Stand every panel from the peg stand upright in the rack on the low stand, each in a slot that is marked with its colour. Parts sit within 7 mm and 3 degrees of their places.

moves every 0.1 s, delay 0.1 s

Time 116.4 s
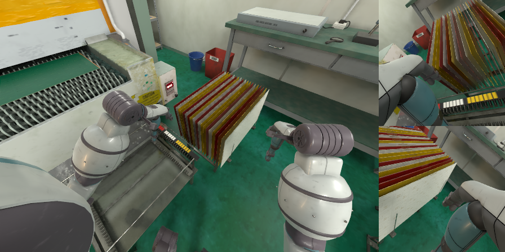C552 R590624322500600500540500592119t521486652i530630654m506630655e583645214 L467621344499600500459500409119t521514652i530370654m506370654e391638260 E525552

hold
Li499500500m500502500
Li497500500m500524498
Li494500500m500554482
Li493500499m502566454
Lm503547449
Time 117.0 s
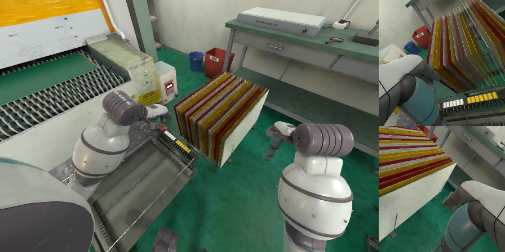C552 R590624322500600500540500592119t521486652i530630654m506630655e583645214 L467621344499600500459500409095t521514652i524372653m506426634e391638260 E525552

Lm502520464
hold
Lm500502492
Lm500500494
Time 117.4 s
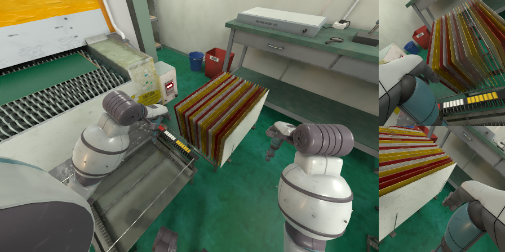C552 R590624322500600500540500592119t521486652i530630654m506630655e583645214 L467621344499600500459500409083t521514652i522374654m508446597e391638260 E525552

Ri499500500m500498500
Ri497500500m500476498
Ri494500500m501446482
Ri493500499m502434454
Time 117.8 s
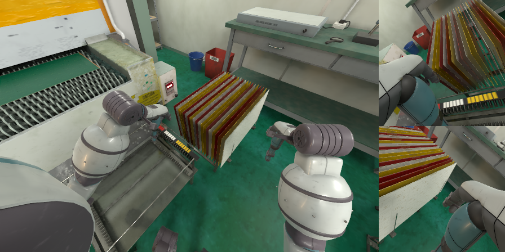C552 R590624322500600500540500592115t521486652i528629654m506614654e583645214 L467621344499600500459500409083t521514652i522374654m508446593e391638260 E525552

Rm502453449
Rm502480464
hold
Rm500498492
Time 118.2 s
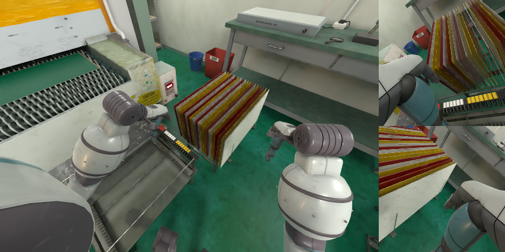C552 R590624322500600500540500592084t521486652i522626654m508554599e583645214 L467621344499600500459500409083t521514652i522374654m508446593e391638260 E525552

Ri499499500m500500494 Li499501500
R500498500t500503501i499496500 L501499501t500497501i499504501
R500496500t500507501i500493500 L502497504t500493501i500507500
R500490500t500510501i500494499 L503492508t500490501i500507499
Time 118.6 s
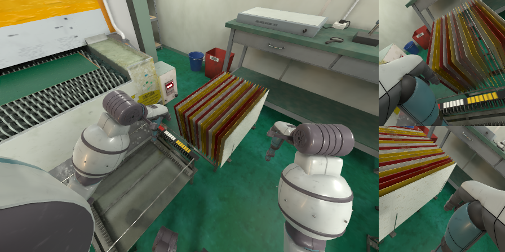C552 R590623322500600500540500592077t522490653i521619656m508554593e583645215 L467621345499600500459500409077t522511653i521381656m508446593e392638261 E525552

R500484500t500511501i500493499 L505488513t500489500i500508499
R500479500t500510500i500493499 L507485516t500490500i500508499
R500479500t500510500i500491500 L508484517t500490500i500509500
R500482501t500511500i500490500 L507487514t500490500i500510500
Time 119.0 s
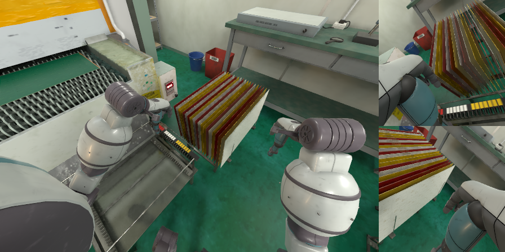C552 R590616322500600500540500592058t522503653i521609655m508555593e585643220 L470615351499600500459500409058t522497653i521392654m508446593e395637271 E525552

R500488500t500511500i500490500 L505491510t500489500i500510500
R500493500t500510500i500489500 L503495505t500489500i500511500
Rt500510500i501489500 Lt500489500i501511500
Rt500510500i501489500 Lt500489500i501511500
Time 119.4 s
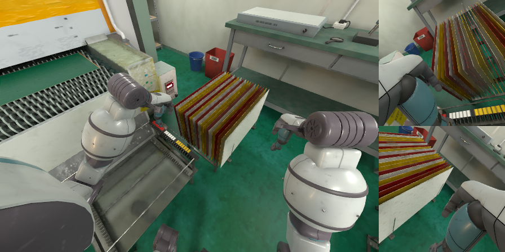C552 R590612322500600500540500591038t522516653i522595655m508554593e586641223 L471612353499600500459500409038t522483653i522405655m508446593e397636276 E525552

Rt500509500i501489500 Lt500490500i501511500
Rt500510500i501489500 Lt500491500i501511500
Rt500510500i501489500 Lt500491500i501511500
Rt500510500i501490500 Lt500490500i501510500
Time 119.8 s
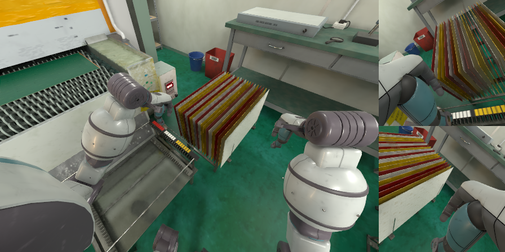C552 R590612322500600500540500592019t521528654i523581655m508554593e586641223 L471613353499600500459500409019t521472653i523419655m508446593e396636276 E525552

Rt500511500i500495500 Lt500490500i500504500 B500499502
Rt500507500i500499500 Lt500490500i500503500 B500496504
Rt500506498i501493498m500500499 Lt500496499i501506499m500500499 B500494506
Rt500501500i500499500m500500501 Lt500501500i500500501m500500501 B500492508
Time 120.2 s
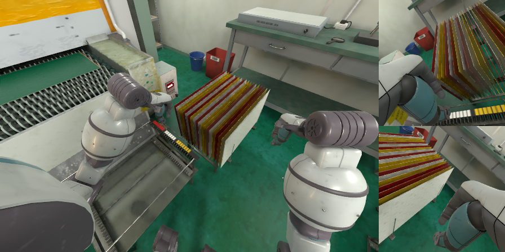C552 R590612322500600499540500592006t522539653i524575654m508554592e586641223 L471613353500600500459500409004t522460653i524426655m508446592e397636276 E525552

Rt500503500 Lt500499500i500499500m500500501 B500490511
Rt501507499i501495499m500500499 Lt500495499i500504499m501500500 B501487513
Rt499500500i500501500m500500499 Lt501484496i502516495m500500496 B501485515
Rt499500500 Lt500499500i500499500m500500499 B501483517
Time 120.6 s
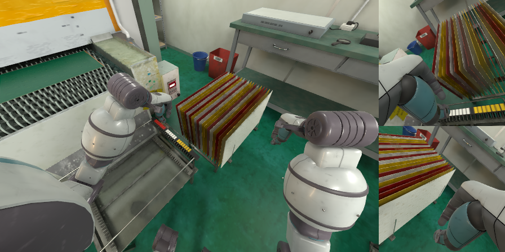C552 R590612322500600499540500592000t522543653i525571654m508554592e586641223 L471613353500600500459500409000t522455652i525432653m509446592e397636276 E525552

Ri499504501m500500501 Lm500500501 B501481520
B501479522
B501477524
L500500500 B501475525
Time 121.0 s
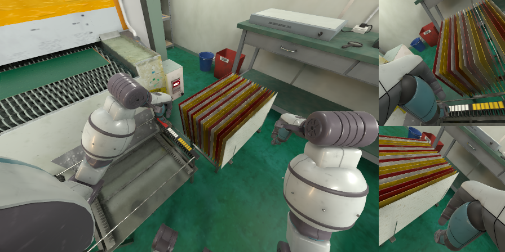C552 R590612322500600499540500592003t521541653i524575655m508554593e586641223 L471613353500600500459500409002t522458653i524426654m509446593e397636276 E525552

B501473527
B501471529
B501470531
B502468533
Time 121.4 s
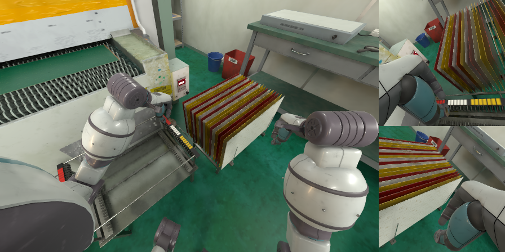C552 R590612322500600499540500592003t521541653i524575655m508554593e586641223 L471613353500600500459500409003t522459653i524426654m509446593e396636276 E525552

B502467534
B502465536
B502464537
B502463539
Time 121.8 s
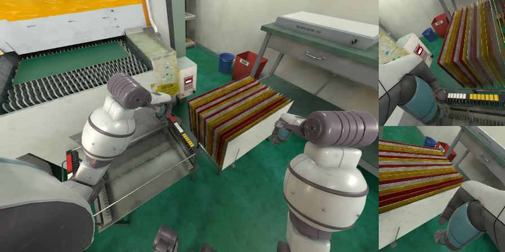C552 R590612322500600499540501592003t521541653i524575655m508554593e586641223 L471613353500600500459500409003t522459653i524426654m509446593e396636276 E525552

B502462540
B502461541
B503459541
B503458542
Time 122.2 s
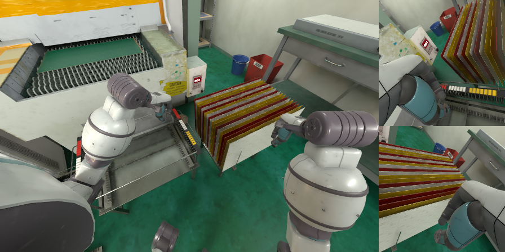C552 R590612322500600499540500592003t521541653i524575655m508554593e586641223 L471613353500600500459500409003t522459653i524426654m509446593e397636276 E525552

B503458543
B502458544
B502457544
B502457545
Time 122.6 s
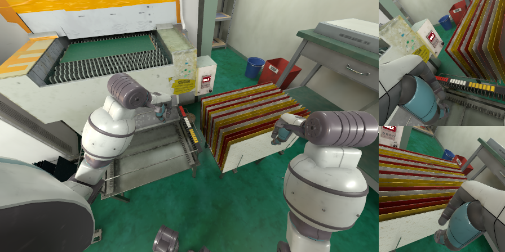C552 R590612322500600499540501592003t521541653i524575655m508554593e586641223 L471613353500600500459500409003t522459653i524426654m509446593e397636276 E525552

B503456545
B503456545
B503456545
B503457545
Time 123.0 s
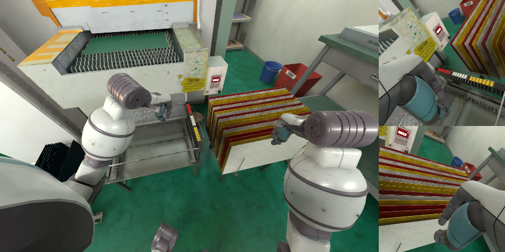C552 R590613322500600499540501591003t521541653i524575655m508554593e586641223 L471613353500600500459500409003t522459653i524426654m509446593e396636276 E525552

B503457545
B503457545
B503457544
B502457543
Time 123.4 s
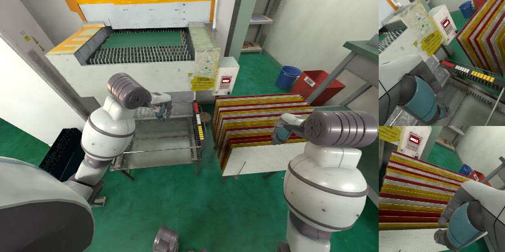C552 R590612322500600499540501592003t521541653i524575655m508554593e586641223 L471613353500600500459500409003t522459653i524426654m509446593e396636276 E525552

B502458543
B502459542
B503461541
B503462540
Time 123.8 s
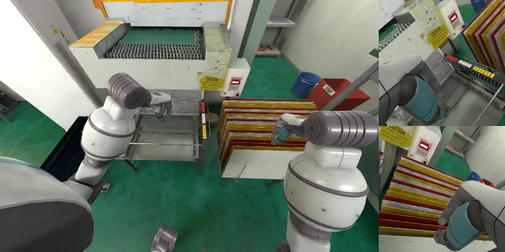C552 R590612322500600499540500591003t521541653i524575655m508554593e586641223 L471613353500600500459500409003t522459653i524426654m509446593e396636276 E525552

B502463539
B502463537
B502464536
B502466535
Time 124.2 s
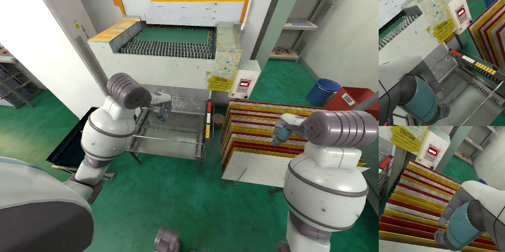C552 R590612322500600499540500592003t521541653i524575655m508554593e586641223 L471613353500600500459500409003t522459653i524426654m509446593e396636276 E525552

B501468534
B501470531
B501471530
B502473528
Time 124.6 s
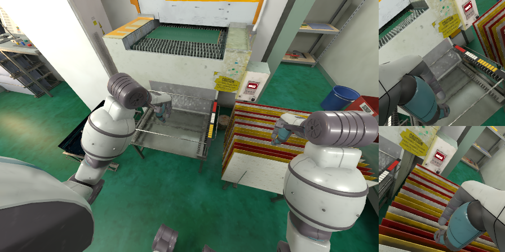C552 R590612322500600499540500592003t521541653i524575655m508554593e586641223 L471613353500600500459500409003t522459653i524426654m509446593e397636276 E525552

B501474526
B501476524
B501478522
B501481520
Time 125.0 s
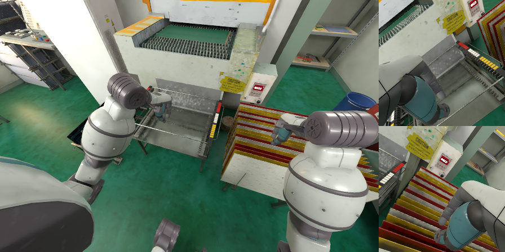C552 R590612322500600499540500592003t521541653i524575655m508554593e586641223 L471613353500600500459500409003t522459653i524426654m509446593e396636276 E525552

B501483518
B501485516
B500487514
B500489511
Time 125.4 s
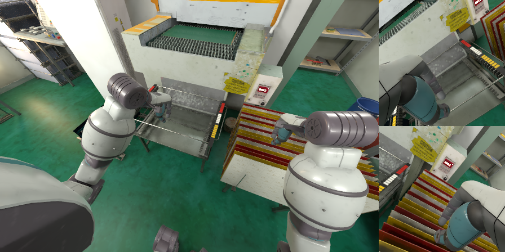C552 R590613322500600499540501592003t521541653i524575655m508554593e586641223 L471613353499600500459500409003t522459653i524426654m509446593e396636276 E525552

B500491509
B500493507
B500496505
hold
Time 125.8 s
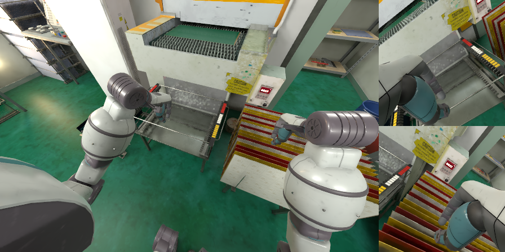C552 R590613322500600499540500592003t521541653i524575655m508554593e586641223 L471613353499600500459500409003t522459653i524426654m509446593e396636276 E525552

hold
hold
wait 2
E494499
E474496
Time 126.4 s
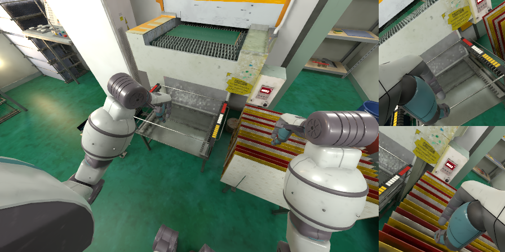C552 R590613322500600500540500592003t521541653i524575655m508554593e586641223 L471613353499600500459500409003t522459653i524426654m509446593e396636276 E525552

E444492
E418488
E409487
E425489
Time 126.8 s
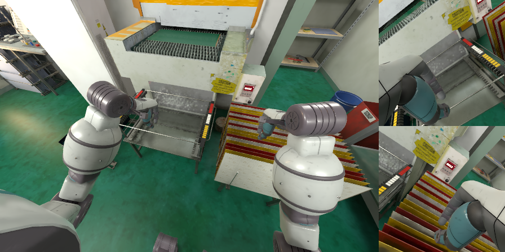C550 R569613339500600500520500598003t521541653i524575655m508554593e586642241 L446613343499600500480500402003t522459653i524426654m509446593e389636252 E512550

hold
hold
hold
hold
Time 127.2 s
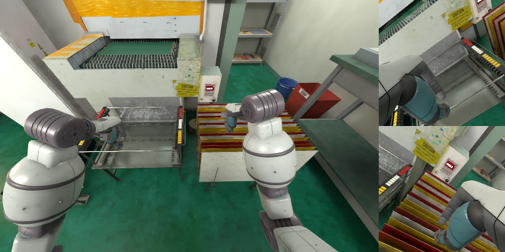C549 R545614350500600500499500600003t521541653i524575655m508554593e582643258 L424614329499600500500500400003t522459653i524426654m509446593e388637228 E500549

hold
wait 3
R498498501
R495495503501499500500e504497505
R492492505503498500500e508494508
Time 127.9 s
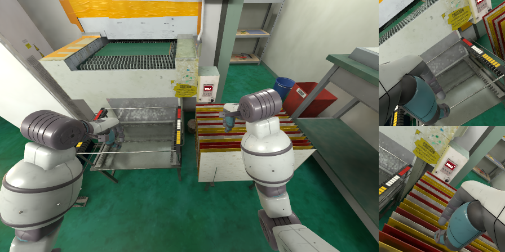C548 R544613351500600500498500600003t521541653i524575655m508554593e582642259 L423614329499600500501500400003t522459653i524426654m509446593e388637227 E500549

R489489507504497499500e512492511
R485485508505497499500e514489515
R482482509505496500500e517485519
R479481509506495500500e520483520
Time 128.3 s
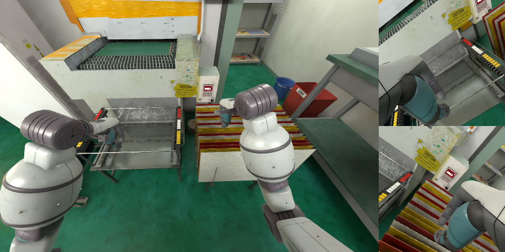C548 R538607354501600506494494600003t521541653i524575655m508554593e588638265 L423614329499600500501500400003t522459653i524426654m509446593e388637227 E500549

R477481509506495500500e522480522
R476481508506494500500e524476524
R475481507506494500500e527473525
R475483506506494499500e529469525
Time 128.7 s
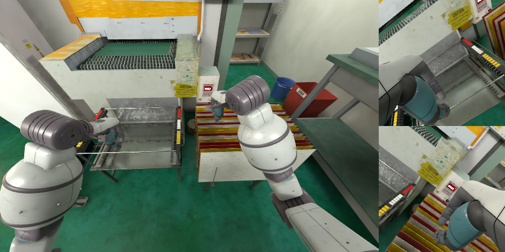C548 R529600357502599514486486598003t521541653i524575655m508554593e597628275 L423614329499600500501500400003t522459653i524426654m509446593e388637227 E500549

R475486504505494500500e531466524
R478490502504494500500e533463522
R482494499503494500500e534461520
R485497498502495500500e535458517
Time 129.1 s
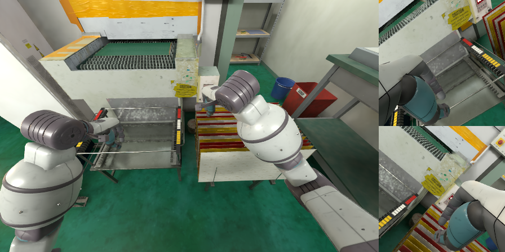C548 R520596359503598520479481596003t521541653i524575655m508554593e606618283 L423614329499600500501500400003t522459653i524426654m509446593e388637227 E500549

R490502498500496500500e535456515
R495505497499497500500e535455512
R501509496498498500500e535455508
R506511496497500500500e534454504
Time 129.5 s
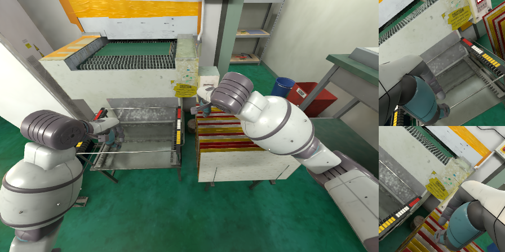C548 R517597357504598520475481595003t521541653i524575655m508554593e623596290 L423614329499600500501500400003t522459653i524426654m509446593e388637228 E500549

R511513496496501501500e532453501
R516514495495502501500e531454498
R520515495494503501500e530458495
R523515495494505501500e528461492
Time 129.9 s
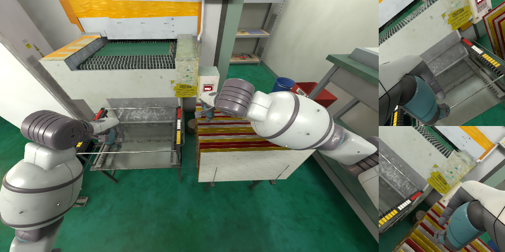C548 R523603355504599515478487597003t521541653i524575655m508554593e635578290 L423614329499600500501500400003t522459653i524426654m509446593e388637227 E500549

R525514496494506502500e526463490
R525513495495506502500e524466488
R525512495495506502500e520470488
R524511495495507502500e518473488
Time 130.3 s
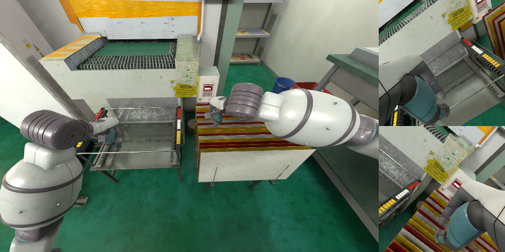C548 R533609353503600507486493599003t521541653i524575655m508554593e645564286 L423614329499600500501500400003t522459653i524426654m509446593e388637227 E500549

R523510496495507502500e516477488
R520508496496506502500e513480489
R518506496497505501500e511484490
R514505497497504501500e509488492
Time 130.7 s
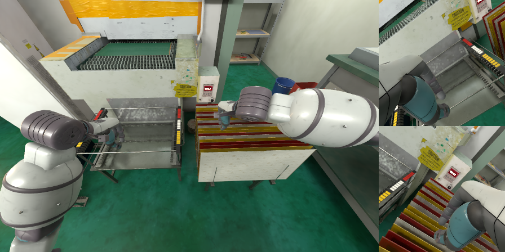C548 R542613351501600502495498600003t521541653i524575655m508554593e650556282 L423614329499600500501500400003t522459653i524426654m509446593e388637227 E500549

R510504498498503501500e507491494
R507502499499502501500e504493496
Re503497497
hold
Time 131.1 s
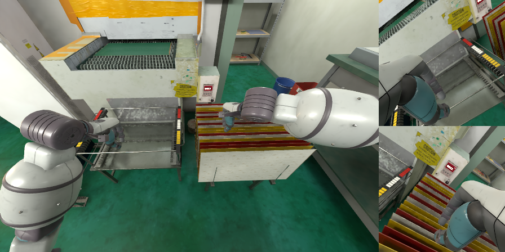C548 R545613350500600500499500600003t521541653i524575655m508554593e653553280 L423614329499600500501500400003t522459653i524426654m509446593e388637227 E500549

hold
hold
R500500500 Le496498499
Le483490497
Le470481495
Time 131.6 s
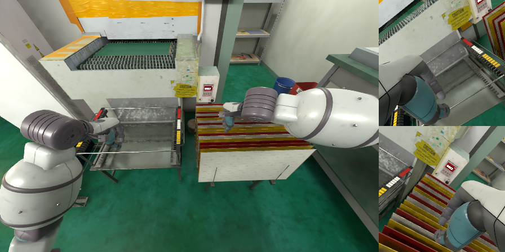C548 R545614350500600500498500600003t521541653i524575655m508554593e652554280 L423614329499600500501500400003t522459653i524426654m509446593e385635227 E500549

Le463475494
Le463472494
Le464471495
Le465470496
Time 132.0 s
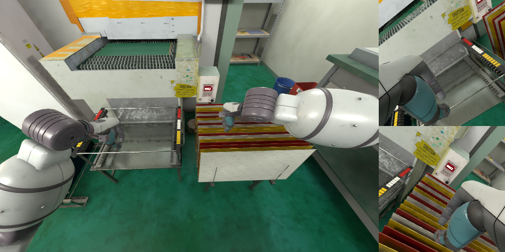C548 R545614350500600500498500600003t521541653i524575655m508554593e653554280 L423614329499600500501500400003t522459653i524426654m509446593e370625225 E500549

Le466468496
L500500500e467466497
Le469465497
Le470464498
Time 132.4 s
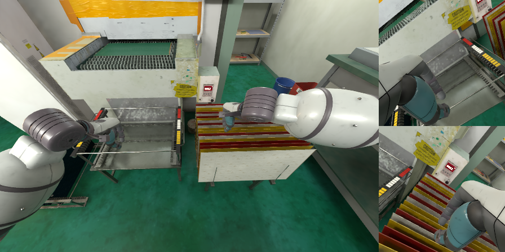C548 R545614350500600500498500600003t521541653i524575655m508554593e653554280 L423614329499600500501500400003t522459653i524426654m509446593e360615225 E500549

Le472463499
Le474463500
L500500500e476462501
Le477461502
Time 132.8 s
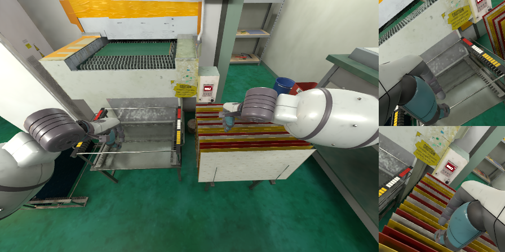C548 R545614350500600500498500600003t521541653i524575655m508554593e652554280 L423614329499600500501500400003t522459653i524426654m509446593e346596225 E500549

Le479461502
Le482462503
R500500500 Le484463504
L500500499e486465504
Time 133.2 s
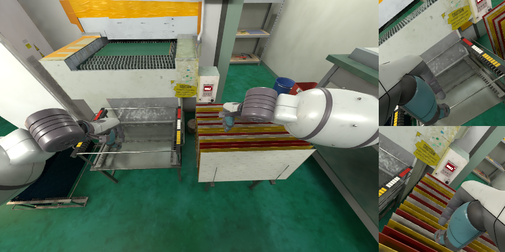C548 R545614350500600500498500600003t521541653i524575655m508554593e652554280 L423614329499600500501500400003t522459653i524426654m509446593e339581227 E500549

Le488467504
Le490469504
Le492471504
Le494475504
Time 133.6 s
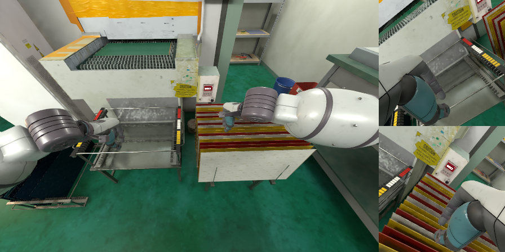C548 R545614350500600500498500600003t521541653i524575655m508554593e652554280 L423614329499600500501500400003t522459653i524426654m509446593e336571228 E500549

Le495477504
Le495479503
Le496480503
L500500500e496481503
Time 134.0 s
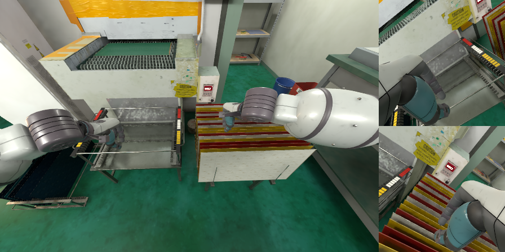C548 R545614350500600500498500600003t521541653i524575655m508554593e652554280 L423614329499600500501500400003t522459653i524426654m509446593e333560230 E500549

Le497484503
Le498486503
Le498487502
Le498488502
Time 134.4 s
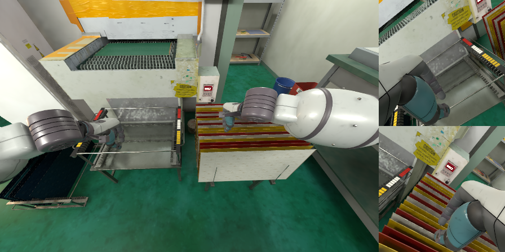C548 R545614350500600500498500600003t521541653i524575655m508554593e652554280 L423614329499600501501501400003t522459653i524426654m509446593e332555231 E500549

hold
Le499491502
Le499488503
hold
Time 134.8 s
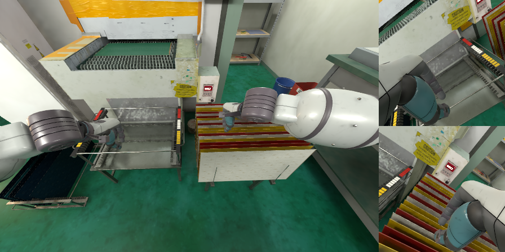C548 R545614350500600500498500600003t521541653i524575655m508554593e653554280 L423614329499600501501501400003t522459653i524426654m509446593e332551232 E500549

Le499491502
hold
Le499490502
hold
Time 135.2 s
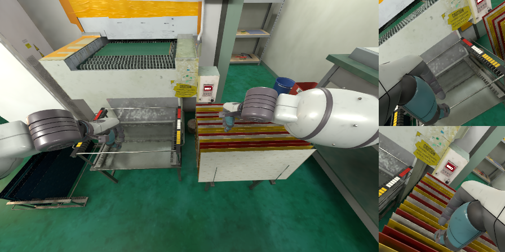C548 R545614350500600500498500600003t521541653i524575655m508554593e653554280 L423614329499600500501500400003t522459653i524426654m509446593e331547233 E500549

Le500492502
hold
Le500493502
hold
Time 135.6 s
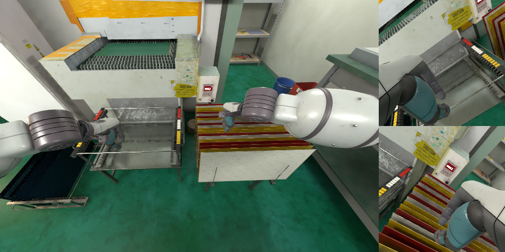C548 R545614350500600500498500600003t521541653i524575655m508554593e653554280 L423614329499600500501500400003t522459653i524426654m509446593e331545234 E500549

Le500490503
hold
Le500492502
hold
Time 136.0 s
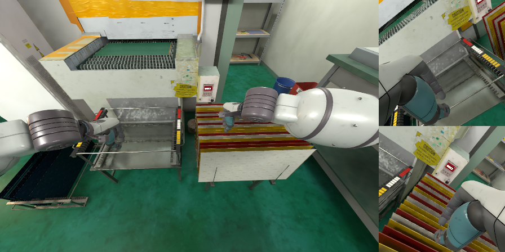C548 R545614350500600500498500600003t521541653i524575655m508554593e652554280 L423614329499600501501501400003t522459653i524426654m509446593e331542234 E500549

Le500493502
hold
hold
L500501500499500500500
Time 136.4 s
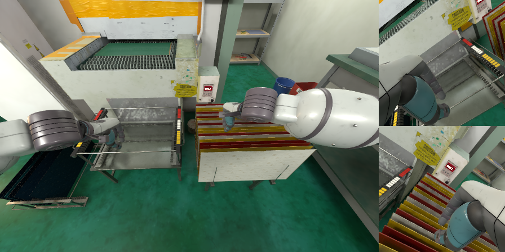C548 R545614350500600500498500600003t521541653i524575655m508554593e652554280 L423614329499600501501501400003t522459653i524426654m509446593e331540235 E500549

L500500500
hold
hold
R510500499 L508498500499501499500
R520500497 L518495499497501497500
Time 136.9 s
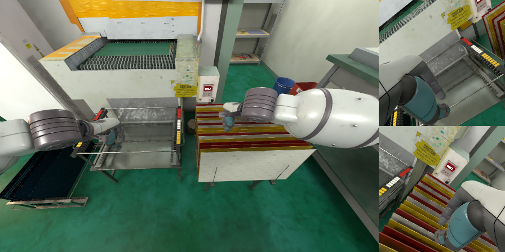C548 R545614350500600500498500600003t521541653i524575655m508554593e653554280 L423614329499600500501500400003t522459653i524426654m509446593e331540235 E500549

R531500496 L528490499494501495500
R537500495501500500500 L533486498491501493500
R543500495 L537483499489501491500
R547501494501499500500e523486454 L541482498488500491500e512496538
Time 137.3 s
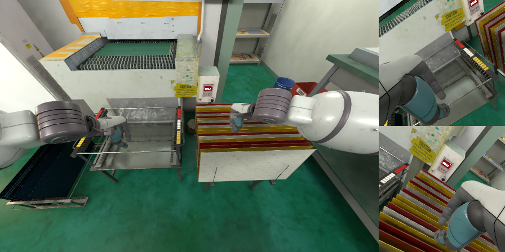C548 R557614349500600501498499600003t521541653i524575655m508554593e661551265 L435610328507599491499491400003t522459653i524426654m509446593e334541246 E500549

R552501493501499500500e523483449 L546482498488498493500e518495548
R555501493502499500500e521483446 L551483498488496496500
R559502492e519483443 L554486498489494499500
R561503492502500500500 L556489498491492503500
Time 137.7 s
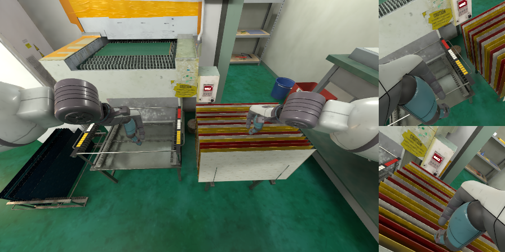C548 R578614346500600503497497600003t521541653i524575655m508554593e670544244 L455602327517595476501475403003t522459653i524426654m509446593e343539268 E500549

R561504492 L557494498494490506500
R560504492501500500500 L557498499497489509500e561495577
R559505493501499500500 L556503500500490511500e569494574
R559506493502499501500 L556508501503492512500e576496569
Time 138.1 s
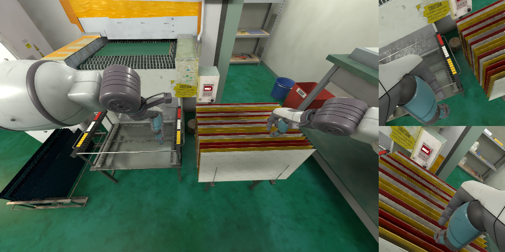C548 R603615343500600504497496600003t521541653i524575655m508554593e674538224 L477600326513595471517469407003t522459653i524426654m509446593e365538298 E500549

R559507492 L557515500506495511500e580501561
R561508492502500500500 L558519501509497510500
R559510492 L557525501511501508500
R557513492502499500500 L554530501513506505500e569515531
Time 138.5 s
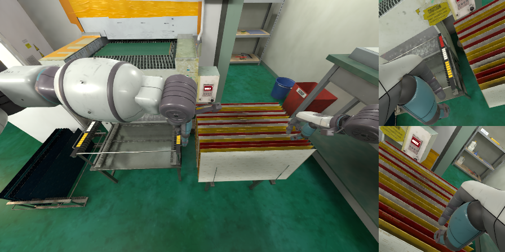C548 R627618340500600507496493600003t521541653i524575655m508554593e675533210 L500606327501598479528480406003t522459653i524426654m509446593e396540320 E500549

R553515493e499494481 L548535502514509502500e555515522
R549517494 L543538501515511499500e546519514
R541520495501500500500 L536541501514513497500e534522508
R533522496 L530541501513513496500e524522504
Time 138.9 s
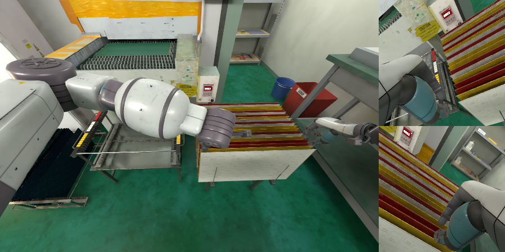C548 R648625338499600508495492600003t521541653i524575655m508554593e674531205 L519620329496600498516499401003t522459653i524426654m509446593e416547327 E500549

R523525496501500500500 L520538501510510497500e515520502
R514524498 L511530501
R507518499 L504520500
hold
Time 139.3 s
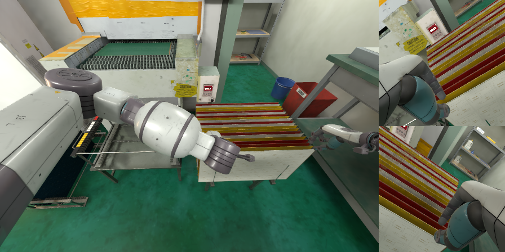C548 R656634337499600509495491599003t521541653i524575655m508554593e674531206 L527634330499600509505509401003t522459653i524426654m509446593e422554327 E500549

R500501500
hold
hold
R500506498501501500500 L500504507501501500500
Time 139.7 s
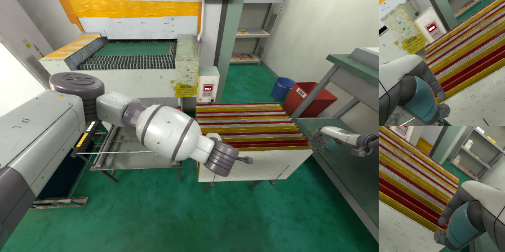C548 R657635337499600509495491599003t521541653i524575655m508554593e674531206 L527635330499600510505510401003t522459653i524426654m509446593e422555327 E500549

R500513496 L500509512501502500500
R500518496500501500500 L500514510
R500518498 L500516503e500506499
R500516498 L500516498e502507499
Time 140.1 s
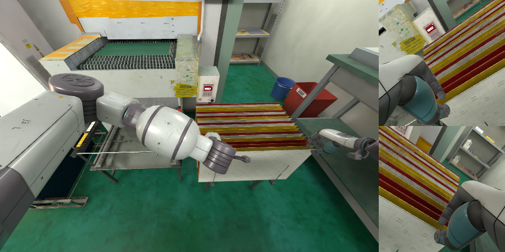C548 R657640336499600510496490599003t521541653i524575655m508554593e675532208 L527639333499599510504510401003t522459653i524426654m509446593e421557326 E500549

R501514496 L500513496e502507499
R500513494 L500512494e502509499
R500512493t500502500 L500512493t500499500e502509499
R500511494t500505500 L500512493t500496500i500503500e503508499
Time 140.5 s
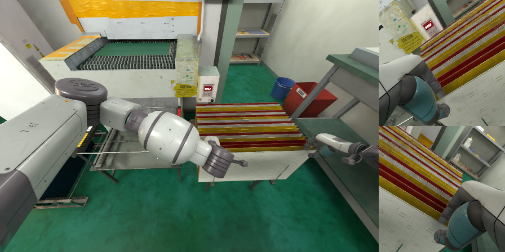C548 R657646334499600510496490599003t521541653i524575655m508554593e675533208 L527644332499599510504510401003t522459653i524425655m509446593e422560326 E500549

R500510494 L500510493
R500507496t500504500 L501507495t499496500i500504500
R500504498t500504500 Lt500497500i500499500
Rt500504500 L500501500t500497500
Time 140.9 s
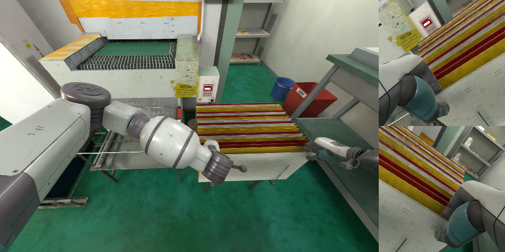C548 R657649332499600510496490599000t521546653i524575655m508554593e675534208 L527648329499599510504511401000t522455653i524428655m509446593e423562326 E500549

Rt500504500 Lt500497500
Rt500501499i500497499 Lt500497500
Rt501510496i502487496m500500497 Lt500497500
R500500499t500501500i500498500m500500499 Lt500498499i500503499
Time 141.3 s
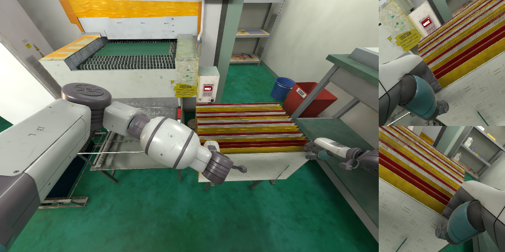C548 R657650332499600510496490599000t521550653i524575655m508554593e675534209 L527648329499599510504511401000t522451653i524426655m509446593e423562326 E500549

Rt500502499i500498499 Lt501490496i502513496m500500497
Rt501513495i502487495m500500498 Lt502480492i504522492m500501496
Rt503524489i505475489m500500496 Lt503473488i505527488
Rt504525489i505475489 Li505525489m500500496
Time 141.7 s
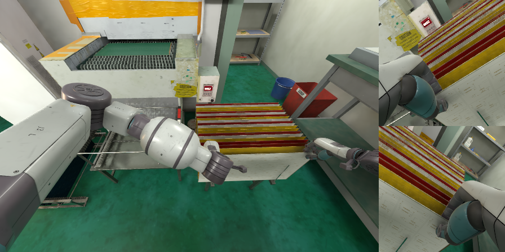C548 R657650331499600510496490599000t522553652i524571654m508555591e675534208 L527648329499599510504510401000t522448652i525431653m509446590e423562326 E500549

R499496501t503524489m500500496 L501497500m500500496
R499491501i500475488m500500496 L501491500m500500496
R501481503t505524489m500500496 L500482503m500500496
R500472506m500500496 L499472506m500500496e494481503
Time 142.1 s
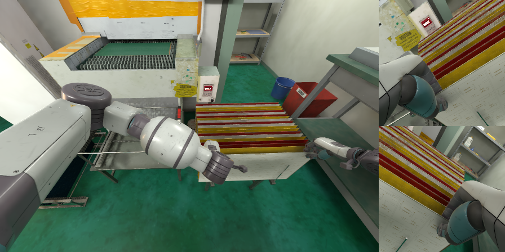C549 R657648332499600510497490599000t521554651i525570653m509555585e674533207 L527646329499599510504510401000t522447652i525432654m509446585e422561326 E500549

R499458507 L499460507e494473504
R499447505m500500496 L499447507m500500497e493467504
R500437503 L500438504e493462504
R500432501e497490476 L500432502m500499498e494460503
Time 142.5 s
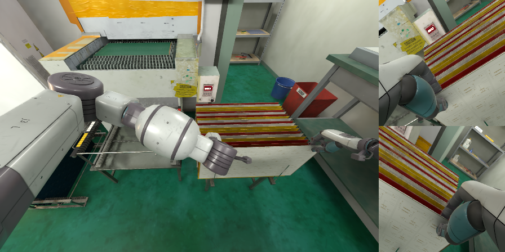C549 R657631334500600510497490599000t522555651i527570654m509555580e674528201 L527630332500599510504510401000t522447652i525432654m509446581e419549327 E500549

R500429500t504524489m500501499e496492477 L500429500e494458502
R500428499e496493479 L499429500e495458500
R500428499e497494483 L499429500e495457499
R499428499e497496488 L499429501e494458497
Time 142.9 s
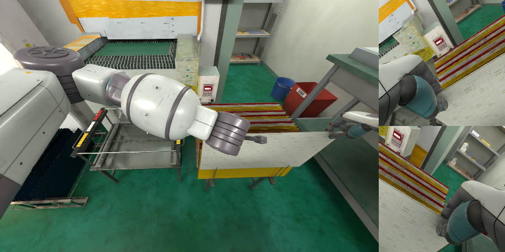C549 R657607335500599510497490599000t522555651i527570654m509555579e673526194 L527605332500599511504511401000t522447652i525432654m509445579e418537328 E500549

R497429499e498498492 L497429501e492459495
R493429499e499500497 L493430500e489459491
R484432499t505524489e501502501 L484433500e480460487
R472436499 L472437500e467463483
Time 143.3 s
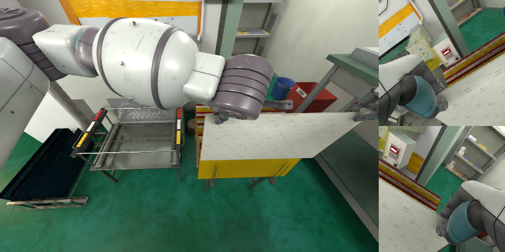C549 R655575334500599510496490599000t522555651i527570654m509556579e672525190 L525573332500599511504511401000t522447652i525432654m509445579e412516325 E500549

R457447499 L457448500e453460473
R444462499 L444463499e438465464
R435477501 L435477501e429483459
R431489505 L431490504e426505457
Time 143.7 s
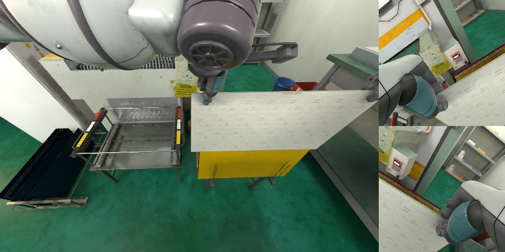C548 R637556334500599510496490599000t522555651i527570654m509556579e673526197 L507554331500599511504511401000t522447652i525432654m509445579e389503311 E500549

R431497512500500500500 L431498511e429516454
R432500519 L433500519
R435500526 L436499526
R437499532 L438499532
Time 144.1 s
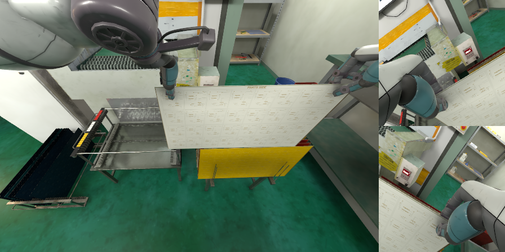C548 R609555339500599510497490599000t522555651i527570654m509556579e674531219 L479554336500599510504510401000t522447652i525432654m509445579e363512292 E500549

R439499536 L440500536
R440499539t506524489 L442500538501500500500
R442498541501500500500e477515582 L444499540
R443498543e472513579 L445499541
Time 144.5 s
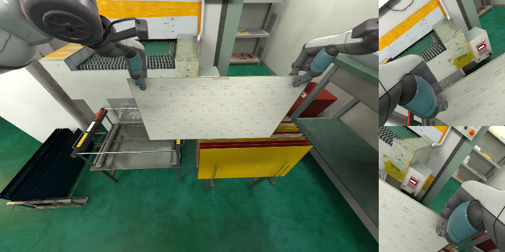C549 R585555353500600510497490599000t522555651i527570654m509556579e668539253 L455554350499599510504510401000t522447652i525432654m509445579e348520275 E500549

R443498543502499500500e467510574 L445499542502500500500e483510471
R444499543e462509571 L446500543e485509478
R444498544e460507565 L447498544e490506480
R444499544e456504562 L447499543e492507486
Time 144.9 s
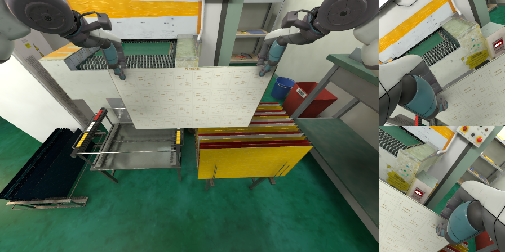C549 R563555370500599511496489599000t522555651i527570654m509556579e653542281 L432554368499599511504511401000t522447652i525432654m509445579e342524266 E500549

R444500544e454502557 L447498543502500500500e494506490
R444498543502500500500e452500552 L447498542e496504494
R443499542e449500549 L446499541502500500500e498504497
R442499542t507524489e448499545 L446499541e500503500
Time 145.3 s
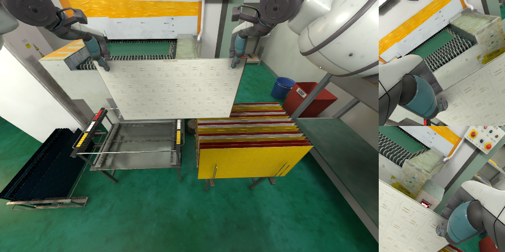C549 R540555388500599511497489599000t522555651i527570654m509556579e633543303 L410554384499599511504511401000t522447652i525432654m509445579e341526263 E500549

R442499541502499500500e448497540 L445498541502500500500e501503503
R441498539e445496537 L445498539e501502505
R440498537e444496533 L444497537502500500500e502501506
R438499534e442495530 L442498534e504501508
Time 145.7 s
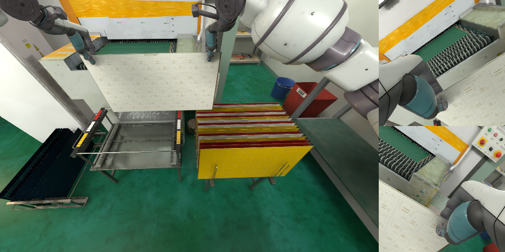C549 R517555404500599512497488599000t522555651i527570654m509556579e610541319 L386554400500599512504512401000t522447652i525432654m509445579e342527265 E500549

R437498531503499500500e441493527 L440498532502500500500e505501509
R435499527e440493523 L439499528e504502510
R434499523e438494520 L438498523502500501500t505474488m500499499e506501509
R433498517502500501500e439492516 L437496517e505501508
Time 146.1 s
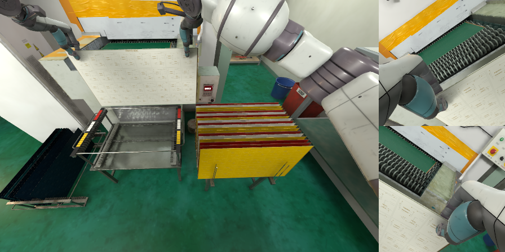C549 R491555416500599513496487599000t522555651i527570654m509556579e585538329 L360554412500599513504513401000t522447652i525432654m509445579e344527269 E500549

R438499509e444494512 L442497510e505501507
R448498503t508524489e456493507 L452497504e502501505
R462498500 L466497501e502501502
R476498499 L480497500e501499501
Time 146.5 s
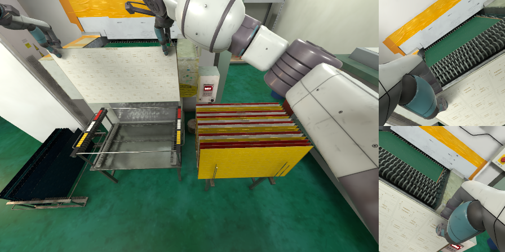C549 R468555420500599514497486599000t523555651i527570654m509556579e566536332 L337554415500599514504514401000t522447652i525432654m509444579e345528271 E500549

R487498500 L491497501
L500497501501501500500
hold
hold
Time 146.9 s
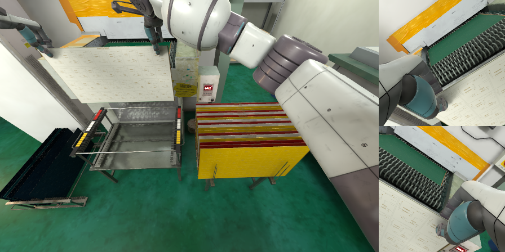C549 R462554419500599515497485599000t523555651i527570654m509556579e562535332 L331553414499599515504515401000t522447652i525432654m509444579e345526271 E500549

L505497501500500500500
L505497501
hold
hold
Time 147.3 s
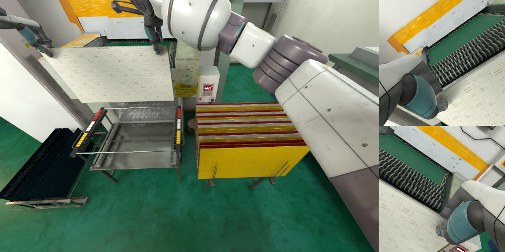C549 R462554419500599515497485599000t523555651i527570654m509556579e562535332 L331553415499599515504515401000t522447652i525432654m509444579e345526271 E500549

R501498500
hold
hold
Rt509524489
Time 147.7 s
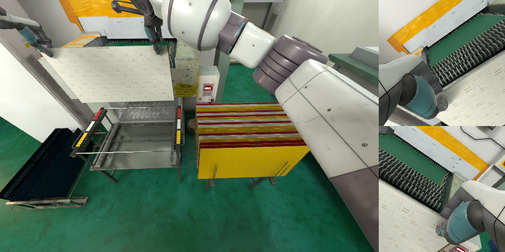C549 R462554419499599515497485599000t523555651i527570654m509556579e562535332 L331553415499599515504515401000t522447652i525432654m509444579e345526271 E500549

R501500500 L505498501
R501504500 L505503501
R501511500 L506510500
R501524500 L506523500
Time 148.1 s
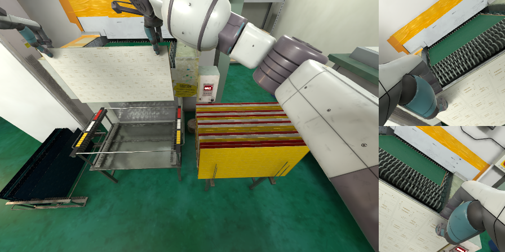C549 R462555419499599515497485599000t524555651i527570654m509556579e562536332 L331554415499599515504515401000t522447652i525432654m509444579e345527271 E500549

R501536499e507519498 L505535499
R501548498e509524497 L505548498
R501555497e510528496 L505554496
R501561497e507533496 L506559495
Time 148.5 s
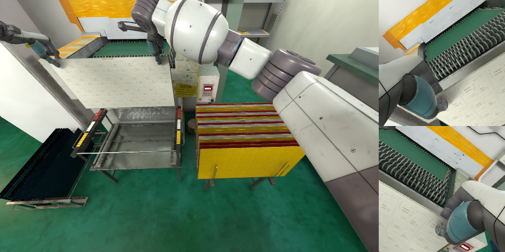C549 R462572419500599515497485599000t524555651i527570654m509556579e565546332 L331571414499599515504515401000t522447652i525432654m509444579e343534268 E500549

R500558498e505532495 L505558496
R500551499e503528495 L505552498
R501543499e502523496 L505544500
R501531499e502516497 L506531501
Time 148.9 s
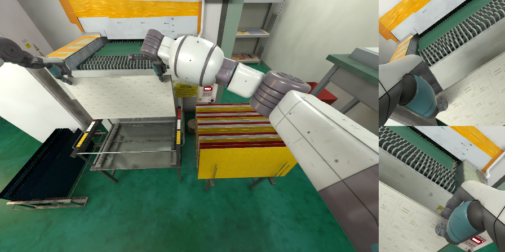C549 R462593418500599515497485599000t524555651i527570654m509556579e566556330 L331591412499599515504515401000t522447652i525432654m509444579e342539266 E500549

R501519500e501510498 L506519501
R501507500e501504499 L506507501
Re501500500
L505498501
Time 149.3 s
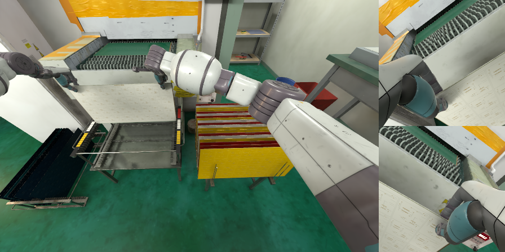C549 R462602418499599515497485599000t524555651i527570654m509556579e566561329 L331601412499599515504515401000t522447652i525432654m509444579e342542266 E500549

hold
L505498501
R501500501 L505501501
R501505500 L506505501
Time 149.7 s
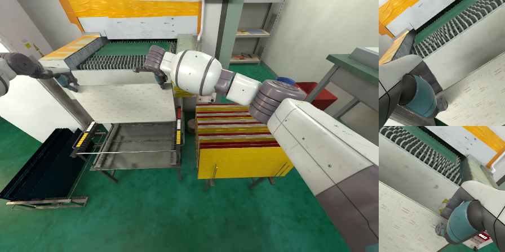C549 R462603418499599515497485599000t524555651i527570654m509556579e566561329 L331601412499599515504515401000t522447652i525432654m509444579e342542266 E500549

R501515500 L506515501
R501527501 L505527501
R500539501e499518495 L505539501
R500546501e499521494 L505547502
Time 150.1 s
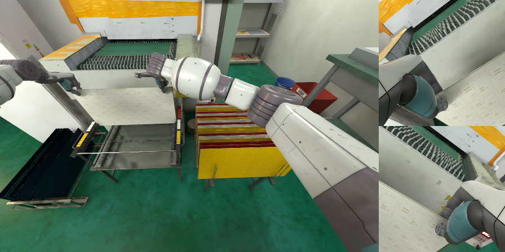C548 R462613418500599514497486599000t524555651i527570654m509556579e565566328 L331611413499599515504515401000t522447652i525432654m509444579e343546267 E500549

R500548501e498522493 L505549501
R501548501501499500500e497523493 L505549501501501499500
R501542501e497520494 L505542501
R501534500e497516495 L505535500
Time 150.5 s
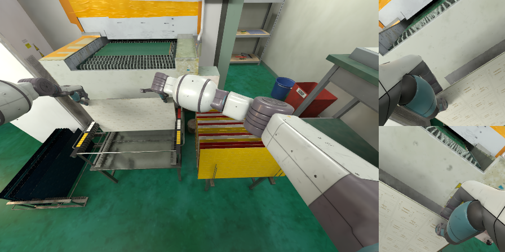C549 R463632418500599515496485599000t524555651i527570654m509556579e564575325 L331631413499599515504516401000t522447652i525431654m509444579e346553270 E500549

R500523500e497511496 L505524500500500500500
R500514501e497507498 L505516501
R500512501e497506498 L505512501
R500510501e498505498 L505511501
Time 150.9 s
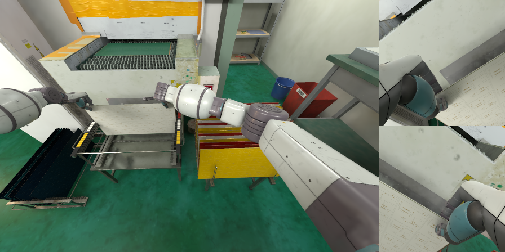C549 R463641418500599515496485599000t524554651i527570654m509556579e563579324 L331639413499599515504515401000t522447652i525431654m509444579e347557272 E500549

R500509501e498504499 L505510501
R500508500e498504499 L505510501
R501507501e499504499 L505508501
R501506501e499503499 L506507501
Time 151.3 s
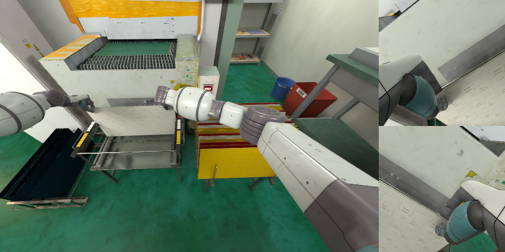C549 R462645418500599515496485599000t524554651i527570654m509556579e562580323 L331643413499599516504516401000t522447652i525431654m509444579e348559272 E500549

R501504500e499502500 L506505500
hold
hold
R499499501t507518492i502480492 L504501501t504481492i504519492
Rt502506498i500493498 L504501502t501493498i501507498
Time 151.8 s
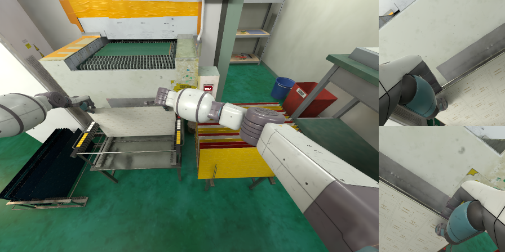C549 R463646418500599515496485599000t524554651i527570654m509556579e562581323 L331644413499599516504516401000t522447652i525431654m509444579e348559273 E500549

R500498502t500499500i499500500 L505500502t500501500i499500500
R500496502i499501500 L505499502i499499500
R500491501 L504493501
R501484500500501500500t500501499i500501499 L503485501t500500499i500499499
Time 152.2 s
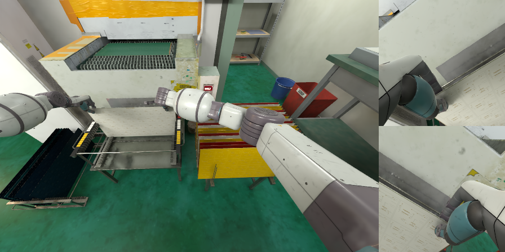C549 R462646419499599515496485599000t524551652i527571654m509556579e562581323 L332644414499599516504516401000t522449652i524429654m509444578e349559273 E500549

R503472500t500500499i500501499 L503472500t500502499i499498499
R508462498i500501499e514482506 L508462498
R524459491t500499500i500501500m500500501e533481503 L524456492498501498500i500498500
R542463482t498493501i498502501m500499506e551484498 L542457485495502496500t500505501i500499501m500500502
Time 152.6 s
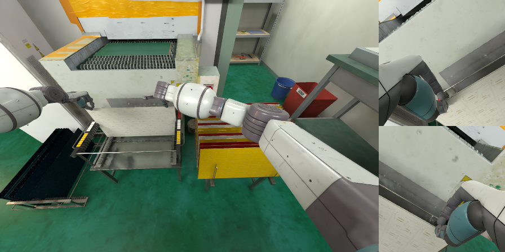C549 R464633418499599516497484599000t524552651i527572653m509556579e568575325 L334632413499599516504516401000t522451651i524427653m509444578e345552269 E500549

R558477477t498492502i497502502m500500507e564492490 L556465480492503495500t500506501i500499501m500502509
R564489475t498493501m500500507e567496484 L563476478490503494500t500506502m500501506e494484493
R567499474497500500500t499496501m500500507e567499478 L565486478489502493500m500501509e498488498
R567501474m500500503e565497475 L565489478488502493500t500502501m500500507e500491502
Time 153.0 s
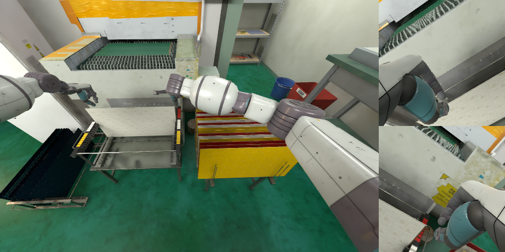C548 R487625409499599516497484599001t522544653i524575655m509555587e594573320 L356619405506600505501505400001t521457653i524426654m509446585e341545265 E500549

R567502474497500499500m500500503e563496471 L565490477488502494500t500501500i500499500e501493505
R567502473t500499500m500500502e561495468 L566490477488501495500e503494508
R567501473497500500500e559493465 L567492477489499496500m500500501e505494510
R567502473m500500502e558491462 L568493476489499497500e507495513
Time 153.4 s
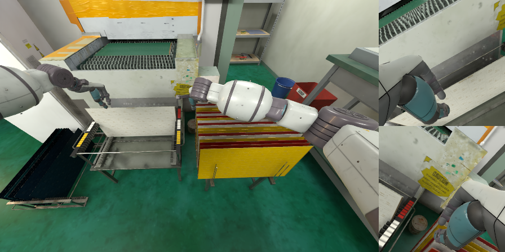C548 R513625398500599514497486599003t522542653i524575655m509555591e619571307 L383615396514599491500491400002t521458653i524425654m509446592e342543267 E500549

R567501474497500500500e555489459 L568495476490498499500e507496516
R567501473e553488456 L567495476491497500500e510497518
R567501473e550486453 L567497475492497501500e511497520
R567502473498500500500e548484450 L567498474493497502500e514497523
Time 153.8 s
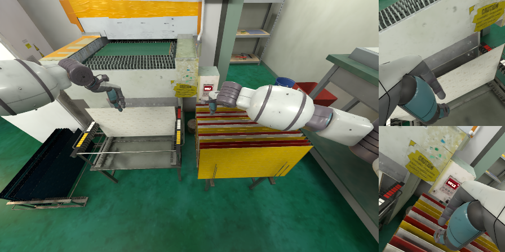C548 R540625388499599512497488599003t522542653i524575655m509555593e641566290 L410613386515597480504479402002t521458653i524425654m509446592e346541273 E500549

R567501473e544482448 L567499474495496503500e515498525
R567501473e541481446 L567500474497496504500e518499527
R566501473e537480445 L567502473498497504500e521501529
R566501473e533478444 L567503473500497505500e523501531
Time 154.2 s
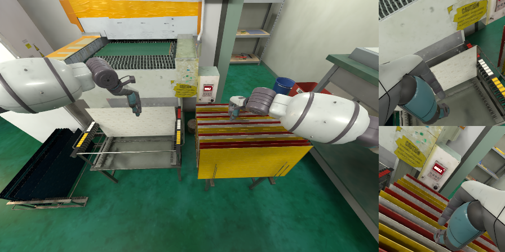C548 R567625377499599511497489599003t522542653i524575655m509555593e658559268 L437613375512596475510474404002t521458653i524425654m509446592e353541283 E500549

R566501474e530477443 L567504472502498505500e528503533
R566501473e525476443 L567505471503499504500e530504534
R567501473e521475444 L566506471505500504500e534506535
R566501473e518474445 L566508471506501504500e539509536
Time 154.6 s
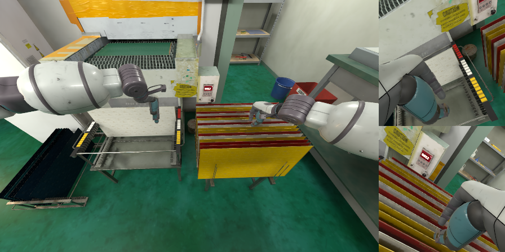C548 R593625366499599510497490599003t522542653i524575655m509555593e669549245 L463615365507597479515478404003t521458653i524425654m509446592e364542297 E500549

R566500473 L566509470508502503500e543510536
R566500473 L567510470509503503500e547511536
R566501473 L566511469511504502500e552513535
R566502473 L566513469512506502500e556517533
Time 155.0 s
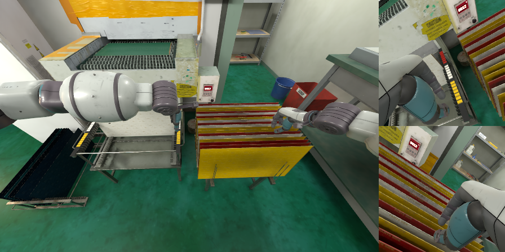C548 R620625355499599510497490599003t522542653i524575655m509555593e674539225 L490618354502600491513490401003t521458653i524425654m509446592e383547311 E500549

R566506473499499499500 L565517468513506501500e560522530
R564509475 L564521470512506501500e564524527
R555517478500500500500 L555525474509504501500e559525521
R544522483 L544526481e549523514
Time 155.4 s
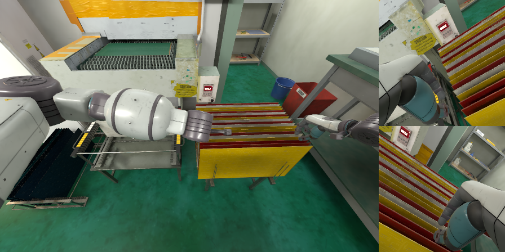C548 R646628345500599510496490599003t522541653i524575655m509555593e675532211 L516626342500600508505508400003t521458653i524425654m509446592e407556323 E500549

R527523489 L527523489502501500500
R514516495 L514517495
R504509497 L504509498
L501503499
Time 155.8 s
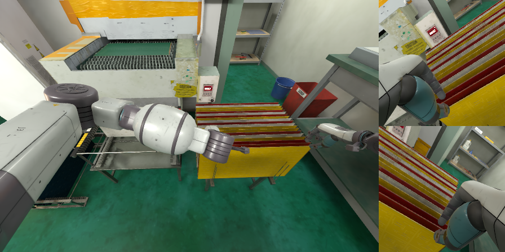C549 R656636341499599510496490599003t522541653i524575655m509555593e674532210 L527634338499599511504511401003t521458653i524425654m509446592e416562324 E500549

hold
hold
hold
R500506502 L499506500
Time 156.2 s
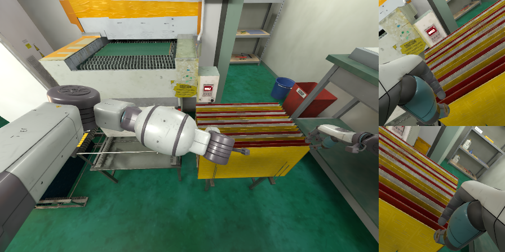C548 R657636341499599510496490599003t522541653i524575655m509555593e674532210 L527634338499599511504511401003t521458653i524425654m509446592e416562324 E500549

R500512502 L499512500
R500517502 L500517500e501507499
R500518501 L501517500
R500517498 L501516498
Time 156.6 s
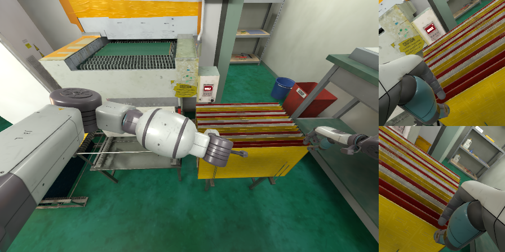C548 R657642341499599510496490599003t522541653i524575655m509555593e675534213 L527640338499599511504511401003t521458653i524425654m509446592e417565324 E500549

R500514495 L500514495
R500512494 L499512494
R500512493t500501500i500498500 L500512493t500499500i499498500
R500511493t499505500i500495500 L500512493t500495500e502505499
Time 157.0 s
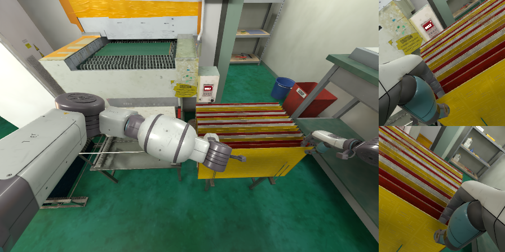C548 R657647339500599510496490599003t522542653i524574655m509555593e675535214 L527645336499599511504511401003t521458653i524424655m509446592e417569323 E500549

R500510494i500494500 L500510494
R500507496t500505500i501494500 L500506496t500496500i500499500
R500504497t500504500i501494500 L500504497t500496500
R500501499t500504500 Lt500496500i500499500
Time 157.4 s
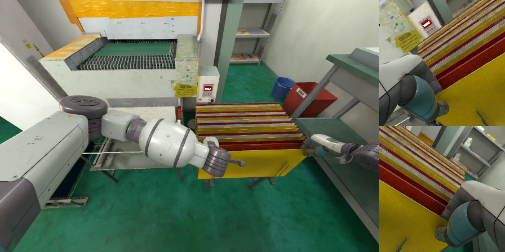C548 R657650337500599510496490599000t521547653i525568656m509555593e675535214 L527648334499599511504511401000t522453653i524423654m509446592e418571322 E500549

Rt500504500i500498499 Lt500496500
Rt501510496i502487495m500499499 Lt500499499i500502500
Rt502521491i504476490m500499496 Lt501490496i502512497m500500498
Rt504529486i507467484 Lt502479491i503522492m500501496
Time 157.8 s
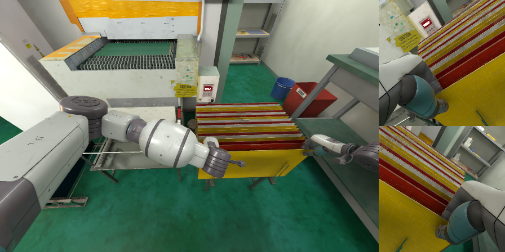C548 R657650337500599510496490599000t522550653i526566655m509554591e675535214 L527648334499599511504511401000t522449652i524426654m509446592e418571322 E500549

Ri505469485m500500496 Lt503473488i505526489
Rm500500496 Lm500500496
Rm500500496 Lt503477489m500500496
Rm500500496 Lm500500496
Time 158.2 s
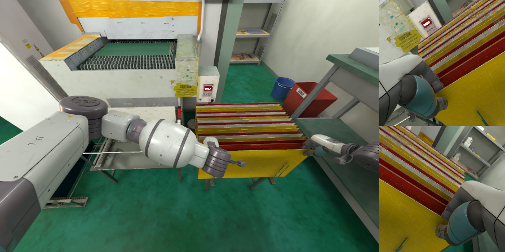C549 R657651337500599510497490599000t521550652i525565655m509554586e675535214 L526649334499599510504510401000t524445651i531429653m509446587e418571322 E500549

R499496500 L501496500i498524489m500500496
R499491501m500500496 L502491501m500500496
R499481503 L502481503
R498471506m500501497 L501471506t502477489m500499497e497481505
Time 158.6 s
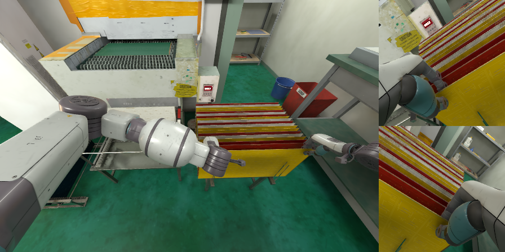C549 R657647338500599510497490599000t521550652i525565655m509554581e674534212 L526646335499599510504510401000t524445651i536430653m509446582e418570322 E500549

R498459507 L500459507e495474506
R498448506 L501448506e495469507
R499438503m500501499 L501438504t503476489i493524488m500499498e496467506
R499431501 L501431502e497463506
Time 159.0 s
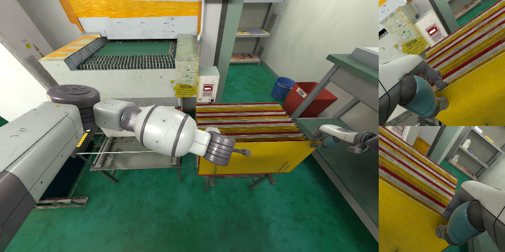C549 R657629340500599510497490599000t522550652i525565655m509555580e674529207 L527627337499599510504510401000t523445651i532429654m509445579e416558325 E500549

R499427499 L500428501e495458506
R500426499 L500428500t507476489i504522491e497458505
R500427499e497493483 L500427500e500460503
R500426499e498495487 L500427500e498460503
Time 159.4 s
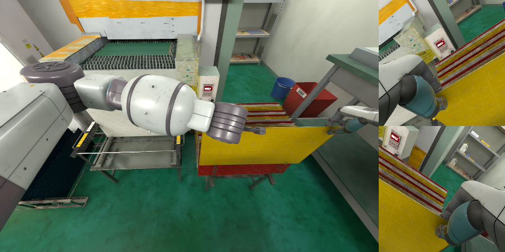C549 R656601340500599511497489599000t522550652i525565655m509556579e673524199 L527598337500599511504511401000t522445651i524429653m509444578e415543327 E500549

R497427499e499498491 L497429500e496459501
R493427499e499498497 L493429500e492460498
R484430499e500501501 L483431500e484461493
R472435498e501503507 L472436500e473464488
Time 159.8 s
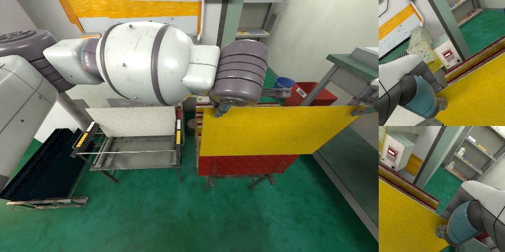C549 R653572340500599511497489599000t522550652i525565655m509556579e673523196 L524570337500599511503511401000t522445651i524430653m509444578e412527326 E500549

R458446498e502505512 L458448500e457464479
R445461498e503506517 L445462500e443473472
R435477500e503509527 L435477501e433489465
R431489504 L431490504e429505461
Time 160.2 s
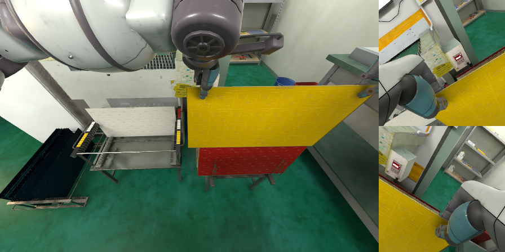C548 R633556340500599511497489599000t522550652i525565655m509556579e674525202 L504554337500599511503511401000t522445651i524430653m509444578e391517315 E500549

R430497512 L431498511e429511455
R433499520 L433499519e436513452
R435500526 L436500526e443512451
R437499531500500500500 L438500531e450514452
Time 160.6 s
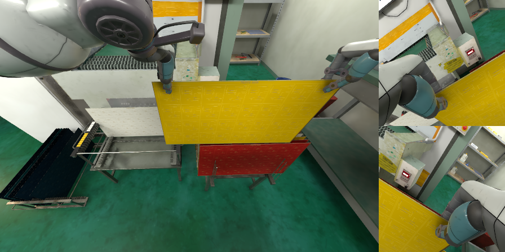C548 R606556346500599510496490599000t522550652i525565655m509556579e674533225 L477553343500599510503510401000t522445651i524429653m509444578e365522296 E500549

R439499534 L440499533e457511454
R439499536501500500500e479522581 L440499535501500500500e464511457
R440499537e473519579 L441499535e468510461
R440498537e468515576 L441499535502500500500e473509464
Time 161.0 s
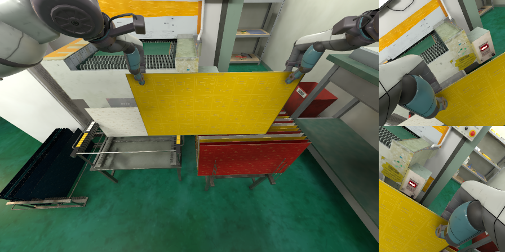C549 R582555360500599511497489599000t522550652i525565655m509556579e666542257 L452553356499599510503510401000t522445651i524429653m509444578e349526278 E500549

R439500535e464513572 L441500533e477509466
R438499534501499500500e459509568 L440499532e480507468
R437499532e457507563 L439499530502500500500e482506470
R436499529502499500500e455505559 L438499528e486505469
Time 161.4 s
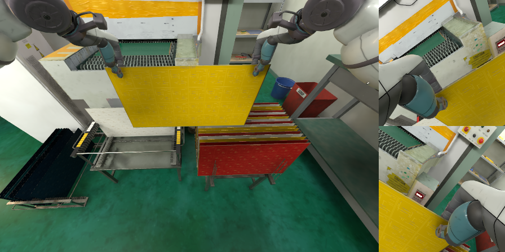C549 R557556374500599511497489599000t521550652i525565655m509556579e650547285 L427554369499599511503511401000t522445651i524429653m509444578e342530265 E500549

R434499527e452503555 L437498525e486504472
R433499524e450501551 L436498523502500500500e488504473
R433499522501500500500e448500547 L435498520e489504475
R432499520502500500500e447499543 L435499518502500500500e491504477
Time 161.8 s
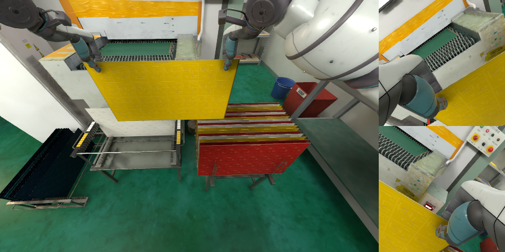C549 R531556384500599512497488599000t521550652i525565655m509556579e629547306 L401554379499599512503513401000t522445651i524429653m509444578e337531255 E500549

R431499517e446498539 L434499515e491503479
R430500514e444496536 L433498513502500500500e493502480
R430499511e443495532 L433498510e494501481
R430499508501499500500e443494528 L433498507
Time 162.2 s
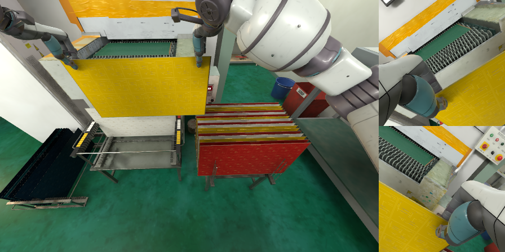C549 R503556390500599514497487599000t521550652i525565655m509556579e606546320 L373554384499599514503514401000t522445651i524429653m509444578e334532247 E500549

R430499505e443495524 L433498504
R431500502e441495521 L434498501502500500500
R437500499502500500500e447496516 L440498499
R446499497e454495512 L450498498
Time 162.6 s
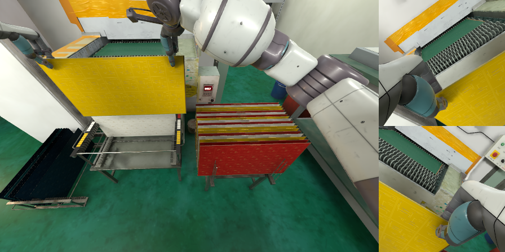C549 R476556391500599514497486599000t521550652i525565655m509556579e583544329 L346554384499599515504515401000t522445651i524429653m509444578e333532241 E500549

R461499497e465495508 L464498498
R475498499500499501500e479498504 L478497499i505523490
R487499500e488499502 L490497500
Rt506528488e495499501 Li501525488
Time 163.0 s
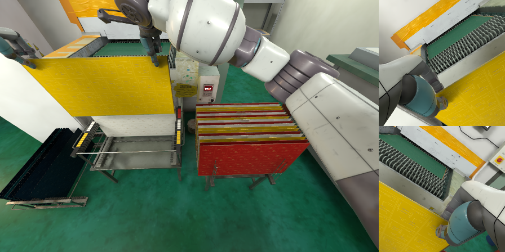C549 R465555390500599515497485599000t521550652i525565655m509556579e572542331 L333554384499599515504515401000t525445651i537430654m509444578e332532239 E500549

Li493526487
R499499499
Lt508475489i501525489
Li504523490
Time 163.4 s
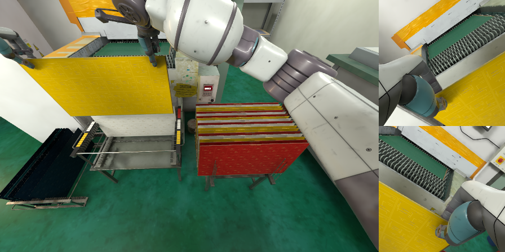C549 R464555390499599515497485599000t522550653i525565655m509556579e572542331 L334554384499599515504516401000t521445651i524430653m509444578e332532240 E500549

hold
R500502499 L502502500
R500507499 L502507500
R500518500 L501518500
R500531501 L501531500
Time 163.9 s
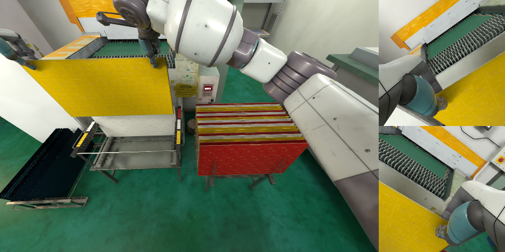C548 R464559390499599515496485599000t522550653i525565655m509556579e572544331 L334557384499599516504516401000t522445651i524429653m509444578e332533239 E500549

R500544501e507525496 L502544500
R500553500e507527495 L502553501
R500557500e507529494 L502558501
R500559500e506532493 L501560501
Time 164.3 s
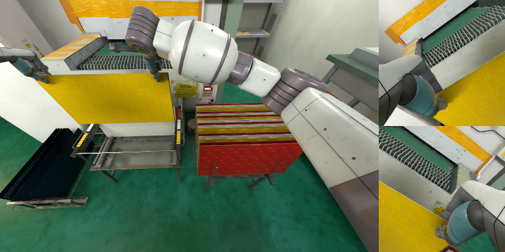C549 R464579391500599515497485599000t522550653i525565655m509556579e575555329 L334577385499599515504515401000t522445652i525429654m509444578e332536237 E500549

R500556500e504530493 L501557500
R499549499e504527493 L501550500
R500537499e502520495 L502538499
R500525499e502513496 L502525499
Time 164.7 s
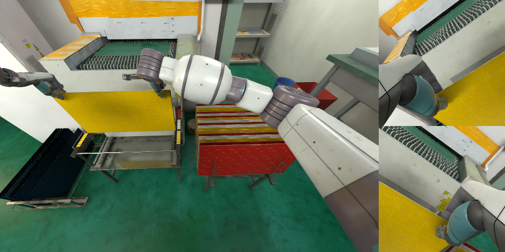C549 R464600390500599515497485599000t522550653i525565655m509556579e576566326 L334598385499599515504515401000t522445652i525429654m509444578e332539237 E500549

R500512499e501506498 L502513499
R500503499
hold
hold
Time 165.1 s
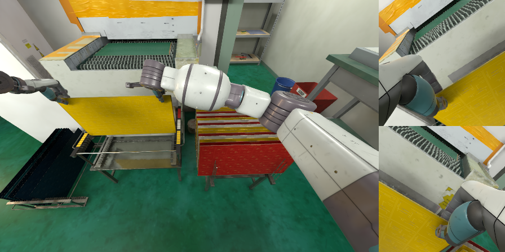C549 R464604390499599515496485599000t522550653i525565655m509556579e576568326 L334602385499599515504515401000t522445652i525429654m509444578e332540237 E500549

R500503500 L502503500
R500510500 L502510500
R500522499 L502522500
R499531499e500515495 L501532501
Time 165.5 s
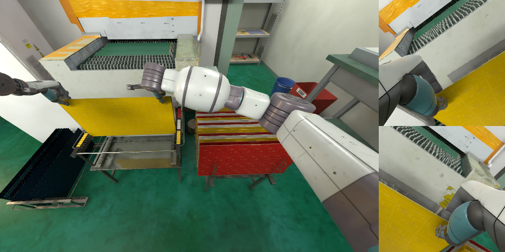C548 R464608390499599515496485599000t522550653i525565655m509556579e576570325 L334606385499599515504516401000t522445652i525429654m509444578e332541238 E500549

R499541500501500500500e500519494 L501542500
R499546500e500521492 L502547500
R500549499e500523491 L502549500501500500500
R500544499e499521491 L502545500
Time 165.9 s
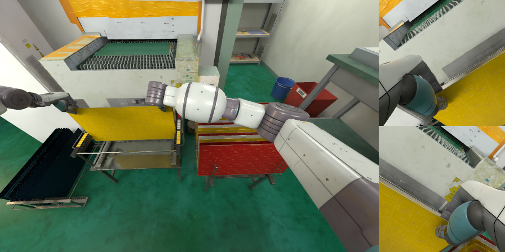C549 R464627390500599516497484599000t522550653i525565655m509556579e576579322 L334625385499599516504516401000t522445652i525429654m509444578e333545241 E500549

R500537499e499518493 L502538499
R499527500e499513495 L501528500
R499519500e499509496 L502519500
R500514500e499507497 L502514500
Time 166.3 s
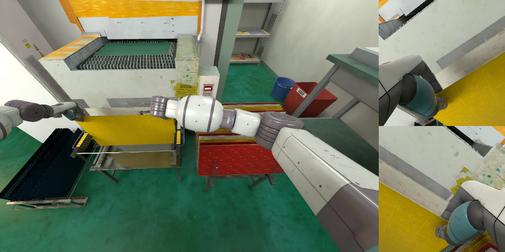C549 R464640390500599516497484599000t522550653i525565655m509556579e576585320 L334638385499599516504516401000t522445652i525429654m509444578e334549244 E500549

R499511500e499505498 L501511501
R499510500e499505498 L501511501
R499508500e499504498 L501509501
R500507500e499503498 L502508500
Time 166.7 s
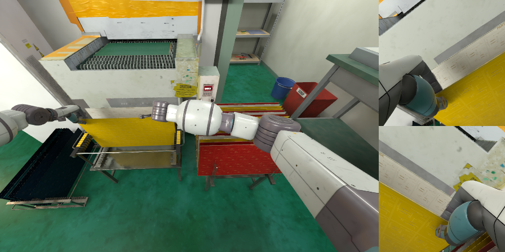C549 R464645390500599516497484599000t522550653i525565655m509556579e575587319 L334643385499599516504516401000t522445652i525429654m509444578e335550245 E500549

R500505500e499503499 L502506500
R499504500e500502499 L502504500
L501504500
hold
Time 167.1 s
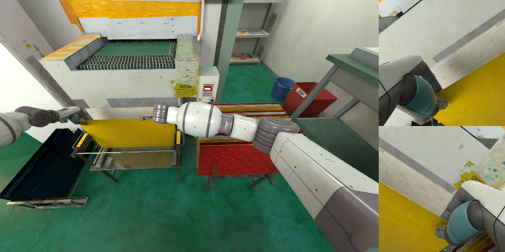C548 R464647391500599516497484599000t522550653i525565655m509556579e575588319 L334644385499599517504517401000t522444651i525429654m509444578e335551246 E500549

hold
R498499500t504522491i504477490 Lt507481492i503518493
Rt501508497i501492497 Lt503494498i501506498
R498498500t500499500i500501500 L501502501t500501500i499500500
R499496501 L500501501i500499500
R499491501t501499500 L500495501t500501500
R500485500i500500499 L500487500i500499500
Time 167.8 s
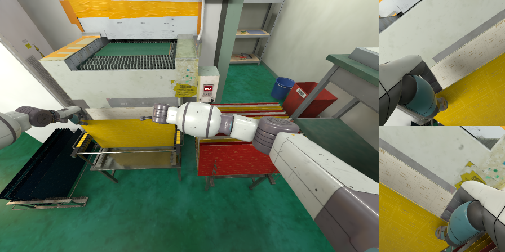C548 R464646391499599516496484599000t521548653i525567655m509556579e575588319 L334644386499599516504516401000t522447652i524428654m509444578e335551246 E500549

R501473499t501498500i500503500e504488505 L501474500t500501500i500499500
R506463498501500500500t500494500i499508500m500499504e509483506 L505463499t500501499
R521458492502499500500i499508499m500500505e526481503 L520456493499501499500
R539460485504498499500i499505500m500500506e544482496 L537458487498502498500t500503500m500501503
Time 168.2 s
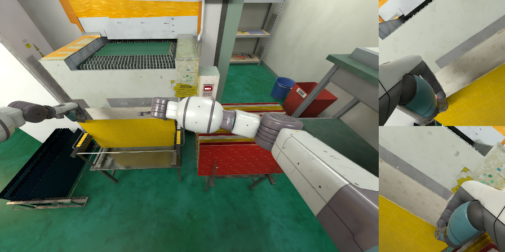C549 R465634390499599517496483598000t522544653i525572655m509555581e580582320 L336633385499599516504516401000t522448652i525426654m509444578e333547242 E500549

R555471479506497499500i500501500m500501505e560487486 L554468482497503497500t499508501i499499500m500501507
R563482476507496499500m500501505e568491477 L562479479496503497500t499508502i499499501m500500507
R566495473506495498500i500499500m500498506e572494470 L565489477494502497500t500507501m500500505
R567498474505495498500m500498505e570492466 L566493478493502497500
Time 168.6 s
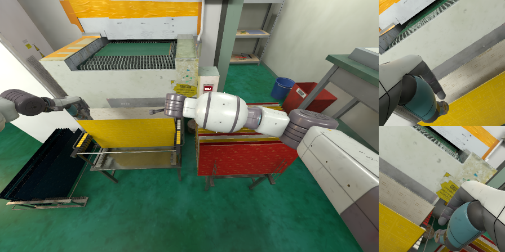C548 R487624382499597526491474596004t522541653i524575655m509556588e605578313 L357622378503599513501513401000t521456653i524425655m509445585e332543237 E500549

R567499474503496498500m500499504e568489462 L566495478493501496500m500500503
R567498475501497499500e566486458 L566495478492501496500
R567498475499497499500e563482454 L567495478492500497500m500500503
R568499476496497499500e560478451 L567496478491499498500m499500503
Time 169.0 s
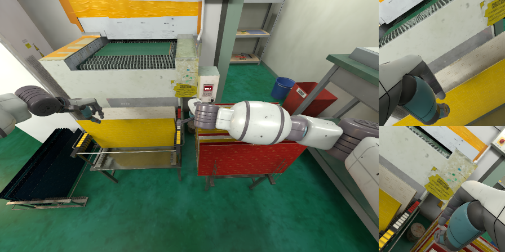C548 R513622372499595530486470594003t522541653i524575655m509554593e632572296 L384619369507600503500503400002t522458653i524425655m509445588e332543239 E500549

R568499477494498499500e556475449 L566497478491498498500
R567499477492499500500e551472447 L566497478492497498500m500500503e507503528
R567499477491499500500e546470446 L566498478492496498500e510504531
R567500477490500500500e542469445 L566498477493496499500e513506535
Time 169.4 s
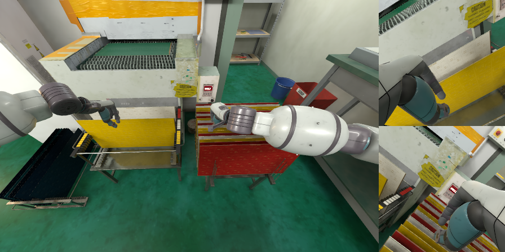C548 R540622362499597523483477596003t522541653i524575655m509555593e653562276 L410618360510599493504493400002t522458653i524425655m509446592e335545249 E500549

R567501477489500500500e537470444 L566501476493496500500e516509538
R567500478489501501500e531471443 L566500477495496500500e519510541
R568500478490501501500e527472443 L566501477496496501500e523512544
R568501478491502501500e522474444 L566502476497496501500e527513547
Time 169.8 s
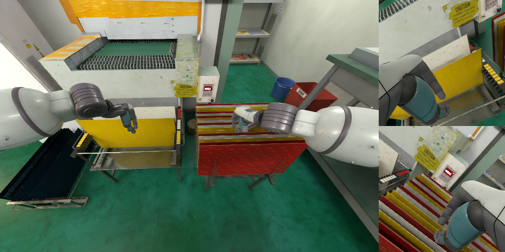C548 R567622353499600509483490598003t522541653i524575655m509555593e667550253 L437617351511598487510486402002t522458653i524425655m509446593e342549265 E500549

R567502477492502500500 L567503475499497502500e530514549
R566502477493503500500 L566502475e537516550
R566503477495503500500 L566504475502500502500e540518550
R566503477497503500500 L566505475504500503500e547519552
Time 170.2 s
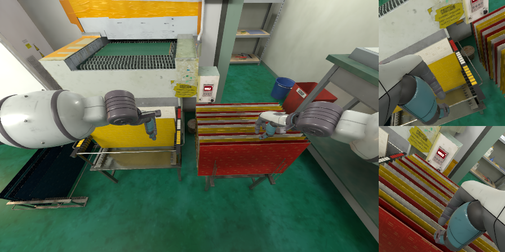C548 R594622343499600500487500599003t522541653i524575655m509555593e673541231 L464618341510599486514485402002t522458653i524425655m509446593e355555285 E500549

R567504476499503500500 L567505473505502503500e554520552
R566504475501503500500 L567505473507503503500e560521550
R566504475503504500500 L566506473508504504500e566522548
R566505475505504500500 L566507473509505504500e573522545
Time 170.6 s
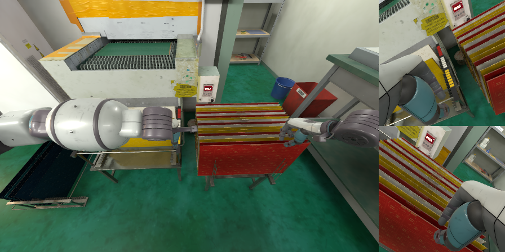C548 R617624335499600499490501600003t522541653i524575655m509555593e675534214 L487620332506600493513492401002t522458653i524425655m509446593e372561300 E500549

R566509475507504499500 L566512473510506504500e578524539
R563514476507503499500 L564517474510506504500e579524532
R554520479505502499500 L555521477508504502500e569524521
R543524484503501500500 L543523483504502501500e553522512
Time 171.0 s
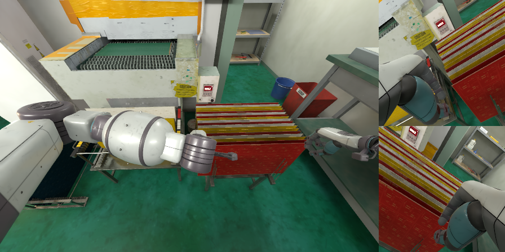C548 R646628325500600508495492600003t522541653i524575655m509555593e673525194 L517626322500600508505508400002t522458653i524425655m509446593e409573319 E500549

R527522490 L527522490
R514516495 L514517495
R504508498 L504509498
hold
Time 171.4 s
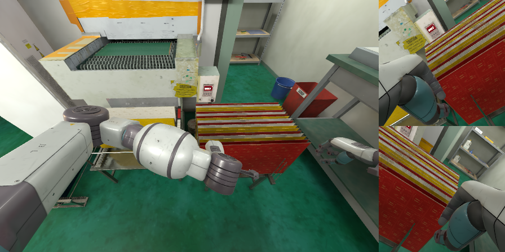C549 R656635321499599510496490599003t522541653i524575655m509555593e672524194 L526633318499600510504510401002t522458653i524425655m509446593e418578320 E500549

hold
R500500500
hold
B504500500
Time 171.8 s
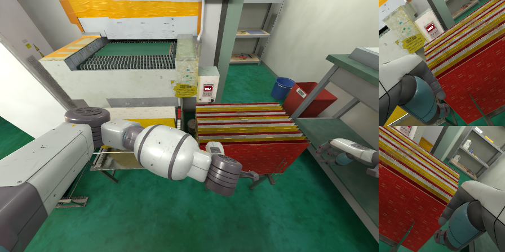C548 R656636321499599510496490599003t522541653i524575655m509555593e673525194 L527634318500600510504510401002t522458653i524425655m509446593e418579319 E500549

B516500500
B533500500
L500502504500500500500 B547500499
B552500499
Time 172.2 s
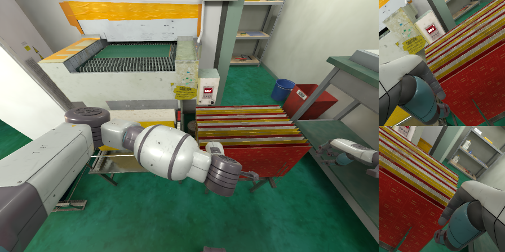C548 R657636321500599511496489599003t522541653i524575655m509555593e673525195 L527634318500599510504510401002t522458653i524425655m509446593e418579320 E500549

B547500499
L500499498 B535500500
B517500500
hold
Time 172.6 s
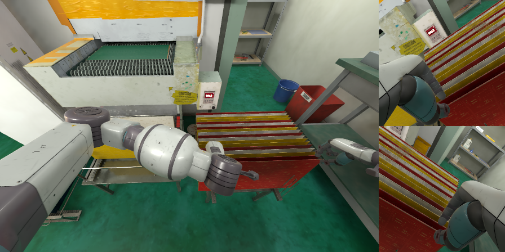C549 R656636320499600510496490599003t522541653i524575655m509555593e673524193 L527634317500600510504510401002t522458653i524425655m509446593e418578318 E500549

hold
hold
hold
hold
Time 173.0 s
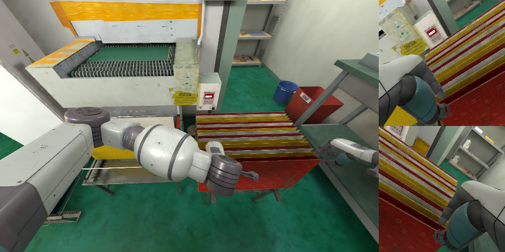C548 R656636321500599510496490599003t522541653i524575655m509555593e673525194 L527634318500599510504510401002t522458653i524425655m509446593e418579320 E500549

hold
hold
hold
hold
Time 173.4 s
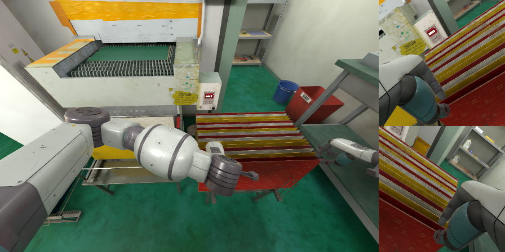C548 R656636321500599510496490599003t522541653i524575655m509555593e673525194 L527634318500599510504510401002t522458653i524425655m509446593e418579320 E500549

hold
R499506502 L499506501
R499512503 L498512501
R499517502 L499517501
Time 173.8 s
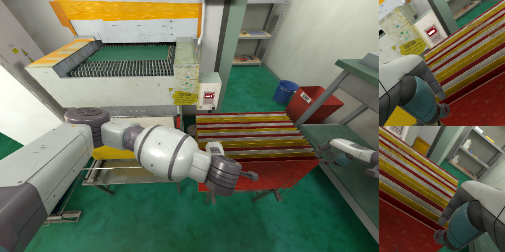C548 R656638321499599510496490599003t522541653i524575655m509555593e673526195 L526636318499599510504510401002t522458653i524425655m509446593e418580319 E500549

R499518500 L500518500
R500516498 L500516497e500506497
R500514496 L499514495e501505498
R500512494 L500512494e502506498
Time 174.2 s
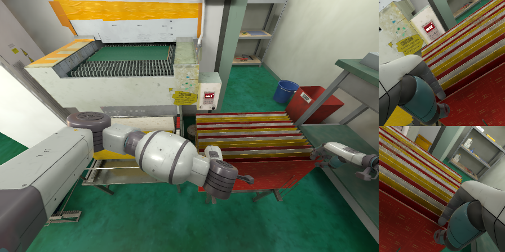C548 R656645321499599510496490599003t522541653i524575655m509555593e673528197 L526643317499599510504510401002t522458653i524425655m509446593e418583317 E500549

R500512493i500499500 L500513493i500501500e502508497
R501511493t500504500i500496500 L500511493t500497501
R500510494 L500509494
R500507496i501495500 L501507495t500496500
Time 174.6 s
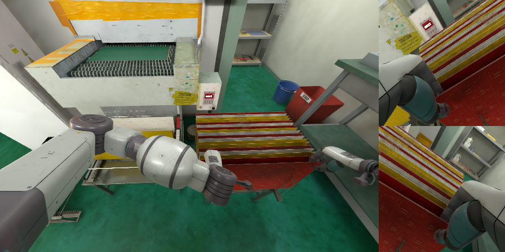C548 R656649318499599510496490599000t522544653i524572655m509555593e673530197 L526647315499599510504510401000t522456654i524426655m509446593e418586316 E500549

R500504497t500503500i501495500 Lt500494500
Rt500503500i501495500 L500502499
Rt499503500i500495500 Lt500495500
Rt500503500 L500500500t500497499i501505499
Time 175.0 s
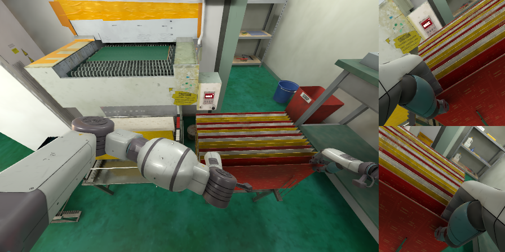C548 R656650317499599510496490599000t522547653i525568656m509555593e673530197 L526648314499599510504510401000t522451654i524426655m509446593e419587316 E500549

Rt500504500i500500499 Lt501487495i503515496m500500497
R500501500t500504499i501492498m500500499 Lt502478490i504524491m500501496
Rt502516494i504481493m500500496 Lt503471486i505528487
Rt503527488i505471487 Lt503472487m500500496
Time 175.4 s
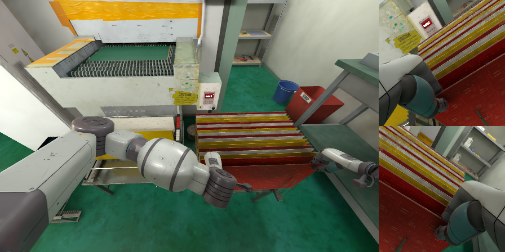C548 R656650317500599510496490599000t521548653i526565655m509555592e673530197 L526648314499599510504510401000t522447652i525432654m509446589e419587316 E500549

Rt504530487i506469485m500500496 Lm500500496
Ri504468485m500500496 Lm500500496
R499497501i505469485m500500496 L500496500m500500496
R499491501t504529487m500500496 L500491501
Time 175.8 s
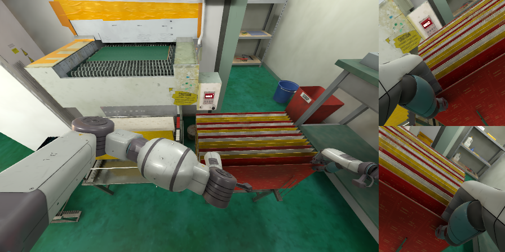C548 R656650317500600510496490599000t521549653i525564655m509555586e673530197 L526648314499599510504510401000t522447652i525432654m509446584e419587316 E500549

R499482503m500500496 L500482504m500500496e500490505
R499471506 L500472506e500484507
R499460507m500500496 L500460507e500479509
R500448505 L500448506m500499498e501475511
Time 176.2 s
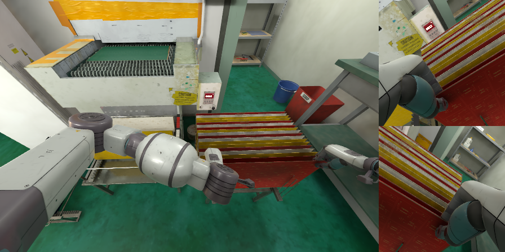C549 R656640319500600510497490599000t521549653i525564655m509555582e673525195 L526638316500599510504510401000t522447652i525432654m509446580e418581318 E500549

R500438502 L500439504e503471512
R500431500m500501498e492477476 L500432502e506468513
R499428500e491480475 L500428501e508466513
R499429499e491484476 L500427500e509455515
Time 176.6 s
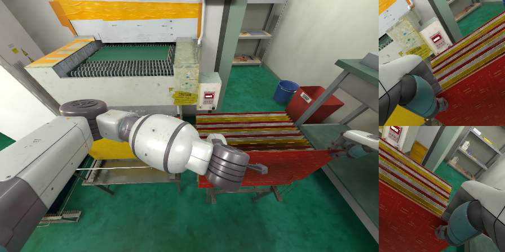C548 R656614320500599510497490599000t521549653i525564655m509556579e670516186 L526612317500599510504510401000t522447652i525432654m509445579e420569323 E500549

R500429499e492487478 L500428500e509437517
R500429499e493491481 L500428501e508426515
R499429499e494494484 L499428500e504426510
R497429499e495496488 L496427500e501431503
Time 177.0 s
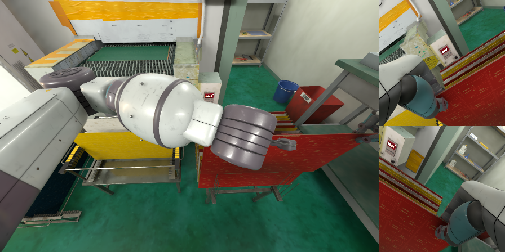C549 R656586320500599510496490599000t521549653i525564655m509556578e667512178 L526584317500599510504510401000t522447652i525432654m509445579e422544328 E500549

R491429499t505530486e497498492 L491429500e493437499
R484431499e499499497 L484431500e484443494
R470443501 L470443502e463441484
R452464504 L452462505500500501500e437434469
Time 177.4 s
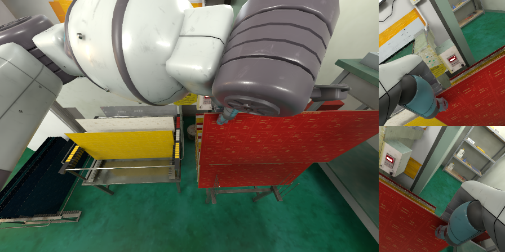C549 R650559320500599511496489599000t521549653i525564655m509556578e666511176 L520558317500599510504510401000t522447652i525432654m509445579e415520326 E500549

R440483514 L440481514e418450459
R437493527 L438491527e417482457
R442498539 L442498538e424511460
R447501545 L448500545e434519462
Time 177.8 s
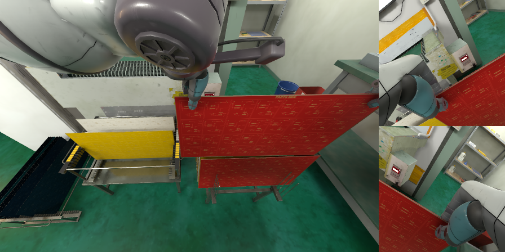C548 R629555327500599510496490599000t521549653i525564655m509556578e670513186 L499553324499599511504511401000t522447652i525432654m509445579e392508314 E500549

R450501545 L451500544e443518462
R450499540501500501500 L451498539e450517462
R448498537 L449498535t505473488m500499500e454516461
R445498536 L447498535502500499500e458514459
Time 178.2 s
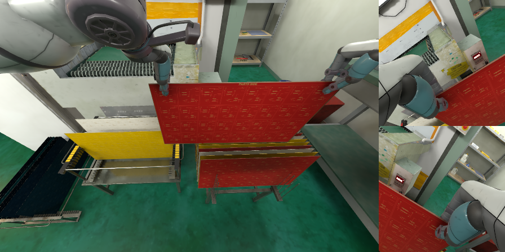C549 R606555345499599510497490599000t521549653i525564655m509556578e674533224 L476553342499600510504510401000t522447652i525432654m509445579e363517294 E500549

R443499537 L445499536e461513458
R441500538501499499500 L444500537
R441499539e469530583 L443499537
R440499539501500500500e464522578 L443499537
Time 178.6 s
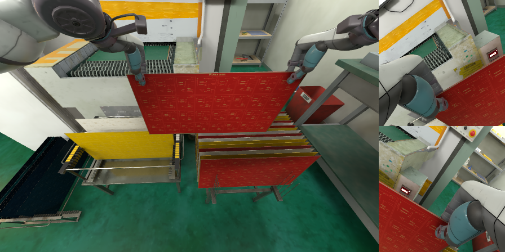C549 R583555360499599511496489599000t521549653i525564655m509556578e665549258 L453553357499599511504511401000t522447652i525432654m509444579e350522278 E500549

R440498539501500500500 L443498537502500500500
R440499539 L444499537
R441500540502499499500 L444499538502500500500
R441500541e454506557 L445499539e490505482
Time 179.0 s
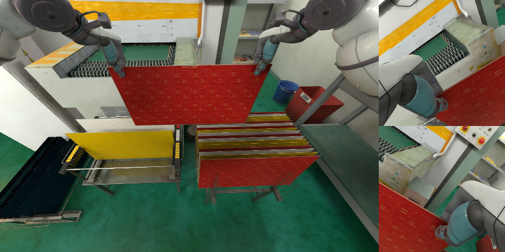C549 R560555376499599512497488599000t521549653i525564655m509556578e647556286 L429554372499599511504511401000t522447652i525432654m509444579e343527267 E500549

R442499541e452502553 L446498540502500500500e493503487
R443499542e450500549 L447498540e496503492
R444499542e449499544 L447498541502500500500e498503497
R443500543502500500500e448497540 L448498542e500502501
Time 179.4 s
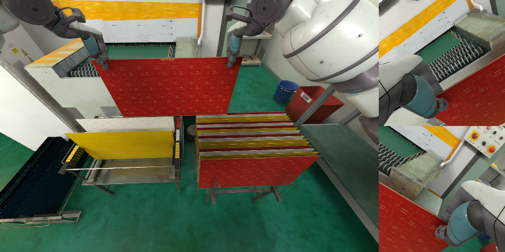C549 R537555393500599512496488599000t521549653i525564655m509556578e626556306 L407553388499599512504512401000t522447652i525432654m509444579e341527264 E500549

R443499543e447495537 L448499542e502502505
R443499542502499500500e445495534 L447499541502501500500e504502507
R441499540e445493530 L446499539e505502509
R439499537e444491527 L445498537502500500500e507501511
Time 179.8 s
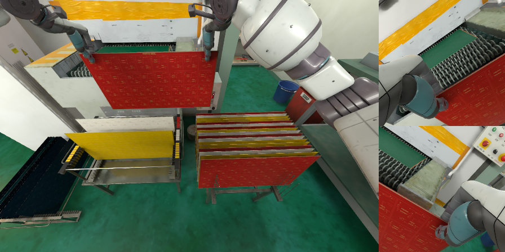C549 R514555410499599513496487599000t521549653i525564655m509556578e604553320 L384553404499599513503513401000t522447652i525432654m509444579e343528267 E500549

R438499534503499500500e443489524 L443498534e506501512
R436499530e441490521 L441497530502500500500e507501512
R434498525e439488518 L440497526e508501512
R433499519e439489514 L438497519e506501511
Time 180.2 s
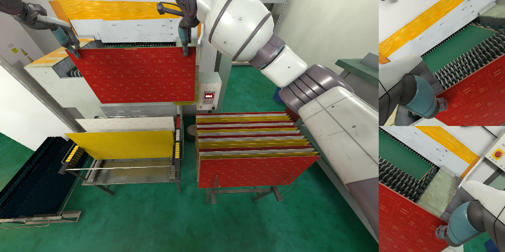C549 R489556422499599514496486599000t521549653i525564655m509556578e579549329 L359553416500599514504514401000t522447652i525432654m509444579e345528272 E500549

R435498513t506530487i505470486e443489510 L440497513502500501500e506500509
R443499505e452491506 L448498506e503500506
R454498500e462493503 L459498502e502500505
R469498499e474495502 L475497500e503500504
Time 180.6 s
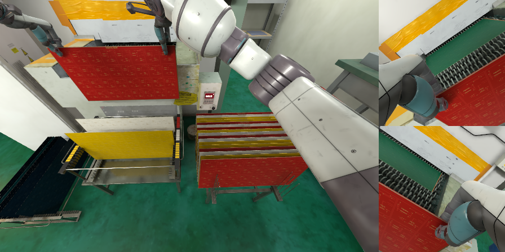C549 R467556425500599514496486599000t522549653i526564655m509556578e559545332 L336554419499599515504515401000t522447652i525432654m509444579e348529275 E500549

R482498499e485497501 L487496500e502500503
R492499500e494499500 L498497501e501499502
Re499499500
hold
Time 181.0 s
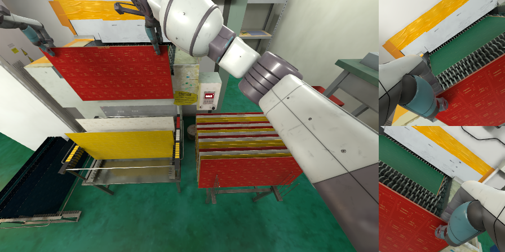C549 R461556425499599515496485599000t522549653i526564655m509556578e555544332 L330553419499599516504516401000t522447652i525432654m509444579e347528275 E500549

hold
hold
Rt506531486
hold
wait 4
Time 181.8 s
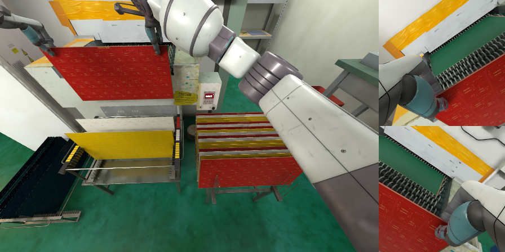C549 R461556425499599515496485599000t522549653i526564655m509556578e555544332 L330553419499599516504516401000t522447652i525432654m509444579e347528275 E500549

L506499501
R500504500 L506503501
R500512500 L506510501
R501525499 L506523500
R501537499 L506536499
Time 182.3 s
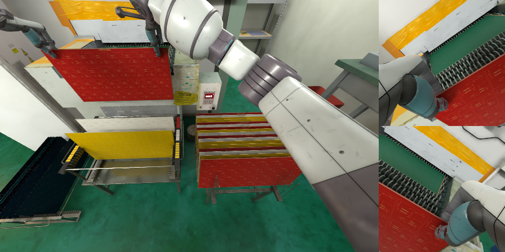C548 R461560425499599515496485599000t522549653i526564655m509556578e555547332 L330558419499599516504516401000t522447652i525432654m509444579e347530275 E500549

R501549498e510528496 L507548497
R501557497e511531495 L507555496e494517490
R501560496e510533493 L507558496e495517492
R501559497e508532492 L507557497e497518494
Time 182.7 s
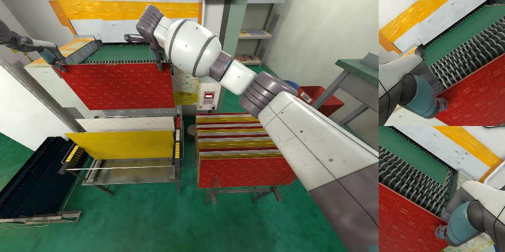C549 R462582424499599515496485599000t522549653i526564655m509556578e559559330 L331579417498599516504516401000t522447652i525432654m509444579e344537271 E500549

R501553498e505528493 L507552498e499518498
R501546500e504523494 L506545500e501515500
R500533500e502516495 L506531501e502511502
R501520500501500500500e502510497 L506519500e502507502
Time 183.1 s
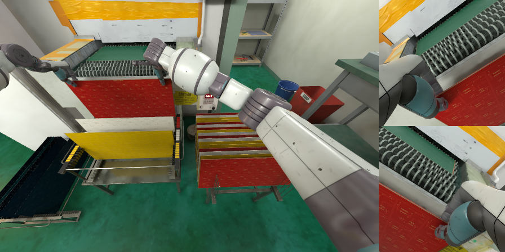C549 R462601423499599515496485599000t522549653i526564655m509556578e560569327 L331598417498599515504515401000t522447652i525432654m509444579e345543270 E500549

R501508499 L505507500e501504501
Le501502501
hold
hold
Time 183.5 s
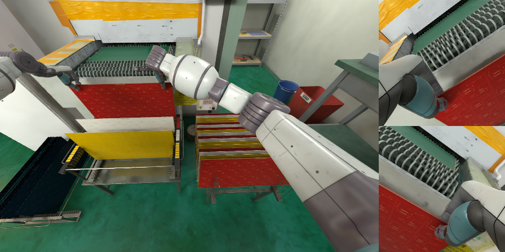C549 R462604423499599516497484599000t522549653i526564655m509556578e560571327 L331601417498599516504516401000t522447652i525432654m509444579e345545270 E500549

hold
R500504500 L504504500
R500511500t507531486i505471486 L504510500
R500523501 L504523501
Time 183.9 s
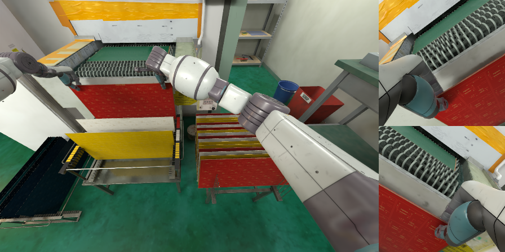C549 R462606423499599516497484599000t522549653i526564655m509556578e560572327 L331603417498599516504516401000t522447652i525432654m509444579e345546270 E500549

R500534503499499500500 L504533503499500499500
R500544505498499500500e495517495 L504543506498500499500e509514514
R500548507498500500500e492517495 L504548509497501499500e514516519
R500549507498500500500e491517495 L504549509e516519520
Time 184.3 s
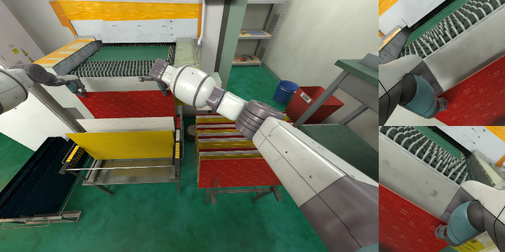C549 R462622425499599513496487599000t522549653i525564655m509556578e558578325 L331618419499599513504513401000t522447652i525432654m509444579e348551275 E500549

R500546506e490516494 L504547506498500500500
R500537502e493514495 L504538503499500500500
R500527501e495511496 L504528501
R500518500500500500500 L505518501
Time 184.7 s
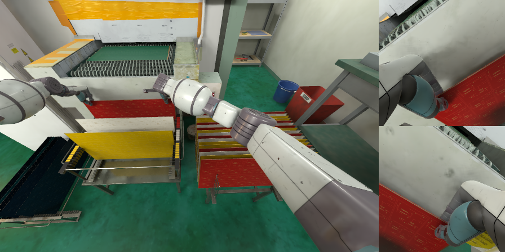C549 R462638426500599512496488599000t522549653i525564655m509556578e555583322 L331635420499599511504511401000t522447652i525432654m509444579e353558280 E500549

R500513500 L504513501
R500509500 L504510502
R500509500 L504510501
R500508500 L504509501
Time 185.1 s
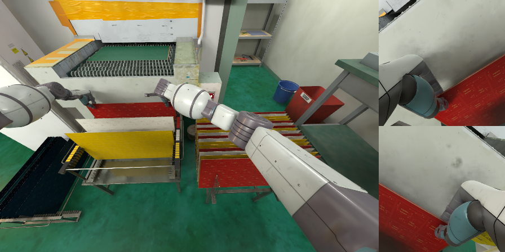C549 R462643427500599511496489599000t522549653i525564655m509556578e553586321 L331640420499599512504512401000t522447652i525432654m509444579e355561281 E500549

R500507499 L504507500
R499506499 L504506500
R499504500 L503505500
R499501500
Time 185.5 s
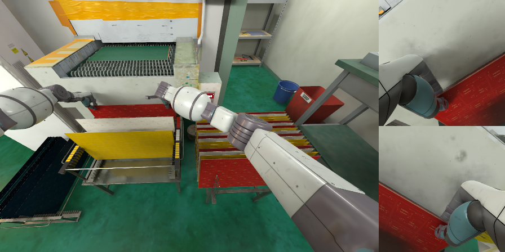C549 R462646427500599512496488599000t522549653i525564655m509556578e553587321 L331643420499599512504512401000t522447652i525432654m509444579e356563282 E500549

hold
hold
R499499500t503516494i503485494 L503501501t502487495i502514495
Rt501500500i500499500 L503500501t500501500i500501500
R499498501t500499500i500501500 Li500499500
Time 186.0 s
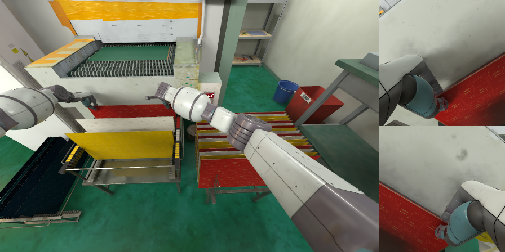C548 R462647427500599512496488599000t522549653i525566655m509556578e552587321 L331643421499599512504512401000t522448652i524431654m509444579e356563282 E500549

R499496501 L502498501
R499491501t501500500 L502493501t501500500i500500499
R500485500t501501499i499504500 L501486500i500499500
R502473499t500498499i498511501m500500501e508488505 L502474499t501503500i500496500
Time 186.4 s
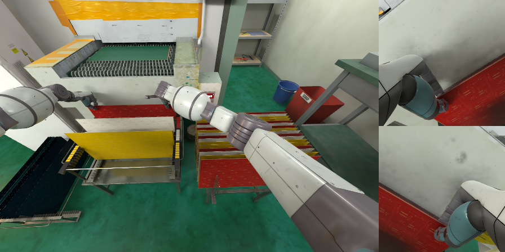C549 R461643427499599512496488599000t522545654i525564655m509556578e553586321 L332641421499599512504512401000t522450653i524429654m509444579e355562282 E500549

R506465496t500495499i498515500m500499506e514486506 L505463497t500503499
R520458487503501497500t499494499i498517499m500498509e531488504 L520457491499501499500m500500501
R537460476505502494500t499497500i499508499m500498509e548493500 L536460482496502498500t499505500i499499500m500499504
R551470465508503491500t499500501i500499500m500500506e560498494 L551468476494503497500t499505501i499500501m500501508
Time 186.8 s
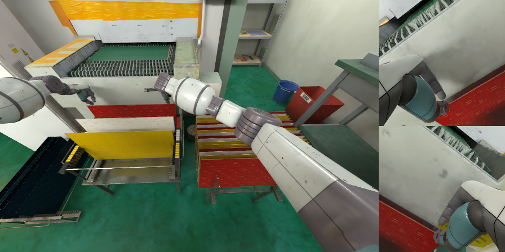C549 R469628423503599516497484599007t522540652i523579655m509554587e565582323 L340626418500599510503510401000t522453652i524426654m509444580e349553275 E500549

R557482460510504489500t500502501m500501505e561501489 L559478472492503496500m500504507
R560492457510504488500m500500503e560503485 L562488471491503496500t500503501m500501507
R560495458509503487500m500500503e558501483 L561492471491502496500m500500506
R561496459506502488500e557498481 L561494471491501497500t500501500
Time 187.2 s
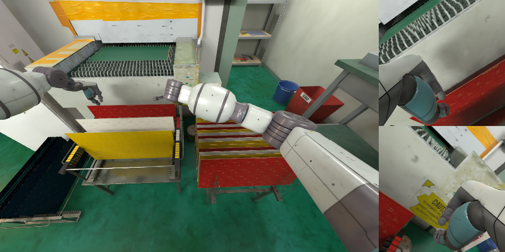C548 R493622407518594530498470595003t521541653i524575655m509554592e589582317 L363619406505600500500500400002t522458653i524426655m509446590e344547269 E500549

R561496459505501489500e556495479 L562493471491501497500i500499500m500500503
R562497460503499490500e557493475 L563494471491500498500
R562498461501498491500e559491471 L563495470491499498500
R563498462498497492500e560487467 L563496470492498499500
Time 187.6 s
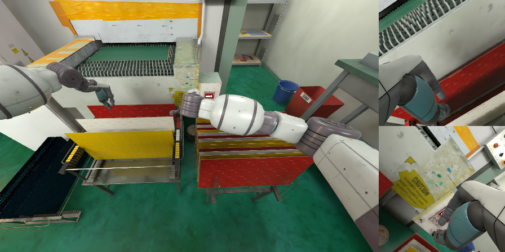C548 R518620391530588536492464593003t521541653i524575655m509554593e613580307 L388616394507599489500489401002t522458653i524425655m509446593e343545268 E500549

R563498463496496494500e560483463 L563496470492498500500
R563498465494495495500e562479458 L563497470493497501500
R563499465492494497500e560476453 L564498469494496502500
R564499467491493498500e559473447 L564500469495496502500
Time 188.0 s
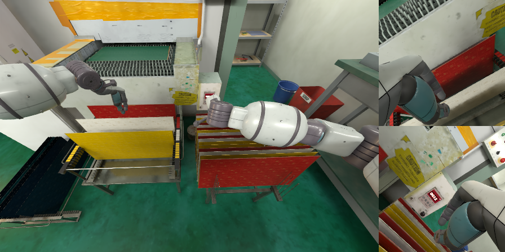C548 R543619376533588533483471594003t521541653i524575655m509554593e637572291 L413615382507598482505481402002t522458653i524425655m509446593e345544272 E500549

R564499468490493500500e557469442 L563499469496496502500
R564501469489493501500e552467438 L563501468497496503500e515500525
R564501470489493503500e547466435 L563502467498496503500e520501527
R565502471489494504500e541465433 L563503467499496503500e522503529
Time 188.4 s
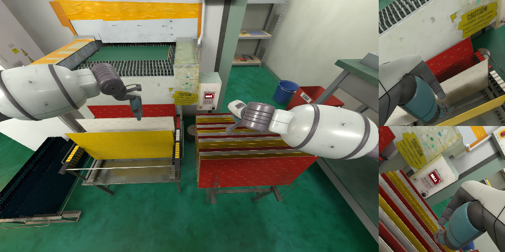C548 R565619365530592526475482595003t521541653i524575655m509554593e654563274 L436615371504598479511479403002t522458653i524425655m509446593e349544278 E500549

R565502472489496505500e534465433 L563503467500497503500e525506532
R565503473491498506500e528467434 L562504467502498503500e528507532
R565504473492499507500 L562505466503500502500e532510533
R565505473493501507500 L562506465505501502500e535510534
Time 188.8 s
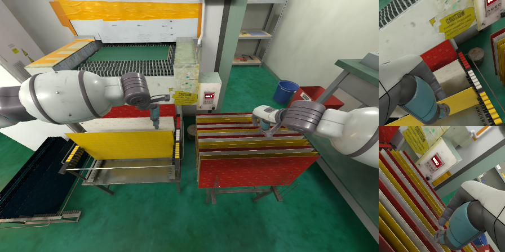C548 R590620353523596515471492595003t521541653i524575655m509554593e668550247 L461617358502598481516481403002t522458653i524425655m509446593e359546290 E500549

R565505474495503508500 L563506465506501502500e540511536
R565506476497505508500 L562506465507502501500e544514535
R565507476498506508500 L562507465508504501500e548517534
R564507476500508509500 L562509464509505500500e553519533
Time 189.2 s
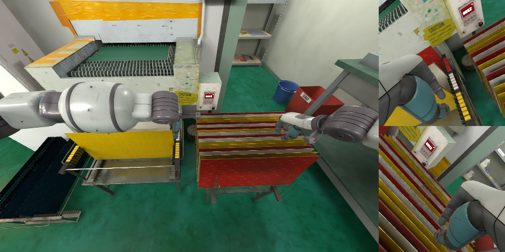C548 R619622342512599508477495597003t521541653i524575655m509554593e674536218 L489619343499600492513492401002t522458653i524425655m509446593e379553308 E500549

R564508476501510509500 L562510464510505500500e558520532
R563512475502511509500 L561514464511506500500e562523529
R561516476502511508500 L559518465511506499500e565526524
R552522478502508505500 L551523470507504499500e558527517
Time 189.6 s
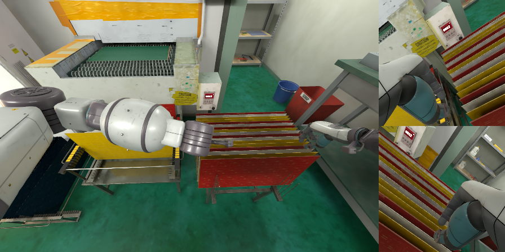C548 R644627332501600509492491599003t521541653i524575655m509554593e674527202 L514625330499600507506507400002t522458653i524425655m509446593e403562320 E500549

R541524482501504502500 L540524478503502500500e548525510
R526522488 L525522487e531519504
R513517494 L513517493
R504509498 L504509497
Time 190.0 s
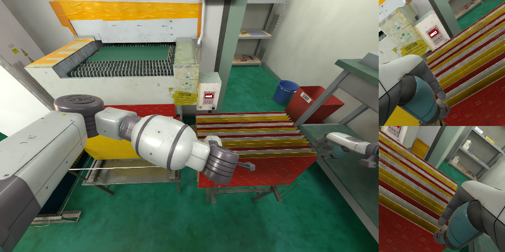C548 R655635327499599510496490599003t521541653i524575655m509554593e673525199 L526633323499599510504510401002t522458653i524425655m509446593e418570322 E500549

hold
L500500500
hold
hold
R500506500 L500506501
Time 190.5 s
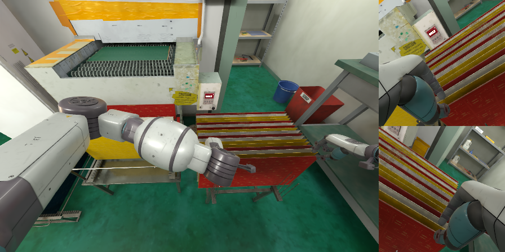C548 R656636327500599510496490599003t521541653i524575655m509554593e674525200 L526634323499600510504510401002t522458653i524425655m509446593e418571322 E500549

R500512501 L500512501
R500517501 L501517501
R501517500 L501517500e501507498
R501516498 L500516498e501506498
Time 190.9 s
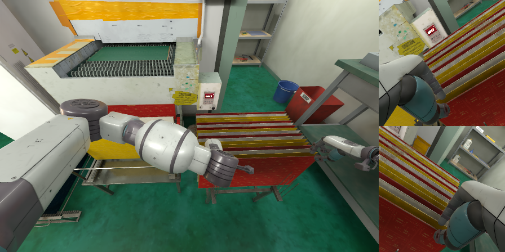C548 R656641327500599510496490599003t521541653i524575655m509554593e674527202 L527639324499600510504510401002t522458653i524425655m509446593e418574321 E500549

R500514496 L500514495e501506498
R500512494 L500513493e502508498
R500512493t500502500i500497500 L500513492t500499500i500501500
R501511493t500505500i501494500 L500511493t500496500
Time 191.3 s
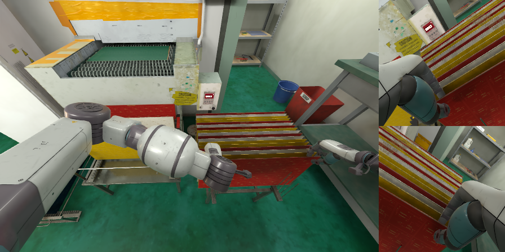C548 R656646325500599510496490599003t521541653i524575655m509554593e674529203 L527645322499600510504510401003t522458653i524425655m509446593e419577320 E500549

R500510494t500505500i501494500 L501509494
R500507496t500505500i501493500 L501506496t500496500
R500504498t500505500i500499500 L500504498t499496500
Rt500505500i500501499
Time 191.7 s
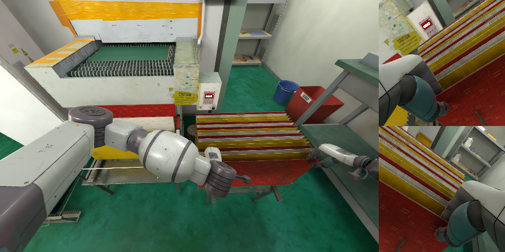C548 R656650323500599510496490599000t522546653i525569656m509554593e674530203 L527648320499600510504510401000t522454653i524426655m509446593e420579320 E500549

Rt500505498i501491497m500500499 Lt500496500
Rt501517493i503481493m500500497 Lt500496500
Rt503529487i505472487m500499496 Lt501494498i501508498m500500499
Rt504534485i505472487m500500496 L500500500t502485494i503518494m500500496
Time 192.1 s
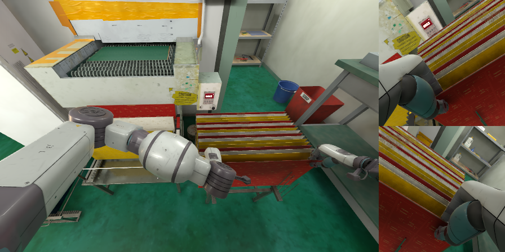C548 R657650323500600510496490599000t522546654i525563654m509554591e674530203 L527648320499600510504510401000t521451653i524426655m509446593e420579320 E500549

Rm500500496 Lt503475489i505527489
Ri505472486m500500496 Lt503474488i505527488m500500496
Rm500500496 Lt503474488m500500496
Li505526488m500500496
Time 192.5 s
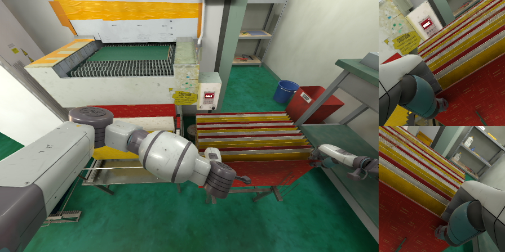C548 R656650323500600510496490599000t522548653i526563655m509554586e674530203 L527648319499600510504510401000t522447652i525432654m509446588e420579319 E500549

Rm500500496 Lm500500496
Lm500500496
R500498499t504531486m500500496
Lm500500496
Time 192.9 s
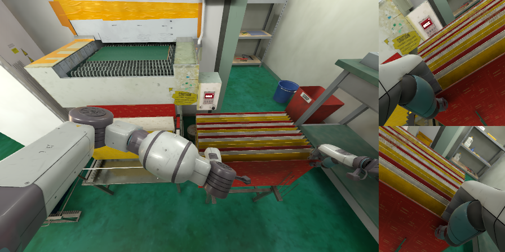C549 R656650323500600510496490599000t522548653i525564655m509554581e674530203 L527648319499600510504510401000t522447652i525432654m509446583e420579319 E500549

Rm500501498
hold
Lm500499499
hold
R499496500 L500497500
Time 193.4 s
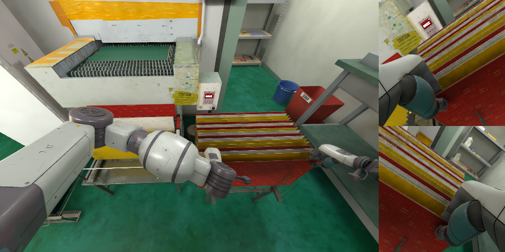C549 R657650323500600510496490599000t522548653i525564655m509555579e674530202 L527648319499600510504510401000t522447652i525432654m509445579e420579319 E500549

R499490501 L500491501
R499481503 L500481503e498488504
R499470506 L500471506e496481507
R499457507 L500457508e497475508
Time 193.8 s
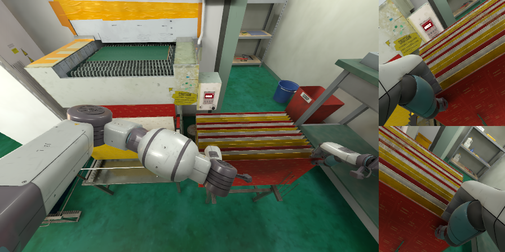C549 R656644324500599510496490599000t522549653i525564655m509555579e674527201 L527642321499600510504510401000t522447652i525432654m509445579e419576321 E500549

R499445505e496481483 L500446506e498472509
R500435502e495478478 L500435504e500468510
R500431500e493478476 L500430501e501464511
R500428499e493479476 L500427501e504463510
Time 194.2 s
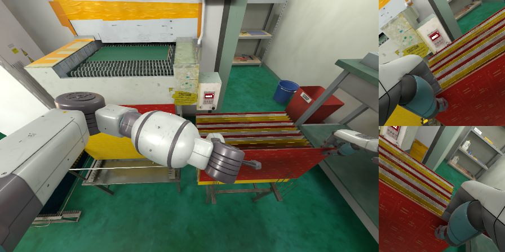C549 R656620326500599510496490599000t522549653i525564655m509555579e672519193 L527618322500600510504510401000t522447652i525432654m509445579e418564324 E500549

R500427499e493483477 L500427500e503461510
R500427499e493487479 L500427500e503460509
R499427499e494491482 L500426500e504459508
R497427499e495494486 L497427501e503459505
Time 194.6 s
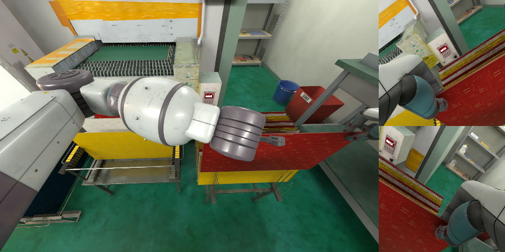C549 R656591325500599510496490599000t522549653i525564655m509555579e669513184 L527589322500600510504510401000t522447652i525432654m509445579e420548328 E500549

R494427500e497496490 L494427501e499454503
R485430499e498497495 L485430500e488449498
R473434499e500499499 L474434500e475450493
R458449499e502501506 L459449501e453449483
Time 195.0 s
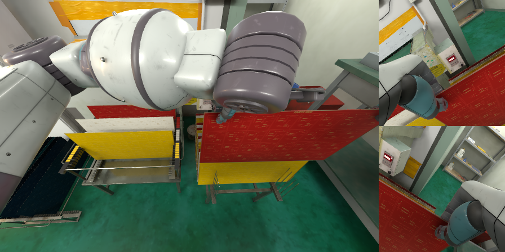C549 R650563325500599510496490599000t522549653i525564655m509555579e667511181 L521562322500599510504510401000t522447652i525432654m509445579e415529327 E500549

R444469502e504502514 L444469503e430446468
R435487510e509509527 L435486510e418463459
R434496521e514520546 L434494520500500500500e418491454
R437499532500500501500 L438498531e425510455
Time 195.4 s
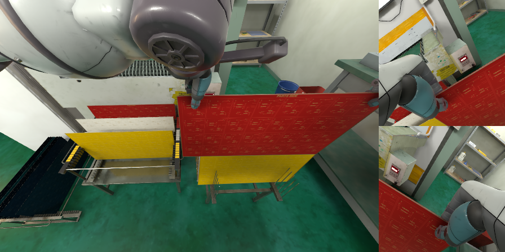C548 R627555329500599510496490599000t522549653i525564655m509555579e671515192 L497554326500599511504511401000t521447652i525432654m509445579e386516313 E500549

R443501538 L443500537e435516455
R446500538 L447500538e445515457
R449499536 L449499534e453516459
R449498534501500500500 L450498532e459513460
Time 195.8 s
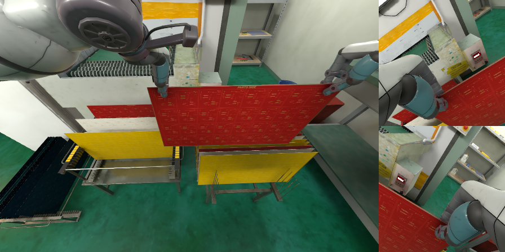C549 R607555341499599510496490599000t522549652i525564655m509555579e674527214 L477554338499600510504510401000t521447652i525432654m509445579e367520298 E500549

R449499534e484551586 L450498532
R449500535e477546584 L450498535502500500500
R447500538e471538582 L449500537e472517467
R445498541 L447499539e476516468
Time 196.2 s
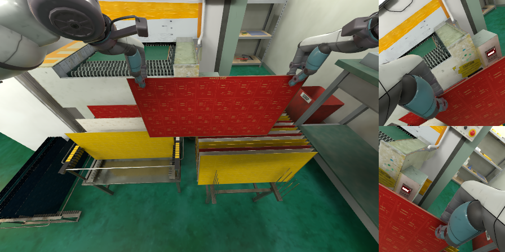C549 R584555357499599511497489599000t522549652i525564655m509555579e665550256 L454554354499599511504511401000t521447652i525432654m509445579e350527280 E500549

R442499543 L444499540e478512469
R441499544501500500500t506530486i506471486m500501500 L443498541502500499500e482506471
R441499543 L444499541e485504475
R442499543502499500500 L445498540
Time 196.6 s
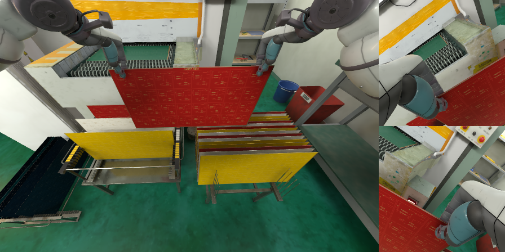C549 R561555374499599511497489599000t522550652i525564655m509556579e647557285 L431554370499599511504511401000t521447652i525432654m509445579e344531269 E500549

R442500543 L445498540
R442500543 L445498541502501500500t505475489i505527487
R441500543 L445499542e496502493
R441500543502500499500e447495542 L445499542502500500500e499501498
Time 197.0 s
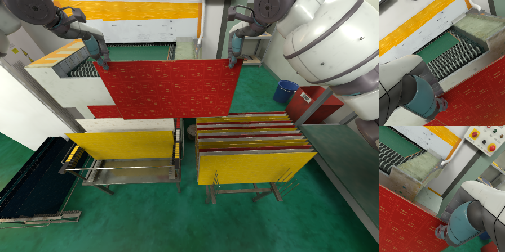C549 R538555392499599511496489599000t522550652i525565655m509556579e626559306 L408554386499599511503511401000t522447652i525432654m509445579e341532265 E500549

R440499543e446492538 L445498541e501501502
R440498541e445491534 L445498539e503501505
R439500539e443492530 L443498537502500500500e502501507
R437500536502499500500e442491527 L442498535e504501508
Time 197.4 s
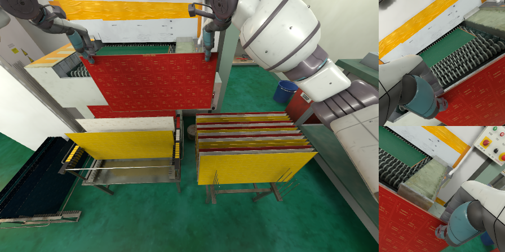C549 R517555406500599512497488599000t522550652i525565655m509556579e609556318 L387554400499599512504512401000t522447652i526432654m509445579e342532266 E500549

R435500533e441490524 L440497532e505501509
R433499529e439489521 L438497528502501500500e506500510
R432499523e439489517 L437497523e505500509
R431498517e440488513 L436497517e505499508
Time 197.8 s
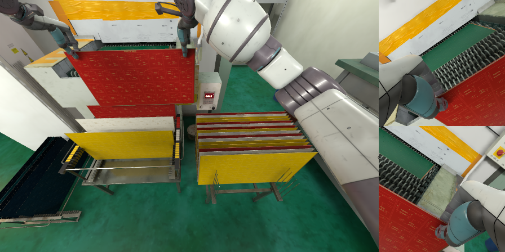C549 R491556419500599512496488599000t522550652i525565655m509556579e584552327 L361553412500599513504513401000t522447652i526432654m509445579e344533270 E500549

R435499510e445490509 L441497510e505499506
R444498504e454491505 L450496504e503499504
R459498499e468493502 L464496501e502499502
R473498498502500501500 L479496500501500501500
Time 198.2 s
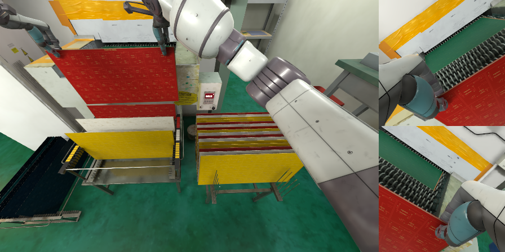C549 R466556422500599513496487599000t522550652i525565655m509556579e558547332 L335554415500599514504514401000t522447652i526432654m509445579e346532273 E500549

R486498500 L492497500
L500497501
R499499500501499500500
hold
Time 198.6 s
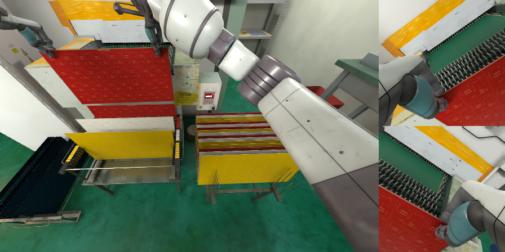C549 R462556422499599514497486599000t522550652i525565655m509556579e555546332 L331554415499599514504514401000t522447652i526432654m509445579e346532273 E500549

hold
R501504500 L506502500
R501511501 L506510501
R501525501 L506523501
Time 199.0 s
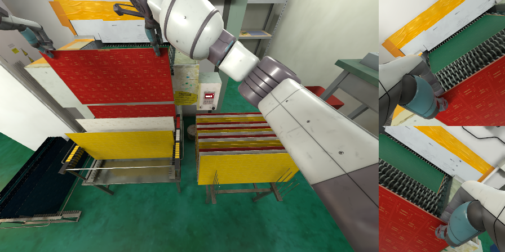C548 R462558422499599514497486599000t522550652i525565655m509556579e555548332 L331556415499599514504514401000t522447652i526432654m509445579e346533273 E500549

R501537501 L506534502
R501550500e509527496 L506545502
R501556500e509529495 L506552501e497516494
R501560500e508531493 L506556500e497517494
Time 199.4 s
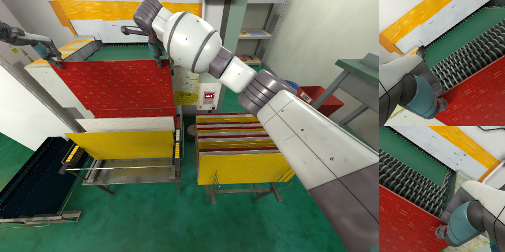C549 R462573422499599514497486599000t522550652i525565655m509556579e557555331 L331570415498599514504514401000t522447652i526432654m509445579e345537271 E500549

R500559499e506532492 L506555500e499517496
R500553499e505528493 L506551501e501517498
R501545500e504523494 L506543501e501514499
R501531501e503515495 L506530501e501510500
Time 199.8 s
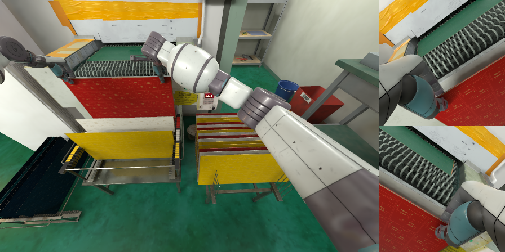C549 R462597422499599514497486599000t522550652i525565655m509556579e559569327 L331593415498599514504514401000t522447652i526432654m509445579e344545269 E500549

R501519500e502509497 L506518500t505475489
R500508499 L506506500
L506501500
hold
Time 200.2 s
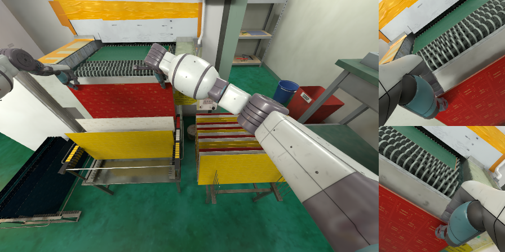C549 R462602422499599514497486599000t522550652i525565655m509556579e560572327 L331599415498599514504514401000t522447652i526432654m509445579e344547269 E500549

hold
R501505500 L506504501
R501512500 L506511501
R501525500 L506524501500501499500
R500535500 L506534500
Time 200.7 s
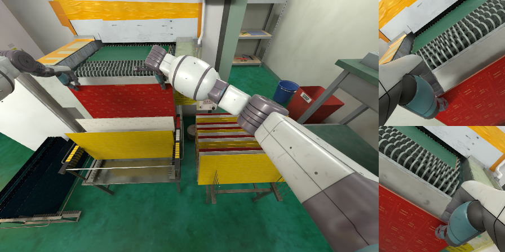C548 R462605422499599514497486599000t522550652i525565655m509556579e559574326 L331602415498599514504514401000t522447652i526432654m509445579e344549269 E500549

R500546498e501520492 L506545498
R500550497e502521491 L506549497
R500551497e501522490 L506550497
R500549497e499521491 L506548497
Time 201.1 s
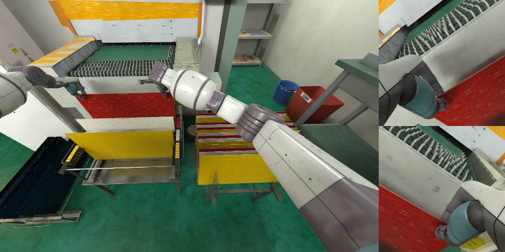C549 R462624421499599514497486599000t522550652i525564655m509556579e559583322 L331620414499599514504514401000t522447652i526431654m509445579e346556269 E500549

R500541498e498517492 L506540499
R501531500e498512494 L506531500
R501520501e498508496 L506519501t506476489
R501512502501499500500e498504499 L507512502
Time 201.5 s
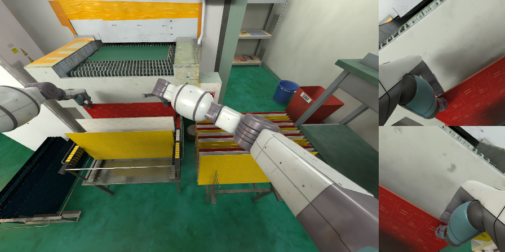C549 R462639420499599514497486599000t522549652i525564655m509556579e558588320 L331635414499599514504514401000t522447652i526431654m509445579e348561271 E500549

R501509503502499500500 L506508503501500499500
R500508502504499500500 L506508502503501499500
R500509500509500500500 L506509499509501500500
R500509497514500500500 L506509497514501500500
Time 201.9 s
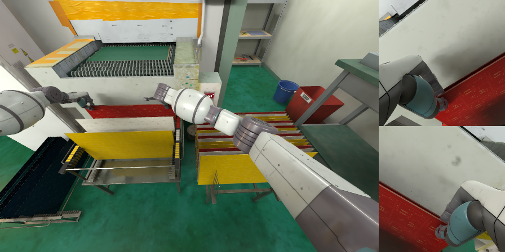C549 R462643421499598517497483598000t522549652i525564655m509556579e558591318 L331639415499599517504517402000t522447652i526431654m509445579e348563270 E500549

R501508496514499500500 L506508495514501499500
R501507497511499500500 L507506496511501499500e494505487
hold
R500504501503499500500 L506503499t506478490i505529486
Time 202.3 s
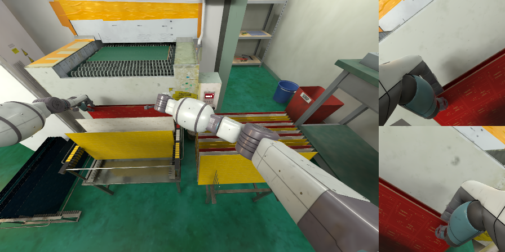C548 R462645421499594533497467594000t522549652i525564655m509556579e561596316 L331641415498594534503534406000t522446651i526430654m509445579e345566265 E500549

R500503501
hold
hold
R501500500t504516495i503485495 L506501499t503489495i503515494
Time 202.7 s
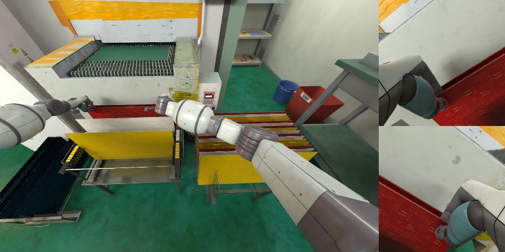C549 R462646420499594533497467594000t522549652i525564655m509556579e561596316 L331642414498594534503534406000t522446651i524430654m509445579e345566264 E500549

R501500499t500499500i500499500 L506501498t500501500i500501500
Ri500500499 L506500497i500499500
R501499498 L505498497500500499500
R501494497t500500499i500500499 L505493498t500501500i500502499
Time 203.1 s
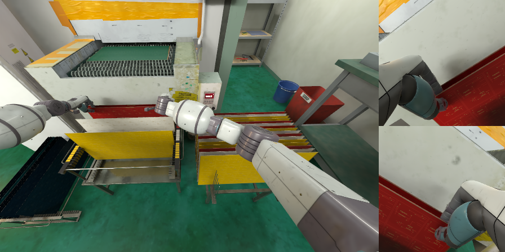C549 R462646420499594533497467594000t521546653i525568656m509556579e561596315 L332642414498594534503534406000t522446651i524426655m509445579e345565263 E500549

R501487497i500499499e506494503 L504486499t500502500i500502499
R503474497t501497499i500503498m500500501e509489506 L505474499t500504500i500500499
R508466496501499500500t500494501i499510498m500499506e515488506 L507465497i500500499
R523461491502497503500t500495501i499512497m500498509e538491500 L522459491499502499500i500500499
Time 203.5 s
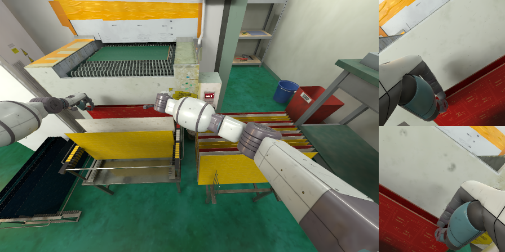C548 R462637420498594535496465594000t522543652i525570654m509555581e565593317 L333633413498594534504534406000t522450651i524426654m509445579e343561261 E500549

R539465483504494506500t500498501i499506500m500497506e561499490 L538460484497503498500t500506501i500499500m500502504
R557477478505489510500i500500501m500498505e579518470 L552469478495505498500t500506502m500501509
R565488475506486512500m500499504e589522457 L560479475493506497500t500506502i500500501m500499507
R569498475506485513500m500500503e592513451 L562488474491506497500t500504501i500500501m500500504
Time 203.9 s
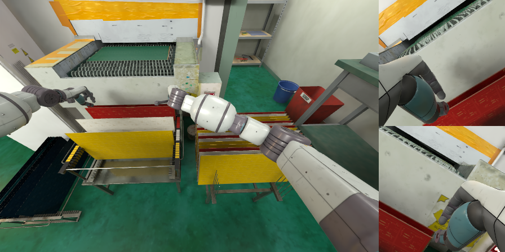C548 R477626413485591539491460591003t522541653i524576654m509552588e583594313 L348621407501595530500530405000t521455653i524425654m509446585e339555255 E500549

R567500474505485513500m500501502e588498452 L563492474490505497500m500500503
R566502474502485511500m500501502e581487453 L562494474489504497500m499500503
R566502473500486510500e574477456 L563495474488504497500m499500505
R566501474497488508500m500501502 L564495474489503498500m500500503
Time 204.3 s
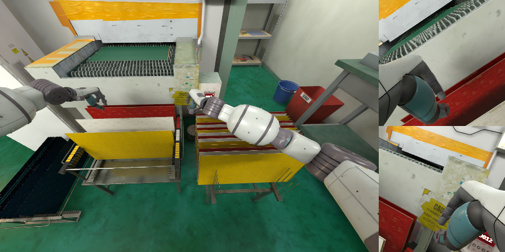C548 R506625402462584538479452585003t522541653i524575654m509553592e625593291 L376618395506599516495516401002t521458653i524426655m508446590e337552252 E500549

R566502474495490506500 L564496474489501499500m500500502
R565501474494492504500 L564497474490500499500m500500501
R564501473492493502500e550442471 L564497474490499499500e506501516
R564500474491495500500e544436474 L564498473491497499500e507502518
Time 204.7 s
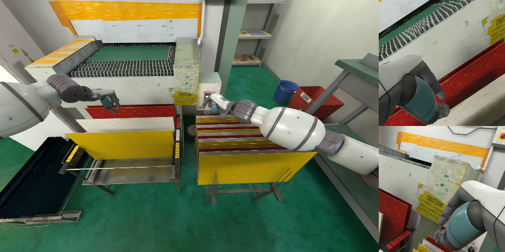C548 R531625391453584527472457586003t522541653i524575654m509554593e647576277 L401616384507600503495504400002t521458653i524426655m508446593e339552256 E500549

R565500474490498499500e538436474 L563498473493496500500e509504520
R564501473490500498500 L563500472495496500500e511508521
R564500472490502497500 L563500472496496500500e513509523
R563500472490504495500 L563501471498495501500e516511526
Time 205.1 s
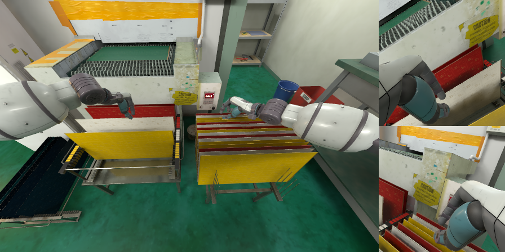C548 R556624380455588517471468590003t522541653i524575654m509554593e661555265 L426616373508600497501497400002t521458653i524426655m508446593e343555264 E500549

R564500471490505494500 L563502472499495501500e519513529
R563501471490506493500 L563503471500495501500e523516532
R563501471491506492500 L563503472501496501500e526517534
R563501471492507491500 L563504471501497502500e531519537
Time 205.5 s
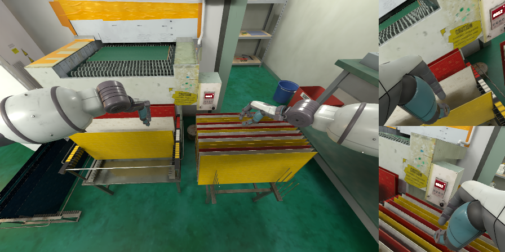C548 R581624368464593510477481595003t522541653i524575654m509554593e669544249 L452617362507600498508498400002t521458653i524426655m508446593e351561276 E500549

R563501470493507491500 L563505471501497502500e536519540
R563501470494507491500 L563505471502498502500
R563501469496507491500 L563505471503500502500
R562501469497507490500 L562507471503501503500e549523539
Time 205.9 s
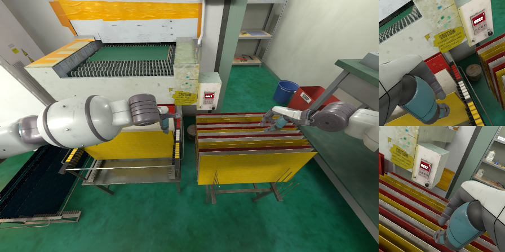C548 R606625356476597506484490598003t522541653i524575654m509554593e673540231 L477619350504600502511501401002t521458653i524426655m508446593e366570291 E500549

R561501468499507490500 L562508471503502503500e554521538
R561501469500506490500 L562508471504503502500e557520535
R562503469501506490500 L562509471504503502500e560522532
R560506469502506490500 L561513471504504502500e563523528
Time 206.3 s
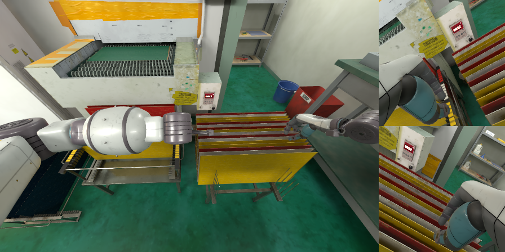C548 R628625345488599507491492599003t522541653i524575654m509554593e675537216 L499622341502600506509506401002t521458653i524426655m508446593e382576303 E500549

R558511470502505491500 L560517472503504502500e563524522
R549518474502503494500 L551522476502503502500e554522515
R539522481 L540524482e543520508
R524521489 L524522489
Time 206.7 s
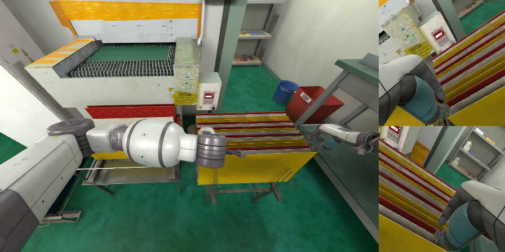C548 R652632333499599511496489599003t522541653i524575654m509554593e674533200 L523630330499600510504510401002t521458653i524426655m508446593e410587313 E500549

R513515495 L512516495
R504508498499500499500 L504508498
hold
hold
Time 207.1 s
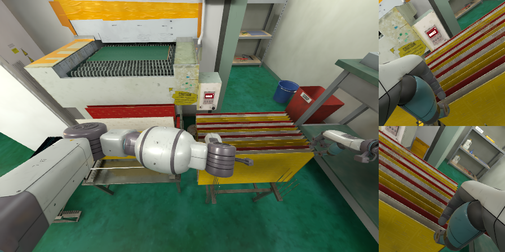C548 R656636332500600510496490599003t522541653i524575654m509554593e674533201 L526634329499600510504510401002t521458653i524426655m508446593e414590313 E500549

hold
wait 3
R500501501
hold
R500501500
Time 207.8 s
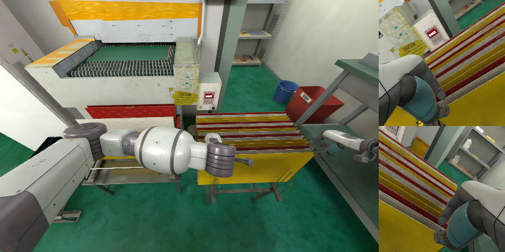C548 R656636332500600510496490599003t522541653i524575654m509554593e674533201 L526634329499600510504510401002t521458653i524426655m508446593e414590313 E500549

hold
hold
R500506500 L499506501
R499512500 L499513502
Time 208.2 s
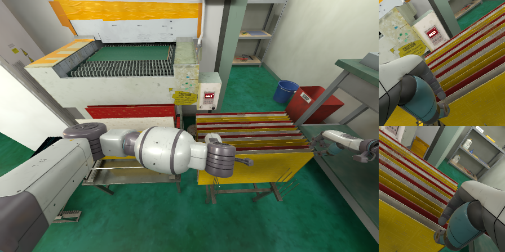C548 R656636332500600510496490599003t522541653i524575654m509554593e674533201 L526635329499600510504510401002t521458653i524426655m508446593e414591312 E500549

R499517500 L499518501
R500518499 L500518500e498505496
R500516498 L500516498e498504497
R500514496 L500513496e499505497
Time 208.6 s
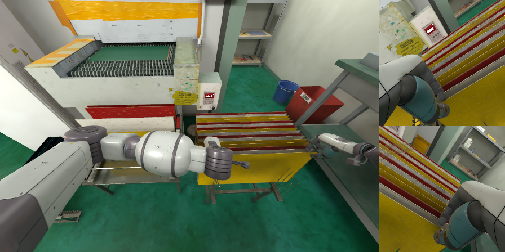C548 R656643332500600510496490599003t522541653i524575654m509554593e674534204 L526642329499600510504510401002t521458653i524426655m508446593e413593311 E500549

R500513494 L500513493e499507496
R501512493t500502500 L500512493t500499500i500502500e500507496
R500511493t500505500i500497501 L501511493t500495500i500506500e500506497
R500510494 L501510493
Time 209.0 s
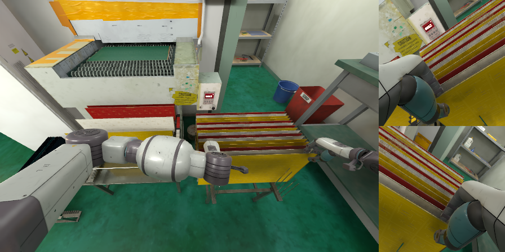C548 R656648329500600510496490599001t522543653i524575655m509554593e674535204 L526647326499600510504510401000t521457653i524427655m508446593e413596309 E500549

R500507496t499505500i500496500 L500507495t500496500i500501499
Rt500504500i501494500 Lt500496500
R500501499t500504500i501494500 L500501500t500496500i500498500
Rt500504500i501494500 Lt500496500
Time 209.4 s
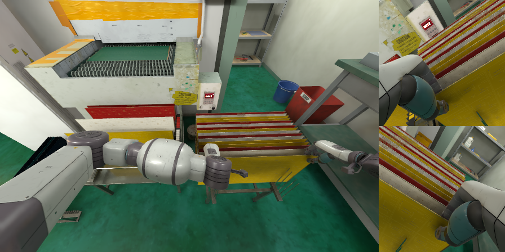C548 R656650328500600510496490599000t521548653i525569656m509554593e674535204 L526649325499600510504510401000t522451653i524428655m508446593e413597309 E500549

Rt500507497i501492496m500500499 Lt500495498i501507498m500500499
Rt502518493i503481491m500500496 Lt502485494i503517494m500500496
Rt504528487i506471485 Lt503475489i505526489
Rt504528487m500500496 Lt503472487i505527487m500500496
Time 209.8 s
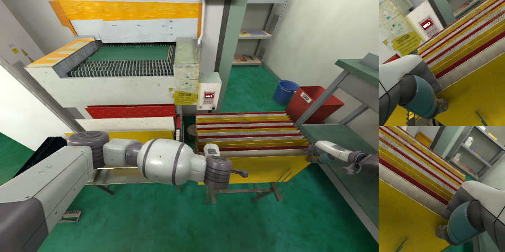C549 R656650328500600510496490599000t522551652i525567654m509554590e674535204 L526649325499600510504510401000t522448652i525432654m508446589e413597308 E500549

Rm500500496 Lm500500496
Rm500500496 Lm500500496
Rm500500496 Lm500500496
Rm500500496 Lm500500496
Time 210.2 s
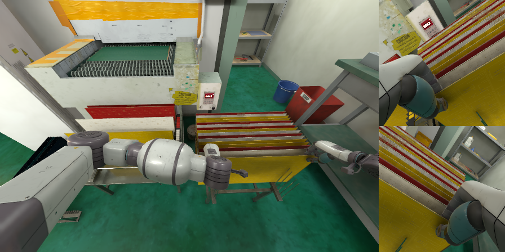C549 R656650328500600510496490599000t522552652i525567654m509554585e674535204 L526649325499600510504510401000t522448652i525432654m508446585e413597308 E500549

hold
R499498499m500500496 L500498499t503473488m500500496
hold
hold
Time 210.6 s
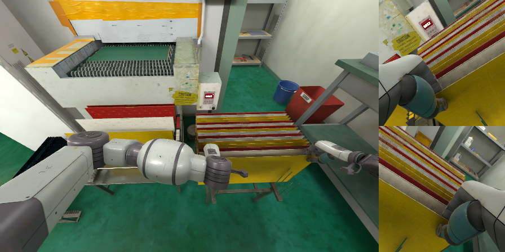C549 R656650328500600510496490599000t522552652i525567654m509554581e674535204 L526649325499600510504510401000t522448652i525432654m508445580e413597308 E500549

Rm500501498 Lm500499499
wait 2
R499493501 L500493501
R499486502 L500486502
R499475504 L500475505e499488507
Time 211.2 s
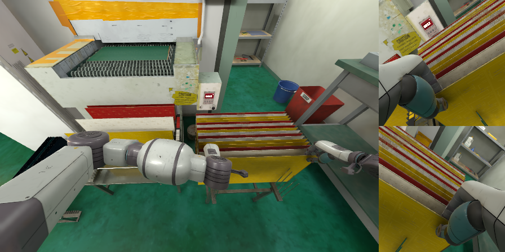C549 R656650328500600510496490599000t522552652i525567654m509555579e674535204 L526648325499600510504510401000t522448652i525432654m508445579e413597308 E500549

R499466506 L500467506e500483510
R500453507e498494483 L500453507e501478513
R500443504 L500443505e504476515
R500433501 L500433502e507472517
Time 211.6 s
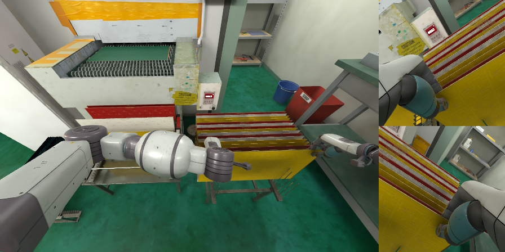C549 R656634330500600510496490599000t522552652i525567654m509555578e674532197 L526633327500600510504510401000t522448652i525432654m508445579e414589313 E500549

R499429499 L500429501e509470518
R500428499 L500427500e511467519
R500430499 L500430500e511453522
R500430500 L500430500e508432525
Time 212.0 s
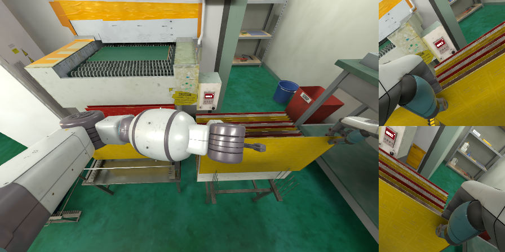C548 R656610331500600510496490599000t522552652i525567654m509555578e672530190 L526609328500600510504510401000t522447652i526432654m508445579e417580319 E500549

R499429500 L499428500e504419523
R495428499 L495427500e497420516
R489429498500500500500 L489428500e490428508
R476434499 L477432499e479438499
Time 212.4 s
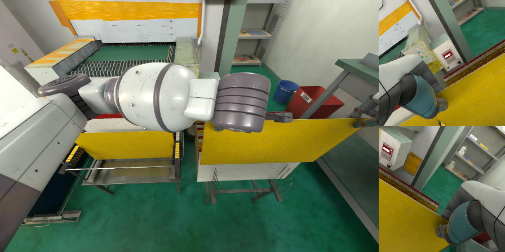C549 R654578330500599510496490599000t522552652i525567654m509555578e671530187 L525577328500599510504510401000t522448652i526432654m508445579e417544327 E500549

R464440499 L464439499e464450491
R449455499 L449454499e442446478
R438470500 L438470500e423435462
R433485505 L433484505t504473488e414449451
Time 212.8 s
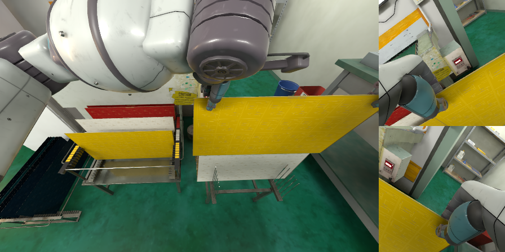C549 R639557330500599510496490599000t522552652i525567654m509555578e673530193 L509556327500599510504510401000t522448652i526432654m508445579e396522319 E500549

R433493512 L433492511500500500500e419479448
R436499523500500501500 L436498522e428506450
R438500533 L439499532e437516451
R441500541 L443499540e447517453
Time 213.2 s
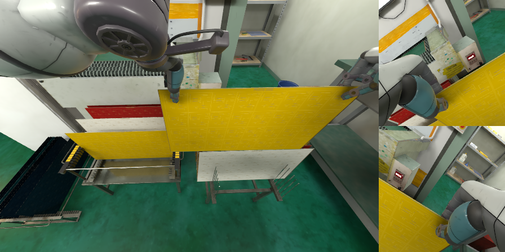C548 R613555336500599511497489599000t522552652i525567654m509555578e675531214 L483554333499599511504511401000t522448652i526432654m508445579e367520299 E500549

R443500543 L445500542e457516457
R445499545 L447498544
R445498545501500500500 L447498544
R444499545 L446499544
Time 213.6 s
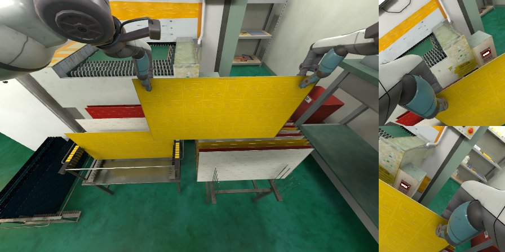C549 R590555353500600510497490599000t522552652i525567654m509555578e670534247 L460553350499600510504510401000t522448652i526432654m508445579e352525282 E500549

R443499544 L445499542502501500500
R440500540502499500500e468504570 L443499538
R437499534e465500565 L440499532502500499500
R434499524e462500561 L437498523502500499500
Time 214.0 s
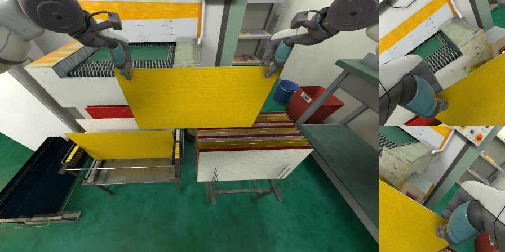C549 R567556369500599511496489599000t521552652i525567654m509555578e657536275 L437554366499599510503510401000t522448652i526432654m508445579e344530269 E500549

R431498517e458500559 L434497515
R428500508e457498554 L432498506502500500500
R428499502502500500500e455497550 L432498500
R428499495e454497546 L432498493502500500500
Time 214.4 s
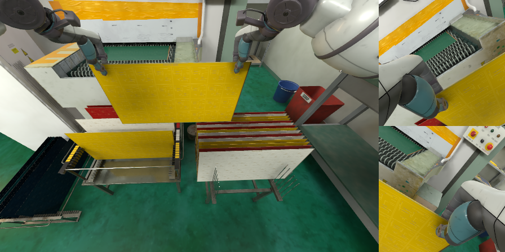C549 R540556376500599511497489599000t521552652i525567654m509555578e639535297 L410554371499599512504512401000t522448652i525432654m508445579e336531252 E500549

R428499490e451497544 L432498488
R428500486501499500500e448494541 L432498485
R429500484e446493538 L433498483
R430500482e445494535 L434498482501501500500
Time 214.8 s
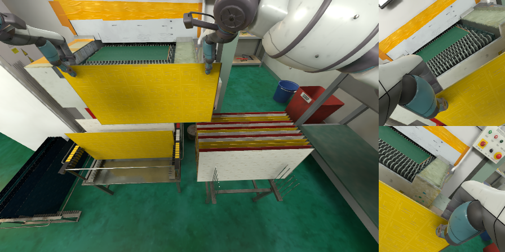C549 R512556372500599513497487599000t521552652i525567654m509555578e619533314 L381553366499599513504513401000t522448652i525432654m508445579e331532232 E500549

R430500482e441495533 L434498481
R430499482501500501500e439493529 L434498481
R432499483e438492525 L436498483501500499500
R440499487e443494520 L444498487
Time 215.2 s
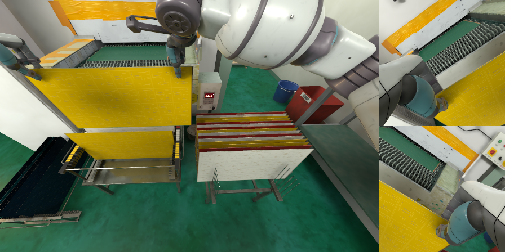C549 R484556365499599514497486599000t521552652i525567654m509555578e595531326 L354554358499599514503514401000t522448652i525432654m508445579e329532216 E500549

R450500490500499500500e451497515 L454499491
R464500495e465499510 L469498496
R477499498e478496505 L482497499
R489499499e490497502 L494498500
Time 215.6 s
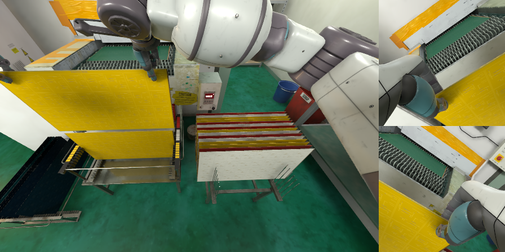C549 R466556361500599514497486599000t521552652i525567654m509555578e579529330 L336553354500599515504515401000t522448652i525432654m508445579e329532211 E500549

Re497497500
R500500500 L504499500
hold
hold
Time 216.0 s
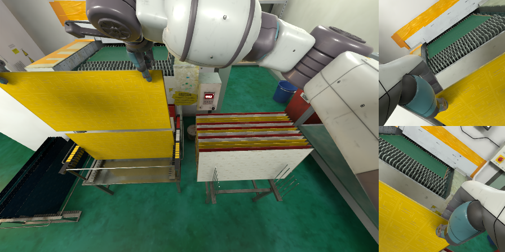C548 R464557361499599515497485599000t521552652i525567654m509555578e578530330 L334554354499599515504515401000t522448652i525432654m508445579e329533211 E500549

R500505501 L505505502
R501512500 L505512501t505473488
R501526500 L505526501
R501538500 L505538502
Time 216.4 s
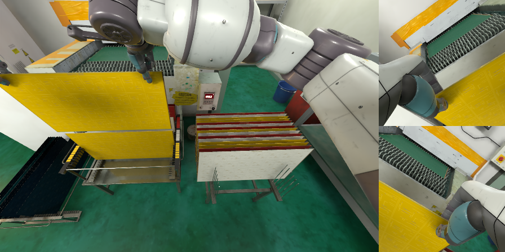C549 R464560361499599515497485599000t521552652i525567654m509555578e578533330 L334557355499599515504515401000t522448652i525432654m508445579e329533210 E500549

R501551500e505527499 L505551502e500505495
R501558500e506529498 L505557502
R501560500e505532497 L505561502
R501559500e504533496 L506559502
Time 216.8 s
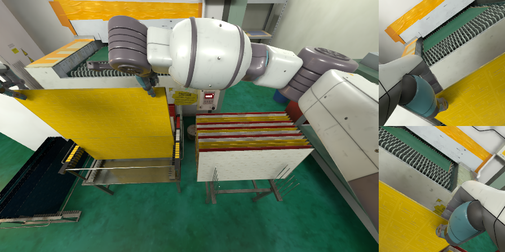C549 R464577361499599514497486599000t521552652i525567654m509555578e580541330 L334574355499599514504514401000t522448652i525432654m508445579e329533208 E500549

R501555500e504530496 L505555501
R501547500e503525496 L504547500
R501532500e502516497 L503533500
R501520499 L503520500
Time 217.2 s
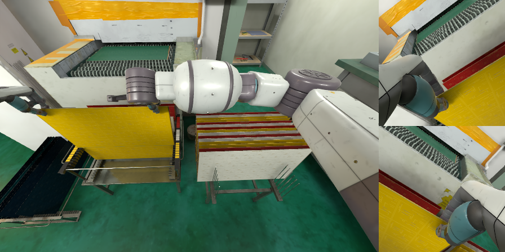C549 R464601360500599514496486599000t521552652i525567654m509555578e581554328 L335598355499599514504514401000t523447652i526432654m508445579e329534209 E500549

R501508500 L502508500
hold
hold
hold
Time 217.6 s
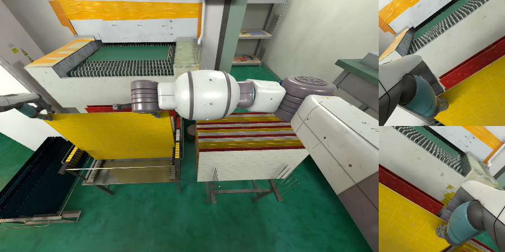C549 R464605361499599514496486599000t521552652i525567654m509555578e581556328 L335602355499599514504514401000t523447652i526432654m508445579e329534209 E500549

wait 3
Re499499500 Le500495501
hold
hold
Re499500500 Le500496501
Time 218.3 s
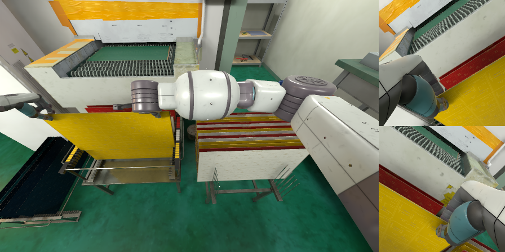C549 R464605361499599514496486599000t521552652i525567654m509555578e581556328 L335602355499599514504514401000t523447652i526432654m508445579e329533210 E500549

L501499499
hold
Re500500500 Le500495501
hold
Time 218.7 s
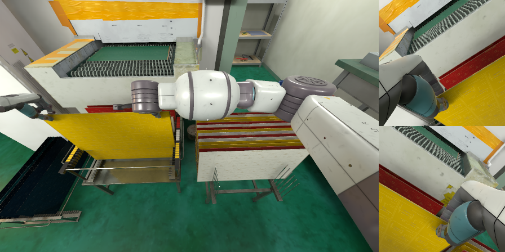C549 R464605361499599514496486599000t521552652i525567654m509555578e581556328 L335602355499599514504515401000t523447652i526432654m508445579e329532210 E500549

hold
Le501495501
hold
Le501493501
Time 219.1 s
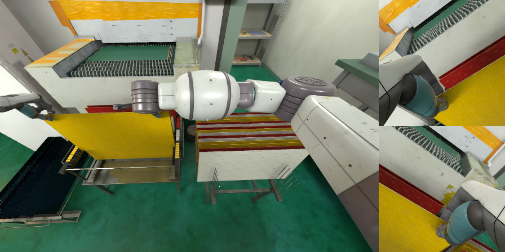C549 R464605361499599514496486599000t521552652i525567654m509555578e581556328 L335602356499599514504514401000t523447652i526432654m508445579e329531210 E500549

hold
Le501494502
hold
Le501492503
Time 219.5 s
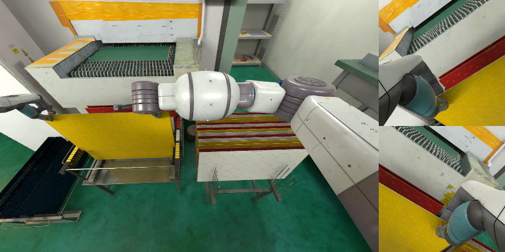C549 R464605361499599514496486599000t521552652i525567654m509555578e581556328 L335602356499599514504514401000t523447652i526432654m508445579e329528211 E500549

hold
L501499499
Le501491501
hold
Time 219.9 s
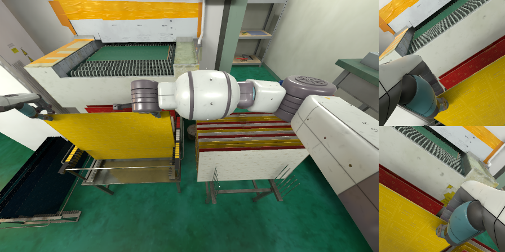C549 R464604361499599514496486599000t521552652i525567654m509555578e581556328 L335602355499599514504514401000t523447652i526432654m508445579e329525211 E500549

Le501489503
hold
L500498499e501489503
Le501490502
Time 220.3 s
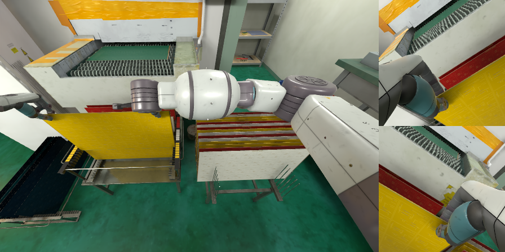C549 R464604361499599514496486599000t521552652i525567654m509555578e581556328 L335602356499599514503514401000t523447652i526432654m508445579e330522212 E500549

Le501489502
R500499499 Le502487504
L500499499e502487503
Le502487504
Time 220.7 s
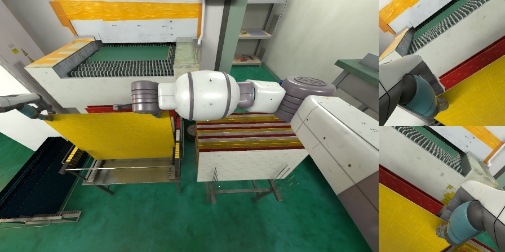C549 R464605360499599514496486599000t521552652i525567654m509555578e581556328 L335602356499599514503514401000t523447652i526432654m508445579e330517214 E500549

Le503483506
Le504481508
Le504481507
Le504482507
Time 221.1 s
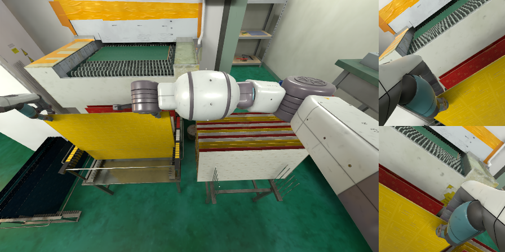C549 R464605360499599514496486599000t521552652i525567654m509555578e581556328 L335602356499599514503514401000t523447652i526432654m508445579e332510216 E500549

L500498499e505480508
Le506478510
Le507477511
Le508477512
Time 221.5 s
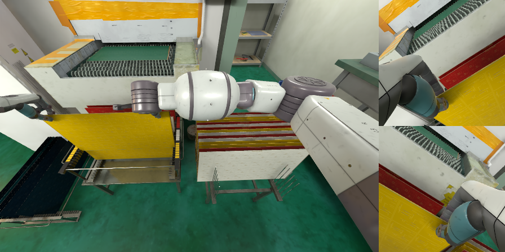C549 R464605360499599514496486599000t521552652i525567654m509555578e581556328 L335602356499599514503515401000t523447652i526432654m508445579e334502220 E500549

L500499499e508478512
Le508479512
R500499500 L500499499e508481511
R500504499 L500504499e505490510
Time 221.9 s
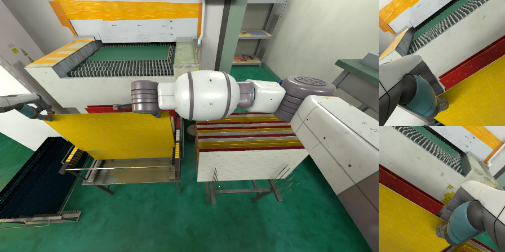C549 R464605361499599514496486599000t521552652i525567654m509555578e581556328 L335602356499599515503515401000t523447652i526432654m508445579e336495224 E500549

R500510500 L500510499e502498509
R500521500 L500522499e499507511
R500532499 L500533498e497514513
R500542497 L500542498e488538502
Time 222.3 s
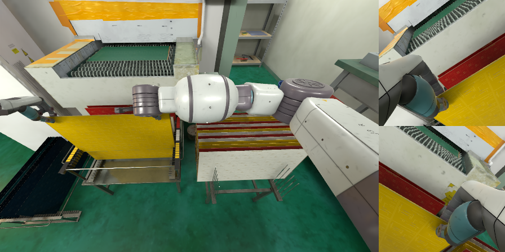C548 R464611361499599514496486599000t521552652i525567654m509555578e581560327 L335609356499599514503514401000t523447652i526432654m508445579e337495230 E500549

R500547496 L501546497e482557490
R500547496 L500548496e482566485
R500544496 L500545497e487562487
R501537497 L501536499
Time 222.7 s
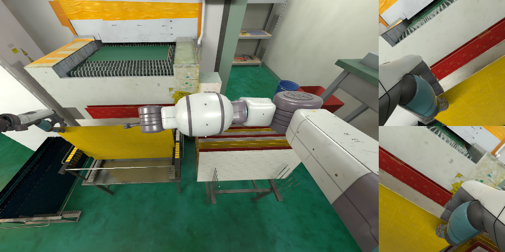C549 R464630359500599514496486599000t521552652i525567654m509555578e581570324 L335627355499599514503514401000t523447652i526432654m508445579e331518225 E500549

R501528500e498513495 L502527500
R500518502e498506497 L501517503
R500514503e498505498 L500514503
R499513501501499500500e499507498 L500513502501500500500e502568475
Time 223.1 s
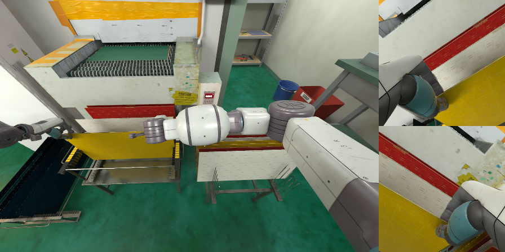C549 R464641359499599514496486599000t521552652i525567654m509555578e580575323 L335638355499599514503514401000t523447652i526432654m508445579e329541218 E500549

R500511501503499500500e499507497 L501512501503500500500
R500509498507500501500e498507497 L501509500508500500500e503526486
R501508498511500501500 L502510498511500500500
R500508497513500500500 L501510496512500500500
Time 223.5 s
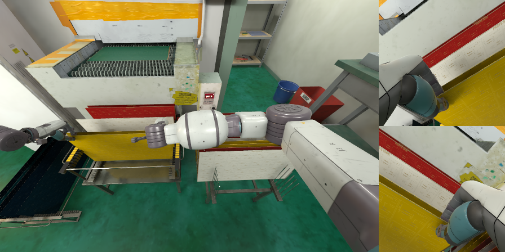C548 R464646360499598521497479598000t521552652i525567654m509555578e580578322 L335642356499598521504521402000t523448652i526433654m508445579e331557211 E500549

R499506497511500500500 L500508497511501500500
R499507498508500500500 L500509497508501500500
L500508499504500500500
Lt503475488i504528487
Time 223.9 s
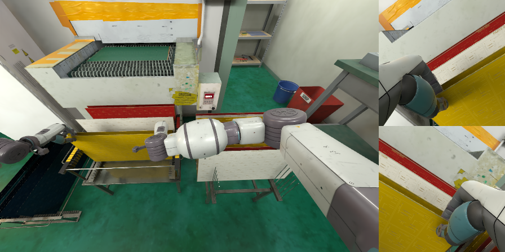C548 R464647360498594534497466594000t521553651i525568655m509555578e579581321 L335644355499594535503535406000t523446652i525431654m508445579e333566204 E500549

hold
hold
R500502501495499500500 L501504501494501500500
R499498502490499499500e502492503 L501500503489501500500t503477490i504530486
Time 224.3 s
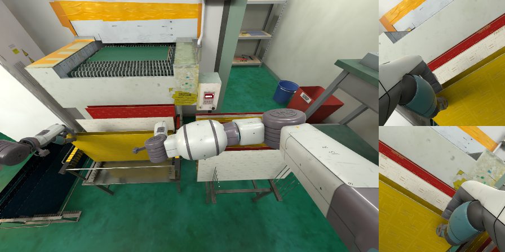C548 R464647360498594534497466594000t521553651i525568655m509555578e579581321 L335644355499594535504535406000t523445651i526430655m508445579e333565205 E500549

R499496504487500499500 L500497505487501500500
R499493504488500500500 L500495504488500500500
R499492503490500500500e502490503 L499494503489500500500e498486518
R500495504 L500496503494500500500t504474488i505527486
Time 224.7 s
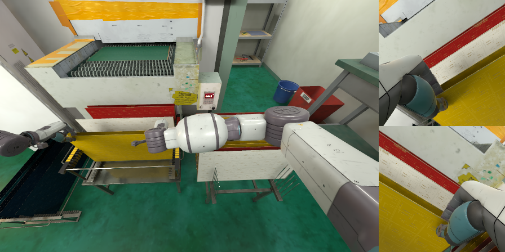C548 R464645359499598518496482598000t521552652i525567654m509555578e580577322 L335643355499598519503519402000t522447652i525432654m508445579e330552214 E500549

R500499504499499500500 L500499504499500500500
L500500503501500500500e501508498
R500501503502500500500 L501500502502500500500e501508497
R500503501506500500500 L501503501505500500500e501508492
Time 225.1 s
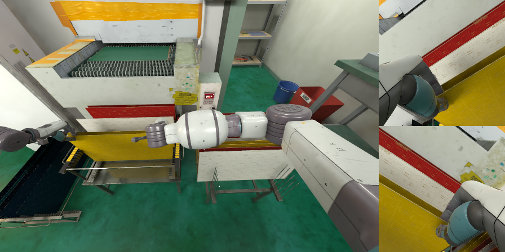C548 R464645360499599516496484599000t521552652i525566654m509555578e580577323 L335642356499598518504518402000t523448652i526433654m508445579e331556213 E500549

R500505500511500500500t505527488 L501505499509500500500e503516486
R500506499512500501500 L501506498511501500500
R500506498510500501500 L501507499510501500500
R500508499507500500500 L501510500506500500500
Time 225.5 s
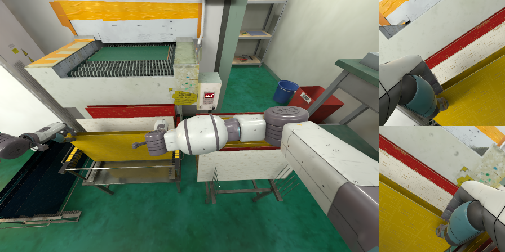C548 R464646360499596528496472596000t522552652i525567654m509555578e579579322 L335643356499596529504529404000t523447652i526432654m508445579e332561208 E500549

R500511499e496504499 L501512500503500500500
R500513500501500500500e497503499 L501514500t503476489
R500514501 L501515501
Rt504524489 L501515501
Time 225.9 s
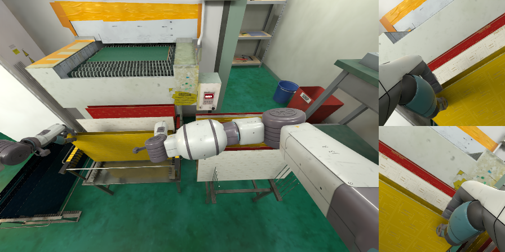C548 R464647360498594535497465594000t521554651i525569655m509555578e578581322 L334644356498593536503536407000t523445651i526431655m508445579e333568205 E500549

hold
hold
R500504502494500499500 L500506501493500500500
R500497502489499498500 L500499501488501500500
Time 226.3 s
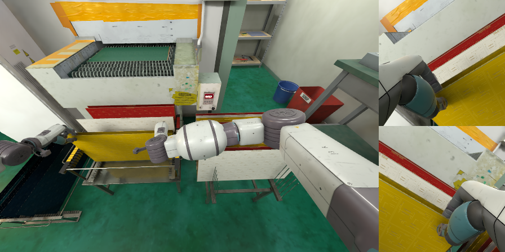C548 R464648360498594535497465594000t521555650i524570655m509555578e578581322 L334644356499593536504536407000t522444651i526430655m508445579e333567205 E500549

R500493504487499499500 L501496504486501500500
R500491504487500499500e502488504 L500494504486500500500e492462529
R500490503489500500500e501489504 L500492503488500500500t503475489i504528487e497478521
R500490502e501491503 L500491501e498488510
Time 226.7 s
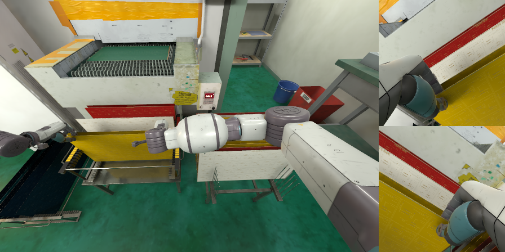C548 R464645359500598518496482598000t521554651i525568655m509555578e580577323 L335643355499598519504519402000t523446651i526431655m508445579e330554214 E500549

R500493501 L500491500e499493502
R501494500 Lt503473488i505527487
R501498500 L500494500
R501501500 L501500500
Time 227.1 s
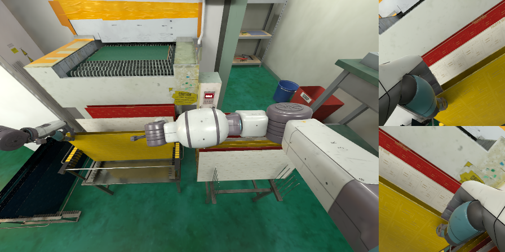C549 R464643359499599515496485599000t522554651i525568655m509555578e580576323 L335641355499599516503516401000t522446652i524431655m508445579e330553213 E500549

R501505499501500500500 L500505500500500500500
R500505499504500500500t504525488 L500506499504500500500
R500506498508500500500 L500507497508500500500e502512487
R500507497514500500500 L500509496513500500500e506528476
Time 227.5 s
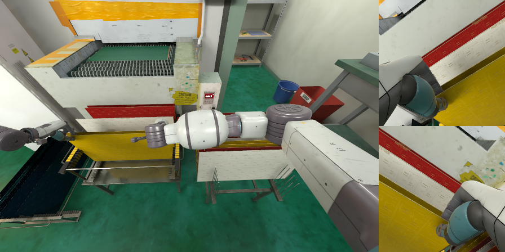C548 R464645359499599517496483598000t522554651i525568655m509555578e580577322 L335642355499598518503518402000t522446652i524431655m508445579e330555213 E500549

R500508495515500501500 L500508495514500500500
R500507496510500501500 L499508495510500500500
R500506498504499500500 L499509497505500500500
Lt504477488i506530486
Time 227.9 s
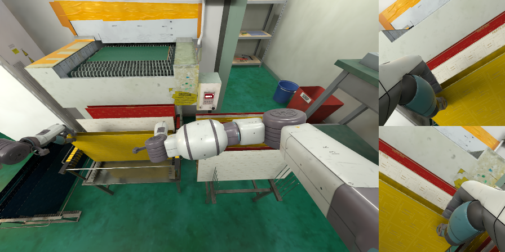C548 R464647359498594533497467594000t521555651i524569655m509555578e579581321 L335644355499594534504534406000t521444651i524430655m508445579e333567204 E500549

hold
R499505500500500500500
hold
hold
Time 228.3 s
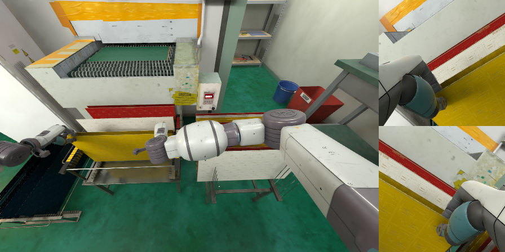C548 R464647359498594535496465594000t521555650i524569655m509555578e579581321 L335644355499594535504535407000t521444651i524430655m508445579e334568203 E500549

R499501503494500499500e500494503 L499503502494501500500
R499497505489500499500 L499499505489501500500
R499494506487499499500 L499496506486500500500
R500491505487499500500 L499493504486500500500e494468526
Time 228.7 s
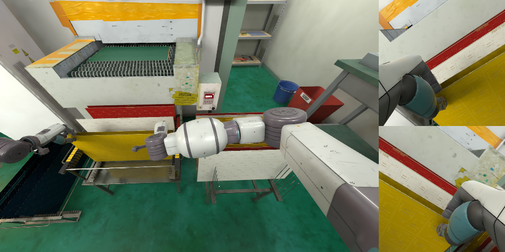C548 R464647359499597526497474597000t521555651i524569655m509555578e579579322 L335644355499596527503527404000t522445651i524431655m508445579e331557210 E500549

R500490505490500500500 L499492504489500500500e498486519
R500491506494500500500 L499492506e500498511
R500493507 L500492507498500500500t503474488i505527487e500501506
hold
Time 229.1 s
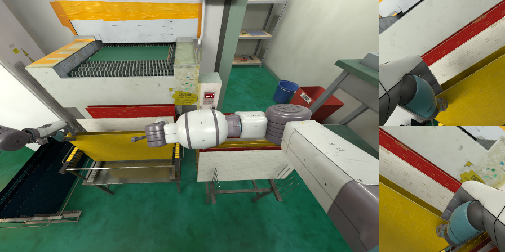C548 R464644360499599514496485599000t522553651i525568655m509555578e580576323 L335643356499599515503515401000t522447651i525432654m508445579e331555215 E500549

R501499504 L501496504
R501502503500500500500i505472487 L501499503
R501505503502500500500e499500499 L501501502502500500500
R501507502506500500500e498502499 L501503501505500500500
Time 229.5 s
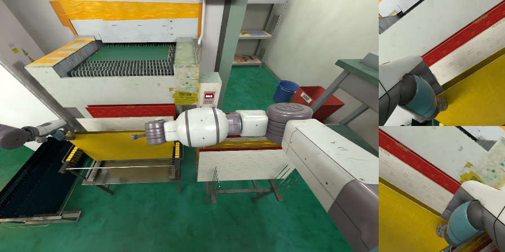C548 R464643361499599515496485599000t522553651i525568655m509555578e580576323 L335642357499599516504516401000t522447651i525433654m508445579e331555215 E500549

R501509500510500500500e498506498 L502506500510501500500
R501512499514500500500e497511497 L502509499514501500500
R500511499513500501500e496511496 L501510498513500500500e509537475
R499508500508500501500e497507497 L500509498508500500500e507526485
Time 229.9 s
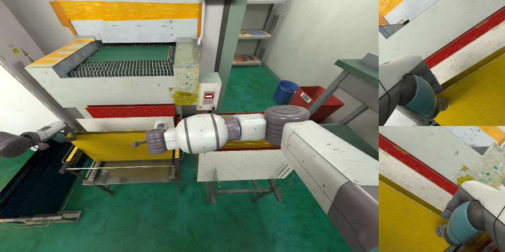C548 R464647360499595530496469595000t522553651i526568655m509555578e579579322 L335643356499595531503531405000t522446651i526432655m508445579e332564206 E500549

R499507501 L500509500e503510497
R500507501 Le501504500
Le500501502
hold
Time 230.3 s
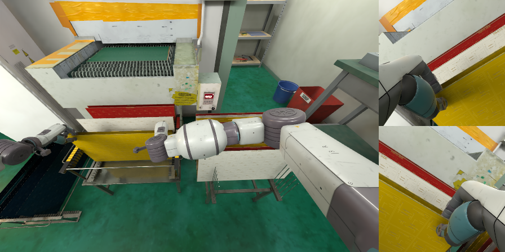C548 R464647361498594535497465594000t522554651i526569655m509555578e578580322 L335644357499594535503535407000t522445651i526431655m508445579e333567205 E500549

hold
R499504500t502520492i503476490 L500506499t502480492i503523490
R499502498t501508497i501490497 L500504498t501493497i501509497
R499500497t500499500i500499500 L500502497t500501500i501500500
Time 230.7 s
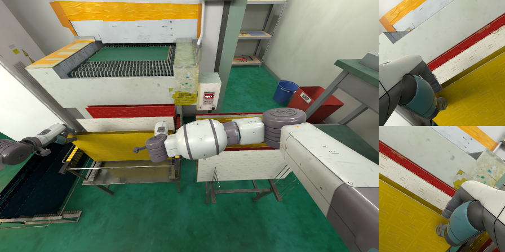C548 R464647361498594534497466594000t522554651i526569655m509555578e578580322 L335644356499594535503535406000t522445651i525430655m508445579e333566205 E500549

R499498497i500500499 L499500496i501500500
R499493498t500499500i500500499 L499494497t500501500
R500485499 L500486498t500501500i500501499
R502472499t500498500i500502500e502484506 L501472499t500503500i500499499
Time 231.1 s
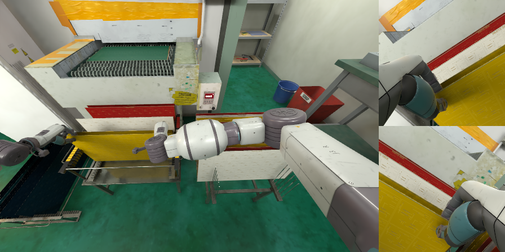C549 R464645359498594534497466594000t522551651i525571655m509555578e579579321 L335643355499594535503535406000t522447651i525427656m508445579e333564203 E500549

R506462499t501496500i500504500e507478507 L506462499t500504500i500498499
R523457498e524474503 L523457498500497497500t500503500e504509485
R543462496498500499500t500496501i499502500m500499505e544475495 L542462496500493493500t500505501m500501505e510530483
R560474496497500499500t499496501m500500507e560477486 L558474496499489489500t500506502i499500501m500502509
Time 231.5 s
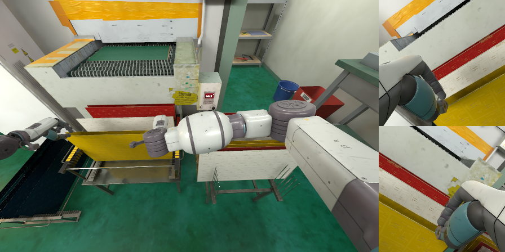C548 R468632358498594534496465594000t522548651i525574655m509555578e584572323 L339630354500594535505535406000t521450651i525426654m508445579e333563199 E500549

R568487497495500499500t499495502i499500500m500501509e567481478 L566486498498487486500t500506502m500502509
R571497500494500500500m500500508e569481472 L570496500496487486500t500505501m500500508
R570500502493500500500t500497501m500499506e568482467 L569499502493488488500m500498504
R565500502493500500500m500499504e560483466 L563499503491491491500m500499503e504514532
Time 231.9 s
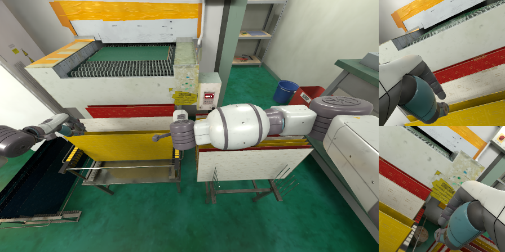C548 R497625357499596528496472596002t521543653i524575655m509555589e616562312 L367623353512594533529528409001t521457653i524425656m509446590e340584201 E500549

R558499502493500499500e552483467 L557499503490493494500m500500502e499502537
R552499502494500499500e544484468 L551500503490495496500e497495540
R547500502494500500500m500500501e538486470 L546501503490496498500e502502541
R543500501495500500500e535487470 L542500502490497499500
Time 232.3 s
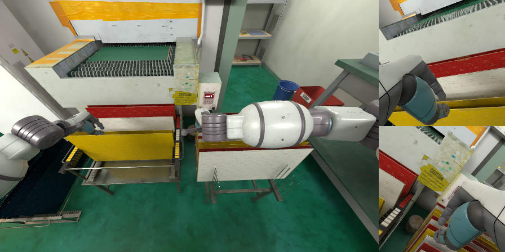C548 R520625358500598520496480598002t521542653i524575655m509554592e635556299 L390623354517596522540514409002t521458653i524426655m508446593e340586216 E500549

R542500501495500500500e531487471 L542500502489498500500
R544500500496500500500e531487468 L545500502488499501500
R547500500496500500500e531486465 L548500502487500503500
R550500499496500500500e531488461 L552499501487500504500
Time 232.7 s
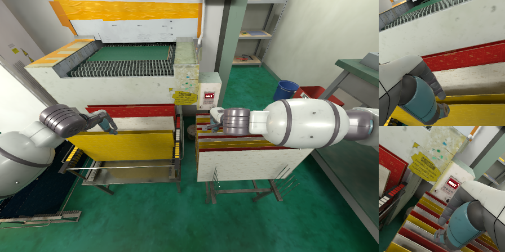C548 R537625358500599514496486599002t521542653i524575655m509554593e648551286 L408623354516598508543500410002t521458653i524426655m508446593e348596234 E500549

R557500497e532489454 L558499499486501506500
R564500494498500500500e535488445 L565500498485502509500
R569500492e534485440 L571500495486504511500
R570500490 L572499493487505511500
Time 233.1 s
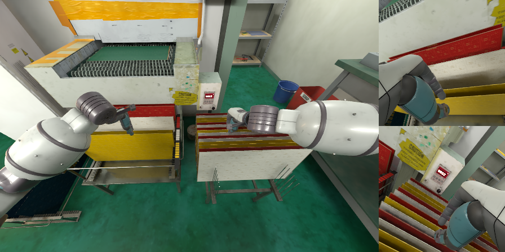C548 R561625356500599510496490599002t521542653i524575655m509554593e662545266 L431623353507599489543487411002t521458653i524426655m508446593e365606260 E500549

R563500489 L565500491490505509500e544502557
R554499489 L557500491493506507500e525480552
R549499489 L551501490495506506500e511463549
R555501487 L556502487497508504500e516462549
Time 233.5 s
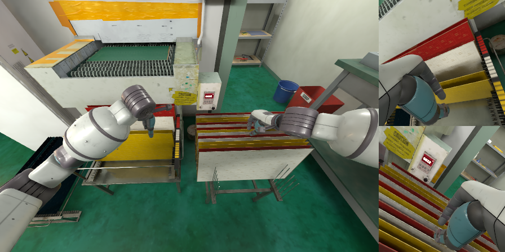C548 R585625352499599510496490599002t521542653i524575655m509554593e670542244 L455623349494597477538481410002t521458653i524426655m508446593e377601282 E500549

R564500485 L564500484499509503500e524466548
R570501483 L570500481503510500500e528466546
R570500482 L571499480507511498500e528461545
R569500482 L569500480510512495500e528459541
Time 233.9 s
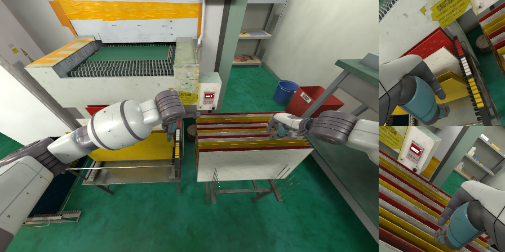C548 R610625346499599510496490599002t521542653i524575655m509554593e674538221 L481623343487597480528485405002t521458653i524426655m508446593e388586302 E500549

R569501483 L567502480512513493500e532475532
R569504485 L567505481515513490500e534498519
R567510487 L566511482515512490500e536516511
R558516490 L558517486512509492500e536521506
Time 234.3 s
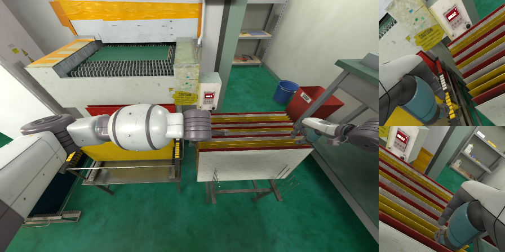C548 R635626341499599510496490599002t521542653i524575655m509554593e675536208 L505624338491600498512499401002t521458653i524426655m508446593e398580311 E500549

R547522493499500499500 L547522490507505494500e533521503
R530522496 L530522495
R515517498 L517518498501501498500
R504509499 L506510500
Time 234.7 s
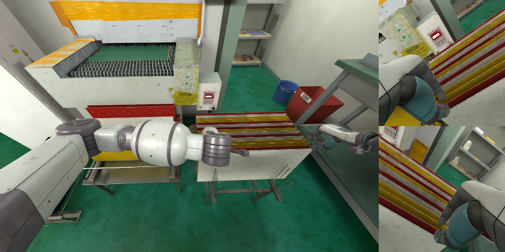C549 R655634337499600510496490599002t521542653i524575655m509554593e674535205 L525633334499599510504510401002t521458653i524426655m508446593e412588313 E500549

hold
hold
hold
hold
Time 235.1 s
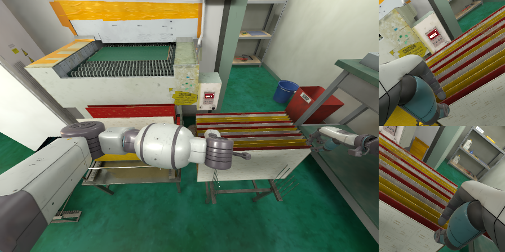C548 R655636337500600510496490599002t521542653i524575655m509554593e674535205 L526634334499599511504511401002t521458653i524426655m508446593e413589313 E500549

hold
hold
R501501500 L500501500
hold
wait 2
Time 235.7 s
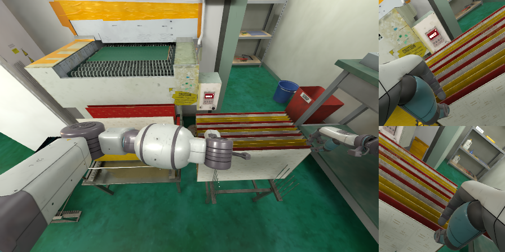C548 R656636337500600510496490599002t521542653i524575655m509554593e674535205 L526635334499599511504511401002t521458653i524426655m508446593e413589313 E500549

R498506500 L498506500
R497512499 L497512499
R496517499 L496517499
R497517499 L497517499e496505497
R498516498 L498516498e497504497
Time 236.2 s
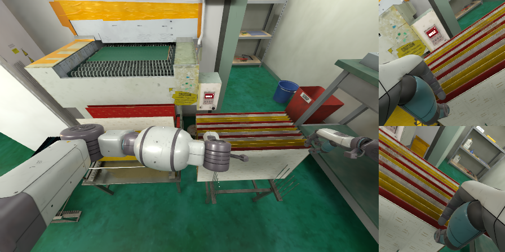C548 R655641337500600510496490599002t521542653i524575655m509554593e675536207 L525639334499599510504511401002t521458653i524426655m508446593e411592311 E500549

R500515496 L500514496e499505497
R500513495 L500512494i500500499e500506496
R501512493t500502500i500499500 L500513492i500504500e500507496
R501511493t500505500 L500511493t500497501i500506500
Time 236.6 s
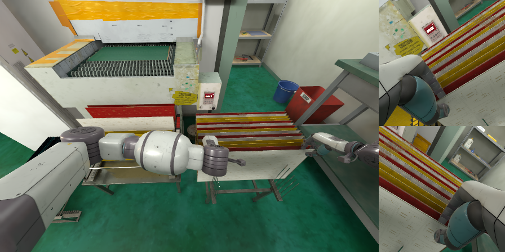C548 R654646336500600510496490599002t521542653i524575655m509554593e675536208 L525644333499599511504511401002t521458653i524426655m508446593e411593310 E500549

R501509494 L500509494i500500499
R500507496t500505500 L500507496t500496500i500498499
R500504498t500504500 L500504497t500494500
R500502499t500504500 L500502499
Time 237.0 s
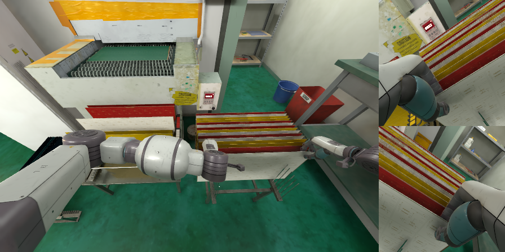C548 R655650333500600510496490599000t522547653i524574655m509554593e674536208 L525648330499599511504511401000t521455653i524427655m508446593e411596308 E500549

Rt500502499i500496499 Lt500495500
Rt501511496i502486496m500500497 Lt500496498i500504499
Rt499502500i500497500m499500500 Lt501487495i502514496m500500497
Rt500506498i501494498m500500499 Lt502478490i504524491m500501496
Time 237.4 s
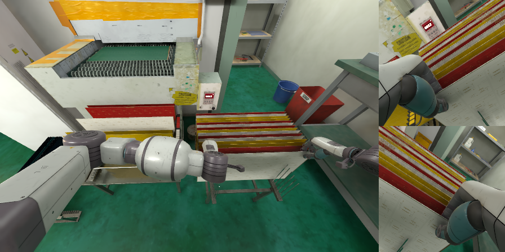C548 R655650333500600510496490599000t522552652i525570654m509554591e675536208 L525649330499599511504511401000t522448653i524428654m509446593e411596308 E500549

Rt502517493i503483493m500500497 Lt503473487i505528487m500500496
Rt503528487i505473487 Li505527488m500500496
Rt503527487m500500496 Lt503474488m500500496
Ri505473488m500500496 Lm500500496
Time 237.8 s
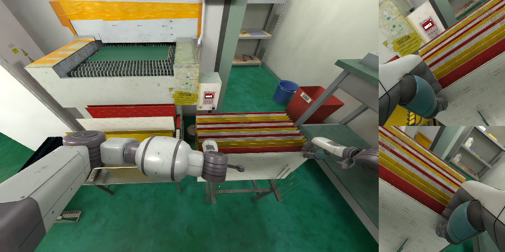C549 R655650333500600510496490599000t522554652i525569654m509554589e674536208 L525649330499599511504511401000t522446651i525431654m509446587e411596308 E500549

R499496500t503526488m500500496 L501496500m500500496
R499491501m500500496 L501491501
R500482503 L500481503m500500496e500491506
R499472506i505474487m500500496 L500472506e500485509
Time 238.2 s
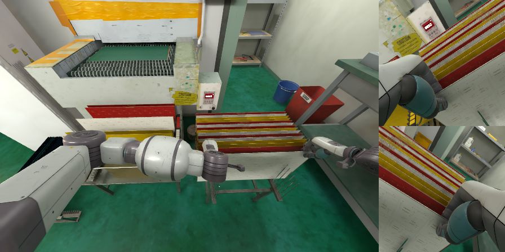C549 R655648333500600510496490599000t522554652i525569654m509554584e674536207 L525647330499599510504511401000t522446652i525431654m509446583e411595309 E500549

R499459507 L500460507e501480512
R499446505 L500447506t503474488m500499498e502477513
R499437502m500501498 L500437503e504474515
R499430501e497495477 L500431502e507470517
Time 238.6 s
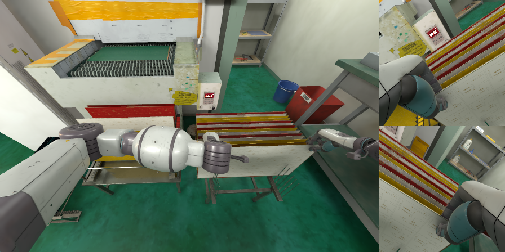C549 R655631335500600510496490599000t522554652i525569654m509554580e674533200 L525630333500599511504511401000t522446652i525431654m509445579e412586314 E500549

R500429500e497498479 L500429501e510468518
R500428500e497498482 L501428500e512467518
R499429499e498498487 L500428500e513465517
R499428499e498499491 L500428500e510449519
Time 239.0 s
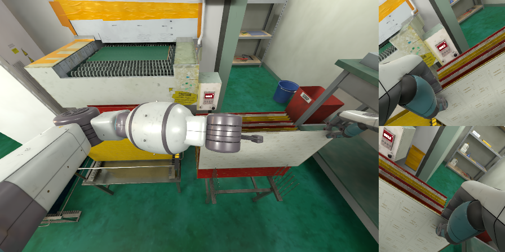C549 R654603336500599510496490599000t522554652i525569654m509555579e673532193 L525602333500599511504511401000t522446652i525431654m509445579e416573321 E500549

R496428499e499500496 L497428500e504432519
R492428499e500501502 L493428500e496424515
R483432499e501501507 L483431500e486431506
R471436499e503501513 L472435500e473443498
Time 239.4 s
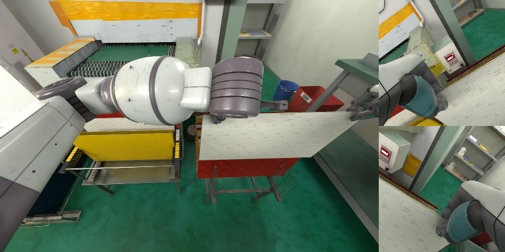C549 R652575335500599510496490599000t522554652i525569654m509555579e673532192 L523574333500599511504511401000t522446652i525431654m509445579e414546326 E500549

R457448499e502500519 L457447499e455444486
R443462499500501500500e503501521 L444462499e433435471
R434478502 L435477502e420438457
R432490507 L432489506499500500500e421467451
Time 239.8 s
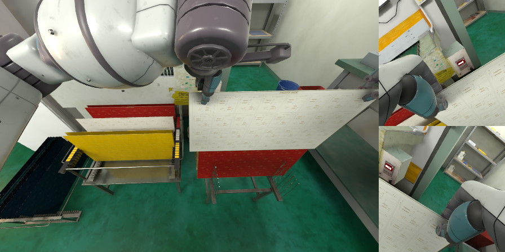C549 R635557335500599510497490599000t522554652i525569654m509555579e674533200 L505555332499599511504511401000t522446652i525431654m509445579e390523316 E500549

R433498515 L434496513e426496450
R435500524 L436498524e435510450
R436500531500499501500 L438500532e442514450
R438500536 L440501535e451514452
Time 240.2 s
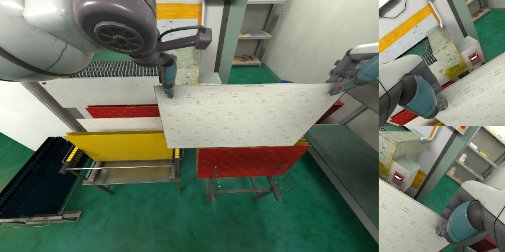C548 R608556341500599510497490599000t522554652i525569654m509555579e674532223 L479554339499599510504510401000t522446652i525431654m509445579e364524296 E500549

R440498539 L442498537e459512455
R441499541 L444498539501500500500e467516461
R442500541501500500500t504526488i504474488 L444499540e472515464
R441499542 L444499540t504474488m500499500e475512466
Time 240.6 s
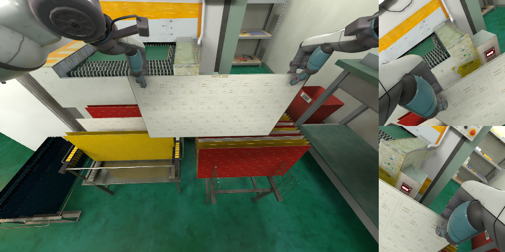C548 R585555357500599510497490599000t522554652i525569654m509555579e668532253 L455554353499600510504510401000t522446652i525431654m509445579e350530279 E500549

R440500539 L443499538502500500500e479509468
R439499537502499500500 L443498535e482505470
R437499534 L441498532e483502470
R435499531 L439498529502500499500
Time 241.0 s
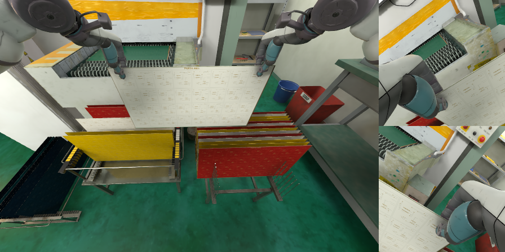C549 R561556372500599511497489599000t522554652i526569654m509555579e654531280 L431554368499599511504511401000t522446652i525431654m509444579e342532267 E500549

R434500528 L438499527
R432499525502500501500 L437498524502501500500
R431500522e451496549 L436499520
R430499518e448494546 L435498517502500500500
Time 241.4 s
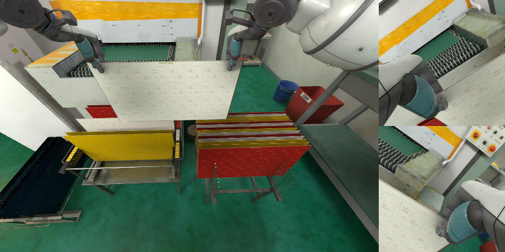C549 R535556383500599512497488599000t522554652i526569654m509555579e635531302 L405554378499599512503512401000t522446652i525431654m509444579e337534256 E500549

R430498515502499500500e446494543 L435498514e492499476
R429499512e444496539 L434498511e492498477
R428499510e441495536 L434498509
R427499506e440494532 L433498506501501500500
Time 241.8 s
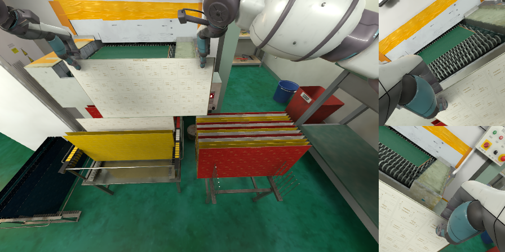C549 R508556389500599513497487599000t522554652i526569654m509555579e612528318 L377553383499599513504513401000t522446652i525431654m509444579e334533247 E500549

R428500503e440496528 L433499503502501500500
R429499500t505526488e440496524 L434498500
R435499497e444495519 L440499498
R444498496e451495514 L450498497
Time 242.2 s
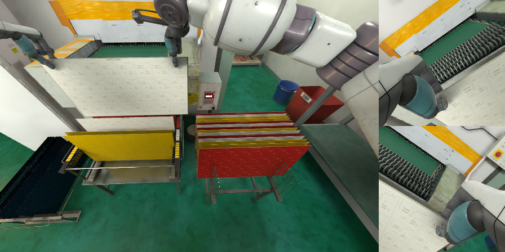C549 R480556390500599513496487599000t522554652i526569654m509555579e588526328 L349553384500599514504514401000t522446652i525431654m509444579e333533241 E500549

R458498497502500501500e464497509 L463498498t505475488i505527487
R472499498e474499506 L477498499
R485499499e485498503 L490497500
R493499500 L499497500
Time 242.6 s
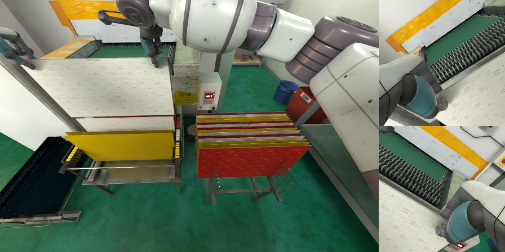C549 R465556389500599514497486599000t522554652i526569654m509555579e578525330 L334554382500599514504514401000t522446652i525431654m509444579e333533240 E500549

hold
R500499500500499500500 L505499501
hold
hold
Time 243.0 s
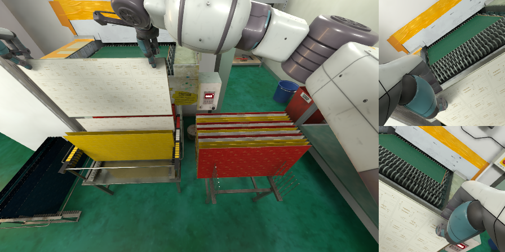C549 R463556389500599514497486599000t522554652i526569654m509555579e576525330 L333553382499599514504514401000t522446652i525431654m509444579e332534239 E500549

R500504500 L505504501
R500512500 L505511501
R500525500 L505525501
R500537501e505520500 L505537503
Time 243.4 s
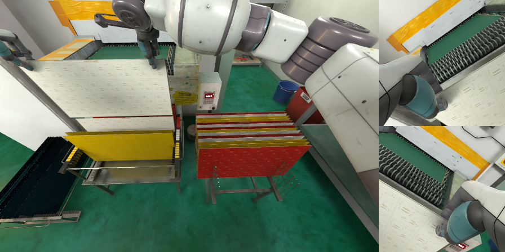C548 R463560389500599514497486599000t522554652i526569654m509555579e576528331 L333557382499599514504514401000t522446652i525431654m509444579e332534239 E500549

R500549502e504524500 L506550504
R501556502e505529499 L506556505
R501559502e503532499 L506560505
R500559501t506526488e503532498 L506559504
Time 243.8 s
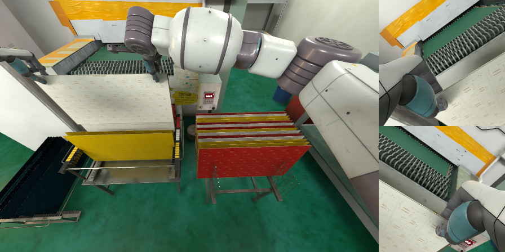C549 R463580389500599514497486599000t522554652i526569654m509555579e578539330 L333577384499599514504514401000t522447652i525431654m509444579e332538237 E500549

R500554501e501528498 L506554502
R500545500e502526497 L505546501
R500532500e501518498 L506532501
R500520500e502512498 L506520501
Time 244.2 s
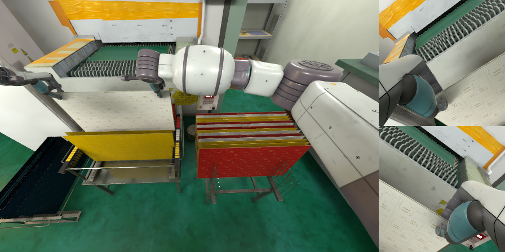C549 R464598389500599514497486599000t523553652i526569654m509555579e578548329 L333596384499599514504514401000t522447652i525431654m509444579e332540237 E500549

R500508500e501504499 L506508501
Re500500500
hold
hold
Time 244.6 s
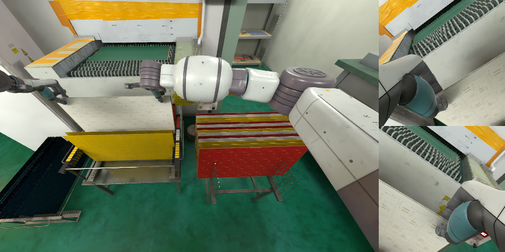C549 R464604389500599514497486599000t523553652i526569654m509555579e578550329 L333601384499599514504514401000t522447652i525431654m509444579e332541237 E500549

hold
R500504500 L506504501
R500511500 L506511501
R500523500 L506523501
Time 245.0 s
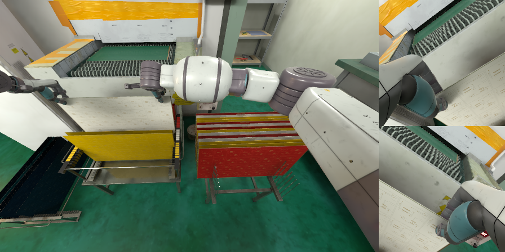C548 R464606389500599514497486599000t523553652i526569654m509555579e578552329 L333603384499599515504515401000t522447652i525431654m509444579e332541238 E500549

R499533499e499518497 L505533500
R499544496e499522496 L505543499
R499548495501500501500e499524495 L505549497501500499500
R500550495e499527494 L506550497
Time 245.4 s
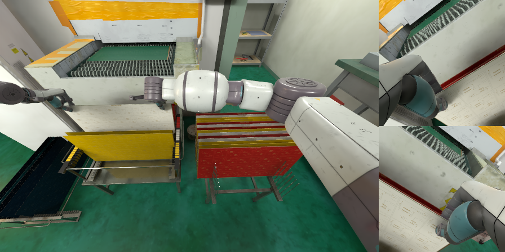C549 R464622388500599514497486599000t523553652i526569654m509555579e577560328 L333619384499599515504515401000t522446652i525431654m509444579e332545239 E500549

R500547496501499500500e498525494 L506547497
R500538497501499500500e498521495 L506538499
R500529498e498516496 L506530500
R500520501e498511497 L506521502
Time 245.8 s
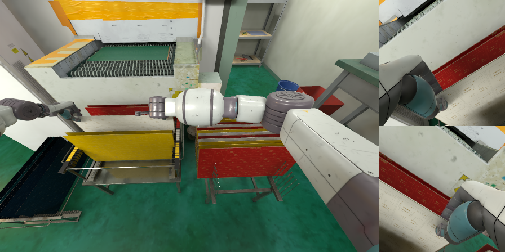C549 R464637386500599515497485599000t523554652i526569654m509555579e576567326 L333634383499599515504515401000t522447652i525431654m509444579e333548240 E500549

R500515503e498507498 L506515504
R500512503501499500500e498506499 L506512504501501500500
R499512501503499500500e499507498 L506511503503501500500
R499511498509500501500e499510497 L505510500509500500500
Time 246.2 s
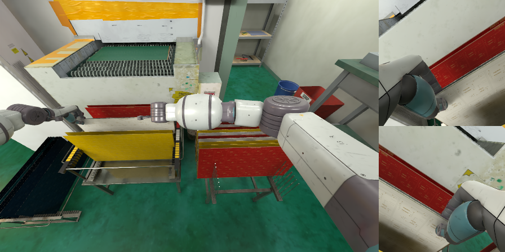C549 R464644387500599517496483599000t523553652i526569654m509555579e575572325 L333641384499599517504517402000t522447652i525432654m509444579e334551243 E500549

R499509496514500501500 L505510498514500500500
R500508496513499501500 L505511497513501499500
R500507497510499500500 L506508499509501499500
L507506499505501499500
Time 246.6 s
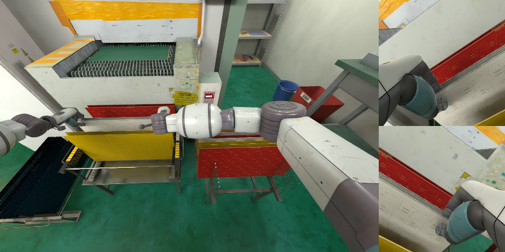C549 R464647387499595532497468595000t523554652i526570654m509555579e576576323 L332644383498595532504532405000t522447652i525431654m509444579e333553238 E500549

R500502498503500500500
R499499499
Lt506475489
hold
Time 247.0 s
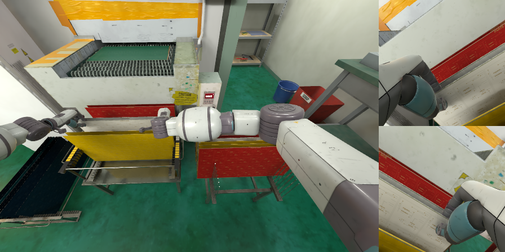C549 R464647387499594534497466594000t522554652i525570655m509555579e576577323 L333644383498594534503534406000t521446652i525431654m509444579e333554238 E500549

R499500499500499500500t503513495i501486495 Lt503487495i502514494
R499500498t500499500i500499500 L506502500t499500500i500501500
Ri501500500 L506501499t500501500i500499500
R500500497i501500499 L505501499
R501497498t500499500 L503498499t501501500i500501499
R501492498t500498500i500499499 L502492499t501501500i500501500
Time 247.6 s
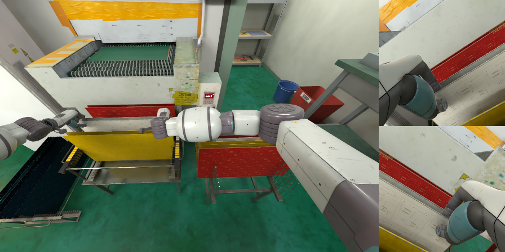C549 R463647386498594534497466594000t522553652i525575655m509555579e576577323 L334644383499594534503534406000t521448652i524428655m509444579e333554237 E500549

R502481499t500496500i500500499e504488504 L501481499t500503500i500499499
R502470499e505481506 L501469499
R512460498e515477504 L511460498
R527458494t500498501m500500501e531476500 L526456495498501498500m500500501
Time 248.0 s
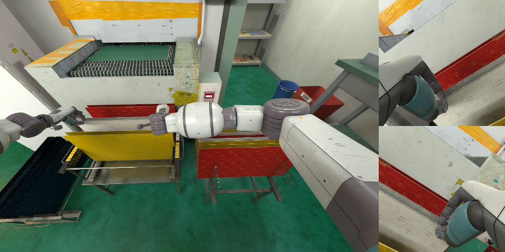C549 R465636386498594535496465594000t522550652i525575654m509555579e579571325 L335633382499594534503534406000t521451652i524427654m509444579e332549234 E500549

R545464490498500500500t500495501i499500500m500499507e547477494 L544461493495503495500t500505501i499499501m500499504
R558478487497500500500t500494501i499500501m500498509e557481487 L556472491492505493500t500506501m500501508
R565490487495500499500t499494501i499500501m500499509e562485480 L563485491489505492500t500506501i500500501m500504507
R567498487494500499500m500500506e563487475 L565493491487505492500m500501507
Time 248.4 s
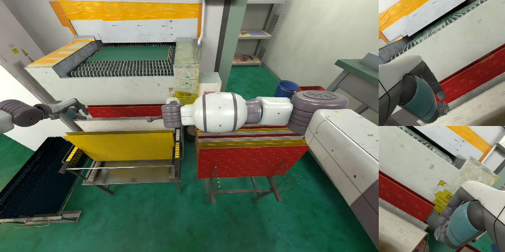C548 R485625381498595532496468595000t522544653i524575655m509554588e600563320 L355622379508596525501525403000t521456653i524425655m509446586e331545232 E500549

R568500486493500499500m500500503e562487471 L567496491487505493500m500500506
R568502486492500499500m500501503e560486468 L567497490486505494500
R568500486492500500500e558485464 L567497490486503496500i500499500m500500503
R568500486492500500500e555484461 L567497490486502497500t501501500e508505528
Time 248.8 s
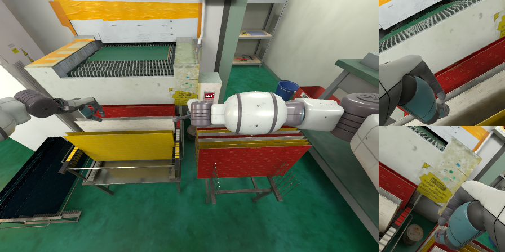C548 R512625375499597523496477597002t521542653i524575655m509554592e624558308 L382620374517598507497508400001t521457653i524426655m509446592e333547239 E500549

R568500486492500500500e553483458 L567498489487501499500e509505530
R567501486493500499500e549483456 L567498488488500500500t500501500e511507533
R567501485494500499500e546485453 L567498487490499502500e513509535
R567500485495500500500e544485450 L567499487492497503500e516510536
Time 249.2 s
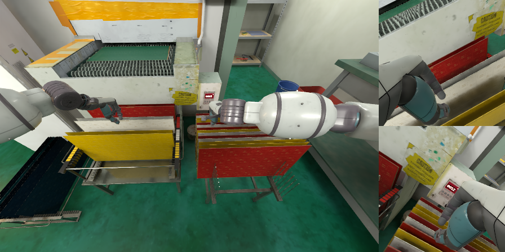C548 R536626370500599515496485599002t521542653i524575655m509555593e640553295 L406620370518598493497493400003t522458653i524425655m509446593e335549249 E500549

R568500485496501500500e541486447 L567499486494497505500e518511539
R567499485e537487444 L567500485496496505500e521511541
R567501485498500500500e534488442 L567500484498496506500e523511542
R567500485e530488441 L567500484499496506500
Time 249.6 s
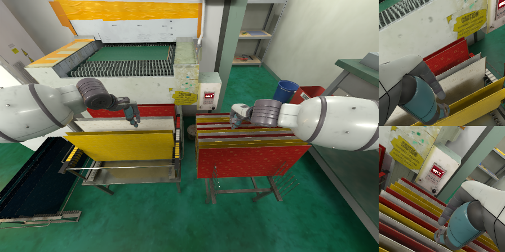C548 R566625363500599511496489599002t521542653i524575655m509555593e661546268 L436620363511598487504486401003t521458653i524425655m509446593e344554268 E500549

R567501484e526488441 L568501483500497506500
R566500484 L568502482502497506500
R566500484 L567503481503498505500
R567500484 L567503480504499505500e545517546
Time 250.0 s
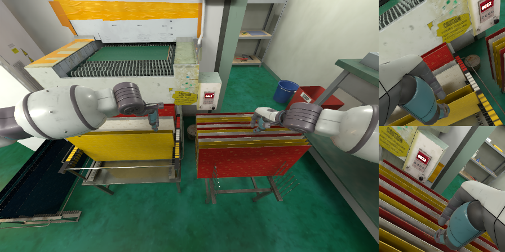C548 R589625357499599510496490599002t521542653i524575655m509555593e668542250 L460620358505599489509488401003t521458653i524425655m509446593e354558282 E500549

R567500485 L567504480505500504500e548516544
R567500485 L567503479506501503500e552517542
R567500484 L567505479507502502500e554519538
R566501484500500499500 L567505479508503501500e557519535
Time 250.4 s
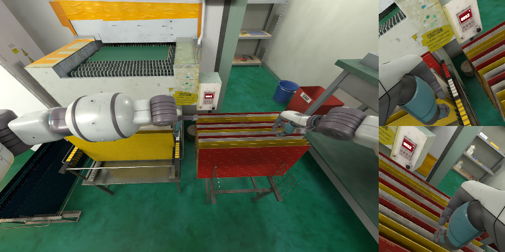C548 R620625350499600510496490599002t521542653i524575655m509555593e674538223 L490622349500600497509497400003t521458653i524425655m509446593e378568303 E500549

R566503484 L566507478508503501500e559518532
R565508484 L565513478508504500500e561522526
R560514486 L559518481507504500500e557524519
R549520489 L549522485505502500500e548522513
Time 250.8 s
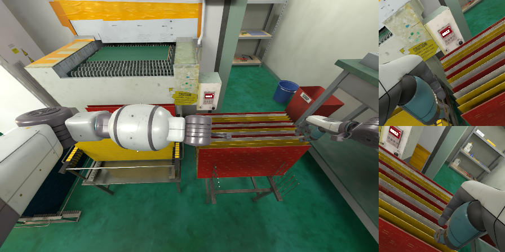C548 R645628345500599510496490599002t521542653i524575655m509555593e674536210 L516626342500600508504508400003t521459653i524425655m509446593e402576315 E500549

R534522492 L533522491502501500500e535517507
R519518496 L519519495e519512502
R508512498 L508513498
hold
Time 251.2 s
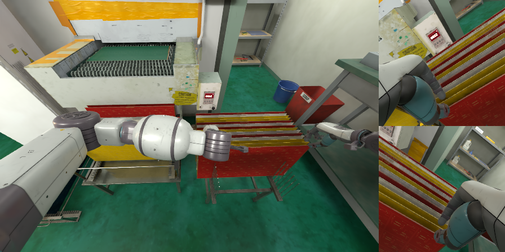C549 R655635342500599510496490599002t521542653i524575655m509555593e674536209 L526634339499600510503510401003t521459653i524425655m509446593e412581316 E500549

hold
hold
R499506500 L499506500
R498512500 L498512499
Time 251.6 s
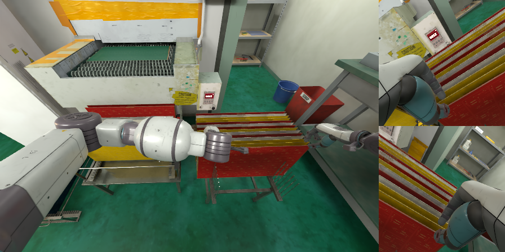C548 R655636342500599510496490599002t521542653i524575655m509555593e675536209 L526634339499599510503510401003t521459653i524425655m509446593e412582316 E500549

R498517500 L498517499
R499517500 L498517499
R499516498 L499516498e499506497
R500514496 L500514496e500504498
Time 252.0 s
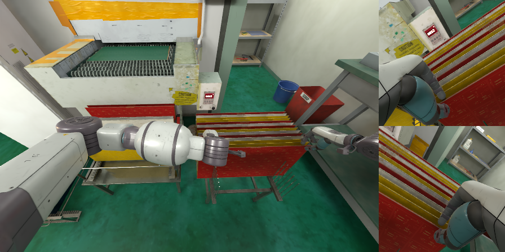C549 R655643342500599510496490599002t521542653i524575655m509555593e675537212 L525641339499600510503510401003t521459653i524425655m509446593e411585314 E500549

R501513494 L500513493i500501500
R500513493t500502500i500498500 L500512492t500499500i500502500
R500511493t500505500i500495500 L500511493t500496500i500501500
R500509494t500505500i500494500 L501510494
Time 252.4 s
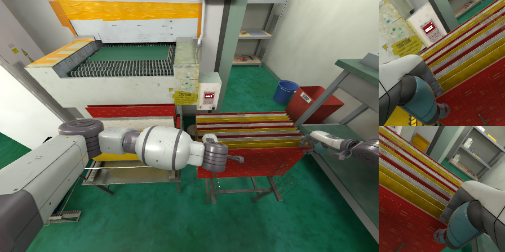C548 R655648339500599510496490599000t521544653i524573655m509555593e675537213 L525646336499599510503510401001t521457653i524426655m509446593e412588313 E500549

R501507495t500505500i501494500 L500507496t500496500i500499500
R501505497t500505500i501494500 L500504497t500497500
Rt500503500 Lt500497500
Rt501508497i502490496m500500499 Lt500497500
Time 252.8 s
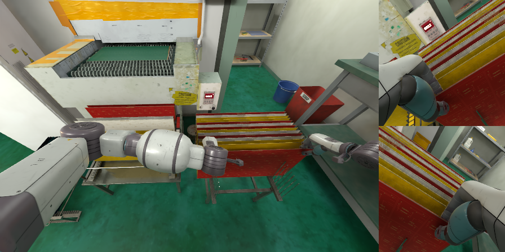C548 R655650338500599510496490599000t522549654i525568656m509555593e675537213 L525648335499599510503510401000t522453653i524425655m509446593e412589312 E500549

Rt502519492i504479491m500500496 Lt500497500
Rt504530486i506470485 Lt500497500
Rm500500496 Lt500499499i500504499
R499499500i504470485m500500496 Lt501490496i502513496m500500498
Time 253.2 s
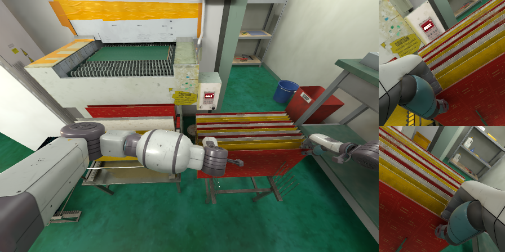C548 R655650338500599510496490599000t522551652i525566655m509555588e674537213 L525648335499599510503510401000t522450653i524426655m509446593e412589312 E500549

Rm500500496 Lt502480492i504523492m500501496
Rm500500496 Lt503473488i505527488
Lm500500496
Rm500500496 Lm500500496
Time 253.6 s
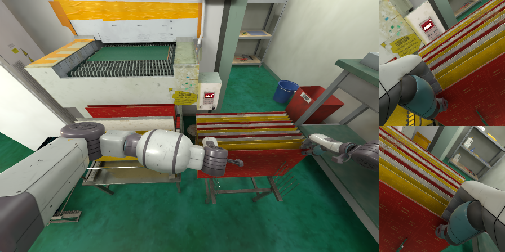C549 R655650338500599510496490599000t521551652i525566655m509555584e675537213 L525649335499600510503510401000t522447652i525431654m509447589e412589312 E500549

Lm500500496
R499498500m500500496 Lm500500496
Lm500500496
hold
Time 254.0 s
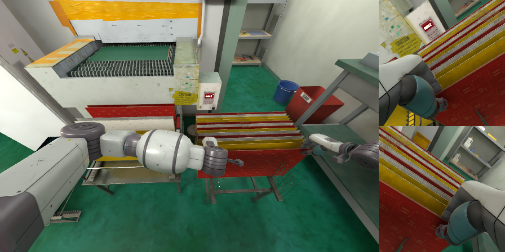C549 R655650338500599510496490599000t521551652i525566655m509555579e675537213 L525649335499599510504510401000t522446651i525431654m509446583e412589312 E500549

Lm500499497
hold
hold
R500493500 L500494501m500499498
R499486501 L500487502e500492504
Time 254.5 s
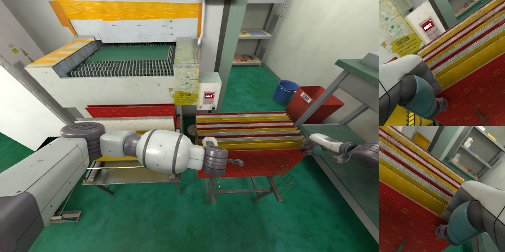C549 R655649338500599510496490599000t521551652i525566655m509555579e674537212 L525648335499600510504510401000t522447652i525431654m509445580e412589312 E500549

R499476504 L500476505e500486507
R499467506 L500466507e500482509
R499455506 L500454507e500478510
R499444504 L500445505e501474512
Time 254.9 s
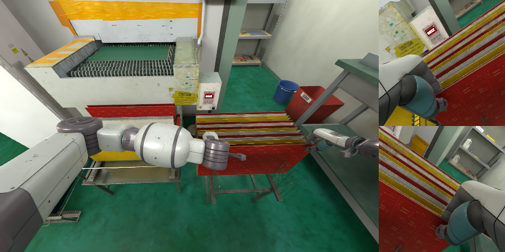C549 R655637340500599510496490599000t521551652i525566655m509555579e674535208 L525636337500600510504510401000t522447652i525431654m509444579e411583315 E500549

R500434502 L500435503e503471513
R499431500 L500431501e505468514
R500429499e498498481 L500428501e507465514
R500430499e498500485 L500429501e508464514
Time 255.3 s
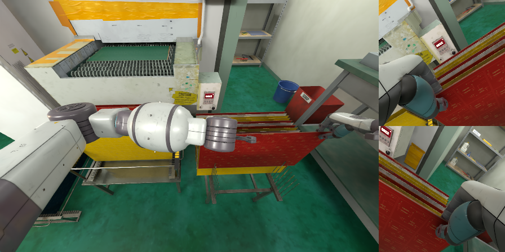C548 R655611341500599511496489599000t521551652i525566655m509555579e674533200 L525610338500599510503510401000t522447652i525431654m509444579e413571320 E500549

R500430499e499500490 L500429500e509464513
R499430499e499500495 L499429500e509463512
R495429499 L496428500e506461510
R490430499 L490430500e501461507
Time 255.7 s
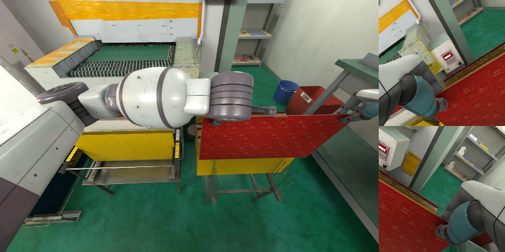C549 R654583341500599511496489599000t521551652i525566655m509555579e673533197 L525582338500599510503510401000t522447652i525431654m509444579e415556325 E500549

R480433500 L480433500e490458502
R468439499 L469439500e474452496
R453452499 L454451500e449439485
R441466499 L442465500e429429470
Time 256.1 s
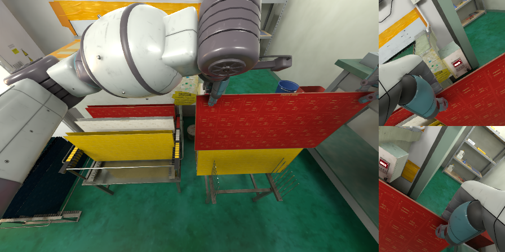C549 R643560340500599511496489599000t521551652i525566655m509555579e674533201 L513559337500599510503510401000t522447652i525431654m509444579e405538323 E500549

R433482501 L433481501
R430492505 L431490504e419459448
R431500512 L431499511t504475488e426480445
R432500519500500501500 L433497518e432495444
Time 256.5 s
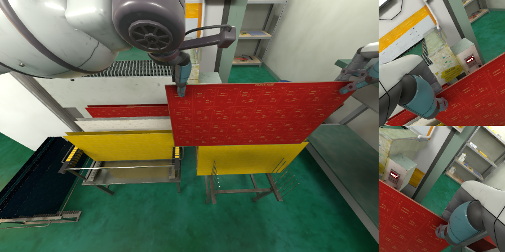C548 R616555342500599510496490599000t521551652i525566655m509555579e675532215 L487553339500599511503511401000t522446651i525431654m509444578e374520304 E500549

R435499525 L436500523500500500500e444513449
R436499529 L437499529e453518452
R437500533 L440499532e460520456
R439500535501499500500 L441500534e466516458
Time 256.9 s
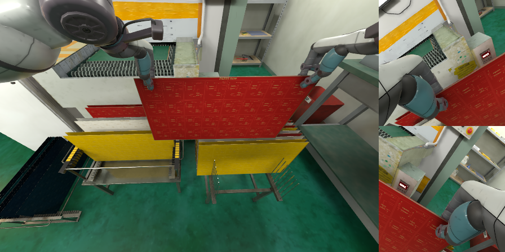C548 R591555352500599510497490599000t521551652i525566655m509555579e671531241 L461554349499599510503510401000t522446651i525431654m509444579e354527285 E500549

R440500538 L443499537501500500500e471509461
R441499539e472495570 L444498538e478505467
R442500540501500501500e468496568 L445499538502500500500e482507471
R442499541e465495564 L446499539e486505476
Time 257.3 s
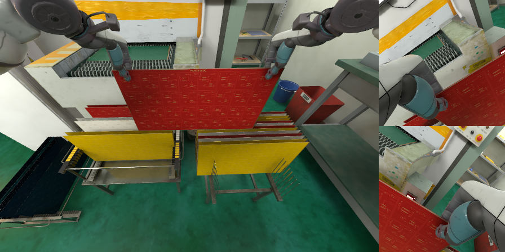C549 R570555366500599511496489599000t521551652i525566655m509555579e663531263 L440553362499599510504510401000t522446651i525431654m509444579e346530273 E500549

R443500541e461496562 L446500540e489504480
R443499541502499500500e458497558 L447498540
R443500541e455499555 L447499540502500500500
R442500541e452497552 L447499540
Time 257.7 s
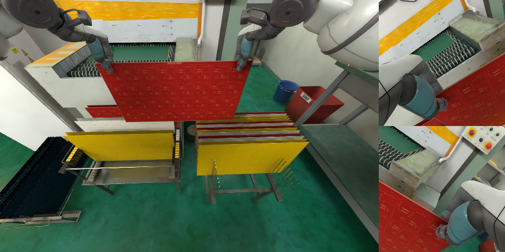C549 R545556384500599512496488599000t521551652i525566655m509555579e643529293 L415554380499599511504511401000t522446651i525431654m509444579e341532264 E500549

R442500540e449497549 L446499539
R441499539502500500500e449497544 L445499538
R440499538e446497541 L445498537502500500500
R440499536e445496537 L445498535
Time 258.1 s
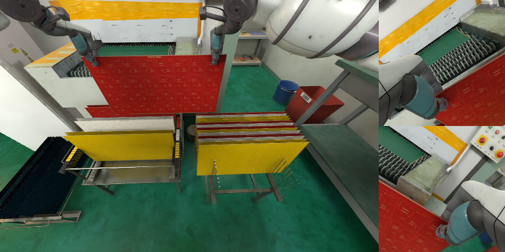C549 R525556398500599512497488599000t521551652i525566655m509555579e628528307 L394554393499599512504512401000t522446651i525431654m509444579e341532263 E500549

R438499534e444497533 L443498533
R437500532502499501500e442497530 L442498531502501500500
R435500528e440496527 L440498528
R434500524t506528487m500501500e437496524 L440498524502500500500
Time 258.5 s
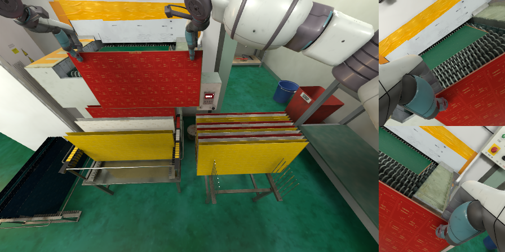C549 R497557413499599513497487599000t521551652i525566655m509555579e598526324 L367554407500599513503513401000t522446651i525431654m509444579e342533266 E500549

R433498518502500500500e437497520 L439498519
R435498512e439497516 L440497513
R442500505e448498511 L448499506
R453499501e458496507 L459497503
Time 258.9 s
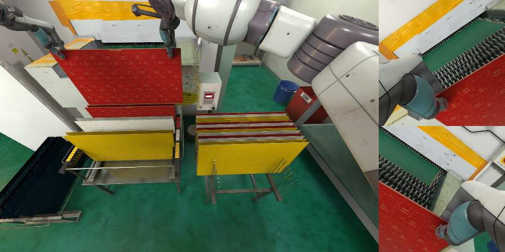C549 R472557418500599513497487599000t521551652i525566655m509556579e574524330 L341554412500599514504514401000t522446651i525431654m509444579e344533269 E500549

R468499499 L474497501
R481498499 L487497500
R492499500 L497498500t505475488
L503498501
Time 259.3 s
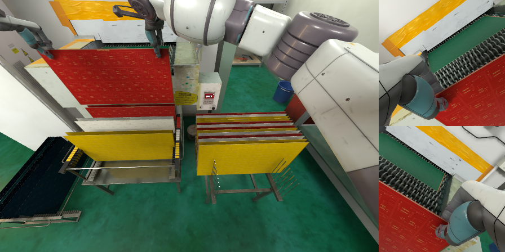C549 R462557418500599514497486599000t521551652i525566655m509556579e565524332 L332554412500599514504514401000t522446651i525431654m509444579e344533270 E500549

hold
hold
R500499500
R500502500 L506501501
R500508500 L506506501
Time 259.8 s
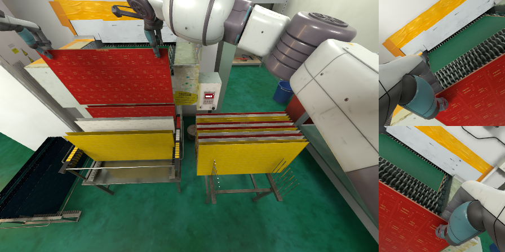C549 R462557418500599514497485599000t521551652i525566655m509556579e565524332 L332554412499599515504515401000t522446651i525431654m509444579e344533269 E500549

R500519501 L506518502500501500500
R500532501e505516500 L506531502
R500544502e506522500 L506544503
R500553502e505527500 L506553503
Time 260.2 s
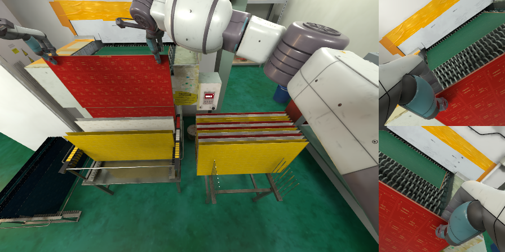C549 R462566418500599514497486599000t521551652i525566655m509556579e566528332 L332563412499599515504515401000t522446651i525431654m509444579e343535269 E500549

R500559502e502531500 L506558503
R500560502e502531499 L506559502
R500557501e502530498 L506556501
R500551500e500527498 L506550501
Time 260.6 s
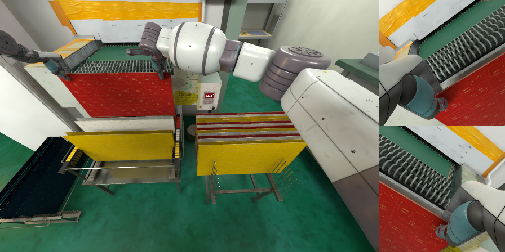C549 R462592418500599514497486599000t521551652i525566655m509556579e567542332 L332589413499599514504514401000t522446651i525431654m509444579e343544266 E500549

R500539500e500521498 L506539501
R500527500e501514498 L506526501
R499514500 L505514500
hold
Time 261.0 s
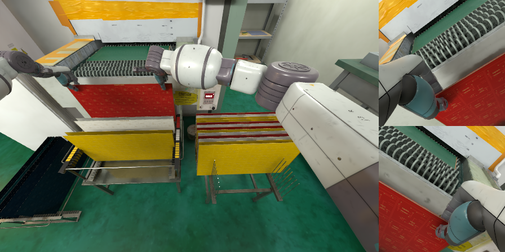C549 R463604419500599514497486599000t521551652i525566655m509556579e567548331 L332601413499599515504515401000t522446651i525431654m509444579e343547266 E500549

R500500499
hold
hold
R500505500 L506504501
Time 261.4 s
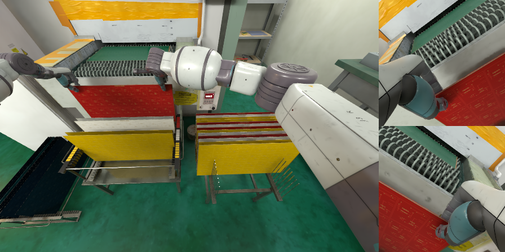C549 R462604419500599514497486599000t521551652i525566655m509556579e567549331 L332601413499599515504515401000t522446651i525431654m509444579e343548266 E500549

R499512500 L506511501
R499524499 L505523501t506475488
R499533498501499500500e499516498 L505533500
R500543496e500521497 L506544498501501499500
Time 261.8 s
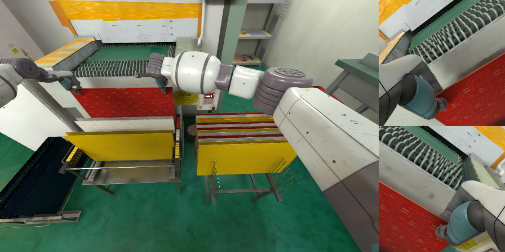C549 R462613418500599515497485599000t521551652i525566655m509556579e566553331 L331609413499599515504515401000t523446651i525431654m509444579e343551267 E500549

R500548495e499524496 L507548497e503515499
R500550495501500500500e498527495 L507550496e504515501
R500547496e497525494 L506546498501500500500e505515503
R500539496e497521495 L506539499e505515504
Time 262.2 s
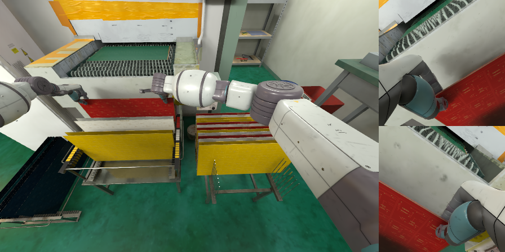C549 R462632416500599516497484599000t521551652i525566655m509556579e565563329 L332629411499599516504516401000t523446651i525431654m509444579e345557267 E500549

R500529499e497515496 L507529500e506512505
R500520501e497511497 L506520502e506510506
R500515502501499500500e496508498 L506514504e506508507
R500513502502499500500e498507498 L506513504501501499500e505508505
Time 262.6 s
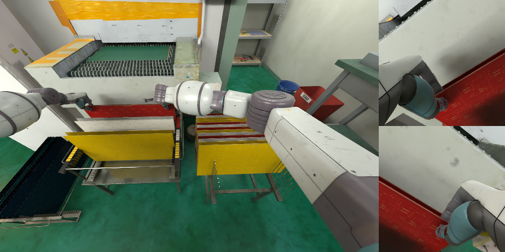C549 R463642417500599516497484599000t521551652i525566655m509556579e564568328 L332638412499599516504516401000t523446651i525431654m509444579e347561268 E500549

R500512501503499500500e499507498 L506512502503501499500e502507501
R499511498508500501500e503510497 L506512500508501500500
R499510497513500501500 L506513497512500500500
R499509496513499500500 L506514497512500500500
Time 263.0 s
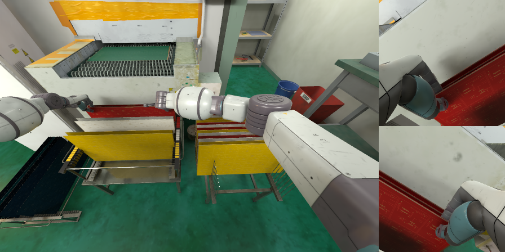C548 R462646417499597526497474597000t521551652i525566655m509556579e564572327 L331642412498596526504526404000t523447652i525431654m509444578e345564265 E500549

R500507498510499500500 L506510500509501499500
R500504499t507528488 L507505501505501499500
L507501501
R500501500
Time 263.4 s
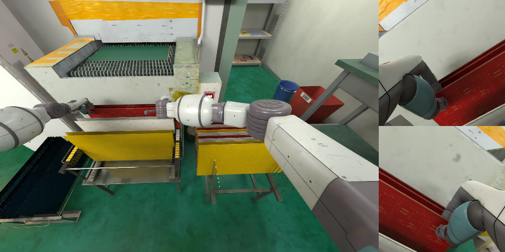C548 R462647416499594533497466594000t521551652i525566655m509556579e565575325 L331644412498594534504534406000t523446651i525431654m509444578e344566262 E500549

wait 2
R500502499t504515495i503484494 L506501501t503487495i502513495
R500502498t500499500i500499500 L506501500t500501500i500501500
R500501498i500501500 Li500499500
R500500498t500499500 L506500499
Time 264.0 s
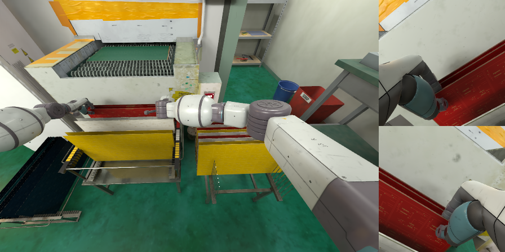C548 R462647416499594534497466594000t521549653i524569656m509556579e565575325 L332644411498594535504535406000t522448652i525429654m509444578e344565262 E500549

R501495498t500499500i500499499 L505495499t501500500
R502487499i500499499e505492502 L504487500t501501500i500500499
R502474499t501495500i500502499m500500501e507484504 L503473500t500502500i500499499
R505463498t501494500i500505499m500501504e511479505 L505461499
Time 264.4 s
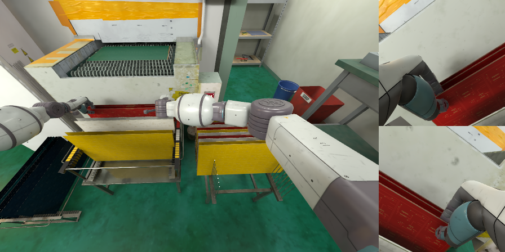C549 R462643416499594534497466594000t521548653i524571655m509556579e567572326 L333640411499594534503534406000t523450652i525428654m509444578e343563260 E500549

R519457493i499506499m500498508e528477503 L518452494498501497500
R537459487t500497501i499503500m500499505e545477499 L535451489495503493500t500504500m500501504
R555471482498500500500m500499508e559481492 L550457486491504487500t499506501i499499501m500501508
R563484479496500500500m500500507e564485486 L559465485487505483500t499506501m500502509
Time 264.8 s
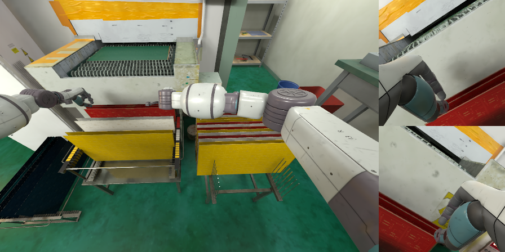C548 R475627411498594534496466594003t521542653i524575655m509555587e583563326 L345621408508595529504529404000t522453652i525427654m509446583e339555256 E500549

R567496478494500499500t500499500e564489481 L563475484484506482500t499505501i499499501m500500507
R567500478493500499500e562489478 L564480484483507483500m500500506
R567501478492500499500e561489474 L565482484483506485500m500500503
R568501478492500500500m500500501e560486471 L566484483484505488500m500500503
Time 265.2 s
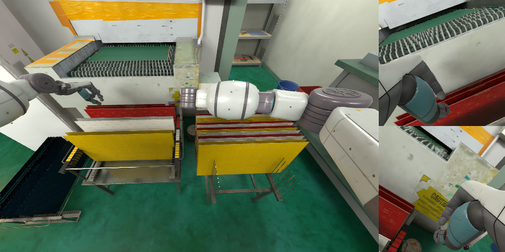C549 R501626402499596527496473596003t521541653i524575655m509555592e608559317 L371612400531595507500508400002t521458653i524426655m509446591e340552258 E500549

R568500478492500500500e557486468 L566485483484504491500
R569500478492500500500e555486465 L567487482485503494500
R568501477492500499500e552486463 L568488482486502497500
R568501477492500499500e550486460 L567492480487501500500
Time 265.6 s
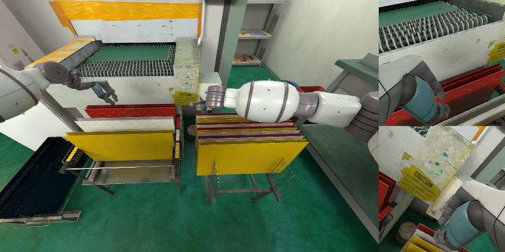C548 R528625393499598517496483598003t521541653i524575655m509554593e630554304 L398606393539591488497488401002t521458653i524426655m509446592e342551264 E500549

R567500477494500500500e547486457 L568493479490499503500
R568500477495500500500e546486453 L568495478492498505500
R569501476e543488450 L568497476495497508500
R568501476e540490447 L568499476497497509500
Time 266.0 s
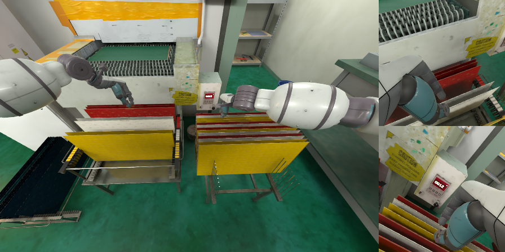C548 R555625383500599511496489599003t521541653i524575655m509554593e649549285 L425604384534592479501477403002t521458653i524426655m509446593e346549272 E500549

R567501476e537490445 L569502475499497510500
R567500476499500500500e533490444 L568504475501497511500
R567501476e529489444 L568508473502497512500
R567500476 L568509473504498511500
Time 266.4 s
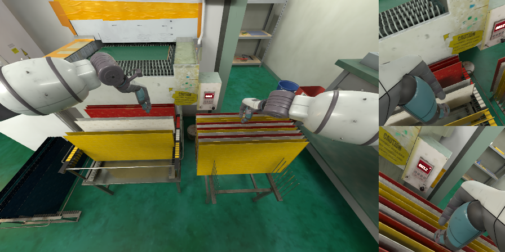C548 R582625373500599511496489599003t521541653i524575655m509554593e663544263 L452606374521596481510479403002t521458653i524426655m509446593e354549284 E500549

R567500476 L568512472505499510500e538507541
R566500476 L568514471506500509500e541509541
R566500476 L568516470507501508500e546511541
R567500476 L568519470508503507500e550516539
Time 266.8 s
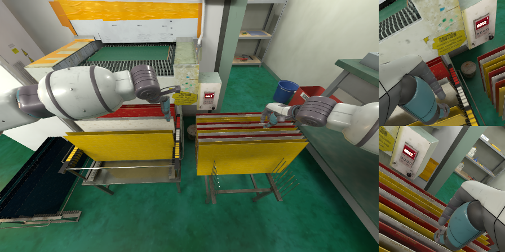C548 R609625364499599511496489599003t521541653i524575655m509554593e671541240 L479611363508599490513489401002t521458653i524426655m509446593e370553300 E500549

R567500476 L567520470509504506500e554518537
R566501476499500500500 L567521469510504505500e557521534
R566505476 L566526468511505504500e560524530
R564509478 L564529469510505503500e561527525
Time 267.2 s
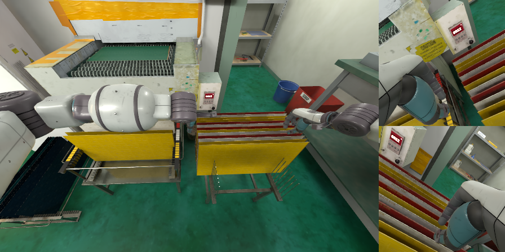C548 R632625355499599510496490599003t521541653i524575655m509554593e674538225 L503619354501600501509501400002t521458653i524426655m509446593e386559311 E500549

R555518480 L555532475507504501500e555527518
R543522485 L544529482504502500500e545524511
R527521490 L527524490
R514516495 L514517495
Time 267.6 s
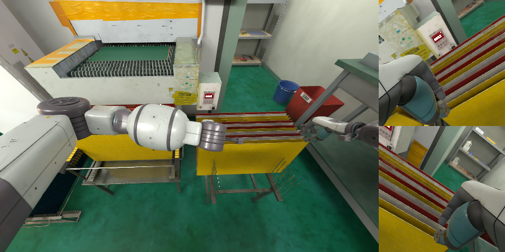C548 R654633348499599510496490599003t521541653i524575655m509554593e674537214 L524632345499599510504510401002t521458653i524426655m509446593e411571320 E500549

R505508498 L504510498
R501503499 L501503499
hold
hold
hold
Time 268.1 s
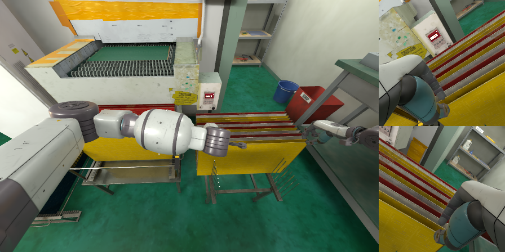C548 R655636347499599510496490599003t521541653i524575655m509554593e675537214 L526634344500599510504510401002t521458653i524426655m509446593e412573320 E500549

hold
hold
R500501501
hold
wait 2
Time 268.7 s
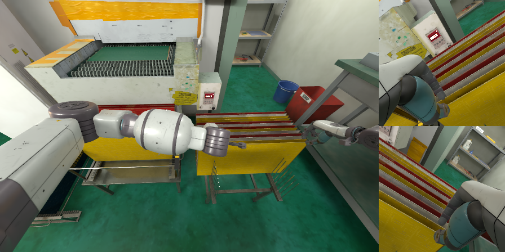C548 R655636347499600510496490599003t521541653i524575655m509554593e675537214 L526634344500599510504510401002t521458653i524426655m509446593e412573320 E500549

R498506500 L499506501
R497512501 L498512502
R497517501 L497517501e498505498
R499517500 L498517500
R500516497 L499515498
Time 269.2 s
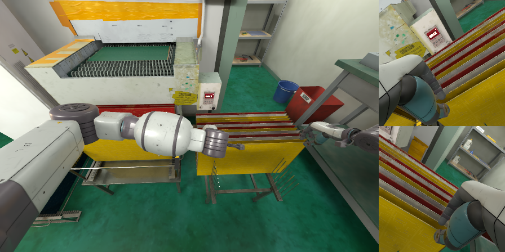C549 R654641348499600510496490599003t521541653i524575655m509554593e675538217 L525639344500599510504510401002t521458653i524426655m509446593e412575319 E500549

R500514496 L500514495
R500513494 L500513494
R500512494t500502500 L500513493t500499500i500501500
R500511493t500505500i500496500 L500511493t500496500i500499500
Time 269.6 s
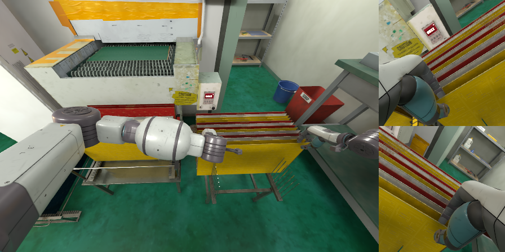C548 R654646346499599510496490599003t521541653i524575655m509554593e674538217 L525645343500599510504510401002t521458653i524425655m509446593e412579317 E500549

R500510494t500505500 L500509493i500499500e502503499
R500507495t500505500i501496500 L500506495t500496500i500499500
R500504498t500505500i500501500 L500504498t500497500
Rt500505500 Lt500497500
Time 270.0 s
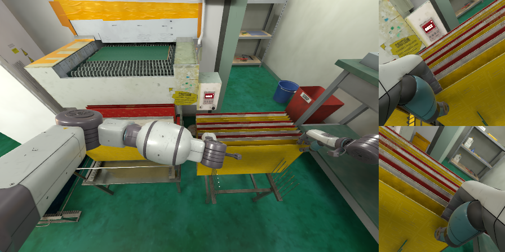C548 R654650344499599510496490599000t522546653i524572655m509554593e674539217 L525648341500599510504510401000t521454653i524425655m509446593e412580317 E500549

Rt500502499i500497499 Lt500497500
Rt501510496i502486496m500500497 Lt500497500
Rt502520491i504476491m500499496 Lt500497500
Rt503528487i505472487m500499496 Lt500495498i501507498m500500499
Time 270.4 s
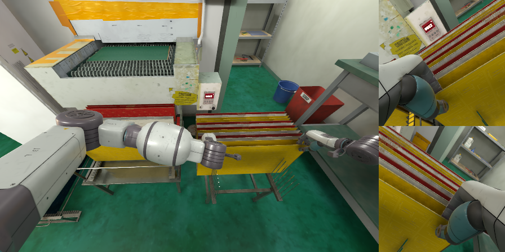C548 R654650343499600510496490599000t522551652i525568654m509554591e674539217 L525648340500599510504510401000t522450653i524425655m509446593e412580317 E500549

Ri505474488m500500496 Lt502485494i503518494m500500497
Rt503526488m500500496 Lt503476489i505526489m500501496
Rm500500496 Lt503475488i505526488m500500496
Rm500500496 Lm500500496
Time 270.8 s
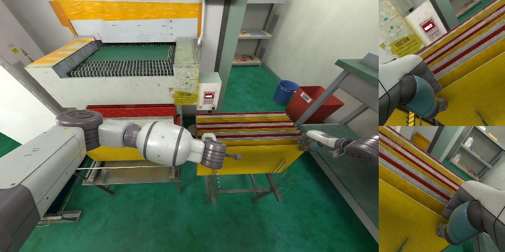C549 R655650343499600510496490599000t522553652i525568654m509554586e674539217 L525649341500599510504510401000t523446651i527430654m509446589e412580317 E500549

R499496500 L501496500m500500496
R500491501i505474488m500500496 L500491501m500500496
R500482503 L500482503i505525489m500500496
R500472505 L500473506e498486505
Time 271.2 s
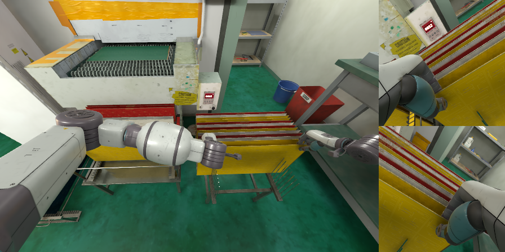C549 R654648344499600510496490599000t522552652i525568654m509554581e674538216 L525647341500599510504510401000t522446651i525430653m509446584e412579317 E500549

R500461506m500501498 L500461507m500500496e498478508
R500449505 L500450506e498473509
R500439503 L499440503e499469510
R500433501 L500433501m500498499e500466510
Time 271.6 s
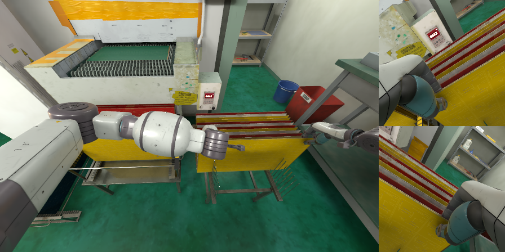C549 R654632346499599510496490599000t522552652i525568654m509555579e674536210 L525631343500599510504510401000t522446651i525430653m509446580e411569320 E500549

R500431499 L499430501e501464510
R500430499 L500430501e502463509
R500430499500500500500 L500431500e503462509
R500429499 L500430500e504461508
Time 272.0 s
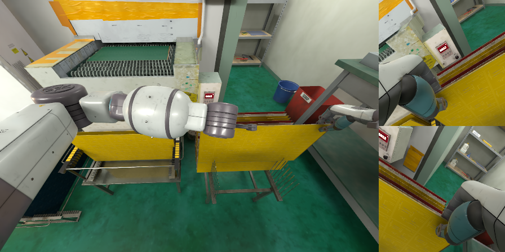C549 R654605346499599510496490599000t522552652i525568654m509555579e674534204 L525603343500599510504510401000t522446651i525430653m509444579e411555324 E500549

R498430499 L497431500e502462506
R495429499 L494430500e501462503
R487432499 L487433500e493463500
R477435499 L477436500500500501500e483465496
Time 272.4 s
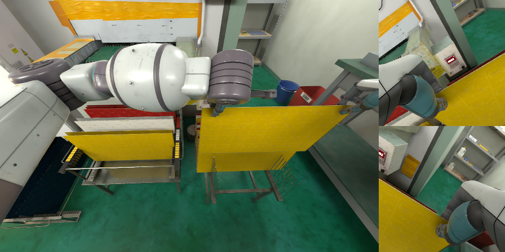C549 R653577346499599511496489599000t522552652i525568654m509555579e674533203 L523575343500599510504510401000t522446651i525430653m509444579e411540325 E500549

R463445499 L463446500e464456487
R449456499 L449457500e444448475
R438472500 L438473501e433464466
R432487503e501500532 L433487502e431492462
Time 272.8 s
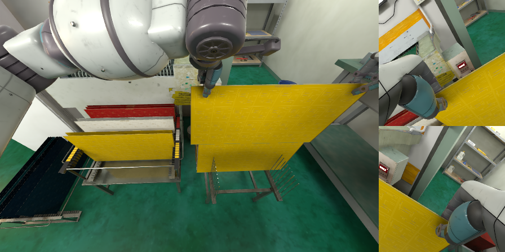C549 R637557346499599511496489599000t522552652i525568654m509555579e674533210 L507556343499599511504511401000t522446651i525430653m509444579e392523317 E500549

R432496510 L432496510e432507458
R434501519 L434500519e438511456
R437498526 L437499526e444510455
R438500530 L439500529e451511456
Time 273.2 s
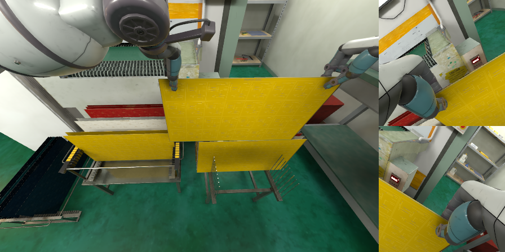C549 R610555350500599510496490599000t522552652i525568654m509555579e673532229 L481553347499599510504510401000t522446651i525430653m509444579e367527299 E500549

R439499532 L440499531501500500500e456510456
R439499533501500500500 L440499532e463507458
R439499532 L440500531e468506460
R438500531 L440499530501500500500e472507462
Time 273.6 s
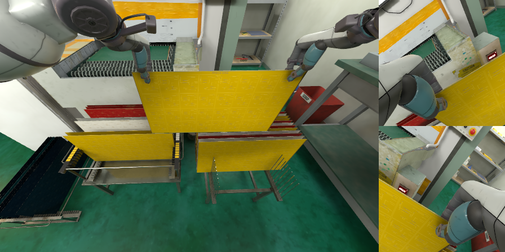C549 R586555363500599510497490599000t522552652i525568654m509555579e666530256 L456554360499599510504511401000t522446651i525430653m509444579e352530282 E500549

R436500526502499500500 L438499525e473506460
R434500520 L436499518502501500500e474504457
R432500511e466495555 L434499510
R431498505e466494551 L433497503502500500500
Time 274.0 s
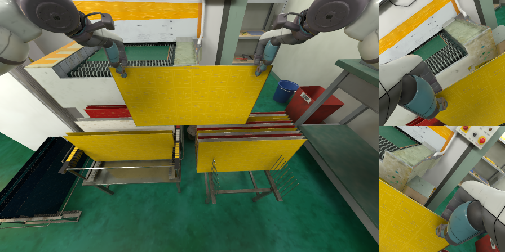C549 R560556373500599511496489599000t522552652i525568654m509555579e654529280 L430554369499599511503511401000t521446651i525430653m509444579e341532265 E500549

R430500498502500501500e463494548 L433498497t505477489m500500499
R431501493e460494546 L433499492502500500500
R431500489e458493544 L434498488
R431499486501499500500e454492543 L434499484
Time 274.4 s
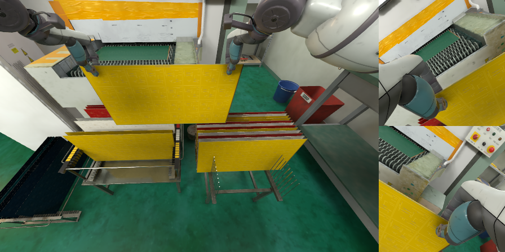C549 R533556372499599513497487599000t522552652i525568654m509555579e638526299 L403554367499599513504513401000t522446651i525431653m509444578e333533244 E500549

R431500483e452493541 L434499482501500500500
R432500482501499500500e448492539 L435499481
R432500482e445492537 L435498481
R432500482e440491535 L436499481501501499500
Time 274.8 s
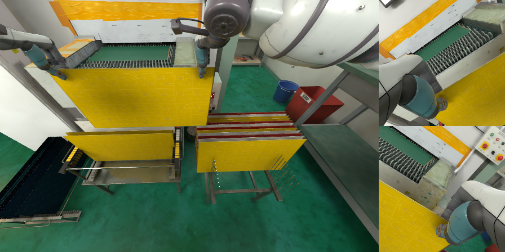C549 R506557366499599514496486599000t522552652i525568654m509555579e617523314 L376554360499599514504514401000t522446651i525431653m509444578e330533224 E500549

R433500483e437492532 L436499483
R434500484501500500500e437492528 L437499485501500500500e499498467
R440499487e441492522 L443498488e500496476
R449499491e450492516 L452498491
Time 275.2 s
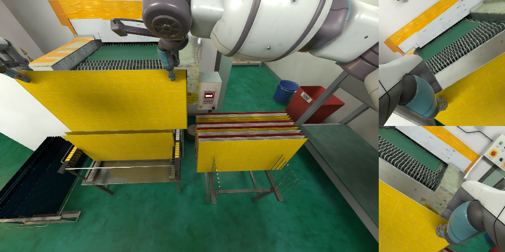C549 R479556359500599515497485599000t522552652i525568654m509555579e593519325 L349553353499599515504515401000t522446651i525431653m509444578e329532209 E500549

R462501494t505526488m500501499 L465500495
R475499498 L478498499
R487500499 L490500500e500503501
L499499500e500503501
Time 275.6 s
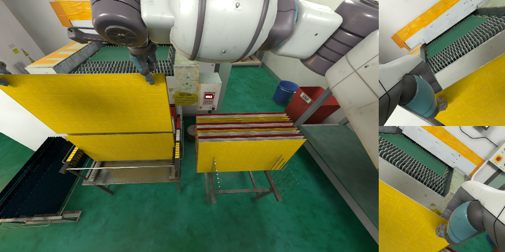C549 R465558357500599515497485599000t522552652i525568654m509556578e581519329 L335555351499599515504515401000t522446651i525431653m509444578e329532207 E500549

Le499504502
L504497500
hold
hold
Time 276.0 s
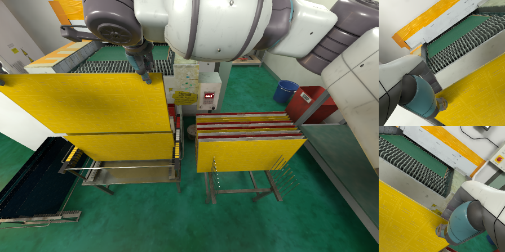C549 R464557357500599515497485599000t522552652i525568654m509556578e580519329 L334554351499599516504516401000t522446651i525431653m509444578e329532207 E500549

R500505501 L504505501
R501512501 L504513501
R501525500e502513501 L504526501
R500536500e502517501 L504538501
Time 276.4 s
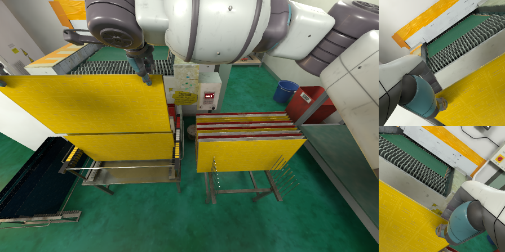C549 R464560357500599515497485599000t522552652i525568654m509556578e580522329 L334557351499599515504515401000t522446651i525431653m509444578e329532206 E500549

R500549500e501526502 L503550501
R500555501e502531502 L504558502
R501561500e502534501 L504563502
R501557501e502531499 L504560502
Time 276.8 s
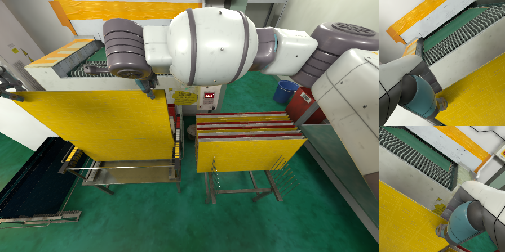C548 R464579357500599515497485599000t522552652i525568654m509556578e581532330 L334577351499599515504515401000t522446651i525431653m509444578e329533204 E500549

R501553500e501529499 L505554500
R501546499e500526499 L505546500
R501534499e500519499 L504533500
R500520500e500511499 L504521500
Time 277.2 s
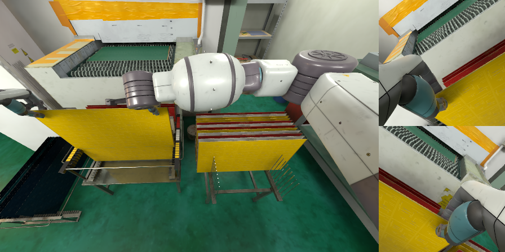C549 R464601357500599515497485599000t522552652i525568654m509556578e581543329 L334598352499599515504515401000t522446651i525431653m509444578e329533205 E500549

R501509500 L505509500
hold
hold
R500499500
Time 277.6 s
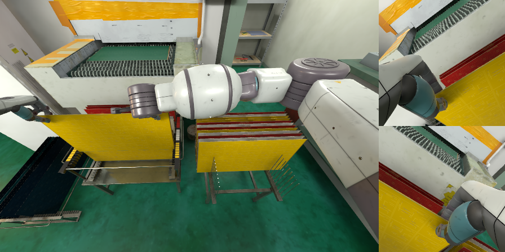C549 R465605357500599515497485599000t522552652i525568654m509556578e581545329 L334602352499599516504516401000t522446651i525431653m509444578e329534206 E500549

hold
R500502500 L504503501
R500506499 L504507500
R500516499 L504517500
R500527499e499514499 L504528500
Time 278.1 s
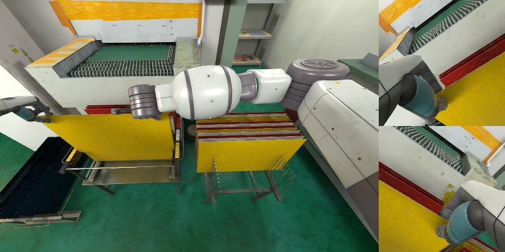C549 R464606357500599515497485599000t522552652i525568654m509556578e580547329 L334604352499599515504515401000t522446651i525431653m509444578e329534206 E500549

R500539498e499520498 L504539499
R500546496e498525497 L504546498
R501549495e498527496 L505549497
R501548495e497528495 L505549497501501499500
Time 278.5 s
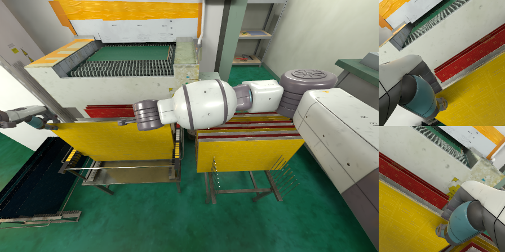C549 R464622356500599515497485599000t522552652i525568654m509556578e579556328 L334620351499599515504515401000t522446651i525431653m509444578e329535210 E500549

R501543496501499500500e497524495 L505543498
R500534497e497520496 L504534499
R500524500e498514497 L505524501
R500517502500500501500e499510498 L504518503
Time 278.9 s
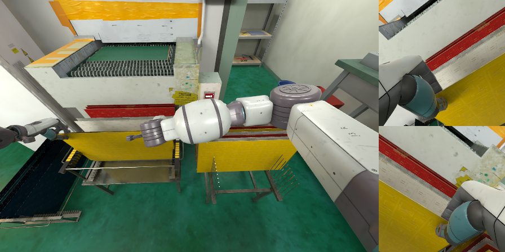C549 R465638355500599516496484599000t522552652i525568654m509556578e578564326 L334636351499599516504516401000t522446651i525431653m509444578e329537214 E500549

R500513502501500501500e499507498 L505514504
R500512501e498507498 L505513503501500500500
R500510499504499500500e497507498 L504510501503500500500
R500510499508500500500e496508499 L504513500505500500500
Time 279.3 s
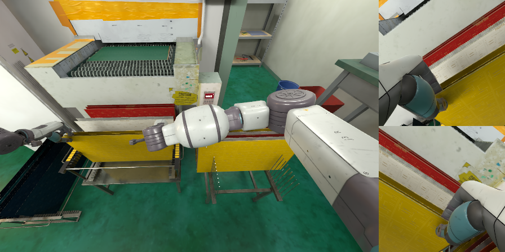C548 R464644356499599517496483598000t522552652i525567654m509556578e578567326 L334641352499598518504518402000t522447651i525432653m509444578e329539217 E500549

R499510499511500500500e494509499 L503514500506500500500
R499508498511500500500e494508499 L504512501506501500500
R500507497509500500500 L505509499505501500500
R501506498506500500500
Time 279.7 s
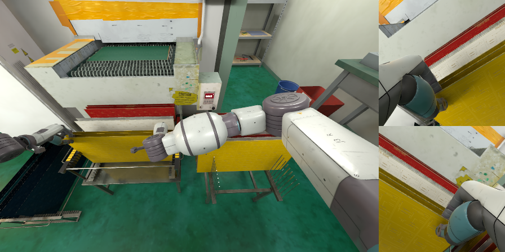C548 R464647355499595531497469595000t522553652i525568654m509556578e575570326 L334644351498596527503527404000t522447651i525431653m509444578e329539216 E500549

L506505501501500499500
hold
hold
R500502500
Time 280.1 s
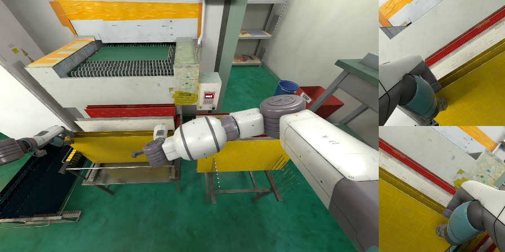C548 R465647355499594534497466594000t522553652i525568654m509556578e575571325 L334645351498596529504529404000t522446651i525431654m509444578e329539216 E500549

R500503500t503516493i503482492 L505504501t504484493i503516493
Rt501504499i501496499 Lt501496499i501504499
R501503499t500499500i500501500 L505504500t500501500i500499500
R501502498 L505504499
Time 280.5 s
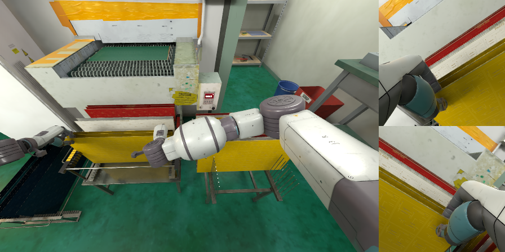C548 R464647355499594534497466594000t522552652i524570655m509556578e575571326 L334645351498596529504529404000t521447651i524429654m509444578e329539216 E500549

R501500498t500499500 L505501499t500501500
R501493499t500498500i500499499 L505495500t500502500i500501499
R501484499t500496500i500501499e503489503 L504486501i500500499
R501471499e504483504 L504473501t500502500
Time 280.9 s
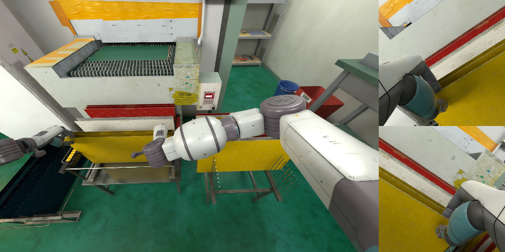C549 R465645354499594534496466594000t522550652i524573654m509556578e576570325 L335643350499596529504529404000t521449651i524428654m509444578e329538214 E500549

R507461499e510478504 L508461500500501500500
R523456499499500500500e527473501 L524457499501501499500
R542459500497500500500t500496501m500499505e545471495 L541459500503502498500t501504501m500502503
R558470501495501499500t500495501i500501501e559472488 L558470501504503497500t501506501i500499501m500501505
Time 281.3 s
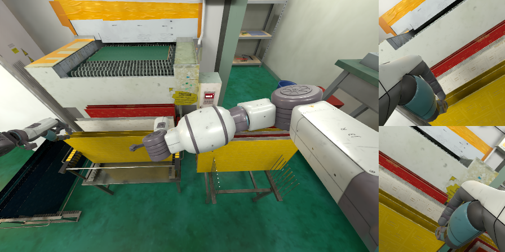C548 R473629354499594533496467594000t522547652i524573654m509556579e586560326 L343626351500595531503531405000t521450651i524428653m509445579e329534207 E500549

R567484502493501498500t500495501m500499510e568477480 L566483501504504496500t500507501m500501510
R571493502492501498500m500500506e571480473 L570494502503504496500t500505501i500499501
R571496503491501499500m500501505e570478468 L569497504502504496500m500500504
R571498503490500499500t500499500m500500505e569479462 L570498504499504495500t500502501m500500503
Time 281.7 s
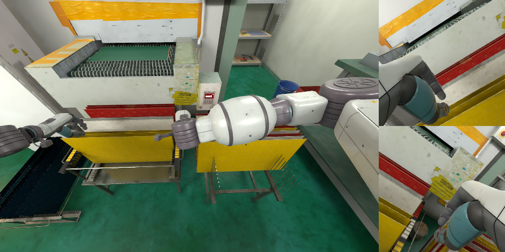C548 R500624355501597523497477597002t522543653i524574655m509555588e613551316 L371622352506593535500535406001t521457653i524426655m509446588e329536210 E500549

R571498504490500500500e566480457 L570497504496503495500i500499500m499500504
R572498503491500500500e563482452 L570497505493502496500m499500504
R572498503492500501500e559483448 L570498505491502497500
R571498502493500501500e556485444 L570498504490502497500
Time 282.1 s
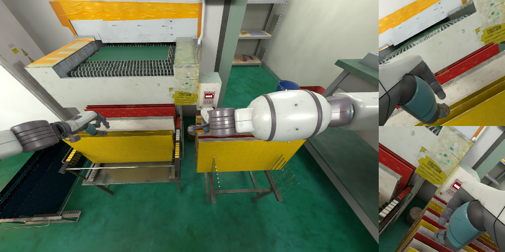C548 R529623355501599511497489599002t521542653i524574655m509555592e639543298 L399621354513595527499528404003t521459653i524425655m508446592e330540224 E500549

R572499502494499501500e549487442 L570499503488501498500
R571499501496499501500e546490439 L570499503488500498500
R572500500498499502500e541493436 L570499502488499499500
R571500499500499502500e536496435 L570500501489499499500
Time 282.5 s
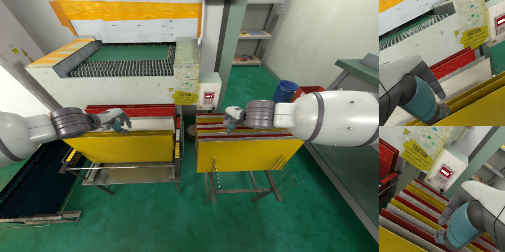C548 R554623356499600506496494600002t521542653i524574655m509555592e654540280 L424621355516598514499514401003t521459653i524425655m508446592e333543241 E500549

R572500498501499502500e531495435 L570499500490499500500
R572502497502499501500e526498436 L570501498491499501500
R572501497e521499439 L571501497493498502500
R571501497502500501500e516498443 L571502496495498503500e543509566
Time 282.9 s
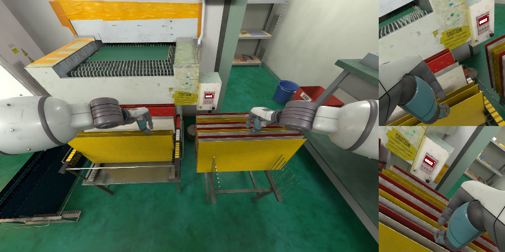C548 R586624355497600507494492600002t521542653i524574655m509555592e669538248 L456621354516599500501499400003t521459653i524425655m508446592e347547274 E500549

R571502497 L571503495497499504500e550510565
R570502496501500500500 L571502494499499504500e555510562
R570502496501501499500 L571503494501499505500e560512559
R571502496 L571504493504499506500e566512556
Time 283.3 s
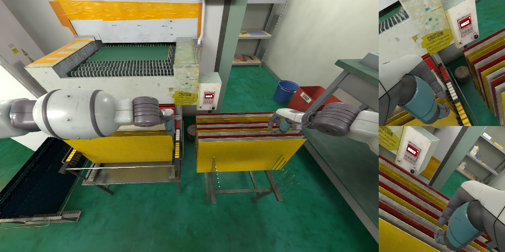C548 R614624354497600509495491599002t521542653i524574655m509555592e674538228 L484622352511599497503497400003t521459653i524425655m508446592e368551299 E500549

R571504497501501498500 L572505493507500506500e573513552
R570508498500501498500 L572509492508500507500e578515547
R565514498500501498500 L568515493508500506500e578517539
R556520498 L558520495506500504500e567519527
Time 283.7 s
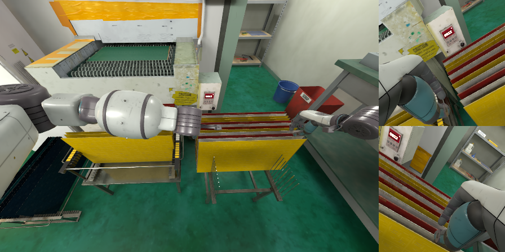C548 R642627353499600510496490599002t521542653i524574655m509555592e674538218 L513625350502600507504507400003t521459653i524425655m508446592e398557318 E500549

R543523499 L543523497504500503500e550519516
R526520500500501499500 L525520499e530515507
R512514500 L512516500e514510502
R503507499 Le503504500
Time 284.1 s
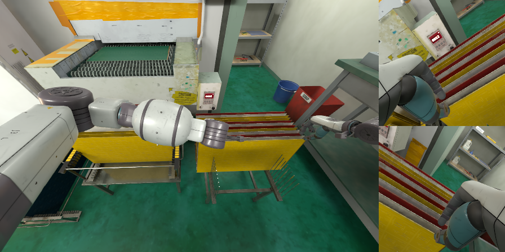C549 R655635353499600510496490599002t521542653i524574655m509555592e674539219 L525634350499599510504510401003t521459653i524425655m508446592e413563323 E500549

hold
R500500500
hold
L500501500
R500504500 L500505500
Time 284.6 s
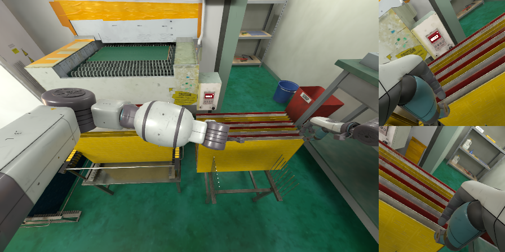C548 R655636353500600510496490599002t521542653i524574655m509555592e674539219 L525634350499599510503510401003t521459653i524425655m508446592e413564323 E500549

R499510500 L499510500
R499515500 L499515500
R499518500 L499517500
R500517498 L499517498e500507498
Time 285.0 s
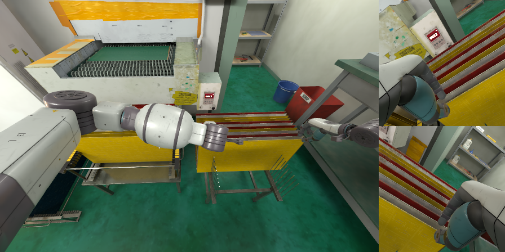C548 R655640353500600510496490599002t521542653i524574655m509555592e674539221 L525638350499599510503510401003t521459653i524425655m508446592e413567322 E500549

R500515496 L500515496e501506499
R500512495 L500513494e501506499
R500513493 L500512493t500498500
R500512493t500503500 L500511493t500495500i500503500
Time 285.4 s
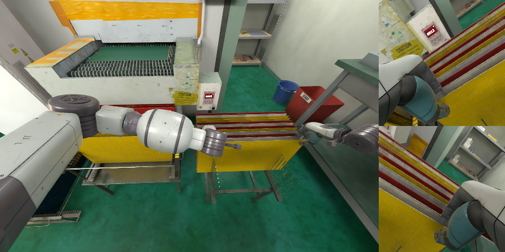C548 R655646351500600510496490599002t521542653i524574655m509555592e674539222 L525644348499599510503510401003t521459653i524425655m508446592e414570321 E500549

R500511494t500504500 L500510493t500494500i500504500
R500507496 L500508495t500494500i500504500
R500505497t500503500 L500505497t500495500i500499500
Rt500503500 Lt500499500i500501500
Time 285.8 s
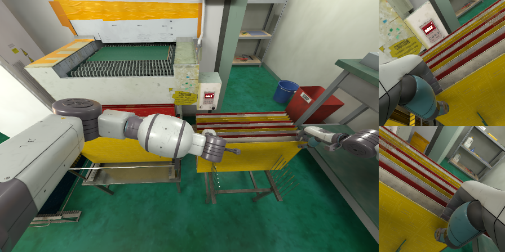C548 R655650349500600510496490599000t522546653i524574655m509555592e674540222 L525648346499599510503510401000t521452654i524428655m508446592e414572321 E500549

Rt500503500 Lt501491497i502510497m500500499
Rt500503500 Lt502481492i504521492m501500496
Rt500503500 Lt503472487i505529487
Rt500503500 Lt503473487m500500496
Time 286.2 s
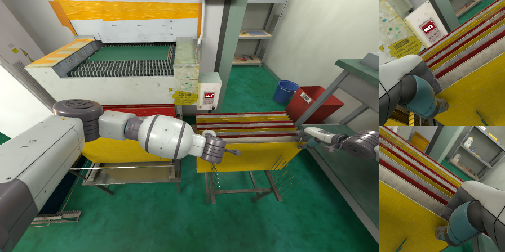C548 R655650349500600510496490599000t522549653i524574655m509555592e674540222 L525648346499599510503510401000t522448652i526432654m509446590e414572320 E500549

Rt500503499i500494499 Lm500500496
Rt501513495i502484495m500500497 Lt503474488i504527487m500500496
Rt502523490i504475490m500499496 Lm500500496
Rt503527487i505473487
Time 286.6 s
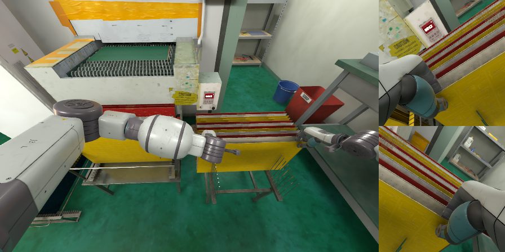C548 R655650349500600510496490599000t522553652i525569654m509555591e674540222 L525648346499599510504510401000t522447652i525432654m509446585e414572320 E500549

Ri505474488m500500496 Lm500500496
Rm500500496
Rt503525488m500500496
Rm500500496 Lm500499498
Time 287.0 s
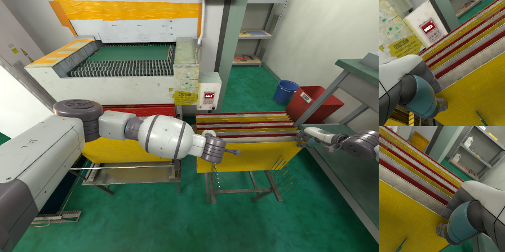C549 R655650349500600510497490599000t522554651i525569654m509554586e674540222 L525648346499599510504510401000t522447652i525432654m509446581e414572320 E500549

hold
Rm500500496
hold
hold
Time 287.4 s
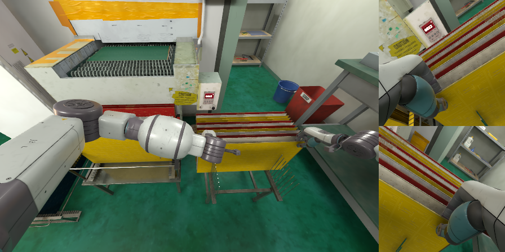C549 R655650349500600510497490599000t522554652i525569654m509554581e674540222 L525648346499599510504510401000t522447652i525432654m509445579e414572320 E500549

R500493500m500501498 L500493500
R500486501 L500485502e498489503
R500474505 L500474505e497482505
R499464506 L499464507e496479505
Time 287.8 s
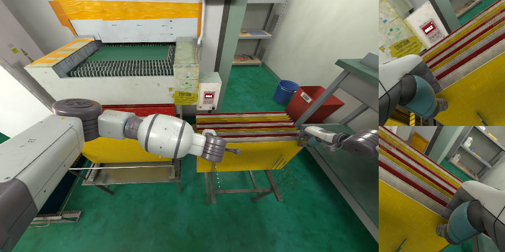C549 R655648349500600510497490599000t522554652i525569654m509555579e674539221 L525646346499599510504510401000t522447652i525432654m509445579e414571321 E500549

R500450506 L499452506e495474506
R500440504 L500441505e495468507
R500432502 L500433503e496464507
R500428500 L500429501e497462506
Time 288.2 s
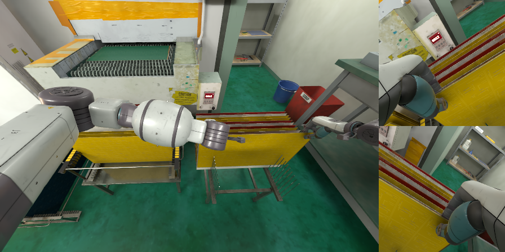C549 R655627351500600510497490599000t522554652i525569654m509555579e675538213 L525625348500599510504510401000t522447652i525432654m509445579e412557324 E500549

R500427499 L500428500e498459506
R500426499 L500427500e499459505
R500427499 L499427500e500460503
R498426499 L498427500e499460501
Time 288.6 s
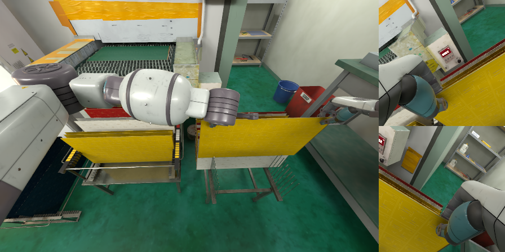C549 R655602352500599510496490599000t522554652i525569654m509555579e674537209 L525600348500599511504511401000t522447652i525432654m509445579e411545325 E500549

R493427499 L493428500e495461499
R486428499 L486430500e488460495
R473434499e500496514 L473436500e476466490
R460441499 L461443500e463471484
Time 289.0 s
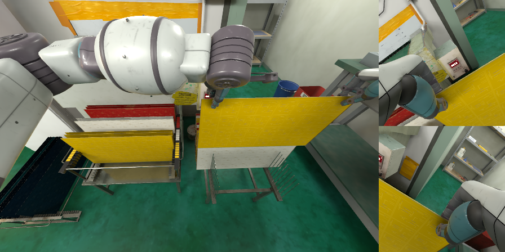C549 R651571351500599510496490599000t522554652i525569654m509555579e674536210 L521568348500599510504510401000t522447652i525432654m509445579e406526324 E500549

R445460498 L446461499e448483476
R435474500500500500500 L436474500e438492468
R429488504 L430488504e432501461
R428496510 L429497510e433510457
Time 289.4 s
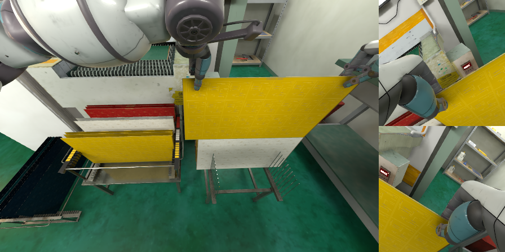C549 R629556351500599510496490599000t522554652i525569654m509555579e674533220 L499553348500599511503511401000t522447652i525432654m509445579e383522311 E500549

R430499519 L431500519e440511455
R433500525 L434500525500500500500e445512454
R434500528 L435500528e452509454
R434499530501499501500 L436499529501500500500e459509456
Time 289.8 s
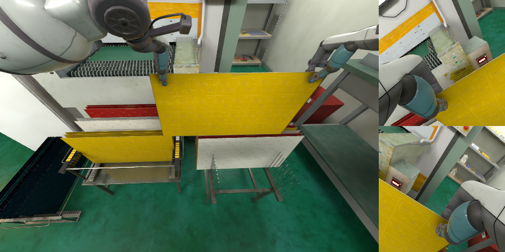C549 R605555357500600510497490599000t522554652i525569654m509555579e672529235 L475553354499599510504510401000t522447652i525432654m509445579e365526297 E500549

R434499529 L436499528e463509457
R433499527502500500500e476484561 L435499526e468508458
R431499522e472484560 L434499522501500500500e468507455
R430499516e469485557 L432499516502500500500e471506453
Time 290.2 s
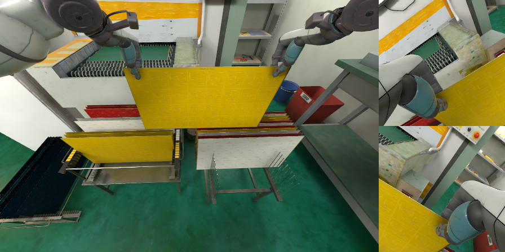C549 R575556370500599511497489599000t522554652i525569654m509555579e661521266 L445553366499599510504510401000t521447652i525432654m509445579e347530275 E500549

R428500507501499500500e468487553 L431499507e471506449
R428499499502499500500e466486550 L431498498502500500500e472505446
R428499492e464487547 L430498491e475504443
R428499488e460488546 L431498487e479502440
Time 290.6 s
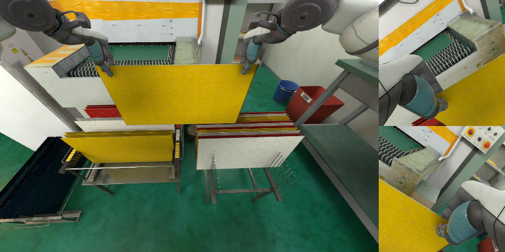C549 R547556372500599512496488599000t522554652i525569654m509555579e647516286 L417553368499599512504512401000t521447652i525432654m509445579e337532254 E500549

R428500484501500501500e457488545 L431499483501501500500
R429500481e454487543 L432498481
R430500479501499500500e449487542 L433499478501500499500
R430499479501499500500e446486540 L433499478502500499500
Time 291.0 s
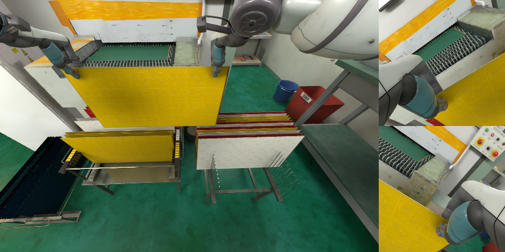C549 R518556366499599514497486599000t522554651i525569654m509555579e629511304 L388553361499599514503514401000t521447652i525432654m509445579e330532230 E500549

R430500478e441486538 L433499478
R430500479e436488536 L433500479
R430499481501500500500e434489533 L434498482
R432499484e434489528 L436499485
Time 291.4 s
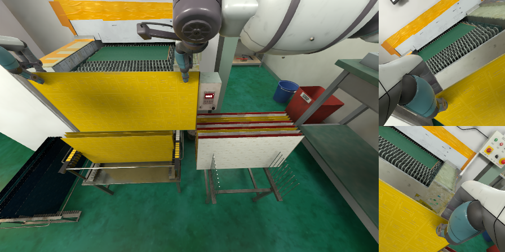C548 R491557357500599515497485599000t522554651i525569654m509555579e604506318 L361554352500599515504515401000t521447652i525432654m509445579e329532211 E500549

R440500488e441493522 L444499489t505475488
R451499492e450493515 L454499493
R466498496t505525489m500501500 L470498496
R480498498 L483498499
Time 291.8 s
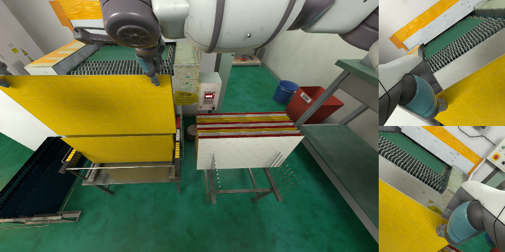C549 R469557353500599515497485599000t522554652i525569654m509555579e584503325 L338553348500599515504515401000t522447652i525432654m509445579e330533204 E500549

R491498500500499501500 L495498500
L501498501
hold
hold
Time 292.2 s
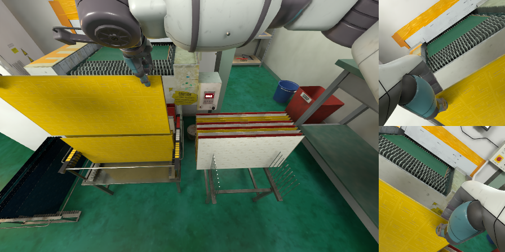C549 R465557352500599515496485599000t522554652i525569654m509556579e581503325 L334553347500599515504515401000t522448652i525432654m509445579e329532204 E500549

hold
R500503500 L504505501
R501511500 L505512501
R501524500e499512503 L505526501
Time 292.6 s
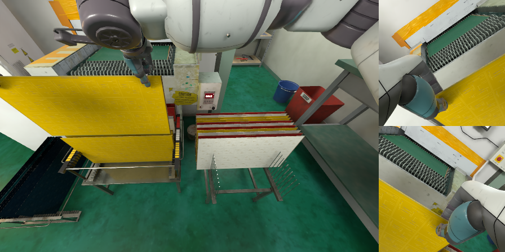C548 R465559352499599515496485599000t522554652i525569654m509556579e581505326 L334555347499599515504515401000t522448652i525432654m509445579e329532203 E500549

R501536501e499517504 L505538502
R500547501e497525506 L504551502
R500554501e497529507 L504558502
R500557501e498532506 L505561502
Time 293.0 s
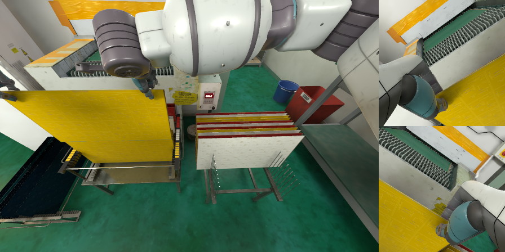C549 R465577352500599515496485599000t522554652i525569654m509556579e580514328 L334574348499599515504515401000t522448652i525432654m509445579e330533201 E500549

R501558500e497533505 L506561501
R501552500e497531504 L505554501e500501502
R500544501e496526503 L505545500e500503504
R501535500e496522502 L505535499
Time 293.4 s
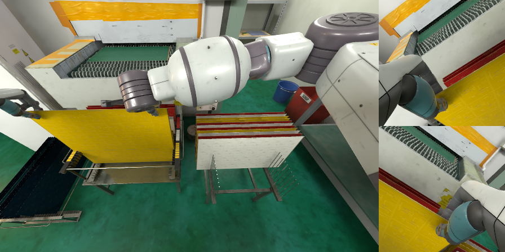C549 R465596353500599515496485599000t522554652i525569654m509556579e579523329 L334595348499599515504515401000t522448652i525432654m509445579e329532201 E500549

R500518501e499511501 L505519501
R500507500e500505500 L505508501
Re500503500 L505503500
R500498500
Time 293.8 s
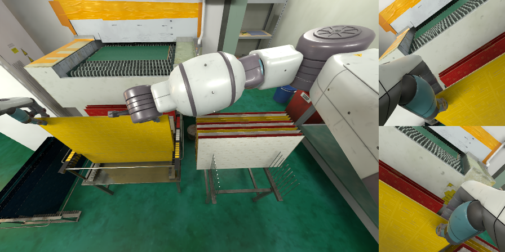C549 R465604352500599515496485599000t522554652i525569654m509556579e578530330 L334602348499599515504515401000t521448652i525432654m509445579e329533202 E500549

hold
hold
R500504501 L505505501
R500510501 L505511501
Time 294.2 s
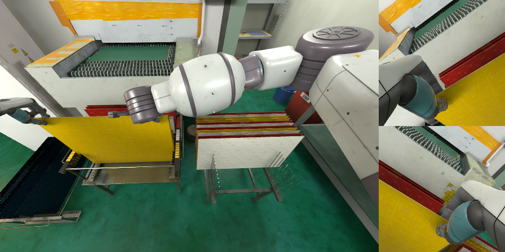C549 R465604352499599515496485599000t522554652i525569654m509556579e579530330 L334602348499599515504515401000t521448652i525432654m509445579e329533202 E500549

R500522500e497512501 L505524500
R500533500e496518501 L505533500
R500543498e495524501 L505543499501500500500
R500547496e494529500 L505548498
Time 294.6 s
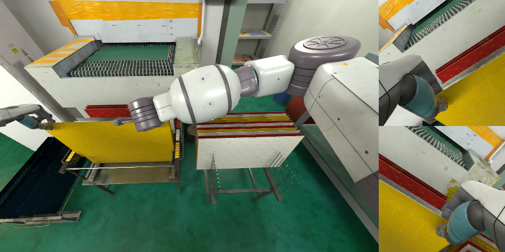C548 R465614352500599515496485599000t522554652i525569654m509556579e578534330 L334612348499599515504515401000t521448652i525432654m509445579e329534204 E500549

R500549495501500500500e493530500 L505550497
R500547496e494530499 L505547498
R500538498e495523499 L505539499
R500529499e497519498 L505530500
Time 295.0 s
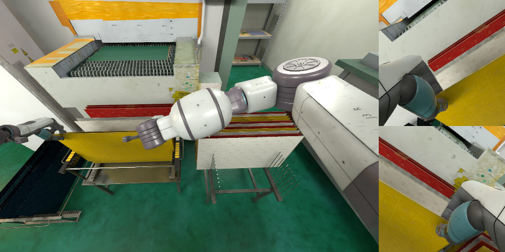C549 R465635350500599516497484599000t522554652i525569654m509556579e574548330 L334633347499599516504516401000t521448652i525432654m509445579e329536209 E500549

R500520502e498514498 L505520502
R500515503e499509499 L505514504
R500512503501499501500e499507499 L506513504501501499500
R500511501503499501500e498508499 L505512502502501499500t506474488
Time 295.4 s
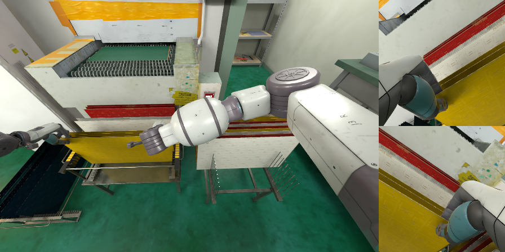C549 R465642351500599516497484599000t522554652i525569654m509556579e573552330 L334640348499599517504517401000t521448652i525433654m509445579e329537213 E500549

R500509499507500500500e495510499 L505510501504501500500
R500508498510500500500e492509500 L504509500506500500500
R500507498511500500500e492511499 L505508500507500500500
R500506498510499501500e495516497 L505507500507501500500
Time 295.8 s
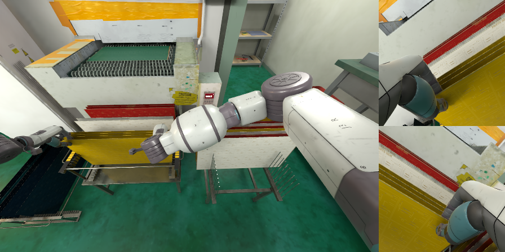C548 R465646351499596527497473596000t522554652i525569654m509556579e571556330 L334643348498597524504524403000t522448652i525433654m509445579e329538212 E500549

R500505498508499500500e498517497 L506507500505501499500
Re499511498 L506505501502501499500
R500500499502500500500
hold
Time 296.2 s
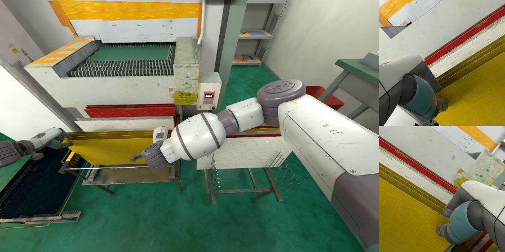C548 R465647351499594534497466594000t522554652i525570654m509556579e571561329 L334645347498596528504528404000t522448652i525433654m509445579e329539212 E500549

hold
Rt505521491i505476490 L505502500t505477491i504523490
R499500499t502509497i502490497 L505503500t502490497i502510497
R499500498t500499500i501500500 L505503499t500501500i499500500
R500499498i500500499 L505501499i499500499
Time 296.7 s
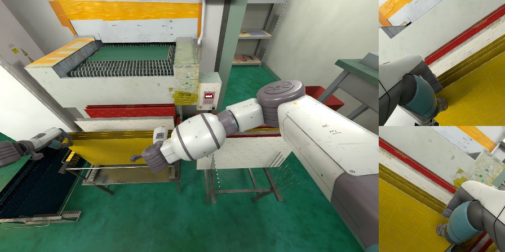C548 R465647351499594534497466594000t521554652i524571655m509556579e570561329 L334645347498596528504528404000t521448652i526431655m509445579e329539212 E500549

R501494498i500499499 L504496500t501502500i500501499
R502486499t500498500i500499499e503489502 L503487500i500501499
R503473499t500497500i500500499e505482503 L503473501t500503500i499500499
R506463500t500496500i500500499e510476503 L505462500t500503500i499498499
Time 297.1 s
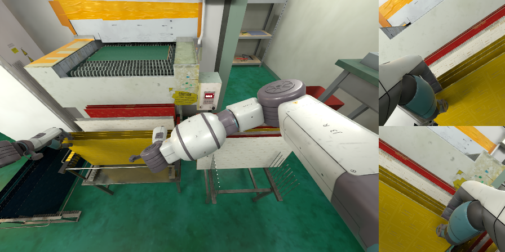C549 R465643350498594534496465594000t521553652i524574655m509556579e571557329 L335642347499596528503528404000t522450652i525429654m509445579e329537209 E500549

R521457501498501499500e525471500 L521457500501500499500t500503500
R539458502496501498500t500494501i500501501m500500502e542468495 L539459500502500499500t500504500i500498500m500500502
R557469503493502497500t500494501m500498508e557468489 L556469501502500499500t500505501i500498501m500501506
R566482504491503497500t500494501m500499506e564474483 L566482500502500498500m500501505
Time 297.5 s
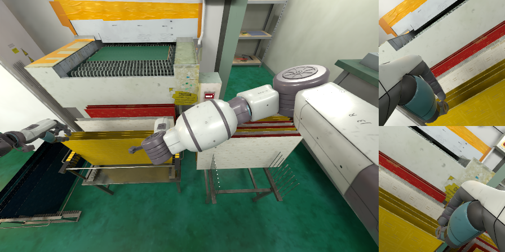C548 R475627350500595532497468595000t521547652i524575655m509556580e586546328 L346625347499595530504530405000t521454652i524428654m509445580e329535204 E500549

R570492506489504497500t500496501m500499508e567476478 L570493502t500503501i499499501m500501508
R571496506488503497500m499501505e567479472 L570497502500500498500i499499501m500500506
R571496506488503498500e568481466 L570498503498500498500m500500506
R572496505488503499500t500499500m500500503e567485460 L570497503496500498500t500501500
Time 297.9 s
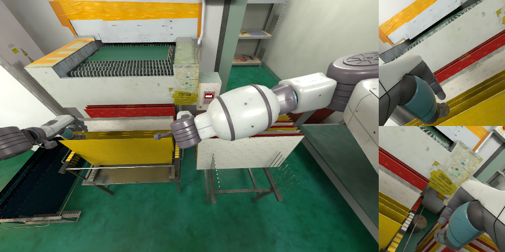C549 R503623351505598517500483599002t521542653i524575655m509555589e613537317 L373622348502595531505531405002t521458653i524425655m509446589e329537210 E500549

R572497506489503501500m500500502e565485455 L570497504494500498500m500500503
R571498506490502502500m500500502e563488450 L570498504493500499500
R571499505492501503500m500500502e560491445 L570499504492500499500
R572499505495501504500e557495440 L570499504491500499500
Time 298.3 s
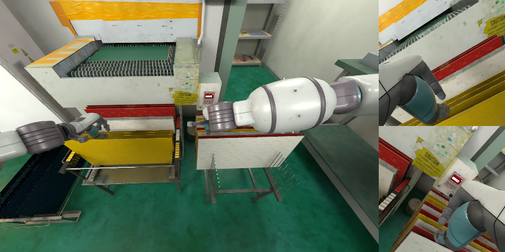C548 R528623353504600504503496600003t521542653i524575655m508555591e633533304 L398621350504597525506525403002t521458653i524425655m509446593e330539224 E500549

R572499504497501504500e553498436 L570499504491499500500e515507567
R572499503499500505500e548501434 L570499503492499500500e521506569
R572500502501500504500e543503431 L570499503493500500500e526505570
R572501501503500504500e537505431 L570500503493500501500e532505572
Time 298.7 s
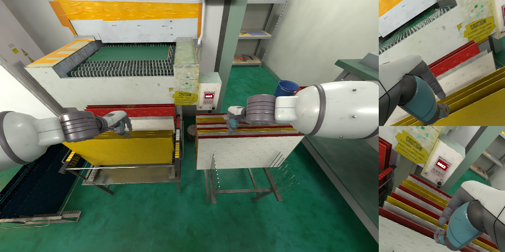C549 R560622355497600499504501600003t521541653i524575655m509555593e659532272 L430621351505599513507512401002t521458653i524425655m509446593e338543257 E500549

R572501501503499504500e531506432 L570500503494500501500e537505571
R572501501503499503500e525506435 L570501503495500501500e543507569
R571502501504499502500e519506440 L570502502496501501500e547508565
R570503501504499501500e515506446 L570502502497501502500e552508563
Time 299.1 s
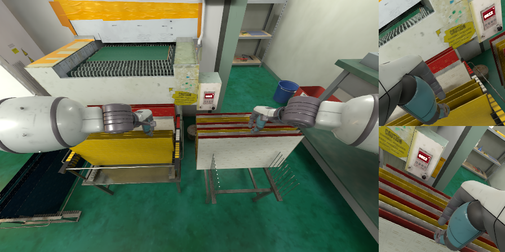C548 R588623355493600503503497600003t521541653i524575655m509555593e670535246 L458621352504600505507505400002t521458653i524425655m509446593e354546285 E500549

R571503501503498500500e511506452 L570502501e557508559
R571502501503498499500 L571501502501501502500e561509555
R570503501503498498500 L571503501502501502500e563510550
R569504502502498496500 L570504501503501501500e566512544
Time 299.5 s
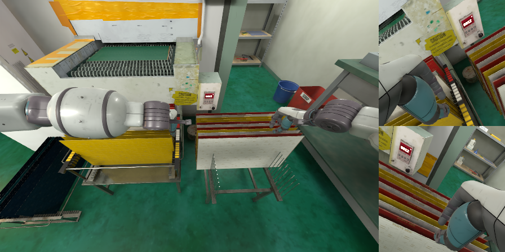C548 R616624356493599507500493600003t521541653i524575655m509555593e674537228 L487622353502600504506503400002t521458653i524425655m509446593e378549308 E500549

R569508502502498495500 L569507501504501501500e567514538
R566513503501499495500 L567512502505502501500e567516532
R558520502501499496500 L559519502504502501500e560518524
R546523502 L546523501503501501500e549518516
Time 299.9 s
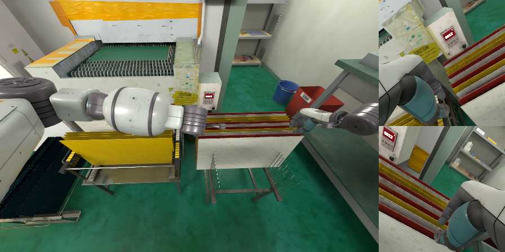C548 R644628358498600509497491600003t521541653i524575655m509555593e674538223 L514626354500600508504508400002t521458653i524425655m509446593e404555322 E500549

R529521501 L528521501
R514516500 L514516500
R504508500 L504509501
hold
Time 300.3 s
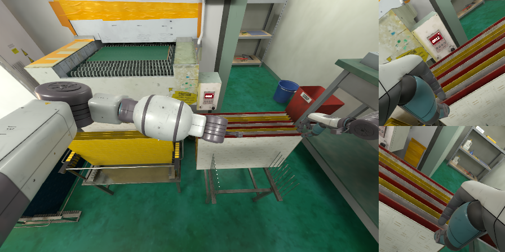C549 R654636358499600510496490599003t521541653i524575655m509555593e674538224 L525633355499599510503510401002t521458653i524425655m509446593e413560324 E500549

hold
L500500499
R501500500
hold
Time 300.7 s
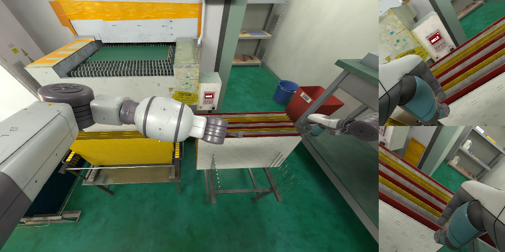C548 R655636358500599510496490599003t521541653i524575655m509555593e674538224 L525634355499599510503510401002t521458653i524425655m509446593e413560324 E500549

hold
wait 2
L500501500
hold
hold
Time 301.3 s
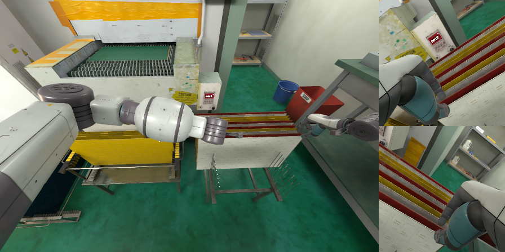C548 R655636358500599510496490599003t521541653i524575655m509555593e674538224 L525634355499599510503510401002t521458653i524425655m509446593e413561324 E500549

hold
R499506500 L499506501
R498512500 L498512501
R497517500 L497517500e499507498
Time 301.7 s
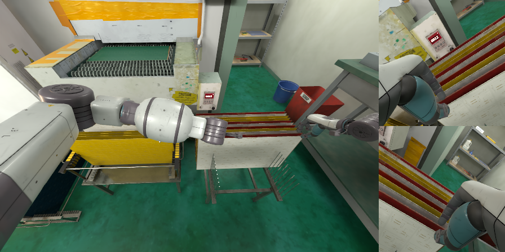C548 R655638358500599510496490599003t521541653i524575655m509555593e674538225 L525636355499599510503510401002t521458653i524425655m509446593e413562323 E500549

R498518499 L498517500e499507498
R499517498 L499516498e500508498
R500515496 L500514496e501508498
R500513494 L500513494e501506499
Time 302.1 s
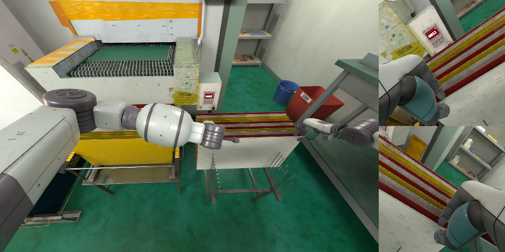C548 R654645357500600510496490599003t521541653i524575655m509555593e674539228 L524643354499599510503510401003t521458653i524425655m509446593e413565322 E500549

R500512493t500501500i500498500 L500512493t500499500i500504499
R500511493t500505500i500495500 L500511492t500495500i501507500
R500509494 L501508493
R500507495t500504500i500495500 L500507496t500496500i500499500
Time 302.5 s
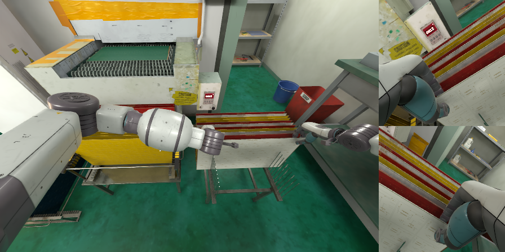C548 R654649354500600510496490599000t521545653i524571655m509555593e674539227 L525647351499599510503510401000t521455653i524430656m509446593e414568322 E500549

R500504497t500504500i501495500 L500504498t500496500
Rt500504500i501495500 Lt500496500
Rt500504500i500499500 Lt500496500
Rt501504499i501493498 Lt500498499i500505499
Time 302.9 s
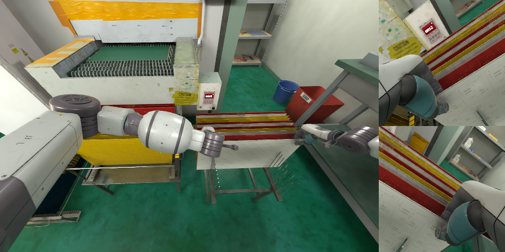C548 R654650354500599510496490599000t521548653i525568656m509555593e674539227 L525648351499599510503510401000t521451653i524427655m509446593e414569322 E500549

Rt502515494i503481492m500500497 Lt501489496i502514496m500500497
Rt503525488i506470486m500499496 Lt502479491i504524491m500501496
R500500500t503529487i506469485 L500500500t504472487i506528487m500501496
Rm500500496 Li505526487m500500496
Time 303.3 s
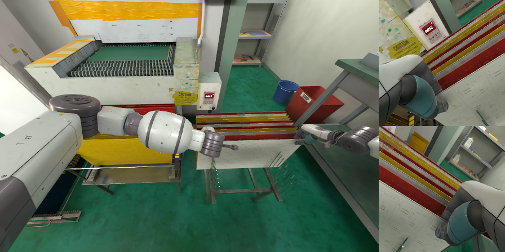C549 R654650354500600510496490599000t522550652i525565655m509554589e674539227 L524648351499599510503510401000t522448652i525433654m509447589e414569322 E500549

Rm500500496 Lt503473488i505527487m500500496
Rm500500496 Lm500500496
Rm500500496 Lm500500496
R500498500 L500499500m500500496
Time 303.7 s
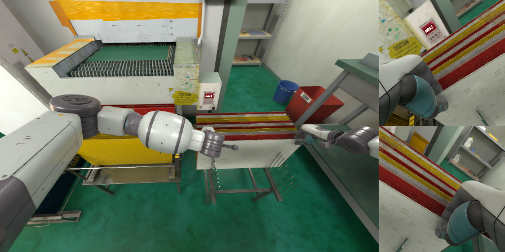C548 R654650354500600510496490599000t522550652i525565655m509554584e674539227 L524648351499599510504510401000t522448652i526433654m509446584e414569322 E500549

R500494501m500500496 L500494501
R500487502 L500487502m500499497
R499475505m500501497 L500476505e497485503
R499464507 L499465507e496478505
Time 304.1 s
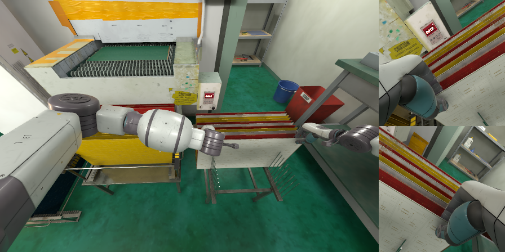C549 R654646354500600510497490599000t522550652i525565655m509555580e674539225 L524644351499599510504510401000t522448652i526433654m509446580e413566322 E500549

R499451506 L499451507t503473488m500499498e495471506
R500441503 L500441504e495467506
R500432501 L501432503e495463505
R500428500 L500429501e496460505
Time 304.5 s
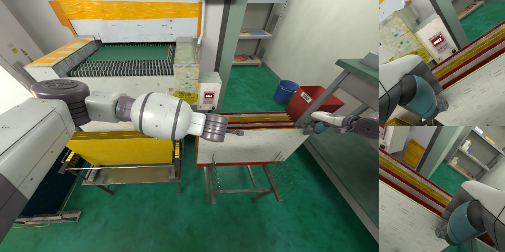C549 R654624357500599510496490599000t522550652i525565655m509555579e674538218 L524622354500599510503510401000t522448652i526433654m509445578e411554324 E500549

R500427499 L500428500e497460504
R500427499 L500428500e498460503
R499427499 L499427501e498460501
R498428499 L498428500e498460500
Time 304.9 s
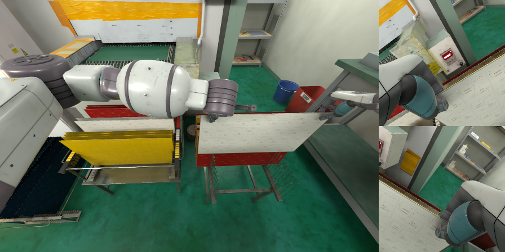C549 R654595357500599510496490599000t522550652i525565655m509555579e674538213 L524593354500599510503510401000t522448652i526433654m509445578e410538325 E500549

R494427499 L494428500e495459497
R487429499e500495509 L487430500e489461494
R475432499 L475433500e477463488
R462442498e500493517 L462444499e465473483
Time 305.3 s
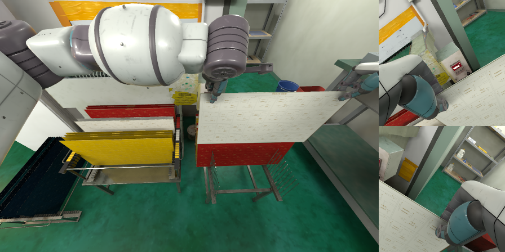C548 R649569356499599510496490599000t522550652i525565655m509555579e674536215 L519566353499599510503510401000t522448652i526433654m509445578e405523323 E500549

R447456499e500494513 L447457500e451482476
R436475499 L436476499e441495469
R429487503 L431486503e436501462
R428494506 L429495505e435506457
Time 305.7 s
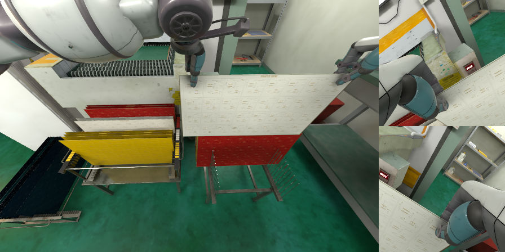C548 R626555356500599510496490599000t522550652i525565655m509555579e674532224 L496553353500599511503511401000t522448652i526433654m509445578e383519311 E500549

R428499510500500500500 L430500509e439510454
R429500514 L431500513500500500500e444512452
R430500518 L432499518e450512452
R431499520501499501500 L432499520e456511452
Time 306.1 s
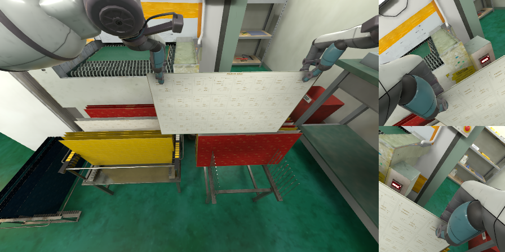C549 R601556360500599510497490599000t521550652i525565655m509555579e672527236 L471553357500599511503511401000t522448652i526433654m509445578e365522296 E500549

R432500522 L433500521501500500500e461512453
R432498523 L434498522e465510454
R432500522e471479559 L434499522t505473488e471508455
R432500521501499500500e467479558 L433499521501500500500e474507458
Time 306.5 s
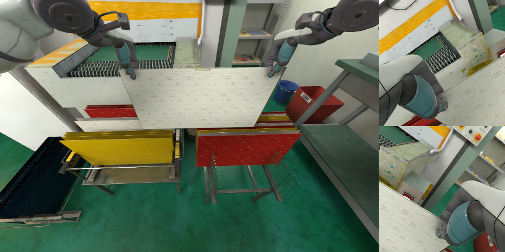C548 R570556370500599511496489599000t521550652i525565655m509555579e661515265 L440553366499599511504511401000t522448652i526433654m509445578e346527273 E500549

R431498521502499500500e464479556 L433498519502500500500e477506459
R431500519e460483555 L433499517e481507461
R431500518502500501500e456485553 L432499516502500500500e484506463
R431499516e452485551 L432499516e485504467
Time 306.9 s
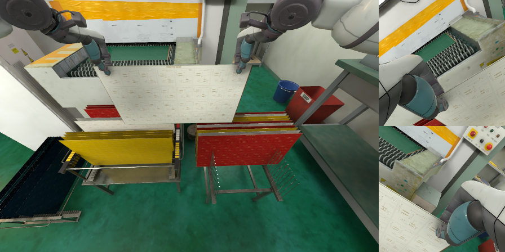C549 R546556377500599512496488599000t521550652i525565655m509555579e649509282 L416553373499599512504512401000t522448652i526433654m509445578e340529261 E500549

R430499515e450487548 L432499514e489504468
R430499513502499500500e446488546 L432498513502500500500e489503473
R429500512e443490543 L432498511e492503474
R429499510t505528487m500501499e442491539 L431498509e493503477
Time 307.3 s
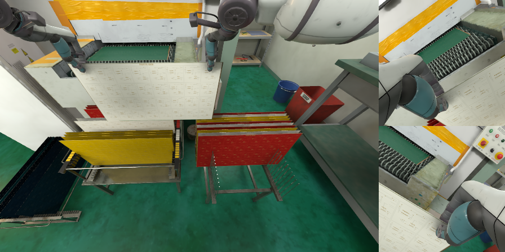C549 R514557384500599514496486599000t521550652i525565655m509555579e623503306 L385554379499599514504514401000t522448652i526433654m509445578e334531246 E500549

R429499507e440491535 L431499507e495502479
R429498505502500501500e439492531 L431499506502501500500
R429499503e438495528 L432499503
R432499501e439497524 L435498501501500500500
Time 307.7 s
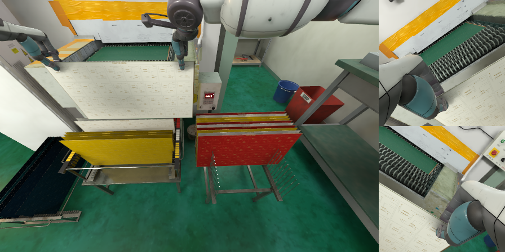C549 R486557386500599515497485599000t521551652i525566655m509556578e598500319 L356554381499599515503515401000t522448652i526433654m509445578e332532239 E500549

R441498499e446497518 L443498499
R452498498e457497512 L455499499
R468498498e471498507 L470498499
R481497499 L483497500
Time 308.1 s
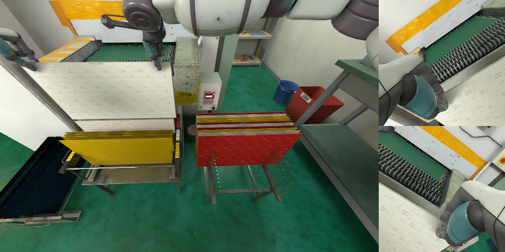C549 R466557385500599515497485599000t521551652i525566655m509556578e580499324 L336554380500599515504515401000t522448652i526433654m509445578e332532236 E500549

R492498500 L495498500
L501498500
hold
hold
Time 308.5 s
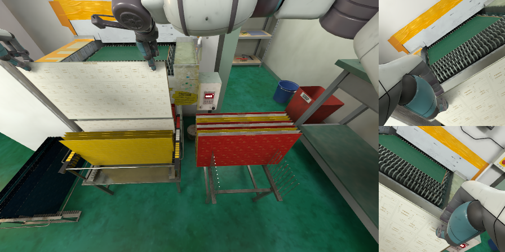C549 R463557386499599515497485599000t521551652i525566655m509556578e577499325 L333554380499599515504515401000t522448652i526433654m509445578e331532236 E500549

R501503500500499500500 L503504500
R501511500 L503511500
R501524500 L504524500
R501535500e499517505 L504534501
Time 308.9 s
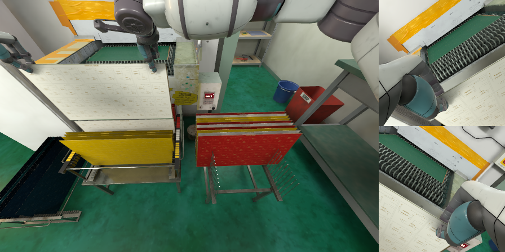C548 R463562386499599515496485599000t521551652i525566655m509556578e578502326 L333558380499599515504515401000t522448652i526433654m509445578e331533235 E500549

R501547501e499522506 L504547501
R501553501e499524506 L504553501
R501557501t506528488e498530507 L504557500
R501556500e497531507 L504557500e500506498
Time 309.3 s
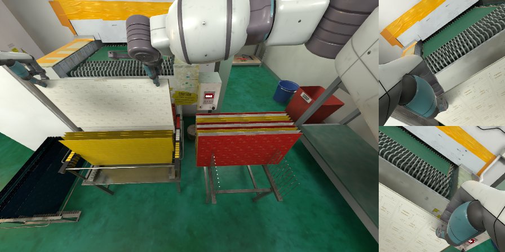C549 R464579386500599515496485599000t521551652i525566655m509556578e577508327 L334575380499599515504515401000t522448652i526433654m509445578e331534233 E500549

R501550500e498527505 L504551500
R500543499e497524504 L504543500
R500531499e497519503 L503531499
R500518499e497512502 L503518500
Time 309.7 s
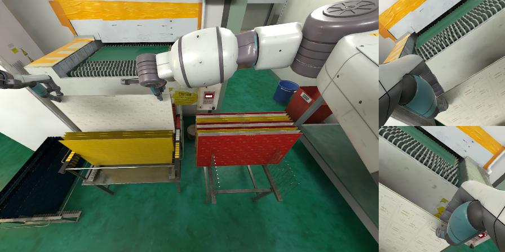C549 R464601386500599515496485599000t521550652i525565655m509556578e576522330 L334597380499599515504515401000t522448652i526433654m509445578e331538233 E500549

R500507500e498506501
Re500501500 L503501500
L503498500
hold
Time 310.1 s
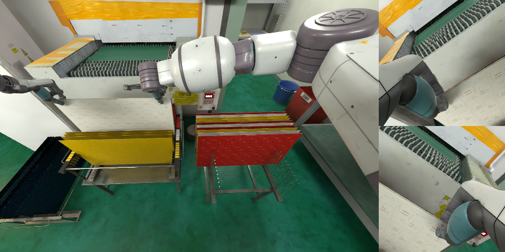C549 R464603386500599515496485599000t521550652i525565655m509556578e575523330 L334599380499599515504515401000t522448652i526433654m509445578e331538233 E500549

hold
R500503500 L503504500
R500510500 L503511500t506473488
R500524499e496515502 L503524500
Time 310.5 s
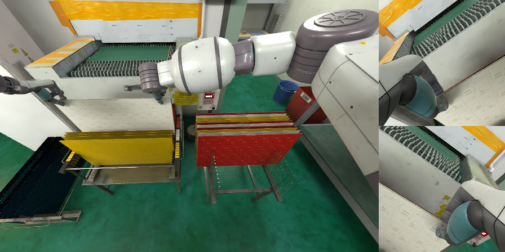C548 R464605386500599515496485599000t521550652i525565655m509556578e575525330 L334601380499599515504515401000t522448652i526433654m509445578e331539233 E500549

R500535498e496520502 L503535500
R500546497e495526502 L503545498
R500548496501500501500e493529502 L503549497501501499500
R500551495e494531501 L504552497
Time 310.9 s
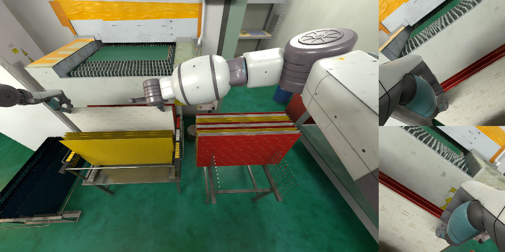C549 R464622385500599515496485599000t521550652i525565655m509556578e573534331 L334618380499599516503516401000t523448652i526433654m509445578e331542235 E500549

R500548496e494531500 L504549497501500500500
R500539498501499500500e493525500 L504540499501500500500
R500530499e494520500 L504530500
R499521501e494513500 L503522501
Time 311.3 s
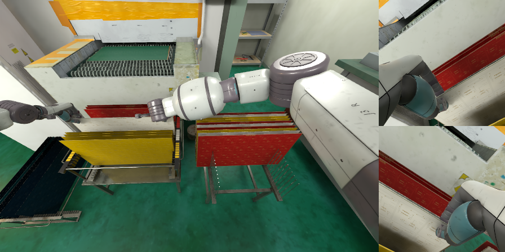C549 R464638384500599516496484599000t521550652i525566655m509556578e571544331 L334635379499599516504516401000t522448652i526433654m509445578e332545238 E500549

R499517502503500500500 L503517502503500500500
R499512500508500501500 L503513501508500500500
R500510497513500501500 L504510499513500500500
R500507497513499501500 L504507497513501500500
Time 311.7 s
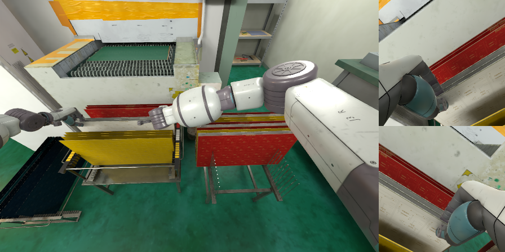C549 R464644385499597525497475597000t521550652i525565655m509556578e570550331 L333641380498597526504526403000t523448652i526433654m509445578e332548238 E500549

R500507497510499500500e496510499 L504507497510501499500
R500503499506500500500e496503500 L504504499
hold
L505500501501501500500
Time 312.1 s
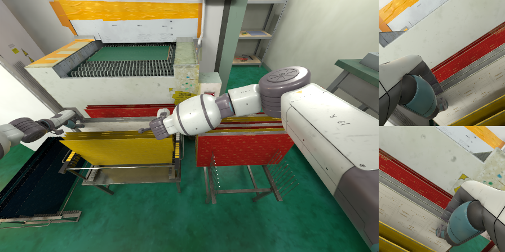C548 R464646384499594534497466594000t521551652i525566655m509556578e569552331 L333642380498594534504534406000t522447652i526432655m509445578e332550235 E500549

Rt507528487 L505500501
hold
hold
R500502500t504516494i503483493 L505501500t503485494i502516493
Rt500501500i500498500 L505501499t500499500i500502500
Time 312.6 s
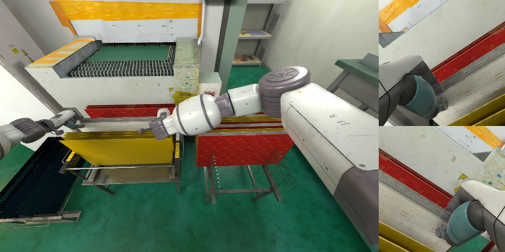C548 R464646384499594534497466594000t521550652i525566655m509556578e569552331 L333643380498594534503534406000t522447652i525432655m509445578e332550235 E500549

R500502499t500499500i500501500 L505500499t500501500i501500500
R501500498 L504498499i501500500
R501496498t501500500 L502493499t501501500
R501488498t500500499i500499499 L501486499t501501500i500500499
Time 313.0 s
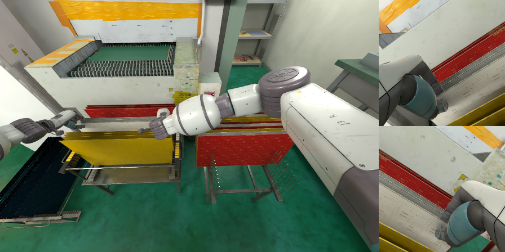C549 R464646384499594534497466594000t521548653i525570656m509556578e569552330 L334642379498594534503535406000t522449652i526429655m509445578e332550234 E500549

R503474497t500497499i499503498e507484501 L502473499t500504500i499497499
R508462496t500494500i498511499m500499506e512474501 L507463499t500504500
R525458496498502499500i498513498m500498509e528469498 L523458499498501497500t500504500m500500501
R544461495494505499500t500497501i499505499m500498509e542468494 L543461499495503495500t500504500m500501507
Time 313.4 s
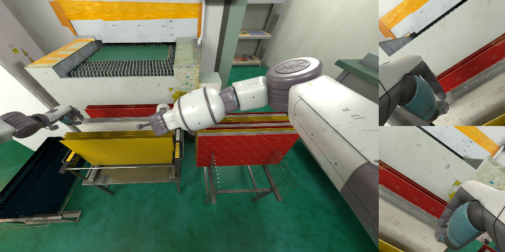C548 R468633383499594534497466594004t521542653i523577655m509555584e575544331 L338629379500594534503534406000t522453652i525426654m509445578e331545231 E500549

R560472494489507499500i500498500m500501505e553470489 L558471500492505492500t500504501m500502509
R568482493486508499500m500500503e555475485 L565482501490506491500i499499501
R571490492484508499500i500497500m500500503e559481480 L568490502488506491500t500502501m500500503
R571493492484507499500m500500503e557484477 L569494502487505492500t500501500i499500500m500499506
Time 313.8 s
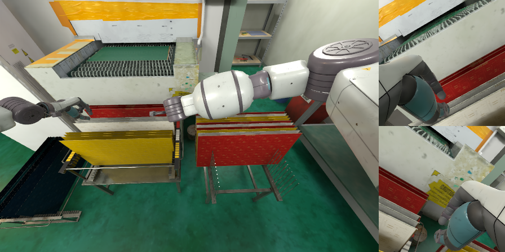C548 R489624380502598520505479598004t521542653i524576655m509555589e590535327 L360620379511596524500524403001t522457653i524425655m509447587e331543232 E500549

R571495492485505500500i500499500m500500503e560485472 L569495501486504493500
R572496492486504501500e557487469 L569495500485503495500t500501500m500500503
R573497492487503502500e558489464 L569494500485502497500m500500501
R573497492489501502500e557492460 L570495499486500498500m500500501
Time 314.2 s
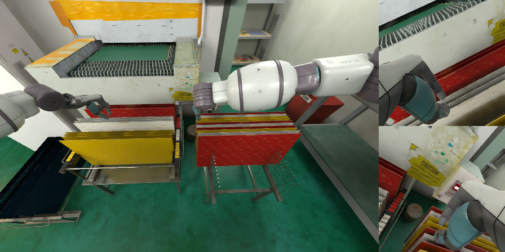C548 R521622375502600499512501599003t521542653i524575655m509554593e620528313 L392618378521598502496503400002t522458653i524426655m509446592e335546247 E500549

R572498492492499503500e557495455 L569497498487499500500
R572498491495498503500e556498450 L570499496489498502500
R572498492498497503500e555500445 L570498496491496504500
R572499491500496503500e551504442 L571499494493495504500
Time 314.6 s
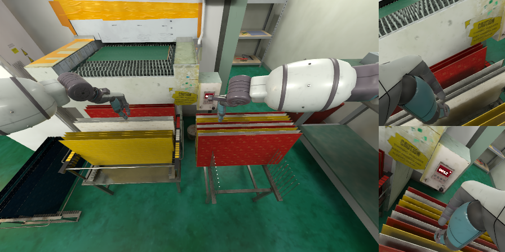C549 R550621372498600492509508599003t521542653i524575655m509554593e643527293 L420617377520597487500487401002t522458653i524426655m509446593e342549264 E500549

R571501491502495503500e547506439 L570501492495495505500
R571499492504495503500e541506438 L570500492498495506500
R571502492505495502500e536507438 L571501491500496507500
R571504492505496502500e532509438 L571505488501497507500
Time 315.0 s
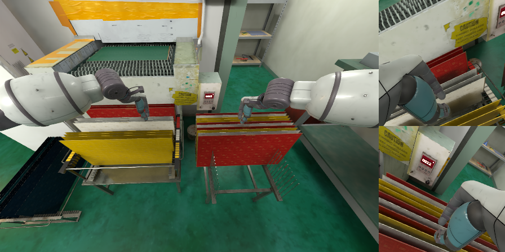C548 R578621369494600496502504600003t521542653i524575655m509554593e661530269 L448618374513598485508483402002t522458653i524426655m509446593e353552283 E500549

R570503493505496501500e526510441 L571504488502498506500
R570504493505496500500e521510445 L571505487504499505500
R570503494505497499500e517507449 L571505486506500505500
R570505494505498499500e513508454 L570507484507501505500
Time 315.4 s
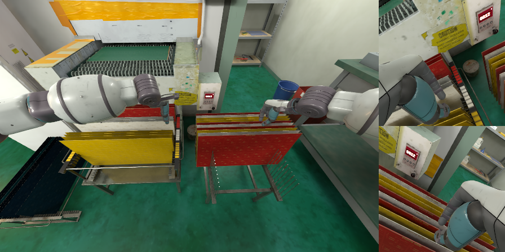C548 R606623366494600503496497600003t521542653i524575655m509554593e670533247 L476620369506599490512489401002t522458653i524426655m509446593e370556300 E500549

R569504495504499498500e510506460 L570506484508503504500
R569507494503500497500 L570508484509504503500
R568510495503501497500 L570512483511505503500
R566516495503501497500 L568517483511505502500e558521525
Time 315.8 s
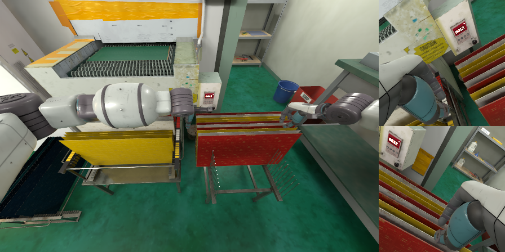C548 R634625365497600508496492600003t521542653i524575655m509554593e673536232 L504623364501600502507502400002t522458653i524426655m509446593e392563314 E500549

R558521495502501497500 L558522487508504501500e553518519
R546523496 L546524492504502501500
R528521498 L528523496502501500500
R514517499 L514517498
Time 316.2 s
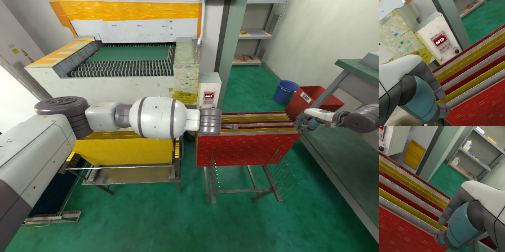C548 R652633363499600510496490599003t521542653i524575655m509554593e673537229 L523631360499600510504510401002t522458653i524426655m509446593e407569319 E500549

R505508499 L504509499
R501502499
hold
hold
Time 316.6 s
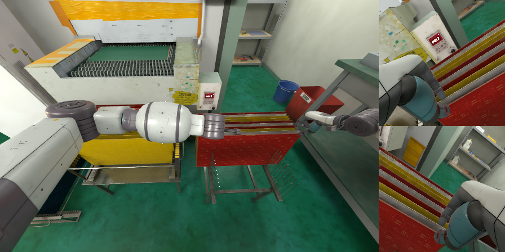C548 R655636363500600510496490599003t521542653i524575655m509554593e673538230 L525634360500599510504510401002t522458653i524426655m509446593e411572320 E500549

hold
R499506501 L499506501
R498512501 L499512500e500503499
R499518501 L499517500
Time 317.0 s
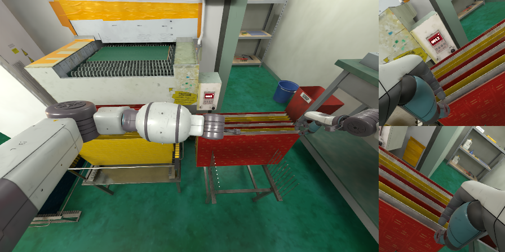C548 R654638363500600510496490599003t521542653i524575655m509554593e673538231 L525636360500599510504510401002t522458653i524426655m509446593e411573319 E500549

R500518500 L499517500
R500517498 L499517497
R499513496 L500514495
R500512494 L500512494
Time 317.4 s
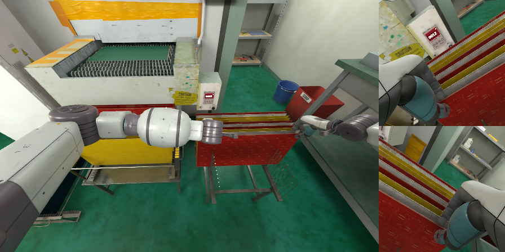C549 R654645362500600510496490599003t521542653i524575655m509554593e673539233 L525643359500599510503510401003t522458653i524425655m509446593e411576318 E500549

R500512493t500502500i500499500 L500512493t500498500e501505498
R500511493t500505500i500496500 L500512493t500495500
R500510494 L501510494
R500507496t500505500i500495500 L500507496t500495500
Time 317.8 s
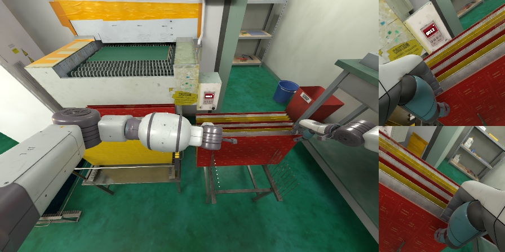C548 R654650360500600510496490599000t521545653i524572655m509554593e673539233 L525648357500599510504510401000t522455653i524425655m509446593e412579317 E500549

R500504498t500504500i500495500 L500503498t500496500
Rt500504500i500495500 L500501499t500496500
Rt500501500i500497500 Lt500500499i500501500
Rt501511496i502488495m500500498 Lt500493498i501509498m500500498
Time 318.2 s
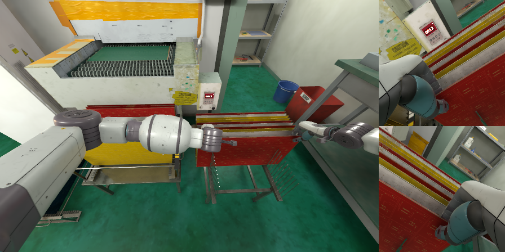C548 R654650359500600510496490599000t521549654i524568656m509554593e673539233 L525648356500599510504510401000t522451653i524426655m509446593e412580317 E500549

Rt503522491i504477490m500499496 Lt499499500i500501500m499500500
Rt504530486i506471485 Lt499503501i500502501
Rt504528487m500500496 Lt501495498i501506498m500500499
Rt504528487i506471486m500500496 Lt502481492i503520492m501500496
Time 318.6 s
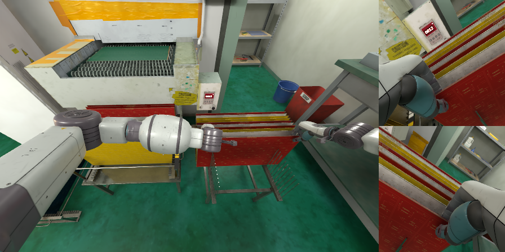C549 R654651359500600510496490599000t522551652i525566655m509554589e673539233 L525648356500599510504510401000t521451653i524428655m508446593e412580317 E500549

Rm500500496 Lt504470486i506529486
Rm500500496 Lt503471487m500500496
Lm500500496
Rm500500496 Lt503473488m500500496
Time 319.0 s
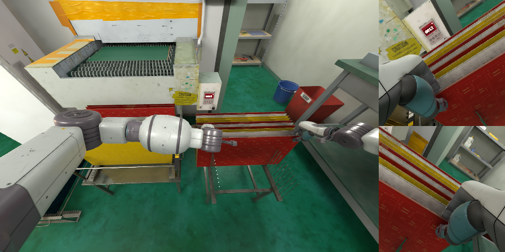C549 R654651359500600510496490599000t522551652i525567655m509554584e673539233 L525649356500599510504510401000t522447652i525432654m509446588e412580317 E500549

Lm500500496
R500498499m500501497 L500498499m500500496
hold
Lm500500496
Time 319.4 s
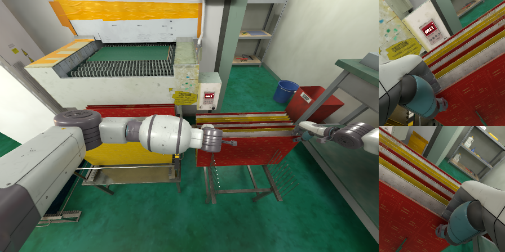C549 R654651359500600510497490599000t522551652i525566655m509555580e673539232 L525649356500599510504510401000t522447652i525432654m509446582e412580317 E500549

Rm500501499
hold
R500496501 L500496501m500499499
R499491501 L500491501
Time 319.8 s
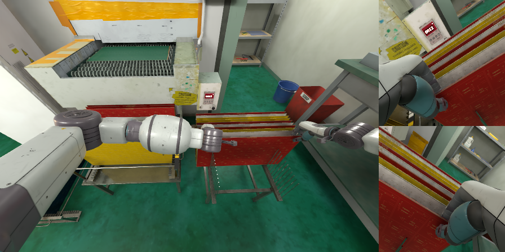C549 R654650359500600510497490599000t522551652i525566655m509556579e673539232 L525648356500599510504510401000t522447652i525432654m509445579e412580317 E500549

R499482503 L500481503e499489504
R499472505 L499472506e498483506
R500459507 L500460508e498477508
R500447505 L500449506e498474509
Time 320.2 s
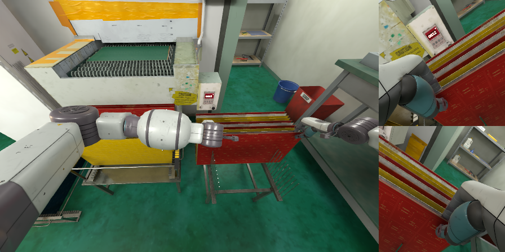C549 R654640361500600510497490599000t522551652i525566655m509556579e673538229 L525638358500599510504510401000t522447652i525432654m509445579e411574319 E500549

R500437503 L500437504e498469509
R500432500 L499432501e498466509
R499429499 L499429500e499464509
R500429498500500500500 L499430500e502462509
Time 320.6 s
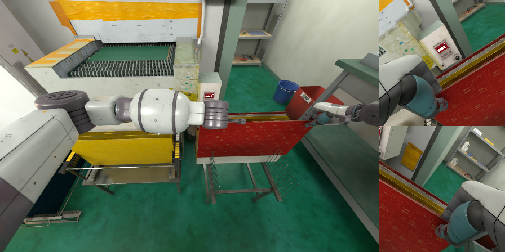C548 R654615362500600510496490599000t522551652i525566655m509556579e674537221 L525612359500599511504511401000t522447652i525432654m509445579e410561322 E500549

R500428499 L500429501e502462508
R500428499 L500429501e504461507
R497428500 L497429500e503462505
R493429500 L493429500e498462503
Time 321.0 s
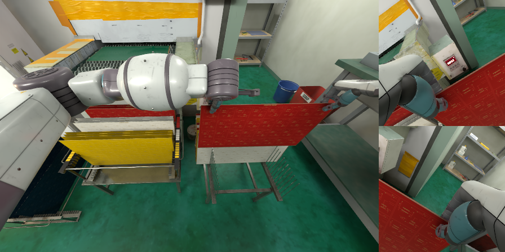C549 R654586362500599510497490599000t522551652i525566655m509556579e674536218 L524584359500599511504511401000t522447652i525432654m509445579e410546325 E500549

R484432499 L484432500e489464498
R473435499 L473436500e479465493
R459445499 L459446499
R446461498 L446462499
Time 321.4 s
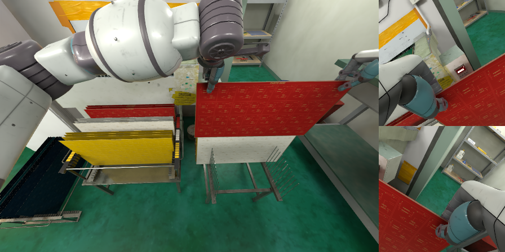C549 R646564362500599510496490599000t522551652i525566655m509556579e674534221 L517561359500599511504511401000t522447652i525432654m509445579e406535324 E500549

R436477499 L436478500e443494472
R431489502 L431490502e437499465
R430496505 L430496505e439504461
R430499509 L431499509e442507458
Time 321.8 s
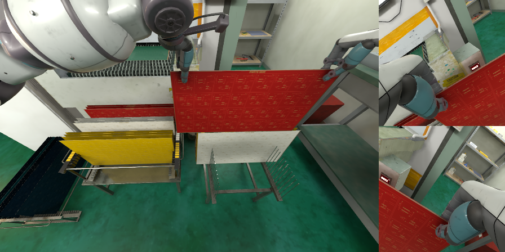C548 R618555362500599510497490599000t522551652i525566655m509556579e673528232 L488553359500599511504511401000t522447652i525432654m509445579e379532309 E500549

R432500514 L432499514500500501500e447507457
R433499519501499501500 L434499518e452503456
R433499522 L435500521e456504456
R434499524 L436499524501500500500e461504457
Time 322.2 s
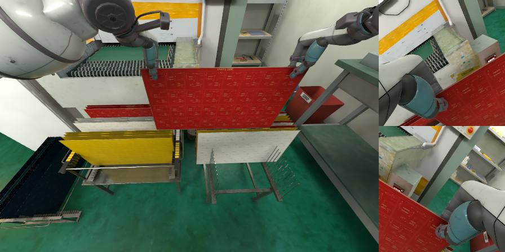C549 R594556368500599511496489599000t522551652i525566655m509556579e669523246 L464554364499599510503510401000t522447652i525432654m509445579e363534296 E500549

R435500526501499500500 L436499525e467505460
R436499528 L438498527e472505464
R437499530501500500500e466481557 L439499528501500500500e477505468
R437499531502500501500e462483555 L439499530502500500500e481502470
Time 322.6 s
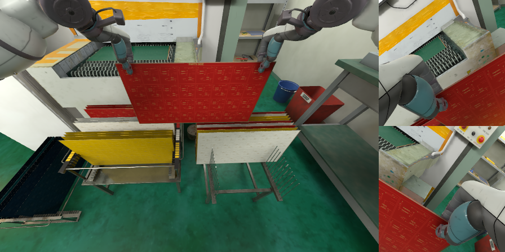C549 R568555378500599511496489599000t521551652i525567655m509556579e659515268 L438553374499599511503511401000t521447652i525432654m509445579e350535280 E500549

R437499531e459484553 L439499530
R437500530e455487552 L440499530502500500500
R437499531e454490549 L441499530
R437499531502499500500e450491547 L440498530502500500500
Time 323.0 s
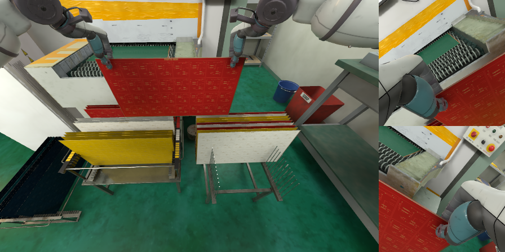C549 R540556392499599512497488599000t521551652i525567655m509556579e638507295 L410553388499599512504512401000t521447652i525432654m509445579e343537268 E500549

R437499530e448493544 L440499529
R436499528e446494541 L440499528502500500500
R435498527502500501500e444496538 L439498526
R435499525e441496535 L439498525502500500500
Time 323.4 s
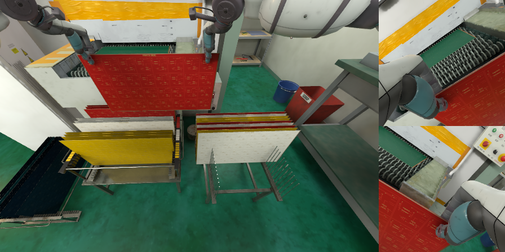C549 R518557403500599513496487599000t521551652i525567655m509556579e622506308 L388554397499599513504513401000t521447652i525432654m509445579e342537265 E500549

R434498522e441498531 L438499522
R433498519502499500500e440497527 L437499520502501500500
R432498515e438498524 L436498516
R432498511e438498520 L436498511502500500500
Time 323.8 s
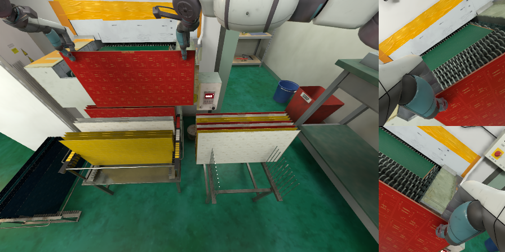C549 R491557411500599514496486599000t521551652i525567655m509556579e598504320 L361554406500599514503514401000t521447652i525432654m509445579e341537265 E500549

R438498506e443500516 L442498506
R447498502e453501511 L451498503
R461498500e464500507 L466497501
R475497499e478499503 L480497500
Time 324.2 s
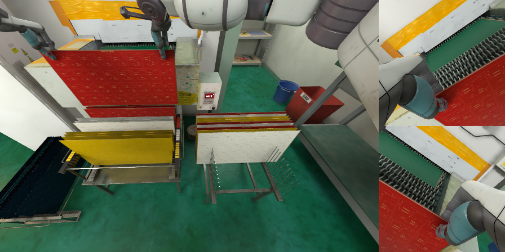C549 R466557414500599514496486599000t521551652i525567655m509556579e572504327 L336554408500599515504515401000t521447652i525432654m509445579e342536265 E500549

R488497499 L492498500
R496497500 L500498501
L504498501
Lt505473488i505527488
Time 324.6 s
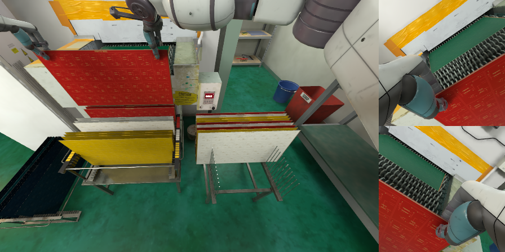C549 R463557414500599515496485599000t521551652i525567655m509556579e568504328 L332553407500599516504516401000t521447652i525432654m509445579e341536265 E500549

hold
R501499500 L505499500
R501503500 L505504500
R501510500 L506511501
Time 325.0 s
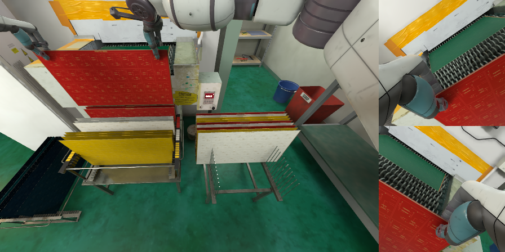C549 R462557414499599515496485599000t521551652i525567655m509556579e568504328 L332554407499599516504516401000t522447652i525432654m509445579e341537265 E500549

R501523500 L505524502500501500500
R500537501e501517504 L505537502
R500549501e501523505 L504550502
R499554501e499525506 L504558502
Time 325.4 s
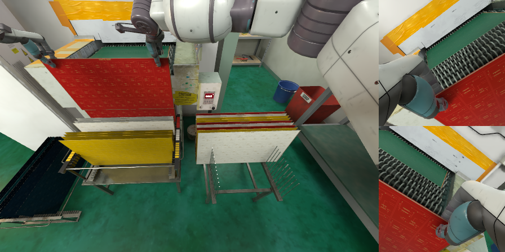C549 R462571414499599515496485599000t521551652i525567655m509556579e568511329 L332567408499599516504516401000t522447652i525432654m509445579e340541263 E500549

R500558500e499529505 L505561502
R500557501e497530505 L505560502
R500553500e497528504 L505553501
R501546500e498525503 L506547500
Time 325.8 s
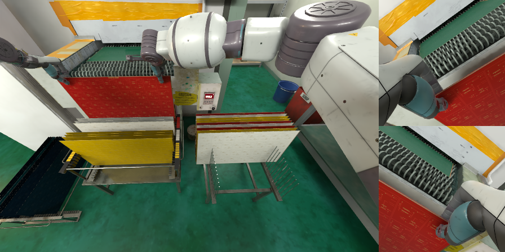C549 R462594414500599515496485599000t521551652i525567655m509556579e567523331 L332592408499599516504516401000t522447652i525432654m509445579e340548261 E500549

R501531500e498517502 L506532501
R501518500e499511501 L506520500
R501507499 L506507500
L506502500
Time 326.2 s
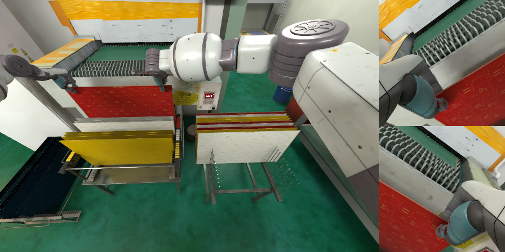C549 R462604414500599515496485599000t521551652i525567655m509556579e566527332 L332601408499599516504516401000t522447652i525432654m509445579e341550261 E500549

hold
hold
hold
R500504500 L506504501
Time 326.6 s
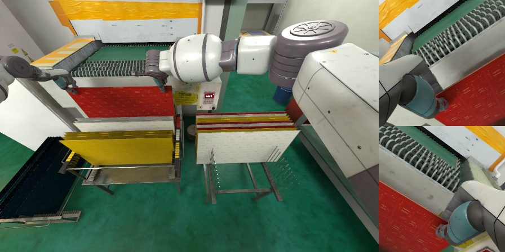C549 R462604414500599515496485599000t521551652i525567655m509556579e567528332 L332601408499599516504516401000t522447652i525432654m509445579e341550261 E500549

R500510500 L506511500
R501523500 L506523500
R501533499501500500500e497518501 L506533500
R501543498e495522501 L506544499
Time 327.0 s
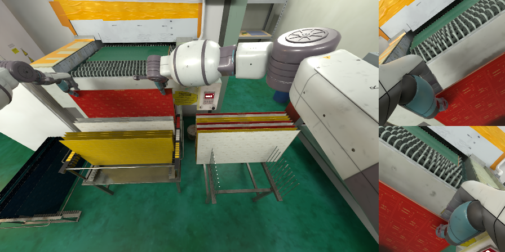C548 R462610414500599515496485599000t521551652i525567655m509556579e566531332 L332607408499599516504516401000t522447652i525432654m509445579e341552261 E500549

R500547496e496526500 L505548498
R500549496e497529499 L506550497
R501546496501499501500e494528500 L506547498501501499500
R501538498e495522499 L506539499
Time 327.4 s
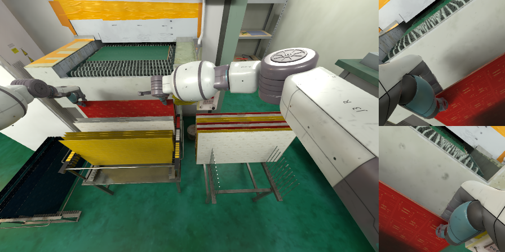C549 R462632412500599516497484599000t521551652i525567655m509556579e564544332 L332629407499599516504516401000t522447652i525432654m509445579e343559261 E500549

R500528499 L506530500
R500519501 L506520502
R501514503 L506515504500500500500
R501511503501500500500 L506512504501500500500
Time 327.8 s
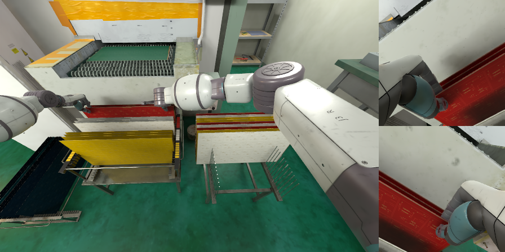C549 R462642412499599516496484599000t521551652i525567655m509556579e562550331 L331639408499599517504517401000t522447652i525432654m509445579e345564263 E500549

R501510501503500500500 L506512502503501500500
R500509498508499500500e499508500 L506511499508501500500
R500509497513499500500e501510499 L506513498512501500500e495506487
R500509498513500500500e501512498 L506514498511501500500e495505487
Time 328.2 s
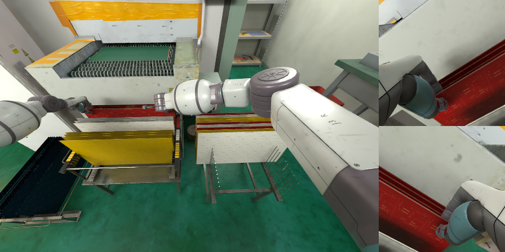C548 R462645413499597526496474596000t521551652i525567655m509556579e561553331 L331642408498596526504526404000t522448652i525432654m509445579e343566260 E500549

R501507499509500500500e501511498 L506509499509501499500e497504492
R501503499505499500500e499506500 L507505499505500499500
Rt505527488i506470485
hold
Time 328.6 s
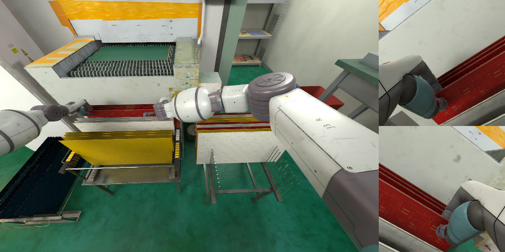C548 R462647412499594534496466594000t521552652i525567655m509556579e562556331 L331644408498594534504534406000t522447652i525432654m509445579e342566258 E500549

hold
R501500500501500500500t504521492i505477490 L506502501t504479491i503521491
R501500499t501507498i501492497 L506502500t501493498i501507498
R500499498t500499500i500501500 L506501499t500501500i501500500
R500497498 L505500498i501500500
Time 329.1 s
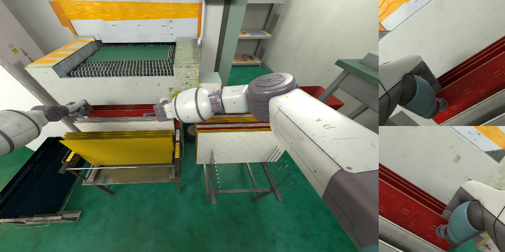C549 R462647412499594534497466594000t520551652i524569655m509556579e562556330 L332644407498594534504534406000t521448652i525430655m509445579e342566257 E500549

R501493499 L505495499t501501500i501500500
R503487500500500500500t500499500i500499499 L503488499t501501500i500500499
R503475500t500497500i500501499e507483502 L503475500t500503500i499499499
R505464499t500493500i499504499m500499503e510475503 L505465499t500507500i499496499m500501504
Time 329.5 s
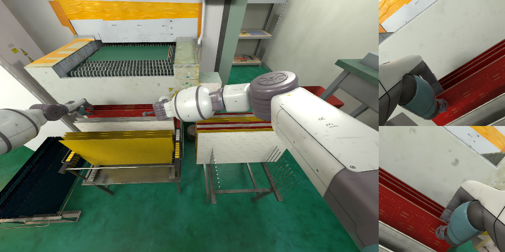C549 R462644412498594534497466594000t521550652i524571655m509556579e563555330 L333641407498594534504534406000t522449652i525428655m509445579e342565256 E500549

R518457496499501499500i500504499m500498505e523468501 L518456497499502498500t500507501i499495500m500501508
R535459492497502498500t501495501i500503501m500499509e537468498 L533454495496503495500t500506501i499497501m500501505
R552468490494503498500i500501501m500500508e546469495 L550461494492505492500i500500501m500503505
R561482488491504497500e551475491 L559472494488506489500t500502500i500502500m500502505
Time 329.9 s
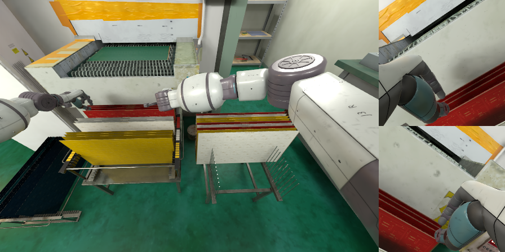C548 R474627409501595532498468595002t521542653i524575655m509554588e576541331 L344623406505595530502530405001t521457653i524424655m509447586e339558253 E500549

R566492487489505497500t500499500m500500503e551480488 L565482494486507488500
R567497488488505497500m500500503e551483485 L565487495485507488500
R568498487488505497500m500500503e549484483 L566489494484507490500m500499502
R568499487488504498500e548486481 L566490493484505492500
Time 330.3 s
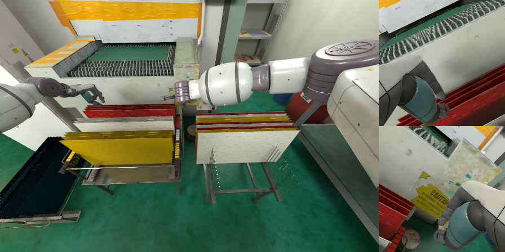C548 R501624403506598517503482598003t521542653i524574655m509554592e597534325 L371617402521597510497511401001t521458653i524426655m509448590e341557259 E500549

R568498487489503499500e551488477 L568490493484504494500m500499502
R569500487489503500500e551490474 L567493492485502496500m500499502
R569500487490502501500e550491471 L568494491486501498500
R568500486491501502500e549492468 L568494490487499500500
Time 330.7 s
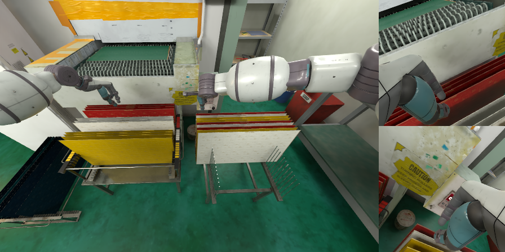C548 R524623398507600505507494600003t521542653i524574655m509554593e612530318 L394613399527596492494494400002t521458653i524426655m509447592e344556266 E500549

R568500485493501502500e550495464 L568495488489498502500
R569499486495500503500e551498459 L567497487492497504500
R569500485498499503500e549500456 L567499486494496506500
R569500485500499503500e549501451 L568500485497495507500
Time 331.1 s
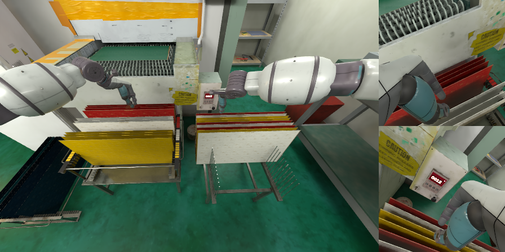C549 R555624391503600497507503600003t521542653i524574655m509554593e638529299 L425612393524595480499479402002t521458653i524426655m509446593e352556279 E500549

R567501484501499503500e545504450 L569501484499495507500
R568501484501498503500e543504446 L568503482500495508500
R567500484502498503500e538503446 L567503482502496508500
R568501484503498503500e533503447 L567505481503497508500
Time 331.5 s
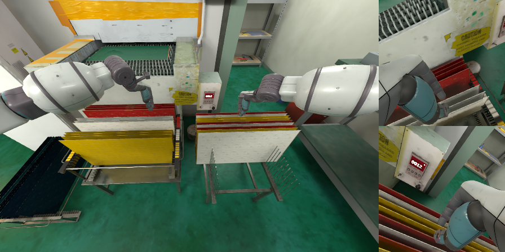C549 R582624385498600499504501600003t521542653i524574655m509554593e655530278 L452613387515597482509480402002t521458653i524426655m509446593e362558291 E500549

R567503483503498502500e529506448 L568509479504498507500
R567502485503497501500e526506448 L568508479506499507500
R567501485503497500500e522505450 L568508478508500506500
R567502484503498500500e519506451 L567511477508502505500
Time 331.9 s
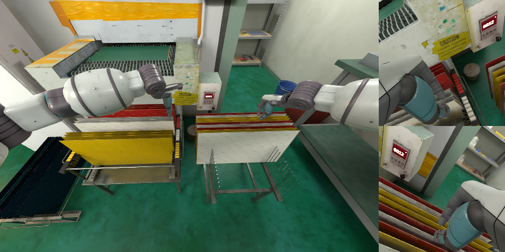C548 R609625379497600503500497600003t521542653i524574655m509554593e666532258 L479616379506599490513489401002t521458653i524426655m509446593e376561304 E500549

R566501484503498499500e515505456 L567512477509503504500
R566504484503498498500 L567513476510504504500
R565508484503498498500 L567518475511505503500e548520521
R564513484503498498500 L564522476510506502500e549520518
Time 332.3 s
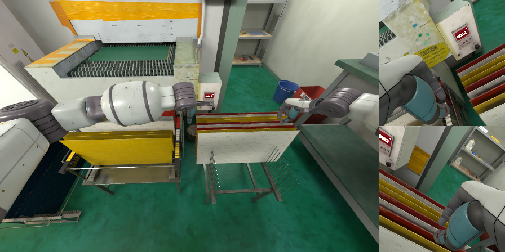C548 R632625374498600507498493600003t521542653i524574655m509554593e670534244 L502621372501600501509501400002t521458653i524426655m509446593e390566312 E500549

R555518487 L554526482507504501500e544520513
R542522490501500499500 L542526488504502500500e537520508
R525521495 L525523494e524515504
R513516497 L513516497
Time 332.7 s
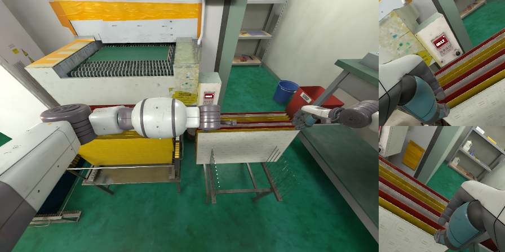C548 R653634369499600510496490599003t521541653i524574655m509554593e672536235 L524632366499599510504510401002t521458653i524426655m509446593e410575318 E500549

R504508499 L504508499
L501503499
hold
hold
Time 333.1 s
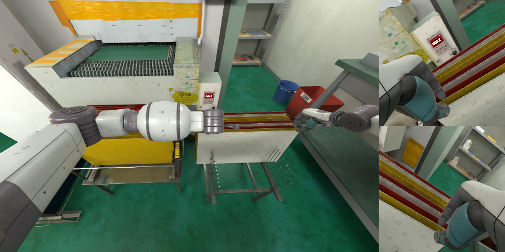C548 R654636368499600510496490599003t521542653i524574655m509554593e672537235 L525634365500599510504510401002t521458653i524426655m509446593e411577318 E500549

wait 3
R501500500
R501501500
hold
hold
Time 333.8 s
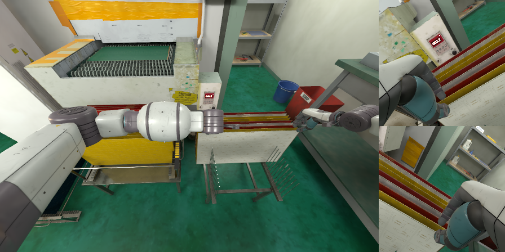C548 R655636368499600510496490599003t521542653i524574655m509554593e672537235 L525634365500599510504510401002t521458653i524426655m509446593e411577318 E500549

hold
R499506501 L499506501
R499512501 L498512501
R499517500 L498518500
R499517500 L499518500
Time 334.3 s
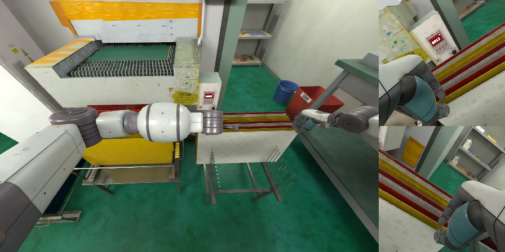C548 R654638369499600510496490599003t521542653i524574655m509554593e672537237 L524636366500599510504510401002t521458653i524426655m509446593e411578317 E500549

R498516498 L500517498e501505498
R499514496 L500514496
R500513494 L500512494
R501513493t500501500i500498500 L500512492t500499500i500502500
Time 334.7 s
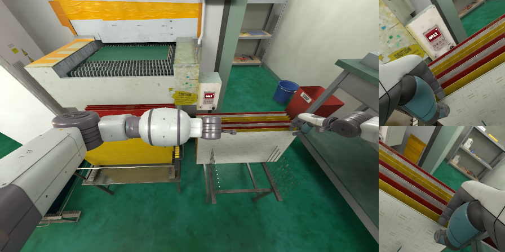C548 R654645368499600510496490599003t521542653i524574655m509554593e672538238 L524643365500599510504510401002t521458653i524425655m509446593e411582316 E500549

R501511493t500505500i500494500 L500511493t500495500i500505500
R500509494 L500510493i501505500
R500507495t500505500i501494500 L500507495t500496500i501506500
R500504497t500504500i501495500 L500504498t500496500i501506500
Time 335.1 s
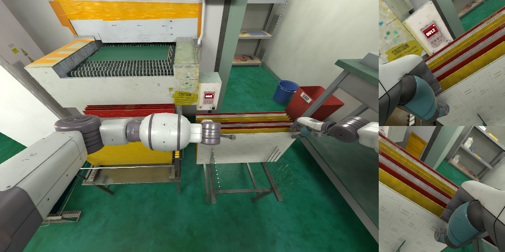C548 R654650365500600510496490599000t521546653i524569655m509554593e672539238 L524648362500599510504510401000t521454653i524430655m509446593e411584315 E500549

Rt500504500 Lt500496500
Rt500500499 Lt500496500
Rt501510496i502486495m500500498 Lt500495498i501508497
R500501500t502522491i504475489m500499496 Lt502484493i503519492m500500497
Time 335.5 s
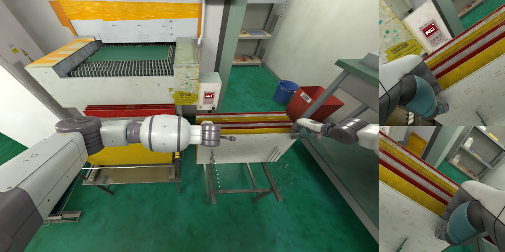C548 R654650364500600510496490599000t521548653i525567656m509554593e672539238 L524648362500599510504510401000t521452654i525433656m509446593e411584315 E500549

Rt504530487i506469485 Lt503473488i505529487m500501496
Rm500500496 Lt504470486i506530485m500501496
Rm500500496 Lt504471487m500500496
Rm500500496 Lm500500496
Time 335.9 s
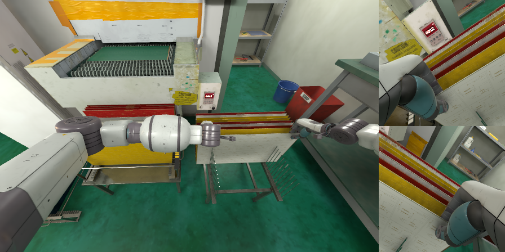C548 R654651364500600510497490599000t522549652i525564655m509554588e672539238 L524649362500599510504510401000t522451652i525435655m509447588e411585314 E500549

Rm500500496 Li506529486m500500496
Lm500500496
Rm500500496 L501499499
Lm500500496
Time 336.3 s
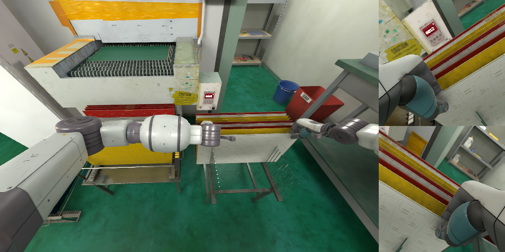C548 R654651364500600510497490599000t521549652i525564655m509554583e672539238 L524648362500599510504510401000t522451652i525435655m509447583e411585314 E500549

hold
Rm500501498
Lm500498499
hold
hold
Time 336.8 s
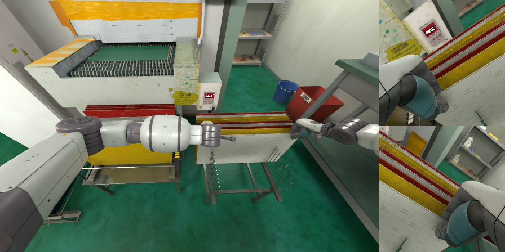C548 R654651364500600510497490599000t521549652i525564655m509555579e672539238 L524648361500599510504510401000t522450652i525435655m509445579e411585314 E500549

R500494501 L500493501
R500487502 L500486502
R499475505 L500475505e499485506
R499465507 L500465507e499480508
R499452507 L500452507e499474510
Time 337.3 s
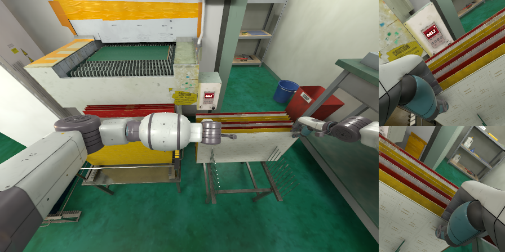C549 R654645366500600510497490599000t521549652i525564655m509555579e672538235 L524642363500599510504510401000t522451652i525435655m509445579e411580316 E500549

R500441504 L500443504e498472511
R500433501 L500434502e499468511
R499429499 L500429501e500466511
R499427499 L499427501e502464511
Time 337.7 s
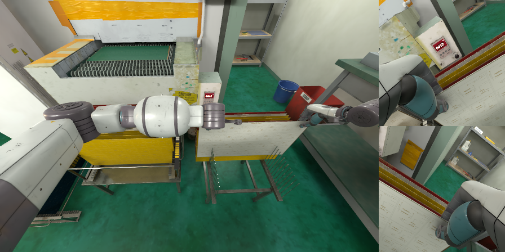C549 R654625367500600510497490599000t521549652i525564655m509555579e673536230 L524623364500599510504510401000t522451652i525435655m509445579e410572319 E500549

R500428499 L500428500e503463511
R499427499 L500428500e504462510
R499427499 L499427500e503462508
R494428499 L494428500e501462506
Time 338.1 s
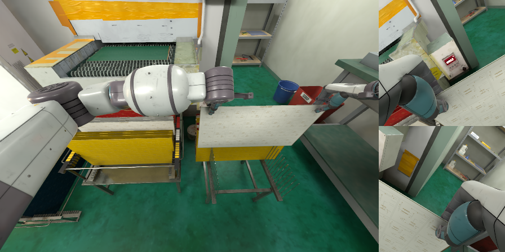C549 R654593367499599510496490599000t521549652i525564655m509555579e674535223 L524591364500599511504511401000t522450652i525435655m509445579e411554324 E500549

R488429499 L488429500e495462503
R476434498 L476434500e485465498
R464440499 L464441499e473465492
R449455498 L449456499499500501500e455461483
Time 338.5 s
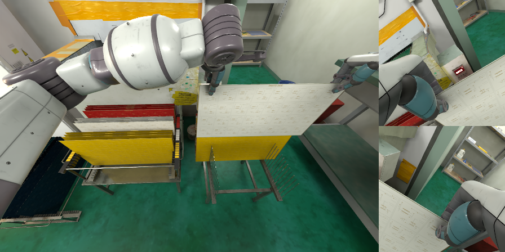C549 R649569367499599510496490599000t521549652i525564655m509555579e674532225 L520567364500599511504511401000t522450652i525435655m509445579e408543325 E500549

R438470499 L438471499e442470474
R431486499 L431485500e436489467
R429494501500500500500 L429494500e436501462
R429499502 L429499503500500500500e438506458
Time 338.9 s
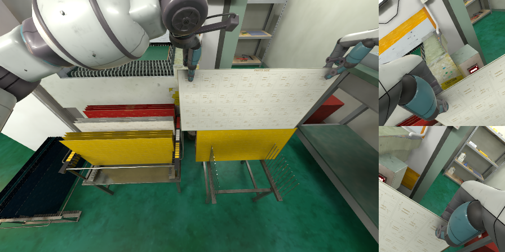C548 R623556366500599510497490599000t521549652i525564655m509555579e672527235 L494553363499599510504510401000t522451652i525435655m509445579e381533311 E500549

R429499504 L430499504e442505455
R429499506500499500500 L430499506e445505452
R429499508501499500500 L430499507e450507451
R429499509 L431499508500500500500e455512451
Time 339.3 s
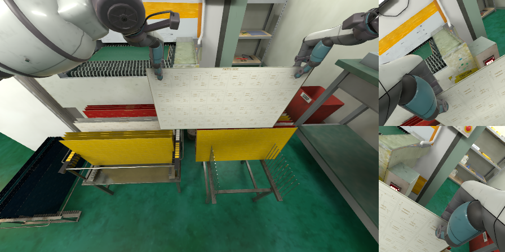C549 R595556368500599511497489599000t521549652i525564655m509555579e667519250 L465553365499599511504511401000t522451652i525435655m509445579e359535292 E500549

R430501510501499501500 L431500509501500500500e462511452
R430500511 L431499510e464505450
R430499511501499501500e470484554 L432499510501500500500e467501451
R429499511e466487555 L432498510e471499452
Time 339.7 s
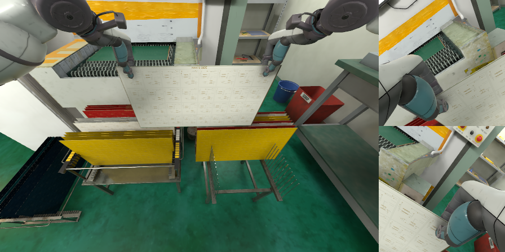C549 R570556372499599511496489599000t521549652i525564655m509555579e660513265 L440554368499599511504511401000t521451652i525435655m509445579e348538277 E500549

R429500511501500500500e462486554 L432500510502501500500e476500454
R429499511502500500500e457483552 L432499510e479499455
R429498511e454484550 L432500510e482498459
R429498510e451486548 L432498509501500500500e486497464
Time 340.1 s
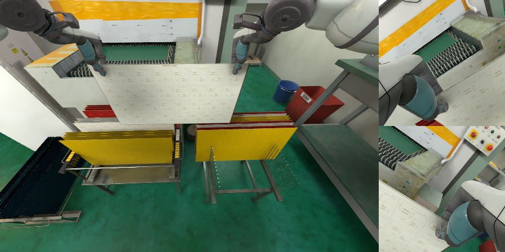C549 R539557377500599513497487599000t521549652i525564655m509555579e640505291 L409554372499599513503513401000t521450652i525435655m509445579e337537254 E500549

R429499509501499501500e448487545 L432499508502500500500e488498466
R429499509502499501500e445488542 L432499508e490497470
R429499507e442490539 L432499507
R429499506e439490536 L432499506501500500500
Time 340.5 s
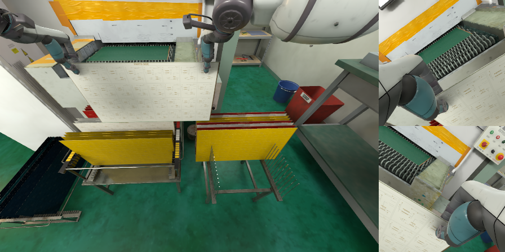C549 R511557381499599514496486599000t521549652i525564655m509555579e618501308 L380554375499599514503514401000t521451652i525435655m509445579e333536241 E500549

R429499505e437493533 L432500505
R430498503e436494529 L433500503501500500500
R432499501502499500500t506529488m500501499e437497525 L436499502
R441498500e447496518 L444498500
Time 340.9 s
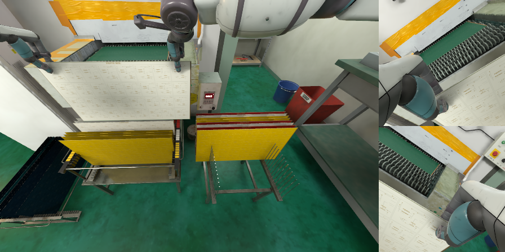C549 R483557382500599514496486599000t521549652i525564655m509555579e593498320 L352554376499599515504515401000t521450652i525435655m509445579e331535234 E500549

R452498499e455497513 L456499499
R468497499e469498508 L472499500
R481497499e481498504 L484498500
R492497500500500501500e491500502 L495498501
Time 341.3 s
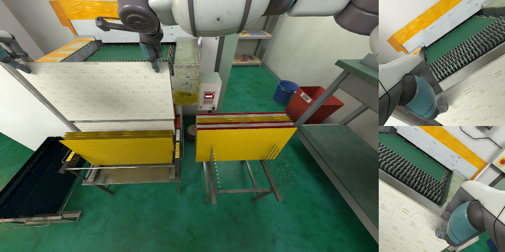C549 R465558382500599516496484599000t521550652i525565655m509556578e580497324 L335554376499599515504515401000t521450652i525435655m509445579e331535233 E500549

hold
hold
R501498500
hold
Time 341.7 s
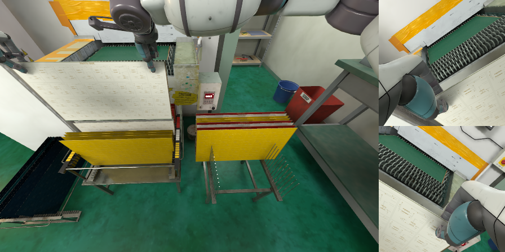C549 R464557382499599516497484599000t521550652i525565655m509556578e578498324 L333554376499599516504516401000t521450652i525435655m509445579e331535233 E500549

R501501500 L504502500
R501506501 L505508500
R501517501 L505519501
R500530502e498515505 L504532502
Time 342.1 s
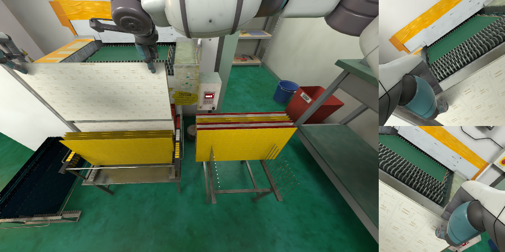C548 R464559382499599516496484599000t521550652i525565655m509556578e578500325 L333556376499599516504516401000t521450652i525435655m509445579e331535232 E500549

R500543502e499520506 L504546503
R500552503e499525507 L504555504
R501557503e498531508 L505561504
R501559503e497533508 L505562503
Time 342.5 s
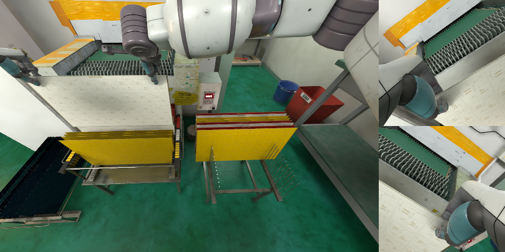C549 R464575382499599516496484599000t521550652i525565655m509556578e578506327 L333571377499599515504515401000t521450652i525435655m509445579e330537230 E500549

R501556502e496531507 L505559502e500505500
R501550501e496528505 L505551501e501508501
R501538500e497522504 L505539500e501508502
R501525500e498516502 L505528499e500505502
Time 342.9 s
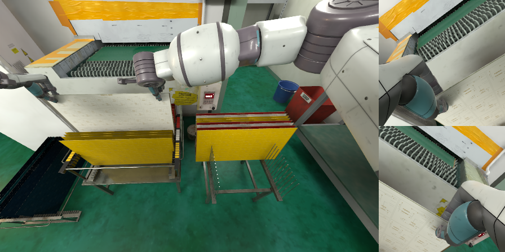C549 R464600383500599515496485599000t521550652i525565655m509556578e576521330 L333596378499599515504515401000t521450652i525435655m509445579e331540230 E500549

R501512500e499508501 L505514500
R501504500 L505505501
hold
hold
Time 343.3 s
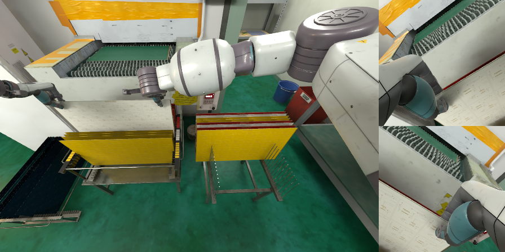C549 R464605383499599516496484599000t521550652i525565655m509556578e575523330 L333602378499599516504516401000t521450652i525435655m509445579e331540230 E500549

hold
R500503501 L505505501
R500510501 L505511500
R500522500 L505523500t506471487m500499499
R500532499e496518502 L505533500501501499500
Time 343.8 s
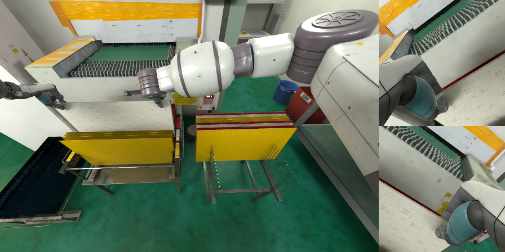C548 R464608383499599516496484599000t521550652i525565655m509556578e575526331 L333605378499599516504516401000t521450652i525435655m509445579e331541231 E500549

R500542497501499500500e495523502 L505544498
R500546496502499500500e494527502 L505549496
R501548494e495531501 L505550495501500500500
R501546495e495530500 L506548496
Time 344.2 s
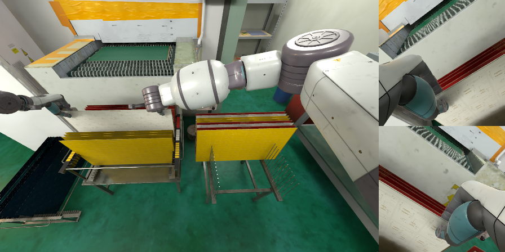C549 R464623381500599516496484599000t521550652i525565655m509556578e573533331 L333620377499599516504516401000t521450652i525435655m509444579e331544232 E500549

R501536498501500501500e494524500 L505538498
R501528500e495518500 L505530500
R500520502e496513500 L505521502
R500515504 L505516504501501499500
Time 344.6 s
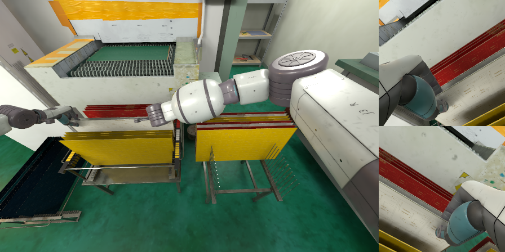C549 R464639380499598517497483598000t521550652i525565655m509556578e570544331 L333637376499598517504517402000t521451652i525435655m509444579e332548234 E500549

R501513503501499500500 L506514503
R501512501503499500500 L506513502502501500500
R500510500507500500500 L505512500506500500500
R500508499510500500500 L505512498510500500500
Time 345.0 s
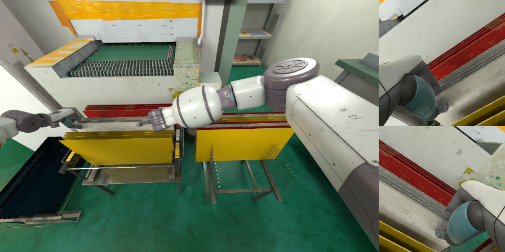C549 R464645381499598520496480598000t521550653i525565655m509556578e569549331 L333642377498598520503520402000t521451653i525436655m509444579e332550236 E500549

R500507498509500500500 L505510498510500499500
R501505498507500500500e499514498 L506507498507501499500
Re501512498 L506504500
R501503501502499500500
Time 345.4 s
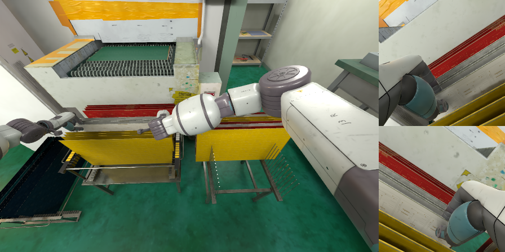C548 R464647381499595530497470595000t521550652i525565655m509556578e569554331 L333644376498595531504531405000t521450652i525435655m509444579e332551233 E500549

hold
hold
R501503501502500500500t505522491i504477490 L506504501t504478491i504522490
R501502501t502507497i502492497 Lt501492497i501508497
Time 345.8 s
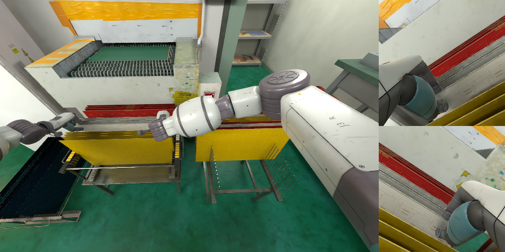C548 R464647381499595530496470595000t521550652i525565655m509556578e569554330 L333644377498595531504531405000t521450652i525435655m509444579e332551233 E500549

Rt500499500i499500500 L506503500t500501500i500500499
R501500501i499500500 L506501500i499500500
R501494500t500499500i499500499 L505495500t501501500
R502486501i500499499e503490501 L503487500t501501500i500500499
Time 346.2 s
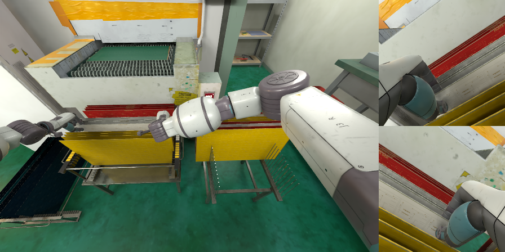C548 R463647380498595531496469595000t521548653i524568656m509556578e570554330 L334644376499595531503531405000t520452653i525432655m509444579e332551232 E500549

R502473501t500498500i500502499e504481502 L502474500501500500500t501503500i500498499
R506463500t500493500i499508499m500499504e509474502 L505464500t501506500i499492499m500501504
R521457498498501499500t501493500i499508500m500499505e523469499 L519456501499501498500t500506500i499491499m500501507
R539457498496503498500t500496500i499505500m500499510e538467495 L538456501496502496500t500503500i499495500m500501509
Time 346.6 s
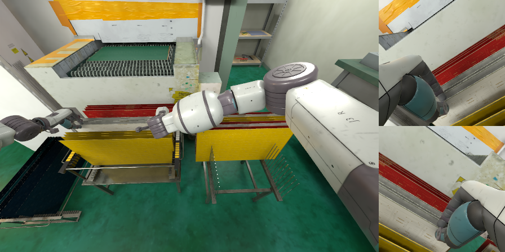C548 R465636380498595532496468595000t521543653i524572654m509555580e574545331 L335633376499595532503532405000t522457653i524428654m509445581e331546229 E500549

R556467499493505496500t501500501i500501501m500501506e547468491 L555466502493504493500i500499501m500500505
R565480498490505495500m500501505e551474487 L565480503490505491500m499499504
R570490498488506495500t500501500m500500503e554479483 L568490505488505490500t500500501m500500503
R571494499487506496500m500500503e553481480 L568493505487504490500m500500503
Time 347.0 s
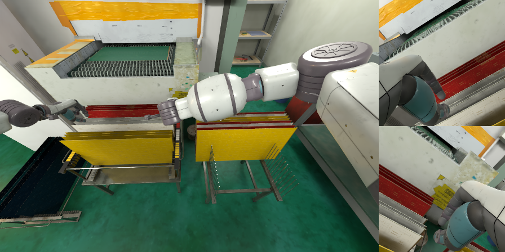C548 R487624379505597522501478597004t522541654i524575655m509555588e594534326 L358621377510597522501522402003t521459653i524425655m509445588e331546233 E500549

R571497498487505497500m500499504e552483477 L570495504486504492500m500500502
R572497498487505498500e554485473 L570495503486503493500m500501503
R572497498488504500500e554488469 L570495503487502495500
R572497499489504501500e553491466 L569497502488500497500
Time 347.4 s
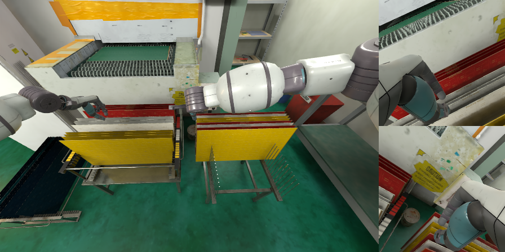C548 R516623378509599505507494600003t521542653i524574655m509554593e616528316 L386620378521598503498504400003t521459654i524426655m509446592e335550246 E500549

R572497499490503501500e552493463 L570497502489499499500
R572499498492502502500e550496460 L571498501489498501500
R572499498494500503500e551499455 L571498500491497502500
R572499497497500503500e548500452 L571498499494496504500e524508545
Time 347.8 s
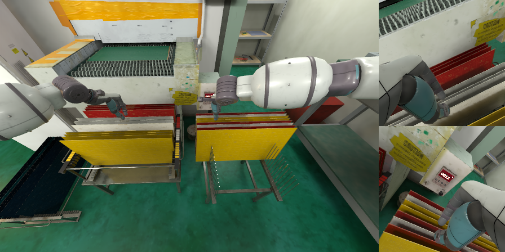C548 R544622376506600493511506599003t521542653i524574655m509554593e637526299 L415619378523597489500488401003t521459654i524426655m509446593e342556263 E500549

R572500496499499503500e546503449 L571501497496496505500
R571499498501498504500e542504447 L572499497498496506500
R572502497501498504500e538506447 L571503495500497506500
R572503497502498503500e534506447 L572501495502497506500
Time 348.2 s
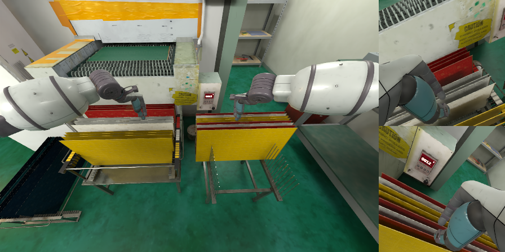C548 R573623376502600492508508599003t521542653i524574655m509554593e655529279 L443620377517597485507484402003t521459654i524426655m509446593e354560281 E500549

R571504496503497502500e530509448 L571505493503498506500
R571501498505497502500e525508450 L572502493504499506500
R572503497505497502500e521508453 L572504492505500506500
R571504497505497501500e518508455 L572503492507501506500
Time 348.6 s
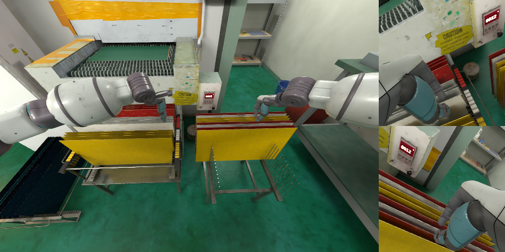C548 R601623375498600496504504600003t521542653i524574655m509554593e666531258 L472620375510599490511489401003t521459654i524426655m509446593e371565298 E500549

R571505497506497500500e515508458 L571506491508503505500
R570506498507497499500 L571506491509504504500
R570510498507497499500 L570511490510504504500
R567515498506497499500 L569516490510504504500e557517524
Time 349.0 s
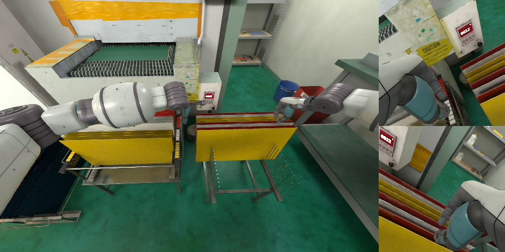C548 R630625374498600505499495600003t521542653i524574655m509554593e671534243 L500622373503600501508501400003t521459654i524426655m509446593e393571312 E500549

R559520498504498499500 L559521492508504502500e551515518
R546524498503499499500 L547524495e541514512
R528522499 L528523498502501500500e527515505
R515516500 L514517500e515511501
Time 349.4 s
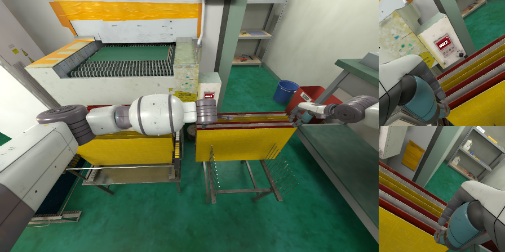C548 R652633374499599510496490599003t521542653i524574655m509554593e671536240 L522630371500600509504509401003t521459654i524426655m509446593e410577318 E500549

R505508500500500499500 L504509500
R501502500
hold
hold
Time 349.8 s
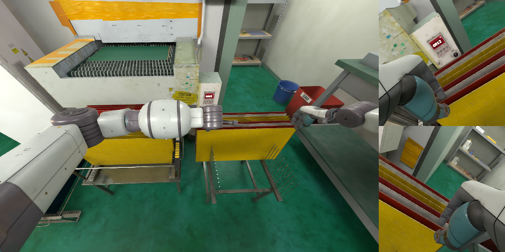C548 R654636374500599510496490599003t521542653i524574655m509554593e671537241 L525634371500599510503510401003t521459654i524426655m509446593e412578317 E500549

hold
R500500500
hold
L500501500
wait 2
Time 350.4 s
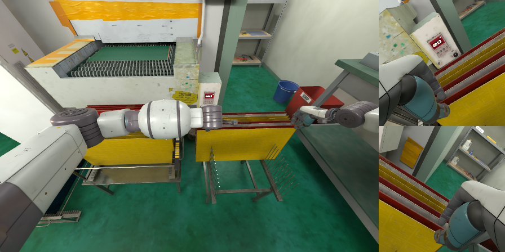C548 R654636374500599510496490599003t521542653i524574655m509554593e671537240 L525634371500599510503510401003t521459654i524426655m509446593e412578317 E500549

hold
R498506500 L498506500
R497512500 L496512500
R497517500 L496517499
R497518500 L497517500
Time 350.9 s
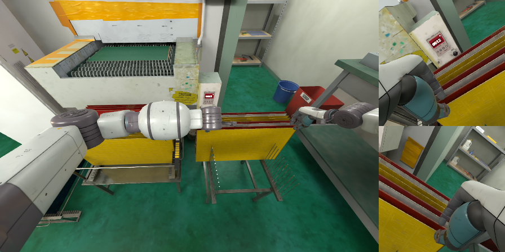C548 R654639374500599510496490599003t521542653i524574655m509554593e671537242 L524637371500599510503510401003t521459654i524426655m509446593e411581316 E500549

R499517498 L499516498e500506497
R500515496 L499514496e500504498
R500512494 L500512493
R500512493t500501500i500497500 L500513492t500497500
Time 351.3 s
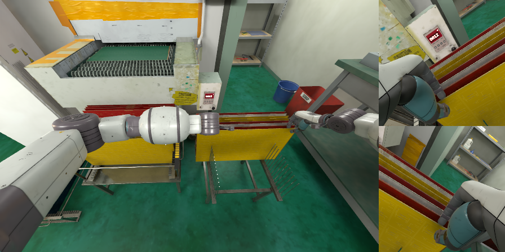C548 R653646373500599510496490599003t521542653i524574655m509554593e671539243 L523643370500599510503510401003t521459654i524425655m509446593e411583315 E500549

R500511493t500504500i500494500 L500511493t500494500
R500509495i501494500 L500509494t500494500
R500507496t500504500i501493499 L500506496t500494500
Rt500504500 L500504497t500494500
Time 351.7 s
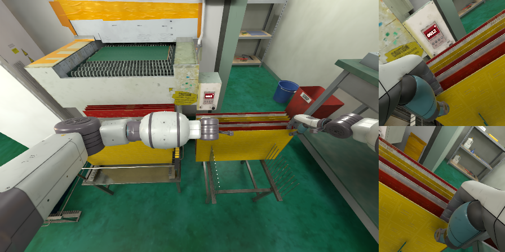C548 R653650370500599510496490599000t521545653i524569655m509554593e671540243 L523647367500599510503510401000t522453654i524425655m509446593e411586314 E500549

R501502499t500504500i500496500 L500502499t501493497i501508498m500500499
Rt500504500i500501500 Lt502483493i503518494m500500496
Rt500504499i501494498 Lt503475488i505527489
Rt501515494i503482493m500500497 Lt503474488i505526488m500500496
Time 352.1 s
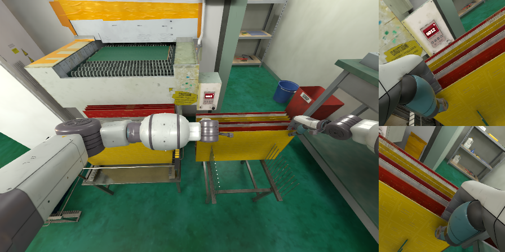C548 R653650370500599510496490599000t522548653i525568655m509554593e671540243 L523648366500599510503510401000t522447652i525430654m509446590e411586313 E500549

Rt503525489i506472487m500499496 Li505526488m500500496
Rt503528487i506470485m500499496 Lm500500496
Rt503528487i506470485m500500496 Lm500500496
Rm500500496 Lm500500496
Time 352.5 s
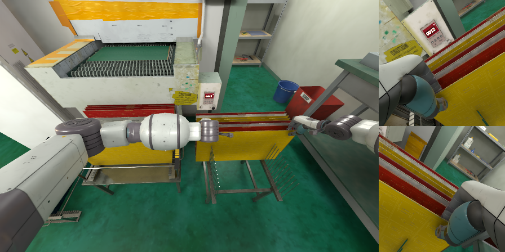C548 R653651370500599510497490599000t522550652i525565655m509553589e671540243 L523648366500599510504510401000t522446652i525431654m509446586e411586313 E500549

Rt503528488m500500496
Rm500500496 Lm500500496
L501499500
R500499499m500500496
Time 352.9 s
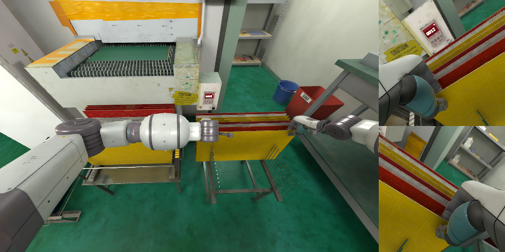C549 R653651370500599510497490599000t522550652i525565655m509554583e671540243 L523648366500599510504510401000t522446652i525431654m509446581e411586313 E500549

L501498500m500498498
R499498499
Rm500502498
hold
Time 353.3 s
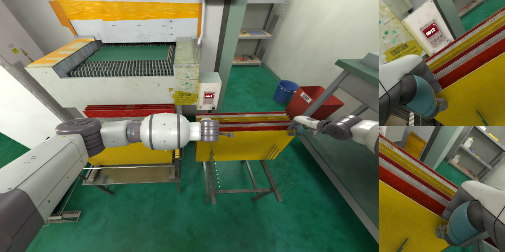C549 R653651370500599510497490599000t522550652i525565655m509554580e671540242 L523648366500599510504510401000t522446652i525431654m509444578e411586313 E500549

hold
R499493501 L500493501
R499486502 L500486502e500491504
R499475504 L500475505500500500500e500485507
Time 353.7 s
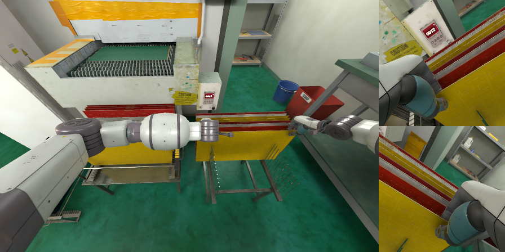C549 R653649370500599510497490599000t522550652i525565655m509556579e671539242 L523647367500599510504510401000t522446652i525431654m509444578e411585314 E500549

R499466506 L500466507e499482508
R499453506 L500453507e500477510
R499441504 L500443505e499472511
R499432501 L500433503e499468512
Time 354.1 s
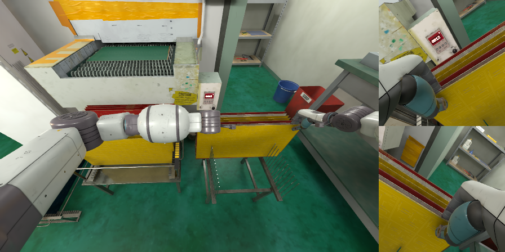C549 R653635372500599510497490599000t522550652i525565655m509556579e672536237 L523633369500599510504510401000t522446652i525431654m509444578e410576317 E500549

R499429499 L500429501e500466512
R499427499 L500427500e503463512
R499427500 L500427500e503463511
R499427499 L500427500e504463510
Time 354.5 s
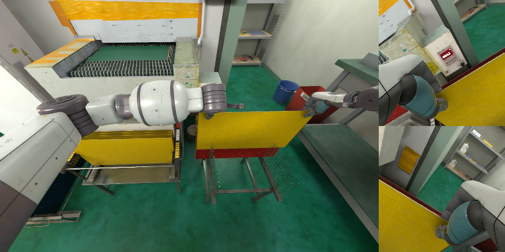C549 R653607373500599511497489599000t522550652i525565655m509556579e673534230 L523605369500599510504510401000t522447652i525431654m509444578e410563322 E500549

R498428499 L499427500e505463509
R494428499 L495427500e502461507
R488429499 L489429500e496462504
R477433499 L477433500e485464499
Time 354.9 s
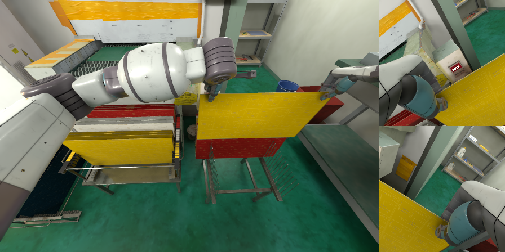C549 R652579373500599511496489599000t522550652i525565655m509556579e673531229 L522577369500599510504510401000t522447652i525431654m509444578e410548325 E500549

R464439499 L465440499e476469494
R448455498 L449455499e461480486
R437470498 L438470499e449489478
R430486500 L431485500e440497470
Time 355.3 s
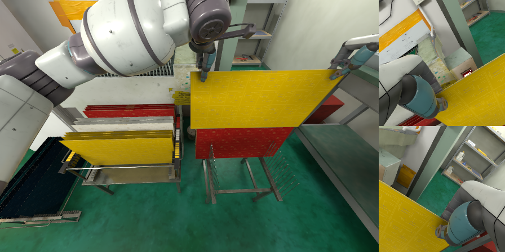C548 R636558372500599511496489599000t522550652i525565655m509556579e672527234 L506556369500599510504510401000t522447652i525431654m509444578e395539319 E500549

R428493502 L429493502e440501465
R428499504 L429499504e441504461
R428500506 L429500505500500500500e444505458
R428500506501499501500 L429500506e447503455
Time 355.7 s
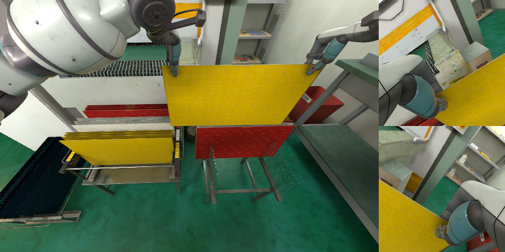C549 R608556373500599510497490599000t522550652i525565655m509556579e669521246 L479553369500599510504510401000t522447652i525431654m509444578e372541304 E500549

R428499506 L429499505501500500500e451502453
R428498504 L429498503e453501450
R428500502501500500500 L429499500501500500500e454500446
R428499497 L429499496501500500500e459497444
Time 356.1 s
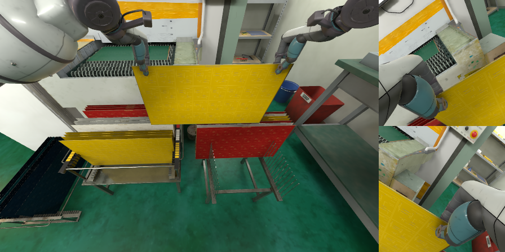C549 R583556374500599511496489599000t521550652i525565655m509556579e664515258 L454553371500599511504511401000t522446652i525431654m509444578e357541289 E500549

R429500493501499500500e475488543 L430498491501500500500
R430499488502499501500e473489541 L431498486502500500500
R431501484e470488541 L432499482
R431499481e467482540 L433498480501500500500
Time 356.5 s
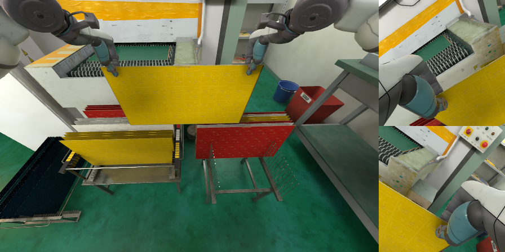C549 R552556371499599513497487599000t521550652i525565655m509556579e651508279 L422554367499599513504513401000t522446652i525431654m509444578e338540258 E500549

R431499479501499500500e462481541 L433498478501500500500
R432500478e457481541 L433500477
R432499478501500500500e453480541 L433499477501500500500
R432499478501500500500e447481541 L433499477
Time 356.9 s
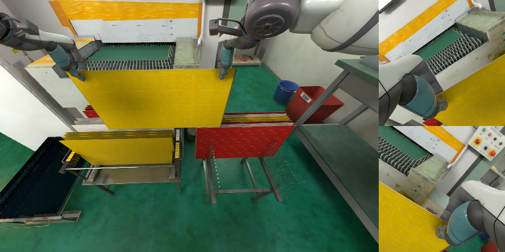C549 R524556363499599515496485599000t521550652i525565655m509556579e634500296 L395554358499599514504514401000t521446652i525431654m509444578e330535231 E500549

R432499479e445482539 L433499477501500500500
R431500480501499500500e441483537 L433499478
R431499481e436485535 L432498480502500499500
R431499484e434485531 L433499484
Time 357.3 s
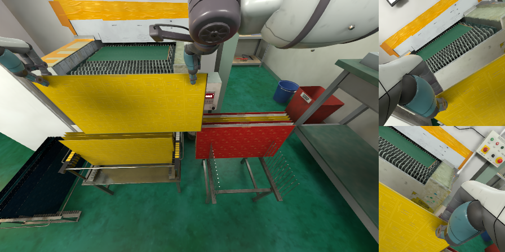C549 R501556356500599516496484599000t521550652i525565655m509556579e617495307 L371554350499599515504515401000t521446652i525431654m509444578e329531212 E500549

R434499487e433489527 L435499487
R442499491e441493521 L444499491
R453499494e452496515 L454499495t505476489i505526488
R468499497e467495508 L470499498
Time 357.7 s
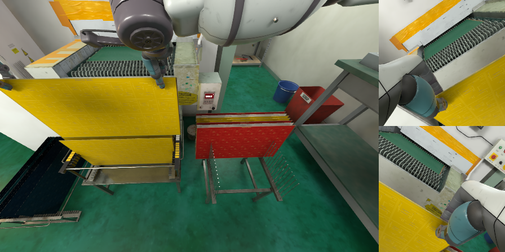C549 R473557350500599516496484599000t521550652i525565655m509556579e586490320 L343554343500599517504517401000t521446652i525431654m509444578e330527198 E500549

R481498499 L482498499
R492498500 L493498499
hold
hold
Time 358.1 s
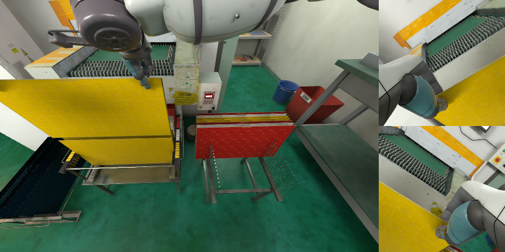C549 R465557349500599516496484599000t521550652i525565655m509556579e580490321 L335554343500599517504517401000t522446652i525431654m509444578e330527197 E500549

R500504499 L502504500
R499512499 L501512500
R499525499 L501525500
R500536499e496519508 L502536500
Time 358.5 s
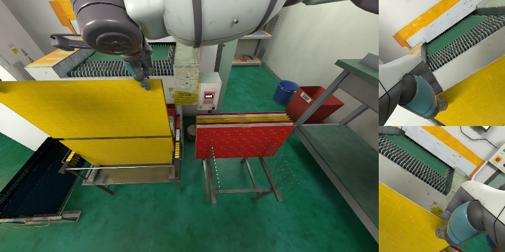C548 R465560349500599516496484599000t521550652i525565655m509556579e580493322 L335557343500599517504517401000t522446652i525431654m509444578e330526196 E500549

R500549498e494524510 L502549499
R500555497501500501500e493529511 L502555498
R499560497e492534512 L502560498
R499559497e492534511 L502559498
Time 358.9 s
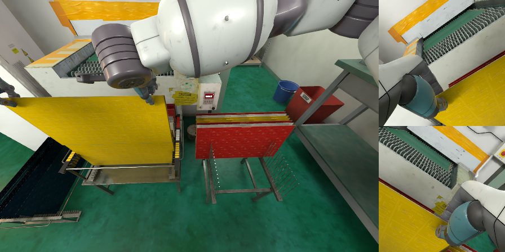C549 R465577349500599517497483599000t521550652i525565655m509556579e578500325 L335574343499599516504516401000t522446652i525431654m509444578e331526195 E500549

R499553498e491530509 L502554499
R500545499500499500500t505528488e493527507 L502545499
R500531499e495519504 L502532499e499505505
R500519499e496513504 L502519499e499505503
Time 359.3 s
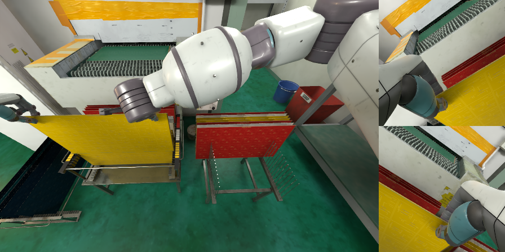C549 R465600348500599517496483599000t521550652i525565655m509556579e575515329 L335598343500599516504516401000t522446652i525431654m509444578e330527196 E500549

R500509498e497506501 L502509499e500502502
R499502499 Le500500501
hold
hold
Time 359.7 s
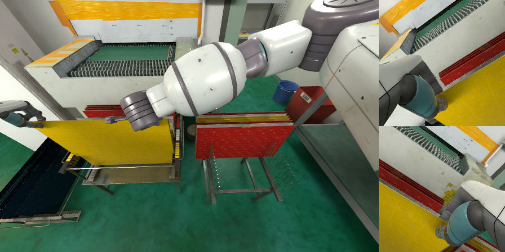C549 R465604348499599517496483599000t521550652i525565655m509556579e574516329 L335601342499599516504516401000t522446652i525431654m509444578e330527197 E500549

hold
R500504500 L502504500
R500511500 L502511500
R499523500 L502523500
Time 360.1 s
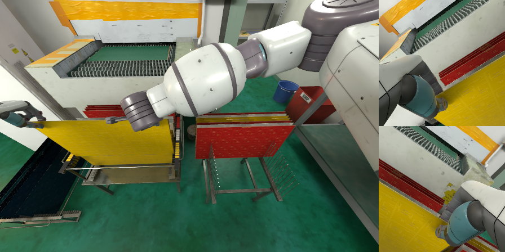C548 R465605348499599517496483599000t521550652i525565655m509556579e574518330 L335602343499599517504517401000t522446652i525431654m509444578e330527197 E500549

R499533500e494522504 L502534500
R499544499499500500500e492527504 L502544500499501500500
R499548500498500500500e491530503 L503549501
R499549500e493529503 L502548501499500500500
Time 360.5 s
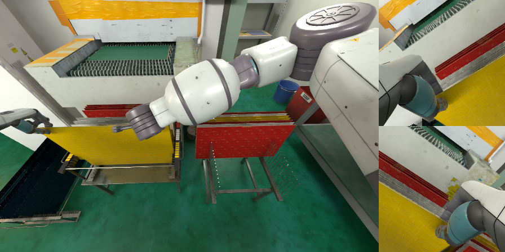C548 R465616348500599516496484599000t521550652i525565655m509556579e572524331 L335613342499599516504516401000t522446652i525431654m509444578e330528200 E500549

R500549499e493534502 L503549499
R500540498e499538500 L503540499
R499528500e504537498 L503528501500501500500
R500520500e505528498 L503520501
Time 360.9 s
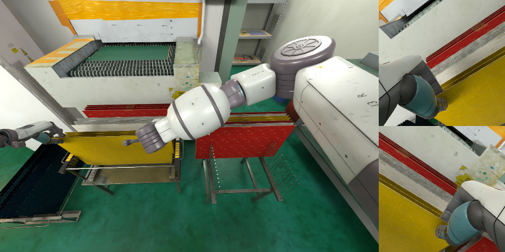C549 R465637348500599515496485599000t521550652i525565655m509556579e570542331 L335634343499599515504515401000t522446652i525431654m509444578e329533208 E500549

R500514502 L503514503
R499509502 L503511502
R499509500502499500500 L502510501502500500500
R499508498507499501500e497517498 L502508500505500500500
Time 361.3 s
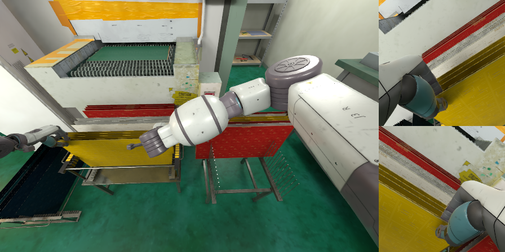C549 R465643349500599515496485599000t521550652i525565655m509556579e570547331 L335640343499599515504515401000t522447652i525432654m509444578e329535210 E500549

R499508498511500501500e497525497 L502508499507500500500
R499509498512500501500e497529496 L502510499508500500500
R499508498511500500500e497527496 L502510499507501500500
R499506498509500500500e498523496 L503509499505501500500
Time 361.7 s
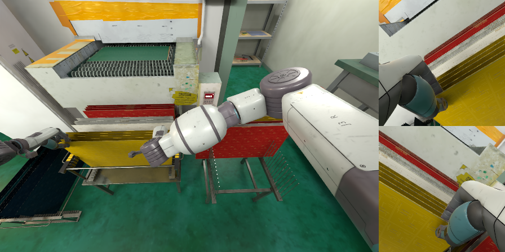C548 R465646348499596528496472596000t521550653i525565655m509556579e570557330 L334642343498597525504525403000t522447652i525432654m509444578e329536209 E500549

hold
R500502500
hold
hold
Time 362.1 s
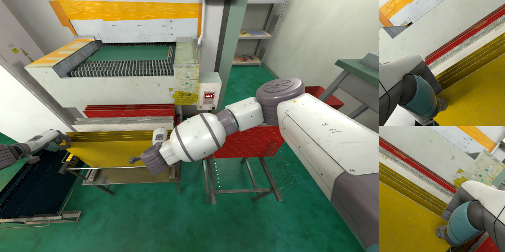C548 R465646348499594534497466594000t521550652i525565655m509556579e570560329 L334644343498596528504528404000t522446652i525431654m509444578e329537208 E500549

R500502499t504520492i504479491 L504502500t504483493i503519492
Rt501506498i501494498 L504502499t501495498i501506498
R500502498t500499500i500501500 Lt500501500i500499500
R500500498 L503500499
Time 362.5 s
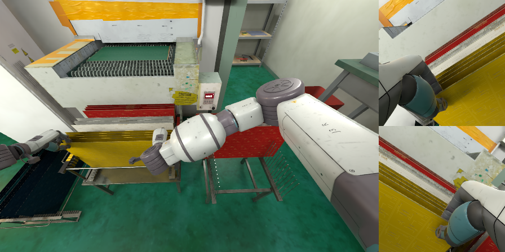C548 R465646348499594534497466594000t521549652i525567655m509556579e570560329 L335644343498596528504528404000t521447652i524429654m509444578e329537208 E500549

R500495499t500499500 L502495499t501501500
R501487499t500499500i500499499 L502487500t501501500i500500499
R502474499t501496500i500501499e504484502 L502474500t500503500i500498499
R506463500t500493500i499506499m500500502e508477502 L505464500t500503500
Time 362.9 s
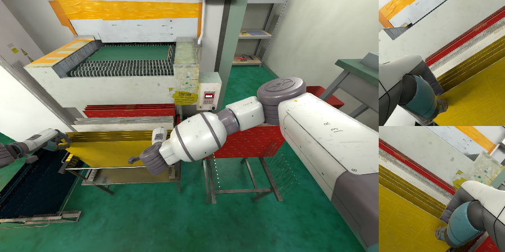C549 R465642347499594534496466594000t521547653i524569655m509556579e571557329 L335639343499596528504528404000t522450652i524428654m509444578e329535206 E500549

R521456503499501499500t500495500i499507499m500500505e524468501 L521458502501500500500
R540459505496502498500i499505501m500499505e542466496 L540460505t500505501i500499501m500500502
R557468509493504498500t500499501m500499509e558469489 L558470508t500506501m500502508
R566480510490505498500m500500505e565472483 L566482509500499500500m500504508
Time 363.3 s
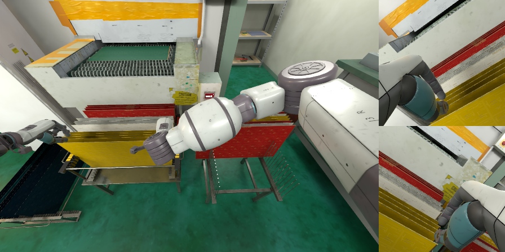C548 R479626349501595530498470595003t521542653i524575655m509555585e586545328 L349623345499596529504529404000t521454652i524426654m509445581e329531203 E500549

R569490511488505498500m500502505e568477477 L570493510t500503501m500500506
R569493511487504498500m500500503e569480471 L569496511499499499500t500502500i499499500m500499505
R570494512487503499500m500499504e569481465 L570497511497499499500m500499506
R571495512488503500500e566483461 L570498510496499499500t500501500m500501504
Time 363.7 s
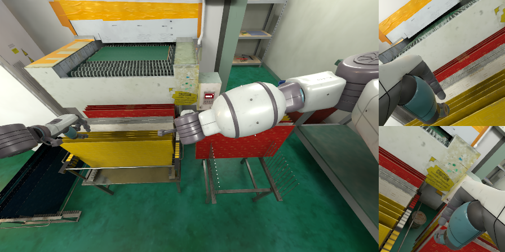C548 R507623353504599513503486599003t521541654i524575655m509555591e614537317 L377621349499596527506528404002t521458653i524425654m509445590e329536213 E500549

R571496511489502501500e565484456 L571498510495500499500m499500502
R571496511490500502500e561488451 L570498511495500499500m500500501
R571496511492499502500e559490447 L569498512495500499500m500500501
R571497511494499503500e552493446 L569499512495500499500m500500501
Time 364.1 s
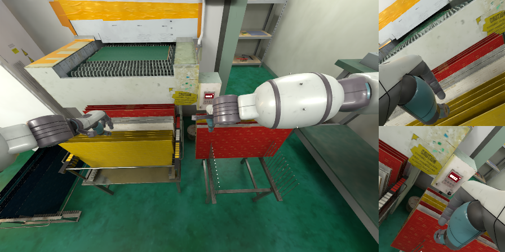C548 R535621357502600500504500600003t521541654i524575655m509554593e639531298 L405620354500598521507521403003t521459653i524425654m509446592e331543234 E500549

R571499511496498504500e549497443 L569499512495500499500e519516564
R571499512498497504500e544500441 L570499512496500500500e522513566
R572500511501497504500e539502441 L570500512497501500500e528514566
R572501511502497503500e534504443 L570501512497501500500e532515565
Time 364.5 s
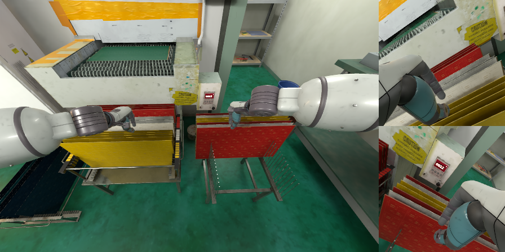C548 R563621361497600496501504600003t521541654i524575655m509554593e657530276 L433620358502599516507516401003t521459653i524425654m509446593e340549260 E500549

R571501511503497503500e528505446 L569502512497501500500e538517564
R570502512504497503500e523505450 L570501512498501500500e543515563
R570503512504497502500e518505455 L570502512498501500500e546514560
R571504512504498501500e514505462 L570502513498500500500e551513558
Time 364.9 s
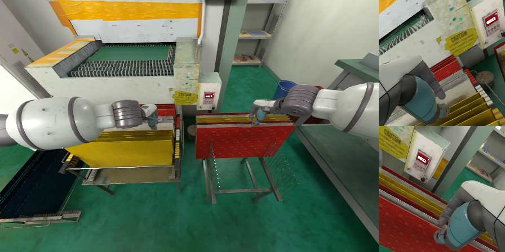C548 R591621366494600501496499600003t521541654i524575655m509554593e667532255 L462621364502599512505512401003t521459653i524425654m509446593e356555285 E500549

R570504513504499500500e511505468 L570503513498500500500e555513554
R570505513504500499500e508504474 L570503513499501501500e558512550
R569506513503500498500e506503480 L569503513e561510546
R569506513503501497500e504503485 L569505512500501501500e563509542
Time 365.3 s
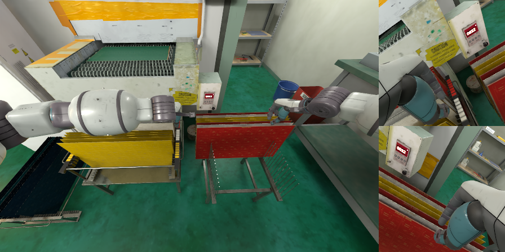C548 R619624372494600505495494600003t521541654i524575655m509554593e670534245 L490622369501600510505510401003t521459653i524425654m509446593e379560306 E500549

R569510513504501496500e502503491 L569508512500501501500e564513536
R566515513504501496500 L567513512501501502500e565514531
R557521511 L558519511e557515522
R546525508501501498500 L546523508e546515514
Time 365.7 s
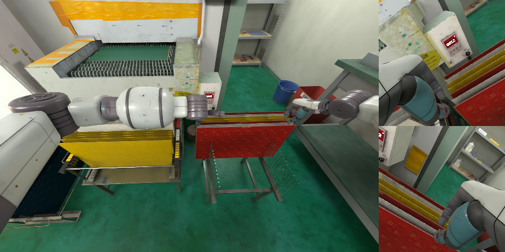C548 R646629377498600509495491599003t521541654i524575655m509554593e670535243 L516627374499600509504509401003t521459653i524425654m509446593e404565319 E500549

R529521505 L529521505e527514506
R514516502 L514517502e514511502
R504508501 L503509501e504505500
hold
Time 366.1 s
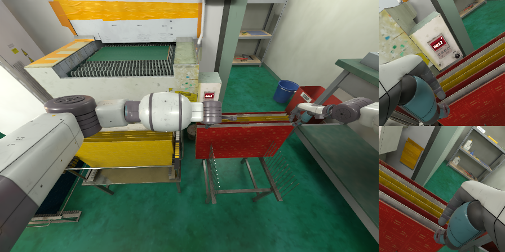C549 R654636379499600510496490599003t521541654i524575655m509554593e670536246 L525634376499600510504510401003t521459653i524425654m509446593e413569321 E500549

R500500500
hold
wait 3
R500501500 L500501500
hold
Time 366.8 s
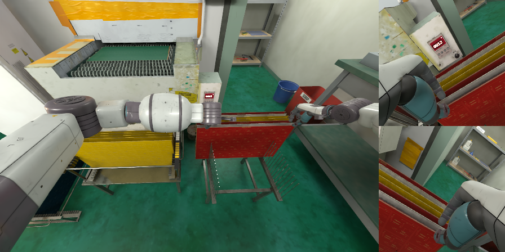C548 R654636379500600510496490599003t521541654i524575655m509554593e670536246 L524634376499599510504510401003t521459653i524425654m509446593e413569321 E500549

hold
hold
R498506500 L498506500
R497512500 L497512501
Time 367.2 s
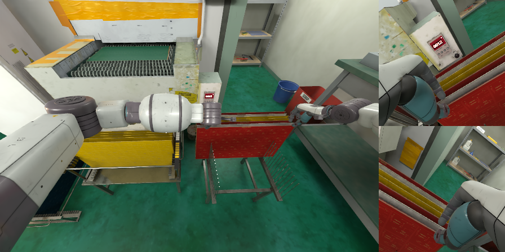C548 R654637379500599510496490599003t521541654i524575655m509554593e670536246 L524635376499599510504510401003t521459653i524425654m509446593e413570321 E500549

R497517500 L496517501
R497517500 L498517500
R498516498 L498516498
R499514496 L500514495e500505498
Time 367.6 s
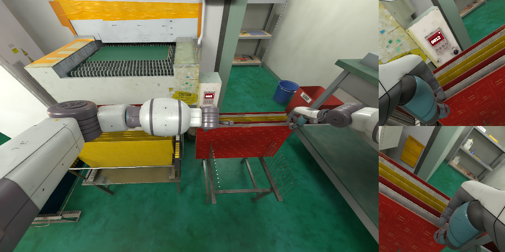C549 R653644379500600510496490599003t521541654i524575655m509554593e669538248 L523641376499599510504510401003t521459653i524425655m509446593e412573319 E500549

R500512495 L500513494
R500513493t500503500i500497500 L501511493t500498500i500499500
R501512493t500506500i501494500 L500512493t500495500
R501509494t500506500i501494500 L500509494
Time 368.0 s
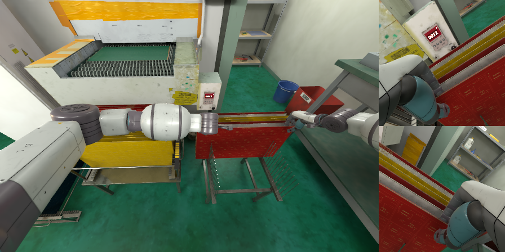C548 R653649376500599510496490599000t521544654i524573656m509554593e669539248 L523647373499599510504510401001t521457653i524424655m509446593e412576319 E500549

R500506495t500506500i500498500 L500507496t500496500i500499500
R500504497t500506500 L500504497t500496500
Rt501508497i502491497m500500499 Lt500496500i500499500
Rt502518493i504478492m500500496 Lt500496500i500499500
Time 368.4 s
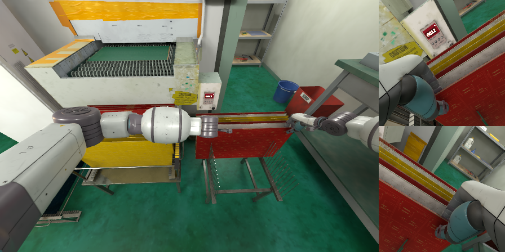C548 R653651375500599510496490599000t521551653i524570655m509554592e669540248 L523649372499599510504510401000t521451653i524423654m509446593e412577318 E500549

Rt504527487i506468486 Lt500498499i500502500
Rt504530486i506469485m500500496 Lt501489496i501512497m500500497
Rm500500496 Lt503479491i504522492m500501496
Ri506470486m500500496 Lt504474488i505526489m500500496
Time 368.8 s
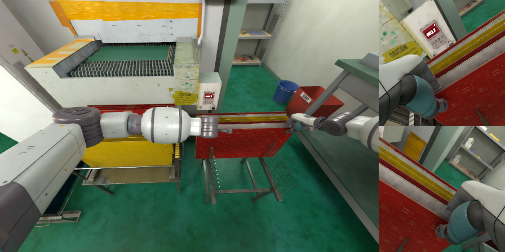C548 R653651375500600510496490599000t521552653i525567655m509554587e669540248 L523649372499599510504510401000t522446651i525429653m509446590e412577318 E500549

Rt504529487m500500496 Lm500500496
Rm500500496 Lt502476489m500500496
Li500524489m500500496
R499497500m500500496 L502496500m500500496
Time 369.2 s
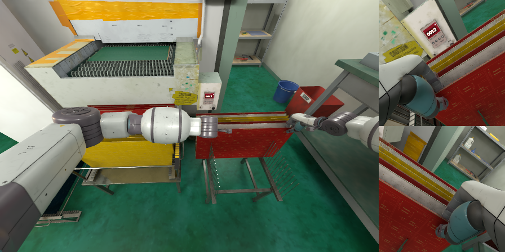C548 R653651375500600510496490599000t521551653i525567655m509555582e669540248 L523649372499599510504510401000t523445651i528429654m509446585e412577318 E500549

R499491501 L501490501t502477489m500500496
R500481503 L500480504e498488504
R499470506m500501499 L499470507t505477489m500500497e497482506
R499457506 L499458507e497476507
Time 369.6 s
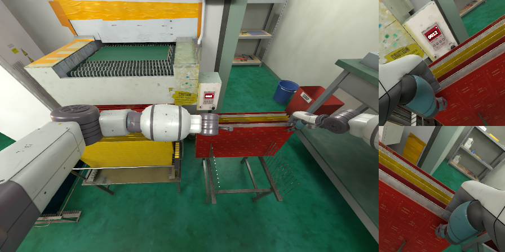C549 R653646376500600510496490599000t521551653i525566655m509555579e669539247 L523644373499599510504510401000t521445651i525429653m509446582e412576318 E500549

R500445505 L500446506m500499498e496472508
R501435502 L500436503e495468508
R500431500500500500500 L500431501e496466508
R500427499 L500427500e498462508
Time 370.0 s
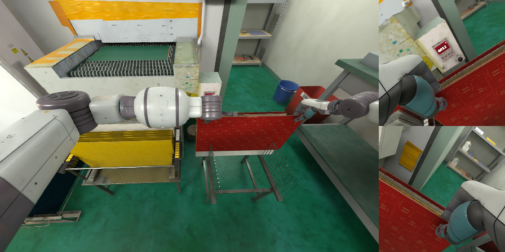C549 R653621378500599510496490599000t522551653i525566655m509555579e672535239 L523619375500599510504510401000t521445651i525429653m509445579e410562322 E500549

R500427499 L500427500e498462507
R500427499 L499427501e499462506
R499427500 L499428501e500462505
R496427499 L496428500e500460504
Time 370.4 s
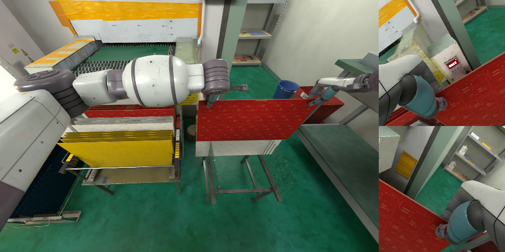C549 R653596378500599510496490599000t522551653i525567655m509555579e672532235 L523593375500599511504510401000t522445651i525429653m509445579e410551324 E500549

R491427499 L491428500e496461501
R481431498 L481431500e488465497
R469435499 L469436500e476467491
R454450498 L454450499e464477485
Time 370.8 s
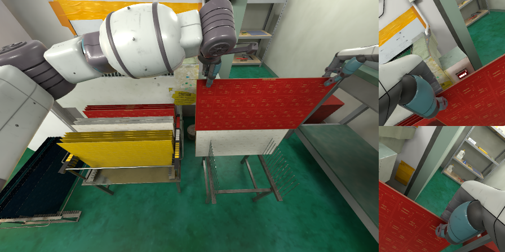C548 R646565377499599510496490599000t522552653i525567655m509555579e672528235 L516563374500599510504510401000t522445651i525429653m509445579e405532323 E500549

R440465499 L441465500e450486477
R432483499 L432484500e443497471
R428491502500500500500 L429492502e441502466
R428498504 L429498504e443506463
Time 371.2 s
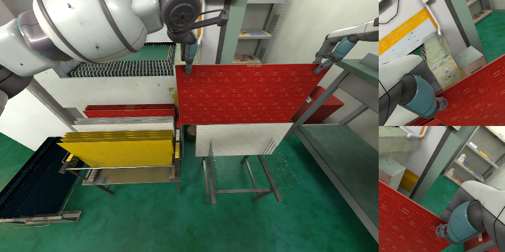C548 R621556377500599510497490599000t522552653i525567655m509555579e670522243 L491554374500599510504510401000t522445651i525429653m509445579e384530312 E500549

R429499508 L430499507e445506460
R430499511500499501500 L430499510500500500500e450506459
R430499513e482488544 L431500512501500500500e454505458
R430499515501499500500e478488547 L431499515e460504459
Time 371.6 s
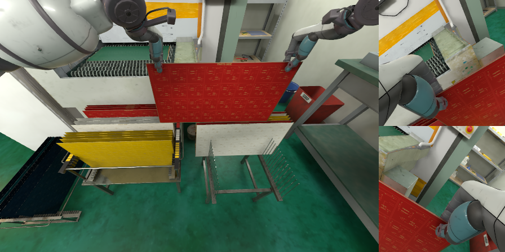C549 R592556381500599510496490599000t522552653i525567655m509555579e664516258 L462554377500599511504511401000t522445651i525429653m509445579e363532296 E500549

R430500517e474486549 L432499517501500500500e464505460
R431499519501499500500e470483550 L433499518e469504463
R431498521502500501500e466483550 L433499519501500500500e473503465
R432498521e462484549 L434499519e477503467
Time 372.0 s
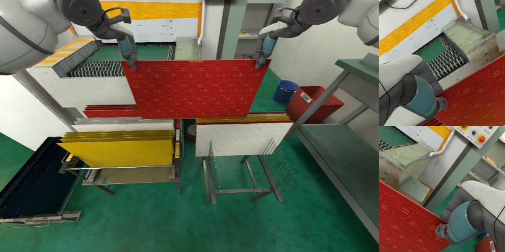C549 R565556388500599512496488599000t521552653i525567655m509555579e652510278 L435554384499599511504511401000t522444651i525429653m509445579e350534280 E500549

R432499521e459486549 L434499520502500500500e480503471
R432499522501499500500e454487548 L434499520e484502473
R432499522502499500500e452489546 L434499520502500500500e486502476
R431498521e450490543 L434499519e489502480
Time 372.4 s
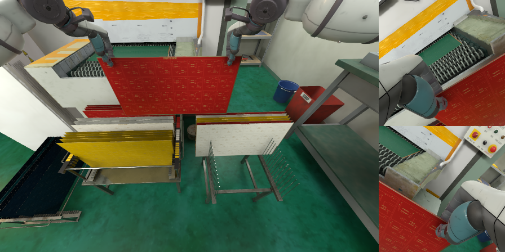C549 R541556396500599512496488599000t521552653i525567655m509555579e639506293 L411554391499599513504513401000t522444651i525429653m509445579e345535271 E500549

R431498520e447492540 L434499519502500500500e492501482
R431499519502499501500e445493538 L434499518e492501485
R431499518e443494534 L434499517e495501488
R430499516e441495531 L434499515502500500500e496501490
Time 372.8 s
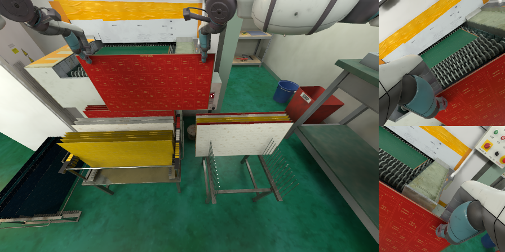C549 R510557405499599514496486599000t521552653i525567655m509555579e612502313 L380554399500599514504514401000t522444651i525429653m509445579e340535263 E500549

R429498513502500500500e439496529 L433498513e496501493
R429498510e438497525 L433498510e497499493
R430498507e438497521 L434498507
R436498504e444499516 L440498504
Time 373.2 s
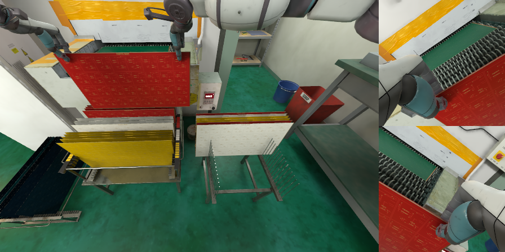C549 R482557410500599515496485599000t521552653i525567655m509555579e587501323 L352554403500599515504515401000t522444651i525429653m509445579e339535260 E500549

R445498500e452501512 L449498502
R459498499e464499507 L463498500
R474497499 L478497500
R487496499 L490497500501501501500
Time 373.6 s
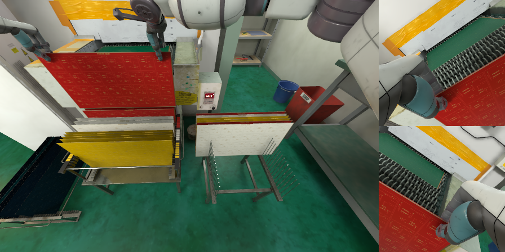C549 R465557410500599515496485599000t521552653i525567655m509555579e573501326 L335554403500599515504515401000t522444651i525429653m509445579e339535260 E500549

R496497500
hold
Rt505528487i506469485 L505499501500500500500
R501498500
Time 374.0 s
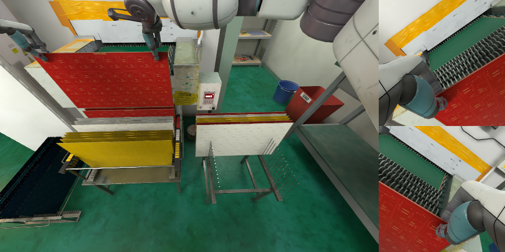C549 R463557410500599515496485599000t521552653i525567655m509555579e569501327 L332554403499599516504516401000t522444651i525429653m509445579e339535260 E500549

hold
R501498500 L505499500
R501503500 L505504500
R501510500 L505511500
R501523501 L505525501
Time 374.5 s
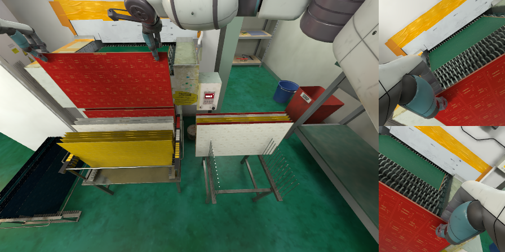C549 R463557410500599516496484599000t521552652i525567655m509555579e569501327 L332555403499599516504516401000t522444651i525429653m509445579e339535260 E500549

R501535501e502517504 L505537502
R501548501e501521505 L505549502
R501554501e500526506 L504556502
R500557501e498529507 L504558502
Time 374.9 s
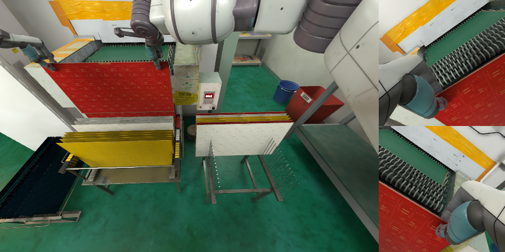C549 R463573410500599515496485599000t521552652i525567655m509555579e569510329 L332571403499599516504516401000t522444651i525429653m509445579e338540257 E500549

R500557501e498530506 L504558501e500508499
R501551501e497527503 L505552501e500512498
R501544499e497525504 L505545500
R501531499e500518502 L505533500
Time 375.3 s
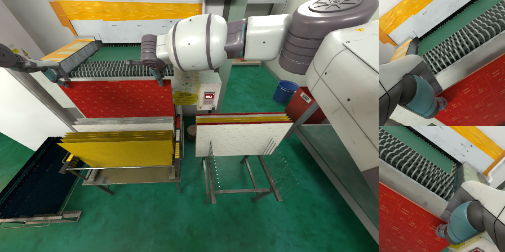C549 R463596410500599515496485599000t521552652i525567655m509555579e568522331 L332593404499599516504516401000t522444651i525429653m509445579e338546256 E500549

R500517500e500511501 L504518500t505478490i505525489m500499499
R501507500e501504500 L505508500
Re500500500
hold
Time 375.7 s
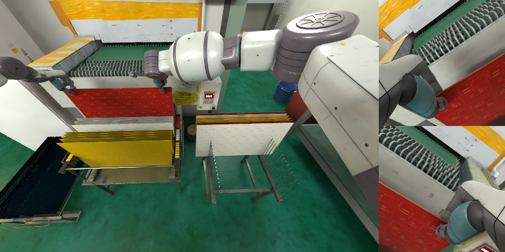C549 R462603410500599515496485599000t521552652i525567655m509555579e568524331 L332601404499599516504516401000t522445651i524429653m509444578e338547256 E500549

L505499500
hold
R501501500 L505502500
R501506500 L505506501
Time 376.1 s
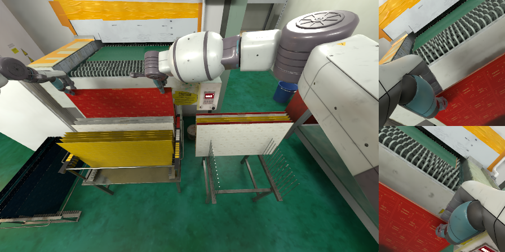C549 R462603410500599516496484599000t521552652i525567655m509555579e568524331 L332601404499599516504516401000t522445651i524429653m509444578e338547256 E500549

R501516500 L505516501
R501528500e499516501 L505529500
R501540499e495522502 L505541499
R500546498501499500500e496526501 L505548498
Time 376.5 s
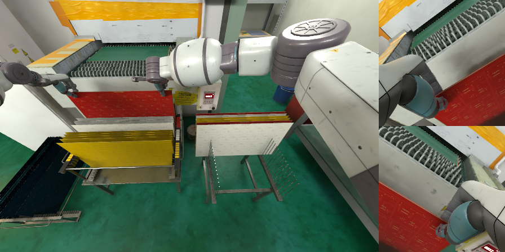C549 R463612409500599515496485599000t521552652i525567655m509555579e566531332 L332609404499599516504516401000t522445651i524429653m509444578e338550256 E500549

R501550496e495529501 L505551497
R501549496e496529500 L506551497
R501543498501500501500e494526500 L506544498501501499500
R501534499e494521500 L505535500
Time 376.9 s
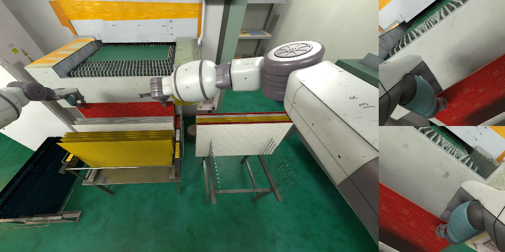C549 R463629408500599516496484599000t521552652i525567655m509555579e565539332 L332627403499599516504516401000t522445651i524429653m509444578e340555257 E500549

R500523500t506527488 L505524501
R501515502 L506516502500500500500
R501510503 L506511503
R501508503501499500500 L506510503501500500500
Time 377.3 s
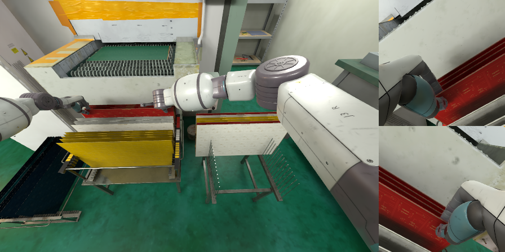C549 R463641408499599517496483599000t522552653i525567655m509555579e563547332 L332638403499599517504517401000t522445651i524429653m509444578e342559259 E500549

R501508501504499500500 L505510501504501500500
R501509499509500500500 L505510499509501500500
R500508497511500500500e500510499 L505511498511501500500
R500507498510500500500e499508499 L506512499509500499500
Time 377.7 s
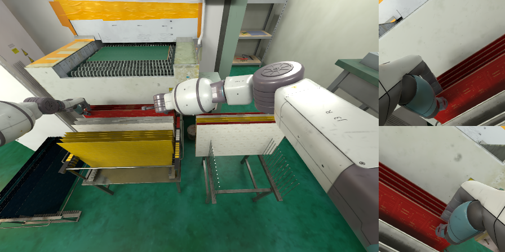C548 R462645409499597524496476597000t522552653i525567655m509555579e562551332 L332641403498597525504525403000t522445651i525430653m509444578e340561256 E500549

R501505501507500500500e500505499 L506510500505501499500
R501504501
hold
hold
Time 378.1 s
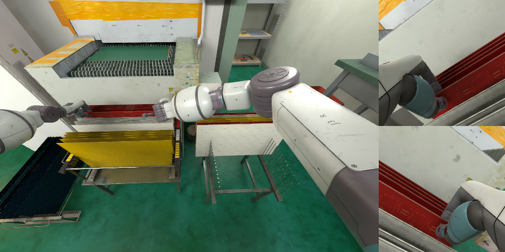C549 R462647408499595531497469595000t522552653i525567655m509555579e562552331 L332643403498595531503531405000t522445651i524429654m509444578e340562255 E500549

Rt504521492i504476490 Lt503484493i503520492
R501498500t501507498i501491497 L506501500t501494498i501507498
Rt500499500i499500500 L506500499t500501500i500499500
R501496499i499500500 L506499499
R502491500t501500500i500500499 L505494500
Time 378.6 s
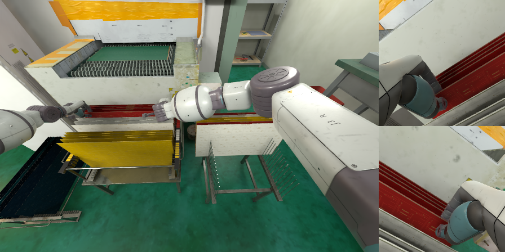C549 R462646408499595531497469595000t521550653i524569656m509555579e562552331 L332643403499595531503531405000t521446651i524427654m509444578e340562254 E500549

R503485500t500500499i500500499 L504486500500500500500t500501500i500500499
R504474500t500497499i500502499e509482501 L503473500t500502500
R508464499t500493500i499506500m500499503e512474502 L507464499
R523459498498502499500t500493501i499506500m500500505e524468500 L523459497499501498500t501501500
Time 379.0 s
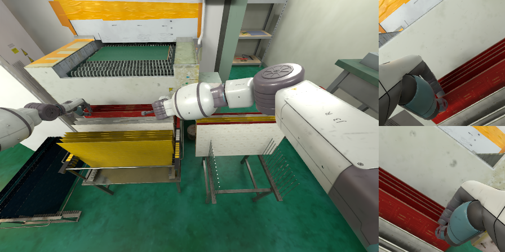C549 R463639408499595532496468595000t521548652i524571655m509555579e565546331 L333636403498595532503532405000t521448651i524426653m509444578e338558252 E500549

R542463496496504499500i500503500m500497507e537469497 L543463495496502497500t501506501i500499501m500501505
R559473497493507499500m500499508e546473493 L558473494494503496500t500508501i500498501
R568486496490508499500m500501505e549480490 L567486494491504494500t500508501m500501509
R571495496488508499500m499502504e550484487 L569496493489504494500i500500501m500500506
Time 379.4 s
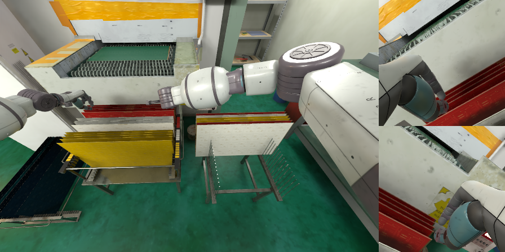C548 R480626407502597526503474596002t521542653i524575655m509553588e582535330 L351623401503596527502527404000t522454652i524425654m509445583e337554251 E500549

R571498496488507499500m499501504e551486484 L570499494488504494500t500503501m500499505
R571498496487505500500e552489481 L570499494489503495500m500500503
R572499495487504501500m500500502e553491478 L570499493488502496500m500500503e511503525
R572499495488503503500e554492474 L571500493488502497500m500501504e513503528
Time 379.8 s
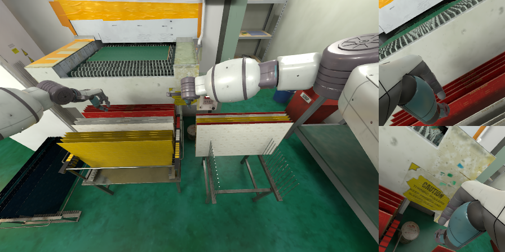C548 R509625404504599510511490599003t521542653i524575655m508555592e604531322 L379623398512599512499512401003t522458653i524425655m509445590e340556259 E500549

R572499495489501504500e554493471 L570498494489501498500e515504529
R573500494491499505500e554495467 L569500493491499499500e517507530
R572500493492498505500e553497464 L570500492492498500500e519508531
R572500492495497505500e551499461 L571500492494498501500e521508532
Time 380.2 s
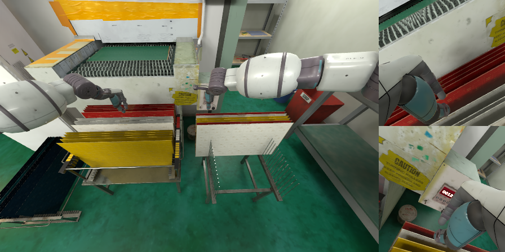C549 R537624401498600496511504599003t521542653i524575655m508555592e625529309 L408623395514599498500498400002t522458653i524425655m509446593e346558270 E500549

R572500492497496505500e549501458 L571499492495497502500e523508533
R572501491498495505500e547502455 L570500491497497502500e525509533
R572501491500494505500e543504454 L571501491499497503500e527510533
R571501490501495505500e539504454 L570501491501497503500e530512533
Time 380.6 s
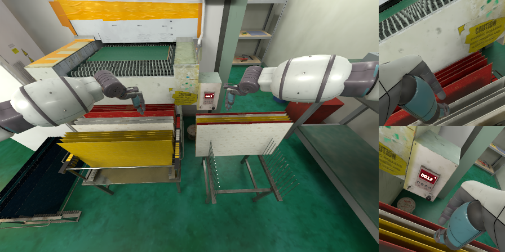C548 R562624398492599492506508599003t521542653i524575655m508555592e640529297 L433622392512599493503492400002t522458653i524425655m509446593e353560280 E500549

R571500490502495503500e535504455 L571500491501497503500e534512535
R571501489503496502500e531504456 L570500490502498503500e537511535
R571501489504496500500e527505457 L571501490503499504500e541511535
R571502488504497499500e524505458 L571501490504500504500e544512534
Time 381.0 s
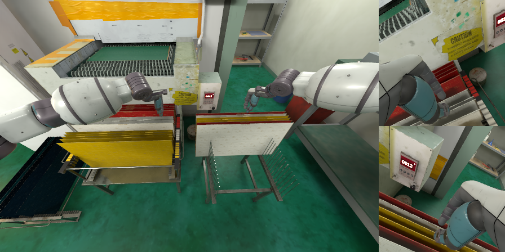C548 R591624394488599494498506600003t521542653i524575655m508555592e655531279 L461623389509599495508494400002t522458653i524425655m509446593e366565294 E500549

R570502487505498498500e521505460 L571502490505501504500e547512533
R569503487506500496500e519505462 L570502489505501504500e549512531
R569503487506500495500e516505463 L570502489506502503500e552511529
R568507487506501494500e513506467 L570506489506503503500e554512526
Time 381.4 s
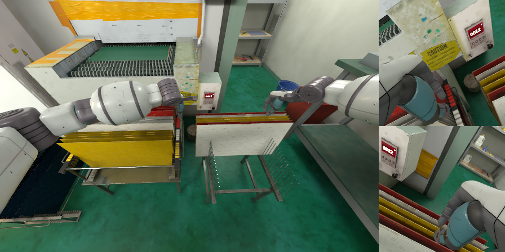C548 R622625389492600502496497600003t521542653i524575655m508555592e665533259 L493623385503600502508502400002t522458653i524425655m509446593e390571310 E500549

R567512488506501494500e511506471 L568512490507503503500e554513522
R557518490505501495500e507507480 L559518492505502502500e549515517
R546523493e503506490 L546523494503501501500e540516510
R528522496 L529522496e526514504
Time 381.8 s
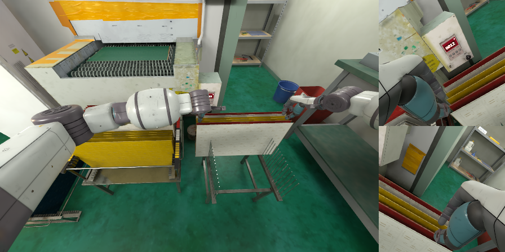C548 R648631385499600510496490599003t521542653i524575655m508555592e668536250 L518628382499600509504509401002t522458653i524425655m509446593e410577318 E500549

R515516499 L515516498e514509501
R504508499 L505509499
R501503499
hold
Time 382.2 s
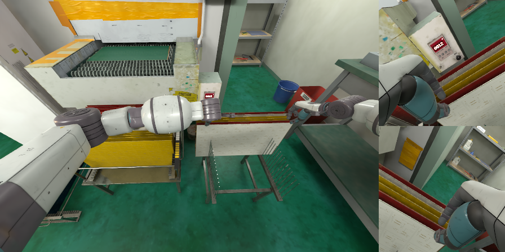C549 R654637384499600510496490599003t521542653i524575655m508555592e668537251 L524634381499599510504510401002t522458653i524425655m509446593e414579318 E500549

hold
hold
R499506501 L498506501
R497512501 L497512501
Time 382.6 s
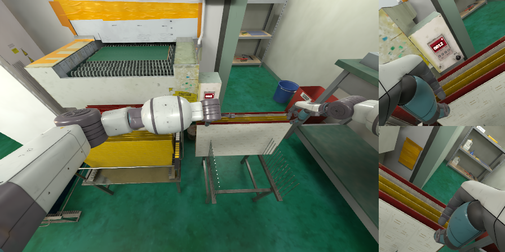C548 R654637384499600510496490599003t521542653i524575655m508555592e668537251 L524634381499599510504510401002t522458653i524425655m509446593e414579318 E500549

R497517501 L496517501
R497517500 L498517500
R499517497 L499516498
R500514496 L500514495e499505497
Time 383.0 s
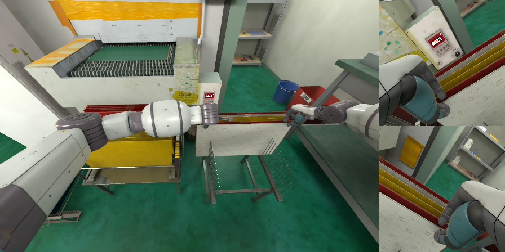C549 R653644384499600509496490599003t521542653i524575655m508555592e667539253 L523642381499599510504510401002t522458653i524425655m509446593e413583316 E500549

R500513494 L500512494e499504498
R500512493t500502500i500499500 L500511493t500498500i500503500e499505497
R500512493t500505500i500496500 L500512493t500495500i501506500e499506497
R500509494t500505500i500495500 L500510494
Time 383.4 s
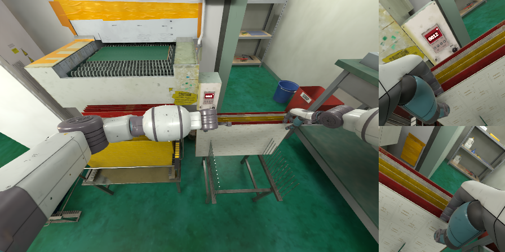C548 R653648382499600510496490599001t522543653i524574655m508555592e667540253 L523646379499599510504510401001t522457653i524426655m509446593e413585315 E500549

R500507495t500505500i500495500 L500507495t500495500i501507500
R500504497t500505500i501495500 L500504497t500495500i500501500
Rt500505500i501495500 Li500499499
Rt500505498i501495498 Lt500495498i501510497m500500499
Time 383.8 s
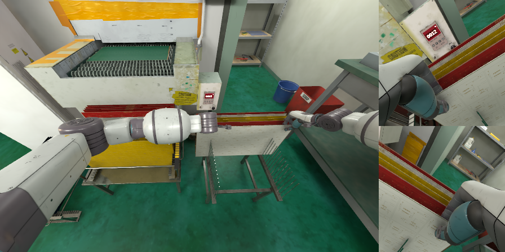C548 R653651380499600510496490599000t522549654i525569656m508555592e668541253 L523649377499599510504510401000t522451654i525431656m509446593e413586314 E500549

Rt502516493i503484493m500500497 Lt501484494i503521492m500500497
Rt503526488i505474487m500499496 Lt503474488i506531486m500501496
Rt503529487i505471486 Lt503471486i506531485m500500496
Rm500500496 Lt503471486i506531485m500500496
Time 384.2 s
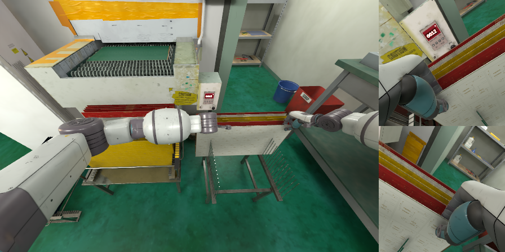C549 R653651380499600509496490599000t522551652i525566654m508554589e668541253 L523649377499599510504510401000t522450653i525435655m509446589e413586314 E500549

Rm500500496 Lm500500496
Rm500500496 Lt503471487m500500496
Rm500500496 Lm500500496
R500499500
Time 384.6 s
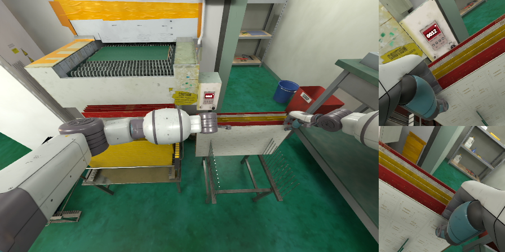C549 R653651380499600510496490599000t522551652i525566654m508554584e668541253 L523649377499599510504510401000t522450652i525435655m509446584e413586314 E500549

Rt504528487m501500496 Lm500500496
hold
Rm500501497 L501498500
Lm500498498
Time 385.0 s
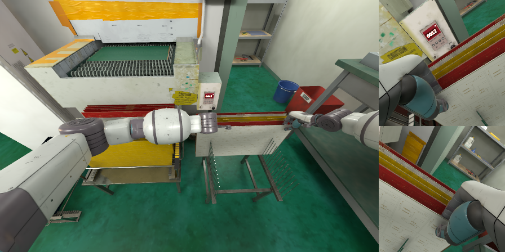C549 R653651380499600510496490599000t522551652i525566654m509555580e668541253 L523649377499599510504510401000t522450652i525435655m509446580e413586314 E500549

hold
L500499499
hold
R499496500 L500496500
R499490501 L500490501
R499481503 L500481503
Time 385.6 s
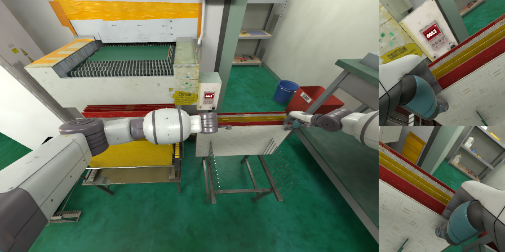C549 R653651380499600509496490599000t522551652i525566654m509555579e668540252 L523648377499599510504510401000t522450652i525435655m509444579e413586314 E500549

R499471506e502491495 L500472505e498485506
R499459507501500500500e503488492 L500460507e498479509
R500446506e504487487 L500447507e497474510
R500438502e505488483 L499438504e497471511
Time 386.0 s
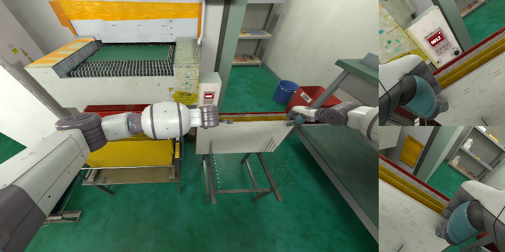C549 R653638383499599510497490599000t522551652i525566654m509555579e669537249 L523636379500599510504510401000t522450652i525435655m509444579e412579317 E500549

R500431500e505488481 L500431501e498468511
R500429499e505490482 L500429500e499466511
R501428499e504490485 L500428500e501464511
R500429498 L500429500e502464511
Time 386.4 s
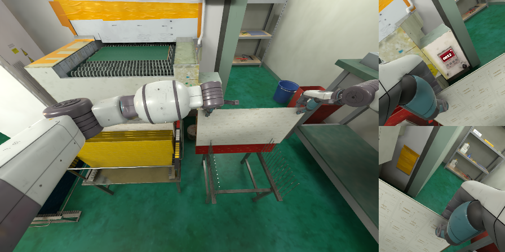C549 R653615383499599511497489599000t522551652i525566654m509555579e671533243 L523613380500599511504511401000t522450652i525435655m509444579e412569321 E500549

R500428499 L500429500e503464510
R497428499 L497429500e502463508
R493427499 L493429500e499462506
R484431498 L484432500e491465502
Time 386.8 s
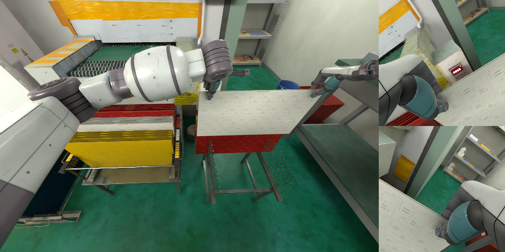C549 R652583383499599511496489599000t522551652i526566654m509555579e671528239 L522581380500599510504510401000t522450652i525435655m509444579e412551325 E500549

R473435498 L473436500e483467498
R459446498499500499500 L459447500e469474491
R445460498 L445462499e456483484
R435477498 L435478499e447493477
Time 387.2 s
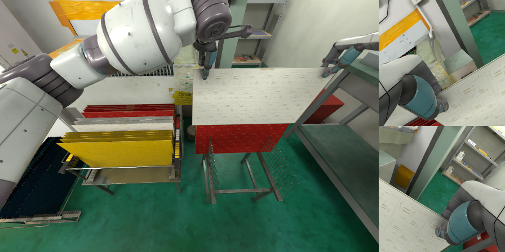C548 R640560383500599510497490599000t522551652i526566654m509555579e670523243 L510557380500599510504510401000t522450652i525435655m509444579e401541322 E500549

R430490499 L430491498e442501471
R430496499 L430497499e441503466
R430500498 L430499498e444504463
R430499497501499501500 L431498498e446503460
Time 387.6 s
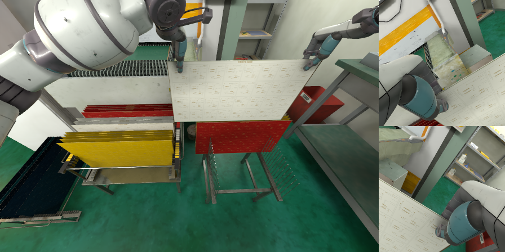C549 R612556382500599510497490599000t522551652i526566654m509555579e667518251 L483554379500599511504511401000t522450652i525435655m509444579e378541308 E500549

R430499497 L430499497500500500500e448503457
R430499498 L430499497501500500500e449502453
R429499499 L430499497e454501452
R429499499501499500500 L430498498e458500451
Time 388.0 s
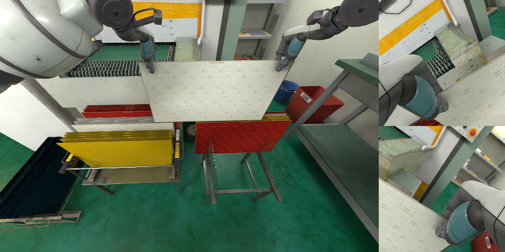C549 R584556381500599511496489599000t522551652i526566654m509555579e661512264 L455554377500599512504512401000t522450652i525435655m509444579e358542290 E500549

R430499498 L431500497500500500500e462499450
R430499497501500500500 L431499497501500500500e464498448
R430498498501500501500 L431498497e468497449
R429500498501499501500 L431499497501501500500e471496448
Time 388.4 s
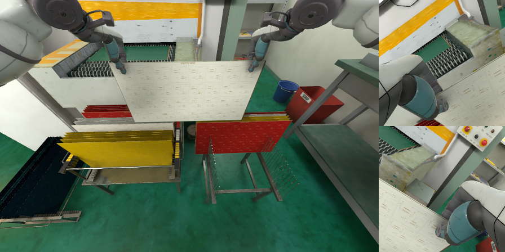C549 R560556380500599512496488599000t522551652i525566654m509555579e652507276 L430554376500599512504512401000t522450652i525435655m509444579e347542274 E500549

R429499498502499500500 L431498497502501500500e475494449
R429500497 L431499497e478494450
R429500497 L431500497501500500500e482494454
R429499498501499501500 L431498498
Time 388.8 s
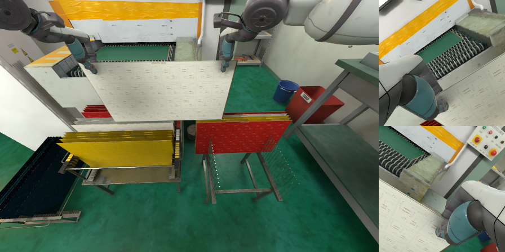C549 R528557379500599514496486599000t522551652i525566654m509555579e631498297 L398554375499599514503514401000t522450652i525435655m509444579e335539249 E500549

R429499498e446489538 L431499497501500500500
R430499498e442490536 L432499497
R430499498501500500500e439489533 L432499497501500500500
R430499497e438492530 L432499497501500500500
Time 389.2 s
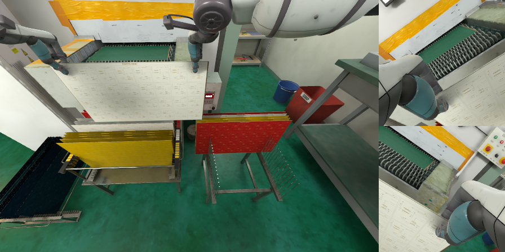C549 R500557379499599514496486599000t522551652i525566654m509555579e609494312 L370554373499599515503515401000t522450652i525435655m509444579e331537235 E500549

R431498497e437493526 L433500498501500500500
R437498498501499500500e442493520 L439500498
R447499498e451496515 L449499499
R461498499t505527488e463498510 L463498499
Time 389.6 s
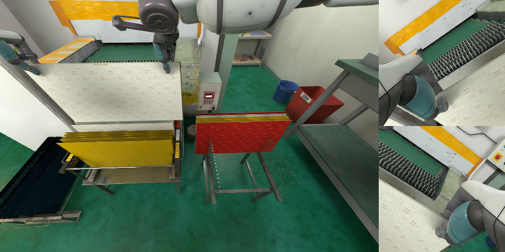C549 R474557378500599515496485599000t522551652i525566654m509555579e586492320 L344554372500599516504516401000t522450652i525435655m509444579e330535229 E500549

R475498499e476499506 L478498500
R488498500 L490499500
R496498499 L498499500t505471487i506530486
hold
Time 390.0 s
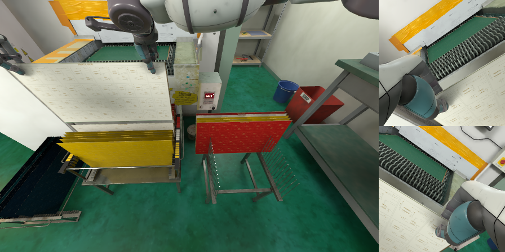C549 R464557377500599516496484599000t522551652i525566654m509555579e579492322 L334554372500599516504516401000t522450652i525435655m509444579e330535228 E500549

hold
R500499500
R500500500 L503500500
R500505500 L503505500
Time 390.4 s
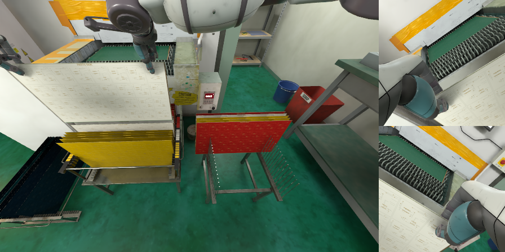C549 R464557377500599516496484599000t522551652i525566654m509555579e578492322 L334554372499599516504516401000t522450652i525435655m509444579e330535228 E500549

R501511500 L503512500
R501525500e499513505 L503526501
R501537501e499519507 L503539502
R500550502e496524509 L503551503
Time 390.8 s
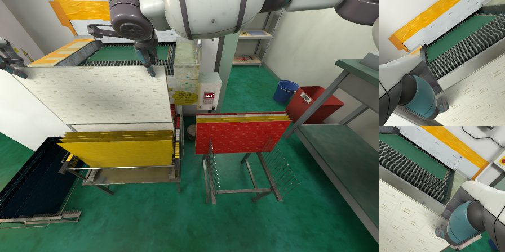C548 R464562377499599516496484599000t522551652i525566654m509555579e578494323 L334559372499599516504516401000t522450652i525435655m509444579e330535227 E500549

R499556502e495529510 L502557504
R499559502e493531510 L502560503
R500559501e495532509 L503560502
R500553500e493531508 L503554501
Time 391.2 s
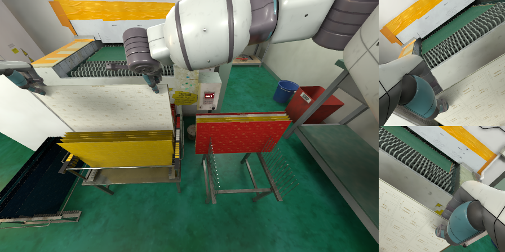C549 R464587378500599515496485599000t522551652i525566654m509555579e576509328 L334584373499599516504516401000t522450652i525435655m509444579e330538225 E500549

R500545499e495526507 L503546500
R500531500e496519504 L503532500
R500518500501500501500e498511502 L503519500
R500508499 L503509499
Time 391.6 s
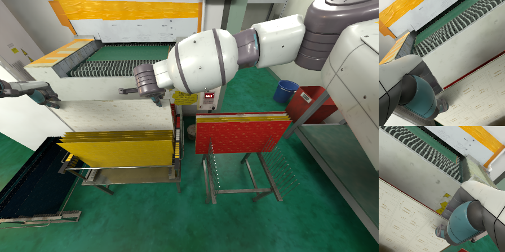C549 R464603378500599516496484599000t522551652i525566654m509555579e574517329 L334600373499599516504516401000t522450652i525435655m509444579e330539226 E500549

hold
hold
hold
hold
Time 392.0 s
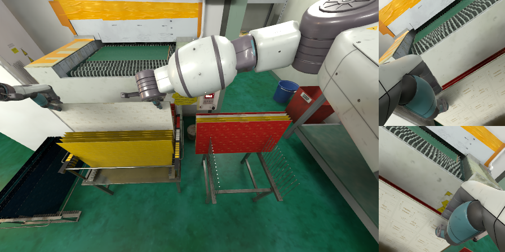C549 R464605378499599516497484599000t522551652i525566654m509555579e574517330 L333602373499599516504516401000t522450652i525435655m509444579e330539226 E500549

R500503500 L503504501
R500510500 L503510501
R500522499 L503522500
R500532499e494519503 L503532499
R500541497e494522503 L503543498501500500500
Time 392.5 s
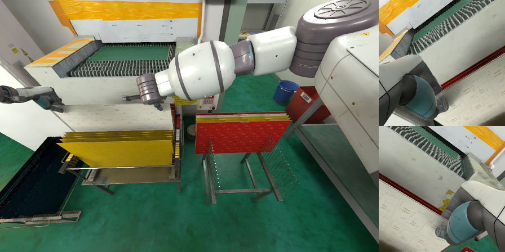C548 R464611378499599516496484599000t522551652i525566654m509555579e573523331 L333608373499599516504516401000t522450652i525435655m509444579e330541227 E500549

R499545495501499500500e492527503 L503547497
R500547494e491531503 L503549496
R500545495502500500500e492530502 L503546496501501499500
R500537497e493525501 L504538498
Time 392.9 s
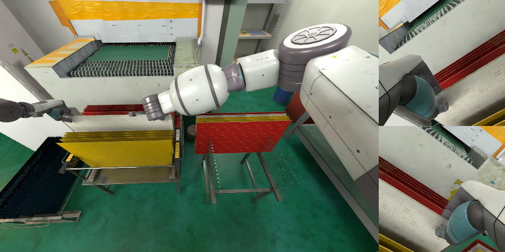C549 R464628376500599517496483599000t522551652i525566654m509555579e571531331 L333624372499599517504517401000t522450652i525435655m509444579e330544228 E500549

R499527499e495520500 L503529499
R499519501e500519499 L503520502
R499515502500499501500e501519499 L503516503
R500512503e503520498 L504513504501500500500
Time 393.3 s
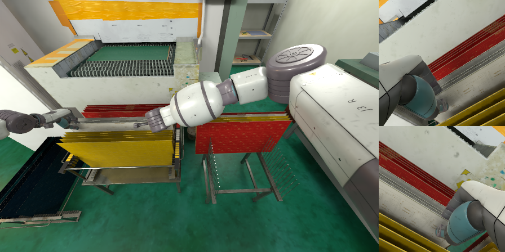C549 R464641376500598518496482598000t522551652i525566654m509555579e569541332 L333638372499598517503517402000t522450652i525435655m509444579e331547231 E500549

R500512502502500501500e503521498 L504513501502500500500
R500510500505500500500e500519498 L503510500505500500500
R500510499508500500500e496515499 L503510499507500500500
R499506499508499501500 L503507499508500500500
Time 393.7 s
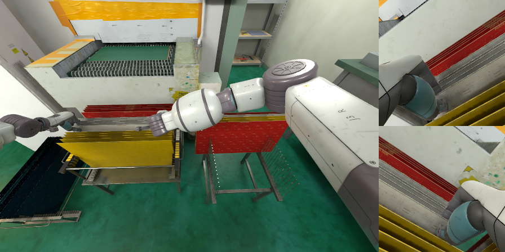C548 R464646376499598520496480598000t522551652i525566654m509555579e570549331 L333643373499598520504521402000t522450652i525435655m509444579e331549232 E500549

R500506499506499501500 L504506499506501500500
R500503499 L504503500
hold
R499502500
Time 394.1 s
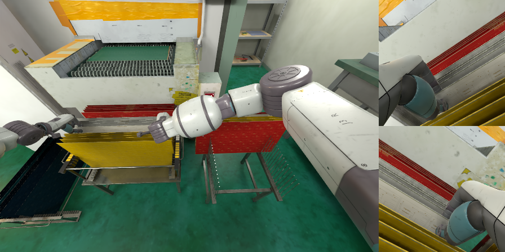C548 R464648376498596528496472596000t522551652i525567654m509555579e569552331 L333645373498596528504528404000t522450652i525435655m509444579e331550231 E500549

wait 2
R499502499501500499500t503514495i502485494 Lt502485494i503516494
Rt500499500i500499500 L503502500t500501500i500501500
R499501499i500501500 Li500499500
R500499498 L503500499
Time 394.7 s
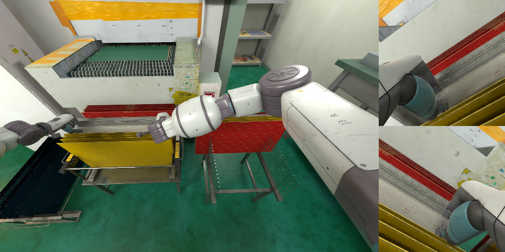C548 R464648376499596527496473596000t521551652i525568655m509555579e569551331 L334645373499596528503528404000t521451653i525432656m509444579e331550231 E500549

R500494499t501499500i501500500 L502495499501500500500t501500500i500500499
R500487499502500500500t500498500i500501500 L502487499t502500499i500500499
R501473499t501494500i500505500m500500501e505484501 L501474499t502503499i500495499m500500501
R505462500t501493499i499507499m500499506e510475501 L504462500t501506500i499490498m500501506
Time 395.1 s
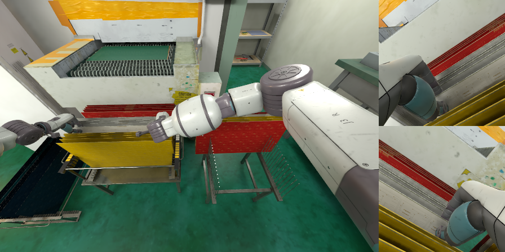C549 R464644376499596528496472596000t521548653i525569655m509555579e570549331 L334641372499596528503528404000t521454653i525433656m509444579e331548228 E500549

R520454501499502499500t500493500i498507499m500501506e523467499 L519455501499501499500t500506500m500500507
R538456502496503498500t500497500i499503500m500500505e538465495 L538457503497501498500t499503501i499495500m500502509
R555465504492505498500t499499501m500500503e546464491 L556466505495502497500t500500501i500500501m500500505
R566478505489507497500i500499501m500500503e553472486 L565478506493502496500
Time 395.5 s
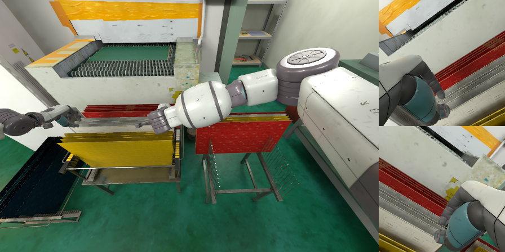C548 R474627376501597526498474597004t522542653i524576654m509555585e583536330 L344625373501596527503527404005t521460653i524423655m509446588e330544227 E500549

R571487506487508497500m500500503e553479483 L569490506491502496500t500499500m500500503
R571491506486507497500m500500503e555482479 L569493507491502496500m500500503
R571494506485506498500m500500503e555485476 L570497506490502496500
R571493506486505500500m500500503e554487473 L570495507490502496500m500500502
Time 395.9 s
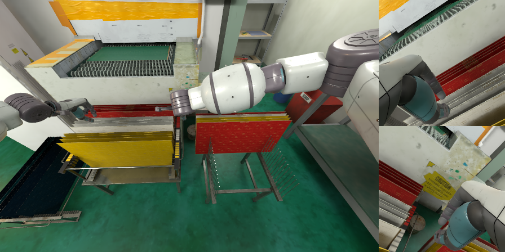C548 R498622378505599511506488599003t521541653i524575655m509555589e599530324 L368621375506598517502517401003t522459653i524425655m509445591e331547233 E500549

R573495505488503501500e555490469 L571497506489501497500e513518541
R572495505489501502500m500500502e555492465 L571497506489500498500e516516544
R572494507491500503500m500499502e553494462 L570495507490499499500e519515546
R572498506492499504500e550498460 L570499505491499499500e522518547
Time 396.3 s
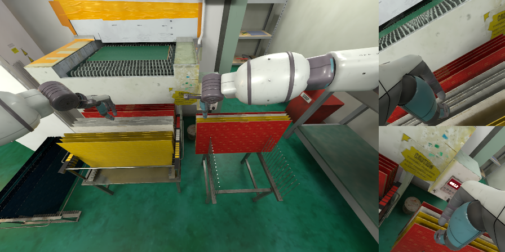C548 R530620379504600492511507599003t521541653i524575655m509555592e627525308 L400619377511599501502501400003t521459653i524425655m509445593e338556253 E500549

R572499505495498505500e549501457 L570499506493499499500e525518547
R572498505497497505500e546503455 L570499506494498500500e528517547
R572499504499496505500e543505454 L571500505496498501500e531517547
R572502504501496505500e539507454 L571501504498498502500e534517546
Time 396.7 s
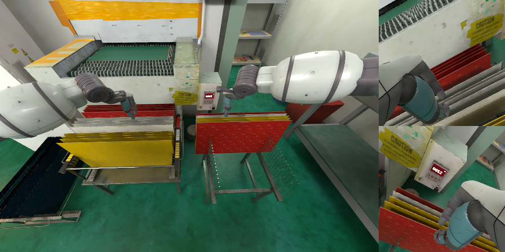C548 R558619381498599486507514599003t521541653i524575655m509554593e645526291 L429619380512599492504491400003t521459653i524425655m509445593e349563272 E500549

R572503504503496504500e535508454 L571502504499498502500e537516545
R572502505504496503500e530508456 L571502504500498502500e540515544
R571504505504496502500e526508459 L571504503502499502500e543514543
R571505505505497502500e522509462 L570503504503500503500
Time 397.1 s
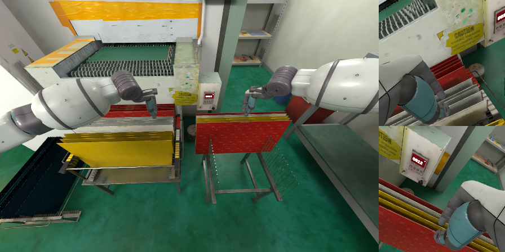C548 R587620384493599489500511599003t521541653i524575655m509554593e658529273 L457620382510599491507490401003t521459653i524425655m509445593e364569290 E500549

R570506505506498501500e518509466 L570504504505500504500
R570506505507498499500e516508467 L571504503506500504500
R570507505508499497500e513506471 L572505502507501503500
R570509504508500497500e511506474 L571507502507502503500
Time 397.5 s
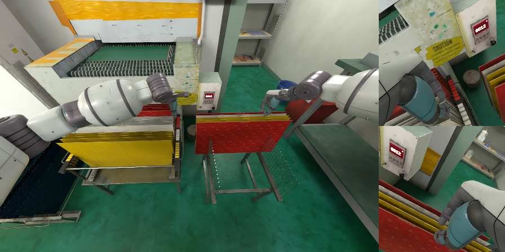C549 R611622386493600496496504600003t521541653i524575655m509554593e663531263 L482621384506600497508496400003t521459653i524425655m509445593e379572302 E500549

R569512505508500496500e508508480 L570511502508502504500
R566516505508500495500e506509484 L568514503509502504500
R558523504506500496500e502507494 L559520502507502503500
R546526503 L547525502
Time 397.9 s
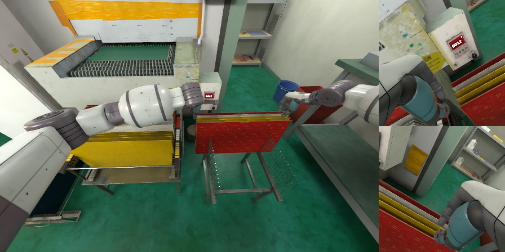C548 R640626388498600507496493600003t521541653i524575655m509554593e667534255 L510624385501600507505507400003t521459653i524425655m509445593e402577314 E500549

R528522503 L529522502502501500500
R514518501 L514520500
R504508501501501499500 L503509500
R501502500
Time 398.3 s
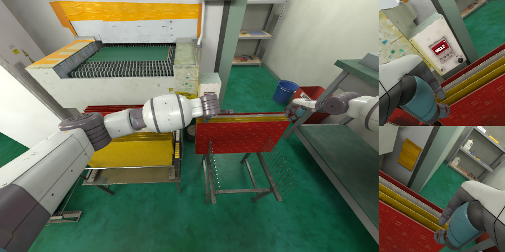C549 R653637390499600509496491599003t521541653i524575655m509554593e666538256 L524635387499600510503510401003t521459653i524425655m509445593e416584316 E500549

hold
L500500500
hold
hold
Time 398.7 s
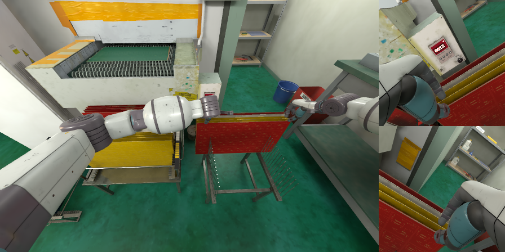C548 R654637390500599510497490599003t521541653i524575655m509554593e667538256 L524635387499599510503510401003t521459653i524425655m509445593e415584316 E500549

hold
L499501501
hold
hold
hold
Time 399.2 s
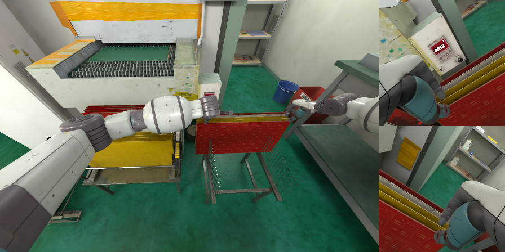C548 R654637390500599510497490599003t521541653i524575655m509554593e667538256 L524635387499599510503510401003t521459653i524425655m509445593e415584316 E500549

R499506500 L499506499
R498512500 L499512498
R498517500 L498517498
R499517500 L499518499
R499516498 L499516498
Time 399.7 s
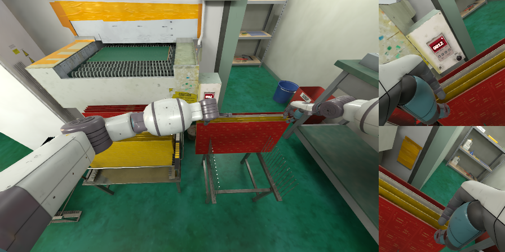C548 R653641390500599510496490599003t521541653i524575655m509554593e666539257 L523639386499599510503510401003t521459653i524425655m509445593e415586315 E500549

R499515496 L500514495e499506499
R500513494e500501501 L500513493
R500512493t500502500i500497500 L500513493t500498500
R500509494t501505500i501494500 L500510494t500495500
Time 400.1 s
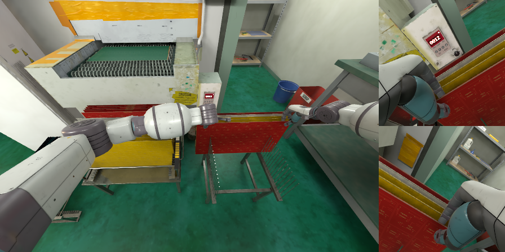C548 R653647388500600510497490599003t521541653i524575655m509554593e666540258 L523645385499599510503510401003t521459653i524425655m509445593e415588314 E500549

R500511493i501494500 L500510493t500495500
R501508495t500505500i501493500 L500506495t500495500
Rt500505500i500500499 L500503498t500495500
R500501500t500505500i500501499 Lt500495500
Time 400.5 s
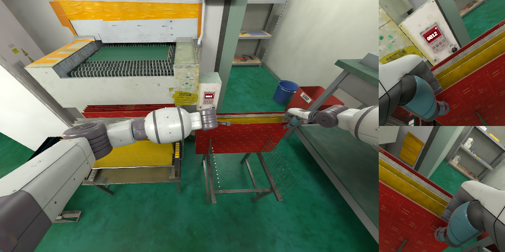C548 R653651386500599510496490599000t522546653i525569656m509554593e666541257 L523648382499599510503510401000t522454653i524425655m509445593e415590313 E500549

Rt500504498i501492498m500500499 L500501500t500497499i500504499
Rt501514494i503479493m500500497 Lt501489495i502514496m500500497
Rt503524489i506468487m500499496 Lt500499500i500502500m500500501
Rt504529487i506468485m500500496 L500500500t499500500i500499500m500500501
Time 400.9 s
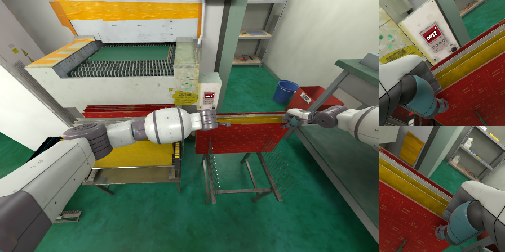C548 R653651386500599510497490599000t521549653i525565655m509554591e666541257 L523649382499599510503510401000t522448652i525430654m509445591e415591313 E500549

Rm500500496 Lt501488496i502510497m500500499
Ri506470485m500500496 Lt503477490i504522491m500501496
Rm500500496 Lt504472487i505526488
Rm500500496 Lm500500496
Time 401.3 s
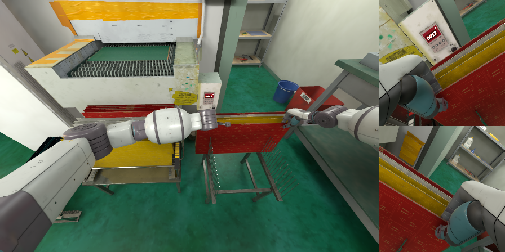C548 R653651386500599510497490599000t522550653i525565655m509554587e666541258 L523649382499599510503510401000t522447652i525431654m509446591e415591313 E500549

R500497500 L500497501m500500496
R500491500m500500496 L500491501m500500496
R500481503 L500481503m500500496
R500470506 L499470506e498485508
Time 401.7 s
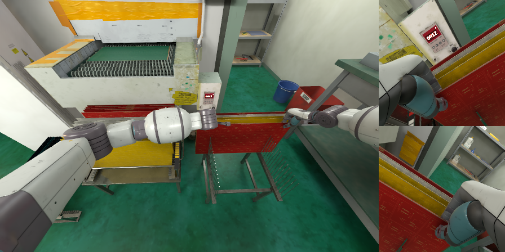C549 R653650385500600510497490599000t522550653i525565655m509554582e666541257 L523648382499599510504510401000t522446652i525431654m509446586e415590312 E500549

R499458506m500501498 L499458508m500500496e498479510
R499446505 L499446506e498474512
R500436503 L500437504t503474488i505525488m500499497e498471512
R500431500 L500432501e499469513
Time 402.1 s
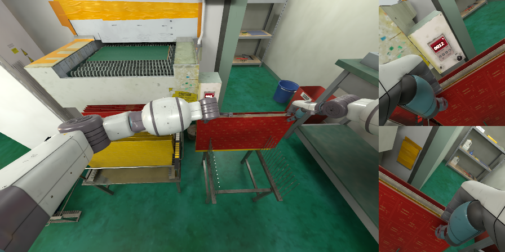C549 R653632388500599510497490599000t522550653i525565655m509555579e668535252 L523629385500599510504510401000t522446652i525431654m509446581e414580317 E500549

R500428499 L500429500e501467513
R500428498 L499428500e502465513
R500427499 L499428501e503464512
R500427499 L499428501e505464511
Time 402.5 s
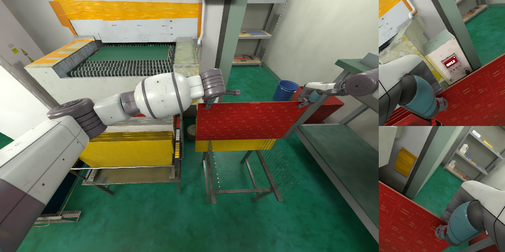C549 R653604388500599511497489599000t522550653i525565655m509555579e670531245 L523601385500599511503511401000t522446652i525431654m509445580e414566322 E500549

R497427499 L497428500e504463510
R493428499 L492429499e500463508
R483432499 L482432499e492465504
R471435499 L470436500e482467499
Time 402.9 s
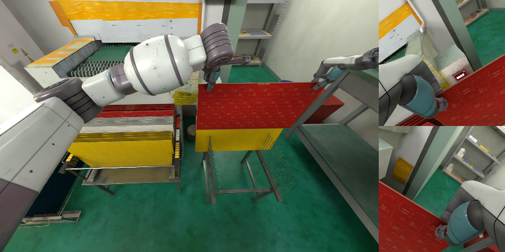C549 R651575388500599511497489599000t522550653i525565655m509555579e670526244 L521573385500599510503510401000t522446652i525431654m509445580e414552325 E500549

R456447498 L456448500e470473493
R443462498 L443464499e455484485
R434480499 L433481499e447495478
R430491500 L429491501e444501473
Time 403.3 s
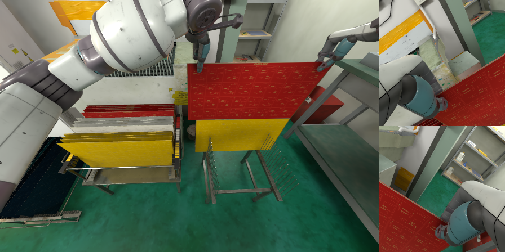C548 R632557388500599510497490599000t522550653i525565655m509555579e668520249 L503555384500599511503511401000t522446652i525431654m509445580e397545320 E500549

R429497502 L429497502e444504469
R429500503 L429500503500500500500e446504466
R429499505501499501500 L429500505e447503463
R429500507e482484534 L429499507e452502463
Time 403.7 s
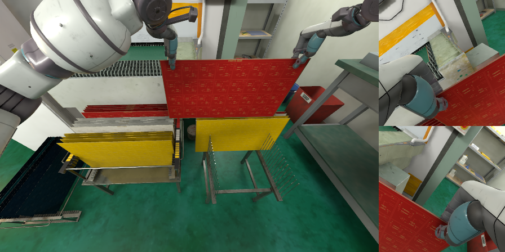C549 R604556388500599510497490599000t522550653i525565655m509555579e663515260 L474554385500599511503511401000t522446652i525431654m509445580e376547306 E500549

R430499509e478482538 L430499508501500500500e456501462
R430499511501500500500e474482541 L431499509e459500461
R430499511e471483542 L431499510e464499462
R431499512501499500500e468484543 L432499511501500500500e467499463
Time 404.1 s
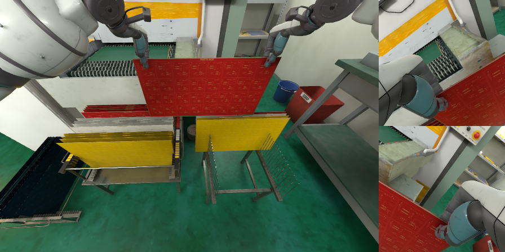C549 R576556392500599512497488599000t522550653i525565655m509555579e653508276 L446554388500599512503512401000t522446652i525431654m509445580e359547290 E500549

R431499512e465485543 L432499512502500500500e470499463
R431500513501499501500e461486543 L432500512e473498464
R430499513502500501500e458487542 L431499512502500500500e477498467
R430499513e455489541 L432499511e480498470
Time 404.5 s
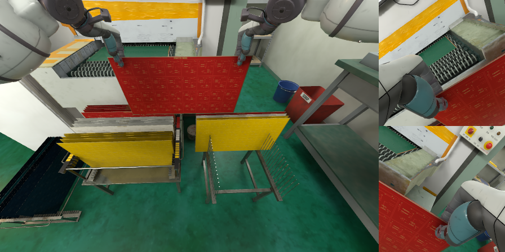C549 R548557397499599512496488599000t522550653i525565655m509555579e637502293 L418554392499599513503513401000t522446652i525431654m509445580e348547276 E500549

R430499512502499500500e452490540 L432499511502500500500e483498473
R431498512502499500500e450490537 L432498511e485497474
R430498511e447491535 L432499510502500500500e487496476
R430499510502500500500e445493533 L432499509e489496480
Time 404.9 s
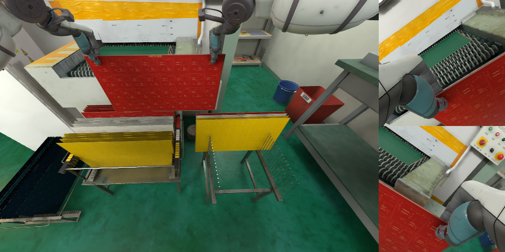C549 R524557402500599514496486599000t522550653i525565655m509555579e623499305 L394554396500599514503514401000t522446652i525431654m509445580e344546268 E500549

R430499509e443495530 L432499508e492498483
R429499507e442496527 L432499506501500500500e493497486
R430498505501499501500e441497524 L432499505e494497487
R431498503e441498520 L433498503502500500500e496498490
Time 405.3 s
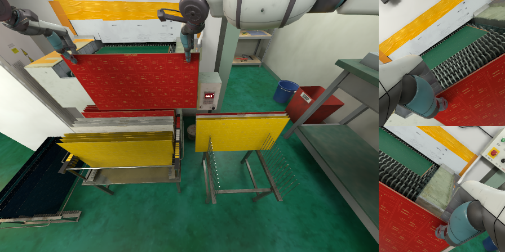C549 R492557406500599515497485599000t521550653i525565655m509555579e593496319 L362554399500599515504515401000t522446652i525431654m509445580e340544260 E500549

R437498501e446498516 L439497501e497498493
R446498499e453499512 L449498500e498497496
R461499498e464500508 L463498499
R475498499 L477498500
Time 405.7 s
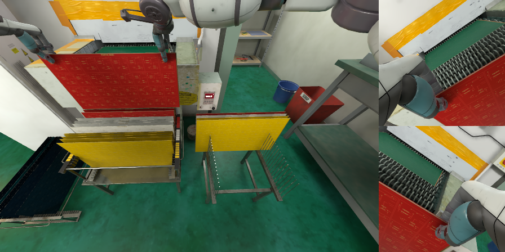C549 R468557406500599515496485599000t521550653i525565655m509555579e574496325 L338555400500599516504516401000t522446652i525431654m509445580e339543258 E500549

R487498500 L490497500
R496497500 L498497500
R500498499501500500500
hold
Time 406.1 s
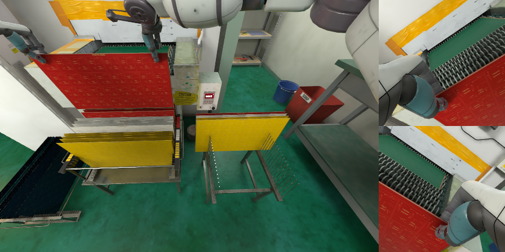C549 R463557406499599516496484599000t522550653i525565655m509555579e571497325 L333554400500599517504517401000t522446652i525431654m509445580e339543258 E500549

hold
R500504500 L502504500
R500511500 L502512500
R500525499e502511503 L502525499
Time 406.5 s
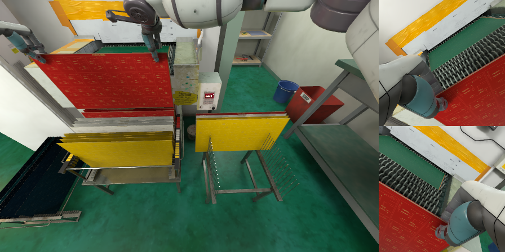C548 R463558406500599517496483599000t522550653i525565655m509555579e571498326 L333555400500599517504517401000t522446652i525431654m509445580e338544258 E500549

R499536498e500516505 L502537499
R499548497e499523507 L501548498
R498554497e498525507 L501556498
R498558498e498529507 L501560498
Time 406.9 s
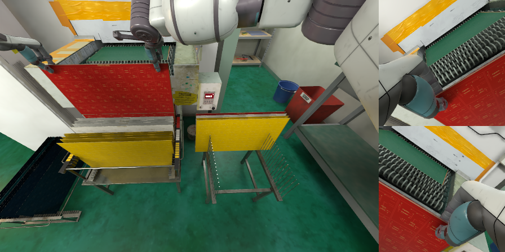C549 R463574406500599516497484599000t521550653i525565655m509555579e570506328 L333571399499599517504517401000t522446652i525431654m509445580e337548253 E500549

R499558498e497530507 L501559498
R500553498e496528507 L502553499
R500544499e497523504 L502543499
R500532499e498519503 L503532499
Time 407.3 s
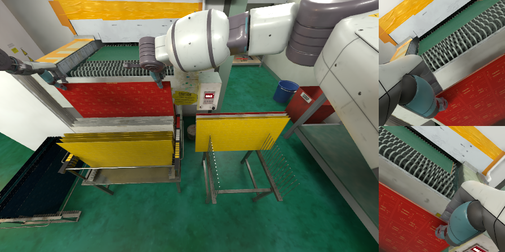C549 R463595405500599516496484599000t521550653i525565655m509555579e568516330 L332593399499599517504517401000t522446652i525431654m509445580e337552251 E500549

R500518499e498512502 L502518499
R500509498e499506501 L503510499
Re500500500
hold
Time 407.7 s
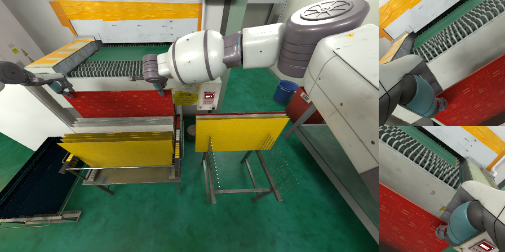C549 R463604405500599516497484599000t521550653i525565655m509555579e568520331 L332602399499599517504517401000t522446652i525431654m509445580e337554251 E500549

hold
hold
R500503500 L502503500
R500510500 L502510500
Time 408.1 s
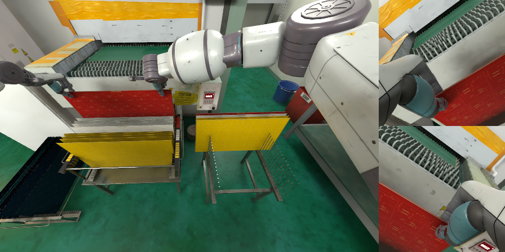C549 R463604405500599516497484599000t521550653i525565655m509555579e568520331 L332601399499599517504517401000t522446652i525431654m509445580e337554251 E500549

R500523500 L503523500
R500534500e497519502 L503534500
R500545500499499501500e494525503 L502545500499501500500
R499548500e491528503 L502548501498500500500
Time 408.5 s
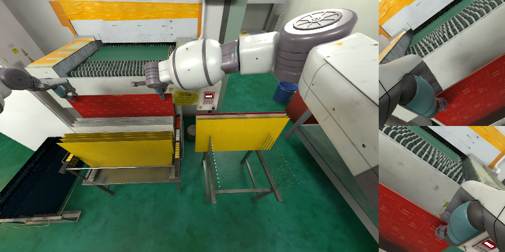C549 R463614405500599516496484599000t521550653i525565655m509555579e566527332 L332612399499599517504517401000t522446652i525431654m509445580e338558251 E500549

R499550499498500500500e491532502 L502550501
R500547500e491530501 L503547500499500500500
R500539499e494524500 L503540499
R500528499e495518500 L503529500
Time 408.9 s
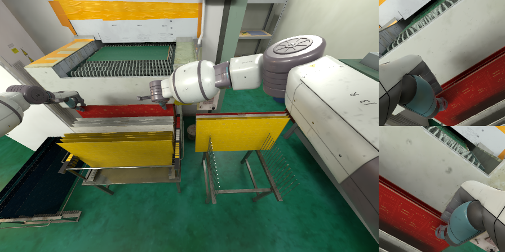C549 R463632405500599514497486599000t521550653i525565655m509555579e564537332 L332629399499599514504514401000t522446652i525431654m509445580e340563253 E500549

R500518501e496513500 L503519501
R499512502e496510500 L502513502
R499510502501499501500e497508500 L502511502501501500500
R500509501502499501500 L503510502502501500500
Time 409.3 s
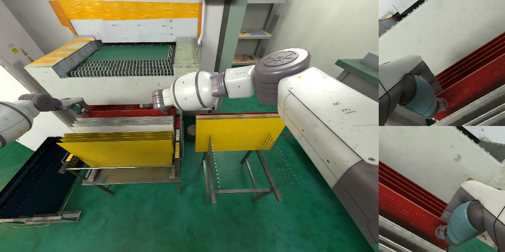C549 R462642405500599514497486599000t521550653i525565655m509555579e561543332 L332639400499599514504514401000t522446652i525431653m509445580e342567255 E500549

R500509500507500500500 L503510499506500500500
R500509498510500500500 L503513498510500500500
R499509497510500500500 L503514498509501500500
R499506499508500500500 L503511499507501500500
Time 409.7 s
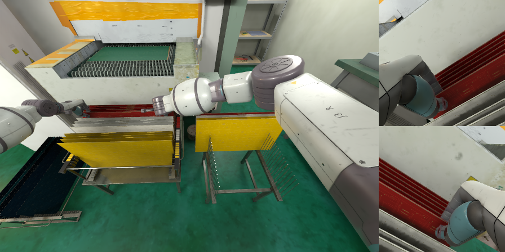C548 R462646406499597523496477597000t521549653i525564655m509555579e561548332 L332642400499597525504525403000t522446652i525431654m509445580e341569252 E500549

R499503501 L503506500t504475489i505526488m500499499
R500501501
hold
hold
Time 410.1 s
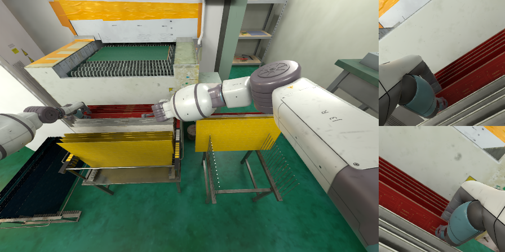C548 R462647405499596528497472596000t521549653i525565655m509555579e561549332 L332644400498596529503529404000t522446652i525430654m509444579e340569250 E500549

Rt504522491i504478490m500501500 L503503501t503481492i504520491
R500499500t501508497i501492497m500501500 L503502501t501494498i501507498
R500498500t500499500i499500500m500499500e501496500 Lt500501500i499500500
R500497500m500499500e501495500 L503500500i500499500
R500492500i500500499e503493500 L503495500t500501500i500499500
R501486499t500500499i500501499e503490501 L503487500i500499500
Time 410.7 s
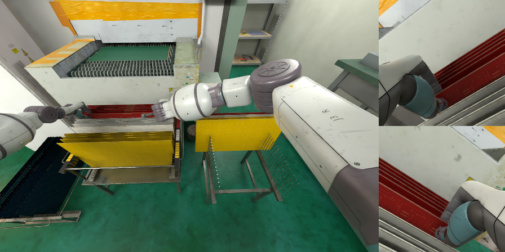C548 R462646405499596528496472596000t521546653i525566655m509555579e561548332 L332644399499596528503528404000t521448652i524429654m509444579e340569250 E500549

R502473500t501499499i500503499e507482501 L503473501t500503499i499497499
R506463500t501495500i499509500m500500502e511475501 L506462500500500499500i499496499
R523457500498501500500t500494500i499509500m500499505e526469499 L523457499498501498500t501502499
R542459499495503498500t500496501i499506501m500500510e538465496 L541460498496501497500t501505501i500498501m500500502
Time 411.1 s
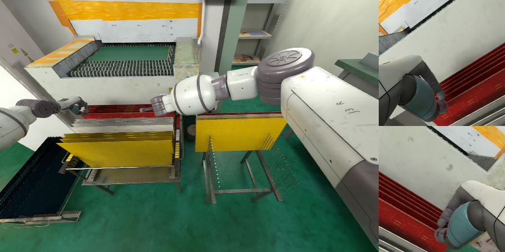C549 R464635405499596529497471596000t522543653i524572654m509555580e564542332 L334632399499596529503529404000t521450651i524426653m509444579e339565248 E500549

R559469500491505497500t500499501i500501501m500500508e545468493 L558469498493502495500t500506501m500502508e499489505
R566482501487507497500e546474490 L565481498490503494500t500506502i500500501m500501506e503495512
R570491502485507497500t500501500i500499500m500500503e546480488 L569491498488503494500i500501500m500501508
R570495502485506498500m500500503e546484486 L570495498487503494500i500501500m500499505
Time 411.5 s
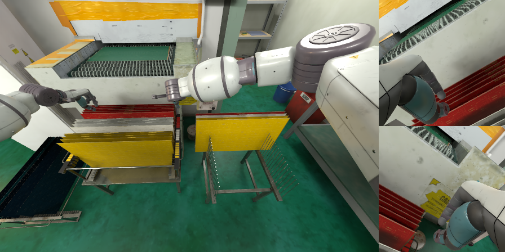C548 R490623405505599514504486599003t522541654i524575655m509554589e585528329 L361621398507598517502517401002t521457653i524425655m509445586e339561251 E500549

R571495501486504499500m500500503e548485483 L570495498488502495500t500501500
R573496500486504500500m500500502e548489481 L570495498488502496500m500500503
R573496500487502501500e549492478 L571497497489501498500m500501503
R572497500488501503500e550496475 L571496498491501499500
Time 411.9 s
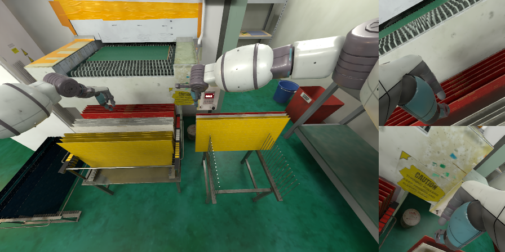C548 R519621404505600495509504600002t522542653i524575655m509554592e605523321 L389619397513599501500501400002t521458653i524426655m509445591e344564262 E500549

R572498499490499504500e551500472 L571498497492500500500
R572498498492498505500e549500470 L571498497493499501500
R572499497495497505500e549504467 L571500496495498502500
R572499497497497505500e548505464 L571498497498498503500
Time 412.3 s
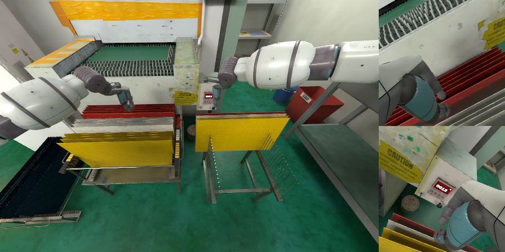C549 R547621403499599485506515599002t522542653i524575655m509554593e625524309 L418619396512599492502492400002t521458653i524426655m509446592e352569275 E500549

R572501495499496505500e546507462 L571501495500498504500
R571500496501496505500e543507461 L571500496501498504500
R571501495503496505500e541510459 L571501496502498504500
R572505493504496504500e537511460 L571504495503498504500
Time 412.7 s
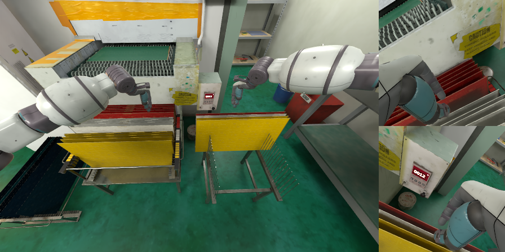C548 R576621401493599485499515599002t522542653i524575655m509554593e643526294 L446619394507599493506493400002t521458653i524426655m509446592e364574288 E500549

R572502494505497503500e533508460 L571501496504498504500
R571504492506498501500e529509462 L571503495504499504500
R570505492507498500500e526509463 L571504495505500503500
R570507492507499499500e524510462 L571506495505501503500
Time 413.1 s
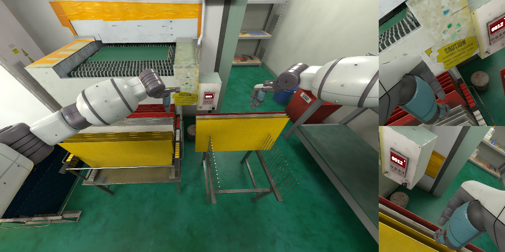C548 R604623399491599493495507600002t522542653i524575655m509554593e655530278 L475621393502600499508499400002t521458653i524426655m509446592e381579301 E500549

R570505492508500498500e521508464 L570505496505501502500
R569507491508501496500e518509467 L570508495505502502500
R568511491509501495500e515509471 L570511495506502501500
R566516492508502495500e512510474 L567516495506503501500
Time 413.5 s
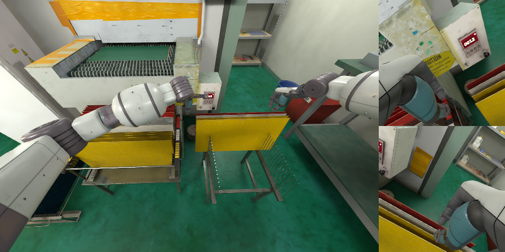C548 R633625397496600504495496600002t522542653i524575655m509554593e663533264 L503623392500600506506506400002t521458653i524426655m509446592e401584311 E500549

R558522494506501496500e507508484 L558520496
R546525496 L546524497502501500500
R529522498502500499500 L529522498
R515517499 L514517500
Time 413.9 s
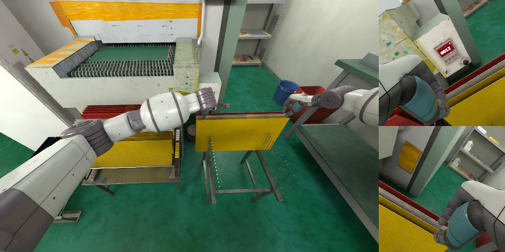C549 R652635395499600509496490599002t522542653i524575655m509554593e665537260 L522632391499600509504509401002t521458653i524426655m509446592e417590314 E500549

R505508500 L504508500
hold
hold
L500500500
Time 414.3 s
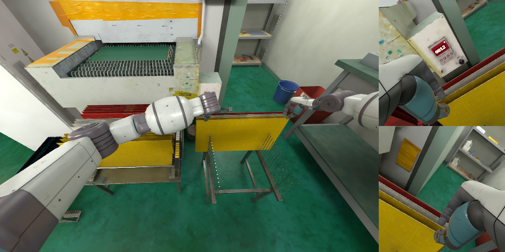C548 R654637395499599510496490599002t522542653i524575655m509554593e665538261 L524634391500600510504510401002t521458653i524426655m509446592e419591314 E500549

hold
R499503500 L499503501
R498509501 L498509502
R497514501 L497515502
R497518501 L498518501
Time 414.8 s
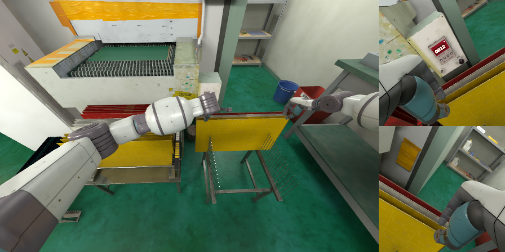C548 R653639395499599510496490599002t522542653i524575655m509554593e664539262 L523637392500600510504510401002t521458653i524426655m509446592e418593313 E500549

R499517499 L498517499e498504497
R500515497 L499515496
R500513495 L500512495
R500513494 L501512493
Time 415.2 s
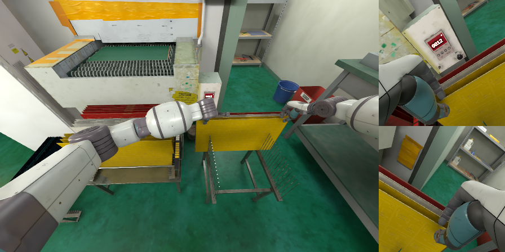C549 R652645394499599510496490599002t522542653i524575655m509554593e663541263 L523643391500600510504510401002t521458653i524425655m509446592e418595311 E500549

R500512493t500504500i501496500 L500512493t500497500i500499500
R501511493t500505500i501494500 L500511493t500495500
R500508495t500505500 L500508495
R500505497t500505500i500500499e500499500 L500505496t500495500
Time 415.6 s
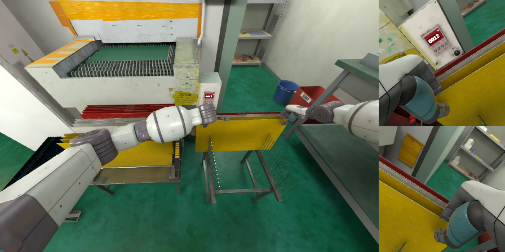C548 R653650392499599510496490599000t522545653i525571655m509554593e664543262 L523648388500600510504510401000t522455653i524425655m509446592e418597310 E500549

R500502498t500505500e500498501 Lt500496500
Rt500503500i499500500e500498501 Lt500496500
R500500500t500505497i501491498m500500499 Lt500498499i500502499
Rt501515494i503480494m500500496 L500501500t501489496i502512497m500500498
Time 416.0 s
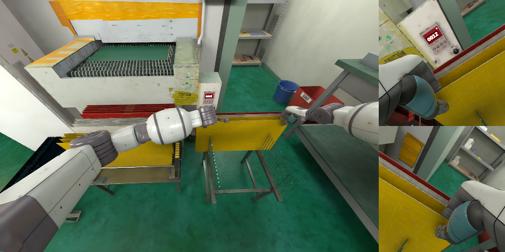C548 R653651391499599510496490599000t522550653i524571655m509554593e664542262 L523648388500600510504510401000t522450653i524425655m509446592e417598309 E500549

Rt503525488i505471487 Lt500498500i500501500m500500501
Rt504528487i506472487m500500496 Lt499503501i499496501
Rm500500496 L500500500t501492497i501507497m500500499
Rm500500496 Lt503479491i504521492m500501496
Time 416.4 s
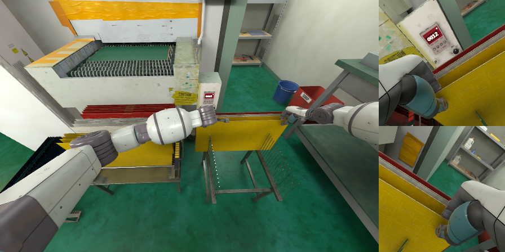C548 R653651391499599510496490599000t522552652i525567654m509554588e664542262 L523649388500600510504510401000t522448653i524427654m509446593e417598309 E500549

Rm500500496 Lt504472487i505527488
R500499500m500500496 L500498500t503474488m500500496
R500494500 L500493501m500500496
R500487501m500500496 L500486502i504525489m500500496e499492504
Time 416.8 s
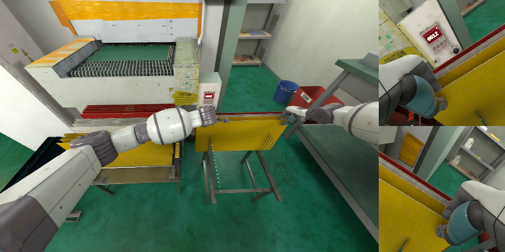C549 R653651391499599510496490599000t522552652i525567654m509554582e664542262 L523649388500600510504510401000t522445651i525430653m509446588e417598309 E500549

R500475505 L500475505m500500496e499486508
R499464507 L499465507m500500496e499483510
R499451506m500502499 L499452507e499479512
R500440503 L499440505m500499497e499475513
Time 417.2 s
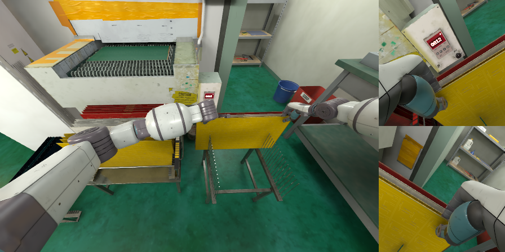C549 R652641393499599510496490599000t522552652i525567654m509554579e665538259 L523638390500600510504510401000t522445652i525430653m509446582e417591313 E500549

R501431501 L500430503e500470515
R500427500 L500428501e501468515
R501426499 L500428500m500499498e502467515
R500426499 L500427500e504466515
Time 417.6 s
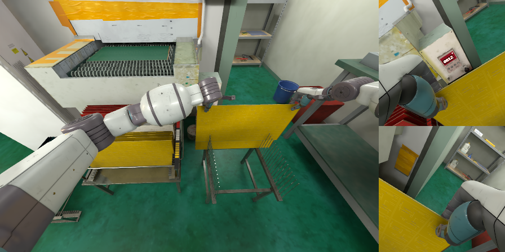C548 R652614394499599511496489599000t522552652i525567654m509556579e668532253 L523612391500599510504510401000t522445652i525430653m509445580e417580319 E500549

R500427499499500500500 L499427500e505465515
R499427499 L498427500e505463514
R494427498 L494428500e503462512
R488428498 L487429500e498463509
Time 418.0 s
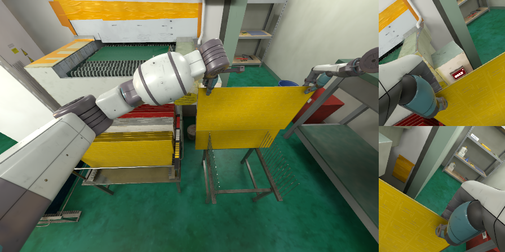C549 R652585394499599510496490599000t522552652i525567654m509556579e668526249 L522583390500599510504510401000t522445652i525430653m509444579e419565324 E500549

R475433498 L474435499e487467504
R462441498 L461443499e476471499
R446457498 L446459499e461481491
R436473498 L435474499e451491484
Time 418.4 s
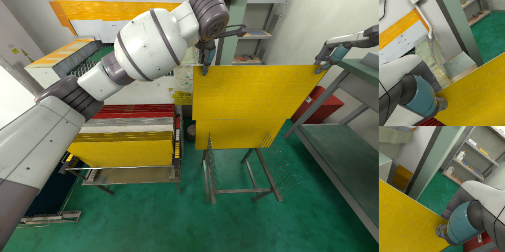C548 R640561393499599510496490599000t522552652i525567654m509556579e667520252 L511558390500599510504510401000t522445652i525430653m509444579e410554324 E500549

R430488496 L429490497e444501477
R428496494500500500500 L428497494e442504472
R429499489 L428500489500500501500e441505467
R430499485 L429498485e441504463
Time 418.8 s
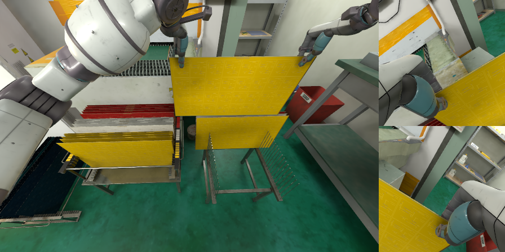C549 R613556391500599510497490599000t522552652i525567654m509556579e664516257 L484554388500599510504510401000t522445652i525430653m509444579e387555312 E500549

R431498481501500500500 L430499480500500500500e443503459
R431499479 L430499478500500500500e443502454
R432499477 L431500476501500500500e444500449
R432500476500499500500 L432499474e446497445
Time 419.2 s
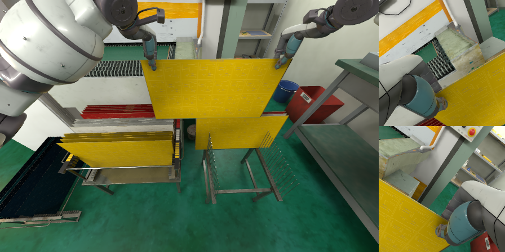C549 R585556384500599512497488599000t522552652i525567654m509556579e660512264 L456554380500599511503511401000t522445652i525430653m509444579e364556294 E500549

R433500474 L432499472e449495441
R434499472501499501500 L433499471500500500500e452491436
R434499472 L433499470e454487431
R434500471 L433499470500500500500e458482427
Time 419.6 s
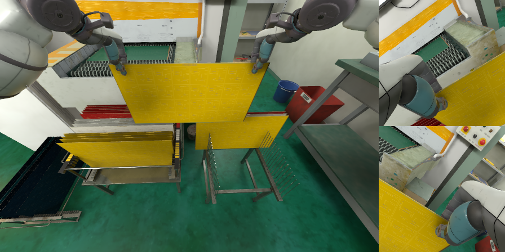C549 R559556373499599513496487599000t522552652i525567654m509556579e654506274 L429554368499599513503513401000t522445652i525430653m509444579e345553268 E500549

R434501472500500500500 L433500470501500500500e462477421
R434499472 L433499471e467471417
R433499473501500500500 L433499470e473464414
R433499473 L433499471e481457415
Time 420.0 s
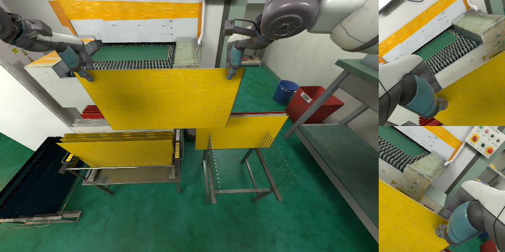C549 R532556362499599514497486599000t522552652i525567654m509556579e640498289 L402554356499599514503514401000t522445652i525430653m509444579e332541236 E500549

R433500475 L432499473501500499500
R432500477500499500500e443480540 L432499476
R431500479e437483539 L431500478
R430499482e433481535 L430499481501500500500
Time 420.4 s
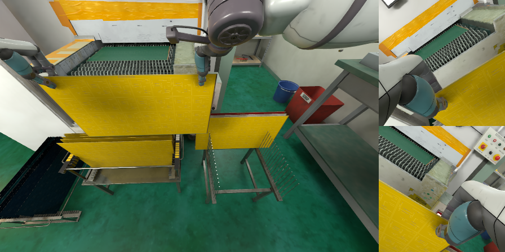C548 R505557352499599515496485599000t522552652i525567654m509556579e617490305 L375554345499599515503515401000t522445652i525430653m509444579e330524206 E500549

R431499485501500500500e430484532 L430499485
R433500488e431487527 L433499488
R441499492e440492521 L441499492501500500500
R452499496e451496515 L452499496
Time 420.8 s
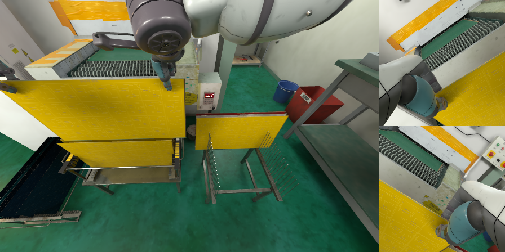C548 R481557347500599516497484599000t522552652i525567654m509556579e595485314 L351554340499599515503515401000t522445652i525430653m509444579e332517194 E500549

R468498498e467497509 L468498499
R481499499500499501500e481498504 L481498499
R492498500 L492498499
hold
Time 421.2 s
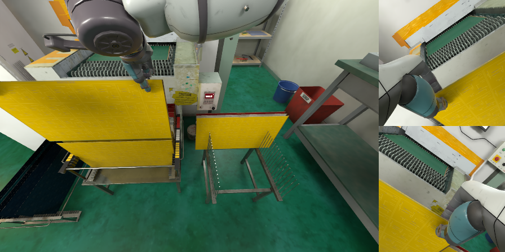C549 R465557345500599516496484599000t522552652i525567654m509556579e579484318 L336554338500599516503516401000t522445652i525430653m509444579e333516191 E500549

R501498499
hold
hold
R500505500 L500505500
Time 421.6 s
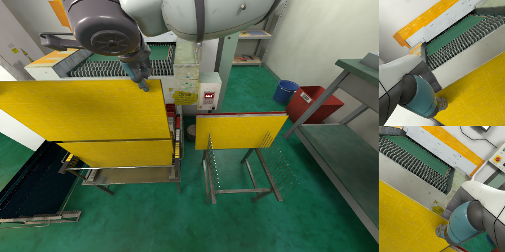C549 R465557345499599516496484599000t522552652i525567654m509556579e579484318 L335554338499599516503516401000t522445652i525430653m509444579e332516191 E500549

R500512500 L500512500
R500526500t504526488i505472486 L500526500
R500537499e494517509 L500537501
R500549499e491522511 L500550501
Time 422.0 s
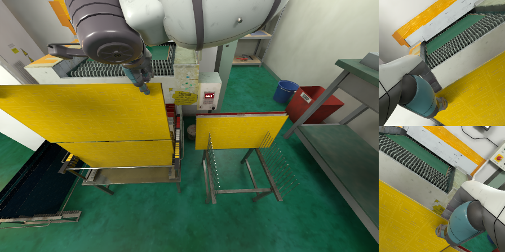C548 R465564346499599516496484599000t522552652i525567654m509556579e578489321 L335561339499599516504516401000t522445652i525430653m509444579e332515191 E500549

R499554499e490528513 L500557502
R499558499e489534514 L501560501
R500558499e490535513 L501559501
R500553499e491532511 L501553500
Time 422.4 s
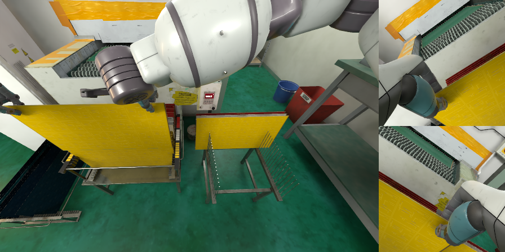C549 R465586345500599516496484599000t523551652i526567654m509556579e574501326 L335584339499599516504516401000t522445652i525430653m509444579e332517194 E500549

R500544499e490527508 L501545499
R500531499e492519505 L501531499
R500519499e495512503 L502519499
R500507499 L501508499
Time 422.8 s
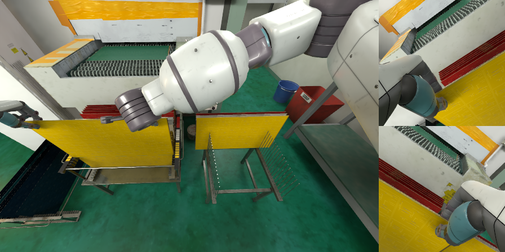C549 R465602345500599516496484599000t523551652i526567654m509556579e571508328 L335600339499599516504516401000t522445652i525430653m509444579e331518196 E500549

hold
hold
hold
L501498500
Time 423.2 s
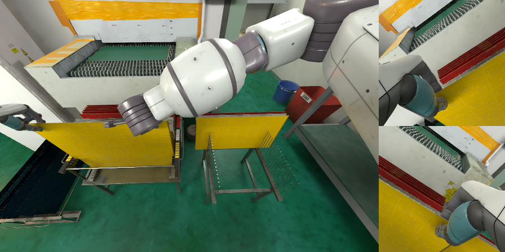C549 R465605345500599516496484599000t523551652i526567654m509556579e571510329 L335603339499599516504516401000t522445652i525430653m509444579e331519197 E500549

R499501500 L501501500
R500506500 L501505500t505475489
R500515500 L501515500
R500526499e494517504 L502527499e499501503
R499537498t504526488i504472486e491524505 L501538498e498509510
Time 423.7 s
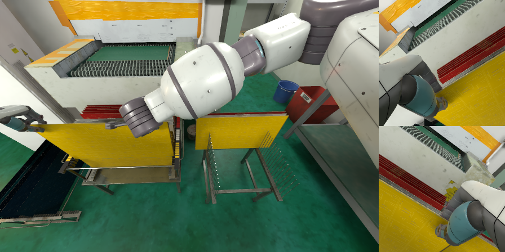C548 R465608345500599516496484599000t523551652i526567654m509556579e570513330 L335606340499599516504516401000t522445652i525430653m509444579e331520198 E500549

R499545497e495541506 L501545497e497513511
R499548496501500501500e500553505 L501547498
R500549495e503563502 L502548497501500500500
R500542496e505557499 L502542498
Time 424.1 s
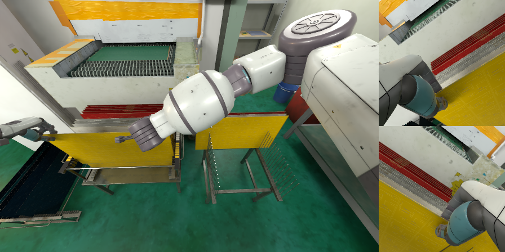C549 R465627344499599516497484599000t522551652i525567654m509556579e569534332 L335625339499599516504516401000t522445652i525430653m509444579e330526204 E500549

R500532498 L502532498
R500523500 L502523500
R499517502 L501517502
R499513502 L501513504
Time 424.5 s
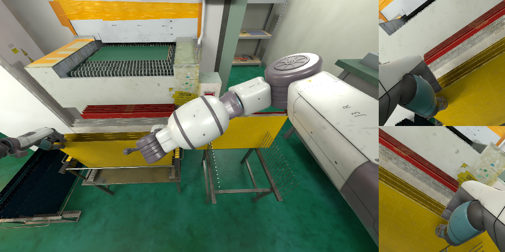C549 R465641343499599516496484599000t522551652i525567654m509556579e570547331 L335639339499599517504517401000t522445652i525430653m509444579e329530208 E500549

R499512502502500500500e500515499 L501512503501501500500
R500510500504500500500e500519498 L501511501503501500500
R499508499507500500500e500523497 L501513500504500500500
R499505499509499500500e500522496 L500511500505500500500
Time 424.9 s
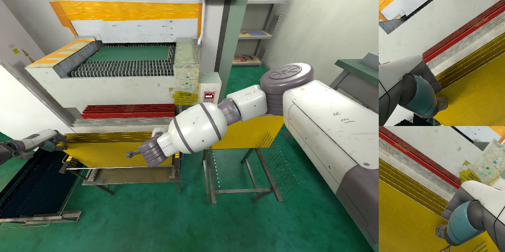C548 R465645344499598520497480598000t522551652i525566654m509556579e569553331 L334642339499598520503520402000t522446652i525431653m509444579e329532209 E500549

R499505498509499501500e499524495 L501507500505500500500
R500507498509500501500e499523495 L501508500504500500500
R500507498508500500500e499520496 L502509500504500500500
R499505499505500500500
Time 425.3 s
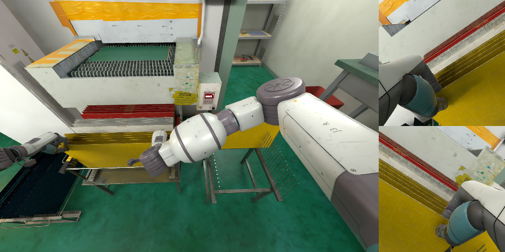C548 R465647344499595530497470595000t522552652i525567654m509556579e570560329 L334644339499596526504526404000t522446652i525431654m509444579e329535207 E500549

R499502499
hold
hold
R500503499t503513495i502485494 L501504500t502487495i502513495
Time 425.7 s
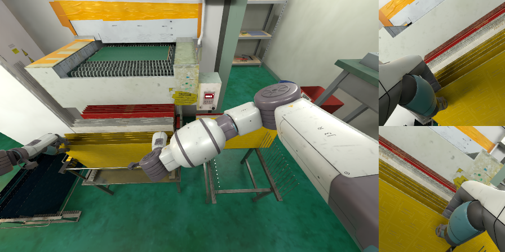C548 R465647344498594534497466594000t522552652i525567654m509556579e569563329 L335645339499596529504529404000t522446652i525430654m509444579e329537205 E500549

Rt500500501i500499500 Lt501500500i500501500
R500502498t500499500i501500500 L501504499t500501500i500499500
R500501498t500499500i500500499 L501502499
R500495498t500499499i500499499 L501497499t500501500i500500499
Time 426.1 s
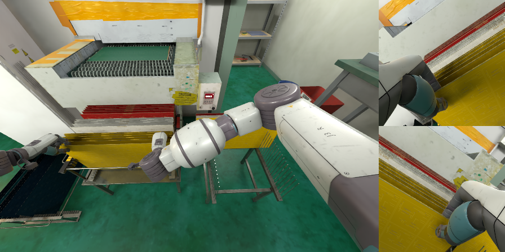C548 R465648343498594534497465594000t522551652i525571655m509556579e569564328 L335645338499596529503529404000t522447652i524427654m509444579e329537205 E500549

R500488499t500498500i500499499 L501489500t500502500
R501477499t500496500i500501499e503486503 L501478500t500503500i500499499
R501470499i500502499e503481504 L501469500
R509462502499501500500e513475503 L509464502i500499500
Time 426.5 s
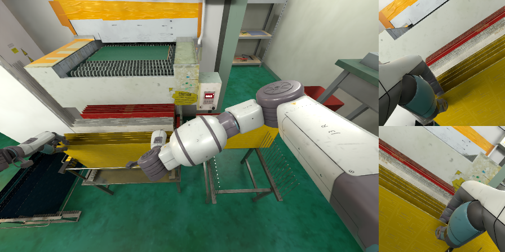C548 R465640343498594535496465594000t522548652i524572654m509556579e570559329 L335638338499596529503529404000t521449652i524426653m509444579e329532203 E500549

R524457507498502499500t500498500i500501500m500499502e529470500 L524460507t500502500m500500502
R542458514495504499500t500497501i500501501m500501505e546466495 L542464513499500500500t500507501i500498501m500501506
R556469519492506498500t500496501m500500506e558468490 L556476517498500500500t500507501m500501505
R563480522489507498500m500499509e563473484 L563489519497500500500t500506501m500501508
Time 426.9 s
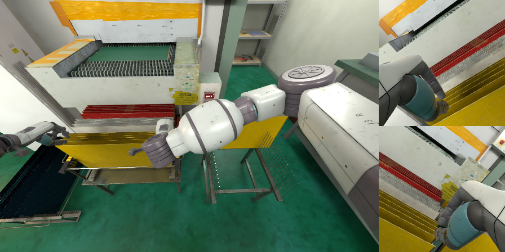C548 R480625347501596529501471596000t522544653i524574655m509556583e586547328 L350624343499596527503527404000t521455653i524425654m509445583e329528204 E500549

R565486524488507498500i500501500m500498507e565479478 L565497521496500500500i500501500m500500505
R565489524487506499500t500498500m500499506e565480473 L565499521495500500500t500502500m499499505
R565491523487505500500i499501500m500500504e561480470 L566499521495500500500m499500503
R566492522487504500500e559482467 L566499520495500500500m500500503
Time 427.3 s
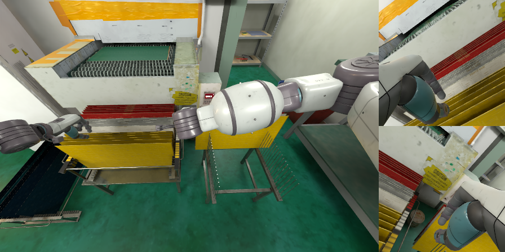C548 R503621355504599514508486599002t521542653i524575655m509554591e606541321 L373624350499598522504522403002t521458653i524425654m509445589e329534213 E500549

R566492522488503501500e555485464 L565500520494500500500m500500503
R566492522490501502500e554487460 L565500520494500500500
R567494522492500502500e551489458 L566499521495501500500
R567496521493499503500e545493458 L566500520496500500500
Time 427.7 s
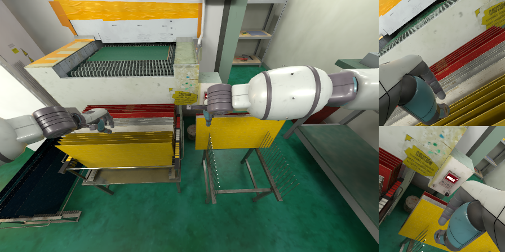C548 R529617363503600498511501599003t521541653i524575655m509555593e629534307 L399623358500599514504514401003t521458653i524426654m508445592e331545232 E500549

R567497521495498503500e542496457 L565500520497500500500
R567498520497496503500e539499456 L565500520
R567499519500496503500e534501457 L565500520499500501500
R567501519501496503500e531502458 L566500520
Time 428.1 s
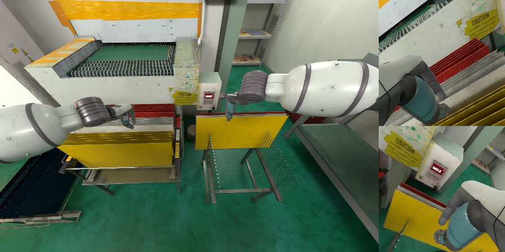C548 R559616372499600492506508599003t521541653i524575655m509555593e650532285 L429623367500599510504510401003t521458653i524426654m508445593e342559261 E500549

R566502519503495503500e526503461 L566500520
R566504519503495503500e523503463 L566501519
R566504519504496502500e520505465 L565500519
R566505518504497501500e516505470 L566499519
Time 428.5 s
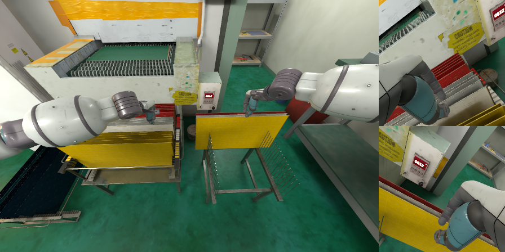C549 R585617380496600495499505600003t521541653i524575655m509555593e660533271 L455623376499599510504510401003t521458653i524426654m508445593e358568282 E500549

R566507517505497501500e513505474 L566501519
R566508518505497500500e510504479 L566501519
R566509518505498499500e508504482 L565499520
R565510518505499499500e505504489 L565500519
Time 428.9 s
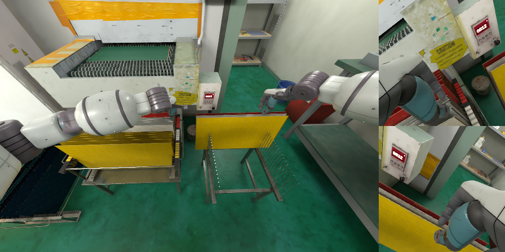C548 R612621388495600501495499600003t521541653i524575655m509555593e664535262 L482624384499600510504510401003t521458653i524426654m508445593e379574301 E500549

R565511518505500498500e503505493 L565501519
R564513518505501498500e502507495 L565504519
R564517517505501497500e500507500 L565506520
R558523515504501497500e498509504 L559515516
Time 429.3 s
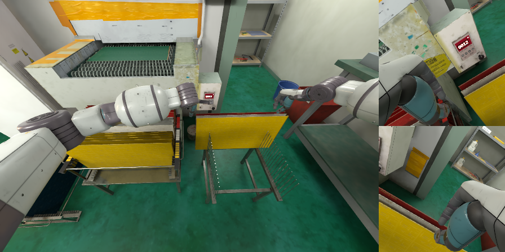C548 R638626395498600507495493600003t521541653i524575655m509555593e665537260 L508625392499600509504509401003t521458653i524426654m508445593e403577314 E500549

R548525514503501498500e496509509 L548519514
R533525510e495510510 L532522510
R518519506e496508508 L518519506
R507511503e497503505 L508511503
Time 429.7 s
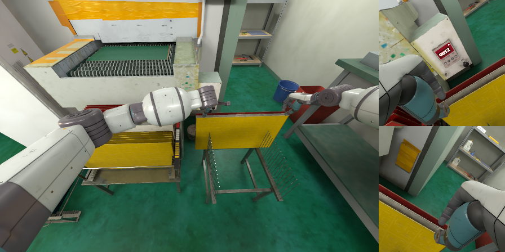C549 R653635400499600509496491599003t521541653i524575655m509555593e663540264 L523632397499600510504510401003t521458653i524426654m508445593e418581318 E500549

L501507500e501508496
hold
R499501500
hold
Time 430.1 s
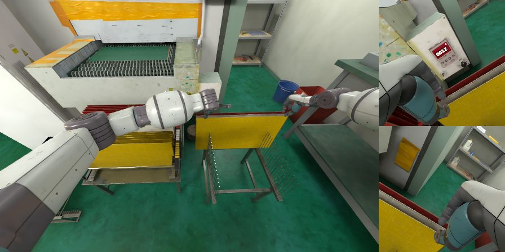C548 R653637400500600510496490599003t521541653i524575655m509555593e663541265 L523634397499599510504510401003t521458653i524426654m508445593e419583318 E500549

hold
hold
R499506500 L499505500
R499512500 L499511500
R499517500 L499517500
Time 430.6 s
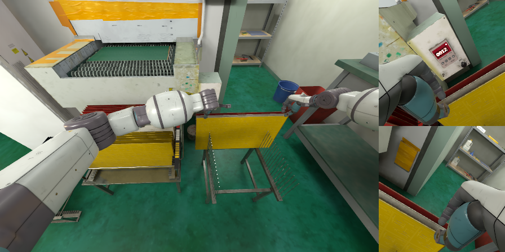C548 R653638400500600510496490599003t521541653i524575655m509555593e662542266 L523635397499599510504510401003t521458653i524426654m508445593e419584317 E500549

R499517501 L500518500
R499516498 L499517497
R500514496 L500515495e498505497
R501512494 L500512494
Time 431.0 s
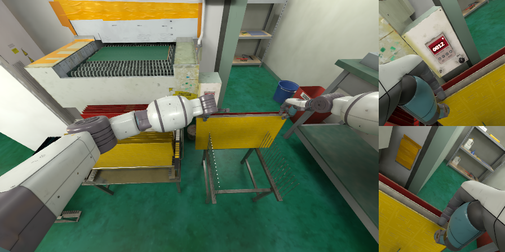C549 R653645400500600510496490599003t521541653i524575655m509555593e661544266 L523642396499600510504510401003t521458653i524425654m508445593e419587315 E500549

R501513493i500499500 L500512493t500499500i499498500
R500512493t500504500i501496500 L500511493t500496500
R500510494 L500510494
R500506496i501495500 L500507496t500496500i500498500
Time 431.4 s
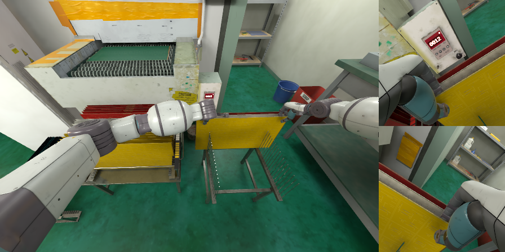C548 R653649397500600510496490599000t521543653i524573655m509555593e662546265 L523647394499599510504510401001t521456653i524424654m508445593e418589314 E500549

R500504497t500503500i500501500 L500504498t500496500
Rt500503501i499502500 L500501499t500496500
Lt500496500i500498500
Rt500504500 Lt500496500
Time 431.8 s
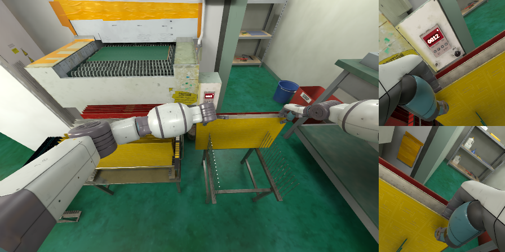C548 R653651396500600510496490599000t522547653i524573655m509555593e662546265 L523648393499599510504510401000t521451653i524422654m508445593e418590314 E500549

Rt500503499i501496499 Lt500498499i500503500
Rt501511496i502487496m500500497 Lt501490496i501513497m500500497
Rt502521491i504477491m500499496 Lt500499500i500501500m500501500
Rt503527487i505472487 Lt500505501i500500501m500500501
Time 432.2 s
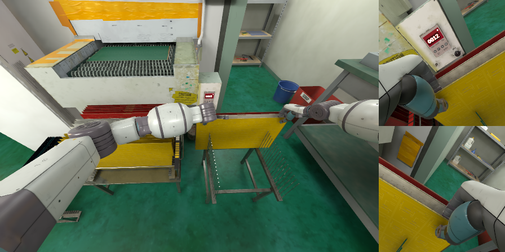C548 R653651396500600510496490599000t522551653i525570654m509555592e662546265 L523648393499599510504510401000t522447652i524426654m508445592e418590314 E500549

Rm500500496 Lt501496498i501505498m500501500
Rm500500496 L500500500t502482492i503519493m500500496
R500499500m500500496 Lt503472487i505527488
R500498500t503524489m500500496 L500499500t503475489m500500496
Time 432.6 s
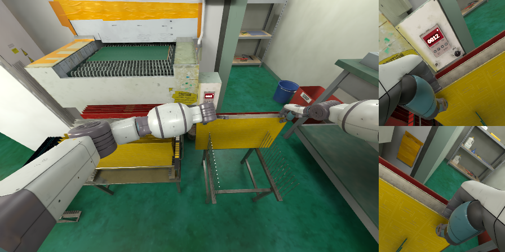C549 R653651396500600510496490599000t522554651i526569654m509554586e662546265 L523648393499599510504510401000t522445651i525429653m508446590e418590314 E500549

R500494500m500500496 L500494501i504524490m500500496
R500487501e501492500 L500487502m500500496
R499476504m500500497 L500476504m500500496
R498466507 L500467506m500500496e498483508
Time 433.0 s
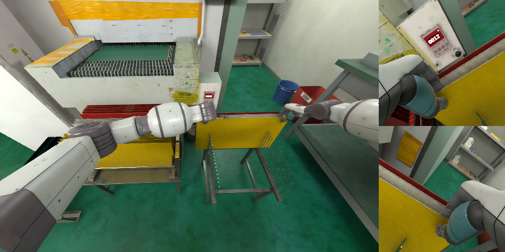C549 R653649396500600510496490599000t523553652i526569654m509554582e662544264 L523646393499599510504510401000t525445651i533429654m508446585e418588314 E500549

R498454507m500501498 L501455506e497477511
R498443505 L501444505i496524488m500500497e497473512
R499434502 L501434503e497470512
R499429500 L500430501t503476489m500499498e498468512
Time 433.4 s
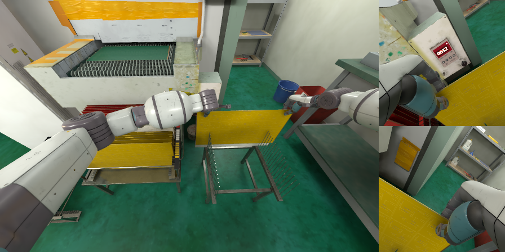C549 R653630399500600510496490599000t523553652i526569654m509555579e664538260 L523628395499599510504510401000t522445651i527429654m508446581e417578319 E500549

R501427499 L499429500e500466512
R501427499 L499429500e500466511
R501429499 L499429500e502465511
R500428499 L498429500e502464510
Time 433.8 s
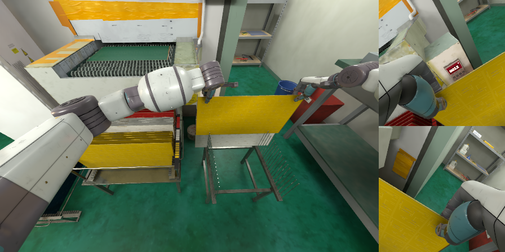C549 R653606399500599510496490599000t523553652i526569654m509555579e666533257 L523603396500599511504511401000t521445651i525430653m508445579e417569322 E500549

R497428499 L495429500e500464508
R492428499500500500500 L490430500t507476489i504523490m500499499e497464506
R481432498 L480434500e490466503
R470437498 L469439500e481469499
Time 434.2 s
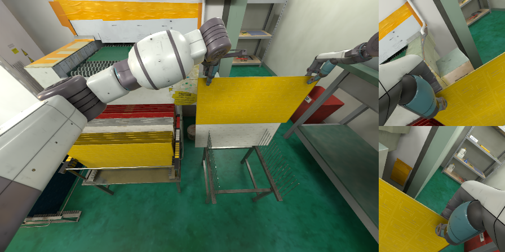C549 R650575399500599510496490599000t523553652i526568654m509555579e666525255 L521572396500599510504510401000t521445651i525430653m508444579e416551326 E500549

R455450498 L454452499e466478492
R443463498 L442465499e456486486
R435479497 L434480498e448495480
R432490495 L431491496e444501475
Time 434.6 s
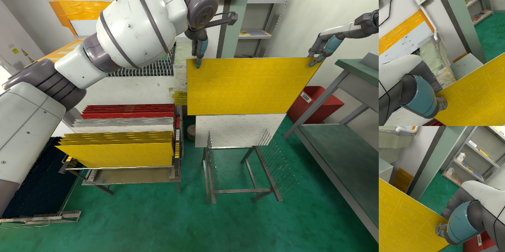C548 R632557398500599510496490599000t523553652i526568654m509555579e664520259 L502555395500599510504510401000t522445651i525430653m508444578e400545321 E500549

R431498490 L430498491e442505470
R432498487 L431499486e442505466
R433498482501500501500 L432498481500500500500e445504463
R434498478 L433499478e446503459
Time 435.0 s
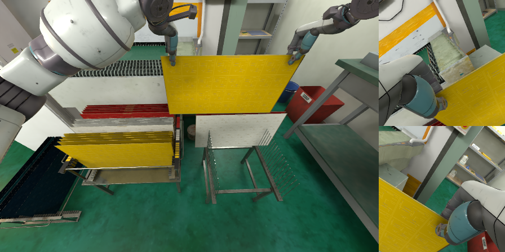C549 R608556395500599510496490599000t523553652i526568654m509555579e662517262 L478553391500599511504511401000t522445651i525430653m508444578e383546311 E500549

R435499475 L434499475500500500500e446501454
R435499473500499500500 L435500473e446500449
R436500471501499500500 L435500471500500501500e449499446
R437499469 L436499469501500500500e453497442
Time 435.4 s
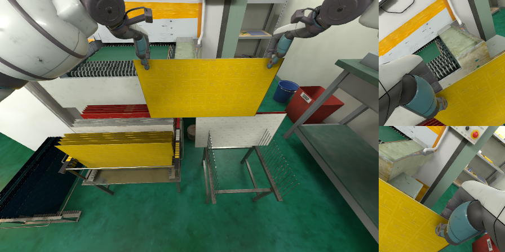C549 R578556384500599512496488599000t523553652i526568654m509555579e659514269 L449554380500599512504512401000t522445651i525430653m508444578e357547288 E500549

R437499468 L437499468e455495437
R438499468500500500500 L437499467e458490433
R437499467 L437500467500500500500
R438500467501500501500 L437500466
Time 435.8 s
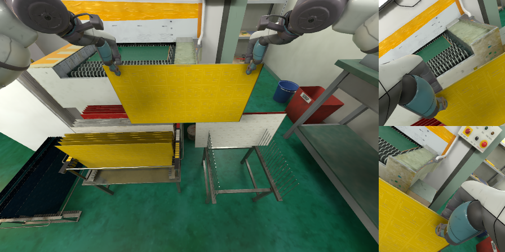C549 R553557371500599513497487599000t523553652i526568654m509555579e652509278 L424554367500599513504513401000t522445651i525430653m508444578e340545261 E500549

R438500468e472485532 L437499466501500500500
R438500468e466481535 L437499467
R437499469500499500500e459477537 L437499468
R436499470e454479539 L436498470
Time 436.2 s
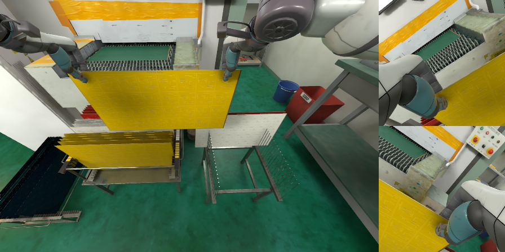C549 R528557358499599514497486599000t523553652i526568654m509555579e639501292 L399554353499599514504514401000t522445651i525430653m508444578e330536229 E500549

R436500472e448480540 L435499472501500500500
R435500474501500500500e442481540 L435499474
R435500476e437482538 L434500476
R434499479e433483535 L433499479e506482449
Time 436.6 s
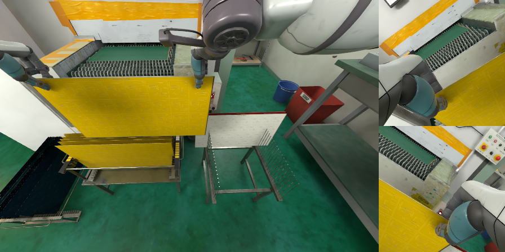C549 R503557347499599516497484599000t523553652i526568654m509555579e616494307 L373554342499599515504515401000t522445651i525430653m508444578e330525202 E500549

R434499484e431484531 L434498483501500499500e507486460
R436500488500499500500e432488526 L436499488t507475488e506491471
R444499492e441492519 L444499493e503496482
R455499495e454496514 L455499496
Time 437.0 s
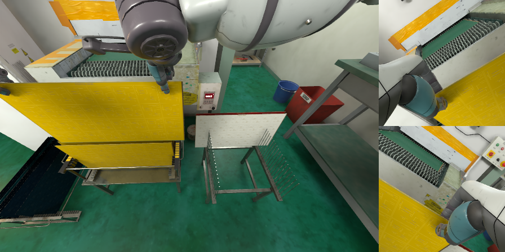C548 R477557341500599516496484599000t523553652i526568654m509555579e589489318 L347554336500599516504516401000t522445651i525430653m508444578e332521189 E500549

R471499498e468498508 L471498498
R483499499e481498504 L483498499
R493498499 L493498500
hold
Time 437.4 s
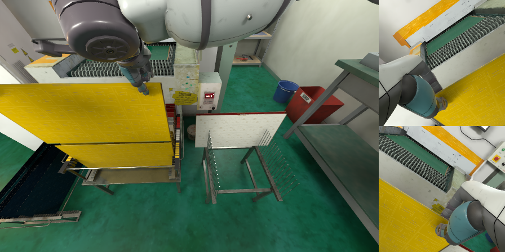C549 R465557340500599516496484599000t523553652i526568654m509555579e579488320 L335554335500599516504516401000t522445651i525430653m508444578e332521188 E500549

hold
hold
hold
hold
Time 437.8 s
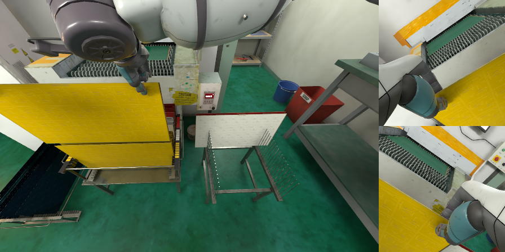C549 R465557340499599516496484599000t523553652i526568654m509555579e579488320 L335554335500599516504516401000t522445651i525430653m508444578e332521188 E500549

L501498499
hold
hold
hold
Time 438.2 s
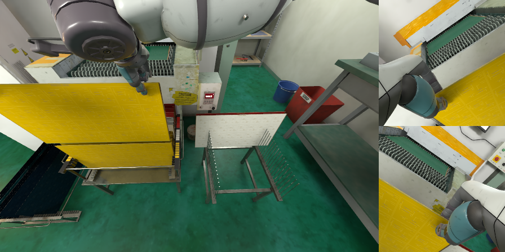C549 R465557340499599516496484599000t523553652i526568654m509555579e579488320 L335554335500599516504516401000t522445651i525430653m508444578e332521188 E500549

R500505500 L500504500
R500512500 L500512500
R500525500 L501526499
R500536500e495518508 L501538499
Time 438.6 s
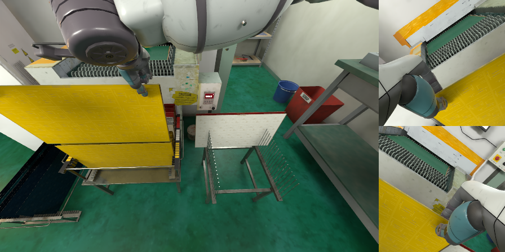C548 R465560340499599516496484599000t523553652i526568654m509555579e578491322 L335557335500599516504516401000t522445651i525430653m508444578e332521188 E500549

R500549500e493523510 L501549499
R500555500e493530512 L501555500
R500558500e491533512 L501559500
R501557500e491535511 L502559499
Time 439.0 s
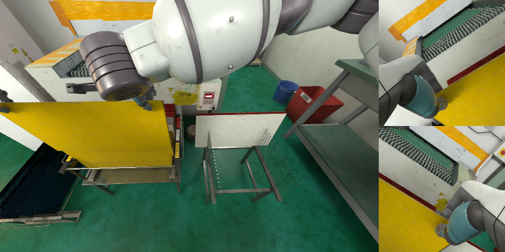C548 R465581340500599516496484599000t523553652i526568654m509555579e575503326 L335578335500599516504516401000t522445651i525430653m508444578e332520188 E500549

R500552500e490530509 L501553499t509475488
R500544500e491527507 L501544499
R500531500e495520505 L501531499
R500520499e497515504 L502520499
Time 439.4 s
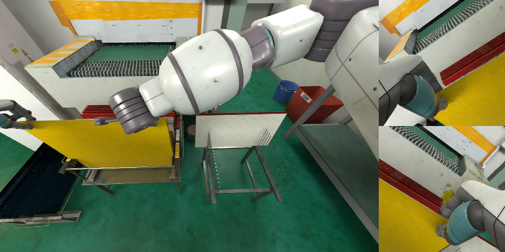C549 R465601340500599516496484599000t523553652i526568654m509555579e572514329 L335598335500599516504516401000t522445651i525430653m508444578e332521190 E500549

R500507499t504524489i504473487m500501499e498505501 L501508499
Re499501500
hold
hold
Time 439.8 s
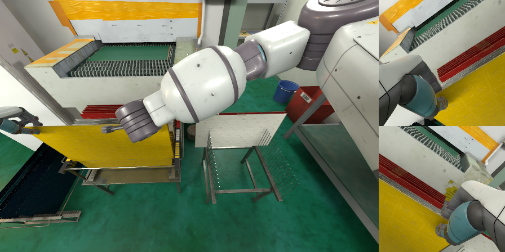C549 R465604340500599516496484599000t523553652i525568654m509556578e572515330 L335602335500599516504516401000t523445651i525429653m508444578e332522191 E500549

hold
R500504500 L501503500
R500511500 L501510500
R500523499e495515503 L501522500e499500503
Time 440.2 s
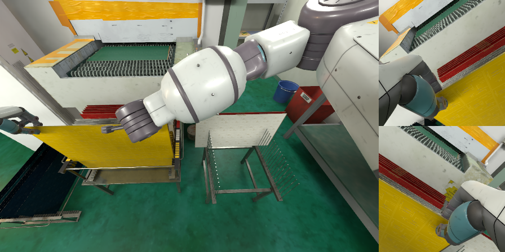C548 R465607340500599516496484599000t522553652i525568654m509556578e571517330 L335604335500599516504516401000t523445651i525429653m508444578e331522192 E500549

R499532499e493520504 L500533499e498506509
R499541498e490528504 L500543498e497509511
R500546498e490531504 L501547499e496511514
R500548497e498543503 L501549497
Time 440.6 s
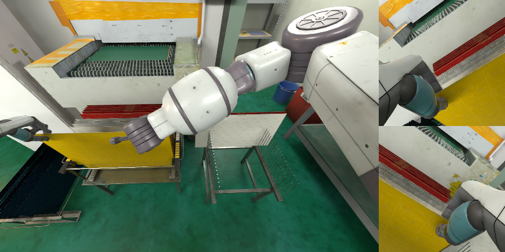C549 R465620340500599516496484599000t522553652i525568654m509556578e569524331 L335617335500599516504516401000t523445651i525429653m508444578e331524194 E500549

R500546497e503551501 L502546497
R500537498e503544499 L502537498
R500527499e503536497 L502528500
R500519501e506528497 L501520501
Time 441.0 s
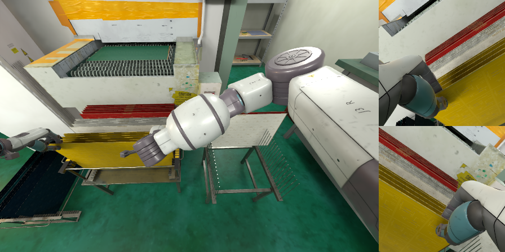C549 R465638339500599516496484599000t522553652i525568654m509556578e569544331 L335636334500599516504516401000t523445651i525429653m508444578e330529201 E500549

R500515502e506526496 L501515503
R500512503501500501500e502518497 L501512503501501500500
R500511501503500501500e498513498 L501511501502501500500
R499509499506500501500e494507500 L500509499504500500500
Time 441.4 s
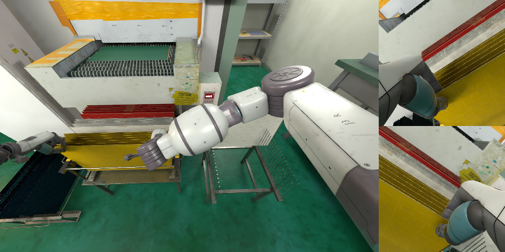C548 R465644340499598518496482598000t522552652i525568654m509556578e570552331 L335641335500598517503517402000t523445651i525430653m508444578e329532204 E500549

R499509498509500500500e492513499 L500509499506500501500
R499507498511500500500e493520497 L501508500507500501500
R500507498511500500500e496523496 L501508499506500500500t507476489
R500507498508500500500e498521496 L501508499505500499500e500511495
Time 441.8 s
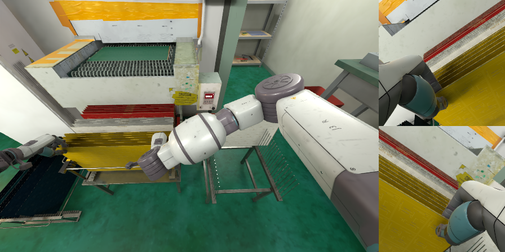C548 R465647339499595530496470595000t522553652i525568654m509556578e568559330 L335644335499596526503526404000t523445651i525429654m508444578e329536201 E500549

R500504499505500500500 L501506500e501506500
hold
hold
R500502500t503517493i504481492 L502502500t505483493i503517493
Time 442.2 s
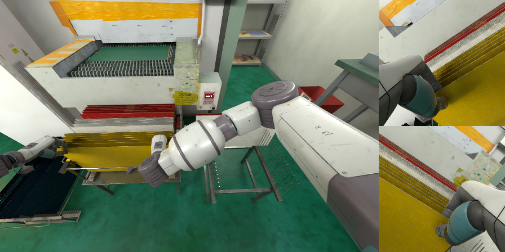C548 R465648339499594534497466594000t522553652i525568654m509556578e567562329 L335645335499596529504529404000t523444651i525429654m508444578e330537200 E500549

R500502499t501505498i501494498 L502502499t501495498i500505498
R500501498t500499500i499500500 Lt500501500i500499500
R500500498i499500500 L502500499
R500495498t500499500i500499499 L501495499t501502500
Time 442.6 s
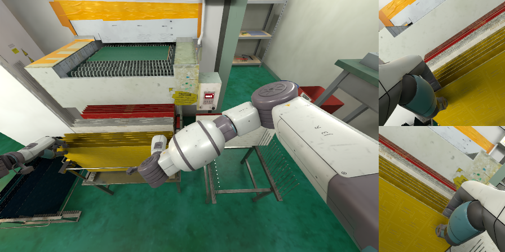C548 R465648339499594535497465594000t522552652i524572655m509556578e567563329 L335645334499596529504529404000t523445651i524427654m509444578e330537199 E500549

R501488499t500498500i500499499 L501488500i500500499
R501477500t500497500i500500499e504486503 L501477500t500502500i500500499
R501470499t500497500e504480504 L502470500
R509464502499500500500i500500499e515474503 L509466502
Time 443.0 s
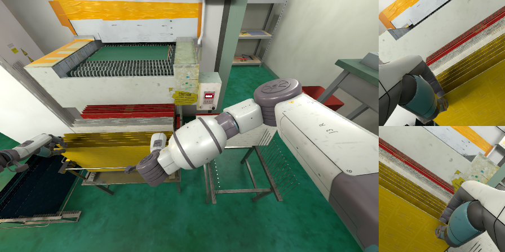C549 R465641339499594535496465594000t522550652i525572654m509556578e568560329 L336638334499596529503529404000t523447651i524426654m509444578e330534198 E500549

R524459509497502500500t500498500m500500501e532469500 L524461508t500503500i500499500m500500502e501484496
R543462516493503500500t499495501i499502501m500500502e552467494 L542465515499500500500t499508501i499498501m500500505
R556471521488505499500t499495501m500498508e566468488 L556476520498500500500t498509501m500501507
R564484524485506499500t499495501m500498510e572475480 L564489522496500500500t499507502m500502509
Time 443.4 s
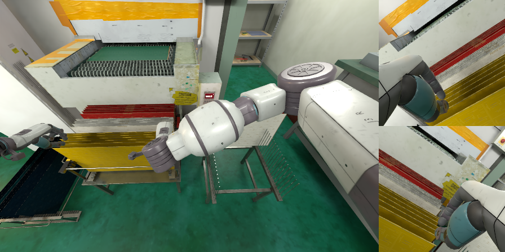C548 R480626343500596526500474596000t522545652i524574655m509555582e587546328 L350624339499596527504527404000t522454652i524424654m509444583e330529199 E500549

R565491525484506500500t500497501m500500506e572479474 L565496524496500500500i500501500m500501505
R565495525483505500500m500501505e570481470 L565500524495500500500t500502501m500499504
R566495525484504501500e564481467 L565500524495500500500m500500503
R566495525485503501500i500501500e559483465 L566499524495501500500i500501501m500500503
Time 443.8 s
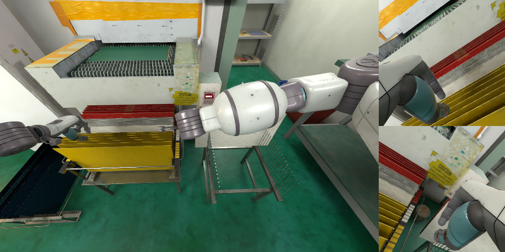C548 R503623351502600506506493600002t521542653i524574655m509555589e608540320 L373623348500598522504522402003t522458653i524425654m509445589e329534210 E500549

R567495524487502502500m500499503e555485462 L565500523495500500500m500500502
R566496524488501502500e551489461 L565500523495500500500m500500502
R566497524490500503500e547492460 L565499524495500501500
R566499524493499503500e543495460 L565500524496501501500
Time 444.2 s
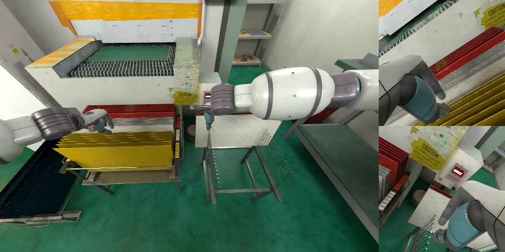C548 R529622360499599489509511599002t521542653i524575655m509554593e631534306 L399623357500599515504515401002t522458653i524426655m509445592e331543232 E500549

R567498524496498503500e537497461 L566501523497500500500
R567498523499497502500e533499462 L565500523498500500500
R566499522501496502500e531500462 L565499523
R566502521503496502500e528503463 L565500523
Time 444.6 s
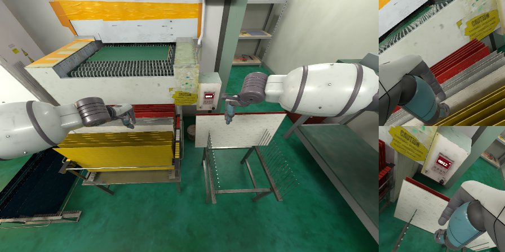C548 R559621371496599483504517599002t521542653i524575655m509554593e649532286 L429623368500599510504510401002t522458653i524426655m509445593e342554263 E500549

R566500522505496503500e526502462 L566500523500500500500
R566501522506497502500 L566500522
R566501522506497501500 L565499523
R565504522506497500500 L565502522
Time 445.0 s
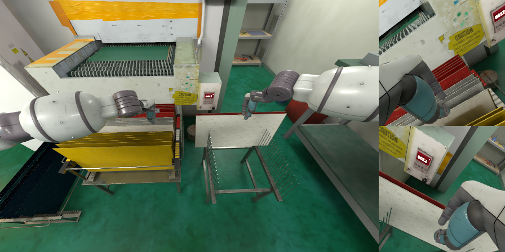C548 R585622380494599490498510599002t521542653i524575655m509554593e658534273 L455623377500600510504510401002t522458653i524426655m509445593e357561285 E500549

R565503523507498500500e512503477 L565501523e550514548
R565504522507498500500e509501482 L565500522e553509546
R565504522507499499500e507502486 L565499522e555508542
R565505522507500498500e505504490 L565500522e557509538
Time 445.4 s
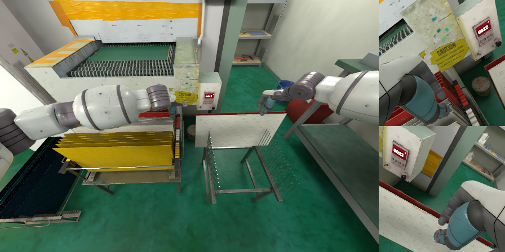C548 R611623390494600498495501600002t521542653i524575655m509554593e663535265 L481623387500600510504510401002t522458653i524426655m509445593e378566304 E500549

R564506523507500497500e503505494 L565501522e559508535
R564509523507501497500e501506499 L565504522e560507532
R564513523506501497500e498508503 L564508522e561509527
R558518521505501497500e496509508 L558514520e558509521
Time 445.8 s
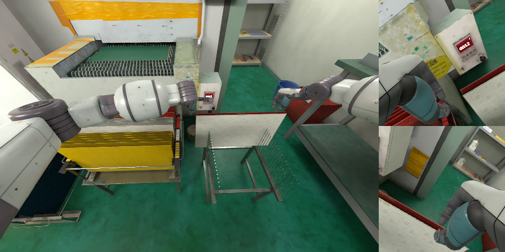C548 R637627400497600507496493600002t521542653i524575655m509554593e663537264 L508625396500600509504509401002t522458653i524426655m509445593e403569317 E500549

R548522517 L548519517e549510514
R532524512502501499500 L533522512
R518520507 L519519507
R507512503 L507513503
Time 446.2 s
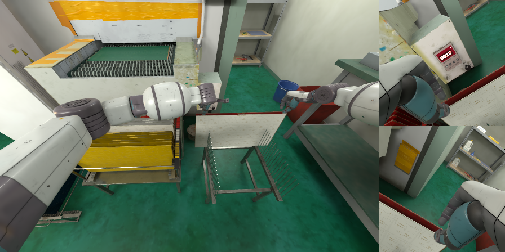C549 R652635405499600510496490599002t521542653i524575655m509554593e660542268 L523632402499600509504509401002t522458653i524426655m509445593e418573321 E500549

R502505501
hold
L500500500
hold
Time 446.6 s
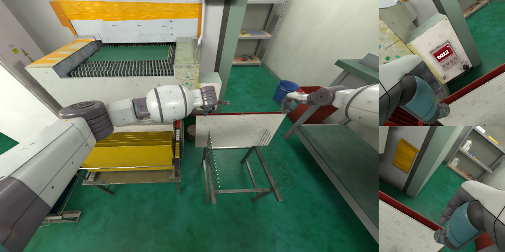C548 R653637405499599510496490599002t521542653i524575655m509554593e660542269 L523634402500599510504510401002t522458653i524426655m509445593e419574321 E500549

hold
hold
R499505500 L499506500
R498512500 L498512500
R498517500 L498517500
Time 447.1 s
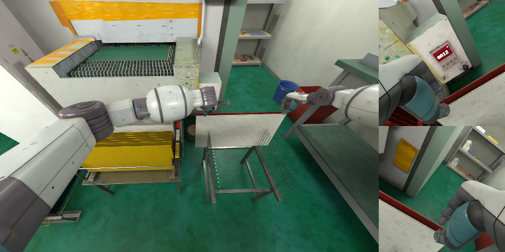C548 R653638406499599510496490599002t521542653i524575655m509554593e660543270 L523635402500599510504510401002t522458653i524426655m509445593e419576321 E500549

R499518500 L498518499e500506498
R500516498 L499517497
R500515496 L500514496
R500512494 L500512494
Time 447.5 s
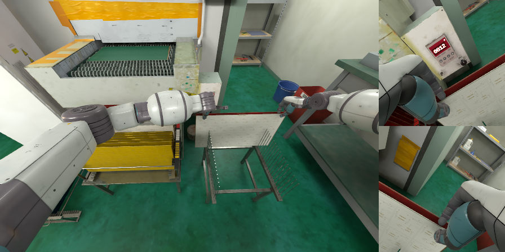C549 R653645405499599510496490599002t521542653i524575655m509554593e659546271 L523642401500599510504510401002t522458653i524425655m509445593e419578320 E500549

R500512493t500502500i500499500 L500512493t500498500i500502500
R500511493t500505500i500496500e501500498 L500511493t500495500
R500510494t500505500e500498501 L501510494t500495500
R500506496t500505500i501496500e500498501 L500506496t500495500
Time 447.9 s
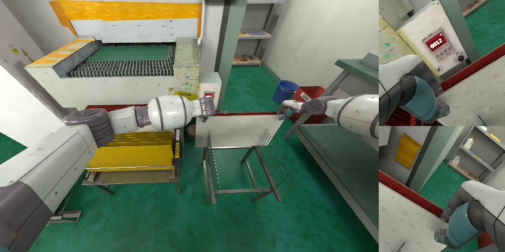C548 R652649402499599510496490599000t522545653i524573655m509554593e659546270 L523647399500599510504510401000t522455653i524427656m509445593e419581319 E500549

R500504497t500505500i501495500e500500500 L500504497t500495500
Rt500504500e501502498 Lt500497500i501502500
Rt500503499i500497499 Lt500493497i501510497m500500499
Rt501513495i502487495m500500497 Lt502483493i504521493m500500496
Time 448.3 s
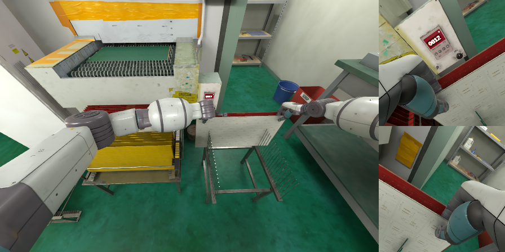C548 R652651401499599510496490599000t522549654i525569655m509554593e660546270 L523648398500599510504510401000t522450653i524428655m509445593e419582318 E500549

Rt502524489i504476489m500499496 Lt503473488i505529487
Rt504529486i506471486m500499496 Lt503471487i505530486m500500496
Rt503528487m500500496 Lm500500496
R499499500m500500496 Li504529486m500500496
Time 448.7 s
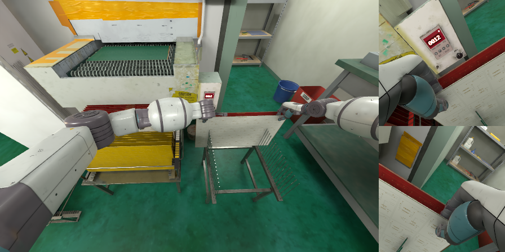C549 R653651401499599510497490599000t522552652i526567654m509553589e660546270 L523648398500599510504510401000t522447652i526432655m509445588e419581318 E500549

Rt504527488m500500496 Lm500500496
Rm500500496 Lm500500496
hold
Rm500500496 Lm500500496
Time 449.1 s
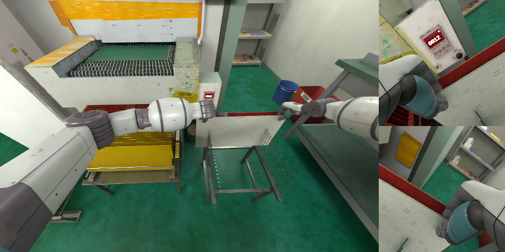C549 R652651401499599510497490599000t521552652i525567654m509554584e660546270 L523648398500599510504510401000t522447652i525432655m509445583e419581318 E500549

R500498500
L499498500
Rm500502498 Lm500499499
hold
hold
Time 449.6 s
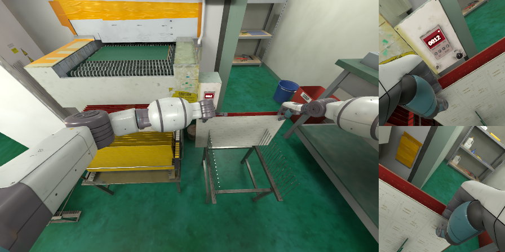C549 R652651401499599510497490599000t521552652i525567654m509555579e660546270 L523648398500599510504510401000t522448652i525432655m509444579e419581318 E500549

R501492500 L500493500
R501485501 L500486501e499490503
R500474504 L499475505e498485505
R500465506 L498466507e497482506
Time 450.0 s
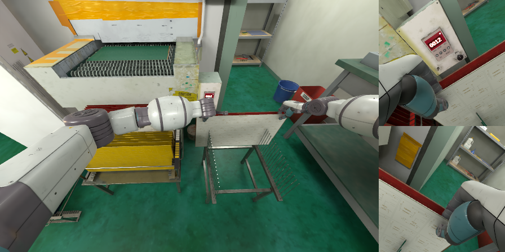C549 R652646402499599510497490599000t521552652i525567654m509556579e660545269 L523643399500599510504510401000t522447652i525432655m509444579e418579319 E500549

R500453506 L498454507e497478508
R500442504 L499442505e496471509
R500432502 L499433503e495467509
R501428500 L499429501e496466509
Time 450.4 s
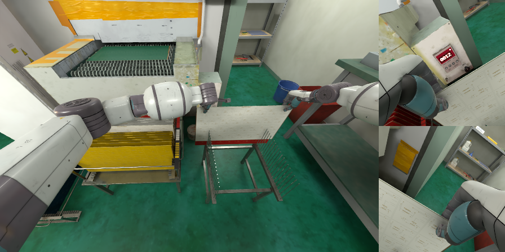C549 R652625404499599510497490599000t521552652i525567654m509556579e662538265 L523623401500599510504510401000t522448652i525432655m509444579e417568322 E500549

R500427499 L499427500e498465509
R501427498 L499428500e499464508
R500426499 L499428501e501463507
R500426499 L498428500e501464506
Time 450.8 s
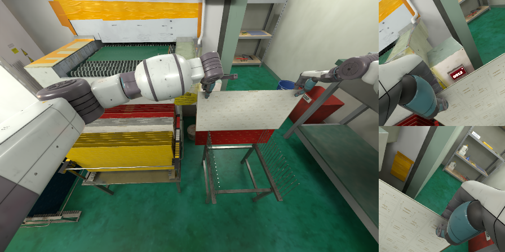C549 R652597404499599511496489599000t521552652i525567654m509556579e664530260 L523594401500599511504511401000t522448652i525432655m509444579e416555325 E500549

R495427498 L494428500e500463505
R489428498 L487430500e496463503
R477433498 L476433500t504472487e485466498
R465439498 L463440499e476470494
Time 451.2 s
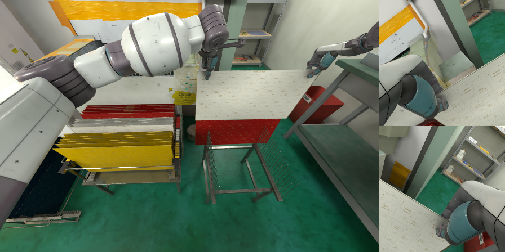C549 R648569404499599511496489599000t521552652i525567654m509556579e664523260 L518567400500599510504510401000t522448652i526432655m509444579e414540326 E500549

R450454498 L448455500e463479488
R438469498 L437471499e452489482
R431485497 L430487498e447498477
R429494496 L428495497e445503473
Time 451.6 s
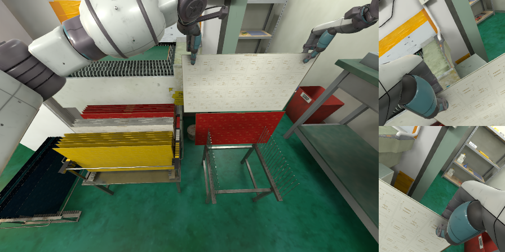C548 R629556403499599510497490599000t521552652i525567654m509556579e663519262 L499554400500599511504511401000t523448652i526432655m509444579e402535322 E500549

R429498494 L428499494e445505469
R429499491500500500500 L428499491500500500500e445505465
R429498488 L428498488e447503462
R429499486501499500500 L428500487e449504459
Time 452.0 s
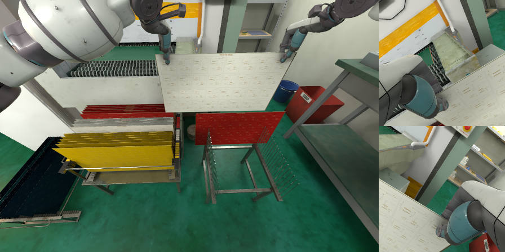C549 R597556400499599511497489599000t521552652i525567654m509556579e658514270 L467553396500599511504511401000t523448652i526432655m509444579e374537306 E500549

R430500485 L429500485500500500500e451503456
R431500485 L429499484501500500500e452503452
R431500483500500500500 L430500482e455502450
R430499482501500500500 L429500482501500500500e459501448
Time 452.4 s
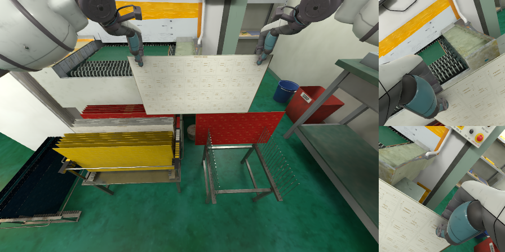C549 R569556393500599512497488599000t521552652i525567654m509556579e652510278 L440553389500599512504512401000t523448652i526432655m509444579e355538287 E500549

R430499482 L430499481e462499446
R430498481501499500500 L430498481501500500500e465497444
R431499482 L430498481
R431499482501500500500e465488534 L430499481501500500500
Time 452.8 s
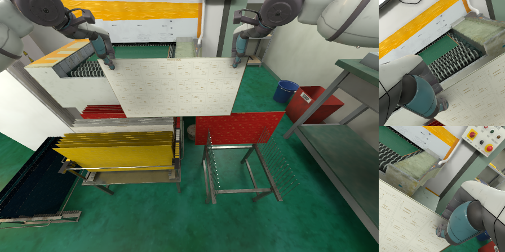C549 R542556386500599514496486599000t521552652i525567654m509556579e641505290 L412553382500599514503514401000t523448652i526432655m509444579e341538265 E500549

R431500482501500500500t505527488e461486534 L431500482
R431499483e458484533 L430500482
R431499484501499500500e453487534 L430499483501500500500
R431499485e449487533 L430498484
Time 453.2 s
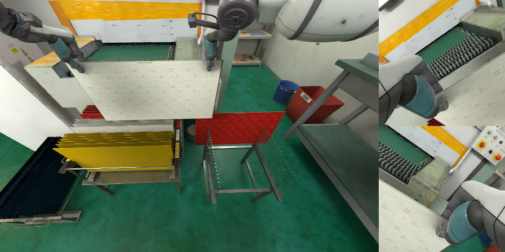C549 R514556380500599515497485599000t521552652i525567654m509556579e624500304 L384554374500599515503515401000t523448652i526432655m509444579e333536243 E500549

R431500486e444488532 L430499486
R431499488e443488529 L430499488501500500500
R431499490501500501500e440491527 L431499491
R434499492e440492523 L434499493
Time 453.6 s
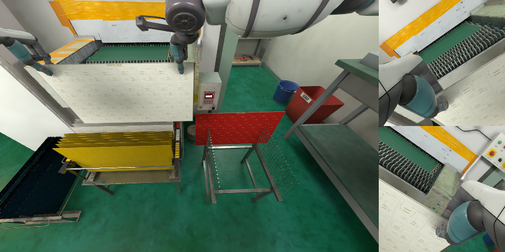C549 R486556375500599515497485599000t521552652i525567654m509556579e600495316 L356554369500599516503516401000t523448652i526432655m509444579e330534228 E500549

R443499494e447495518 L442499495
R454499496e456497513 L454499497
R469499498e469498508 L469498498
R481498499 L481498499
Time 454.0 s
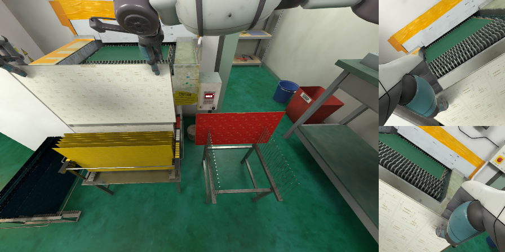C549 R466557373500599516497484599000t521552652i525567654m509556579e582493322 L337554367500599516503516401000t523448652i526432655m509444579e330533223 E500549

R492498499 L492498499
hold
hold
hold
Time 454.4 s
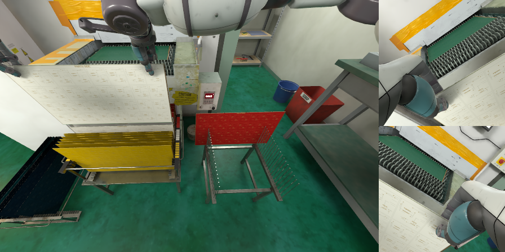C549 R464556373499599516497484599000t521552652i525567654m509556579e579493322 L334554367500599516503516401000t523448652i526432655m509444579e329533223 E500549

hold
hold
hold
hold
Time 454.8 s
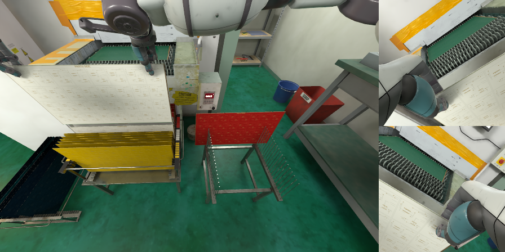C549 R464556373499599516497484599000t521552652i525567654m509556579e580494322 L334554367499599516504516401000t523448652i526432655m509444579e330533223 E500549

L501499500
hold
hold
hold
R500504500 L500504499
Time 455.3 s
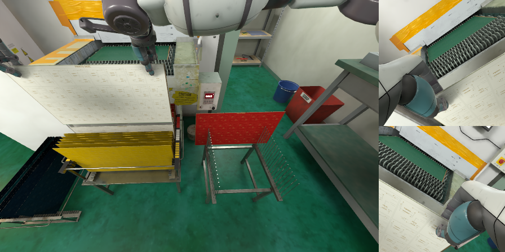C549 R464556373499599516497484599000t521552652i525567654m509556579e580494322 L334554367499599516504516401000t522448652i526432655m509444579e330533223 E500549

R500511500 L501512499
R500526500e499513505 L500525499
R500537500e498516506 L500537500
R499550501e495525509 L500548501
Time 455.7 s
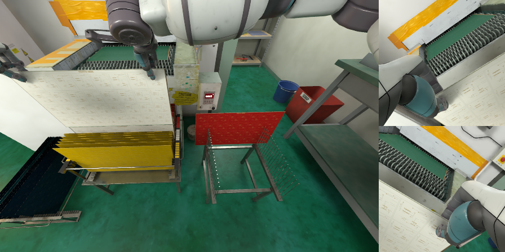C548 R464566373499599516497484599000t521552652i525567654m509556579e579498324 L334563368499599516504516401000t522448652i525432655m509444579e329534222 E500549

R499555501e494530510 L499556501
R499560501500499500500e493533510 L499558500
R499558500e494530508 L500558499
R500553500e494530507 L501552499e500505500
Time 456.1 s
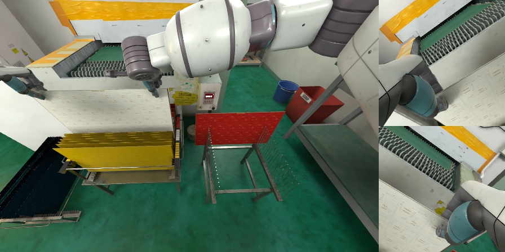C549 R464589373499599516496484599000t521552652i525567654m509556579e577510328 L334586368499599516504516401000t522448652i525432655m509444579e329535220 E500549

R500544499e495527506 L501545499e500502501
R500529500e496518504 L501529500e500499502
R501521499e498512502 L501520498
R500508500t507527488 L501507499t505472487
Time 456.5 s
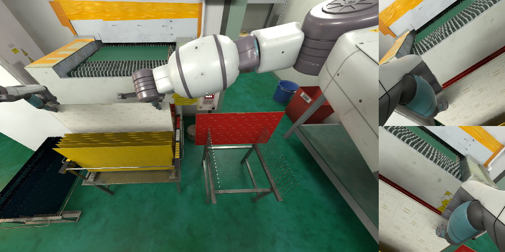C549 R464604373499599516496484599000t521552652i525567654m509556579e575518329 L334601368499599516504516401000t522448652i525432655m509444579e329536221 E500549

hold
hold
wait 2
R500502499t506522491i505477489 L500503500t505477490i504524489
R499509499t505518493i504480492 L500510500t504481492i503521491
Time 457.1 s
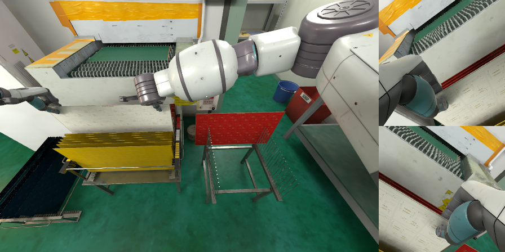C549 R464606374499599516496484599000t521552652i525567654m509556579e575520330 L334603368499599516504516401000t522448652i525432655m509444579e329537221 E500549

R499522499t505516494i503483493 L501522499t504483494i503518493
R500532499t505515495i503484494e494520503 L501532498t504485495i503516494
R500542497t503513495i501485494e494523503 L501542497t504486495i503515494
R500546496501500500500t504512496i502486495e492527503 L501547496501500500500t504487496
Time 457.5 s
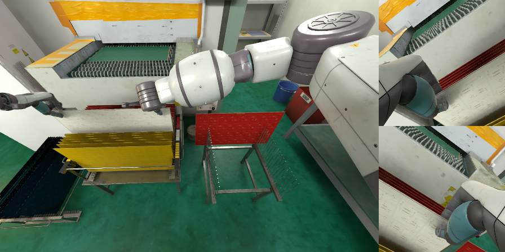C548 R464613373499599516496484599000t522551653i525567654m509556579e574525331 L334610368499599516504516401000t522448653i525432655m509444579e329538222 E500549

R500547495i502487495e492530502 L501547496t503488496i502514495
R500546495t504512496i502488495e494531501 L502546496
R499537498e493523501 L501537498i501512496
R500528499t504511496i502489496e496519500 L501529499
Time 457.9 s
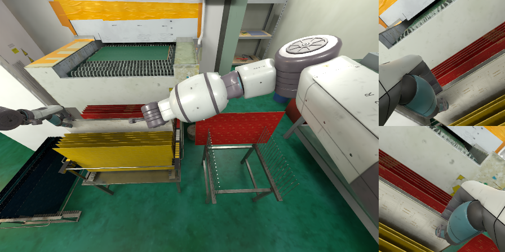C549 R464635371500599516496484599000t522551653i525567654m509556579e570539332 L334631366499599516504516401000t522449653i525432655m509444579e330543226 E500549

R500516502e497512500 L501518502t503488496
R500509503e497506500 L501510503
R500505502 L501505502
L501500501
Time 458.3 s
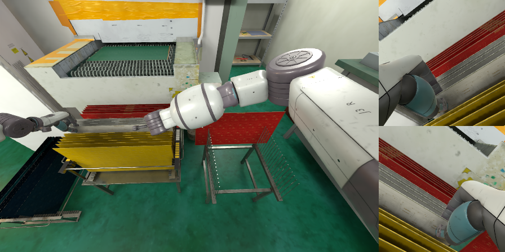C549 R464641372500599517496483599000t522551653i525568655m509556579e569542331 L334639367499599517504517401000t522449653i525432655m509444579e330544228 E500549

hold
hold
Rt503507498i501492497 Lt503492497i501509497
Rt502505499i500494498 Lt503495498i501507498
Rt501503499i500496498 Lt502496498i501505498
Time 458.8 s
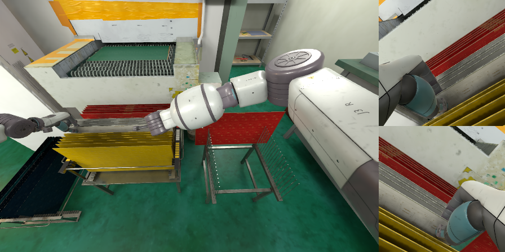C549 R464642372500599517496483599000t523550653i525568655m509556579e569542331 L334639367499599517504517401000t522449653i525432655m509444579e330545228 E500549

Ri500497499m500500501 Lt501497499i500504499m500500501
Rt499503499i500498499m500500503 Lt499497499i500503499m500501503
Rt499503499i500499500m500499504 Lt499498500m500501504
Rt499502500i500499500m500499504 Lt499499500i501503499m500501504
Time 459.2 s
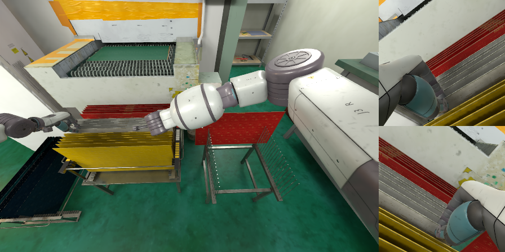C549 R463641372499599517496483599000t523549653i525568654m509555580e569542332 L334639368499599517504517401000t523449653i524431655m509445580e330545228 E500549

Rm500499504 Lm500500504
Li500503499m500500503
Rt499502499m500500503 Lm500500503
Ri500499500 Li500503499
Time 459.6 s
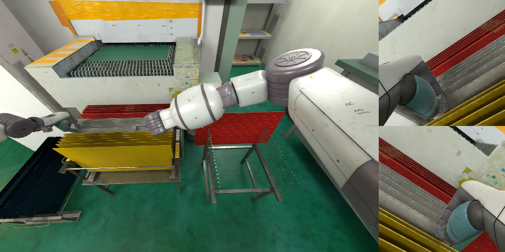C548 R464641372499599517496483599000t523549654i525569655m509554585e569542332 L334638368499599517504517401000t523450653i524431655m509445585e330545228 E500549

R500501500t499501500m500500501 L500501499t499499500i500501500m500500501
R500500499t501500500i500500499m500500499 L500500499t501500500i501500500m500500499
Ri500501500 L500499499t500501500i500499500
R500498499t501499500 L500498499
R500495499t500498500i500501500m500500499 L500495499t500502500i500499500m500500499
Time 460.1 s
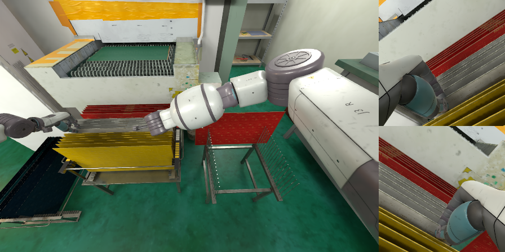C548 R464641372500599517496483599000t523548654i524570655m509554586e569542332 L334638367499599517504517401000t523450653i525429656m509446586e330544228 E500549

R500490499i500501500 L500490499t500502500
R503481500t500495500i500505500e505486500 L503481500t500506500i499496499
R508471501t499494500i499505500m500500504e511478499 L508471501t499506500i499496499m500500504
R523466505498501500500m500500506e524474496 L522467505t499505500i499497500m500500503
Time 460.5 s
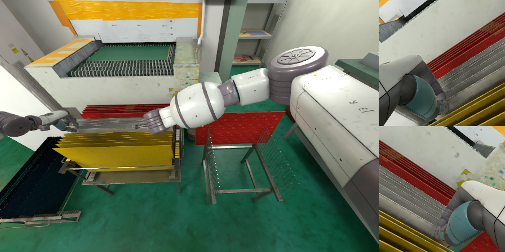C549 R464636372500599517496483598000t523545654i524573655m509554585e572537331 L335633367499599517504517401000t523454653i524427655m509446585e330542226 E500549

R542469509494503499500e539474492 L542471508t499503500m500499504
R558476514491504498500e549475488 L559481512499500500500m500500503
R566485517489504497500m499500502e551480485 L567490514i500501500m500500504
R568492518488504497500e552483482 L568496515498500500500
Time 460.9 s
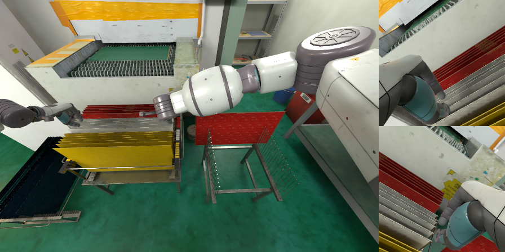C548 R482625376502600509500491600003t522541654i524575655m509554591e589527328 L352623371499599516504516401003t522458653i524425655m509445590e330543230 E500549

R568495518488504498500e548487481 L568500514
R568495517489503499500m500500501e547490479 L568500514498501500500
R569496516490501500500e548492476 L568501513498501500500
R569495516492500501500e547495474 L568499514498500500500
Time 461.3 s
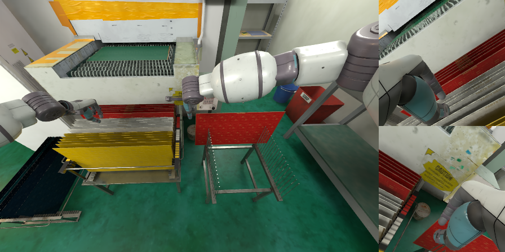C548 R506623381504600495504505600003t522541654i524575655m508554593e604524321 L376623376499599514504514401002t522458653i524425655m509445592e333548239 E500549

R570497516493499501500e546497472 L569501514498500500500e516516542
R569498515494498502500e544500471 L569501514498500500500e519517544
R569497515496498503500e543501469 L568499514498500500500e522517545
R569499514498497504500e541503468 L568500513e526518546
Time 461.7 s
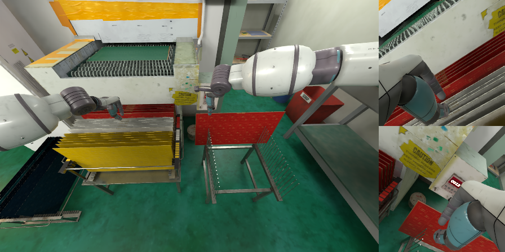C549 R537621388502599484502516599003t522541654i524575655m508554593e627523307 L407623383500599511504511401003t522458653i524425655m509445592e341556260 E500549

R570499514499496504500e539505467 L568500514e529519546
R569499513501496504500e536506467 L569500514e532517546
R569501513502496504500e533508467 L568501513e535517546
R569502512504496503500e530509468 L568500513e538515545
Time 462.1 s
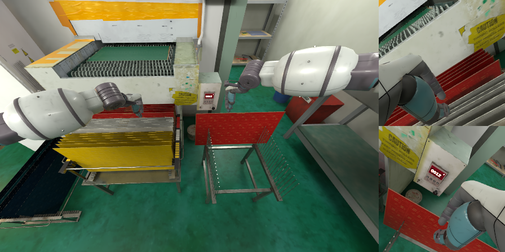C548 R564621394497599483496516599003t522541654i524575655m508554593e642525294 L435623389500599510504510401003t522458653i524425655m509445592e354563279 E500549

R569502512505497503500e527510469 L568501513e541515544
R569502512505498502500e524509471 L568499514e545513543
R569503512506498502500e520509473 L568500513e548513542
R568503512507499501500e518509475 L568500514e550511540
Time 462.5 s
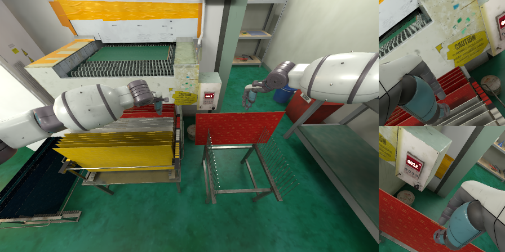C548 R592622399494599489491510599003t522541654i524575655m508554593e652529283 L462623394500599510504510401003t522458653i524425655m509445592e371569297 E500549

R568505511507500499500e515509478 L569501513e552510537
R568505511507502498500e513509481 L569500513e555508534
R568505510508503498500e511508483 L568500513e557507532
R567508510509503497500e509509486 L567503513e559507529
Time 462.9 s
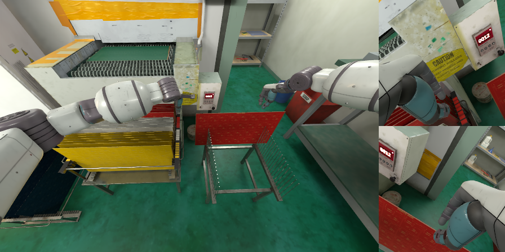C548 R619624404495600499492501600003t522541654i524575655m508554593e657532275 L490623400500600510504510401003t522458653i524425655m509445592e393572311 E500549

R566513511509503496500e506511490 L567507513e560508525
R560518510507503497500e502513496 L561513512e557509519
R551523509504503498500e499515502 L551520510e549511512
R535523507e496514506 L535522507e535511506
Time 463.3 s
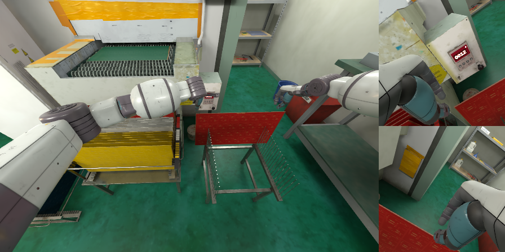C548 R645629409499600509495491599003t522541654i524575655m508554593e658537273 L515627406499600510504510401003t522458653i524425655m509445592e416576320 E500549

R519520504 L520520504e520510502
R508512502 L507513502
L501506500
hold
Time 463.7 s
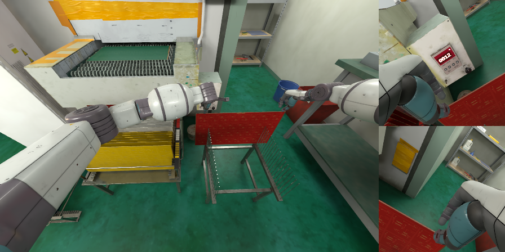C549 R653636410499600509496491599003t522541654i524575655m508554593e657541274 L523633407499600510504510401003t522458653i524425655m509445592e422578320 E500549

hold
hold
R500500501
hold
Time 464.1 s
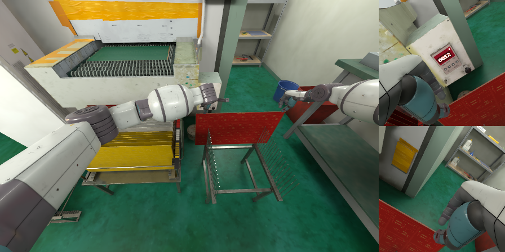C548 R653636410500600510496490599003t522541654i524575655m508554593e657541275 L523633407500599510504510401003t522458653i524425655m509445592e422578320 E500549

hold
L499500501
hold
hold
hold
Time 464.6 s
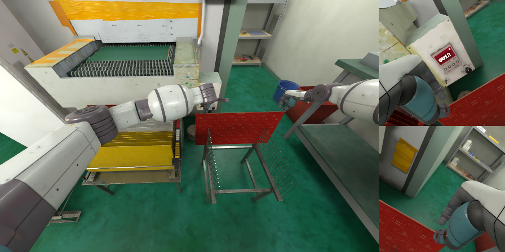C548 R653636410500600510496490599003t522541654i524575655m508554593e657541275 L523633407500599510504510401003t522458653i524425655m509445592e422578320 E500549

R499506500 L500506499
R499513499 L499512499
R499518499 L499518499
R499518500 L499518500
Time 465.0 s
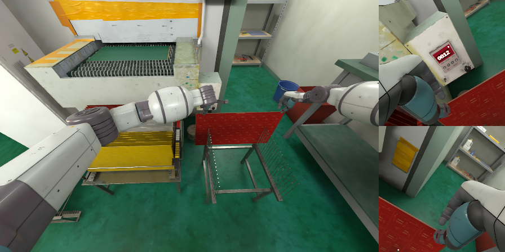C548 R653640410500600510496490599003t522541654i524575655m508554593e657543275 L522637407499599510504510401003t522458653i524425655m509445592e422580320 E500549

R499516498 L500516498
R500514496 L500514496e500504498
R501513494 L500513493
R501512493t499503500i500499500 L500512492t500499500i501503500
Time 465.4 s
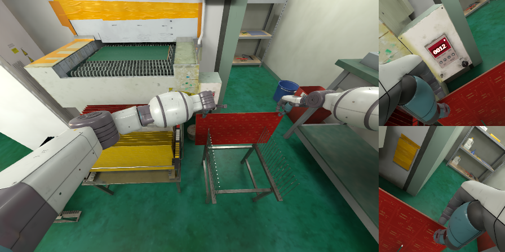C548 R652646409500600510496490599003t522541654i524575655m508554593e656545276 L522644406500599511504511401003t522458653i524425655m509445592e422583318 E500549

R500512492t499506500i500495500e501500499 L500512492t500495500i501502500
R500510494 L500509494i500502499
R500506497t500506500i501495500 L500506496t500495500
R500504497t500506500i500495500 L500504498t500496500
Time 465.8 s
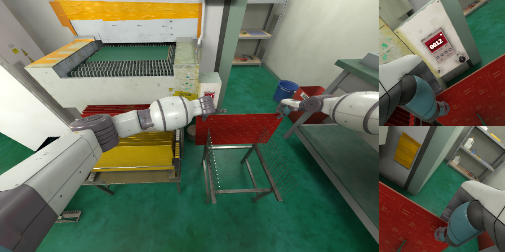C548 R653650407500600510496490599000t521547654i524571655m508554593e656546275 L523648403499599511504511401000t522453653i524428655m509445592e421585317 E500549

R500502499i500495500 Lt500496500i500499500
Rt500503499i500497499
Rt502513494i503486494m500500497 Lt500494497i501507498m500500499
Rt503524489i505476488m500499496 Lt499500500i500500501m500500501
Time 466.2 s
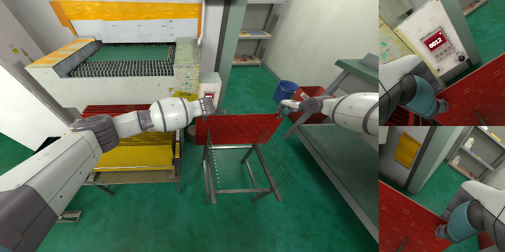C548 R653651406500600510496490599000t521551653i525568655m508554592e656546275 L523648403500599510504510401000t522449653i524428654m509445592e421586317 E500549

Rt504530486i506470485 Lt500502501i500500501
Rt504529487i506472486m500500496 Lt501491497i501508497m500500499
Rm500500496 Lt503477491i504522491m500501496
Rm500500496 Lt504469486i506528486
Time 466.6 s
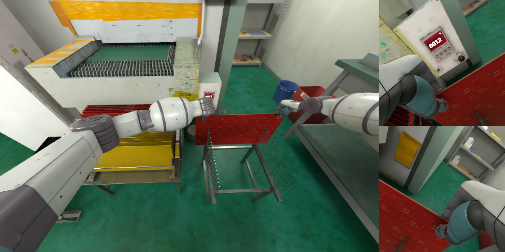C549 R653651406500600510497490599000t522552652i525567654m508554587e656546275 L522648403499599510504510401000t522447652i525431654m509446591e421586317 E500549

Rm500500496 Lt503471487i505527487m500500496
Lm500500496
Rt504528487m501500496 Lm500500496
L501498499m500500496
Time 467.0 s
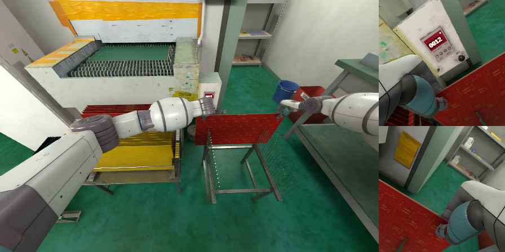C549 R653651406500600510497490599000t521552652i525567654m509554582e656546275 L522648403499599510504510401000t522446652i526431654m509446586e421586317 E500549

Rm500501497
Lm500500496
hold
Rm500501499 Lm500500497
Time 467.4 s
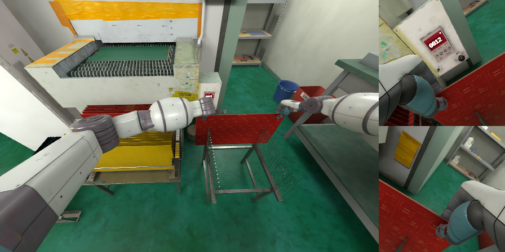C549 R653651406500600510497490599000t521552652i525567654m509555580e656546275 L523648403499599510504510401000t522446652i526431654m509446581e421586317 E500549

Lm500499498
R499496500 L500495500
R499490500 L500490501
R499481503 L500481503
R499471505 L500472506e499485507
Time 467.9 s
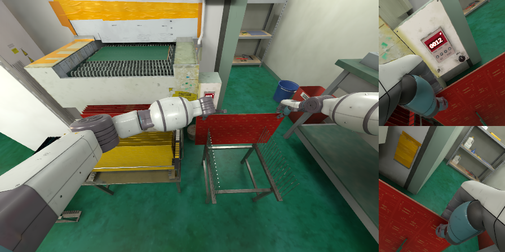C549 R653649406500600510497490599000t521552652i525567654m509556579e657545274 L522646403499599510504510401000t522446652i526431654m509445580e421585317 E500549

R499459507 L500459508e498478509
R499447505 L500447507e497474510
R500436503 L500437504e496471510
R500430500 L500431501e497468511
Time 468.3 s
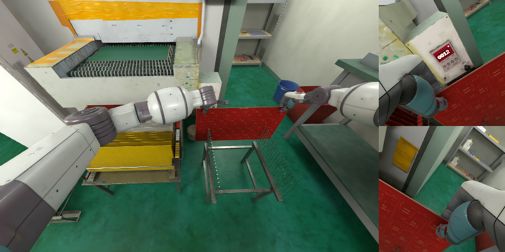C549 R652632409500600510497490599000t521552652i525567654m509556579e659538271 L522630406500599510504510401000t522446652i526431654m509445580e420575321 E500549

R500427499 L500427500e498465511
R500427498 L500426500e499465510
R500427499 L500426501e502464510
R499427499 L500427500e502463509
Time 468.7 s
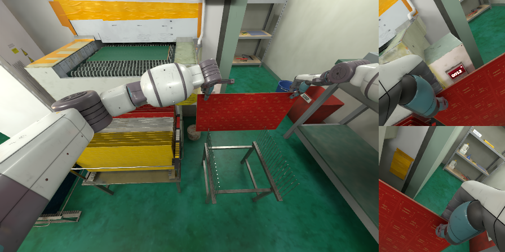C549 R652604409500599510497490599000t521552652i525567654m509556579e662529266 L522602406500599511504511401000t522446652i526431654m509445580e419562325 E500549

R497428499 L497427500e502462508
R492428499 L492428500e500463506
R483430499 L483430500e491465502
R472435498 L472436499e483467499
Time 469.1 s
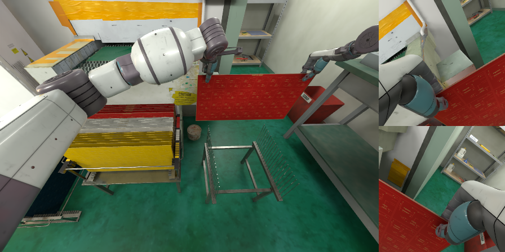C549 R650576409499599510497490599000t522552652i525567654m509556579e662521264 L521573406500599511504511401000t522446652i526431654m509445580e418547327 E500549

R458447498 L458447499e471474494
R445461498 L445462499e459483488
R435477498 L435477499
R430489498e491487513 L431490499
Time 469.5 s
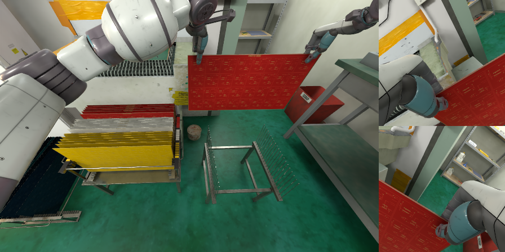C548 R633557408499599510497490599000t522552652i525567654m509556579e659515267 L503554405500599511504511401000t522446652i526431654m509445580e403540323 E500549

R429497498e490488514 L430498498
R430499498501500500500e489488515 L430500497
R430499497e487489518 L430498497
R429499496e484489522 L430498497
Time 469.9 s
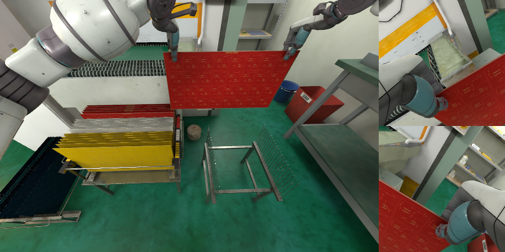C549 R605556407500599511497489599000t522552652i525567654m509556579e655510273 L475553404500599511504511401000t522446652i526431654m509445580e382542311 E500549

R429499496500499501500e481488525 L430498496501500500500
R429499497e479488526 L430500496t504473487m500499499
R429499497501499500500e477488527 L430499496
R429499497501499500500e473486529 L430499496
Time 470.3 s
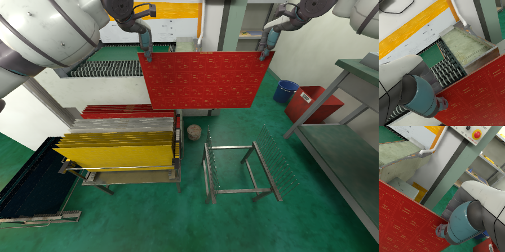C549 R576556406499599511497489599000t521552652i525567654m509556579e647505283 L446553402500599512504512401000t522446652i526431654m509444579e364543296 E500549

R429499497501499500500e471488530 L431499495501500500500
R430499497501499500500e468486530 L431498495
R429499496501499501500e465488531 L430499495
R429499496e462488531 L430499496501501500500
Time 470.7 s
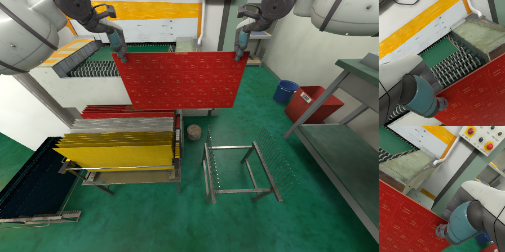C549 R548556405500599513496487599000t521552652i525567654m509556579e634500296 L418553400500599513504513401000t523446652i526431654m509444579e351543280 E500549

R429499496501500500500e458490532 L431499496502501500500
R429499497502500500500e455489531 L431499496
R429499497e452490530 L431500495501500500500
R429499497e450491528 L431499495501500500500
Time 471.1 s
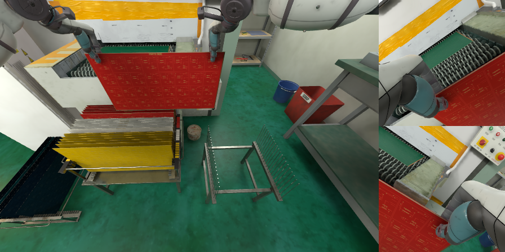C549 R520556404499599514496486599000t521552652i525567654m509556579e616496308 L390554398500599514503514401000t523446652i526431654m509444579e342542266 E500549

R429499496501499500500e447493527 L431499496
R429499496e445494525 L431499496501500500500
R430499497e443496523 L432499497
R431499497501500501500e441496520 L433499497501500500500
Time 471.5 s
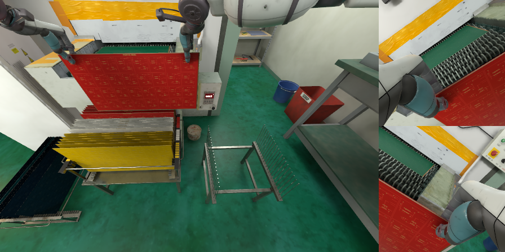C549 R492557402500599515496485599000t521552652i525567654m509556579e594493318 L361554396499599515504515401000t523446652i526431654m509444579e338541256 E500549

R437499497e446498516 L439498498
R446498497e453499512 L448498498
R461498498e465500508 L463498498
R475498499e477499504 L477499499
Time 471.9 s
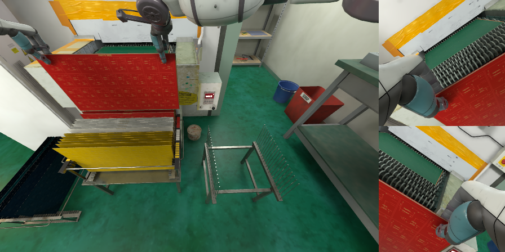C549 R470557401500599515497485599000t521552652i525567654m509556579e578492322 L340554395500599516504516401000t523446652i526431654m509444579e337540254 E500549

R487498500 L490498500
L498498500
hold
hold
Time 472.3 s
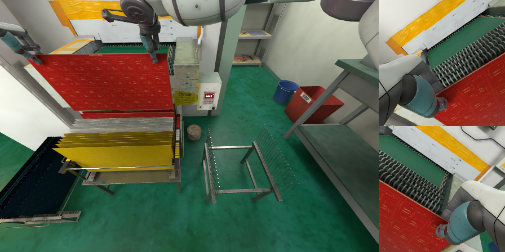C549 R463556401499599516497484599000t521552652i525567654m509556579e571492323 L332553395500599516504516401000t523446652i526431654m509444579e337540253 E500549

R500504500 L502505500
R500512500 L502513500
R500526500 L502526500
R500536500e499516506 L503537501
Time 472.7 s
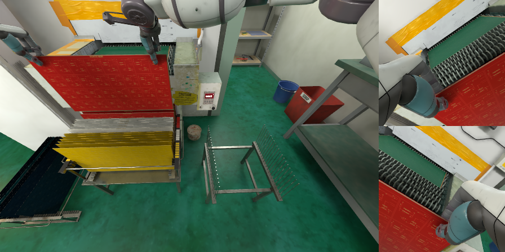C548 R462559401499599516497484599000t521552652i525567654m509556579e571494324 L332556395499599516504516401000t523446652i526431654m509444579e336541253 E500549

R500548500e499521507 L503550500
R500555500e497525508 L502557500
R499560499e497531509 L502561499
R500558500e495532509 L501559500
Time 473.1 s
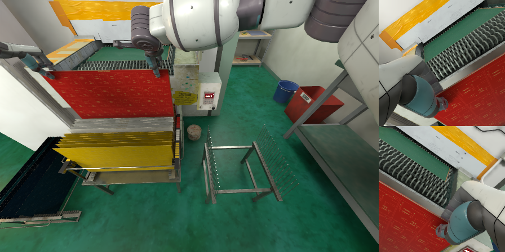C548 R462580401499599515496485599000t521552652i525567654m509556579e570505328 L332577395499599516504516401000t523446652i526431654m509444579e335546249 E500549

R500552500e495528507 L501552499
R501544499e496525506 L501545499
R501531499e498518503 L501531498
R500516500e497509502 L501517499501500500500
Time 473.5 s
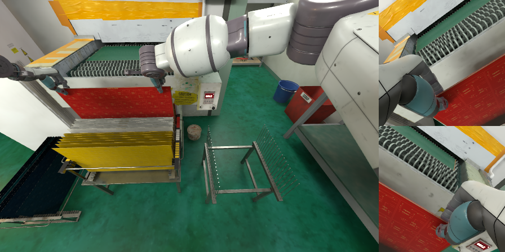C549 R462599401499599515496485599000t521552652i525567654m509556579e568514330 L333596395499599515504515401000t523446652i526431654m509444579e335549247 E500549

R500508499 L501508498
L501502499
hold
hold
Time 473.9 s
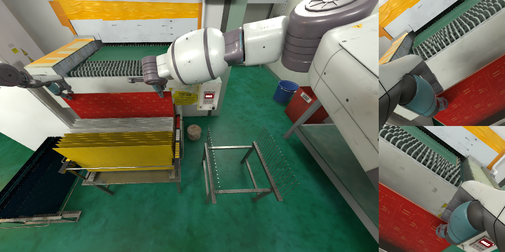C549 R462604401499599516496484599000t521552652i525567654m509556579e568517330 L332602395499599516504516401000t523446652i526431654m509444579e335550247 E500549

hold
R500503499t504522491i505476489 L501503499t504478491i503522491
R500510499t504519493i504479492 L501510499t503481493i502519493
R500523499t503516494i503482493 L501523500t503484494i501516494
R499534500t503515495i503483494e495520503 L500533500t503486494i501515494
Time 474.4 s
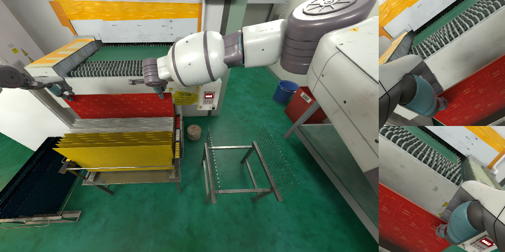C548 R462608401499599516496484599000t522552653i526567655m509556579e568520331 L332606395499599516504516401000t522446652i524430654m509444579e335552247 E500549

R499544499t502514495i501485494e494524503 L501543499t503487495i502513495
R500546498t502513495i502486494e493527503 L501548498t503488495i502512495
R501548497t502512496e494529502 L501549498499500500500i502511496
R500546498i502487495e491529502 L501546498t503488496
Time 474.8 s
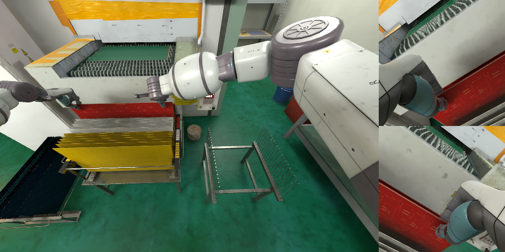C549 R462627400499599515496485599000t522551653i525567654m509556579e565531332 L333625395499599515504515401000t522447652i524430654m509444579e337557249 E500549

R500537499e493525501 L501537499t503489496
R500527499t502512496i502488496e494519501 L501528499
R500516501 L500517501
R500511503t503511496 L500510502
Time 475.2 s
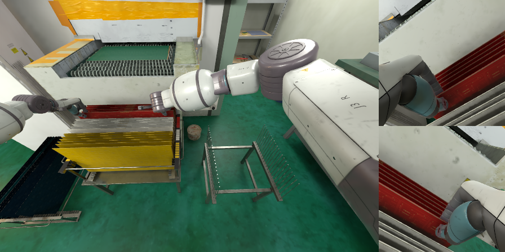C549 R462640400499599516496484599000t521551653i525568655m509556579e562538332 L333637395499599515504515401000t522447652i525430654m509444579e339561250 E500549

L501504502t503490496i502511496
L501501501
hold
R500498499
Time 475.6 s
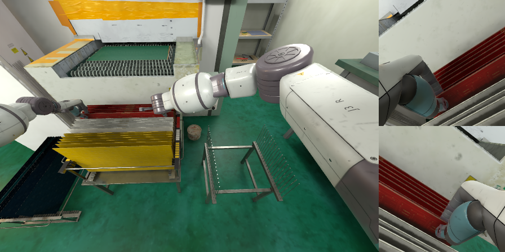C549 R462641401499599516496484599000t522551653i525567655m509556579e562540332 L332639396499599515504515401000t522447652i525431654m509444579e339562251 E500549

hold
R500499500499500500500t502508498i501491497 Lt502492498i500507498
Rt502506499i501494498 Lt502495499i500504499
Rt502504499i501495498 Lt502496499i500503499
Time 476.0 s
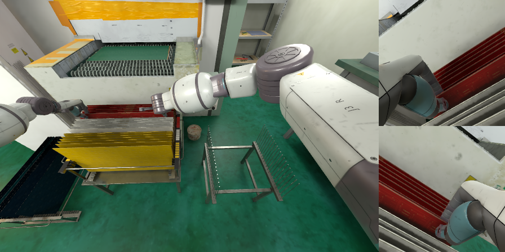C549 R462642401499599515496485599000t521550653i525567655m509556579e562540332 L333639396499599515504515401000t522448653i524430654m509444579e339562251 E500549

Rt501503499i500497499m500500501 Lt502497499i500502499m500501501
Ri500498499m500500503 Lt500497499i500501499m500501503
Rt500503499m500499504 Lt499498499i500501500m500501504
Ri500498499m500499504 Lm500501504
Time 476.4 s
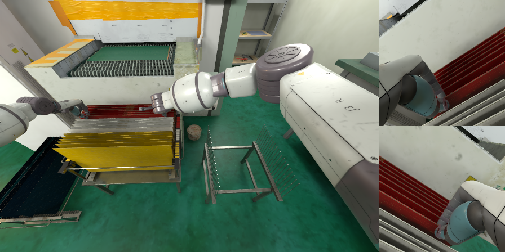C548 R462641401499599515496485599000t522549653i525568655m509555582e562540332 L333639396499599515504515401000t523448653i524430654m509445581e339562252 E500549

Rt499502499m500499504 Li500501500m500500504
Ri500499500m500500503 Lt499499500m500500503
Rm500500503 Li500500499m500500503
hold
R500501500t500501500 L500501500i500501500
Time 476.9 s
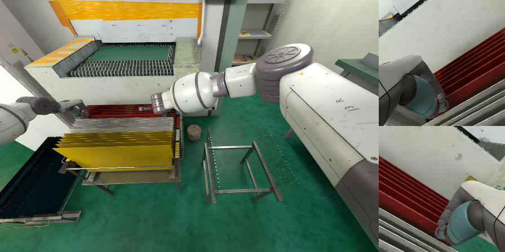C548 R462641401499599515496485599000t522549653i525569655m509554587e562540332 L333638396499599515504515401000t523449653i524429654m509445587e339562252 E500549

R500500500i500499500m500500499 Lt500499500i500500501m500500499
R500499499t500499500i500501500 L500500499t500501500
L500499499i500499500e499495499
R500498499t500499500i500501500 L500498499t500502500
R500494499t500498500i500501500 L500494499i500499500
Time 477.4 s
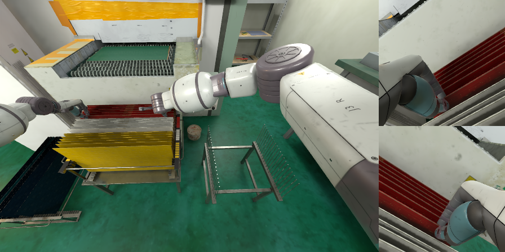C548 R462641401499599515496485599000t522548653i524570655m509554586e562540332 L333639395499599515504515401000t523450653i524428655m509445586e339561251 E500549

R500488499t500496500i499503500 L500489499t500504500i499497500
R500478499t500494500i499505500m500500502e503484500 L500477500i499496500
R500468498i500504500m500500504e504477500 L501467500t500504500m500500501
R500456494i500502500m500500503e508470499 L500455495t500505500i500499500m500500503
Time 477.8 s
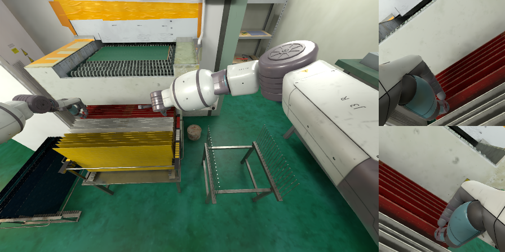C549 R462635400499599515496485599000t522543653i524573655m509554587e564534332 L333633395499599515504515401000t522453653i524425655m509445586e338559250 E500549

R501448488500500500500m500500503e511468498 L500448488t499504500m500501504
R501446475t500496500i499504500m500500503e514464496 L500445475t499506500i500497500m500501504
R501450462t500493500i499507500m500500503e514466495 L501450463t499508500i499493500m500500503
R501459451t500491500i499509500 L501459451t500510500i499492500m500500503
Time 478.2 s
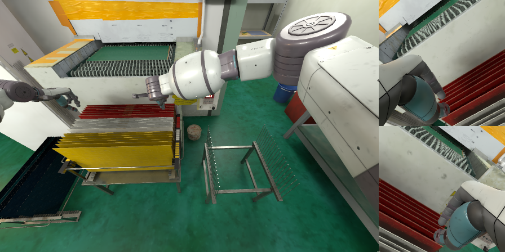C549 R463615393499599516496484599005t521540653i524576655m509554591e569521331 L333612388499599515504515401004t522459653i524423655m509446590e333548239 E500549

R501467445e511473494 L501467445t500507500i499495500m500499502e491481469
R502476441e507477495 L501475441
R501482440e504479495 L502479433e493455436
R502487440e501484497 L501477424e496447426
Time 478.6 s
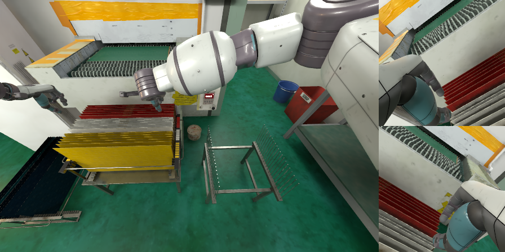C549 R464603372499599516496484599016t521533653i523584655m509554593e574512329 L333602371499599516504516401016t521467653i523416655m509446593e329537220 E500549

R503491439e498490498 L503485424e501457431
R501489449e495488498 L500485442
R501497459 L502498460
R500501475 L500501475
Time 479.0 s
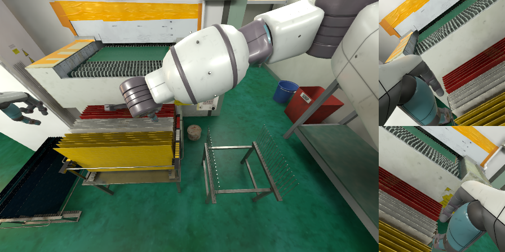C548 R464597350498599516496484599017t521532653i523584655m509554593e573507329 L334594345498599516504516401016t521468653i523416655m509445593e330521198 E500549

R500500485 L500500485
R500500492 L500500492
hold
L500500499500500499500
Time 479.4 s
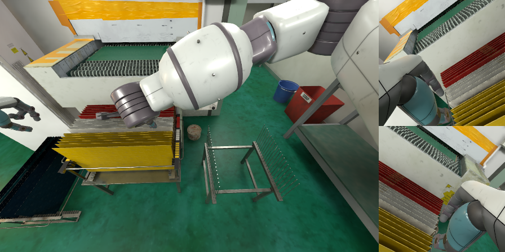C548 R465597343499599515496485599017t521532653i523584655m509554593e572507328 L335594338499599515504515401016t521468653i523416655m509445593e331518194 E500549

hold
hold
hold
hold
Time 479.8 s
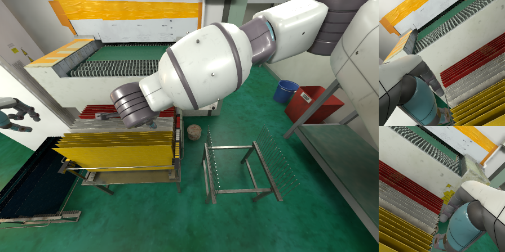C548 R465597343499599515496485599017t521532653i523584655m509554593e572507328 L335594338500599515504515401016t521468653i523416655m509445593e331518194 E500549

R500501500 L499501501
hold
hold
hold
hold
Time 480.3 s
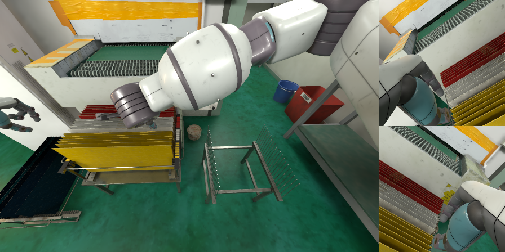C548 R465597343499599515496485599017t521532653i523584655m509554593e572507328 L335594338500599515504515401016t521468653i523416655m509445593e331518194 E500549

hold
hold
hold
hold
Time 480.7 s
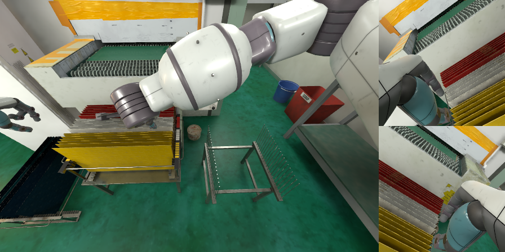C548 R465597343499599515496485599017t521532653i523584655m509554593e572507328 L335594338500599515504515401016t521468653i523416655m509445593e331518194 E500549

hold
hold
hold
hold
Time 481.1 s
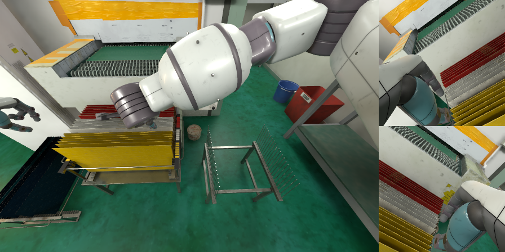C548 R465597343499599515496485599017t521532653i523584655m509554593e572507328 L335594338500599515504515401016t521468653i523416655m509445593e331518194 E500549

done
